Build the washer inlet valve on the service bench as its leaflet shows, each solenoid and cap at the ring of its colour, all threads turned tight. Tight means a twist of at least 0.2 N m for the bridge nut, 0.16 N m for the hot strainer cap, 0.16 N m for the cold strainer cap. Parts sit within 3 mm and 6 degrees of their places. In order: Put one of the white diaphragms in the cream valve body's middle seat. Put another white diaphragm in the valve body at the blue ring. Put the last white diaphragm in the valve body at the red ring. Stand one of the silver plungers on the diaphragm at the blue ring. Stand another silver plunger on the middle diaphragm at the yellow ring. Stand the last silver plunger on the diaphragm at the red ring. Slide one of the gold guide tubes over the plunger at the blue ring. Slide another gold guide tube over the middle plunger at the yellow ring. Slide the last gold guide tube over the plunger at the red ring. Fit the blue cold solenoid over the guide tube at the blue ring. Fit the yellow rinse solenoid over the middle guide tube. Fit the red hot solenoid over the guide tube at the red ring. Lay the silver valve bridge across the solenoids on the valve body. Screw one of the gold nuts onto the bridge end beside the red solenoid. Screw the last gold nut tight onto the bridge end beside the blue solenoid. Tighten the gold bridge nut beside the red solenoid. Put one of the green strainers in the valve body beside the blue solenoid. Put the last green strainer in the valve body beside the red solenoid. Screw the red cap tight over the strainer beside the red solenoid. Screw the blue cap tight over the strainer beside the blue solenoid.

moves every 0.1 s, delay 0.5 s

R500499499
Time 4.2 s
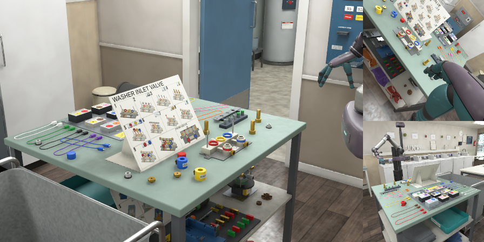C521 R651622683500600500403500524096t515488623i521606624m504606625r487607622l472604602e664520609

hold
Ri501500500r500489501l500498501
Ri502500500m501500500r500458494l502476507
Ri502500500m502500500r502437467l506446496
R499500499m502500500r503449447l507439468
Rr502476456l505461455
Rr501496479l501489465
Rl500501484
Rt500501500i501499500m500499500r500501496l500501494
R495500497t500512501i500485501m500488500r500501496l501500497
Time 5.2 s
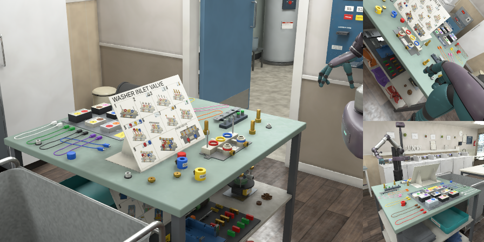C521 R651621683500600500403500524096t515488623i523605624m505606625r488563614l474577609e664520609

R487502494i500485501
R472506489t500514501i500487500m500488500
R454511483t500512500i500489500m500488500
R439515478t500513500i500488500m500488500
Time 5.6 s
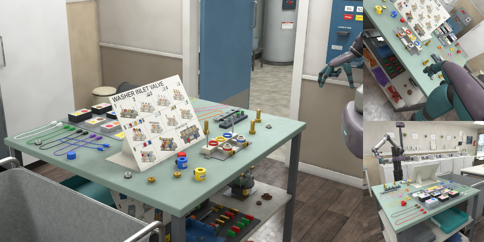C521 R651622683500600500403500524096t515488623i523606624m506606625r490539570l478539563e664520609

R429517474t500513500i500488500m500488500
R425518471t500512500i500488500m500488500
R423519470t500510500i500495500m500489500
R424519467t500502500i500496500m500495500
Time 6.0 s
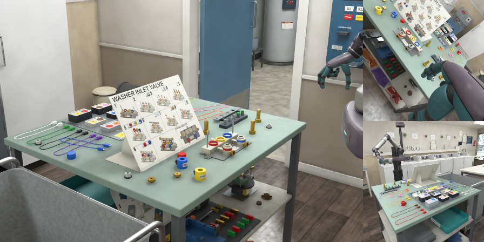C521 R647622681500600500403500524077t515500624i523590625m506594625r490540566l479539560e662519608

R425520464t500502500m500496500
R428520460m500499500
R430521456t500509498i500496499m500495498r500500498l500500498
R433521452t500504499i500498499m500498499r500500499l500500499
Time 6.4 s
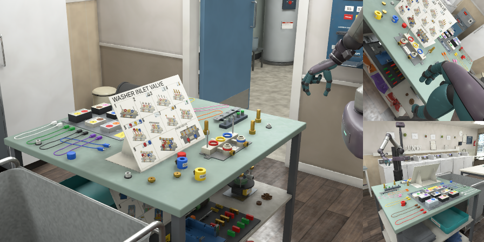C521 R627628674500600500403500524047t515516624i523576625m506579625r490540566l479539560e656516608

R436521448t501508498i500496499m500495499r500501498l500501498
R441522444t500497501i500502501m500502501r500500501l500500501
R445522440r500500501
R450522435
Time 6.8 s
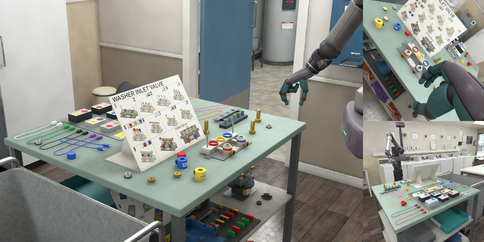C521 R602634664500600500403500524037t515520624i523572625m506572625r490540566l479539560e649514608

R454521432
R459520429e527570541
R463519428e518578541
R468519426e502579537
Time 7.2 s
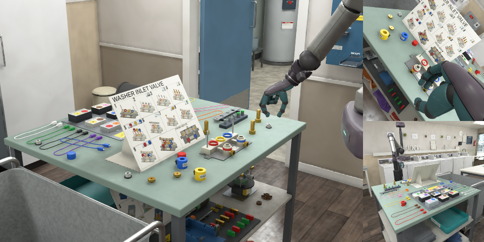C521 R581642648500600500403500524027t515527623i523569625m506568624r490540565l479539558e645517612

R472519424e483576531
R476519422e469572526
R479519421e455569520
R483518422e446567513
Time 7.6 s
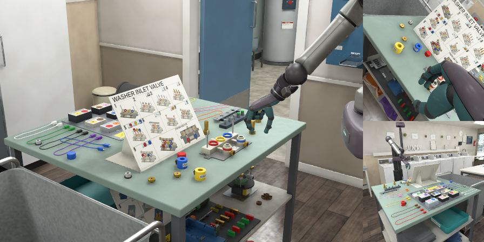C521 R565649627501600499403501524034t515523624i523571626m506571625r490540566l479539560e651532622

R485518424e439563507
R489515434e442551501
R492512449e452539497
R496507468e468525495
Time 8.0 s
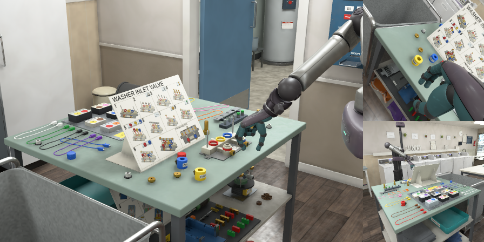C521 R555656603500600500403500524034t515523624i523571626m506571625r490540566l479539560e649556633

R498503484
hold
hold
hold
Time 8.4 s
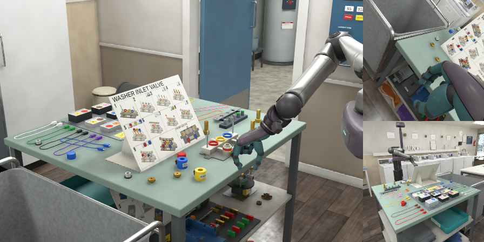C521 R549662579500600500403500524034t515523624i523571626m506571625r490540566l479539560e631576637

hold
hold
hold
R502499499
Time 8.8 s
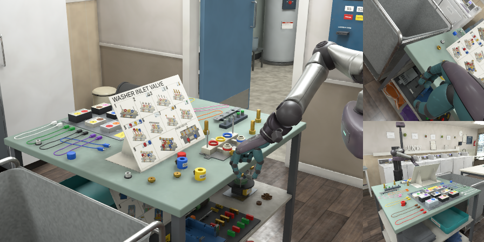C521 R548663571500600500403500524034t515523624i523571626m506571625r490540566l479539560e623582636

hold
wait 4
R500499500
Re499499500
hold
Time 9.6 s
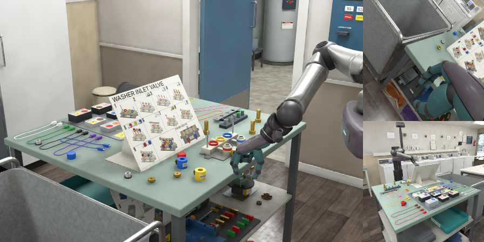C521 R548663571500600500403500524034t515523624i523571626m506571625r490540566l479539560e623582636

R501499499e500502500
Re501503500
Re501503500
Re502503501
Re502503501
Re501501499
R501499500e502501499
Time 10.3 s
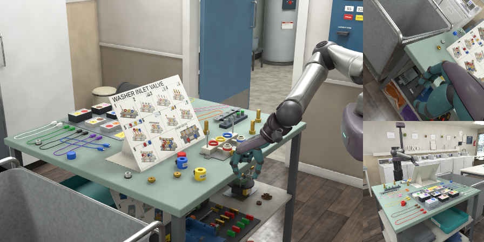C521 R548663571500600500403500524034t515523624i523571626m506571625r490540566l479539560e623582636

Re503503499
Re505505499
Re505506498
Re505505498
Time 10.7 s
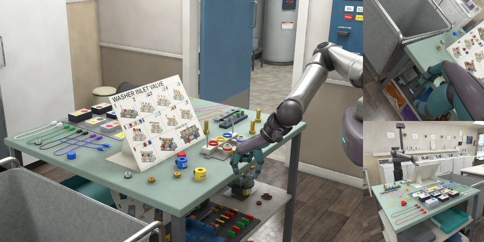C521 R548663571500600500403500524034t515523624i523571626m506571625r490540566l479539560e623583636

Re505504498
Re504503497
Re505503497
Re506504497
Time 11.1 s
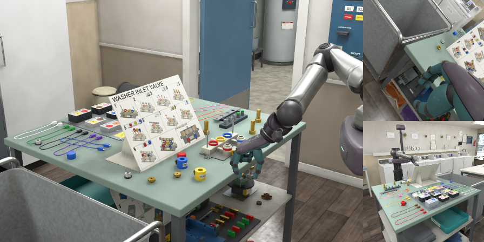C521 R548663571500600500403500524034t515523624i523571626m506571625r490540566l479539560e624584636

Re507504496
Re507506496
Re507506496
Re507507496
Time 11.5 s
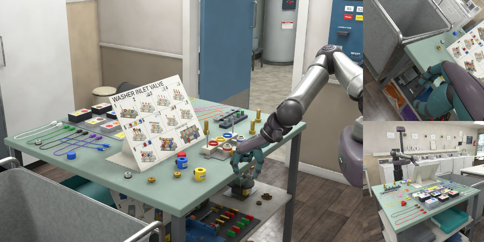C521 R548663571500600500403500524034t515523624i523571626m506571625r490540566l479539560e626586635

Re508507496
Re508508496
Re508508496
Re508508496
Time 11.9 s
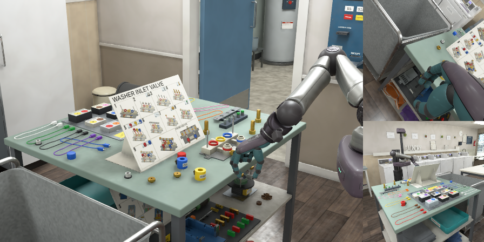C521 R548663571500600500403500524034t515523624i523571626m506571625r490540566l479539560e628587634

Re508509496
Re508510495
Re508512495
Re508513495
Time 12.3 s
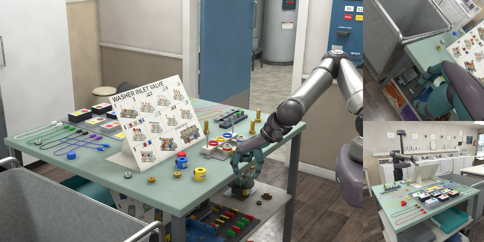C521 R548663571500600500403500524034t515523624i523571626m506571625r490540566l479539560e630589633

Re508514495
Re508515496
Re507515496
R501500499e506515496
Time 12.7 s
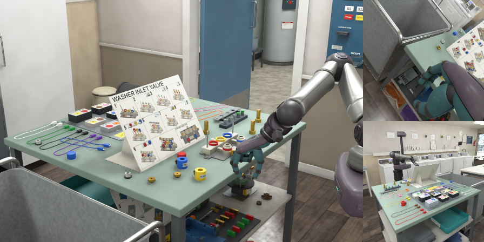C521 R548663571500600500403500524034t515523624i523571626m506571625r490540566l479539560e633592632

Re506516496
Re505516497
Re504514497
Re503511498
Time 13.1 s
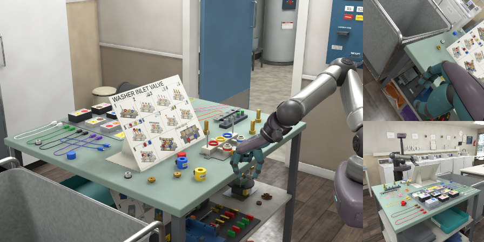C521 R548663571500600500403500524034t515523624i523571626m506571625r490540566l479539560e636596631

Re502508498
hold
R500501500
hold
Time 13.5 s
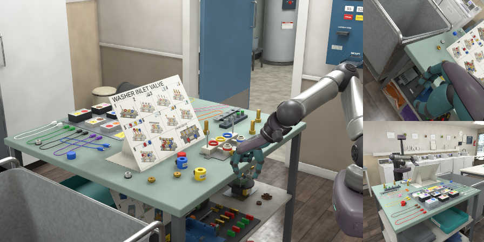C521 R548663571500600500403500524034t515523624i523571626m506571625r490540566l479539560e638601629

hold
R501500499
hold
hold
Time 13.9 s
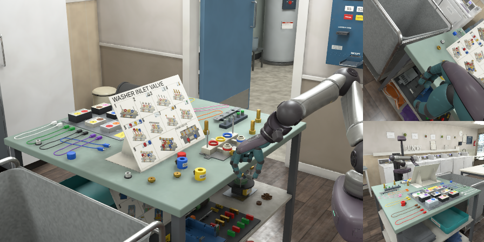C521 R548663571500600500403500524034t515523624i523571626m506571625r490540566l479539560e639604629

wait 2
B499498501
B497494502
B495490504
B493485505
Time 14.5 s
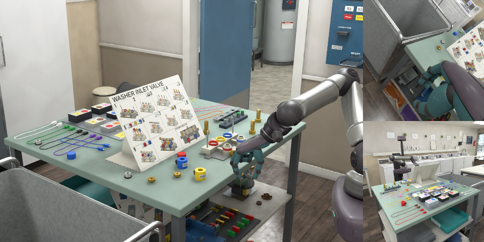C521 R548663571500600500403500524034t515523624i523571626m506571625r490540566l479539560e639604629

B491481506
B489478508
B487474509
B485470511
B483466512
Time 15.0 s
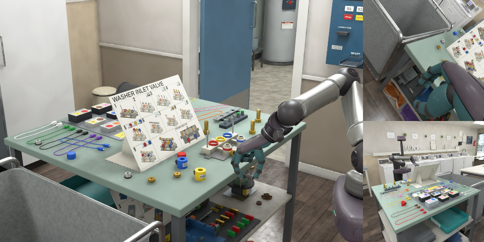C521 R550663572500600500403500524034t515523624i523571626m506571625r490540566l479539560e640604631

B482463513
B480460514
B479457516
B477453517
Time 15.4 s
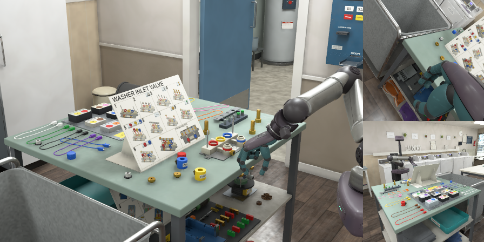C521 R556663577500600500402500522034t515523624i523571626m506571625r490540566l479539560e645604638

B476450517
B475447518
B474445520
B472442521
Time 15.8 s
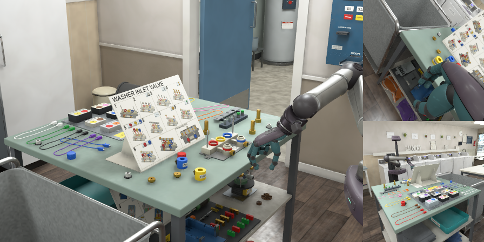C521 R566663587500600500402500518034t515523624i523571626m506571625r490540566l479539560e652604651

B471440521
B470438522
B469437522
B469435523
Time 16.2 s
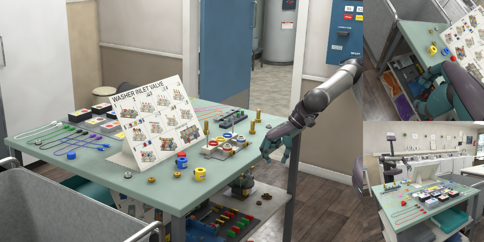C521 R578663601500600500401500513034t515523624i523571626m506571625r490540566l479539560e662604669

B468433523
B468432524
B467432524
B467431525
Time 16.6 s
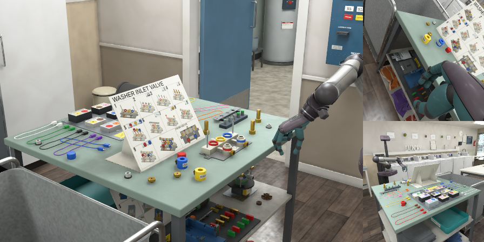C521 R593663618500600500400500506034t515523624i523571626m506571625r490540566l479539560e671604692

B467430525
B467430525
B467431524
B467431524
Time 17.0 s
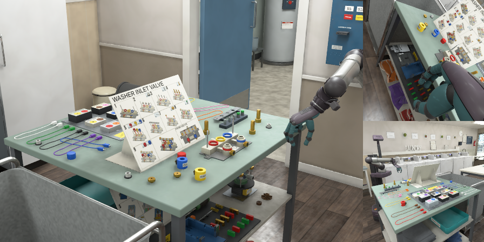C521 R608663638500600500400500499034t515523624i523571626m506571625r490540566l479539560e681604717

B468431524
B468432524
B468434524
B469435523
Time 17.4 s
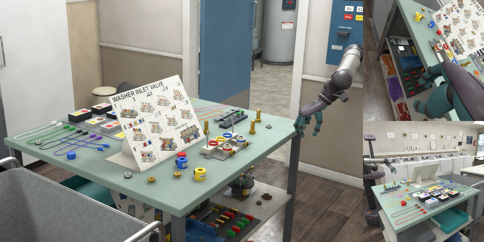C521 R622663661500600500400500492034t515523624i523571626m506571625r490540566l479539560e689604745

B470437522
B470438522
B471440522
B472442521
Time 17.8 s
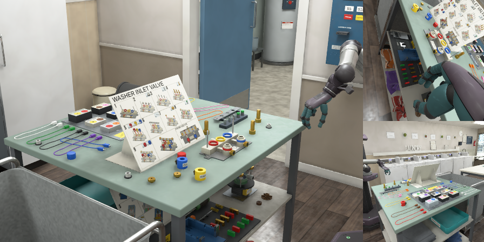C521 R634663684500600500401500485034t515523624i523571626m506571625r490540566l479539560e695604772

B474445519
B475448518
B476451517
B477453517
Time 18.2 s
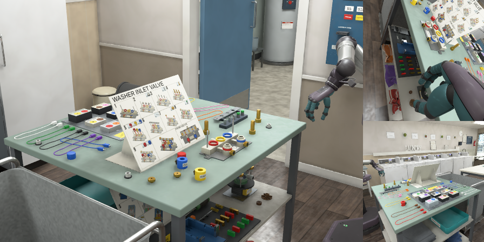C521 R643663706500600500402500478034t515523624i523571626m506571625r490540566l479539560e698604798

B479456516
B480460514
B482464513
B484467512
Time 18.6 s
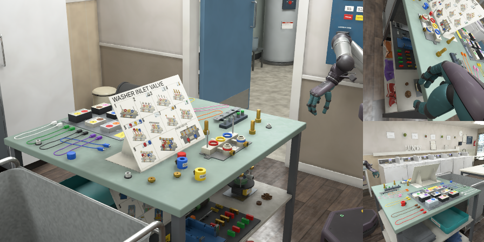C521 R651663726500600500404500473034t515523624i523571626m506571625r490540566l479539560e700604821

B486470511
B487474509
B489478507
B491482506
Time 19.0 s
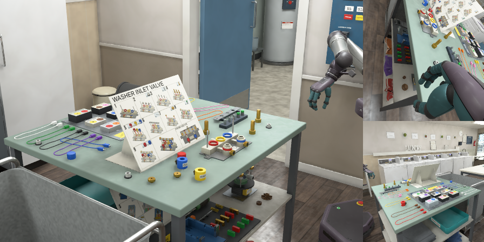C521 R656663742500600500405500468034t515523624i523571626m506571625r490540566l479539560e701604839

B493486505
B495490504
B497495502
hold
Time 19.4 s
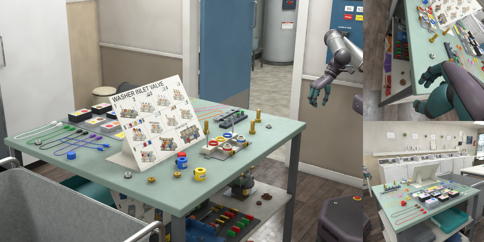C521 R658663753500600500406500465034t515523624i523571626m506571625r490540566l479539560e700604852

hold
hold
hold
hold
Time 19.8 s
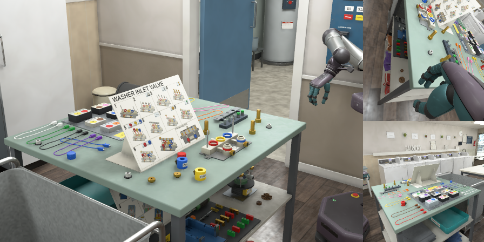C521 R660663758500600500407500464034t515523624i523571626m506571625r490540566l479539560e700604858

B500499500
B501496501
B502491502
B503487503
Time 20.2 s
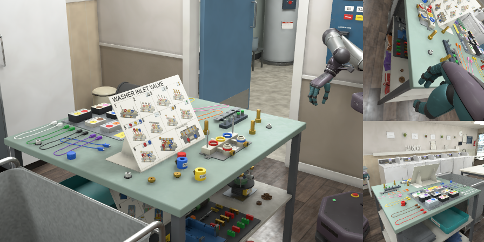C521 R660663759500600500407500464034t515523624i523571626m506571625r490540566l479539560e700604858

B504483504
B505480506
B505476507
B506472507
B507468508
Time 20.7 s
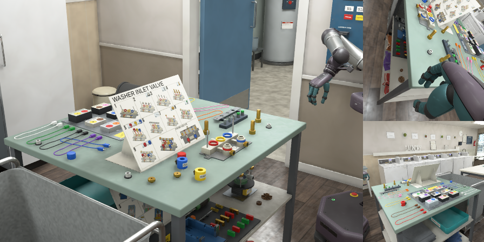C521 R659663760500600500407500463034t515523624i523571626m506571625r490540566l479539560e699604860

B508465509
B509461510
B510458510
B511454511
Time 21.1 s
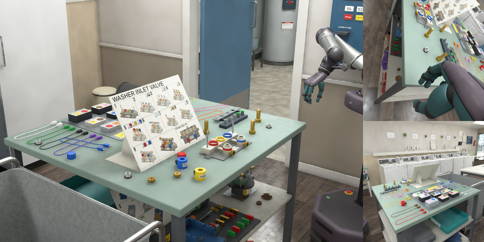C521 R654663766500600500408500462034t515523624i523571626m506571625r490540566l479539560e693604866

B511451513
B512448514
B513446514
B514443514
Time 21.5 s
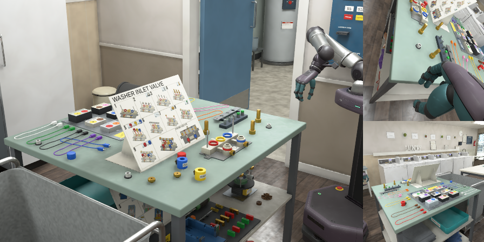C521 R646663776500600500409500459034t515523624i523571626m506571625r490540566l479539560e683604876

B514440515
B514438516
B515436517
B516434517
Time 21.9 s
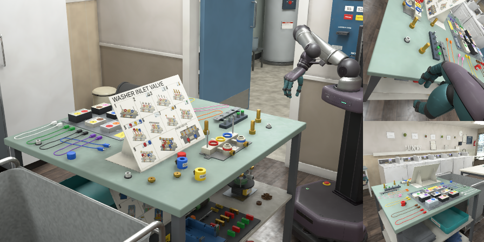C521 R635663790500600500410500456034t515523624i523571626m506571625r490540566l479539560e668604891

B516432518
B517430518
B517429518
B517427518
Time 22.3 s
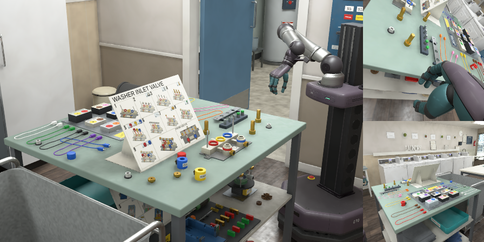C521 R620663806500600500413500452034t515523624i523571626m506571625r490540566l479539560e649604908

B517426519
B518426519
B518425519
B518425519
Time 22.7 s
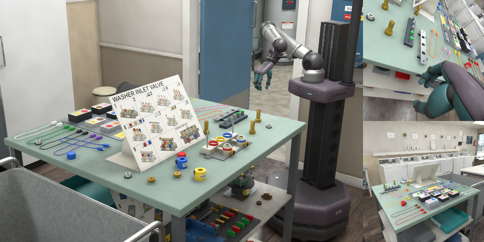C521 R602663823500600500415500447034t515523624i523571626m506571625r490540566l479539560e626604926

B518424520
B518425520
B518425519
B518425519
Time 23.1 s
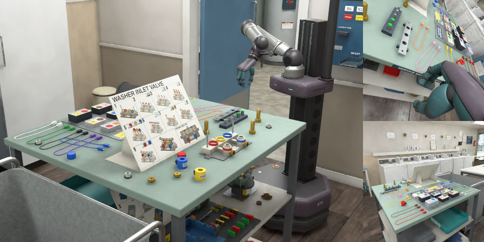C521 R582663841500600500418500442034t515523624i523571626m506571625r490540566l479539560e600604945

B518426519
B518427519
B517428518
B517429518
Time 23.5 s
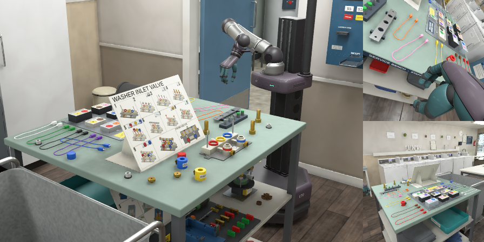C521 R561663858500600500422500438034t515523624i523571626m506571625r490540566l479539560e573604963

B516430518
B516432518
B516434517
B515437516
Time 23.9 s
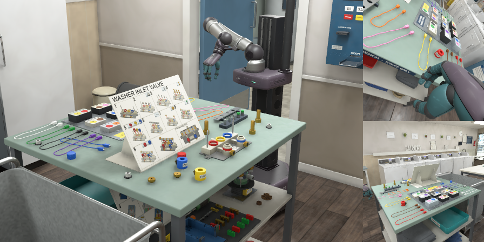C521 R538663873500600500425500433034t515523624i523571626m506571625r490540566l479539560e545604979

B515439516
B514441515
B513443515
B512446514
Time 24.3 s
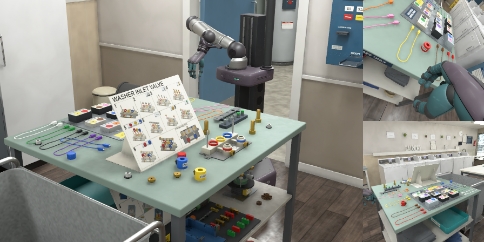C521 R517663886500600500429500429034t515523624i523571626m506571625r490540566l479539560e518604992

B512449513
B511452512
B510456511
B510459511
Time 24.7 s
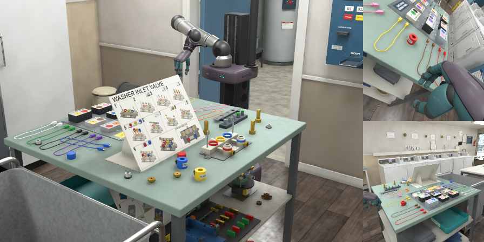C521 R498663896500600500432500426034t515523624i523571626m506571625r490540566l479539560e493604999

B509462510
B508465509
B507469507
B506473507
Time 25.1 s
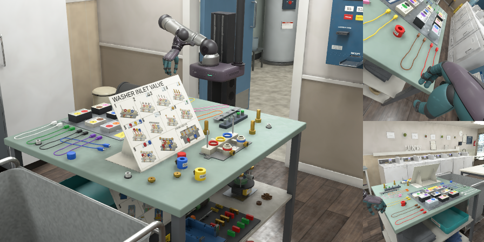C521 R482663905500600500435500424034t515523624i523571626m506571625r490540566l479539560e472604999

B505477506
B504481505
B504485504
B503489503
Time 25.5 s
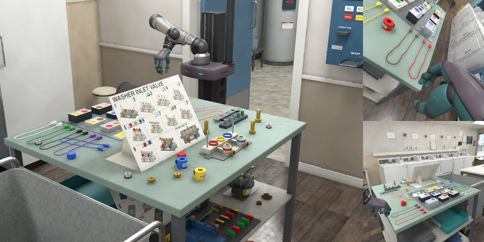C521 R469663910500600500438500422034t515523624i523571626m506571625r490540566l479539560e456604999

B502493502
hold
hold
hold
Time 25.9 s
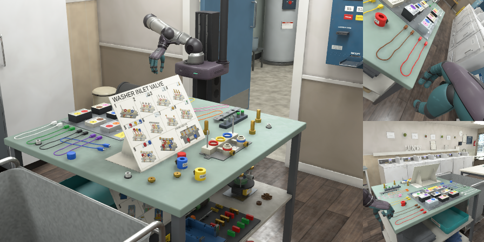C521 R462663913500600500439500421034t515523624i523571626m506571625r490540566l479539560e446604999

B500499501
B501497503
B503493506
B504488509
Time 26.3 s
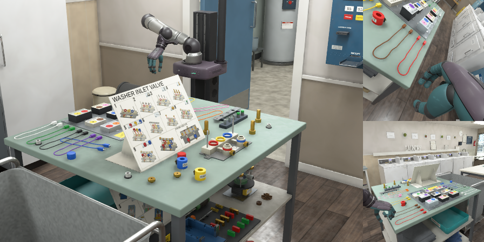C521 R460663914500600500439500421034t515523624i523571626m506571625r490540566l479539560e443604999

B506484512
B507480516
B509477520
B510473523
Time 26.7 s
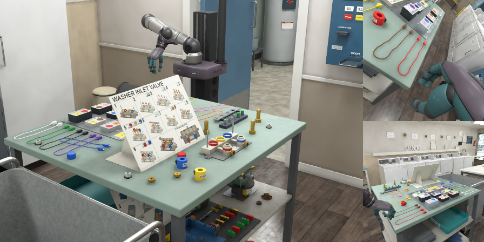C521 R460663914500600500440500420034t515523624i523571626m506571625r490540566l479539560e443604999

B512469526
B513465529
B515462532
B516458535
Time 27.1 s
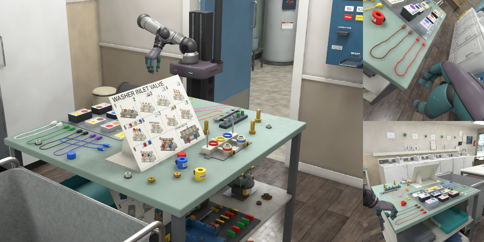C521 R456663913500600500443500418034t515523624i523571626m506571625r490540566l479539560e435604999

B517455538
B518452540
B520449543
B522446545
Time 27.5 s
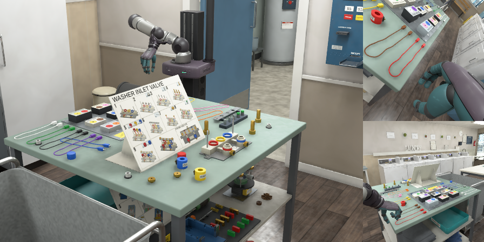C521 R449663912500600500450500414034t515523624i523571626m506571625r490540566l479539560e421604999

B523444548
B524442549
B525439552
B526437553
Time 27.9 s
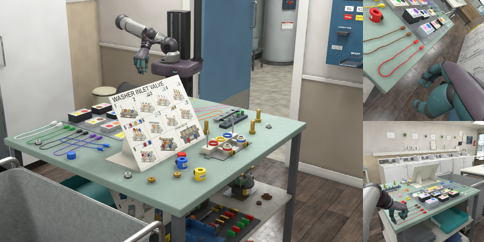C521 R439663910500600500460500408034t515523624i523571626m506571625r490540566l479539560e400604999

B526435555
B527434556
B528432558
B529431558
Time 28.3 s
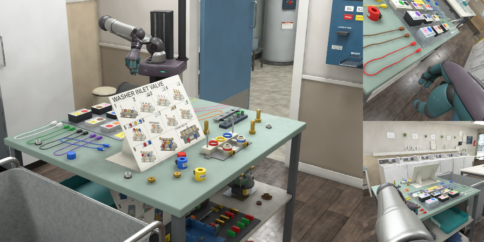C521 R427663905500600500473500404034t515523624i523571626m506571625r490540566l479539560e375604998

B529430559
B529430560
B529429561
B529429561
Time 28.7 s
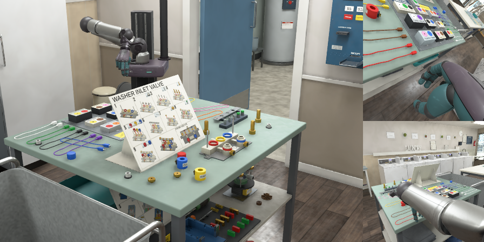C521 R415663897500600500490500401034t515523624i523571626m506571625r490540566l479539560e348604981

B530429560
B530429560
B529429560
B529430560
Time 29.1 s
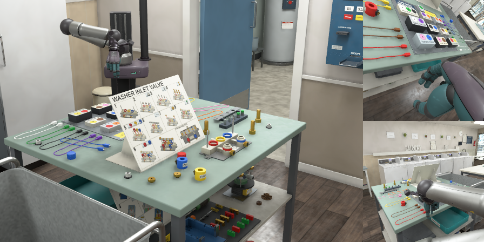C521 R402663887500600500507500400034t515523624i523571626m506571625r490540566l479539560e322604958

B528431559
B528432557
B527433556
B527435555
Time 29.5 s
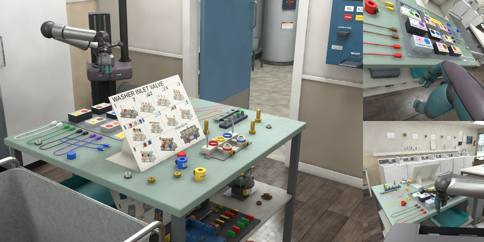C521 R392663874500600500525500403034t515523624i523571626m506571625r490540566l479539560e300604929

B526437554
B525439552
B524441550
B522443548
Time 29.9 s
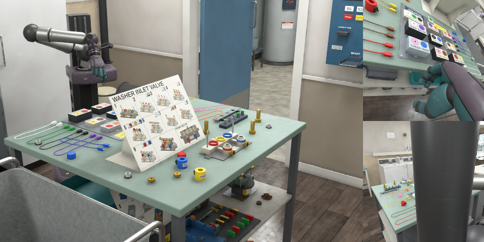C521 R384663860500600500541500409034t515523624i523571626m506571625r490540566l479539560e284604899

B521446546
B520449543
B519452540
B518455538
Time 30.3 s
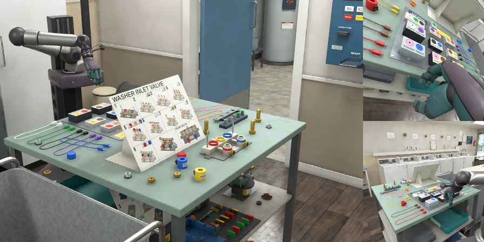C521 R380663847500600500555500417034t515523624i523571626m506571625r490540566l479539560e275604868

B517458536
B515461533
B513465529
B512469526
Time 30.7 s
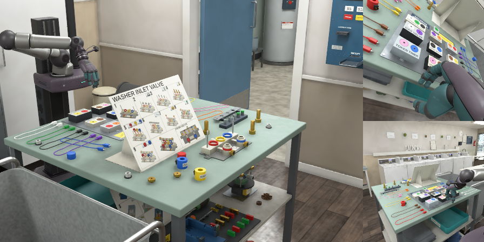C521 R378663835500600500566500425034t515523624i523571626m506571625r490540566l479539560e270604842

B510472523
B509476520
B507480517
B506484513
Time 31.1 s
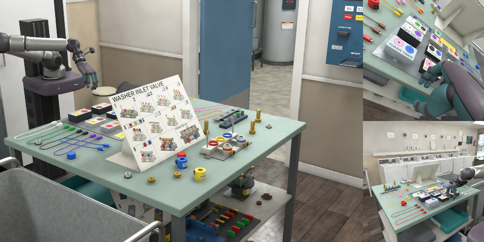C521 R377663825500600500573500432034t515523624i523571626m506571625r490540566l479539560e270604820

B504488510
B503493506
B501497503
hold
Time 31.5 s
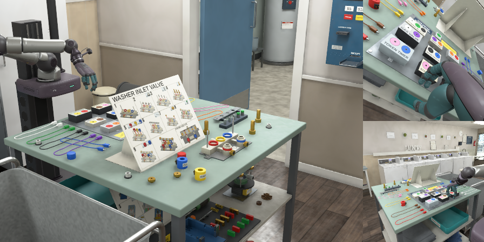C521 R377663819500600500578500437034t515523624i523571626m506571625r490540566l479539560e270604806

hold
hold
hold
R498500493
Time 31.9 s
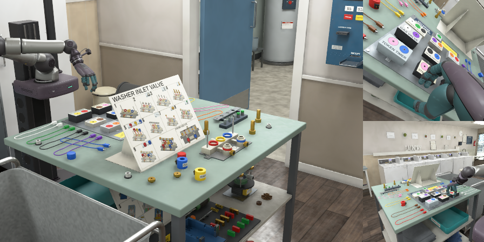C521 R377663817500600500579500439034t515523624i523571626m506571625r490540566l479539560e271604800

R495500483
R490501465
R486501448
R482502434
R480502426e469530507
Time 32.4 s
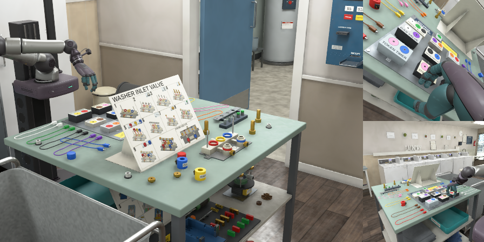C521 R377663817500600500579500439034t515523624i523571626m506571625r490540566l479539560e271604800

R479503423e474530505
R478503421e481528503
R478503421e487525501
R478502421e493524498
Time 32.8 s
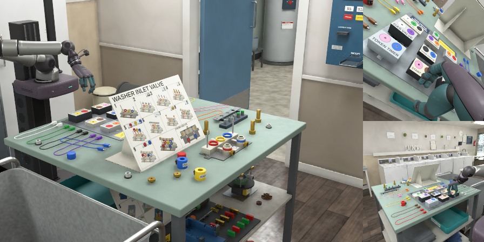C521 R375664808500600500579500439034t515523624i523571626m506571625r490540566l479539560e265608801

R478502421
R479502423499499500500
R481503431
R485502441e509520490
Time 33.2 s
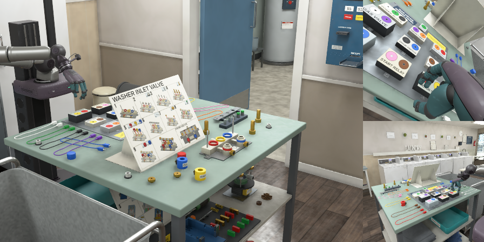C521 R369664784500600501579500439034t515523624i523571626m506571625r490540566l479539560e257618803

R488501457e512535487
R493500475e509532490
Re504522495
hold
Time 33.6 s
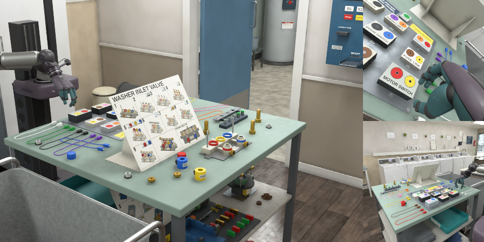C521 R362665758500600501580500439034t515523624i523571626m506571625r490540566l479539560e255625802

hold
hold
hold
hold
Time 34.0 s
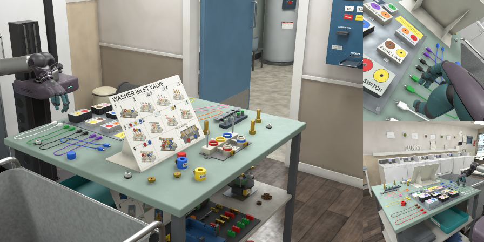C521 R358666742500600501580500440034t515523624i523571626m506571625r490540566l479539560e258634798

hold
R501499502
hold
hold
R500499502
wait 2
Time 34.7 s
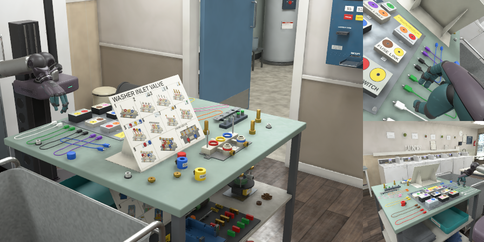C521 R357666741500600500580500440034t515523624i523571626m506571625r490540566l479539560e259636798

R500499501500501500500
R500499499500502500500
R501500493499504499500
R502500485497507498500
R503500476495511497500
R504500467493515495500e506492497
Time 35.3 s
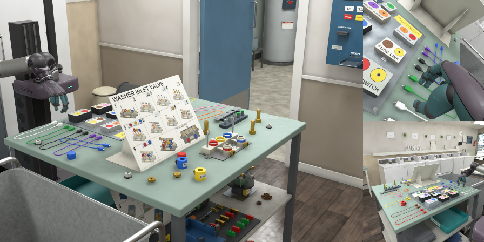C521 R357666741500600500580500440034t515523624i523571626m506571625r490540566l479539560e259636798

R505499458490518493500e507489497
R505497451488521491500e509488496
R506494445485521489500e512486495
R506489441483521487500e513485495
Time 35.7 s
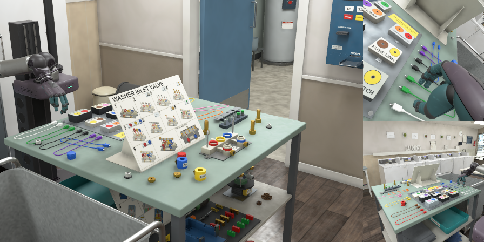C521 R358666738501600499577498436034t515523624i523571626m506571625r490540566l479539560e259635798

R507484440481518486500e514485495
R508479441479515484500e517483494
R510474445478510483500e517481495
R514472451478505482500e518479496
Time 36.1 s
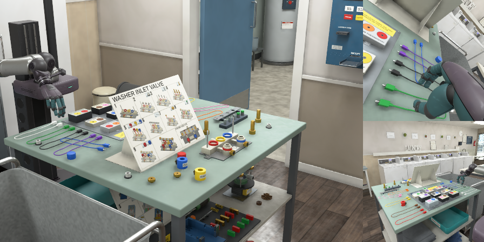C521 R360666724507599488562486423034t515523624i523571626m506571625r490540566l479539560e262633796

R517470459479499483500e519480496
R521472469482493485500e521480496
R522477479486487488500e521480497
R523484489491483492500e521481498
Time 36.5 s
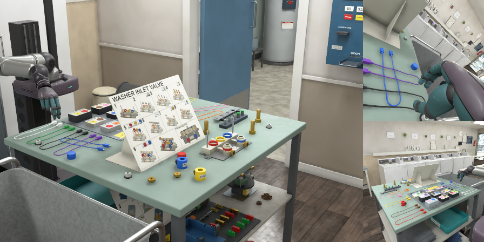C521 R362661703518592466541461417034t515523624i523571626m506571625r490540566l479539560e266628795

R521493497497481496500e521482498
R516503504503480501500e521482499
R508511508509482506500e521480500
R498518509514485510500e520481501
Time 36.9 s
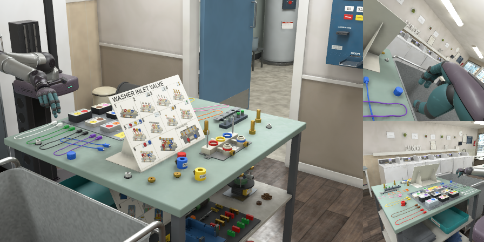C521 R368652689534578447533438429034t515523624i523571626m506571625r490540566l479539560e273621793

R488523509518489514500e520481502
R478525508520494518500e521482502
R469524507520499520500e519483503
R462519505520504521500e518484504
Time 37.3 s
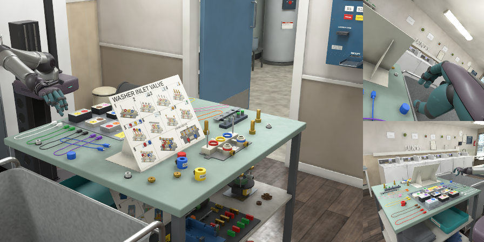C521 R375650687547575453544434439034t515522624i523571626m506571625r490540566l479539560e280614793

R457515503518508520500e516485504
R456510501516511519500e515486503
R457506500514513518500e514488504
R461501500511513516500e512490503
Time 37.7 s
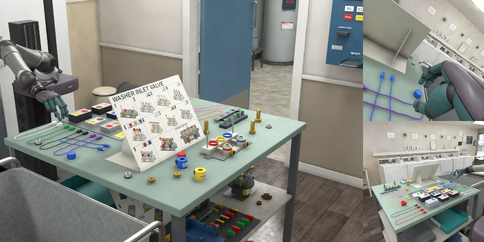C521 R372658691539588474560454435034t515522624i523571626m506571625r490540566l479539560e286608793

R466499500508512513500e509493502
R472497500506510510500e507494502
R481497501504507507500e505496501
R489498501502504505500e504498500
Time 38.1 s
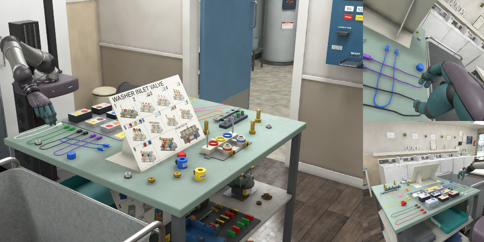C521 R357664692518598491562482423034t515522624i523571626m506571625r490540566l479539560e291603794

hold
hold
hold
hold
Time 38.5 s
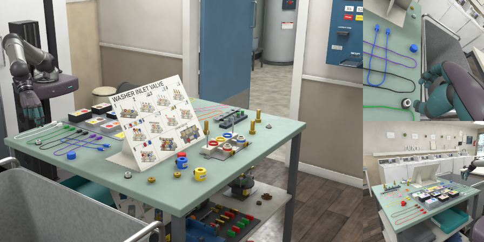C521 R346664692503600499553497415034t515522624i523571626m506571625r490540566l479539560e294600795

R500504502
R500510502
R499520502
R499528501
R500528501
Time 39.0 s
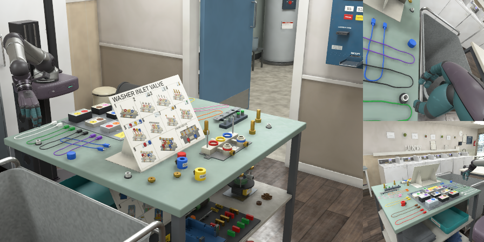C521 R344664692500600500551500414034t515522624i523571626m506571625r490540566l479539560e294600795

R500522502
R500512502
hold
hold
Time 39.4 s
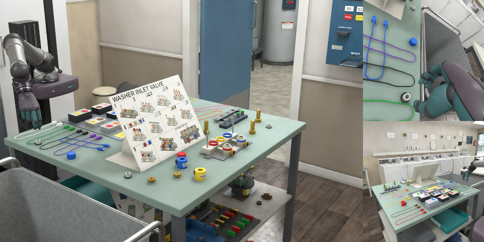C521 R344668692500600500551500414034t515522624i523571626m506571625r490540566l479539560e294600795

hold
hold
R501504501
R502509501
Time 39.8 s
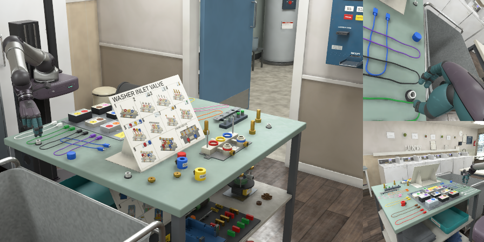C521 R344675692500600500551500414034t515522624i523571626m506571625r490540566l479539560e294603794

R502516501
R502520501
R501520502
R501517502
hold
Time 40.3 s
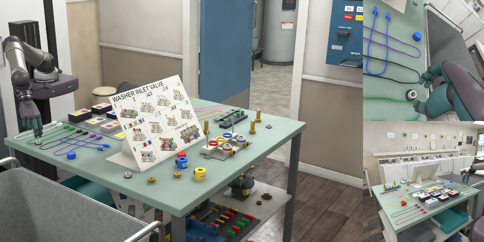C521 R344676692500600500551500414034t515522624i523571626m506571625r490540566l479539560e294603794

R500504501
hold
hold
hold
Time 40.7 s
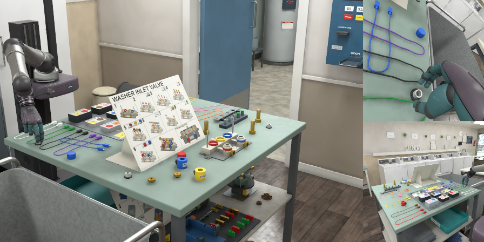C521 R345682692500600500551500414034t515522624i523571626m506571625r490540566l479539560e294606792

Rt500505500i500494500m500495500
hold
Rt500505500i500494500m500495500
Rt500504500i500494500m500495500
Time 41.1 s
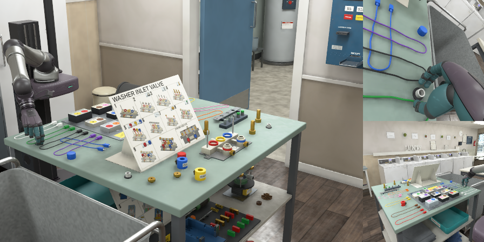C521 R345684692500600500551500414034t515522624i523571626m506571625r490540566l479539560e294607792

Rt500504500i500494500m500495500
Rt500504500i500494500m500495500
Rt500504500i500494500m500495500
Rt500504500i500494500m500495500
Rt500499500i500499499m500495500
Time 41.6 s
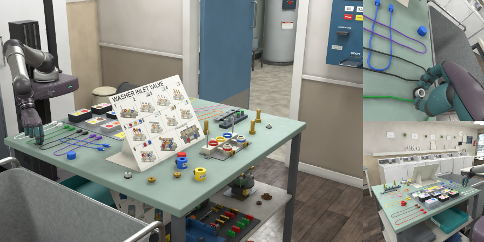C521 R345684692500600500551500414023t515528624i523565626m506566625r490540566l479539560e294607792

Rm500498500
Rt501507498i499495498m500499499l500500499
Rt501514496i499492498m500498498r500500497l500500498
R500498502t501511498i499494499m500499499l501500497
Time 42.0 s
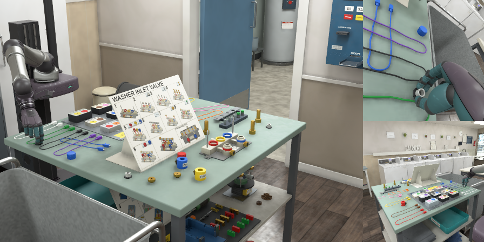C521 R345684692500600500551500414013t515531625i524559626m506560625r490540566l479539560e294607792

R500492503t501510498i499494499m500497499r500500497
R502483507i498493498m500496498r500500497l501501497
R505468516500499499500r500500497
R510456528500498499500t501510497r500500497l500500498
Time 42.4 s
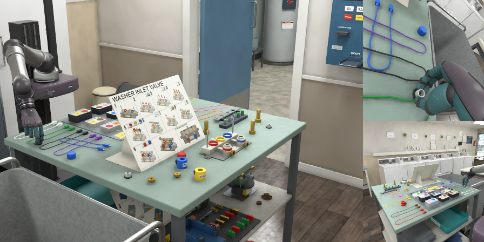C521 R345684692500600500551500414012t515531624i524557625m506558625r490540566l479539559e294607792

R515455544500497500500r500500497l500500498
R521461557500495500500e492450534
R524471567500494500500r500501498l500501498e493451538
R526479573501493500500t502512496i499492497r500501498l500501498e495455539
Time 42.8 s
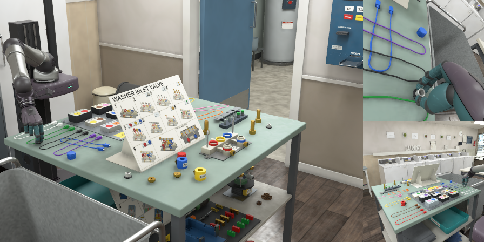C521 R345682693500600500551500414010t515532625i524557626m506558625r490540562l479540556e294606792

R527483576501493500500t502513496i498491497m500495498e499457541
R527485576501493500500r499501499l500501499e502460541
R527486576500493500500t502513496l500501499e504463542
R527486576500493500500r499501499e505466542
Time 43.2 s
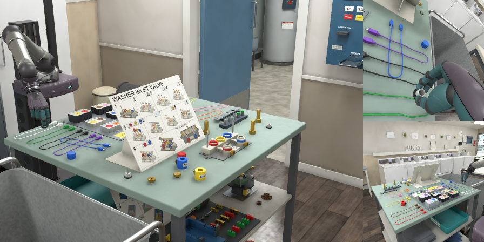C521 R350668706500600500554499416010t515532625i524557626m506558625r490540559l479540553e293592800

R527487576500492500500
R528487576501492500500
R528487576501493500500i498491496r500502499
R527486576501493500500
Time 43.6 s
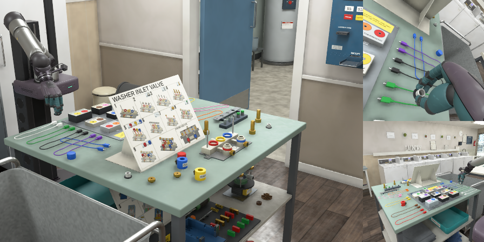C521 R359663730500600500560500420010t515533624i524556626m506558625r490541557l478541551e292577814

R527486576500493500500
R526486576500493500500
R527487575500492500500
R527487575501492500500
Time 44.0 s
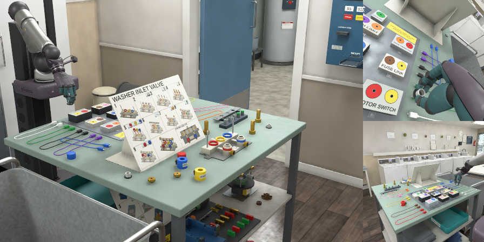C521 R368659754500600500567499425010t515533624i524556626m506558625r490542556l478542551e294566828

R526488572501493500500
R523488566501494500500
R518491553501495500500
R513494537501496500500
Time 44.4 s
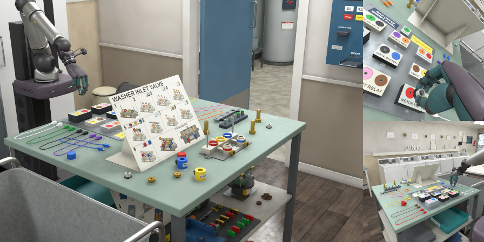C521 R377654778500600499572499431010t515533624i524556626m506558625r490543555l478542551e298558844

R507497521
hold
hold
hold
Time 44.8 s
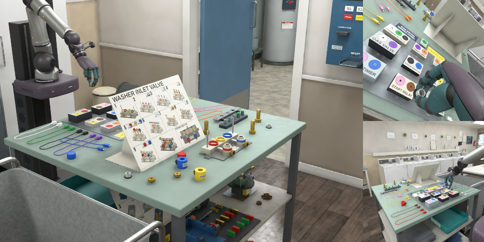C521 R386650801500600499577499436010t515533624i524556626m506558625r490543555l478542551e302554861

hold
hold
hold
R499499499
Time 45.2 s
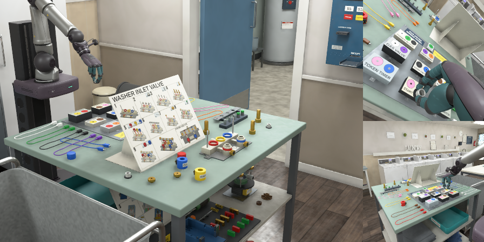C521 R389649808500600500579500439010t515533624i524556626m506558625r490543555l478542551e305553870

R498499498
hold
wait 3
B500501499
B499504497
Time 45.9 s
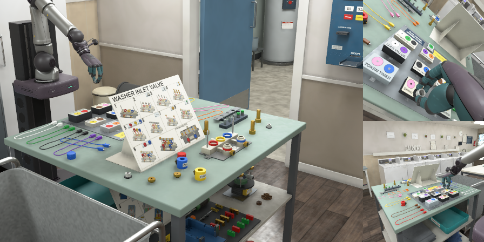C521 R389649808500600500579500439010t515533624i524556626m506558625r490543555l478542551e305553870

B497508494
B496513490
Ri498490497m500496499 B494518487
B493523484
B492527481
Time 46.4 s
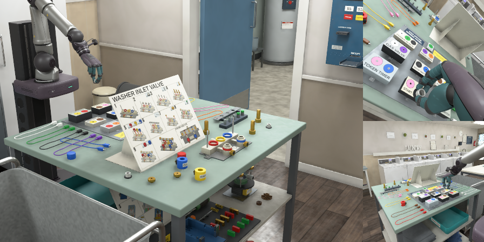C521 R388649807500600500579500438010t515533624i524556626m506558625r490543555l478542551e305553870

B491531477
B490535474
B489538471
B488542469
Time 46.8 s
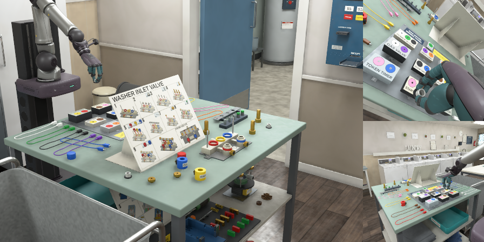C521 R388649810500600500577500436010t515533624i524556626m506558625r490543555l478542551e306553875

B487546466
Rt503513497i498490496 B486550464
B485553461
B484556459
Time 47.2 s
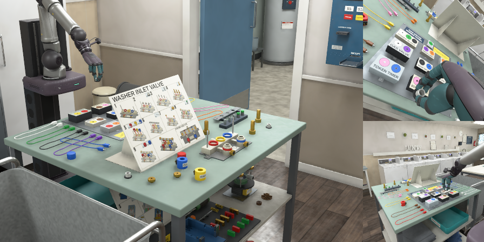C521 R388649817500600500572500431010t515533624i524556626m506558625r490543555l478542551e311553886

B483559456
B483562454
B483565453
B482567452
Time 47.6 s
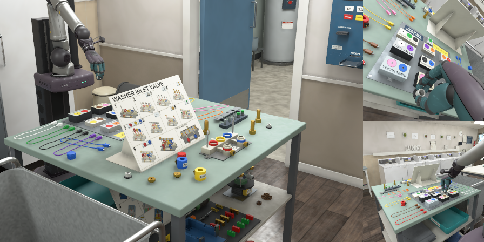C521 R389649827501600500565500424010t515532625i524556626m506558625r490543555l478542551e319553903

B481569450
B481570448
B481571447
B481572447
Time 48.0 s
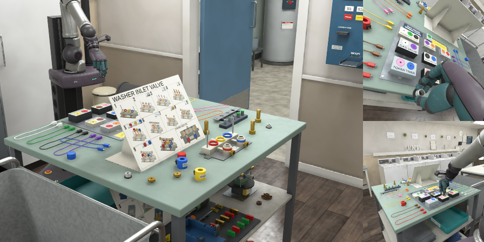C521 R392649839501600500554500416010t515532625i524555626m506558625r490543555l478542551e332553923

B481574446
B481574446
B480574445
B480574446
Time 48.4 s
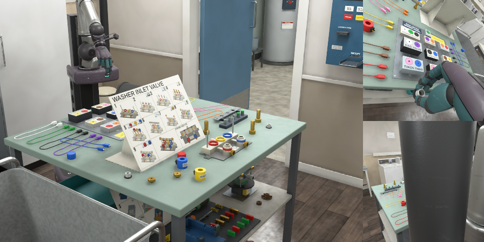C521 R397649853501600500541500409010t515532625i524555626m506558625r490543555l478542551e350553945

B480574446
B481574446
B481573446
B481571448
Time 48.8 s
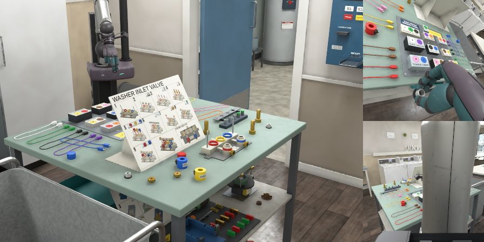C521 R405649866501600500526500403010t515532625i524555626m506558625r490543555l478542551e373553964

B481570449
B482568450
B482566451
B482564453
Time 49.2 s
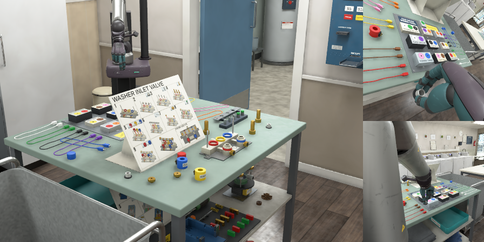C521 R415649878501600500510500400010t515532625i524555626m506558625r490543555l478542551e399553980

B483562455
Rt504514496 B484559457
B485555459
B485552461
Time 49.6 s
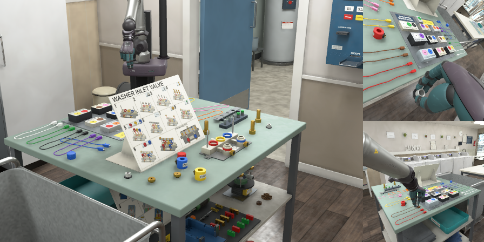C521 R425649888500600500495500400010t515532625i524555626m506558625r490543555l478542551e426553991

B486549464
B487546466
B488542469
B489538472
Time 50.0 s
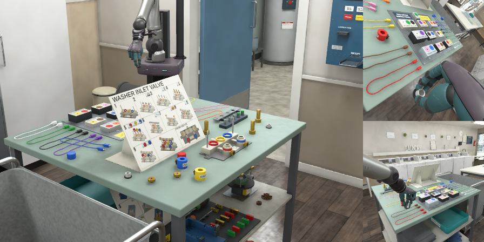C521 R436649895500600500481500402010t516532625i524555626m506558625r490543555l478542551e450553998

B490534475
Rt502514496m500497499 B491530478
B492525481
B494521484
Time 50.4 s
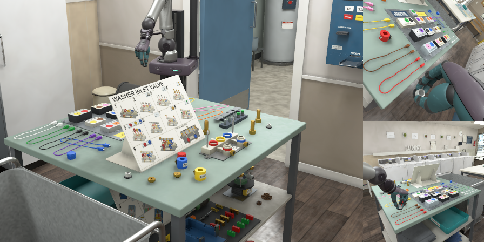C521 R445649900500600500471500404010t516532625i524556626m506558625r490543555l478542551e471553999

B495517487
B496513491
B497508495
hold
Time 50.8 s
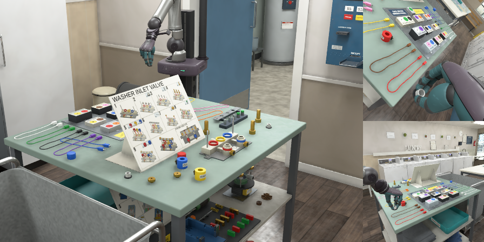C521 R452649902500600500464500407010t516532625i524556626m506558625r490543555l478542551e485553999

hold
hold
B500501500
B500504499
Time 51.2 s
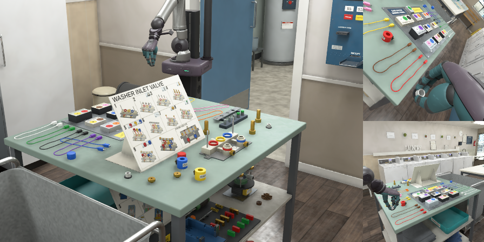C521 R455649903500600500461500408010t516532625i524556626m506558626r490543555l478542551e493553999

B499507497
B499511496
B499515495
Rt501513496 B499518494
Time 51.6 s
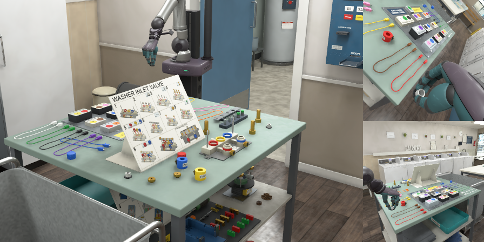C521 R455649903500600500461500408010t516532625i524556626m506558626r490543555l478542551e493553999

B498522493
B498526492
B498529490
B498532489
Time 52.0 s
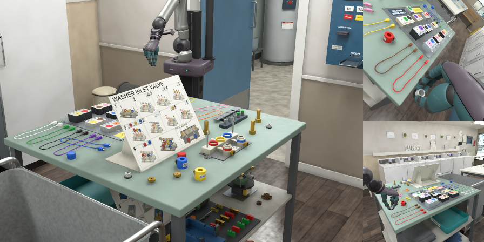C521 R457649903500600500460500408010t516532625i524556626m506558626r490543555l478542551e496553999

B497536488
B497540487
B497543485
B497546484
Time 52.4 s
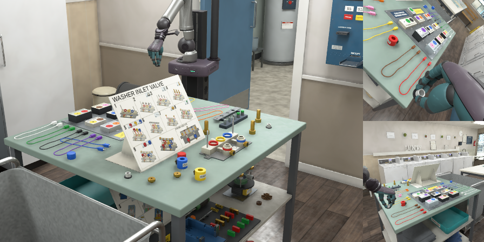C521 R464649901500600500458500409010t515532625i524555626m506558626r490543555l478542551e504553997

B497548484
B497551483
B496554482
Rt503513496 B496558481
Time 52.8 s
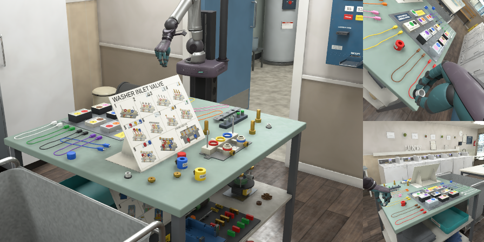C521 R475649897500600500455500411010t515532625i524555626m506558626r490543555l478542551e518553992

B496560480
B496562479
B496564478
B496567477
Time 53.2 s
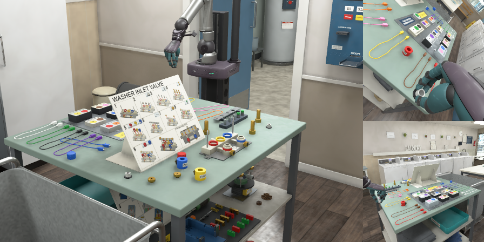C521 R489649891500600500450500413010t515532625i524555626m506558626r490543555l478542551e536553984

B496569477
B496570477
B496571476
B496573475
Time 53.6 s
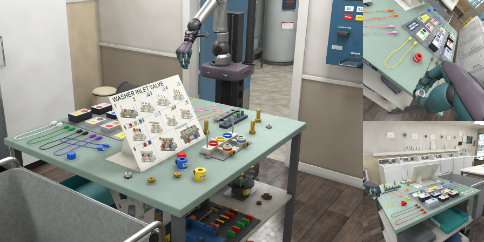C521 R506649884500600500445500416010t515532625i524555626m506558626r490543555l478542551e558553974

B496574475
B495575475
B495576475
B495577474
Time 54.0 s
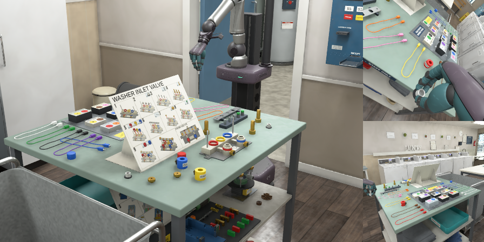C521 R525649874500600500440500420010t515532625i524555626m506558626r490543555l478542551e583553960

B496578474
B496578474
B496578474
B495577474
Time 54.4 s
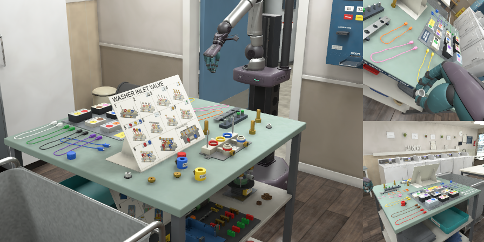C521 R544649861500600500434500425010t515532625i524555626m506558626r490543555l478542551e608553943

B495577474
B496577474
B496577474
B496576474
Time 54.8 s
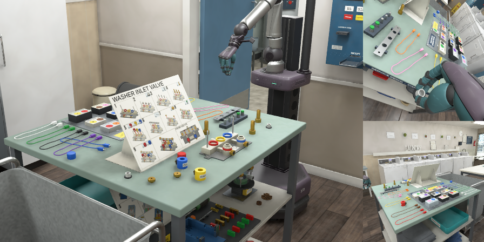C521 R563649847500600500428500430010t515532625i524555626m506558626r490543555l478542551e634553924

B495574475
B496573476
B496572476
B496571476
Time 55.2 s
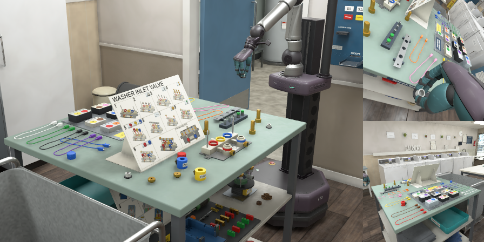C521 R581649831500600499423500436010t515532625i524555626m506558626r490543555l478542551e657553903

B495569477
B496567478
B496564478
B496562478
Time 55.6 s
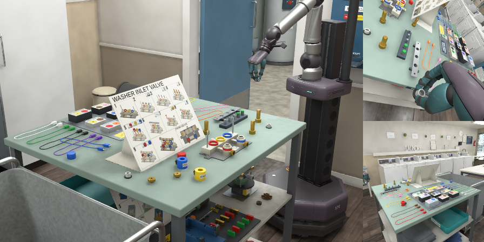C521 R597649815500600499418500442010t515532625i524555626m506558626r490543555l478542551e679553880

B496560479
B497558481
B497555482
B496553483
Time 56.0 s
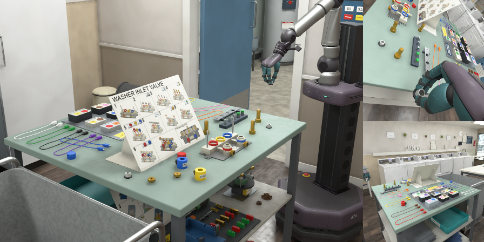C521 R611649799500600500415500448010t515532625i524555626m506558626r490543555l478542551e697553858

B496550483
B497546484
B497543485
B497540487
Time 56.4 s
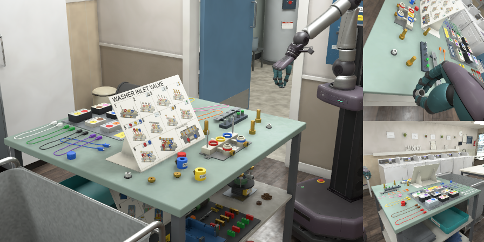C521 R622649784500600500412500453010t515532625i524555626m506558626r490543555l478542551e711553838

B497537488
B498533489
B498530490
B498526491
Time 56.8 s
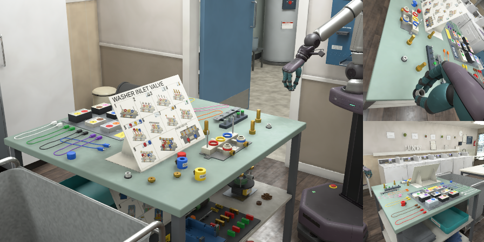C521 R630649772500600500410500457010t515532625i524555626m506558626r490543555l478542551e723553820

B498523492
Rt504513496 B499519493
B499515495
B499511496
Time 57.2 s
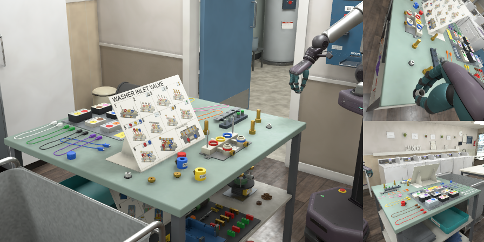C521 R636649762500600500408500461010t515532625i524555626m506558626r490543555l478542551e730553807

B499508498
Rt501511497i498491497m500498499
Rt500509497i498493497
hold
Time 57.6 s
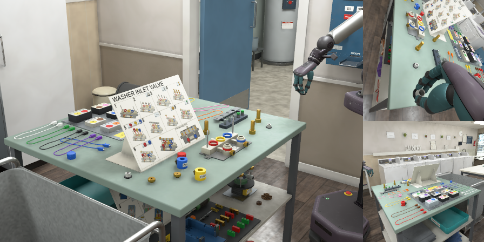C521 R639649756500600500407500463010t516532625i524556626m506558626r490543555l478542551e735553798

hold
Rt502509498
hold
hold
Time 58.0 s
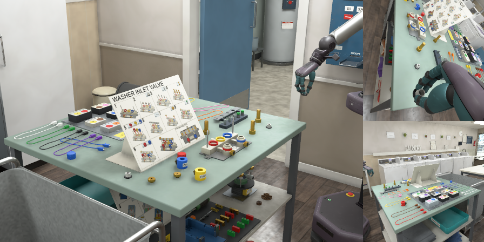C521 R640649754500600500407500463010t516532625i525556626m506558626r490543555l478542551e737553795

hold
B501503497
B503508493
B505515489
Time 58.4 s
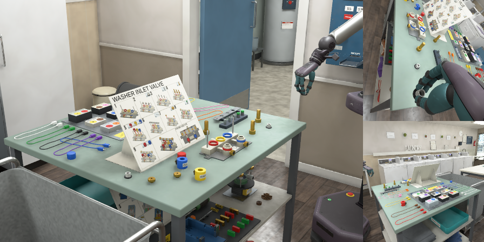C521 R640649755500600500407500463010t515532625i524556625m506558626r490543555l478542551e736553795

B507521485
B509527480
B511531475
B512536471
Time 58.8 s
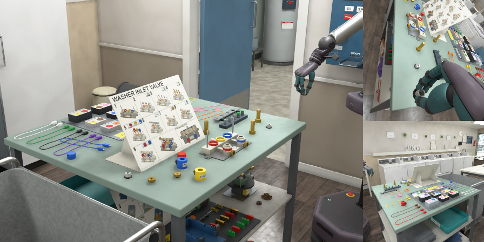C521 R640649755500600499407500464011t515532625i524555625m506558626r490543555l478542551e736553795

B514541468
B516546464
B518550460
B520554457
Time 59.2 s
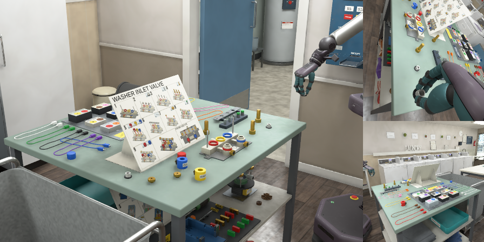C521 R638649750500600499405500468011t515532625i524555625m506558626r490543555l478542551e737553787

B521557455
B522561452
B524563450
B525566448
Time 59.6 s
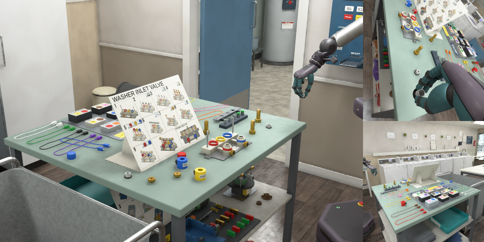C521 R635649743500600499402500478011t515532625i524555625m506558626r490543555l478542551e736553770

B525567446
B526569445
B526570445
B527571444
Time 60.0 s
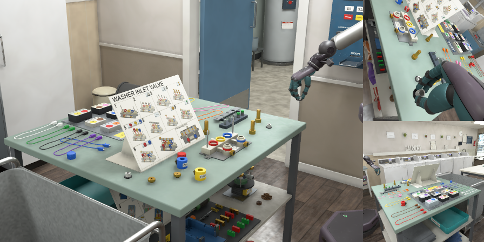C521 R628649733500600499400500492011t515532625i524555625m506558626r490543555l478542551e733553747

B527570444
B527570444
B526569445
B525568446
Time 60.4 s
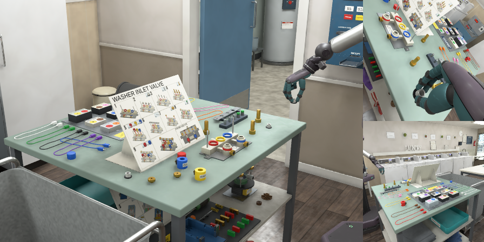C521 R619649722500600499400500508011t515532625i524555625m506558626r490543555l478542551e725553720

B524566448
B524564449
B523561451
B521558454
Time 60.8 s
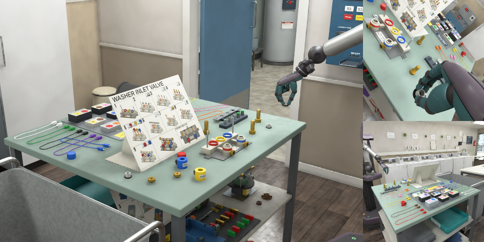C521 R608649713500600500403500524011t515532625i524555625m506558626r490543555l478542551e711553694

B520554457
B518551460
B517547463
B515542466
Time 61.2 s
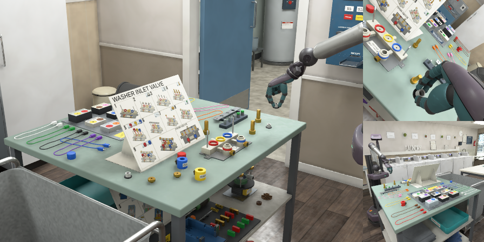C521 R596649707500600500408500539011t515532625i524555625m506558626r490543555l478542551e695553671

B513537470
B511532475
B509527479
B507522483
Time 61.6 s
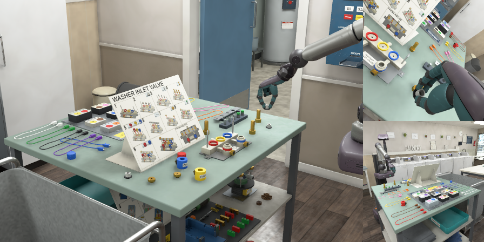C521 R586649703500600500413500550011t515532625i524555625m506558626r490543555l478542551e679553654

B505516487
B503510492
hold
hold
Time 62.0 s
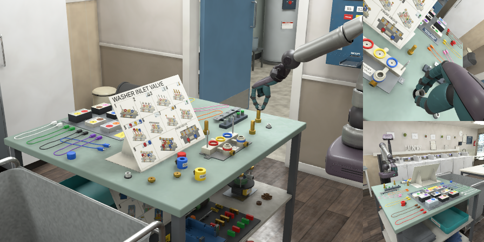C521 R579649701500600500418500557011t515532625i524555625m506558626r490543555l478542551e667553644

hold
B503502499
B513508498
B527516496
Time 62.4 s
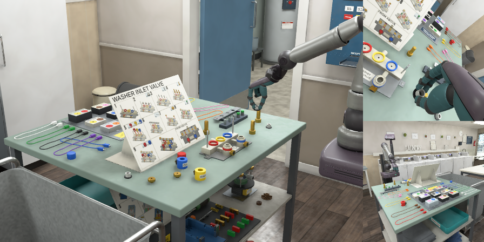C521 R576649700500600500420500560011t515532625i524555625m506558626r490543555l478542551e661553640

B538523495
B543526494
B539523495
B529517496
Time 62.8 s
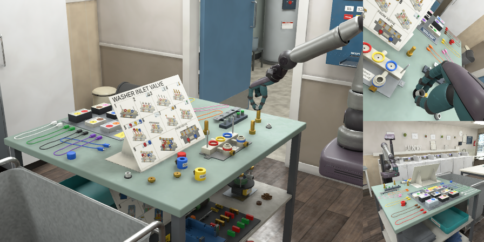C521 R576649701499600500420500560011t515532625i524555625m506558626r490543555l478542551e661553640

B514508498
hold
hold
hold
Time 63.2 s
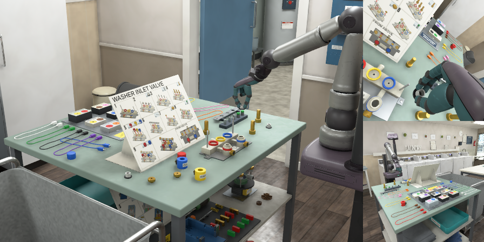C521 R558649704500600500421500561011t515532625i524555625m506558626r490543555l478542551e645553641

hold
hold
hold
hold
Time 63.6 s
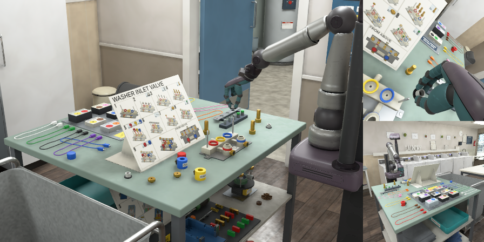C521 R552649705500600500421500562011t515532625i524555625m506558626r490543555l478542551e635553642

R498503496
R495508491
R488517481
R481525473501499500500e499503532
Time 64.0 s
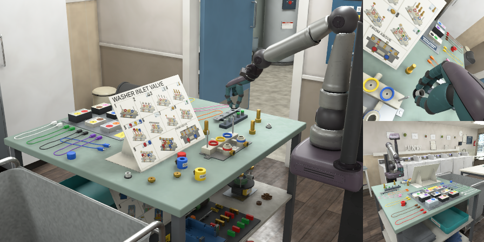C521 R552649705500600500421500562011t515532625i524555625m506558626r490543555l478542551e636553643

R475533465e491504539
R471537460500498500500e481506542
R471538461e471507535
R474537464
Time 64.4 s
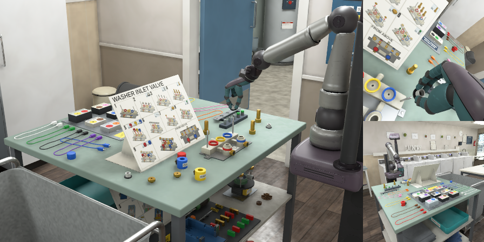C521 R551650704500600500421500562011t515532625i524555625m506558626r490543555l478542551e636554644

R481531474
R489525484
R496516493
hold
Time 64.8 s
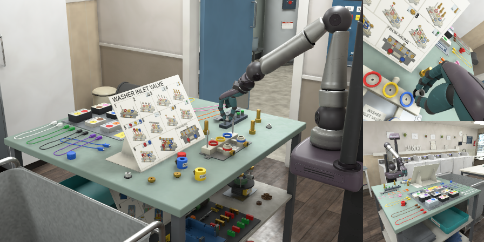C521 R543661693500600500421500561011t515532625i524555625m506558626r490543555l478542551e635555655

R501503499500499500500
hold
hold
hold
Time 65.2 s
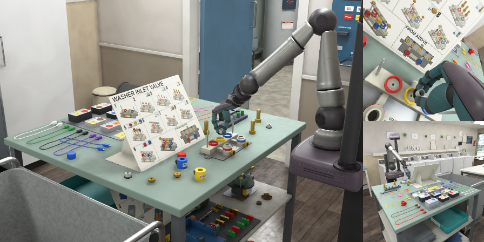C521 R537671685500600500420500560011t515532625i524555625m506558626r490543555l478542551e625557663

hold
R501502498
R501504498
R501506498
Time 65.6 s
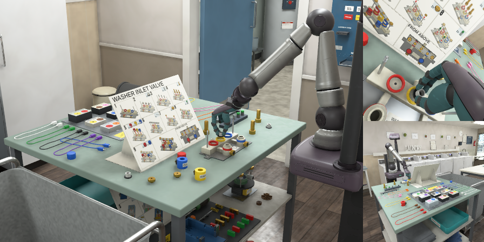C521 R537672685500600500420500560011t515532625i524555625m506558626r490543555l478542551e623558664

R501506499
R501506499
R501506500
R501506500
R501505500
hold
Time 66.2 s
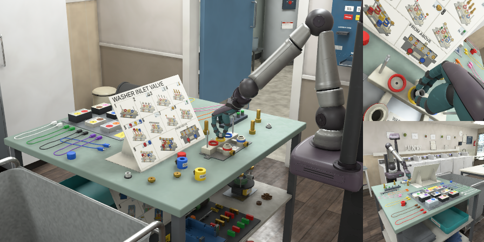C521 R537674684500600500420500560011t515532625i524555625m506558626r490543555l478542551e622558664

R501499500t502511497m500496498
Ri498492497
R501499500
hold
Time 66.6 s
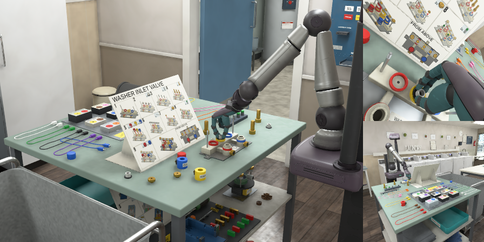C521 R537676684500600500420500560010t515532625i524555625m506558626r490543555l478542551e620558666

hold
hold
Rt501507498i499495498m500498499
Rt500502500i500499500m500499500
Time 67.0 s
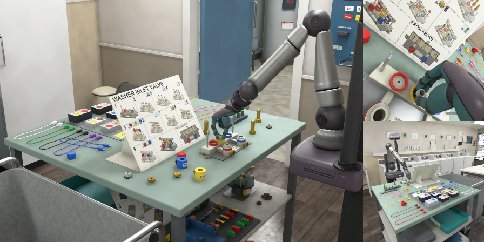C521 R537676684501600500420501560010t515532625i524556625m506558625r490543555l478542551e620559666

Rt500498500i500502500m500501500
Rt500496500i500504500m500504500
Rt500494500i500508500m500507500r500499501l500500501
R502498500t500489500i499515500m500513500r500498504l500499504
R503491501t500494500i499512500m500509500l500499503
R505483503r500498506l501498505
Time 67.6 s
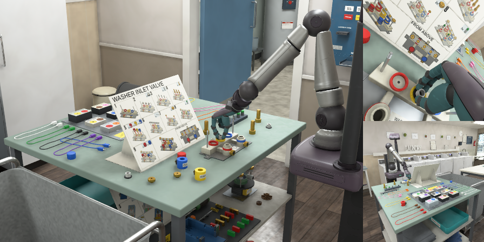C521 R537676684500600500420500560011t515532625i524556626m506559625r490543555l478542551e620558666

R511470509r500500504l500500503
R517460514r500500504l500500503
R522459519i500499500r500500502l500500502
R525466521r500500502
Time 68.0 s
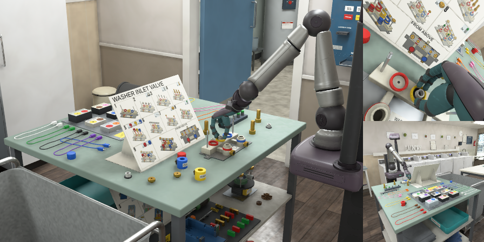C521 R537676684500600500420500560026t515525625i524565626m507566626r490542557l478541552e620558665

R527474523r500500502l501500501e519494461
R529479525l501500501
R533485530
R538490535r500499501l500499501
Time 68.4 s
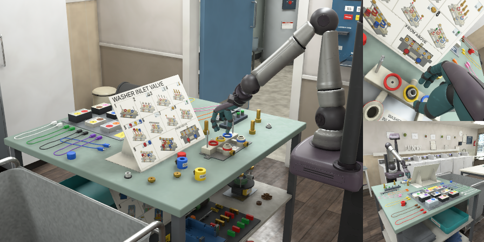C521 R540668686500600500420500560035t515522625i523572626m507572626r490541563l478540557e627556660

R544495540500500501500l500499501
R550497545
R555498550
R559499553
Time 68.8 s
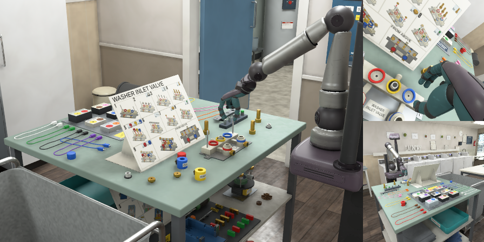C521 R548658694500600500420500560035t515522625i523571626m507572626r490541565l478540558e635554648

R561499555
R561500555
R560505553
R555515549
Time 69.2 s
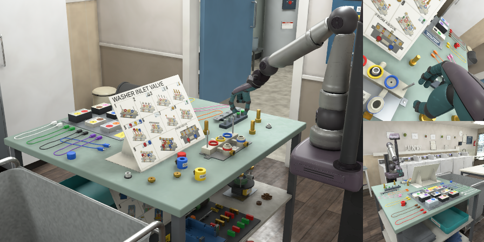C521 R561656706500600500420500560035t515522625i523571626m507572626r490540566l478539560e635553640

R548528542
R536541531
R523547520
R512543510
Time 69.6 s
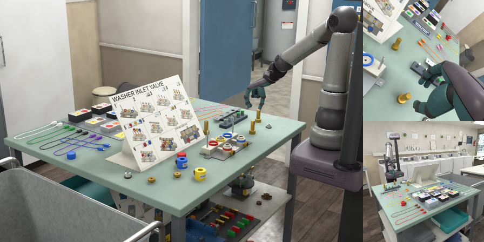C521 R580656723499600499420500560035t515522625i523571626m507572626r490540566l478539560e637554645

R505532504
R502519500501500500500
hold
R500502499
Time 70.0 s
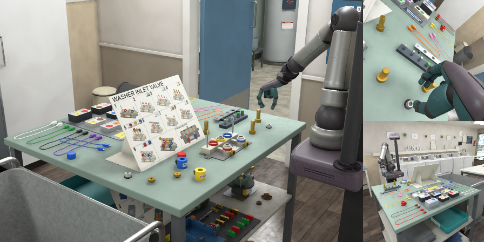C521 R596663737499600500420500560035t515522625i523571626m507572626r490540566l478539560e645556660

hold
hold
hold
R500508500
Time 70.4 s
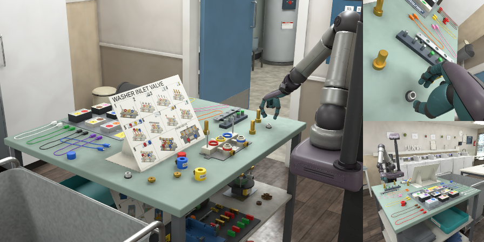C521 R599675740499600500420500560035t515522625i523571626m507572626r490540566l478539560e651560671

R500517500
R500524499
R500525500
R500518499
hold
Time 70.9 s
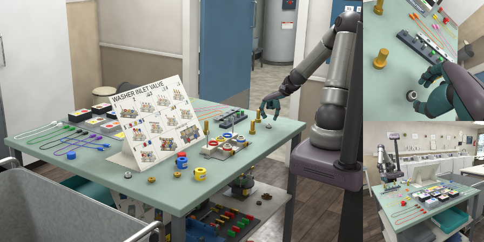C521 R599675740499600500420499560035t515522625i523571626m507572626r490540566l478539560e652561672

hold
hold
hold
hold
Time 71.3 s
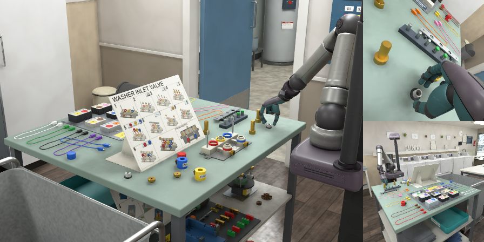C521 R599683740499600500420499560035t515522625i523571626m507572626r490540566l478539560e655564677

hold
R500500499
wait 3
Rt500506500i500494500m500495500
hold
Rt500506500i500494500m500494500
Rt500506500i500494500m500494500
Rt500505500i500494500m500494500
Rt500505500i500494500m500494500
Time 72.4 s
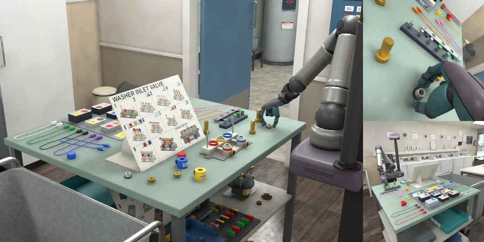C521 R599684740499600500420499560035t515522625i523571626m507572626r490540566l478539560e657566680

Rt500506500i500494500m500494500
Rt500501500i500497500m500494500
Rt500505499i500497499m500498499
R500500499t501511497i499496498m499497498r500501498l501500498
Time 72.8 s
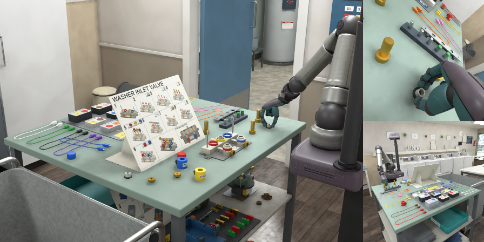C521 R599684740499600500420499560020t515529625i523564626m507565626r490540566l478539560e657566680

Rt502516495i499494498m499496497r500500497
Rt502515495i499494498m499494497r500500497l501501497
R499496498t501515495i499492497m500492497r500500497
R497489497i498491497r500500497l501500497
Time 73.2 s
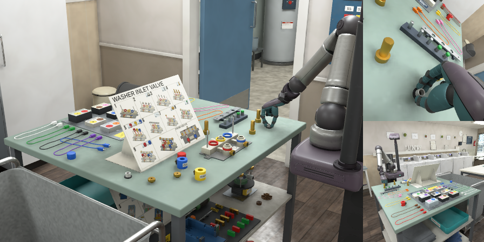C521 R599684740499600500420499560012t515532626i524558626m507559626r490540566l478539560e657566680

R493475494r500500497l500500498
R489459489500499500500r500500497l500500498
R482446483500497500500r500500497l500500498
R475438477500495500500
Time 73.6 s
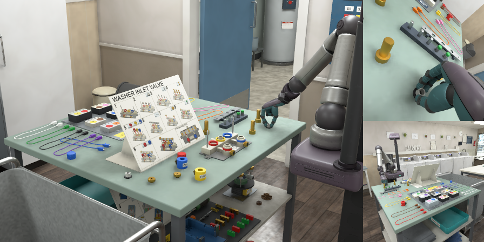C521 R598684740499600500420499560010t515534625i524558626m506559626r490540564l479539557e657566680

R467438470500492500500r500501498l500501498
R460443464500489500500
R454454458500485500500
R448465454500481500500r500501499l500501499
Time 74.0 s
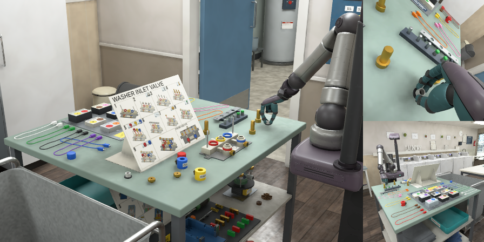C521 R597678739499600500420499560010t515534625i524558626m506559626r490540560l479540555e652562674

R444476451500478500500
R442486449499476500500
R442496449499475500500r499501499
R442504450499475500500
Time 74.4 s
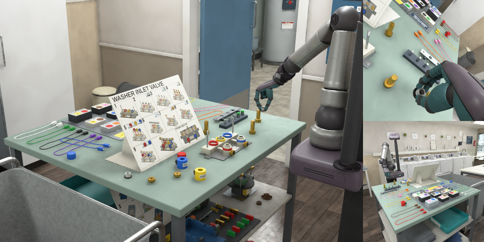C521 R587659730500600501415499553010t515534625i524558626m506559626r490541558l478540552e641555653

R447515454500477501500e506504540
R454529461500481501500e503508554
R466542470500485501500e499512562
R477551480500490501500e493516564
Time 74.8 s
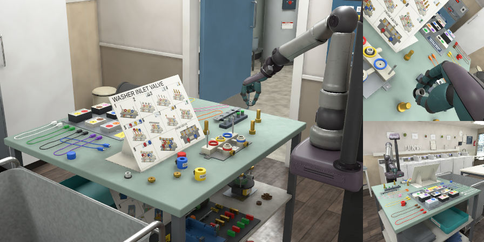C521 R570649715500600501406500533010t515534625i524558626m506559626r490542557l478541551e636554644

R487550488
R494541494
R499528497500499500500
hold
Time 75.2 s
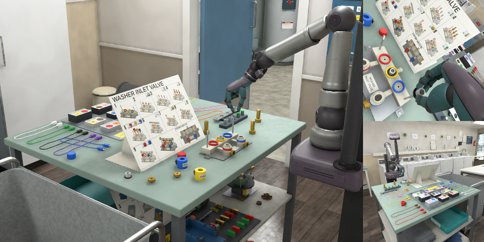C521 R552653700500600501400500508010t515534625i524558626m506559626r490542556l478541551e637554654

hold
hold
R501500499
hold
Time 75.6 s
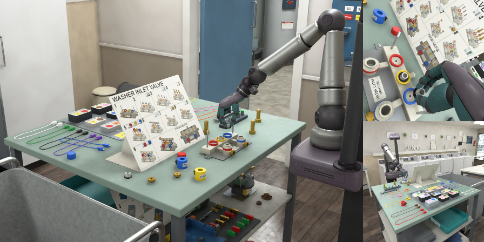C521 R546669695500600500400500499010t515534625i524558626m506559626r490542556l478541551e635559672

Rt503514496m500492496r500501499
R502502499
R502504499
R502505499
R502506500
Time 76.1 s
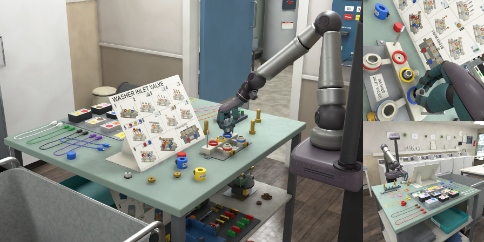C521 R545672695500600500400500499010t515534625i524558626m506559626r490542556l478541551e634561676

R501506500
R501506500
R501506500
R501506500t500515495m499493497
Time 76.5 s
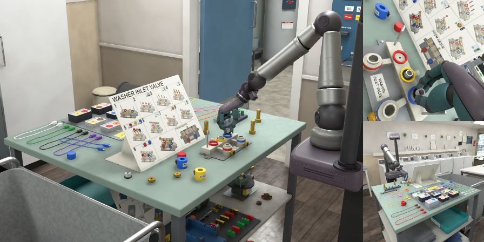C521 R546673695500600500400500499010t516533625i524558626m507558625r490543556l478541551e634561676

hold
R501499499
hold
hold
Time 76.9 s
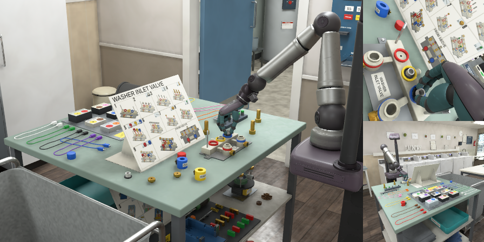C521 R546675695500600500400500499010t516533625i524558626m507558625r490543556l478541551e633562678

hold
hold
hold
Rt501511497i499494498m500495498
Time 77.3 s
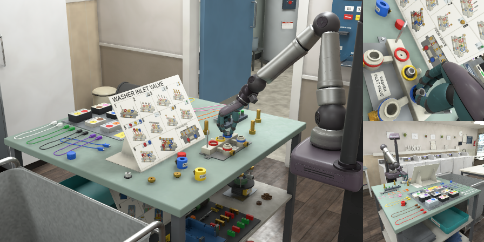C521 R546676695500600500400500499009t516534625i524558626m506559625r490543556l478541551e633562679

Rt500504499i500498499m500498499
Rt500499500i500501500m500501500
Rt500497500i500503500m500503500
Rt500495500i500505500m500505500
R501498499t500488499i500512499m500513499r500498504l500499502
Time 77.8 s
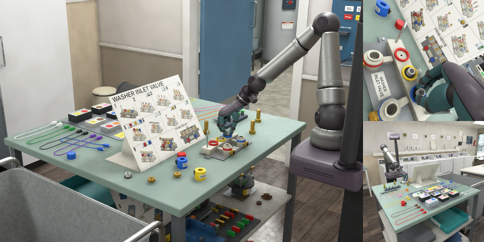C521 R546676695500600500400500499010t515534625i524558626m506559625r490543556l478541551e633562679

R500491498t500491500i499512500m500510500r500499504l501498505
R497482496t500495500i499508500r500498507l500499504
R489466490m500501500
R480454482500499500500r500500503l500500502
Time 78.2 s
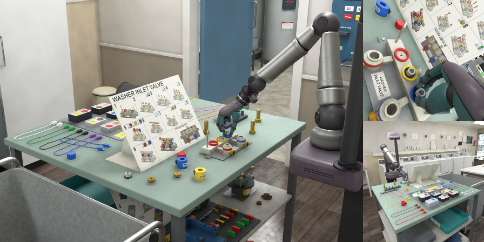C521 R546676695500600500400500499015t515531625i524560626m506561626r490543556l478541551e633562679

R467451471500498500500r500500502
R455457462500497500500r500500502
R446471455500496500500r500500502l501500502
R440484450499495500500r500500502
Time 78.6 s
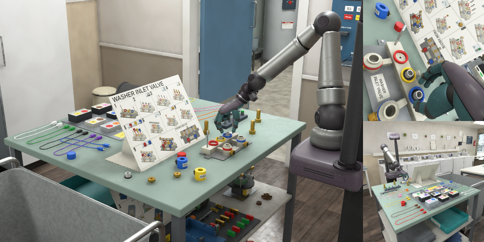C521 R545672694500600500400500499035t515522625i523572626m506572625r490541562l478540555e634561677

R438493448499495500500
R437497447500495501500l500500501
R437499446500495501500l500499501
R437499445500495501500
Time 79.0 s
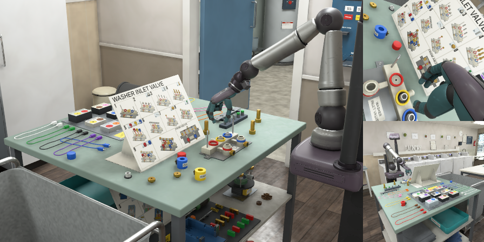C521 R534658685500600500400500496035t515522625i523572626m506571625r490540565l478540557e631557665

R437499446500495501500
R437499446500495501500
R438499446500495501500
R438499446500495501500
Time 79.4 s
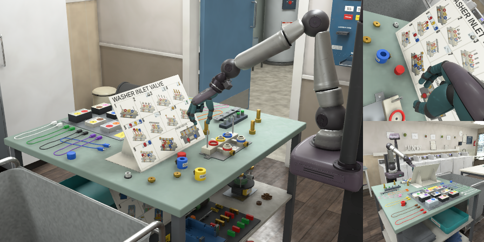C521 R514656669500600500400500491035t515522625i523572626m506571625r490541566l479540559e618558665

R438499447500495500500
R438500447500495500500
R438500447500495501500
R439502448500495501500
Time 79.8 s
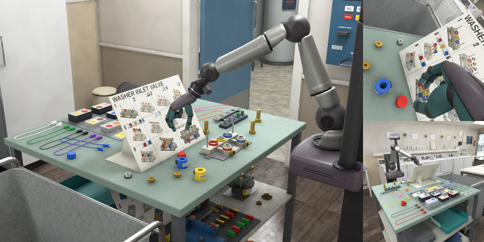C521 R493655652500600500401500485035t515522625i523572626m506571625r490540566l478539559e601563663

R443511451500495501500
R449522457500495501500
R461537467
R474546478500498501500
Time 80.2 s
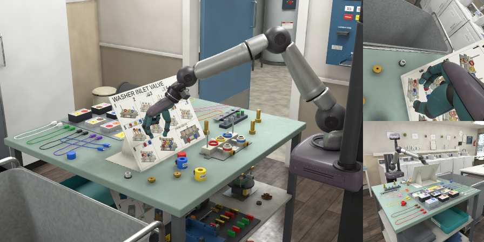C521 R472656635501600500402501480035t515522625i523572626m506571625r490540566l478539559e583572657

R487544488
R495535494
R499520498
R501510500
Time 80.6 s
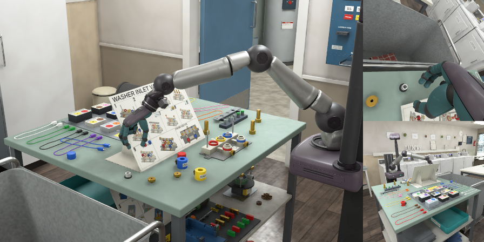C521 R453660620501600500403501474035t515522625i523572626m506571625r490540566l478539559e566588648

hold
hold
hold
hold
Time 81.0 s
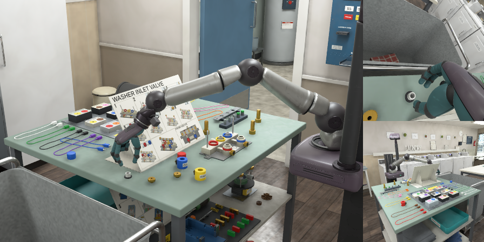C521 R448674615500600500404500473035t515522625i523572626m506571625r490540566l478539559e558599644

hold
hold
R502498501
hold
hold
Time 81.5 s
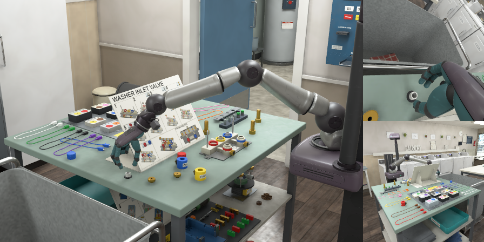C521 R448675615500600500404500473035t515522625i523572626m506571625r490540566l478539559e558600644

hold
R502503501
R501508501
R501515501
R501520500
R501519500
R501516500
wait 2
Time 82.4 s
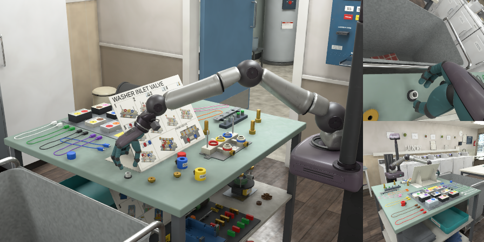C521 R448677616500600500404500473035t515522625i523572626m506571625r490540566l478539559e558600644

R502501500
hold
hold
hold
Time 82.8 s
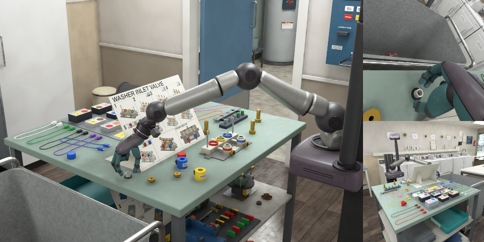C521 R448683616500600500404500473035t515522625i523572626m506571625r490540566l478539559e556603644

Rt500506500i500495500m500495500
hold
Rt500506500i500495500m500495500
Rt500505500i500494500m500495500
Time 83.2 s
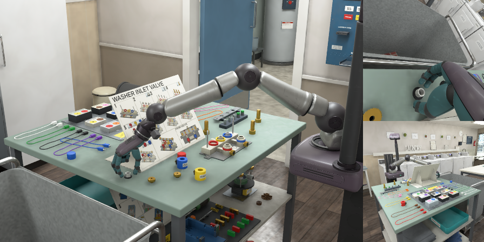C521 R448684616500600500404500473035t515522625i523572626m506571625r490540566l478539559e556603644

Rt500505500i500495500m500495500
Rt500505500i500494500m500495500
Rt500505500i500494500m500495500
Rt500505500i500494500m500495500
Rt500502500i500498500m500499500
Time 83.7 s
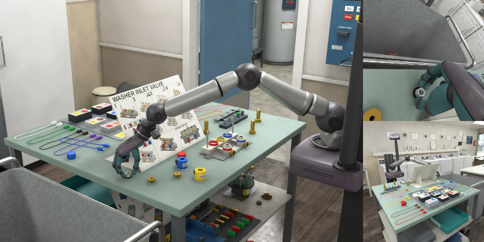C521 R448684616500600500404500473023t515528625i523566626m506566625r490540566l478539559e556603644

Rt501507498i500497499m500499499r500500499
Rt501513496i499495498m500497498r500500497l501501498
Rt502515495i499493497m500494497
R502495501r500500497l501501497
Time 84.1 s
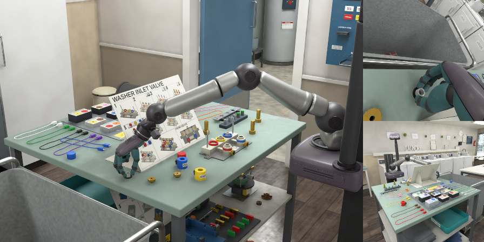C521 R448684616500600500404500473013t515533625i524560626m506560626r490540566l478539559e556603644

R504488502t502514495i498491497m499492497r500500497
R509473505l500500498
R515457509r500500497l500500498
R523444515
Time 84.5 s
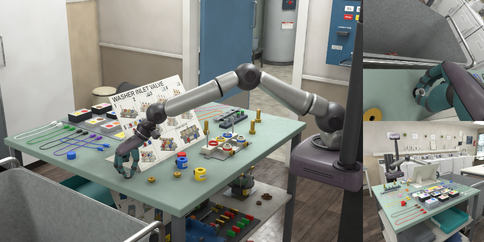C521 R448684616500600500404500473011t515534625i524559626m506560625r490540565l479539558e556603644

R533438520500501500500m500494498r500501497l500501498
R542440526500502500500
R551446531500504500500t501514496r500501497l500501498
R558458536500505500500
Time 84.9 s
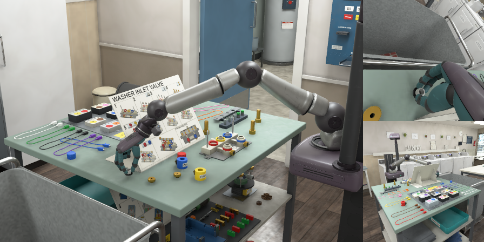C521 R450680616500600500404500473010t515535624i524559626m506559625r490540561l479540556e557601645

R564470540500506499500
R567481543500506499500r500501499l500501498
R569490544500507499500
R570496544500507500500
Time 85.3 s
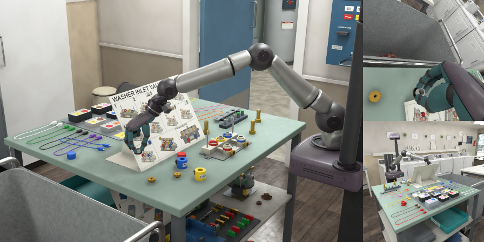C521 R460661623499600500403499474010t516535624i524559626m506559625r490541558l478541553e567586649

R570499545500507500500
R569500546500507499500
R567500548500507499500
R565500549500506499500
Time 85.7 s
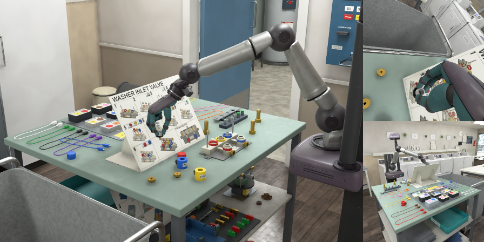C521 R479651636499600500402499481010t515535625i524559626m506559625r490542557l478542551e586570654

R563501551500506500500
R559509550501506499500
R552522545501505499500
R540536535500504499500
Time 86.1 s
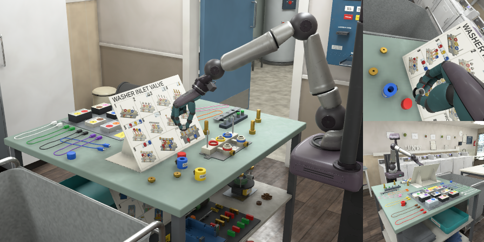C521 R501651650499600500401499489010t515535625i524559626m506559625r490542556l478542550e606560657

R526547523
R515548513t500514495r499501499
R507541506
R503528502
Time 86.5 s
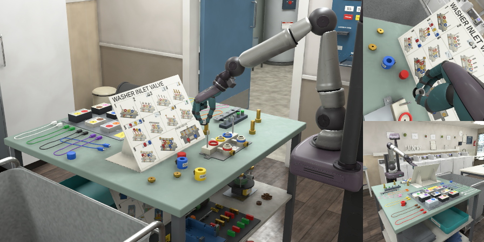C521 R521652666499600500400499496010t515535625i524559626m506559625r490542556l478542550e622556656

R502515500
hold
hold
hold
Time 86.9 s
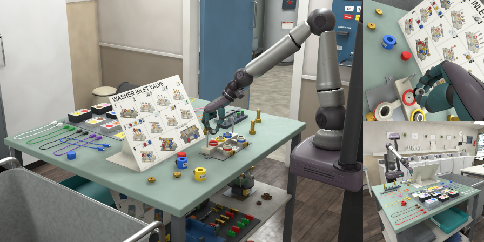C521 R529666674500600500400500498010t515535625i524559626m506559625r490543556l478542550e623557661

hold
hold
hold
R500501499
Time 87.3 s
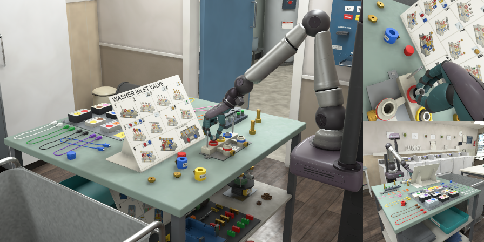C521 R530672674500600500400500498010t515535624i524559626m506559625r489543556l478542550e620559667

R500504498
R500506498
R501506499
R501506500
R502506500
R501506500
R501506500
R501505500
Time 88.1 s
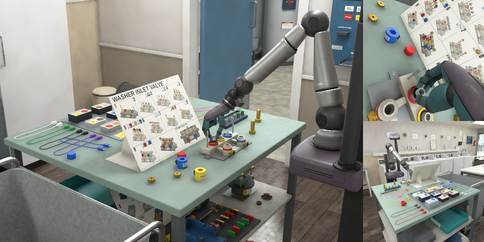C521 R529673673500600500400500498010t515535624i524559626m506559625r489543556l478542550e619559667

hold
R501499500
R502499500t502514496m500493496
hold
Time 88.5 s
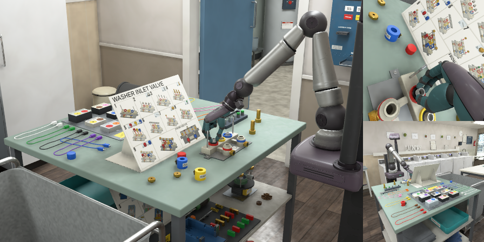C521 R529675673500600500400500498010t515535624i524559626m506559625r489543556l478542550e618560669

hold
hold
hold
Rt501510497i499493498m500495498
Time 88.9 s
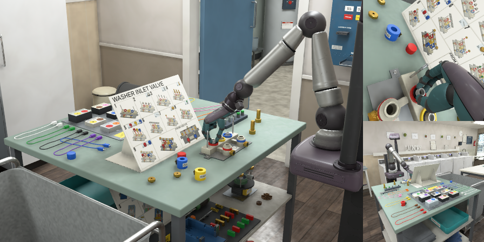C521 R529676673500600500400500498009t514535624i524558626m506559625r489543556l478542550e617560670

Rt500503499i500498499m500498499
Rt500499500i500501500m500501500
Rt500497500i499503500m500503500
R501499500t500495500i500505500m500505500
R501498500t500491500i500510500m500510500r500498504l500498504
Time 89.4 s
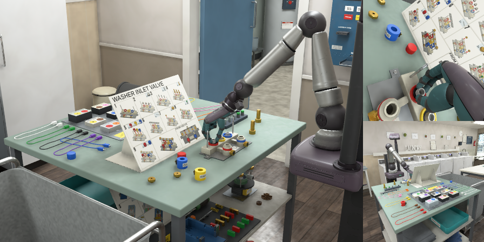C521 R529676674500600500400500498009t514535624i524559626m506559625r489543556l478542550e617560670

R502491502i500509499m500507500r500499504l501497504
R503483505501501501500t501496500i500504500m500503501r500498507l500499504
R505473517501502501500m501499500r500500504l501500502
R509467530500504500500r500500504l500500502
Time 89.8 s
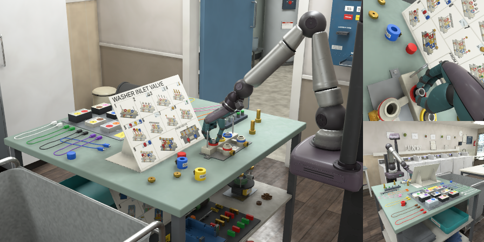C521 R529676673500600500400500498014t514532625i524561626m506562625r489543556l478542550e617560669

R514473549500508500500t500501500r500500502
R519483564500511500500r500500502l500500502
R521493574500513500500r500500502
R522497579500513500500l501500502
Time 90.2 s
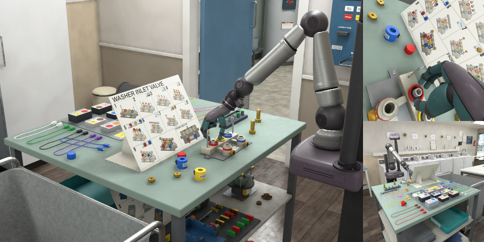C521 R530673674500600500400500499030t515525625i524569625m506569626r490541561l478540555e619560668

R523499580500514500500r500499501
R523499580500514500500
R523500580500514500500l500500501
R523500578500513500500
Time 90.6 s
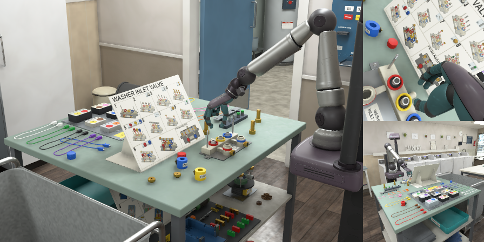C521 R534665690500600500400500507028t515525625i524569626m507568625r490541564l478540557e625558665

R521503570501512500500
R517506557501510500500l501499501
R512511538501507500500
R507516522
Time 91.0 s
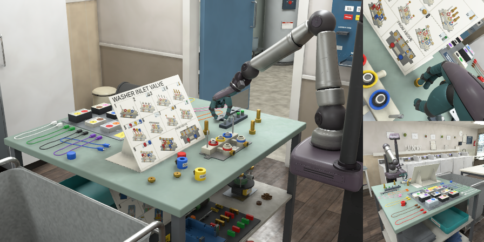C521 R541665716500600500403500523028t515525625i524569626m507568625r490540566l478540558e627560672

R503513509
hold
R501502500
hold
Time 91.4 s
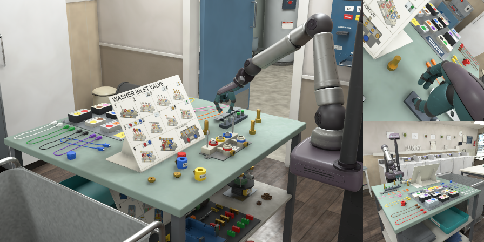C521 R547666738500600500406500535028t515525625i524569626m507568625r490540566l478539560e627564681

hold
hold
hold
hold
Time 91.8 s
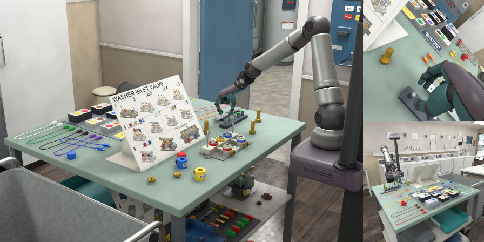C521 R548670741500600500407500537028t515525625i524569626m507568625r490540566l479539560e627566685

R500500498
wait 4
R500508500t500501500i500499500
R500517500
R500524500
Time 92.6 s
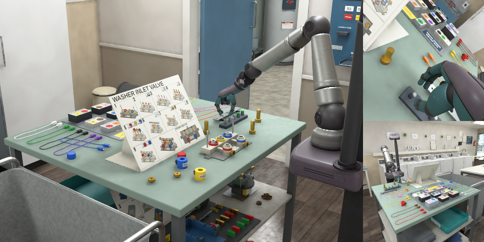C521 R548670741500600500407500537028t515525625i524569626m507568625r490540566l479539560e627566685

R500524500
R500517500
hold
hold
hold
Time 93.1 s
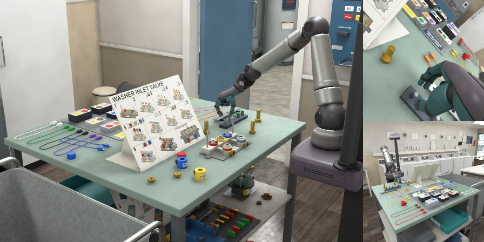C521 R548673741500600500407500537027t515526625i524568626m507568625r490540566l479539560e626567687

hold
Rt500505500i500494500m500495500
hold
Rt500505500i500493500m500495500
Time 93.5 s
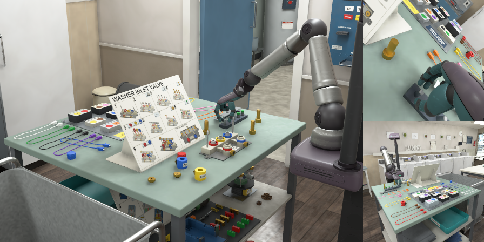C521 R547679741500600500407500537027t515526625i524568626m507568625r490540566l479539560e626570691

Rt500505500i500493500m500495500
Rt500505500i500493500m500495500
Rt500505500i500493499m500495500
Rt500505500i499493499m500495500
Rt500501500i499496500m500495500
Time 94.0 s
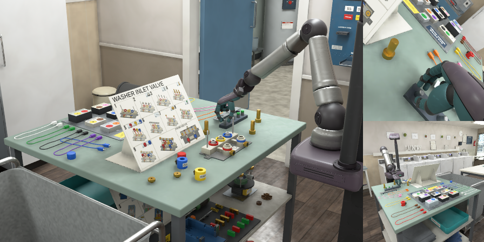C521 R547679741500600500407500537018t515530625i524563626m507564625r490540566l479539560e626570691

Rt500503499i499499500m500499500
Rt501509497i499497498m499498498r500500499l500500499
Rt501514495i499495497m499497497r500500497l501500497
Rt501515495i499494497m499495497
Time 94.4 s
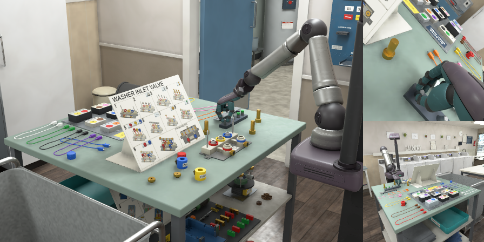C521 R547679741500600500407500537006t515535625i524555626m507558625r490540566l479539560e626570691

R501498499t501513496m500494498r500500497l501501497
R501492499m500493497r500500497l501500497
R499483497t501507498i499497499m500494497
R495472490r500500497l500500498
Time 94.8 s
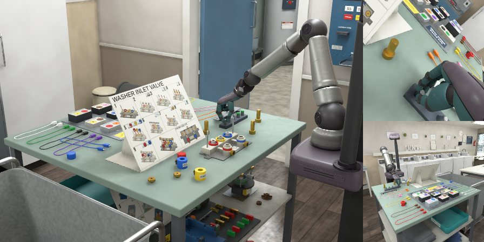C521 R547679741500600500407500537004t515536625i524554625m506557625r490540565l479539559e626570691

R488466481r500501497l500500498
R478469465m500494498l500500498
R470477450
R471484436r500501498l500501499
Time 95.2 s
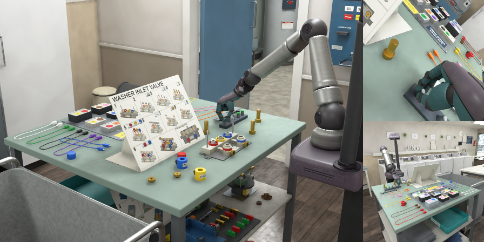C521 R547678741500600500407500537002t515539624i524552625m506558625r490540561l479539555e626570691

R481487428
R500488425
R517489427t500507498r500501499l500501499
R526492436t500508497m500493497
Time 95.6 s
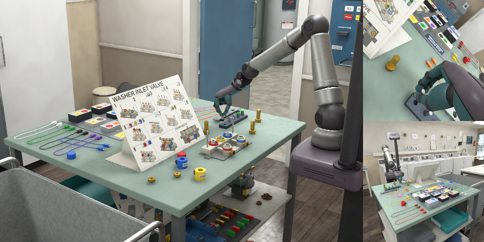C521 R543668735500600500407500537002t515538624i524553625m506558625r490540558l479539553e625565683

R527497448t500510497i498496499r500501499l500501499
R520505466t500511496i498495498m499492496r499501499
R512511481
R506510492t500509497i499496499m500493497
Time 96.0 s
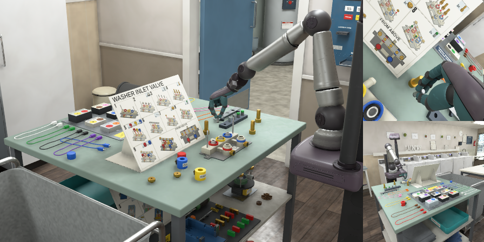C521 R537664712500600501407500537002t515538624i524553625m506558626r490541557l478540552e622559668

Ri499497499
Rt500507497i499498499m500495497
Rt500507498
R501500500
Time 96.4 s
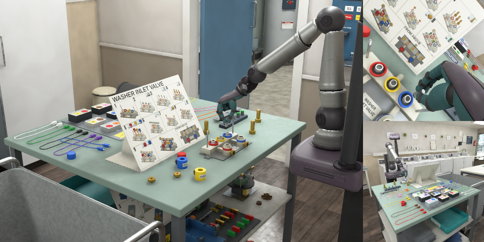C521 R545664696500600501407499537002t515538624i523552625m506557625r490542556l478541551e629555654

hold
hold
hold
R501500501
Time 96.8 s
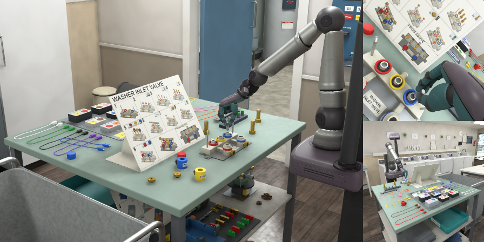C521 R545666695500600500407500537002t515538624i523553625m506557625r489543556l478541551e629555654

hold
hold
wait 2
R501501500
R501504499
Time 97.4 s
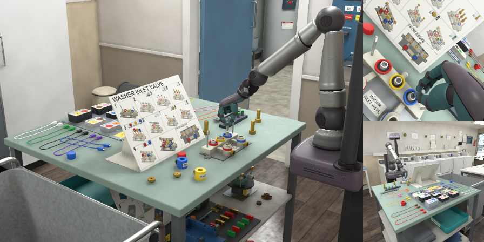C521 R545666695500600500407500537003t515538624i523553625m506557625r489543556l478541551e628555654

R501506499
R501507499
R501506500
R501506500
R501506500
R501506500
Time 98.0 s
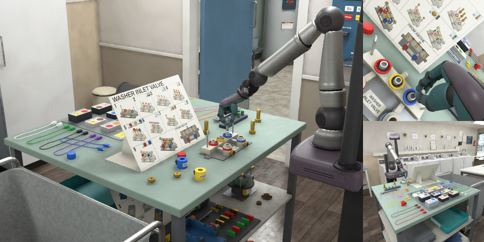C521 R545667695500600500407500537003t515538624i523553625m506557625r489543556l478541551e628555655

R501506500
R501506500t499508497
hold
hold
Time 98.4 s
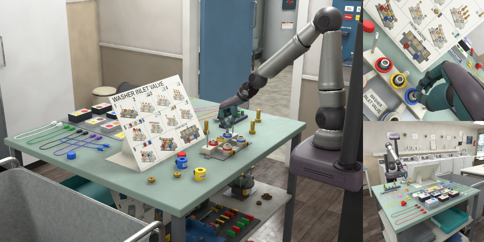C521 R545669695500600500407500537003t515538624i523553625m506557625r489543556l478541551e627555657

hold
Rt499506499i500498500m500496499
Rt500502500i500499500m500499500
Rt500499500i500501500m500501500
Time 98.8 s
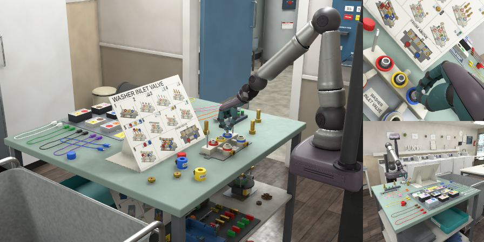C521 R545671695500600500407500537002t515538624i523553625m506557625r489543556l478541551e626556659

Rt500497500i500504500m500503500
Rt500495500i500506500m500505500
Rt500489500i501515500m500511500r500500503l500500503
Rt501491500i500512500m500507500r500499504l500499503
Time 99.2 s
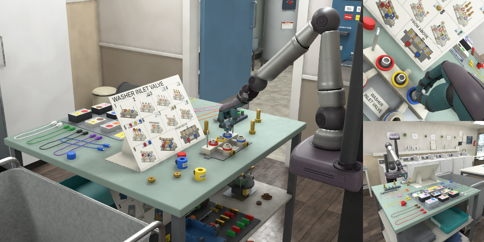C521 R545672695500600500407500537003t514538624i523553625m506557625r489543556l478541551e626556659

Rt501495500i500508500r500498507l501498506
Ri500502500r500499504l501499504
Rr500501504l500500503
Rm501500500r500500502l500500502
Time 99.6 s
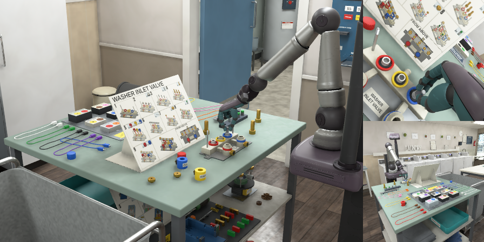C521 R545672695500600500407500537009t514534625i523556625m506561625r489543556l478541551e626556659

Rr500500502
hold
Rr500499501l501500501
R501498500r500499501
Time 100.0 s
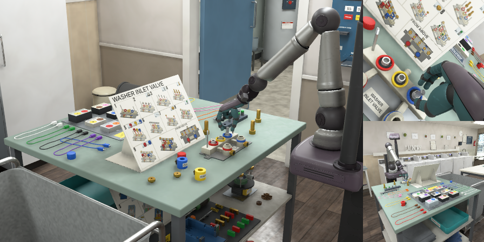C521 R545672695500600500407500537026t515526625i524568625m506568625r490541562l478540556e626556659

R501492499
R501485501r500500501
R497483507
R492484516
R483490531
R476495547
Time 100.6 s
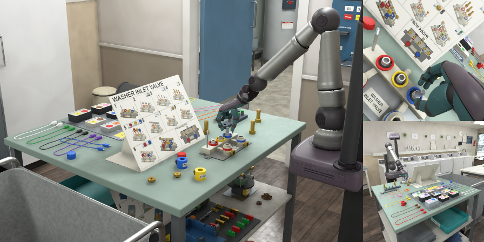C521 R545672695500600500407500537026t515526625i524567625m507568625r490541565l478540559e626556659

R476499560
R483501569
R500502572
R517501571
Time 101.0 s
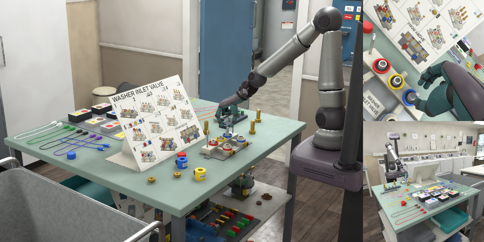C521 R544667697500600501407500537026t515526625i524567625m507568625r490540566l479540559e627555657

R532501569
R540501565e520513531
R540502557e519512527
R535503547
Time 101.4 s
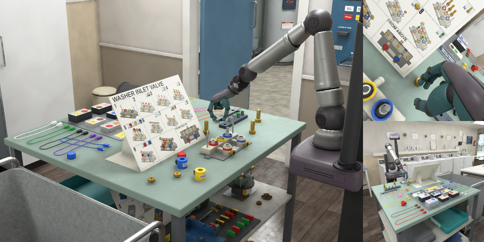C521 R537666713500600500407500537026t515526625i524567625m507568625r490540566l479540559e621559668

R524507531
R514510517
R506509507
R503505502
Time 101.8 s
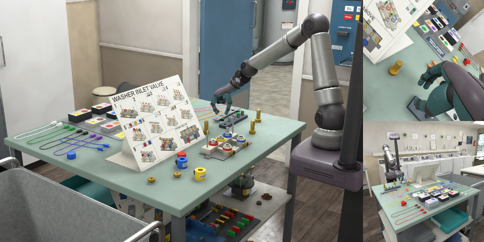C521 R544667736500600500407500537026t515526625i524567625m507568625r490540566l479540559e625564681

R501502500
hold
hold
hold
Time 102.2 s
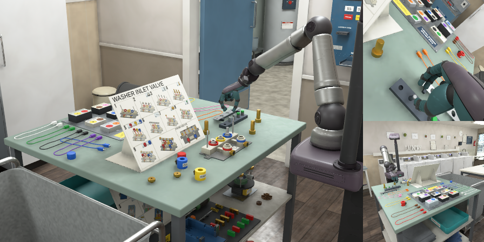C521 R553669748500600500407500537026t515526625i524567625m507568625r490540566l479540559e629567687

hold
hold
hold
R500499499
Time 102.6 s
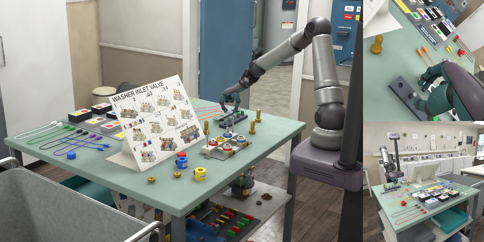C521 R554670749500600500407500537026t515526625i524567625m507568625r490540566l479540559e629568688

hold
hold
R500507499
R500516500
R500523499
R501523500
R501517499
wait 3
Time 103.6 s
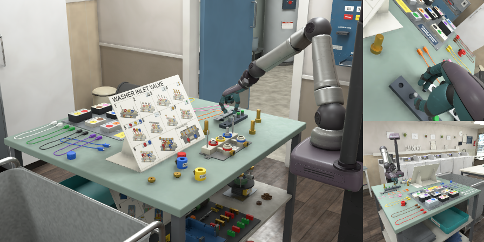C521 R553672749500600500407500537026t515526625i524567625m507568625r490540566l479540559e629569690

hold
Rt500506500i500496500m500496500
hold
Ri500496500m500495500
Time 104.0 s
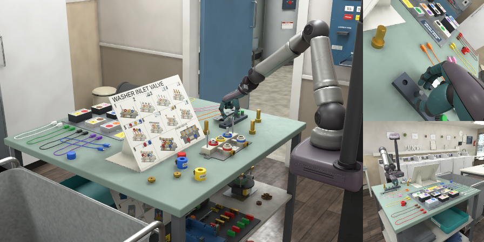C521 R553678749500600500407500537026t515526625i524567625m507568625r490540566l479540559e629571693

Rt500505500i500496500m500495500
Rt500505500i500496500m500495500
Rt500505500i500496500m500495500
Rt500505500i500495500m500495500
Rt500501500i500495500m500495500
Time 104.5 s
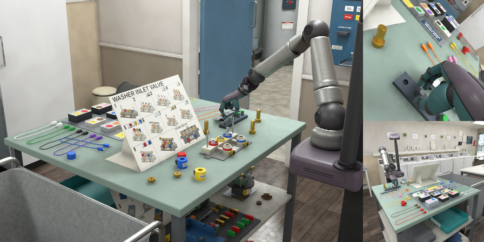C521 R553679749500600500407500537019t515530625i524565625m507565625r490540566l479540559e629571693

Ri500495500m499500500
Ri500495500
Ri500495500
Rt500506498i499499499m500496499
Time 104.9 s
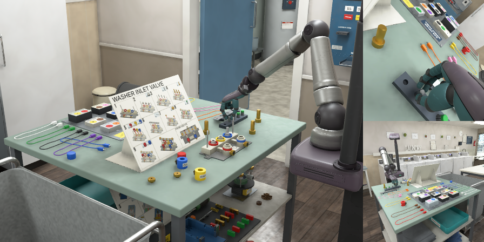C521 R553679749500600500407500537009t515536625i524560625m507559625r490540566l479540559e629571693

Rt500510497i498498498m500494498r500500498l500500498
Rr500500497
R500498499t501510497i499496499l501500497
R500491499r500500497
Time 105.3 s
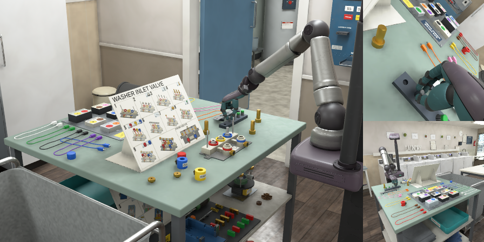C521 R553679749500600500407500537006t515536625i524555626m506558626r490540566l479540559e629571693

R498481496i499496498m500494497r500500497l501501498
R493468489t500509497i499496498l500500498
R486460478r500500497l500500498
R474465461
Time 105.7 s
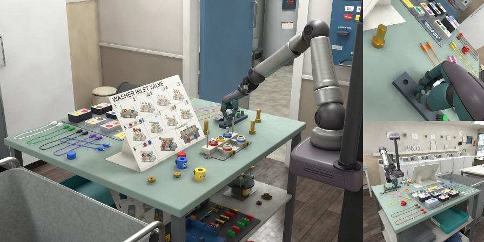C521 R553679749500600500407500537003t515538624i523554625m506557626r490540564l478540558e629571693

R464475446r500501497l500501498
R459486434
R461491427
R470493422i499497499r500501498l500501498
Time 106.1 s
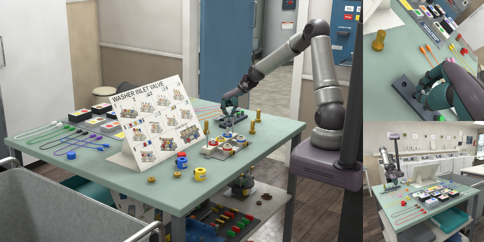C521 R553674748500600500407500537003t515538624i523554625m506557625r490540561l479540555e629569690

R481494418
R494494416
R503495417r500502499
R509496425t500510497i499496499
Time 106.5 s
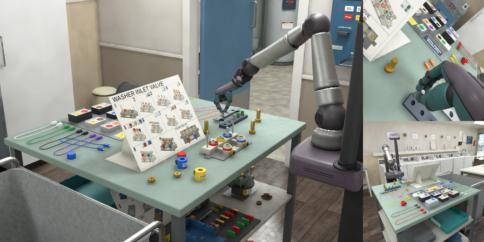C521 R543665734500600500407500537003t515538624i523554625m506557625r490541558l478541553e624563678

R510499437t500511496m500493497
R508506457t500513496i499495498m499492497
R505512475
R503511489t499508497i500497498m500494497
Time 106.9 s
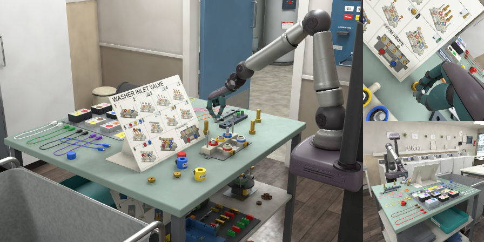C521 R534663708500600501407500537003t515538624i523554625m506557625r490542556l478542551e621558663

Ri500497499
R501502499i500498499
hold
hold
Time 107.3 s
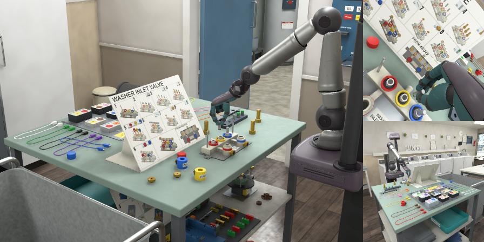C521 R537663686500600501407499537003t515538624i523554625m506557626r490543556l478542551e625555650

hold
hold
hold
R502500501
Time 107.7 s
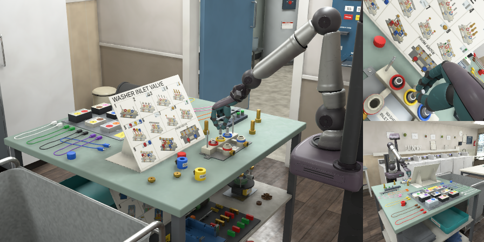C521 R537666684500600500407500537003t515538624i524553625m507557625r490543556l478542551e624555650

hold
Ri499499500m499493497
hold
R501499500
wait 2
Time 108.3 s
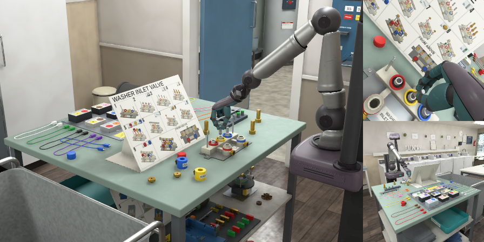C521 R537666684500600500407500537003t515538624i524553624m507557625r490543556l478542551e624555650

R502500500501500501500
R503503498503500504500
R504505498504500505500
R503506498504500504500
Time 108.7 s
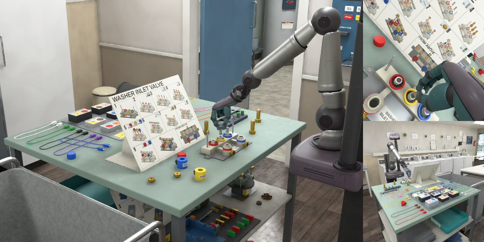C521 R537666684500600500407500537003t515538624i524554625m506557625r490543556l478542551e624555650

R502505499
R501506500
R501506500
R502506500
R501506500
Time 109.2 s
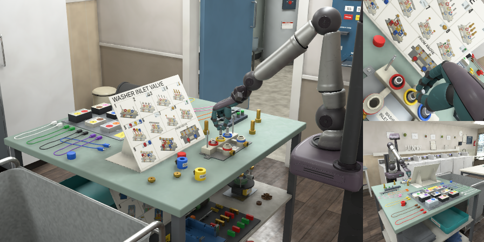C521 R538667684497600503407496537003t515538624i524554625m506557625r490543556l478542551e624555650

R501506500
R501505500
hold
hold
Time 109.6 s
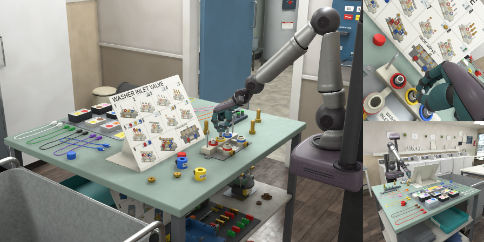C521 R538669684495600505407494537003t515538624i524554625m506557625r490543556l478542551e623555650

hold
R501500500498500500500t499506498m500494497
R501500501497500501500t500502499i500499500m500498499
R501499501t500499500i500501500m500501500
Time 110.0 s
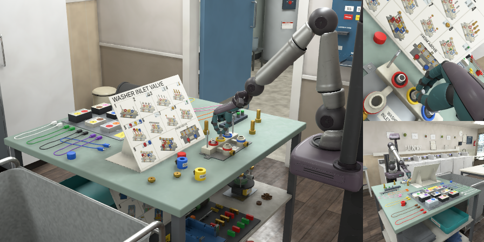C521 R538671684496600505407494537003t515538624i524554625m506557625r490543556l478542551e621555651

Rt500497500i500503500m500503500
Rt500496500i500506500m500505500
R501498500t500489500i500512500m500511500r500499502l500499501
R501491500t500491500m500508500r500498506l501498505
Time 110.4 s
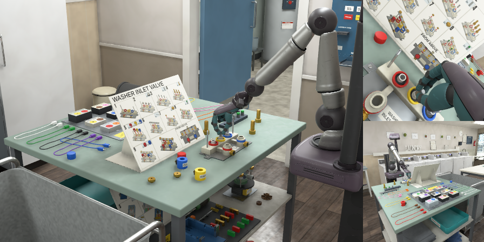C521 R538671683496600504407494537003t515538624i524554625m506557625r490543556l478542551e621555651

R501485502t500494500m500504500r500498504l500498504
R500483511r500498507l501498504
R498486523l501499504
R494492542500500499500r500499505l501500504
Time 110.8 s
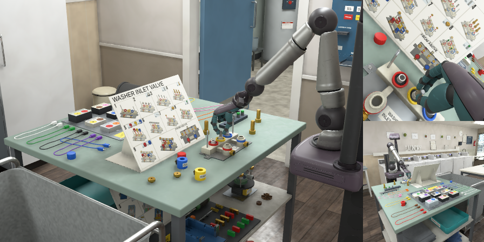C521 R538671684495600502407494537011t515534624i524558625m506561625r490543556l478542551e622555654

R491496559
R492499573499500499500
R496500579499500499500l500500501
R507500581499500499500
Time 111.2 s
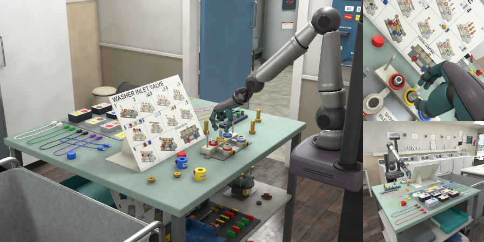C521 R537667685495600502407494537026t515526624i524567625m506568625r490540563l478539556e624555653

R517501579
R530501576500500499500
R539501572500500499500
R545500569
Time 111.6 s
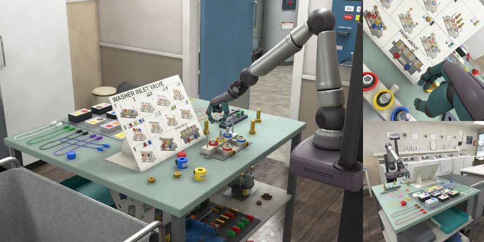C521 R535666704496600502407496537026t515526624i524567625m506567625r490540566l479539559e624557663

R547500566500501499500
R544501560500501499500
R539502551
R527507534500500499500
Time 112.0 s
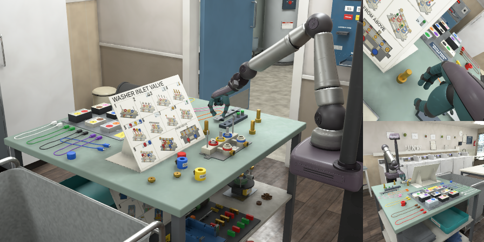C521 R540667729498600501407497537026t515526624i524567625m506567625r490540566l479539560e627563680

R516511519
R507510508
hold
hold
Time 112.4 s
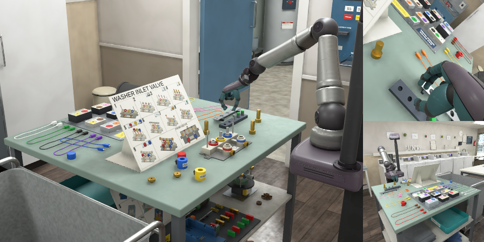C521 R555667750499600501407499537026t515526624i524567625m506567625r490540566l479539560e636569690

R501500499500500500500
hold
hold
R499508499
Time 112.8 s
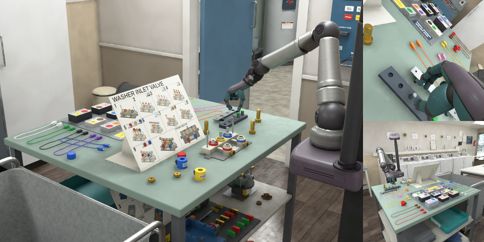C521 R560670757499600500407499537026t515526624i524567625m506567625r490540566l479539560e640573695

R499516500
R499523500
R500523500
R500517499
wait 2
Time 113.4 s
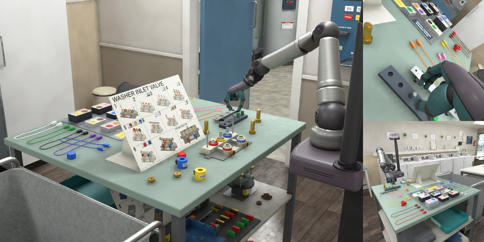C521 R560671757499600500407499537026t515526624i524567625m506567625r490540566l479539560e640573696

hold
hold
hold
hold
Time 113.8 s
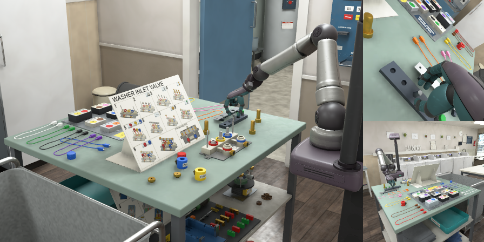C521 R560678757500600500407500537026t515526624i524567625m506567625r490540566l479539560e639576700

hold
R500499498
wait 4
Rt500504500i500496500m500495500
hold
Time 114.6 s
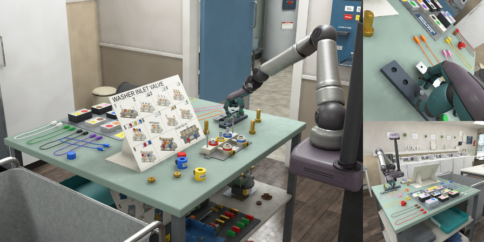C521 R560679757500600500407499537026t515526624i524567625m506567625r490540566l479539560e639577700

Rt500504500i500496500m500495500
Rt500504500i500496500m500495500
Ri500496500m500495500
Rt500504500i500496500m500495500
Rt500504500i500496500m500495500
Rt500504500i500496500m500495500
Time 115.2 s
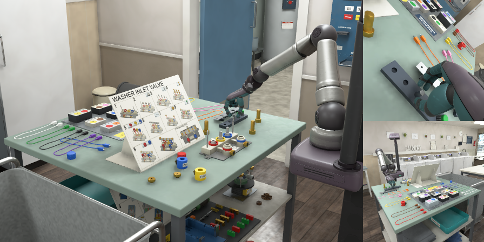C521 R559679757500600500407499537020t515529624i524564625m506564625r490540566l479539560e639577700

Rt500502500i500495500m501497500
Rt500499500i500495500m500500499
Ri500495500
Rt500504499i499499500m500497499
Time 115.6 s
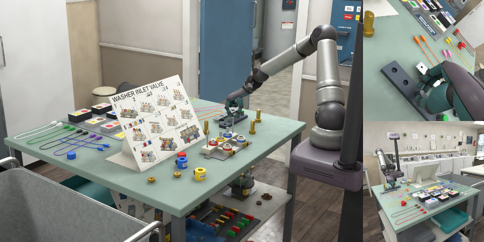C521 R559679757500600500407499537011t515533624i524560625m506558626r490540566l479539560e639577700

Rt500510498i499499499m500494499r500501498l500500498
Rt500511497i499498498m500493498r500500497
R500496499i499496498l501500497
R500488498r500500497
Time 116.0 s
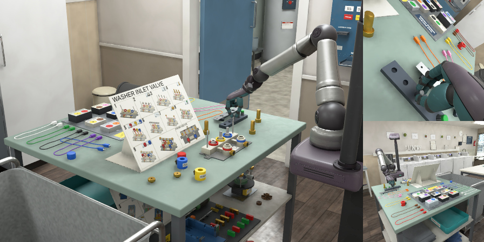C521 R559679757500600500407499537006t516534625i524554625m506556626r490540566l479539560e639577700

R496476493m499493497r500500497l501501497
R491463486r500500497
R482460473
R471468458r500500497l500500498
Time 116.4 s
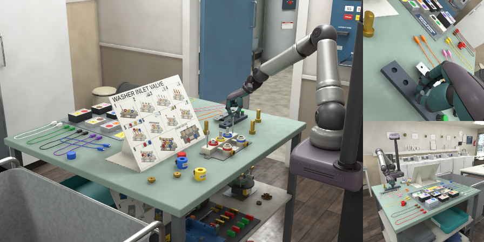C521 R559679757500600500407499537004t516536624i523554625m506555626r490540564l479539558e639577700

R462479446
R457489438
R457493434r499501498l500501498
R460495430
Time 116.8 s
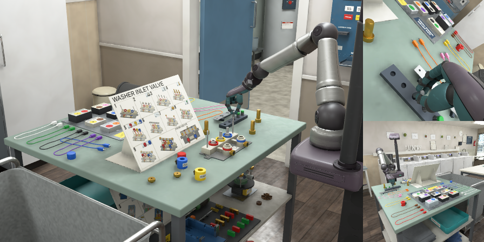C521 R558673756499600500407499537003t516536624i523553625m506555626r491540561l479540555e639574696

R465496427
R470496424t499509497i500497499m500493496r500501499l500501499
R477496422
R483496421
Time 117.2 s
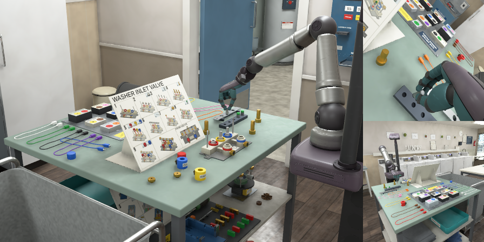C521 R548665741500600500407500537003t516536624i523553625m506554626r491540558l479540553e632566686

R489496420i499498499r500502499
R493497420
R495497425
R497499434
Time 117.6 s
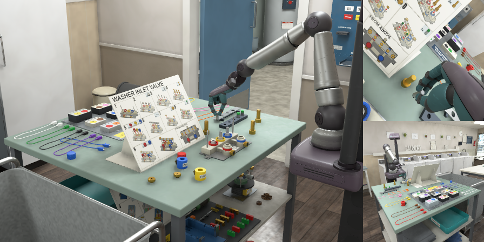C521 R535664718500600500407500537003t516536624i523553625m506554626r490541557l479541551e624561673

R498503450
R499510468499500500500t499511497i499497499m500492496
R500512484t498509498m500493497
hold
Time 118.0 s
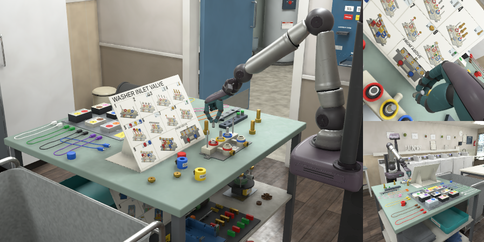C521 R530663692500600501407499537003t516536624i524553625m506554625r490543556l478542551e621556657

R501504498i500498499
Rt499509497
hold
hold
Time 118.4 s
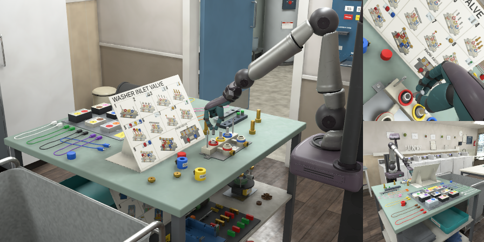C521 R529663674500600501407499537003t516536624i523553625m506554625r490543556l478542551e621555648

hold
hold
R502500501
Ri499499500m499492496
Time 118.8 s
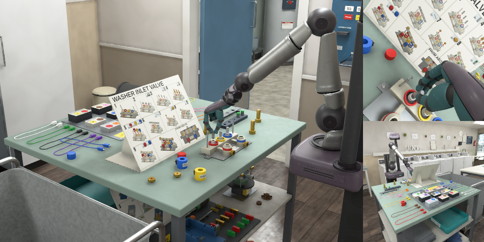C521 R529666673500600500407500537003t515536625i524553625m506555626r490543556l478542551e619555648

hold
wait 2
R502501502
R502503503
R502505503
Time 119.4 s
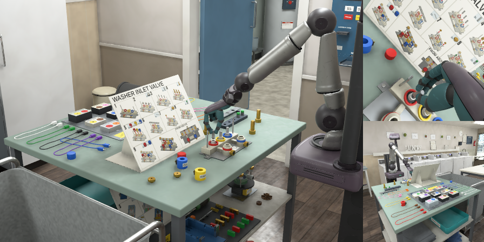C521 R529666673500600500407500537003t516536624i524554625m506555626r490543556l478542551e619555648

R502506502
R502506501
R501505500
R501505500
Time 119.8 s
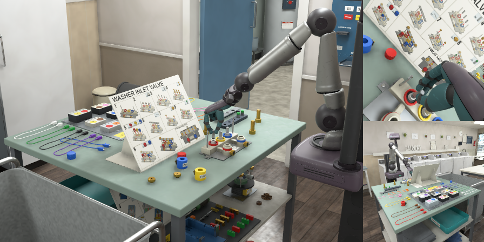C521 R529666673500600500407500537003t516536624i523554625m506554626r490543556l478542551e619555648

R501506500
R501506500
R501506500
hold
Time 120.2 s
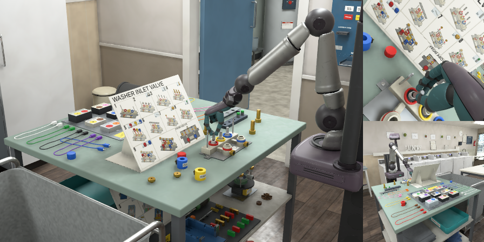C521 R529668674500600500407500537003t516536624i523554625m506554626r490543556l478542551e617556649

hold
hold
Rt498507498m500493497
Rt499503499i500499500m500497499
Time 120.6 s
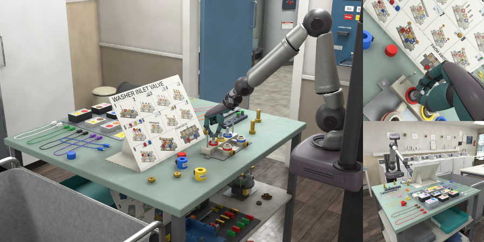C521 R529671674500600500407500537003t516536624i523554625m506554626r490543556l478542551e616556649

Rt500499500i500501500m500501500
Rt500497500i500503500m500503500
Rt500495500i500506500m500505500
Rt500485500i500512500m500517500r500499502l500499501
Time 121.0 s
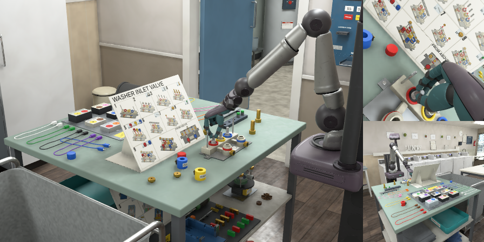C521 R529671674500600500407500537003t516536624i523554625m506554626r490543556l478542551e615556648

Rt500488499i500515500m500515499r500498506l501498505
Rt500493499m500510499r500499505l500499504
Rr500499503l500499503
Rr500498504l501498503
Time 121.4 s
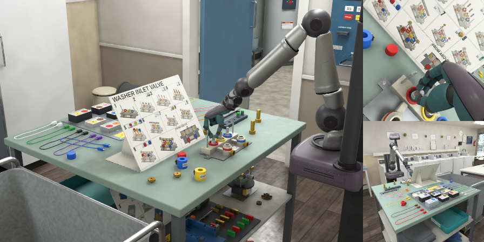C521 R529671674500600500407500537008t516533625i523556625m506557626r490543556l478542551e615556648

Rl501498503
hold
Rr500500502l500500501
Rl500501501
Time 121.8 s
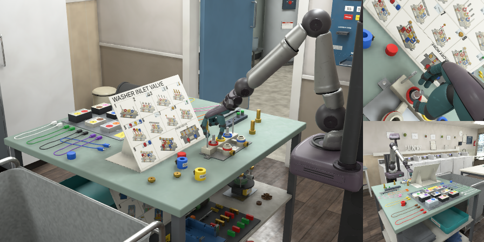C521 R529671674500600500407500537034t516522624i523571625m506572625r490541561l478540555e615556648

R501498501
R502492501r500501501l500501501
R502484502
R502480510500502500500
R502481522500505500500
R503487542500509500500
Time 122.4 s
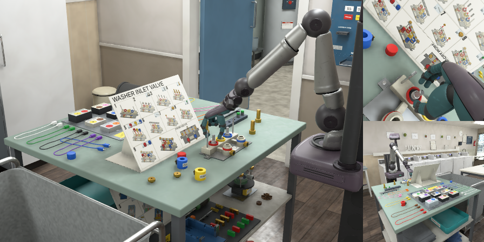C521 R529671674500600500407500537035t516522624i523572625m506572625r490539565l479538558e615556648

R505492561500513500500
R505496575500516500500
R506497581500517500500
R506498579500517500500
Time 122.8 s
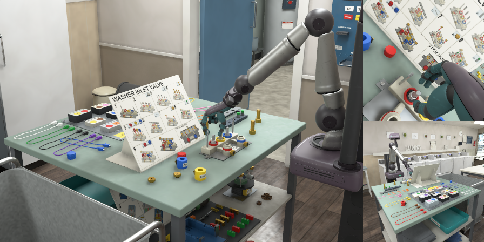C521 R529668675500600500407500538035t516522624i523572625m506572625r490540566l479539559e618556649

R504497573501516500500
R494498557501515500500
R483498539501512501500
R480504521500509501500
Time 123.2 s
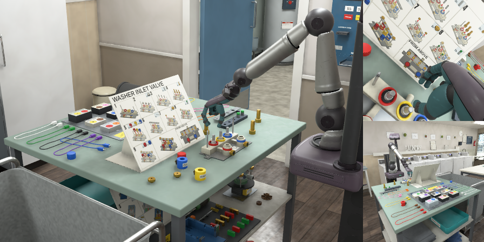C521 R530664691500600500413500549035t516522624i523572625m506572625r490540566l479539559e618556653

R484509510
R492510504501503500500
hold
hold
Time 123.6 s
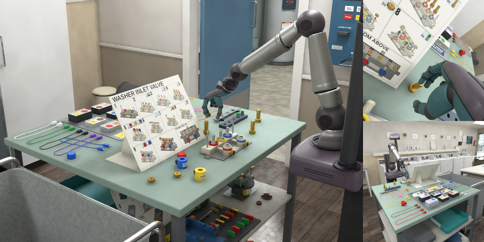C521 R531664715500600500423500564035t516522624i523572625m506572625r490540566l479539559e612559660

hold
hold
R501508500
R501517500
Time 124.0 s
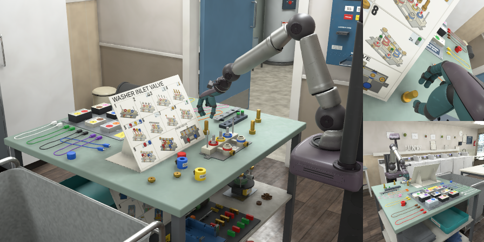C521 R525666720500600500428500570035t516522624i523572625m506572625r490540566l479539559e605562662

R501524500
R501524500
R502517499
R502509499
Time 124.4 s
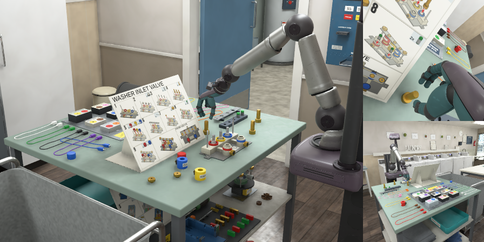C521 R525667720500600501429499570035t516522624i523572625m506572625r490540566l479539559e604562661

hold
hold
hold
Rt499504500i500496500m500496500
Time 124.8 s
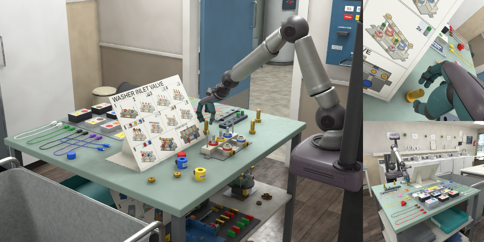C521 R524674721500600501429500570035t516522624i523572625m506572625r490540566l479539559e600564662

hold
Ri500496500m500495500
Rt500503500i500496500m500495500
Ri500496500m500496500
Rt500502500i500496500m500495500
Rt500503500i500496500m500495500
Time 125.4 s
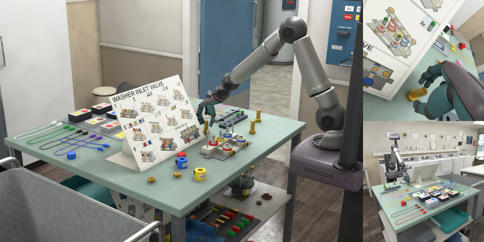C521 R525675720500600501429499570033t515523624i523571625m506571625r490540566l479539559e599565663

Ri500496500m500495500
Rt500503500i500496500m500495500
Rt500503500i500496500m500495500
Rt500503500i500495500m500495500
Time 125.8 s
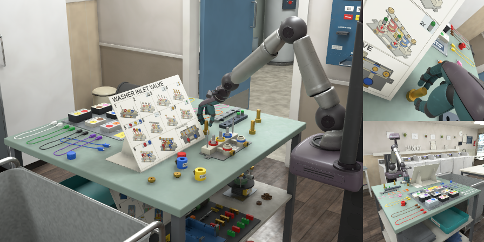C521 R525675720500600501429499570023t515527624i523565625m506564625r490540566l479539559e599565663

Rt500499500i500495500m500500499
Rt500501500i500499500m500499499
Rt501507499i499499499m500497499r500500499
Rt501511497i499498498m500495498r500500497l500500497
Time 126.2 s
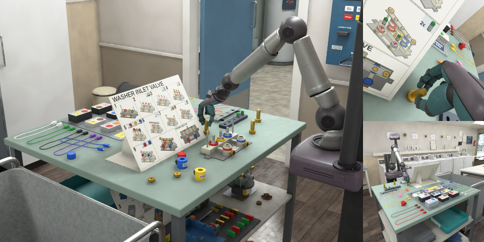C521 R525675720500600501429499570015t515530624i524560625m506559625r490540566l479539559e599565663

Rt501509498m500496499l501500497
R501496500i499496499m500496498r500500497
R502490498r500500497l501501498
R507479493l500500498
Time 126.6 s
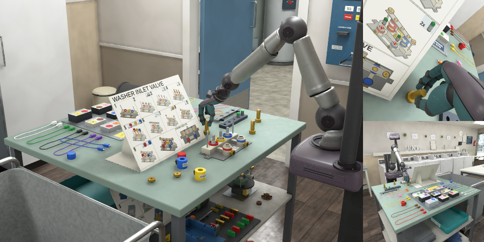C521 R525675720500600501429499570013t515529624i524557626m506557625r490540566l479539559e599565663

R513466485t500508498r500500497l500500498
R523459474r499500497l500500498
R532458463t500509497i500495498m500495498l500501498
R539462455t500511497r500501497l500501498
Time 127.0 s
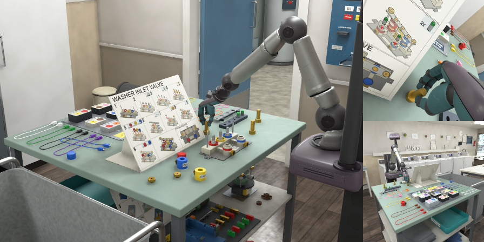C521 R525675720500600501429500570011t516531624i523558625m506556625r491540563l479539557e599564663

R542466452t501512497i499494498m500494498r500501498l500501498
R539473455m499494497
R533480463r500501499l500501499
R523491474
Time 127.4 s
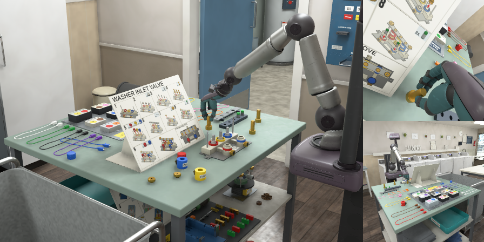C521 R528667716500600501429499570011t515531624i523558625m506556625r490540560l479540554e606560658

R514502484
R507508492m500495498r499501499
hold
hold
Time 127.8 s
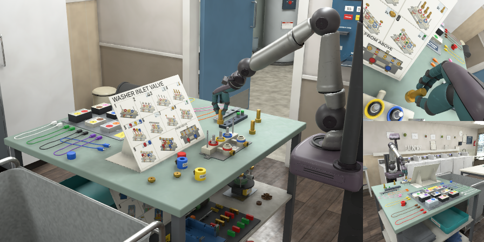C521 R540655702499600501429499570010t515532624i524557625m506556626r490541557l478541552e624554645

R501501500499500500500
hold
hold
hold
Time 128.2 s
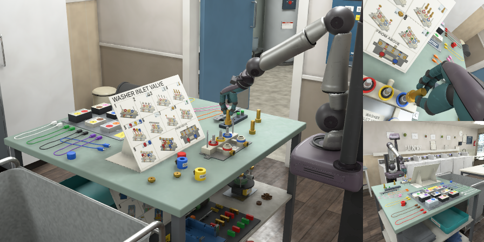C521 R546654695500600501429499570010t515532624i524557625m506556625r490542556l478542551e632554642

hold
R500501501
R500503503
R500505503
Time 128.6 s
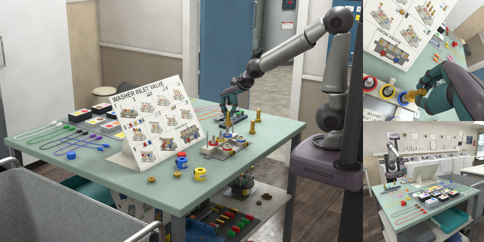C521 R546655695500600500429500570010t515532624i524557625m506556625r490542556l478542551e632554642

R500506503
R500506501
R501506501t500511497r500501500
R501506500
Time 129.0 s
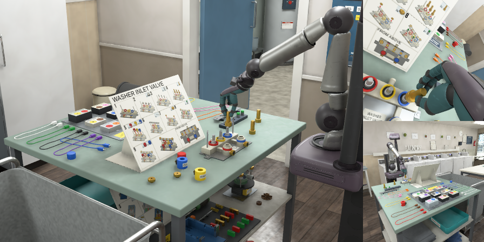C521 R546656695500600500429500570010t515532624i524557625m506556625r490542556l478542551e631554642

R501507500
R501507500
R501507500
R501506500
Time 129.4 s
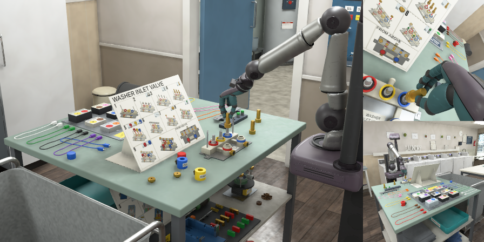C521 R545658696500600500429500570010t515532624i524557625m506556625r490542556l478542551e629554643

R501506500
R501506500
R501507500
R501507500
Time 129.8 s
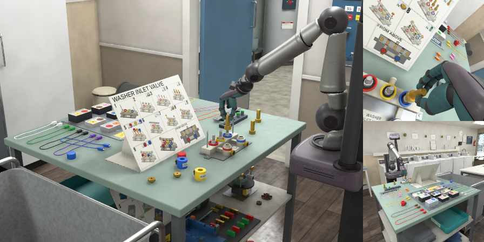C521 R545660696500600500429500570010t515532624i524557625m506556625r490543556l478542551e628554644

R501507500
R501506500
R502506500
R502507500
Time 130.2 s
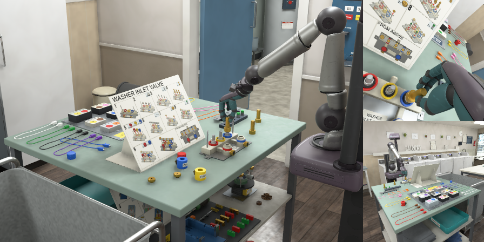C521 R545662696500600500429500570010t515532624i524557625m506556625r490543556l478542551e626554644

R502507500
R501506500
hold
hold
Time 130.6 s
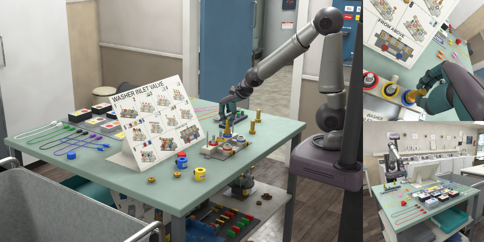C521 R545665696500600500429500570010t515532624i524557625m506556625r490543556l478542551e624554645

hold
hold
Rt500506498i499497499m500498499
Rt500501500i500500501m500500501
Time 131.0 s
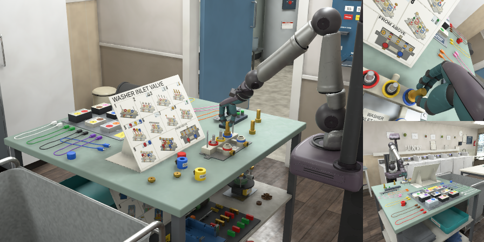C521 R545667696500600500429500570010t515532624i524557625m506556625r490543556l478542551e622555645

Rt500498500i500502500m500502500
Rt500496500i500504500m500504500
Rt500490500i501514500m500512499r500499502l500499501
Rt500489500i500513500m500515500r500500504l500500503
Rt500495500i500509500m500511500r500499504l501498504
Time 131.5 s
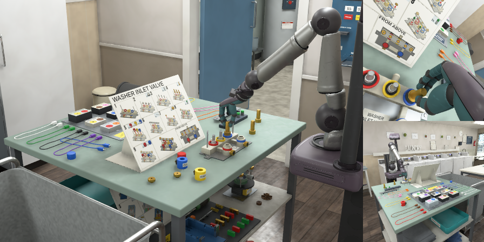C521 R545667695500600500429500570010t515532624i524557625m506556625r490543556l478542551e622555645

Ri500502499m500504500r500497504l501498506
Rt500502500r500498504
Rr500498504l500499504
Rr500500502
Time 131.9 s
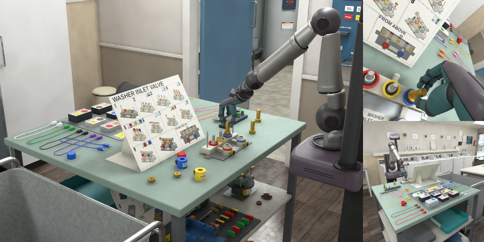C521 R545667696500600500429500570021t515527624i524563626m506561625r490543556l478542551e622555645

Rr500500502
hold
R501499500r500500502
R501494500
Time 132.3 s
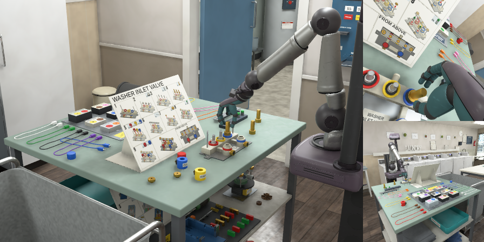C521 R545667696500600500429500570035t515521624i524571625m506572625r490540562l478539557e622555645

R501485500
R505476503
R511470508
R525473519
R541481532
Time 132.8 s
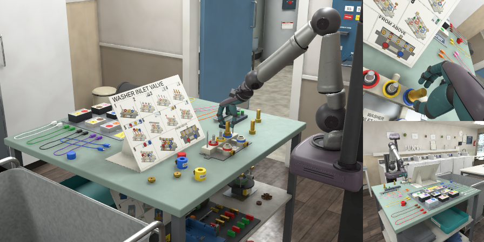C521 R545667696500600500429500570034t515522624i524571625m506572625r490540566l478539559e622555645

R554491543
R562497550
R561504549
R553514544501499500500
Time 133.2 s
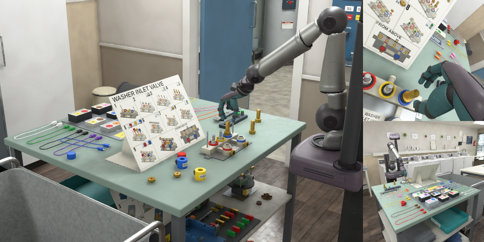C521 R547660697500600500429500570034t515522624i524571625m506571625r490540566l478539559e627554644

R541524533
R526529521
R513525510
R505516504
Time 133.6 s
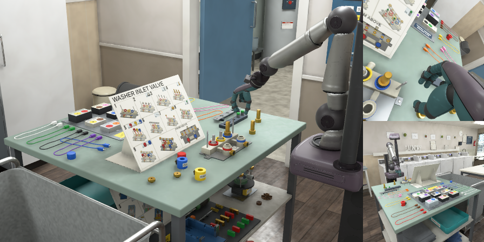C521 R563657710500600499429500570034t515522624i524571625m506571625r490540566l478539559e634554641

hold
hold
hold
hold
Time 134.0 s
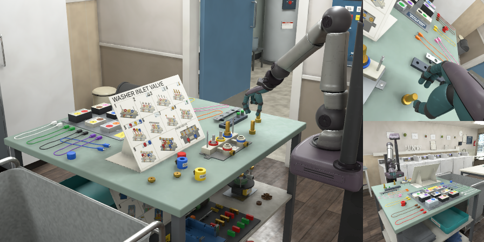C521 R576664720500600500428500570034t515522624i524571625m506571625r490540566l478539559e631554645

R501509500
R501517500
R501524501
R500524501
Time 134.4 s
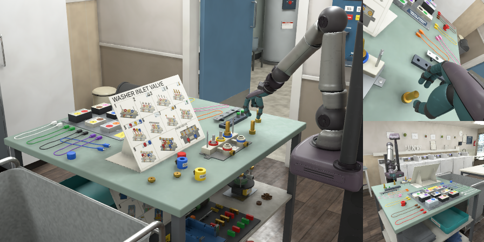C521 R576667721500600500428500570034t515522624i524571625m506571625r490540566l478539559e628554648

R501518500
hold
hold
hold
hold
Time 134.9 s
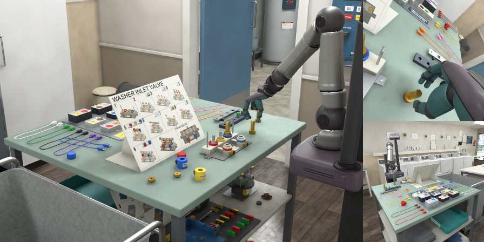C521 R576671721500600500428500570034t515522624i524571625m506571625r490540566l478539559e627555651

hold
Rt500505500i500496500m501495500
hold
Rt500505500m500495500
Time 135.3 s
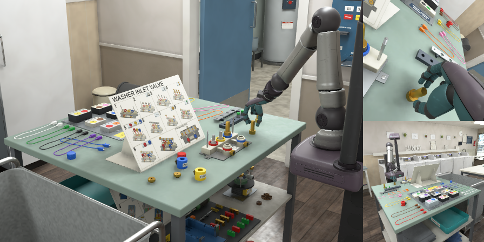C521 R576676721500600500428500570034t515522624i524571625m506571625r490540566l478539559e625555656

Rt500504500i500496500m500495500
Rt500504500m500495500
Rt500504500i500496500m500495500
Rt500504500i500496500m500495500
Rt500504500i500496500m500495500
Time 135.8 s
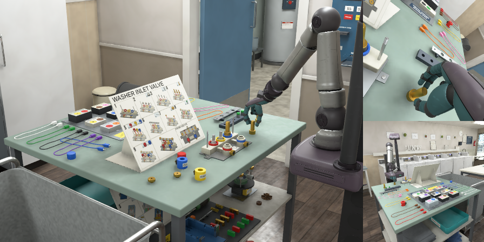C521 R576676721500600500428500570026t515526624i524568625m507567625r490540566l478539559e625555656

Rt500504500i500496500m500494500
Rt500499500i500496501m500500499
Ri500496500
Rt500503499i499500500m500497499
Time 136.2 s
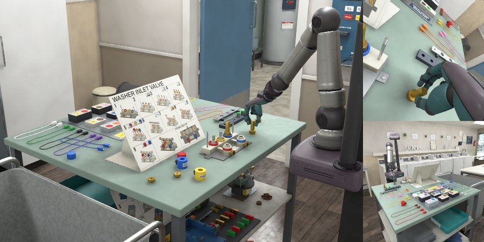C521 R576676721500600500428500570017t515531624i524564625m506561625r490540566l478539559e625555656

Rt500509498i499499499m500494499r500501499
Rt501511498i499498499r500500497l501501497
R500496499t500509498
R498489498t500509498m499495498r500500497
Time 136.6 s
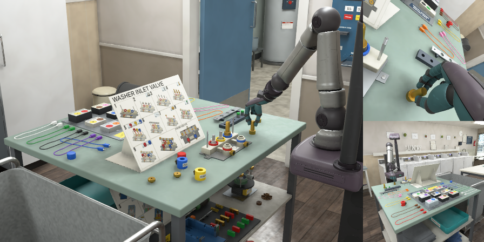C521 R576675721500600500428500570013t515531625i524560626m507559626r490540566l478539559e625555656

R495478495t500510497i499496498m499494497r500500497l501500498
R492466492t500511497l501500498
R490457489i499495498m500493497r500500497l500501498
R485451484t500512496l500500498
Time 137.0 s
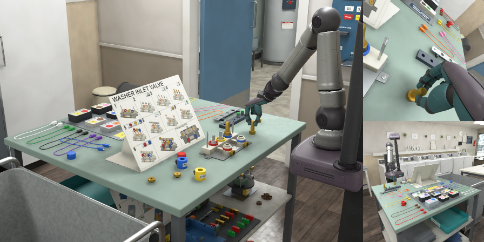C521 R576676721500600500428500570011t516533625i524560626m507558626r490540564l479539558e625555656

R481448480t501514496i499494499m500493497r500501497l500500498
R472450472l500501498
R464454464i499494498m499492496r500501498l500501498
R455465456t500513496r500501498
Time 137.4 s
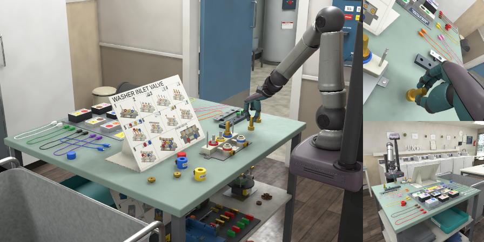C521 R574668719500600500428500569011t515533625i524559625m506558626r490540561l479540555e627554650

R450477451
R446488448
R445497447r499501499l500501499
R451507453
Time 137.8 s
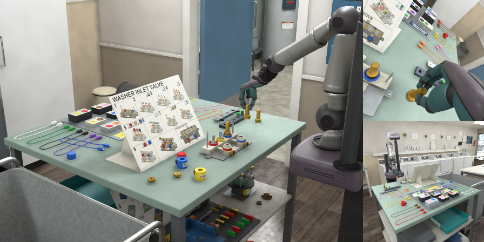C521 R567653712500600500428500569010t516534625i524559626m507558626r490541558l478541553e637554640

R461520462
R474527474
R486528486
R495521493
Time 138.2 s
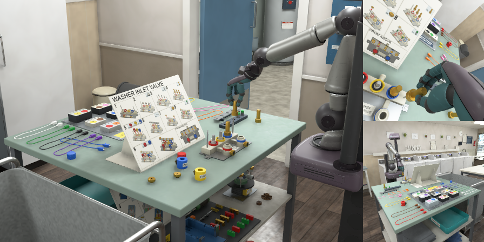C521 R551645697500600500428500569010t515534625i524559625m506557625r490541557l478541551e640554637

R500512498
hold
hold
hold
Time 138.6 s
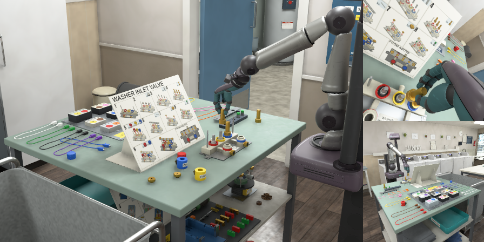C521 R538651685500600501428500570010t515534625i524559625m506557625r490542556l478542551e633554642

hold
R501501501
R502503502
R502505503
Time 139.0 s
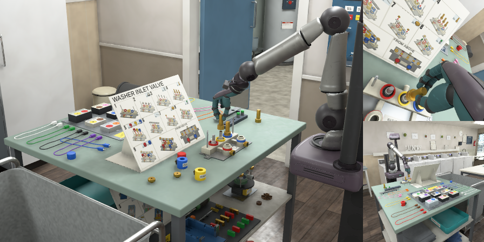C521 R537655684500600500428500570010t515534625i524559625m506557625r490542556l478542551e629554644

R502506502
R502506501
R501506500
R501506500
R501507500
R501507500
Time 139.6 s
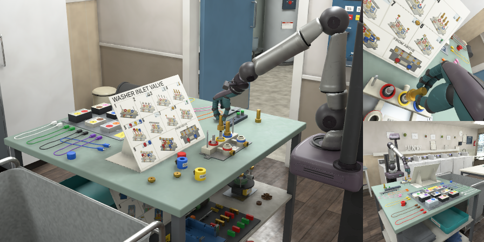C521 R538656684500600500428500570010t515534625i524559625m506557625r490542556l478542551e628554644

R501507500
R501506500
R501506501t499513495m500492496r500501500
R501506501
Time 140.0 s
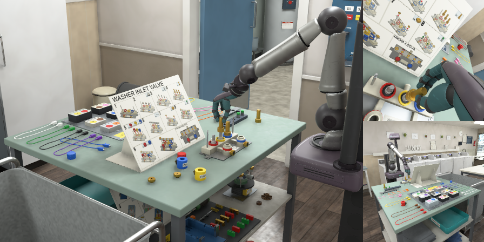C521 R538659685500600500428500570010t515534625i524559625m506557625r490542556l478542551e627554645

R501507501
R502507500
R502507500
R501506500
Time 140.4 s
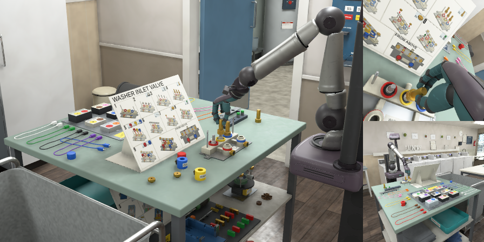C521 R538661684500600500428500570010t515534625i524559625m506557625r490542556l478542551e625554645

R501506500
R501506500
R502507500
R501506500
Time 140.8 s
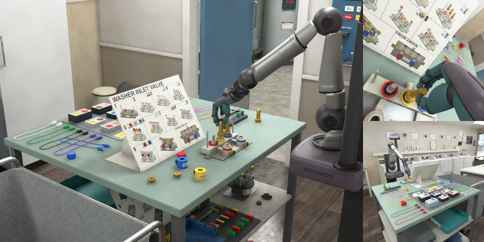C521 R538663685500600500428500570010t515533624i524559625m506557625r490543556l478542551e623554646

hold
R501501500
hold
hold
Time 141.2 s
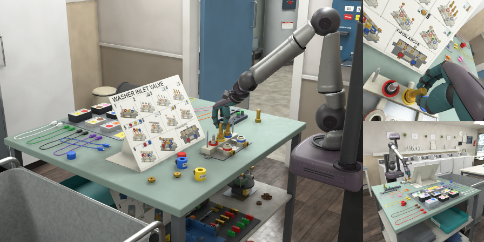C521 R538666685500600500428500570010t515533624i524559625m506557625r490543556l478542551e622555646

Rt500507498i500498499m500495498
Rt500501500i500499500m500499500
Rt500498500i500502500m500502500
Rt500496500i500504500m500504500
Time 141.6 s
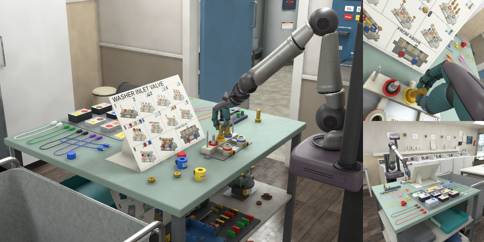C521 R538667685500600500428500570010t514533624i524559625m506557625r490543556l478542551e621555647

Rt500492500i500510500m500512500r500499502l500499501
Rt500490500i500511500m500514500r500497503l500498504
Rt500494500m500509500r500498506l501497504
Rr500499504l501499505
Rr500500503
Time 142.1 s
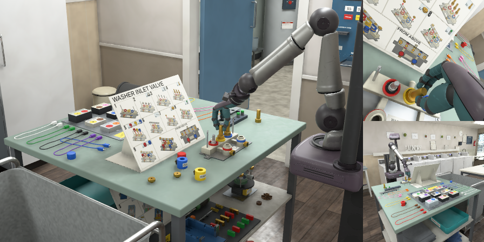C521 R538667685500600500428500570013t515531625i524559625m507558625r490543556l478542551e621555647

Rr500500502l500500503
Rr500500502
Rr500500502l500500502
R501499500r500500502l501500502
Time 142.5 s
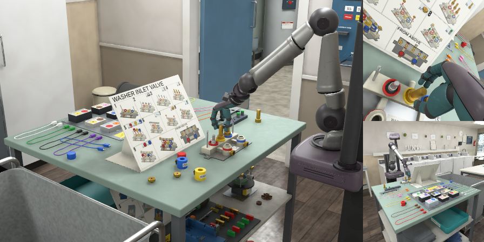C521 R538667685500600500428500570034t514522624i524570625m507571625r490540559l478540554e621555647

Rr500500502
R501495500
R501488500
R503480502
R507474507
R514475518
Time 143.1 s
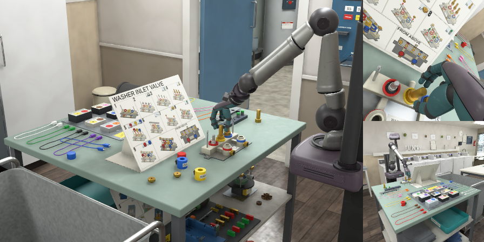C521 R538667685500600500428500570035t514522624i524572625m507572625r490540564l478539559e621555647

R525483534
R535491549
R543497560
R546499566
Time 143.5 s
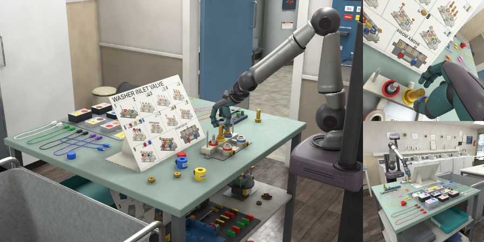C521 R538664685500600500428500570035t514522624i524572625m507572625r490540566l479539560e623555646

R548500568
R549500569
R549500569
R549499569e503503530
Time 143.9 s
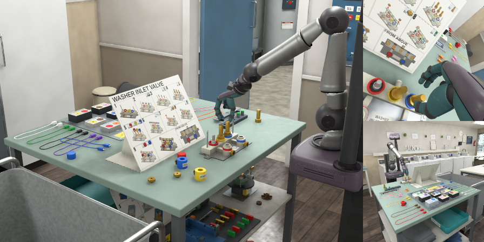C521 R544658693500600500428500570035t514522624i524572625m507572625r490540566l479539560e629554644

R549500569
R549500569
R550500569
R546503564
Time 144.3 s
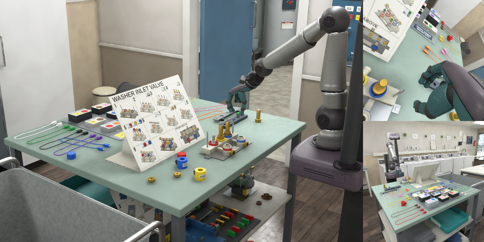C521 R558658714500600500429500570035t514522624i524572625m507572625r490540566l479539560e630554647

R541511555
R530518541
R519523525
R509520512
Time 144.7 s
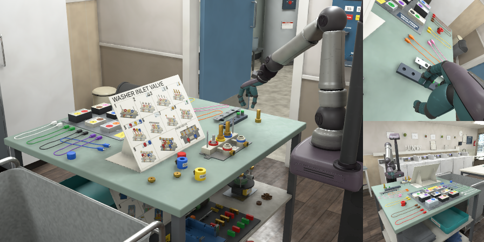C521 R574659737500600500428500570035t514522624i524572625m507572625r490540566l479539560e631555658

R504513503
hold
R501502499
hold
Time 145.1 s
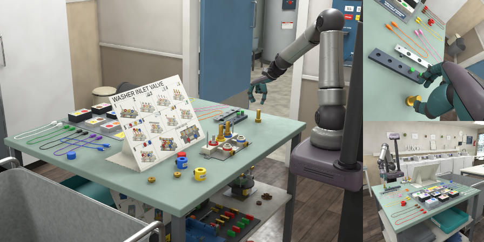C521 R587661755500600500428500570035t514522624i524572625m507572625r490540566l479539560e634559671

hold
hold
hold
R500499499
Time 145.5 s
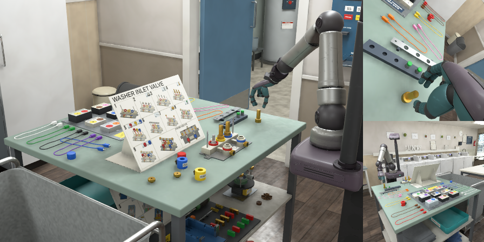C521 R589667759500600500428500570035t514522624i524572625m507572625r490540566l479539560e635561676

R500499498
hold
hold
R500499499
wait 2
R500508500
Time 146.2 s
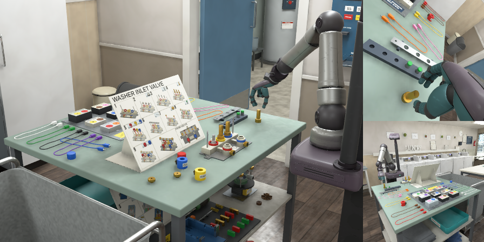C521 R589667758500600500428500570035t514522624i524572625m507572625r490540566l479539560e635561676

R500517501
R500524501
R501524501
R501517500
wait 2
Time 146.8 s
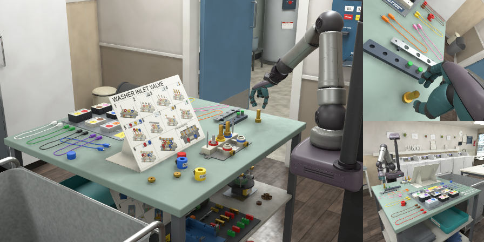C521 R589668758500600500428500570035t514522624i524572625m507572625r490540566l479539560e635561676

hold
hold
Rt501505500i500496500m500495500
hold
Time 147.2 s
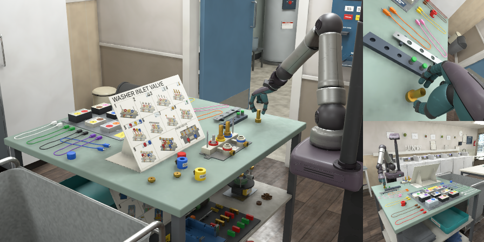C521 R589675759500600500428500570035t514522624i524572625m507572625r490540566l479539560e637564682

Rt500505500m500495500
Rt500504500i500496500m500495500
Rt500504500m500495500
Rt500504500i500496500m500495500
Rt500504500i500496500m500495500
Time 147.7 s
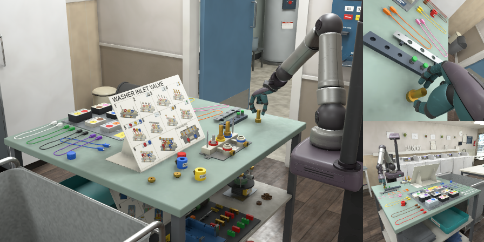C521 R589675759500600500428500570030t515524624i524570625m507569625r490540566l479539560e637564682

Rt500504500i500496500m500495500
Rt500505500i500496500m500495500
Rt500499500i500496501m500500499
Rt500499499i500496500
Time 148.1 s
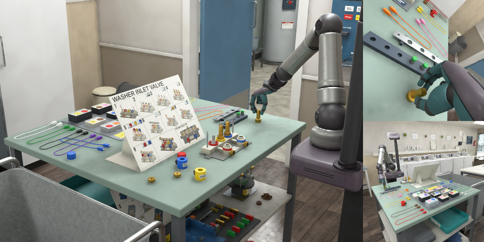C521 R589675759500600500428500570019t515530624i524565625m507563625r490540566l479539560e637564682

Ri500495500
Rt500507498i499499499m499496499
Rt501513498i499498499m499494499r500500498l500500498
R500498498t501511498i499499499m500496499r500500497l501500497
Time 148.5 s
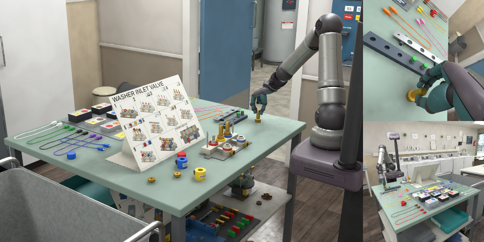C521 R589675759500600500428500570013t515532625i524561625m507559626r490540566l479539560e637564682

R499492497t501510498i499496499m500496499
R497482494i499495498m500495498r500500497l501501497
R492464487i499494498r500500497
R486449479l500500498
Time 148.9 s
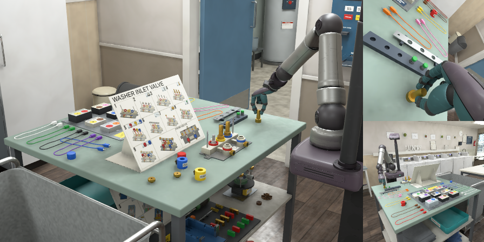C521 R589675759500600500428500570012t515532624i524558626m506559625r490540566l479539560e637564682

R479440468t500510497r500500497l500500498
R472440458t501512496m500494497l500500498
R466448448t501513496i499494498m500493497r500501497l500501498
R461459441t501513496i499493498l500501498
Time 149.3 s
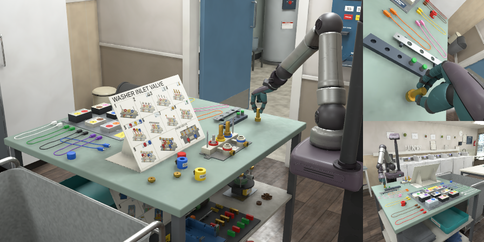C521 R589672758500600500428500570011t515533625i524559625m506559626r490540562l479540556e637563681

R457473435m499493497r500501498l500501498
R454484433r500501499
R453492431l500501499
R452497431
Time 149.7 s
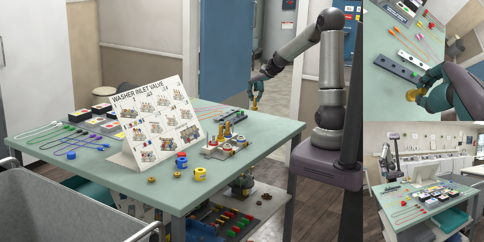C521 R581654748500600500428500570010t515534624i524559625m507558625r490540559l479540553e633557665

R452499430r499501499
R452499430
R452499430
R453499431
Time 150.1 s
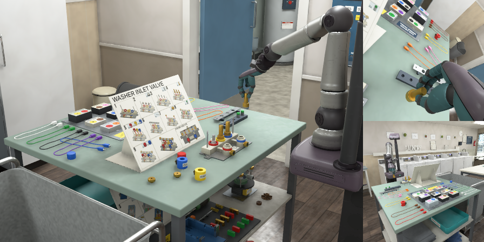C521 R567646728500600501428500570010t515534624i524559626m506558625r490542557l478541551e633554647

R452499431
R454501433
R459510441
R468520453
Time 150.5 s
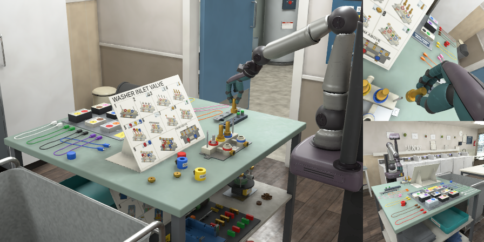C521 R551645705500600500428500569010t515534624i524559626m506558625r490542556l478542551e635553640

R480526470
R490526484
R497518494
hold
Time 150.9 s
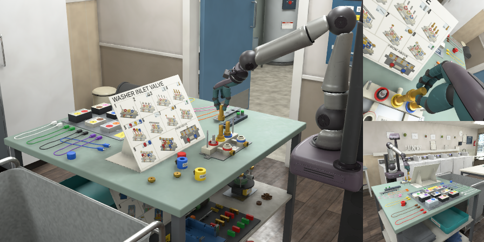C521 R536646683500600501428500569010t515534624i524559626m506558625r489542556l478542551e634553642

hold
hold
hold
hold
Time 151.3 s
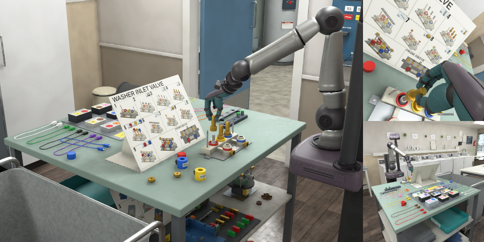C521 R529653673500600500428500570010t515534624i524559626m506558625r489542556l478542551e626554648

hold
R501499501
R502499502t500512496m500492496r500501500
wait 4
R501500500
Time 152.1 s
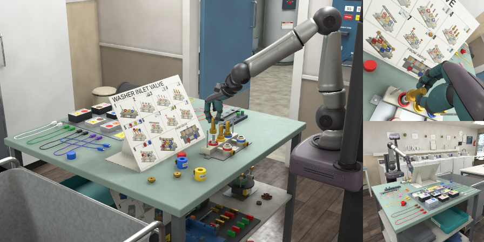C521 R529655673500600500428500570010t515534624i524559626m506558625r489542556l478542551e624554650

R502502501
R502505501
R502506501
R502507500
R502507500
R502507500
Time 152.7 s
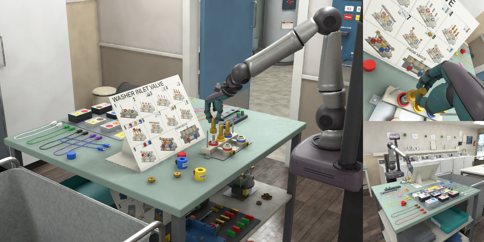C521 R529655674500600500428500570010t515533624i524558625m506557625r490543556l478542551e624554650

R502506500
R501506500
R501506501
R501506500
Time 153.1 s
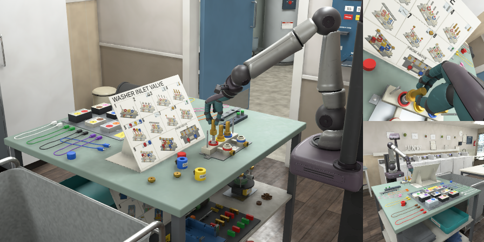C521 R529657674500600500428500570010t515533624i524558625m506557625r490543556l478542551e624555650

R501506500
R501506500
R501507500
R502507501
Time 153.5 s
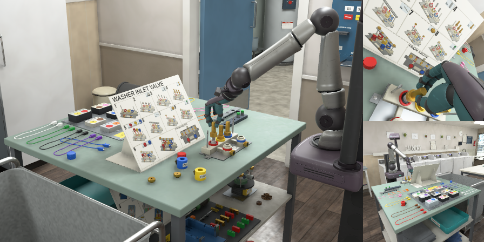C521 R529659674500600500428500570010t515533624i524558625m506557625r490543556l478542551e622555651

R502507500
R502506501e496502506
R501506500
R501506500
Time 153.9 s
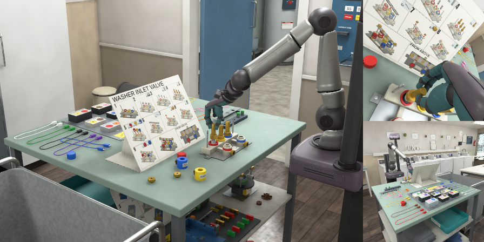C521 R529662674500600500428500570010t515533624i524558625m506557625r490543556l478542551e621555652

R501507500
R502505500
R502503500
hold
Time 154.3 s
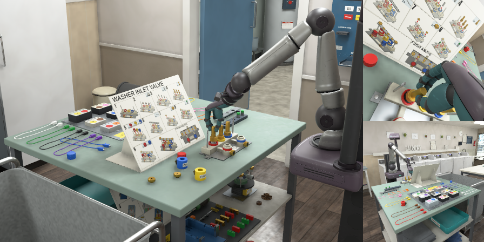C521 R529664674500600500428500570010t515533624i524558625m506557625r490543556l478542551e619556653

hold
hold
hold
Rt500512497i498496498m500496498
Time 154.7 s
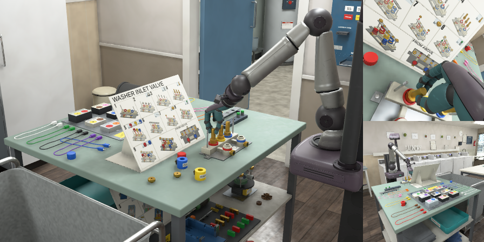C521 R529666674500600500428500570010t515533624i524558625m506557625r490543556l478542551e618556654

Rt500501500i499507502m499492493
Rt499482503i498523504m498482475r500499502l501499501
Rt499465501i497536501m499484461r500498505l500500503
Rt500458498i494534498m500496462r500499506l501499503
Ri495525495m501501477r500499504l501498506
Ri495513496m501500491l500499503
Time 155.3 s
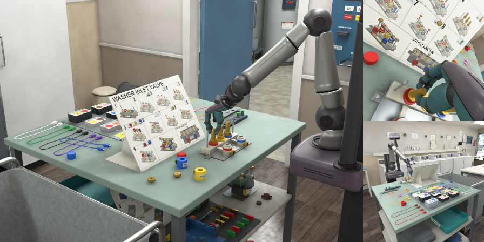C521 R529667674500600500428500570010t515533624i524558625m506557625r490543556l478542551e617556654

Ri497506498m501500495r500500502
Rr500500502l500500502
hold
Rr500500502
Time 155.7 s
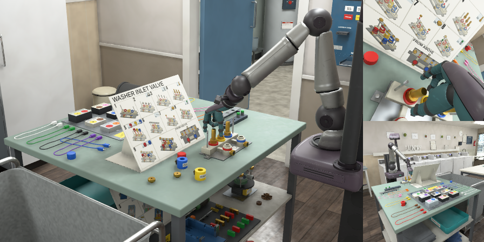C521 R529667674500600500428500570050t514502626i521592628m505541586r490541560l478541553e617556654

R501496500t500517501i499489501r500499502l501499502
R501489500
R500481499t500514501i500486501
R498475497500497500500t500506500i500487500
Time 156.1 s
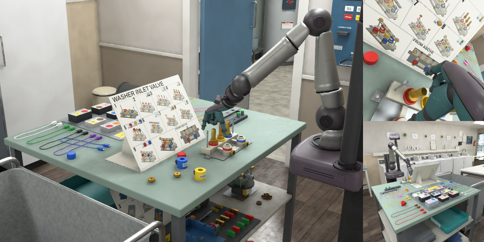C521 R529667674500600500428500570070t515488623i516605624m506543575r490541563l478540557e617556654

R493479490500492500500t500503500i500494500
R486488481500485500500t500508500i500497500m500500499l500500499
R476500470500476500500t500505500i500497500m500501500
R467509459500468500500i500494500
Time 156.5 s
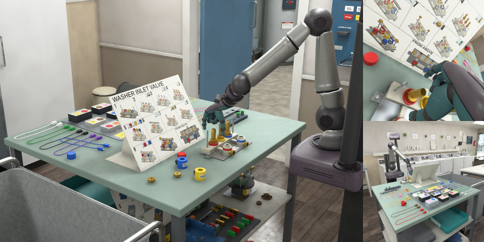C521 R529665674500600500428500570051t515503624i515595625m506543574r490540566l479539560e618556654

R459513451500461500500i500497500
R454515445500456500500t500504500i500496500m500500499
R453515444499455501500t500499500i500501500m500499500e456527547
R455515445499456501500t500499500e453535554
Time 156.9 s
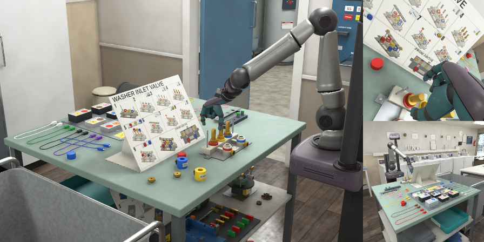C521 R526659670500600500422500562040t515510624i515586625m506543574r490540566l479539560e621555652

R460513452499461501500e455540553
R467510460499468501500e460539545
R477510472499477501500e468533532
R487513482499486501500e477523518
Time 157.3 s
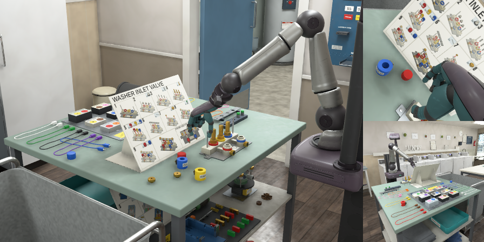C521 R513664655501600501403501524034t515513624i515581625m506544574r490540566l479539559e612559659

R494513491500493501500e486514508
Re492507503
hold
hold
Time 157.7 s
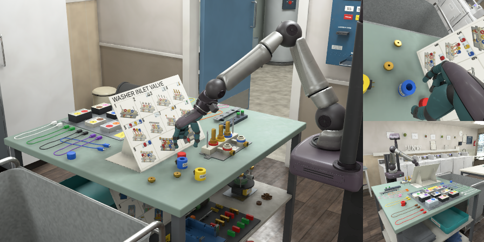C521 R500668639501600501402501482037t515511624i515582625m506543574r490540566l479539559e598570676

hold
hold
R502504500
R502509501
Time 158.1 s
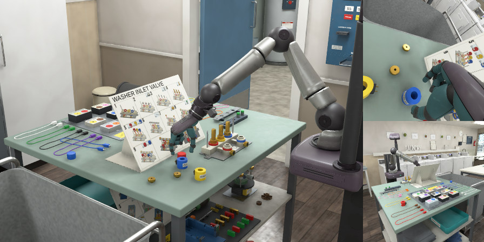C521 R497672636500600500404500473037t515511624i515582625m506543574r490540566l479539559e592576680

R503516501
R503520501
R502520500
R502517500
R501510500
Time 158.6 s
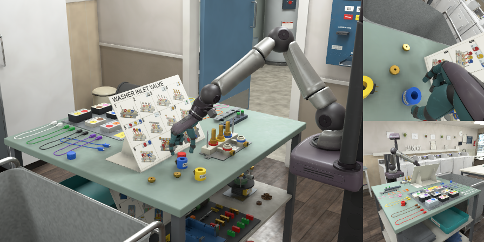C521 R497673636500600500404500473037t515511624i515582625m506543574r490540566l479539559e592576680

hold
hold
hold
Rt500505500i500495500
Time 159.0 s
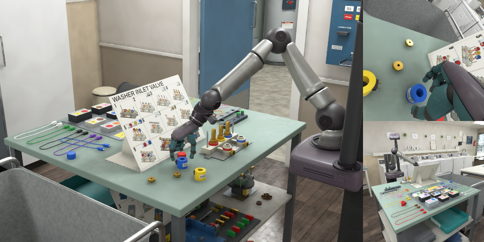C521 R497679636500600500404500473037t515511624i515582625m506543574r490540566l479539559e589577679

hold
Ri500495500
Rt500504500i500495500
Rt500504500i500495500
Ri500495500
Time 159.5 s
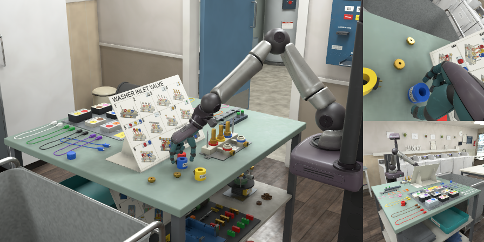C521 R497681636500600500404500473036t515511624i515582625m506543574r490540566l479539559e588577678

Rt500504500i500495500
Rt500504500i500495500
Rt500504500i500498500
Rt500503499i500496499
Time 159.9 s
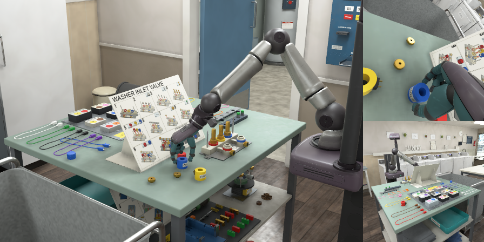C521 R497681636500600500404500473027t515517624i515575625m506543574r490540566l479539559e588577678

Rt500509498i501491498m500500498r500500498l500501498
Rt501514497i502485497m500500497r500500497l501500497
R502498500i502486497m500500497r500500497l501501497
R503492502t501515497i502485497m500500497r500500497l501501497
R505482505m500500497r500500497
R510465511m500500497l500500498
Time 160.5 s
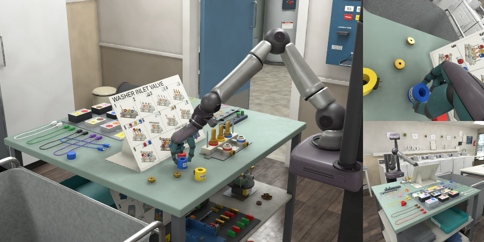C521 R497681636500600500404500473022t515521624i515571625m506543574r490540566l479539559e588577678

R516451518m500500497r500501497l500500498
R524442528
R531440536t502515497m500500497r500501497l500501498e558489528
R538447546e564493529
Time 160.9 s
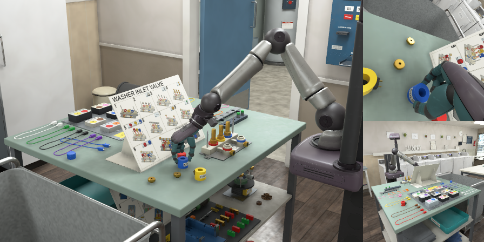C521 R498680636500600500404500473020t515521624i515570625m506543570r490540562l479540555e588577678

R544457552500501500500e567497528
R549471558m500501498r500501499l500501499
R551482561
R553491564499501499500
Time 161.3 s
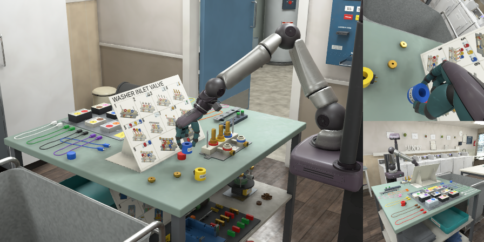C521 R502665642499600500404500473020t515521624i515570625m506543567r490541559l479540553e599573683

R553495565m500501499r500501499
R554498565499502499500e566524523
R552498563500502500500e563526519
R547500556
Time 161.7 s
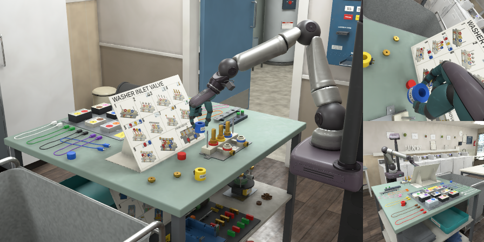C521 R516652659499600501403499474021t515521624i515570625m506544564r490542557l478541551e620571691

R539502547
R527508531
R515512517
R507512507
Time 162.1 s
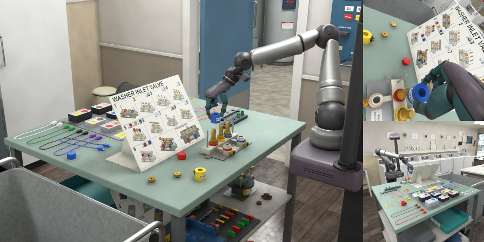C521 R533651680500600500403500476021t515521624i515570625m506545563r490543556l478542551e641576699

hold
hold
hold
hold
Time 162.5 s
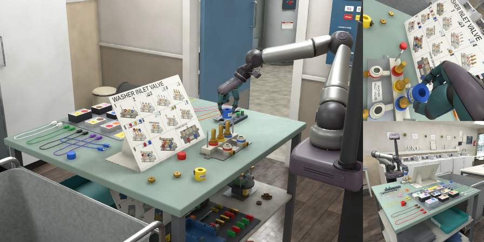C521 R545652694499600500403499477021t515521624i515570625m506545563r490543556l478542551e657584703

hold
hold
R501499498
R500499498
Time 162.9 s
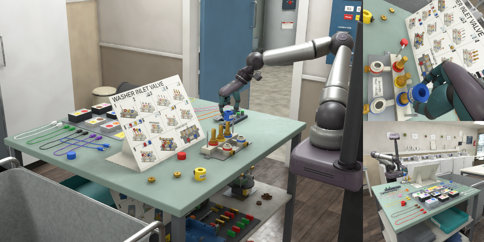C521 R546654695500600500403500477021t515521624i515570625m506545563r490543556l478542551e658585704

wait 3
R501500499
R501502499500502500500
R500504500500503500500
R500505500
R500506500
R501506499
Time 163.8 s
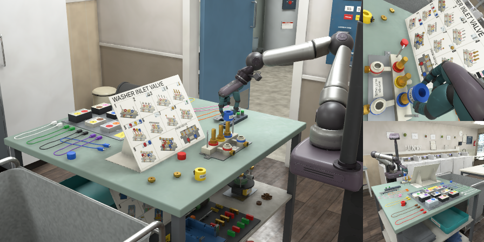C521 R545654695500600500403500477021t515521624i515570625m506545563r490543556l478542551e658585704

R501506499
R501506499
R501506499
R501507499
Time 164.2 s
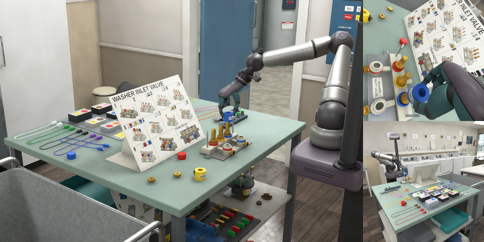C521 R545656695500600500402500479021t515521624i515570625m506545563r490543556l478542551e658584704

R501507499
R501507499
R500506500
R500506500
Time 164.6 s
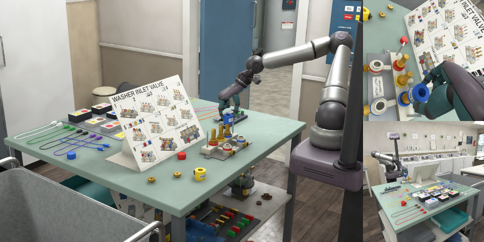C521 R545658695500600500402500479021t515521624i515570625m506545563r490543556l478542551e657584704

R500506499
R501506499
R501506499
R501506499
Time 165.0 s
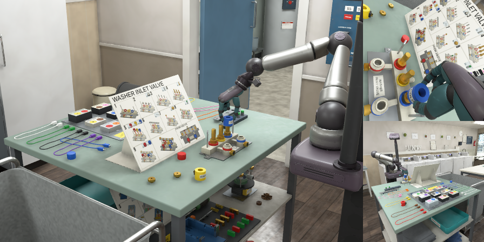C521 R545661695500600500402500479021t515521624i515570625m506545563r490543556l478542551e657585704

R501506499
R501506499
R501506499
R501506499
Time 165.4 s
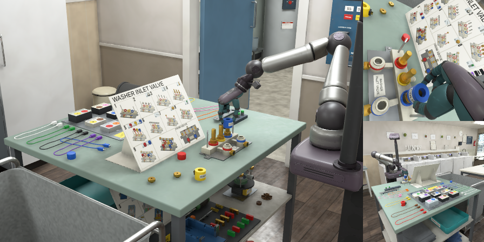C521 R545663695500600500402500479021t515521624i515570625m506545563r490543556l478542551e656585705

R501507499
R501506499
R500506500
hold
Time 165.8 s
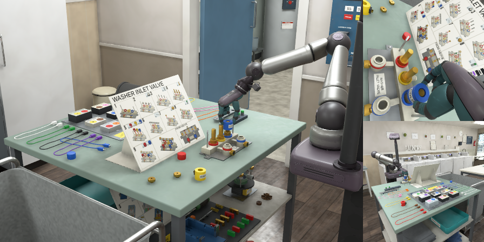C521 R545665695500600500402500479021t515521624i515570625m506545563r490543556l478542551e656585705

R501502500
R501500499
hold
hold
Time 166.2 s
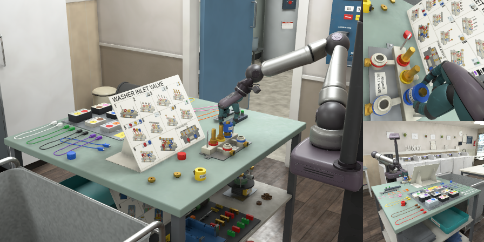C521 R545667695500600500402500479021t515521624i515570625m506545563r490543556l478542551e655586706

Rt503515497
Rt501508499i500493499
Rt499500500i500499500
Rt499498500i500502500
Rt500496500i501504500
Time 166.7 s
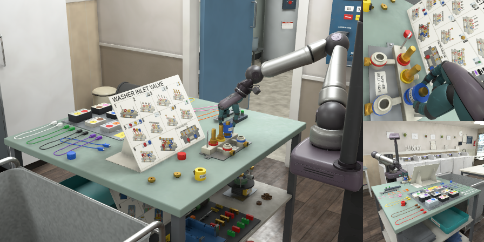C521 R545668695500600500402500479021t515521624i515570625m506545563r490543556l478542551e655586706

Rt500490500i501512500m500499503r500499502l500499501
Ri500512500m500499507r500497503l500500503
Rt500495500i500507500m500498507r500498506l500499503
Rt500499500m500500506r500499504l501498506
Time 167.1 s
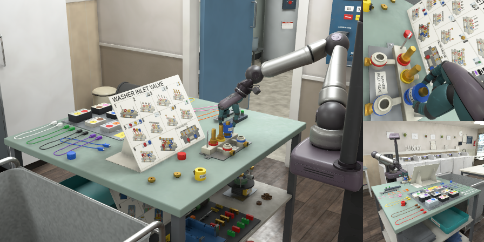C521 R545668695500600500402500479022t516520624i515570626m506545563r490543556l478542551e655586706

Rm500500505r500500503
Rr500500502l500500503
Rr500500502l500500502
Rr500500502
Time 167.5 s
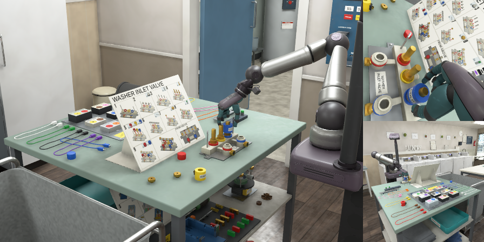C521 R545668695500600500402500479035t515512625i516581626m506544566r490541558l478541552e655586706

R501494499r500500502
R501486499r500500502e505500498
R500475497e506497495
R498464492e505492490
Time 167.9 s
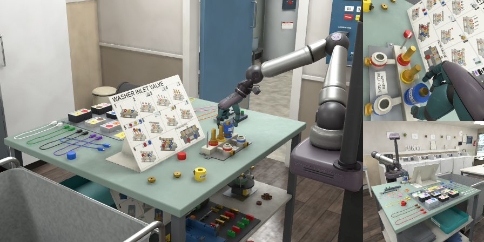C521 R545668695500600500402500479037t515511625i516583626m506543574r490540563l478540558e655586706

R493464478500501500500e497482484
R485474459500503500500e483471477
R478487441500504500500e468462469
R473495428500505500500e457456460
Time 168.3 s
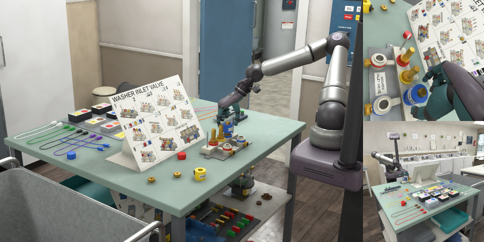C521 R545666695500600500402500479037t515511625i516583626m506543574r490540565l478539559e655586706

R471499421500505500500e450455450
R470499419500506500500e448457442
R470499418500506501500
R470499418500506501500e450471438
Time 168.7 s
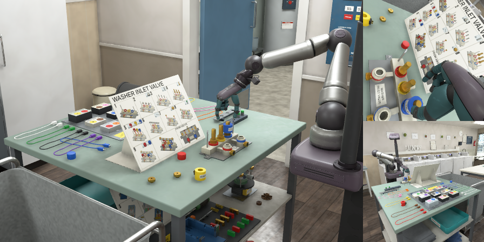C521 R542656688500600500402500481037t515511625i516583626m506543574r490540566l478539559e655581701

R471499420500505501500e453482451
R472498424500505501500e454492466
R473499427499505501500e454498472
R475504430499505501500e452502474
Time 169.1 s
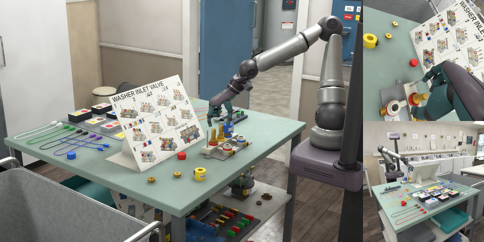C521 R532656663500600500401501487037t515511625i516582626m506543574r490540566l478539559e640567687

R476510433500504501500e450506474
R480524443500504501500e448510477
R485538456
R492542472
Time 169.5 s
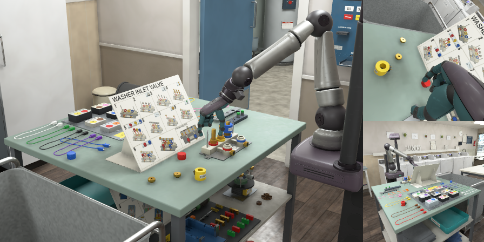C521 R523656638500600501400500493037t515511625i516582626m506543574r490540566l478539559e623560670

R497537485
R500524494
hold
hold
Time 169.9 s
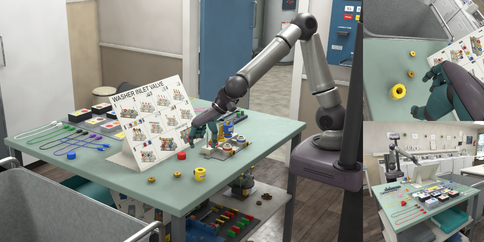C521 R514660618500600500400500498037t515511625i516582626m506543574r490540566l478539559e607561663

hold
hold
hold
hold
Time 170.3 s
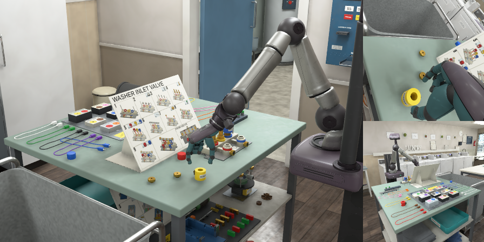C521 R513672612500600500400500498037t515511625i516582626m506543574r490540566l478539559e596565658

R502499501
hold
hold
R502499501
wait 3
R502508500
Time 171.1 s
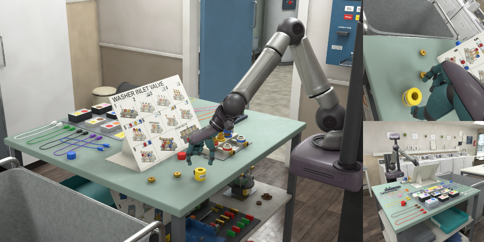C521 R513672613500600500400500498037t515511625i516582626m506543574r490540566l478539559e595565658

R503516500500499500500
R503523500
R502523500
R502517501
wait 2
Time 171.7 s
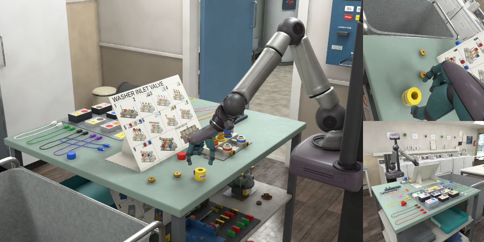C521 R513673613499600500400499498037t515511625i516582626m506543574r490540566l478539559e595565658

hold
hold
Rt500505500i500496500
R501499500
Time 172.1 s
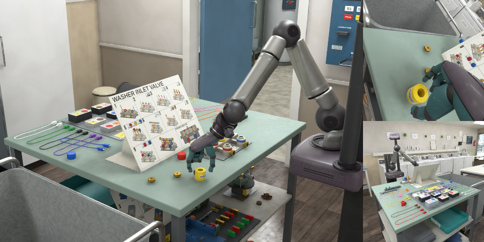C521 R513680613500600500400500498037t515511625i516582626m506543574r490540566l478539559e591567657

Ri500496500
Rt500504500i500495500
Rt500504500i500495500
Ri500494500
Rt500504500i500494500
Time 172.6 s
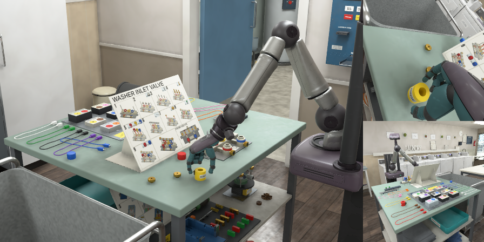C521 R513681613500600500400500497036t515512625i516582626m506543574r490540566l478539559e590567657

Rt499504500i499494500
Rt499504500i499493500
Rt500503499i500495499
Rt501509498i501490497m500500498r500500498l501500499
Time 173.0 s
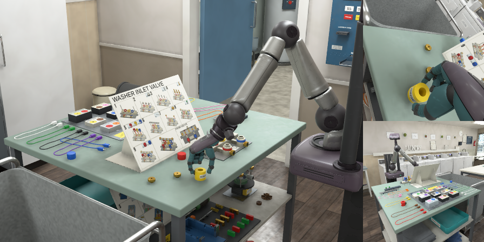C521 R513681613500600500400500497027t515517625i516575626m506543574r490540566l478539559e590567657

Rt501515497i502486496m500500497r500500497l501500497
R501498500t501516497i502486496m500500497
R502492502t501516497i502486497m500500497r500500497
R503482505m500500497r500500497l500500498
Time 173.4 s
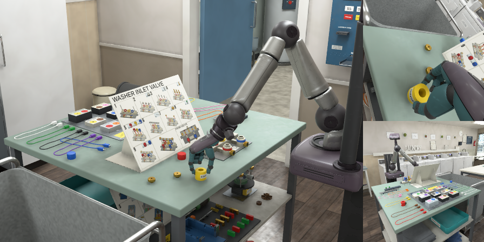C521 R513681613500600500400500497022t515520625i515571626m506543574r490540566l478539559e590567657

R506466513m500500497l500500498
R509452522500499500500i502485496m500500497r500500497l500501498e542483515
R513445536500498500500
R517446547500497500500m500500497r500501497l500501498e562481516
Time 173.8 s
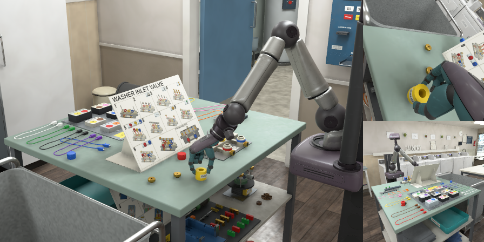C521 R513681613500600500400500497021t515520624i515569625m507544571r490540563l479539557e590567657

R520456557500496500500e562483508
R522466562500495500500e557487504
R523477567500494500500m500501498r499501499l500501498e550493506
R524485572500494500500e544498513
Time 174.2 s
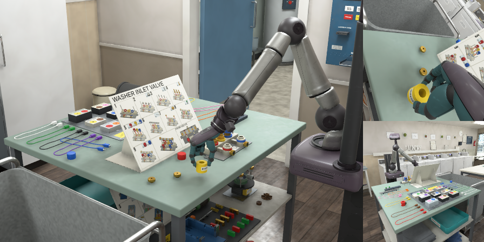C521 R514672616500600500400500497021t515521624i515569626m507544567r491540560l479540554e598564658

R525489576500493500500e540504526
R526491578500493500500r500502499e539511540
R527491578500493500500e540518550
R527491577500493500500
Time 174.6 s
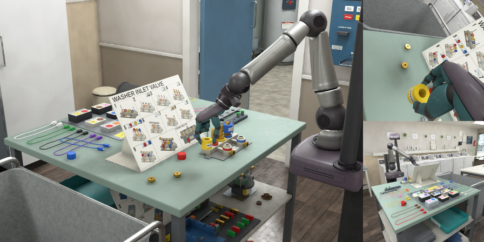C521 R520657633500600500400500494021t515521624i515569625m507544565r491541557l479541553e618558662

R525493569500494500500
R521496558500495500500
R515503540
R509510523
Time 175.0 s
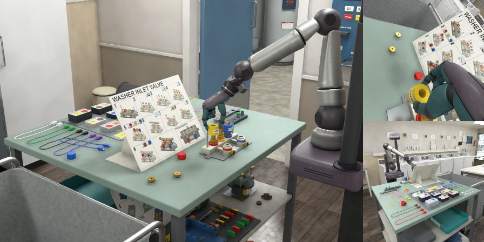C521 R527653656500600500401500487021t515521624i515569625m507545563r490542556l478542551e631558669

R504511510501499500500
hold
R501502501
hold
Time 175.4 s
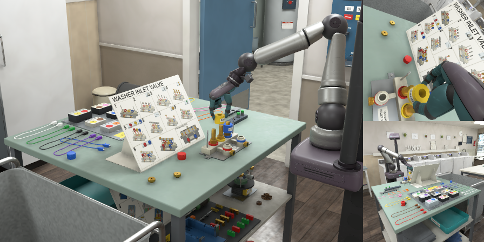C521 R535651678500600500402500480021t515521624i515569625m507545563r490543556l478542551e643566685

hold
R501500499
R500502499500502500500
R500504499
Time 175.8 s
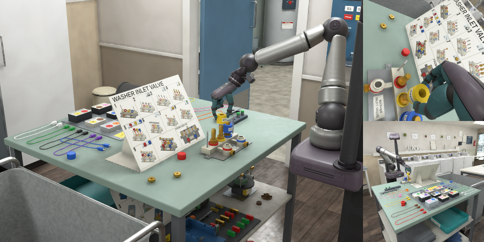C521 R537654684500600500402500478021t515521624i515569625m507545563r490543556l478542551e645569689

R500506499500502500500
R501507499
R501507499
R501506499
R501506499
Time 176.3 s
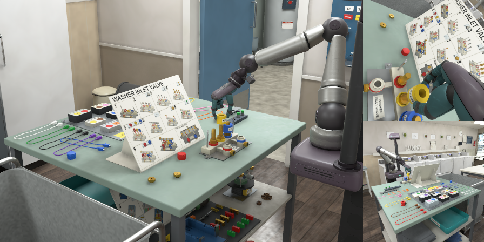C521 R537655685500600500402500479021t515521624i515569625m507545563r490543556l478542551e645569689

R501506500
R501506500
R501506500
R501507499
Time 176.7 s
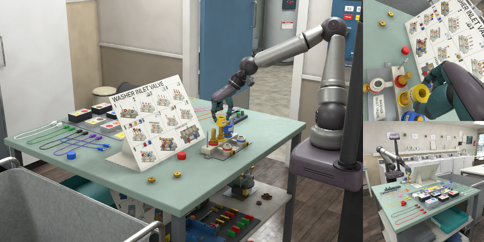C521 R537657684500600500402500480021t515521624i515569625m507545563r490543556l478542551e644568689

R501507499
R501507499
R501506500
R501506500
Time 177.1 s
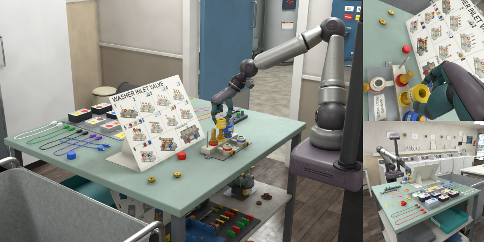C521 R537659684500600500402500480021t515521624i515569625m507545563r490543556l478542551e643569690

R501506500
R501507499
R501506499
R501506499
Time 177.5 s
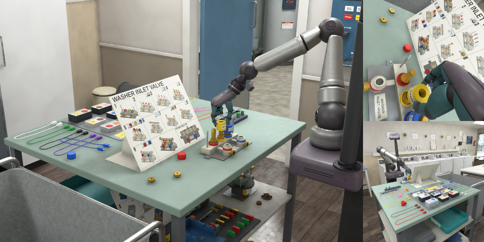C521 R537662684500600500402500480021t515521624i515569625m507545563r490543556l478542551e642569690

R501506500
R501507500
R501507500
R501506499
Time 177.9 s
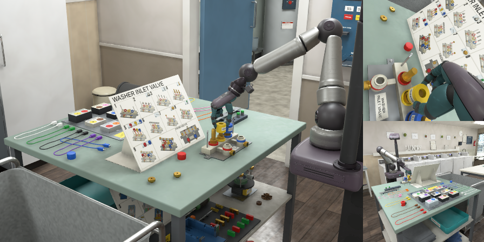C521 R537664684500600500402500480021t515521624i515569625m507545563r490543556l478542551e641570691

R501505499
hold
hold
R501500500
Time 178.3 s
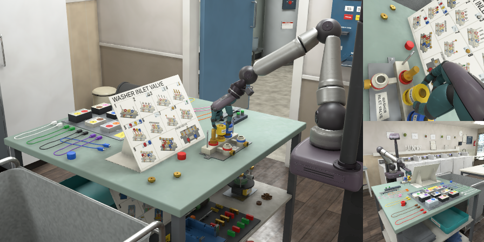C521 R537666684500600500402500480021t515521624i515569625m507545563r490543556l478542551e640570692

hold
hold
Rt501510498i501491498
R501500499t500502500i500498500
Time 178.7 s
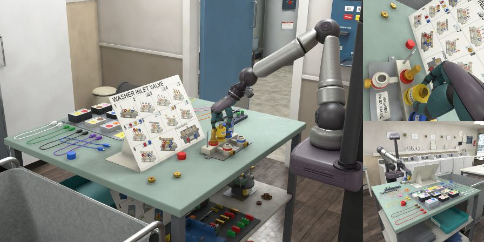C521 R537668684500600500402500480021t515521624i515569625m507545563r490543556l478542551e639571693

Rt500498500i500501500
Rt500496500i500503500
Rt500494500i500508500m500500501r500500501l500500501
Rt500490500i500514500m500499505r500498504l500499504
Rt500494500i500510500m500500506r500499503l500499503
Ri500504500m500500506r500498506l501498505
Rm500500506r500500504l500499503
Rt500501500r500500504l500500503
Rm500500503r500500502l500500502
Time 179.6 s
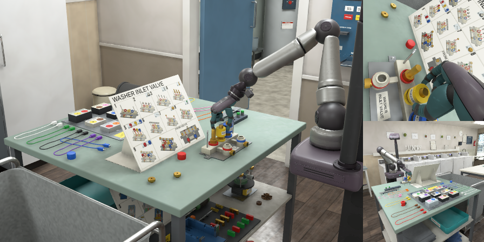C521 R537668684500600500402500480030t515515624i515575626m507545564r490543557l478542551e639571693

Rr500500502
R501499500l501500501
Rr500499502l501500501
R501496500
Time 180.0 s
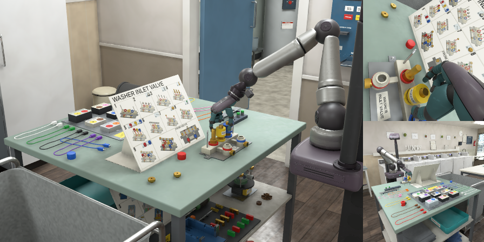C521 R537668684500600500402500480038t515511624i515582626m507544572r490541563l478540557e639571693

R501489499
R501479500500501500500l500499501
R503469502500503500500
R506464506500508500500
R512469515500519500500
R518478523500530500500
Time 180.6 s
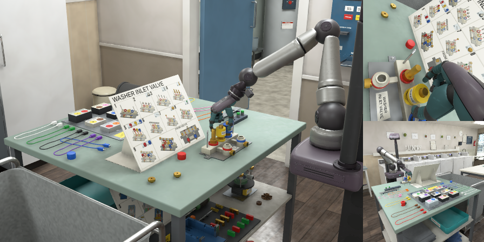C521 R537668684500600500402500480037t515511624i515582626m507544574r490540566l479540559e639571693

R524484531500540500500
R527487536500546500500
R528488537500546500500
R525489533500542500500
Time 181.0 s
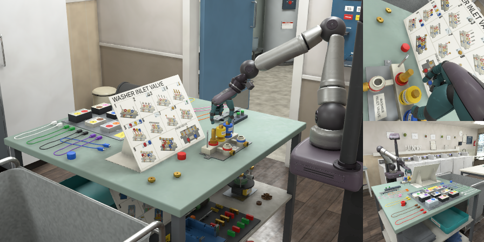C521 R538659686500600500401500485037t515511624i515582626m507544574r490540566l479539560e643568688

R519492525500532500500
R513494517500521500500
R507496509501511500500
R504498504501505500500
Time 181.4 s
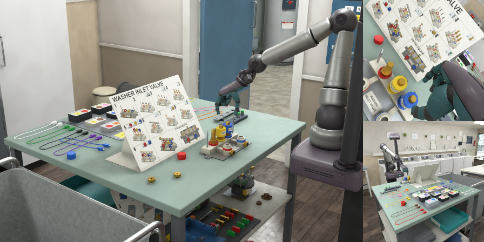C521 R545653695500600500404500528037t515511624i515582626m507544574r490540566l479539560e645558667

hold
hold
R501499500
hold
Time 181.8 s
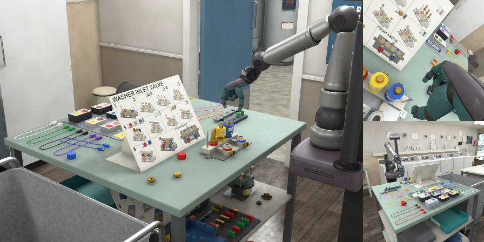C521 R551651703500600500419500559037t515511624i515582626m507544574r490540566l479539560e638554648

hold
hold
B499498501
B497493504
B494486507
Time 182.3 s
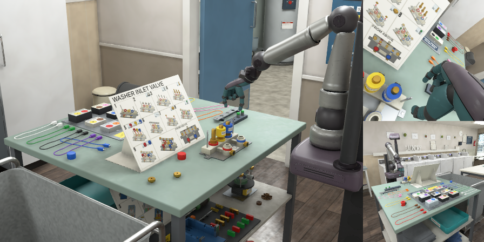C521 R551650704500600501421500561037t515511624i515582626m507544574r490540566l479539560e637554645

B491479511
B489473514
B486467518
B484461521
B482455524
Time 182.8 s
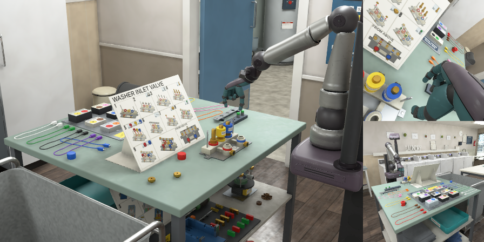C521 R552650704500600501421500561037t515511624i515582626m507544574r490540566l479539560e638553646

B480451526
B478446528
B477442530
B476439532
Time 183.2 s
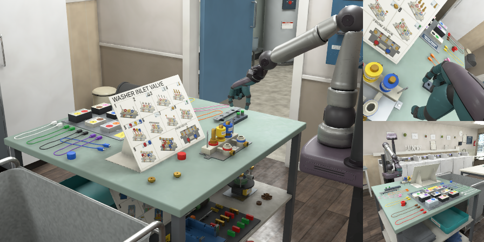C521 R559650706500600501418500558037t515511624i515582626m507544574r490540566l479539560e647554651

B475436534
B474434535
B473432536
B473432536
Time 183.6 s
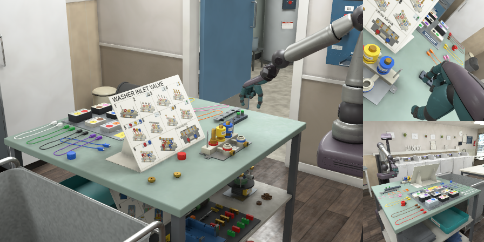C521 R573650711500600501414500551037t515511624i515582626m507544574r490540566l479539560e665554663

B473432536
B473432536
B473433535
B474435534
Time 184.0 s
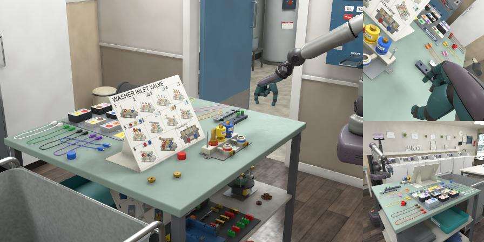C521 R590650718500600501409500542037t515511624i515582626m507544574r490540566l479539560e687553680

B475437533
B477440532
B478444530
B479449527
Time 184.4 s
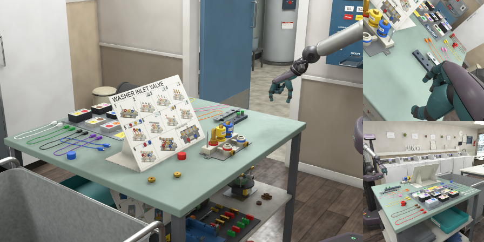C521 R608650728500600501405500532037t515511624i515582626m507544574r490540566l479539560e708553700

B481453525
B483458522
B485464519
B487470516
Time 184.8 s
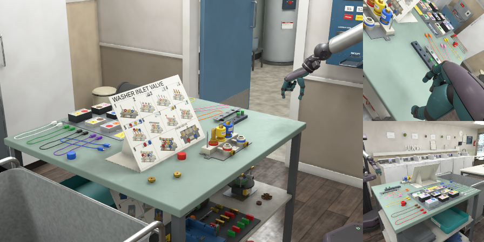C521 R623650739500600500403499523037t515511624i515582626m507544574r490540566l479539560e726553721

B490476513
B493483509
B496490506
B498496503
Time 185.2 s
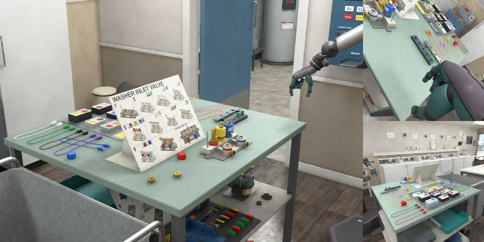C521 R634650749499600500401499515037t515511624i515582626m507544574r490540566l479539560e737553738

hold
hold
hold
hold
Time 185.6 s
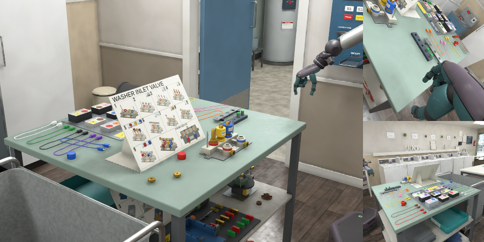C521 R640650754499600500401499512037t515511624i515582626m507544574r490540566l479539560e743553748

hold
B501497503
B502491508
B504484514
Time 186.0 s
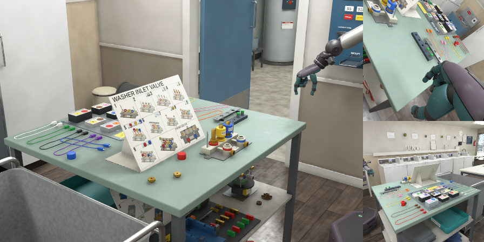C521 R640650754500600500401500511037t515511624i515582626m507544574r490540566l479539560e744554749

B507477519
B509471524
B510466529
B512461534
B514455539
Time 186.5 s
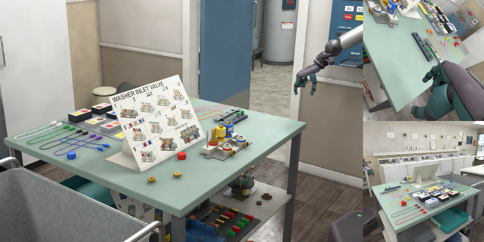C521 R639650754500600501400500510037t515511624i515582626m507544574r490540566l479539560e743553750

B516450544
B517446548
B519442551
B520439554
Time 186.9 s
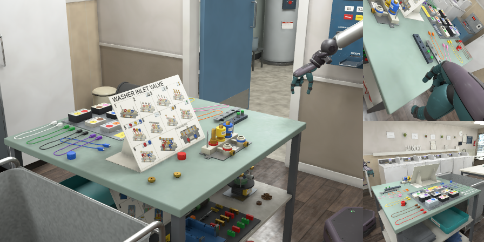C521 R636650759500600500400500502037t515511624i515582626m507544574r490540566l479539560e741554761

B521436556
B522433558
B523431560
B524430562
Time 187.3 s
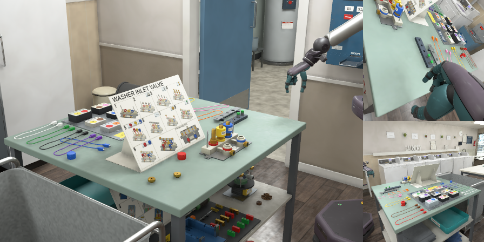C521 R630650764499600500401499489037t515511624i515582626m507544574r490540566l479539560e734554779

B524430563
B524430563
B524430562
B523431560
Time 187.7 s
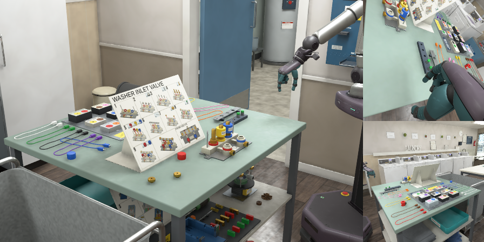C521 R622650771499600500404499472037t515511624i515582626m507544574r490540566l479539560e721553802

B522432559
B521434558
B521437556
B520441552
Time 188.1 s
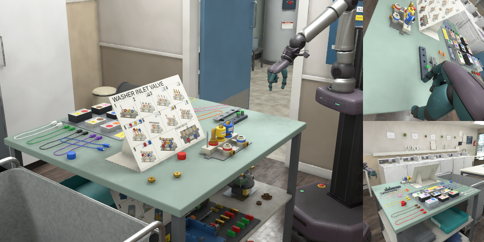C521 R611650775499600500411499455037t515511624i515582626m507544574r490540566l479539560e703553825

B518445549
B516449545
B514453541
B513458536
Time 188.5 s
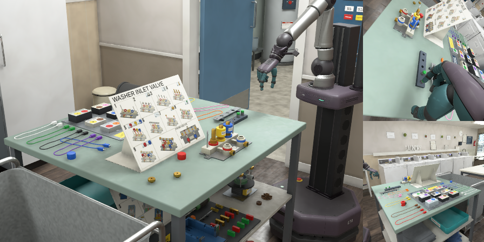C521 R600650778499600500420500440037t515511624i515582626m507544574r490540566l479539560e682553843

B511463532
B509469527
B507476521
B505482516
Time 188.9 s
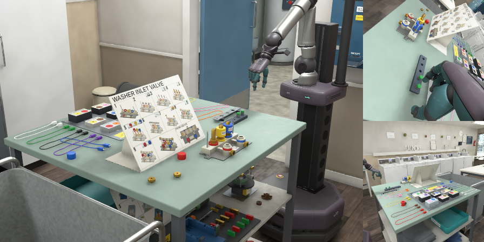C521 R591650779499600500429500429037t515511624i515582626m507544574r490540566l479539560e662553855

B504488510
B502494505
hold
hold
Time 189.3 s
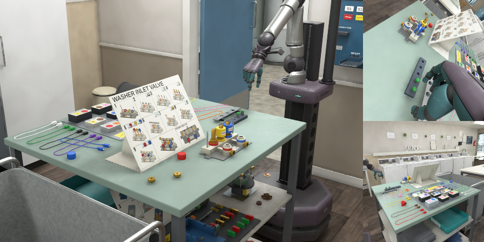C521 R585650779500600500436500423037t515511624i515582626m507544574r490540566l479539560e648553862

hold
hold
R493501505
R483502510500499500500
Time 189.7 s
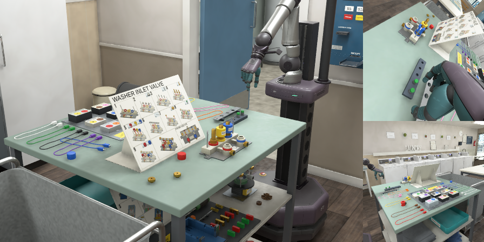C521 R583650778500600500438500421037t515511624i515582626m507544574r490540566l479539560e643553864

R466505519500497500500
R451508528500496499500
R438511535500495500500
R431512539500495500500
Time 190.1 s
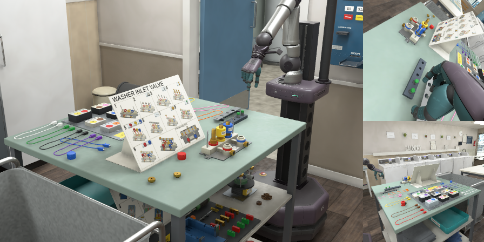C521 R583650778499600500438500421037t515511624i515582626m507544574r490540566l479539560e643553864

R427513541500494500500
R426513542500494500500
R427513542500494500500e442537542
R427513542500495500500
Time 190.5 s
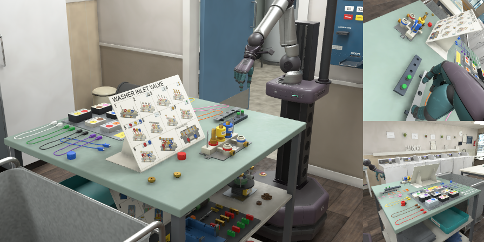C521 R573652784500600500441500419037t515511624i515582626m507544574r490540566l479539560e635554868

R427513542500495501500
R427513542500495501500
R427513541500494501500
R428513541500494500500
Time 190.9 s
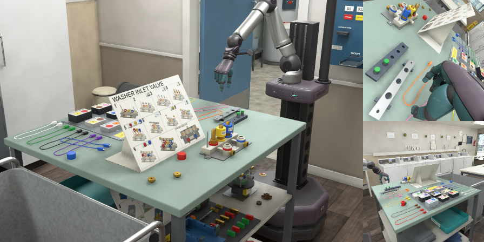C521 R549656797500600500446500416037t515511624i515582626m507544574r490540566l479539560e614562880

R428513540500494500500
R428513540500494500500
R428513541500495501500e460555500
R429512540500495501500e460556491
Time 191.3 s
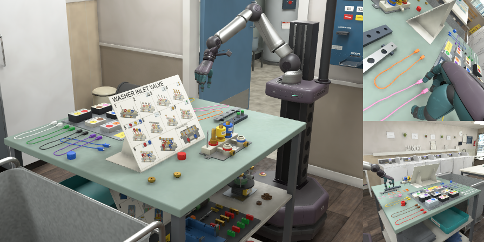C521 R525660810500600500451500413037t515511624i515582626m507544574r490540566l479539560e598575891

R434511537500495501500e463554482
R443511533500496501500e467549476
R461513523
R477515515501499501500
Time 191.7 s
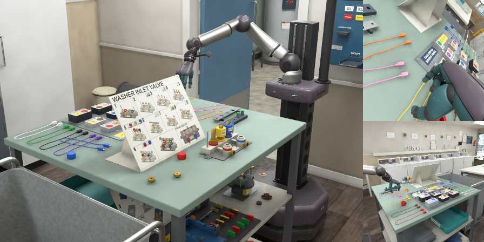C521 R502665823501600500458500409037t515511624i515582626m507544574r490540566l479539560e584591896

R490511507
hold
R500501501500500500500
hold
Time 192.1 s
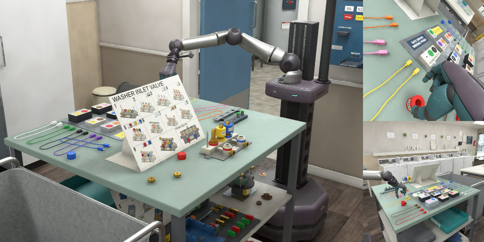C521 R481669835500600499463500407037t515511624i515582626m507544574r490540566l479539560e572609892

hold
hold
R503502500500498500500
R504507500500497500500
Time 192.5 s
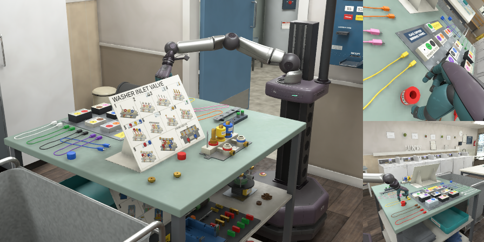C521 R476672837500600500463500407037t515511624i515582626m507544574r490540566l479539560e568615889

R505514500500496500500
R505519500
R504519500500498501500
R503516500
R502510501
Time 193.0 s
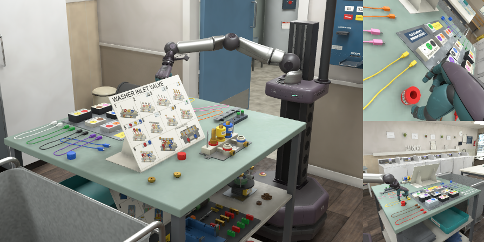C521 R477673837500600500464500407037t515511624i515582626m507544574r490540566l479539560e568615888

R501505501
hold
hold
hold
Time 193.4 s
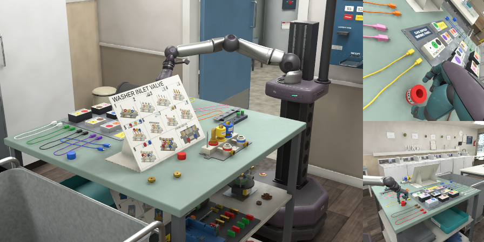C521 R478679837500600500467500406037t515511624i515582626m507544574r490540566l479539560e567618889

hold
hold
R502498500
R503498499
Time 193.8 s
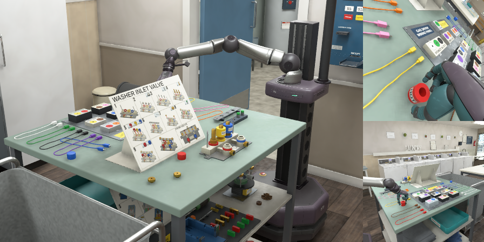C521 R478681837500600500467500405037t515511624i515582626m507544574r490540566l479539560e567619890

hold
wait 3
Rt500504500i500496500
hold
Rt500504500i500495500
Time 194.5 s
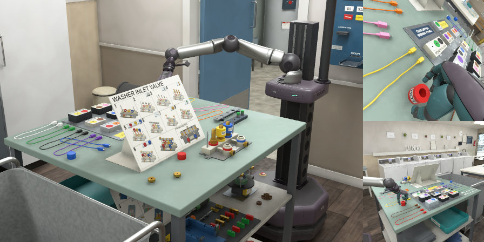C521 R478681837500600500467500405037t515511624i515582626m507544574r490540566l479539560e568619890

Rt500504500i500494500
Rt500504500i500494500
Rt500504500i500493500
Rt500504500i500493500
Rt500504500i500493500
Rt500501500i500496499
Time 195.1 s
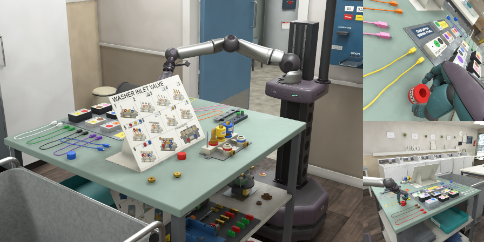C521 R478681837500600500467500405031t515515624i515577626m507544574r490540566l479539560e568618890

Rt500507499i501492498m500500499r500500499l500501499
Rt501513497i502487496m500500497r500500497l501500497
Rt501516497i502485496
R502495499m500500497r500500497l501501497
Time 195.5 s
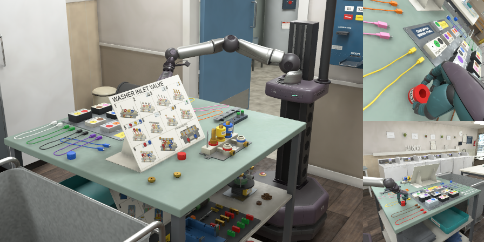C521 R478681837500600500467500405023t515519625i515570626m507544574r490540566l479539560e568618890

R504487498t501516497i502485496m500500497r500500497l501500497
R510475492500499500500m500500497r500500497l500500498
R521460483m500500497r500500497l500500498
R534455471500498500500
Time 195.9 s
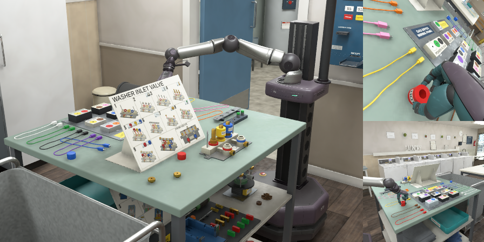C521 R478681837500600500467500405022t515520624i515568625m507544572r490540564l479539558e568618890

R547461459500497500500m500500497r500501497l500501498e520459508
R557474450500496500500e521462507
R562485446500495500500m500500497l500501498
R565490443500495500500m500501498r499501498
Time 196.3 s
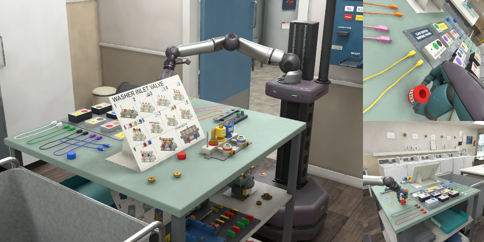C521 R479677836500600500468500405022t515520624i515568625m507544568r490540561l479539555e568616890

R566493443500495499500
R567493442500495499500
R567494442500494499500r500502499l500501499e513474485
R567493442499494500500
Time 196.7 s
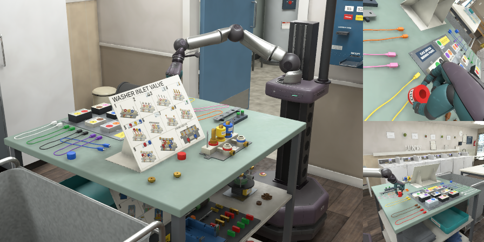C521 R493665823500600500471500404022t515520624i515568625m507544565r491541558l479540553e574604892

R566493443499494500500
R566493443499495500500
R566494443500495500500
R566494442500495500500
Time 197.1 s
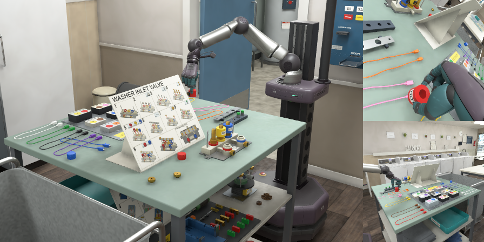C521 R514663804500600501476501403022t515520624i515568625m507545563r490541556l478541551e580593890

R566494442500495500500e510481463
R564494443500495500500
R563494445500495500500
R555494452499495500500
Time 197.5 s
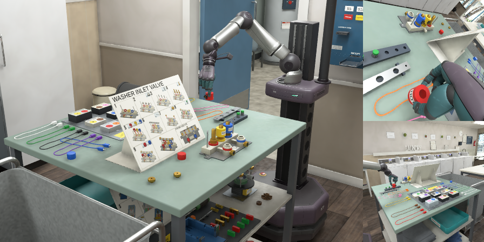C521 R535661785500600500482500402022t515520624i515568625m507545563r490543556l478542551e584585884

R543495463
R529496477
R516497488500499500500
hold
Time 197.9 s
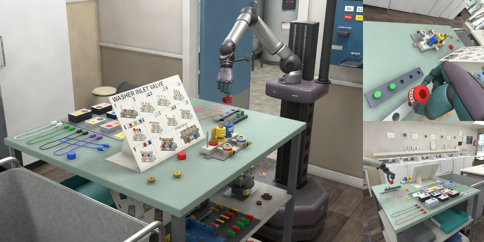C521 R556660766500600500488500401022t515520624i515568625m507545563r490543556l478542551e588578872

R502499499
hold
hold
hold
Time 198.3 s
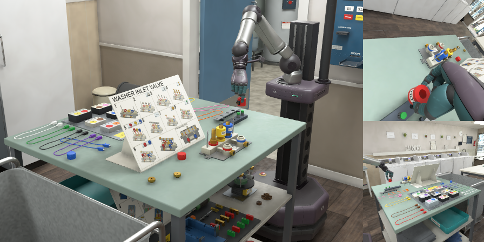C521 R569658754500600500492500400022t515520624i515568625m507545563r490543556l478542551e591574862

hold
hold
R500500502
hold
hold
R500499501
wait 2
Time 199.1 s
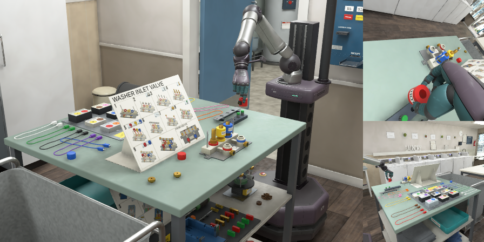C521 R570658753500600500492500400022t515520624i515568625m507545563r490543556l478542551e591574860

B500501499
B499504496
B498509491
B496515486
B495520481
B494525476
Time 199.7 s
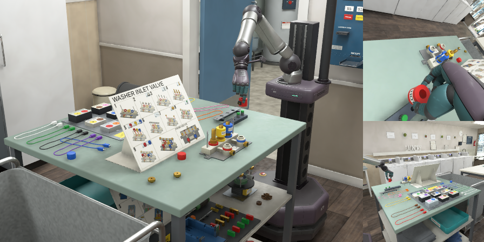C521 R570658754500600500492500400022t515520624i515568625m507545563r490543556l478542551e591574860

B494530471
B493534467
B492539463
B491543458
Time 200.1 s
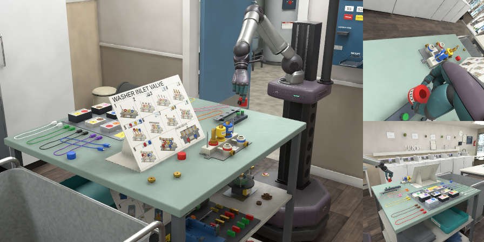C521 R570658755500600500489500401022t515520624i515568625m507545563r490543556l478542551e594574861

B490547454
B489551450
B489555447
B489559443
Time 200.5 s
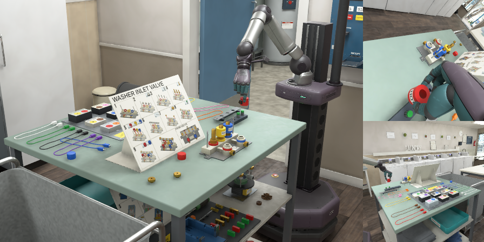C521 R572658757500600500480500402022t515520624i515568625m507545563r490543556l478542551e604574860

B488562440
B487565437
B487567435
B487569433
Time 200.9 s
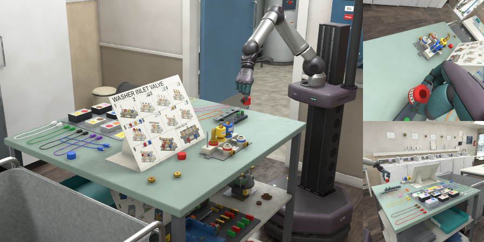C521 R575658760500600500467500406022t515520624i515568625m507545563r490543556l478542551e621574858

B487571431
B487573430
B487574429
B487574428
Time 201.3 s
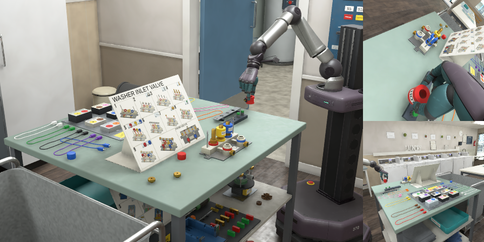C521 R580658763500600500450500413022t515520624i515568625m507545563r490543556l478542551e642574851

B487575427
B486575427
B486575428
B487574428
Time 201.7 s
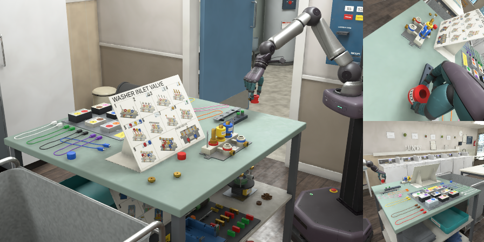C521 R586658766500600500433500425022t515520624i515568625m507545563r490543556l478542551e664574840

B487573429
B487571431
B487570433
B487568434
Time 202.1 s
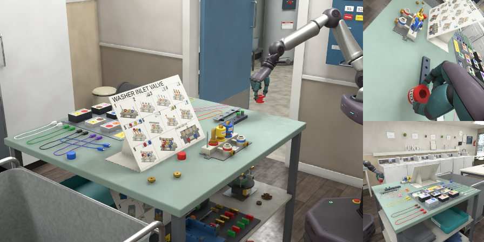C521 R592658767500600500419500441022t515520624i515568625m507545563r490543556l478542551e685574822

B488565437
Rt502517497i502486497m500500499 B488562440
B488559443
B489556445
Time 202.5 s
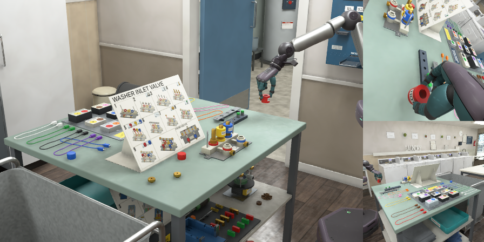C521 R599658767500600500409500460022t515520624i515568625m507545563r490543556l478542551e701574802

B490552449
B490548453
B490544457
B491540461
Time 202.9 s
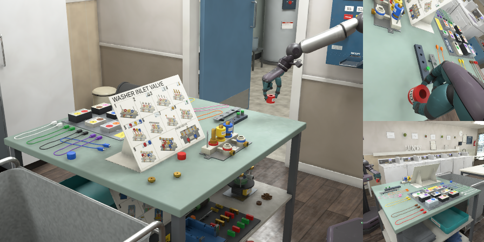C521 R604658766500600500403500477022t515520624i514569626m507545563r490543556l478542551e711574780

B493535466
B494530470
B494526475
B495521480
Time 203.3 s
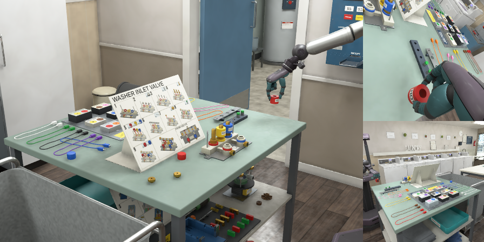C521 R608658764500600500400500492021t515521625i514569626m507545562r490543556l478542551e717574762

B496516485
Rt501515497i503484496 B497510490
B499505495
hold
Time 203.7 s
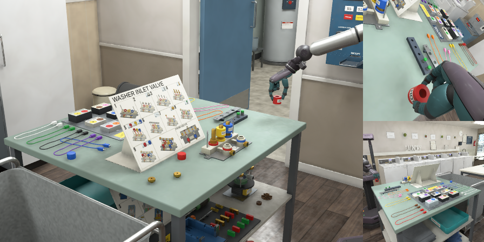C521 R611658763500600500400500502021t515521625i514569626m507545562r490543556l478542551e719574749

hold
hold
hold
hold
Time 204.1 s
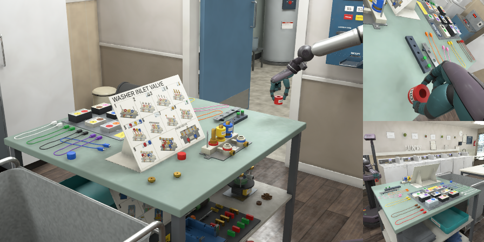C521 R612658762500600500400500506021t515521625i515569626m507545562r490543556l478542551e719574743

R500498499
R498491497
R494484492
R482478479500499500500
R469477465500498500500
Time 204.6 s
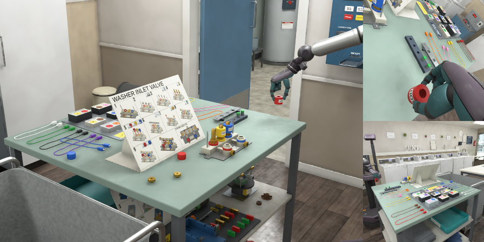C521 R612658762500600500400500506021t515521625i515569626m507545562r490543556l478542551e719574743

R456483451500496500500
R448490443500496500500
R443495438500495500500
R442497436500495501500e447505486
R441498435500495501500e445508485
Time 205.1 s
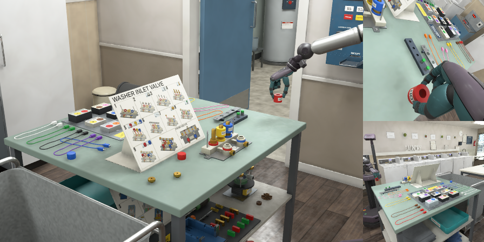C521 R610655760500600500400500506021t515521625i515569626m507545562r490543556l478542551e718572741

R442499435500495501500e444511483
R442499435501495501500e443514480
R442499435501495501500
R442498436500495501500
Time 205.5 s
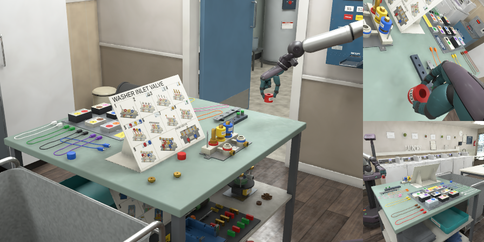C521 R594651743501600500400501501021t515521625i515569626m507545562r490543556l478542551e705571736

R442498436500496500500
R442498436500496500500
R442498436500495501500
R442498436500495501500
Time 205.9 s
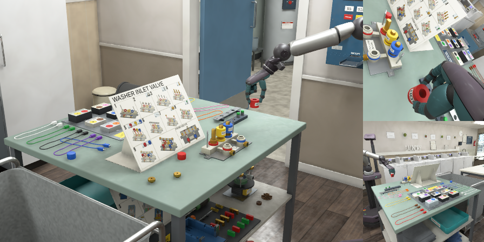C521 R575651723501600500400501496021t515521625i515569626m507545562r490543556l478542551e687574731

R443499437500495501500
R448500442500496501500
R456501450500497501500
R470506466500498501500
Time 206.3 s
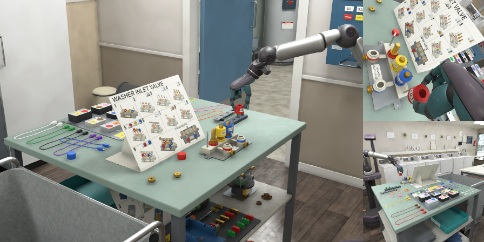C521 R555650702501600500400501490021t515521625i515569626m507545562r490543556l478542551e668581722

R484511481
R494510493
R499506498
hold
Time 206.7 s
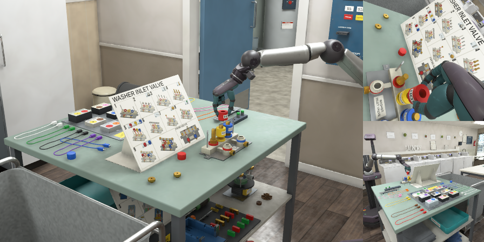C521 R536650682501600500401501485021t515521625i515569626m507545562r490543556l478542551e650595707

hold
hold
hold
R502498501
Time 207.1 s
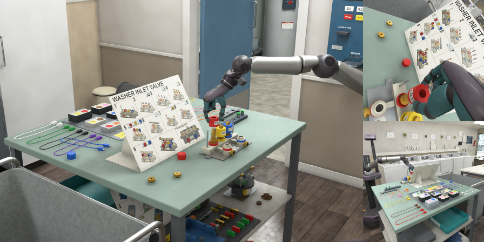C521 R528654673501600500401501483021t515521625i515569626m507545562r490543556l478542551e642606697

hold
R503497502
hold
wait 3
R502500500
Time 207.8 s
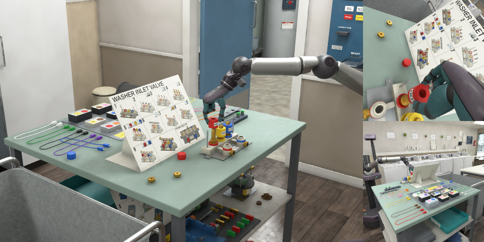C521 R528654673500600500401500483021t515521625i515569626m507545562r490543556l478542551e642606697

R503502500
R504504500500501500500
R504505500
R503505500
R502506500
R502506500
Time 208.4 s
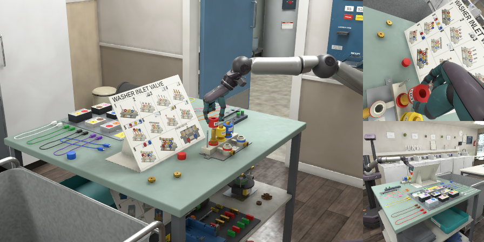C521 R528654674500600500401500483021t515521625i515569626m507545562r490543556l478542551e642606698

R502506500
R502506500e498505503
R501506500
R501506500
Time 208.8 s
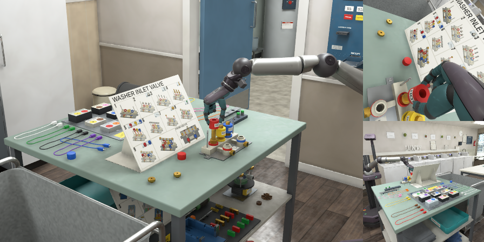C521 R529656673500600500401500484021t515521625i515569626m507545562r490543556l478542551e643605698

R501506500
R502506501
R502506501
R502506501
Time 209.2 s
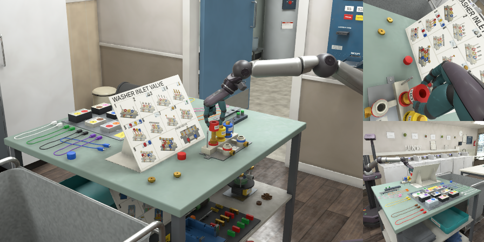C521 R529658673500600500401500484021t515521625i515569626m507545562r490543556l478542551e643605699

R502505500
R502506500
R502506500t502515497
R502506500
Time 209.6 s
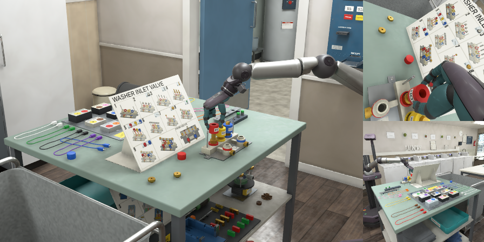C521 R529661673500600500401500484021t515521625i515569626m507545562r490543556l478542551e642607700

R502506500
R502506500
R502506500
R501506500
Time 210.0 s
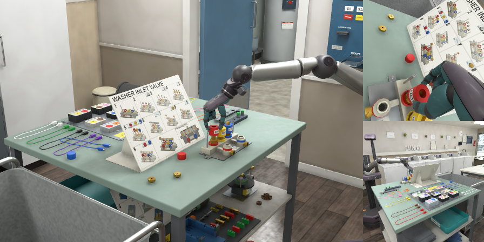C521 R529663673500600500401500484021t515521625i515569626m507545562r490543556l478542551e642607700

R501506500
R502505500
hold
hold
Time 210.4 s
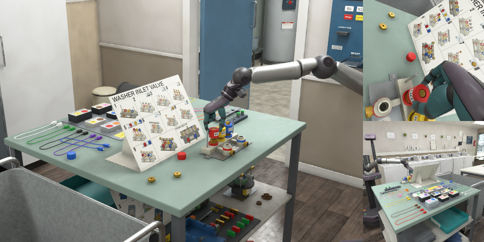C521 R529665673500600500401500484021t516521625i515569626m507545562r490543556l478542551e642607701

hold
R501499500
hold
hold
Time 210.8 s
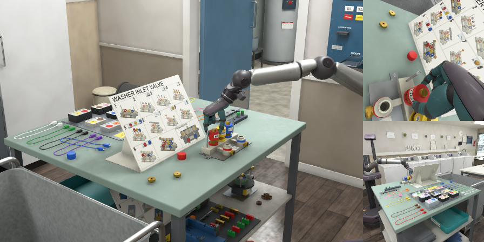C521 R529668673500600500401500484021t516521625i515569626m507545562r490543556l478542551e642608701

hold
hold
hold
R502500500
hold
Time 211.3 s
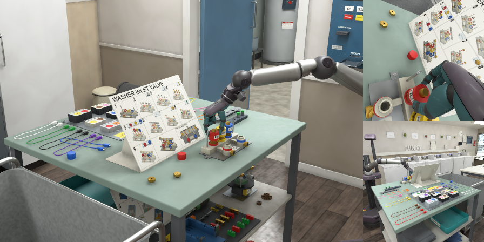C521 R529668673500600500401500484021t516521625i515569626m507545562r490543556l478542551e642608701

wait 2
R501500500t501513498i501489498
Rt500501501i499503501m500499503r500500501
Rt499487502i499518502m499499506r500499502l500499501
Rt500474500i500532499m499498508r500498506l501498505
Rt500474498i501528497m500500506l501498507
R502498500t500481497i501519496m500500506l501499507
Rt500489498r500500502
Rr500500502l500500502
Rt500502500i500498500m500500501r500499504
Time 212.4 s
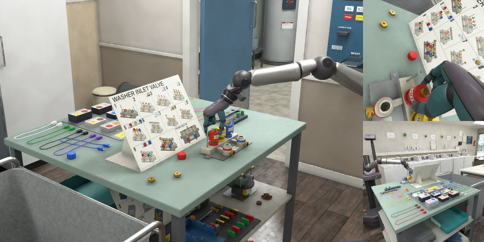C521 R529668673500600500401500484026t516518626i514575627m507544565r490543557l478541551e642608701

R502492500t500512501i500488502
R502484500t500514501i500487502
R504473502t500513497i500485495
R507466506500502500500t500511490i500488490
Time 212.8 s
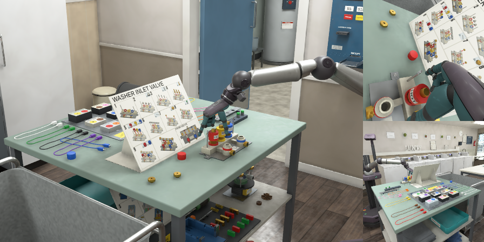C521 R529668673500600500401500484071t515489623i515606624m506544574r490541563l479539559e642608701

R515469519500504501500t500512483i501487483
R527480534500508500500t500509486i501490487
R539492550500511500500t500506494i500498497e535457537
R547500560500514500500t499503499i499499500m500500499r500500499e542455538
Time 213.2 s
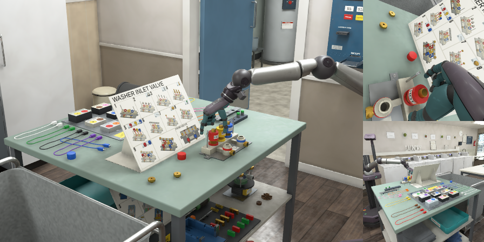C521 R529666673500600500401500484053t516501624i515594626m506544574r490540566l479539559e642608701

R552503566500515500500t500503498i500498498m500500501r500501500e545457535
R554504567500515500500i501498497m500500501e546460528
R554504568500516500500t501502498i501498498e545464523
R554504568500516499500t500502499i500498499m500500499
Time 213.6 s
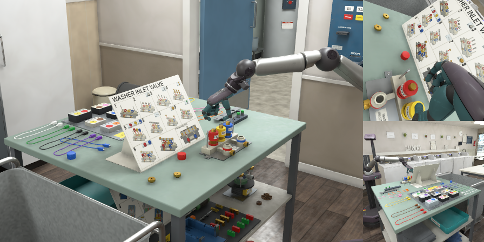C521 R534657680500600500401500489030t516515609i516576609m506544574r490540566l479539559e646600704

R554503568500516499500t501500500i500499500m500500499
R554503568500516499500t500499500
R554503568500515500500t500499500
R554504569500515500500
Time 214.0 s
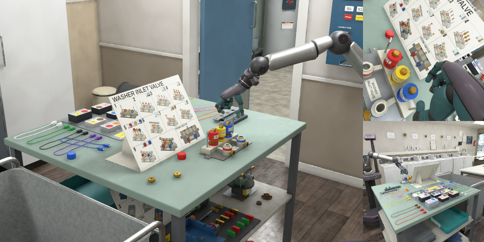C521 R549658700499600500400499505026t516519607i516575608m506543575r490541566l479539559e661585715

R553504568500515500500
R553504569500516500500
R553503568500516499500e531490509
R554503568500516500500e530492510
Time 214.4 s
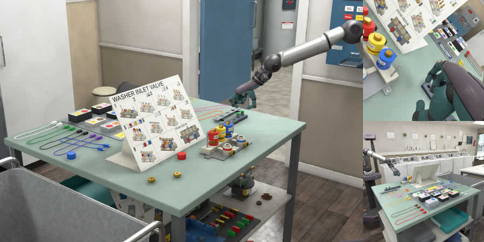C521 R566660722500600500403500523025t516519606i516574607m506544574r490541566l479539559e675575720

R552503566500515500500
R550503563500514500500
R541503552500512499500
R531502539500509499500
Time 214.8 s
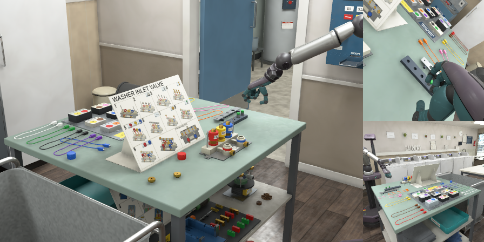C521 R583661744499600500408499539025t516519606i516574608m506544574r490541566l479539559e687569722

R519501523500506500500
R510500512
hold
R502499501
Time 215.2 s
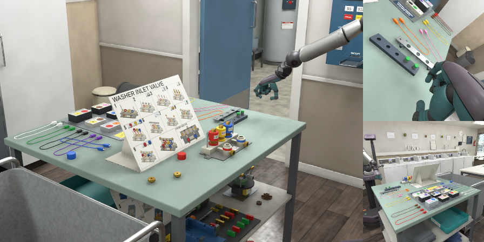C521 R600662765499600500416500554025t516519606i516574608m506544574r490541566l479539559e696567726

hold
hold
hold
B501497503
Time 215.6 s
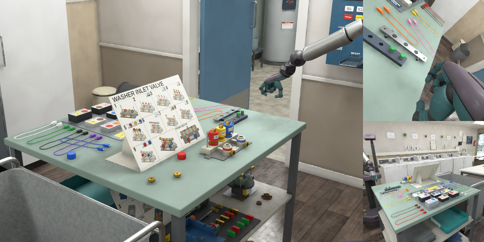C521 R606663773500600499420500560025t516519606i516574608m506544574r490541566l479539559e699567727

B502493506
B503488510
B504483514
B505478519
B507474523
B508471526
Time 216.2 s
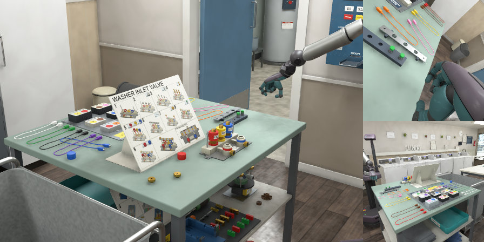C521 R605663773500600500420500560025t516519606i516574608m506544574r490541566l479539559e699567727

B509467529
B510462533
B512458536
B513455540
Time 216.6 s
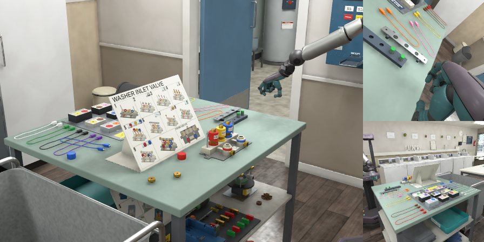C521 R604663775500600500417500556025t516519606i516574608m506544574r490541566l479539559e700567732

B514452543
B515448546
B516445548
B517442551
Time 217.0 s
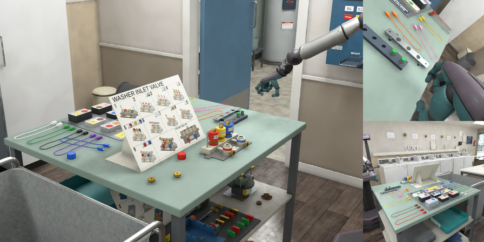C521 R601663777500600500412500548025t516519606i516574608m506544574r490541566l479539559e701567743

B518439554
B519437556
B519435557
B520433559
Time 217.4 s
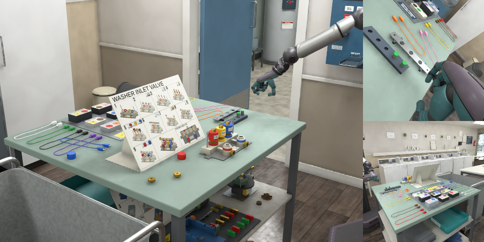C521 R597663779500600500407500536025t516519606i516574608m506544574r490541566l479539559e700567758

B521431561
B522429563
B522428564
B522427564
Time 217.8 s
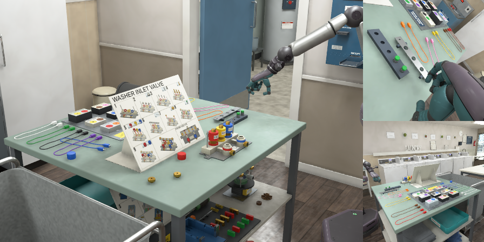C521 R591663782500600500402500521025t516519606i516574608m506544574r490541566l479539559e696567777

B522427564
B523427565
B523427566
B523427565
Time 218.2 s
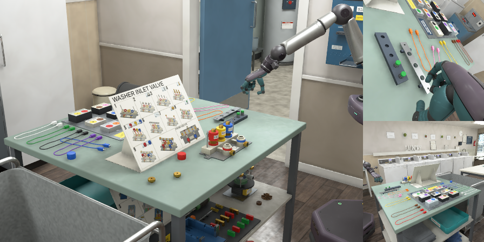C521 R584663784500600500400500503025t516519606i516574608m506544574r490541566l479539559e688567798

B522427564
B522428564
B521429564
B521430562
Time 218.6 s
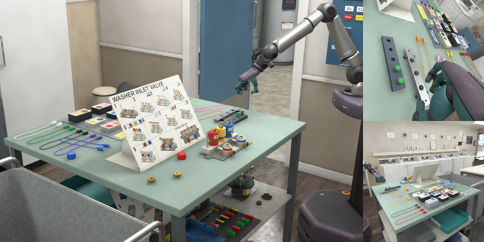C521 R576663784500600499401500483025t516519606i516574608m506544574r490541566l479539559e676567818

B520431560
B520433559
B520436557
B519438555
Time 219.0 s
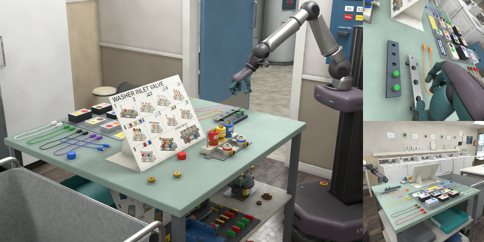C521 R569663783500600499406500465025t516519606i516574608m506544574r490541566l479539559e660567835

B518440553
B516443550
Rr500499500 B515446547
B514449545
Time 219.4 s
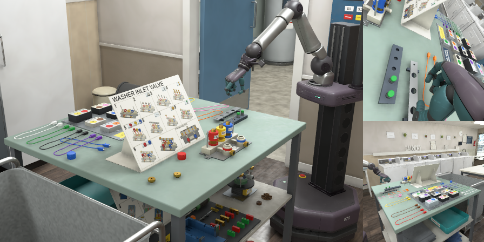C521 R562663781500600500414500449025t516519606i516574608m506544574r490541566l479539559e643567849

B514453542
B513457539
B511460535
B509464532
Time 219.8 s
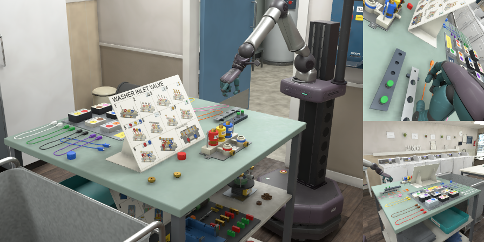C521 R556663778500600500423500436025t516519606i516574608m506544574r490541566l479539559e625567857

B508468528
B508472524
B506476521
B505481517
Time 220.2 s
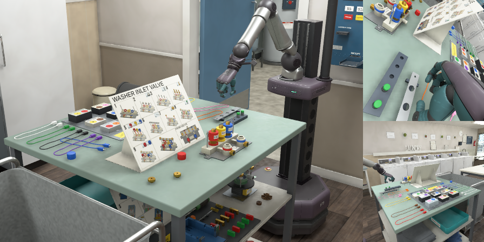C521 R553663775500600500432500427025t516519606i516574608m506544574r490540566l479539559e611567862

B504485513
B503490509
B501494505
hold
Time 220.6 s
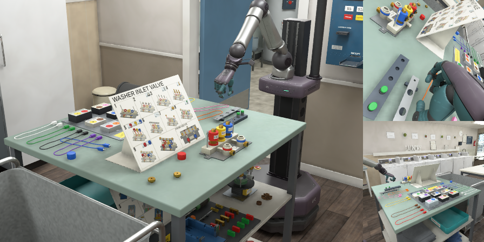C521 R550663773500600500438500422025t516519606i516574608m506544574r490540566l479539559e601567865

hold
hold
hold
hold
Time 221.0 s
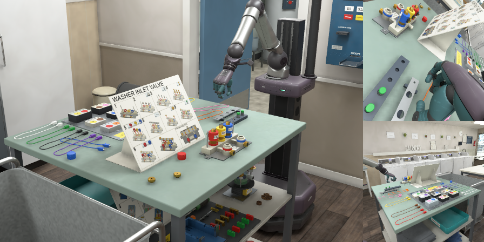C521 R549663772501600500440500420025t516519606i516574608m506544574r490540566l479539559e596567866

R501500502500496500500
R501502503500490501500
R502506505500480501500
R503509507500471500500
R504511508500462500500
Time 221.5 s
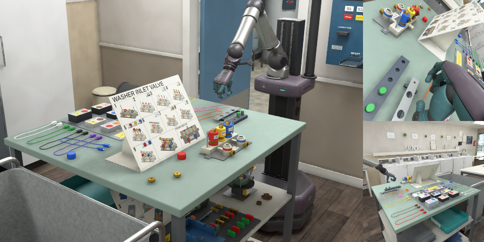C521 R549663772500600500440500420025t516519606i516574608m506544574r490540566l479539559e595567866

R504511509500456500500
R504511510499453500500
R504511510499451500500
R504512510499451499500
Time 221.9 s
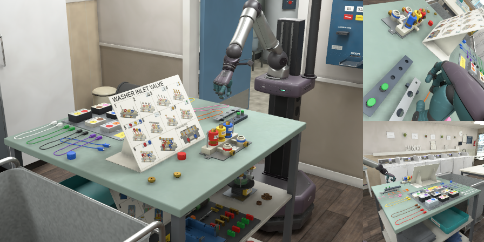C521 R550664772500600500452500413025t516519606i516574608m506544574r490540566l479539559e592568868

R504513510499450499500e456568509
R504514510499450499500e465563497
R505514510499452500500e474555487
R505512509499457500500
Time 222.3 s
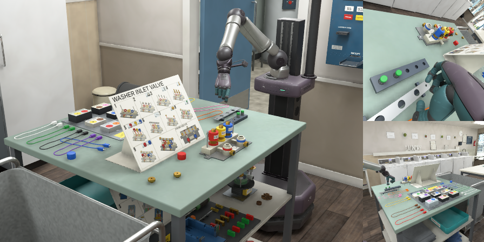C521 R551669775500600501497501400025t516519606i516574608m506544574r490540566l479539559e573580880

R505512507500464500500
R503513505500475500500
R503515503
R502512502500494500500
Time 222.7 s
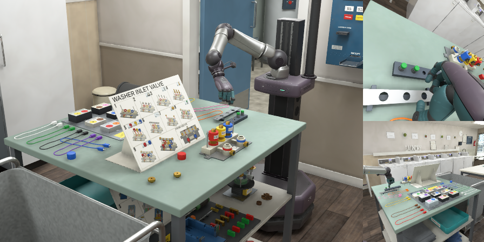C521 R552673778500600500550500413025t516519606i516574608m506544574r490540566l479539559e557601885

hold
hold
hold
hold
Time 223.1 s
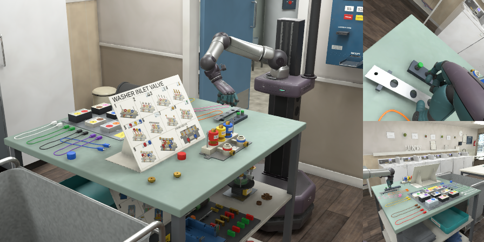C521 R554677780500600499578500438025t516519606i516574608m506544574r490540566l479539559e553613879

hold
hold
hold
R501499500
hold
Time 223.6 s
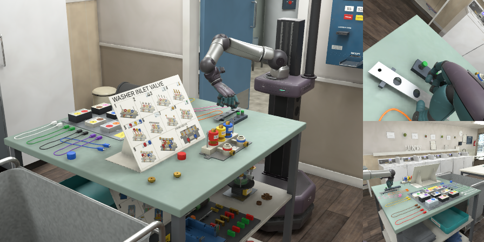C521 R554680780500600500580500440025t516519606i516574608m506544574r490540566l479539559e552615878

hold
R501504500
R501509500
R502516501
R502520501
R502520501
R501517501
hold
R501505501
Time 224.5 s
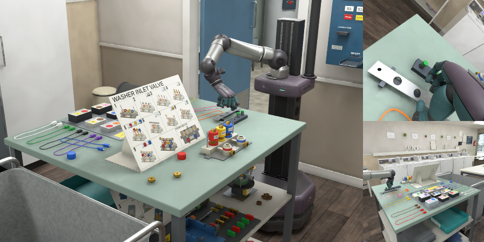C521 R554681780500600500580500440025t516519606i516574608m506544574r490540566l479539559e552616878

hold
hold
hold
Rt501504500i501495500
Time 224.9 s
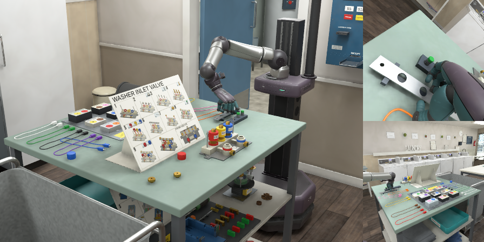C521 R554687780500600500580500440025t516519606i516574608m506544574r490540566l479539559e551618878

hold
Ri500495500
Rt500502500i500495500
Ri500495500
Rt500503500i501495500
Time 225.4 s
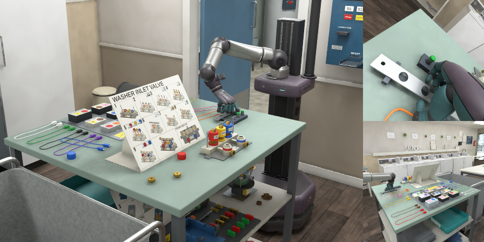C521 R554688780500600500580500440025t516519606i516574608m506544574r490540566l479539559e551619878

Rt500504500i500501500
Rt500501499i500498499
Rt500504498i501495497m500500498r500501498l500500498
Rt501507497i502491496m500500497r500500497
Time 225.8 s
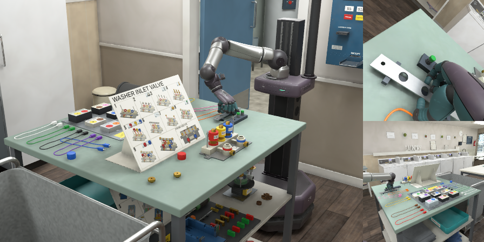C521 R554688780500600500580500440017t517523606i517568608m506543574r490540566l479539559e551619878

R500498500m500500497r500500497l501500497
R501490500t500507498i501491497m500500497r500500497
R501482500t500507498m500500497r500500497l501501498
R501475501m500500497r500500497l500501498
R501473501i502490496m500500497r500500497l500500498
R501480501m500500497r500500497l500500498e501495500
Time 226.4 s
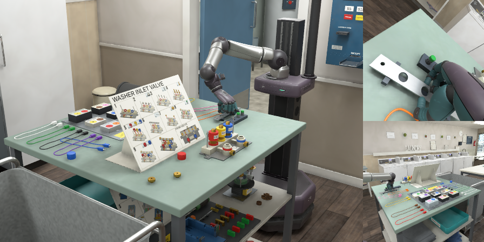C521 R554688780500600500580500440014t517526606i518566607m506543572r490540564l478539558e551619878

hold
R500495501m500500497r500501498l500501498
hold
hold
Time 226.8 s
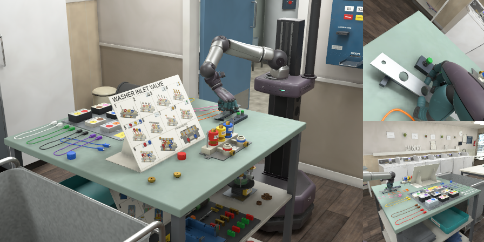C521 R554684780500600500580500440014t517526607i517566608m506544568r490540561l479540555e552617878

Rm500501499r499501499l500501499
R503497500500501500500
R505494499500503500500
R511489497500510500500i501491496r500502499
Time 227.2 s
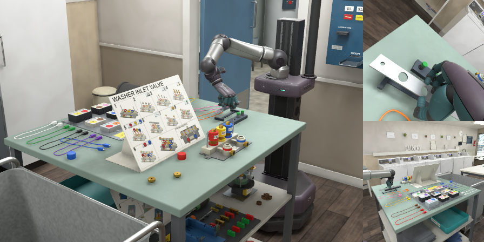C521 R554680780500600500580500440014t517526607i518566608m506544565r491540558l479540553e552615878

R518484494500519500500
R526479490500529500500
R533475487500538500500
R538472486500544500500
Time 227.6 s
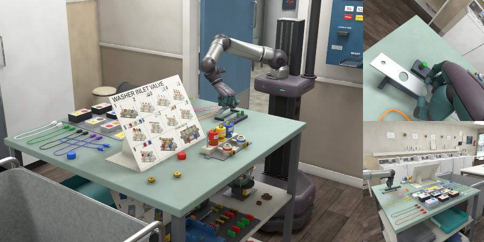C521 R554679780500600500580500440014t517526607i518566608m506544563r490541557l478542551e552615878

R541470485500547500500
R542469484500548500500
R542469484499549500500
R541470484499548500500
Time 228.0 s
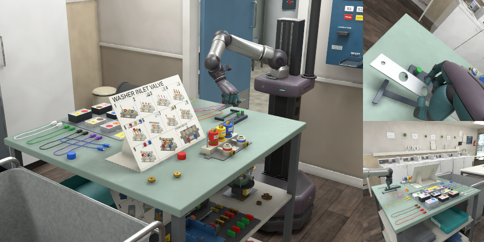C521 R559675778500600500569500427014t517526607i517566608m506545563r490543556l478542551e554609881

R539470485499547500500
R536469486498544500500e595455473
R533470487498541501500e579471479
R528473489498536501500
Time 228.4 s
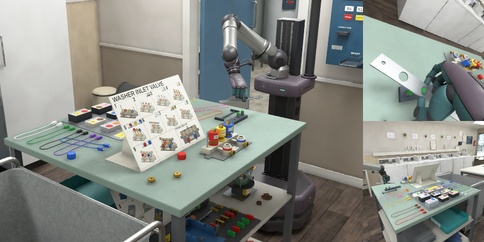C521 R571667773500600501526501403014t517526607i517566608m506545563r490543556l478542551e568585881

R522479492499528500500
R515485494499519500500
hold
hold
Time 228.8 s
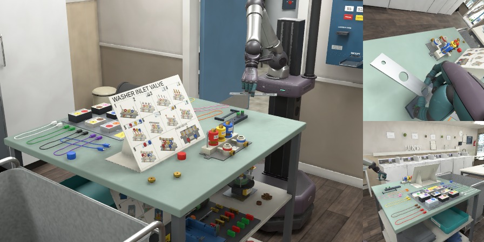C521 R584658768500600502474502403014t517526607i517566608m506545563r490543556l478542551e600563871

R501498501
R500498502500501500500
hold
hold
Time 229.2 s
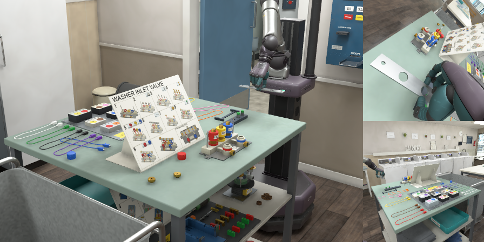C521 R592651765500600500444500417014t517526607i517566608m506545563r490543556l478542551e615558867

R500499501
B500502499
B499508496
B497516492
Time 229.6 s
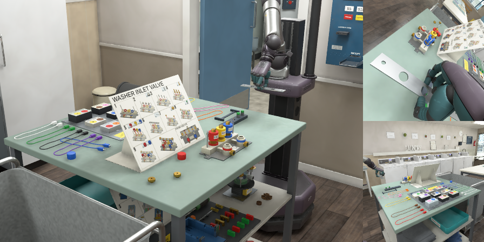C521 R593651764500600500440500420014t517526607i517566608m506545563r490543556l478542551e616558867

B496524488
B495531484
B494537480
B493543477
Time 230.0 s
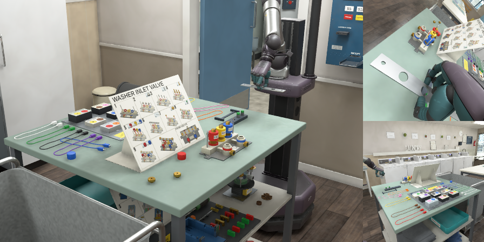C521 R593650764500600500440500420014t517526607i517566608m506545563r490543556l478542551e617558866

B492549474
B492555472
B491560469
B491564467
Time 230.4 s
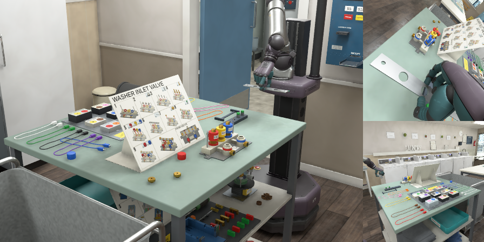C521 R596650762500600500437500422014t517526607i517566608m506545563r490543556l478542551e624558863

B490567465
B490569463
B490571462
B490572462
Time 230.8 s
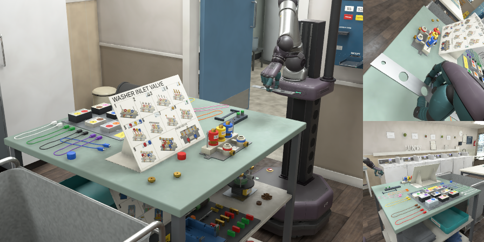C521 R604650756500600500432500427014t517526607i517566608m506545563r490543556l478542551e639558855

B490573462
B490572462
B490571463
B490569464
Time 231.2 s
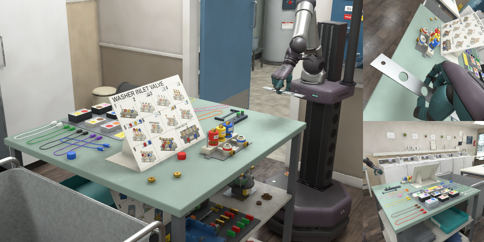C521 R614651747500600500425500434014t517526607i517566608m506545563r490543556l478542551e659558842

B490567465
B491563467
B492558469
B492553472
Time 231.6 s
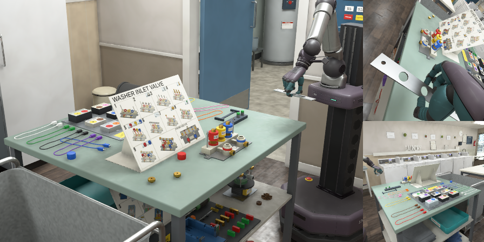C521 R624651735500600500418500443014t517526607i517566608m506545563r490543556l478542551e680558825

B492548475
B493542478
B495536481
B496529485
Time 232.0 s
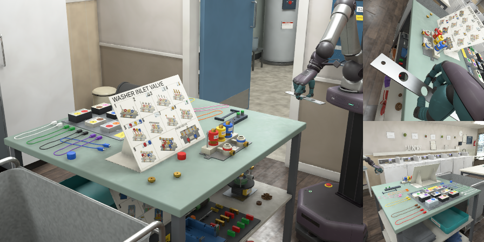C521 R633651724500600500412500452014t517526607i517566608m506545563r490543556l478542551e697558807

B496522488
B497514492
B498507496
hold
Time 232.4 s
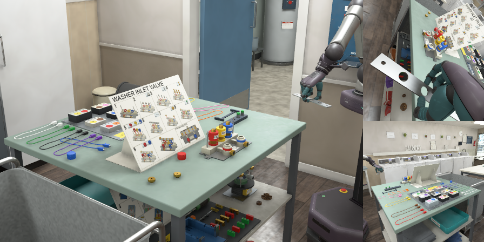C521 R638651715500600500409500459014t517526607i517566608m506545563r490543556l478542551e708558793

hold
hold
hold
hold
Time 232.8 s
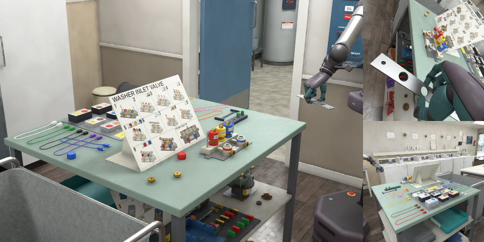C521 R640651711500600500407500463014t517526607i517566608m506545563r490543556l478542551e713558786

B501502499
B502506495
B504512490
B506518486
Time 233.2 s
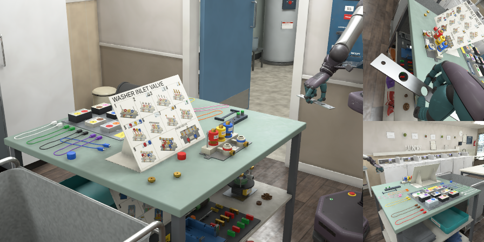C521 R640651711500600500407500463014t517526607i517566608m506545563r490543556l478542551e713558786

B508524482
B510529477
B512534473
B514538469
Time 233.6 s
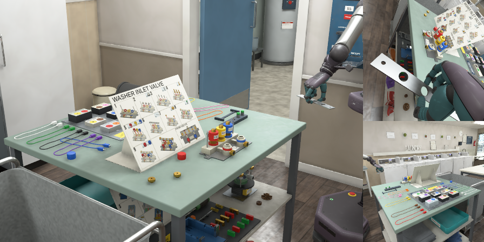C521 R639650711500600500407500463014t517526607i517566608m506545563r490543556l478542551e713558785

B515543465
B517547462
B519551459
B521555456
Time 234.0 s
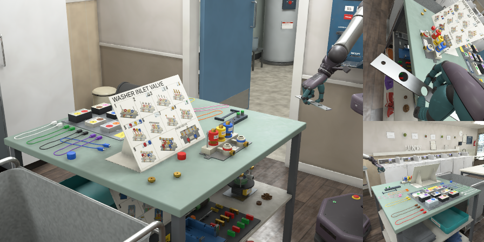C521 R635651707500600500405500468014t517526607i517566608m506545563r490543556l478542551e713558778

B522559452
B523562450
B524564448
B525566446
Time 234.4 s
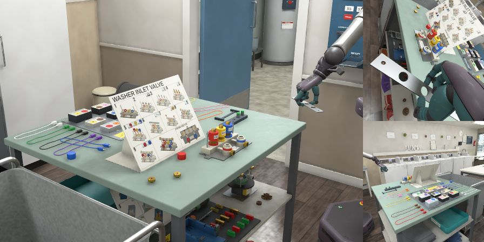C521 R627651701500600500402500478014t517526607i517566608m506545563r490543556l478542551e711558763

B526568445
B526569444
B527570443
B527570443
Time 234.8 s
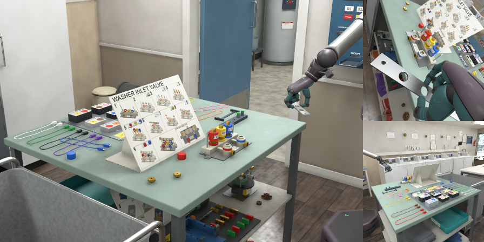C521 R614651693500600500400500492014t517526607i517566608m506545563r490543556l478542551e707558743

B527570443
B527570443
B526569444
B526568445
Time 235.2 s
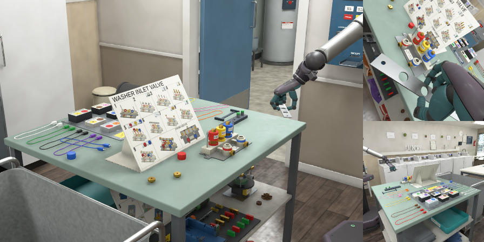C521 R599651686500600500400500508014t517526607i517566608m506545563r490543556l478542551e698558721

B525566447
B524564448
B523561451
Rt500507496i502491497 B522557453
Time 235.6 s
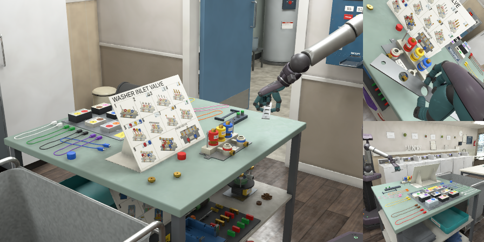C521 R581651682500600500403500525014t517526607i517566608m506545563r490543556l478542551e684558699

B520554456
B518551459
B517547462
B515542466
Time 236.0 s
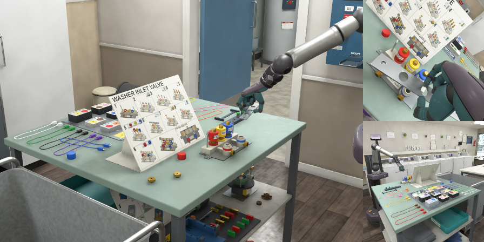C521 R564651681500600500408500540014t517526607i517566608m506545563r490543556l478542551e669558682

B513537470
B511533474
B510528478
B508522482
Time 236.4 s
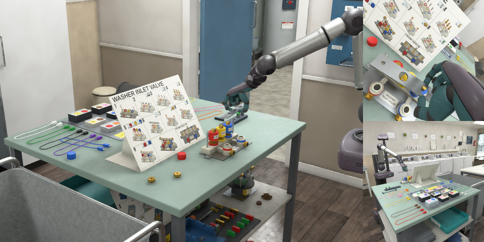C521 R550651682500600500414500552014t517527606i518566609m506545563r490543556l478542551e654558669

B506516487
B503511491
hold
hold
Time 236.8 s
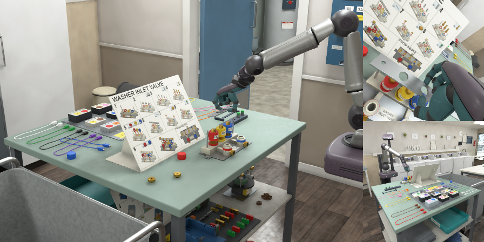C521 R540651684500600500420500559013t517527606i518566609m506545563r490543556l478542551e643558661

hold
hold
hold
hold
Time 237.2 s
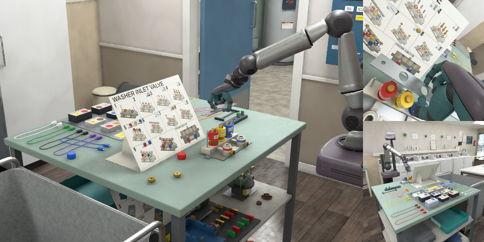C521 R536651686500600500422500563013t517527606i518566609m506545563r490543556l478542551e638558658

hold
R504508499
R506517498500499500500
R507526498
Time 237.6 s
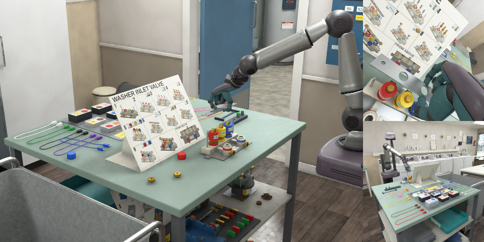C521 R536651686500600500422500563013t517527606i518566609m506545563r490543556l478542551e638558658

R505527498t500505498i501490495
R504520499
hold
hold
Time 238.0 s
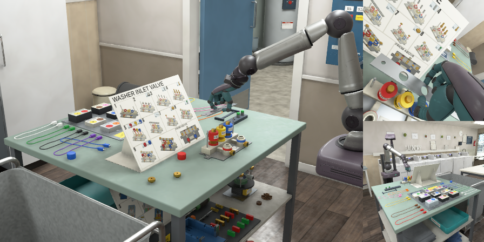C521 R536651686500600500422500563013t517527606i518566609m506545563r490543556l478542551e637558658

hold
hold
hold
hold
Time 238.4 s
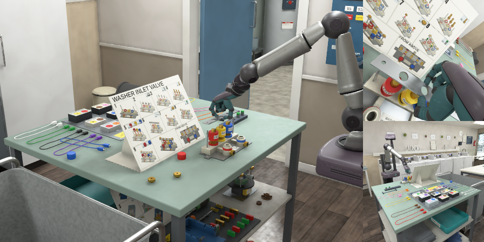C521 R538659685501600500422500562014t517527606i517566609m506545563r490543556l478542551e635559659

R502498501
hold
hold
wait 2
R501502500503499502500
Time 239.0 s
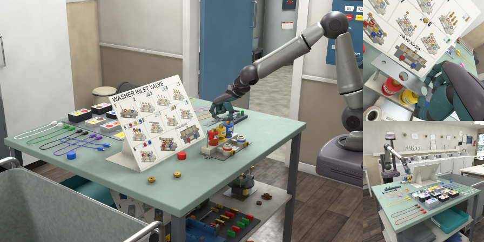C521 R538660685500600500422500562014t517527606i517566608m506545563r490543556l478542551e634559659

R501504500505498503500
R501506499
R501506499
R501506500
R501506500
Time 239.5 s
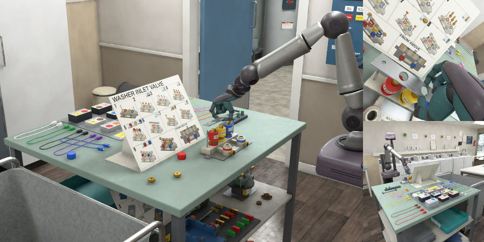C521 R538660685500600500422500562014t517527606i517566608m506545563r490543556l478542551e634559659

R501506500
R501506500
R501506500
R502506500
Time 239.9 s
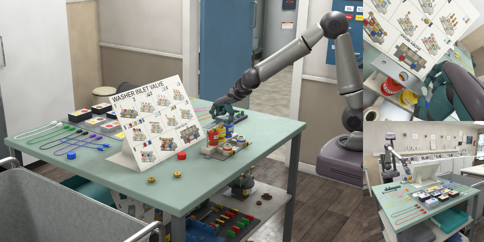C521 R538662685498600504421496561014t517527606i517566608m506545563r490543556l478542551e633559657

R502506500
R502506501
R501507500
R501507500
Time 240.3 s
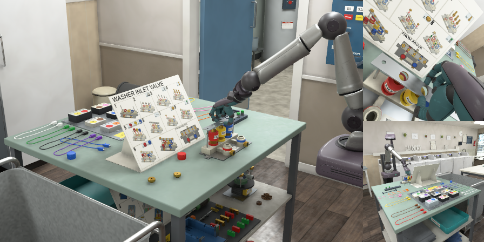C521 R538665685498600504421496561014t517527606i517566608m506545563r490543556l478542551e632560657

R501506500
R502505501
R502504500
R501499500
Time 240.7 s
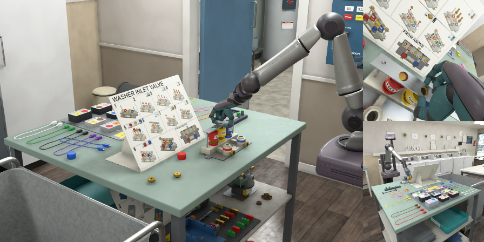C521 R538667685498600504421496561014t517527606i517566608m506545563r490543556l478542551e630560657

hold
hold
hold
hold
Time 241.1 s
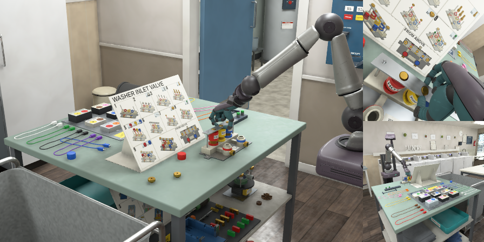C521 R537669685498600504421495561014t517527606i517566608m506545563r490543556l478542551e629561657

R502499500
Rt500505499
R502499501500500501500t500502499i501495498
R502499501499500502500t500499500i500501500
Rt500497500i500503500
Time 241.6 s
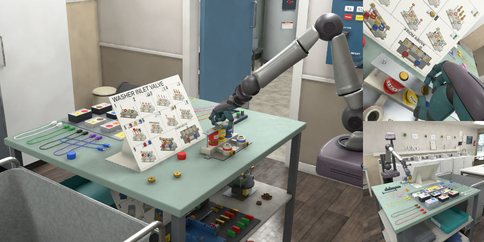C521 R537669685498600504421496561014t517527606i517566608m506545563r490543556l478542551e629561657

Rt499495501i499504500
Rt498493500i499507499m500499504r500499502l500499501
Rt498492500m500499507r500498506l500500503
R501493500499500499500t499493500m500498507r500499504l500499504
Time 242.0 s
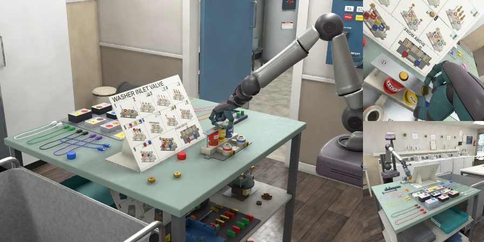C521 R538669685498600504421496561014t517527606i517567608m506545563r490543556l478542551e629561657

R501485500498500499500t500499500i500501500m500500506r500497504l501497504
R501477500498500498500t501502500m500500504r500498504l501498505
R502474500498499497500m500501503
R501479500498499497500
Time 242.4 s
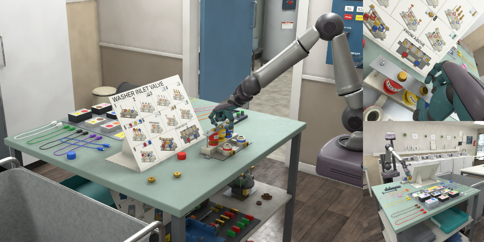C521 R538669685496600504421495561023t516521606i517573608m506544565r490542557l478541552e629561657

R501487500r500501502l500500502
Rm500500501l500500501
hold
hold
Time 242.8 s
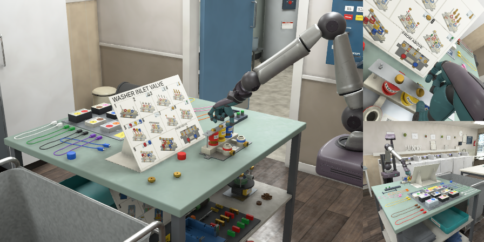C521 R538664685498600502421497561026t516518607i516575607m506543573r490539563l479539557e632560658

hold
Rt500499502i499501504
Rt502494510i499509512
Rt500484516i498521516
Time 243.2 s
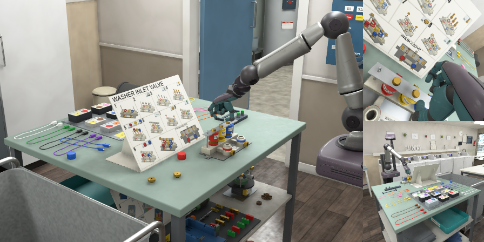C521 R538660685500600500420500560025t517519606i516575607m506544574r490540566l479539560e634559659

Rt498474514i500526511
Rt500476507i501516505
Rt499485501
Rt499494499i500503499
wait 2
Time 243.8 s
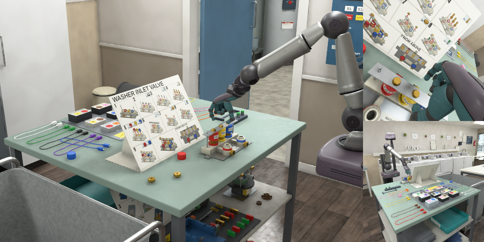C521 R538660685500600500420500560044t517508620i514592623m506543574r490540566l479539560e634559659

hold
R497500493500498501500t500503501i500495502
R491501485500495501500t500511501i500482502
R481504468500490500500t500511501
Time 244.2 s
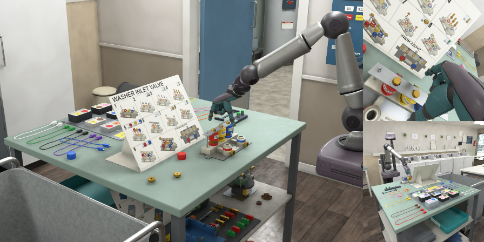C521 R538660685500600500420500560070t516489623i515604624m506543574r490540566l479539560e634559659

R471506453500485500500t500512500
R463509439500480500500t500511500i500491500
R458510432500477500500t500512500i500489500e466515506
R456510427500476500500t500513500i500489500e462519506
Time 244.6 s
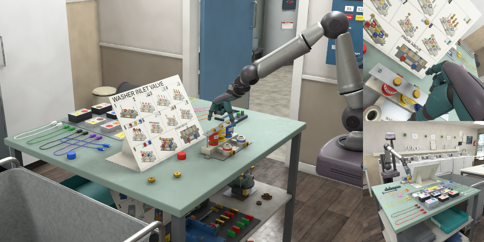C521 R537660684500600500420500559069t515490624i515603625m506543574r490540566l479539560e634559659

R455510426500476500500t500511500i500496500e459522506
R455510426500476501500t500500499i500498500e456526504
R455510426500476501500t500504500i500492499m500500499r500500499l500500499
R455510426500476501500i500497500m499500500r500500501l501500500
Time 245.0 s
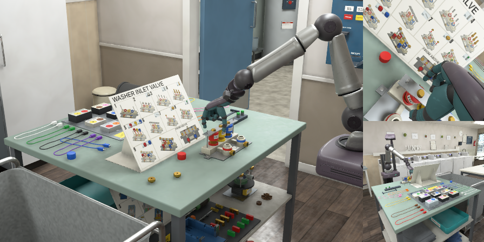C521 R527663669500600500411500545043t515506625i515584626m506543574r490540566l479539560e629561659

R456510427499476501500m499500500
R460512434499478500500t500503500i500498500m500500501r500500501
R467514445499482500500t500501500i500501500
R478518463500487501500
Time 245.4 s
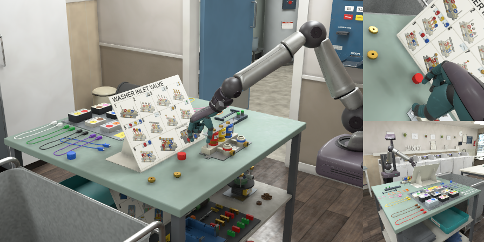C521 R512666646500600501402500520030t515515624i515576626m506543574r490540566l479539560e616568661

R488520479
R496516491
hold
hold
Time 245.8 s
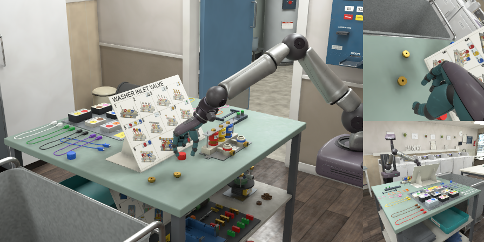C521 R498670623500600501400501494024t515519624i515572626m506543574r490540566l479539560e601579660

hold
R501499501
hold
R501503501
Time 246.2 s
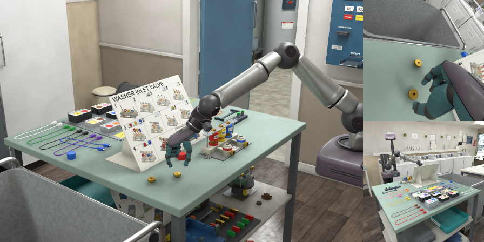C521 R493676616500600501401500485025t515519625i515574626m506543575r490540566l479539560e593587658

R500511501499500499500
R500519501
R500523501e490514502
R501520500
R501512500
hold
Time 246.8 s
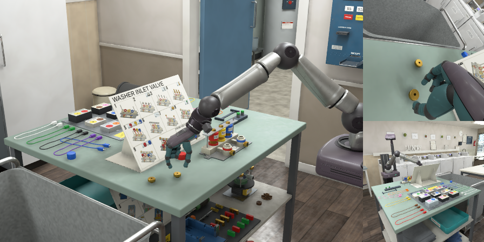C521 R493677616499600501401500485025t515519625i515574626m506543575r490540566l479539560e593587658

hold
hold
hold
Rt500505500i500494500
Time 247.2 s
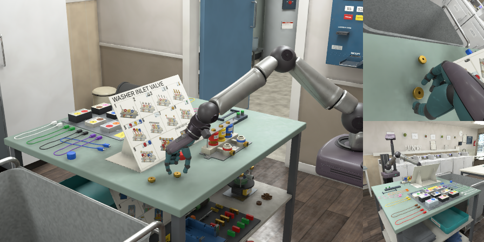C521 R493683616501600500401501485025t515519625i515574626m506543575r490540566l479539560e590591658

hold
Rt500505500i500494500
Rt500505500i500494500
Rt500504500i500494500
Rt500505500i500494500
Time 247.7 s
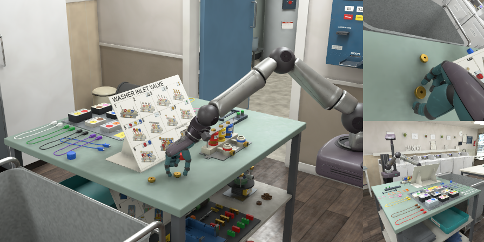C521 R493685616501600500401501485025t515519625i515574626m506543575r490540566l479539560e590591658

Rt500502500i500498500
Rt500507498i501493498m500500499r500500499
Rt501513496i502487495m500500497r500500497l500500498
Rt501518494i503482493l500500497
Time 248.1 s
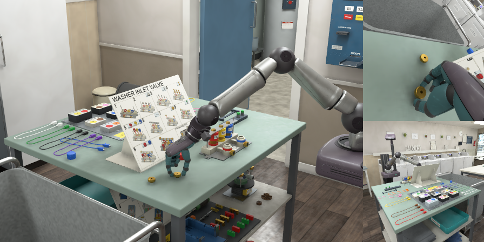C521 R493685616501600500401501485014t516526625i516566626m506543575r490540566l479539560e590591658

R502495501t501517495i502483494m500500497r500500497
R503488502t501517495m500500497r500500497l501500497
R506475508500498501500m500500497r500500497
R511461516500494500500m500500497r500500497l501501498
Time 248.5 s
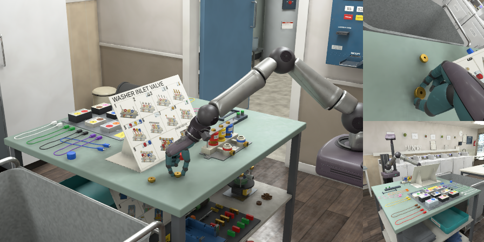C521 R493685616501600500401500485011t516527625i516564626m506543574r490540566l479539559e590591658

R518455529500486500500m500500497r500500497l500500498
R526457542500475500500
R532463553500465500500m500500497r500501497l500500498e533522584
R536466561499458500500
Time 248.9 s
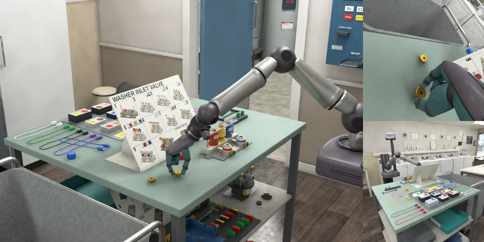C521 R493683616500600500401500485010t516528624i515563625m506544570r490540562l479539556e590591659

R538468565499453500500m500500497
R540468567499451501500r499501499l500501499
R540470565499452501500
R538473561498455500500m500501499r499501499e514539535
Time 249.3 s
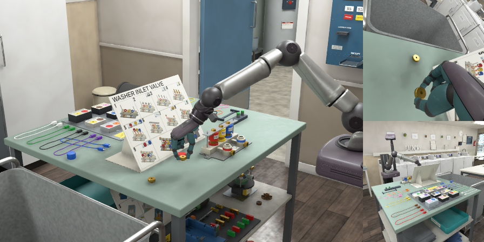C521 R499670625501600501405501469010t516528624i515563625m506544567r491540559l479539553e597587670

R533478553498461500500e506530522
R526485543499468499500m500501499r500502499l500501499
R519494531499477499500
R512504518500486499500
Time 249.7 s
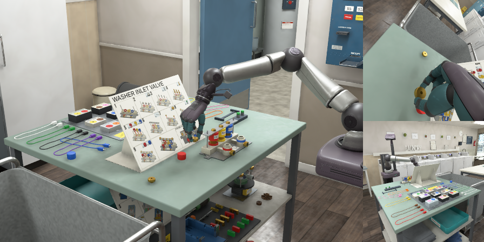C521 R510661646500600501432501427010t516528624i515563625m506544564r490541557l479540552e608599696

R507509508
R503508503
hold
hold
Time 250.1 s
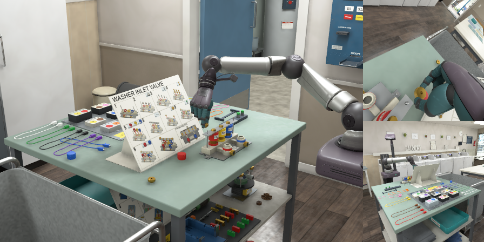C521 R520654662499600500467500406011t516528624i515563625m506545563r490542556l478541551e613609705

hold
hold
R502501499500500499500
R502502498501500497500
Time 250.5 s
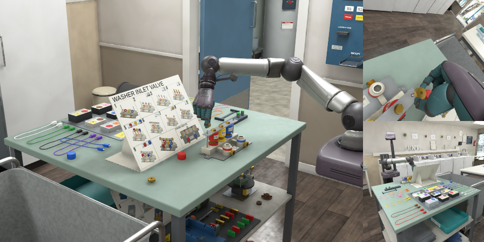C521 R522656665500600500476500403011t516528624i515563625m506545563r490543556l478542551e612611706

R502504497502500496500
R501505498
R501506499
R501506500
R501506500
R501506500
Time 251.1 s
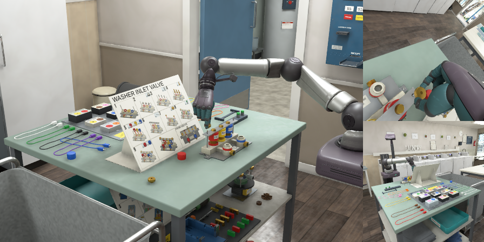C521 R522657665501600500476500403011t516528624i515563625m506545563r490543556l478542551e612611706

R502506500
R502506500
R502505500500503500500
R501503500500513500500
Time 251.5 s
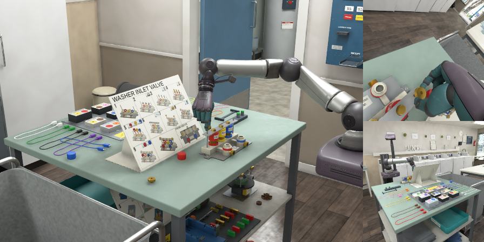C521 R522659665504600502476502403011t516528624i515563625m506545563r490543556l478542551e610612705

R501501500500524500500e520491509
R502500500500531500500
R502500500500531501500
R502500500500522501500
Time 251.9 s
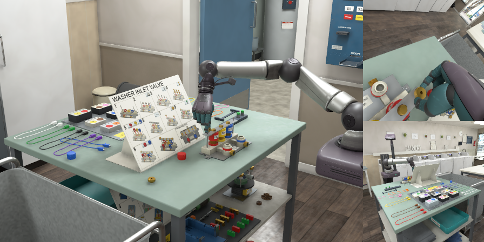C521 R522661665504600502476503403011t516528624i515563625m506545563r490543556l478542551e610612705

hold
hold
hold
hold
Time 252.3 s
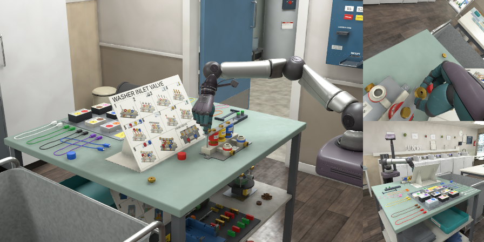C521 R522662665505600501457503410011t515528624i515563625m506545563r490543556l478542551e615610707

R502500500501500501500t503516496i503485496
R501500499502500502500t501507498i501493498
R498499497501500503500t500499500i500501500
R496499493499500503500t500497500i499502500
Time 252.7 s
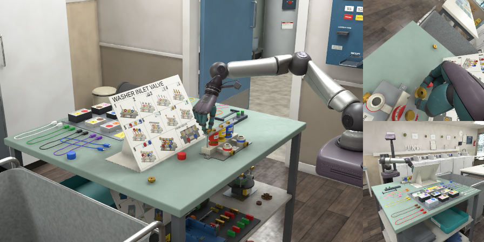C521 R522662665504600500440502420011t514528624i515563625m506545563r490543556l478542551e620606708

R497498489t500496500i500505500
R500499484t501495500i500509500m500500502r500499502l500499501
R500499482t501497500m500499507r500498506l501498506
R498499481t503501499i500505500m500499508r500499504l500499504
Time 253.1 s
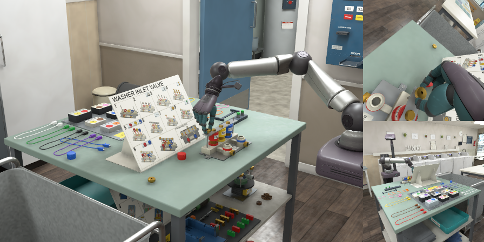C521 R522662665503600501440502420012t514527624i516563625m506545563r490543556l478542551e620605708

R492499482m500499508r500497504l500499503
R487499486t503509499r500498504l500500502
R482499494t501513499m500500503
R481499503t496516499
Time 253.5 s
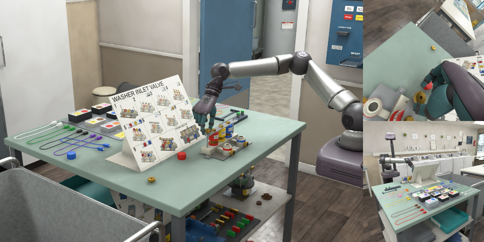C521 R521662662501600500440501420027t512516625i515570625m506545564r490542557l478541551e620605708

R485499512500500501500t494515499r500500502l500500502
R493499518t489513499
R501500520t486506500m500500501r500501501
R510500517t486497501r500501501l501500501
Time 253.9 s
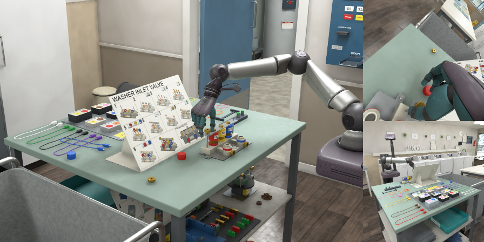C521 R519662657501600500440501420035t522509624i515573625m507543573r490539563l478540556e618604706

R515500510t488491502e513503510
R518500503t492486503e514500509
R517500496t498484503l500499501
R515500491t502485502
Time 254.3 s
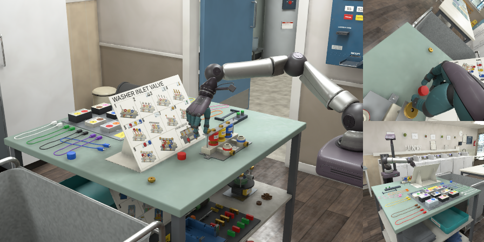C521 R515662659501600500440500420012t522532622i515573625m507544574r490539565l478540558e614606705

R509500486t506490501
R502499483t509495501
R494499483t512501501
R488499486t514506501
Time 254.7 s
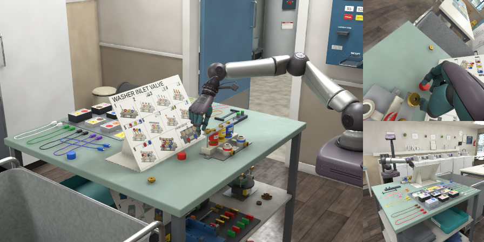C521 R518662662500600500440500420016t504528622i515573625m507544574r490540566l479540559e618606707

R483499493t513513501
R482499501t508520500
R486499509t501525500
R492499514t495529499
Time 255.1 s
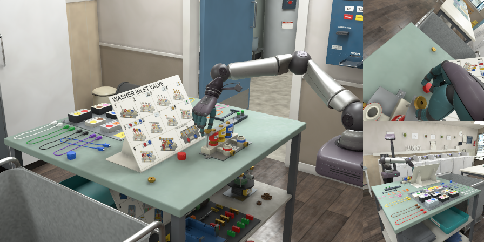C521 R521662659501600500440500420036t505508624i515573625m507544574r490540566l479539560e620605708

R499499514t491531498
R505499512t485532497
R509499505t484531496
R511499497t487530495
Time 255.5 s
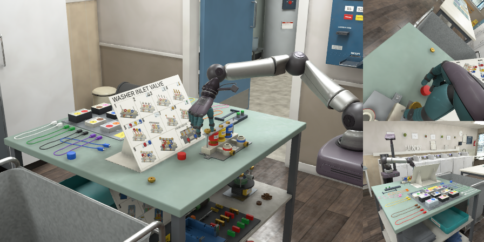C521 R517662658501600500440501420043t528500624i515573625m507544574r490540566l479539560e615605705

R512498489t493525495
R511498485e507498503
R507497481t506517496
R502498478t509515497
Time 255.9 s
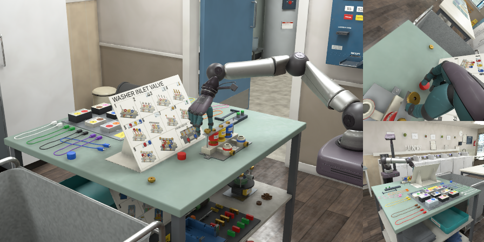C521 R518662663501600500439501420030t523513625i515573625m507544574r490540566l479539560e616606706

R495498477t515515498
R489498478t518517498
R485498485t521521498
R484498493t524523497
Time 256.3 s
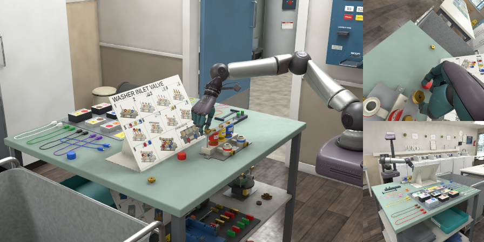C521 R520662663500600500439500420019t502524623i515573625m507544574r490540566l479539560e620605708

R491499505t523514498
R496499517t504492502
R504500518t495484504
R511500514t493484503
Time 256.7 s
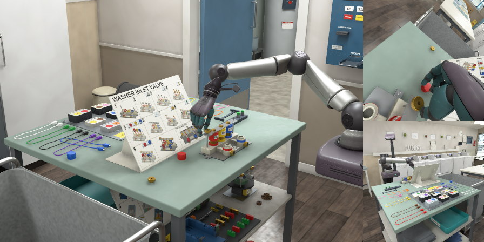C521 R518662660500600500440500420025t499519622i515573625m507544574r490540566l479539560e618605707

R515500508t494483503
R518501503t497480503
R518501498t501475504
R517502492t505472504
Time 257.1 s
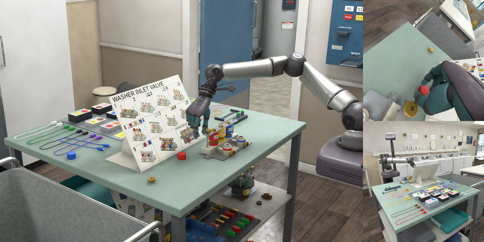C521 R515662660501600500440500420008t522535621i515573625m507544574r490540566l479539560e614606705

R513502487t509475504
R504500483t514489501e498500498
R494500485t507501501e490503495
R487500489t502511500e485506494
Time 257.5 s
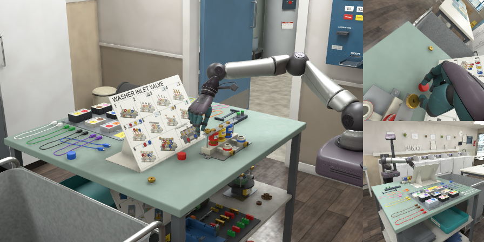C521 R518661662500600500440500420009t507534621i515573625m507544574r490540566l479539560e617606707

R484500497t498514500
R483499504t495518499
R486499512t493520499
R492500518t487518498
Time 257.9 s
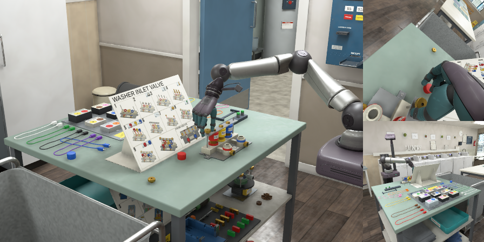C521 R521662658500600500440500420037t516506625i515573625m507544574r490540566l479539560e619604707

R500499518t483519498
R505499517t477518497
R508500512t474515497
R509500507t472511498
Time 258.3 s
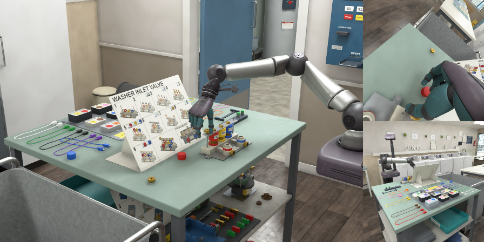C521 R517662657501600500439501420033t529510625i515573625m507544574r490540566l479539560e615606706

R506500504t472507498
Rt472504498
Rt475503497
Rt477504496
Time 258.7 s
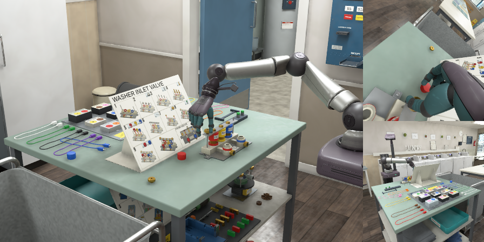C521 R518662661502600499439500421020t533524623i515573625m507544574r490540566l479539560e616606706

Rt486509496
Rt495505498
R503498500t499502500
R504498503t502499501
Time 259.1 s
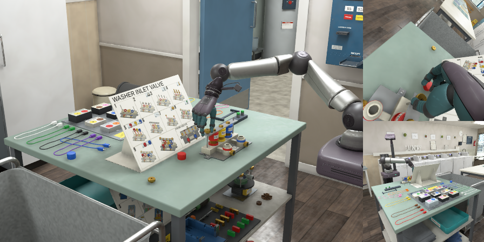C521 R521662662501600500439501421022t519522624i515573625m507544574r490540566l479539560e619605708

R505498501t506497502
R506499495t508496503
R505499488t510496503
R502499483t511497503
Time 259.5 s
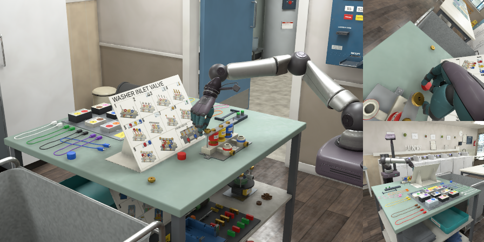C521 R520662662501600500440500420016t497528620i515573625m507544574r490540566l479539560e619606708

R498500481t515500502
R492500481t518504502
R487500486t520511501
R483500494t522518500
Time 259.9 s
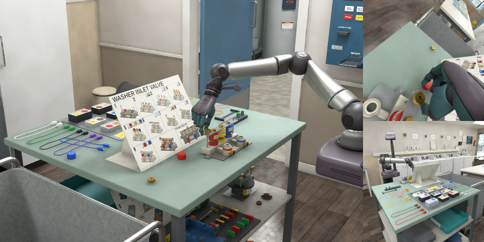C521 R521662662500600500440500420020t499523622i515573625m507544574r490540566l479539560e620605708

R485500501t521525499
R491500507t517531498e494511501
R499500508t512535497
R506500508t508537496
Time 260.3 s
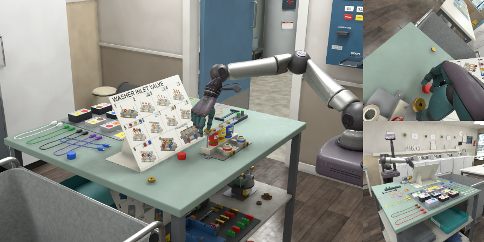C521 R519662659501600500440501420039t504505624i515573625m507544574r490540566l479539560e618604707

R511500503t506535494
R514500496t505531493
R515500490t505527493
R514500485t506523494
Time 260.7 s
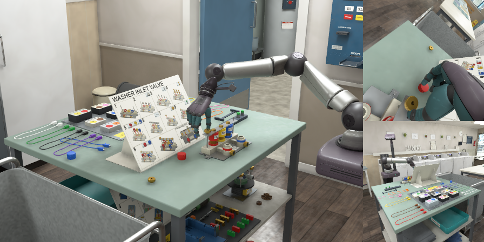C521 R516662661501600500440501420039t520504625i515573625m507544574r490540566l479539560e615606705

R510499481
R505499476t511521495
R496499476
R487500482t501518495
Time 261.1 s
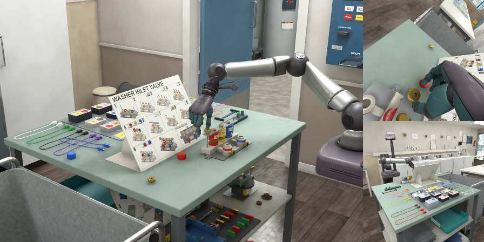C521 R518662665500600501440501420021t516522624i515573625m507544574r490540566l479539560e617607707

R484500492t495491502
R483500501t492481505
R487499509t492480504
R493499515t495488502
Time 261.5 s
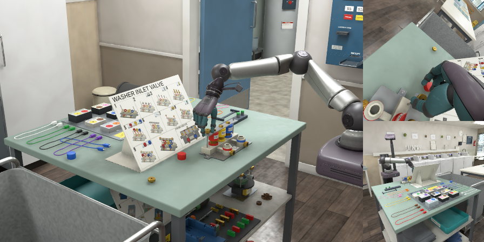C521 R522662659501600500440500420010t524533622i515573625m507544574r490540566l479539560e620605708

R502500519t496491501
R510500518t497490501
R515501513t499487502
R518501505t502485502e514501509
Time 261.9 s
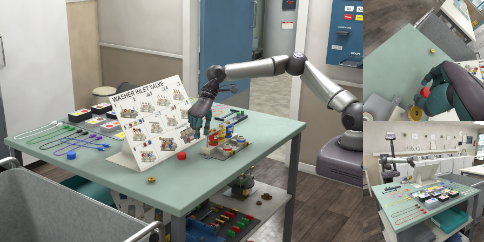C521 R516662657501600500440500420014t519529623i515573625m507544574r490540566l479539560e615605705

R518500498t504488502
R516499491t506494501
R511499488t506499500
R504499486t504503500
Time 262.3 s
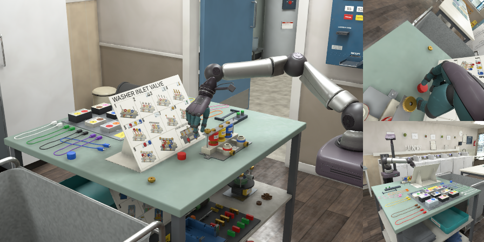C521 R515662662500600500440500420016t511528623i515573625m507544574r490540566l479539560e615606706

R497500485t502505500
R490500486t500507500
R485500492t499509500
R482499500t496512499
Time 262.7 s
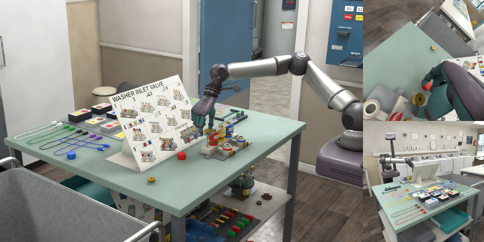C521 R520662661500600500440500420032t514512625i515573625m507544574r490540566l479539560e619606708

R484499509t494513499
R489499517t489512499
R497499521t485508499
R507500520t487499500
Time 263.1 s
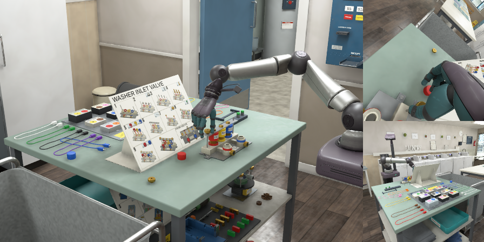C521 R520663657501600500440500420033t521510625i515573625m507544574r490540566l479539560e618605707

R514500514t491493500
R518500505t496490501
R517500498t500488502
R516500492t503489502
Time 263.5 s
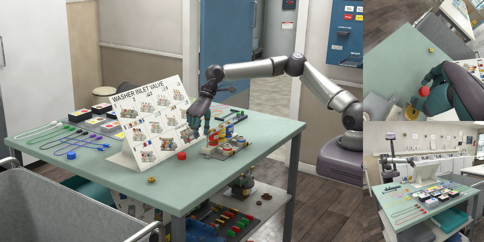C521 R515662658501600499440500420014t521529623i515573625m507544574r490540566l479539560e614606705

R512499488t507493502e506499503
R506499484t510497501
R499499483t512502501
R491500484t512508500
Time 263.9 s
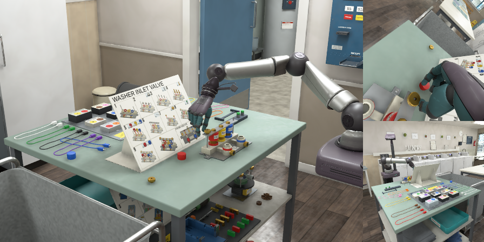C521 R518663663500600500440500420017t506527622i515573625m507544574r490540566l479539560e617606707

R485500490t510513500
R481500499t504517499
R483500508t498518499
R490499516t493514499
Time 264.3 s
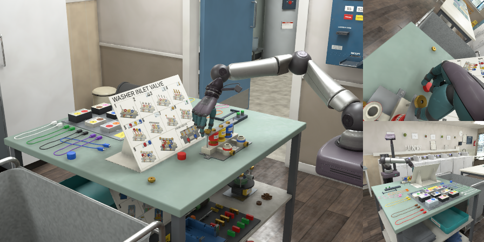C521 R521663660500600500440500420034t508509624i515573625m507544574r490540566l479539560e620605708

R498499520t489509499
R508500519t489500500
R513500514t490494501
R517501507t492488502
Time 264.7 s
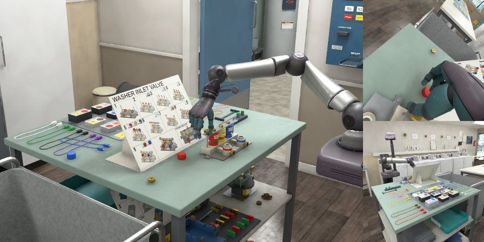C521 R517663656501600500440500420027t528516624i515573625m507544574r490540566l479539560e616606706

R516501502t496483503
Rt501479504
Rt504479504
Rt511484503
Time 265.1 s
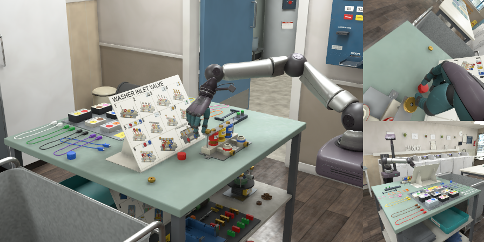C521 R516663661501600500440500420007t517536621i515573625m507544574r490540566l479539560e615607706

Rt511493502
Rt509498501
Rt504505500
Rt500508499
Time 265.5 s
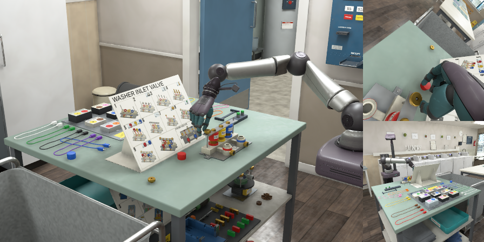C521 R519663663500600500440500420021t504522623i515573625m507544574r490540566l479539560e618606708

Rt498508499
Rt498508499
R500499499t498509499
Rt498510499
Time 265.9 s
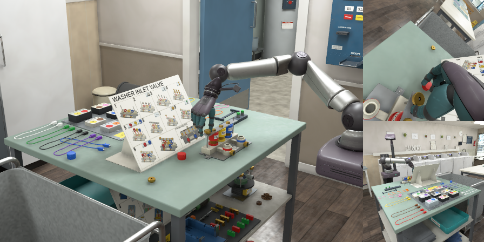C521 R520663662501600500440500420032t517511625i515573625m507544574r490540566l479539560e619606708

Rt498510499
Rt498511499
Rt498512498
Rt498512498
R501498500t498513498
R502498500t498513498
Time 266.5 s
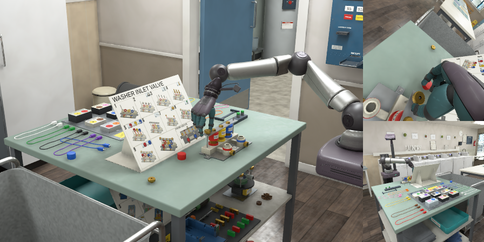C521 R520663663501600500440500420028t516516625i515573625m507544574r490540566l479539560e619606708

R503498495t498514498
R504498489t498513498
R502498483
R498498480t500514498
R491498480
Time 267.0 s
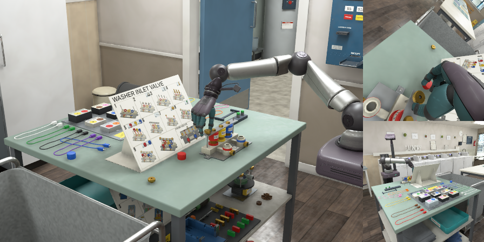C521 R520663663501600500440500420026t516518625i515573625m507544574r490540566l479539560e619606708

R485498482t502519497
R480499491t499522496e482509493
R479499503t493519496
R488500513t495506498
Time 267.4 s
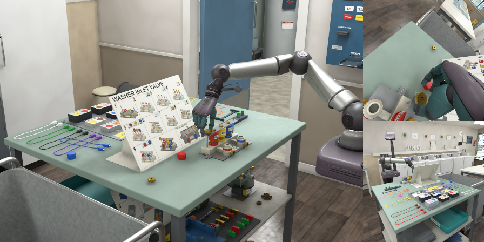C521 R521663661501600500440501420028t512515625i515573625m507544574r490540566l479539560e620605708

R497499517t499491502
R506499516t501487503
R511499513
R516500507t502489502
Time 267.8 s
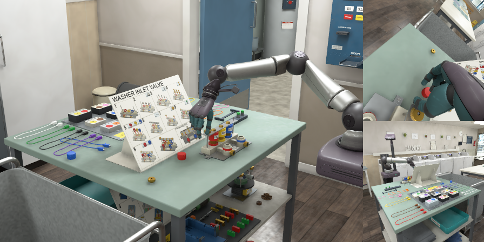C521 R517663656501600500440500420013t516531622i515573625m507544574r490540566l479539560e616605705

R518500501t504488502
R518500495t506489502
R515500488t509493501
R509499485t510499501
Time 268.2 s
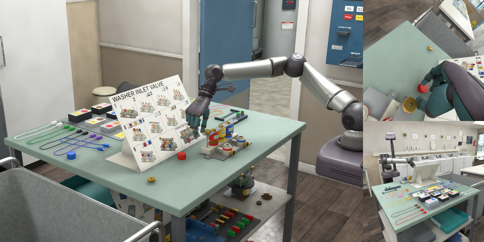C521 R515663661500600500440500420014t513530623i515573625m507544574r490540566l479539560e614607706

R501499483t507503500
R493500485t503506500
R487500488t500508499
R484500496t497509499
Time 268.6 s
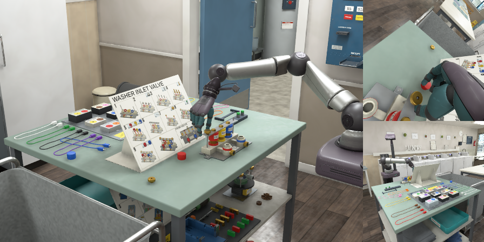C521 R520663662500600500440500420029t511514625i515573625m507544574r490540566l479539560e618606708

R483499504t496510499
R487500514t494508499
R495500520t492503500e499510504
R505501520t490498501
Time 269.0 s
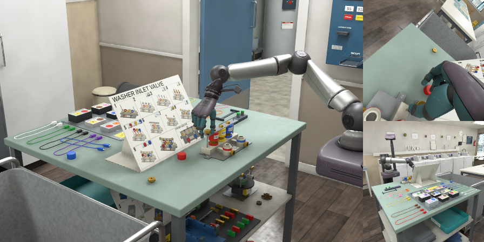C521 R520663657501600500440500420032t522512625i515573625m507544574r490540566l479539560e618604707

R512501517t488494501
R516501511t490488502
R518501504t495484502
R517501497t501483503
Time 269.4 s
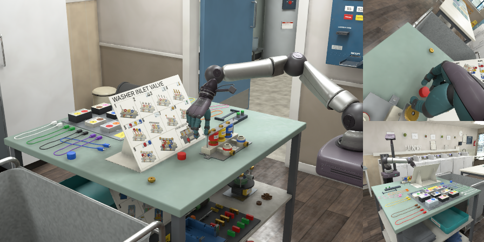C521 R515663658501600499440500420016t524527623i515573625m507544574r490540566l479539560e614606705

R515500490t504487502
R509500486t508493501
R504499484t509499501
R503500484t508505500
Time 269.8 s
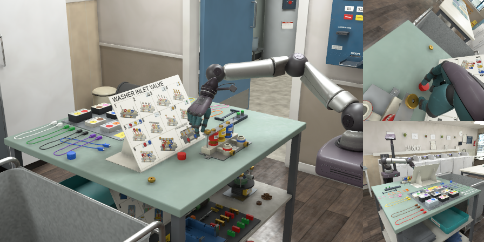C521 R517663662500600500440500420014t508530622i515573625m507544574r490540566l479539560e616607707

R506499486t507510500
R509499498t504513500
R511499513t501512499
R505499524t499505499
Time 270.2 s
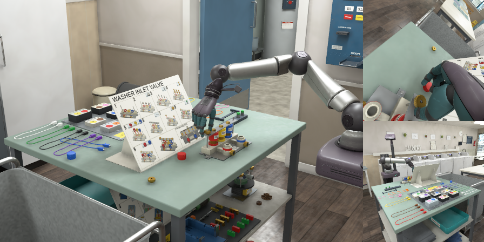C521 R521663660500600500440500420034t509509624i515573625m507544574r490540566l479539560e619605708

R498500526t498501500
R495500520t498499500
Rt498499500
Rt499500500
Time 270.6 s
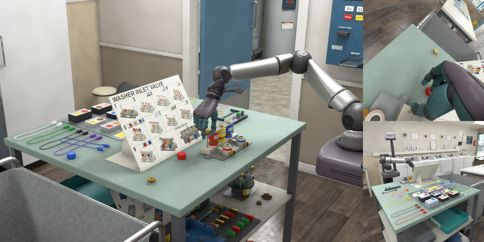C521 R522663657501600500440500420026t518518625i515573625m507544574r490540566l479539560e620604707

hold
Rt499500500
hold
R501494500t499498500i500501500
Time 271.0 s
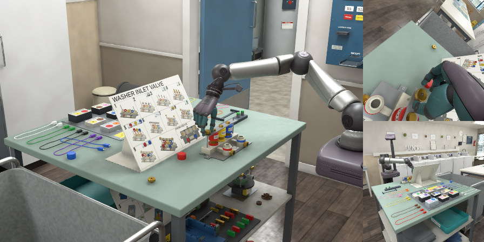C521 R522663664501600500440500420023t516520624i515573625m507544574r490540566l479539560e621605709

R501486500e501498500
R499478497500501501500e499494497
R496473493500503501500e497491494
R487479483500506500500
R475491470500511500500
R463505456500516500500
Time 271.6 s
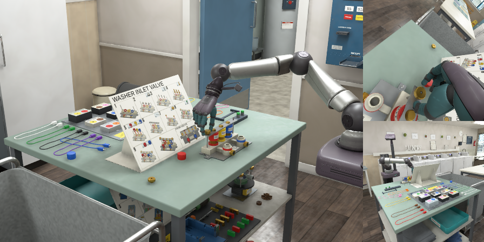C521 R522663665501600500440500420024t515520624i515574625m507544574r490540566l479539560e621605709

R453513445500521500500
R448516439500523500500e453489453
R446517436500524501500e450491445
R445517435500524501500e450495439
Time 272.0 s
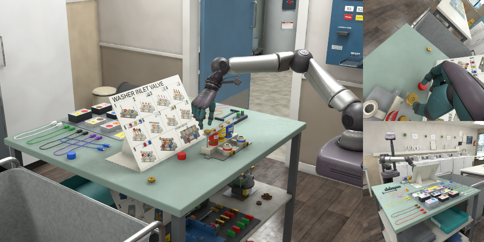C521 R519655662500600500437500423025t515519624i515574625m507544574r490540566l479539560e620603707

R445517435500525501500e451499432
R445517435500525501500e452505426
R445518435501525502500e453514420
R448518439501523502500
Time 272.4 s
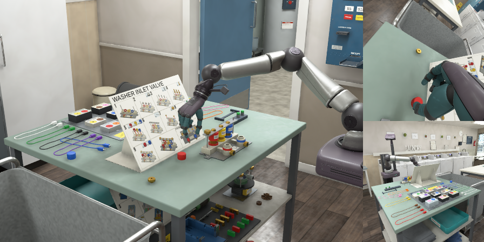C521 R504660645502600500421501438025t515519624i515574625m507544574r490540566l479539560e608599696

R454518445501521502500
R466520458501516501500
R480523474500510501500
R490520487500505501500
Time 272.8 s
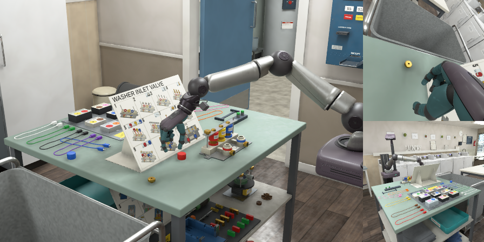C521 R486666625502600499408501462025t515519624i515574625m507544574r490540566l479539560e592598676

R497513496
hold
hold
hold
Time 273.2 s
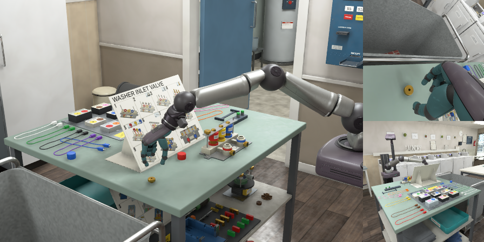C521 R472672608501600500402501482025t515519624i515574625m507544574r490540566l479539560e580606652

hold
hold
hold
R502499500
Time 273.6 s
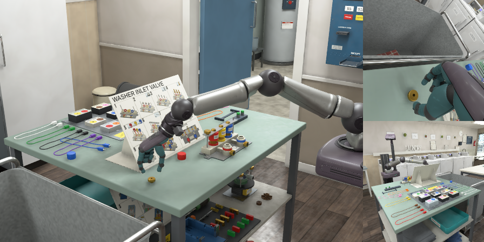C521 R470676606500600499401500485025t515519624i515574625m507544574r490540566l479539560e578610647

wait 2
R503507500
R503515500
R503522500
R502522500
R502516500
hold
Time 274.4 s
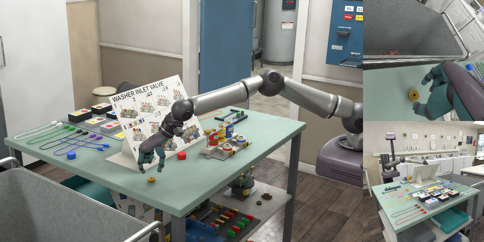C521 R470677606500600499401500485025t515519624i515574625m507544574r490540566l479539560e578610647

hold
hold
hold
Rt501505500i500496500
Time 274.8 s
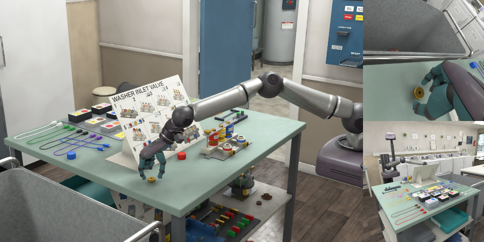C521 R470683606501600500401500485025t515519624i515574625m507544574r490540566l479539560e577611647

hold
Rt500505500i499496500
Rt500504500i500496500
Rt500503500i500495500
Rt500503500i500495500
Rt500504500i500495500
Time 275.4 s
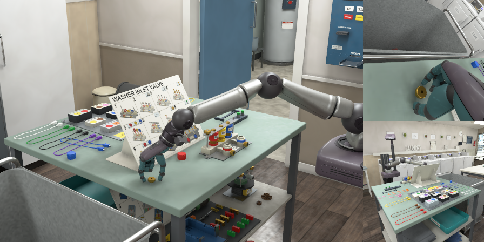C521 R470685606500600499401500485024t515520624i515573625m507544574r490540566l479539560e577612647

Ri500495500
Rt499500500i500499500
Rt500506499i501493498m500500499r500500499l500500499
Rt501513497i502487496m500500497r500500497l501500497
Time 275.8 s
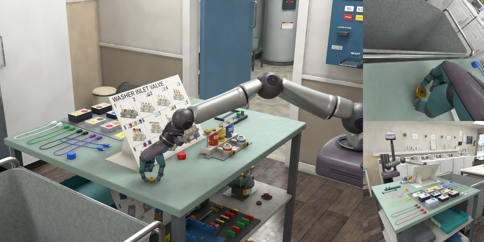C521 R470685606500600499401500485015t515525624i515568625m507544574r490540566l479539560e577612647

Rt502518495i503484495
R502498500t502517495m500500497r500500497l501501497
R503492502t502518495i502483495m500500497r500500497l501501497
R505482505i502483494m500500497r500500497
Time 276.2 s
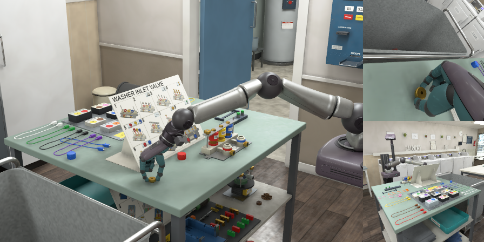C521 R470685606500600499401500485012t515527625i515565626m507544574r490540566l479539560e577612647

R510465511500501500500m500500497r500500497l500500498
R516451518m500500497r500500497l500500498e516468518
R525443528500503500500e524458526
R532443538500504500500m500500497r500501498l500501498e532453532
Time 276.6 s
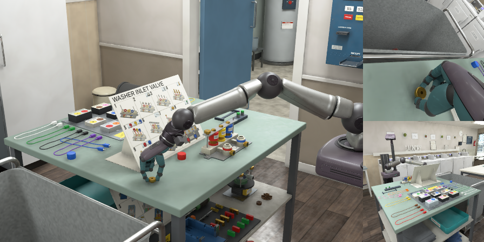C521 R470685606500600499401500485010t515529624i516563625m507544571r490540563l479539557e577612647

R540451547500506500500e539451535
R545462553500507500500m500500497r499501498e545452535
R550475558500508500500e548455533
R552485561500509499500m500501498r499501499l500501499e550459530
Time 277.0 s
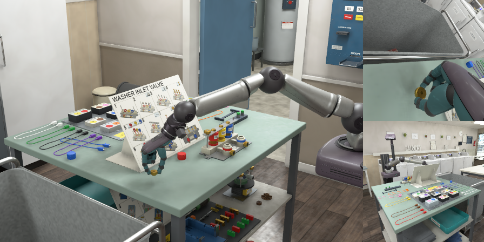C521 R472677608500600500401500486010t515528624i516563625m507544568r490540560l479540554e579606650

R553491562500510499500e551464526
R553494563500510499500e551468522
R554496562500510500500i502484495r500502499e552471518
R554496562500510500500e552473515
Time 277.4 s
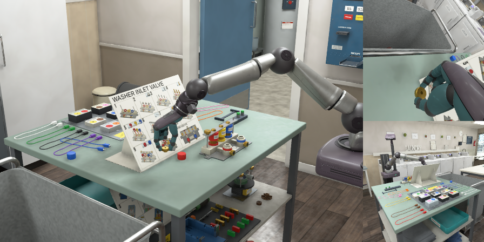C521 R483660622500600499400500491010t515528624i516563625m507544565r490541557l479541552e591590661

R554496562500510499500e551476512
R553496563500511499500e550479509
R553496563500511499500e549482507
R553496563501510500500e548485505
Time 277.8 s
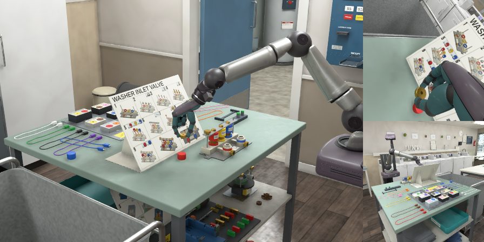C521 R500656642500600499400500502011t515528624i516563625m507545563r490542556l478542551e608577670

R553496563500510500500
R553496562500510500500
R553496562500510499500
R552496561500510499500
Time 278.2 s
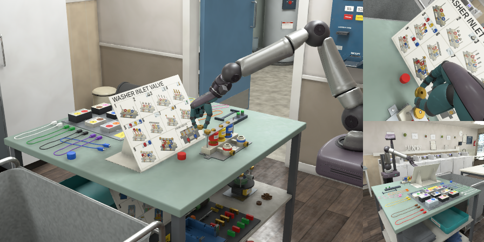C521 R517655662500600499401500513011t515529624i515563625m507545563r490543556l478542551e625568674

R546497554500509499500
R539500544500507500500e528499504
R526506529500505500500e516501506
R515512516e506503506
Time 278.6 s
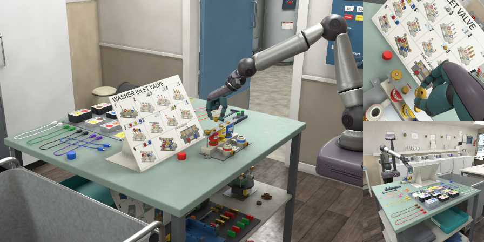C521 R533654682500600499403500525011t515529624i515563625m507545563r490543556l478542551e641564676

R507511507e500502504
Re498501502
hold
hold
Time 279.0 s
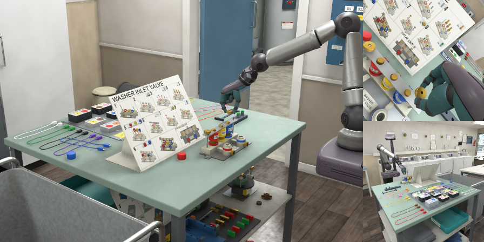C521 R549653700500600499406500534011t515529624i515563625m507545563r490543556l478542551e653562676

hold
hold
hold
hold
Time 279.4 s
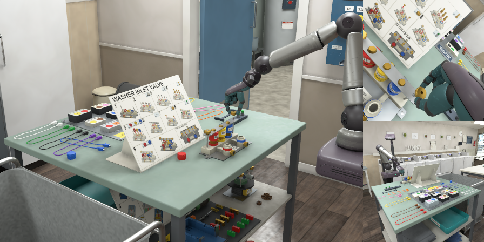C521 R552657704500600499407500537011t515529624i515563625m507545563r490543556l478542551e654563678

R500499499
hold
Rt503517495
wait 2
R501501500
R501502499
R501504499
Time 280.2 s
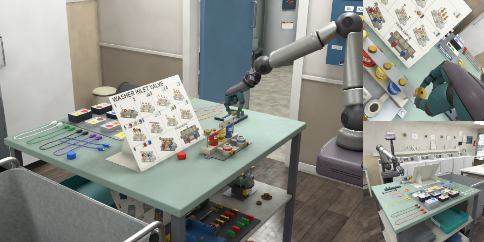C521 R552657704500600499407500537011t515529624i515563625m507545563r490543556l478542551e654563677

R501505499
R502505500
R501505500
R501505500
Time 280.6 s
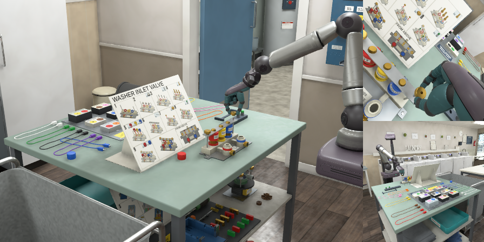C521 R552657704500600499407500537011t516529624i515563625m507545563r490543556l478542551e654563677

R501505499
R501506499
R501506500
R501505500500506500500
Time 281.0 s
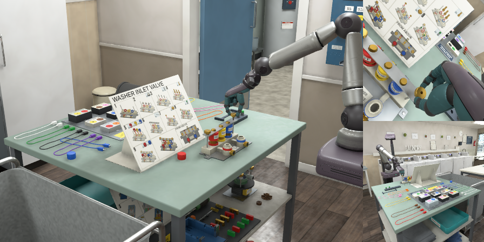C521 R552659704500600499407500537011t516529624i515563625m507545563r490543556l478542551e653563678

R501503499500517500500
R501501499501527500500
R501500499501533500500e472487455
R501499499500498500500
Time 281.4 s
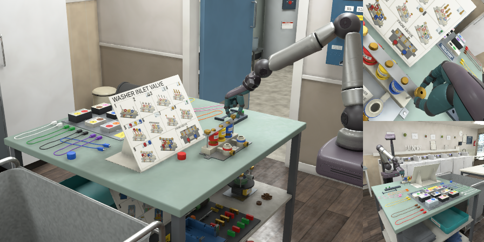C521 R552661704500600499407500537011t516529624i515563625m507545563r490543556l478542551e652563678

R501499500
hold
hold
Rt500517494
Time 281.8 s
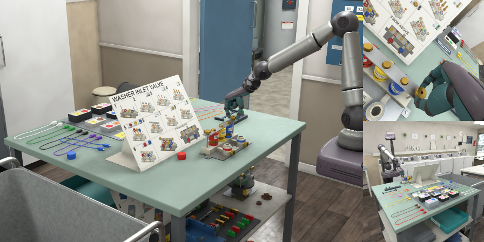C521 R552662704500600499413501549010t516529624i515563625m507545563r490543556l478542551e647561671

hold
Rt499515496i502486496
Rt500506499i501494499
Rt501499500i500501500
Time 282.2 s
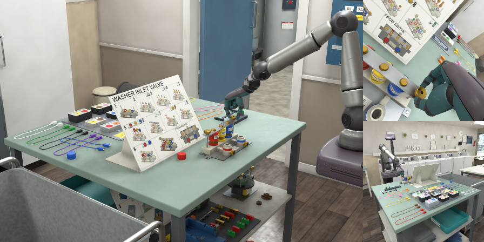C521 R552662704501600499413501550011t517529624i515563625m507545563r490543556l478542551e647561671

R497500501t501497500i500503500
R493500503501500501500t501496500i500505500
R488500502t500492500i500509500m500499504r500498504l500499503
R485499498t499493500i500507500m500499506r500499503
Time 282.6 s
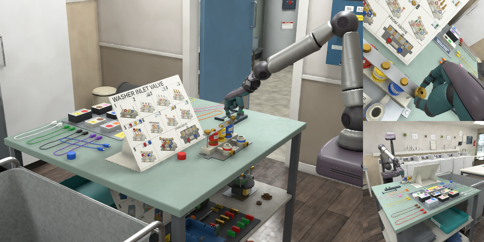C521 R552662704500600499412501548011t516529624i515563625m507545563r490543556l478542551e648561672

R483499497m500500506r500498507l501498506
R483499498500500500500t499501499m499500506r500500504
R485499505t499504499m499500506r500500504l500500503
R487499512t499507499r500500502l500500502
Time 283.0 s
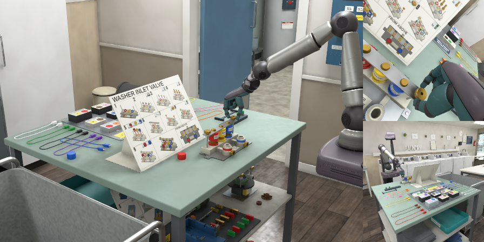C521 R551662704500600499412501547017t516524625i515566626m507545563r490543556l478542551e647561673

R493499517t498510500m500500502r500500502l500500502
R502499520t496511499m500500501
R512499518t493509499r500499501
R519500512t490505499r500499501
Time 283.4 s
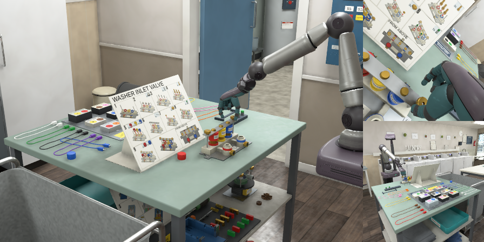C521 R546662704500600500412500547031t516513625i515573626m507544570r490541562l479540557e643562673

R521500502t491498500
R520501494t493493501r500500501
R514501488t497489502
R507501484t500487503
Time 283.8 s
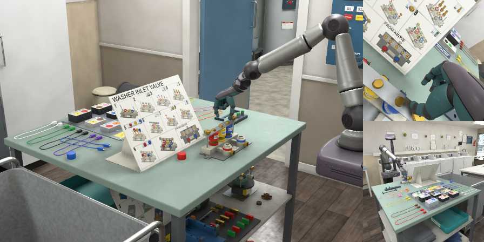C521 R542662707500600500412500548024t522520624i515574626m506544574r490541565l478540559e641564677

R500501483t504487503
R494501484t507490502
R489500488t510496501
R485500494t512501501
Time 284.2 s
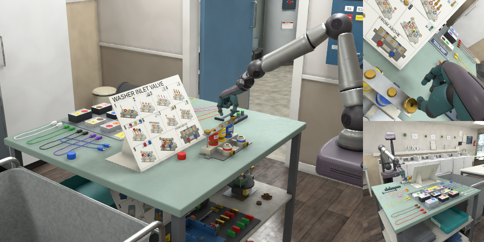C521 R547661710500600500412500548013t510531622i515574626m506543574r490540566l478540559e645563676

R484499502t510506500
R486499510t507509500
R494499516t502510499
R502499519t499508499
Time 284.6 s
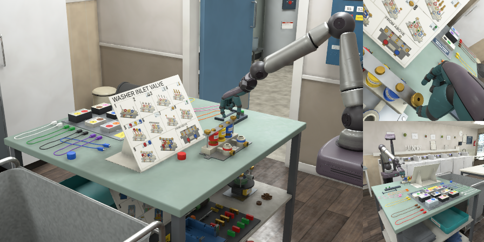C521 R548662706500600500412500547030t506514624i515574626m506543574r490540566l478540559e645562674

R512500516t496506499e510503511
R519500511
R521501502t492498500
R520502494t490492501
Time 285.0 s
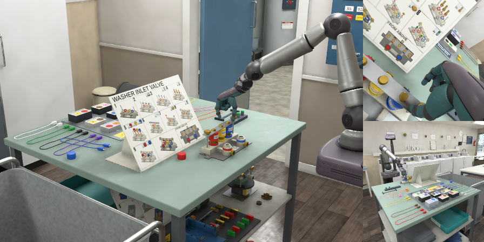C521 R543662705500600500412500547030t520513625i515574626m506543574r490540566l478540559e641563675

R515502488t489486502
R509502484t492481503
R503502482t497476504
R497503482t502475504
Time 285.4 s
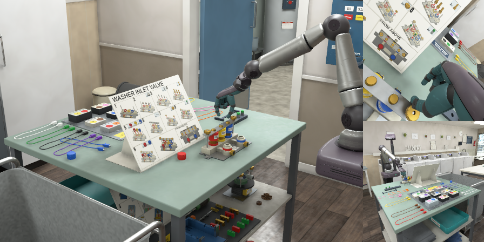C521 R544662710500600500412500548015t524529623i515574626m506543574r490540566l478540559e643564678

R490503485t509480503
R485500493t511492501
R485500503t508499501
R487500510t506504501
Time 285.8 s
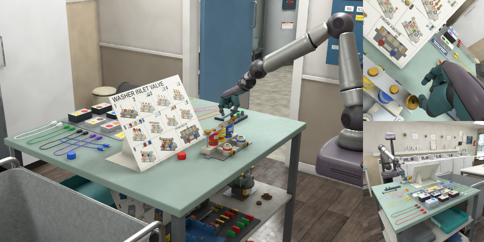C521 R548661709499600500412499548010t508534620i515574626m506543574r490540566l478540559e646562675

R494499515t503508500
R502499519t500512500
R511499517t497514500
R518500512t495512499
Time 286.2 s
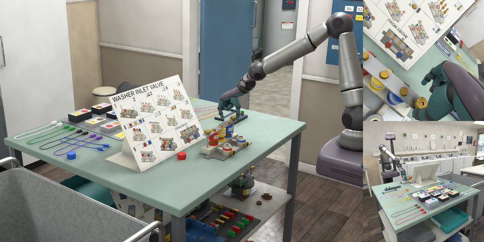C521 R546662704500600500412500547037t512507625i515574626m506543574r490540566l478540559e643562674

R521500505t490513499
R520500499t486512499
R515500495t483507500
R510500492t480502500
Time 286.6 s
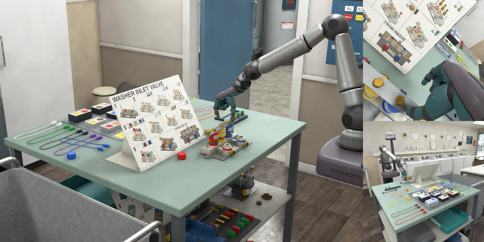C521 R542662707500600500412500548035t524509625i515574626m506543574r490540566l478540559e641564677

R504500491t478497501
R500500492t477494501
R495500496t478493500
R490500500t476495498
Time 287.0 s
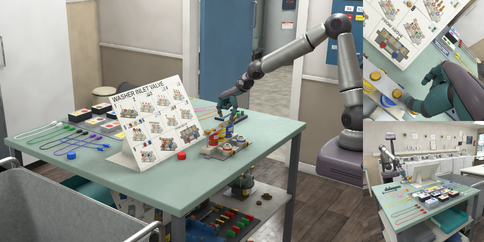C521 R546662707499600499412500548021t533523623i515574626m506543574r490540566l478540559e644563676

R489501508t479496497
R490500514t481498497
R496500521
R504500524t484504498
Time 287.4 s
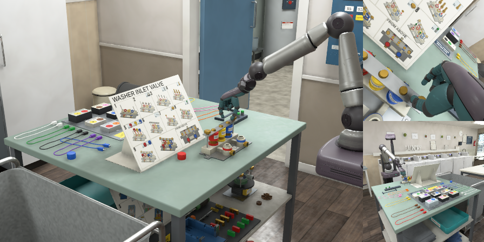C521 R547662704500600500412500548018t523526624i515574626m506543574r490540566l478540559e644562673

R514500522
R522501516t481502498
R522501502t490496499
R517499492t510499502e513495495
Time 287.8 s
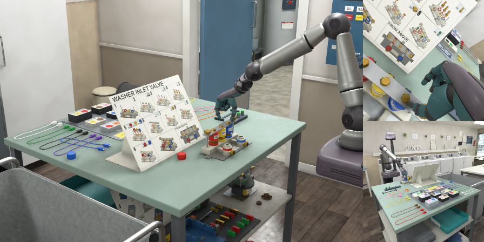C521 R543662704500600499412500548028t514516624i515574626m506543574r490540566l478540559e641563674

R510499487t515499502
R505500486t515500502
R501499489t509500501
R499499491t510501501
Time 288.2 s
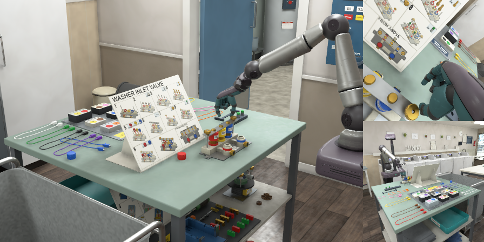C521 R545663710500600500413500548022t500522622i515574626m506543574r490540566l478540559e643564677

Rt511502500
Rt512505500
Rt510507499
R499499499t507509499
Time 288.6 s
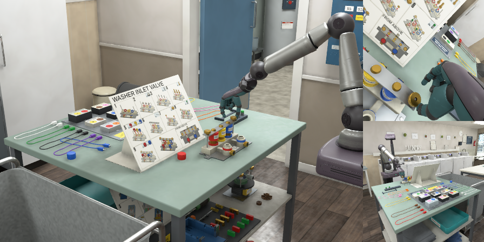C521 R549663708500600500412500548024t507520624i515574626m506543574r490540566l478540559e646562675

Rt504510499
Rt502511499
Rt501511499
Rt500512499
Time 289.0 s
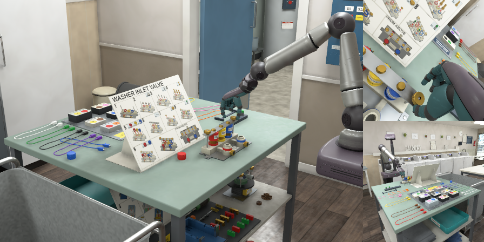C521 R549663706500600500412500547029t514514625i515574626m506543574r490540566l478540559e646562674

Rt499512498
R500499500t498513498
R501499499t497513498
R497499497t497514498
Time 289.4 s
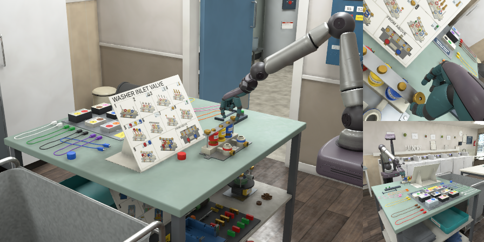C521 R549663705500600500412500547028t519516625i515574626m506543574r490540566l478540559e645562674

R491499495
R486499496t498513498
R482499500t499514498
R483499507t498514498
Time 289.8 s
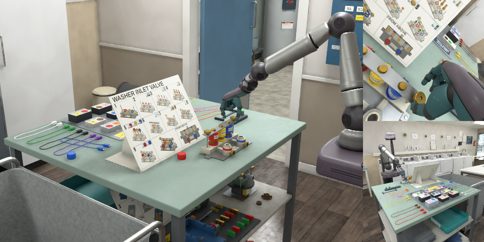C521 R549663705500600500412500548027t519517625i515574626m506543574r490540566l478540559e645562674

R486499514t496512498
R495499518t495504499
R503499519t497498500
R511499514t500491501
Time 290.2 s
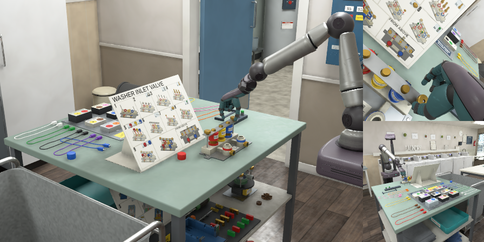C521 R547663703500600500412500547025t517519625i515574626m506543574r490540566l478540559e644562673

R517499507t501490502
R518500498t502491502
R517501491t501489502
R512501486t502485502
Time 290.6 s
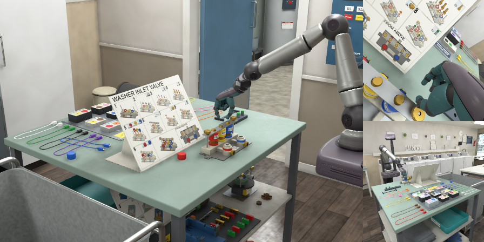C521 R543663707500600500412500548012t514532623i515574626m506543574r490540566l478540559e641564677

R506501482t504483502
R498501482t508486502
R492500483t510493501
R487500490
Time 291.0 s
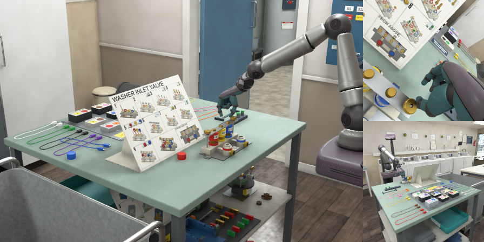C521 R547662710500600500412500548013t513531623i515574626m506543574r490540566l478540559e644564678

R485500496t504503500
R486499504t499506500
R488499511t497508499
R494499516t496511499
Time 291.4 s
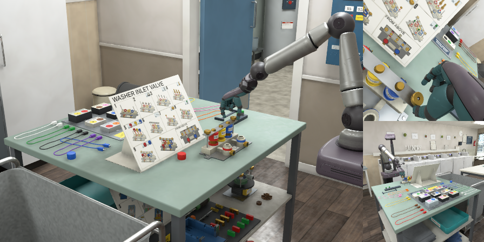C521 R549663706500600500412500547032t514512625i515574626m506543574r490540566l478540559e645562674

R501499520t495516499
R509498518t493522498
R515498514t492527498
R518498507t488529497
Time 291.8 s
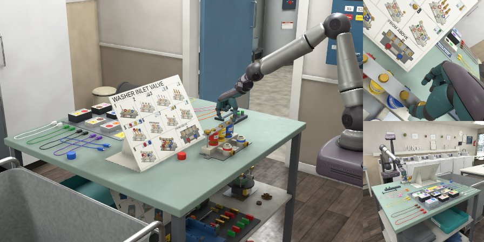C521 R544663704500600500412500547035t519509625i515574626m506543574r490540566l478540559e642563674

R517498502t485530497
R512499497t483528496
R505499495t481525495e505497497
R499499494t480521495
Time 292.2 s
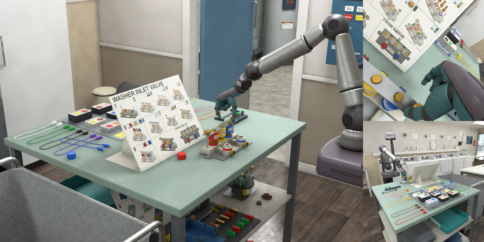C521 R544663707500600499412501548039t528504624i515574626m506543574r490540566l478540559e641564677

R494499494t480519494
R489498498t480518494
R486498502t482518494
R484498510
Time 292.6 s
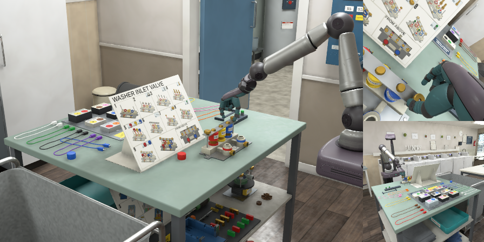C521 R549663706500600499412500548024t528520624i515574626m506543574r490540566l478540559e644562674

R485498517t489521493
R491498523t491525493
R499498527t492530493
R507498524t491536492
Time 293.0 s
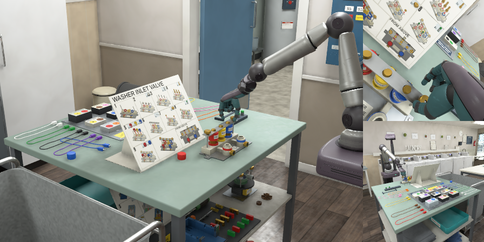C521 R547663703500600499412501548024t514520624i515574626m506543574r490540566l478540559e644562673

R514498520t489540491
R516499513t485542490
R516499507t483541489
R510499503t482538489
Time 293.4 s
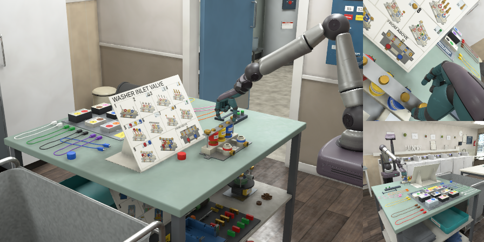C521 R544663704501600499413501549037t514507625i515574626m506543574r490540566l478540559e641564676

R505499500t482535488
R498499499t481531489
R493498498t481529489
R488498502t482527489
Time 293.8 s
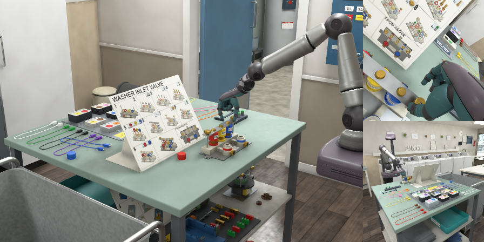C521 R547663706500600499413501549029t524515625i515574626m506543574r490540566l478540559e643563676

R484498506t485526489
R483498513t488526490
R483498519t491528490
R489498525
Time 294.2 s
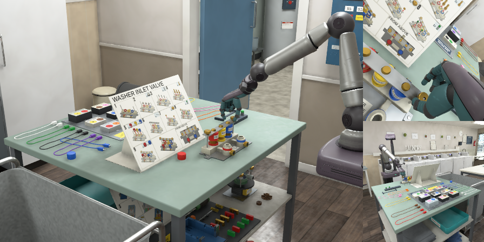C521 R549663703500600499412501548019t519525624i515574626m506543574r490540566l478540559e644562673

R496498529t494536490
R498498529
R497499528t490542489
R504499526
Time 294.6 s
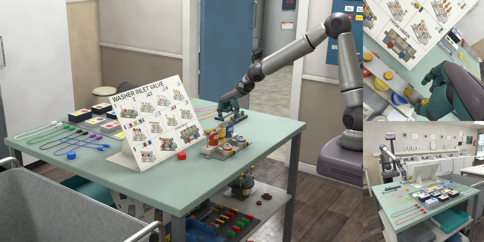C521 R545664702501600499413501549028t511516624i515574626m506543574r490540566l478540559e642562674

R514499523t484545489
R522499515t483546489
R526499507t479545489
R521499497t477541488
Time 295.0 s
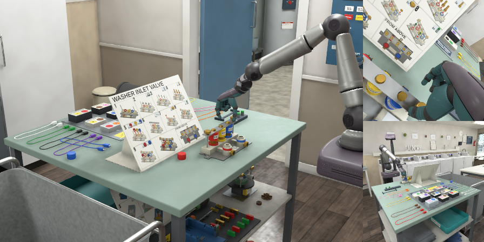C521 R544663706501600498413502549037t521507625i515574626m506543574r490540566l478540559e641564677

R513499491e510494489
R502499487t488530488
Rt502490505
R501499492t502476509
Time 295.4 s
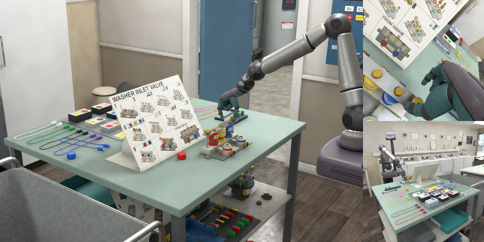C521 R548663707500600499413501549029t530515624i515574626m506543574r490540566l478540559e643564677

Rt506469511
Rt509468508
Rt512477504
Rt509493501
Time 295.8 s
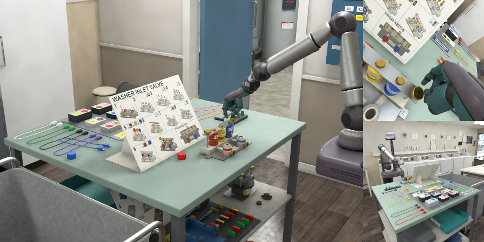C521 R552663706500600500412500548000t504551613i515574626m506543574r490540566l478540559e647561673

R501499501t505504500
R498498503t501507500
R494497504t499505500
R489497502
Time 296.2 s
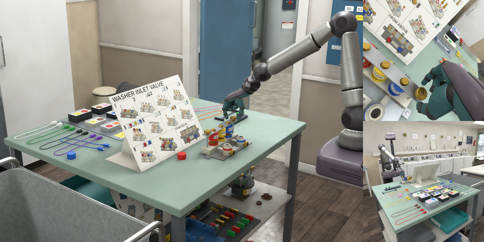C521 R552663704500600500412500547025t510519624i515574626m506543574r490540566l478540559e647561672

R487498498
R484498497t500502500
R483499499t501506499
R484499506t501509499
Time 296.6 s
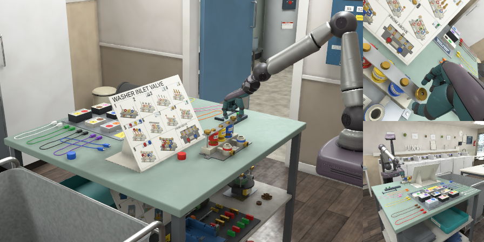C521 R551663704500600500412500548025t516518625i515574626m506543574r490540566l478540559e647561672

R486499512t500512499
R493499518t497513499
R503499521t495510498
R513499518t493507498
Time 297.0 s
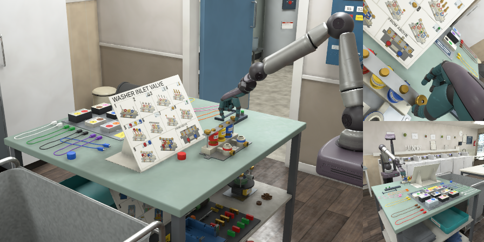C521 R547663704500600500412500548031t514513625i515574626m506543574r490540566l478540559e644562674

R519499510t492502499
R520500499t495497500
R517500492t498494501
R510500487t500492502
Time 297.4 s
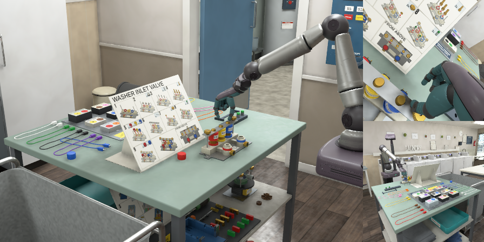C521 R542663707500600500412500548022t521522625i515574626m506543574r490540566l478540559e641564676

R504501484t503489503
R498501483t505489503
R493500484t508492502
R488499488t511497501
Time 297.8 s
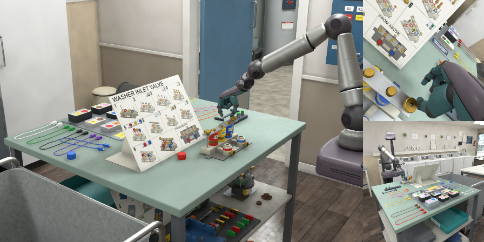C521 R547662710500600500412500548014t511530622i515574626m506543574r490540566l478540559e644564678

R484499494t512502500
R483499495t510507500
R487499494t505510499
R501499492t501509499
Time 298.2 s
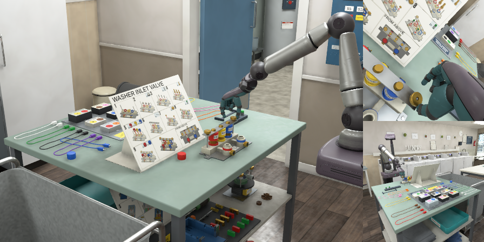C521 R549663706500600500412500547027t506517624i515574626m506543574r490540566l478540559e645562675

R515499491t497504500
R525499499t495501500
R527500506
R520499509
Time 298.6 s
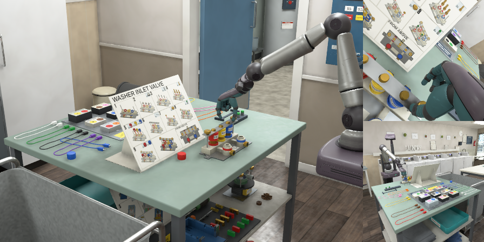C521 R544663704500600500412500547028t520516625i515574626m506543574r490540566l478540559e642563674

Rt499499500
hold
hold
hold
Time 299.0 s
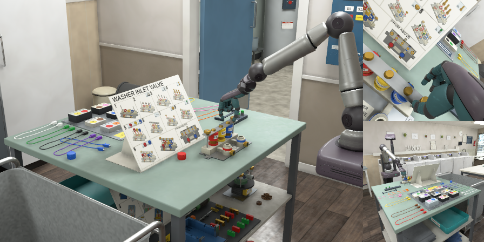C521 R548663702500600500412500548023t517521625i515574626m506543574r490540566l478540559e643561671

R498499502
R494499504
R489499501
R486499498e490504505
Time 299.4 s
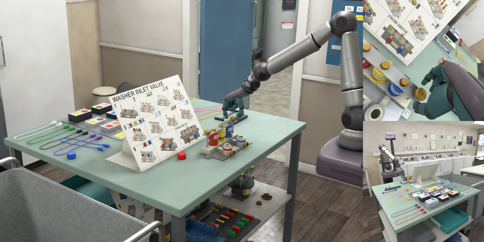C521 R551663704500600500412500548023t515520624i515574626m506543574r490540566l478540559e647561671

R483499497e488504505
R482499500t501505500e488505507
R483499506t501509499e489506510
R486499512t500513499e491507512
R494499518t498515499e497507513
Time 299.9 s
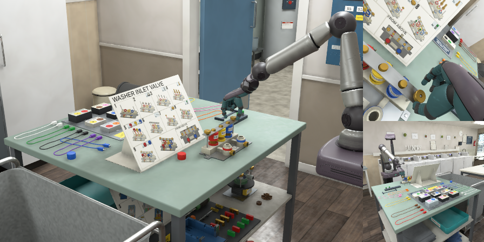C521 R550663705500600500412500548026t515518625i515574626m506543574r490540566l478540559e646561673

R504499520t496512499e504505512
R513499517t493509498e510502507
R519499510t492503499e513498501
R520500499t495498500e512495495
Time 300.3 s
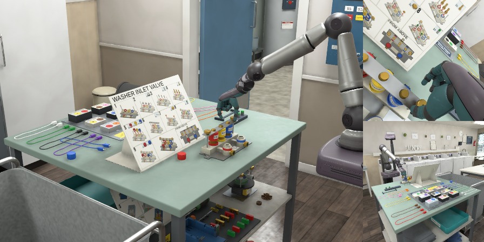C521 R545663704500600500412500547033t517511625i515574626m506543574r490540566l478540559e642563675

R516500492t497494501e509494491
R510500487t499491501e504494490
R504500484t502490502e500496490
R498500483t505488502e496497491
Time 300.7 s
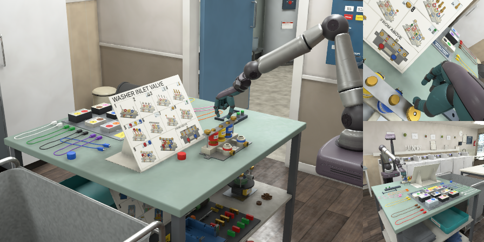C521 R544663710500600500412500548015t517529623i515574626m506543574r490540566l478540559e642564678

R493500483t508489502e492499493
R487500488t511493501e489501498
R483499494t514499501e487503502
R482499503t513505501e488506508
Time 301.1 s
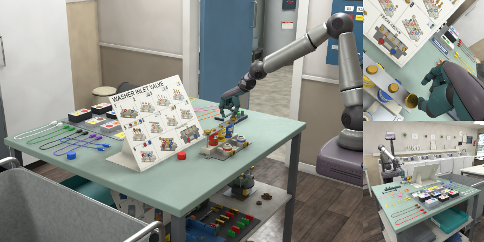C521 R549663709500600500412500548013t509530622i515574626m506543574r490540566l478540559e645563676

R485499511t507510500e491507511
R494499517t502510500e497507512
R502499520t499508499e502505512
R504499518t496505500e503505511
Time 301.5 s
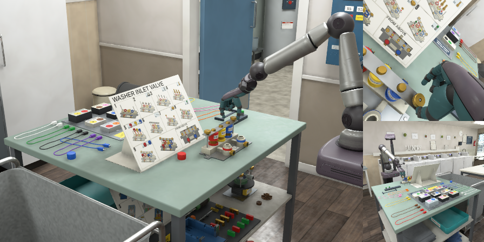C521 R548663705500600500412500547032t508512624i515574626m506543574r490540566l478540559e644562674

R504500516e502505510
R510501511t492498501e507502506
R519499505t492497500e514497499
R526499496t494497500e517492491
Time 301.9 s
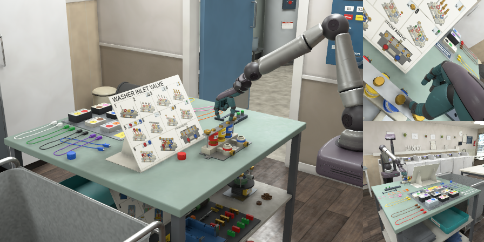C521 R543663706500600500412500547026t523518625i515574626m506543574r490540566l478540559e641564677

R526499487t498497500e516489485
R518499479e509489482
R509499474t501499500e503490481
R504499479e500494486
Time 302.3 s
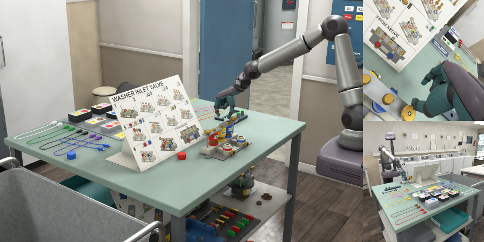C521 R544663712500600500412500548020t519524625i515574626m506543574r490540566l478540559e642565680

Re499497492
R501500495
hold
hold
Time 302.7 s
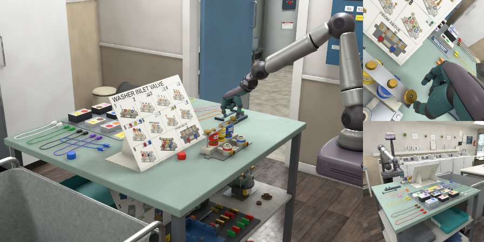C521 R551663709500600500412500548023t514521624i515574626m506543574r490540566l478540559e647562676

hold
R503499499500498500500t500503499i500496499
R503500498500495500500t501508499i501491499m500500498r500500498l501500499
R503500498500492500500t500502500i500497500m500500501r500499500l501499500
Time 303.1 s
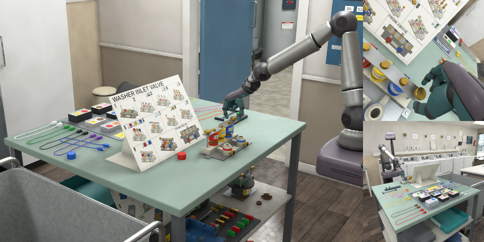C521 R552663704500600500412500548024t515520624i515574626m506543574r490540566l478540559e647561672

R502500499500490500500t500505499i500495499m500500499r500500499l500500499
R502500500500492500500t499497500i499503500m500500501r500500501l500500501
Rl500500501
Rt500496501m500500501
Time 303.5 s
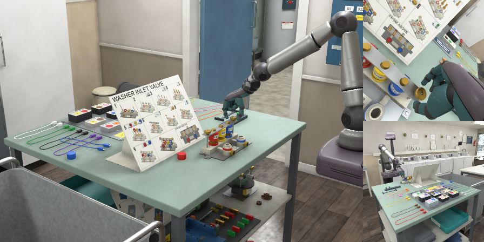C521 R552663704500600500412500547021t515522624i515572625m506543574r490540566l478540559e647561672

R501499499
hold
hold
Rt500506500i500496500
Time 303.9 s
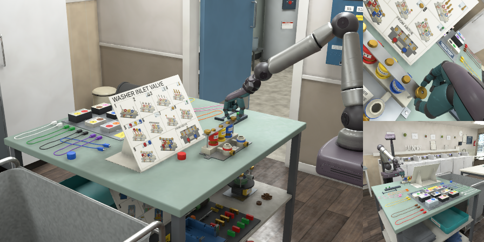C521 R552663704500600500408500538016t515525624i515569625m506543573r490540566l479539559e650562676

R501499500500499501500
Rt500506500i500496500
Rt500505500i500496500
Rt500504500i500496500
R500500499500502500500t500500499i499500500
R500500499500512500500t501508498i501493498m500500499r500500499l500500499
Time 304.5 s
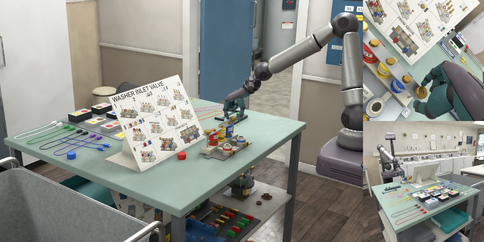C521 R552663704500600500407500537019t515523624i515570625m506543574r490540566l479539560e650563677

R501500499500523499500t501516495i502485495m500500497r500500497l500500497
R501499499500532500500t502522493i503480493l501500497
R501498499501536500500m500500497r500500497e472490455
R501498500501537501500m500500497r500500497l501501498
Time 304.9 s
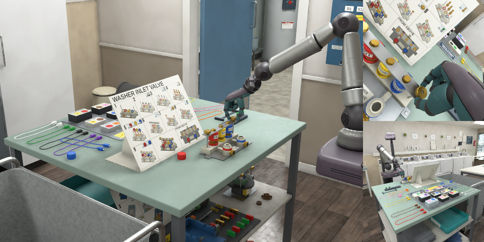C521 R552663704499600500407500537012t515528625i515566626m506543574r490540566l479539560e651563678

R501498500501538501500t505519494m500500497l501501498
R501498500501538501500m500500497r500500497l500500498
R501498500501538500500m500500497r500500497l500500498
R501498500501538500500
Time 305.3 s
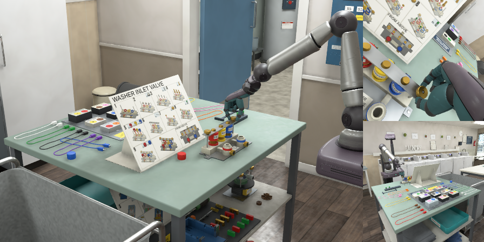C521 R552664703500600499416501554009t513530624i515565625m506543572r490540564l479539557e645560668

R501498500500538500500t505519494m500500497r500501497l500501498
R501498500500538500500t505516495i503484495m500500497l500501498
R501498500500538500500t506515496i502486496
R501499499500538500500t508517495i502484495m500501498r500501499l500501499
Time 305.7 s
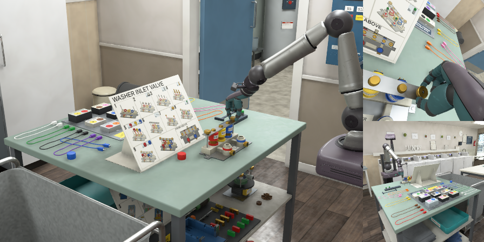C521 R552663703500600500444500583009t513531624i515565625m506544568r490540561l479540555e637558659

R501499499500538500500t507519494i502482494l500501499
R501499499500538500500t506520494i503481494m500501499r499501499
R501499500500538500500r499501499e472516508
R501499500500537500500r499502499
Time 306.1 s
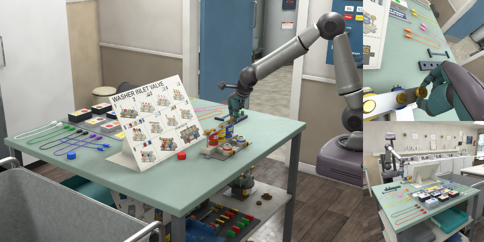C521 R552663704499600500483500599009t511530624i515565625m506544564r490541557l479541552e630560657

R501499500499537500500
R501499500499537500500
R501499500499536500500t504516495i502483495
R501499499500526499500t505518494i503481494
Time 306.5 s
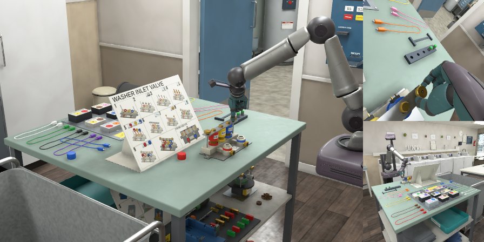C521 R552663704499600500525500597009t515531624i515565625m506545563r490542556l478542551e621564657

Rt504519493i503480493
R502499499500506500500t504517494i503482494
Rt504519493i503480493
hold
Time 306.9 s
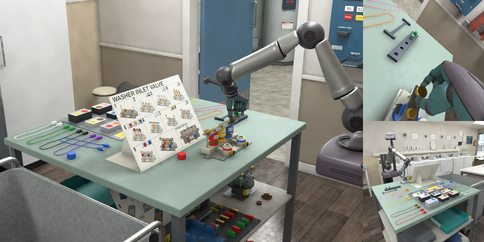C521 R552663704499600500562500578009t515531624i515565625m506545562r490543556l478542551e613569660

hold
Rt502510497i502490497
Rt499500500i500500501
Rt500498500i500502500
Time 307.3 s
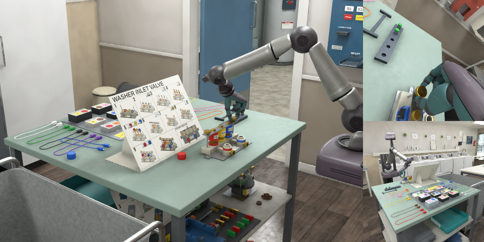C521 R552663704500600501578500562009t515531624i515565625m506545562r489543556l478542551e609573661

R501499500t500496500i500504500
Rt500493500i500505499m500499503r500499502l500499501
Ri500505500m500499507r501496504l501497503
Ri500502500m500498507r500499505l500499504
Rm500499507r500499503l501499503
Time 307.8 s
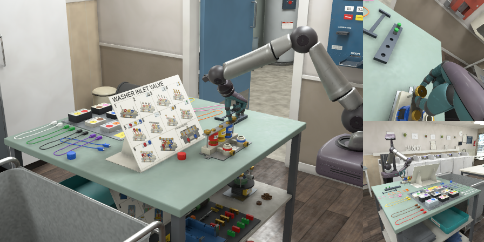C521 R552663703500600500578500562010t515530624i516566625m506545562r489543556l478542551e609573661

Ri500499500m500500505r500501505l500501504
Rm500501504l501499504
R502499500500498500500l501499504
R502499500500494500500r500500502
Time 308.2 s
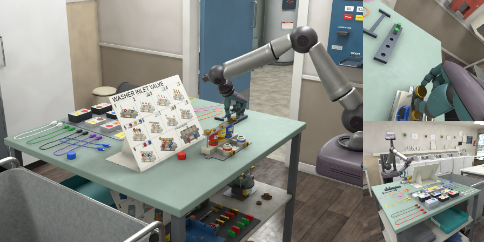C521 R552663703500600500578500562019t515524624i515572625m506544565r490542558l478541552e609573661

R501499500500485500500l500500501
R501499500500474500500r500499501
R501499500500461500500r500499501
R502499500500450500500e535477494
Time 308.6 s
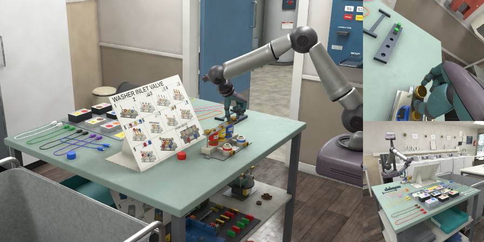C521 R552663703500600500579500562020t515523624i515572625m506543573r490541563l478540557e609573661

R502499500500441500500
R502499500500437500500
R501499499501435500500
R502499499501435501500
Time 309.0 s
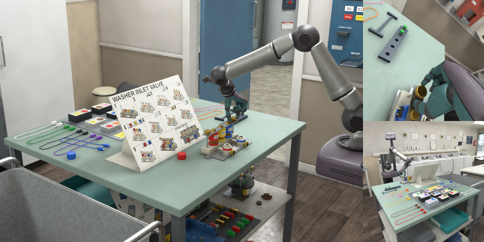C521 R552663703500600500569500572020t515523624i515572625m506544574r490541565l479539559e611571660

R502499499501437501500
R502499499500441501500
R502499500500445501500e533497521
R501499501500450501500
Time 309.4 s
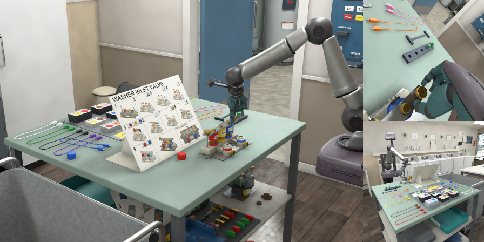C521 R552663704500600500517500599020t515523624i515572625m506544574r490540566l479539559e623563658

R501498502501455501500
R501497502501464502500
R501497502500474502500
R501497501500485501500
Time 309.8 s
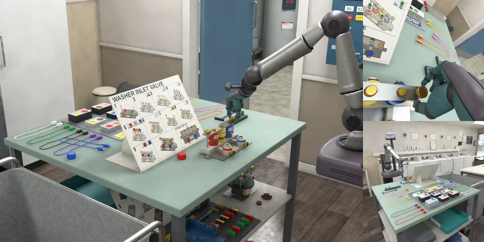C521 R552663703501600500449501586020t515523624i515572625m506544574r490540566l479539559e636558658

R501498500500492501500
hold
hold
hold
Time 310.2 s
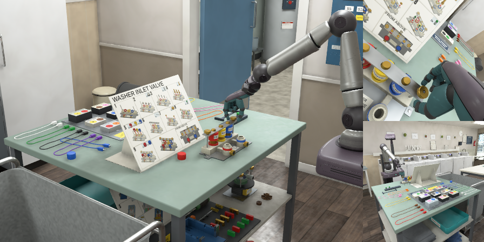C521 R552664703501600501413501549020t515523624i515572625m506544574r490540566l479539559e645560669

hold
R500499501499501500500t500504500i500495500
hold
Rt500504500i500495500
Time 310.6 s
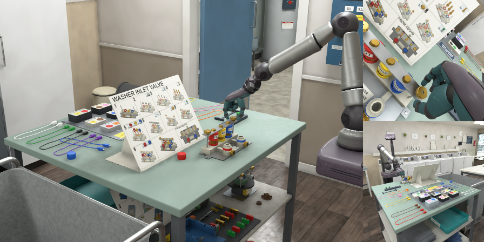C521 R552663703500600501407499537020t515523624i515572625m506544574r490540566l479539559e650562676

R501500500t500504500i500495500
Ri500495500
R501500500500502499500t500499500i500495500
R501501500500512499500t500503499i500496499
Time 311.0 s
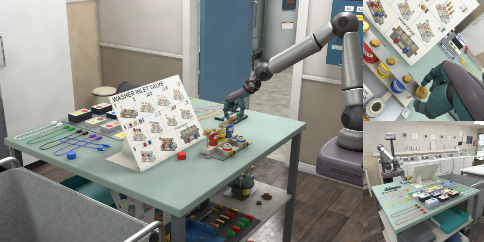C521 R552663704500600500407499537017t515524624i515569625m506544574r490540566l479539559e650562676

R501501499500523499500t501512497i502488496m500500498r500500498l500500498
R502500499500532500500t502520494i503482493m500500497r500500497l501500497
R502498499500536500500t502521494i503480493m500500497e473491457
R502498500500537500500t504520494i503480493m500500497r500500497l501501497
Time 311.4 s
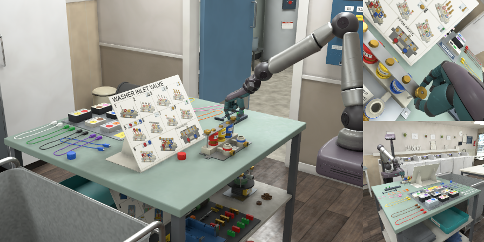C521 R552663704500600500407500537012t515527624i515565626m506544574r490540566l479539559e650562676

R502498500501537500500t506520494m500500497r500500497
R502497501501531500500m500500497l500500498
R502497501501523500500t507519494m500500497r500500497l500500498
R503498502501517500500
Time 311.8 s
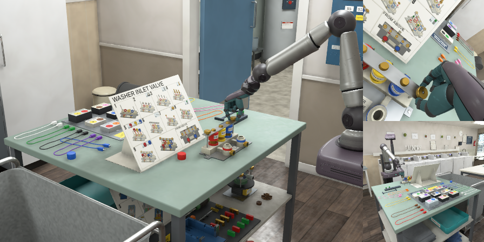C521 R552664704501600499419501558010t513529624i516563625m507544572r490540564l479539557e644559667

R503498502501515500500m500500497r500501497l500501498
R503499502501514500500
R504499502500515500500m500500497l500501498
R505499502500521499500i501480492m500501498r499501498
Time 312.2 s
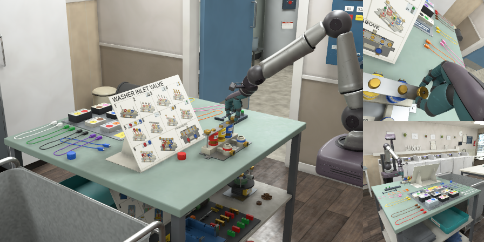C521 R552663703500600499446501584008t514530624i517564625m507544568r490540561l479540555e637558658

R505499502500527499500
R502499500500495500500
Rt499512496i502482493r500502499l500501500
Rt497510497i502482493m500500499
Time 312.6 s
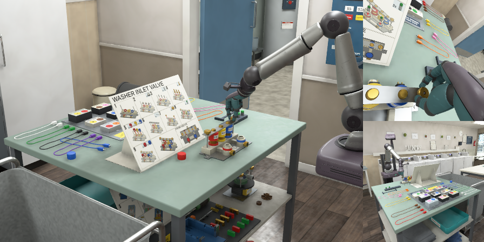C521 R551663703499600500460500591006t518532623i518562625m507544565r490541558l479541552e634559656

hold
hold
R502499500500501500500
hold
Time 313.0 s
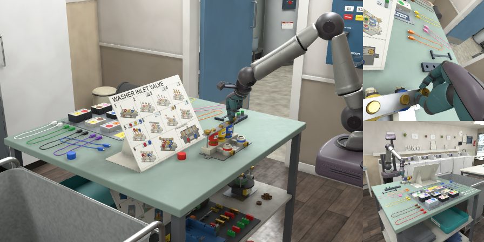C521 R550663703499600499471500596000t520537622i516560624m507545563r490542556l478541551e630560656

Rt495509496
hold
hold
R502499500500500500500t497512496i503482493
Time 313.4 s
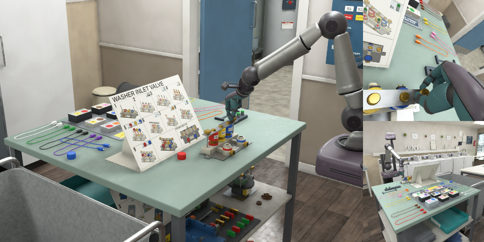C521 R550663703499600499462500592000t520537622i516560624m507545562r490543556l478542551e632559656

hold
R502499500
Rt499512496i502488496
hold
R505500502t499510496i502490496m500500501r500500501
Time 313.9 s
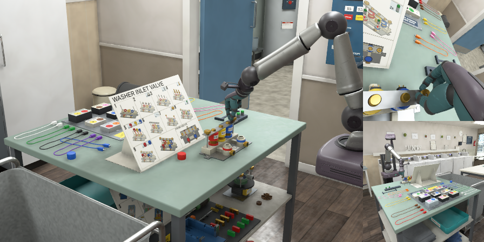C521 R549663703498600499463500593000t518537622i516558624m507545562r490543556l478542551e632559656

R508500502500499498500t498500499i500500499m500500502r500500503l500499501
R510500503501499497500t497487502i498514502m500499506r500497505l501499504
Rt497480502i498520502m500499507r500498506l501498505
R510500504501499498500t497480502i498521502
R510500504500498499500t498489501i498515501r500500502
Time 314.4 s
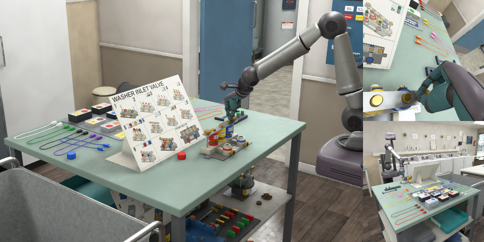C521 R549663702498600499463500593000t518541622i517551623m507545562r490543556l478542551e632559656

R509500503500493500500t499497501i499504501m499500505r500500502l500500502
R507500502500484500500t500501500i500498500r500500502
R505500501500475500500r500500502l500500502
R503499500500468500500m500500501r500500502
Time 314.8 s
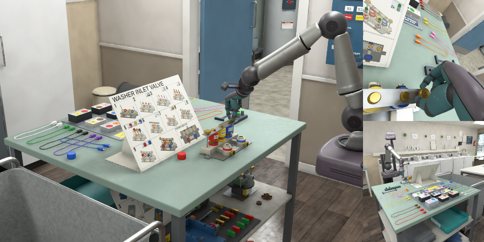C521 R551663703500600500462500593013t516527624i516567625m507544569r490541562l479540555e632559656

R502499501500467500500l500500501
R501499501500473500500r500499501
R501499501500481501500i500499500
R501499500500489501500l501499501
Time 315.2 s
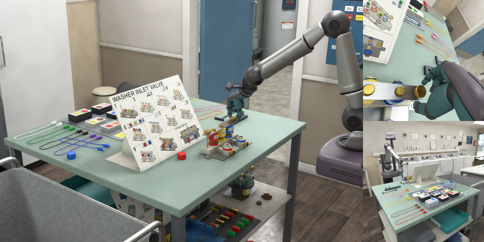C521 R553663704500600500453500588023t515521624i515574626m506543574r490541564l478540558e634558656

hold
hold
hold
hold
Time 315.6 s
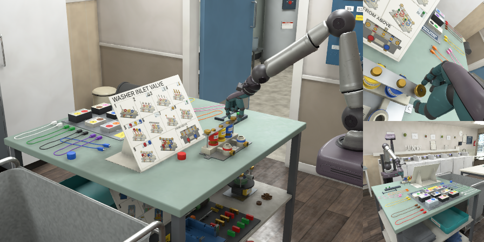C521 R553663704501600500427500568021t515522624i515573625m506543574r490540566l478540559e640558659

R499499499500501500500
R498499499500502500500
hold
R499500499
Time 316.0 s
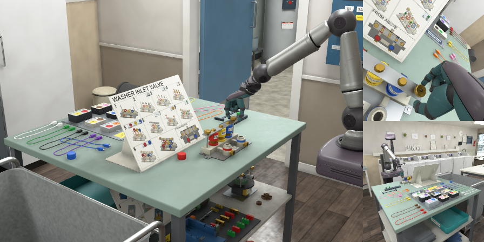C521 R553663704500600500422500563021t515522624i515573625m506543574r490540566l479539560e642558661

hold
hold
hold
Rt500504500i500496500
hold
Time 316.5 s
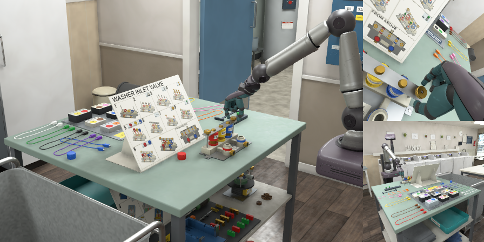C521 R552663704500600500423500564021t515522624i515573625m506543574r490540566l479539560e641558661

Ri500496500
Rt500503500i500496500
Rt500503500i500496500
Ri500495500
Rt500503500i500495500
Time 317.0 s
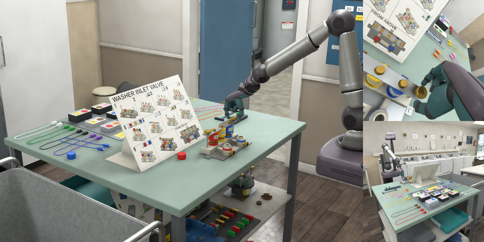C521 R552663704500600500423500564019t515523624i515571625m506543574r490540566l479539560e641558661

Rt500499500i500499499
Rt501510498i501489497m500500499r500500499l500500499
Rt502520494i503479493m500500497r500500497l500500497
Rt502526490i504473489l501500497
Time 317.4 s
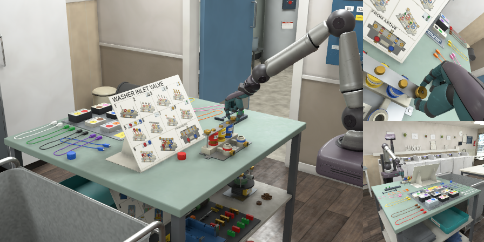C521 R552663704500600500423500564013t515527624i515567626m506543574r490540566l479539560e641558661

Rt502526490m500500497r500500497
Rt503527490i505472489m500500497r500500497l501501497
Rt503528489i506471487m500500497
Ri505470487m500500497r500500497l500500498
Rt502529489m500500497r500500497l500500498
R502499501500501500500m500500497l500500498
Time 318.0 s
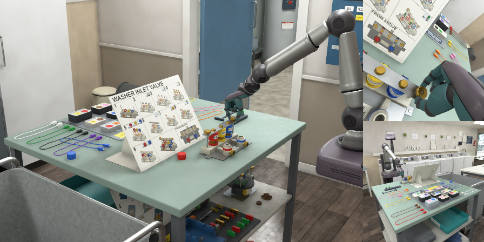C521 R552663704500600500423500564009t515530624i515564625m506543571r490540563l479539557e641558661

R502499500500506500500t501522492i503477491m500500497r500501497l500501498
R502499500500511500500t501523492i503476491m500500497
R501499500500516500500t501521493i502477492m500501498l500501499
R501499500500517500500t501523492i502476490r499501499l500501499
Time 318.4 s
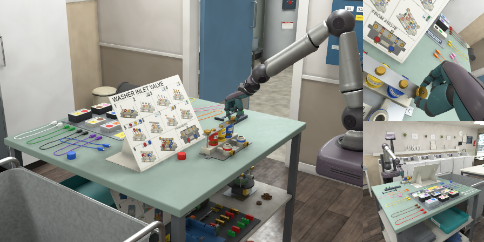C521 R552663704500600500423500564009t516530624i516564625m506543568r490540560l479540554e641558661

R501499501500513500500t502521493i501477491m500501499
R503499502t504523492i505476490m500501499r500502499l500501499
Rt505526490i505473489
Rt505529488i504471487
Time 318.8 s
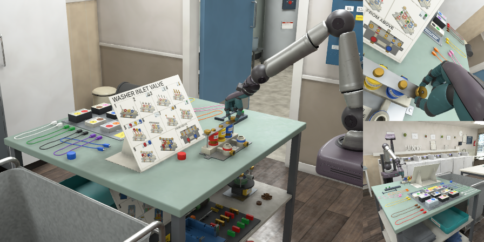C521 R552663704500600500428500569009t516530624i518564626m506544564r490540557l479540552e640558660

Ri502471487
Rr499501500
R503499501500504500500t505528489
R503499501500509500500
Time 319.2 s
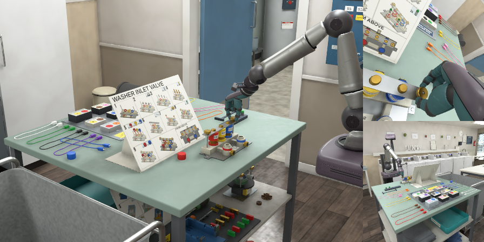C521 R552663704500600500438500578009t514530624i518563625m506545563r490542556l478542551e637558657

R504499502500514500500
R504499502500518500500
R504499502500516500500
Rt508529488i505471487
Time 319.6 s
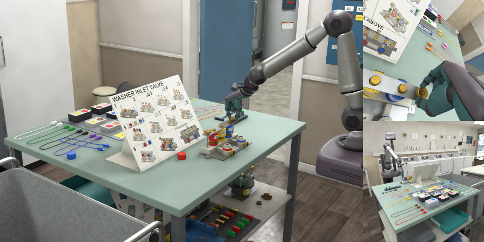C521 R552663703500600500438500578009t514530624i516563625m506545562r490543556l478542551e637558657

R503499500500506500500
hold
hold
hold
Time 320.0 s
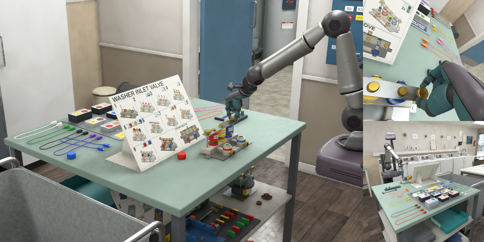C521 R552663703500600500450500586009t513530624i515563625m506545562r490543556l478542551e635558656

R502500500500506499500
R502500500500511499500
R502500500500516500500
R502499500500517500500
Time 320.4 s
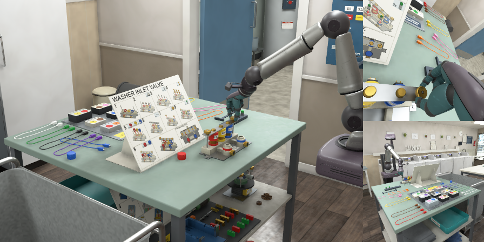C521 R552663704500600500456500590009t514530624i517563625m506545562r490543556l478542551e634558655

R502499500500514500500
hold
Rt512529488
hold
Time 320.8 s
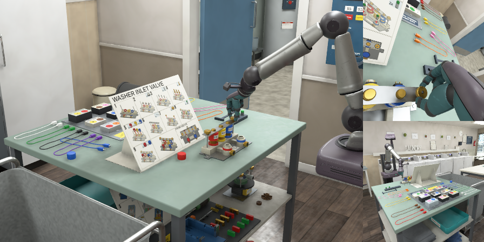C521 R552663704500600500462500593009t513530624i517563625m506545562r490543556l478542551e633559655

hold
R503500500499509500500
R503500500499515500500e491504504
R502500500500515500500t513529488
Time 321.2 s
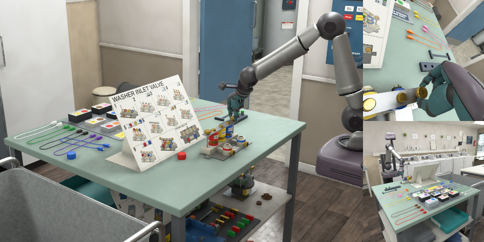C521 R552663704500600500475500597009t511530623i517563625m506545562r490543556l478542551e630560654

hold
R504500500500505499500
Rt499522491
Rt491509496
Rt492500501
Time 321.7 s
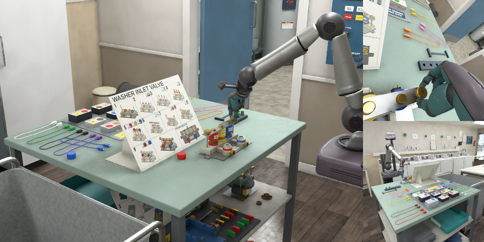C521 R552663704500600500481500598009t511530624i517563625m506545562r490543556l478542551e629560654

R502499499500500500500
Rt492503500i504474488
hold
Rt493505498i504474488
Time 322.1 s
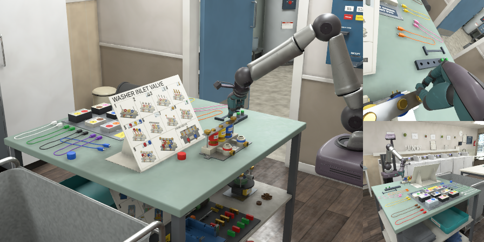C521 R551663705500600501490499599000t527555614i517558624m506545562r490543556l478542551e627561655

Rt493506497i505473487
R504500496t496505498i505474487
R505500494t493496502i502485493m500499503r500499502l501499502
R506500492499500499500t491479507i500504500m500499504r500497506l501499503
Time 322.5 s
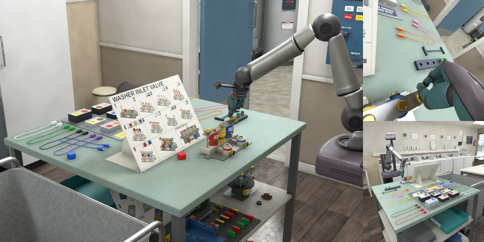C521 R551663705500600501490499600000t526554616i517556624m506545562r490543556l478542551e627561655

Rt491471507i499515501m500499510r501496507l501498505
Rt489468508i498516502m500499506r500499507
Rt486459509i498514501m500500503r500500504
Rt482460506i499505500m500500502r500501503l500500502
Rt484469502
R501501501t498499500i500499500m500500502l500500502
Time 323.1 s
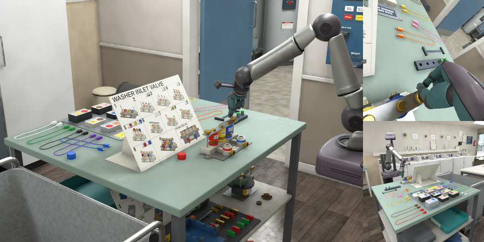C521 R551663705499600501490499600000t526554616i516557625m506544565r490542558l479541552e627561655

Rt504511500i500499500m500500502l500500502
Rt505514500
Rt503508500
Rl500499501
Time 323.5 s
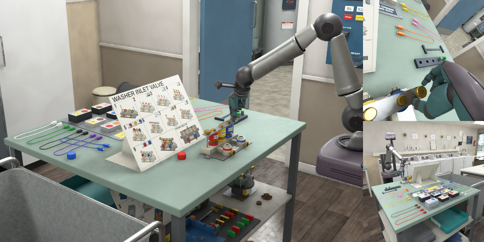C521 R552663703500600501490499600026t515518624i514574626m506544571r490540565l479540556e627561654

hold
hold
hold
R501499500500499500500
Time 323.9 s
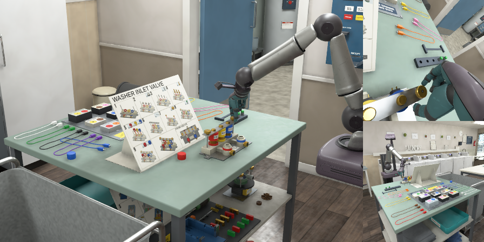C521 R552663704501600500490500600025t514519624i514573626m506543573r490540566l479540559e627561655

R501499500500496500500
R502499501500492500500
R502499501500483501500
R502499500500476501500
R502499500500470500500
R501499500500469500500
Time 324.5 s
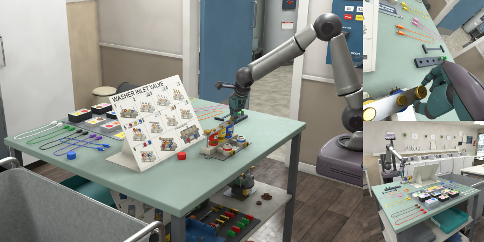C521 R552663704501600500490500600021t515522624i514573626m506543574r490540566l478539560e627561655

R501499500500473500500
R502499500500481501500
R501499500500489501500
hold
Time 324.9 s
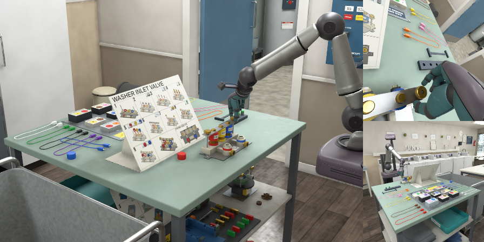C521 R552663704500600500475500597021t515522624i514573626m506543574r490540566l478539560e630560655

hold
hold
hold
R502499500t500504500i500494500
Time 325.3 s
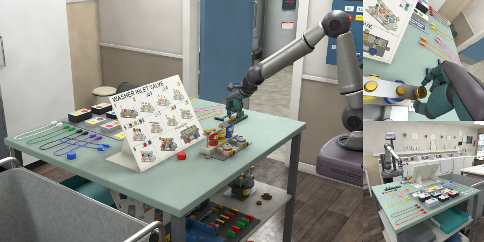C521 R552663704501600500447500585021t515522624i515573626m506543574r490540566l478539560e635558656

R502499501499500500500
Rt500504500i500494500
Rt500504500i500493500
Rt500504500i500494500
Rt500504500i500498500
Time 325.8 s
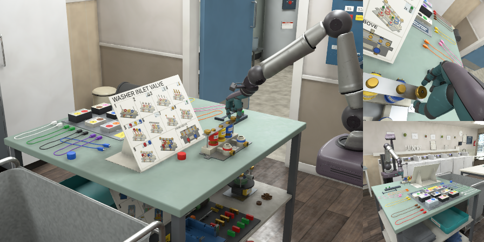C521 R552663704500600500443500582021t515522624i515573626m506543574r490540566l478539560e636558656

Rt500504499i501492498
R501499499500501500500t501515495i503480493m500500498r500500498l501501498
R501499499500506500500t503526490i506469487m500500497r500500497
R501499499500511500500t503529489i506467485m500500497l501501497
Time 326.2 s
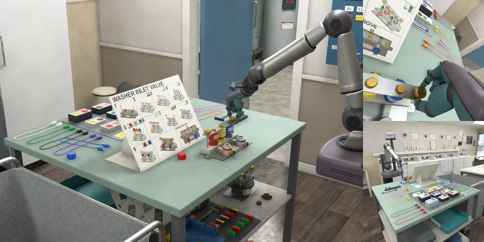C521 R553663704500600500443500582013t515527624i515566626m507543574r490540566l478539560e636558656

R501499499500516500500m500500497r500500497
R501499499500517500500t504528489m500500497r500500497l500500498
R501499498500513500500t505529489m500500497r500500497l500500498
Rt507529489m500500497r500500497l500500498
hold
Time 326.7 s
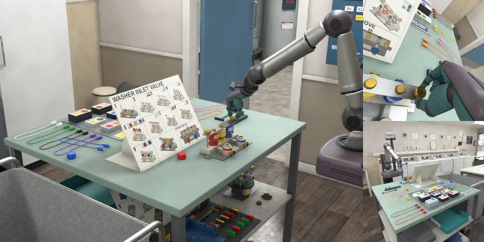C521 R553663704500600500446501584009t514529624i515563626m507543572r490540564l479540558e636558656

Rm500500497r500501497l500501498
hold
hold
R501499499500506500500t509528488m500501498r499501498l500501498
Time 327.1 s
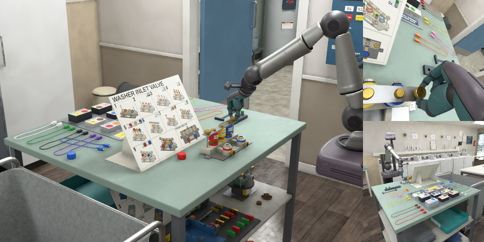C521 R553663704500600500460500592009t512530624i517563626m507544568r490540561l479540555e633559655

R501500499500512500500
R501500499500517500500
R500500498500517500500
R500500498500513500500t509529489r500501499
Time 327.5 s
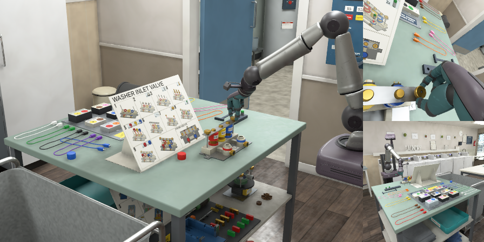C521 R553663704500600500462500592009t512530624i517563626m507544565r490541558l479541553e633559655

hold
hold
hold
R500500499499501500500t510529488
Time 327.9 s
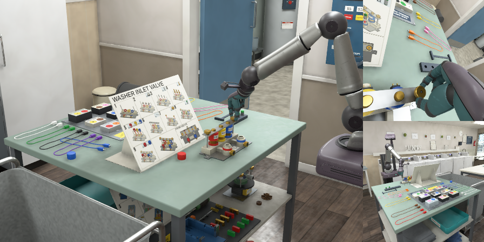C521 R553663704500600500473500596009t513530624i517563626m507545563r490542556l478542551e631559654

hold
hold
hold
R500500498499508500500
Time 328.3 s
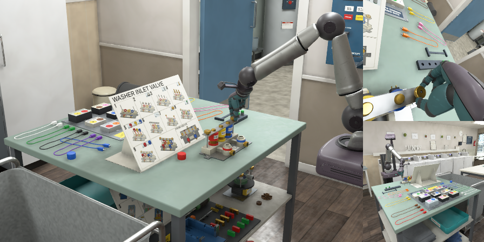C521 R553663704500600501481499598009t513530624i517563626m507545563r490543556l478542551e629560654

R500500498499515500500
R500500498499515500500t510530488i504469486
hold
hold
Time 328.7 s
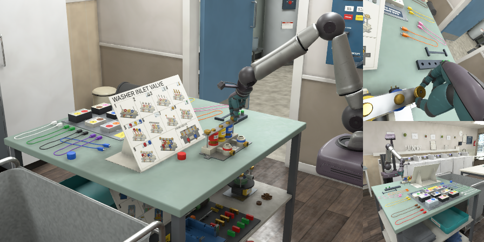C521 R553663704500600500482500598010t514529624i517563626m507545563r490543556l478542551e629560654

hold
hold
R499500499500506500500
R499500499500512500500
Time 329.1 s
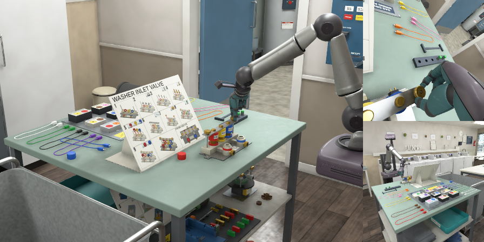C521 R553663704500600500494500600010t515529624i517563626m507545563r490543556l478542551e627561654

R499500498500517500500
R499500499500518500500
R499499499500513500500
hold
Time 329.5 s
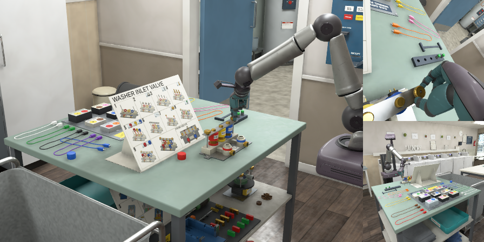C521 R553663704500600500496500600010t516529624i517563626m507545563r490543556l478542551e626561654

hold
hold
hold
R499499499500506501500e496503504
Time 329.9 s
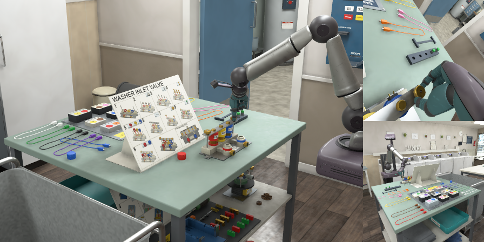C521 R553663704501600500513500599010t516529624i516563626m507545563r490543556l478542551e623562654

R499499499500512501500
R498499499500517501500
R498499499500518501500
R498499499500513501500
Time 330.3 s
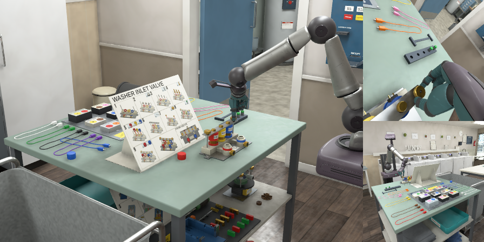C521 R553663704501600500517500599010t516529624i516563626m507545563r490543556l478542551e622563654

hold
Rt511530487i505470486
R499499500
hold
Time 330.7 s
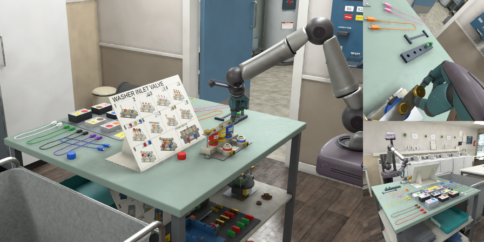C521 R553663704501600500529500596010t516529624i516563626m507545563r490543556l478542551e620564655

hold
R499499500500509500500i506471487
R499499500500516500500
R498499500500515500500
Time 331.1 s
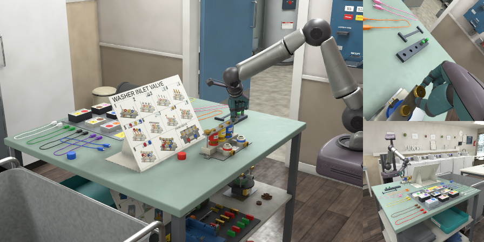C521 R553663704500600500537500593009t515530624i515563626m507545563r490543556l478542551e618565655

R499499500500510500500
hold
Rt506529488i506470487
hold
hold
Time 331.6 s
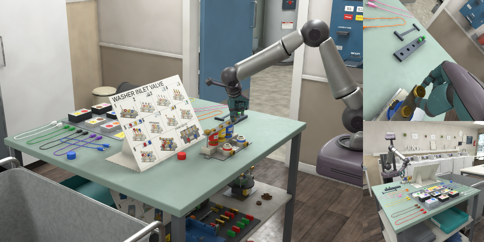C521 R553663704501600500545500589009t516529624i515563626m507545563r490543556l478542551e616566656

R500499500500509501500
R500499500500515501500
R500499500500515501500
hold
hold
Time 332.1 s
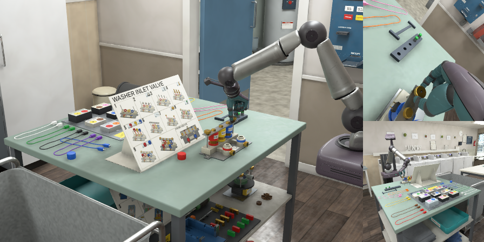C521 R553663704501600500550500587009t518529624i515563626m507545563r490543556l478542551e614567656

hold
hold
R499499501500501500500
hold
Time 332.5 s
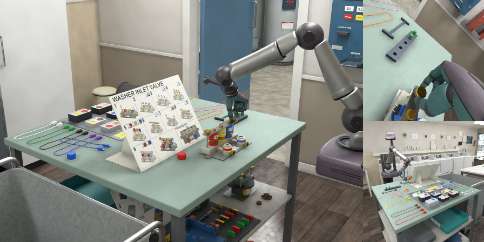C521 R553663704500600500560500580010t516529624i515563626m507545563r490543556l478542551e612569656

Rt505529488
hold
R501499500500500500500
hold
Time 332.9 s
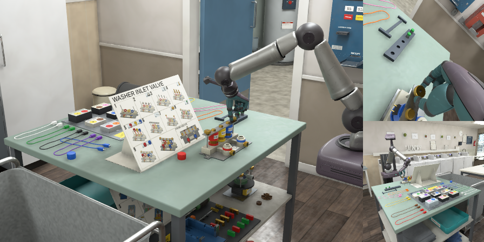C521 R553663703500600500562500579009t518530624i515563626m507545563r490543556l478542551e612569656

hold
hold
R501499500
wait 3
Rt503528489i506469486
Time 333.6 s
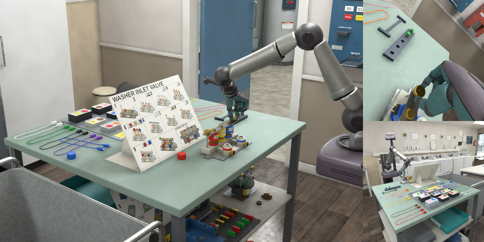C521 R553663703501600500562499578009t518530624i515563626m507545563r490543556l478542551e612569656

R500499501t502515496i503484495
R499499503500500501500t501500500i500500501
R498499503t500498500i500502500
Rt500496499i499503499
Rt500493500i500507499m500500502r500499502l500499501
Rt498493500i500507499m500499505r500498506l501497503
Rt498497501i500505500m500499504r500499505l500499504
Ri500501500m500499507r500499503l500499503
Rt499501500i500499500m499500506r500499505l500500502
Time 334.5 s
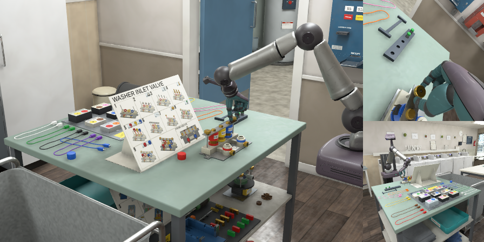C521 R553663703501600500562500578013t518528624i515566626m507545563r490543556l478542551e612569656

Rm499500505l500500503
R502499501500498500500m500500502r500500504
R501499501500495500500t499500500m500500502l500500503
R501499501500487501500
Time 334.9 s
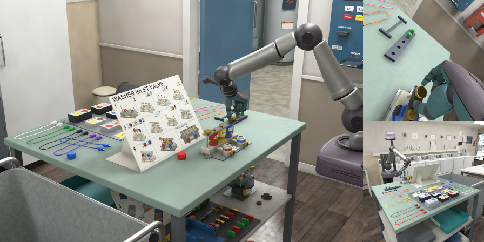C521 R552663704501600500562500578022t516521624i515573625m507543568r490541561l478540554e611569657

R501500500500477501500l501500501
R501499500500465501500l501500501
R502499500500453500500
R502499500500445500500
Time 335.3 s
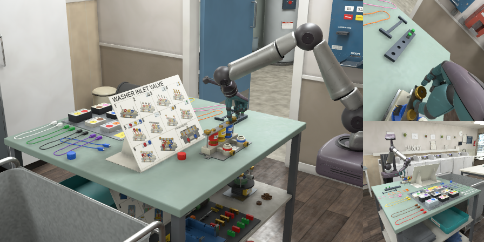C521 R552663704501600500561500579020t516522624i515572625m506543573r490540565l478540557e611569657

R502499500500441500500
R502499499500443501500
R501499499500448501500
R501499499500458501500
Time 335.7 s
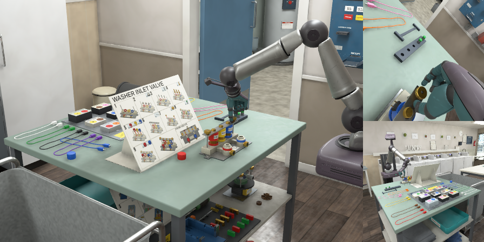C521 R552663704500600500538500592020t515522624i515572625m506543574r490540566l479540559e616566655

R501499500500470501500
R502499500500481501500
hold
hold
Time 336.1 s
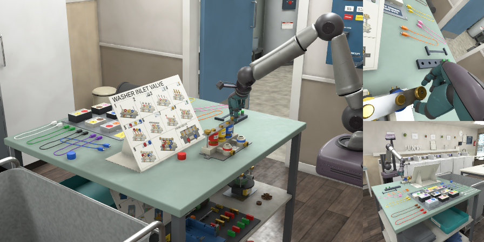C521 R552663704501600499476501597020t515522624i515572625m506543574r490540566l479540559e628560654

R501499500
hold
hold
R501499500501500500500t500504500i500495500
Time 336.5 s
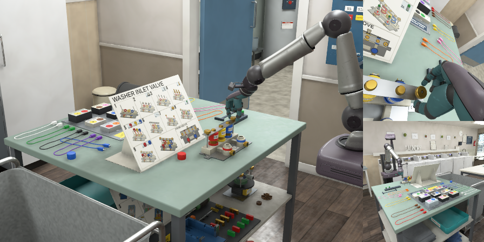C521 R552663704500600499445501584020t515522624i515572625m506543574r490540566l479540559e635558655

hold
Rt500504500i500495500
R501500500t500503500i500495500
Rt500503500i500495500
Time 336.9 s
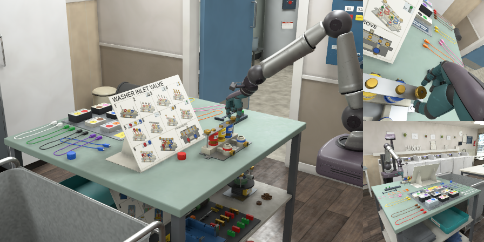C521 R552663704500600499444501583020t515522624i515572625m506543574r490540566l479540559e636558656

Rt500503500i500494500
Rt500504499i500495498
R501500500500501500500t502515496i503484495m500500498r500500498l500500498
R501500500500506500500t503526491i505474489m500500497r500500497
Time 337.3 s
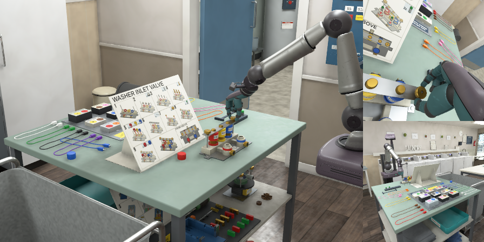C521 R552663704500600500444500583014t515526624i515567626m506543574r490540566l479540559e636558655

R501499500500511500500t503529488i505471487m500500497l501500497
R501499499500516501500t503530488i503471487m500500497r500500497
R500499499500517501500m500500497r500500497l501501498
R501499499500513500500t505529489m500500497l500500498
Rt508529489m500500497r500500497l500500498
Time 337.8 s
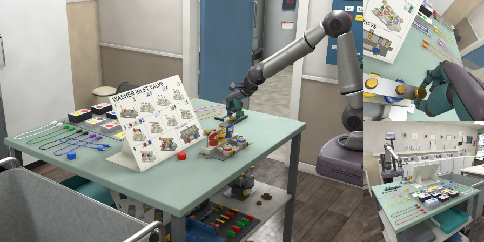C521 R552663704500600500444500583010t515528624i515564625m506543574r490540565l479540559e635558655

R502499500
R502499500500501500500m500500497r500501497l500501498
hold
Rt509529488m500500497l500501498
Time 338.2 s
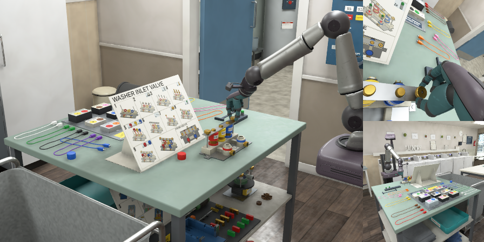C521 R552663704500600500456500590008t512530624i518563625m506543570r490540562l479540556e633559654

R501499500500503500500e499501503
R501499500500509500500t510529488m500501498r500501499l500501498e496502503
R501499500500514500500
R501499500500518500500
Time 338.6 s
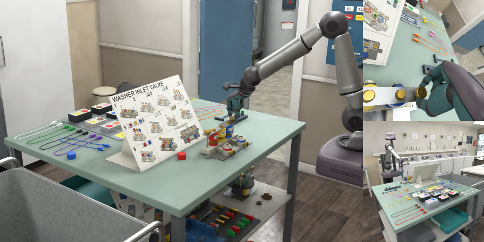C521 R552663704500600500462500592009t512530624i518563625m506543567r490540559l479540554e632559654

R501499500500516500500m500501499r499501499
hold
R502499500t514529488r499501499
hold
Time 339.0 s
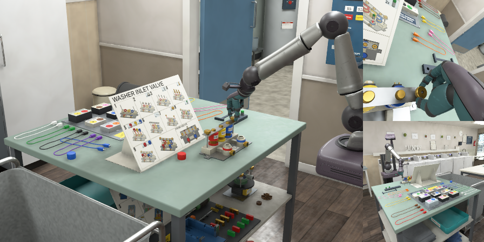C521 R552663704500600500465500594009t513530624i518563625m506544564r490541557l478541552e632559654

hold
R502499500500505500500t516530488
R502499500500508500500
R502499500500508500500
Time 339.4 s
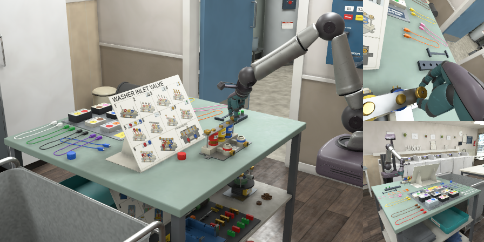C521 R552663704500600500480500598009t510530623i518563625m506545562r490542556l478542551e629560654

hold
Rt517530487
hold
Rt518530487
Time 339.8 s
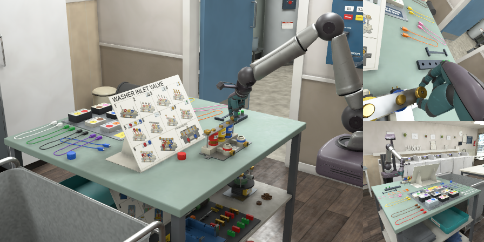C521 R552663704500600500483500599009t511530624i518563625m506545562r489543556l478542550e629560654

Rt508528488
Rt490512495
Rt490499502
R504499495
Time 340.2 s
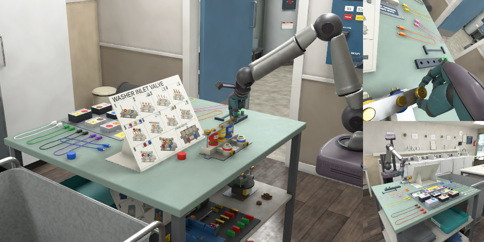C521 R552663704500600500488500599009t513530624i519563625m506545562r489543556l478542550e628561654

hold
R504497495t494495503i503480490m500500501r500500501l500500501
R504493495t492485507i500492496m500500502r500499502l500500503
R505488495t490475509i499508501m500499506r501498506l501498506
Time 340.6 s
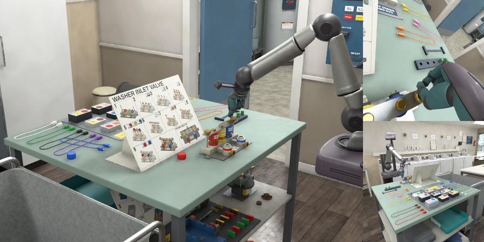C521 R552663705500600501489499599000t527556614i518557624m506545562r489543556l478542550e627561654

R505484495t490469510i499515502m500499510r501497506l501498505
R505487496t488465508i499514501m500499508r500499507
R501492500t494476503i500509501m500500505l500500502
Rt498492501i500502500m500500502l500500502
Rt501501500m500500502
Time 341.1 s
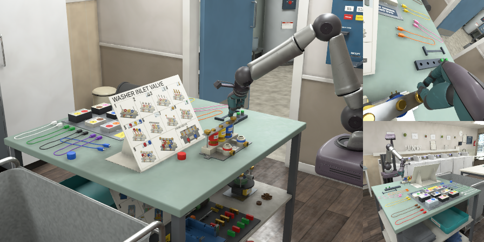C521 R551662705500600501489499599000t525554615i516559624m506545564r490542557l478542552e627561654

Rr500500501l500500501
Rt501503500
hold
Rl501499501
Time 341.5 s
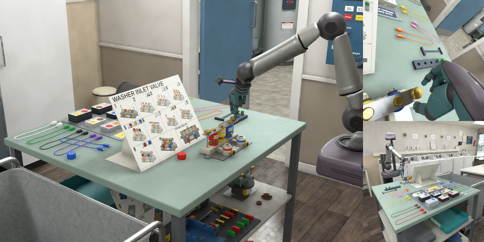C521 R552658704500600500489500599026t514518624i515574626m506544573r490540565l478540557e630560653

R501499500
R500495498500498500500
R498490496500496500500
R495489492500487500500
R493492489500478500500
R490496485500466500500
R488499482500457500500
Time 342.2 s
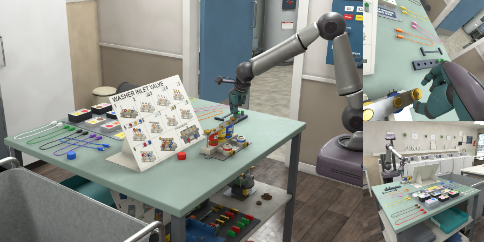C521 R552658704500600500489500599022t515521625i515573626m506543574r490540566l479539559e630560653

R486499480500452501500
R486499479500450501500
R485499479500449501500
R485499479500449501500e516505538
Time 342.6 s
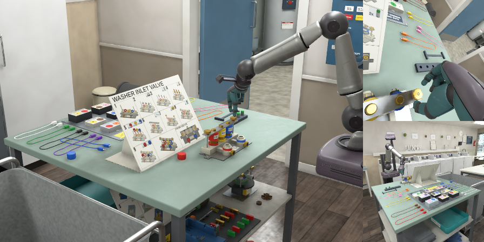C521 R551656702501600500478500598022t515521625i515573626m506543574r490540566l479539559e632559653

R485499480500449501500
R485498480499449501500
R485497480499449501500
R485496479499449501500
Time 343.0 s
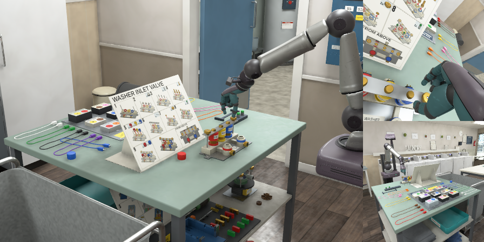C521 R546656696501600500434501575022t515521625i515573626m506543574r490540566l479539559e638557654

R485496479499448501500
R485496479499448501500
R485497479499448501500
R485498479499449501500
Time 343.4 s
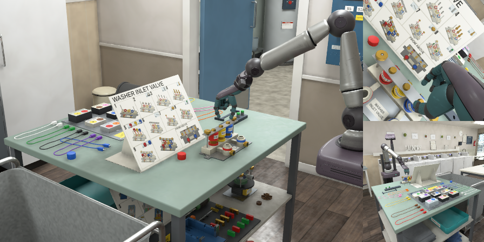C521 R541656689501600501404501528022t515521625i515573626m506543574r490540566l479539559e642560667

R485499479499449500500
R485500479499449500500e452556526
R485500479499449500500
R485500479499449500500
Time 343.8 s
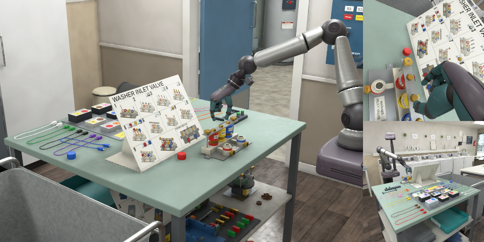C521 R536656682501600501404501472022t515521625i515573626m506543574r490540566l479539559e643573691

R486500478500450500500
R487501479500451500500
R489507482500459500500
R492514486500468500500
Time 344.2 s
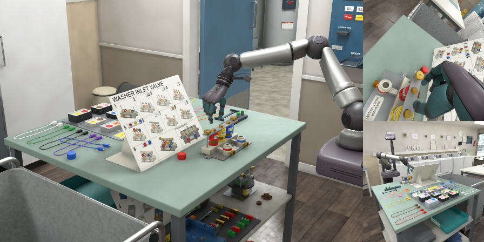C521 R530655675500600501434501424022t515521625i515573626m506543574r490540566l479539559e633590705

R496520492500480499500
R499522496
R500516499500496500500
R501509500
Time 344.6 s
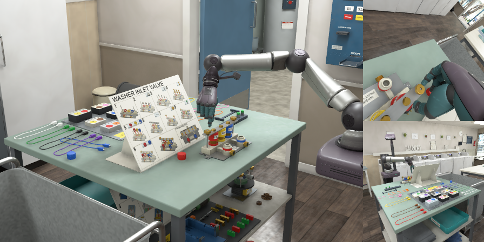C521 R525655669500600500485500401022t515521625i515573626m506543574r490540566l479539559e614603703

hold
hold
hold
Rt500505500i500495500
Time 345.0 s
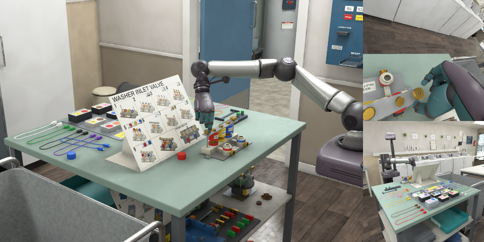C521 R523661665500600500514500401022t515521625i515573626m506543574r490540566l479539559e603610698

R500499500
Rt500505500i500495500
Rt500505500i500494500
Rt500505500
R502499500500502500500t501500500i500494500
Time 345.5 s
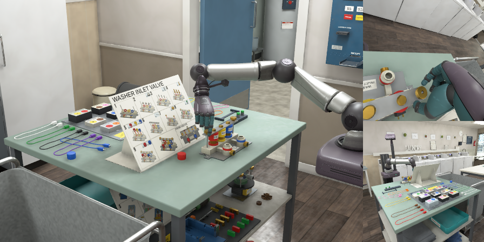C521 R523663665500600500515500401022t515521625i515573626m506543574r490540566l479539559e603611698

R502499500500512500500t501505498i500494498
R502499501500523500500t502514496i502487496m500500497r500500497l500500498e521492514
R502499501500532500500t503522493i503480492
R502499501500535500500t505523493i504478492m500500497r500500497l501500497
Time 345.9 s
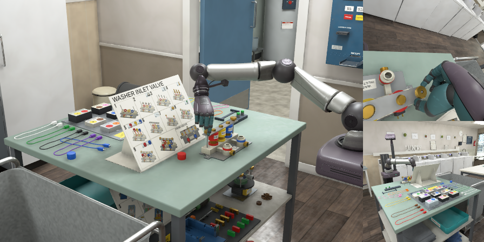C521 R522663665500600500514500401014t515526625i515567626m506544574r490540566l479539559e602611698

R502499500500530500500t506522493m500500497r500500497
R503499500500523500500t508520494m500500497r500500497l501501498
R503499500499518500500m500500497r500500497l501501498
R503499500500515500500m500500497r500500497l500500498
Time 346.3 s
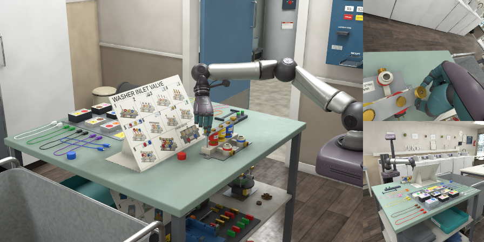C521 R522663665500600500505500400013t512527624i515566626m506544574r490540566l479539559e605610700

R504499501500514500500t510519494m500500497l500500498
R504499500500513500500m500500497r500501497l500500498
R504499500500513500500
R504499500500512500500m500500497l500501498
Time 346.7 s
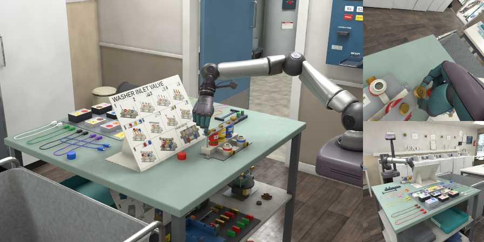C521 R522663665500600501471501404008t509531623i517563625m506544570r490540562l479539556e613604704

R504499500500512500500
R504499500500513500500t512518495m500501498r500501499e509492501
R502499500500500500500e498502500
Re495505500
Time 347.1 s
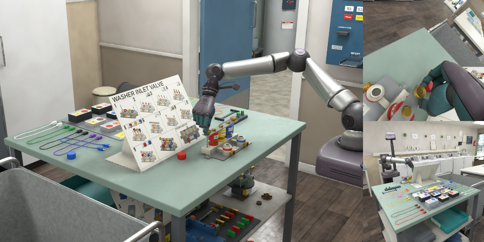C521 R522663665500600500456500410007t508532623i517563625m507544566r490540559l479540553e617601704

R502499500500494500500t513518494r499501499l500501500
hold
hold
R502499500500500500500
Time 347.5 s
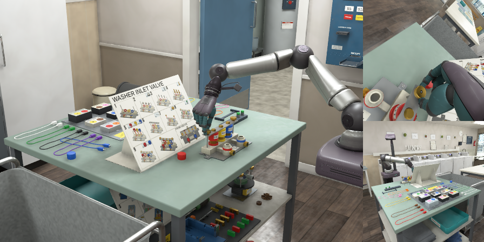C521 R522663665500600500445500417007t507532623i517563625m507544563r490541557l478541551e620598704

hold
Rt512518494r500501500
hold
hold
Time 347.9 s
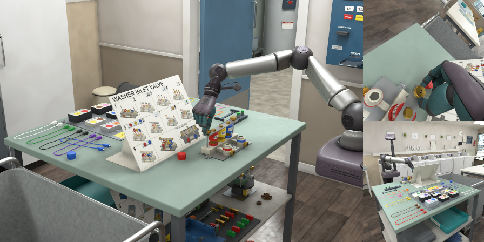C521 R521663665500600500448500415007t509532623i517563625m507545563r490542556l478542551e620599704

Rt506509498i500490497
R503499499t499500500i500499500r500499500
Rt500498500i500502500
R503499499t501496500i501504500
R504500499500497500500t503493500i500507500m500499503r500499502l500499501
R504499499499494500500t505492500i499507500m500499507r500499504l500500503
R504499499499485500500t504495501i498503500m500498507l500499504
R503499500500477500500t503498501m500500506r500499506l501497504
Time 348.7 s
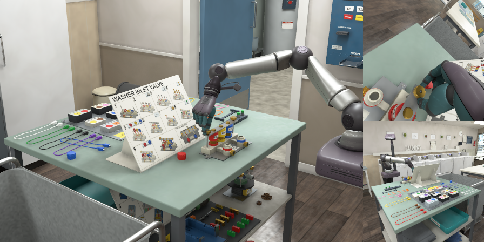C521 R521663665500600500448500415009t508530623i517564625m507545563r490542556l478542551e619599704

R502500499500470500500m500500505l501498505
R501499499500467500500r500499505
R501500499500472499500r500500502
R501500500500479499500t501500500m500500501r500500502l500500501
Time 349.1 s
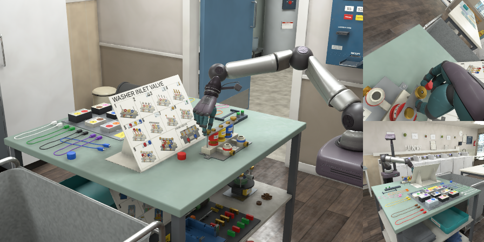C521 R522663665500600500451500413020t512523624i516571625m507544567r490541559l478541553e619599704

R501499500500488500500
hold
hold
hold
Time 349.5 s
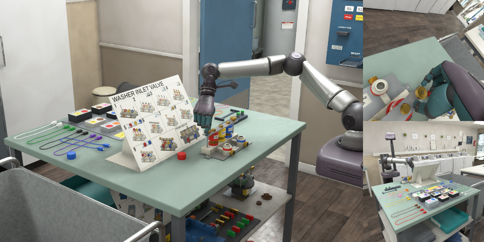C521 R523663665500600500481500402020t515522624i515571625m507543573r490540565l478539558e613605704

hold
R501500501
hold
hold
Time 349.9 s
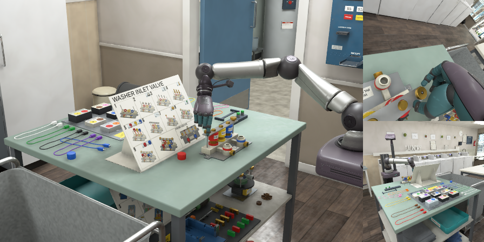C521 R522663665500600500495500400020t516522624i515571625m507543574r490540566l478539559e608608701

Rt499500500
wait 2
Rt500505500i500496500
hold
Ri500496500
R501500500t500505500i500495500
hold
Rt500505500i499500500
R501500500t499502500i500501500
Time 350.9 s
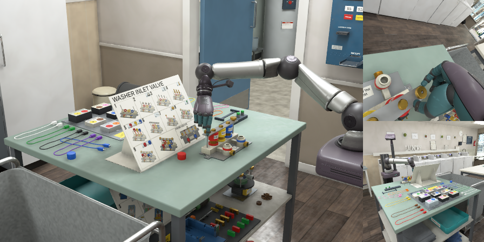C521 R522663665500600500495500400017t516524624i515569625m507543574r490540566l478539559e608608701

Rt500511497i502488497m500500499r500500499
Rt501522492i504476491m500500497r500500497l501501498
Rt503530487i506468486
Ri505470487m500500497r500500497l501501497
Rm500500497r500500497
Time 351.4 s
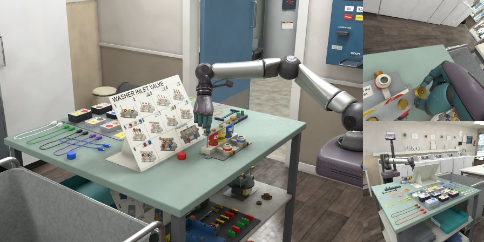C521 R522663665500600500495500400012t516528625i515567626m507543574r490540566l478539559e608608701

Rt503529488m500500497r500500497l500500498
Rm500500497r500500497l500500498
hold
Rm500500497r500501497l500501498
R501499500501503500500
R501499500501509500500
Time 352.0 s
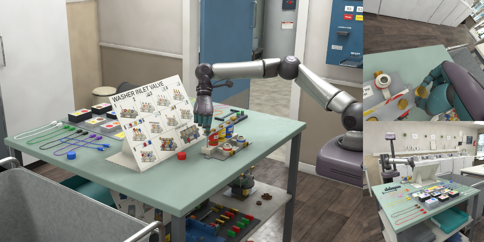C521 R522663665500600500495500400008t515530624i516564625m507543569r490540562l479540556e607608701

R501499500500514500500m500501498r500501498l500501498
R501499500500518500500
R501499500500516500500
Rt506529488m500501499r499501499
R501499500500505501500
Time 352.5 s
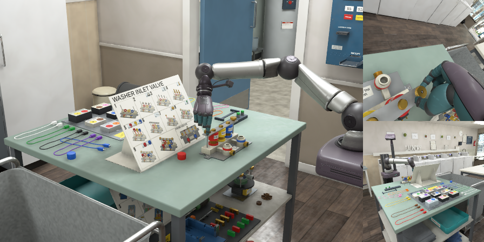C521 R522663665500600500494500400008t515530624i516564625m507543565r490541558l478541553e608608701

hold
hold
hold
R501499500500508500500t508530488r500501500e506498503
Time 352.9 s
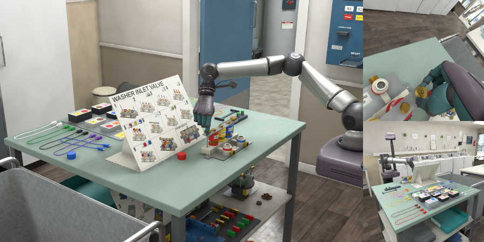C521 R522663665501600500477500403009t513530624i516564625m507544563r490542556l478542551e612605703

R501499500500515500500
R501499500500515500500
hold
hold
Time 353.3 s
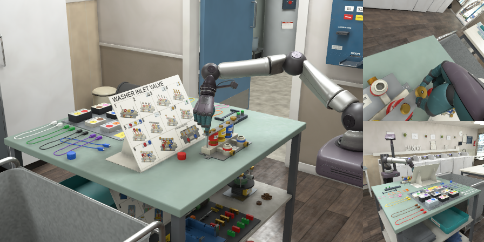C521 R522663665500600500474500403009t513530624i516564625m507545563r489542556l478542551e613604703

hold
Rt508530488
hold
R501499500500505500500
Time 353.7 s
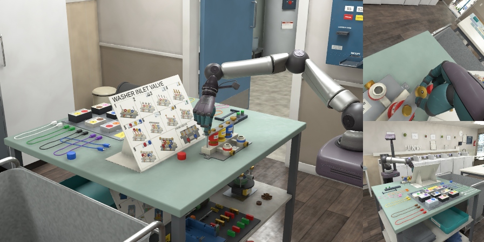C521 R522663665500600500463500407009t514530624i516564625m507545563r490543556l478542551e616603704

R501499500500512500500
R501499500500515500500
R501499500500512500500
hold
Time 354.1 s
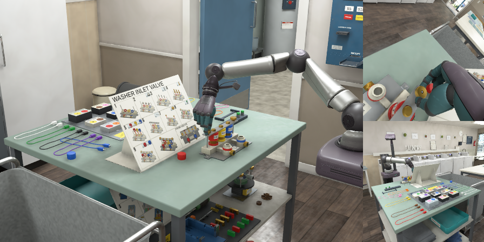C521 R522663665500600500461500408009t514530624i516564625m507545563r490543556l478542551e617602704

Rt508530487i504472488
hold
hold
R502499500500506501500
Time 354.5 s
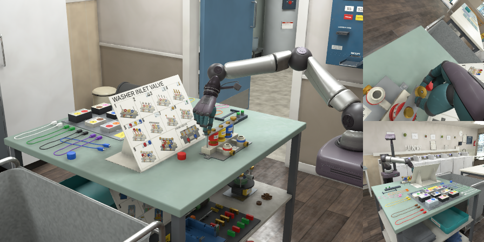C521 R522663665500600500451500413010t515530624i516564625m507545563r490543556l478542551e619600704

R502499500500512501500
R502499500500517500500
R501499500500518500500
R501499500500513500500
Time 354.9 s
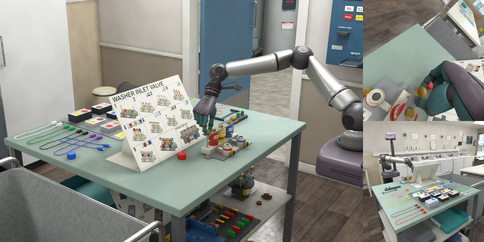C521 R522663665501600500448500415009t517530624i515564625m507545563r490543556l478542551e620599704

hold
hold
hold
hold
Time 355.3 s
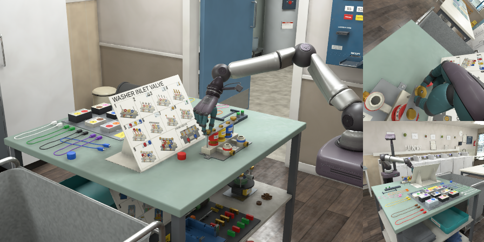C521 R522663665500600500438500422009t517530624i515564625m507545563r490543556l478542551e622596704

R501499499501509500500
R502499499501515500500
R502499499500515500500
hold
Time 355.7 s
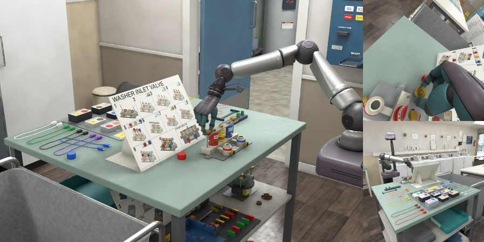C521 R522663665500600500431500427009t517530624i515564625m507545563r490543556l478542551e624593702

hold
R501499500
hold
hold
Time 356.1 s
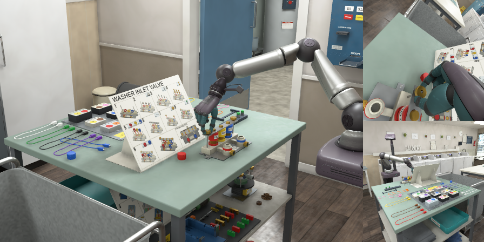C521 R522663665500600500425500434009t517530624i515564625m507545563r490543556l478542551e625590701

hold
R501499500501509500500
R501499500501516500500
R501499500500515500500
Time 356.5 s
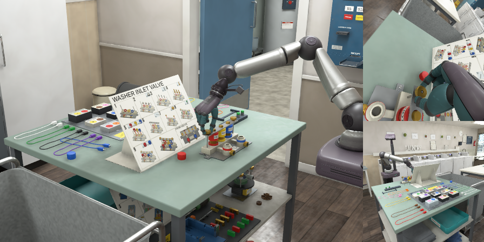C521 R522663665500600500422500438009t516530624i515564625m507545563r490543556l478542551e626588699

hold
R501499500500504501500
hold
hold
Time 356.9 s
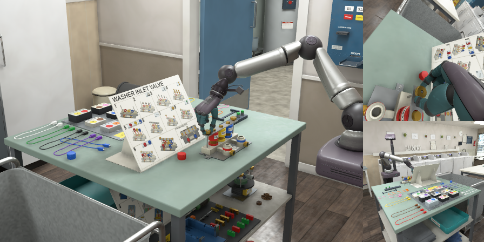C521 R522663665500600500419500441009t517530624i515564625m507545563r490543556l478542551e626587699

hold
hold
R501499500500506500500t505530488
R501499500500512500500
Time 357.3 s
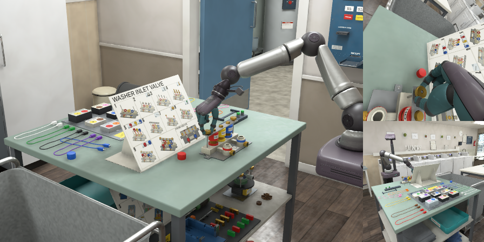C521 R522663665500600500414500450010t516530624i516564625m507545563r490543556l478542551e627583696

R501499499500517500500
R501499500500518500500
R501499500500513500500
R501499500500508500500
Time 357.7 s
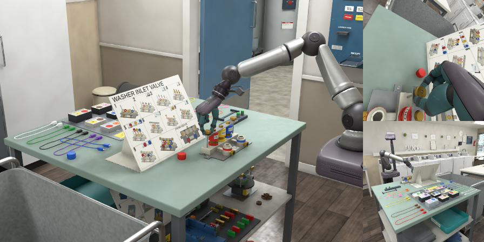C521 R522663665500600500413500450009t517530624i515564625m507545563r490543556l478542551e627583695

hold
hold
hold
hold
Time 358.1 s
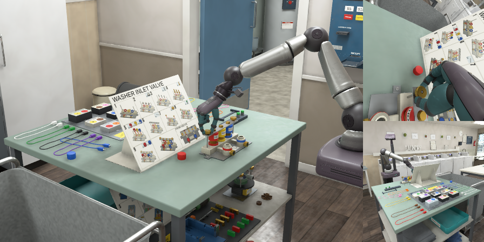C521 R522663665500600500406500465010t516530624i515564625m507545563r490543556l478542551e628577690

R501499500500506500500
R501499500500512500500
R501499500500516500500
R501499500500517500500
R501499500500513500500
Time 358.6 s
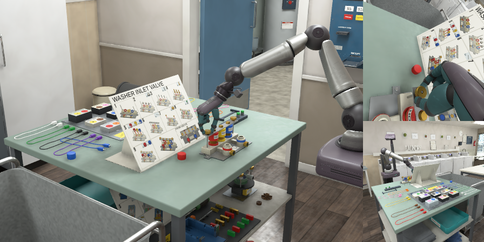C521 R522663665500600500405500469010t516530624i515564625m507545563r490543556l478542551e628575687

hold
hold
hold
hold
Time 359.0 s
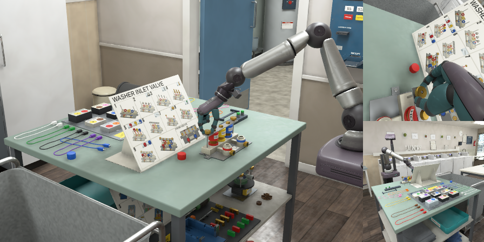C521 R522663665500600500402500481010t515530624i516564625m507545563r490543556l478542551e627572682

R501500500500509500500
R501499500500516500500
R501499500501515500500
hold
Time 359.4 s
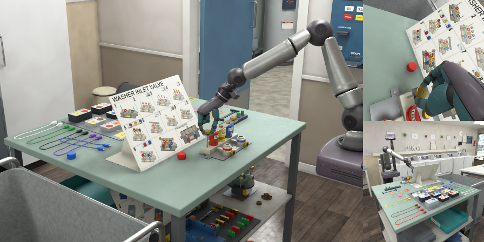C521 R522663665500600500401500489010t515530624i516563625m507545563r490543556l478542551e627569677

Rt509531487
R501499501500502501500
hold
hold
hold
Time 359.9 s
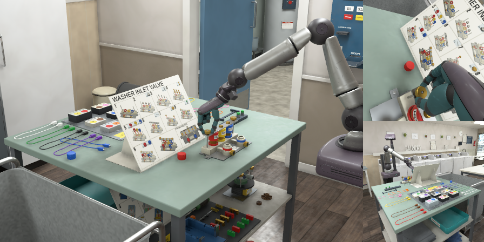C521 R522663665500600500400500501010t514530624i516563625m507545563r490543556l478542551e626566670

R501499500500509500500
R501499500500515500500
R501499500500515500500
hold
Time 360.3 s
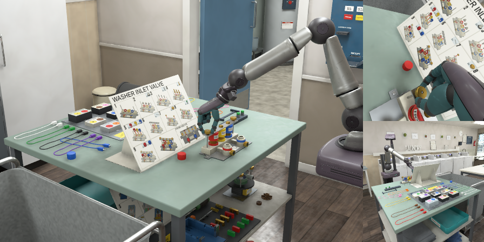C521 R522663665500600500400500504010t514529624i516563625m507545563r490543556l478542551e626566668

hold
Rt510531487i504473489
hold
hold
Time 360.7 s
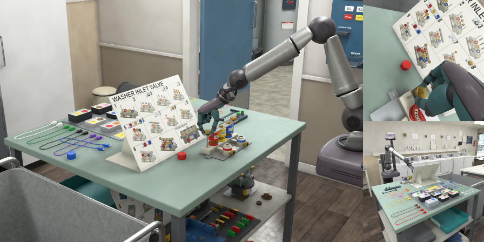C521 R522663665500600500401500513010t515530624i516563625m507545563r490543556l478542551e625565665

R501500499500509500500e497498488
R501500499500515500500
R501499499500515500500
hold
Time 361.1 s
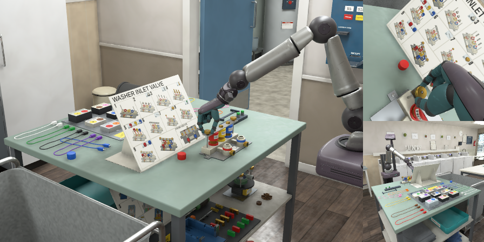C521 R522663665500600500402500518010t515529624i517563625m507545563r490543556l478542551e625564661

Rt511531487i502472488
hold
hold
hold
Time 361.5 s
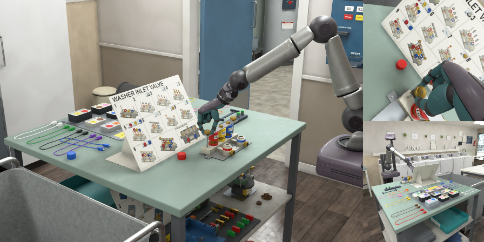C521 R522663665500600500404500527010t515530624i518563625m507545563r490543556l478542551e624563658

R501499499500509500500
R501499499500515500500
R501499499500515500500
hold
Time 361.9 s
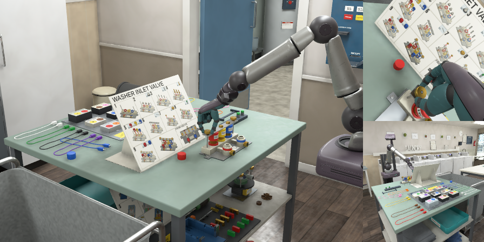C521 R522663665500600500405500532010t515529624i517563625m507545563r490543556l478542551e623563655

hold
Rt491511495i504473487
Rt492503500
hold
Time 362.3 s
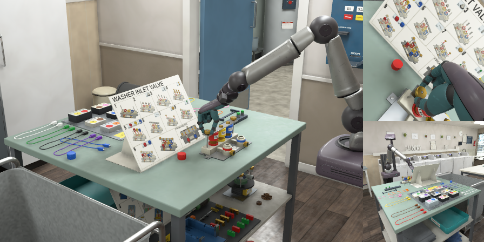C521 R522663665500600500409500541009t519530624i517563625m507545563r490543556l478542551e623562652

R507497501t494500501i503478490m500500501
R507493501t492486506i501492496m500500502r500499504l500499501
R507488501t490473508i499508500m499499506r501497506l501499504
R506485501t490470509i498514501m499498509r500498505l501498505
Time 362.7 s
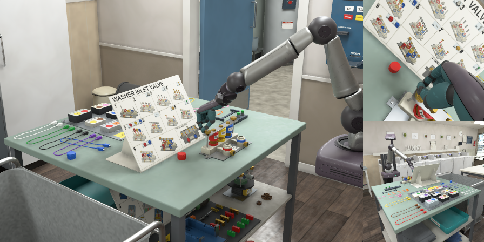C521 R521663665499600500411499546000t526556614i517557624m507545563r490543556l478542551e622562649

R505488502t491466507i498514501m500499505
R501492501t495479503i498509501m500500502r500500502
Rt498493500i499502500m500500502r500500502l500500502
Rt500501500m500500504r500500502
Rt501504500m500500502r500500502l500500502
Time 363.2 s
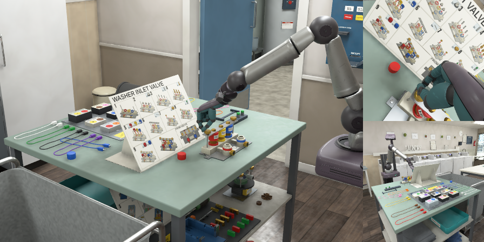C521 R521661665499600500411499546000t523550618i517560624m507545565r490541560l478541553e623562649

Rm500500502r500500502
hold
Rr500500501l500500501
hold
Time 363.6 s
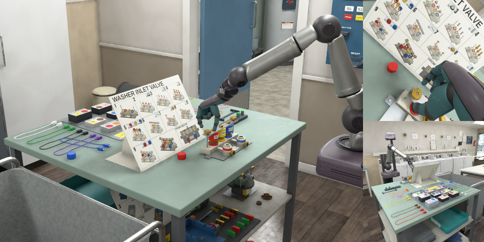C521 R522658665500600500411500546026t514518625i515574625m506544571r490540563l479540557e625561649

Rl501499501
Rt500501500
R501500500500496500500t501506499i501495499m500500499r500500499l501500499
R501500500500491500500t500501500i500499500m500501500r500500501l501500500
R501500500500482500500i500499500r500500501l500500501
R502500500500473500500r500500501l500500501
R502499501500463500500
R502499501500457500500
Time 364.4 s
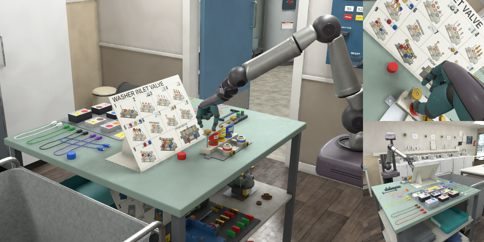C521 R522658665500600500411500546022t515522625i515573625m506543574r490540566l479539560e624561649

R501497501500454501500
R500496501499454501500
R500498501499460502500
R500501501499468502500e500535554
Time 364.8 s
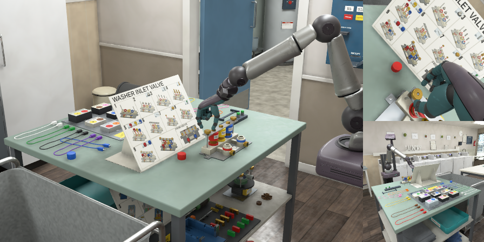C521 R522659665501600500405501531020t515523625i515572625m506544574r490540567l479539560e625562654

R501508501499479501500
R501513500
R502513500
hold
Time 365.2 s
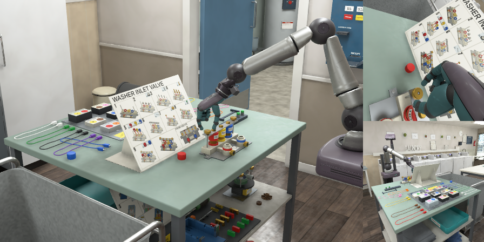C521 R522659665501600501401502483020t515523625i515572625m506544574r490540567l479539560e628568676

hold
R501501500
hold
hold
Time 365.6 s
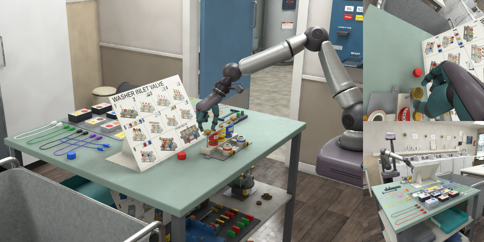C521 R522661665500600500410500456020t515523625i515572625m506544574r490540567l479539560e628578690

Rt500506500i500496500
hold
Rt500506500i500496500
Rt500506499i500496500
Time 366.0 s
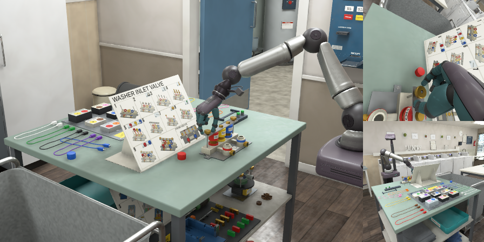C521 R522663665500600500411500455020t515523625i515572625m506544574r490540567l479539560e627579691

Rt500506499i500496500
Rt500501499i500496500
Rt500505499i500496499r500500499
Rt501517495i502485495m500500498r500500497l500500498
R501499500500506501500t503528490i504475490m500500497l500500497
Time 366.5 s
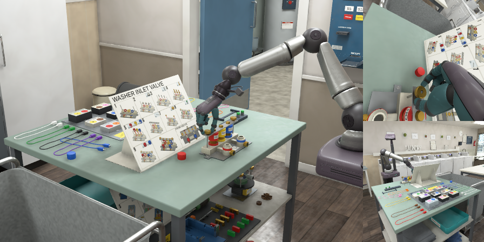C521 R522663665500600500411500455014t515527625i515568625m506544574r490540567l479539560e627579691

R501499500500511501500t504531487i505472488m500500497r500500497
R501499499500516501500m500500497r500500497l501500497
R501499499500517500500m500500497r500500497
R501499499500513500500t504530488m500500497r500500497l501501498
Rm500500497r500500497l500500498
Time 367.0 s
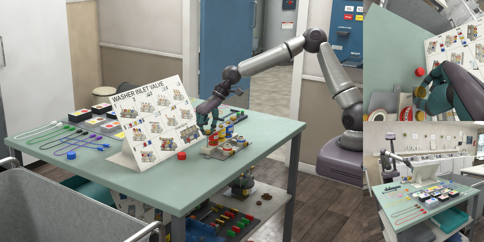C521 R522663665500600500411500455010t515529624i515564625m506544573r490540565l479539559e627579691

hold
Rt507530488m500500497r500501497l500500498
hold
Rt508530488m500500497l500501498
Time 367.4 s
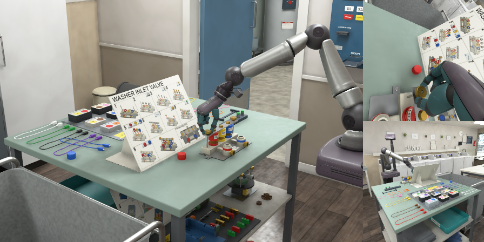C521 R522663665500600500404500470009t513530624i516564625m507544569r490540561l479539555e627574685

R501499500500503500500
R501499500500509500500m500501498r499501499l500501499
R501499500500514500500
R501499500500518500500t509530488r500501499l500501499
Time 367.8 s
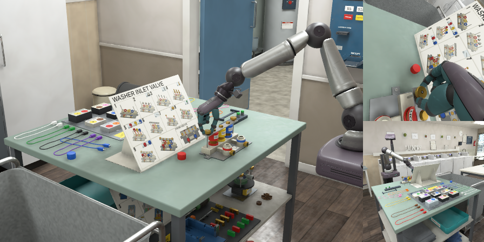C521 R522663665500600500403500474009t512530624i516564625m507544566r490540558l479540553e627572682

R501499500500516500500
hold
Rt512531488r500501499
hold
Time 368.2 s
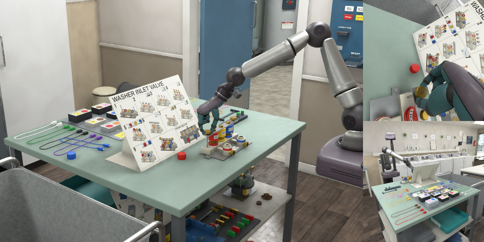C521 R522663665500600500402500479009t512530624i516564625m507545563r490541557l478541552e627571681

hold
hold
R501499500501509500500
R501499500500515500500t512531487
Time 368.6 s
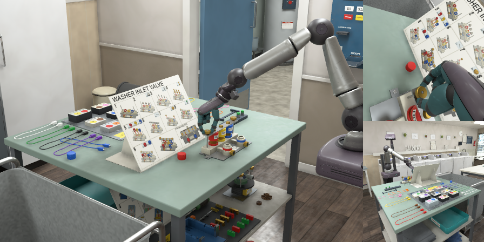C521 R522663665500600500400500494009t510530624i517563625m507545563r490542556l478542551e626567672

R501499500500515501500
hold
hold
Rt513531487i503474489
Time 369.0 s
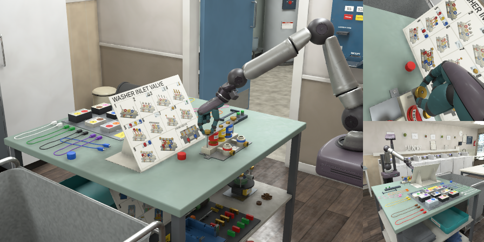C521 R522663665500600500400500495009t512530624i517563625m507545563r490543556l478542551e626567671

hold
hold
R501499497500506500500t511531487i497471487
R501499496500512500500i495471486
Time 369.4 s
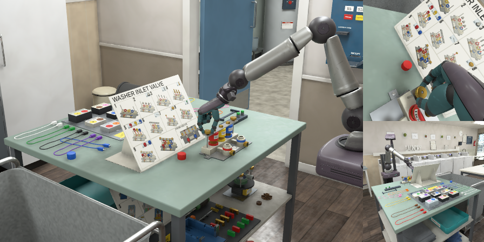C521 R522663665500600500400500509009t512530624i517563625m507545563r490543556l478542551e625564664

R501499497500516500500
R501499499500517500500t513531487i503474489
R501499500500513500500
R501499500i505475490
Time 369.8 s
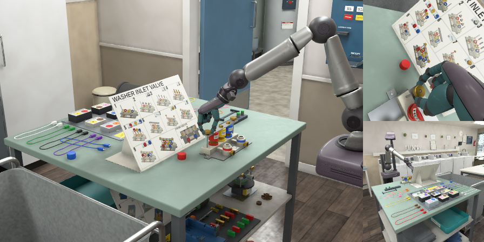C521 R522663666500600500401500510009t516530624i526562625m507545563r490543556l478542551e625564664

Rt505530487
Rt491515493i505473488
Rt490505499i499477489
hold
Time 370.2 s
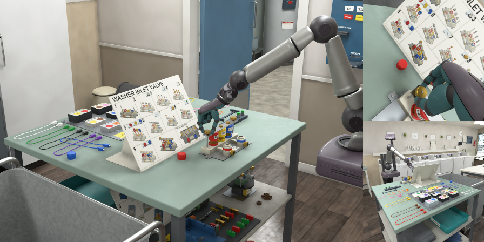C521 R522663665500600500403500525010t517530624i515563625m507545563r490543556l478542551e624563656

R506498503t495501500i502480491m500500501r499500501l500500501
R507493504t492488505i500493497m500501503r500498503l501499503
R506488503t489473508i498509501m500500506r500498506l501498507
R506485503t489469508i497514502m500498509r500498509l500498504
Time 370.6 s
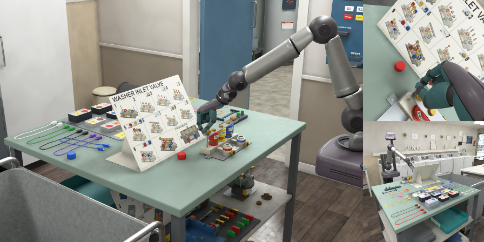C521 R521663664499600500405499530000t527554615i519557624m507545563r490543556l478542551e623562652

R506487504t488466506i497515501m500497506l500499502
Rt493475502i499509501m500499504l500500502
Rt498493501i499502500m500500502
Rt501502500i500499500
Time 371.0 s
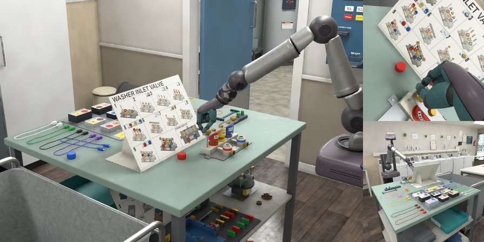C521 R521662664499600500405499530000t526552617i518559624m507546565r490541558l478541553e623562652

Rt502506500l500500502
hold
Rl501500501
Rt500501500
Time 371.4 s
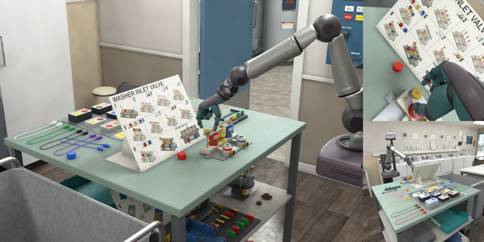C521 R523658665500600500405500530028t513516624i515574626m507543572r490540566l478539557e626561652

Ri500498500
R501499500500495500500t500502500i500499500
R501499500500489500500
R501500501500477500500t500501500
R501501501500465500500
R501500501500452500500e508528582
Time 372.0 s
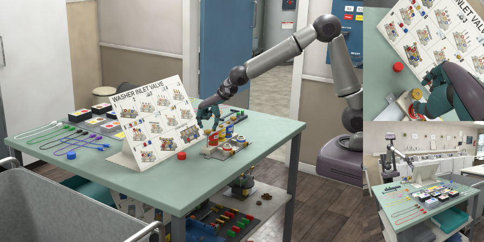C521 R522658665500600500405500530022t515521625i515573626m507543573r490540566l479539559e626561652

R501498501500443500500
R501495501499439501500
R501494502498438502500
R501496502498446502500
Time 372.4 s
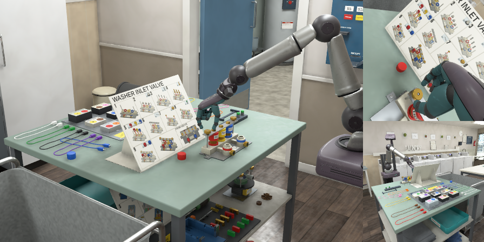C521 R522659665501600500401501515020t515522625i515572626m507543573r490540566l479539559e626562657

R501501502498457501500
R501508501499472500500
R502516500500484500500
R501515499
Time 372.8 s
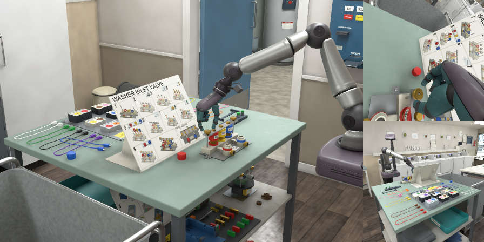C521 R522659665502600502410502456020t515522625i515572626m507543574r490540566l479539559e627573683

hold
hold
hold
hold
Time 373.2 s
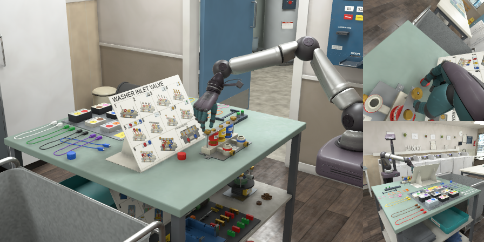C521 R522660665500600500439500421020t515522625i515572626m507543574r490540566l479539559e623588698

hold
hold
Rt500501500i500498500
R502499500t500505500i500494500
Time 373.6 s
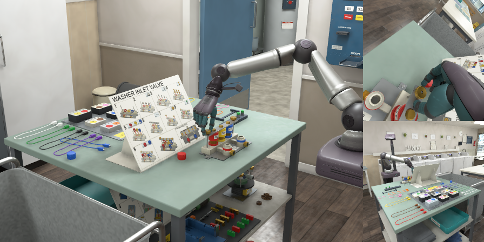C521 R522663665500600501442500418020t515522625i515572626m507543574r490540566l479539559e621591699

R502499500499500500500
Rt500505500i500494500
Rt500505500i500494500m499500501
Rt500505500i501494500
Rt500506498i501493498
Rt502517494i503482493m500500498r500500498l500500498
R502500501500501500500t503528489i505472488m500500497r500500497
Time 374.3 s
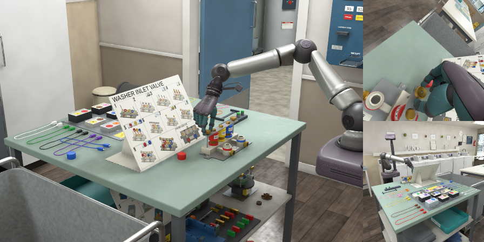C521 R522663665500600500442500419015t515526625i515567626m507543574r490540566l479539559e621591699

R502500501500508500500t503530488i505470486l501500497
R502499501500515500500t503530488m500500497r500500497
R502499500500514500500m500500497r500500497l501500498
R502499500i504470486m500500497l500500498
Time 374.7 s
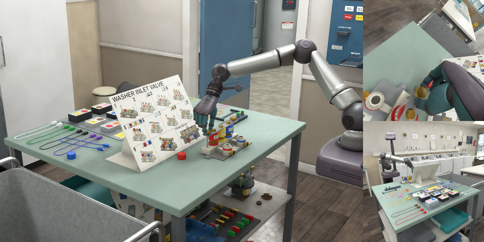C521 R522663665500600500442500419011t515528625i515564626m506543574r490540566l479539559e621591700

Rt505529488m500500497r500500497l500500498
hold
Rm500500497r500501497l500501498
hold
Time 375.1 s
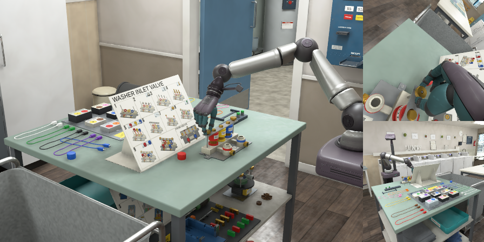C521 R522663665500600500435500424009t514530624i517563625m506543571r490540562l479540556e622590699

R501499500500505500500t507529488m500500497r500501498l500501498
R501499500500513500500
R501499500500515500500
R501499501500512501500t508530488i504470487m500501499r500501499l500501499
R501499501
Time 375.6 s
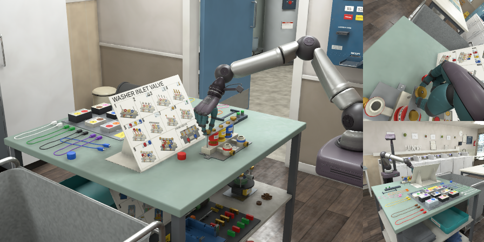C521 R522663665500600499431500428009t513530624i517563625m506543567r490540559l479540553e623588698

hold
Rt510530488m500501499r499502499
hold
R501499501501502500500
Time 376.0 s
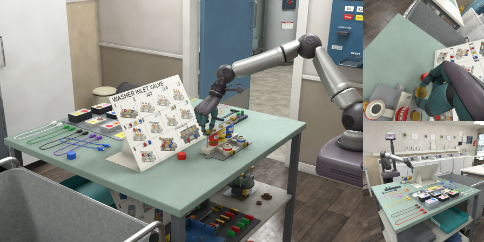C521 R522663665500600499425500434009t512530624i517563625m506543564r490541557l478541552e624585696

R501499500501508500500
R501499500500515500500t511530488
R502499501500514500500
R502499501500510500500
hold
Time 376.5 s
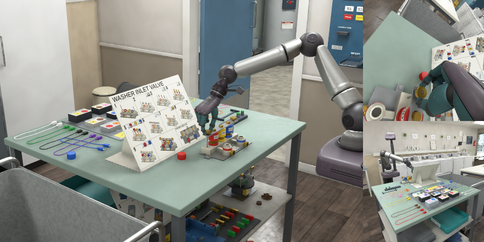C521 R522663665500600499421499438009t512530624i517563626m506545563r490543556l478542551e625583695

Rt513530488
hold
hold
R502499500500503500500t514530487
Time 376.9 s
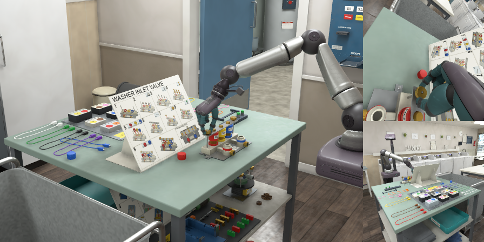C521 R522663665500600500415500447009t512530624i517563626m506545562r490543556l478542551e626580692

R502499500500506500500
R502499501500506500500
Rt515531487
R501499501
hold
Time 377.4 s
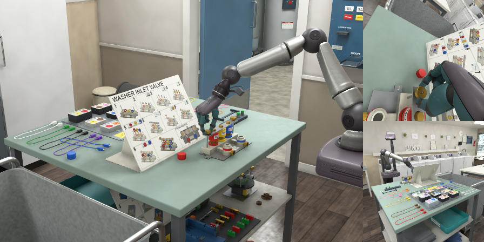C521 R522663665500600500413500450009t512530624i517563626m506545562r490543556l478542551e626579690

Rt516531487
hold
hold
hold
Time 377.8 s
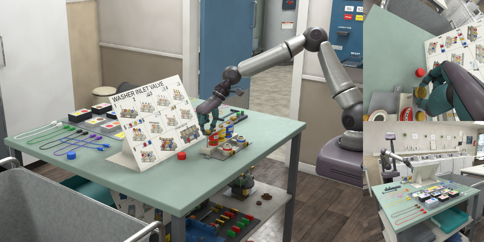C521 R522663665500600499411499455009t512530624i518563626m506545562r490543556l478542551e627577689

hold
hold
hold
R501499500500500500500
hold
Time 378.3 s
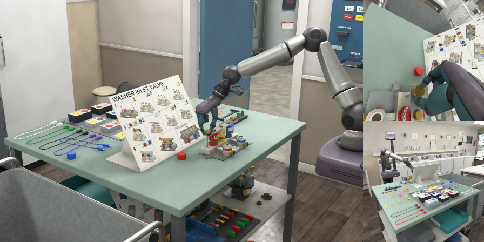C521 R522663666499600500411499455009t517530624i516563626m506545562r490543556l478542551e627577689

R502499499t510529487i504471487
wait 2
Rt504527489
hold
Rt502517494i502482493
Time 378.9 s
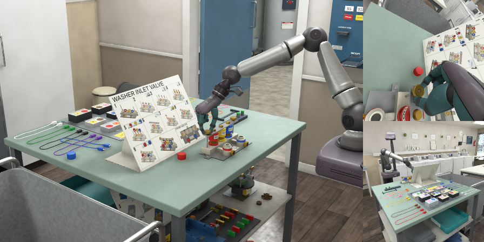C521 R522663667499600500411499455009t518530624i516563625m506545562r490543556l478542551e627577689

R504499491t501504499i500495499
R504499489t501498500i501501500
R504499490t502497500i501503500
Rt502494500i501505500m500500501r500499501l500500501
Rt498492500i500507500m500499505r500498504l500498504
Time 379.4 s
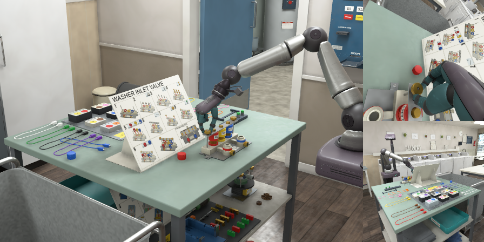C521 R521663668499600500410499456006t521533623i516561625m506545562r490543556l478542551e627577689

Rt495492500i500508499m500498507l500499503
Rt494496500i499504499m500498508r500499506l501498505
Ri499501500m500500506l500500503
Rm500500504r500500502l500500503
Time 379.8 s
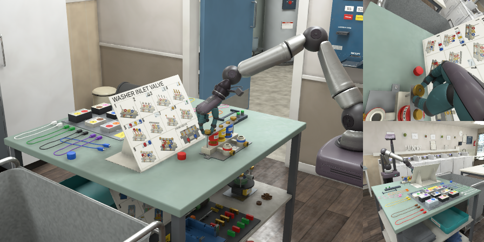C521 R522663666499600500410499456012t521529624i516566626m506545562r490543556l478542551e627577688

Rm500501503r500500502l501500502
Ri500499500m500500502r500500502l501500502
hold
Rr500500502l500500501
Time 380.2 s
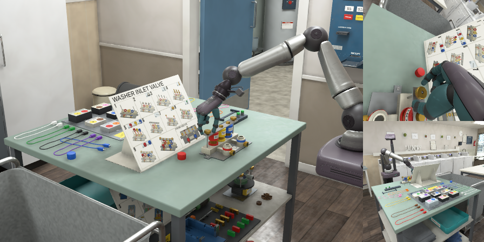C521 R522663665499600500411499455022t517521624i516573625m506543569r490541560l478540555e627577688

R501497500l500499501
R501493500r500499501
R501489500
R502486500l501500500
R502486500
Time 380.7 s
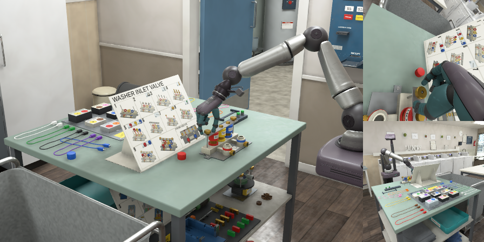C521 R522663665499600500411499455022t515521624i515573625m506543574r490541565l478540559e627577688

hold
R501494500
hold
hold
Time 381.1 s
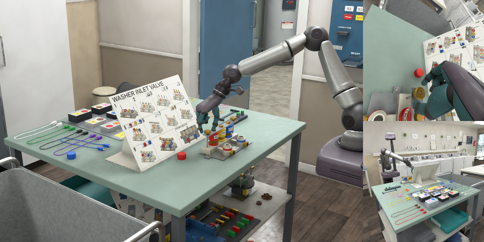C521 R522661665499600500411499455022t515521624i515573625m506543574r490540566l478539560e627576688

hold
hold
hold
R502499501
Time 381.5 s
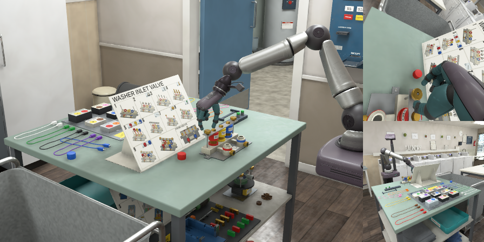C521 R522658665499600500411499455022t515521624i515573625m506543574r490540566l479539560e628575687

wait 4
Rt500499501i500502501m500500502
Rt499490502i501510501m499499513
Rt499478501i505523501m498515536
Rt500473499i505525499m498545547
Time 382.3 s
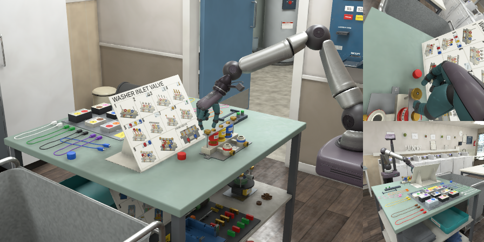C521 R522658665499600500411499455022t515521624i515573625m506543574r490540566l479539560e628575687

Rt500477497i505518498m499557535
Ri505512497m502546514
Rm502525501
hold
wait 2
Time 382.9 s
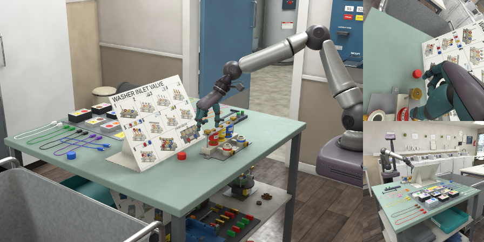C521 R522658665499600500411499455059t515501626i519594627m504557611r490540566l479539560e628575687

hold
hold
R503494504500501500500t500508501i500494501m500495500
R506490511500503500500t500517501i500483501m500488500
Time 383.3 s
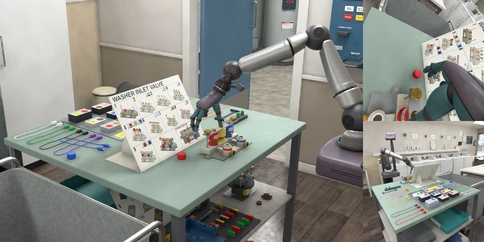C521 R522658665499600500411499455096t515489623i524606624m506605625r490540566l479539560e628575687

R512490525500509500500t500516501i500484501m500488500
R518493539500515500500t500513500i500487500m500488500
R525497555500521500500t500513500i500487500m500488500
R530499566500525500500t500514500i500487500m500488500
R533499573500528500500t500513500i500487500m500488500
R534500575500530499500t500510500i500489500m500488500
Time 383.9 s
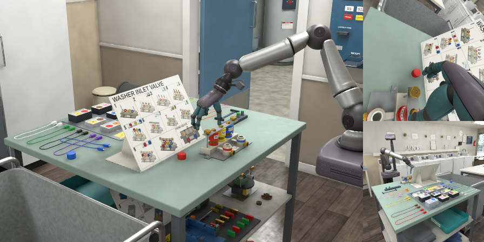C521 R523657667500600500410500457081t515500624i524594625m506598625r490540566l479539560e629575687

R534499576500531500500t500502500i500495500m500488500
R535499576500531500500t500502500i500497500m501495500
R535499576500530500500t500499500i500501500
R535499576500530500500t501506499i500496499m500499499l500500499
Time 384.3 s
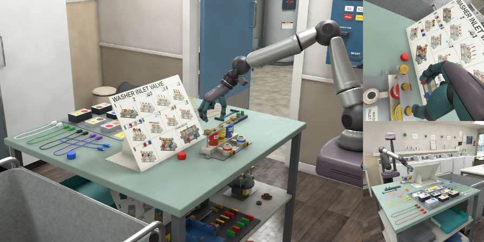C521 R531656684500600500402500479049t515516624i524578625m506583625r490540566l479539560e637571685

R534500577500530500500t500502500i500499500m500498500l500499500
R534500576501530500500t501506499i500497500m500496499r500500499l500500499
R534499576501530500500t500499501i500501501m500499501r500500501l500500501
R534499575501530499500t500505500i500498500m500498500r500501500l500501500
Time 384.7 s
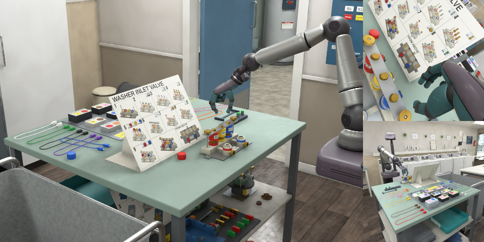C521 R541656709500600499401500513034t515522624i524570625m506571625r490540566l479539560e644567682

R534502574501529499500t500498500i500501500m500501500r500500501l500500501
R531507569501528500500
R526521556501523500500t500497500m500501500
R519533541501517500500
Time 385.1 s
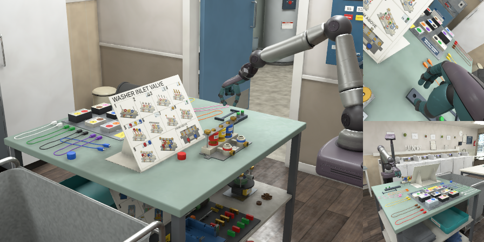C521 R552656733499600499411500545028t515526624i524568625m506569625r490540565l478539559e645566681

R511537523
R506533511
R502521503
R501510500500501500500e499505506
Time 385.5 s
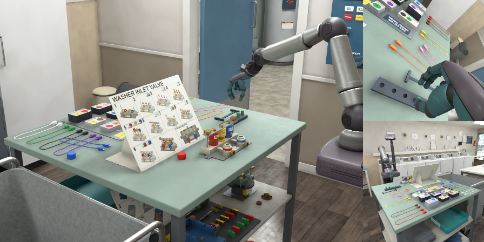C521 R563657757500600499429500571029t515525624i524569625m506569625r490540566l478539560e642567682

Re501502504
hold
R501500499
hold
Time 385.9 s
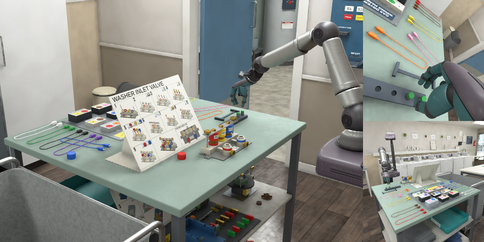C521 R566668765500600500438500578030t515524624i524569625m506569625r490540566l478539560e637572687

hold
hold
hold
R500499499
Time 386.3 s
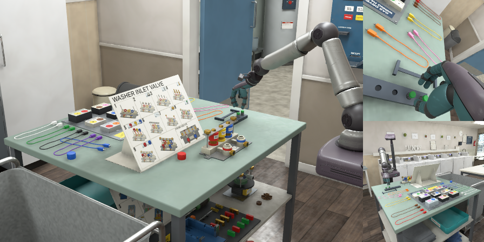C521 R566670765500600500438500579030t515524624i524569625m506569625r490540566l478539560e637573689

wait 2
R500507499
R499516498
R499523498
R499523498501500500500
R500516499
hold
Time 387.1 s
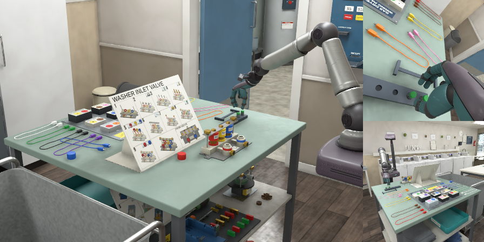C521 R566670765500600500438500579030t515524624i524569625m506569625r490540566l478539560e637573689

hold
hold
hold
Rt500505500i500496500m500496500
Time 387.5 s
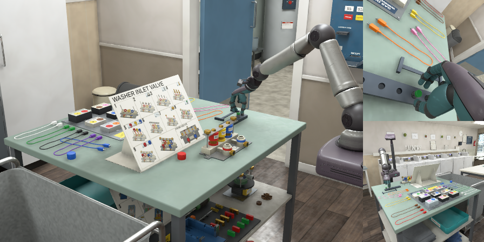C521 R566677765500600500438500579030t515524624i524569625m506569625r490540566l478539560e634575690

hold
Ri500495500m500496500
Rt500504500i500495500m500496500
Ri500495500m500496500
Rt500503500i500495500m500496500
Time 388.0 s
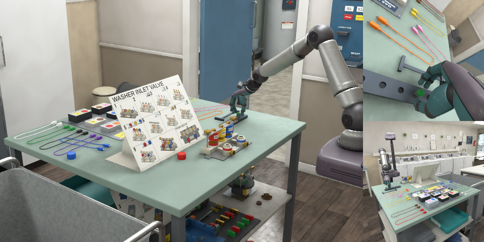C521 R566678765500600500438500579030t515524624i524569625m506569625r490540566l478539560e633576691

Rt500503500i500495500m500496500
Rt500504500i500495500m500496500
Ri500495500m500496500
Rt500499500m499500500
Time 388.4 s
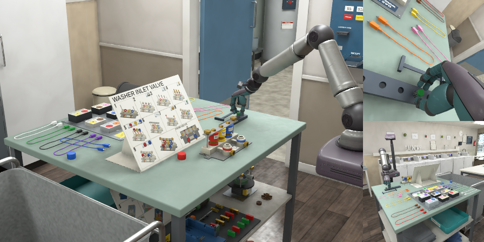C521 R566678765500600500438500579018t515530624i524563625m506564625r490540566l478539560e633576691

Rt500505499i499498499m500499499r500500499l501500499
Rt501510497i499497498m500497498r500500497l501500497
Rt501511497
Ri499496498m500495498r500500497l501500497
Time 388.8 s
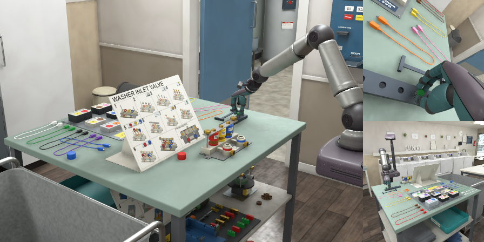C521 R566678765500600500438500579011t515533624i524557626m506560625r490540566l478539560e633576691

R501496499i499495499r500500497l501501497
R500489497r500500497
R500474492r500500497l500500498
R499457485r500500497l500500498
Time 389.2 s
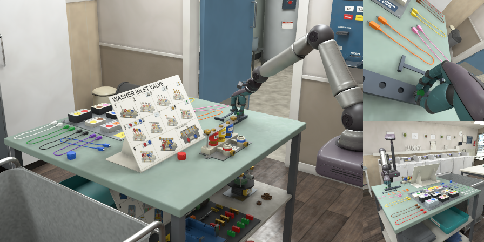C521 R566678765500600500438500579009t515534624i524556625m506559625r490540564l479539558e633576691

R499444474500502500500t501510497l500500498
R497439462500504500500r500501498l500501498
R496444449500507500500r500501498l500501498
R496454438500510500500i499495498
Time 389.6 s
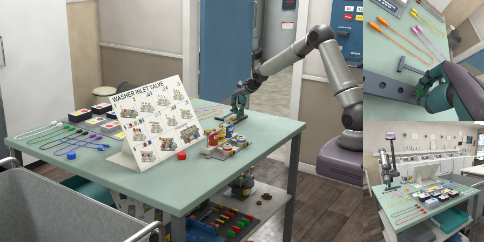C521 R566677764500600500438500579008t515534624i524556626m507559625r490540561l479540555e634575690

R495468429499513500500t501511497i498494498m499494498r500501499l500501499
R495481423499515500500t501512496
R495491421499516500500r500502499
R495497420500517500500i499494497
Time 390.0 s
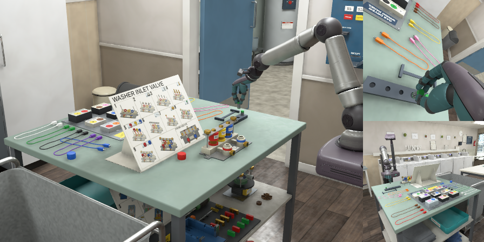C521 R565660756500600501440499580008t515534624i524556626m507559625r490540558l479540552e637567680

R495499420500517500500i499493497
R495499419500517500500
R495503421500516500500
R495509424500516500500
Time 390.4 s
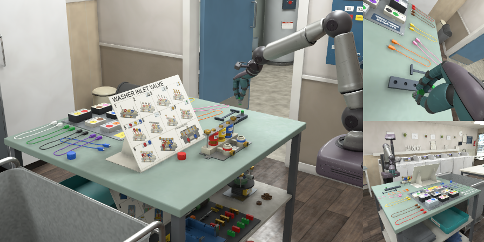C521 R563650733500600500452500588008t515535624i523556626m506558625r490541557l478541551e638559660

R496521435500514500500
R497535451500511500500e481505499
R499541469
R500538484
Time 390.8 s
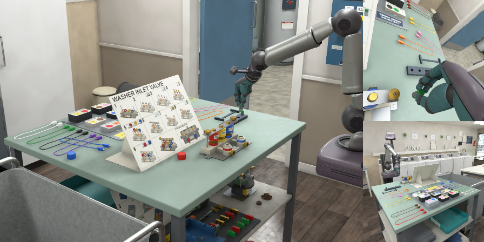C521 R560649707500600500469500595007t515535624i524556625m506559625r490542556l478541551e641556646

R501527493499501500500
hold
hold
hold
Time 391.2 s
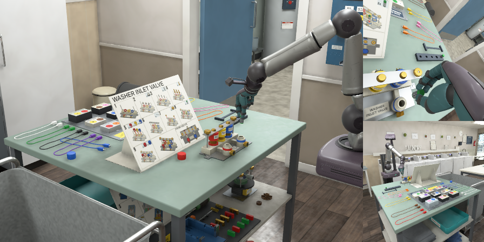C521 R559657687500600501483499599007t515535624i524556625m506559625r490542556l478541551e639556642

hold
hold
hold
hold
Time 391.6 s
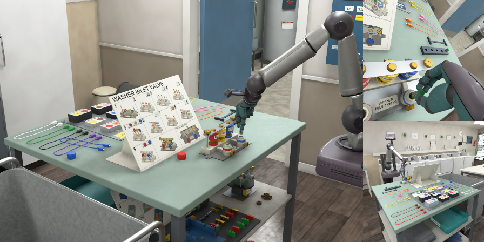C521 R558665684500600500485500599007t515535624i524556625m506559625r490542556l478541551e633558643

R502500501
hold
hold
R501499501
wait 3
R501502500
R501504500
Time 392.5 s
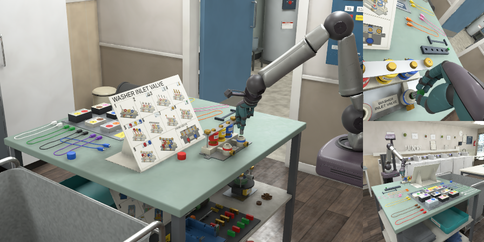C521 R559666685500600500485500599007t515535624i524556625m506559625r490542556l478541551e633558643

R501506500
R501507500
R501507500
R502507500
R502507500
R502506500
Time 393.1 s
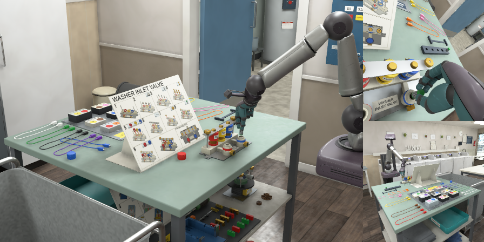C521 R558667685500600500485500599007t515535624i524556625m506559625r490542556l478541551e632558644

R501506500
R501506500
R501507500
R501507500
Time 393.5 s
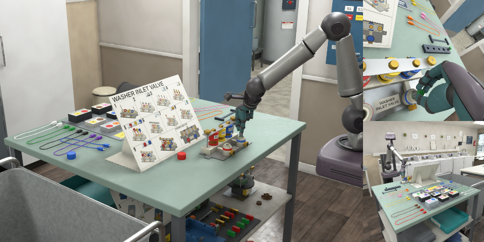C521 R558669685500600500485500599007t515535624i524556625m506559625r490542556l478541551e630559644

R502507500
R502506500
R502504500
Ri498494498m500493497r499501500
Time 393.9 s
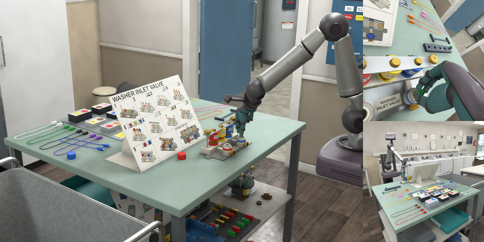C521 R558671685500600500485500599007t515535624i524556625m506559625r490542556l478541551e629559644

hold
hold
R501500501t500506499i500497499m500497499
Rt500501500i501500500m500501500r501500500
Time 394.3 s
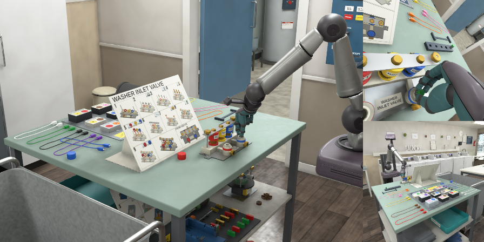C521 R558674685500600500485500599007t515535624i524556625m506559625r490542556l478541551e627560644

Rt500498500i500502500m500502500
Rt500496500i500504500m500504500
Rt500490500i501514500m500510500r500499502l500499501
Rt500490500i500512500m500510500l500499504
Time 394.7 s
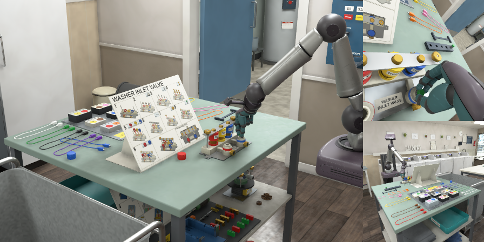C521 R558674685500600500485500599008t515535624i523556625m506558625r490543556l478541551e627560644

Rt500495500i500508500m500506500r499498506l500499503
Rr499499504l501499505
Rl501499504
Rr500500502l501499504
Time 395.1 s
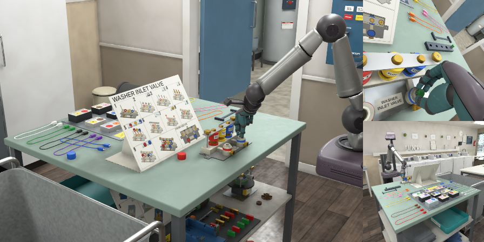C521 R558674685500600500485500599014t515531624i524559625m506562625r491543556l478541551e627560644

Rr500500502l500500502
Rr500500502l500500502
Rr500500502
R502498500
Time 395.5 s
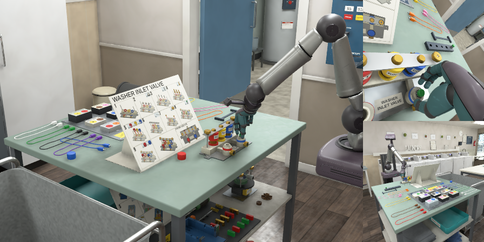C521 R558674685500600500485500599030t515524624i524570625m506570625r490541562l478540556e627560644

R502494500
R502487500r500499501
R501473501
R502457502
R503451512
R506456527
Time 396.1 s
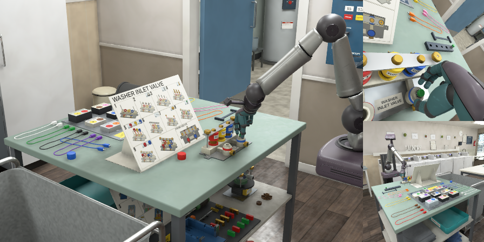C521 R558674685500600500485500599030t515524624i524570625m506569625r490541565l478539560e627560644

R508471546
R510484564
R512493575
R514497581
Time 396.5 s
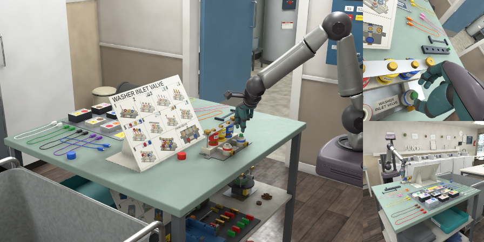C521 R558665685500600500485500599030t515524624i524570625m506569625r490540566l479539560e631558644

R514499583
R514499583
R514499583
R514499583
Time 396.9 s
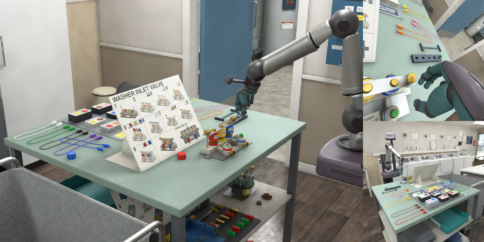C521 R560656700500600500485500599030t515524624i524570625m506569625r490540566l479539560e637557645

R514499583
R514499583
R513500579
R513503574
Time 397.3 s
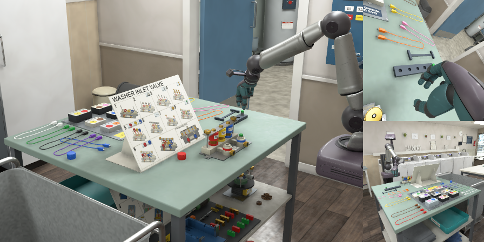C521 R564656726500600500485500599030t515524624i524570625m506569625r490540566l479539560e633559652

R511513559
R508528541e492522534
R504537522e490519524
R502536509e489515516
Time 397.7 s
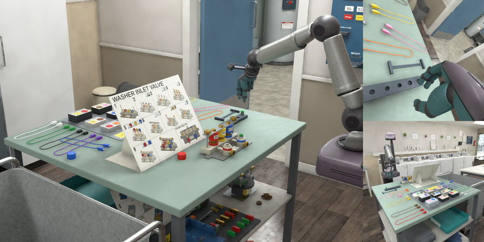C521 R568655753500600500485500599030t515524624i524570625m506569625r490540566l479539560e629563665

R501527502e491510508
R501515500e494505504
Re497503502
hold
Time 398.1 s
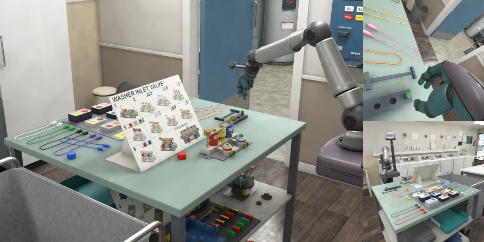C521 R572661772500600500485501599030t515524624i524570625m506569625r490540566l479539560e627571679

hold
hold
hold
hold
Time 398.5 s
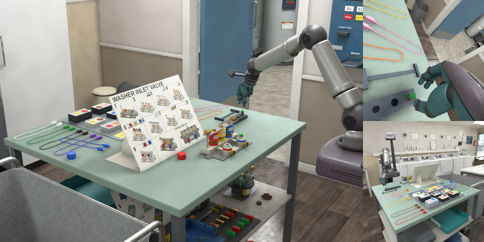C521 R572669773500600500485500599030t515524624i524570625m506569625r490540566l479539560e624574683

hold
R501499498
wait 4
R501504500
R501509500
R501517500
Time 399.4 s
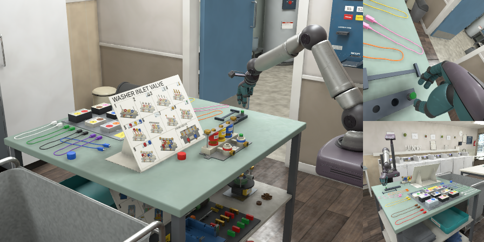C521 R572669773500600500485500599030t515524624i524570625m506569625r490540566l479539560e624574683

R501521500
R501521500
R501517500
hold
R501505499
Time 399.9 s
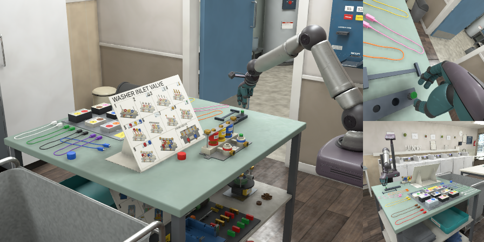C521 R572671773500600500485500599030t515524624i524570625m506569625r490540566l479539560e623575683

hold
hold
hold
Rt500505500i500495500m500496500
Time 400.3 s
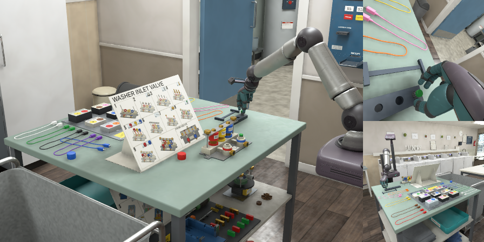C521 R572678773500600500485500599030t515524624i524570625m506569625r490540566l479539560e621577684

hold
Rt500505500i500494500m501495500
Rt500504500i499494500m501495500
Rt500504500i500494500m500495500
Rt500504500i500494500m500495500
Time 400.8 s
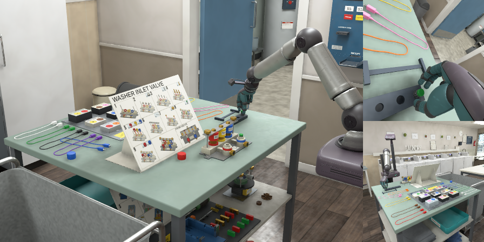C521 R572679773500600500485500599030t515525624i524569625m506569625r490540566l479539560e620578684

Rt500504500i500494500m500495500
Rt500505500i500494500m500495500
Rt500500499i500499500m500495500
Rt500506498i499497499m500499499
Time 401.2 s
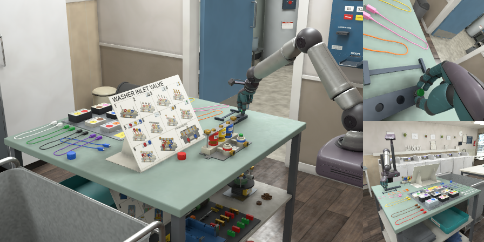C521 R572679773500600500485500599017t515531624i524562626m507563625r490540566l479539560e620578684

Rt501511497i498495498m499497498r500501498l500500498
Rt501512497r500500497l501500497
R501498499t501510497i499495498r500500497
R500491498m500496498r500500497l501501497
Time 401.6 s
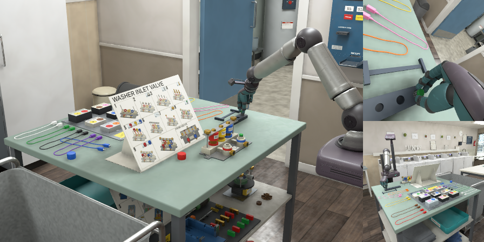C521 R572679773500600500485500599010t515533625i525557626m507558626r490540566l479539560e620578684

R499481495i499494498r500500497
R497463488r500500497l500500498
R495447479t501510497r500500497l500500498
R492439465l500500498
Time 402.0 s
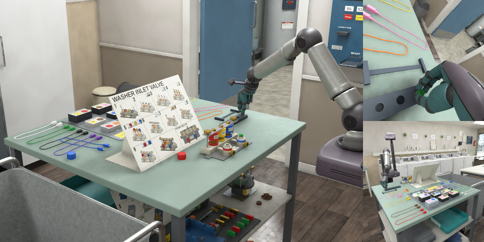C521 R572679773500600500485500599008t515534624i524557626m506558625r490540564l479539558e620578684

R489440452m500495498r500501497l500501498
R485451439l500501498
R483463430t502512496i498493497l500501498
R481478424t502513496m500494497r500501499e513480458
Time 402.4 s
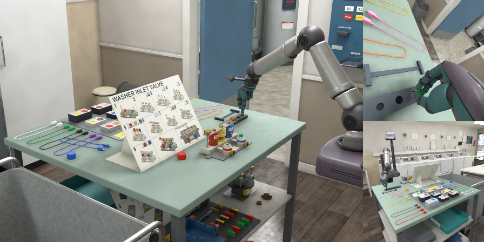C521 R571672771500600500485500599008t515534624i524556626m506558625r490540560l479540555e622575682

R480489420l500501499e512484462
R480496419r500501499
R480499418r499501499
R480499418
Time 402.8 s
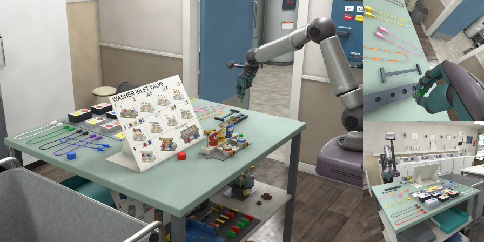C521 R567654756500600500485499599008t515534624i524556626m506558625r490541557l478541552e627566670

R480499418
R480499418
R480500418
R480500419
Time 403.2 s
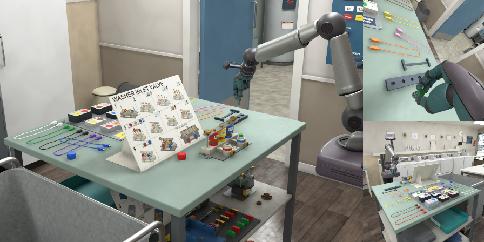C521 R560650730500600501485499599008t515534624i524556625m506558625r490542556l478542551e631560656

R480501419
R481505421
R482512425
R486526439
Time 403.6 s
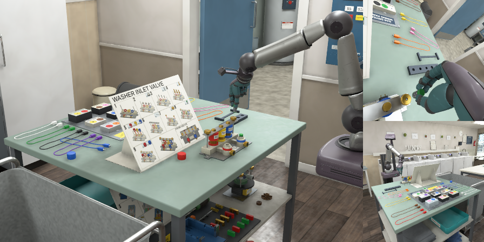C521 R553650704500600501485499599008t515534624i524556625m506558625r489542556l478542551e633558648

R490539455
R495541474
R498535487
R500522495
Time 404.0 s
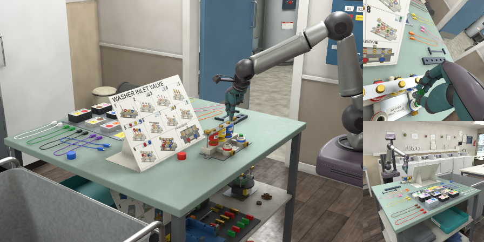C521 R546651678500600501485499599008t515534624i524556625m506558625r489542556l478542551e632558642

hold
hold
hold
hold
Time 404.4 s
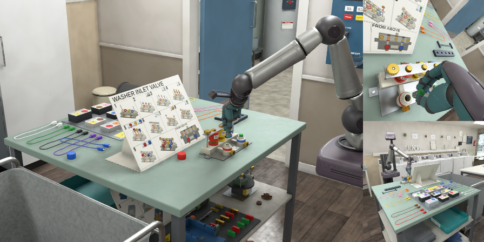C521 R542662664500600501485499599008t515534624i524556625m506558625r489542556l478542551e624561639

hold
hold
R502499501
R502499502
hold
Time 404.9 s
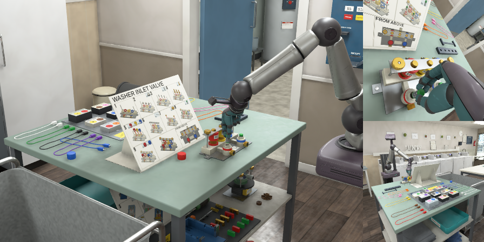C521 R542666663500600500485500599008t515534624i524556625m506558625r489542556l478542551e621562638

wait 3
R501500500
R500503500
R500505501
R500506501
R501506501
R502507500
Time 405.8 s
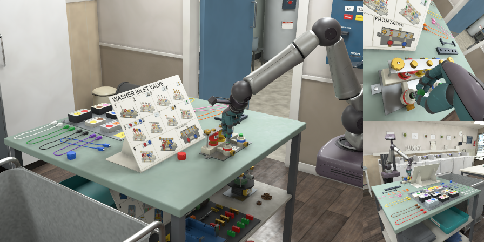C521 R542666663500600500485500599008t515534624i524556625m506558625r489542556l478542551e621562638

R502507500
R501507500
R501506500
R501506500
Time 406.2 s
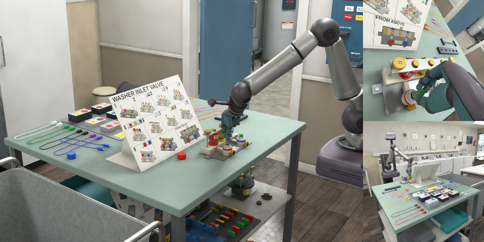C521 R542668663500600500485500599008t515534624i524556625m506558625r489542556l478542551e620563638

R502506500
R502507500
R501507500e495503503
R501506500
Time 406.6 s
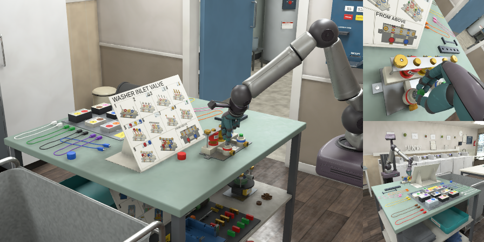C521 R542670663500600500485500599008t515534624i524556625m506558625r489542556l478542551e619563638

R501505500
hold
hold
hold
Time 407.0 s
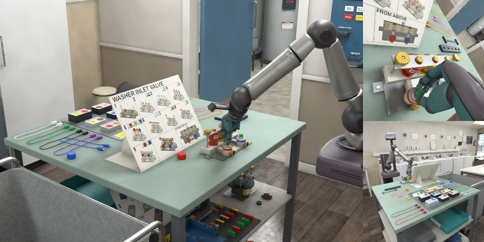C521 R542673663500600500485500599008t515534624i524556625m506558625r489542556l478542551e617564638

R501500500
Rt501510497i499495498m499495498
Rt500504499i500498499m500498499
Rt500499500i500501500m500501500
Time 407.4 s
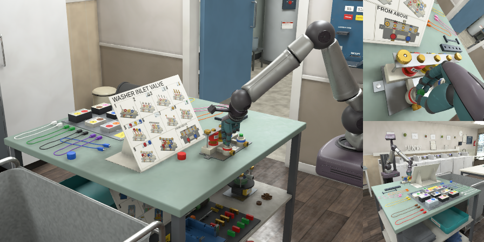C521 R542674663500600500485500599008t515534624i524556625m506558625r489542556l478542551e616565639

Rt500497500i500503500m501503500
Rt500496500i500505500m500505500
Rt500492500i500511500m500510501r500498503l500500502
Rt500494500i500508500m500510501r500498506l501498505
Rt500497500r500499505l501497505
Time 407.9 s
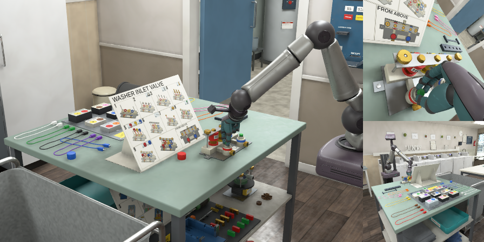C521 R542674663500600500485500599009t515534624i524557625m506558625r489542556l478542551e616565639

Rm500501500l501498505
Rm500498500r500500502l500500503
Rl500500502
Rr500500502l500500502
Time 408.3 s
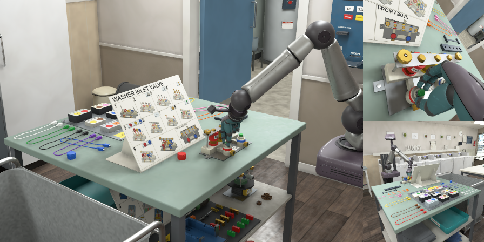C521 R542675663500600500485500599023t515527624i524565625m506565625r490541557l478542552e616565639

Rr500500502
Rl501500501
R501498500r500500502
R501491500
R501482500
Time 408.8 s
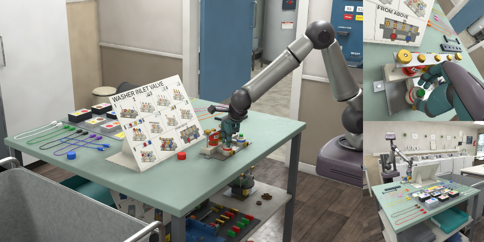C521 R542675663500600500485500599027t515526624i524567625m506567625r490541563l478539558e616565639

R501466500
R500452500500498500500
R496452499500491500500
R491461498500482500500
R484476497500470500500
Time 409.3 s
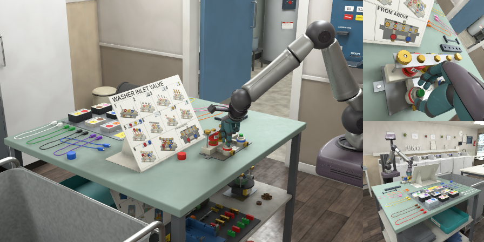C521 R542673663500600500485500599027t515526624i524567625m506567625r490541565l479539559e616565639

R477488496500460500500
R473495495500453500500
R472498495500450500500
R471499494500449501500
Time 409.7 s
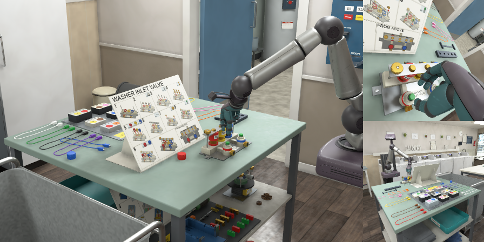C521 R541660663500600500480500598027t515526624i524567625m506567625r490541566l479539559e623561639

R471499494500448501500
R470499494500448501500
R470499495500448501500e489516559
R470499495499449501500e486525573
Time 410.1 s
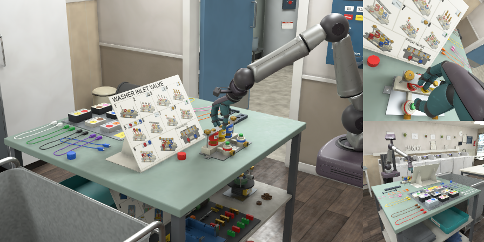C521 R533656662501600500441501581027t515526624i524567625m506567625r490541566l479539559e628559642

R470498495499449502500e483537583
R470497495498449502500e478549584
R470496495498448502500
R470496496498448501500
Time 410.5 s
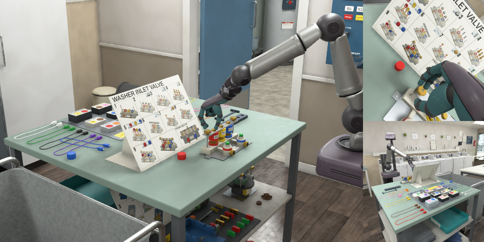C521 R524656660502600501406502535027t515526624i524567625m506567625r490541566l479539559e628560650

R470497496498448501500
R470498496499449501500
R471501495499450501500
R476509495499456501500
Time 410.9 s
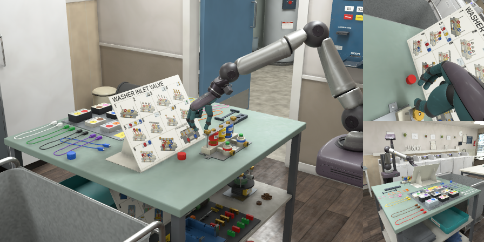C521 R514656657501600502402502479027t515526624i524567625m506567625r490541566l479539559e622570673

R481521496499464500500
R489535498500476500500
R495546499500486500500
R499545500
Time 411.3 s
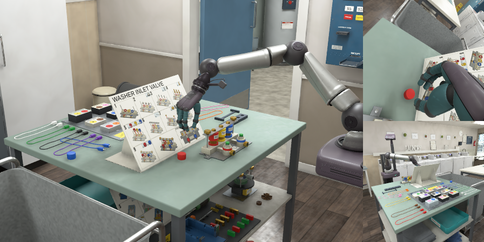C521 R503655656500600501429501430027t515526624i524567625m506567625r490541566l479539559e610591691

R501536501
R501522500
hold
hold
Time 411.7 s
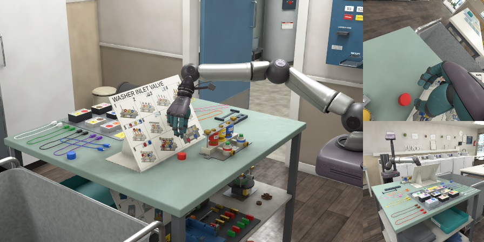C521 R497663655500600500460500408027t515526624i524567625m506567625r490541566l479539559e594609687

hold
hold
Rt500496500i500505500m500505500
Rt500489500i500511500m500511500
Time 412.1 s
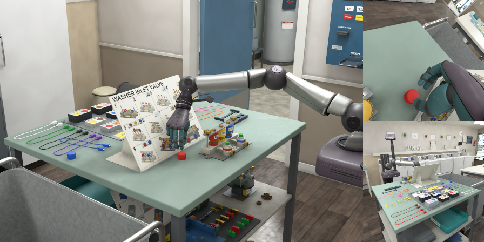C521 R497674655500600500464500407027t515526624i524567625m506567625r490541566l479539559e591615687

hold
hold
hold
hold
R502500500
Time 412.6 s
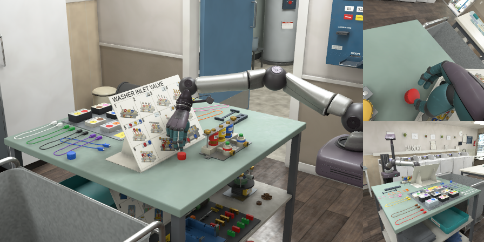C521 R496675655500600500464500407031t515524624i524570625m507570625r490541566l479539559e591616688

R502507501
R503516501
R503523502
R502524501
R502518501
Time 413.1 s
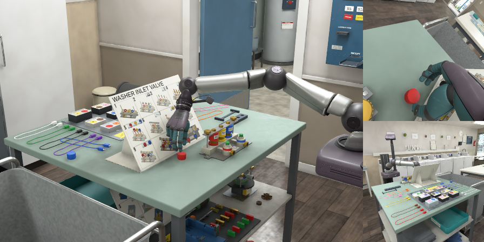C521 R496675655500600500464500407048t515515624i524578625m507578625r490541566l479539559e591616688

hold
hold
hold
hold
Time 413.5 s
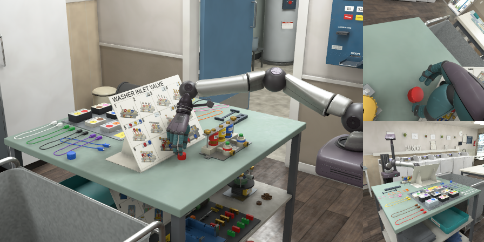C521 R497680655500600500463500407048t515515624i524578625m507578625r490541566l479539559e591617688

Rt500506500i500495500m500495500
hold
Ri500495500m500495500
Rt500504500i500495500m500495500
Rt500504500i500495500m500495500
Rt500504500i500495500m500495500
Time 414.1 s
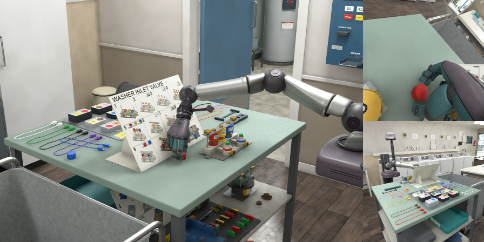C521 R497684655500600500464500407048t515515624i524578625m507578625r490541566l479539559e591619689

Rt500504500i500495500m500495500
Rt500505500i500495500m500495500
Rt500500499i500494500m499500500
Rt501507498i499498499m500498499
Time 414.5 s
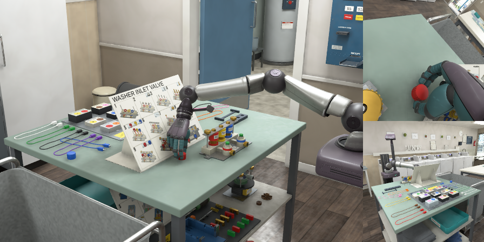C521 R497684655500600500464500407036t515521624i524572625m506572625r490541566l479539559e591619689

Rt501514497i499496499m500495498r500500497l500500498
Rt502517496i499495498m500493497
R502496499i499493498l501500497
R505489499i499491497m500492497r500500497e503497503
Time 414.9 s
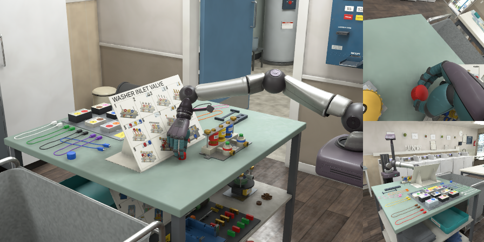C521 R497683655500600500464500407028t515524625i524567626m507567626r490541566l479539559e591619689

R509475498t501515496l501501498e507488504
R514457498t501516496r500500497l500500498e513478506
R519443496r500501497l500500498
R521433496t501517496m499492497l500500498
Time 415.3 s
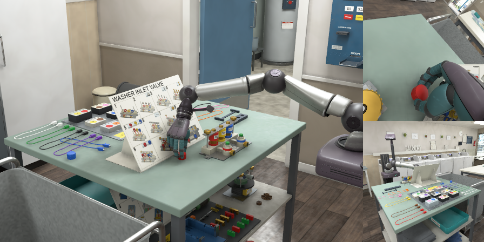C521 R497683655500600500464500407026t515526624i524567626m506567625r490540563l479539558e591619689

R521438495500498500500r500501497l500501498
R518450496500494500500l500501498
R520468499500490500500
R527483504500485500500r500501499l500501498
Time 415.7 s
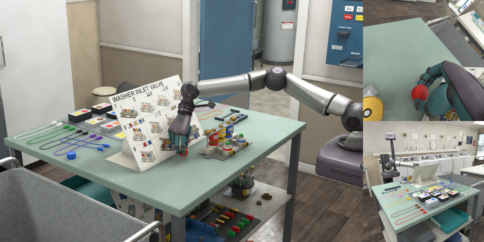C521 R499677655500600500464500407026t515526624i524566625m507566625r490540561l479540555e593616690

R540492510500481500500
R556497516500478499500
R568499520500476499500
R573502522500475499500e543494531
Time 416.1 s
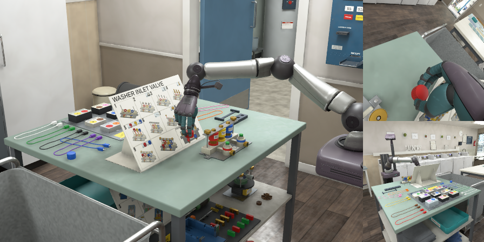C521 R505658653500600500465500406025t515526624i524566625m506566625r490541557l478541553e599605691

R568510520500477500500
R555525516500482500500
R538535511500488499500
R522536506499493499500
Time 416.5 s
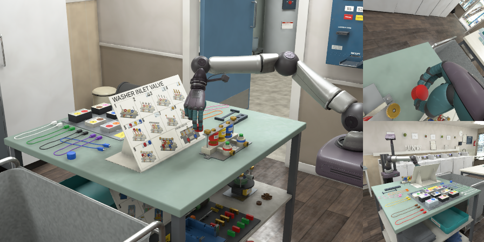C521 R516654655499600500484500401025t515526624i524566625m506566625r490542556l478542551e604602695

R511527503
R505516501
R502507500
hold
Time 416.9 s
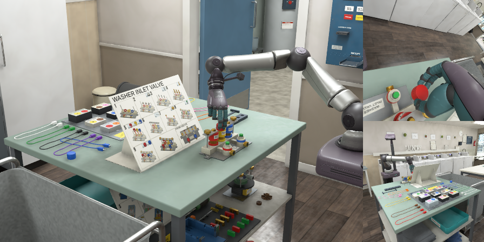C521 R537657662499600501509501400025t515526624i524566625m506566625r490542556l478542551e618600704

hold
R501499500
hold
R502501500
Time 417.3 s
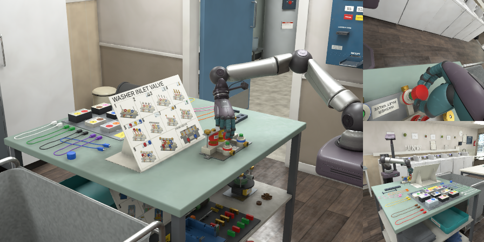C521 R542666663500600500515500401025t515526624i524566625m506566625r490542556l478542551e620604707

R502503500
R502505501
R502506501
R502506500
R501506500
R501506499
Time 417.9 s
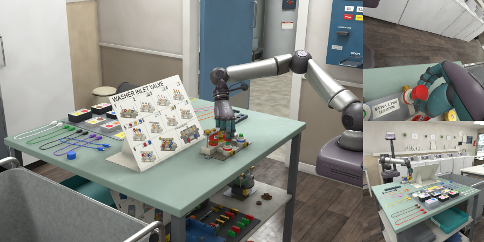C521 R542667663500600500515500401025t515526624i524566625m506566625r490542556l478542551e620604707

R501506500
R501506499
R501506500
R501505500500509500500
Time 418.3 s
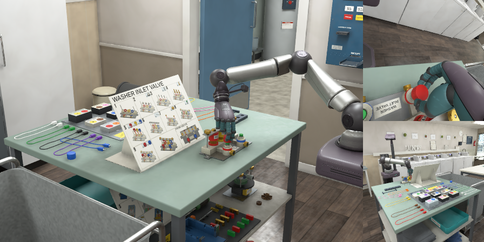C521 R543669664500600500515500401025t515526624i524566625m506566625r490542556l478542551e620605708

R501503500501520500500
R502500500501529500500
R502499500500533501500e529483504
R501499501500526501500t503517496i498491498r500501499
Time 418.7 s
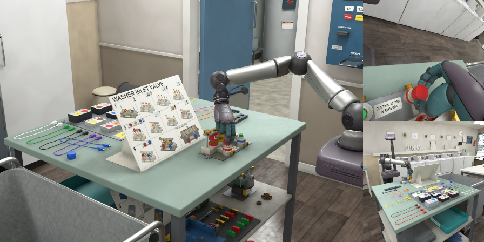C521 R542671664500600500515500401025t515526624i524566625m506566625r490542556l478542551e620605708

R501499501499516501500
R501500500500507500500
hold
R501500500500501500500
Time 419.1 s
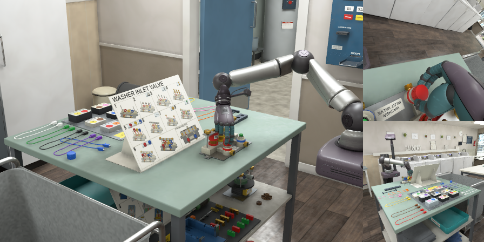C521 R542673663500600500498500400025t514526624i524566625m506566625r490542556l478542551e623603709

hold
Rt502510498i499494499m500495499
Rt500502500i500499500m500499500
Rt500498500i500502500m500502500
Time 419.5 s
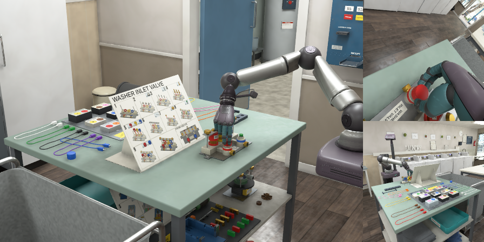C521 R542673664500600500476500403025t515526624i524566625m506567625r490543556l478542551e629600709

Rt500496500i500504500m500504500
Rt500493500i500509500m500508500r500499501l500499501
R501499500i500508500m500508500r500499502l501497503
Ri500505500m500504500r500498506l500499504
Rr500499504l501499503
Ri500499500r500497504l501500506
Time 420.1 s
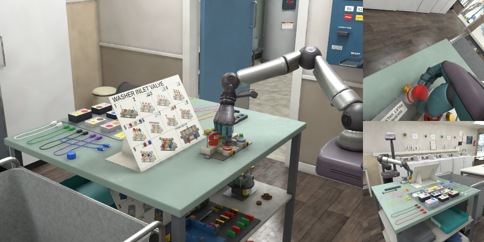C521 R542673664500600500475500403029t514524625i524568626m506568625r490543556l478542551e629600709

Rr500498503
Rr500499503
Rr500500502
R501499500500498500500l500500501
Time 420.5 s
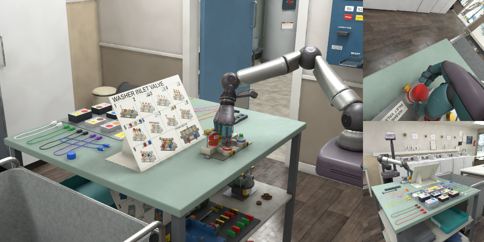C521 R542673664500600500475500403043t514518625i524576626m506576625r490541560l478540554e629600710

R501499500500495500500r500501502
R501500499500492500500
R501500499500489500500
R501500498500490500500
R500500496500493500500
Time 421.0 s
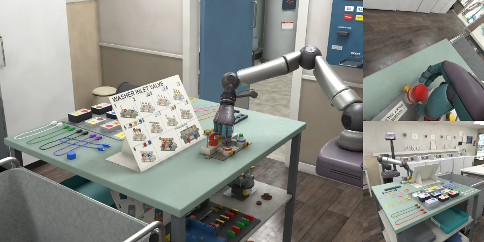C521 R542673664500600500475500403043t514518625i524575626m506575625r490539564l479539559e629600710

R502500491
R507500486
R511500482
R511499479t501502500
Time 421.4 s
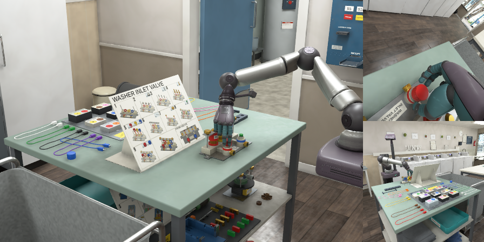C521 R542673664500600500482500402043t514518625i524575626m506575625r490540566l479539560e628601710

R507499477
R499499476t502510499
R490500479t500513499
R482500486t496515498
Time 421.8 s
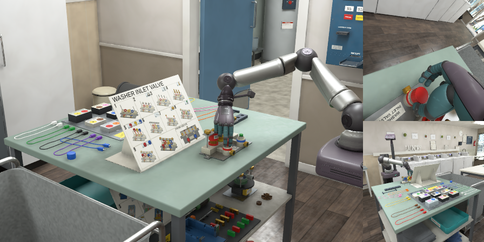C521 R543673661500600500488500401044t514517625i524575626m506575625r490540566l479539560e626602709

R478500497t493513498
R479500508t491506499
R486501517t490499500
R496501521t491494501
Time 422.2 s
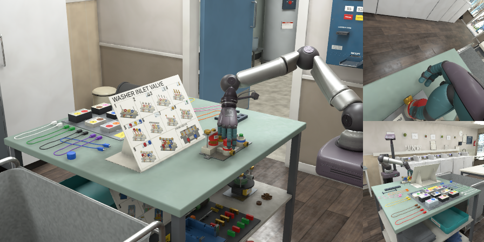C521 R545673656500600500488500401052t519509625i524575626m506575625r490540566l479539560e626600708

R505501521t493490502
R513501517t497487502
R518500511t502485503e516500509
R521500503t505487502
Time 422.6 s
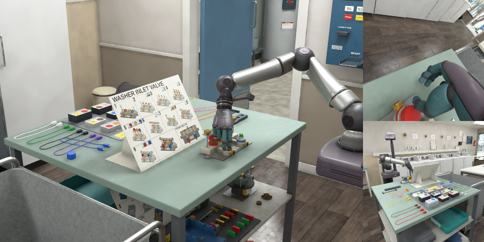C521 R540673652501600500488500401031t519529622i524575626m506575625r490540566l479539560e621601706

R521500494500500500500t509492502
R516500487t512499501
R509500481t513504501
R500500479t511510500
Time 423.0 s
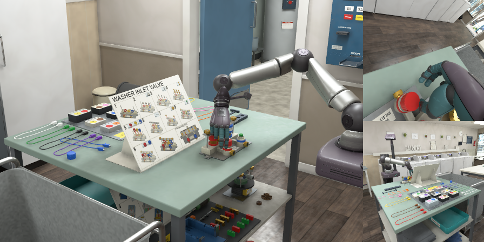C521 R539673658500600500488500401034t506526622i524575626m506575625r490540566l479539560e622602707

R491500480t507514500
R483500487t501516499
R479499496t498515499
R480500508t495510499
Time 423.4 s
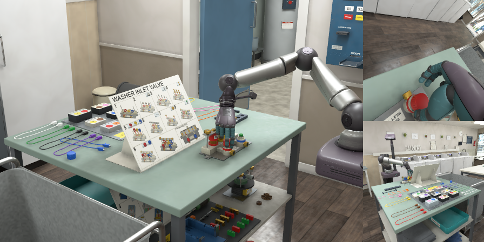C521 R544673659500600500488500401054t508507624i524575626m506575625r490540566l479539560e626601709

R486500516t492503500
R495501522t491496501
R503501522t489490502
R512501519t488484503
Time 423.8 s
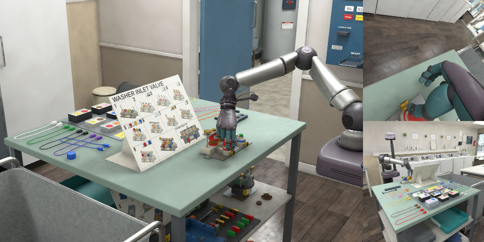C521 R543673653500600500488500401046t527514624i524575626m506575625r490540566l479539560e624600707

R518502514t492477504
R522502506t498473505
R522502498t502473504
R518502489t510482502
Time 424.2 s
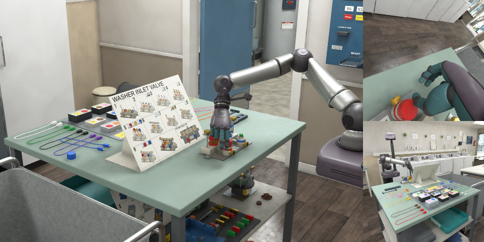C521 R538673655500600500488500401026t522535621i524575626m506575625r490540566l479539560e620602706

R510500482t513494501
R500500479t515502501
R491500481t513509501
R484500487t508515501
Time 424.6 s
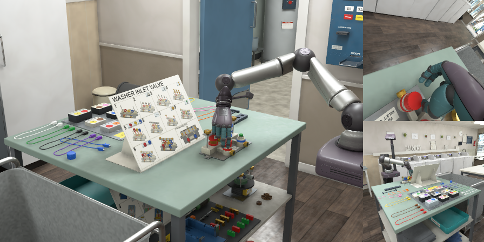C521 R541673659499600500489500401037t499523622i524575626m506575625r490540566l479539560e624602708

R480500495t501520500
R480499505t494523500
R484500513t486522500
R490500519t481515500e498511505
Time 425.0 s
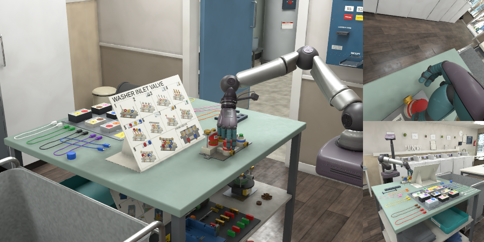C521 R545674656500600501488500401061t513499624i524575626m506575625r490540566l479539560e626600708

R499501523t480502501
R510501524t485491502
R515501522t487483503
R514501517t492475505
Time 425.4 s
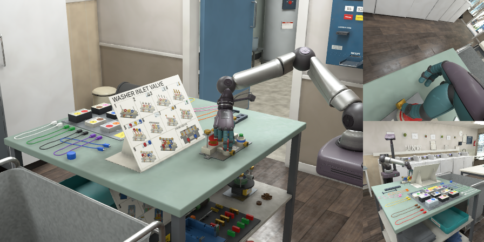C521 R541674653501600500488500401048t536512623i524575626m506575625r490540566l479539560e621601706

Rt496470506
Rt505467506
Rt509467505
Rt513485502
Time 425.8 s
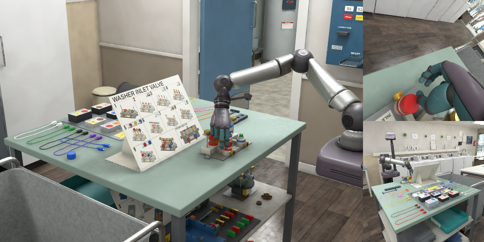C521 R539674657500600500488500401018t516542619i524575626m506575625r490540566l479539560e622603708

Rt508504501
Rt505512500
hold
R501499499
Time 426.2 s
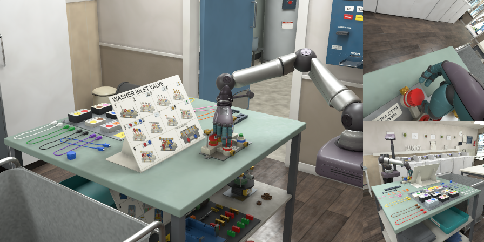C521 R542673662500600500489500401040t502520623i524575626m506575625r490540566l479539560e625603709

hold
hold
R501499502500498500500t500502500i499497500m500499500
R501499505500495500500t500506499i499495499m500497499r500500498l500500498
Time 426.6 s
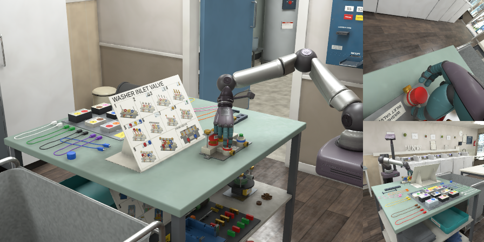C521 R542674662500600500488500401048t514512625i524575626m506575625r490540566l479539560e625603710

R501499505500488500500t500509499i499495499m500496499r500500497
R501500503500481500500t500501500i500502500m500501500r500500501l500500501
R501500501500480500500t500498501l500500501
R501500500500483500500t500496501
R501499500500489500500t500498500
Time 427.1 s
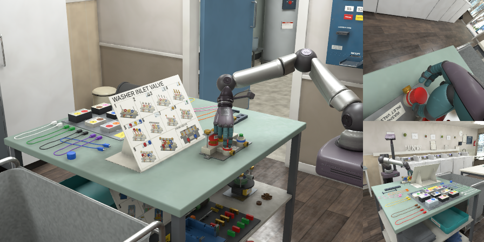C521 R542674662500600500489500401043t515517624i524574626m506575625r490540566l479539560e625603709

hold
R501499500
hold
hold
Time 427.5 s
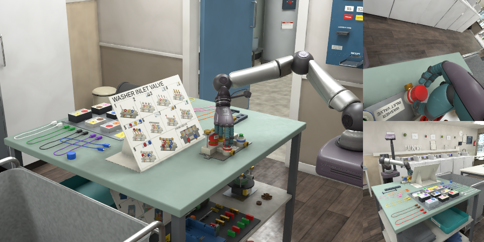C521 R542674663500600500505500400038t515521624i523573625m506574625r490540566l479539559e621606709

hold
hold
R502500501
hold
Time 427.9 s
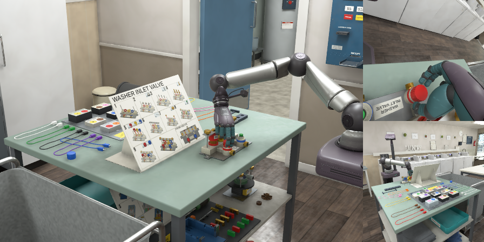C521 R542674663500600500515500401041t515519624i523574626m506575625r490540566l478539559e619607708

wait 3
Rt500505500i500495500m500496500
hold
Rt500505500i500494500m500495500
Rt500504500i500494500m500496500
Rt500504500i500494500m500496500
Rt500499500i500499500m500496500
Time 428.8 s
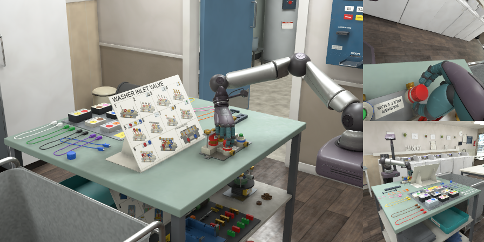C521 R542674663500600500515500401041t515519624i523574626m506575625r490540566l478539559e619607708

Rm500496500
Rm500495500
Rt500508499i500494499m500498499r500500499
Rt501519495i499489497m500493497r500500497l501500498
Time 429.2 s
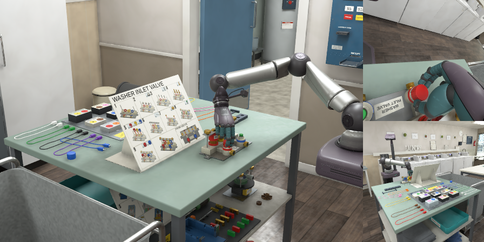C521 R542674663500600500515500401030t515524624i524568626m506570625r490540566l478539559e619607708

Rt502528491i498485495m500489494
Rt502522493i498487496m500491496r500500497l501500497
Rt502521494r500500497
Rl500500498
Rr500500497l500500498
hold
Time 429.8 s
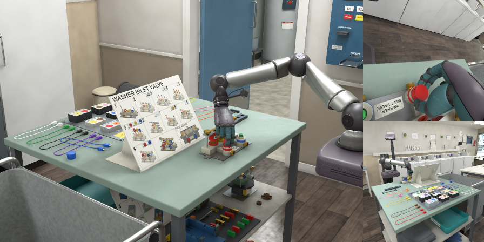C521 R542674663500600500515500401026t515525624i524566626m506566625r490540565l479539558e619607708

R501499500500504500500r500500497l500501498
R501499500500511500500
R501499500500518500500r499501498l500501498
R501499500500522500500
R501499500500523501500t504524492i498486496m499489496r500501498l500501498
R500499500500523501500t506527491i497485495m499487495r500501499
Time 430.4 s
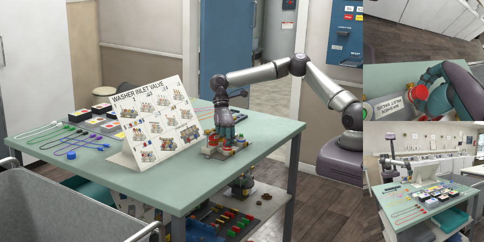C521 R542674663500600500515500401025t515526624i524566625m506566624r491540560l479539555e619607708

R500499500500524501500t508530489i497484494m499486494l500501499
R500499500500524500500r500502499
R500499500500522500500t510530489
R500499500500517500500
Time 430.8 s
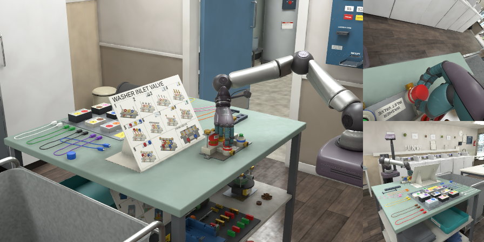C521 R542674663501600500499500400025t513526624i524565625m506566625r490541558l479541552e623605709

R500498500500512501500
R500498500500510501500t513530489e508495500
R500498500500509501500
R501499500500499500500
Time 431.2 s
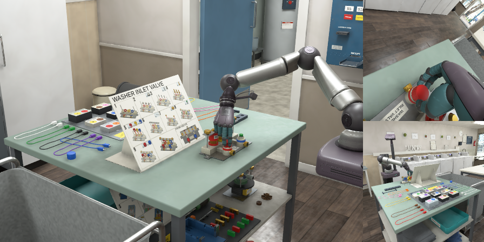C521 R543674663500600500474500403024t510527624i525564625m506566624r490542556l478542551e629600709

Rt514530489i495484495m500486495
hold
Rt515530489i496483494
hold
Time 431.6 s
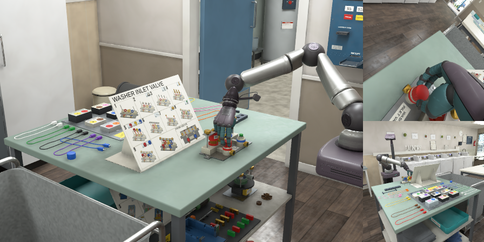C521 R543674663500600500459500409023t510527624i526564625m506566624r490543556l478542551e632596709

Rt511522493i497488496m500490496
Rt503506499i498497499m500497499
Rt499499500i499502500m500501500
Rt500497500i500504500m500503500
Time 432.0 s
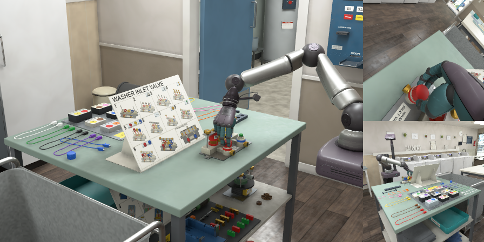C521 R543674663500600500460500408024t511527624i525565626m506566625r490543556l478542551e632597709

Rt501495500i500506500m500505500
Rt503488500i500514500m500514500r500498503l500500503
R501497500t503490500i499511500m500510500r500498507l501498505
R501489500t503495500i499506500m500505500r500499505l500499503
R501479503r500500502l501498505
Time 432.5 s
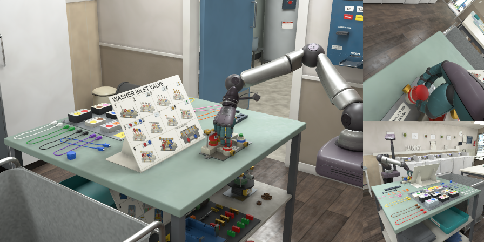C521 R542674663500600500461500408028t510525624i525567626m506568625r490543556l478542551e632597709

R502464509500504501500r500500502
R502455517500511501500
R503460531500523500500l500500502
R503471543500534500500r500500502
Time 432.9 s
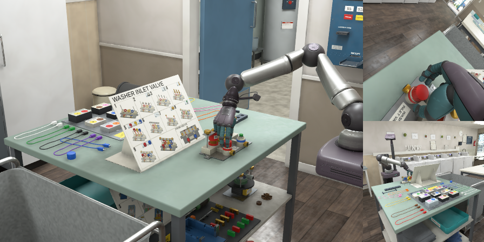C521 R542674664500600500460500408050t513514624i524579626m506579625r490541561l479541555e632597709

R503482554500543500500
R503487560500549500500r500500502
R504489563500553500500
R504489564500554500500r500499501
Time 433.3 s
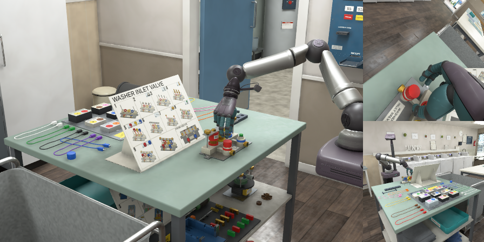C521 R543663667500600500454500411049t514515624i524579626m506579625r490541563l479539558e636593708

R504490564501554501500
R504490564501554501500
R504490565501554500500
R503489563501553500500
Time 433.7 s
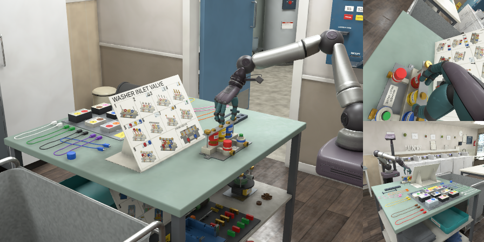C521 R543657684500600500419500442049t514515624i524579626m506579625r490541565l479539560e647582702

R503489559501549501500
R502489552501543501500
R503491539501533501500
R502494527501523500500
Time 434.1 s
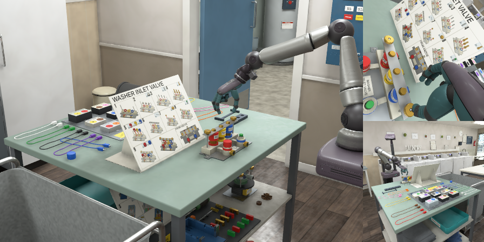C521 R544654705500600500400500498049t514515624i524579626m506579625r491540566l479539560e651570689

R501497514501513500500
hold
hold
hold
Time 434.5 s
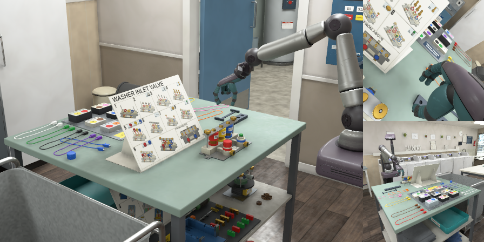C521 R545651723500600499413500550049t514515624i524579626m506579625r491540566l479539560e644564676

hold
hold
hold
hold
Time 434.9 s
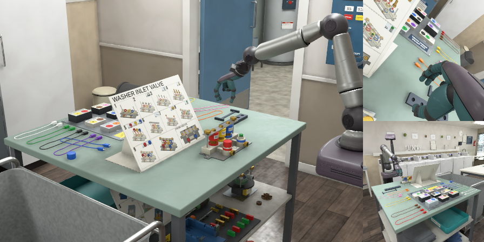C521 R545650729500600500422500562049t514515624i524579626m506579625r491540566l479539560e639563672

R502500499
hold
hold
R501499499
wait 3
B499497503
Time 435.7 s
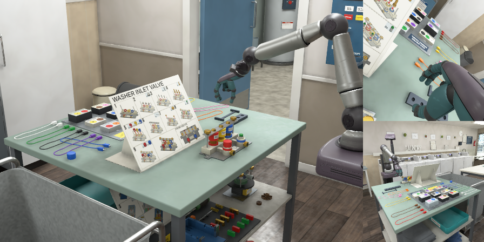C521 R545651728500600500422500562049t514515624i524579626m506579625r491540566l479539560e639563672

B498493507
B496488511
B494483516
B493478520
B491474525
B490470529
B489465533
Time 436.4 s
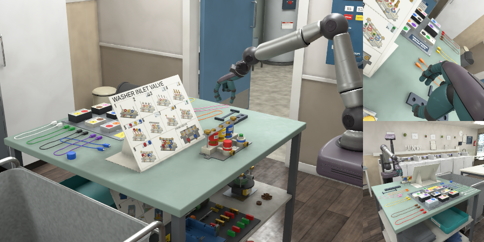C521 R545650728500600500421500562049t514515624i524579626m506579625r491540566l479539560e640563672

B488461537
B487457541
B486453545
B485449548
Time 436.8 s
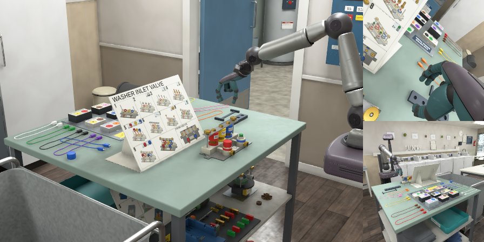C521 R548650726500600500418500557049t514515624i524579626m506579625r491540566l479539560e645563676

B484446551
B483442554
B482439557
B482437560
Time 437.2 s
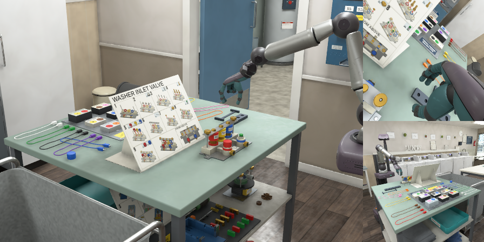C521 R552650721500600500412500548049t514515624i524579626m506579625r491540566l479539560e654563682

B482435562
B481433564
B480431566
B480429567
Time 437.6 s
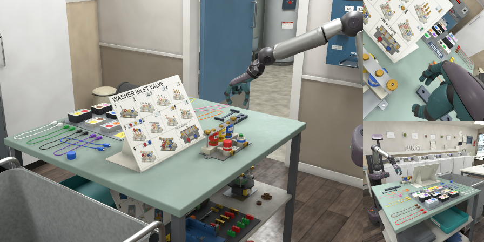C521 R558650717500600500406500534049t514515624i524579626m506579625r491540566l479539560e665563694

B480427568
B480427569
B480427570
B480426570
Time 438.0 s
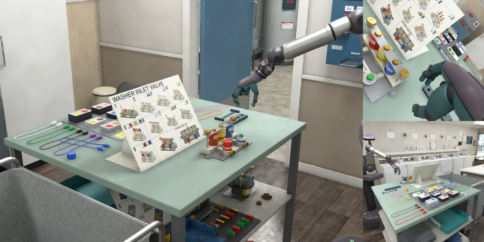C521 R567651712500600500401500516049t514515624i524579626m506579625r491540566l479539560e676563709

B479426569
B479427569
B480428568
B480429568
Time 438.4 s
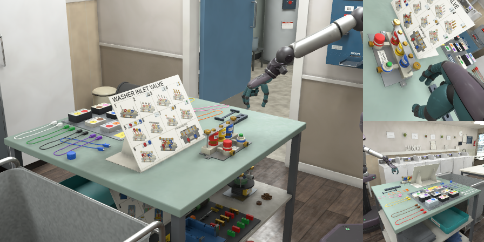C521 R578650710500600500400500496049t514515624i524579626m506579625r491540566l479539560e685563728

B481430566
B481432564
B481434562
B481436561
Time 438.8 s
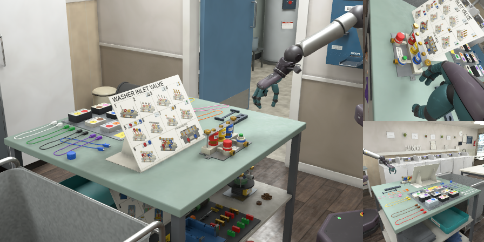C521 R589650709500600500403500476049t514515624i524579626m506579625r491540566l479539560e690563749

B482438559
B483441555
B484445552
B485449549
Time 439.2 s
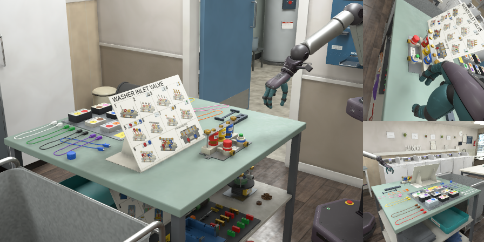C521 R599650710500600500410500457049t514515624i524579626m506579625r491540566l479539560e690563770

B486452546
B486455542
B487459539
B489464535
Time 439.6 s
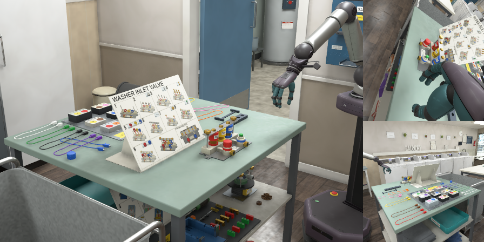C521 R608650713500600500418500442049t514515624i524579626m506579625r491540566l479539560e688563788

B490469531
B491473526
B492477522
B494481517
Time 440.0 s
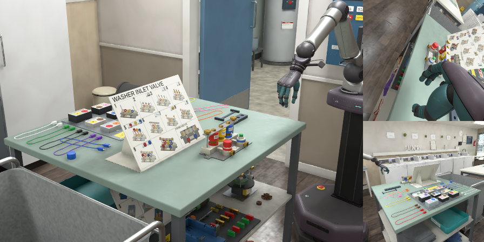C521 R614651717500600500427500431049t514515624i524579626m506579625r491540566l479539560e683563801

B496486513
B497492508
B499497504
hold
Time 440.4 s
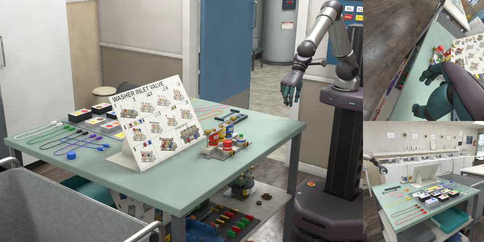C521 R619651719500600500434500425049t514515624i524579626m506579625r491540566l479539560e679563810

hold
hold
hold
hold
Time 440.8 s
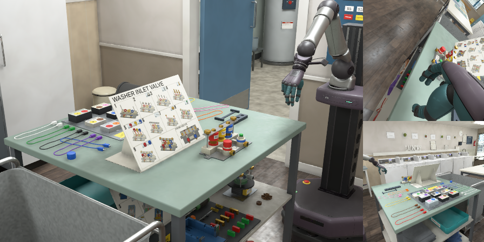C521 R620651721500600500437500422049t514515624i524579626m506579625r491540566l479539560e677563814

B499497501
B498494502
B497490504
B496486505
B495482506
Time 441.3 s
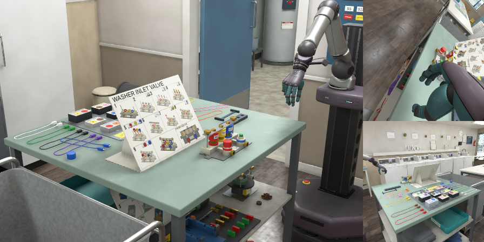C521 R621650721500600500437500422049t514515624i524579626m506579625r491540566l479539560e677563814

B494479507
B494476508
B493472510
B492469511
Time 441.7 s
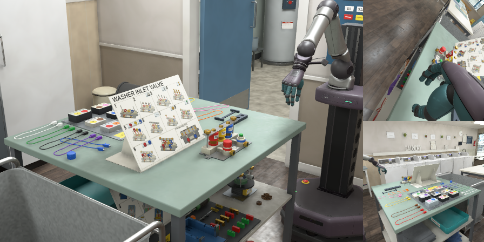C521 R620650722500600500438500422049t514515624i524579626m506579625r491540566l479539560e676563816

B490465512
B489462513
B489459514
B489456515
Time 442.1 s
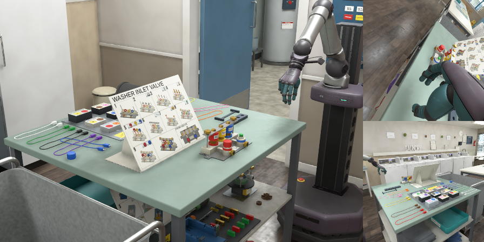C521 R617650727500600500439500420049t514515624i524579626m506579625r491540566l479539560e671563822

B488453516
B487450518
B486448518
B485445519
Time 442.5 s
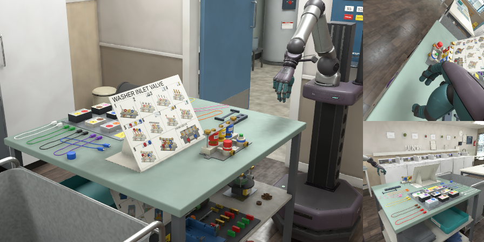C521 R613650736500600500442500418049t514515624i524579626m506579625r491540566l479539560e663563832

B484442520
B484440521
B484438522
B484436522
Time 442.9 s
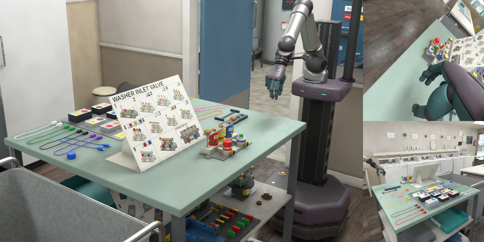C521 R606651747500600500446500416049t514515624i524579626m506579625r491540566l479539560e652563846

B483434523
B482432523
B482430524
B482429525
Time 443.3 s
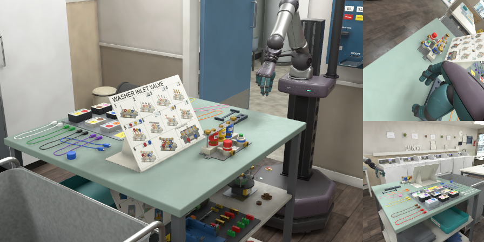C521 R597650761500600500451500413049t514515624i524579626m506579625r491540566l479539560e637563862

B481428525
B481427525
B481426525
B481426526
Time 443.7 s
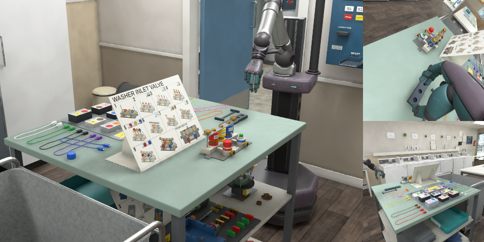C521 R585651775500600500457500410049t514515624i524579626m506579625r491540566l479539560e618563879

B481425526
B481425526
B480425526
B480425526
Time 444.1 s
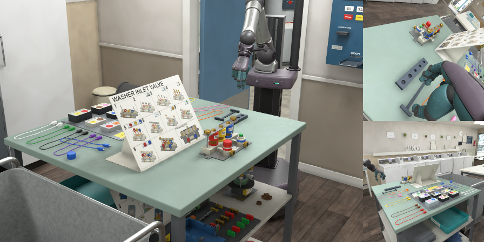C521 R571650791500600500464500407049t514515624i524579626m506579625r491540566l479539560e596563897

B481425526
B481425526
B481425526
B481426526
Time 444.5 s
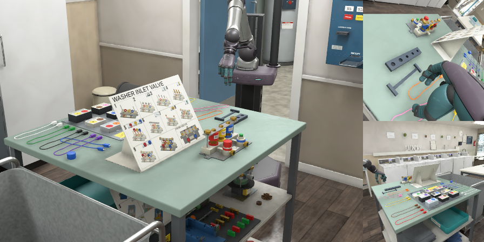C521 R556650806500600500471500404049t514515624i524579626m506579625r491540566l479539560e573563913

B481428525
B481429525
B482430524
B483432524
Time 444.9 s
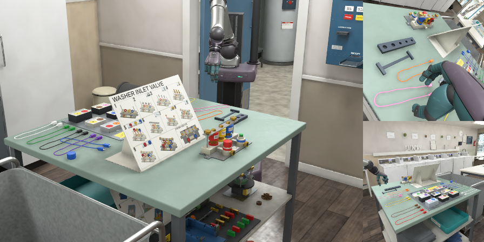C521 R539650819500600500479500402049t514515624i524579626m506579625r491540566l479539560e548563928

B483434523
B483435522
B483437522
B484439521
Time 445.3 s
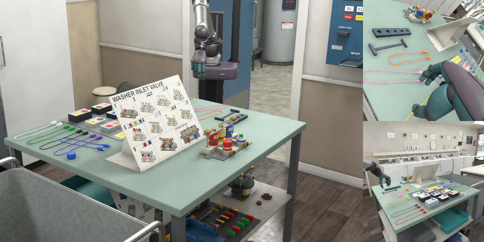C521 R522650831500600500486500401049t514515624i524579626m506579625r491540566l479539560e522563940

B485442520
B485444519
B486446519
B486449518
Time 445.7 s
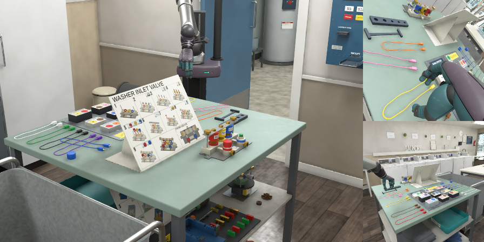C521 R506651841500600500493500400049t514515624i524579626m506579625r491540566l479539560e498563950

B487452517
B488455516
B489458514
B490461513
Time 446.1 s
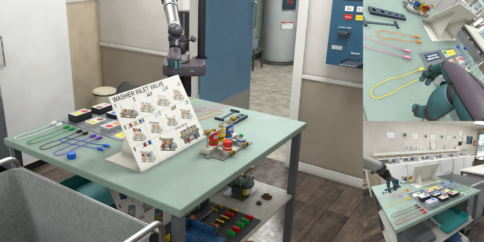C521 R490651849500600500499500400049t514515624i524579626m506579625r491540566l479539560e477563957

B490465512
B491468512
B492471510
B493474509
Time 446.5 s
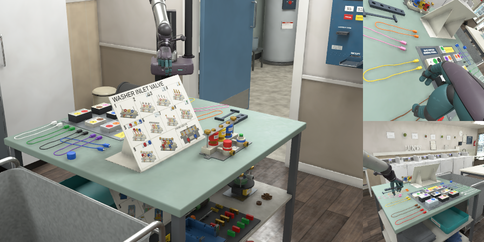C521 R478650854500600500505500400049t514515624i524579626m506579625r491540566l479539560e458563962

B494478508
B495482507
B496485505
B497489503
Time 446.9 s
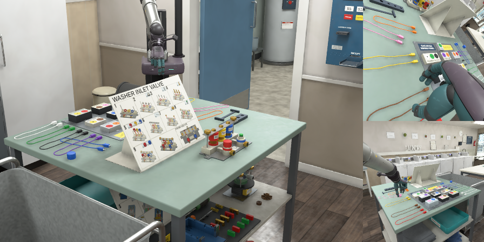C521 R468650858500600500508500400049t514515624i524579626m506579625r491540566l479539560e445563965

B498493502
B499496501
hold
hold
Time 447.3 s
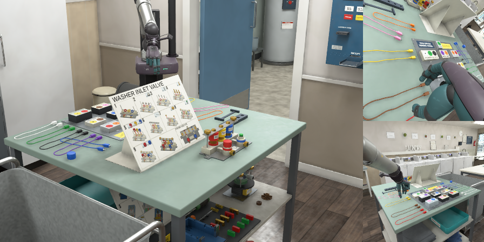C521 R462650860500600500511500401049t514515624i524579626m506579625r491540566l479539560e436563966

hold
hold
B501497501
B502494503
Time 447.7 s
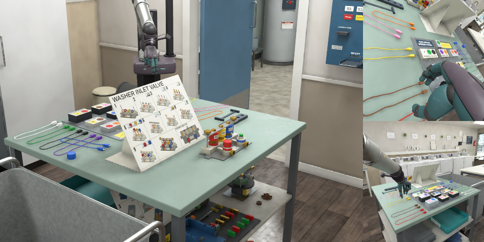C521 R459650861500600500511500401049t514515624i524579626m506579625r491540566l479539560e433563967

B504489505
B505484507
B507480509
B509476511
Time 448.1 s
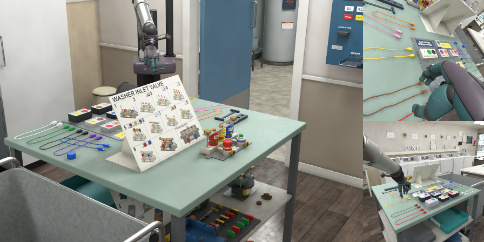C521 R459650861500600500511500401049t514515624i524579626m506579625r491540566l479539560e433563967

B510472512
B512468514
B513465516
B515461518
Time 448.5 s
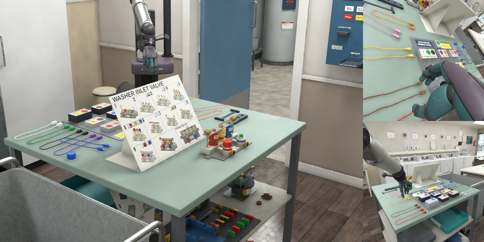C521 R457651859500600500513500401049t514515624i524579626m506579625r491540566l479539560e429563965

B516457520
B517453521
B518450523
B519448524
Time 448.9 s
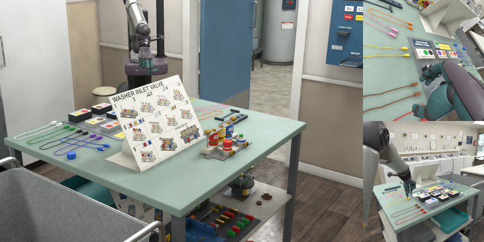C521 R452650854500600500517500401049t514515624i524579626m506579625r491540566l479539560e420563959

B521445525
B522442526
B523439528
B524437529
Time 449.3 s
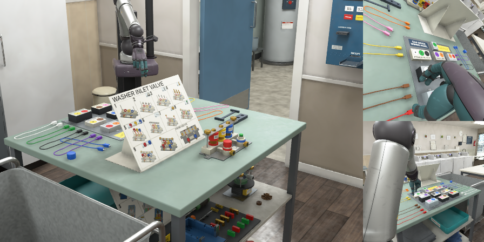C521 R444651845500600500523500403049t514515624i524579626m506579625r491540566l479539560e407563949

B525435530
B526434530
B526432531
B526431532
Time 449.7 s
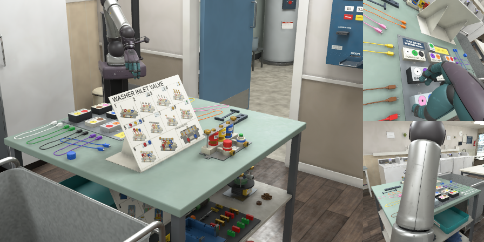C521 R434651834500600500530500405049t514515624i524579626m506579625r491540566l479539560e390563935

B527429532
B527429532
B528428533
B528428533
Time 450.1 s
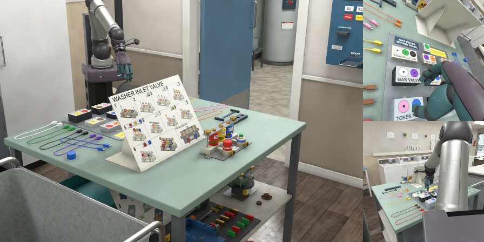C521 R425650820500600500538500408049t514515624i524579626m506579625r491540566l479539560e372563917

B528428533
B527429533
B527429533
B527430532
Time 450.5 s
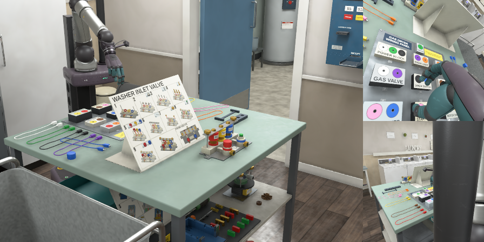C521 R415651804500600500547500412049t514515624i524579626m506579625r491540566l479539560e354563895

B527431531
B526432531
B525433531
B524435530
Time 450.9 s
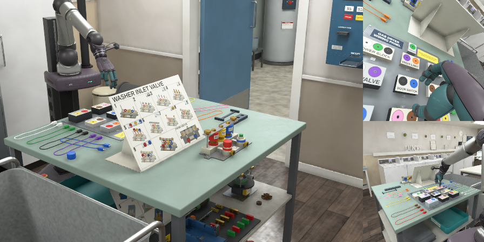C521 R408650787500600500556500417049t514515624i524579626m506579625r491540566l479539560e338563872

B524437528
B523440527
B522442526
B521445525
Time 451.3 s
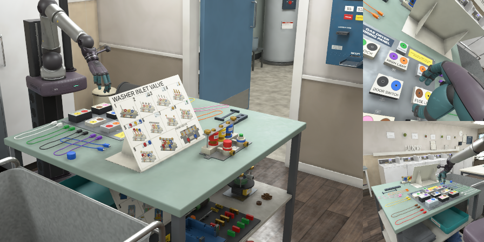C521 R402651770500600500563500422049t514515624i524579626m506579625r491540566l479539560e324563847

B520448524
B518451523
B517454521
B515457519
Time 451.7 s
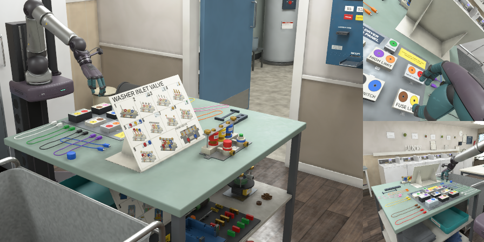C521 R398651754500600500569500428049t514515624i524579626m506579625r491540566l479539560e314563824

B514461518
B513465516
B512469514
B510472513
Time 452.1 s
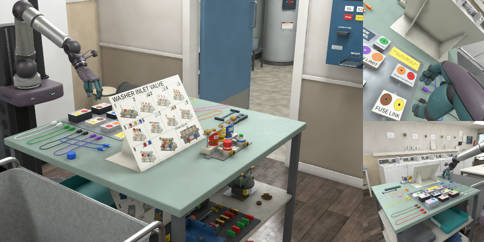C521 R396651741500600500574500433049t514515624i524579626m506579625r491540566l479539560e307563805

B508476511
B507481509
B506485506
B504489505
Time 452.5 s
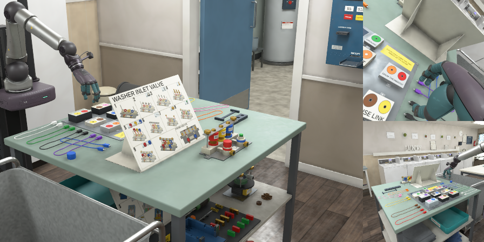C521 R395650731500600500578500437049t514515624i524579626m506579625r491540566l479539560e303563789

B502494503
hold
hold
hold
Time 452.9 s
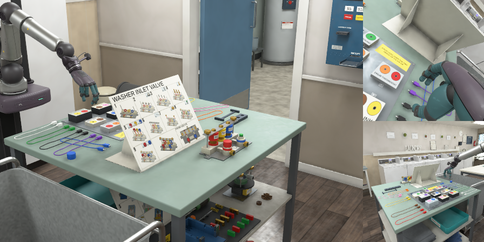C521 R395650725500600500580500439049t514515624i524579626m506579625r491540566l479539560e300563780

hold
hold
R498502492
R497505481
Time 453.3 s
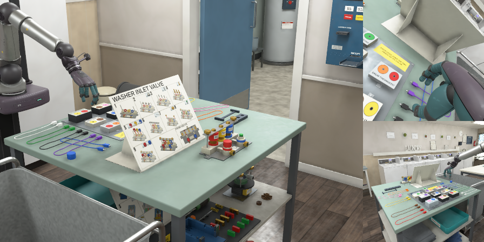C521 R395650724500600500580500440049t514515624i524579626m506579625r491540566l479539560e300563777

R495511462
R493516444
R491521430
R490523422
R490524419
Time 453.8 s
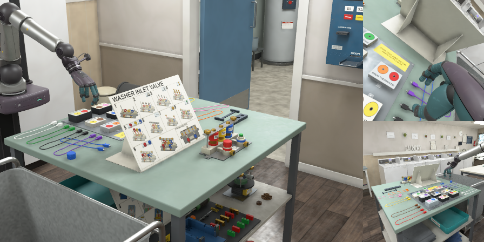C521 R395651723500600500580500440049t514515624i524579626m506579625r491540566l479539560e300563777

R490524418
R490525418
R490525419
R490524424
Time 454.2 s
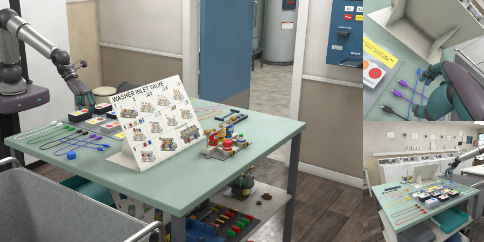C521 R393656705500600500580500440049t514515624i524579626m506579625r491540566l479539560e301568767

R491522433
R493521452
R496520472
R498514488
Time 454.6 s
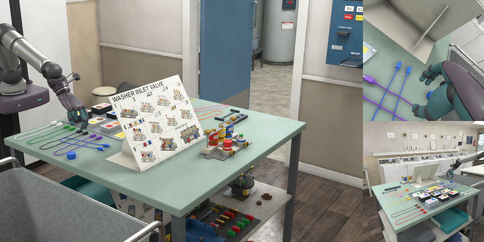C521 R390664679500600500580500440049t514515624i524579626m506579625r491540566l479539560e302582750

hold
hold
hold
hold
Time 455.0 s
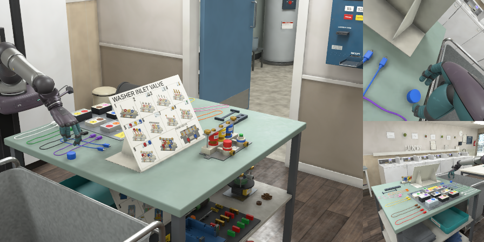C521 R388672658500600501580500440049t514515624i524579626m506579625r491540566l479539560e305601737

hold
hold
hold
R500499502
hold
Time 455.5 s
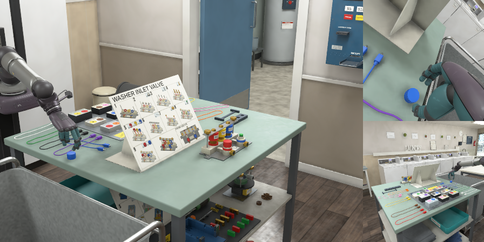C521 R388675656500600500580500440049t514515624i524579626m506579625r491540566l479539560e306605736

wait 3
R500503501
R500508501
R500515502
R500520502
R499520502
R499516501
R499510501
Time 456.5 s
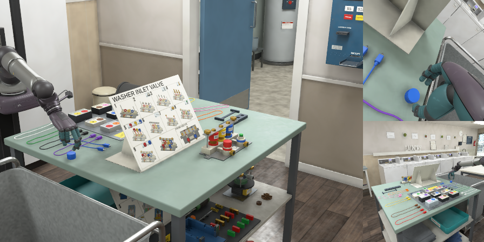C521 R388675656500600500580500440049t514515624i524579626m506579625r491540566l479539560e306605736

hold
hold
hold
hold
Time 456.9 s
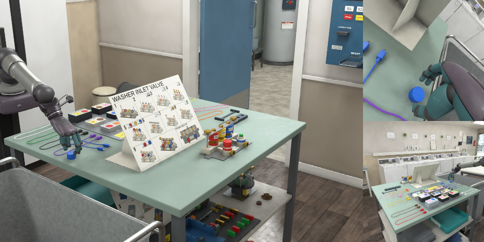C521 R388680657500600500580500440049t514515624i524579626m506579625r491540566l479539560e307607735

Rt501505500i500495499m500495500
hold
Ri500495500m500495500
Rt500504500i500496500m500495500
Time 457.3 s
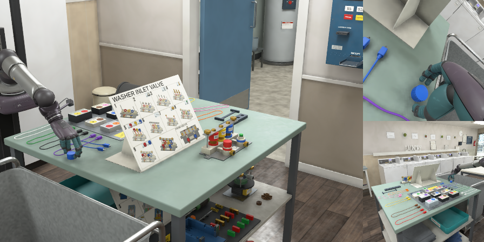C521 R388683657500600500580500440049t514515624i524579626m506579625r491540566l479539560e307608734

Ri500496500m500495500
Rt500503500i500495500m500495500
Rt500503500i500496500m500495500
Rt500503500i500496500m500495500
Rt500504500i500496500m500495500
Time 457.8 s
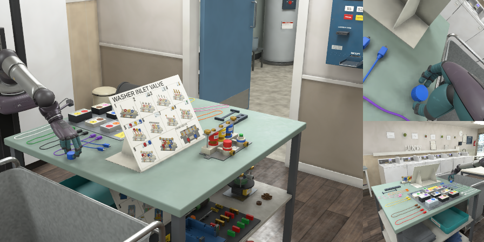C521 R388683657500600500580500440039t515520624i524574625m506573625r491540566l479539560e307608734

Rt500499500i500496500m500501500
Ri500496500
Rt500504500i499499500m500497499
Rt501512498i499498499m500493498r500501498l500500498
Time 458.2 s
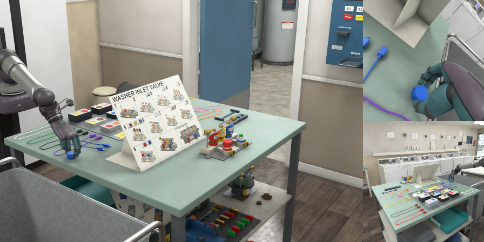C521 R388683657500600500580500440030t515523624i524568625m506567625r491540566l479539560e307608734

Rt501513498i499498499r500500497
R500495502t501512497i499496498m500494498l501500497
R500487504t500512497i499495499r500500497
R501473514t500512497i500494499m500493498r500500497l501501498e495481507
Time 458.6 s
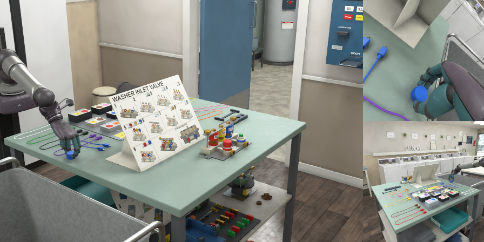C521 R388683657500600500580500440030t515521624i524565625m506567625r491540566l479539560e307608734

R502459527l500500498
R504454545t500513497r499500497l500500498
R505460562i499494498l500500498
R506471576m500492497r500501497l500501498
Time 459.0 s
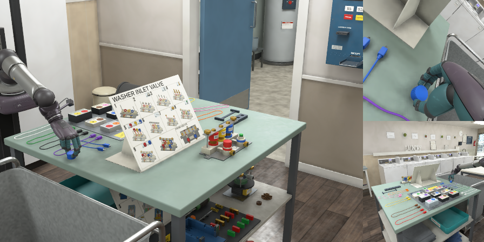C521 R388683657500600500580500440026t516524624i523566625m506565625r491540563l479539557e307608734

R507481583t500515497i499493498m500491497l500501498
R507486586t501517496m500491496r500501498l500501498
R507488586
R507489585r499501499l500501499
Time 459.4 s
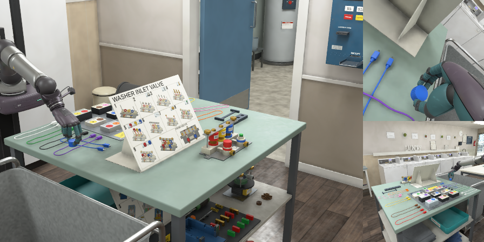C521 R389671666501600500580499440026t516524624i524565625m506566626r490540560l479540554e304598739

R507489582l500501499
R506490571
R504492555r500502499
R502495535
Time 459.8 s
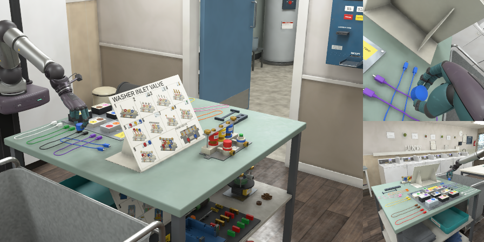C521 R392665692501600499580499440026t516524624i524565625m507565625r490541557l478541552e303579753

R500497519
hold
hold
hold
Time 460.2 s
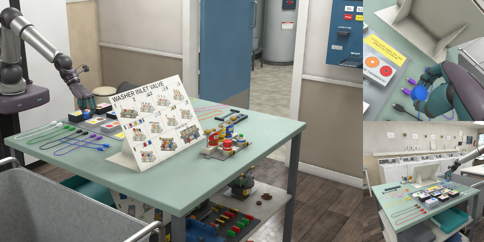C521 R394661717501600499580499440026t516524624i524565625m507565625r490542556l478542551e304568770

hold
hold
hold
hold
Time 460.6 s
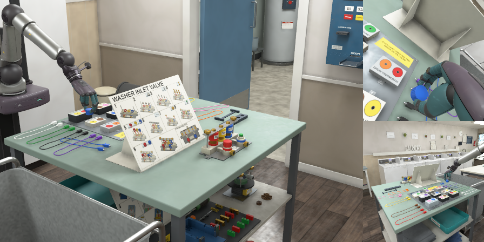C521 R395660724500600500580500440026t516524624i524565625m507565625r490543556l478542551e304565776

R499500499
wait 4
B499502499
B498505497
B496510495
B495514493
B493518491
B492521488
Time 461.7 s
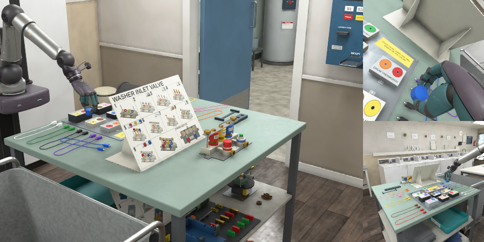C521 R395661723500600500580500440026t516524624i524565625m507565625r490543556l478542551e304565776

B490525486
B489529485
R499499501 B488532483
B487536481
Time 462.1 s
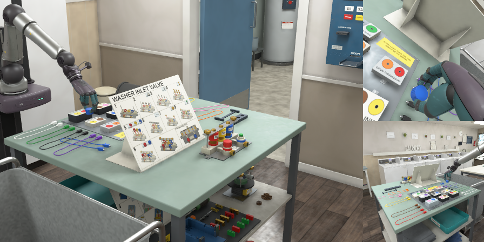C521 R395661726500600500579500439026t516524624i524565625m507565625r490543556l478542551e305565779

B485539479
B484543477
B483546475
B482549474
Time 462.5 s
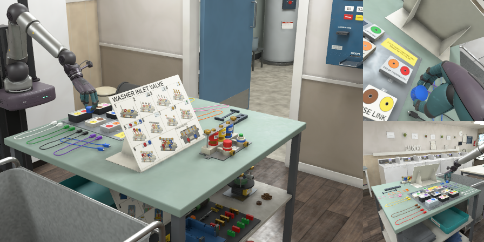C521 R394661732500600500576500435026t516524624i524565625m507565625r490543556l478542551e306565788

B481551473
B480554471
B479557469
B478560468
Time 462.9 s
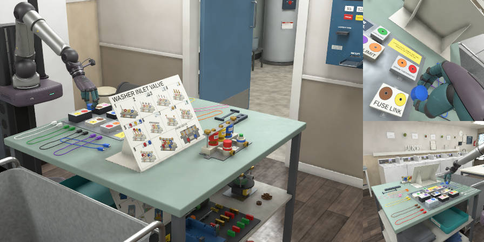C521 R393660742500600500572500431026t516524624i524565625m507565625r490543556l478542551e309565803

B478562467
B477564466
B476566465
B476567464
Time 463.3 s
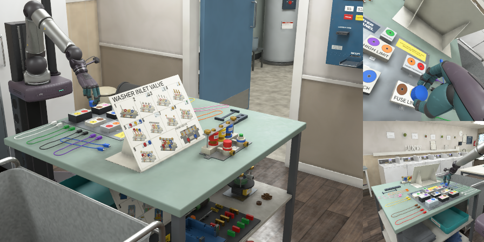C521 R393660754500600500566500425026t516524624i524565625m507565625r490543556l478542551e315565821

B476569464
B475570463
B474571462
B474572461
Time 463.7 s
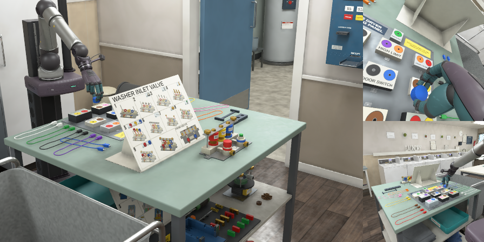C521 R395661769500600500558500419026t516524624i524565625m507565625r490543556l478542551e323565843

B474572461
B474573462
B474573462
B474573461
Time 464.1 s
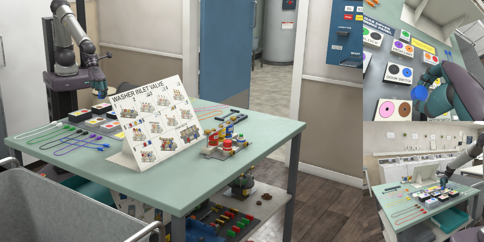C521 R399661785500600500549500413026t516524624i524565625m507565625r490543556l478542551e336565867

B474572461
B475572461
B475572462
B475571463
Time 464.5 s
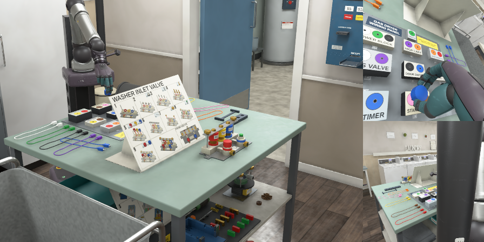C521 R405660801500600500539500408026t516524624i524565625m507565625r490543556l478542551e351565890

B475569463
B475567464
B476566465
B477565466
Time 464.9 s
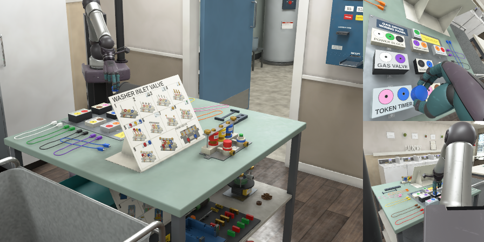C521 R412660817500600500528500404026t516524624i524565625m507565625r490543556l478542551e369565911

B478563466
B478560467
B479558469
B479555471
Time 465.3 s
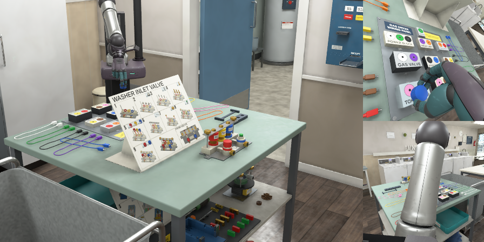C521 R421661830500600500517500401026t516524624i524565625m507565625r490543556l478542551e388565929

B480553472
B482550473
B483547475
B484543477
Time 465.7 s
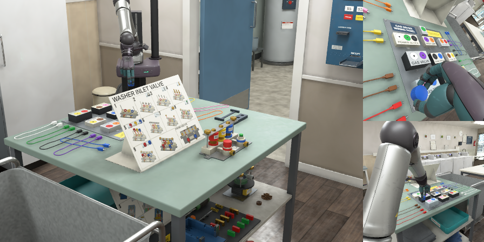C521 R430661842500600500507500400026t516524624i524565625m507565625r490543556l478542551e408565943

Rt502517495m499491497 B485540478
B486537480
B487534482
B488530484
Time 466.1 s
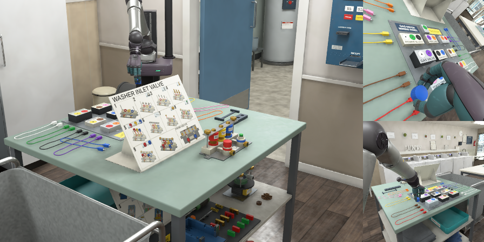C521 R438660851500600500499500400026t516524624i524565625m507565625r490543556l478542551e425565954

B490526486
B492522488
B493518490
B494515492
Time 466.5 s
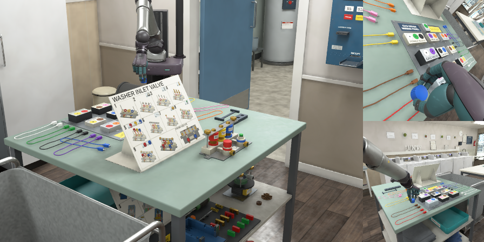C521 R445661857500600500493500400025t517525624i524565625m506565625r490543556l478542551e439565961

B496511494
B497507497
Rt500516496
hold
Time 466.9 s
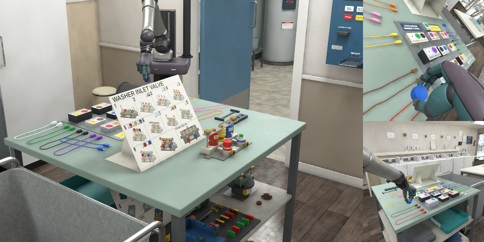C521 R450660861500600500489500401025t517525624i524565625m506565625r490543556l478542551e448565966

hold
hold
hold
hold
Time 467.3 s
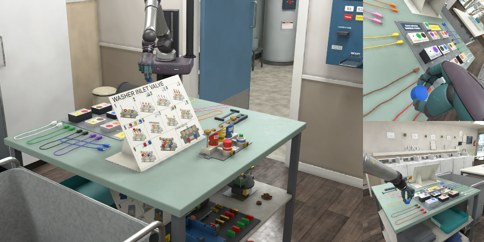C521 R452661862500600500487500401025t517525624i524565625m506565625r490543556l478542551e453565967

B501502499
B502507497
Rt499516496 B504513495
B506520492
B508525490
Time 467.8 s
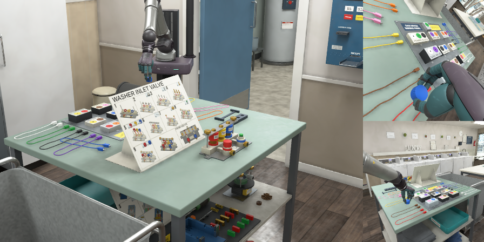C521 R452660863500600500487500401026t517525624i524565625m506565625r490543556l478542551e453565967

B510530488
B512535486
B513540483
B515544481
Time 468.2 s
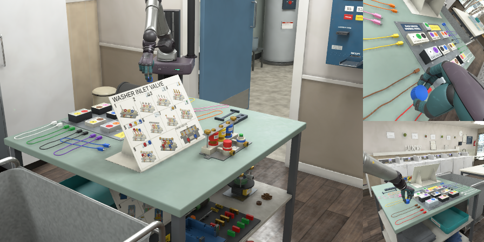C521 R453660861500600500486500401026t516525624i524565625m506565625r490543556l478542551e455565966

B516548480
B518553479
B519557477
B520560475
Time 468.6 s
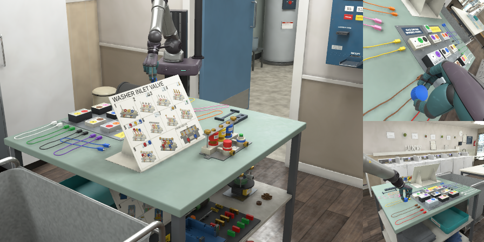C521 R460660856500600500482500402025t516525624i524565625m506565625r490543556l478542551e464565961

B521562474
B522565473
B523567472
B524569471
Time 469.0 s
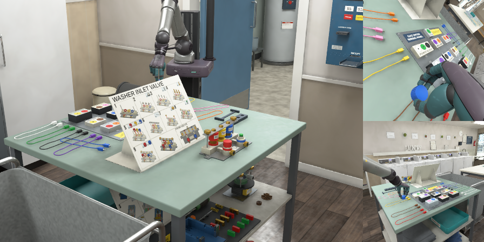C521 R470660847500600500476500403026t515525624i524565625m506565625r490543556l478542551e480565952

B525570471
B525571471
B525571471
B524571471
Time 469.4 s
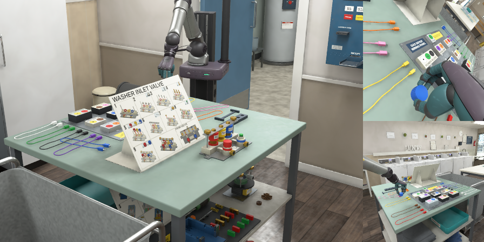C521 R482660835500600500469500405026t515525624i524565625m506565625r490543556l478542551e500565939

B524571471
B524570471
B524568471
B523566472
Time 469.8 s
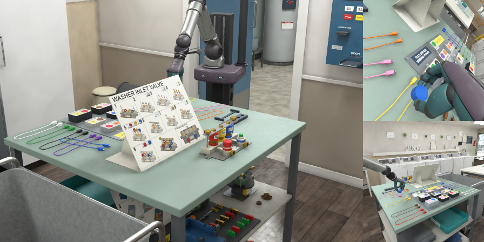C521 R494661820500600500461500408026t515525624i524565625m506565625r490543556l478542551e521565923

B522563474
B520561475
B519558476
B518554477
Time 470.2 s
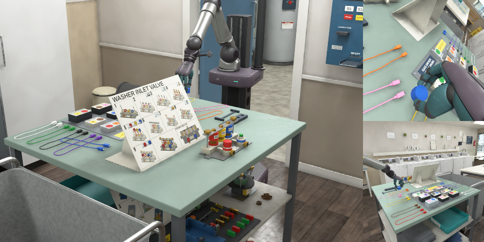C521 R505660804500600500453500412026t515525624i524565625m506565625r490543556l478542551e540565904

B517550479
B516546481
B514542483
B512537485
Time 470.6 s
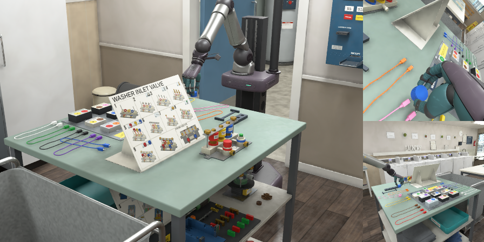C521 R513661789500600500446500416026t515525624i524565625m506565625r490543556l478542551e557565886

B510532487
B509526489
B507521491
B505516494
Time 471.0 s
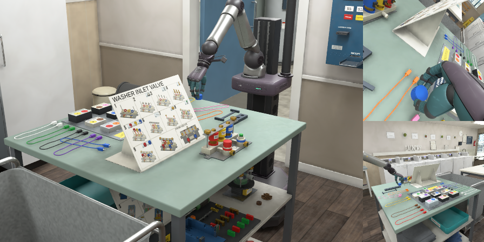C521 R519661777500600500441500419026t515525624i524565625m506565625r490543556l478542551e569565871

B503510496
hold
hold
hold
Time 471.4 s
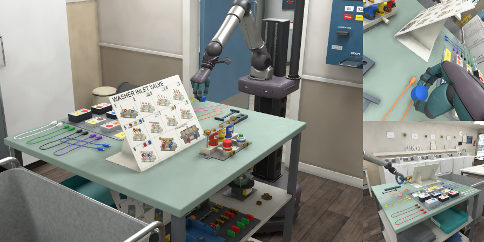C521 R522660770500600500438500421026t515525624i524565625m506565625r490543556l478542551e576565860

hold
hold
B502503500
B507513501
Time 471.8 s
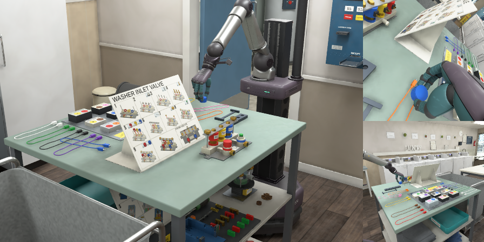C521 R523660768500600500437500422026t515525624i524565625m506565625r490543556l478542551e578565857

B515527502
B522539504
B526546504
B526546504
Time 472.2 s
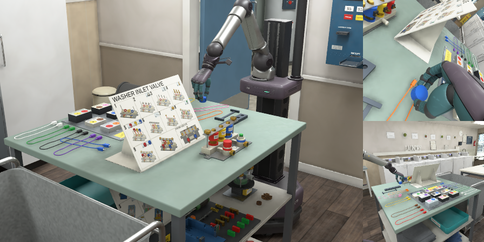C521 R522660768500600500437500422026t515525624i524565625m506565625r490543556l478542551e578565857

R500499502 B523539503
B516527503
B507513501
hold
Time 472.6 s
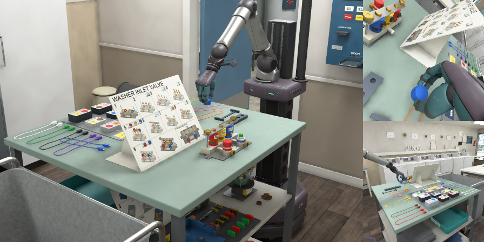C521 R529660754500600500438500422026t515525624i524565625m506565625r490543556l478542551e582565846

hold
hold
hold
hold
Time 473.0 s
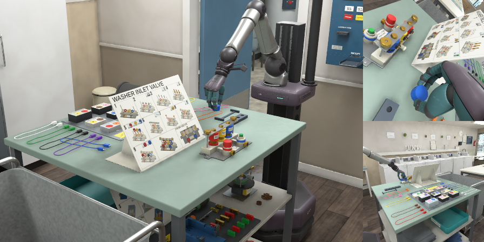C521 R537661736500600500439500421026t515525624i524565625m506565625r490543556l478542551e590565828

hold
hold
R501492499
R503485494500499500500
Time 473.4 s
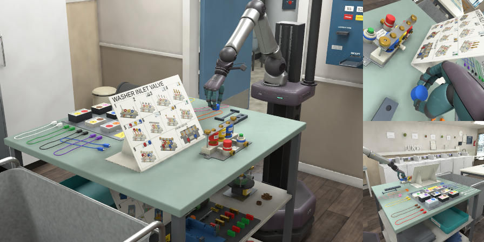C521 R536660738500600500439500421026t515525624i524565625m506565625r490543556l478542551e590565828

R508476484500493500500
R513474474500486500500
R518480461500476500500
R523488449500466500500
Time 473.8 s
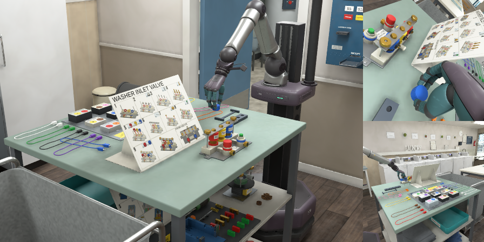C521 R536660737500600500439500421026t515525624i524565625m506565625r490543556l478542551e590565827

R527495440500458500500
R530498434499453500500
R531498431499451500500
R531499431499451499500
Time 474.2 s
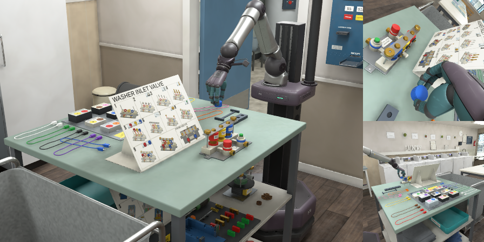C521 R539654732500600500446500416026t515525624i524565625m506565625r490543556l478542551e590565828

R529502437499454499500
R525508445499459500500
R519522458499468500500
R514535471499478500500
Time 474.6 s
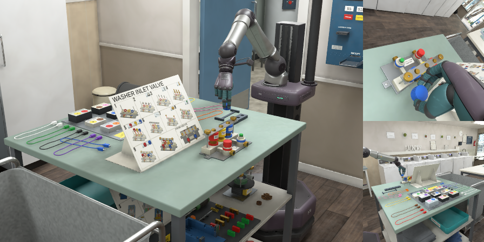C521 R547652712500600501489501401026t515525624i524565625m506565625r490543556l478542551e576575822

R508539484499487500500
R504533493
R501521498
hold
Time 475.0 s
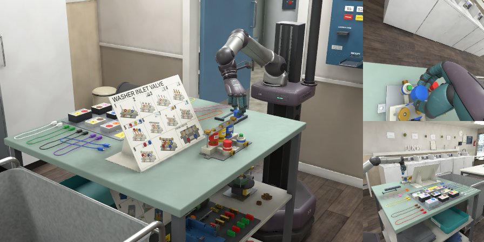C521 R556653691500600500538500408026t515525624i524565625m506565625r490543556l478542551e568597803

hold
hold
hold
hold
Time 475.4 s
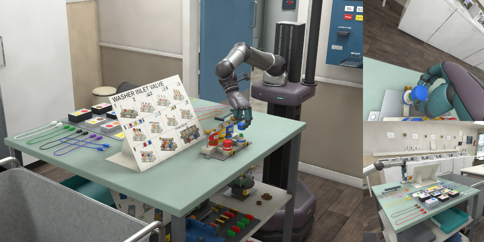C521 R559665685500600500552500415026t515525624i524565625m506565625r490543556l478542551e569611792

hold
R500499502
hold
R500498503
hold
Ri498492498m500490496
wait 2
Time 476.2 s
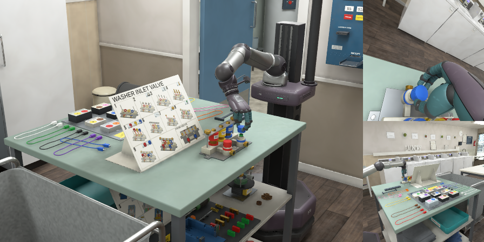C521 R559667685500600500552500415026t515525624i524565625m506565625r490543556l478542551e569612791

R501500501
R501502500
R501505499
R500506499
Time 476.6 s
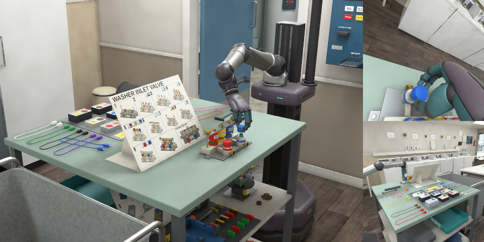C521 R559666685500600500552500415026t515525624i524565625m506565625r490543556l478542551e569612792

R500506500
R500506501
R500506501
R500507502
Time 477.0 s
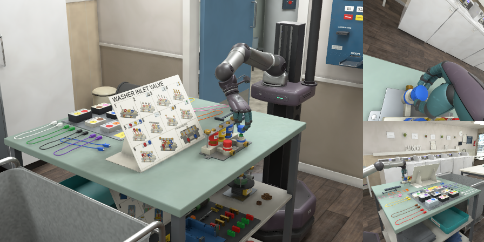C521 R559667685500600500552500415026t515525624i524565625m506565625r490543556l478542551e569612792

R500507502
R500506502
R500505501500502500500
R500503501500512500500
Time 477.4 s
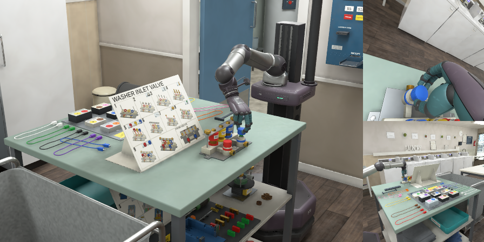C521 R559669685500600500552500415026t515525624i524565625m506565625r490543556l478542551e569613791

R500502501500523500500
R500500502500531500500
R500500502500532500500e506468513
R500500502499523500500
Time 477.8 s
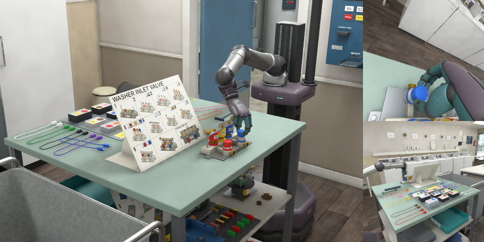C521 R559672685500600500552500415026t515525624i524565625m506565625r490543556l478542551e568614791

R500500502499513500500
hold
hold
hold
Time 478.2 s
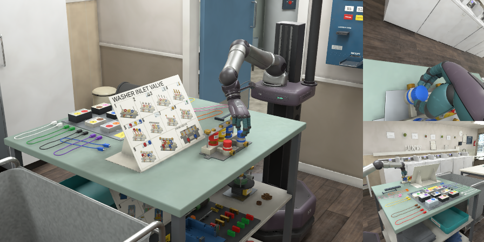C521 R559672685500600500530500405026t514524624i523564625m506565625r490543556l478542551e568608794

Rt502515497i499493498m500491497
Rt501507499i500497499m500496499
Rt500499500i500501500m500501500
R501499502501500500500t500498500i500502500m500502500
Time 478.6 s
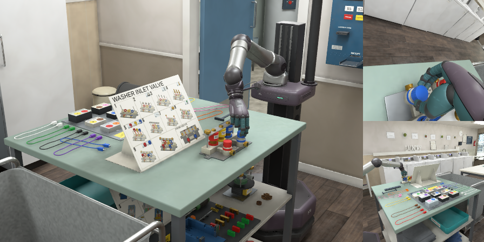C521 R559672685500600499515499401026t514524624i523565625m506565625r490543556l478542551e569602797

Rt500496500i500504500m500504500
Rt500493500i500509500m500509500r500498502l500499502
R500499501t501496500i500509500m500509500r500499504l500499503
Ri500506500m500505500r500498507l501498506
Rl500499504
Rr500500504l500500502
Rr500500502l500500502
R500499500r500500502
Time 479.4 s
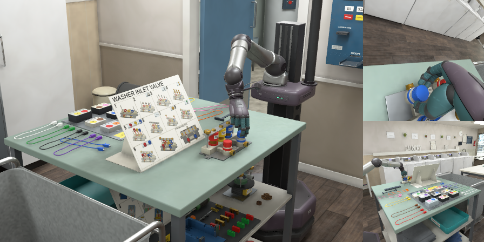C521 R559673685500600500515500401035t514520624i524570625m506571626r490543556l478542551e570602796

R499499498
R504500494r500500502l501500501
R510500490r500499501
R515500487
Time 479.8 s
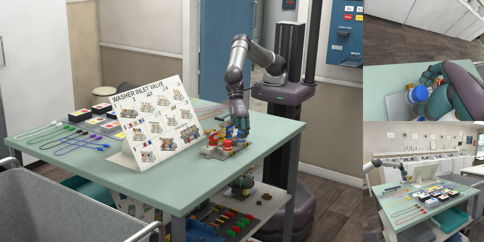C521 R559673685500600500515500401043t515518624i524576625m506576626r490541563l478540556e570602796

R515499484l500499501
R509499481t501506500
R502499478t501510500
R492499480t498513499
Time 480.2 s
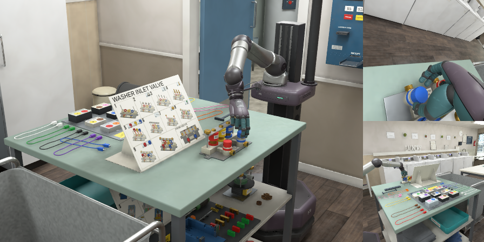C521 R560673683500600500515500401043t515518624i524576625m506576626r490541565l478540558e570602796

R482499486t494514499
R477500497t492510499
R476500509t490504499
R482500518t491497500
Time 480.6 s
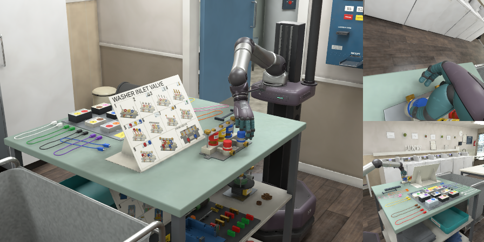C521 R564673679500600501515501401052t518509625i524576625m506576626r490540566l478539559e573605791

R490500523t493492501
R500501522t496487502
R509501519t501484503
R516501513t504485502
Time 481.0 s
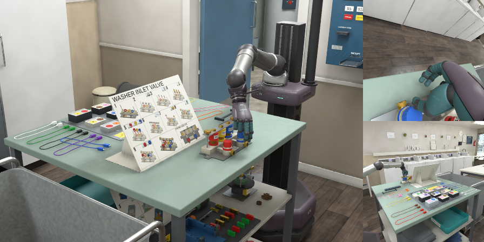C521 R560673674500600500514500401032t519529623i524576625m506576626r490540566l478539559e576612786

R520500506t507489501
R520500498t510494501
R517500490t510500501
R510499484t509505501
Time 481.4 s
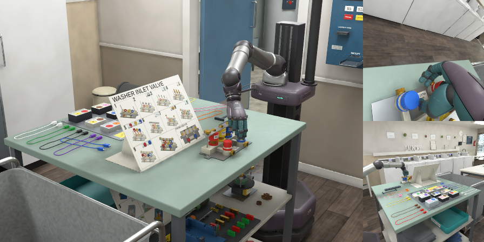C521 R556673679500600500514500401035t507526623i524576625m506576626r490540566l478539559e572608790

R503499480t507509500
R493499482t503513500
R484499487t498515499
R478500497t496513499
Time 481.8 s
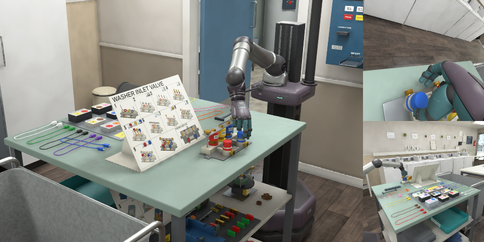C521 R561673681500600500515500401053t511508624i524576625m506576626r490540566l478539559e572604793

R476500507t491510499
R481500516t489504500
R488500523t490495501
R497501524t489488502
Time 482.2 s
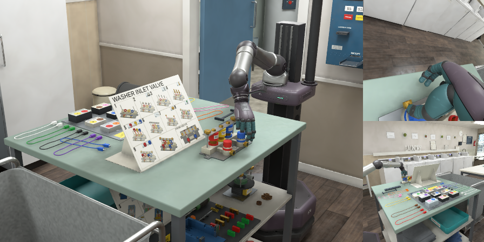C521 R563673675500600501515501401049t525512625i524576625m506576626r490540566l478539559e575608788

R507502522t491480504
R515502515t496474505
R521502508t501475504
R522501498t506484501
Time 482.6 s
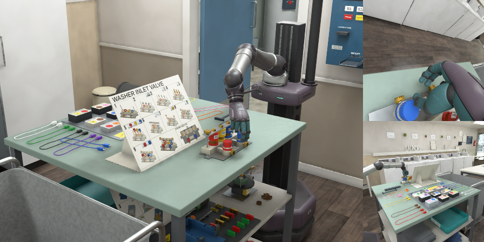C521 R558673675500600500514500401025t520535621i524576625m506576626r490540566l478539559e575611787

R517500490t509493500
R509500484t509500500
R501499481t509506501
R492499482t506512501
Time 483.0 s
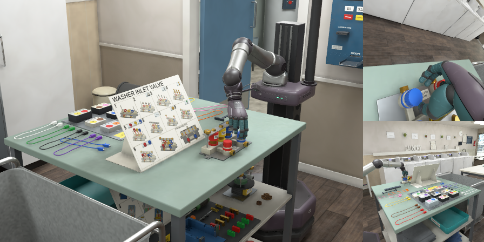C521 R558673681499600500514500401043t504518624i524576625m506576626r490540566l478539559e571605793

R484499487t501517500
R478500496t497519500
R476500507t494516499
R479500516t489513499
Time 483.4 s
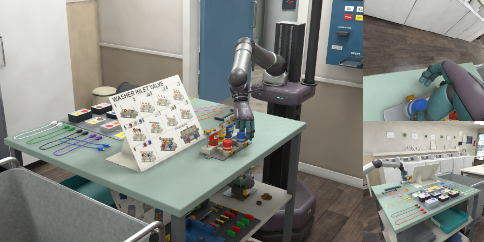C521 R563673678500600501515501401059t515502624i524576625m506576626r490540566l478539559e574605791

R485500522t486504500
R494500526t485494502
R503501528t484485503e486479524
R506502525t485475505
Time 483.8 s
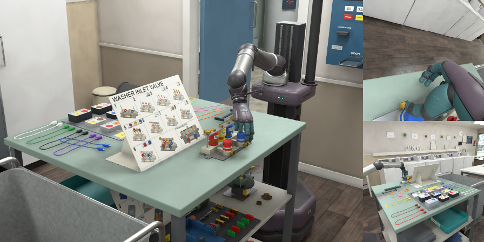C521 R561673674501600501514501401045t531516624i524576625m506576626r490540566l478539559e576611786

R503501520t488465507
Rt491456508
Rt491448508
Rt492441507
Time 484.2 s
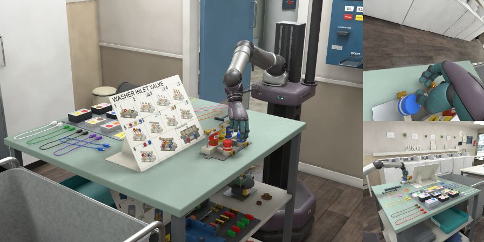C521 R558673678500600500514500401017t519544618i524576625m506576626r490540566l478539559e573608790

Rt494436506
Rt497436505
R490502514t499438504
Rt498442502
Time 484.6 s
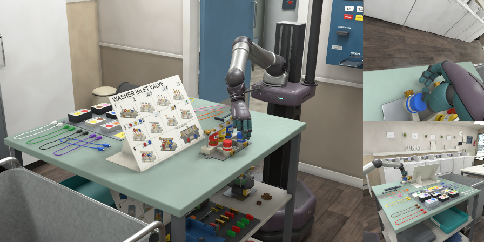C521 R561674681500600499515499401010t511551615i524576625m506576626r490540566l478539559e571604794

R495514505t500460497
R502503493t503508501
R504494491500500501500t502523503
R503488493t500524503
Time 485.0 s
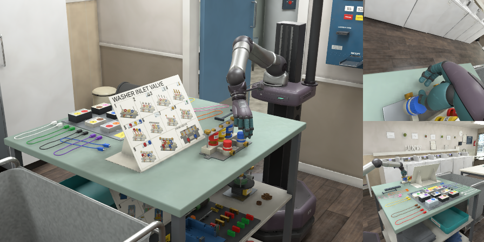C521 R562671681500600498515498401021t516540621i524576625m506576626r490540566l478539559e571603794

R502485496t500517500
R500483499
R501485500500500500500t501509499
Rt501508499
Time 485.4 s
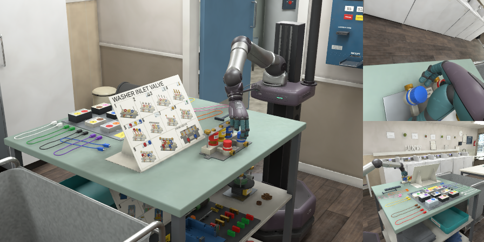C521 R559674683500600500514500401065t514496624i524576625m506576626r490540566l478539559e570604795

Rt500502500
hold
Rt500498500
Rt500499500
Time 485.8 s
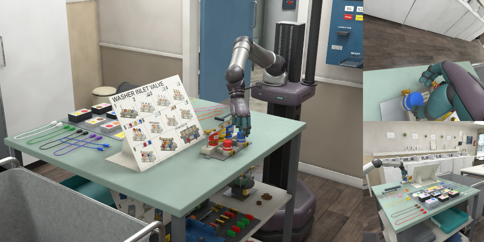C521 R560670681499600500515501401045t515516625i524576625m506576626r490540566l478539559e572604793

R499499502500499500500i500499500m500499500
R499499503500495500500
R498499505500490499500
R497499509499480499500
R496500512499473499500
R496503512499473500500
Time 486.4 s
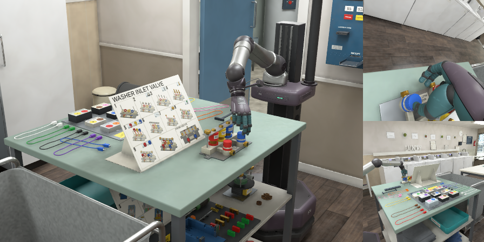C521 R560668681499600501515501401042t515518624i524576625m506576626r490540566l478539559e573603793

R497507510499477500500
R499513507500485500500
R499517505
R500513503
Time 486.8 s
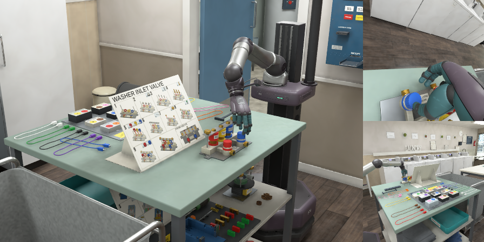C521 R560668682500600501524501403042t515518624i524575625m506575625r490540566l478539559e571605793

R500507502
hold
hold
hold
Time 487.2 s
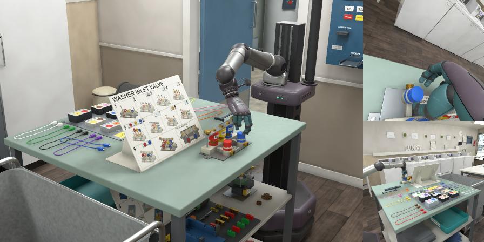C521 R559670685499600500549500413042t515518624i524575625m506575625r490540566l478539559e568613792

Rt500505500i500495500m500495500
hold
Rt500505500i500495500m500495500
Rt500505500i500495500m500495500
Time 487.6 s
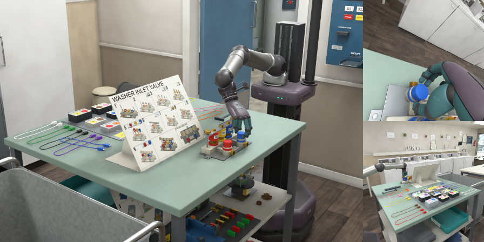C521 R558674685500600500551500414042t515518624i524575625m506575625r490540566l478539559e568615791

Rt500504500i500495500m500495500
Rt500505500i499500500m500499500
Rt500506498i499497499m500496498
Rt502518494i499491497m500491496r500501498l501501498
Rt503528490i498485496m499485494r500500497
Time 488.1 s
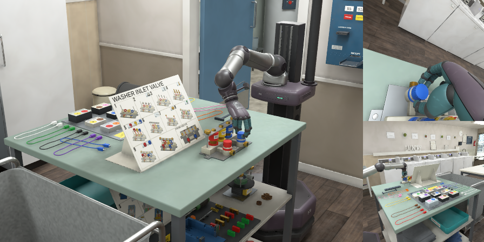C521 R559674685500600500551501414032t515523625i524570625m506570625r490540566l478539559e568615791

Rt503529489i498484495m499485494r500500497l501500497
Rm499485494r500500497l500500498
Rr500500497l500500498
Rr500500497l500500498
Rr500500497l501501498
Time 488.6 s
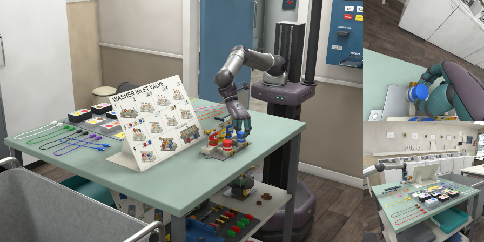C521 R559674685500600500551501414026t515527624i524568625m506567625r490540565l479540558e568615791

R500498501499504500500
R500498501500518500500r500501497l500501498
R500498501500533500500
R500498501500544500500
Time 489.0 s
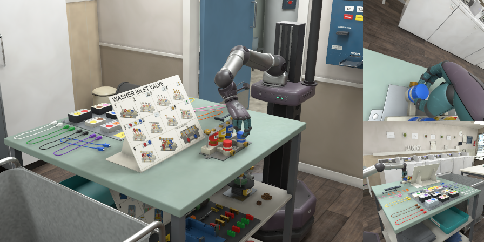C521 R559674685500600500551500414025t515528624i524567625m505567625r490540561l479540555e568615791

R500499501499549500500r500501499l500501498
R500499501499551500500
R500499501499552500500
R500499501499552500500t503529489r499501499
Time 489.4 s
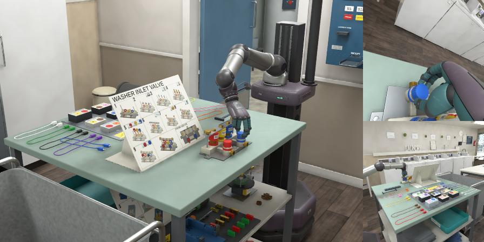C521 R559674685500600501543501410025t515527624i524567625m505566625r490541558l479541553e567613792

R500499501500552500500
R499498501500552501500
R499498501500549501500
R500498501499535502500e540507480
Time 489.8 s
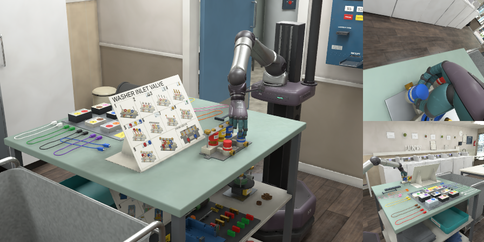C521 R559674685500600501491501400025t515527624i524567625m505566625r490542557l478542551e574597796

hold
R499498501500508501500
hold
R499498501
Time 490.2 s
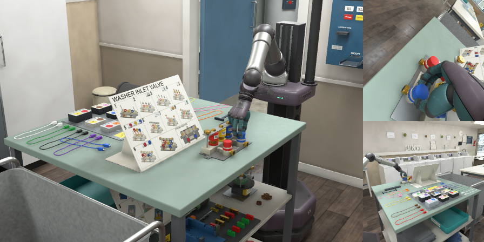C521 R559674685501600500439501421025t515527624i524567625m505566625r490542556l478542551e595589788

R500499501500500500500
hold
hold
hold
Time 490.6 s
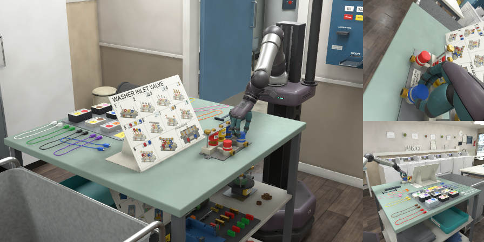C521 R559674685500600499422500438025t515527624i524567625m505566625r490542556l478542551e605590784

hold
R500499501500500500500
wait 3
Rt502520494i499490498m501491497
R499498502t500505499i500498499m500498499
Rt500498500i500502500m500501500
R499498502501500500500t500497500i500504500m499503500
Rt500493500i500507500m500506500r500500501l500500501
Rt500493500i500507500m500507500r500500503l500498504
Rt500495500i500504500m501505500r500499504l500499503
Rt500499500r500498507l500499504
hold
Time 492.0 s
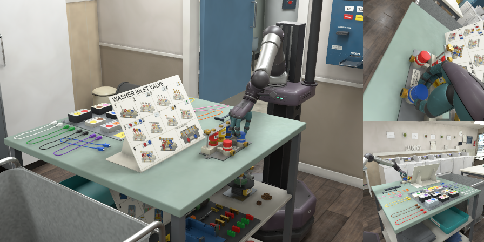C521 R559674685500600499421500438028t515525624i524568625m506567625r490542556l478542551e605590784

Rr500500503l501498504
R500499501r500500502
Rr500500502l501499503
R500499501500499500500
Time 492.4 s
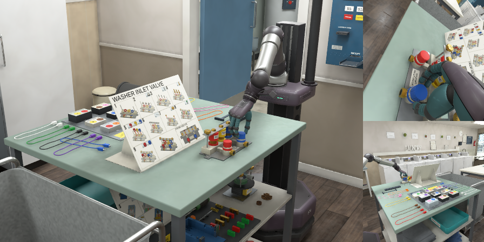C521 R558674685500600500421500438042t515518624i524575625m506574625r490542559l478541554e605590784

R500499501500495500500
R500499501500489500500
R500499502500478500500
R499500502500467500500
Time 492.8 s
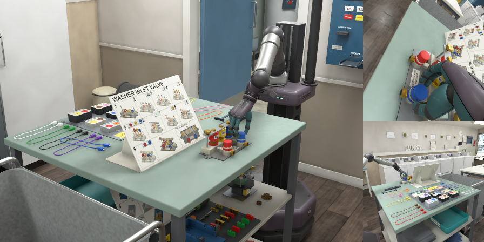C521 R559674685500600500421500438041t515519624i524575625m506575625r490540565l479539558e605590784

R500500502500455500500
R500500501499446500500
R500499501499441500500
R498496501498440499500
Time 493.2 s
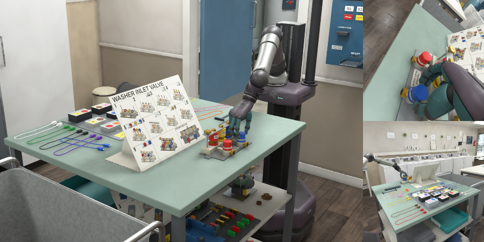C521 R559674685500600500426500433041t515519624i524575625m506575625r490540566l479539559e604590784

R497495501498445499500
R497496502498453499500
R498497502498465499500
R499499502499476499500
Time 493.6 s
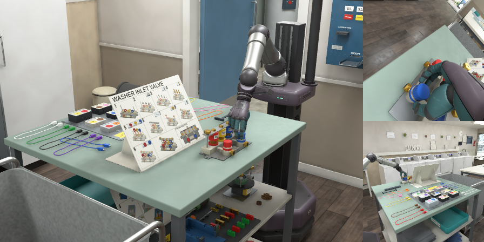C521 R559675685500600502467502406041t515519624i524575625m506575625r490540566l479539559e589590791

hold
hold
hold
hold
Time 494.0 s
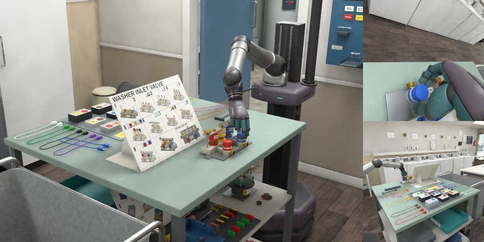C521 R559674685499600501525501403041t515519624i524575625m506575625r490540566l479539559e570603796

hold
hold
hold
hold
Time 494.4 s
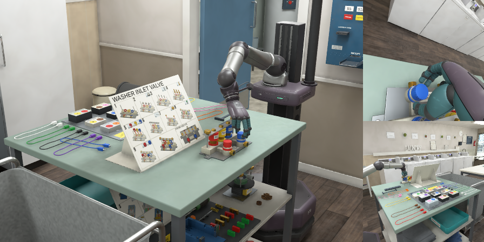C521 R558674685500600500539500408041t515519624i524575625m506575625r490540566l479539559e567610794

R501499501
hold
hold
R500499501
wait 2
Rt500505500i500496500m500495500
hold
Ri500496500m500495500
Rt500504500i500496500m500495500
Ri500496500m500495500
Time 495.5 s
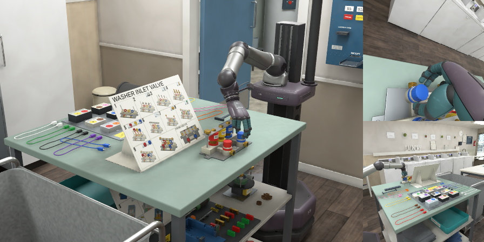C521 R559674685500600500539500408041t515519624i524575625m506575625r490540566l479539559e567610794

Rt500504500i500496500m500495500
Rt500499500i500496500m500501500
Rt500503499i499500500m500498499
Rt501515496i499495498m500492497r500500498l500500499
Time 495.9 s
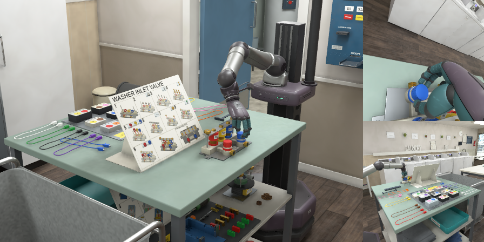C521 R559674685500600500539500408032t515523624i524571625m506569625r490540566l479539559e567610794

Rt502524493i498491497m500488495r500500497l501500497
Rt502522494m500489496
Ri499491498r500500497l501501497
Rr500500497
Rl500500498
R500499501500504500500r500500497l500500498
R500499501500517500500
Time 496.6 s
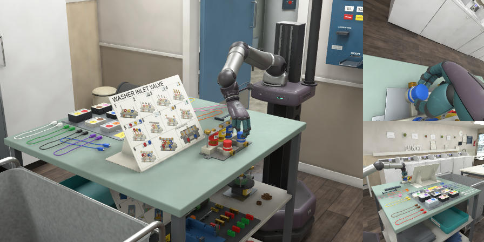C521 R559674685500600500539500408026t515526624i524567625m506566625r490540564l479539558e567610794

R500499501500531500500m499489496r500501497l500501498
R501499501500541500500
R501499501500545500500
R501499502499546500500t503523492i498490497m500488495r500501498l500501499
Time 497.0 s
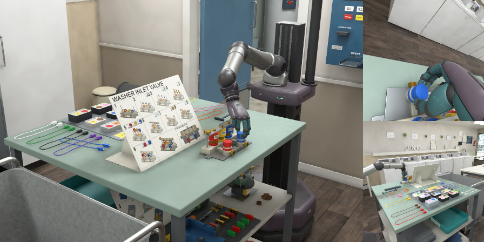C521 R559674685500600500539500408025t515526624i524567625m507566625r490540561l479540555e567610794

R500499502499547501500t503526491i498488497m500487495
R500499502499547501500t504529489i498487496m500485494r500501499l500501499e561476479
R500499501500547501500m499485494r500502499
R500499501500547500500
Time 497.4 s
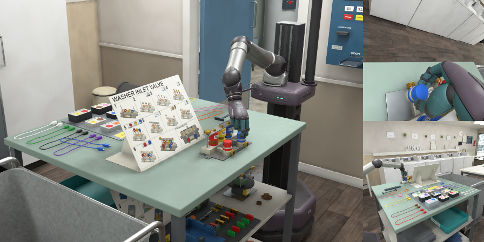C521 R559674685500600501514501401025t515526624i524567625m506566625r490541558l479540552e570602796

R500498501500543501500
R500498501500531501500
hold
Rt505528490
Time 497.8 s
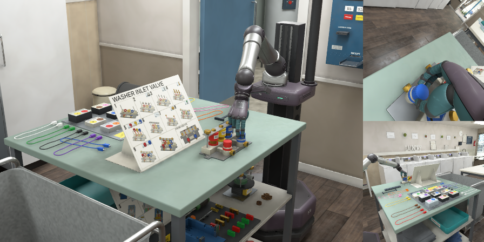C521 R559674685500600500463500407025t514527624i524567625m506567625r490542556l478541551e587590792

R499498501t504525492i498488497m500487495
Rt504520494i498491497m500489496
Rt503518495i499492498m500490497
Rt501509498i500496499m500496499
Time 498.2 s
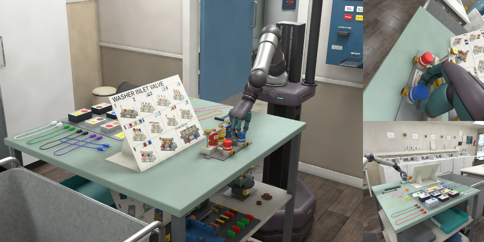C521 R559674685500600500425500434025t514527624i524566625m506566625r490543556l478542551e603590784

Rt499500500i500501500m500501500
Rt500498500i500503500m500503500
Rt500497500i500505500m500505500
Rt500493499i500508500m500508499r500499502l500499501
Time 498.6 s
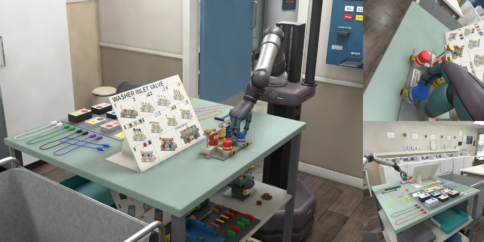C521 R559674685500600500421500438025t515526624i524567625m506566625r490543556l478542551e605590783

Ri500505501m500506500r500498506l500499503
Rt500496500i500503500r500498504l501497504
Rt501500500r500497504l501499505
Rt501501501r500498504
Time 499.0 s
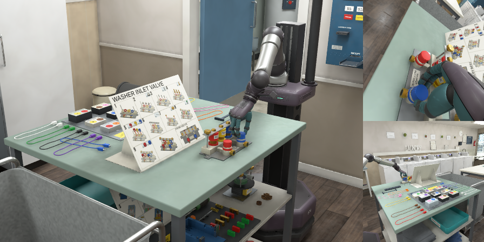C521 R559674685500600500421500438030t514523624i524569625m506568625r490543556l478542551e605591783

Rl500500503
hold
Rr500500502l500500502
R500499502500497500500
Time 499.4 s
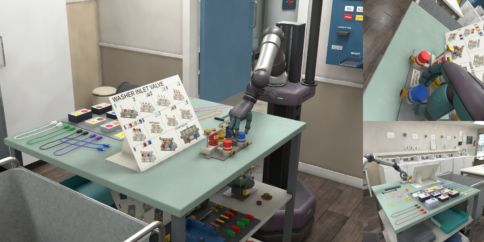C521 R559674685500600500421500438042t514517624i524575625m506575625r490541560l478539554e605591783

R500499502499493500500r500501501
R500499502499484500500r500501501
R500499501500474500500
R500500501500461500500
R500500501500450500500
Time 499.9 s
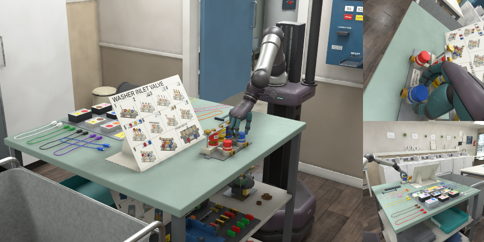C521 R559674685500600500421500438042t515519625i524575625m506575625r490539564l478539558e605591783

R499499501500442500500
R499497501499439499500
R498495501498442499500
R497495502498448499500
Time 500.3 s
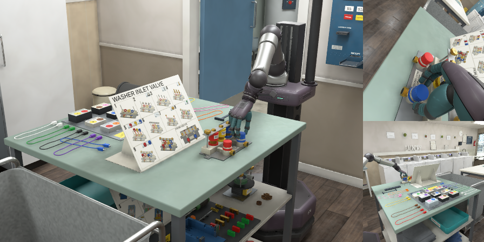C521 R559674685500600500431500427041t515519625i524575625m506575625r490540566l478539559e601589786

R497496502498459499500
R498498502498471499500
R499499502499482499500
hold
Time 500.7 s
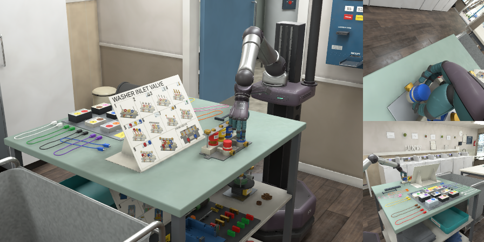C521 R559675685499600502483502401041t515519625i524575625m506575625r490540566l478539559e580594794

hold
hold
hold
Rt500503500i500498500m500497500
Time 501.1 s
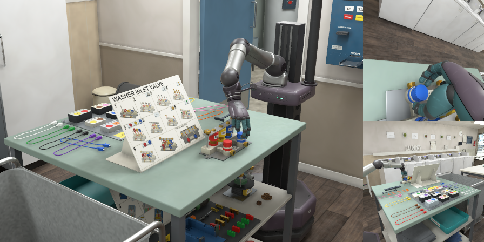C521 R559674685499600500532501405041t515519625i524575625m506575625r490540566l478539559e568608795

Rt500506500i500496500m500495500
Ri500496500m500495500
Rt500505500i500496500m500495500
Rt500505500i500496500m500495500
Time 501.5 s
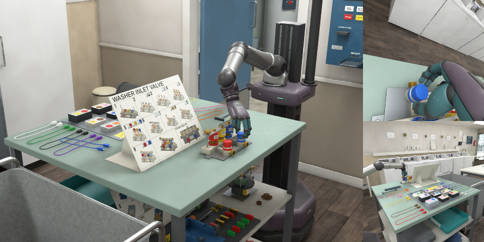C521 R559674685500600500540500408041t515519625i524575625m506575625r490540566l478539559e567610794

Rt500500499i500496500m501495500
Ri500496500m501499499
Rt500510498i499497499m500496498
Rt502522494i498493498m499491496r500500497l501500498
Rt503532489i498488496m499486494
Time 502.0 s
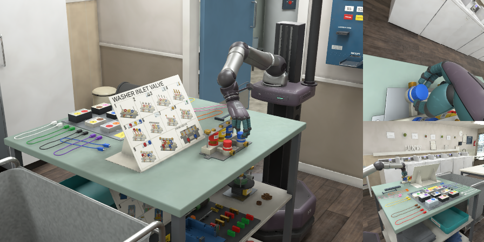C521 R559674685500600500540500408031t515524625i524571625m506569625r490540566l478539559e567610794

Rt503532488i498486496m499485494l501500497
Rt503530489m500485494r500500497
Rl500500498
Rr500500497l500500498
Rr500500497l500500498
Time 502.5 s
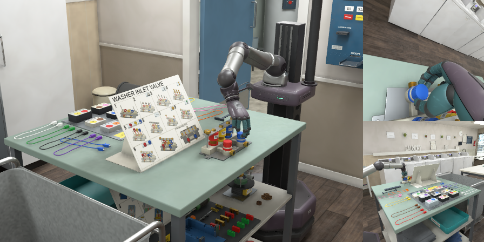C521 R559674685500600500540500408026t515527624i524568625m506567625r490540564l479540558e567610794

R501499501500510500500
R501499501500524500500r499501497l500501498
R501499501500536500500
R501499501500543500500
R500499501500545500500r500501499l500501498
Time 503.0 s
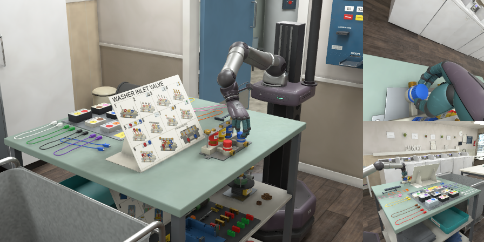C521 R558674685500600500540500408025t515527624i524568625m506567625r491540561l479540555e567610794

R500499501499546500500
R500499501499541501500e550472485
R500498501499535501500t505531488r500501499
R499498501499529501500
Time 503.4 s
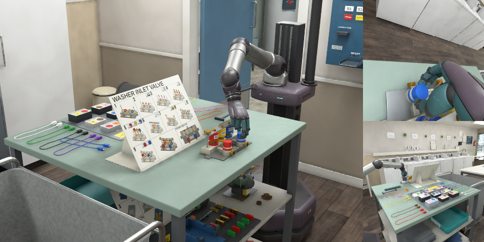C521 R559674685500600501521501402025t515527624i524567625m506567625r490541558l479541553e569604796

R499498501500527500500
R499498501500525500500
R499498501500525501500
R499498501500525501500
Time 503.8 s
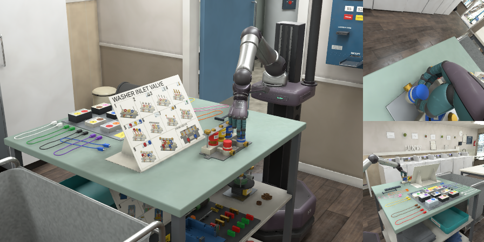C521 R559674685501600501472501404025t514527624i524567625m506567625r490541557l478541551e583592793

R499498501500525501500
R499498501500519501500
Rt506531489r500501500
R499498501500505500500
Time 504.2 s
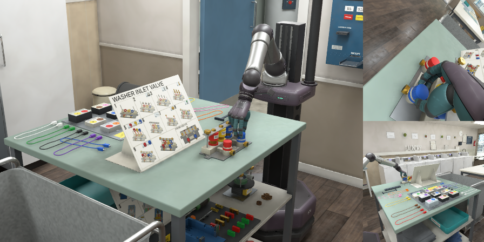C521 R559674685501600500444501417025t514527624i524567625m506567625r490542556l478542551e595589789

hold
hold
hold
Rt503521494i499491498m499491497
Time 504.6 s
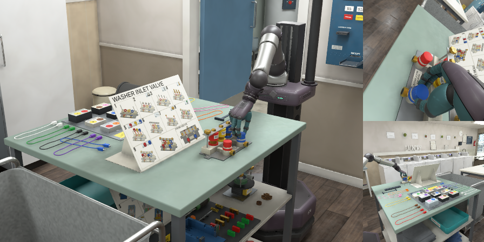C521 R559674685500600500424500435025t514527624i524567625m506567625r490542556l478542551e604590784

Rt501505499i500498499m500498499
Rt500499500i500502500m500501500
Rt500497500i500504500m501504500
Rt500493499i500507500m500507500r500500501l500500501
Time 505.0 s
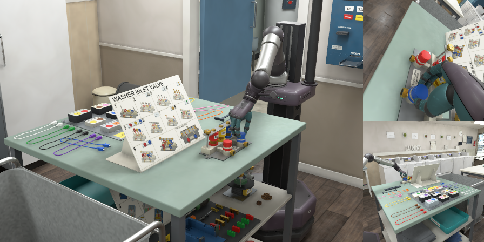C521 R559674685500600500421500438026t515526624i524567625m506566625r490543556l478542551e605590783

Rt500492499i500507500m500508500r500499502l500499504
Rt500495500i500503500m500504500r500498506l501497504
Rt500499500r500499504l501498505
Rl500500503
Rr500498503l500500503
Rt500501500r500498504
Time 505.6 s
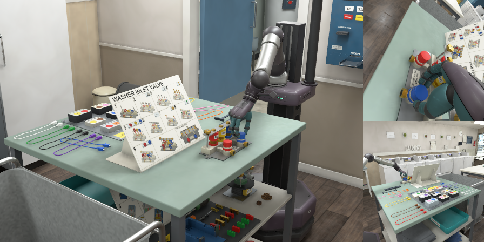C521 R559674685500600500421500438037t515521624i524573625m506572625r490543557l478541551e605590783

Rl501499502
R500499501500499500500
R500499501500495500500r500501501l500500501
R500499501500488500500
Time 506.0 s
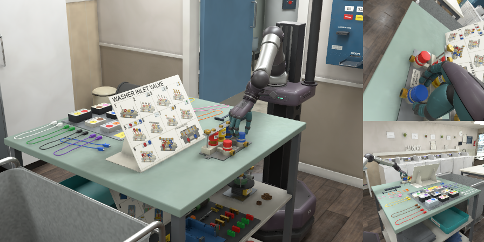C521 R559674685500600500422500438042t515518624i524574625m506575625r490541561l478540557e605590783

R500500502500476500500
R500500502500463500500
R500500502500451500500
R499498502499444500500
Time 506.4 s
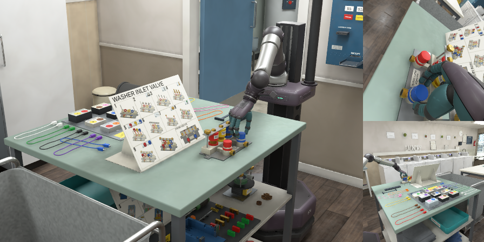C521 R559674685500600500422500438041t515519624i524574625m506575625r490539565l479539559e605590783

R499497501499444500500
R498495501498449499500
R498495501498461499500
R498496502498473499500
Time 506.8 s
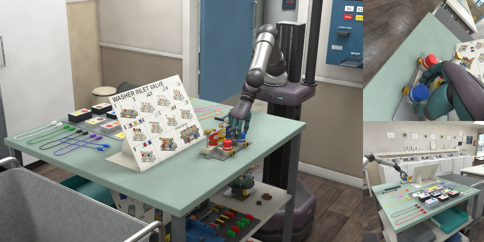C521 R559675685500600501442501418041t515519624i524574625m506575625r490540566l478539559e599589787

R499498502499484499500
hold
hold
hold
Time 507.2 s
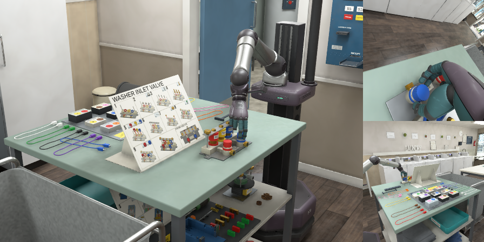C521 R559675685499600501498501400041t515519624i524574625m506575625r490540566l478539559e577596795

hold
Rm500499500
Rt500504500i500496500m500495500
hold
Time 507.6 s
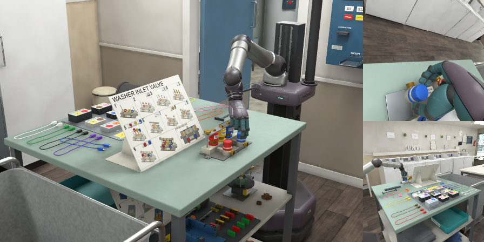C521 R559674685500600500516500401041t515519624i524574625m506575625r490540566l478539559e570602796

Rt500504500i500496500m500495500
Rt500504500i500496500m500495500
Ri500496500
Rt500503500i500496500m500500501
Rt500499500i500501500m500499500
Rt501511498i499496499m500494498r500500499l500500499
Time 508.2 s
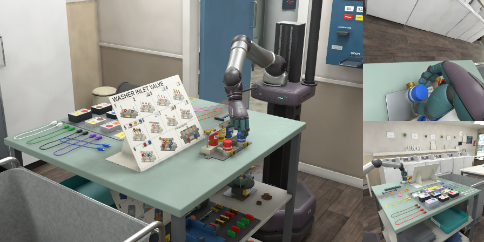C521 R559674685500600500517500401035t515521624i524571625m506571625r490540566l478539559e570603796

Rt502522493i498490497m499488495r500500497l501500497
Rt502521494
Rt501521494i499489497m500488496r500500497l501501497
Rt501520494r500500497l501501497
Rm500489496
Rr499500497l500500498
R500499501499505500500
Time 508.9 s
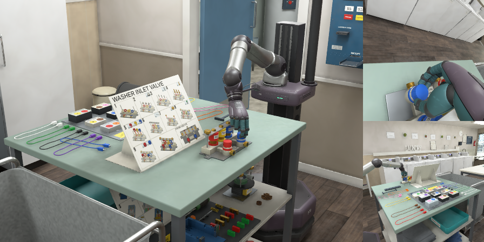C521 R559674685500600500517500401025t515527624i523567625m506567625r491540564l479539557e570603796

R500499501500512500500r500501497l500500498
R500499501500518500500
R500499501500522500500e518481498
R500499501500524500500i498491498r499501499l500501499
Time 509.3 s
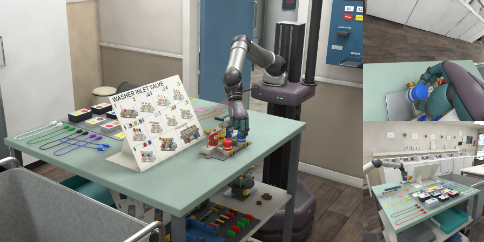C521 R559674685500600500517500401025t515526624i524567625m506566625r491540560l479540554e570603796

R500499501500524501500
R500499501500524501500
R500499501500524501500t503521494r500501499l500501499
R499499502500524500500t504522493i499490497
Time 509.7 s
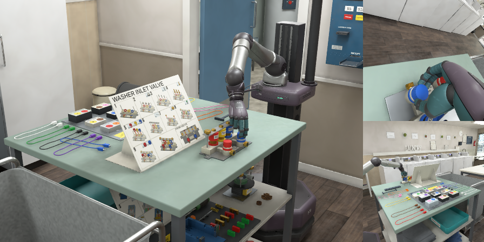C521 R559674685500600500504500400025t515526624i524566625m506566625r491541557l479540552e572600796

R499499502500524500500t505525492i498489497m499487495r500501499
R499499502499521500500t506528490i498487496m499485494
R499499502500517500500t507529490m499484494
R499498502500512500500r500501500
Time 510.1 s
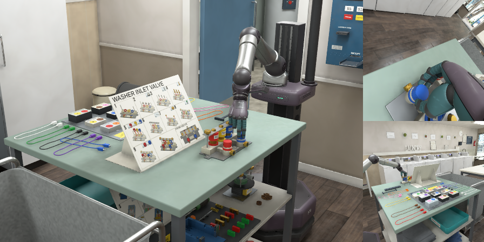C521 R559674685500600500478500403025t513526624i524566625m506566625r490542557l478541551e580593794

R499499502500510500500
R499499502500509501500t509529489
R500499502500499500500
hold
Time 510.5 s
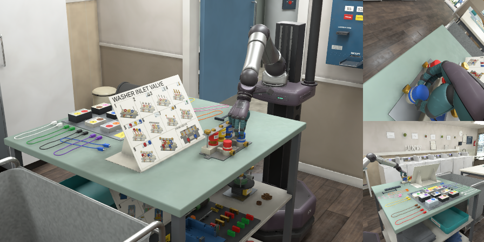C521 R559674685500600500454500411025t512527624i524565625m506567625r490542556l478542551e590589791

hold
hold
Rt509529489i497486495m500484493
R500499501500501500500
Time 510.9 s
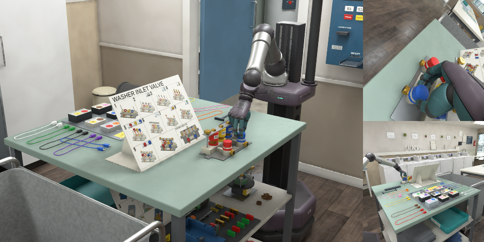C521 R559674685500600500445500416024t511527624i524565625m506567625r490543556l478542551e595588789

R499498501500504500500
R499498502500509500500
R499498502500512500500t510529489
R499498502500514500500
R499498502500511501500
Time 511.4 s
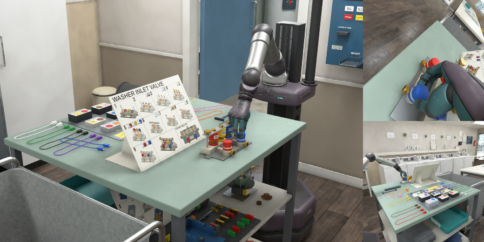C521 R559674685500600500449500414024t513527624i524566625m506567625r490543556l478542551e593588789

hold
R499498502500504500500t511529489
hold
hold
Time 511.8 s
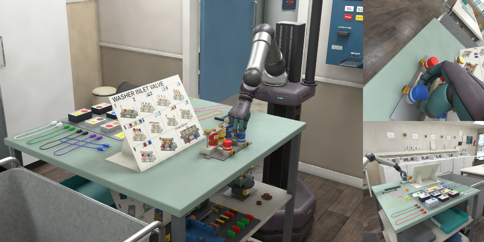C521 R559674685500600500443500418025t513527624i524566625m507567625r490543556l478542551e596588788

Rt510525492i497488497m499486495
Rt504511498i499495499m499494498
Rt500499500i500501500m500501500
Rt500497500i500503500m500503500
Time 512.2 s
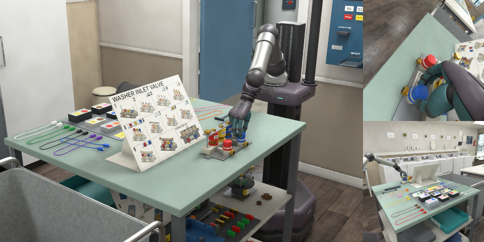C521 R559674685500600500436500423025t513527624i524566625m507567625r490543556l478542551e599588787

Rt500496500i500505500m500505500
Rt501486500i500514500m500513500r500498503l500499503
Rt501484500i499517500m500515500r500497504
Rt502488500i499511500r500498507l501498506
Rt501495500l500499504
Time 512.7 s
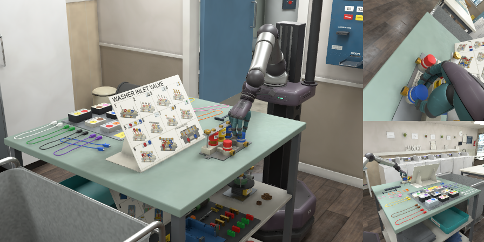C521 R559674685500600500436500424028t513525624i525567625m507568626r490543556l478542551e599588787

Rr500500504l500500503
Rr500500502l500500502
Rt500501500r500500502
Rr500500502
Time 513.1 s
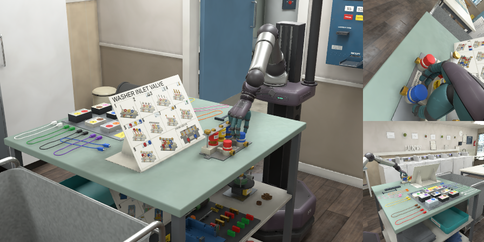C521 R559674685500600500435500424056t514511624i524583625m507582626r490541559l478541553e599588787

Rl501500501
R500498501
R500492501
R500483502l500500501
R502468507500498500500
R505454515500495500500
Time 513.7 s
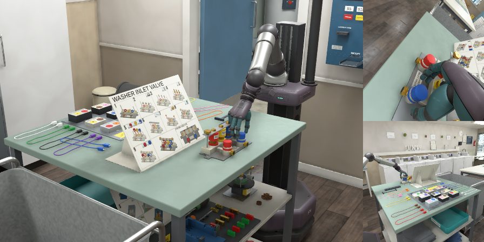C521 R559674685500600500435500424061t515509624i524584625m507585626r490540566l478539558e599589787

R509444524500491500500
R512440531500489500500
R511448530500489500500
R509461524500491500500
R506477515500494500500
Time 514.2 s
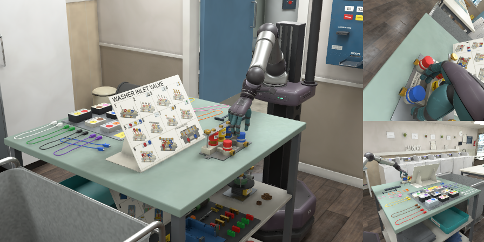C521 R559670685500600500435500424060t515509624i524584625m507585626r490540566l479539559e600587788

hold
hold
hold
hold
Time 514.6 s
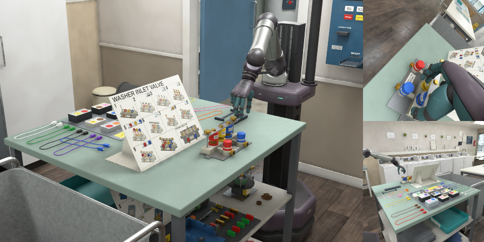C521 R562652693500600500444500417060t515509624i524584625m507585626r490540566l479539560e600575800

hold
hold
R499498502
hold
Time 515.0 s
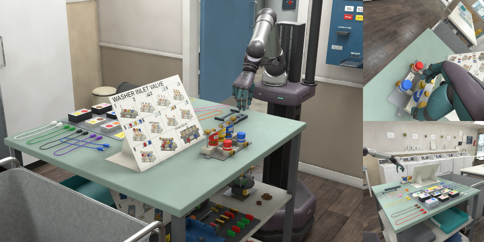C521 R564647697500600500448500415060t515509624i524584625m507585626r490540566l479539560e600572804

hold
hold
hold
hold
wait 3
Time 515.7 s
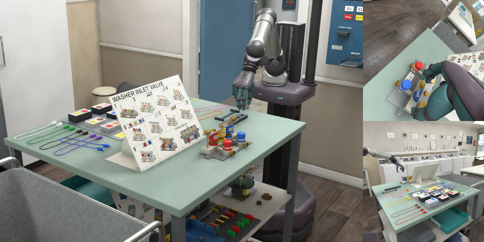C521 R563646697500600500448500415060t515509624i524584625m507585626r490540566l479539560e600572805

hold
hold
hold
hold
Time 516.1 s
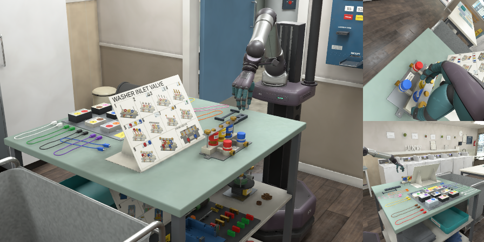C521 R563646697500600500448500415060t515509624i524584625m507585626r490540566l479539560e599572805

hold
hold
hold
hold
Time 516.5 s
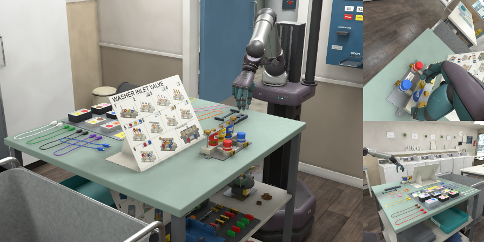C521 R563646697500600500448500415060t515509624i524584625m507585626r490540566l479539560e599572805

done
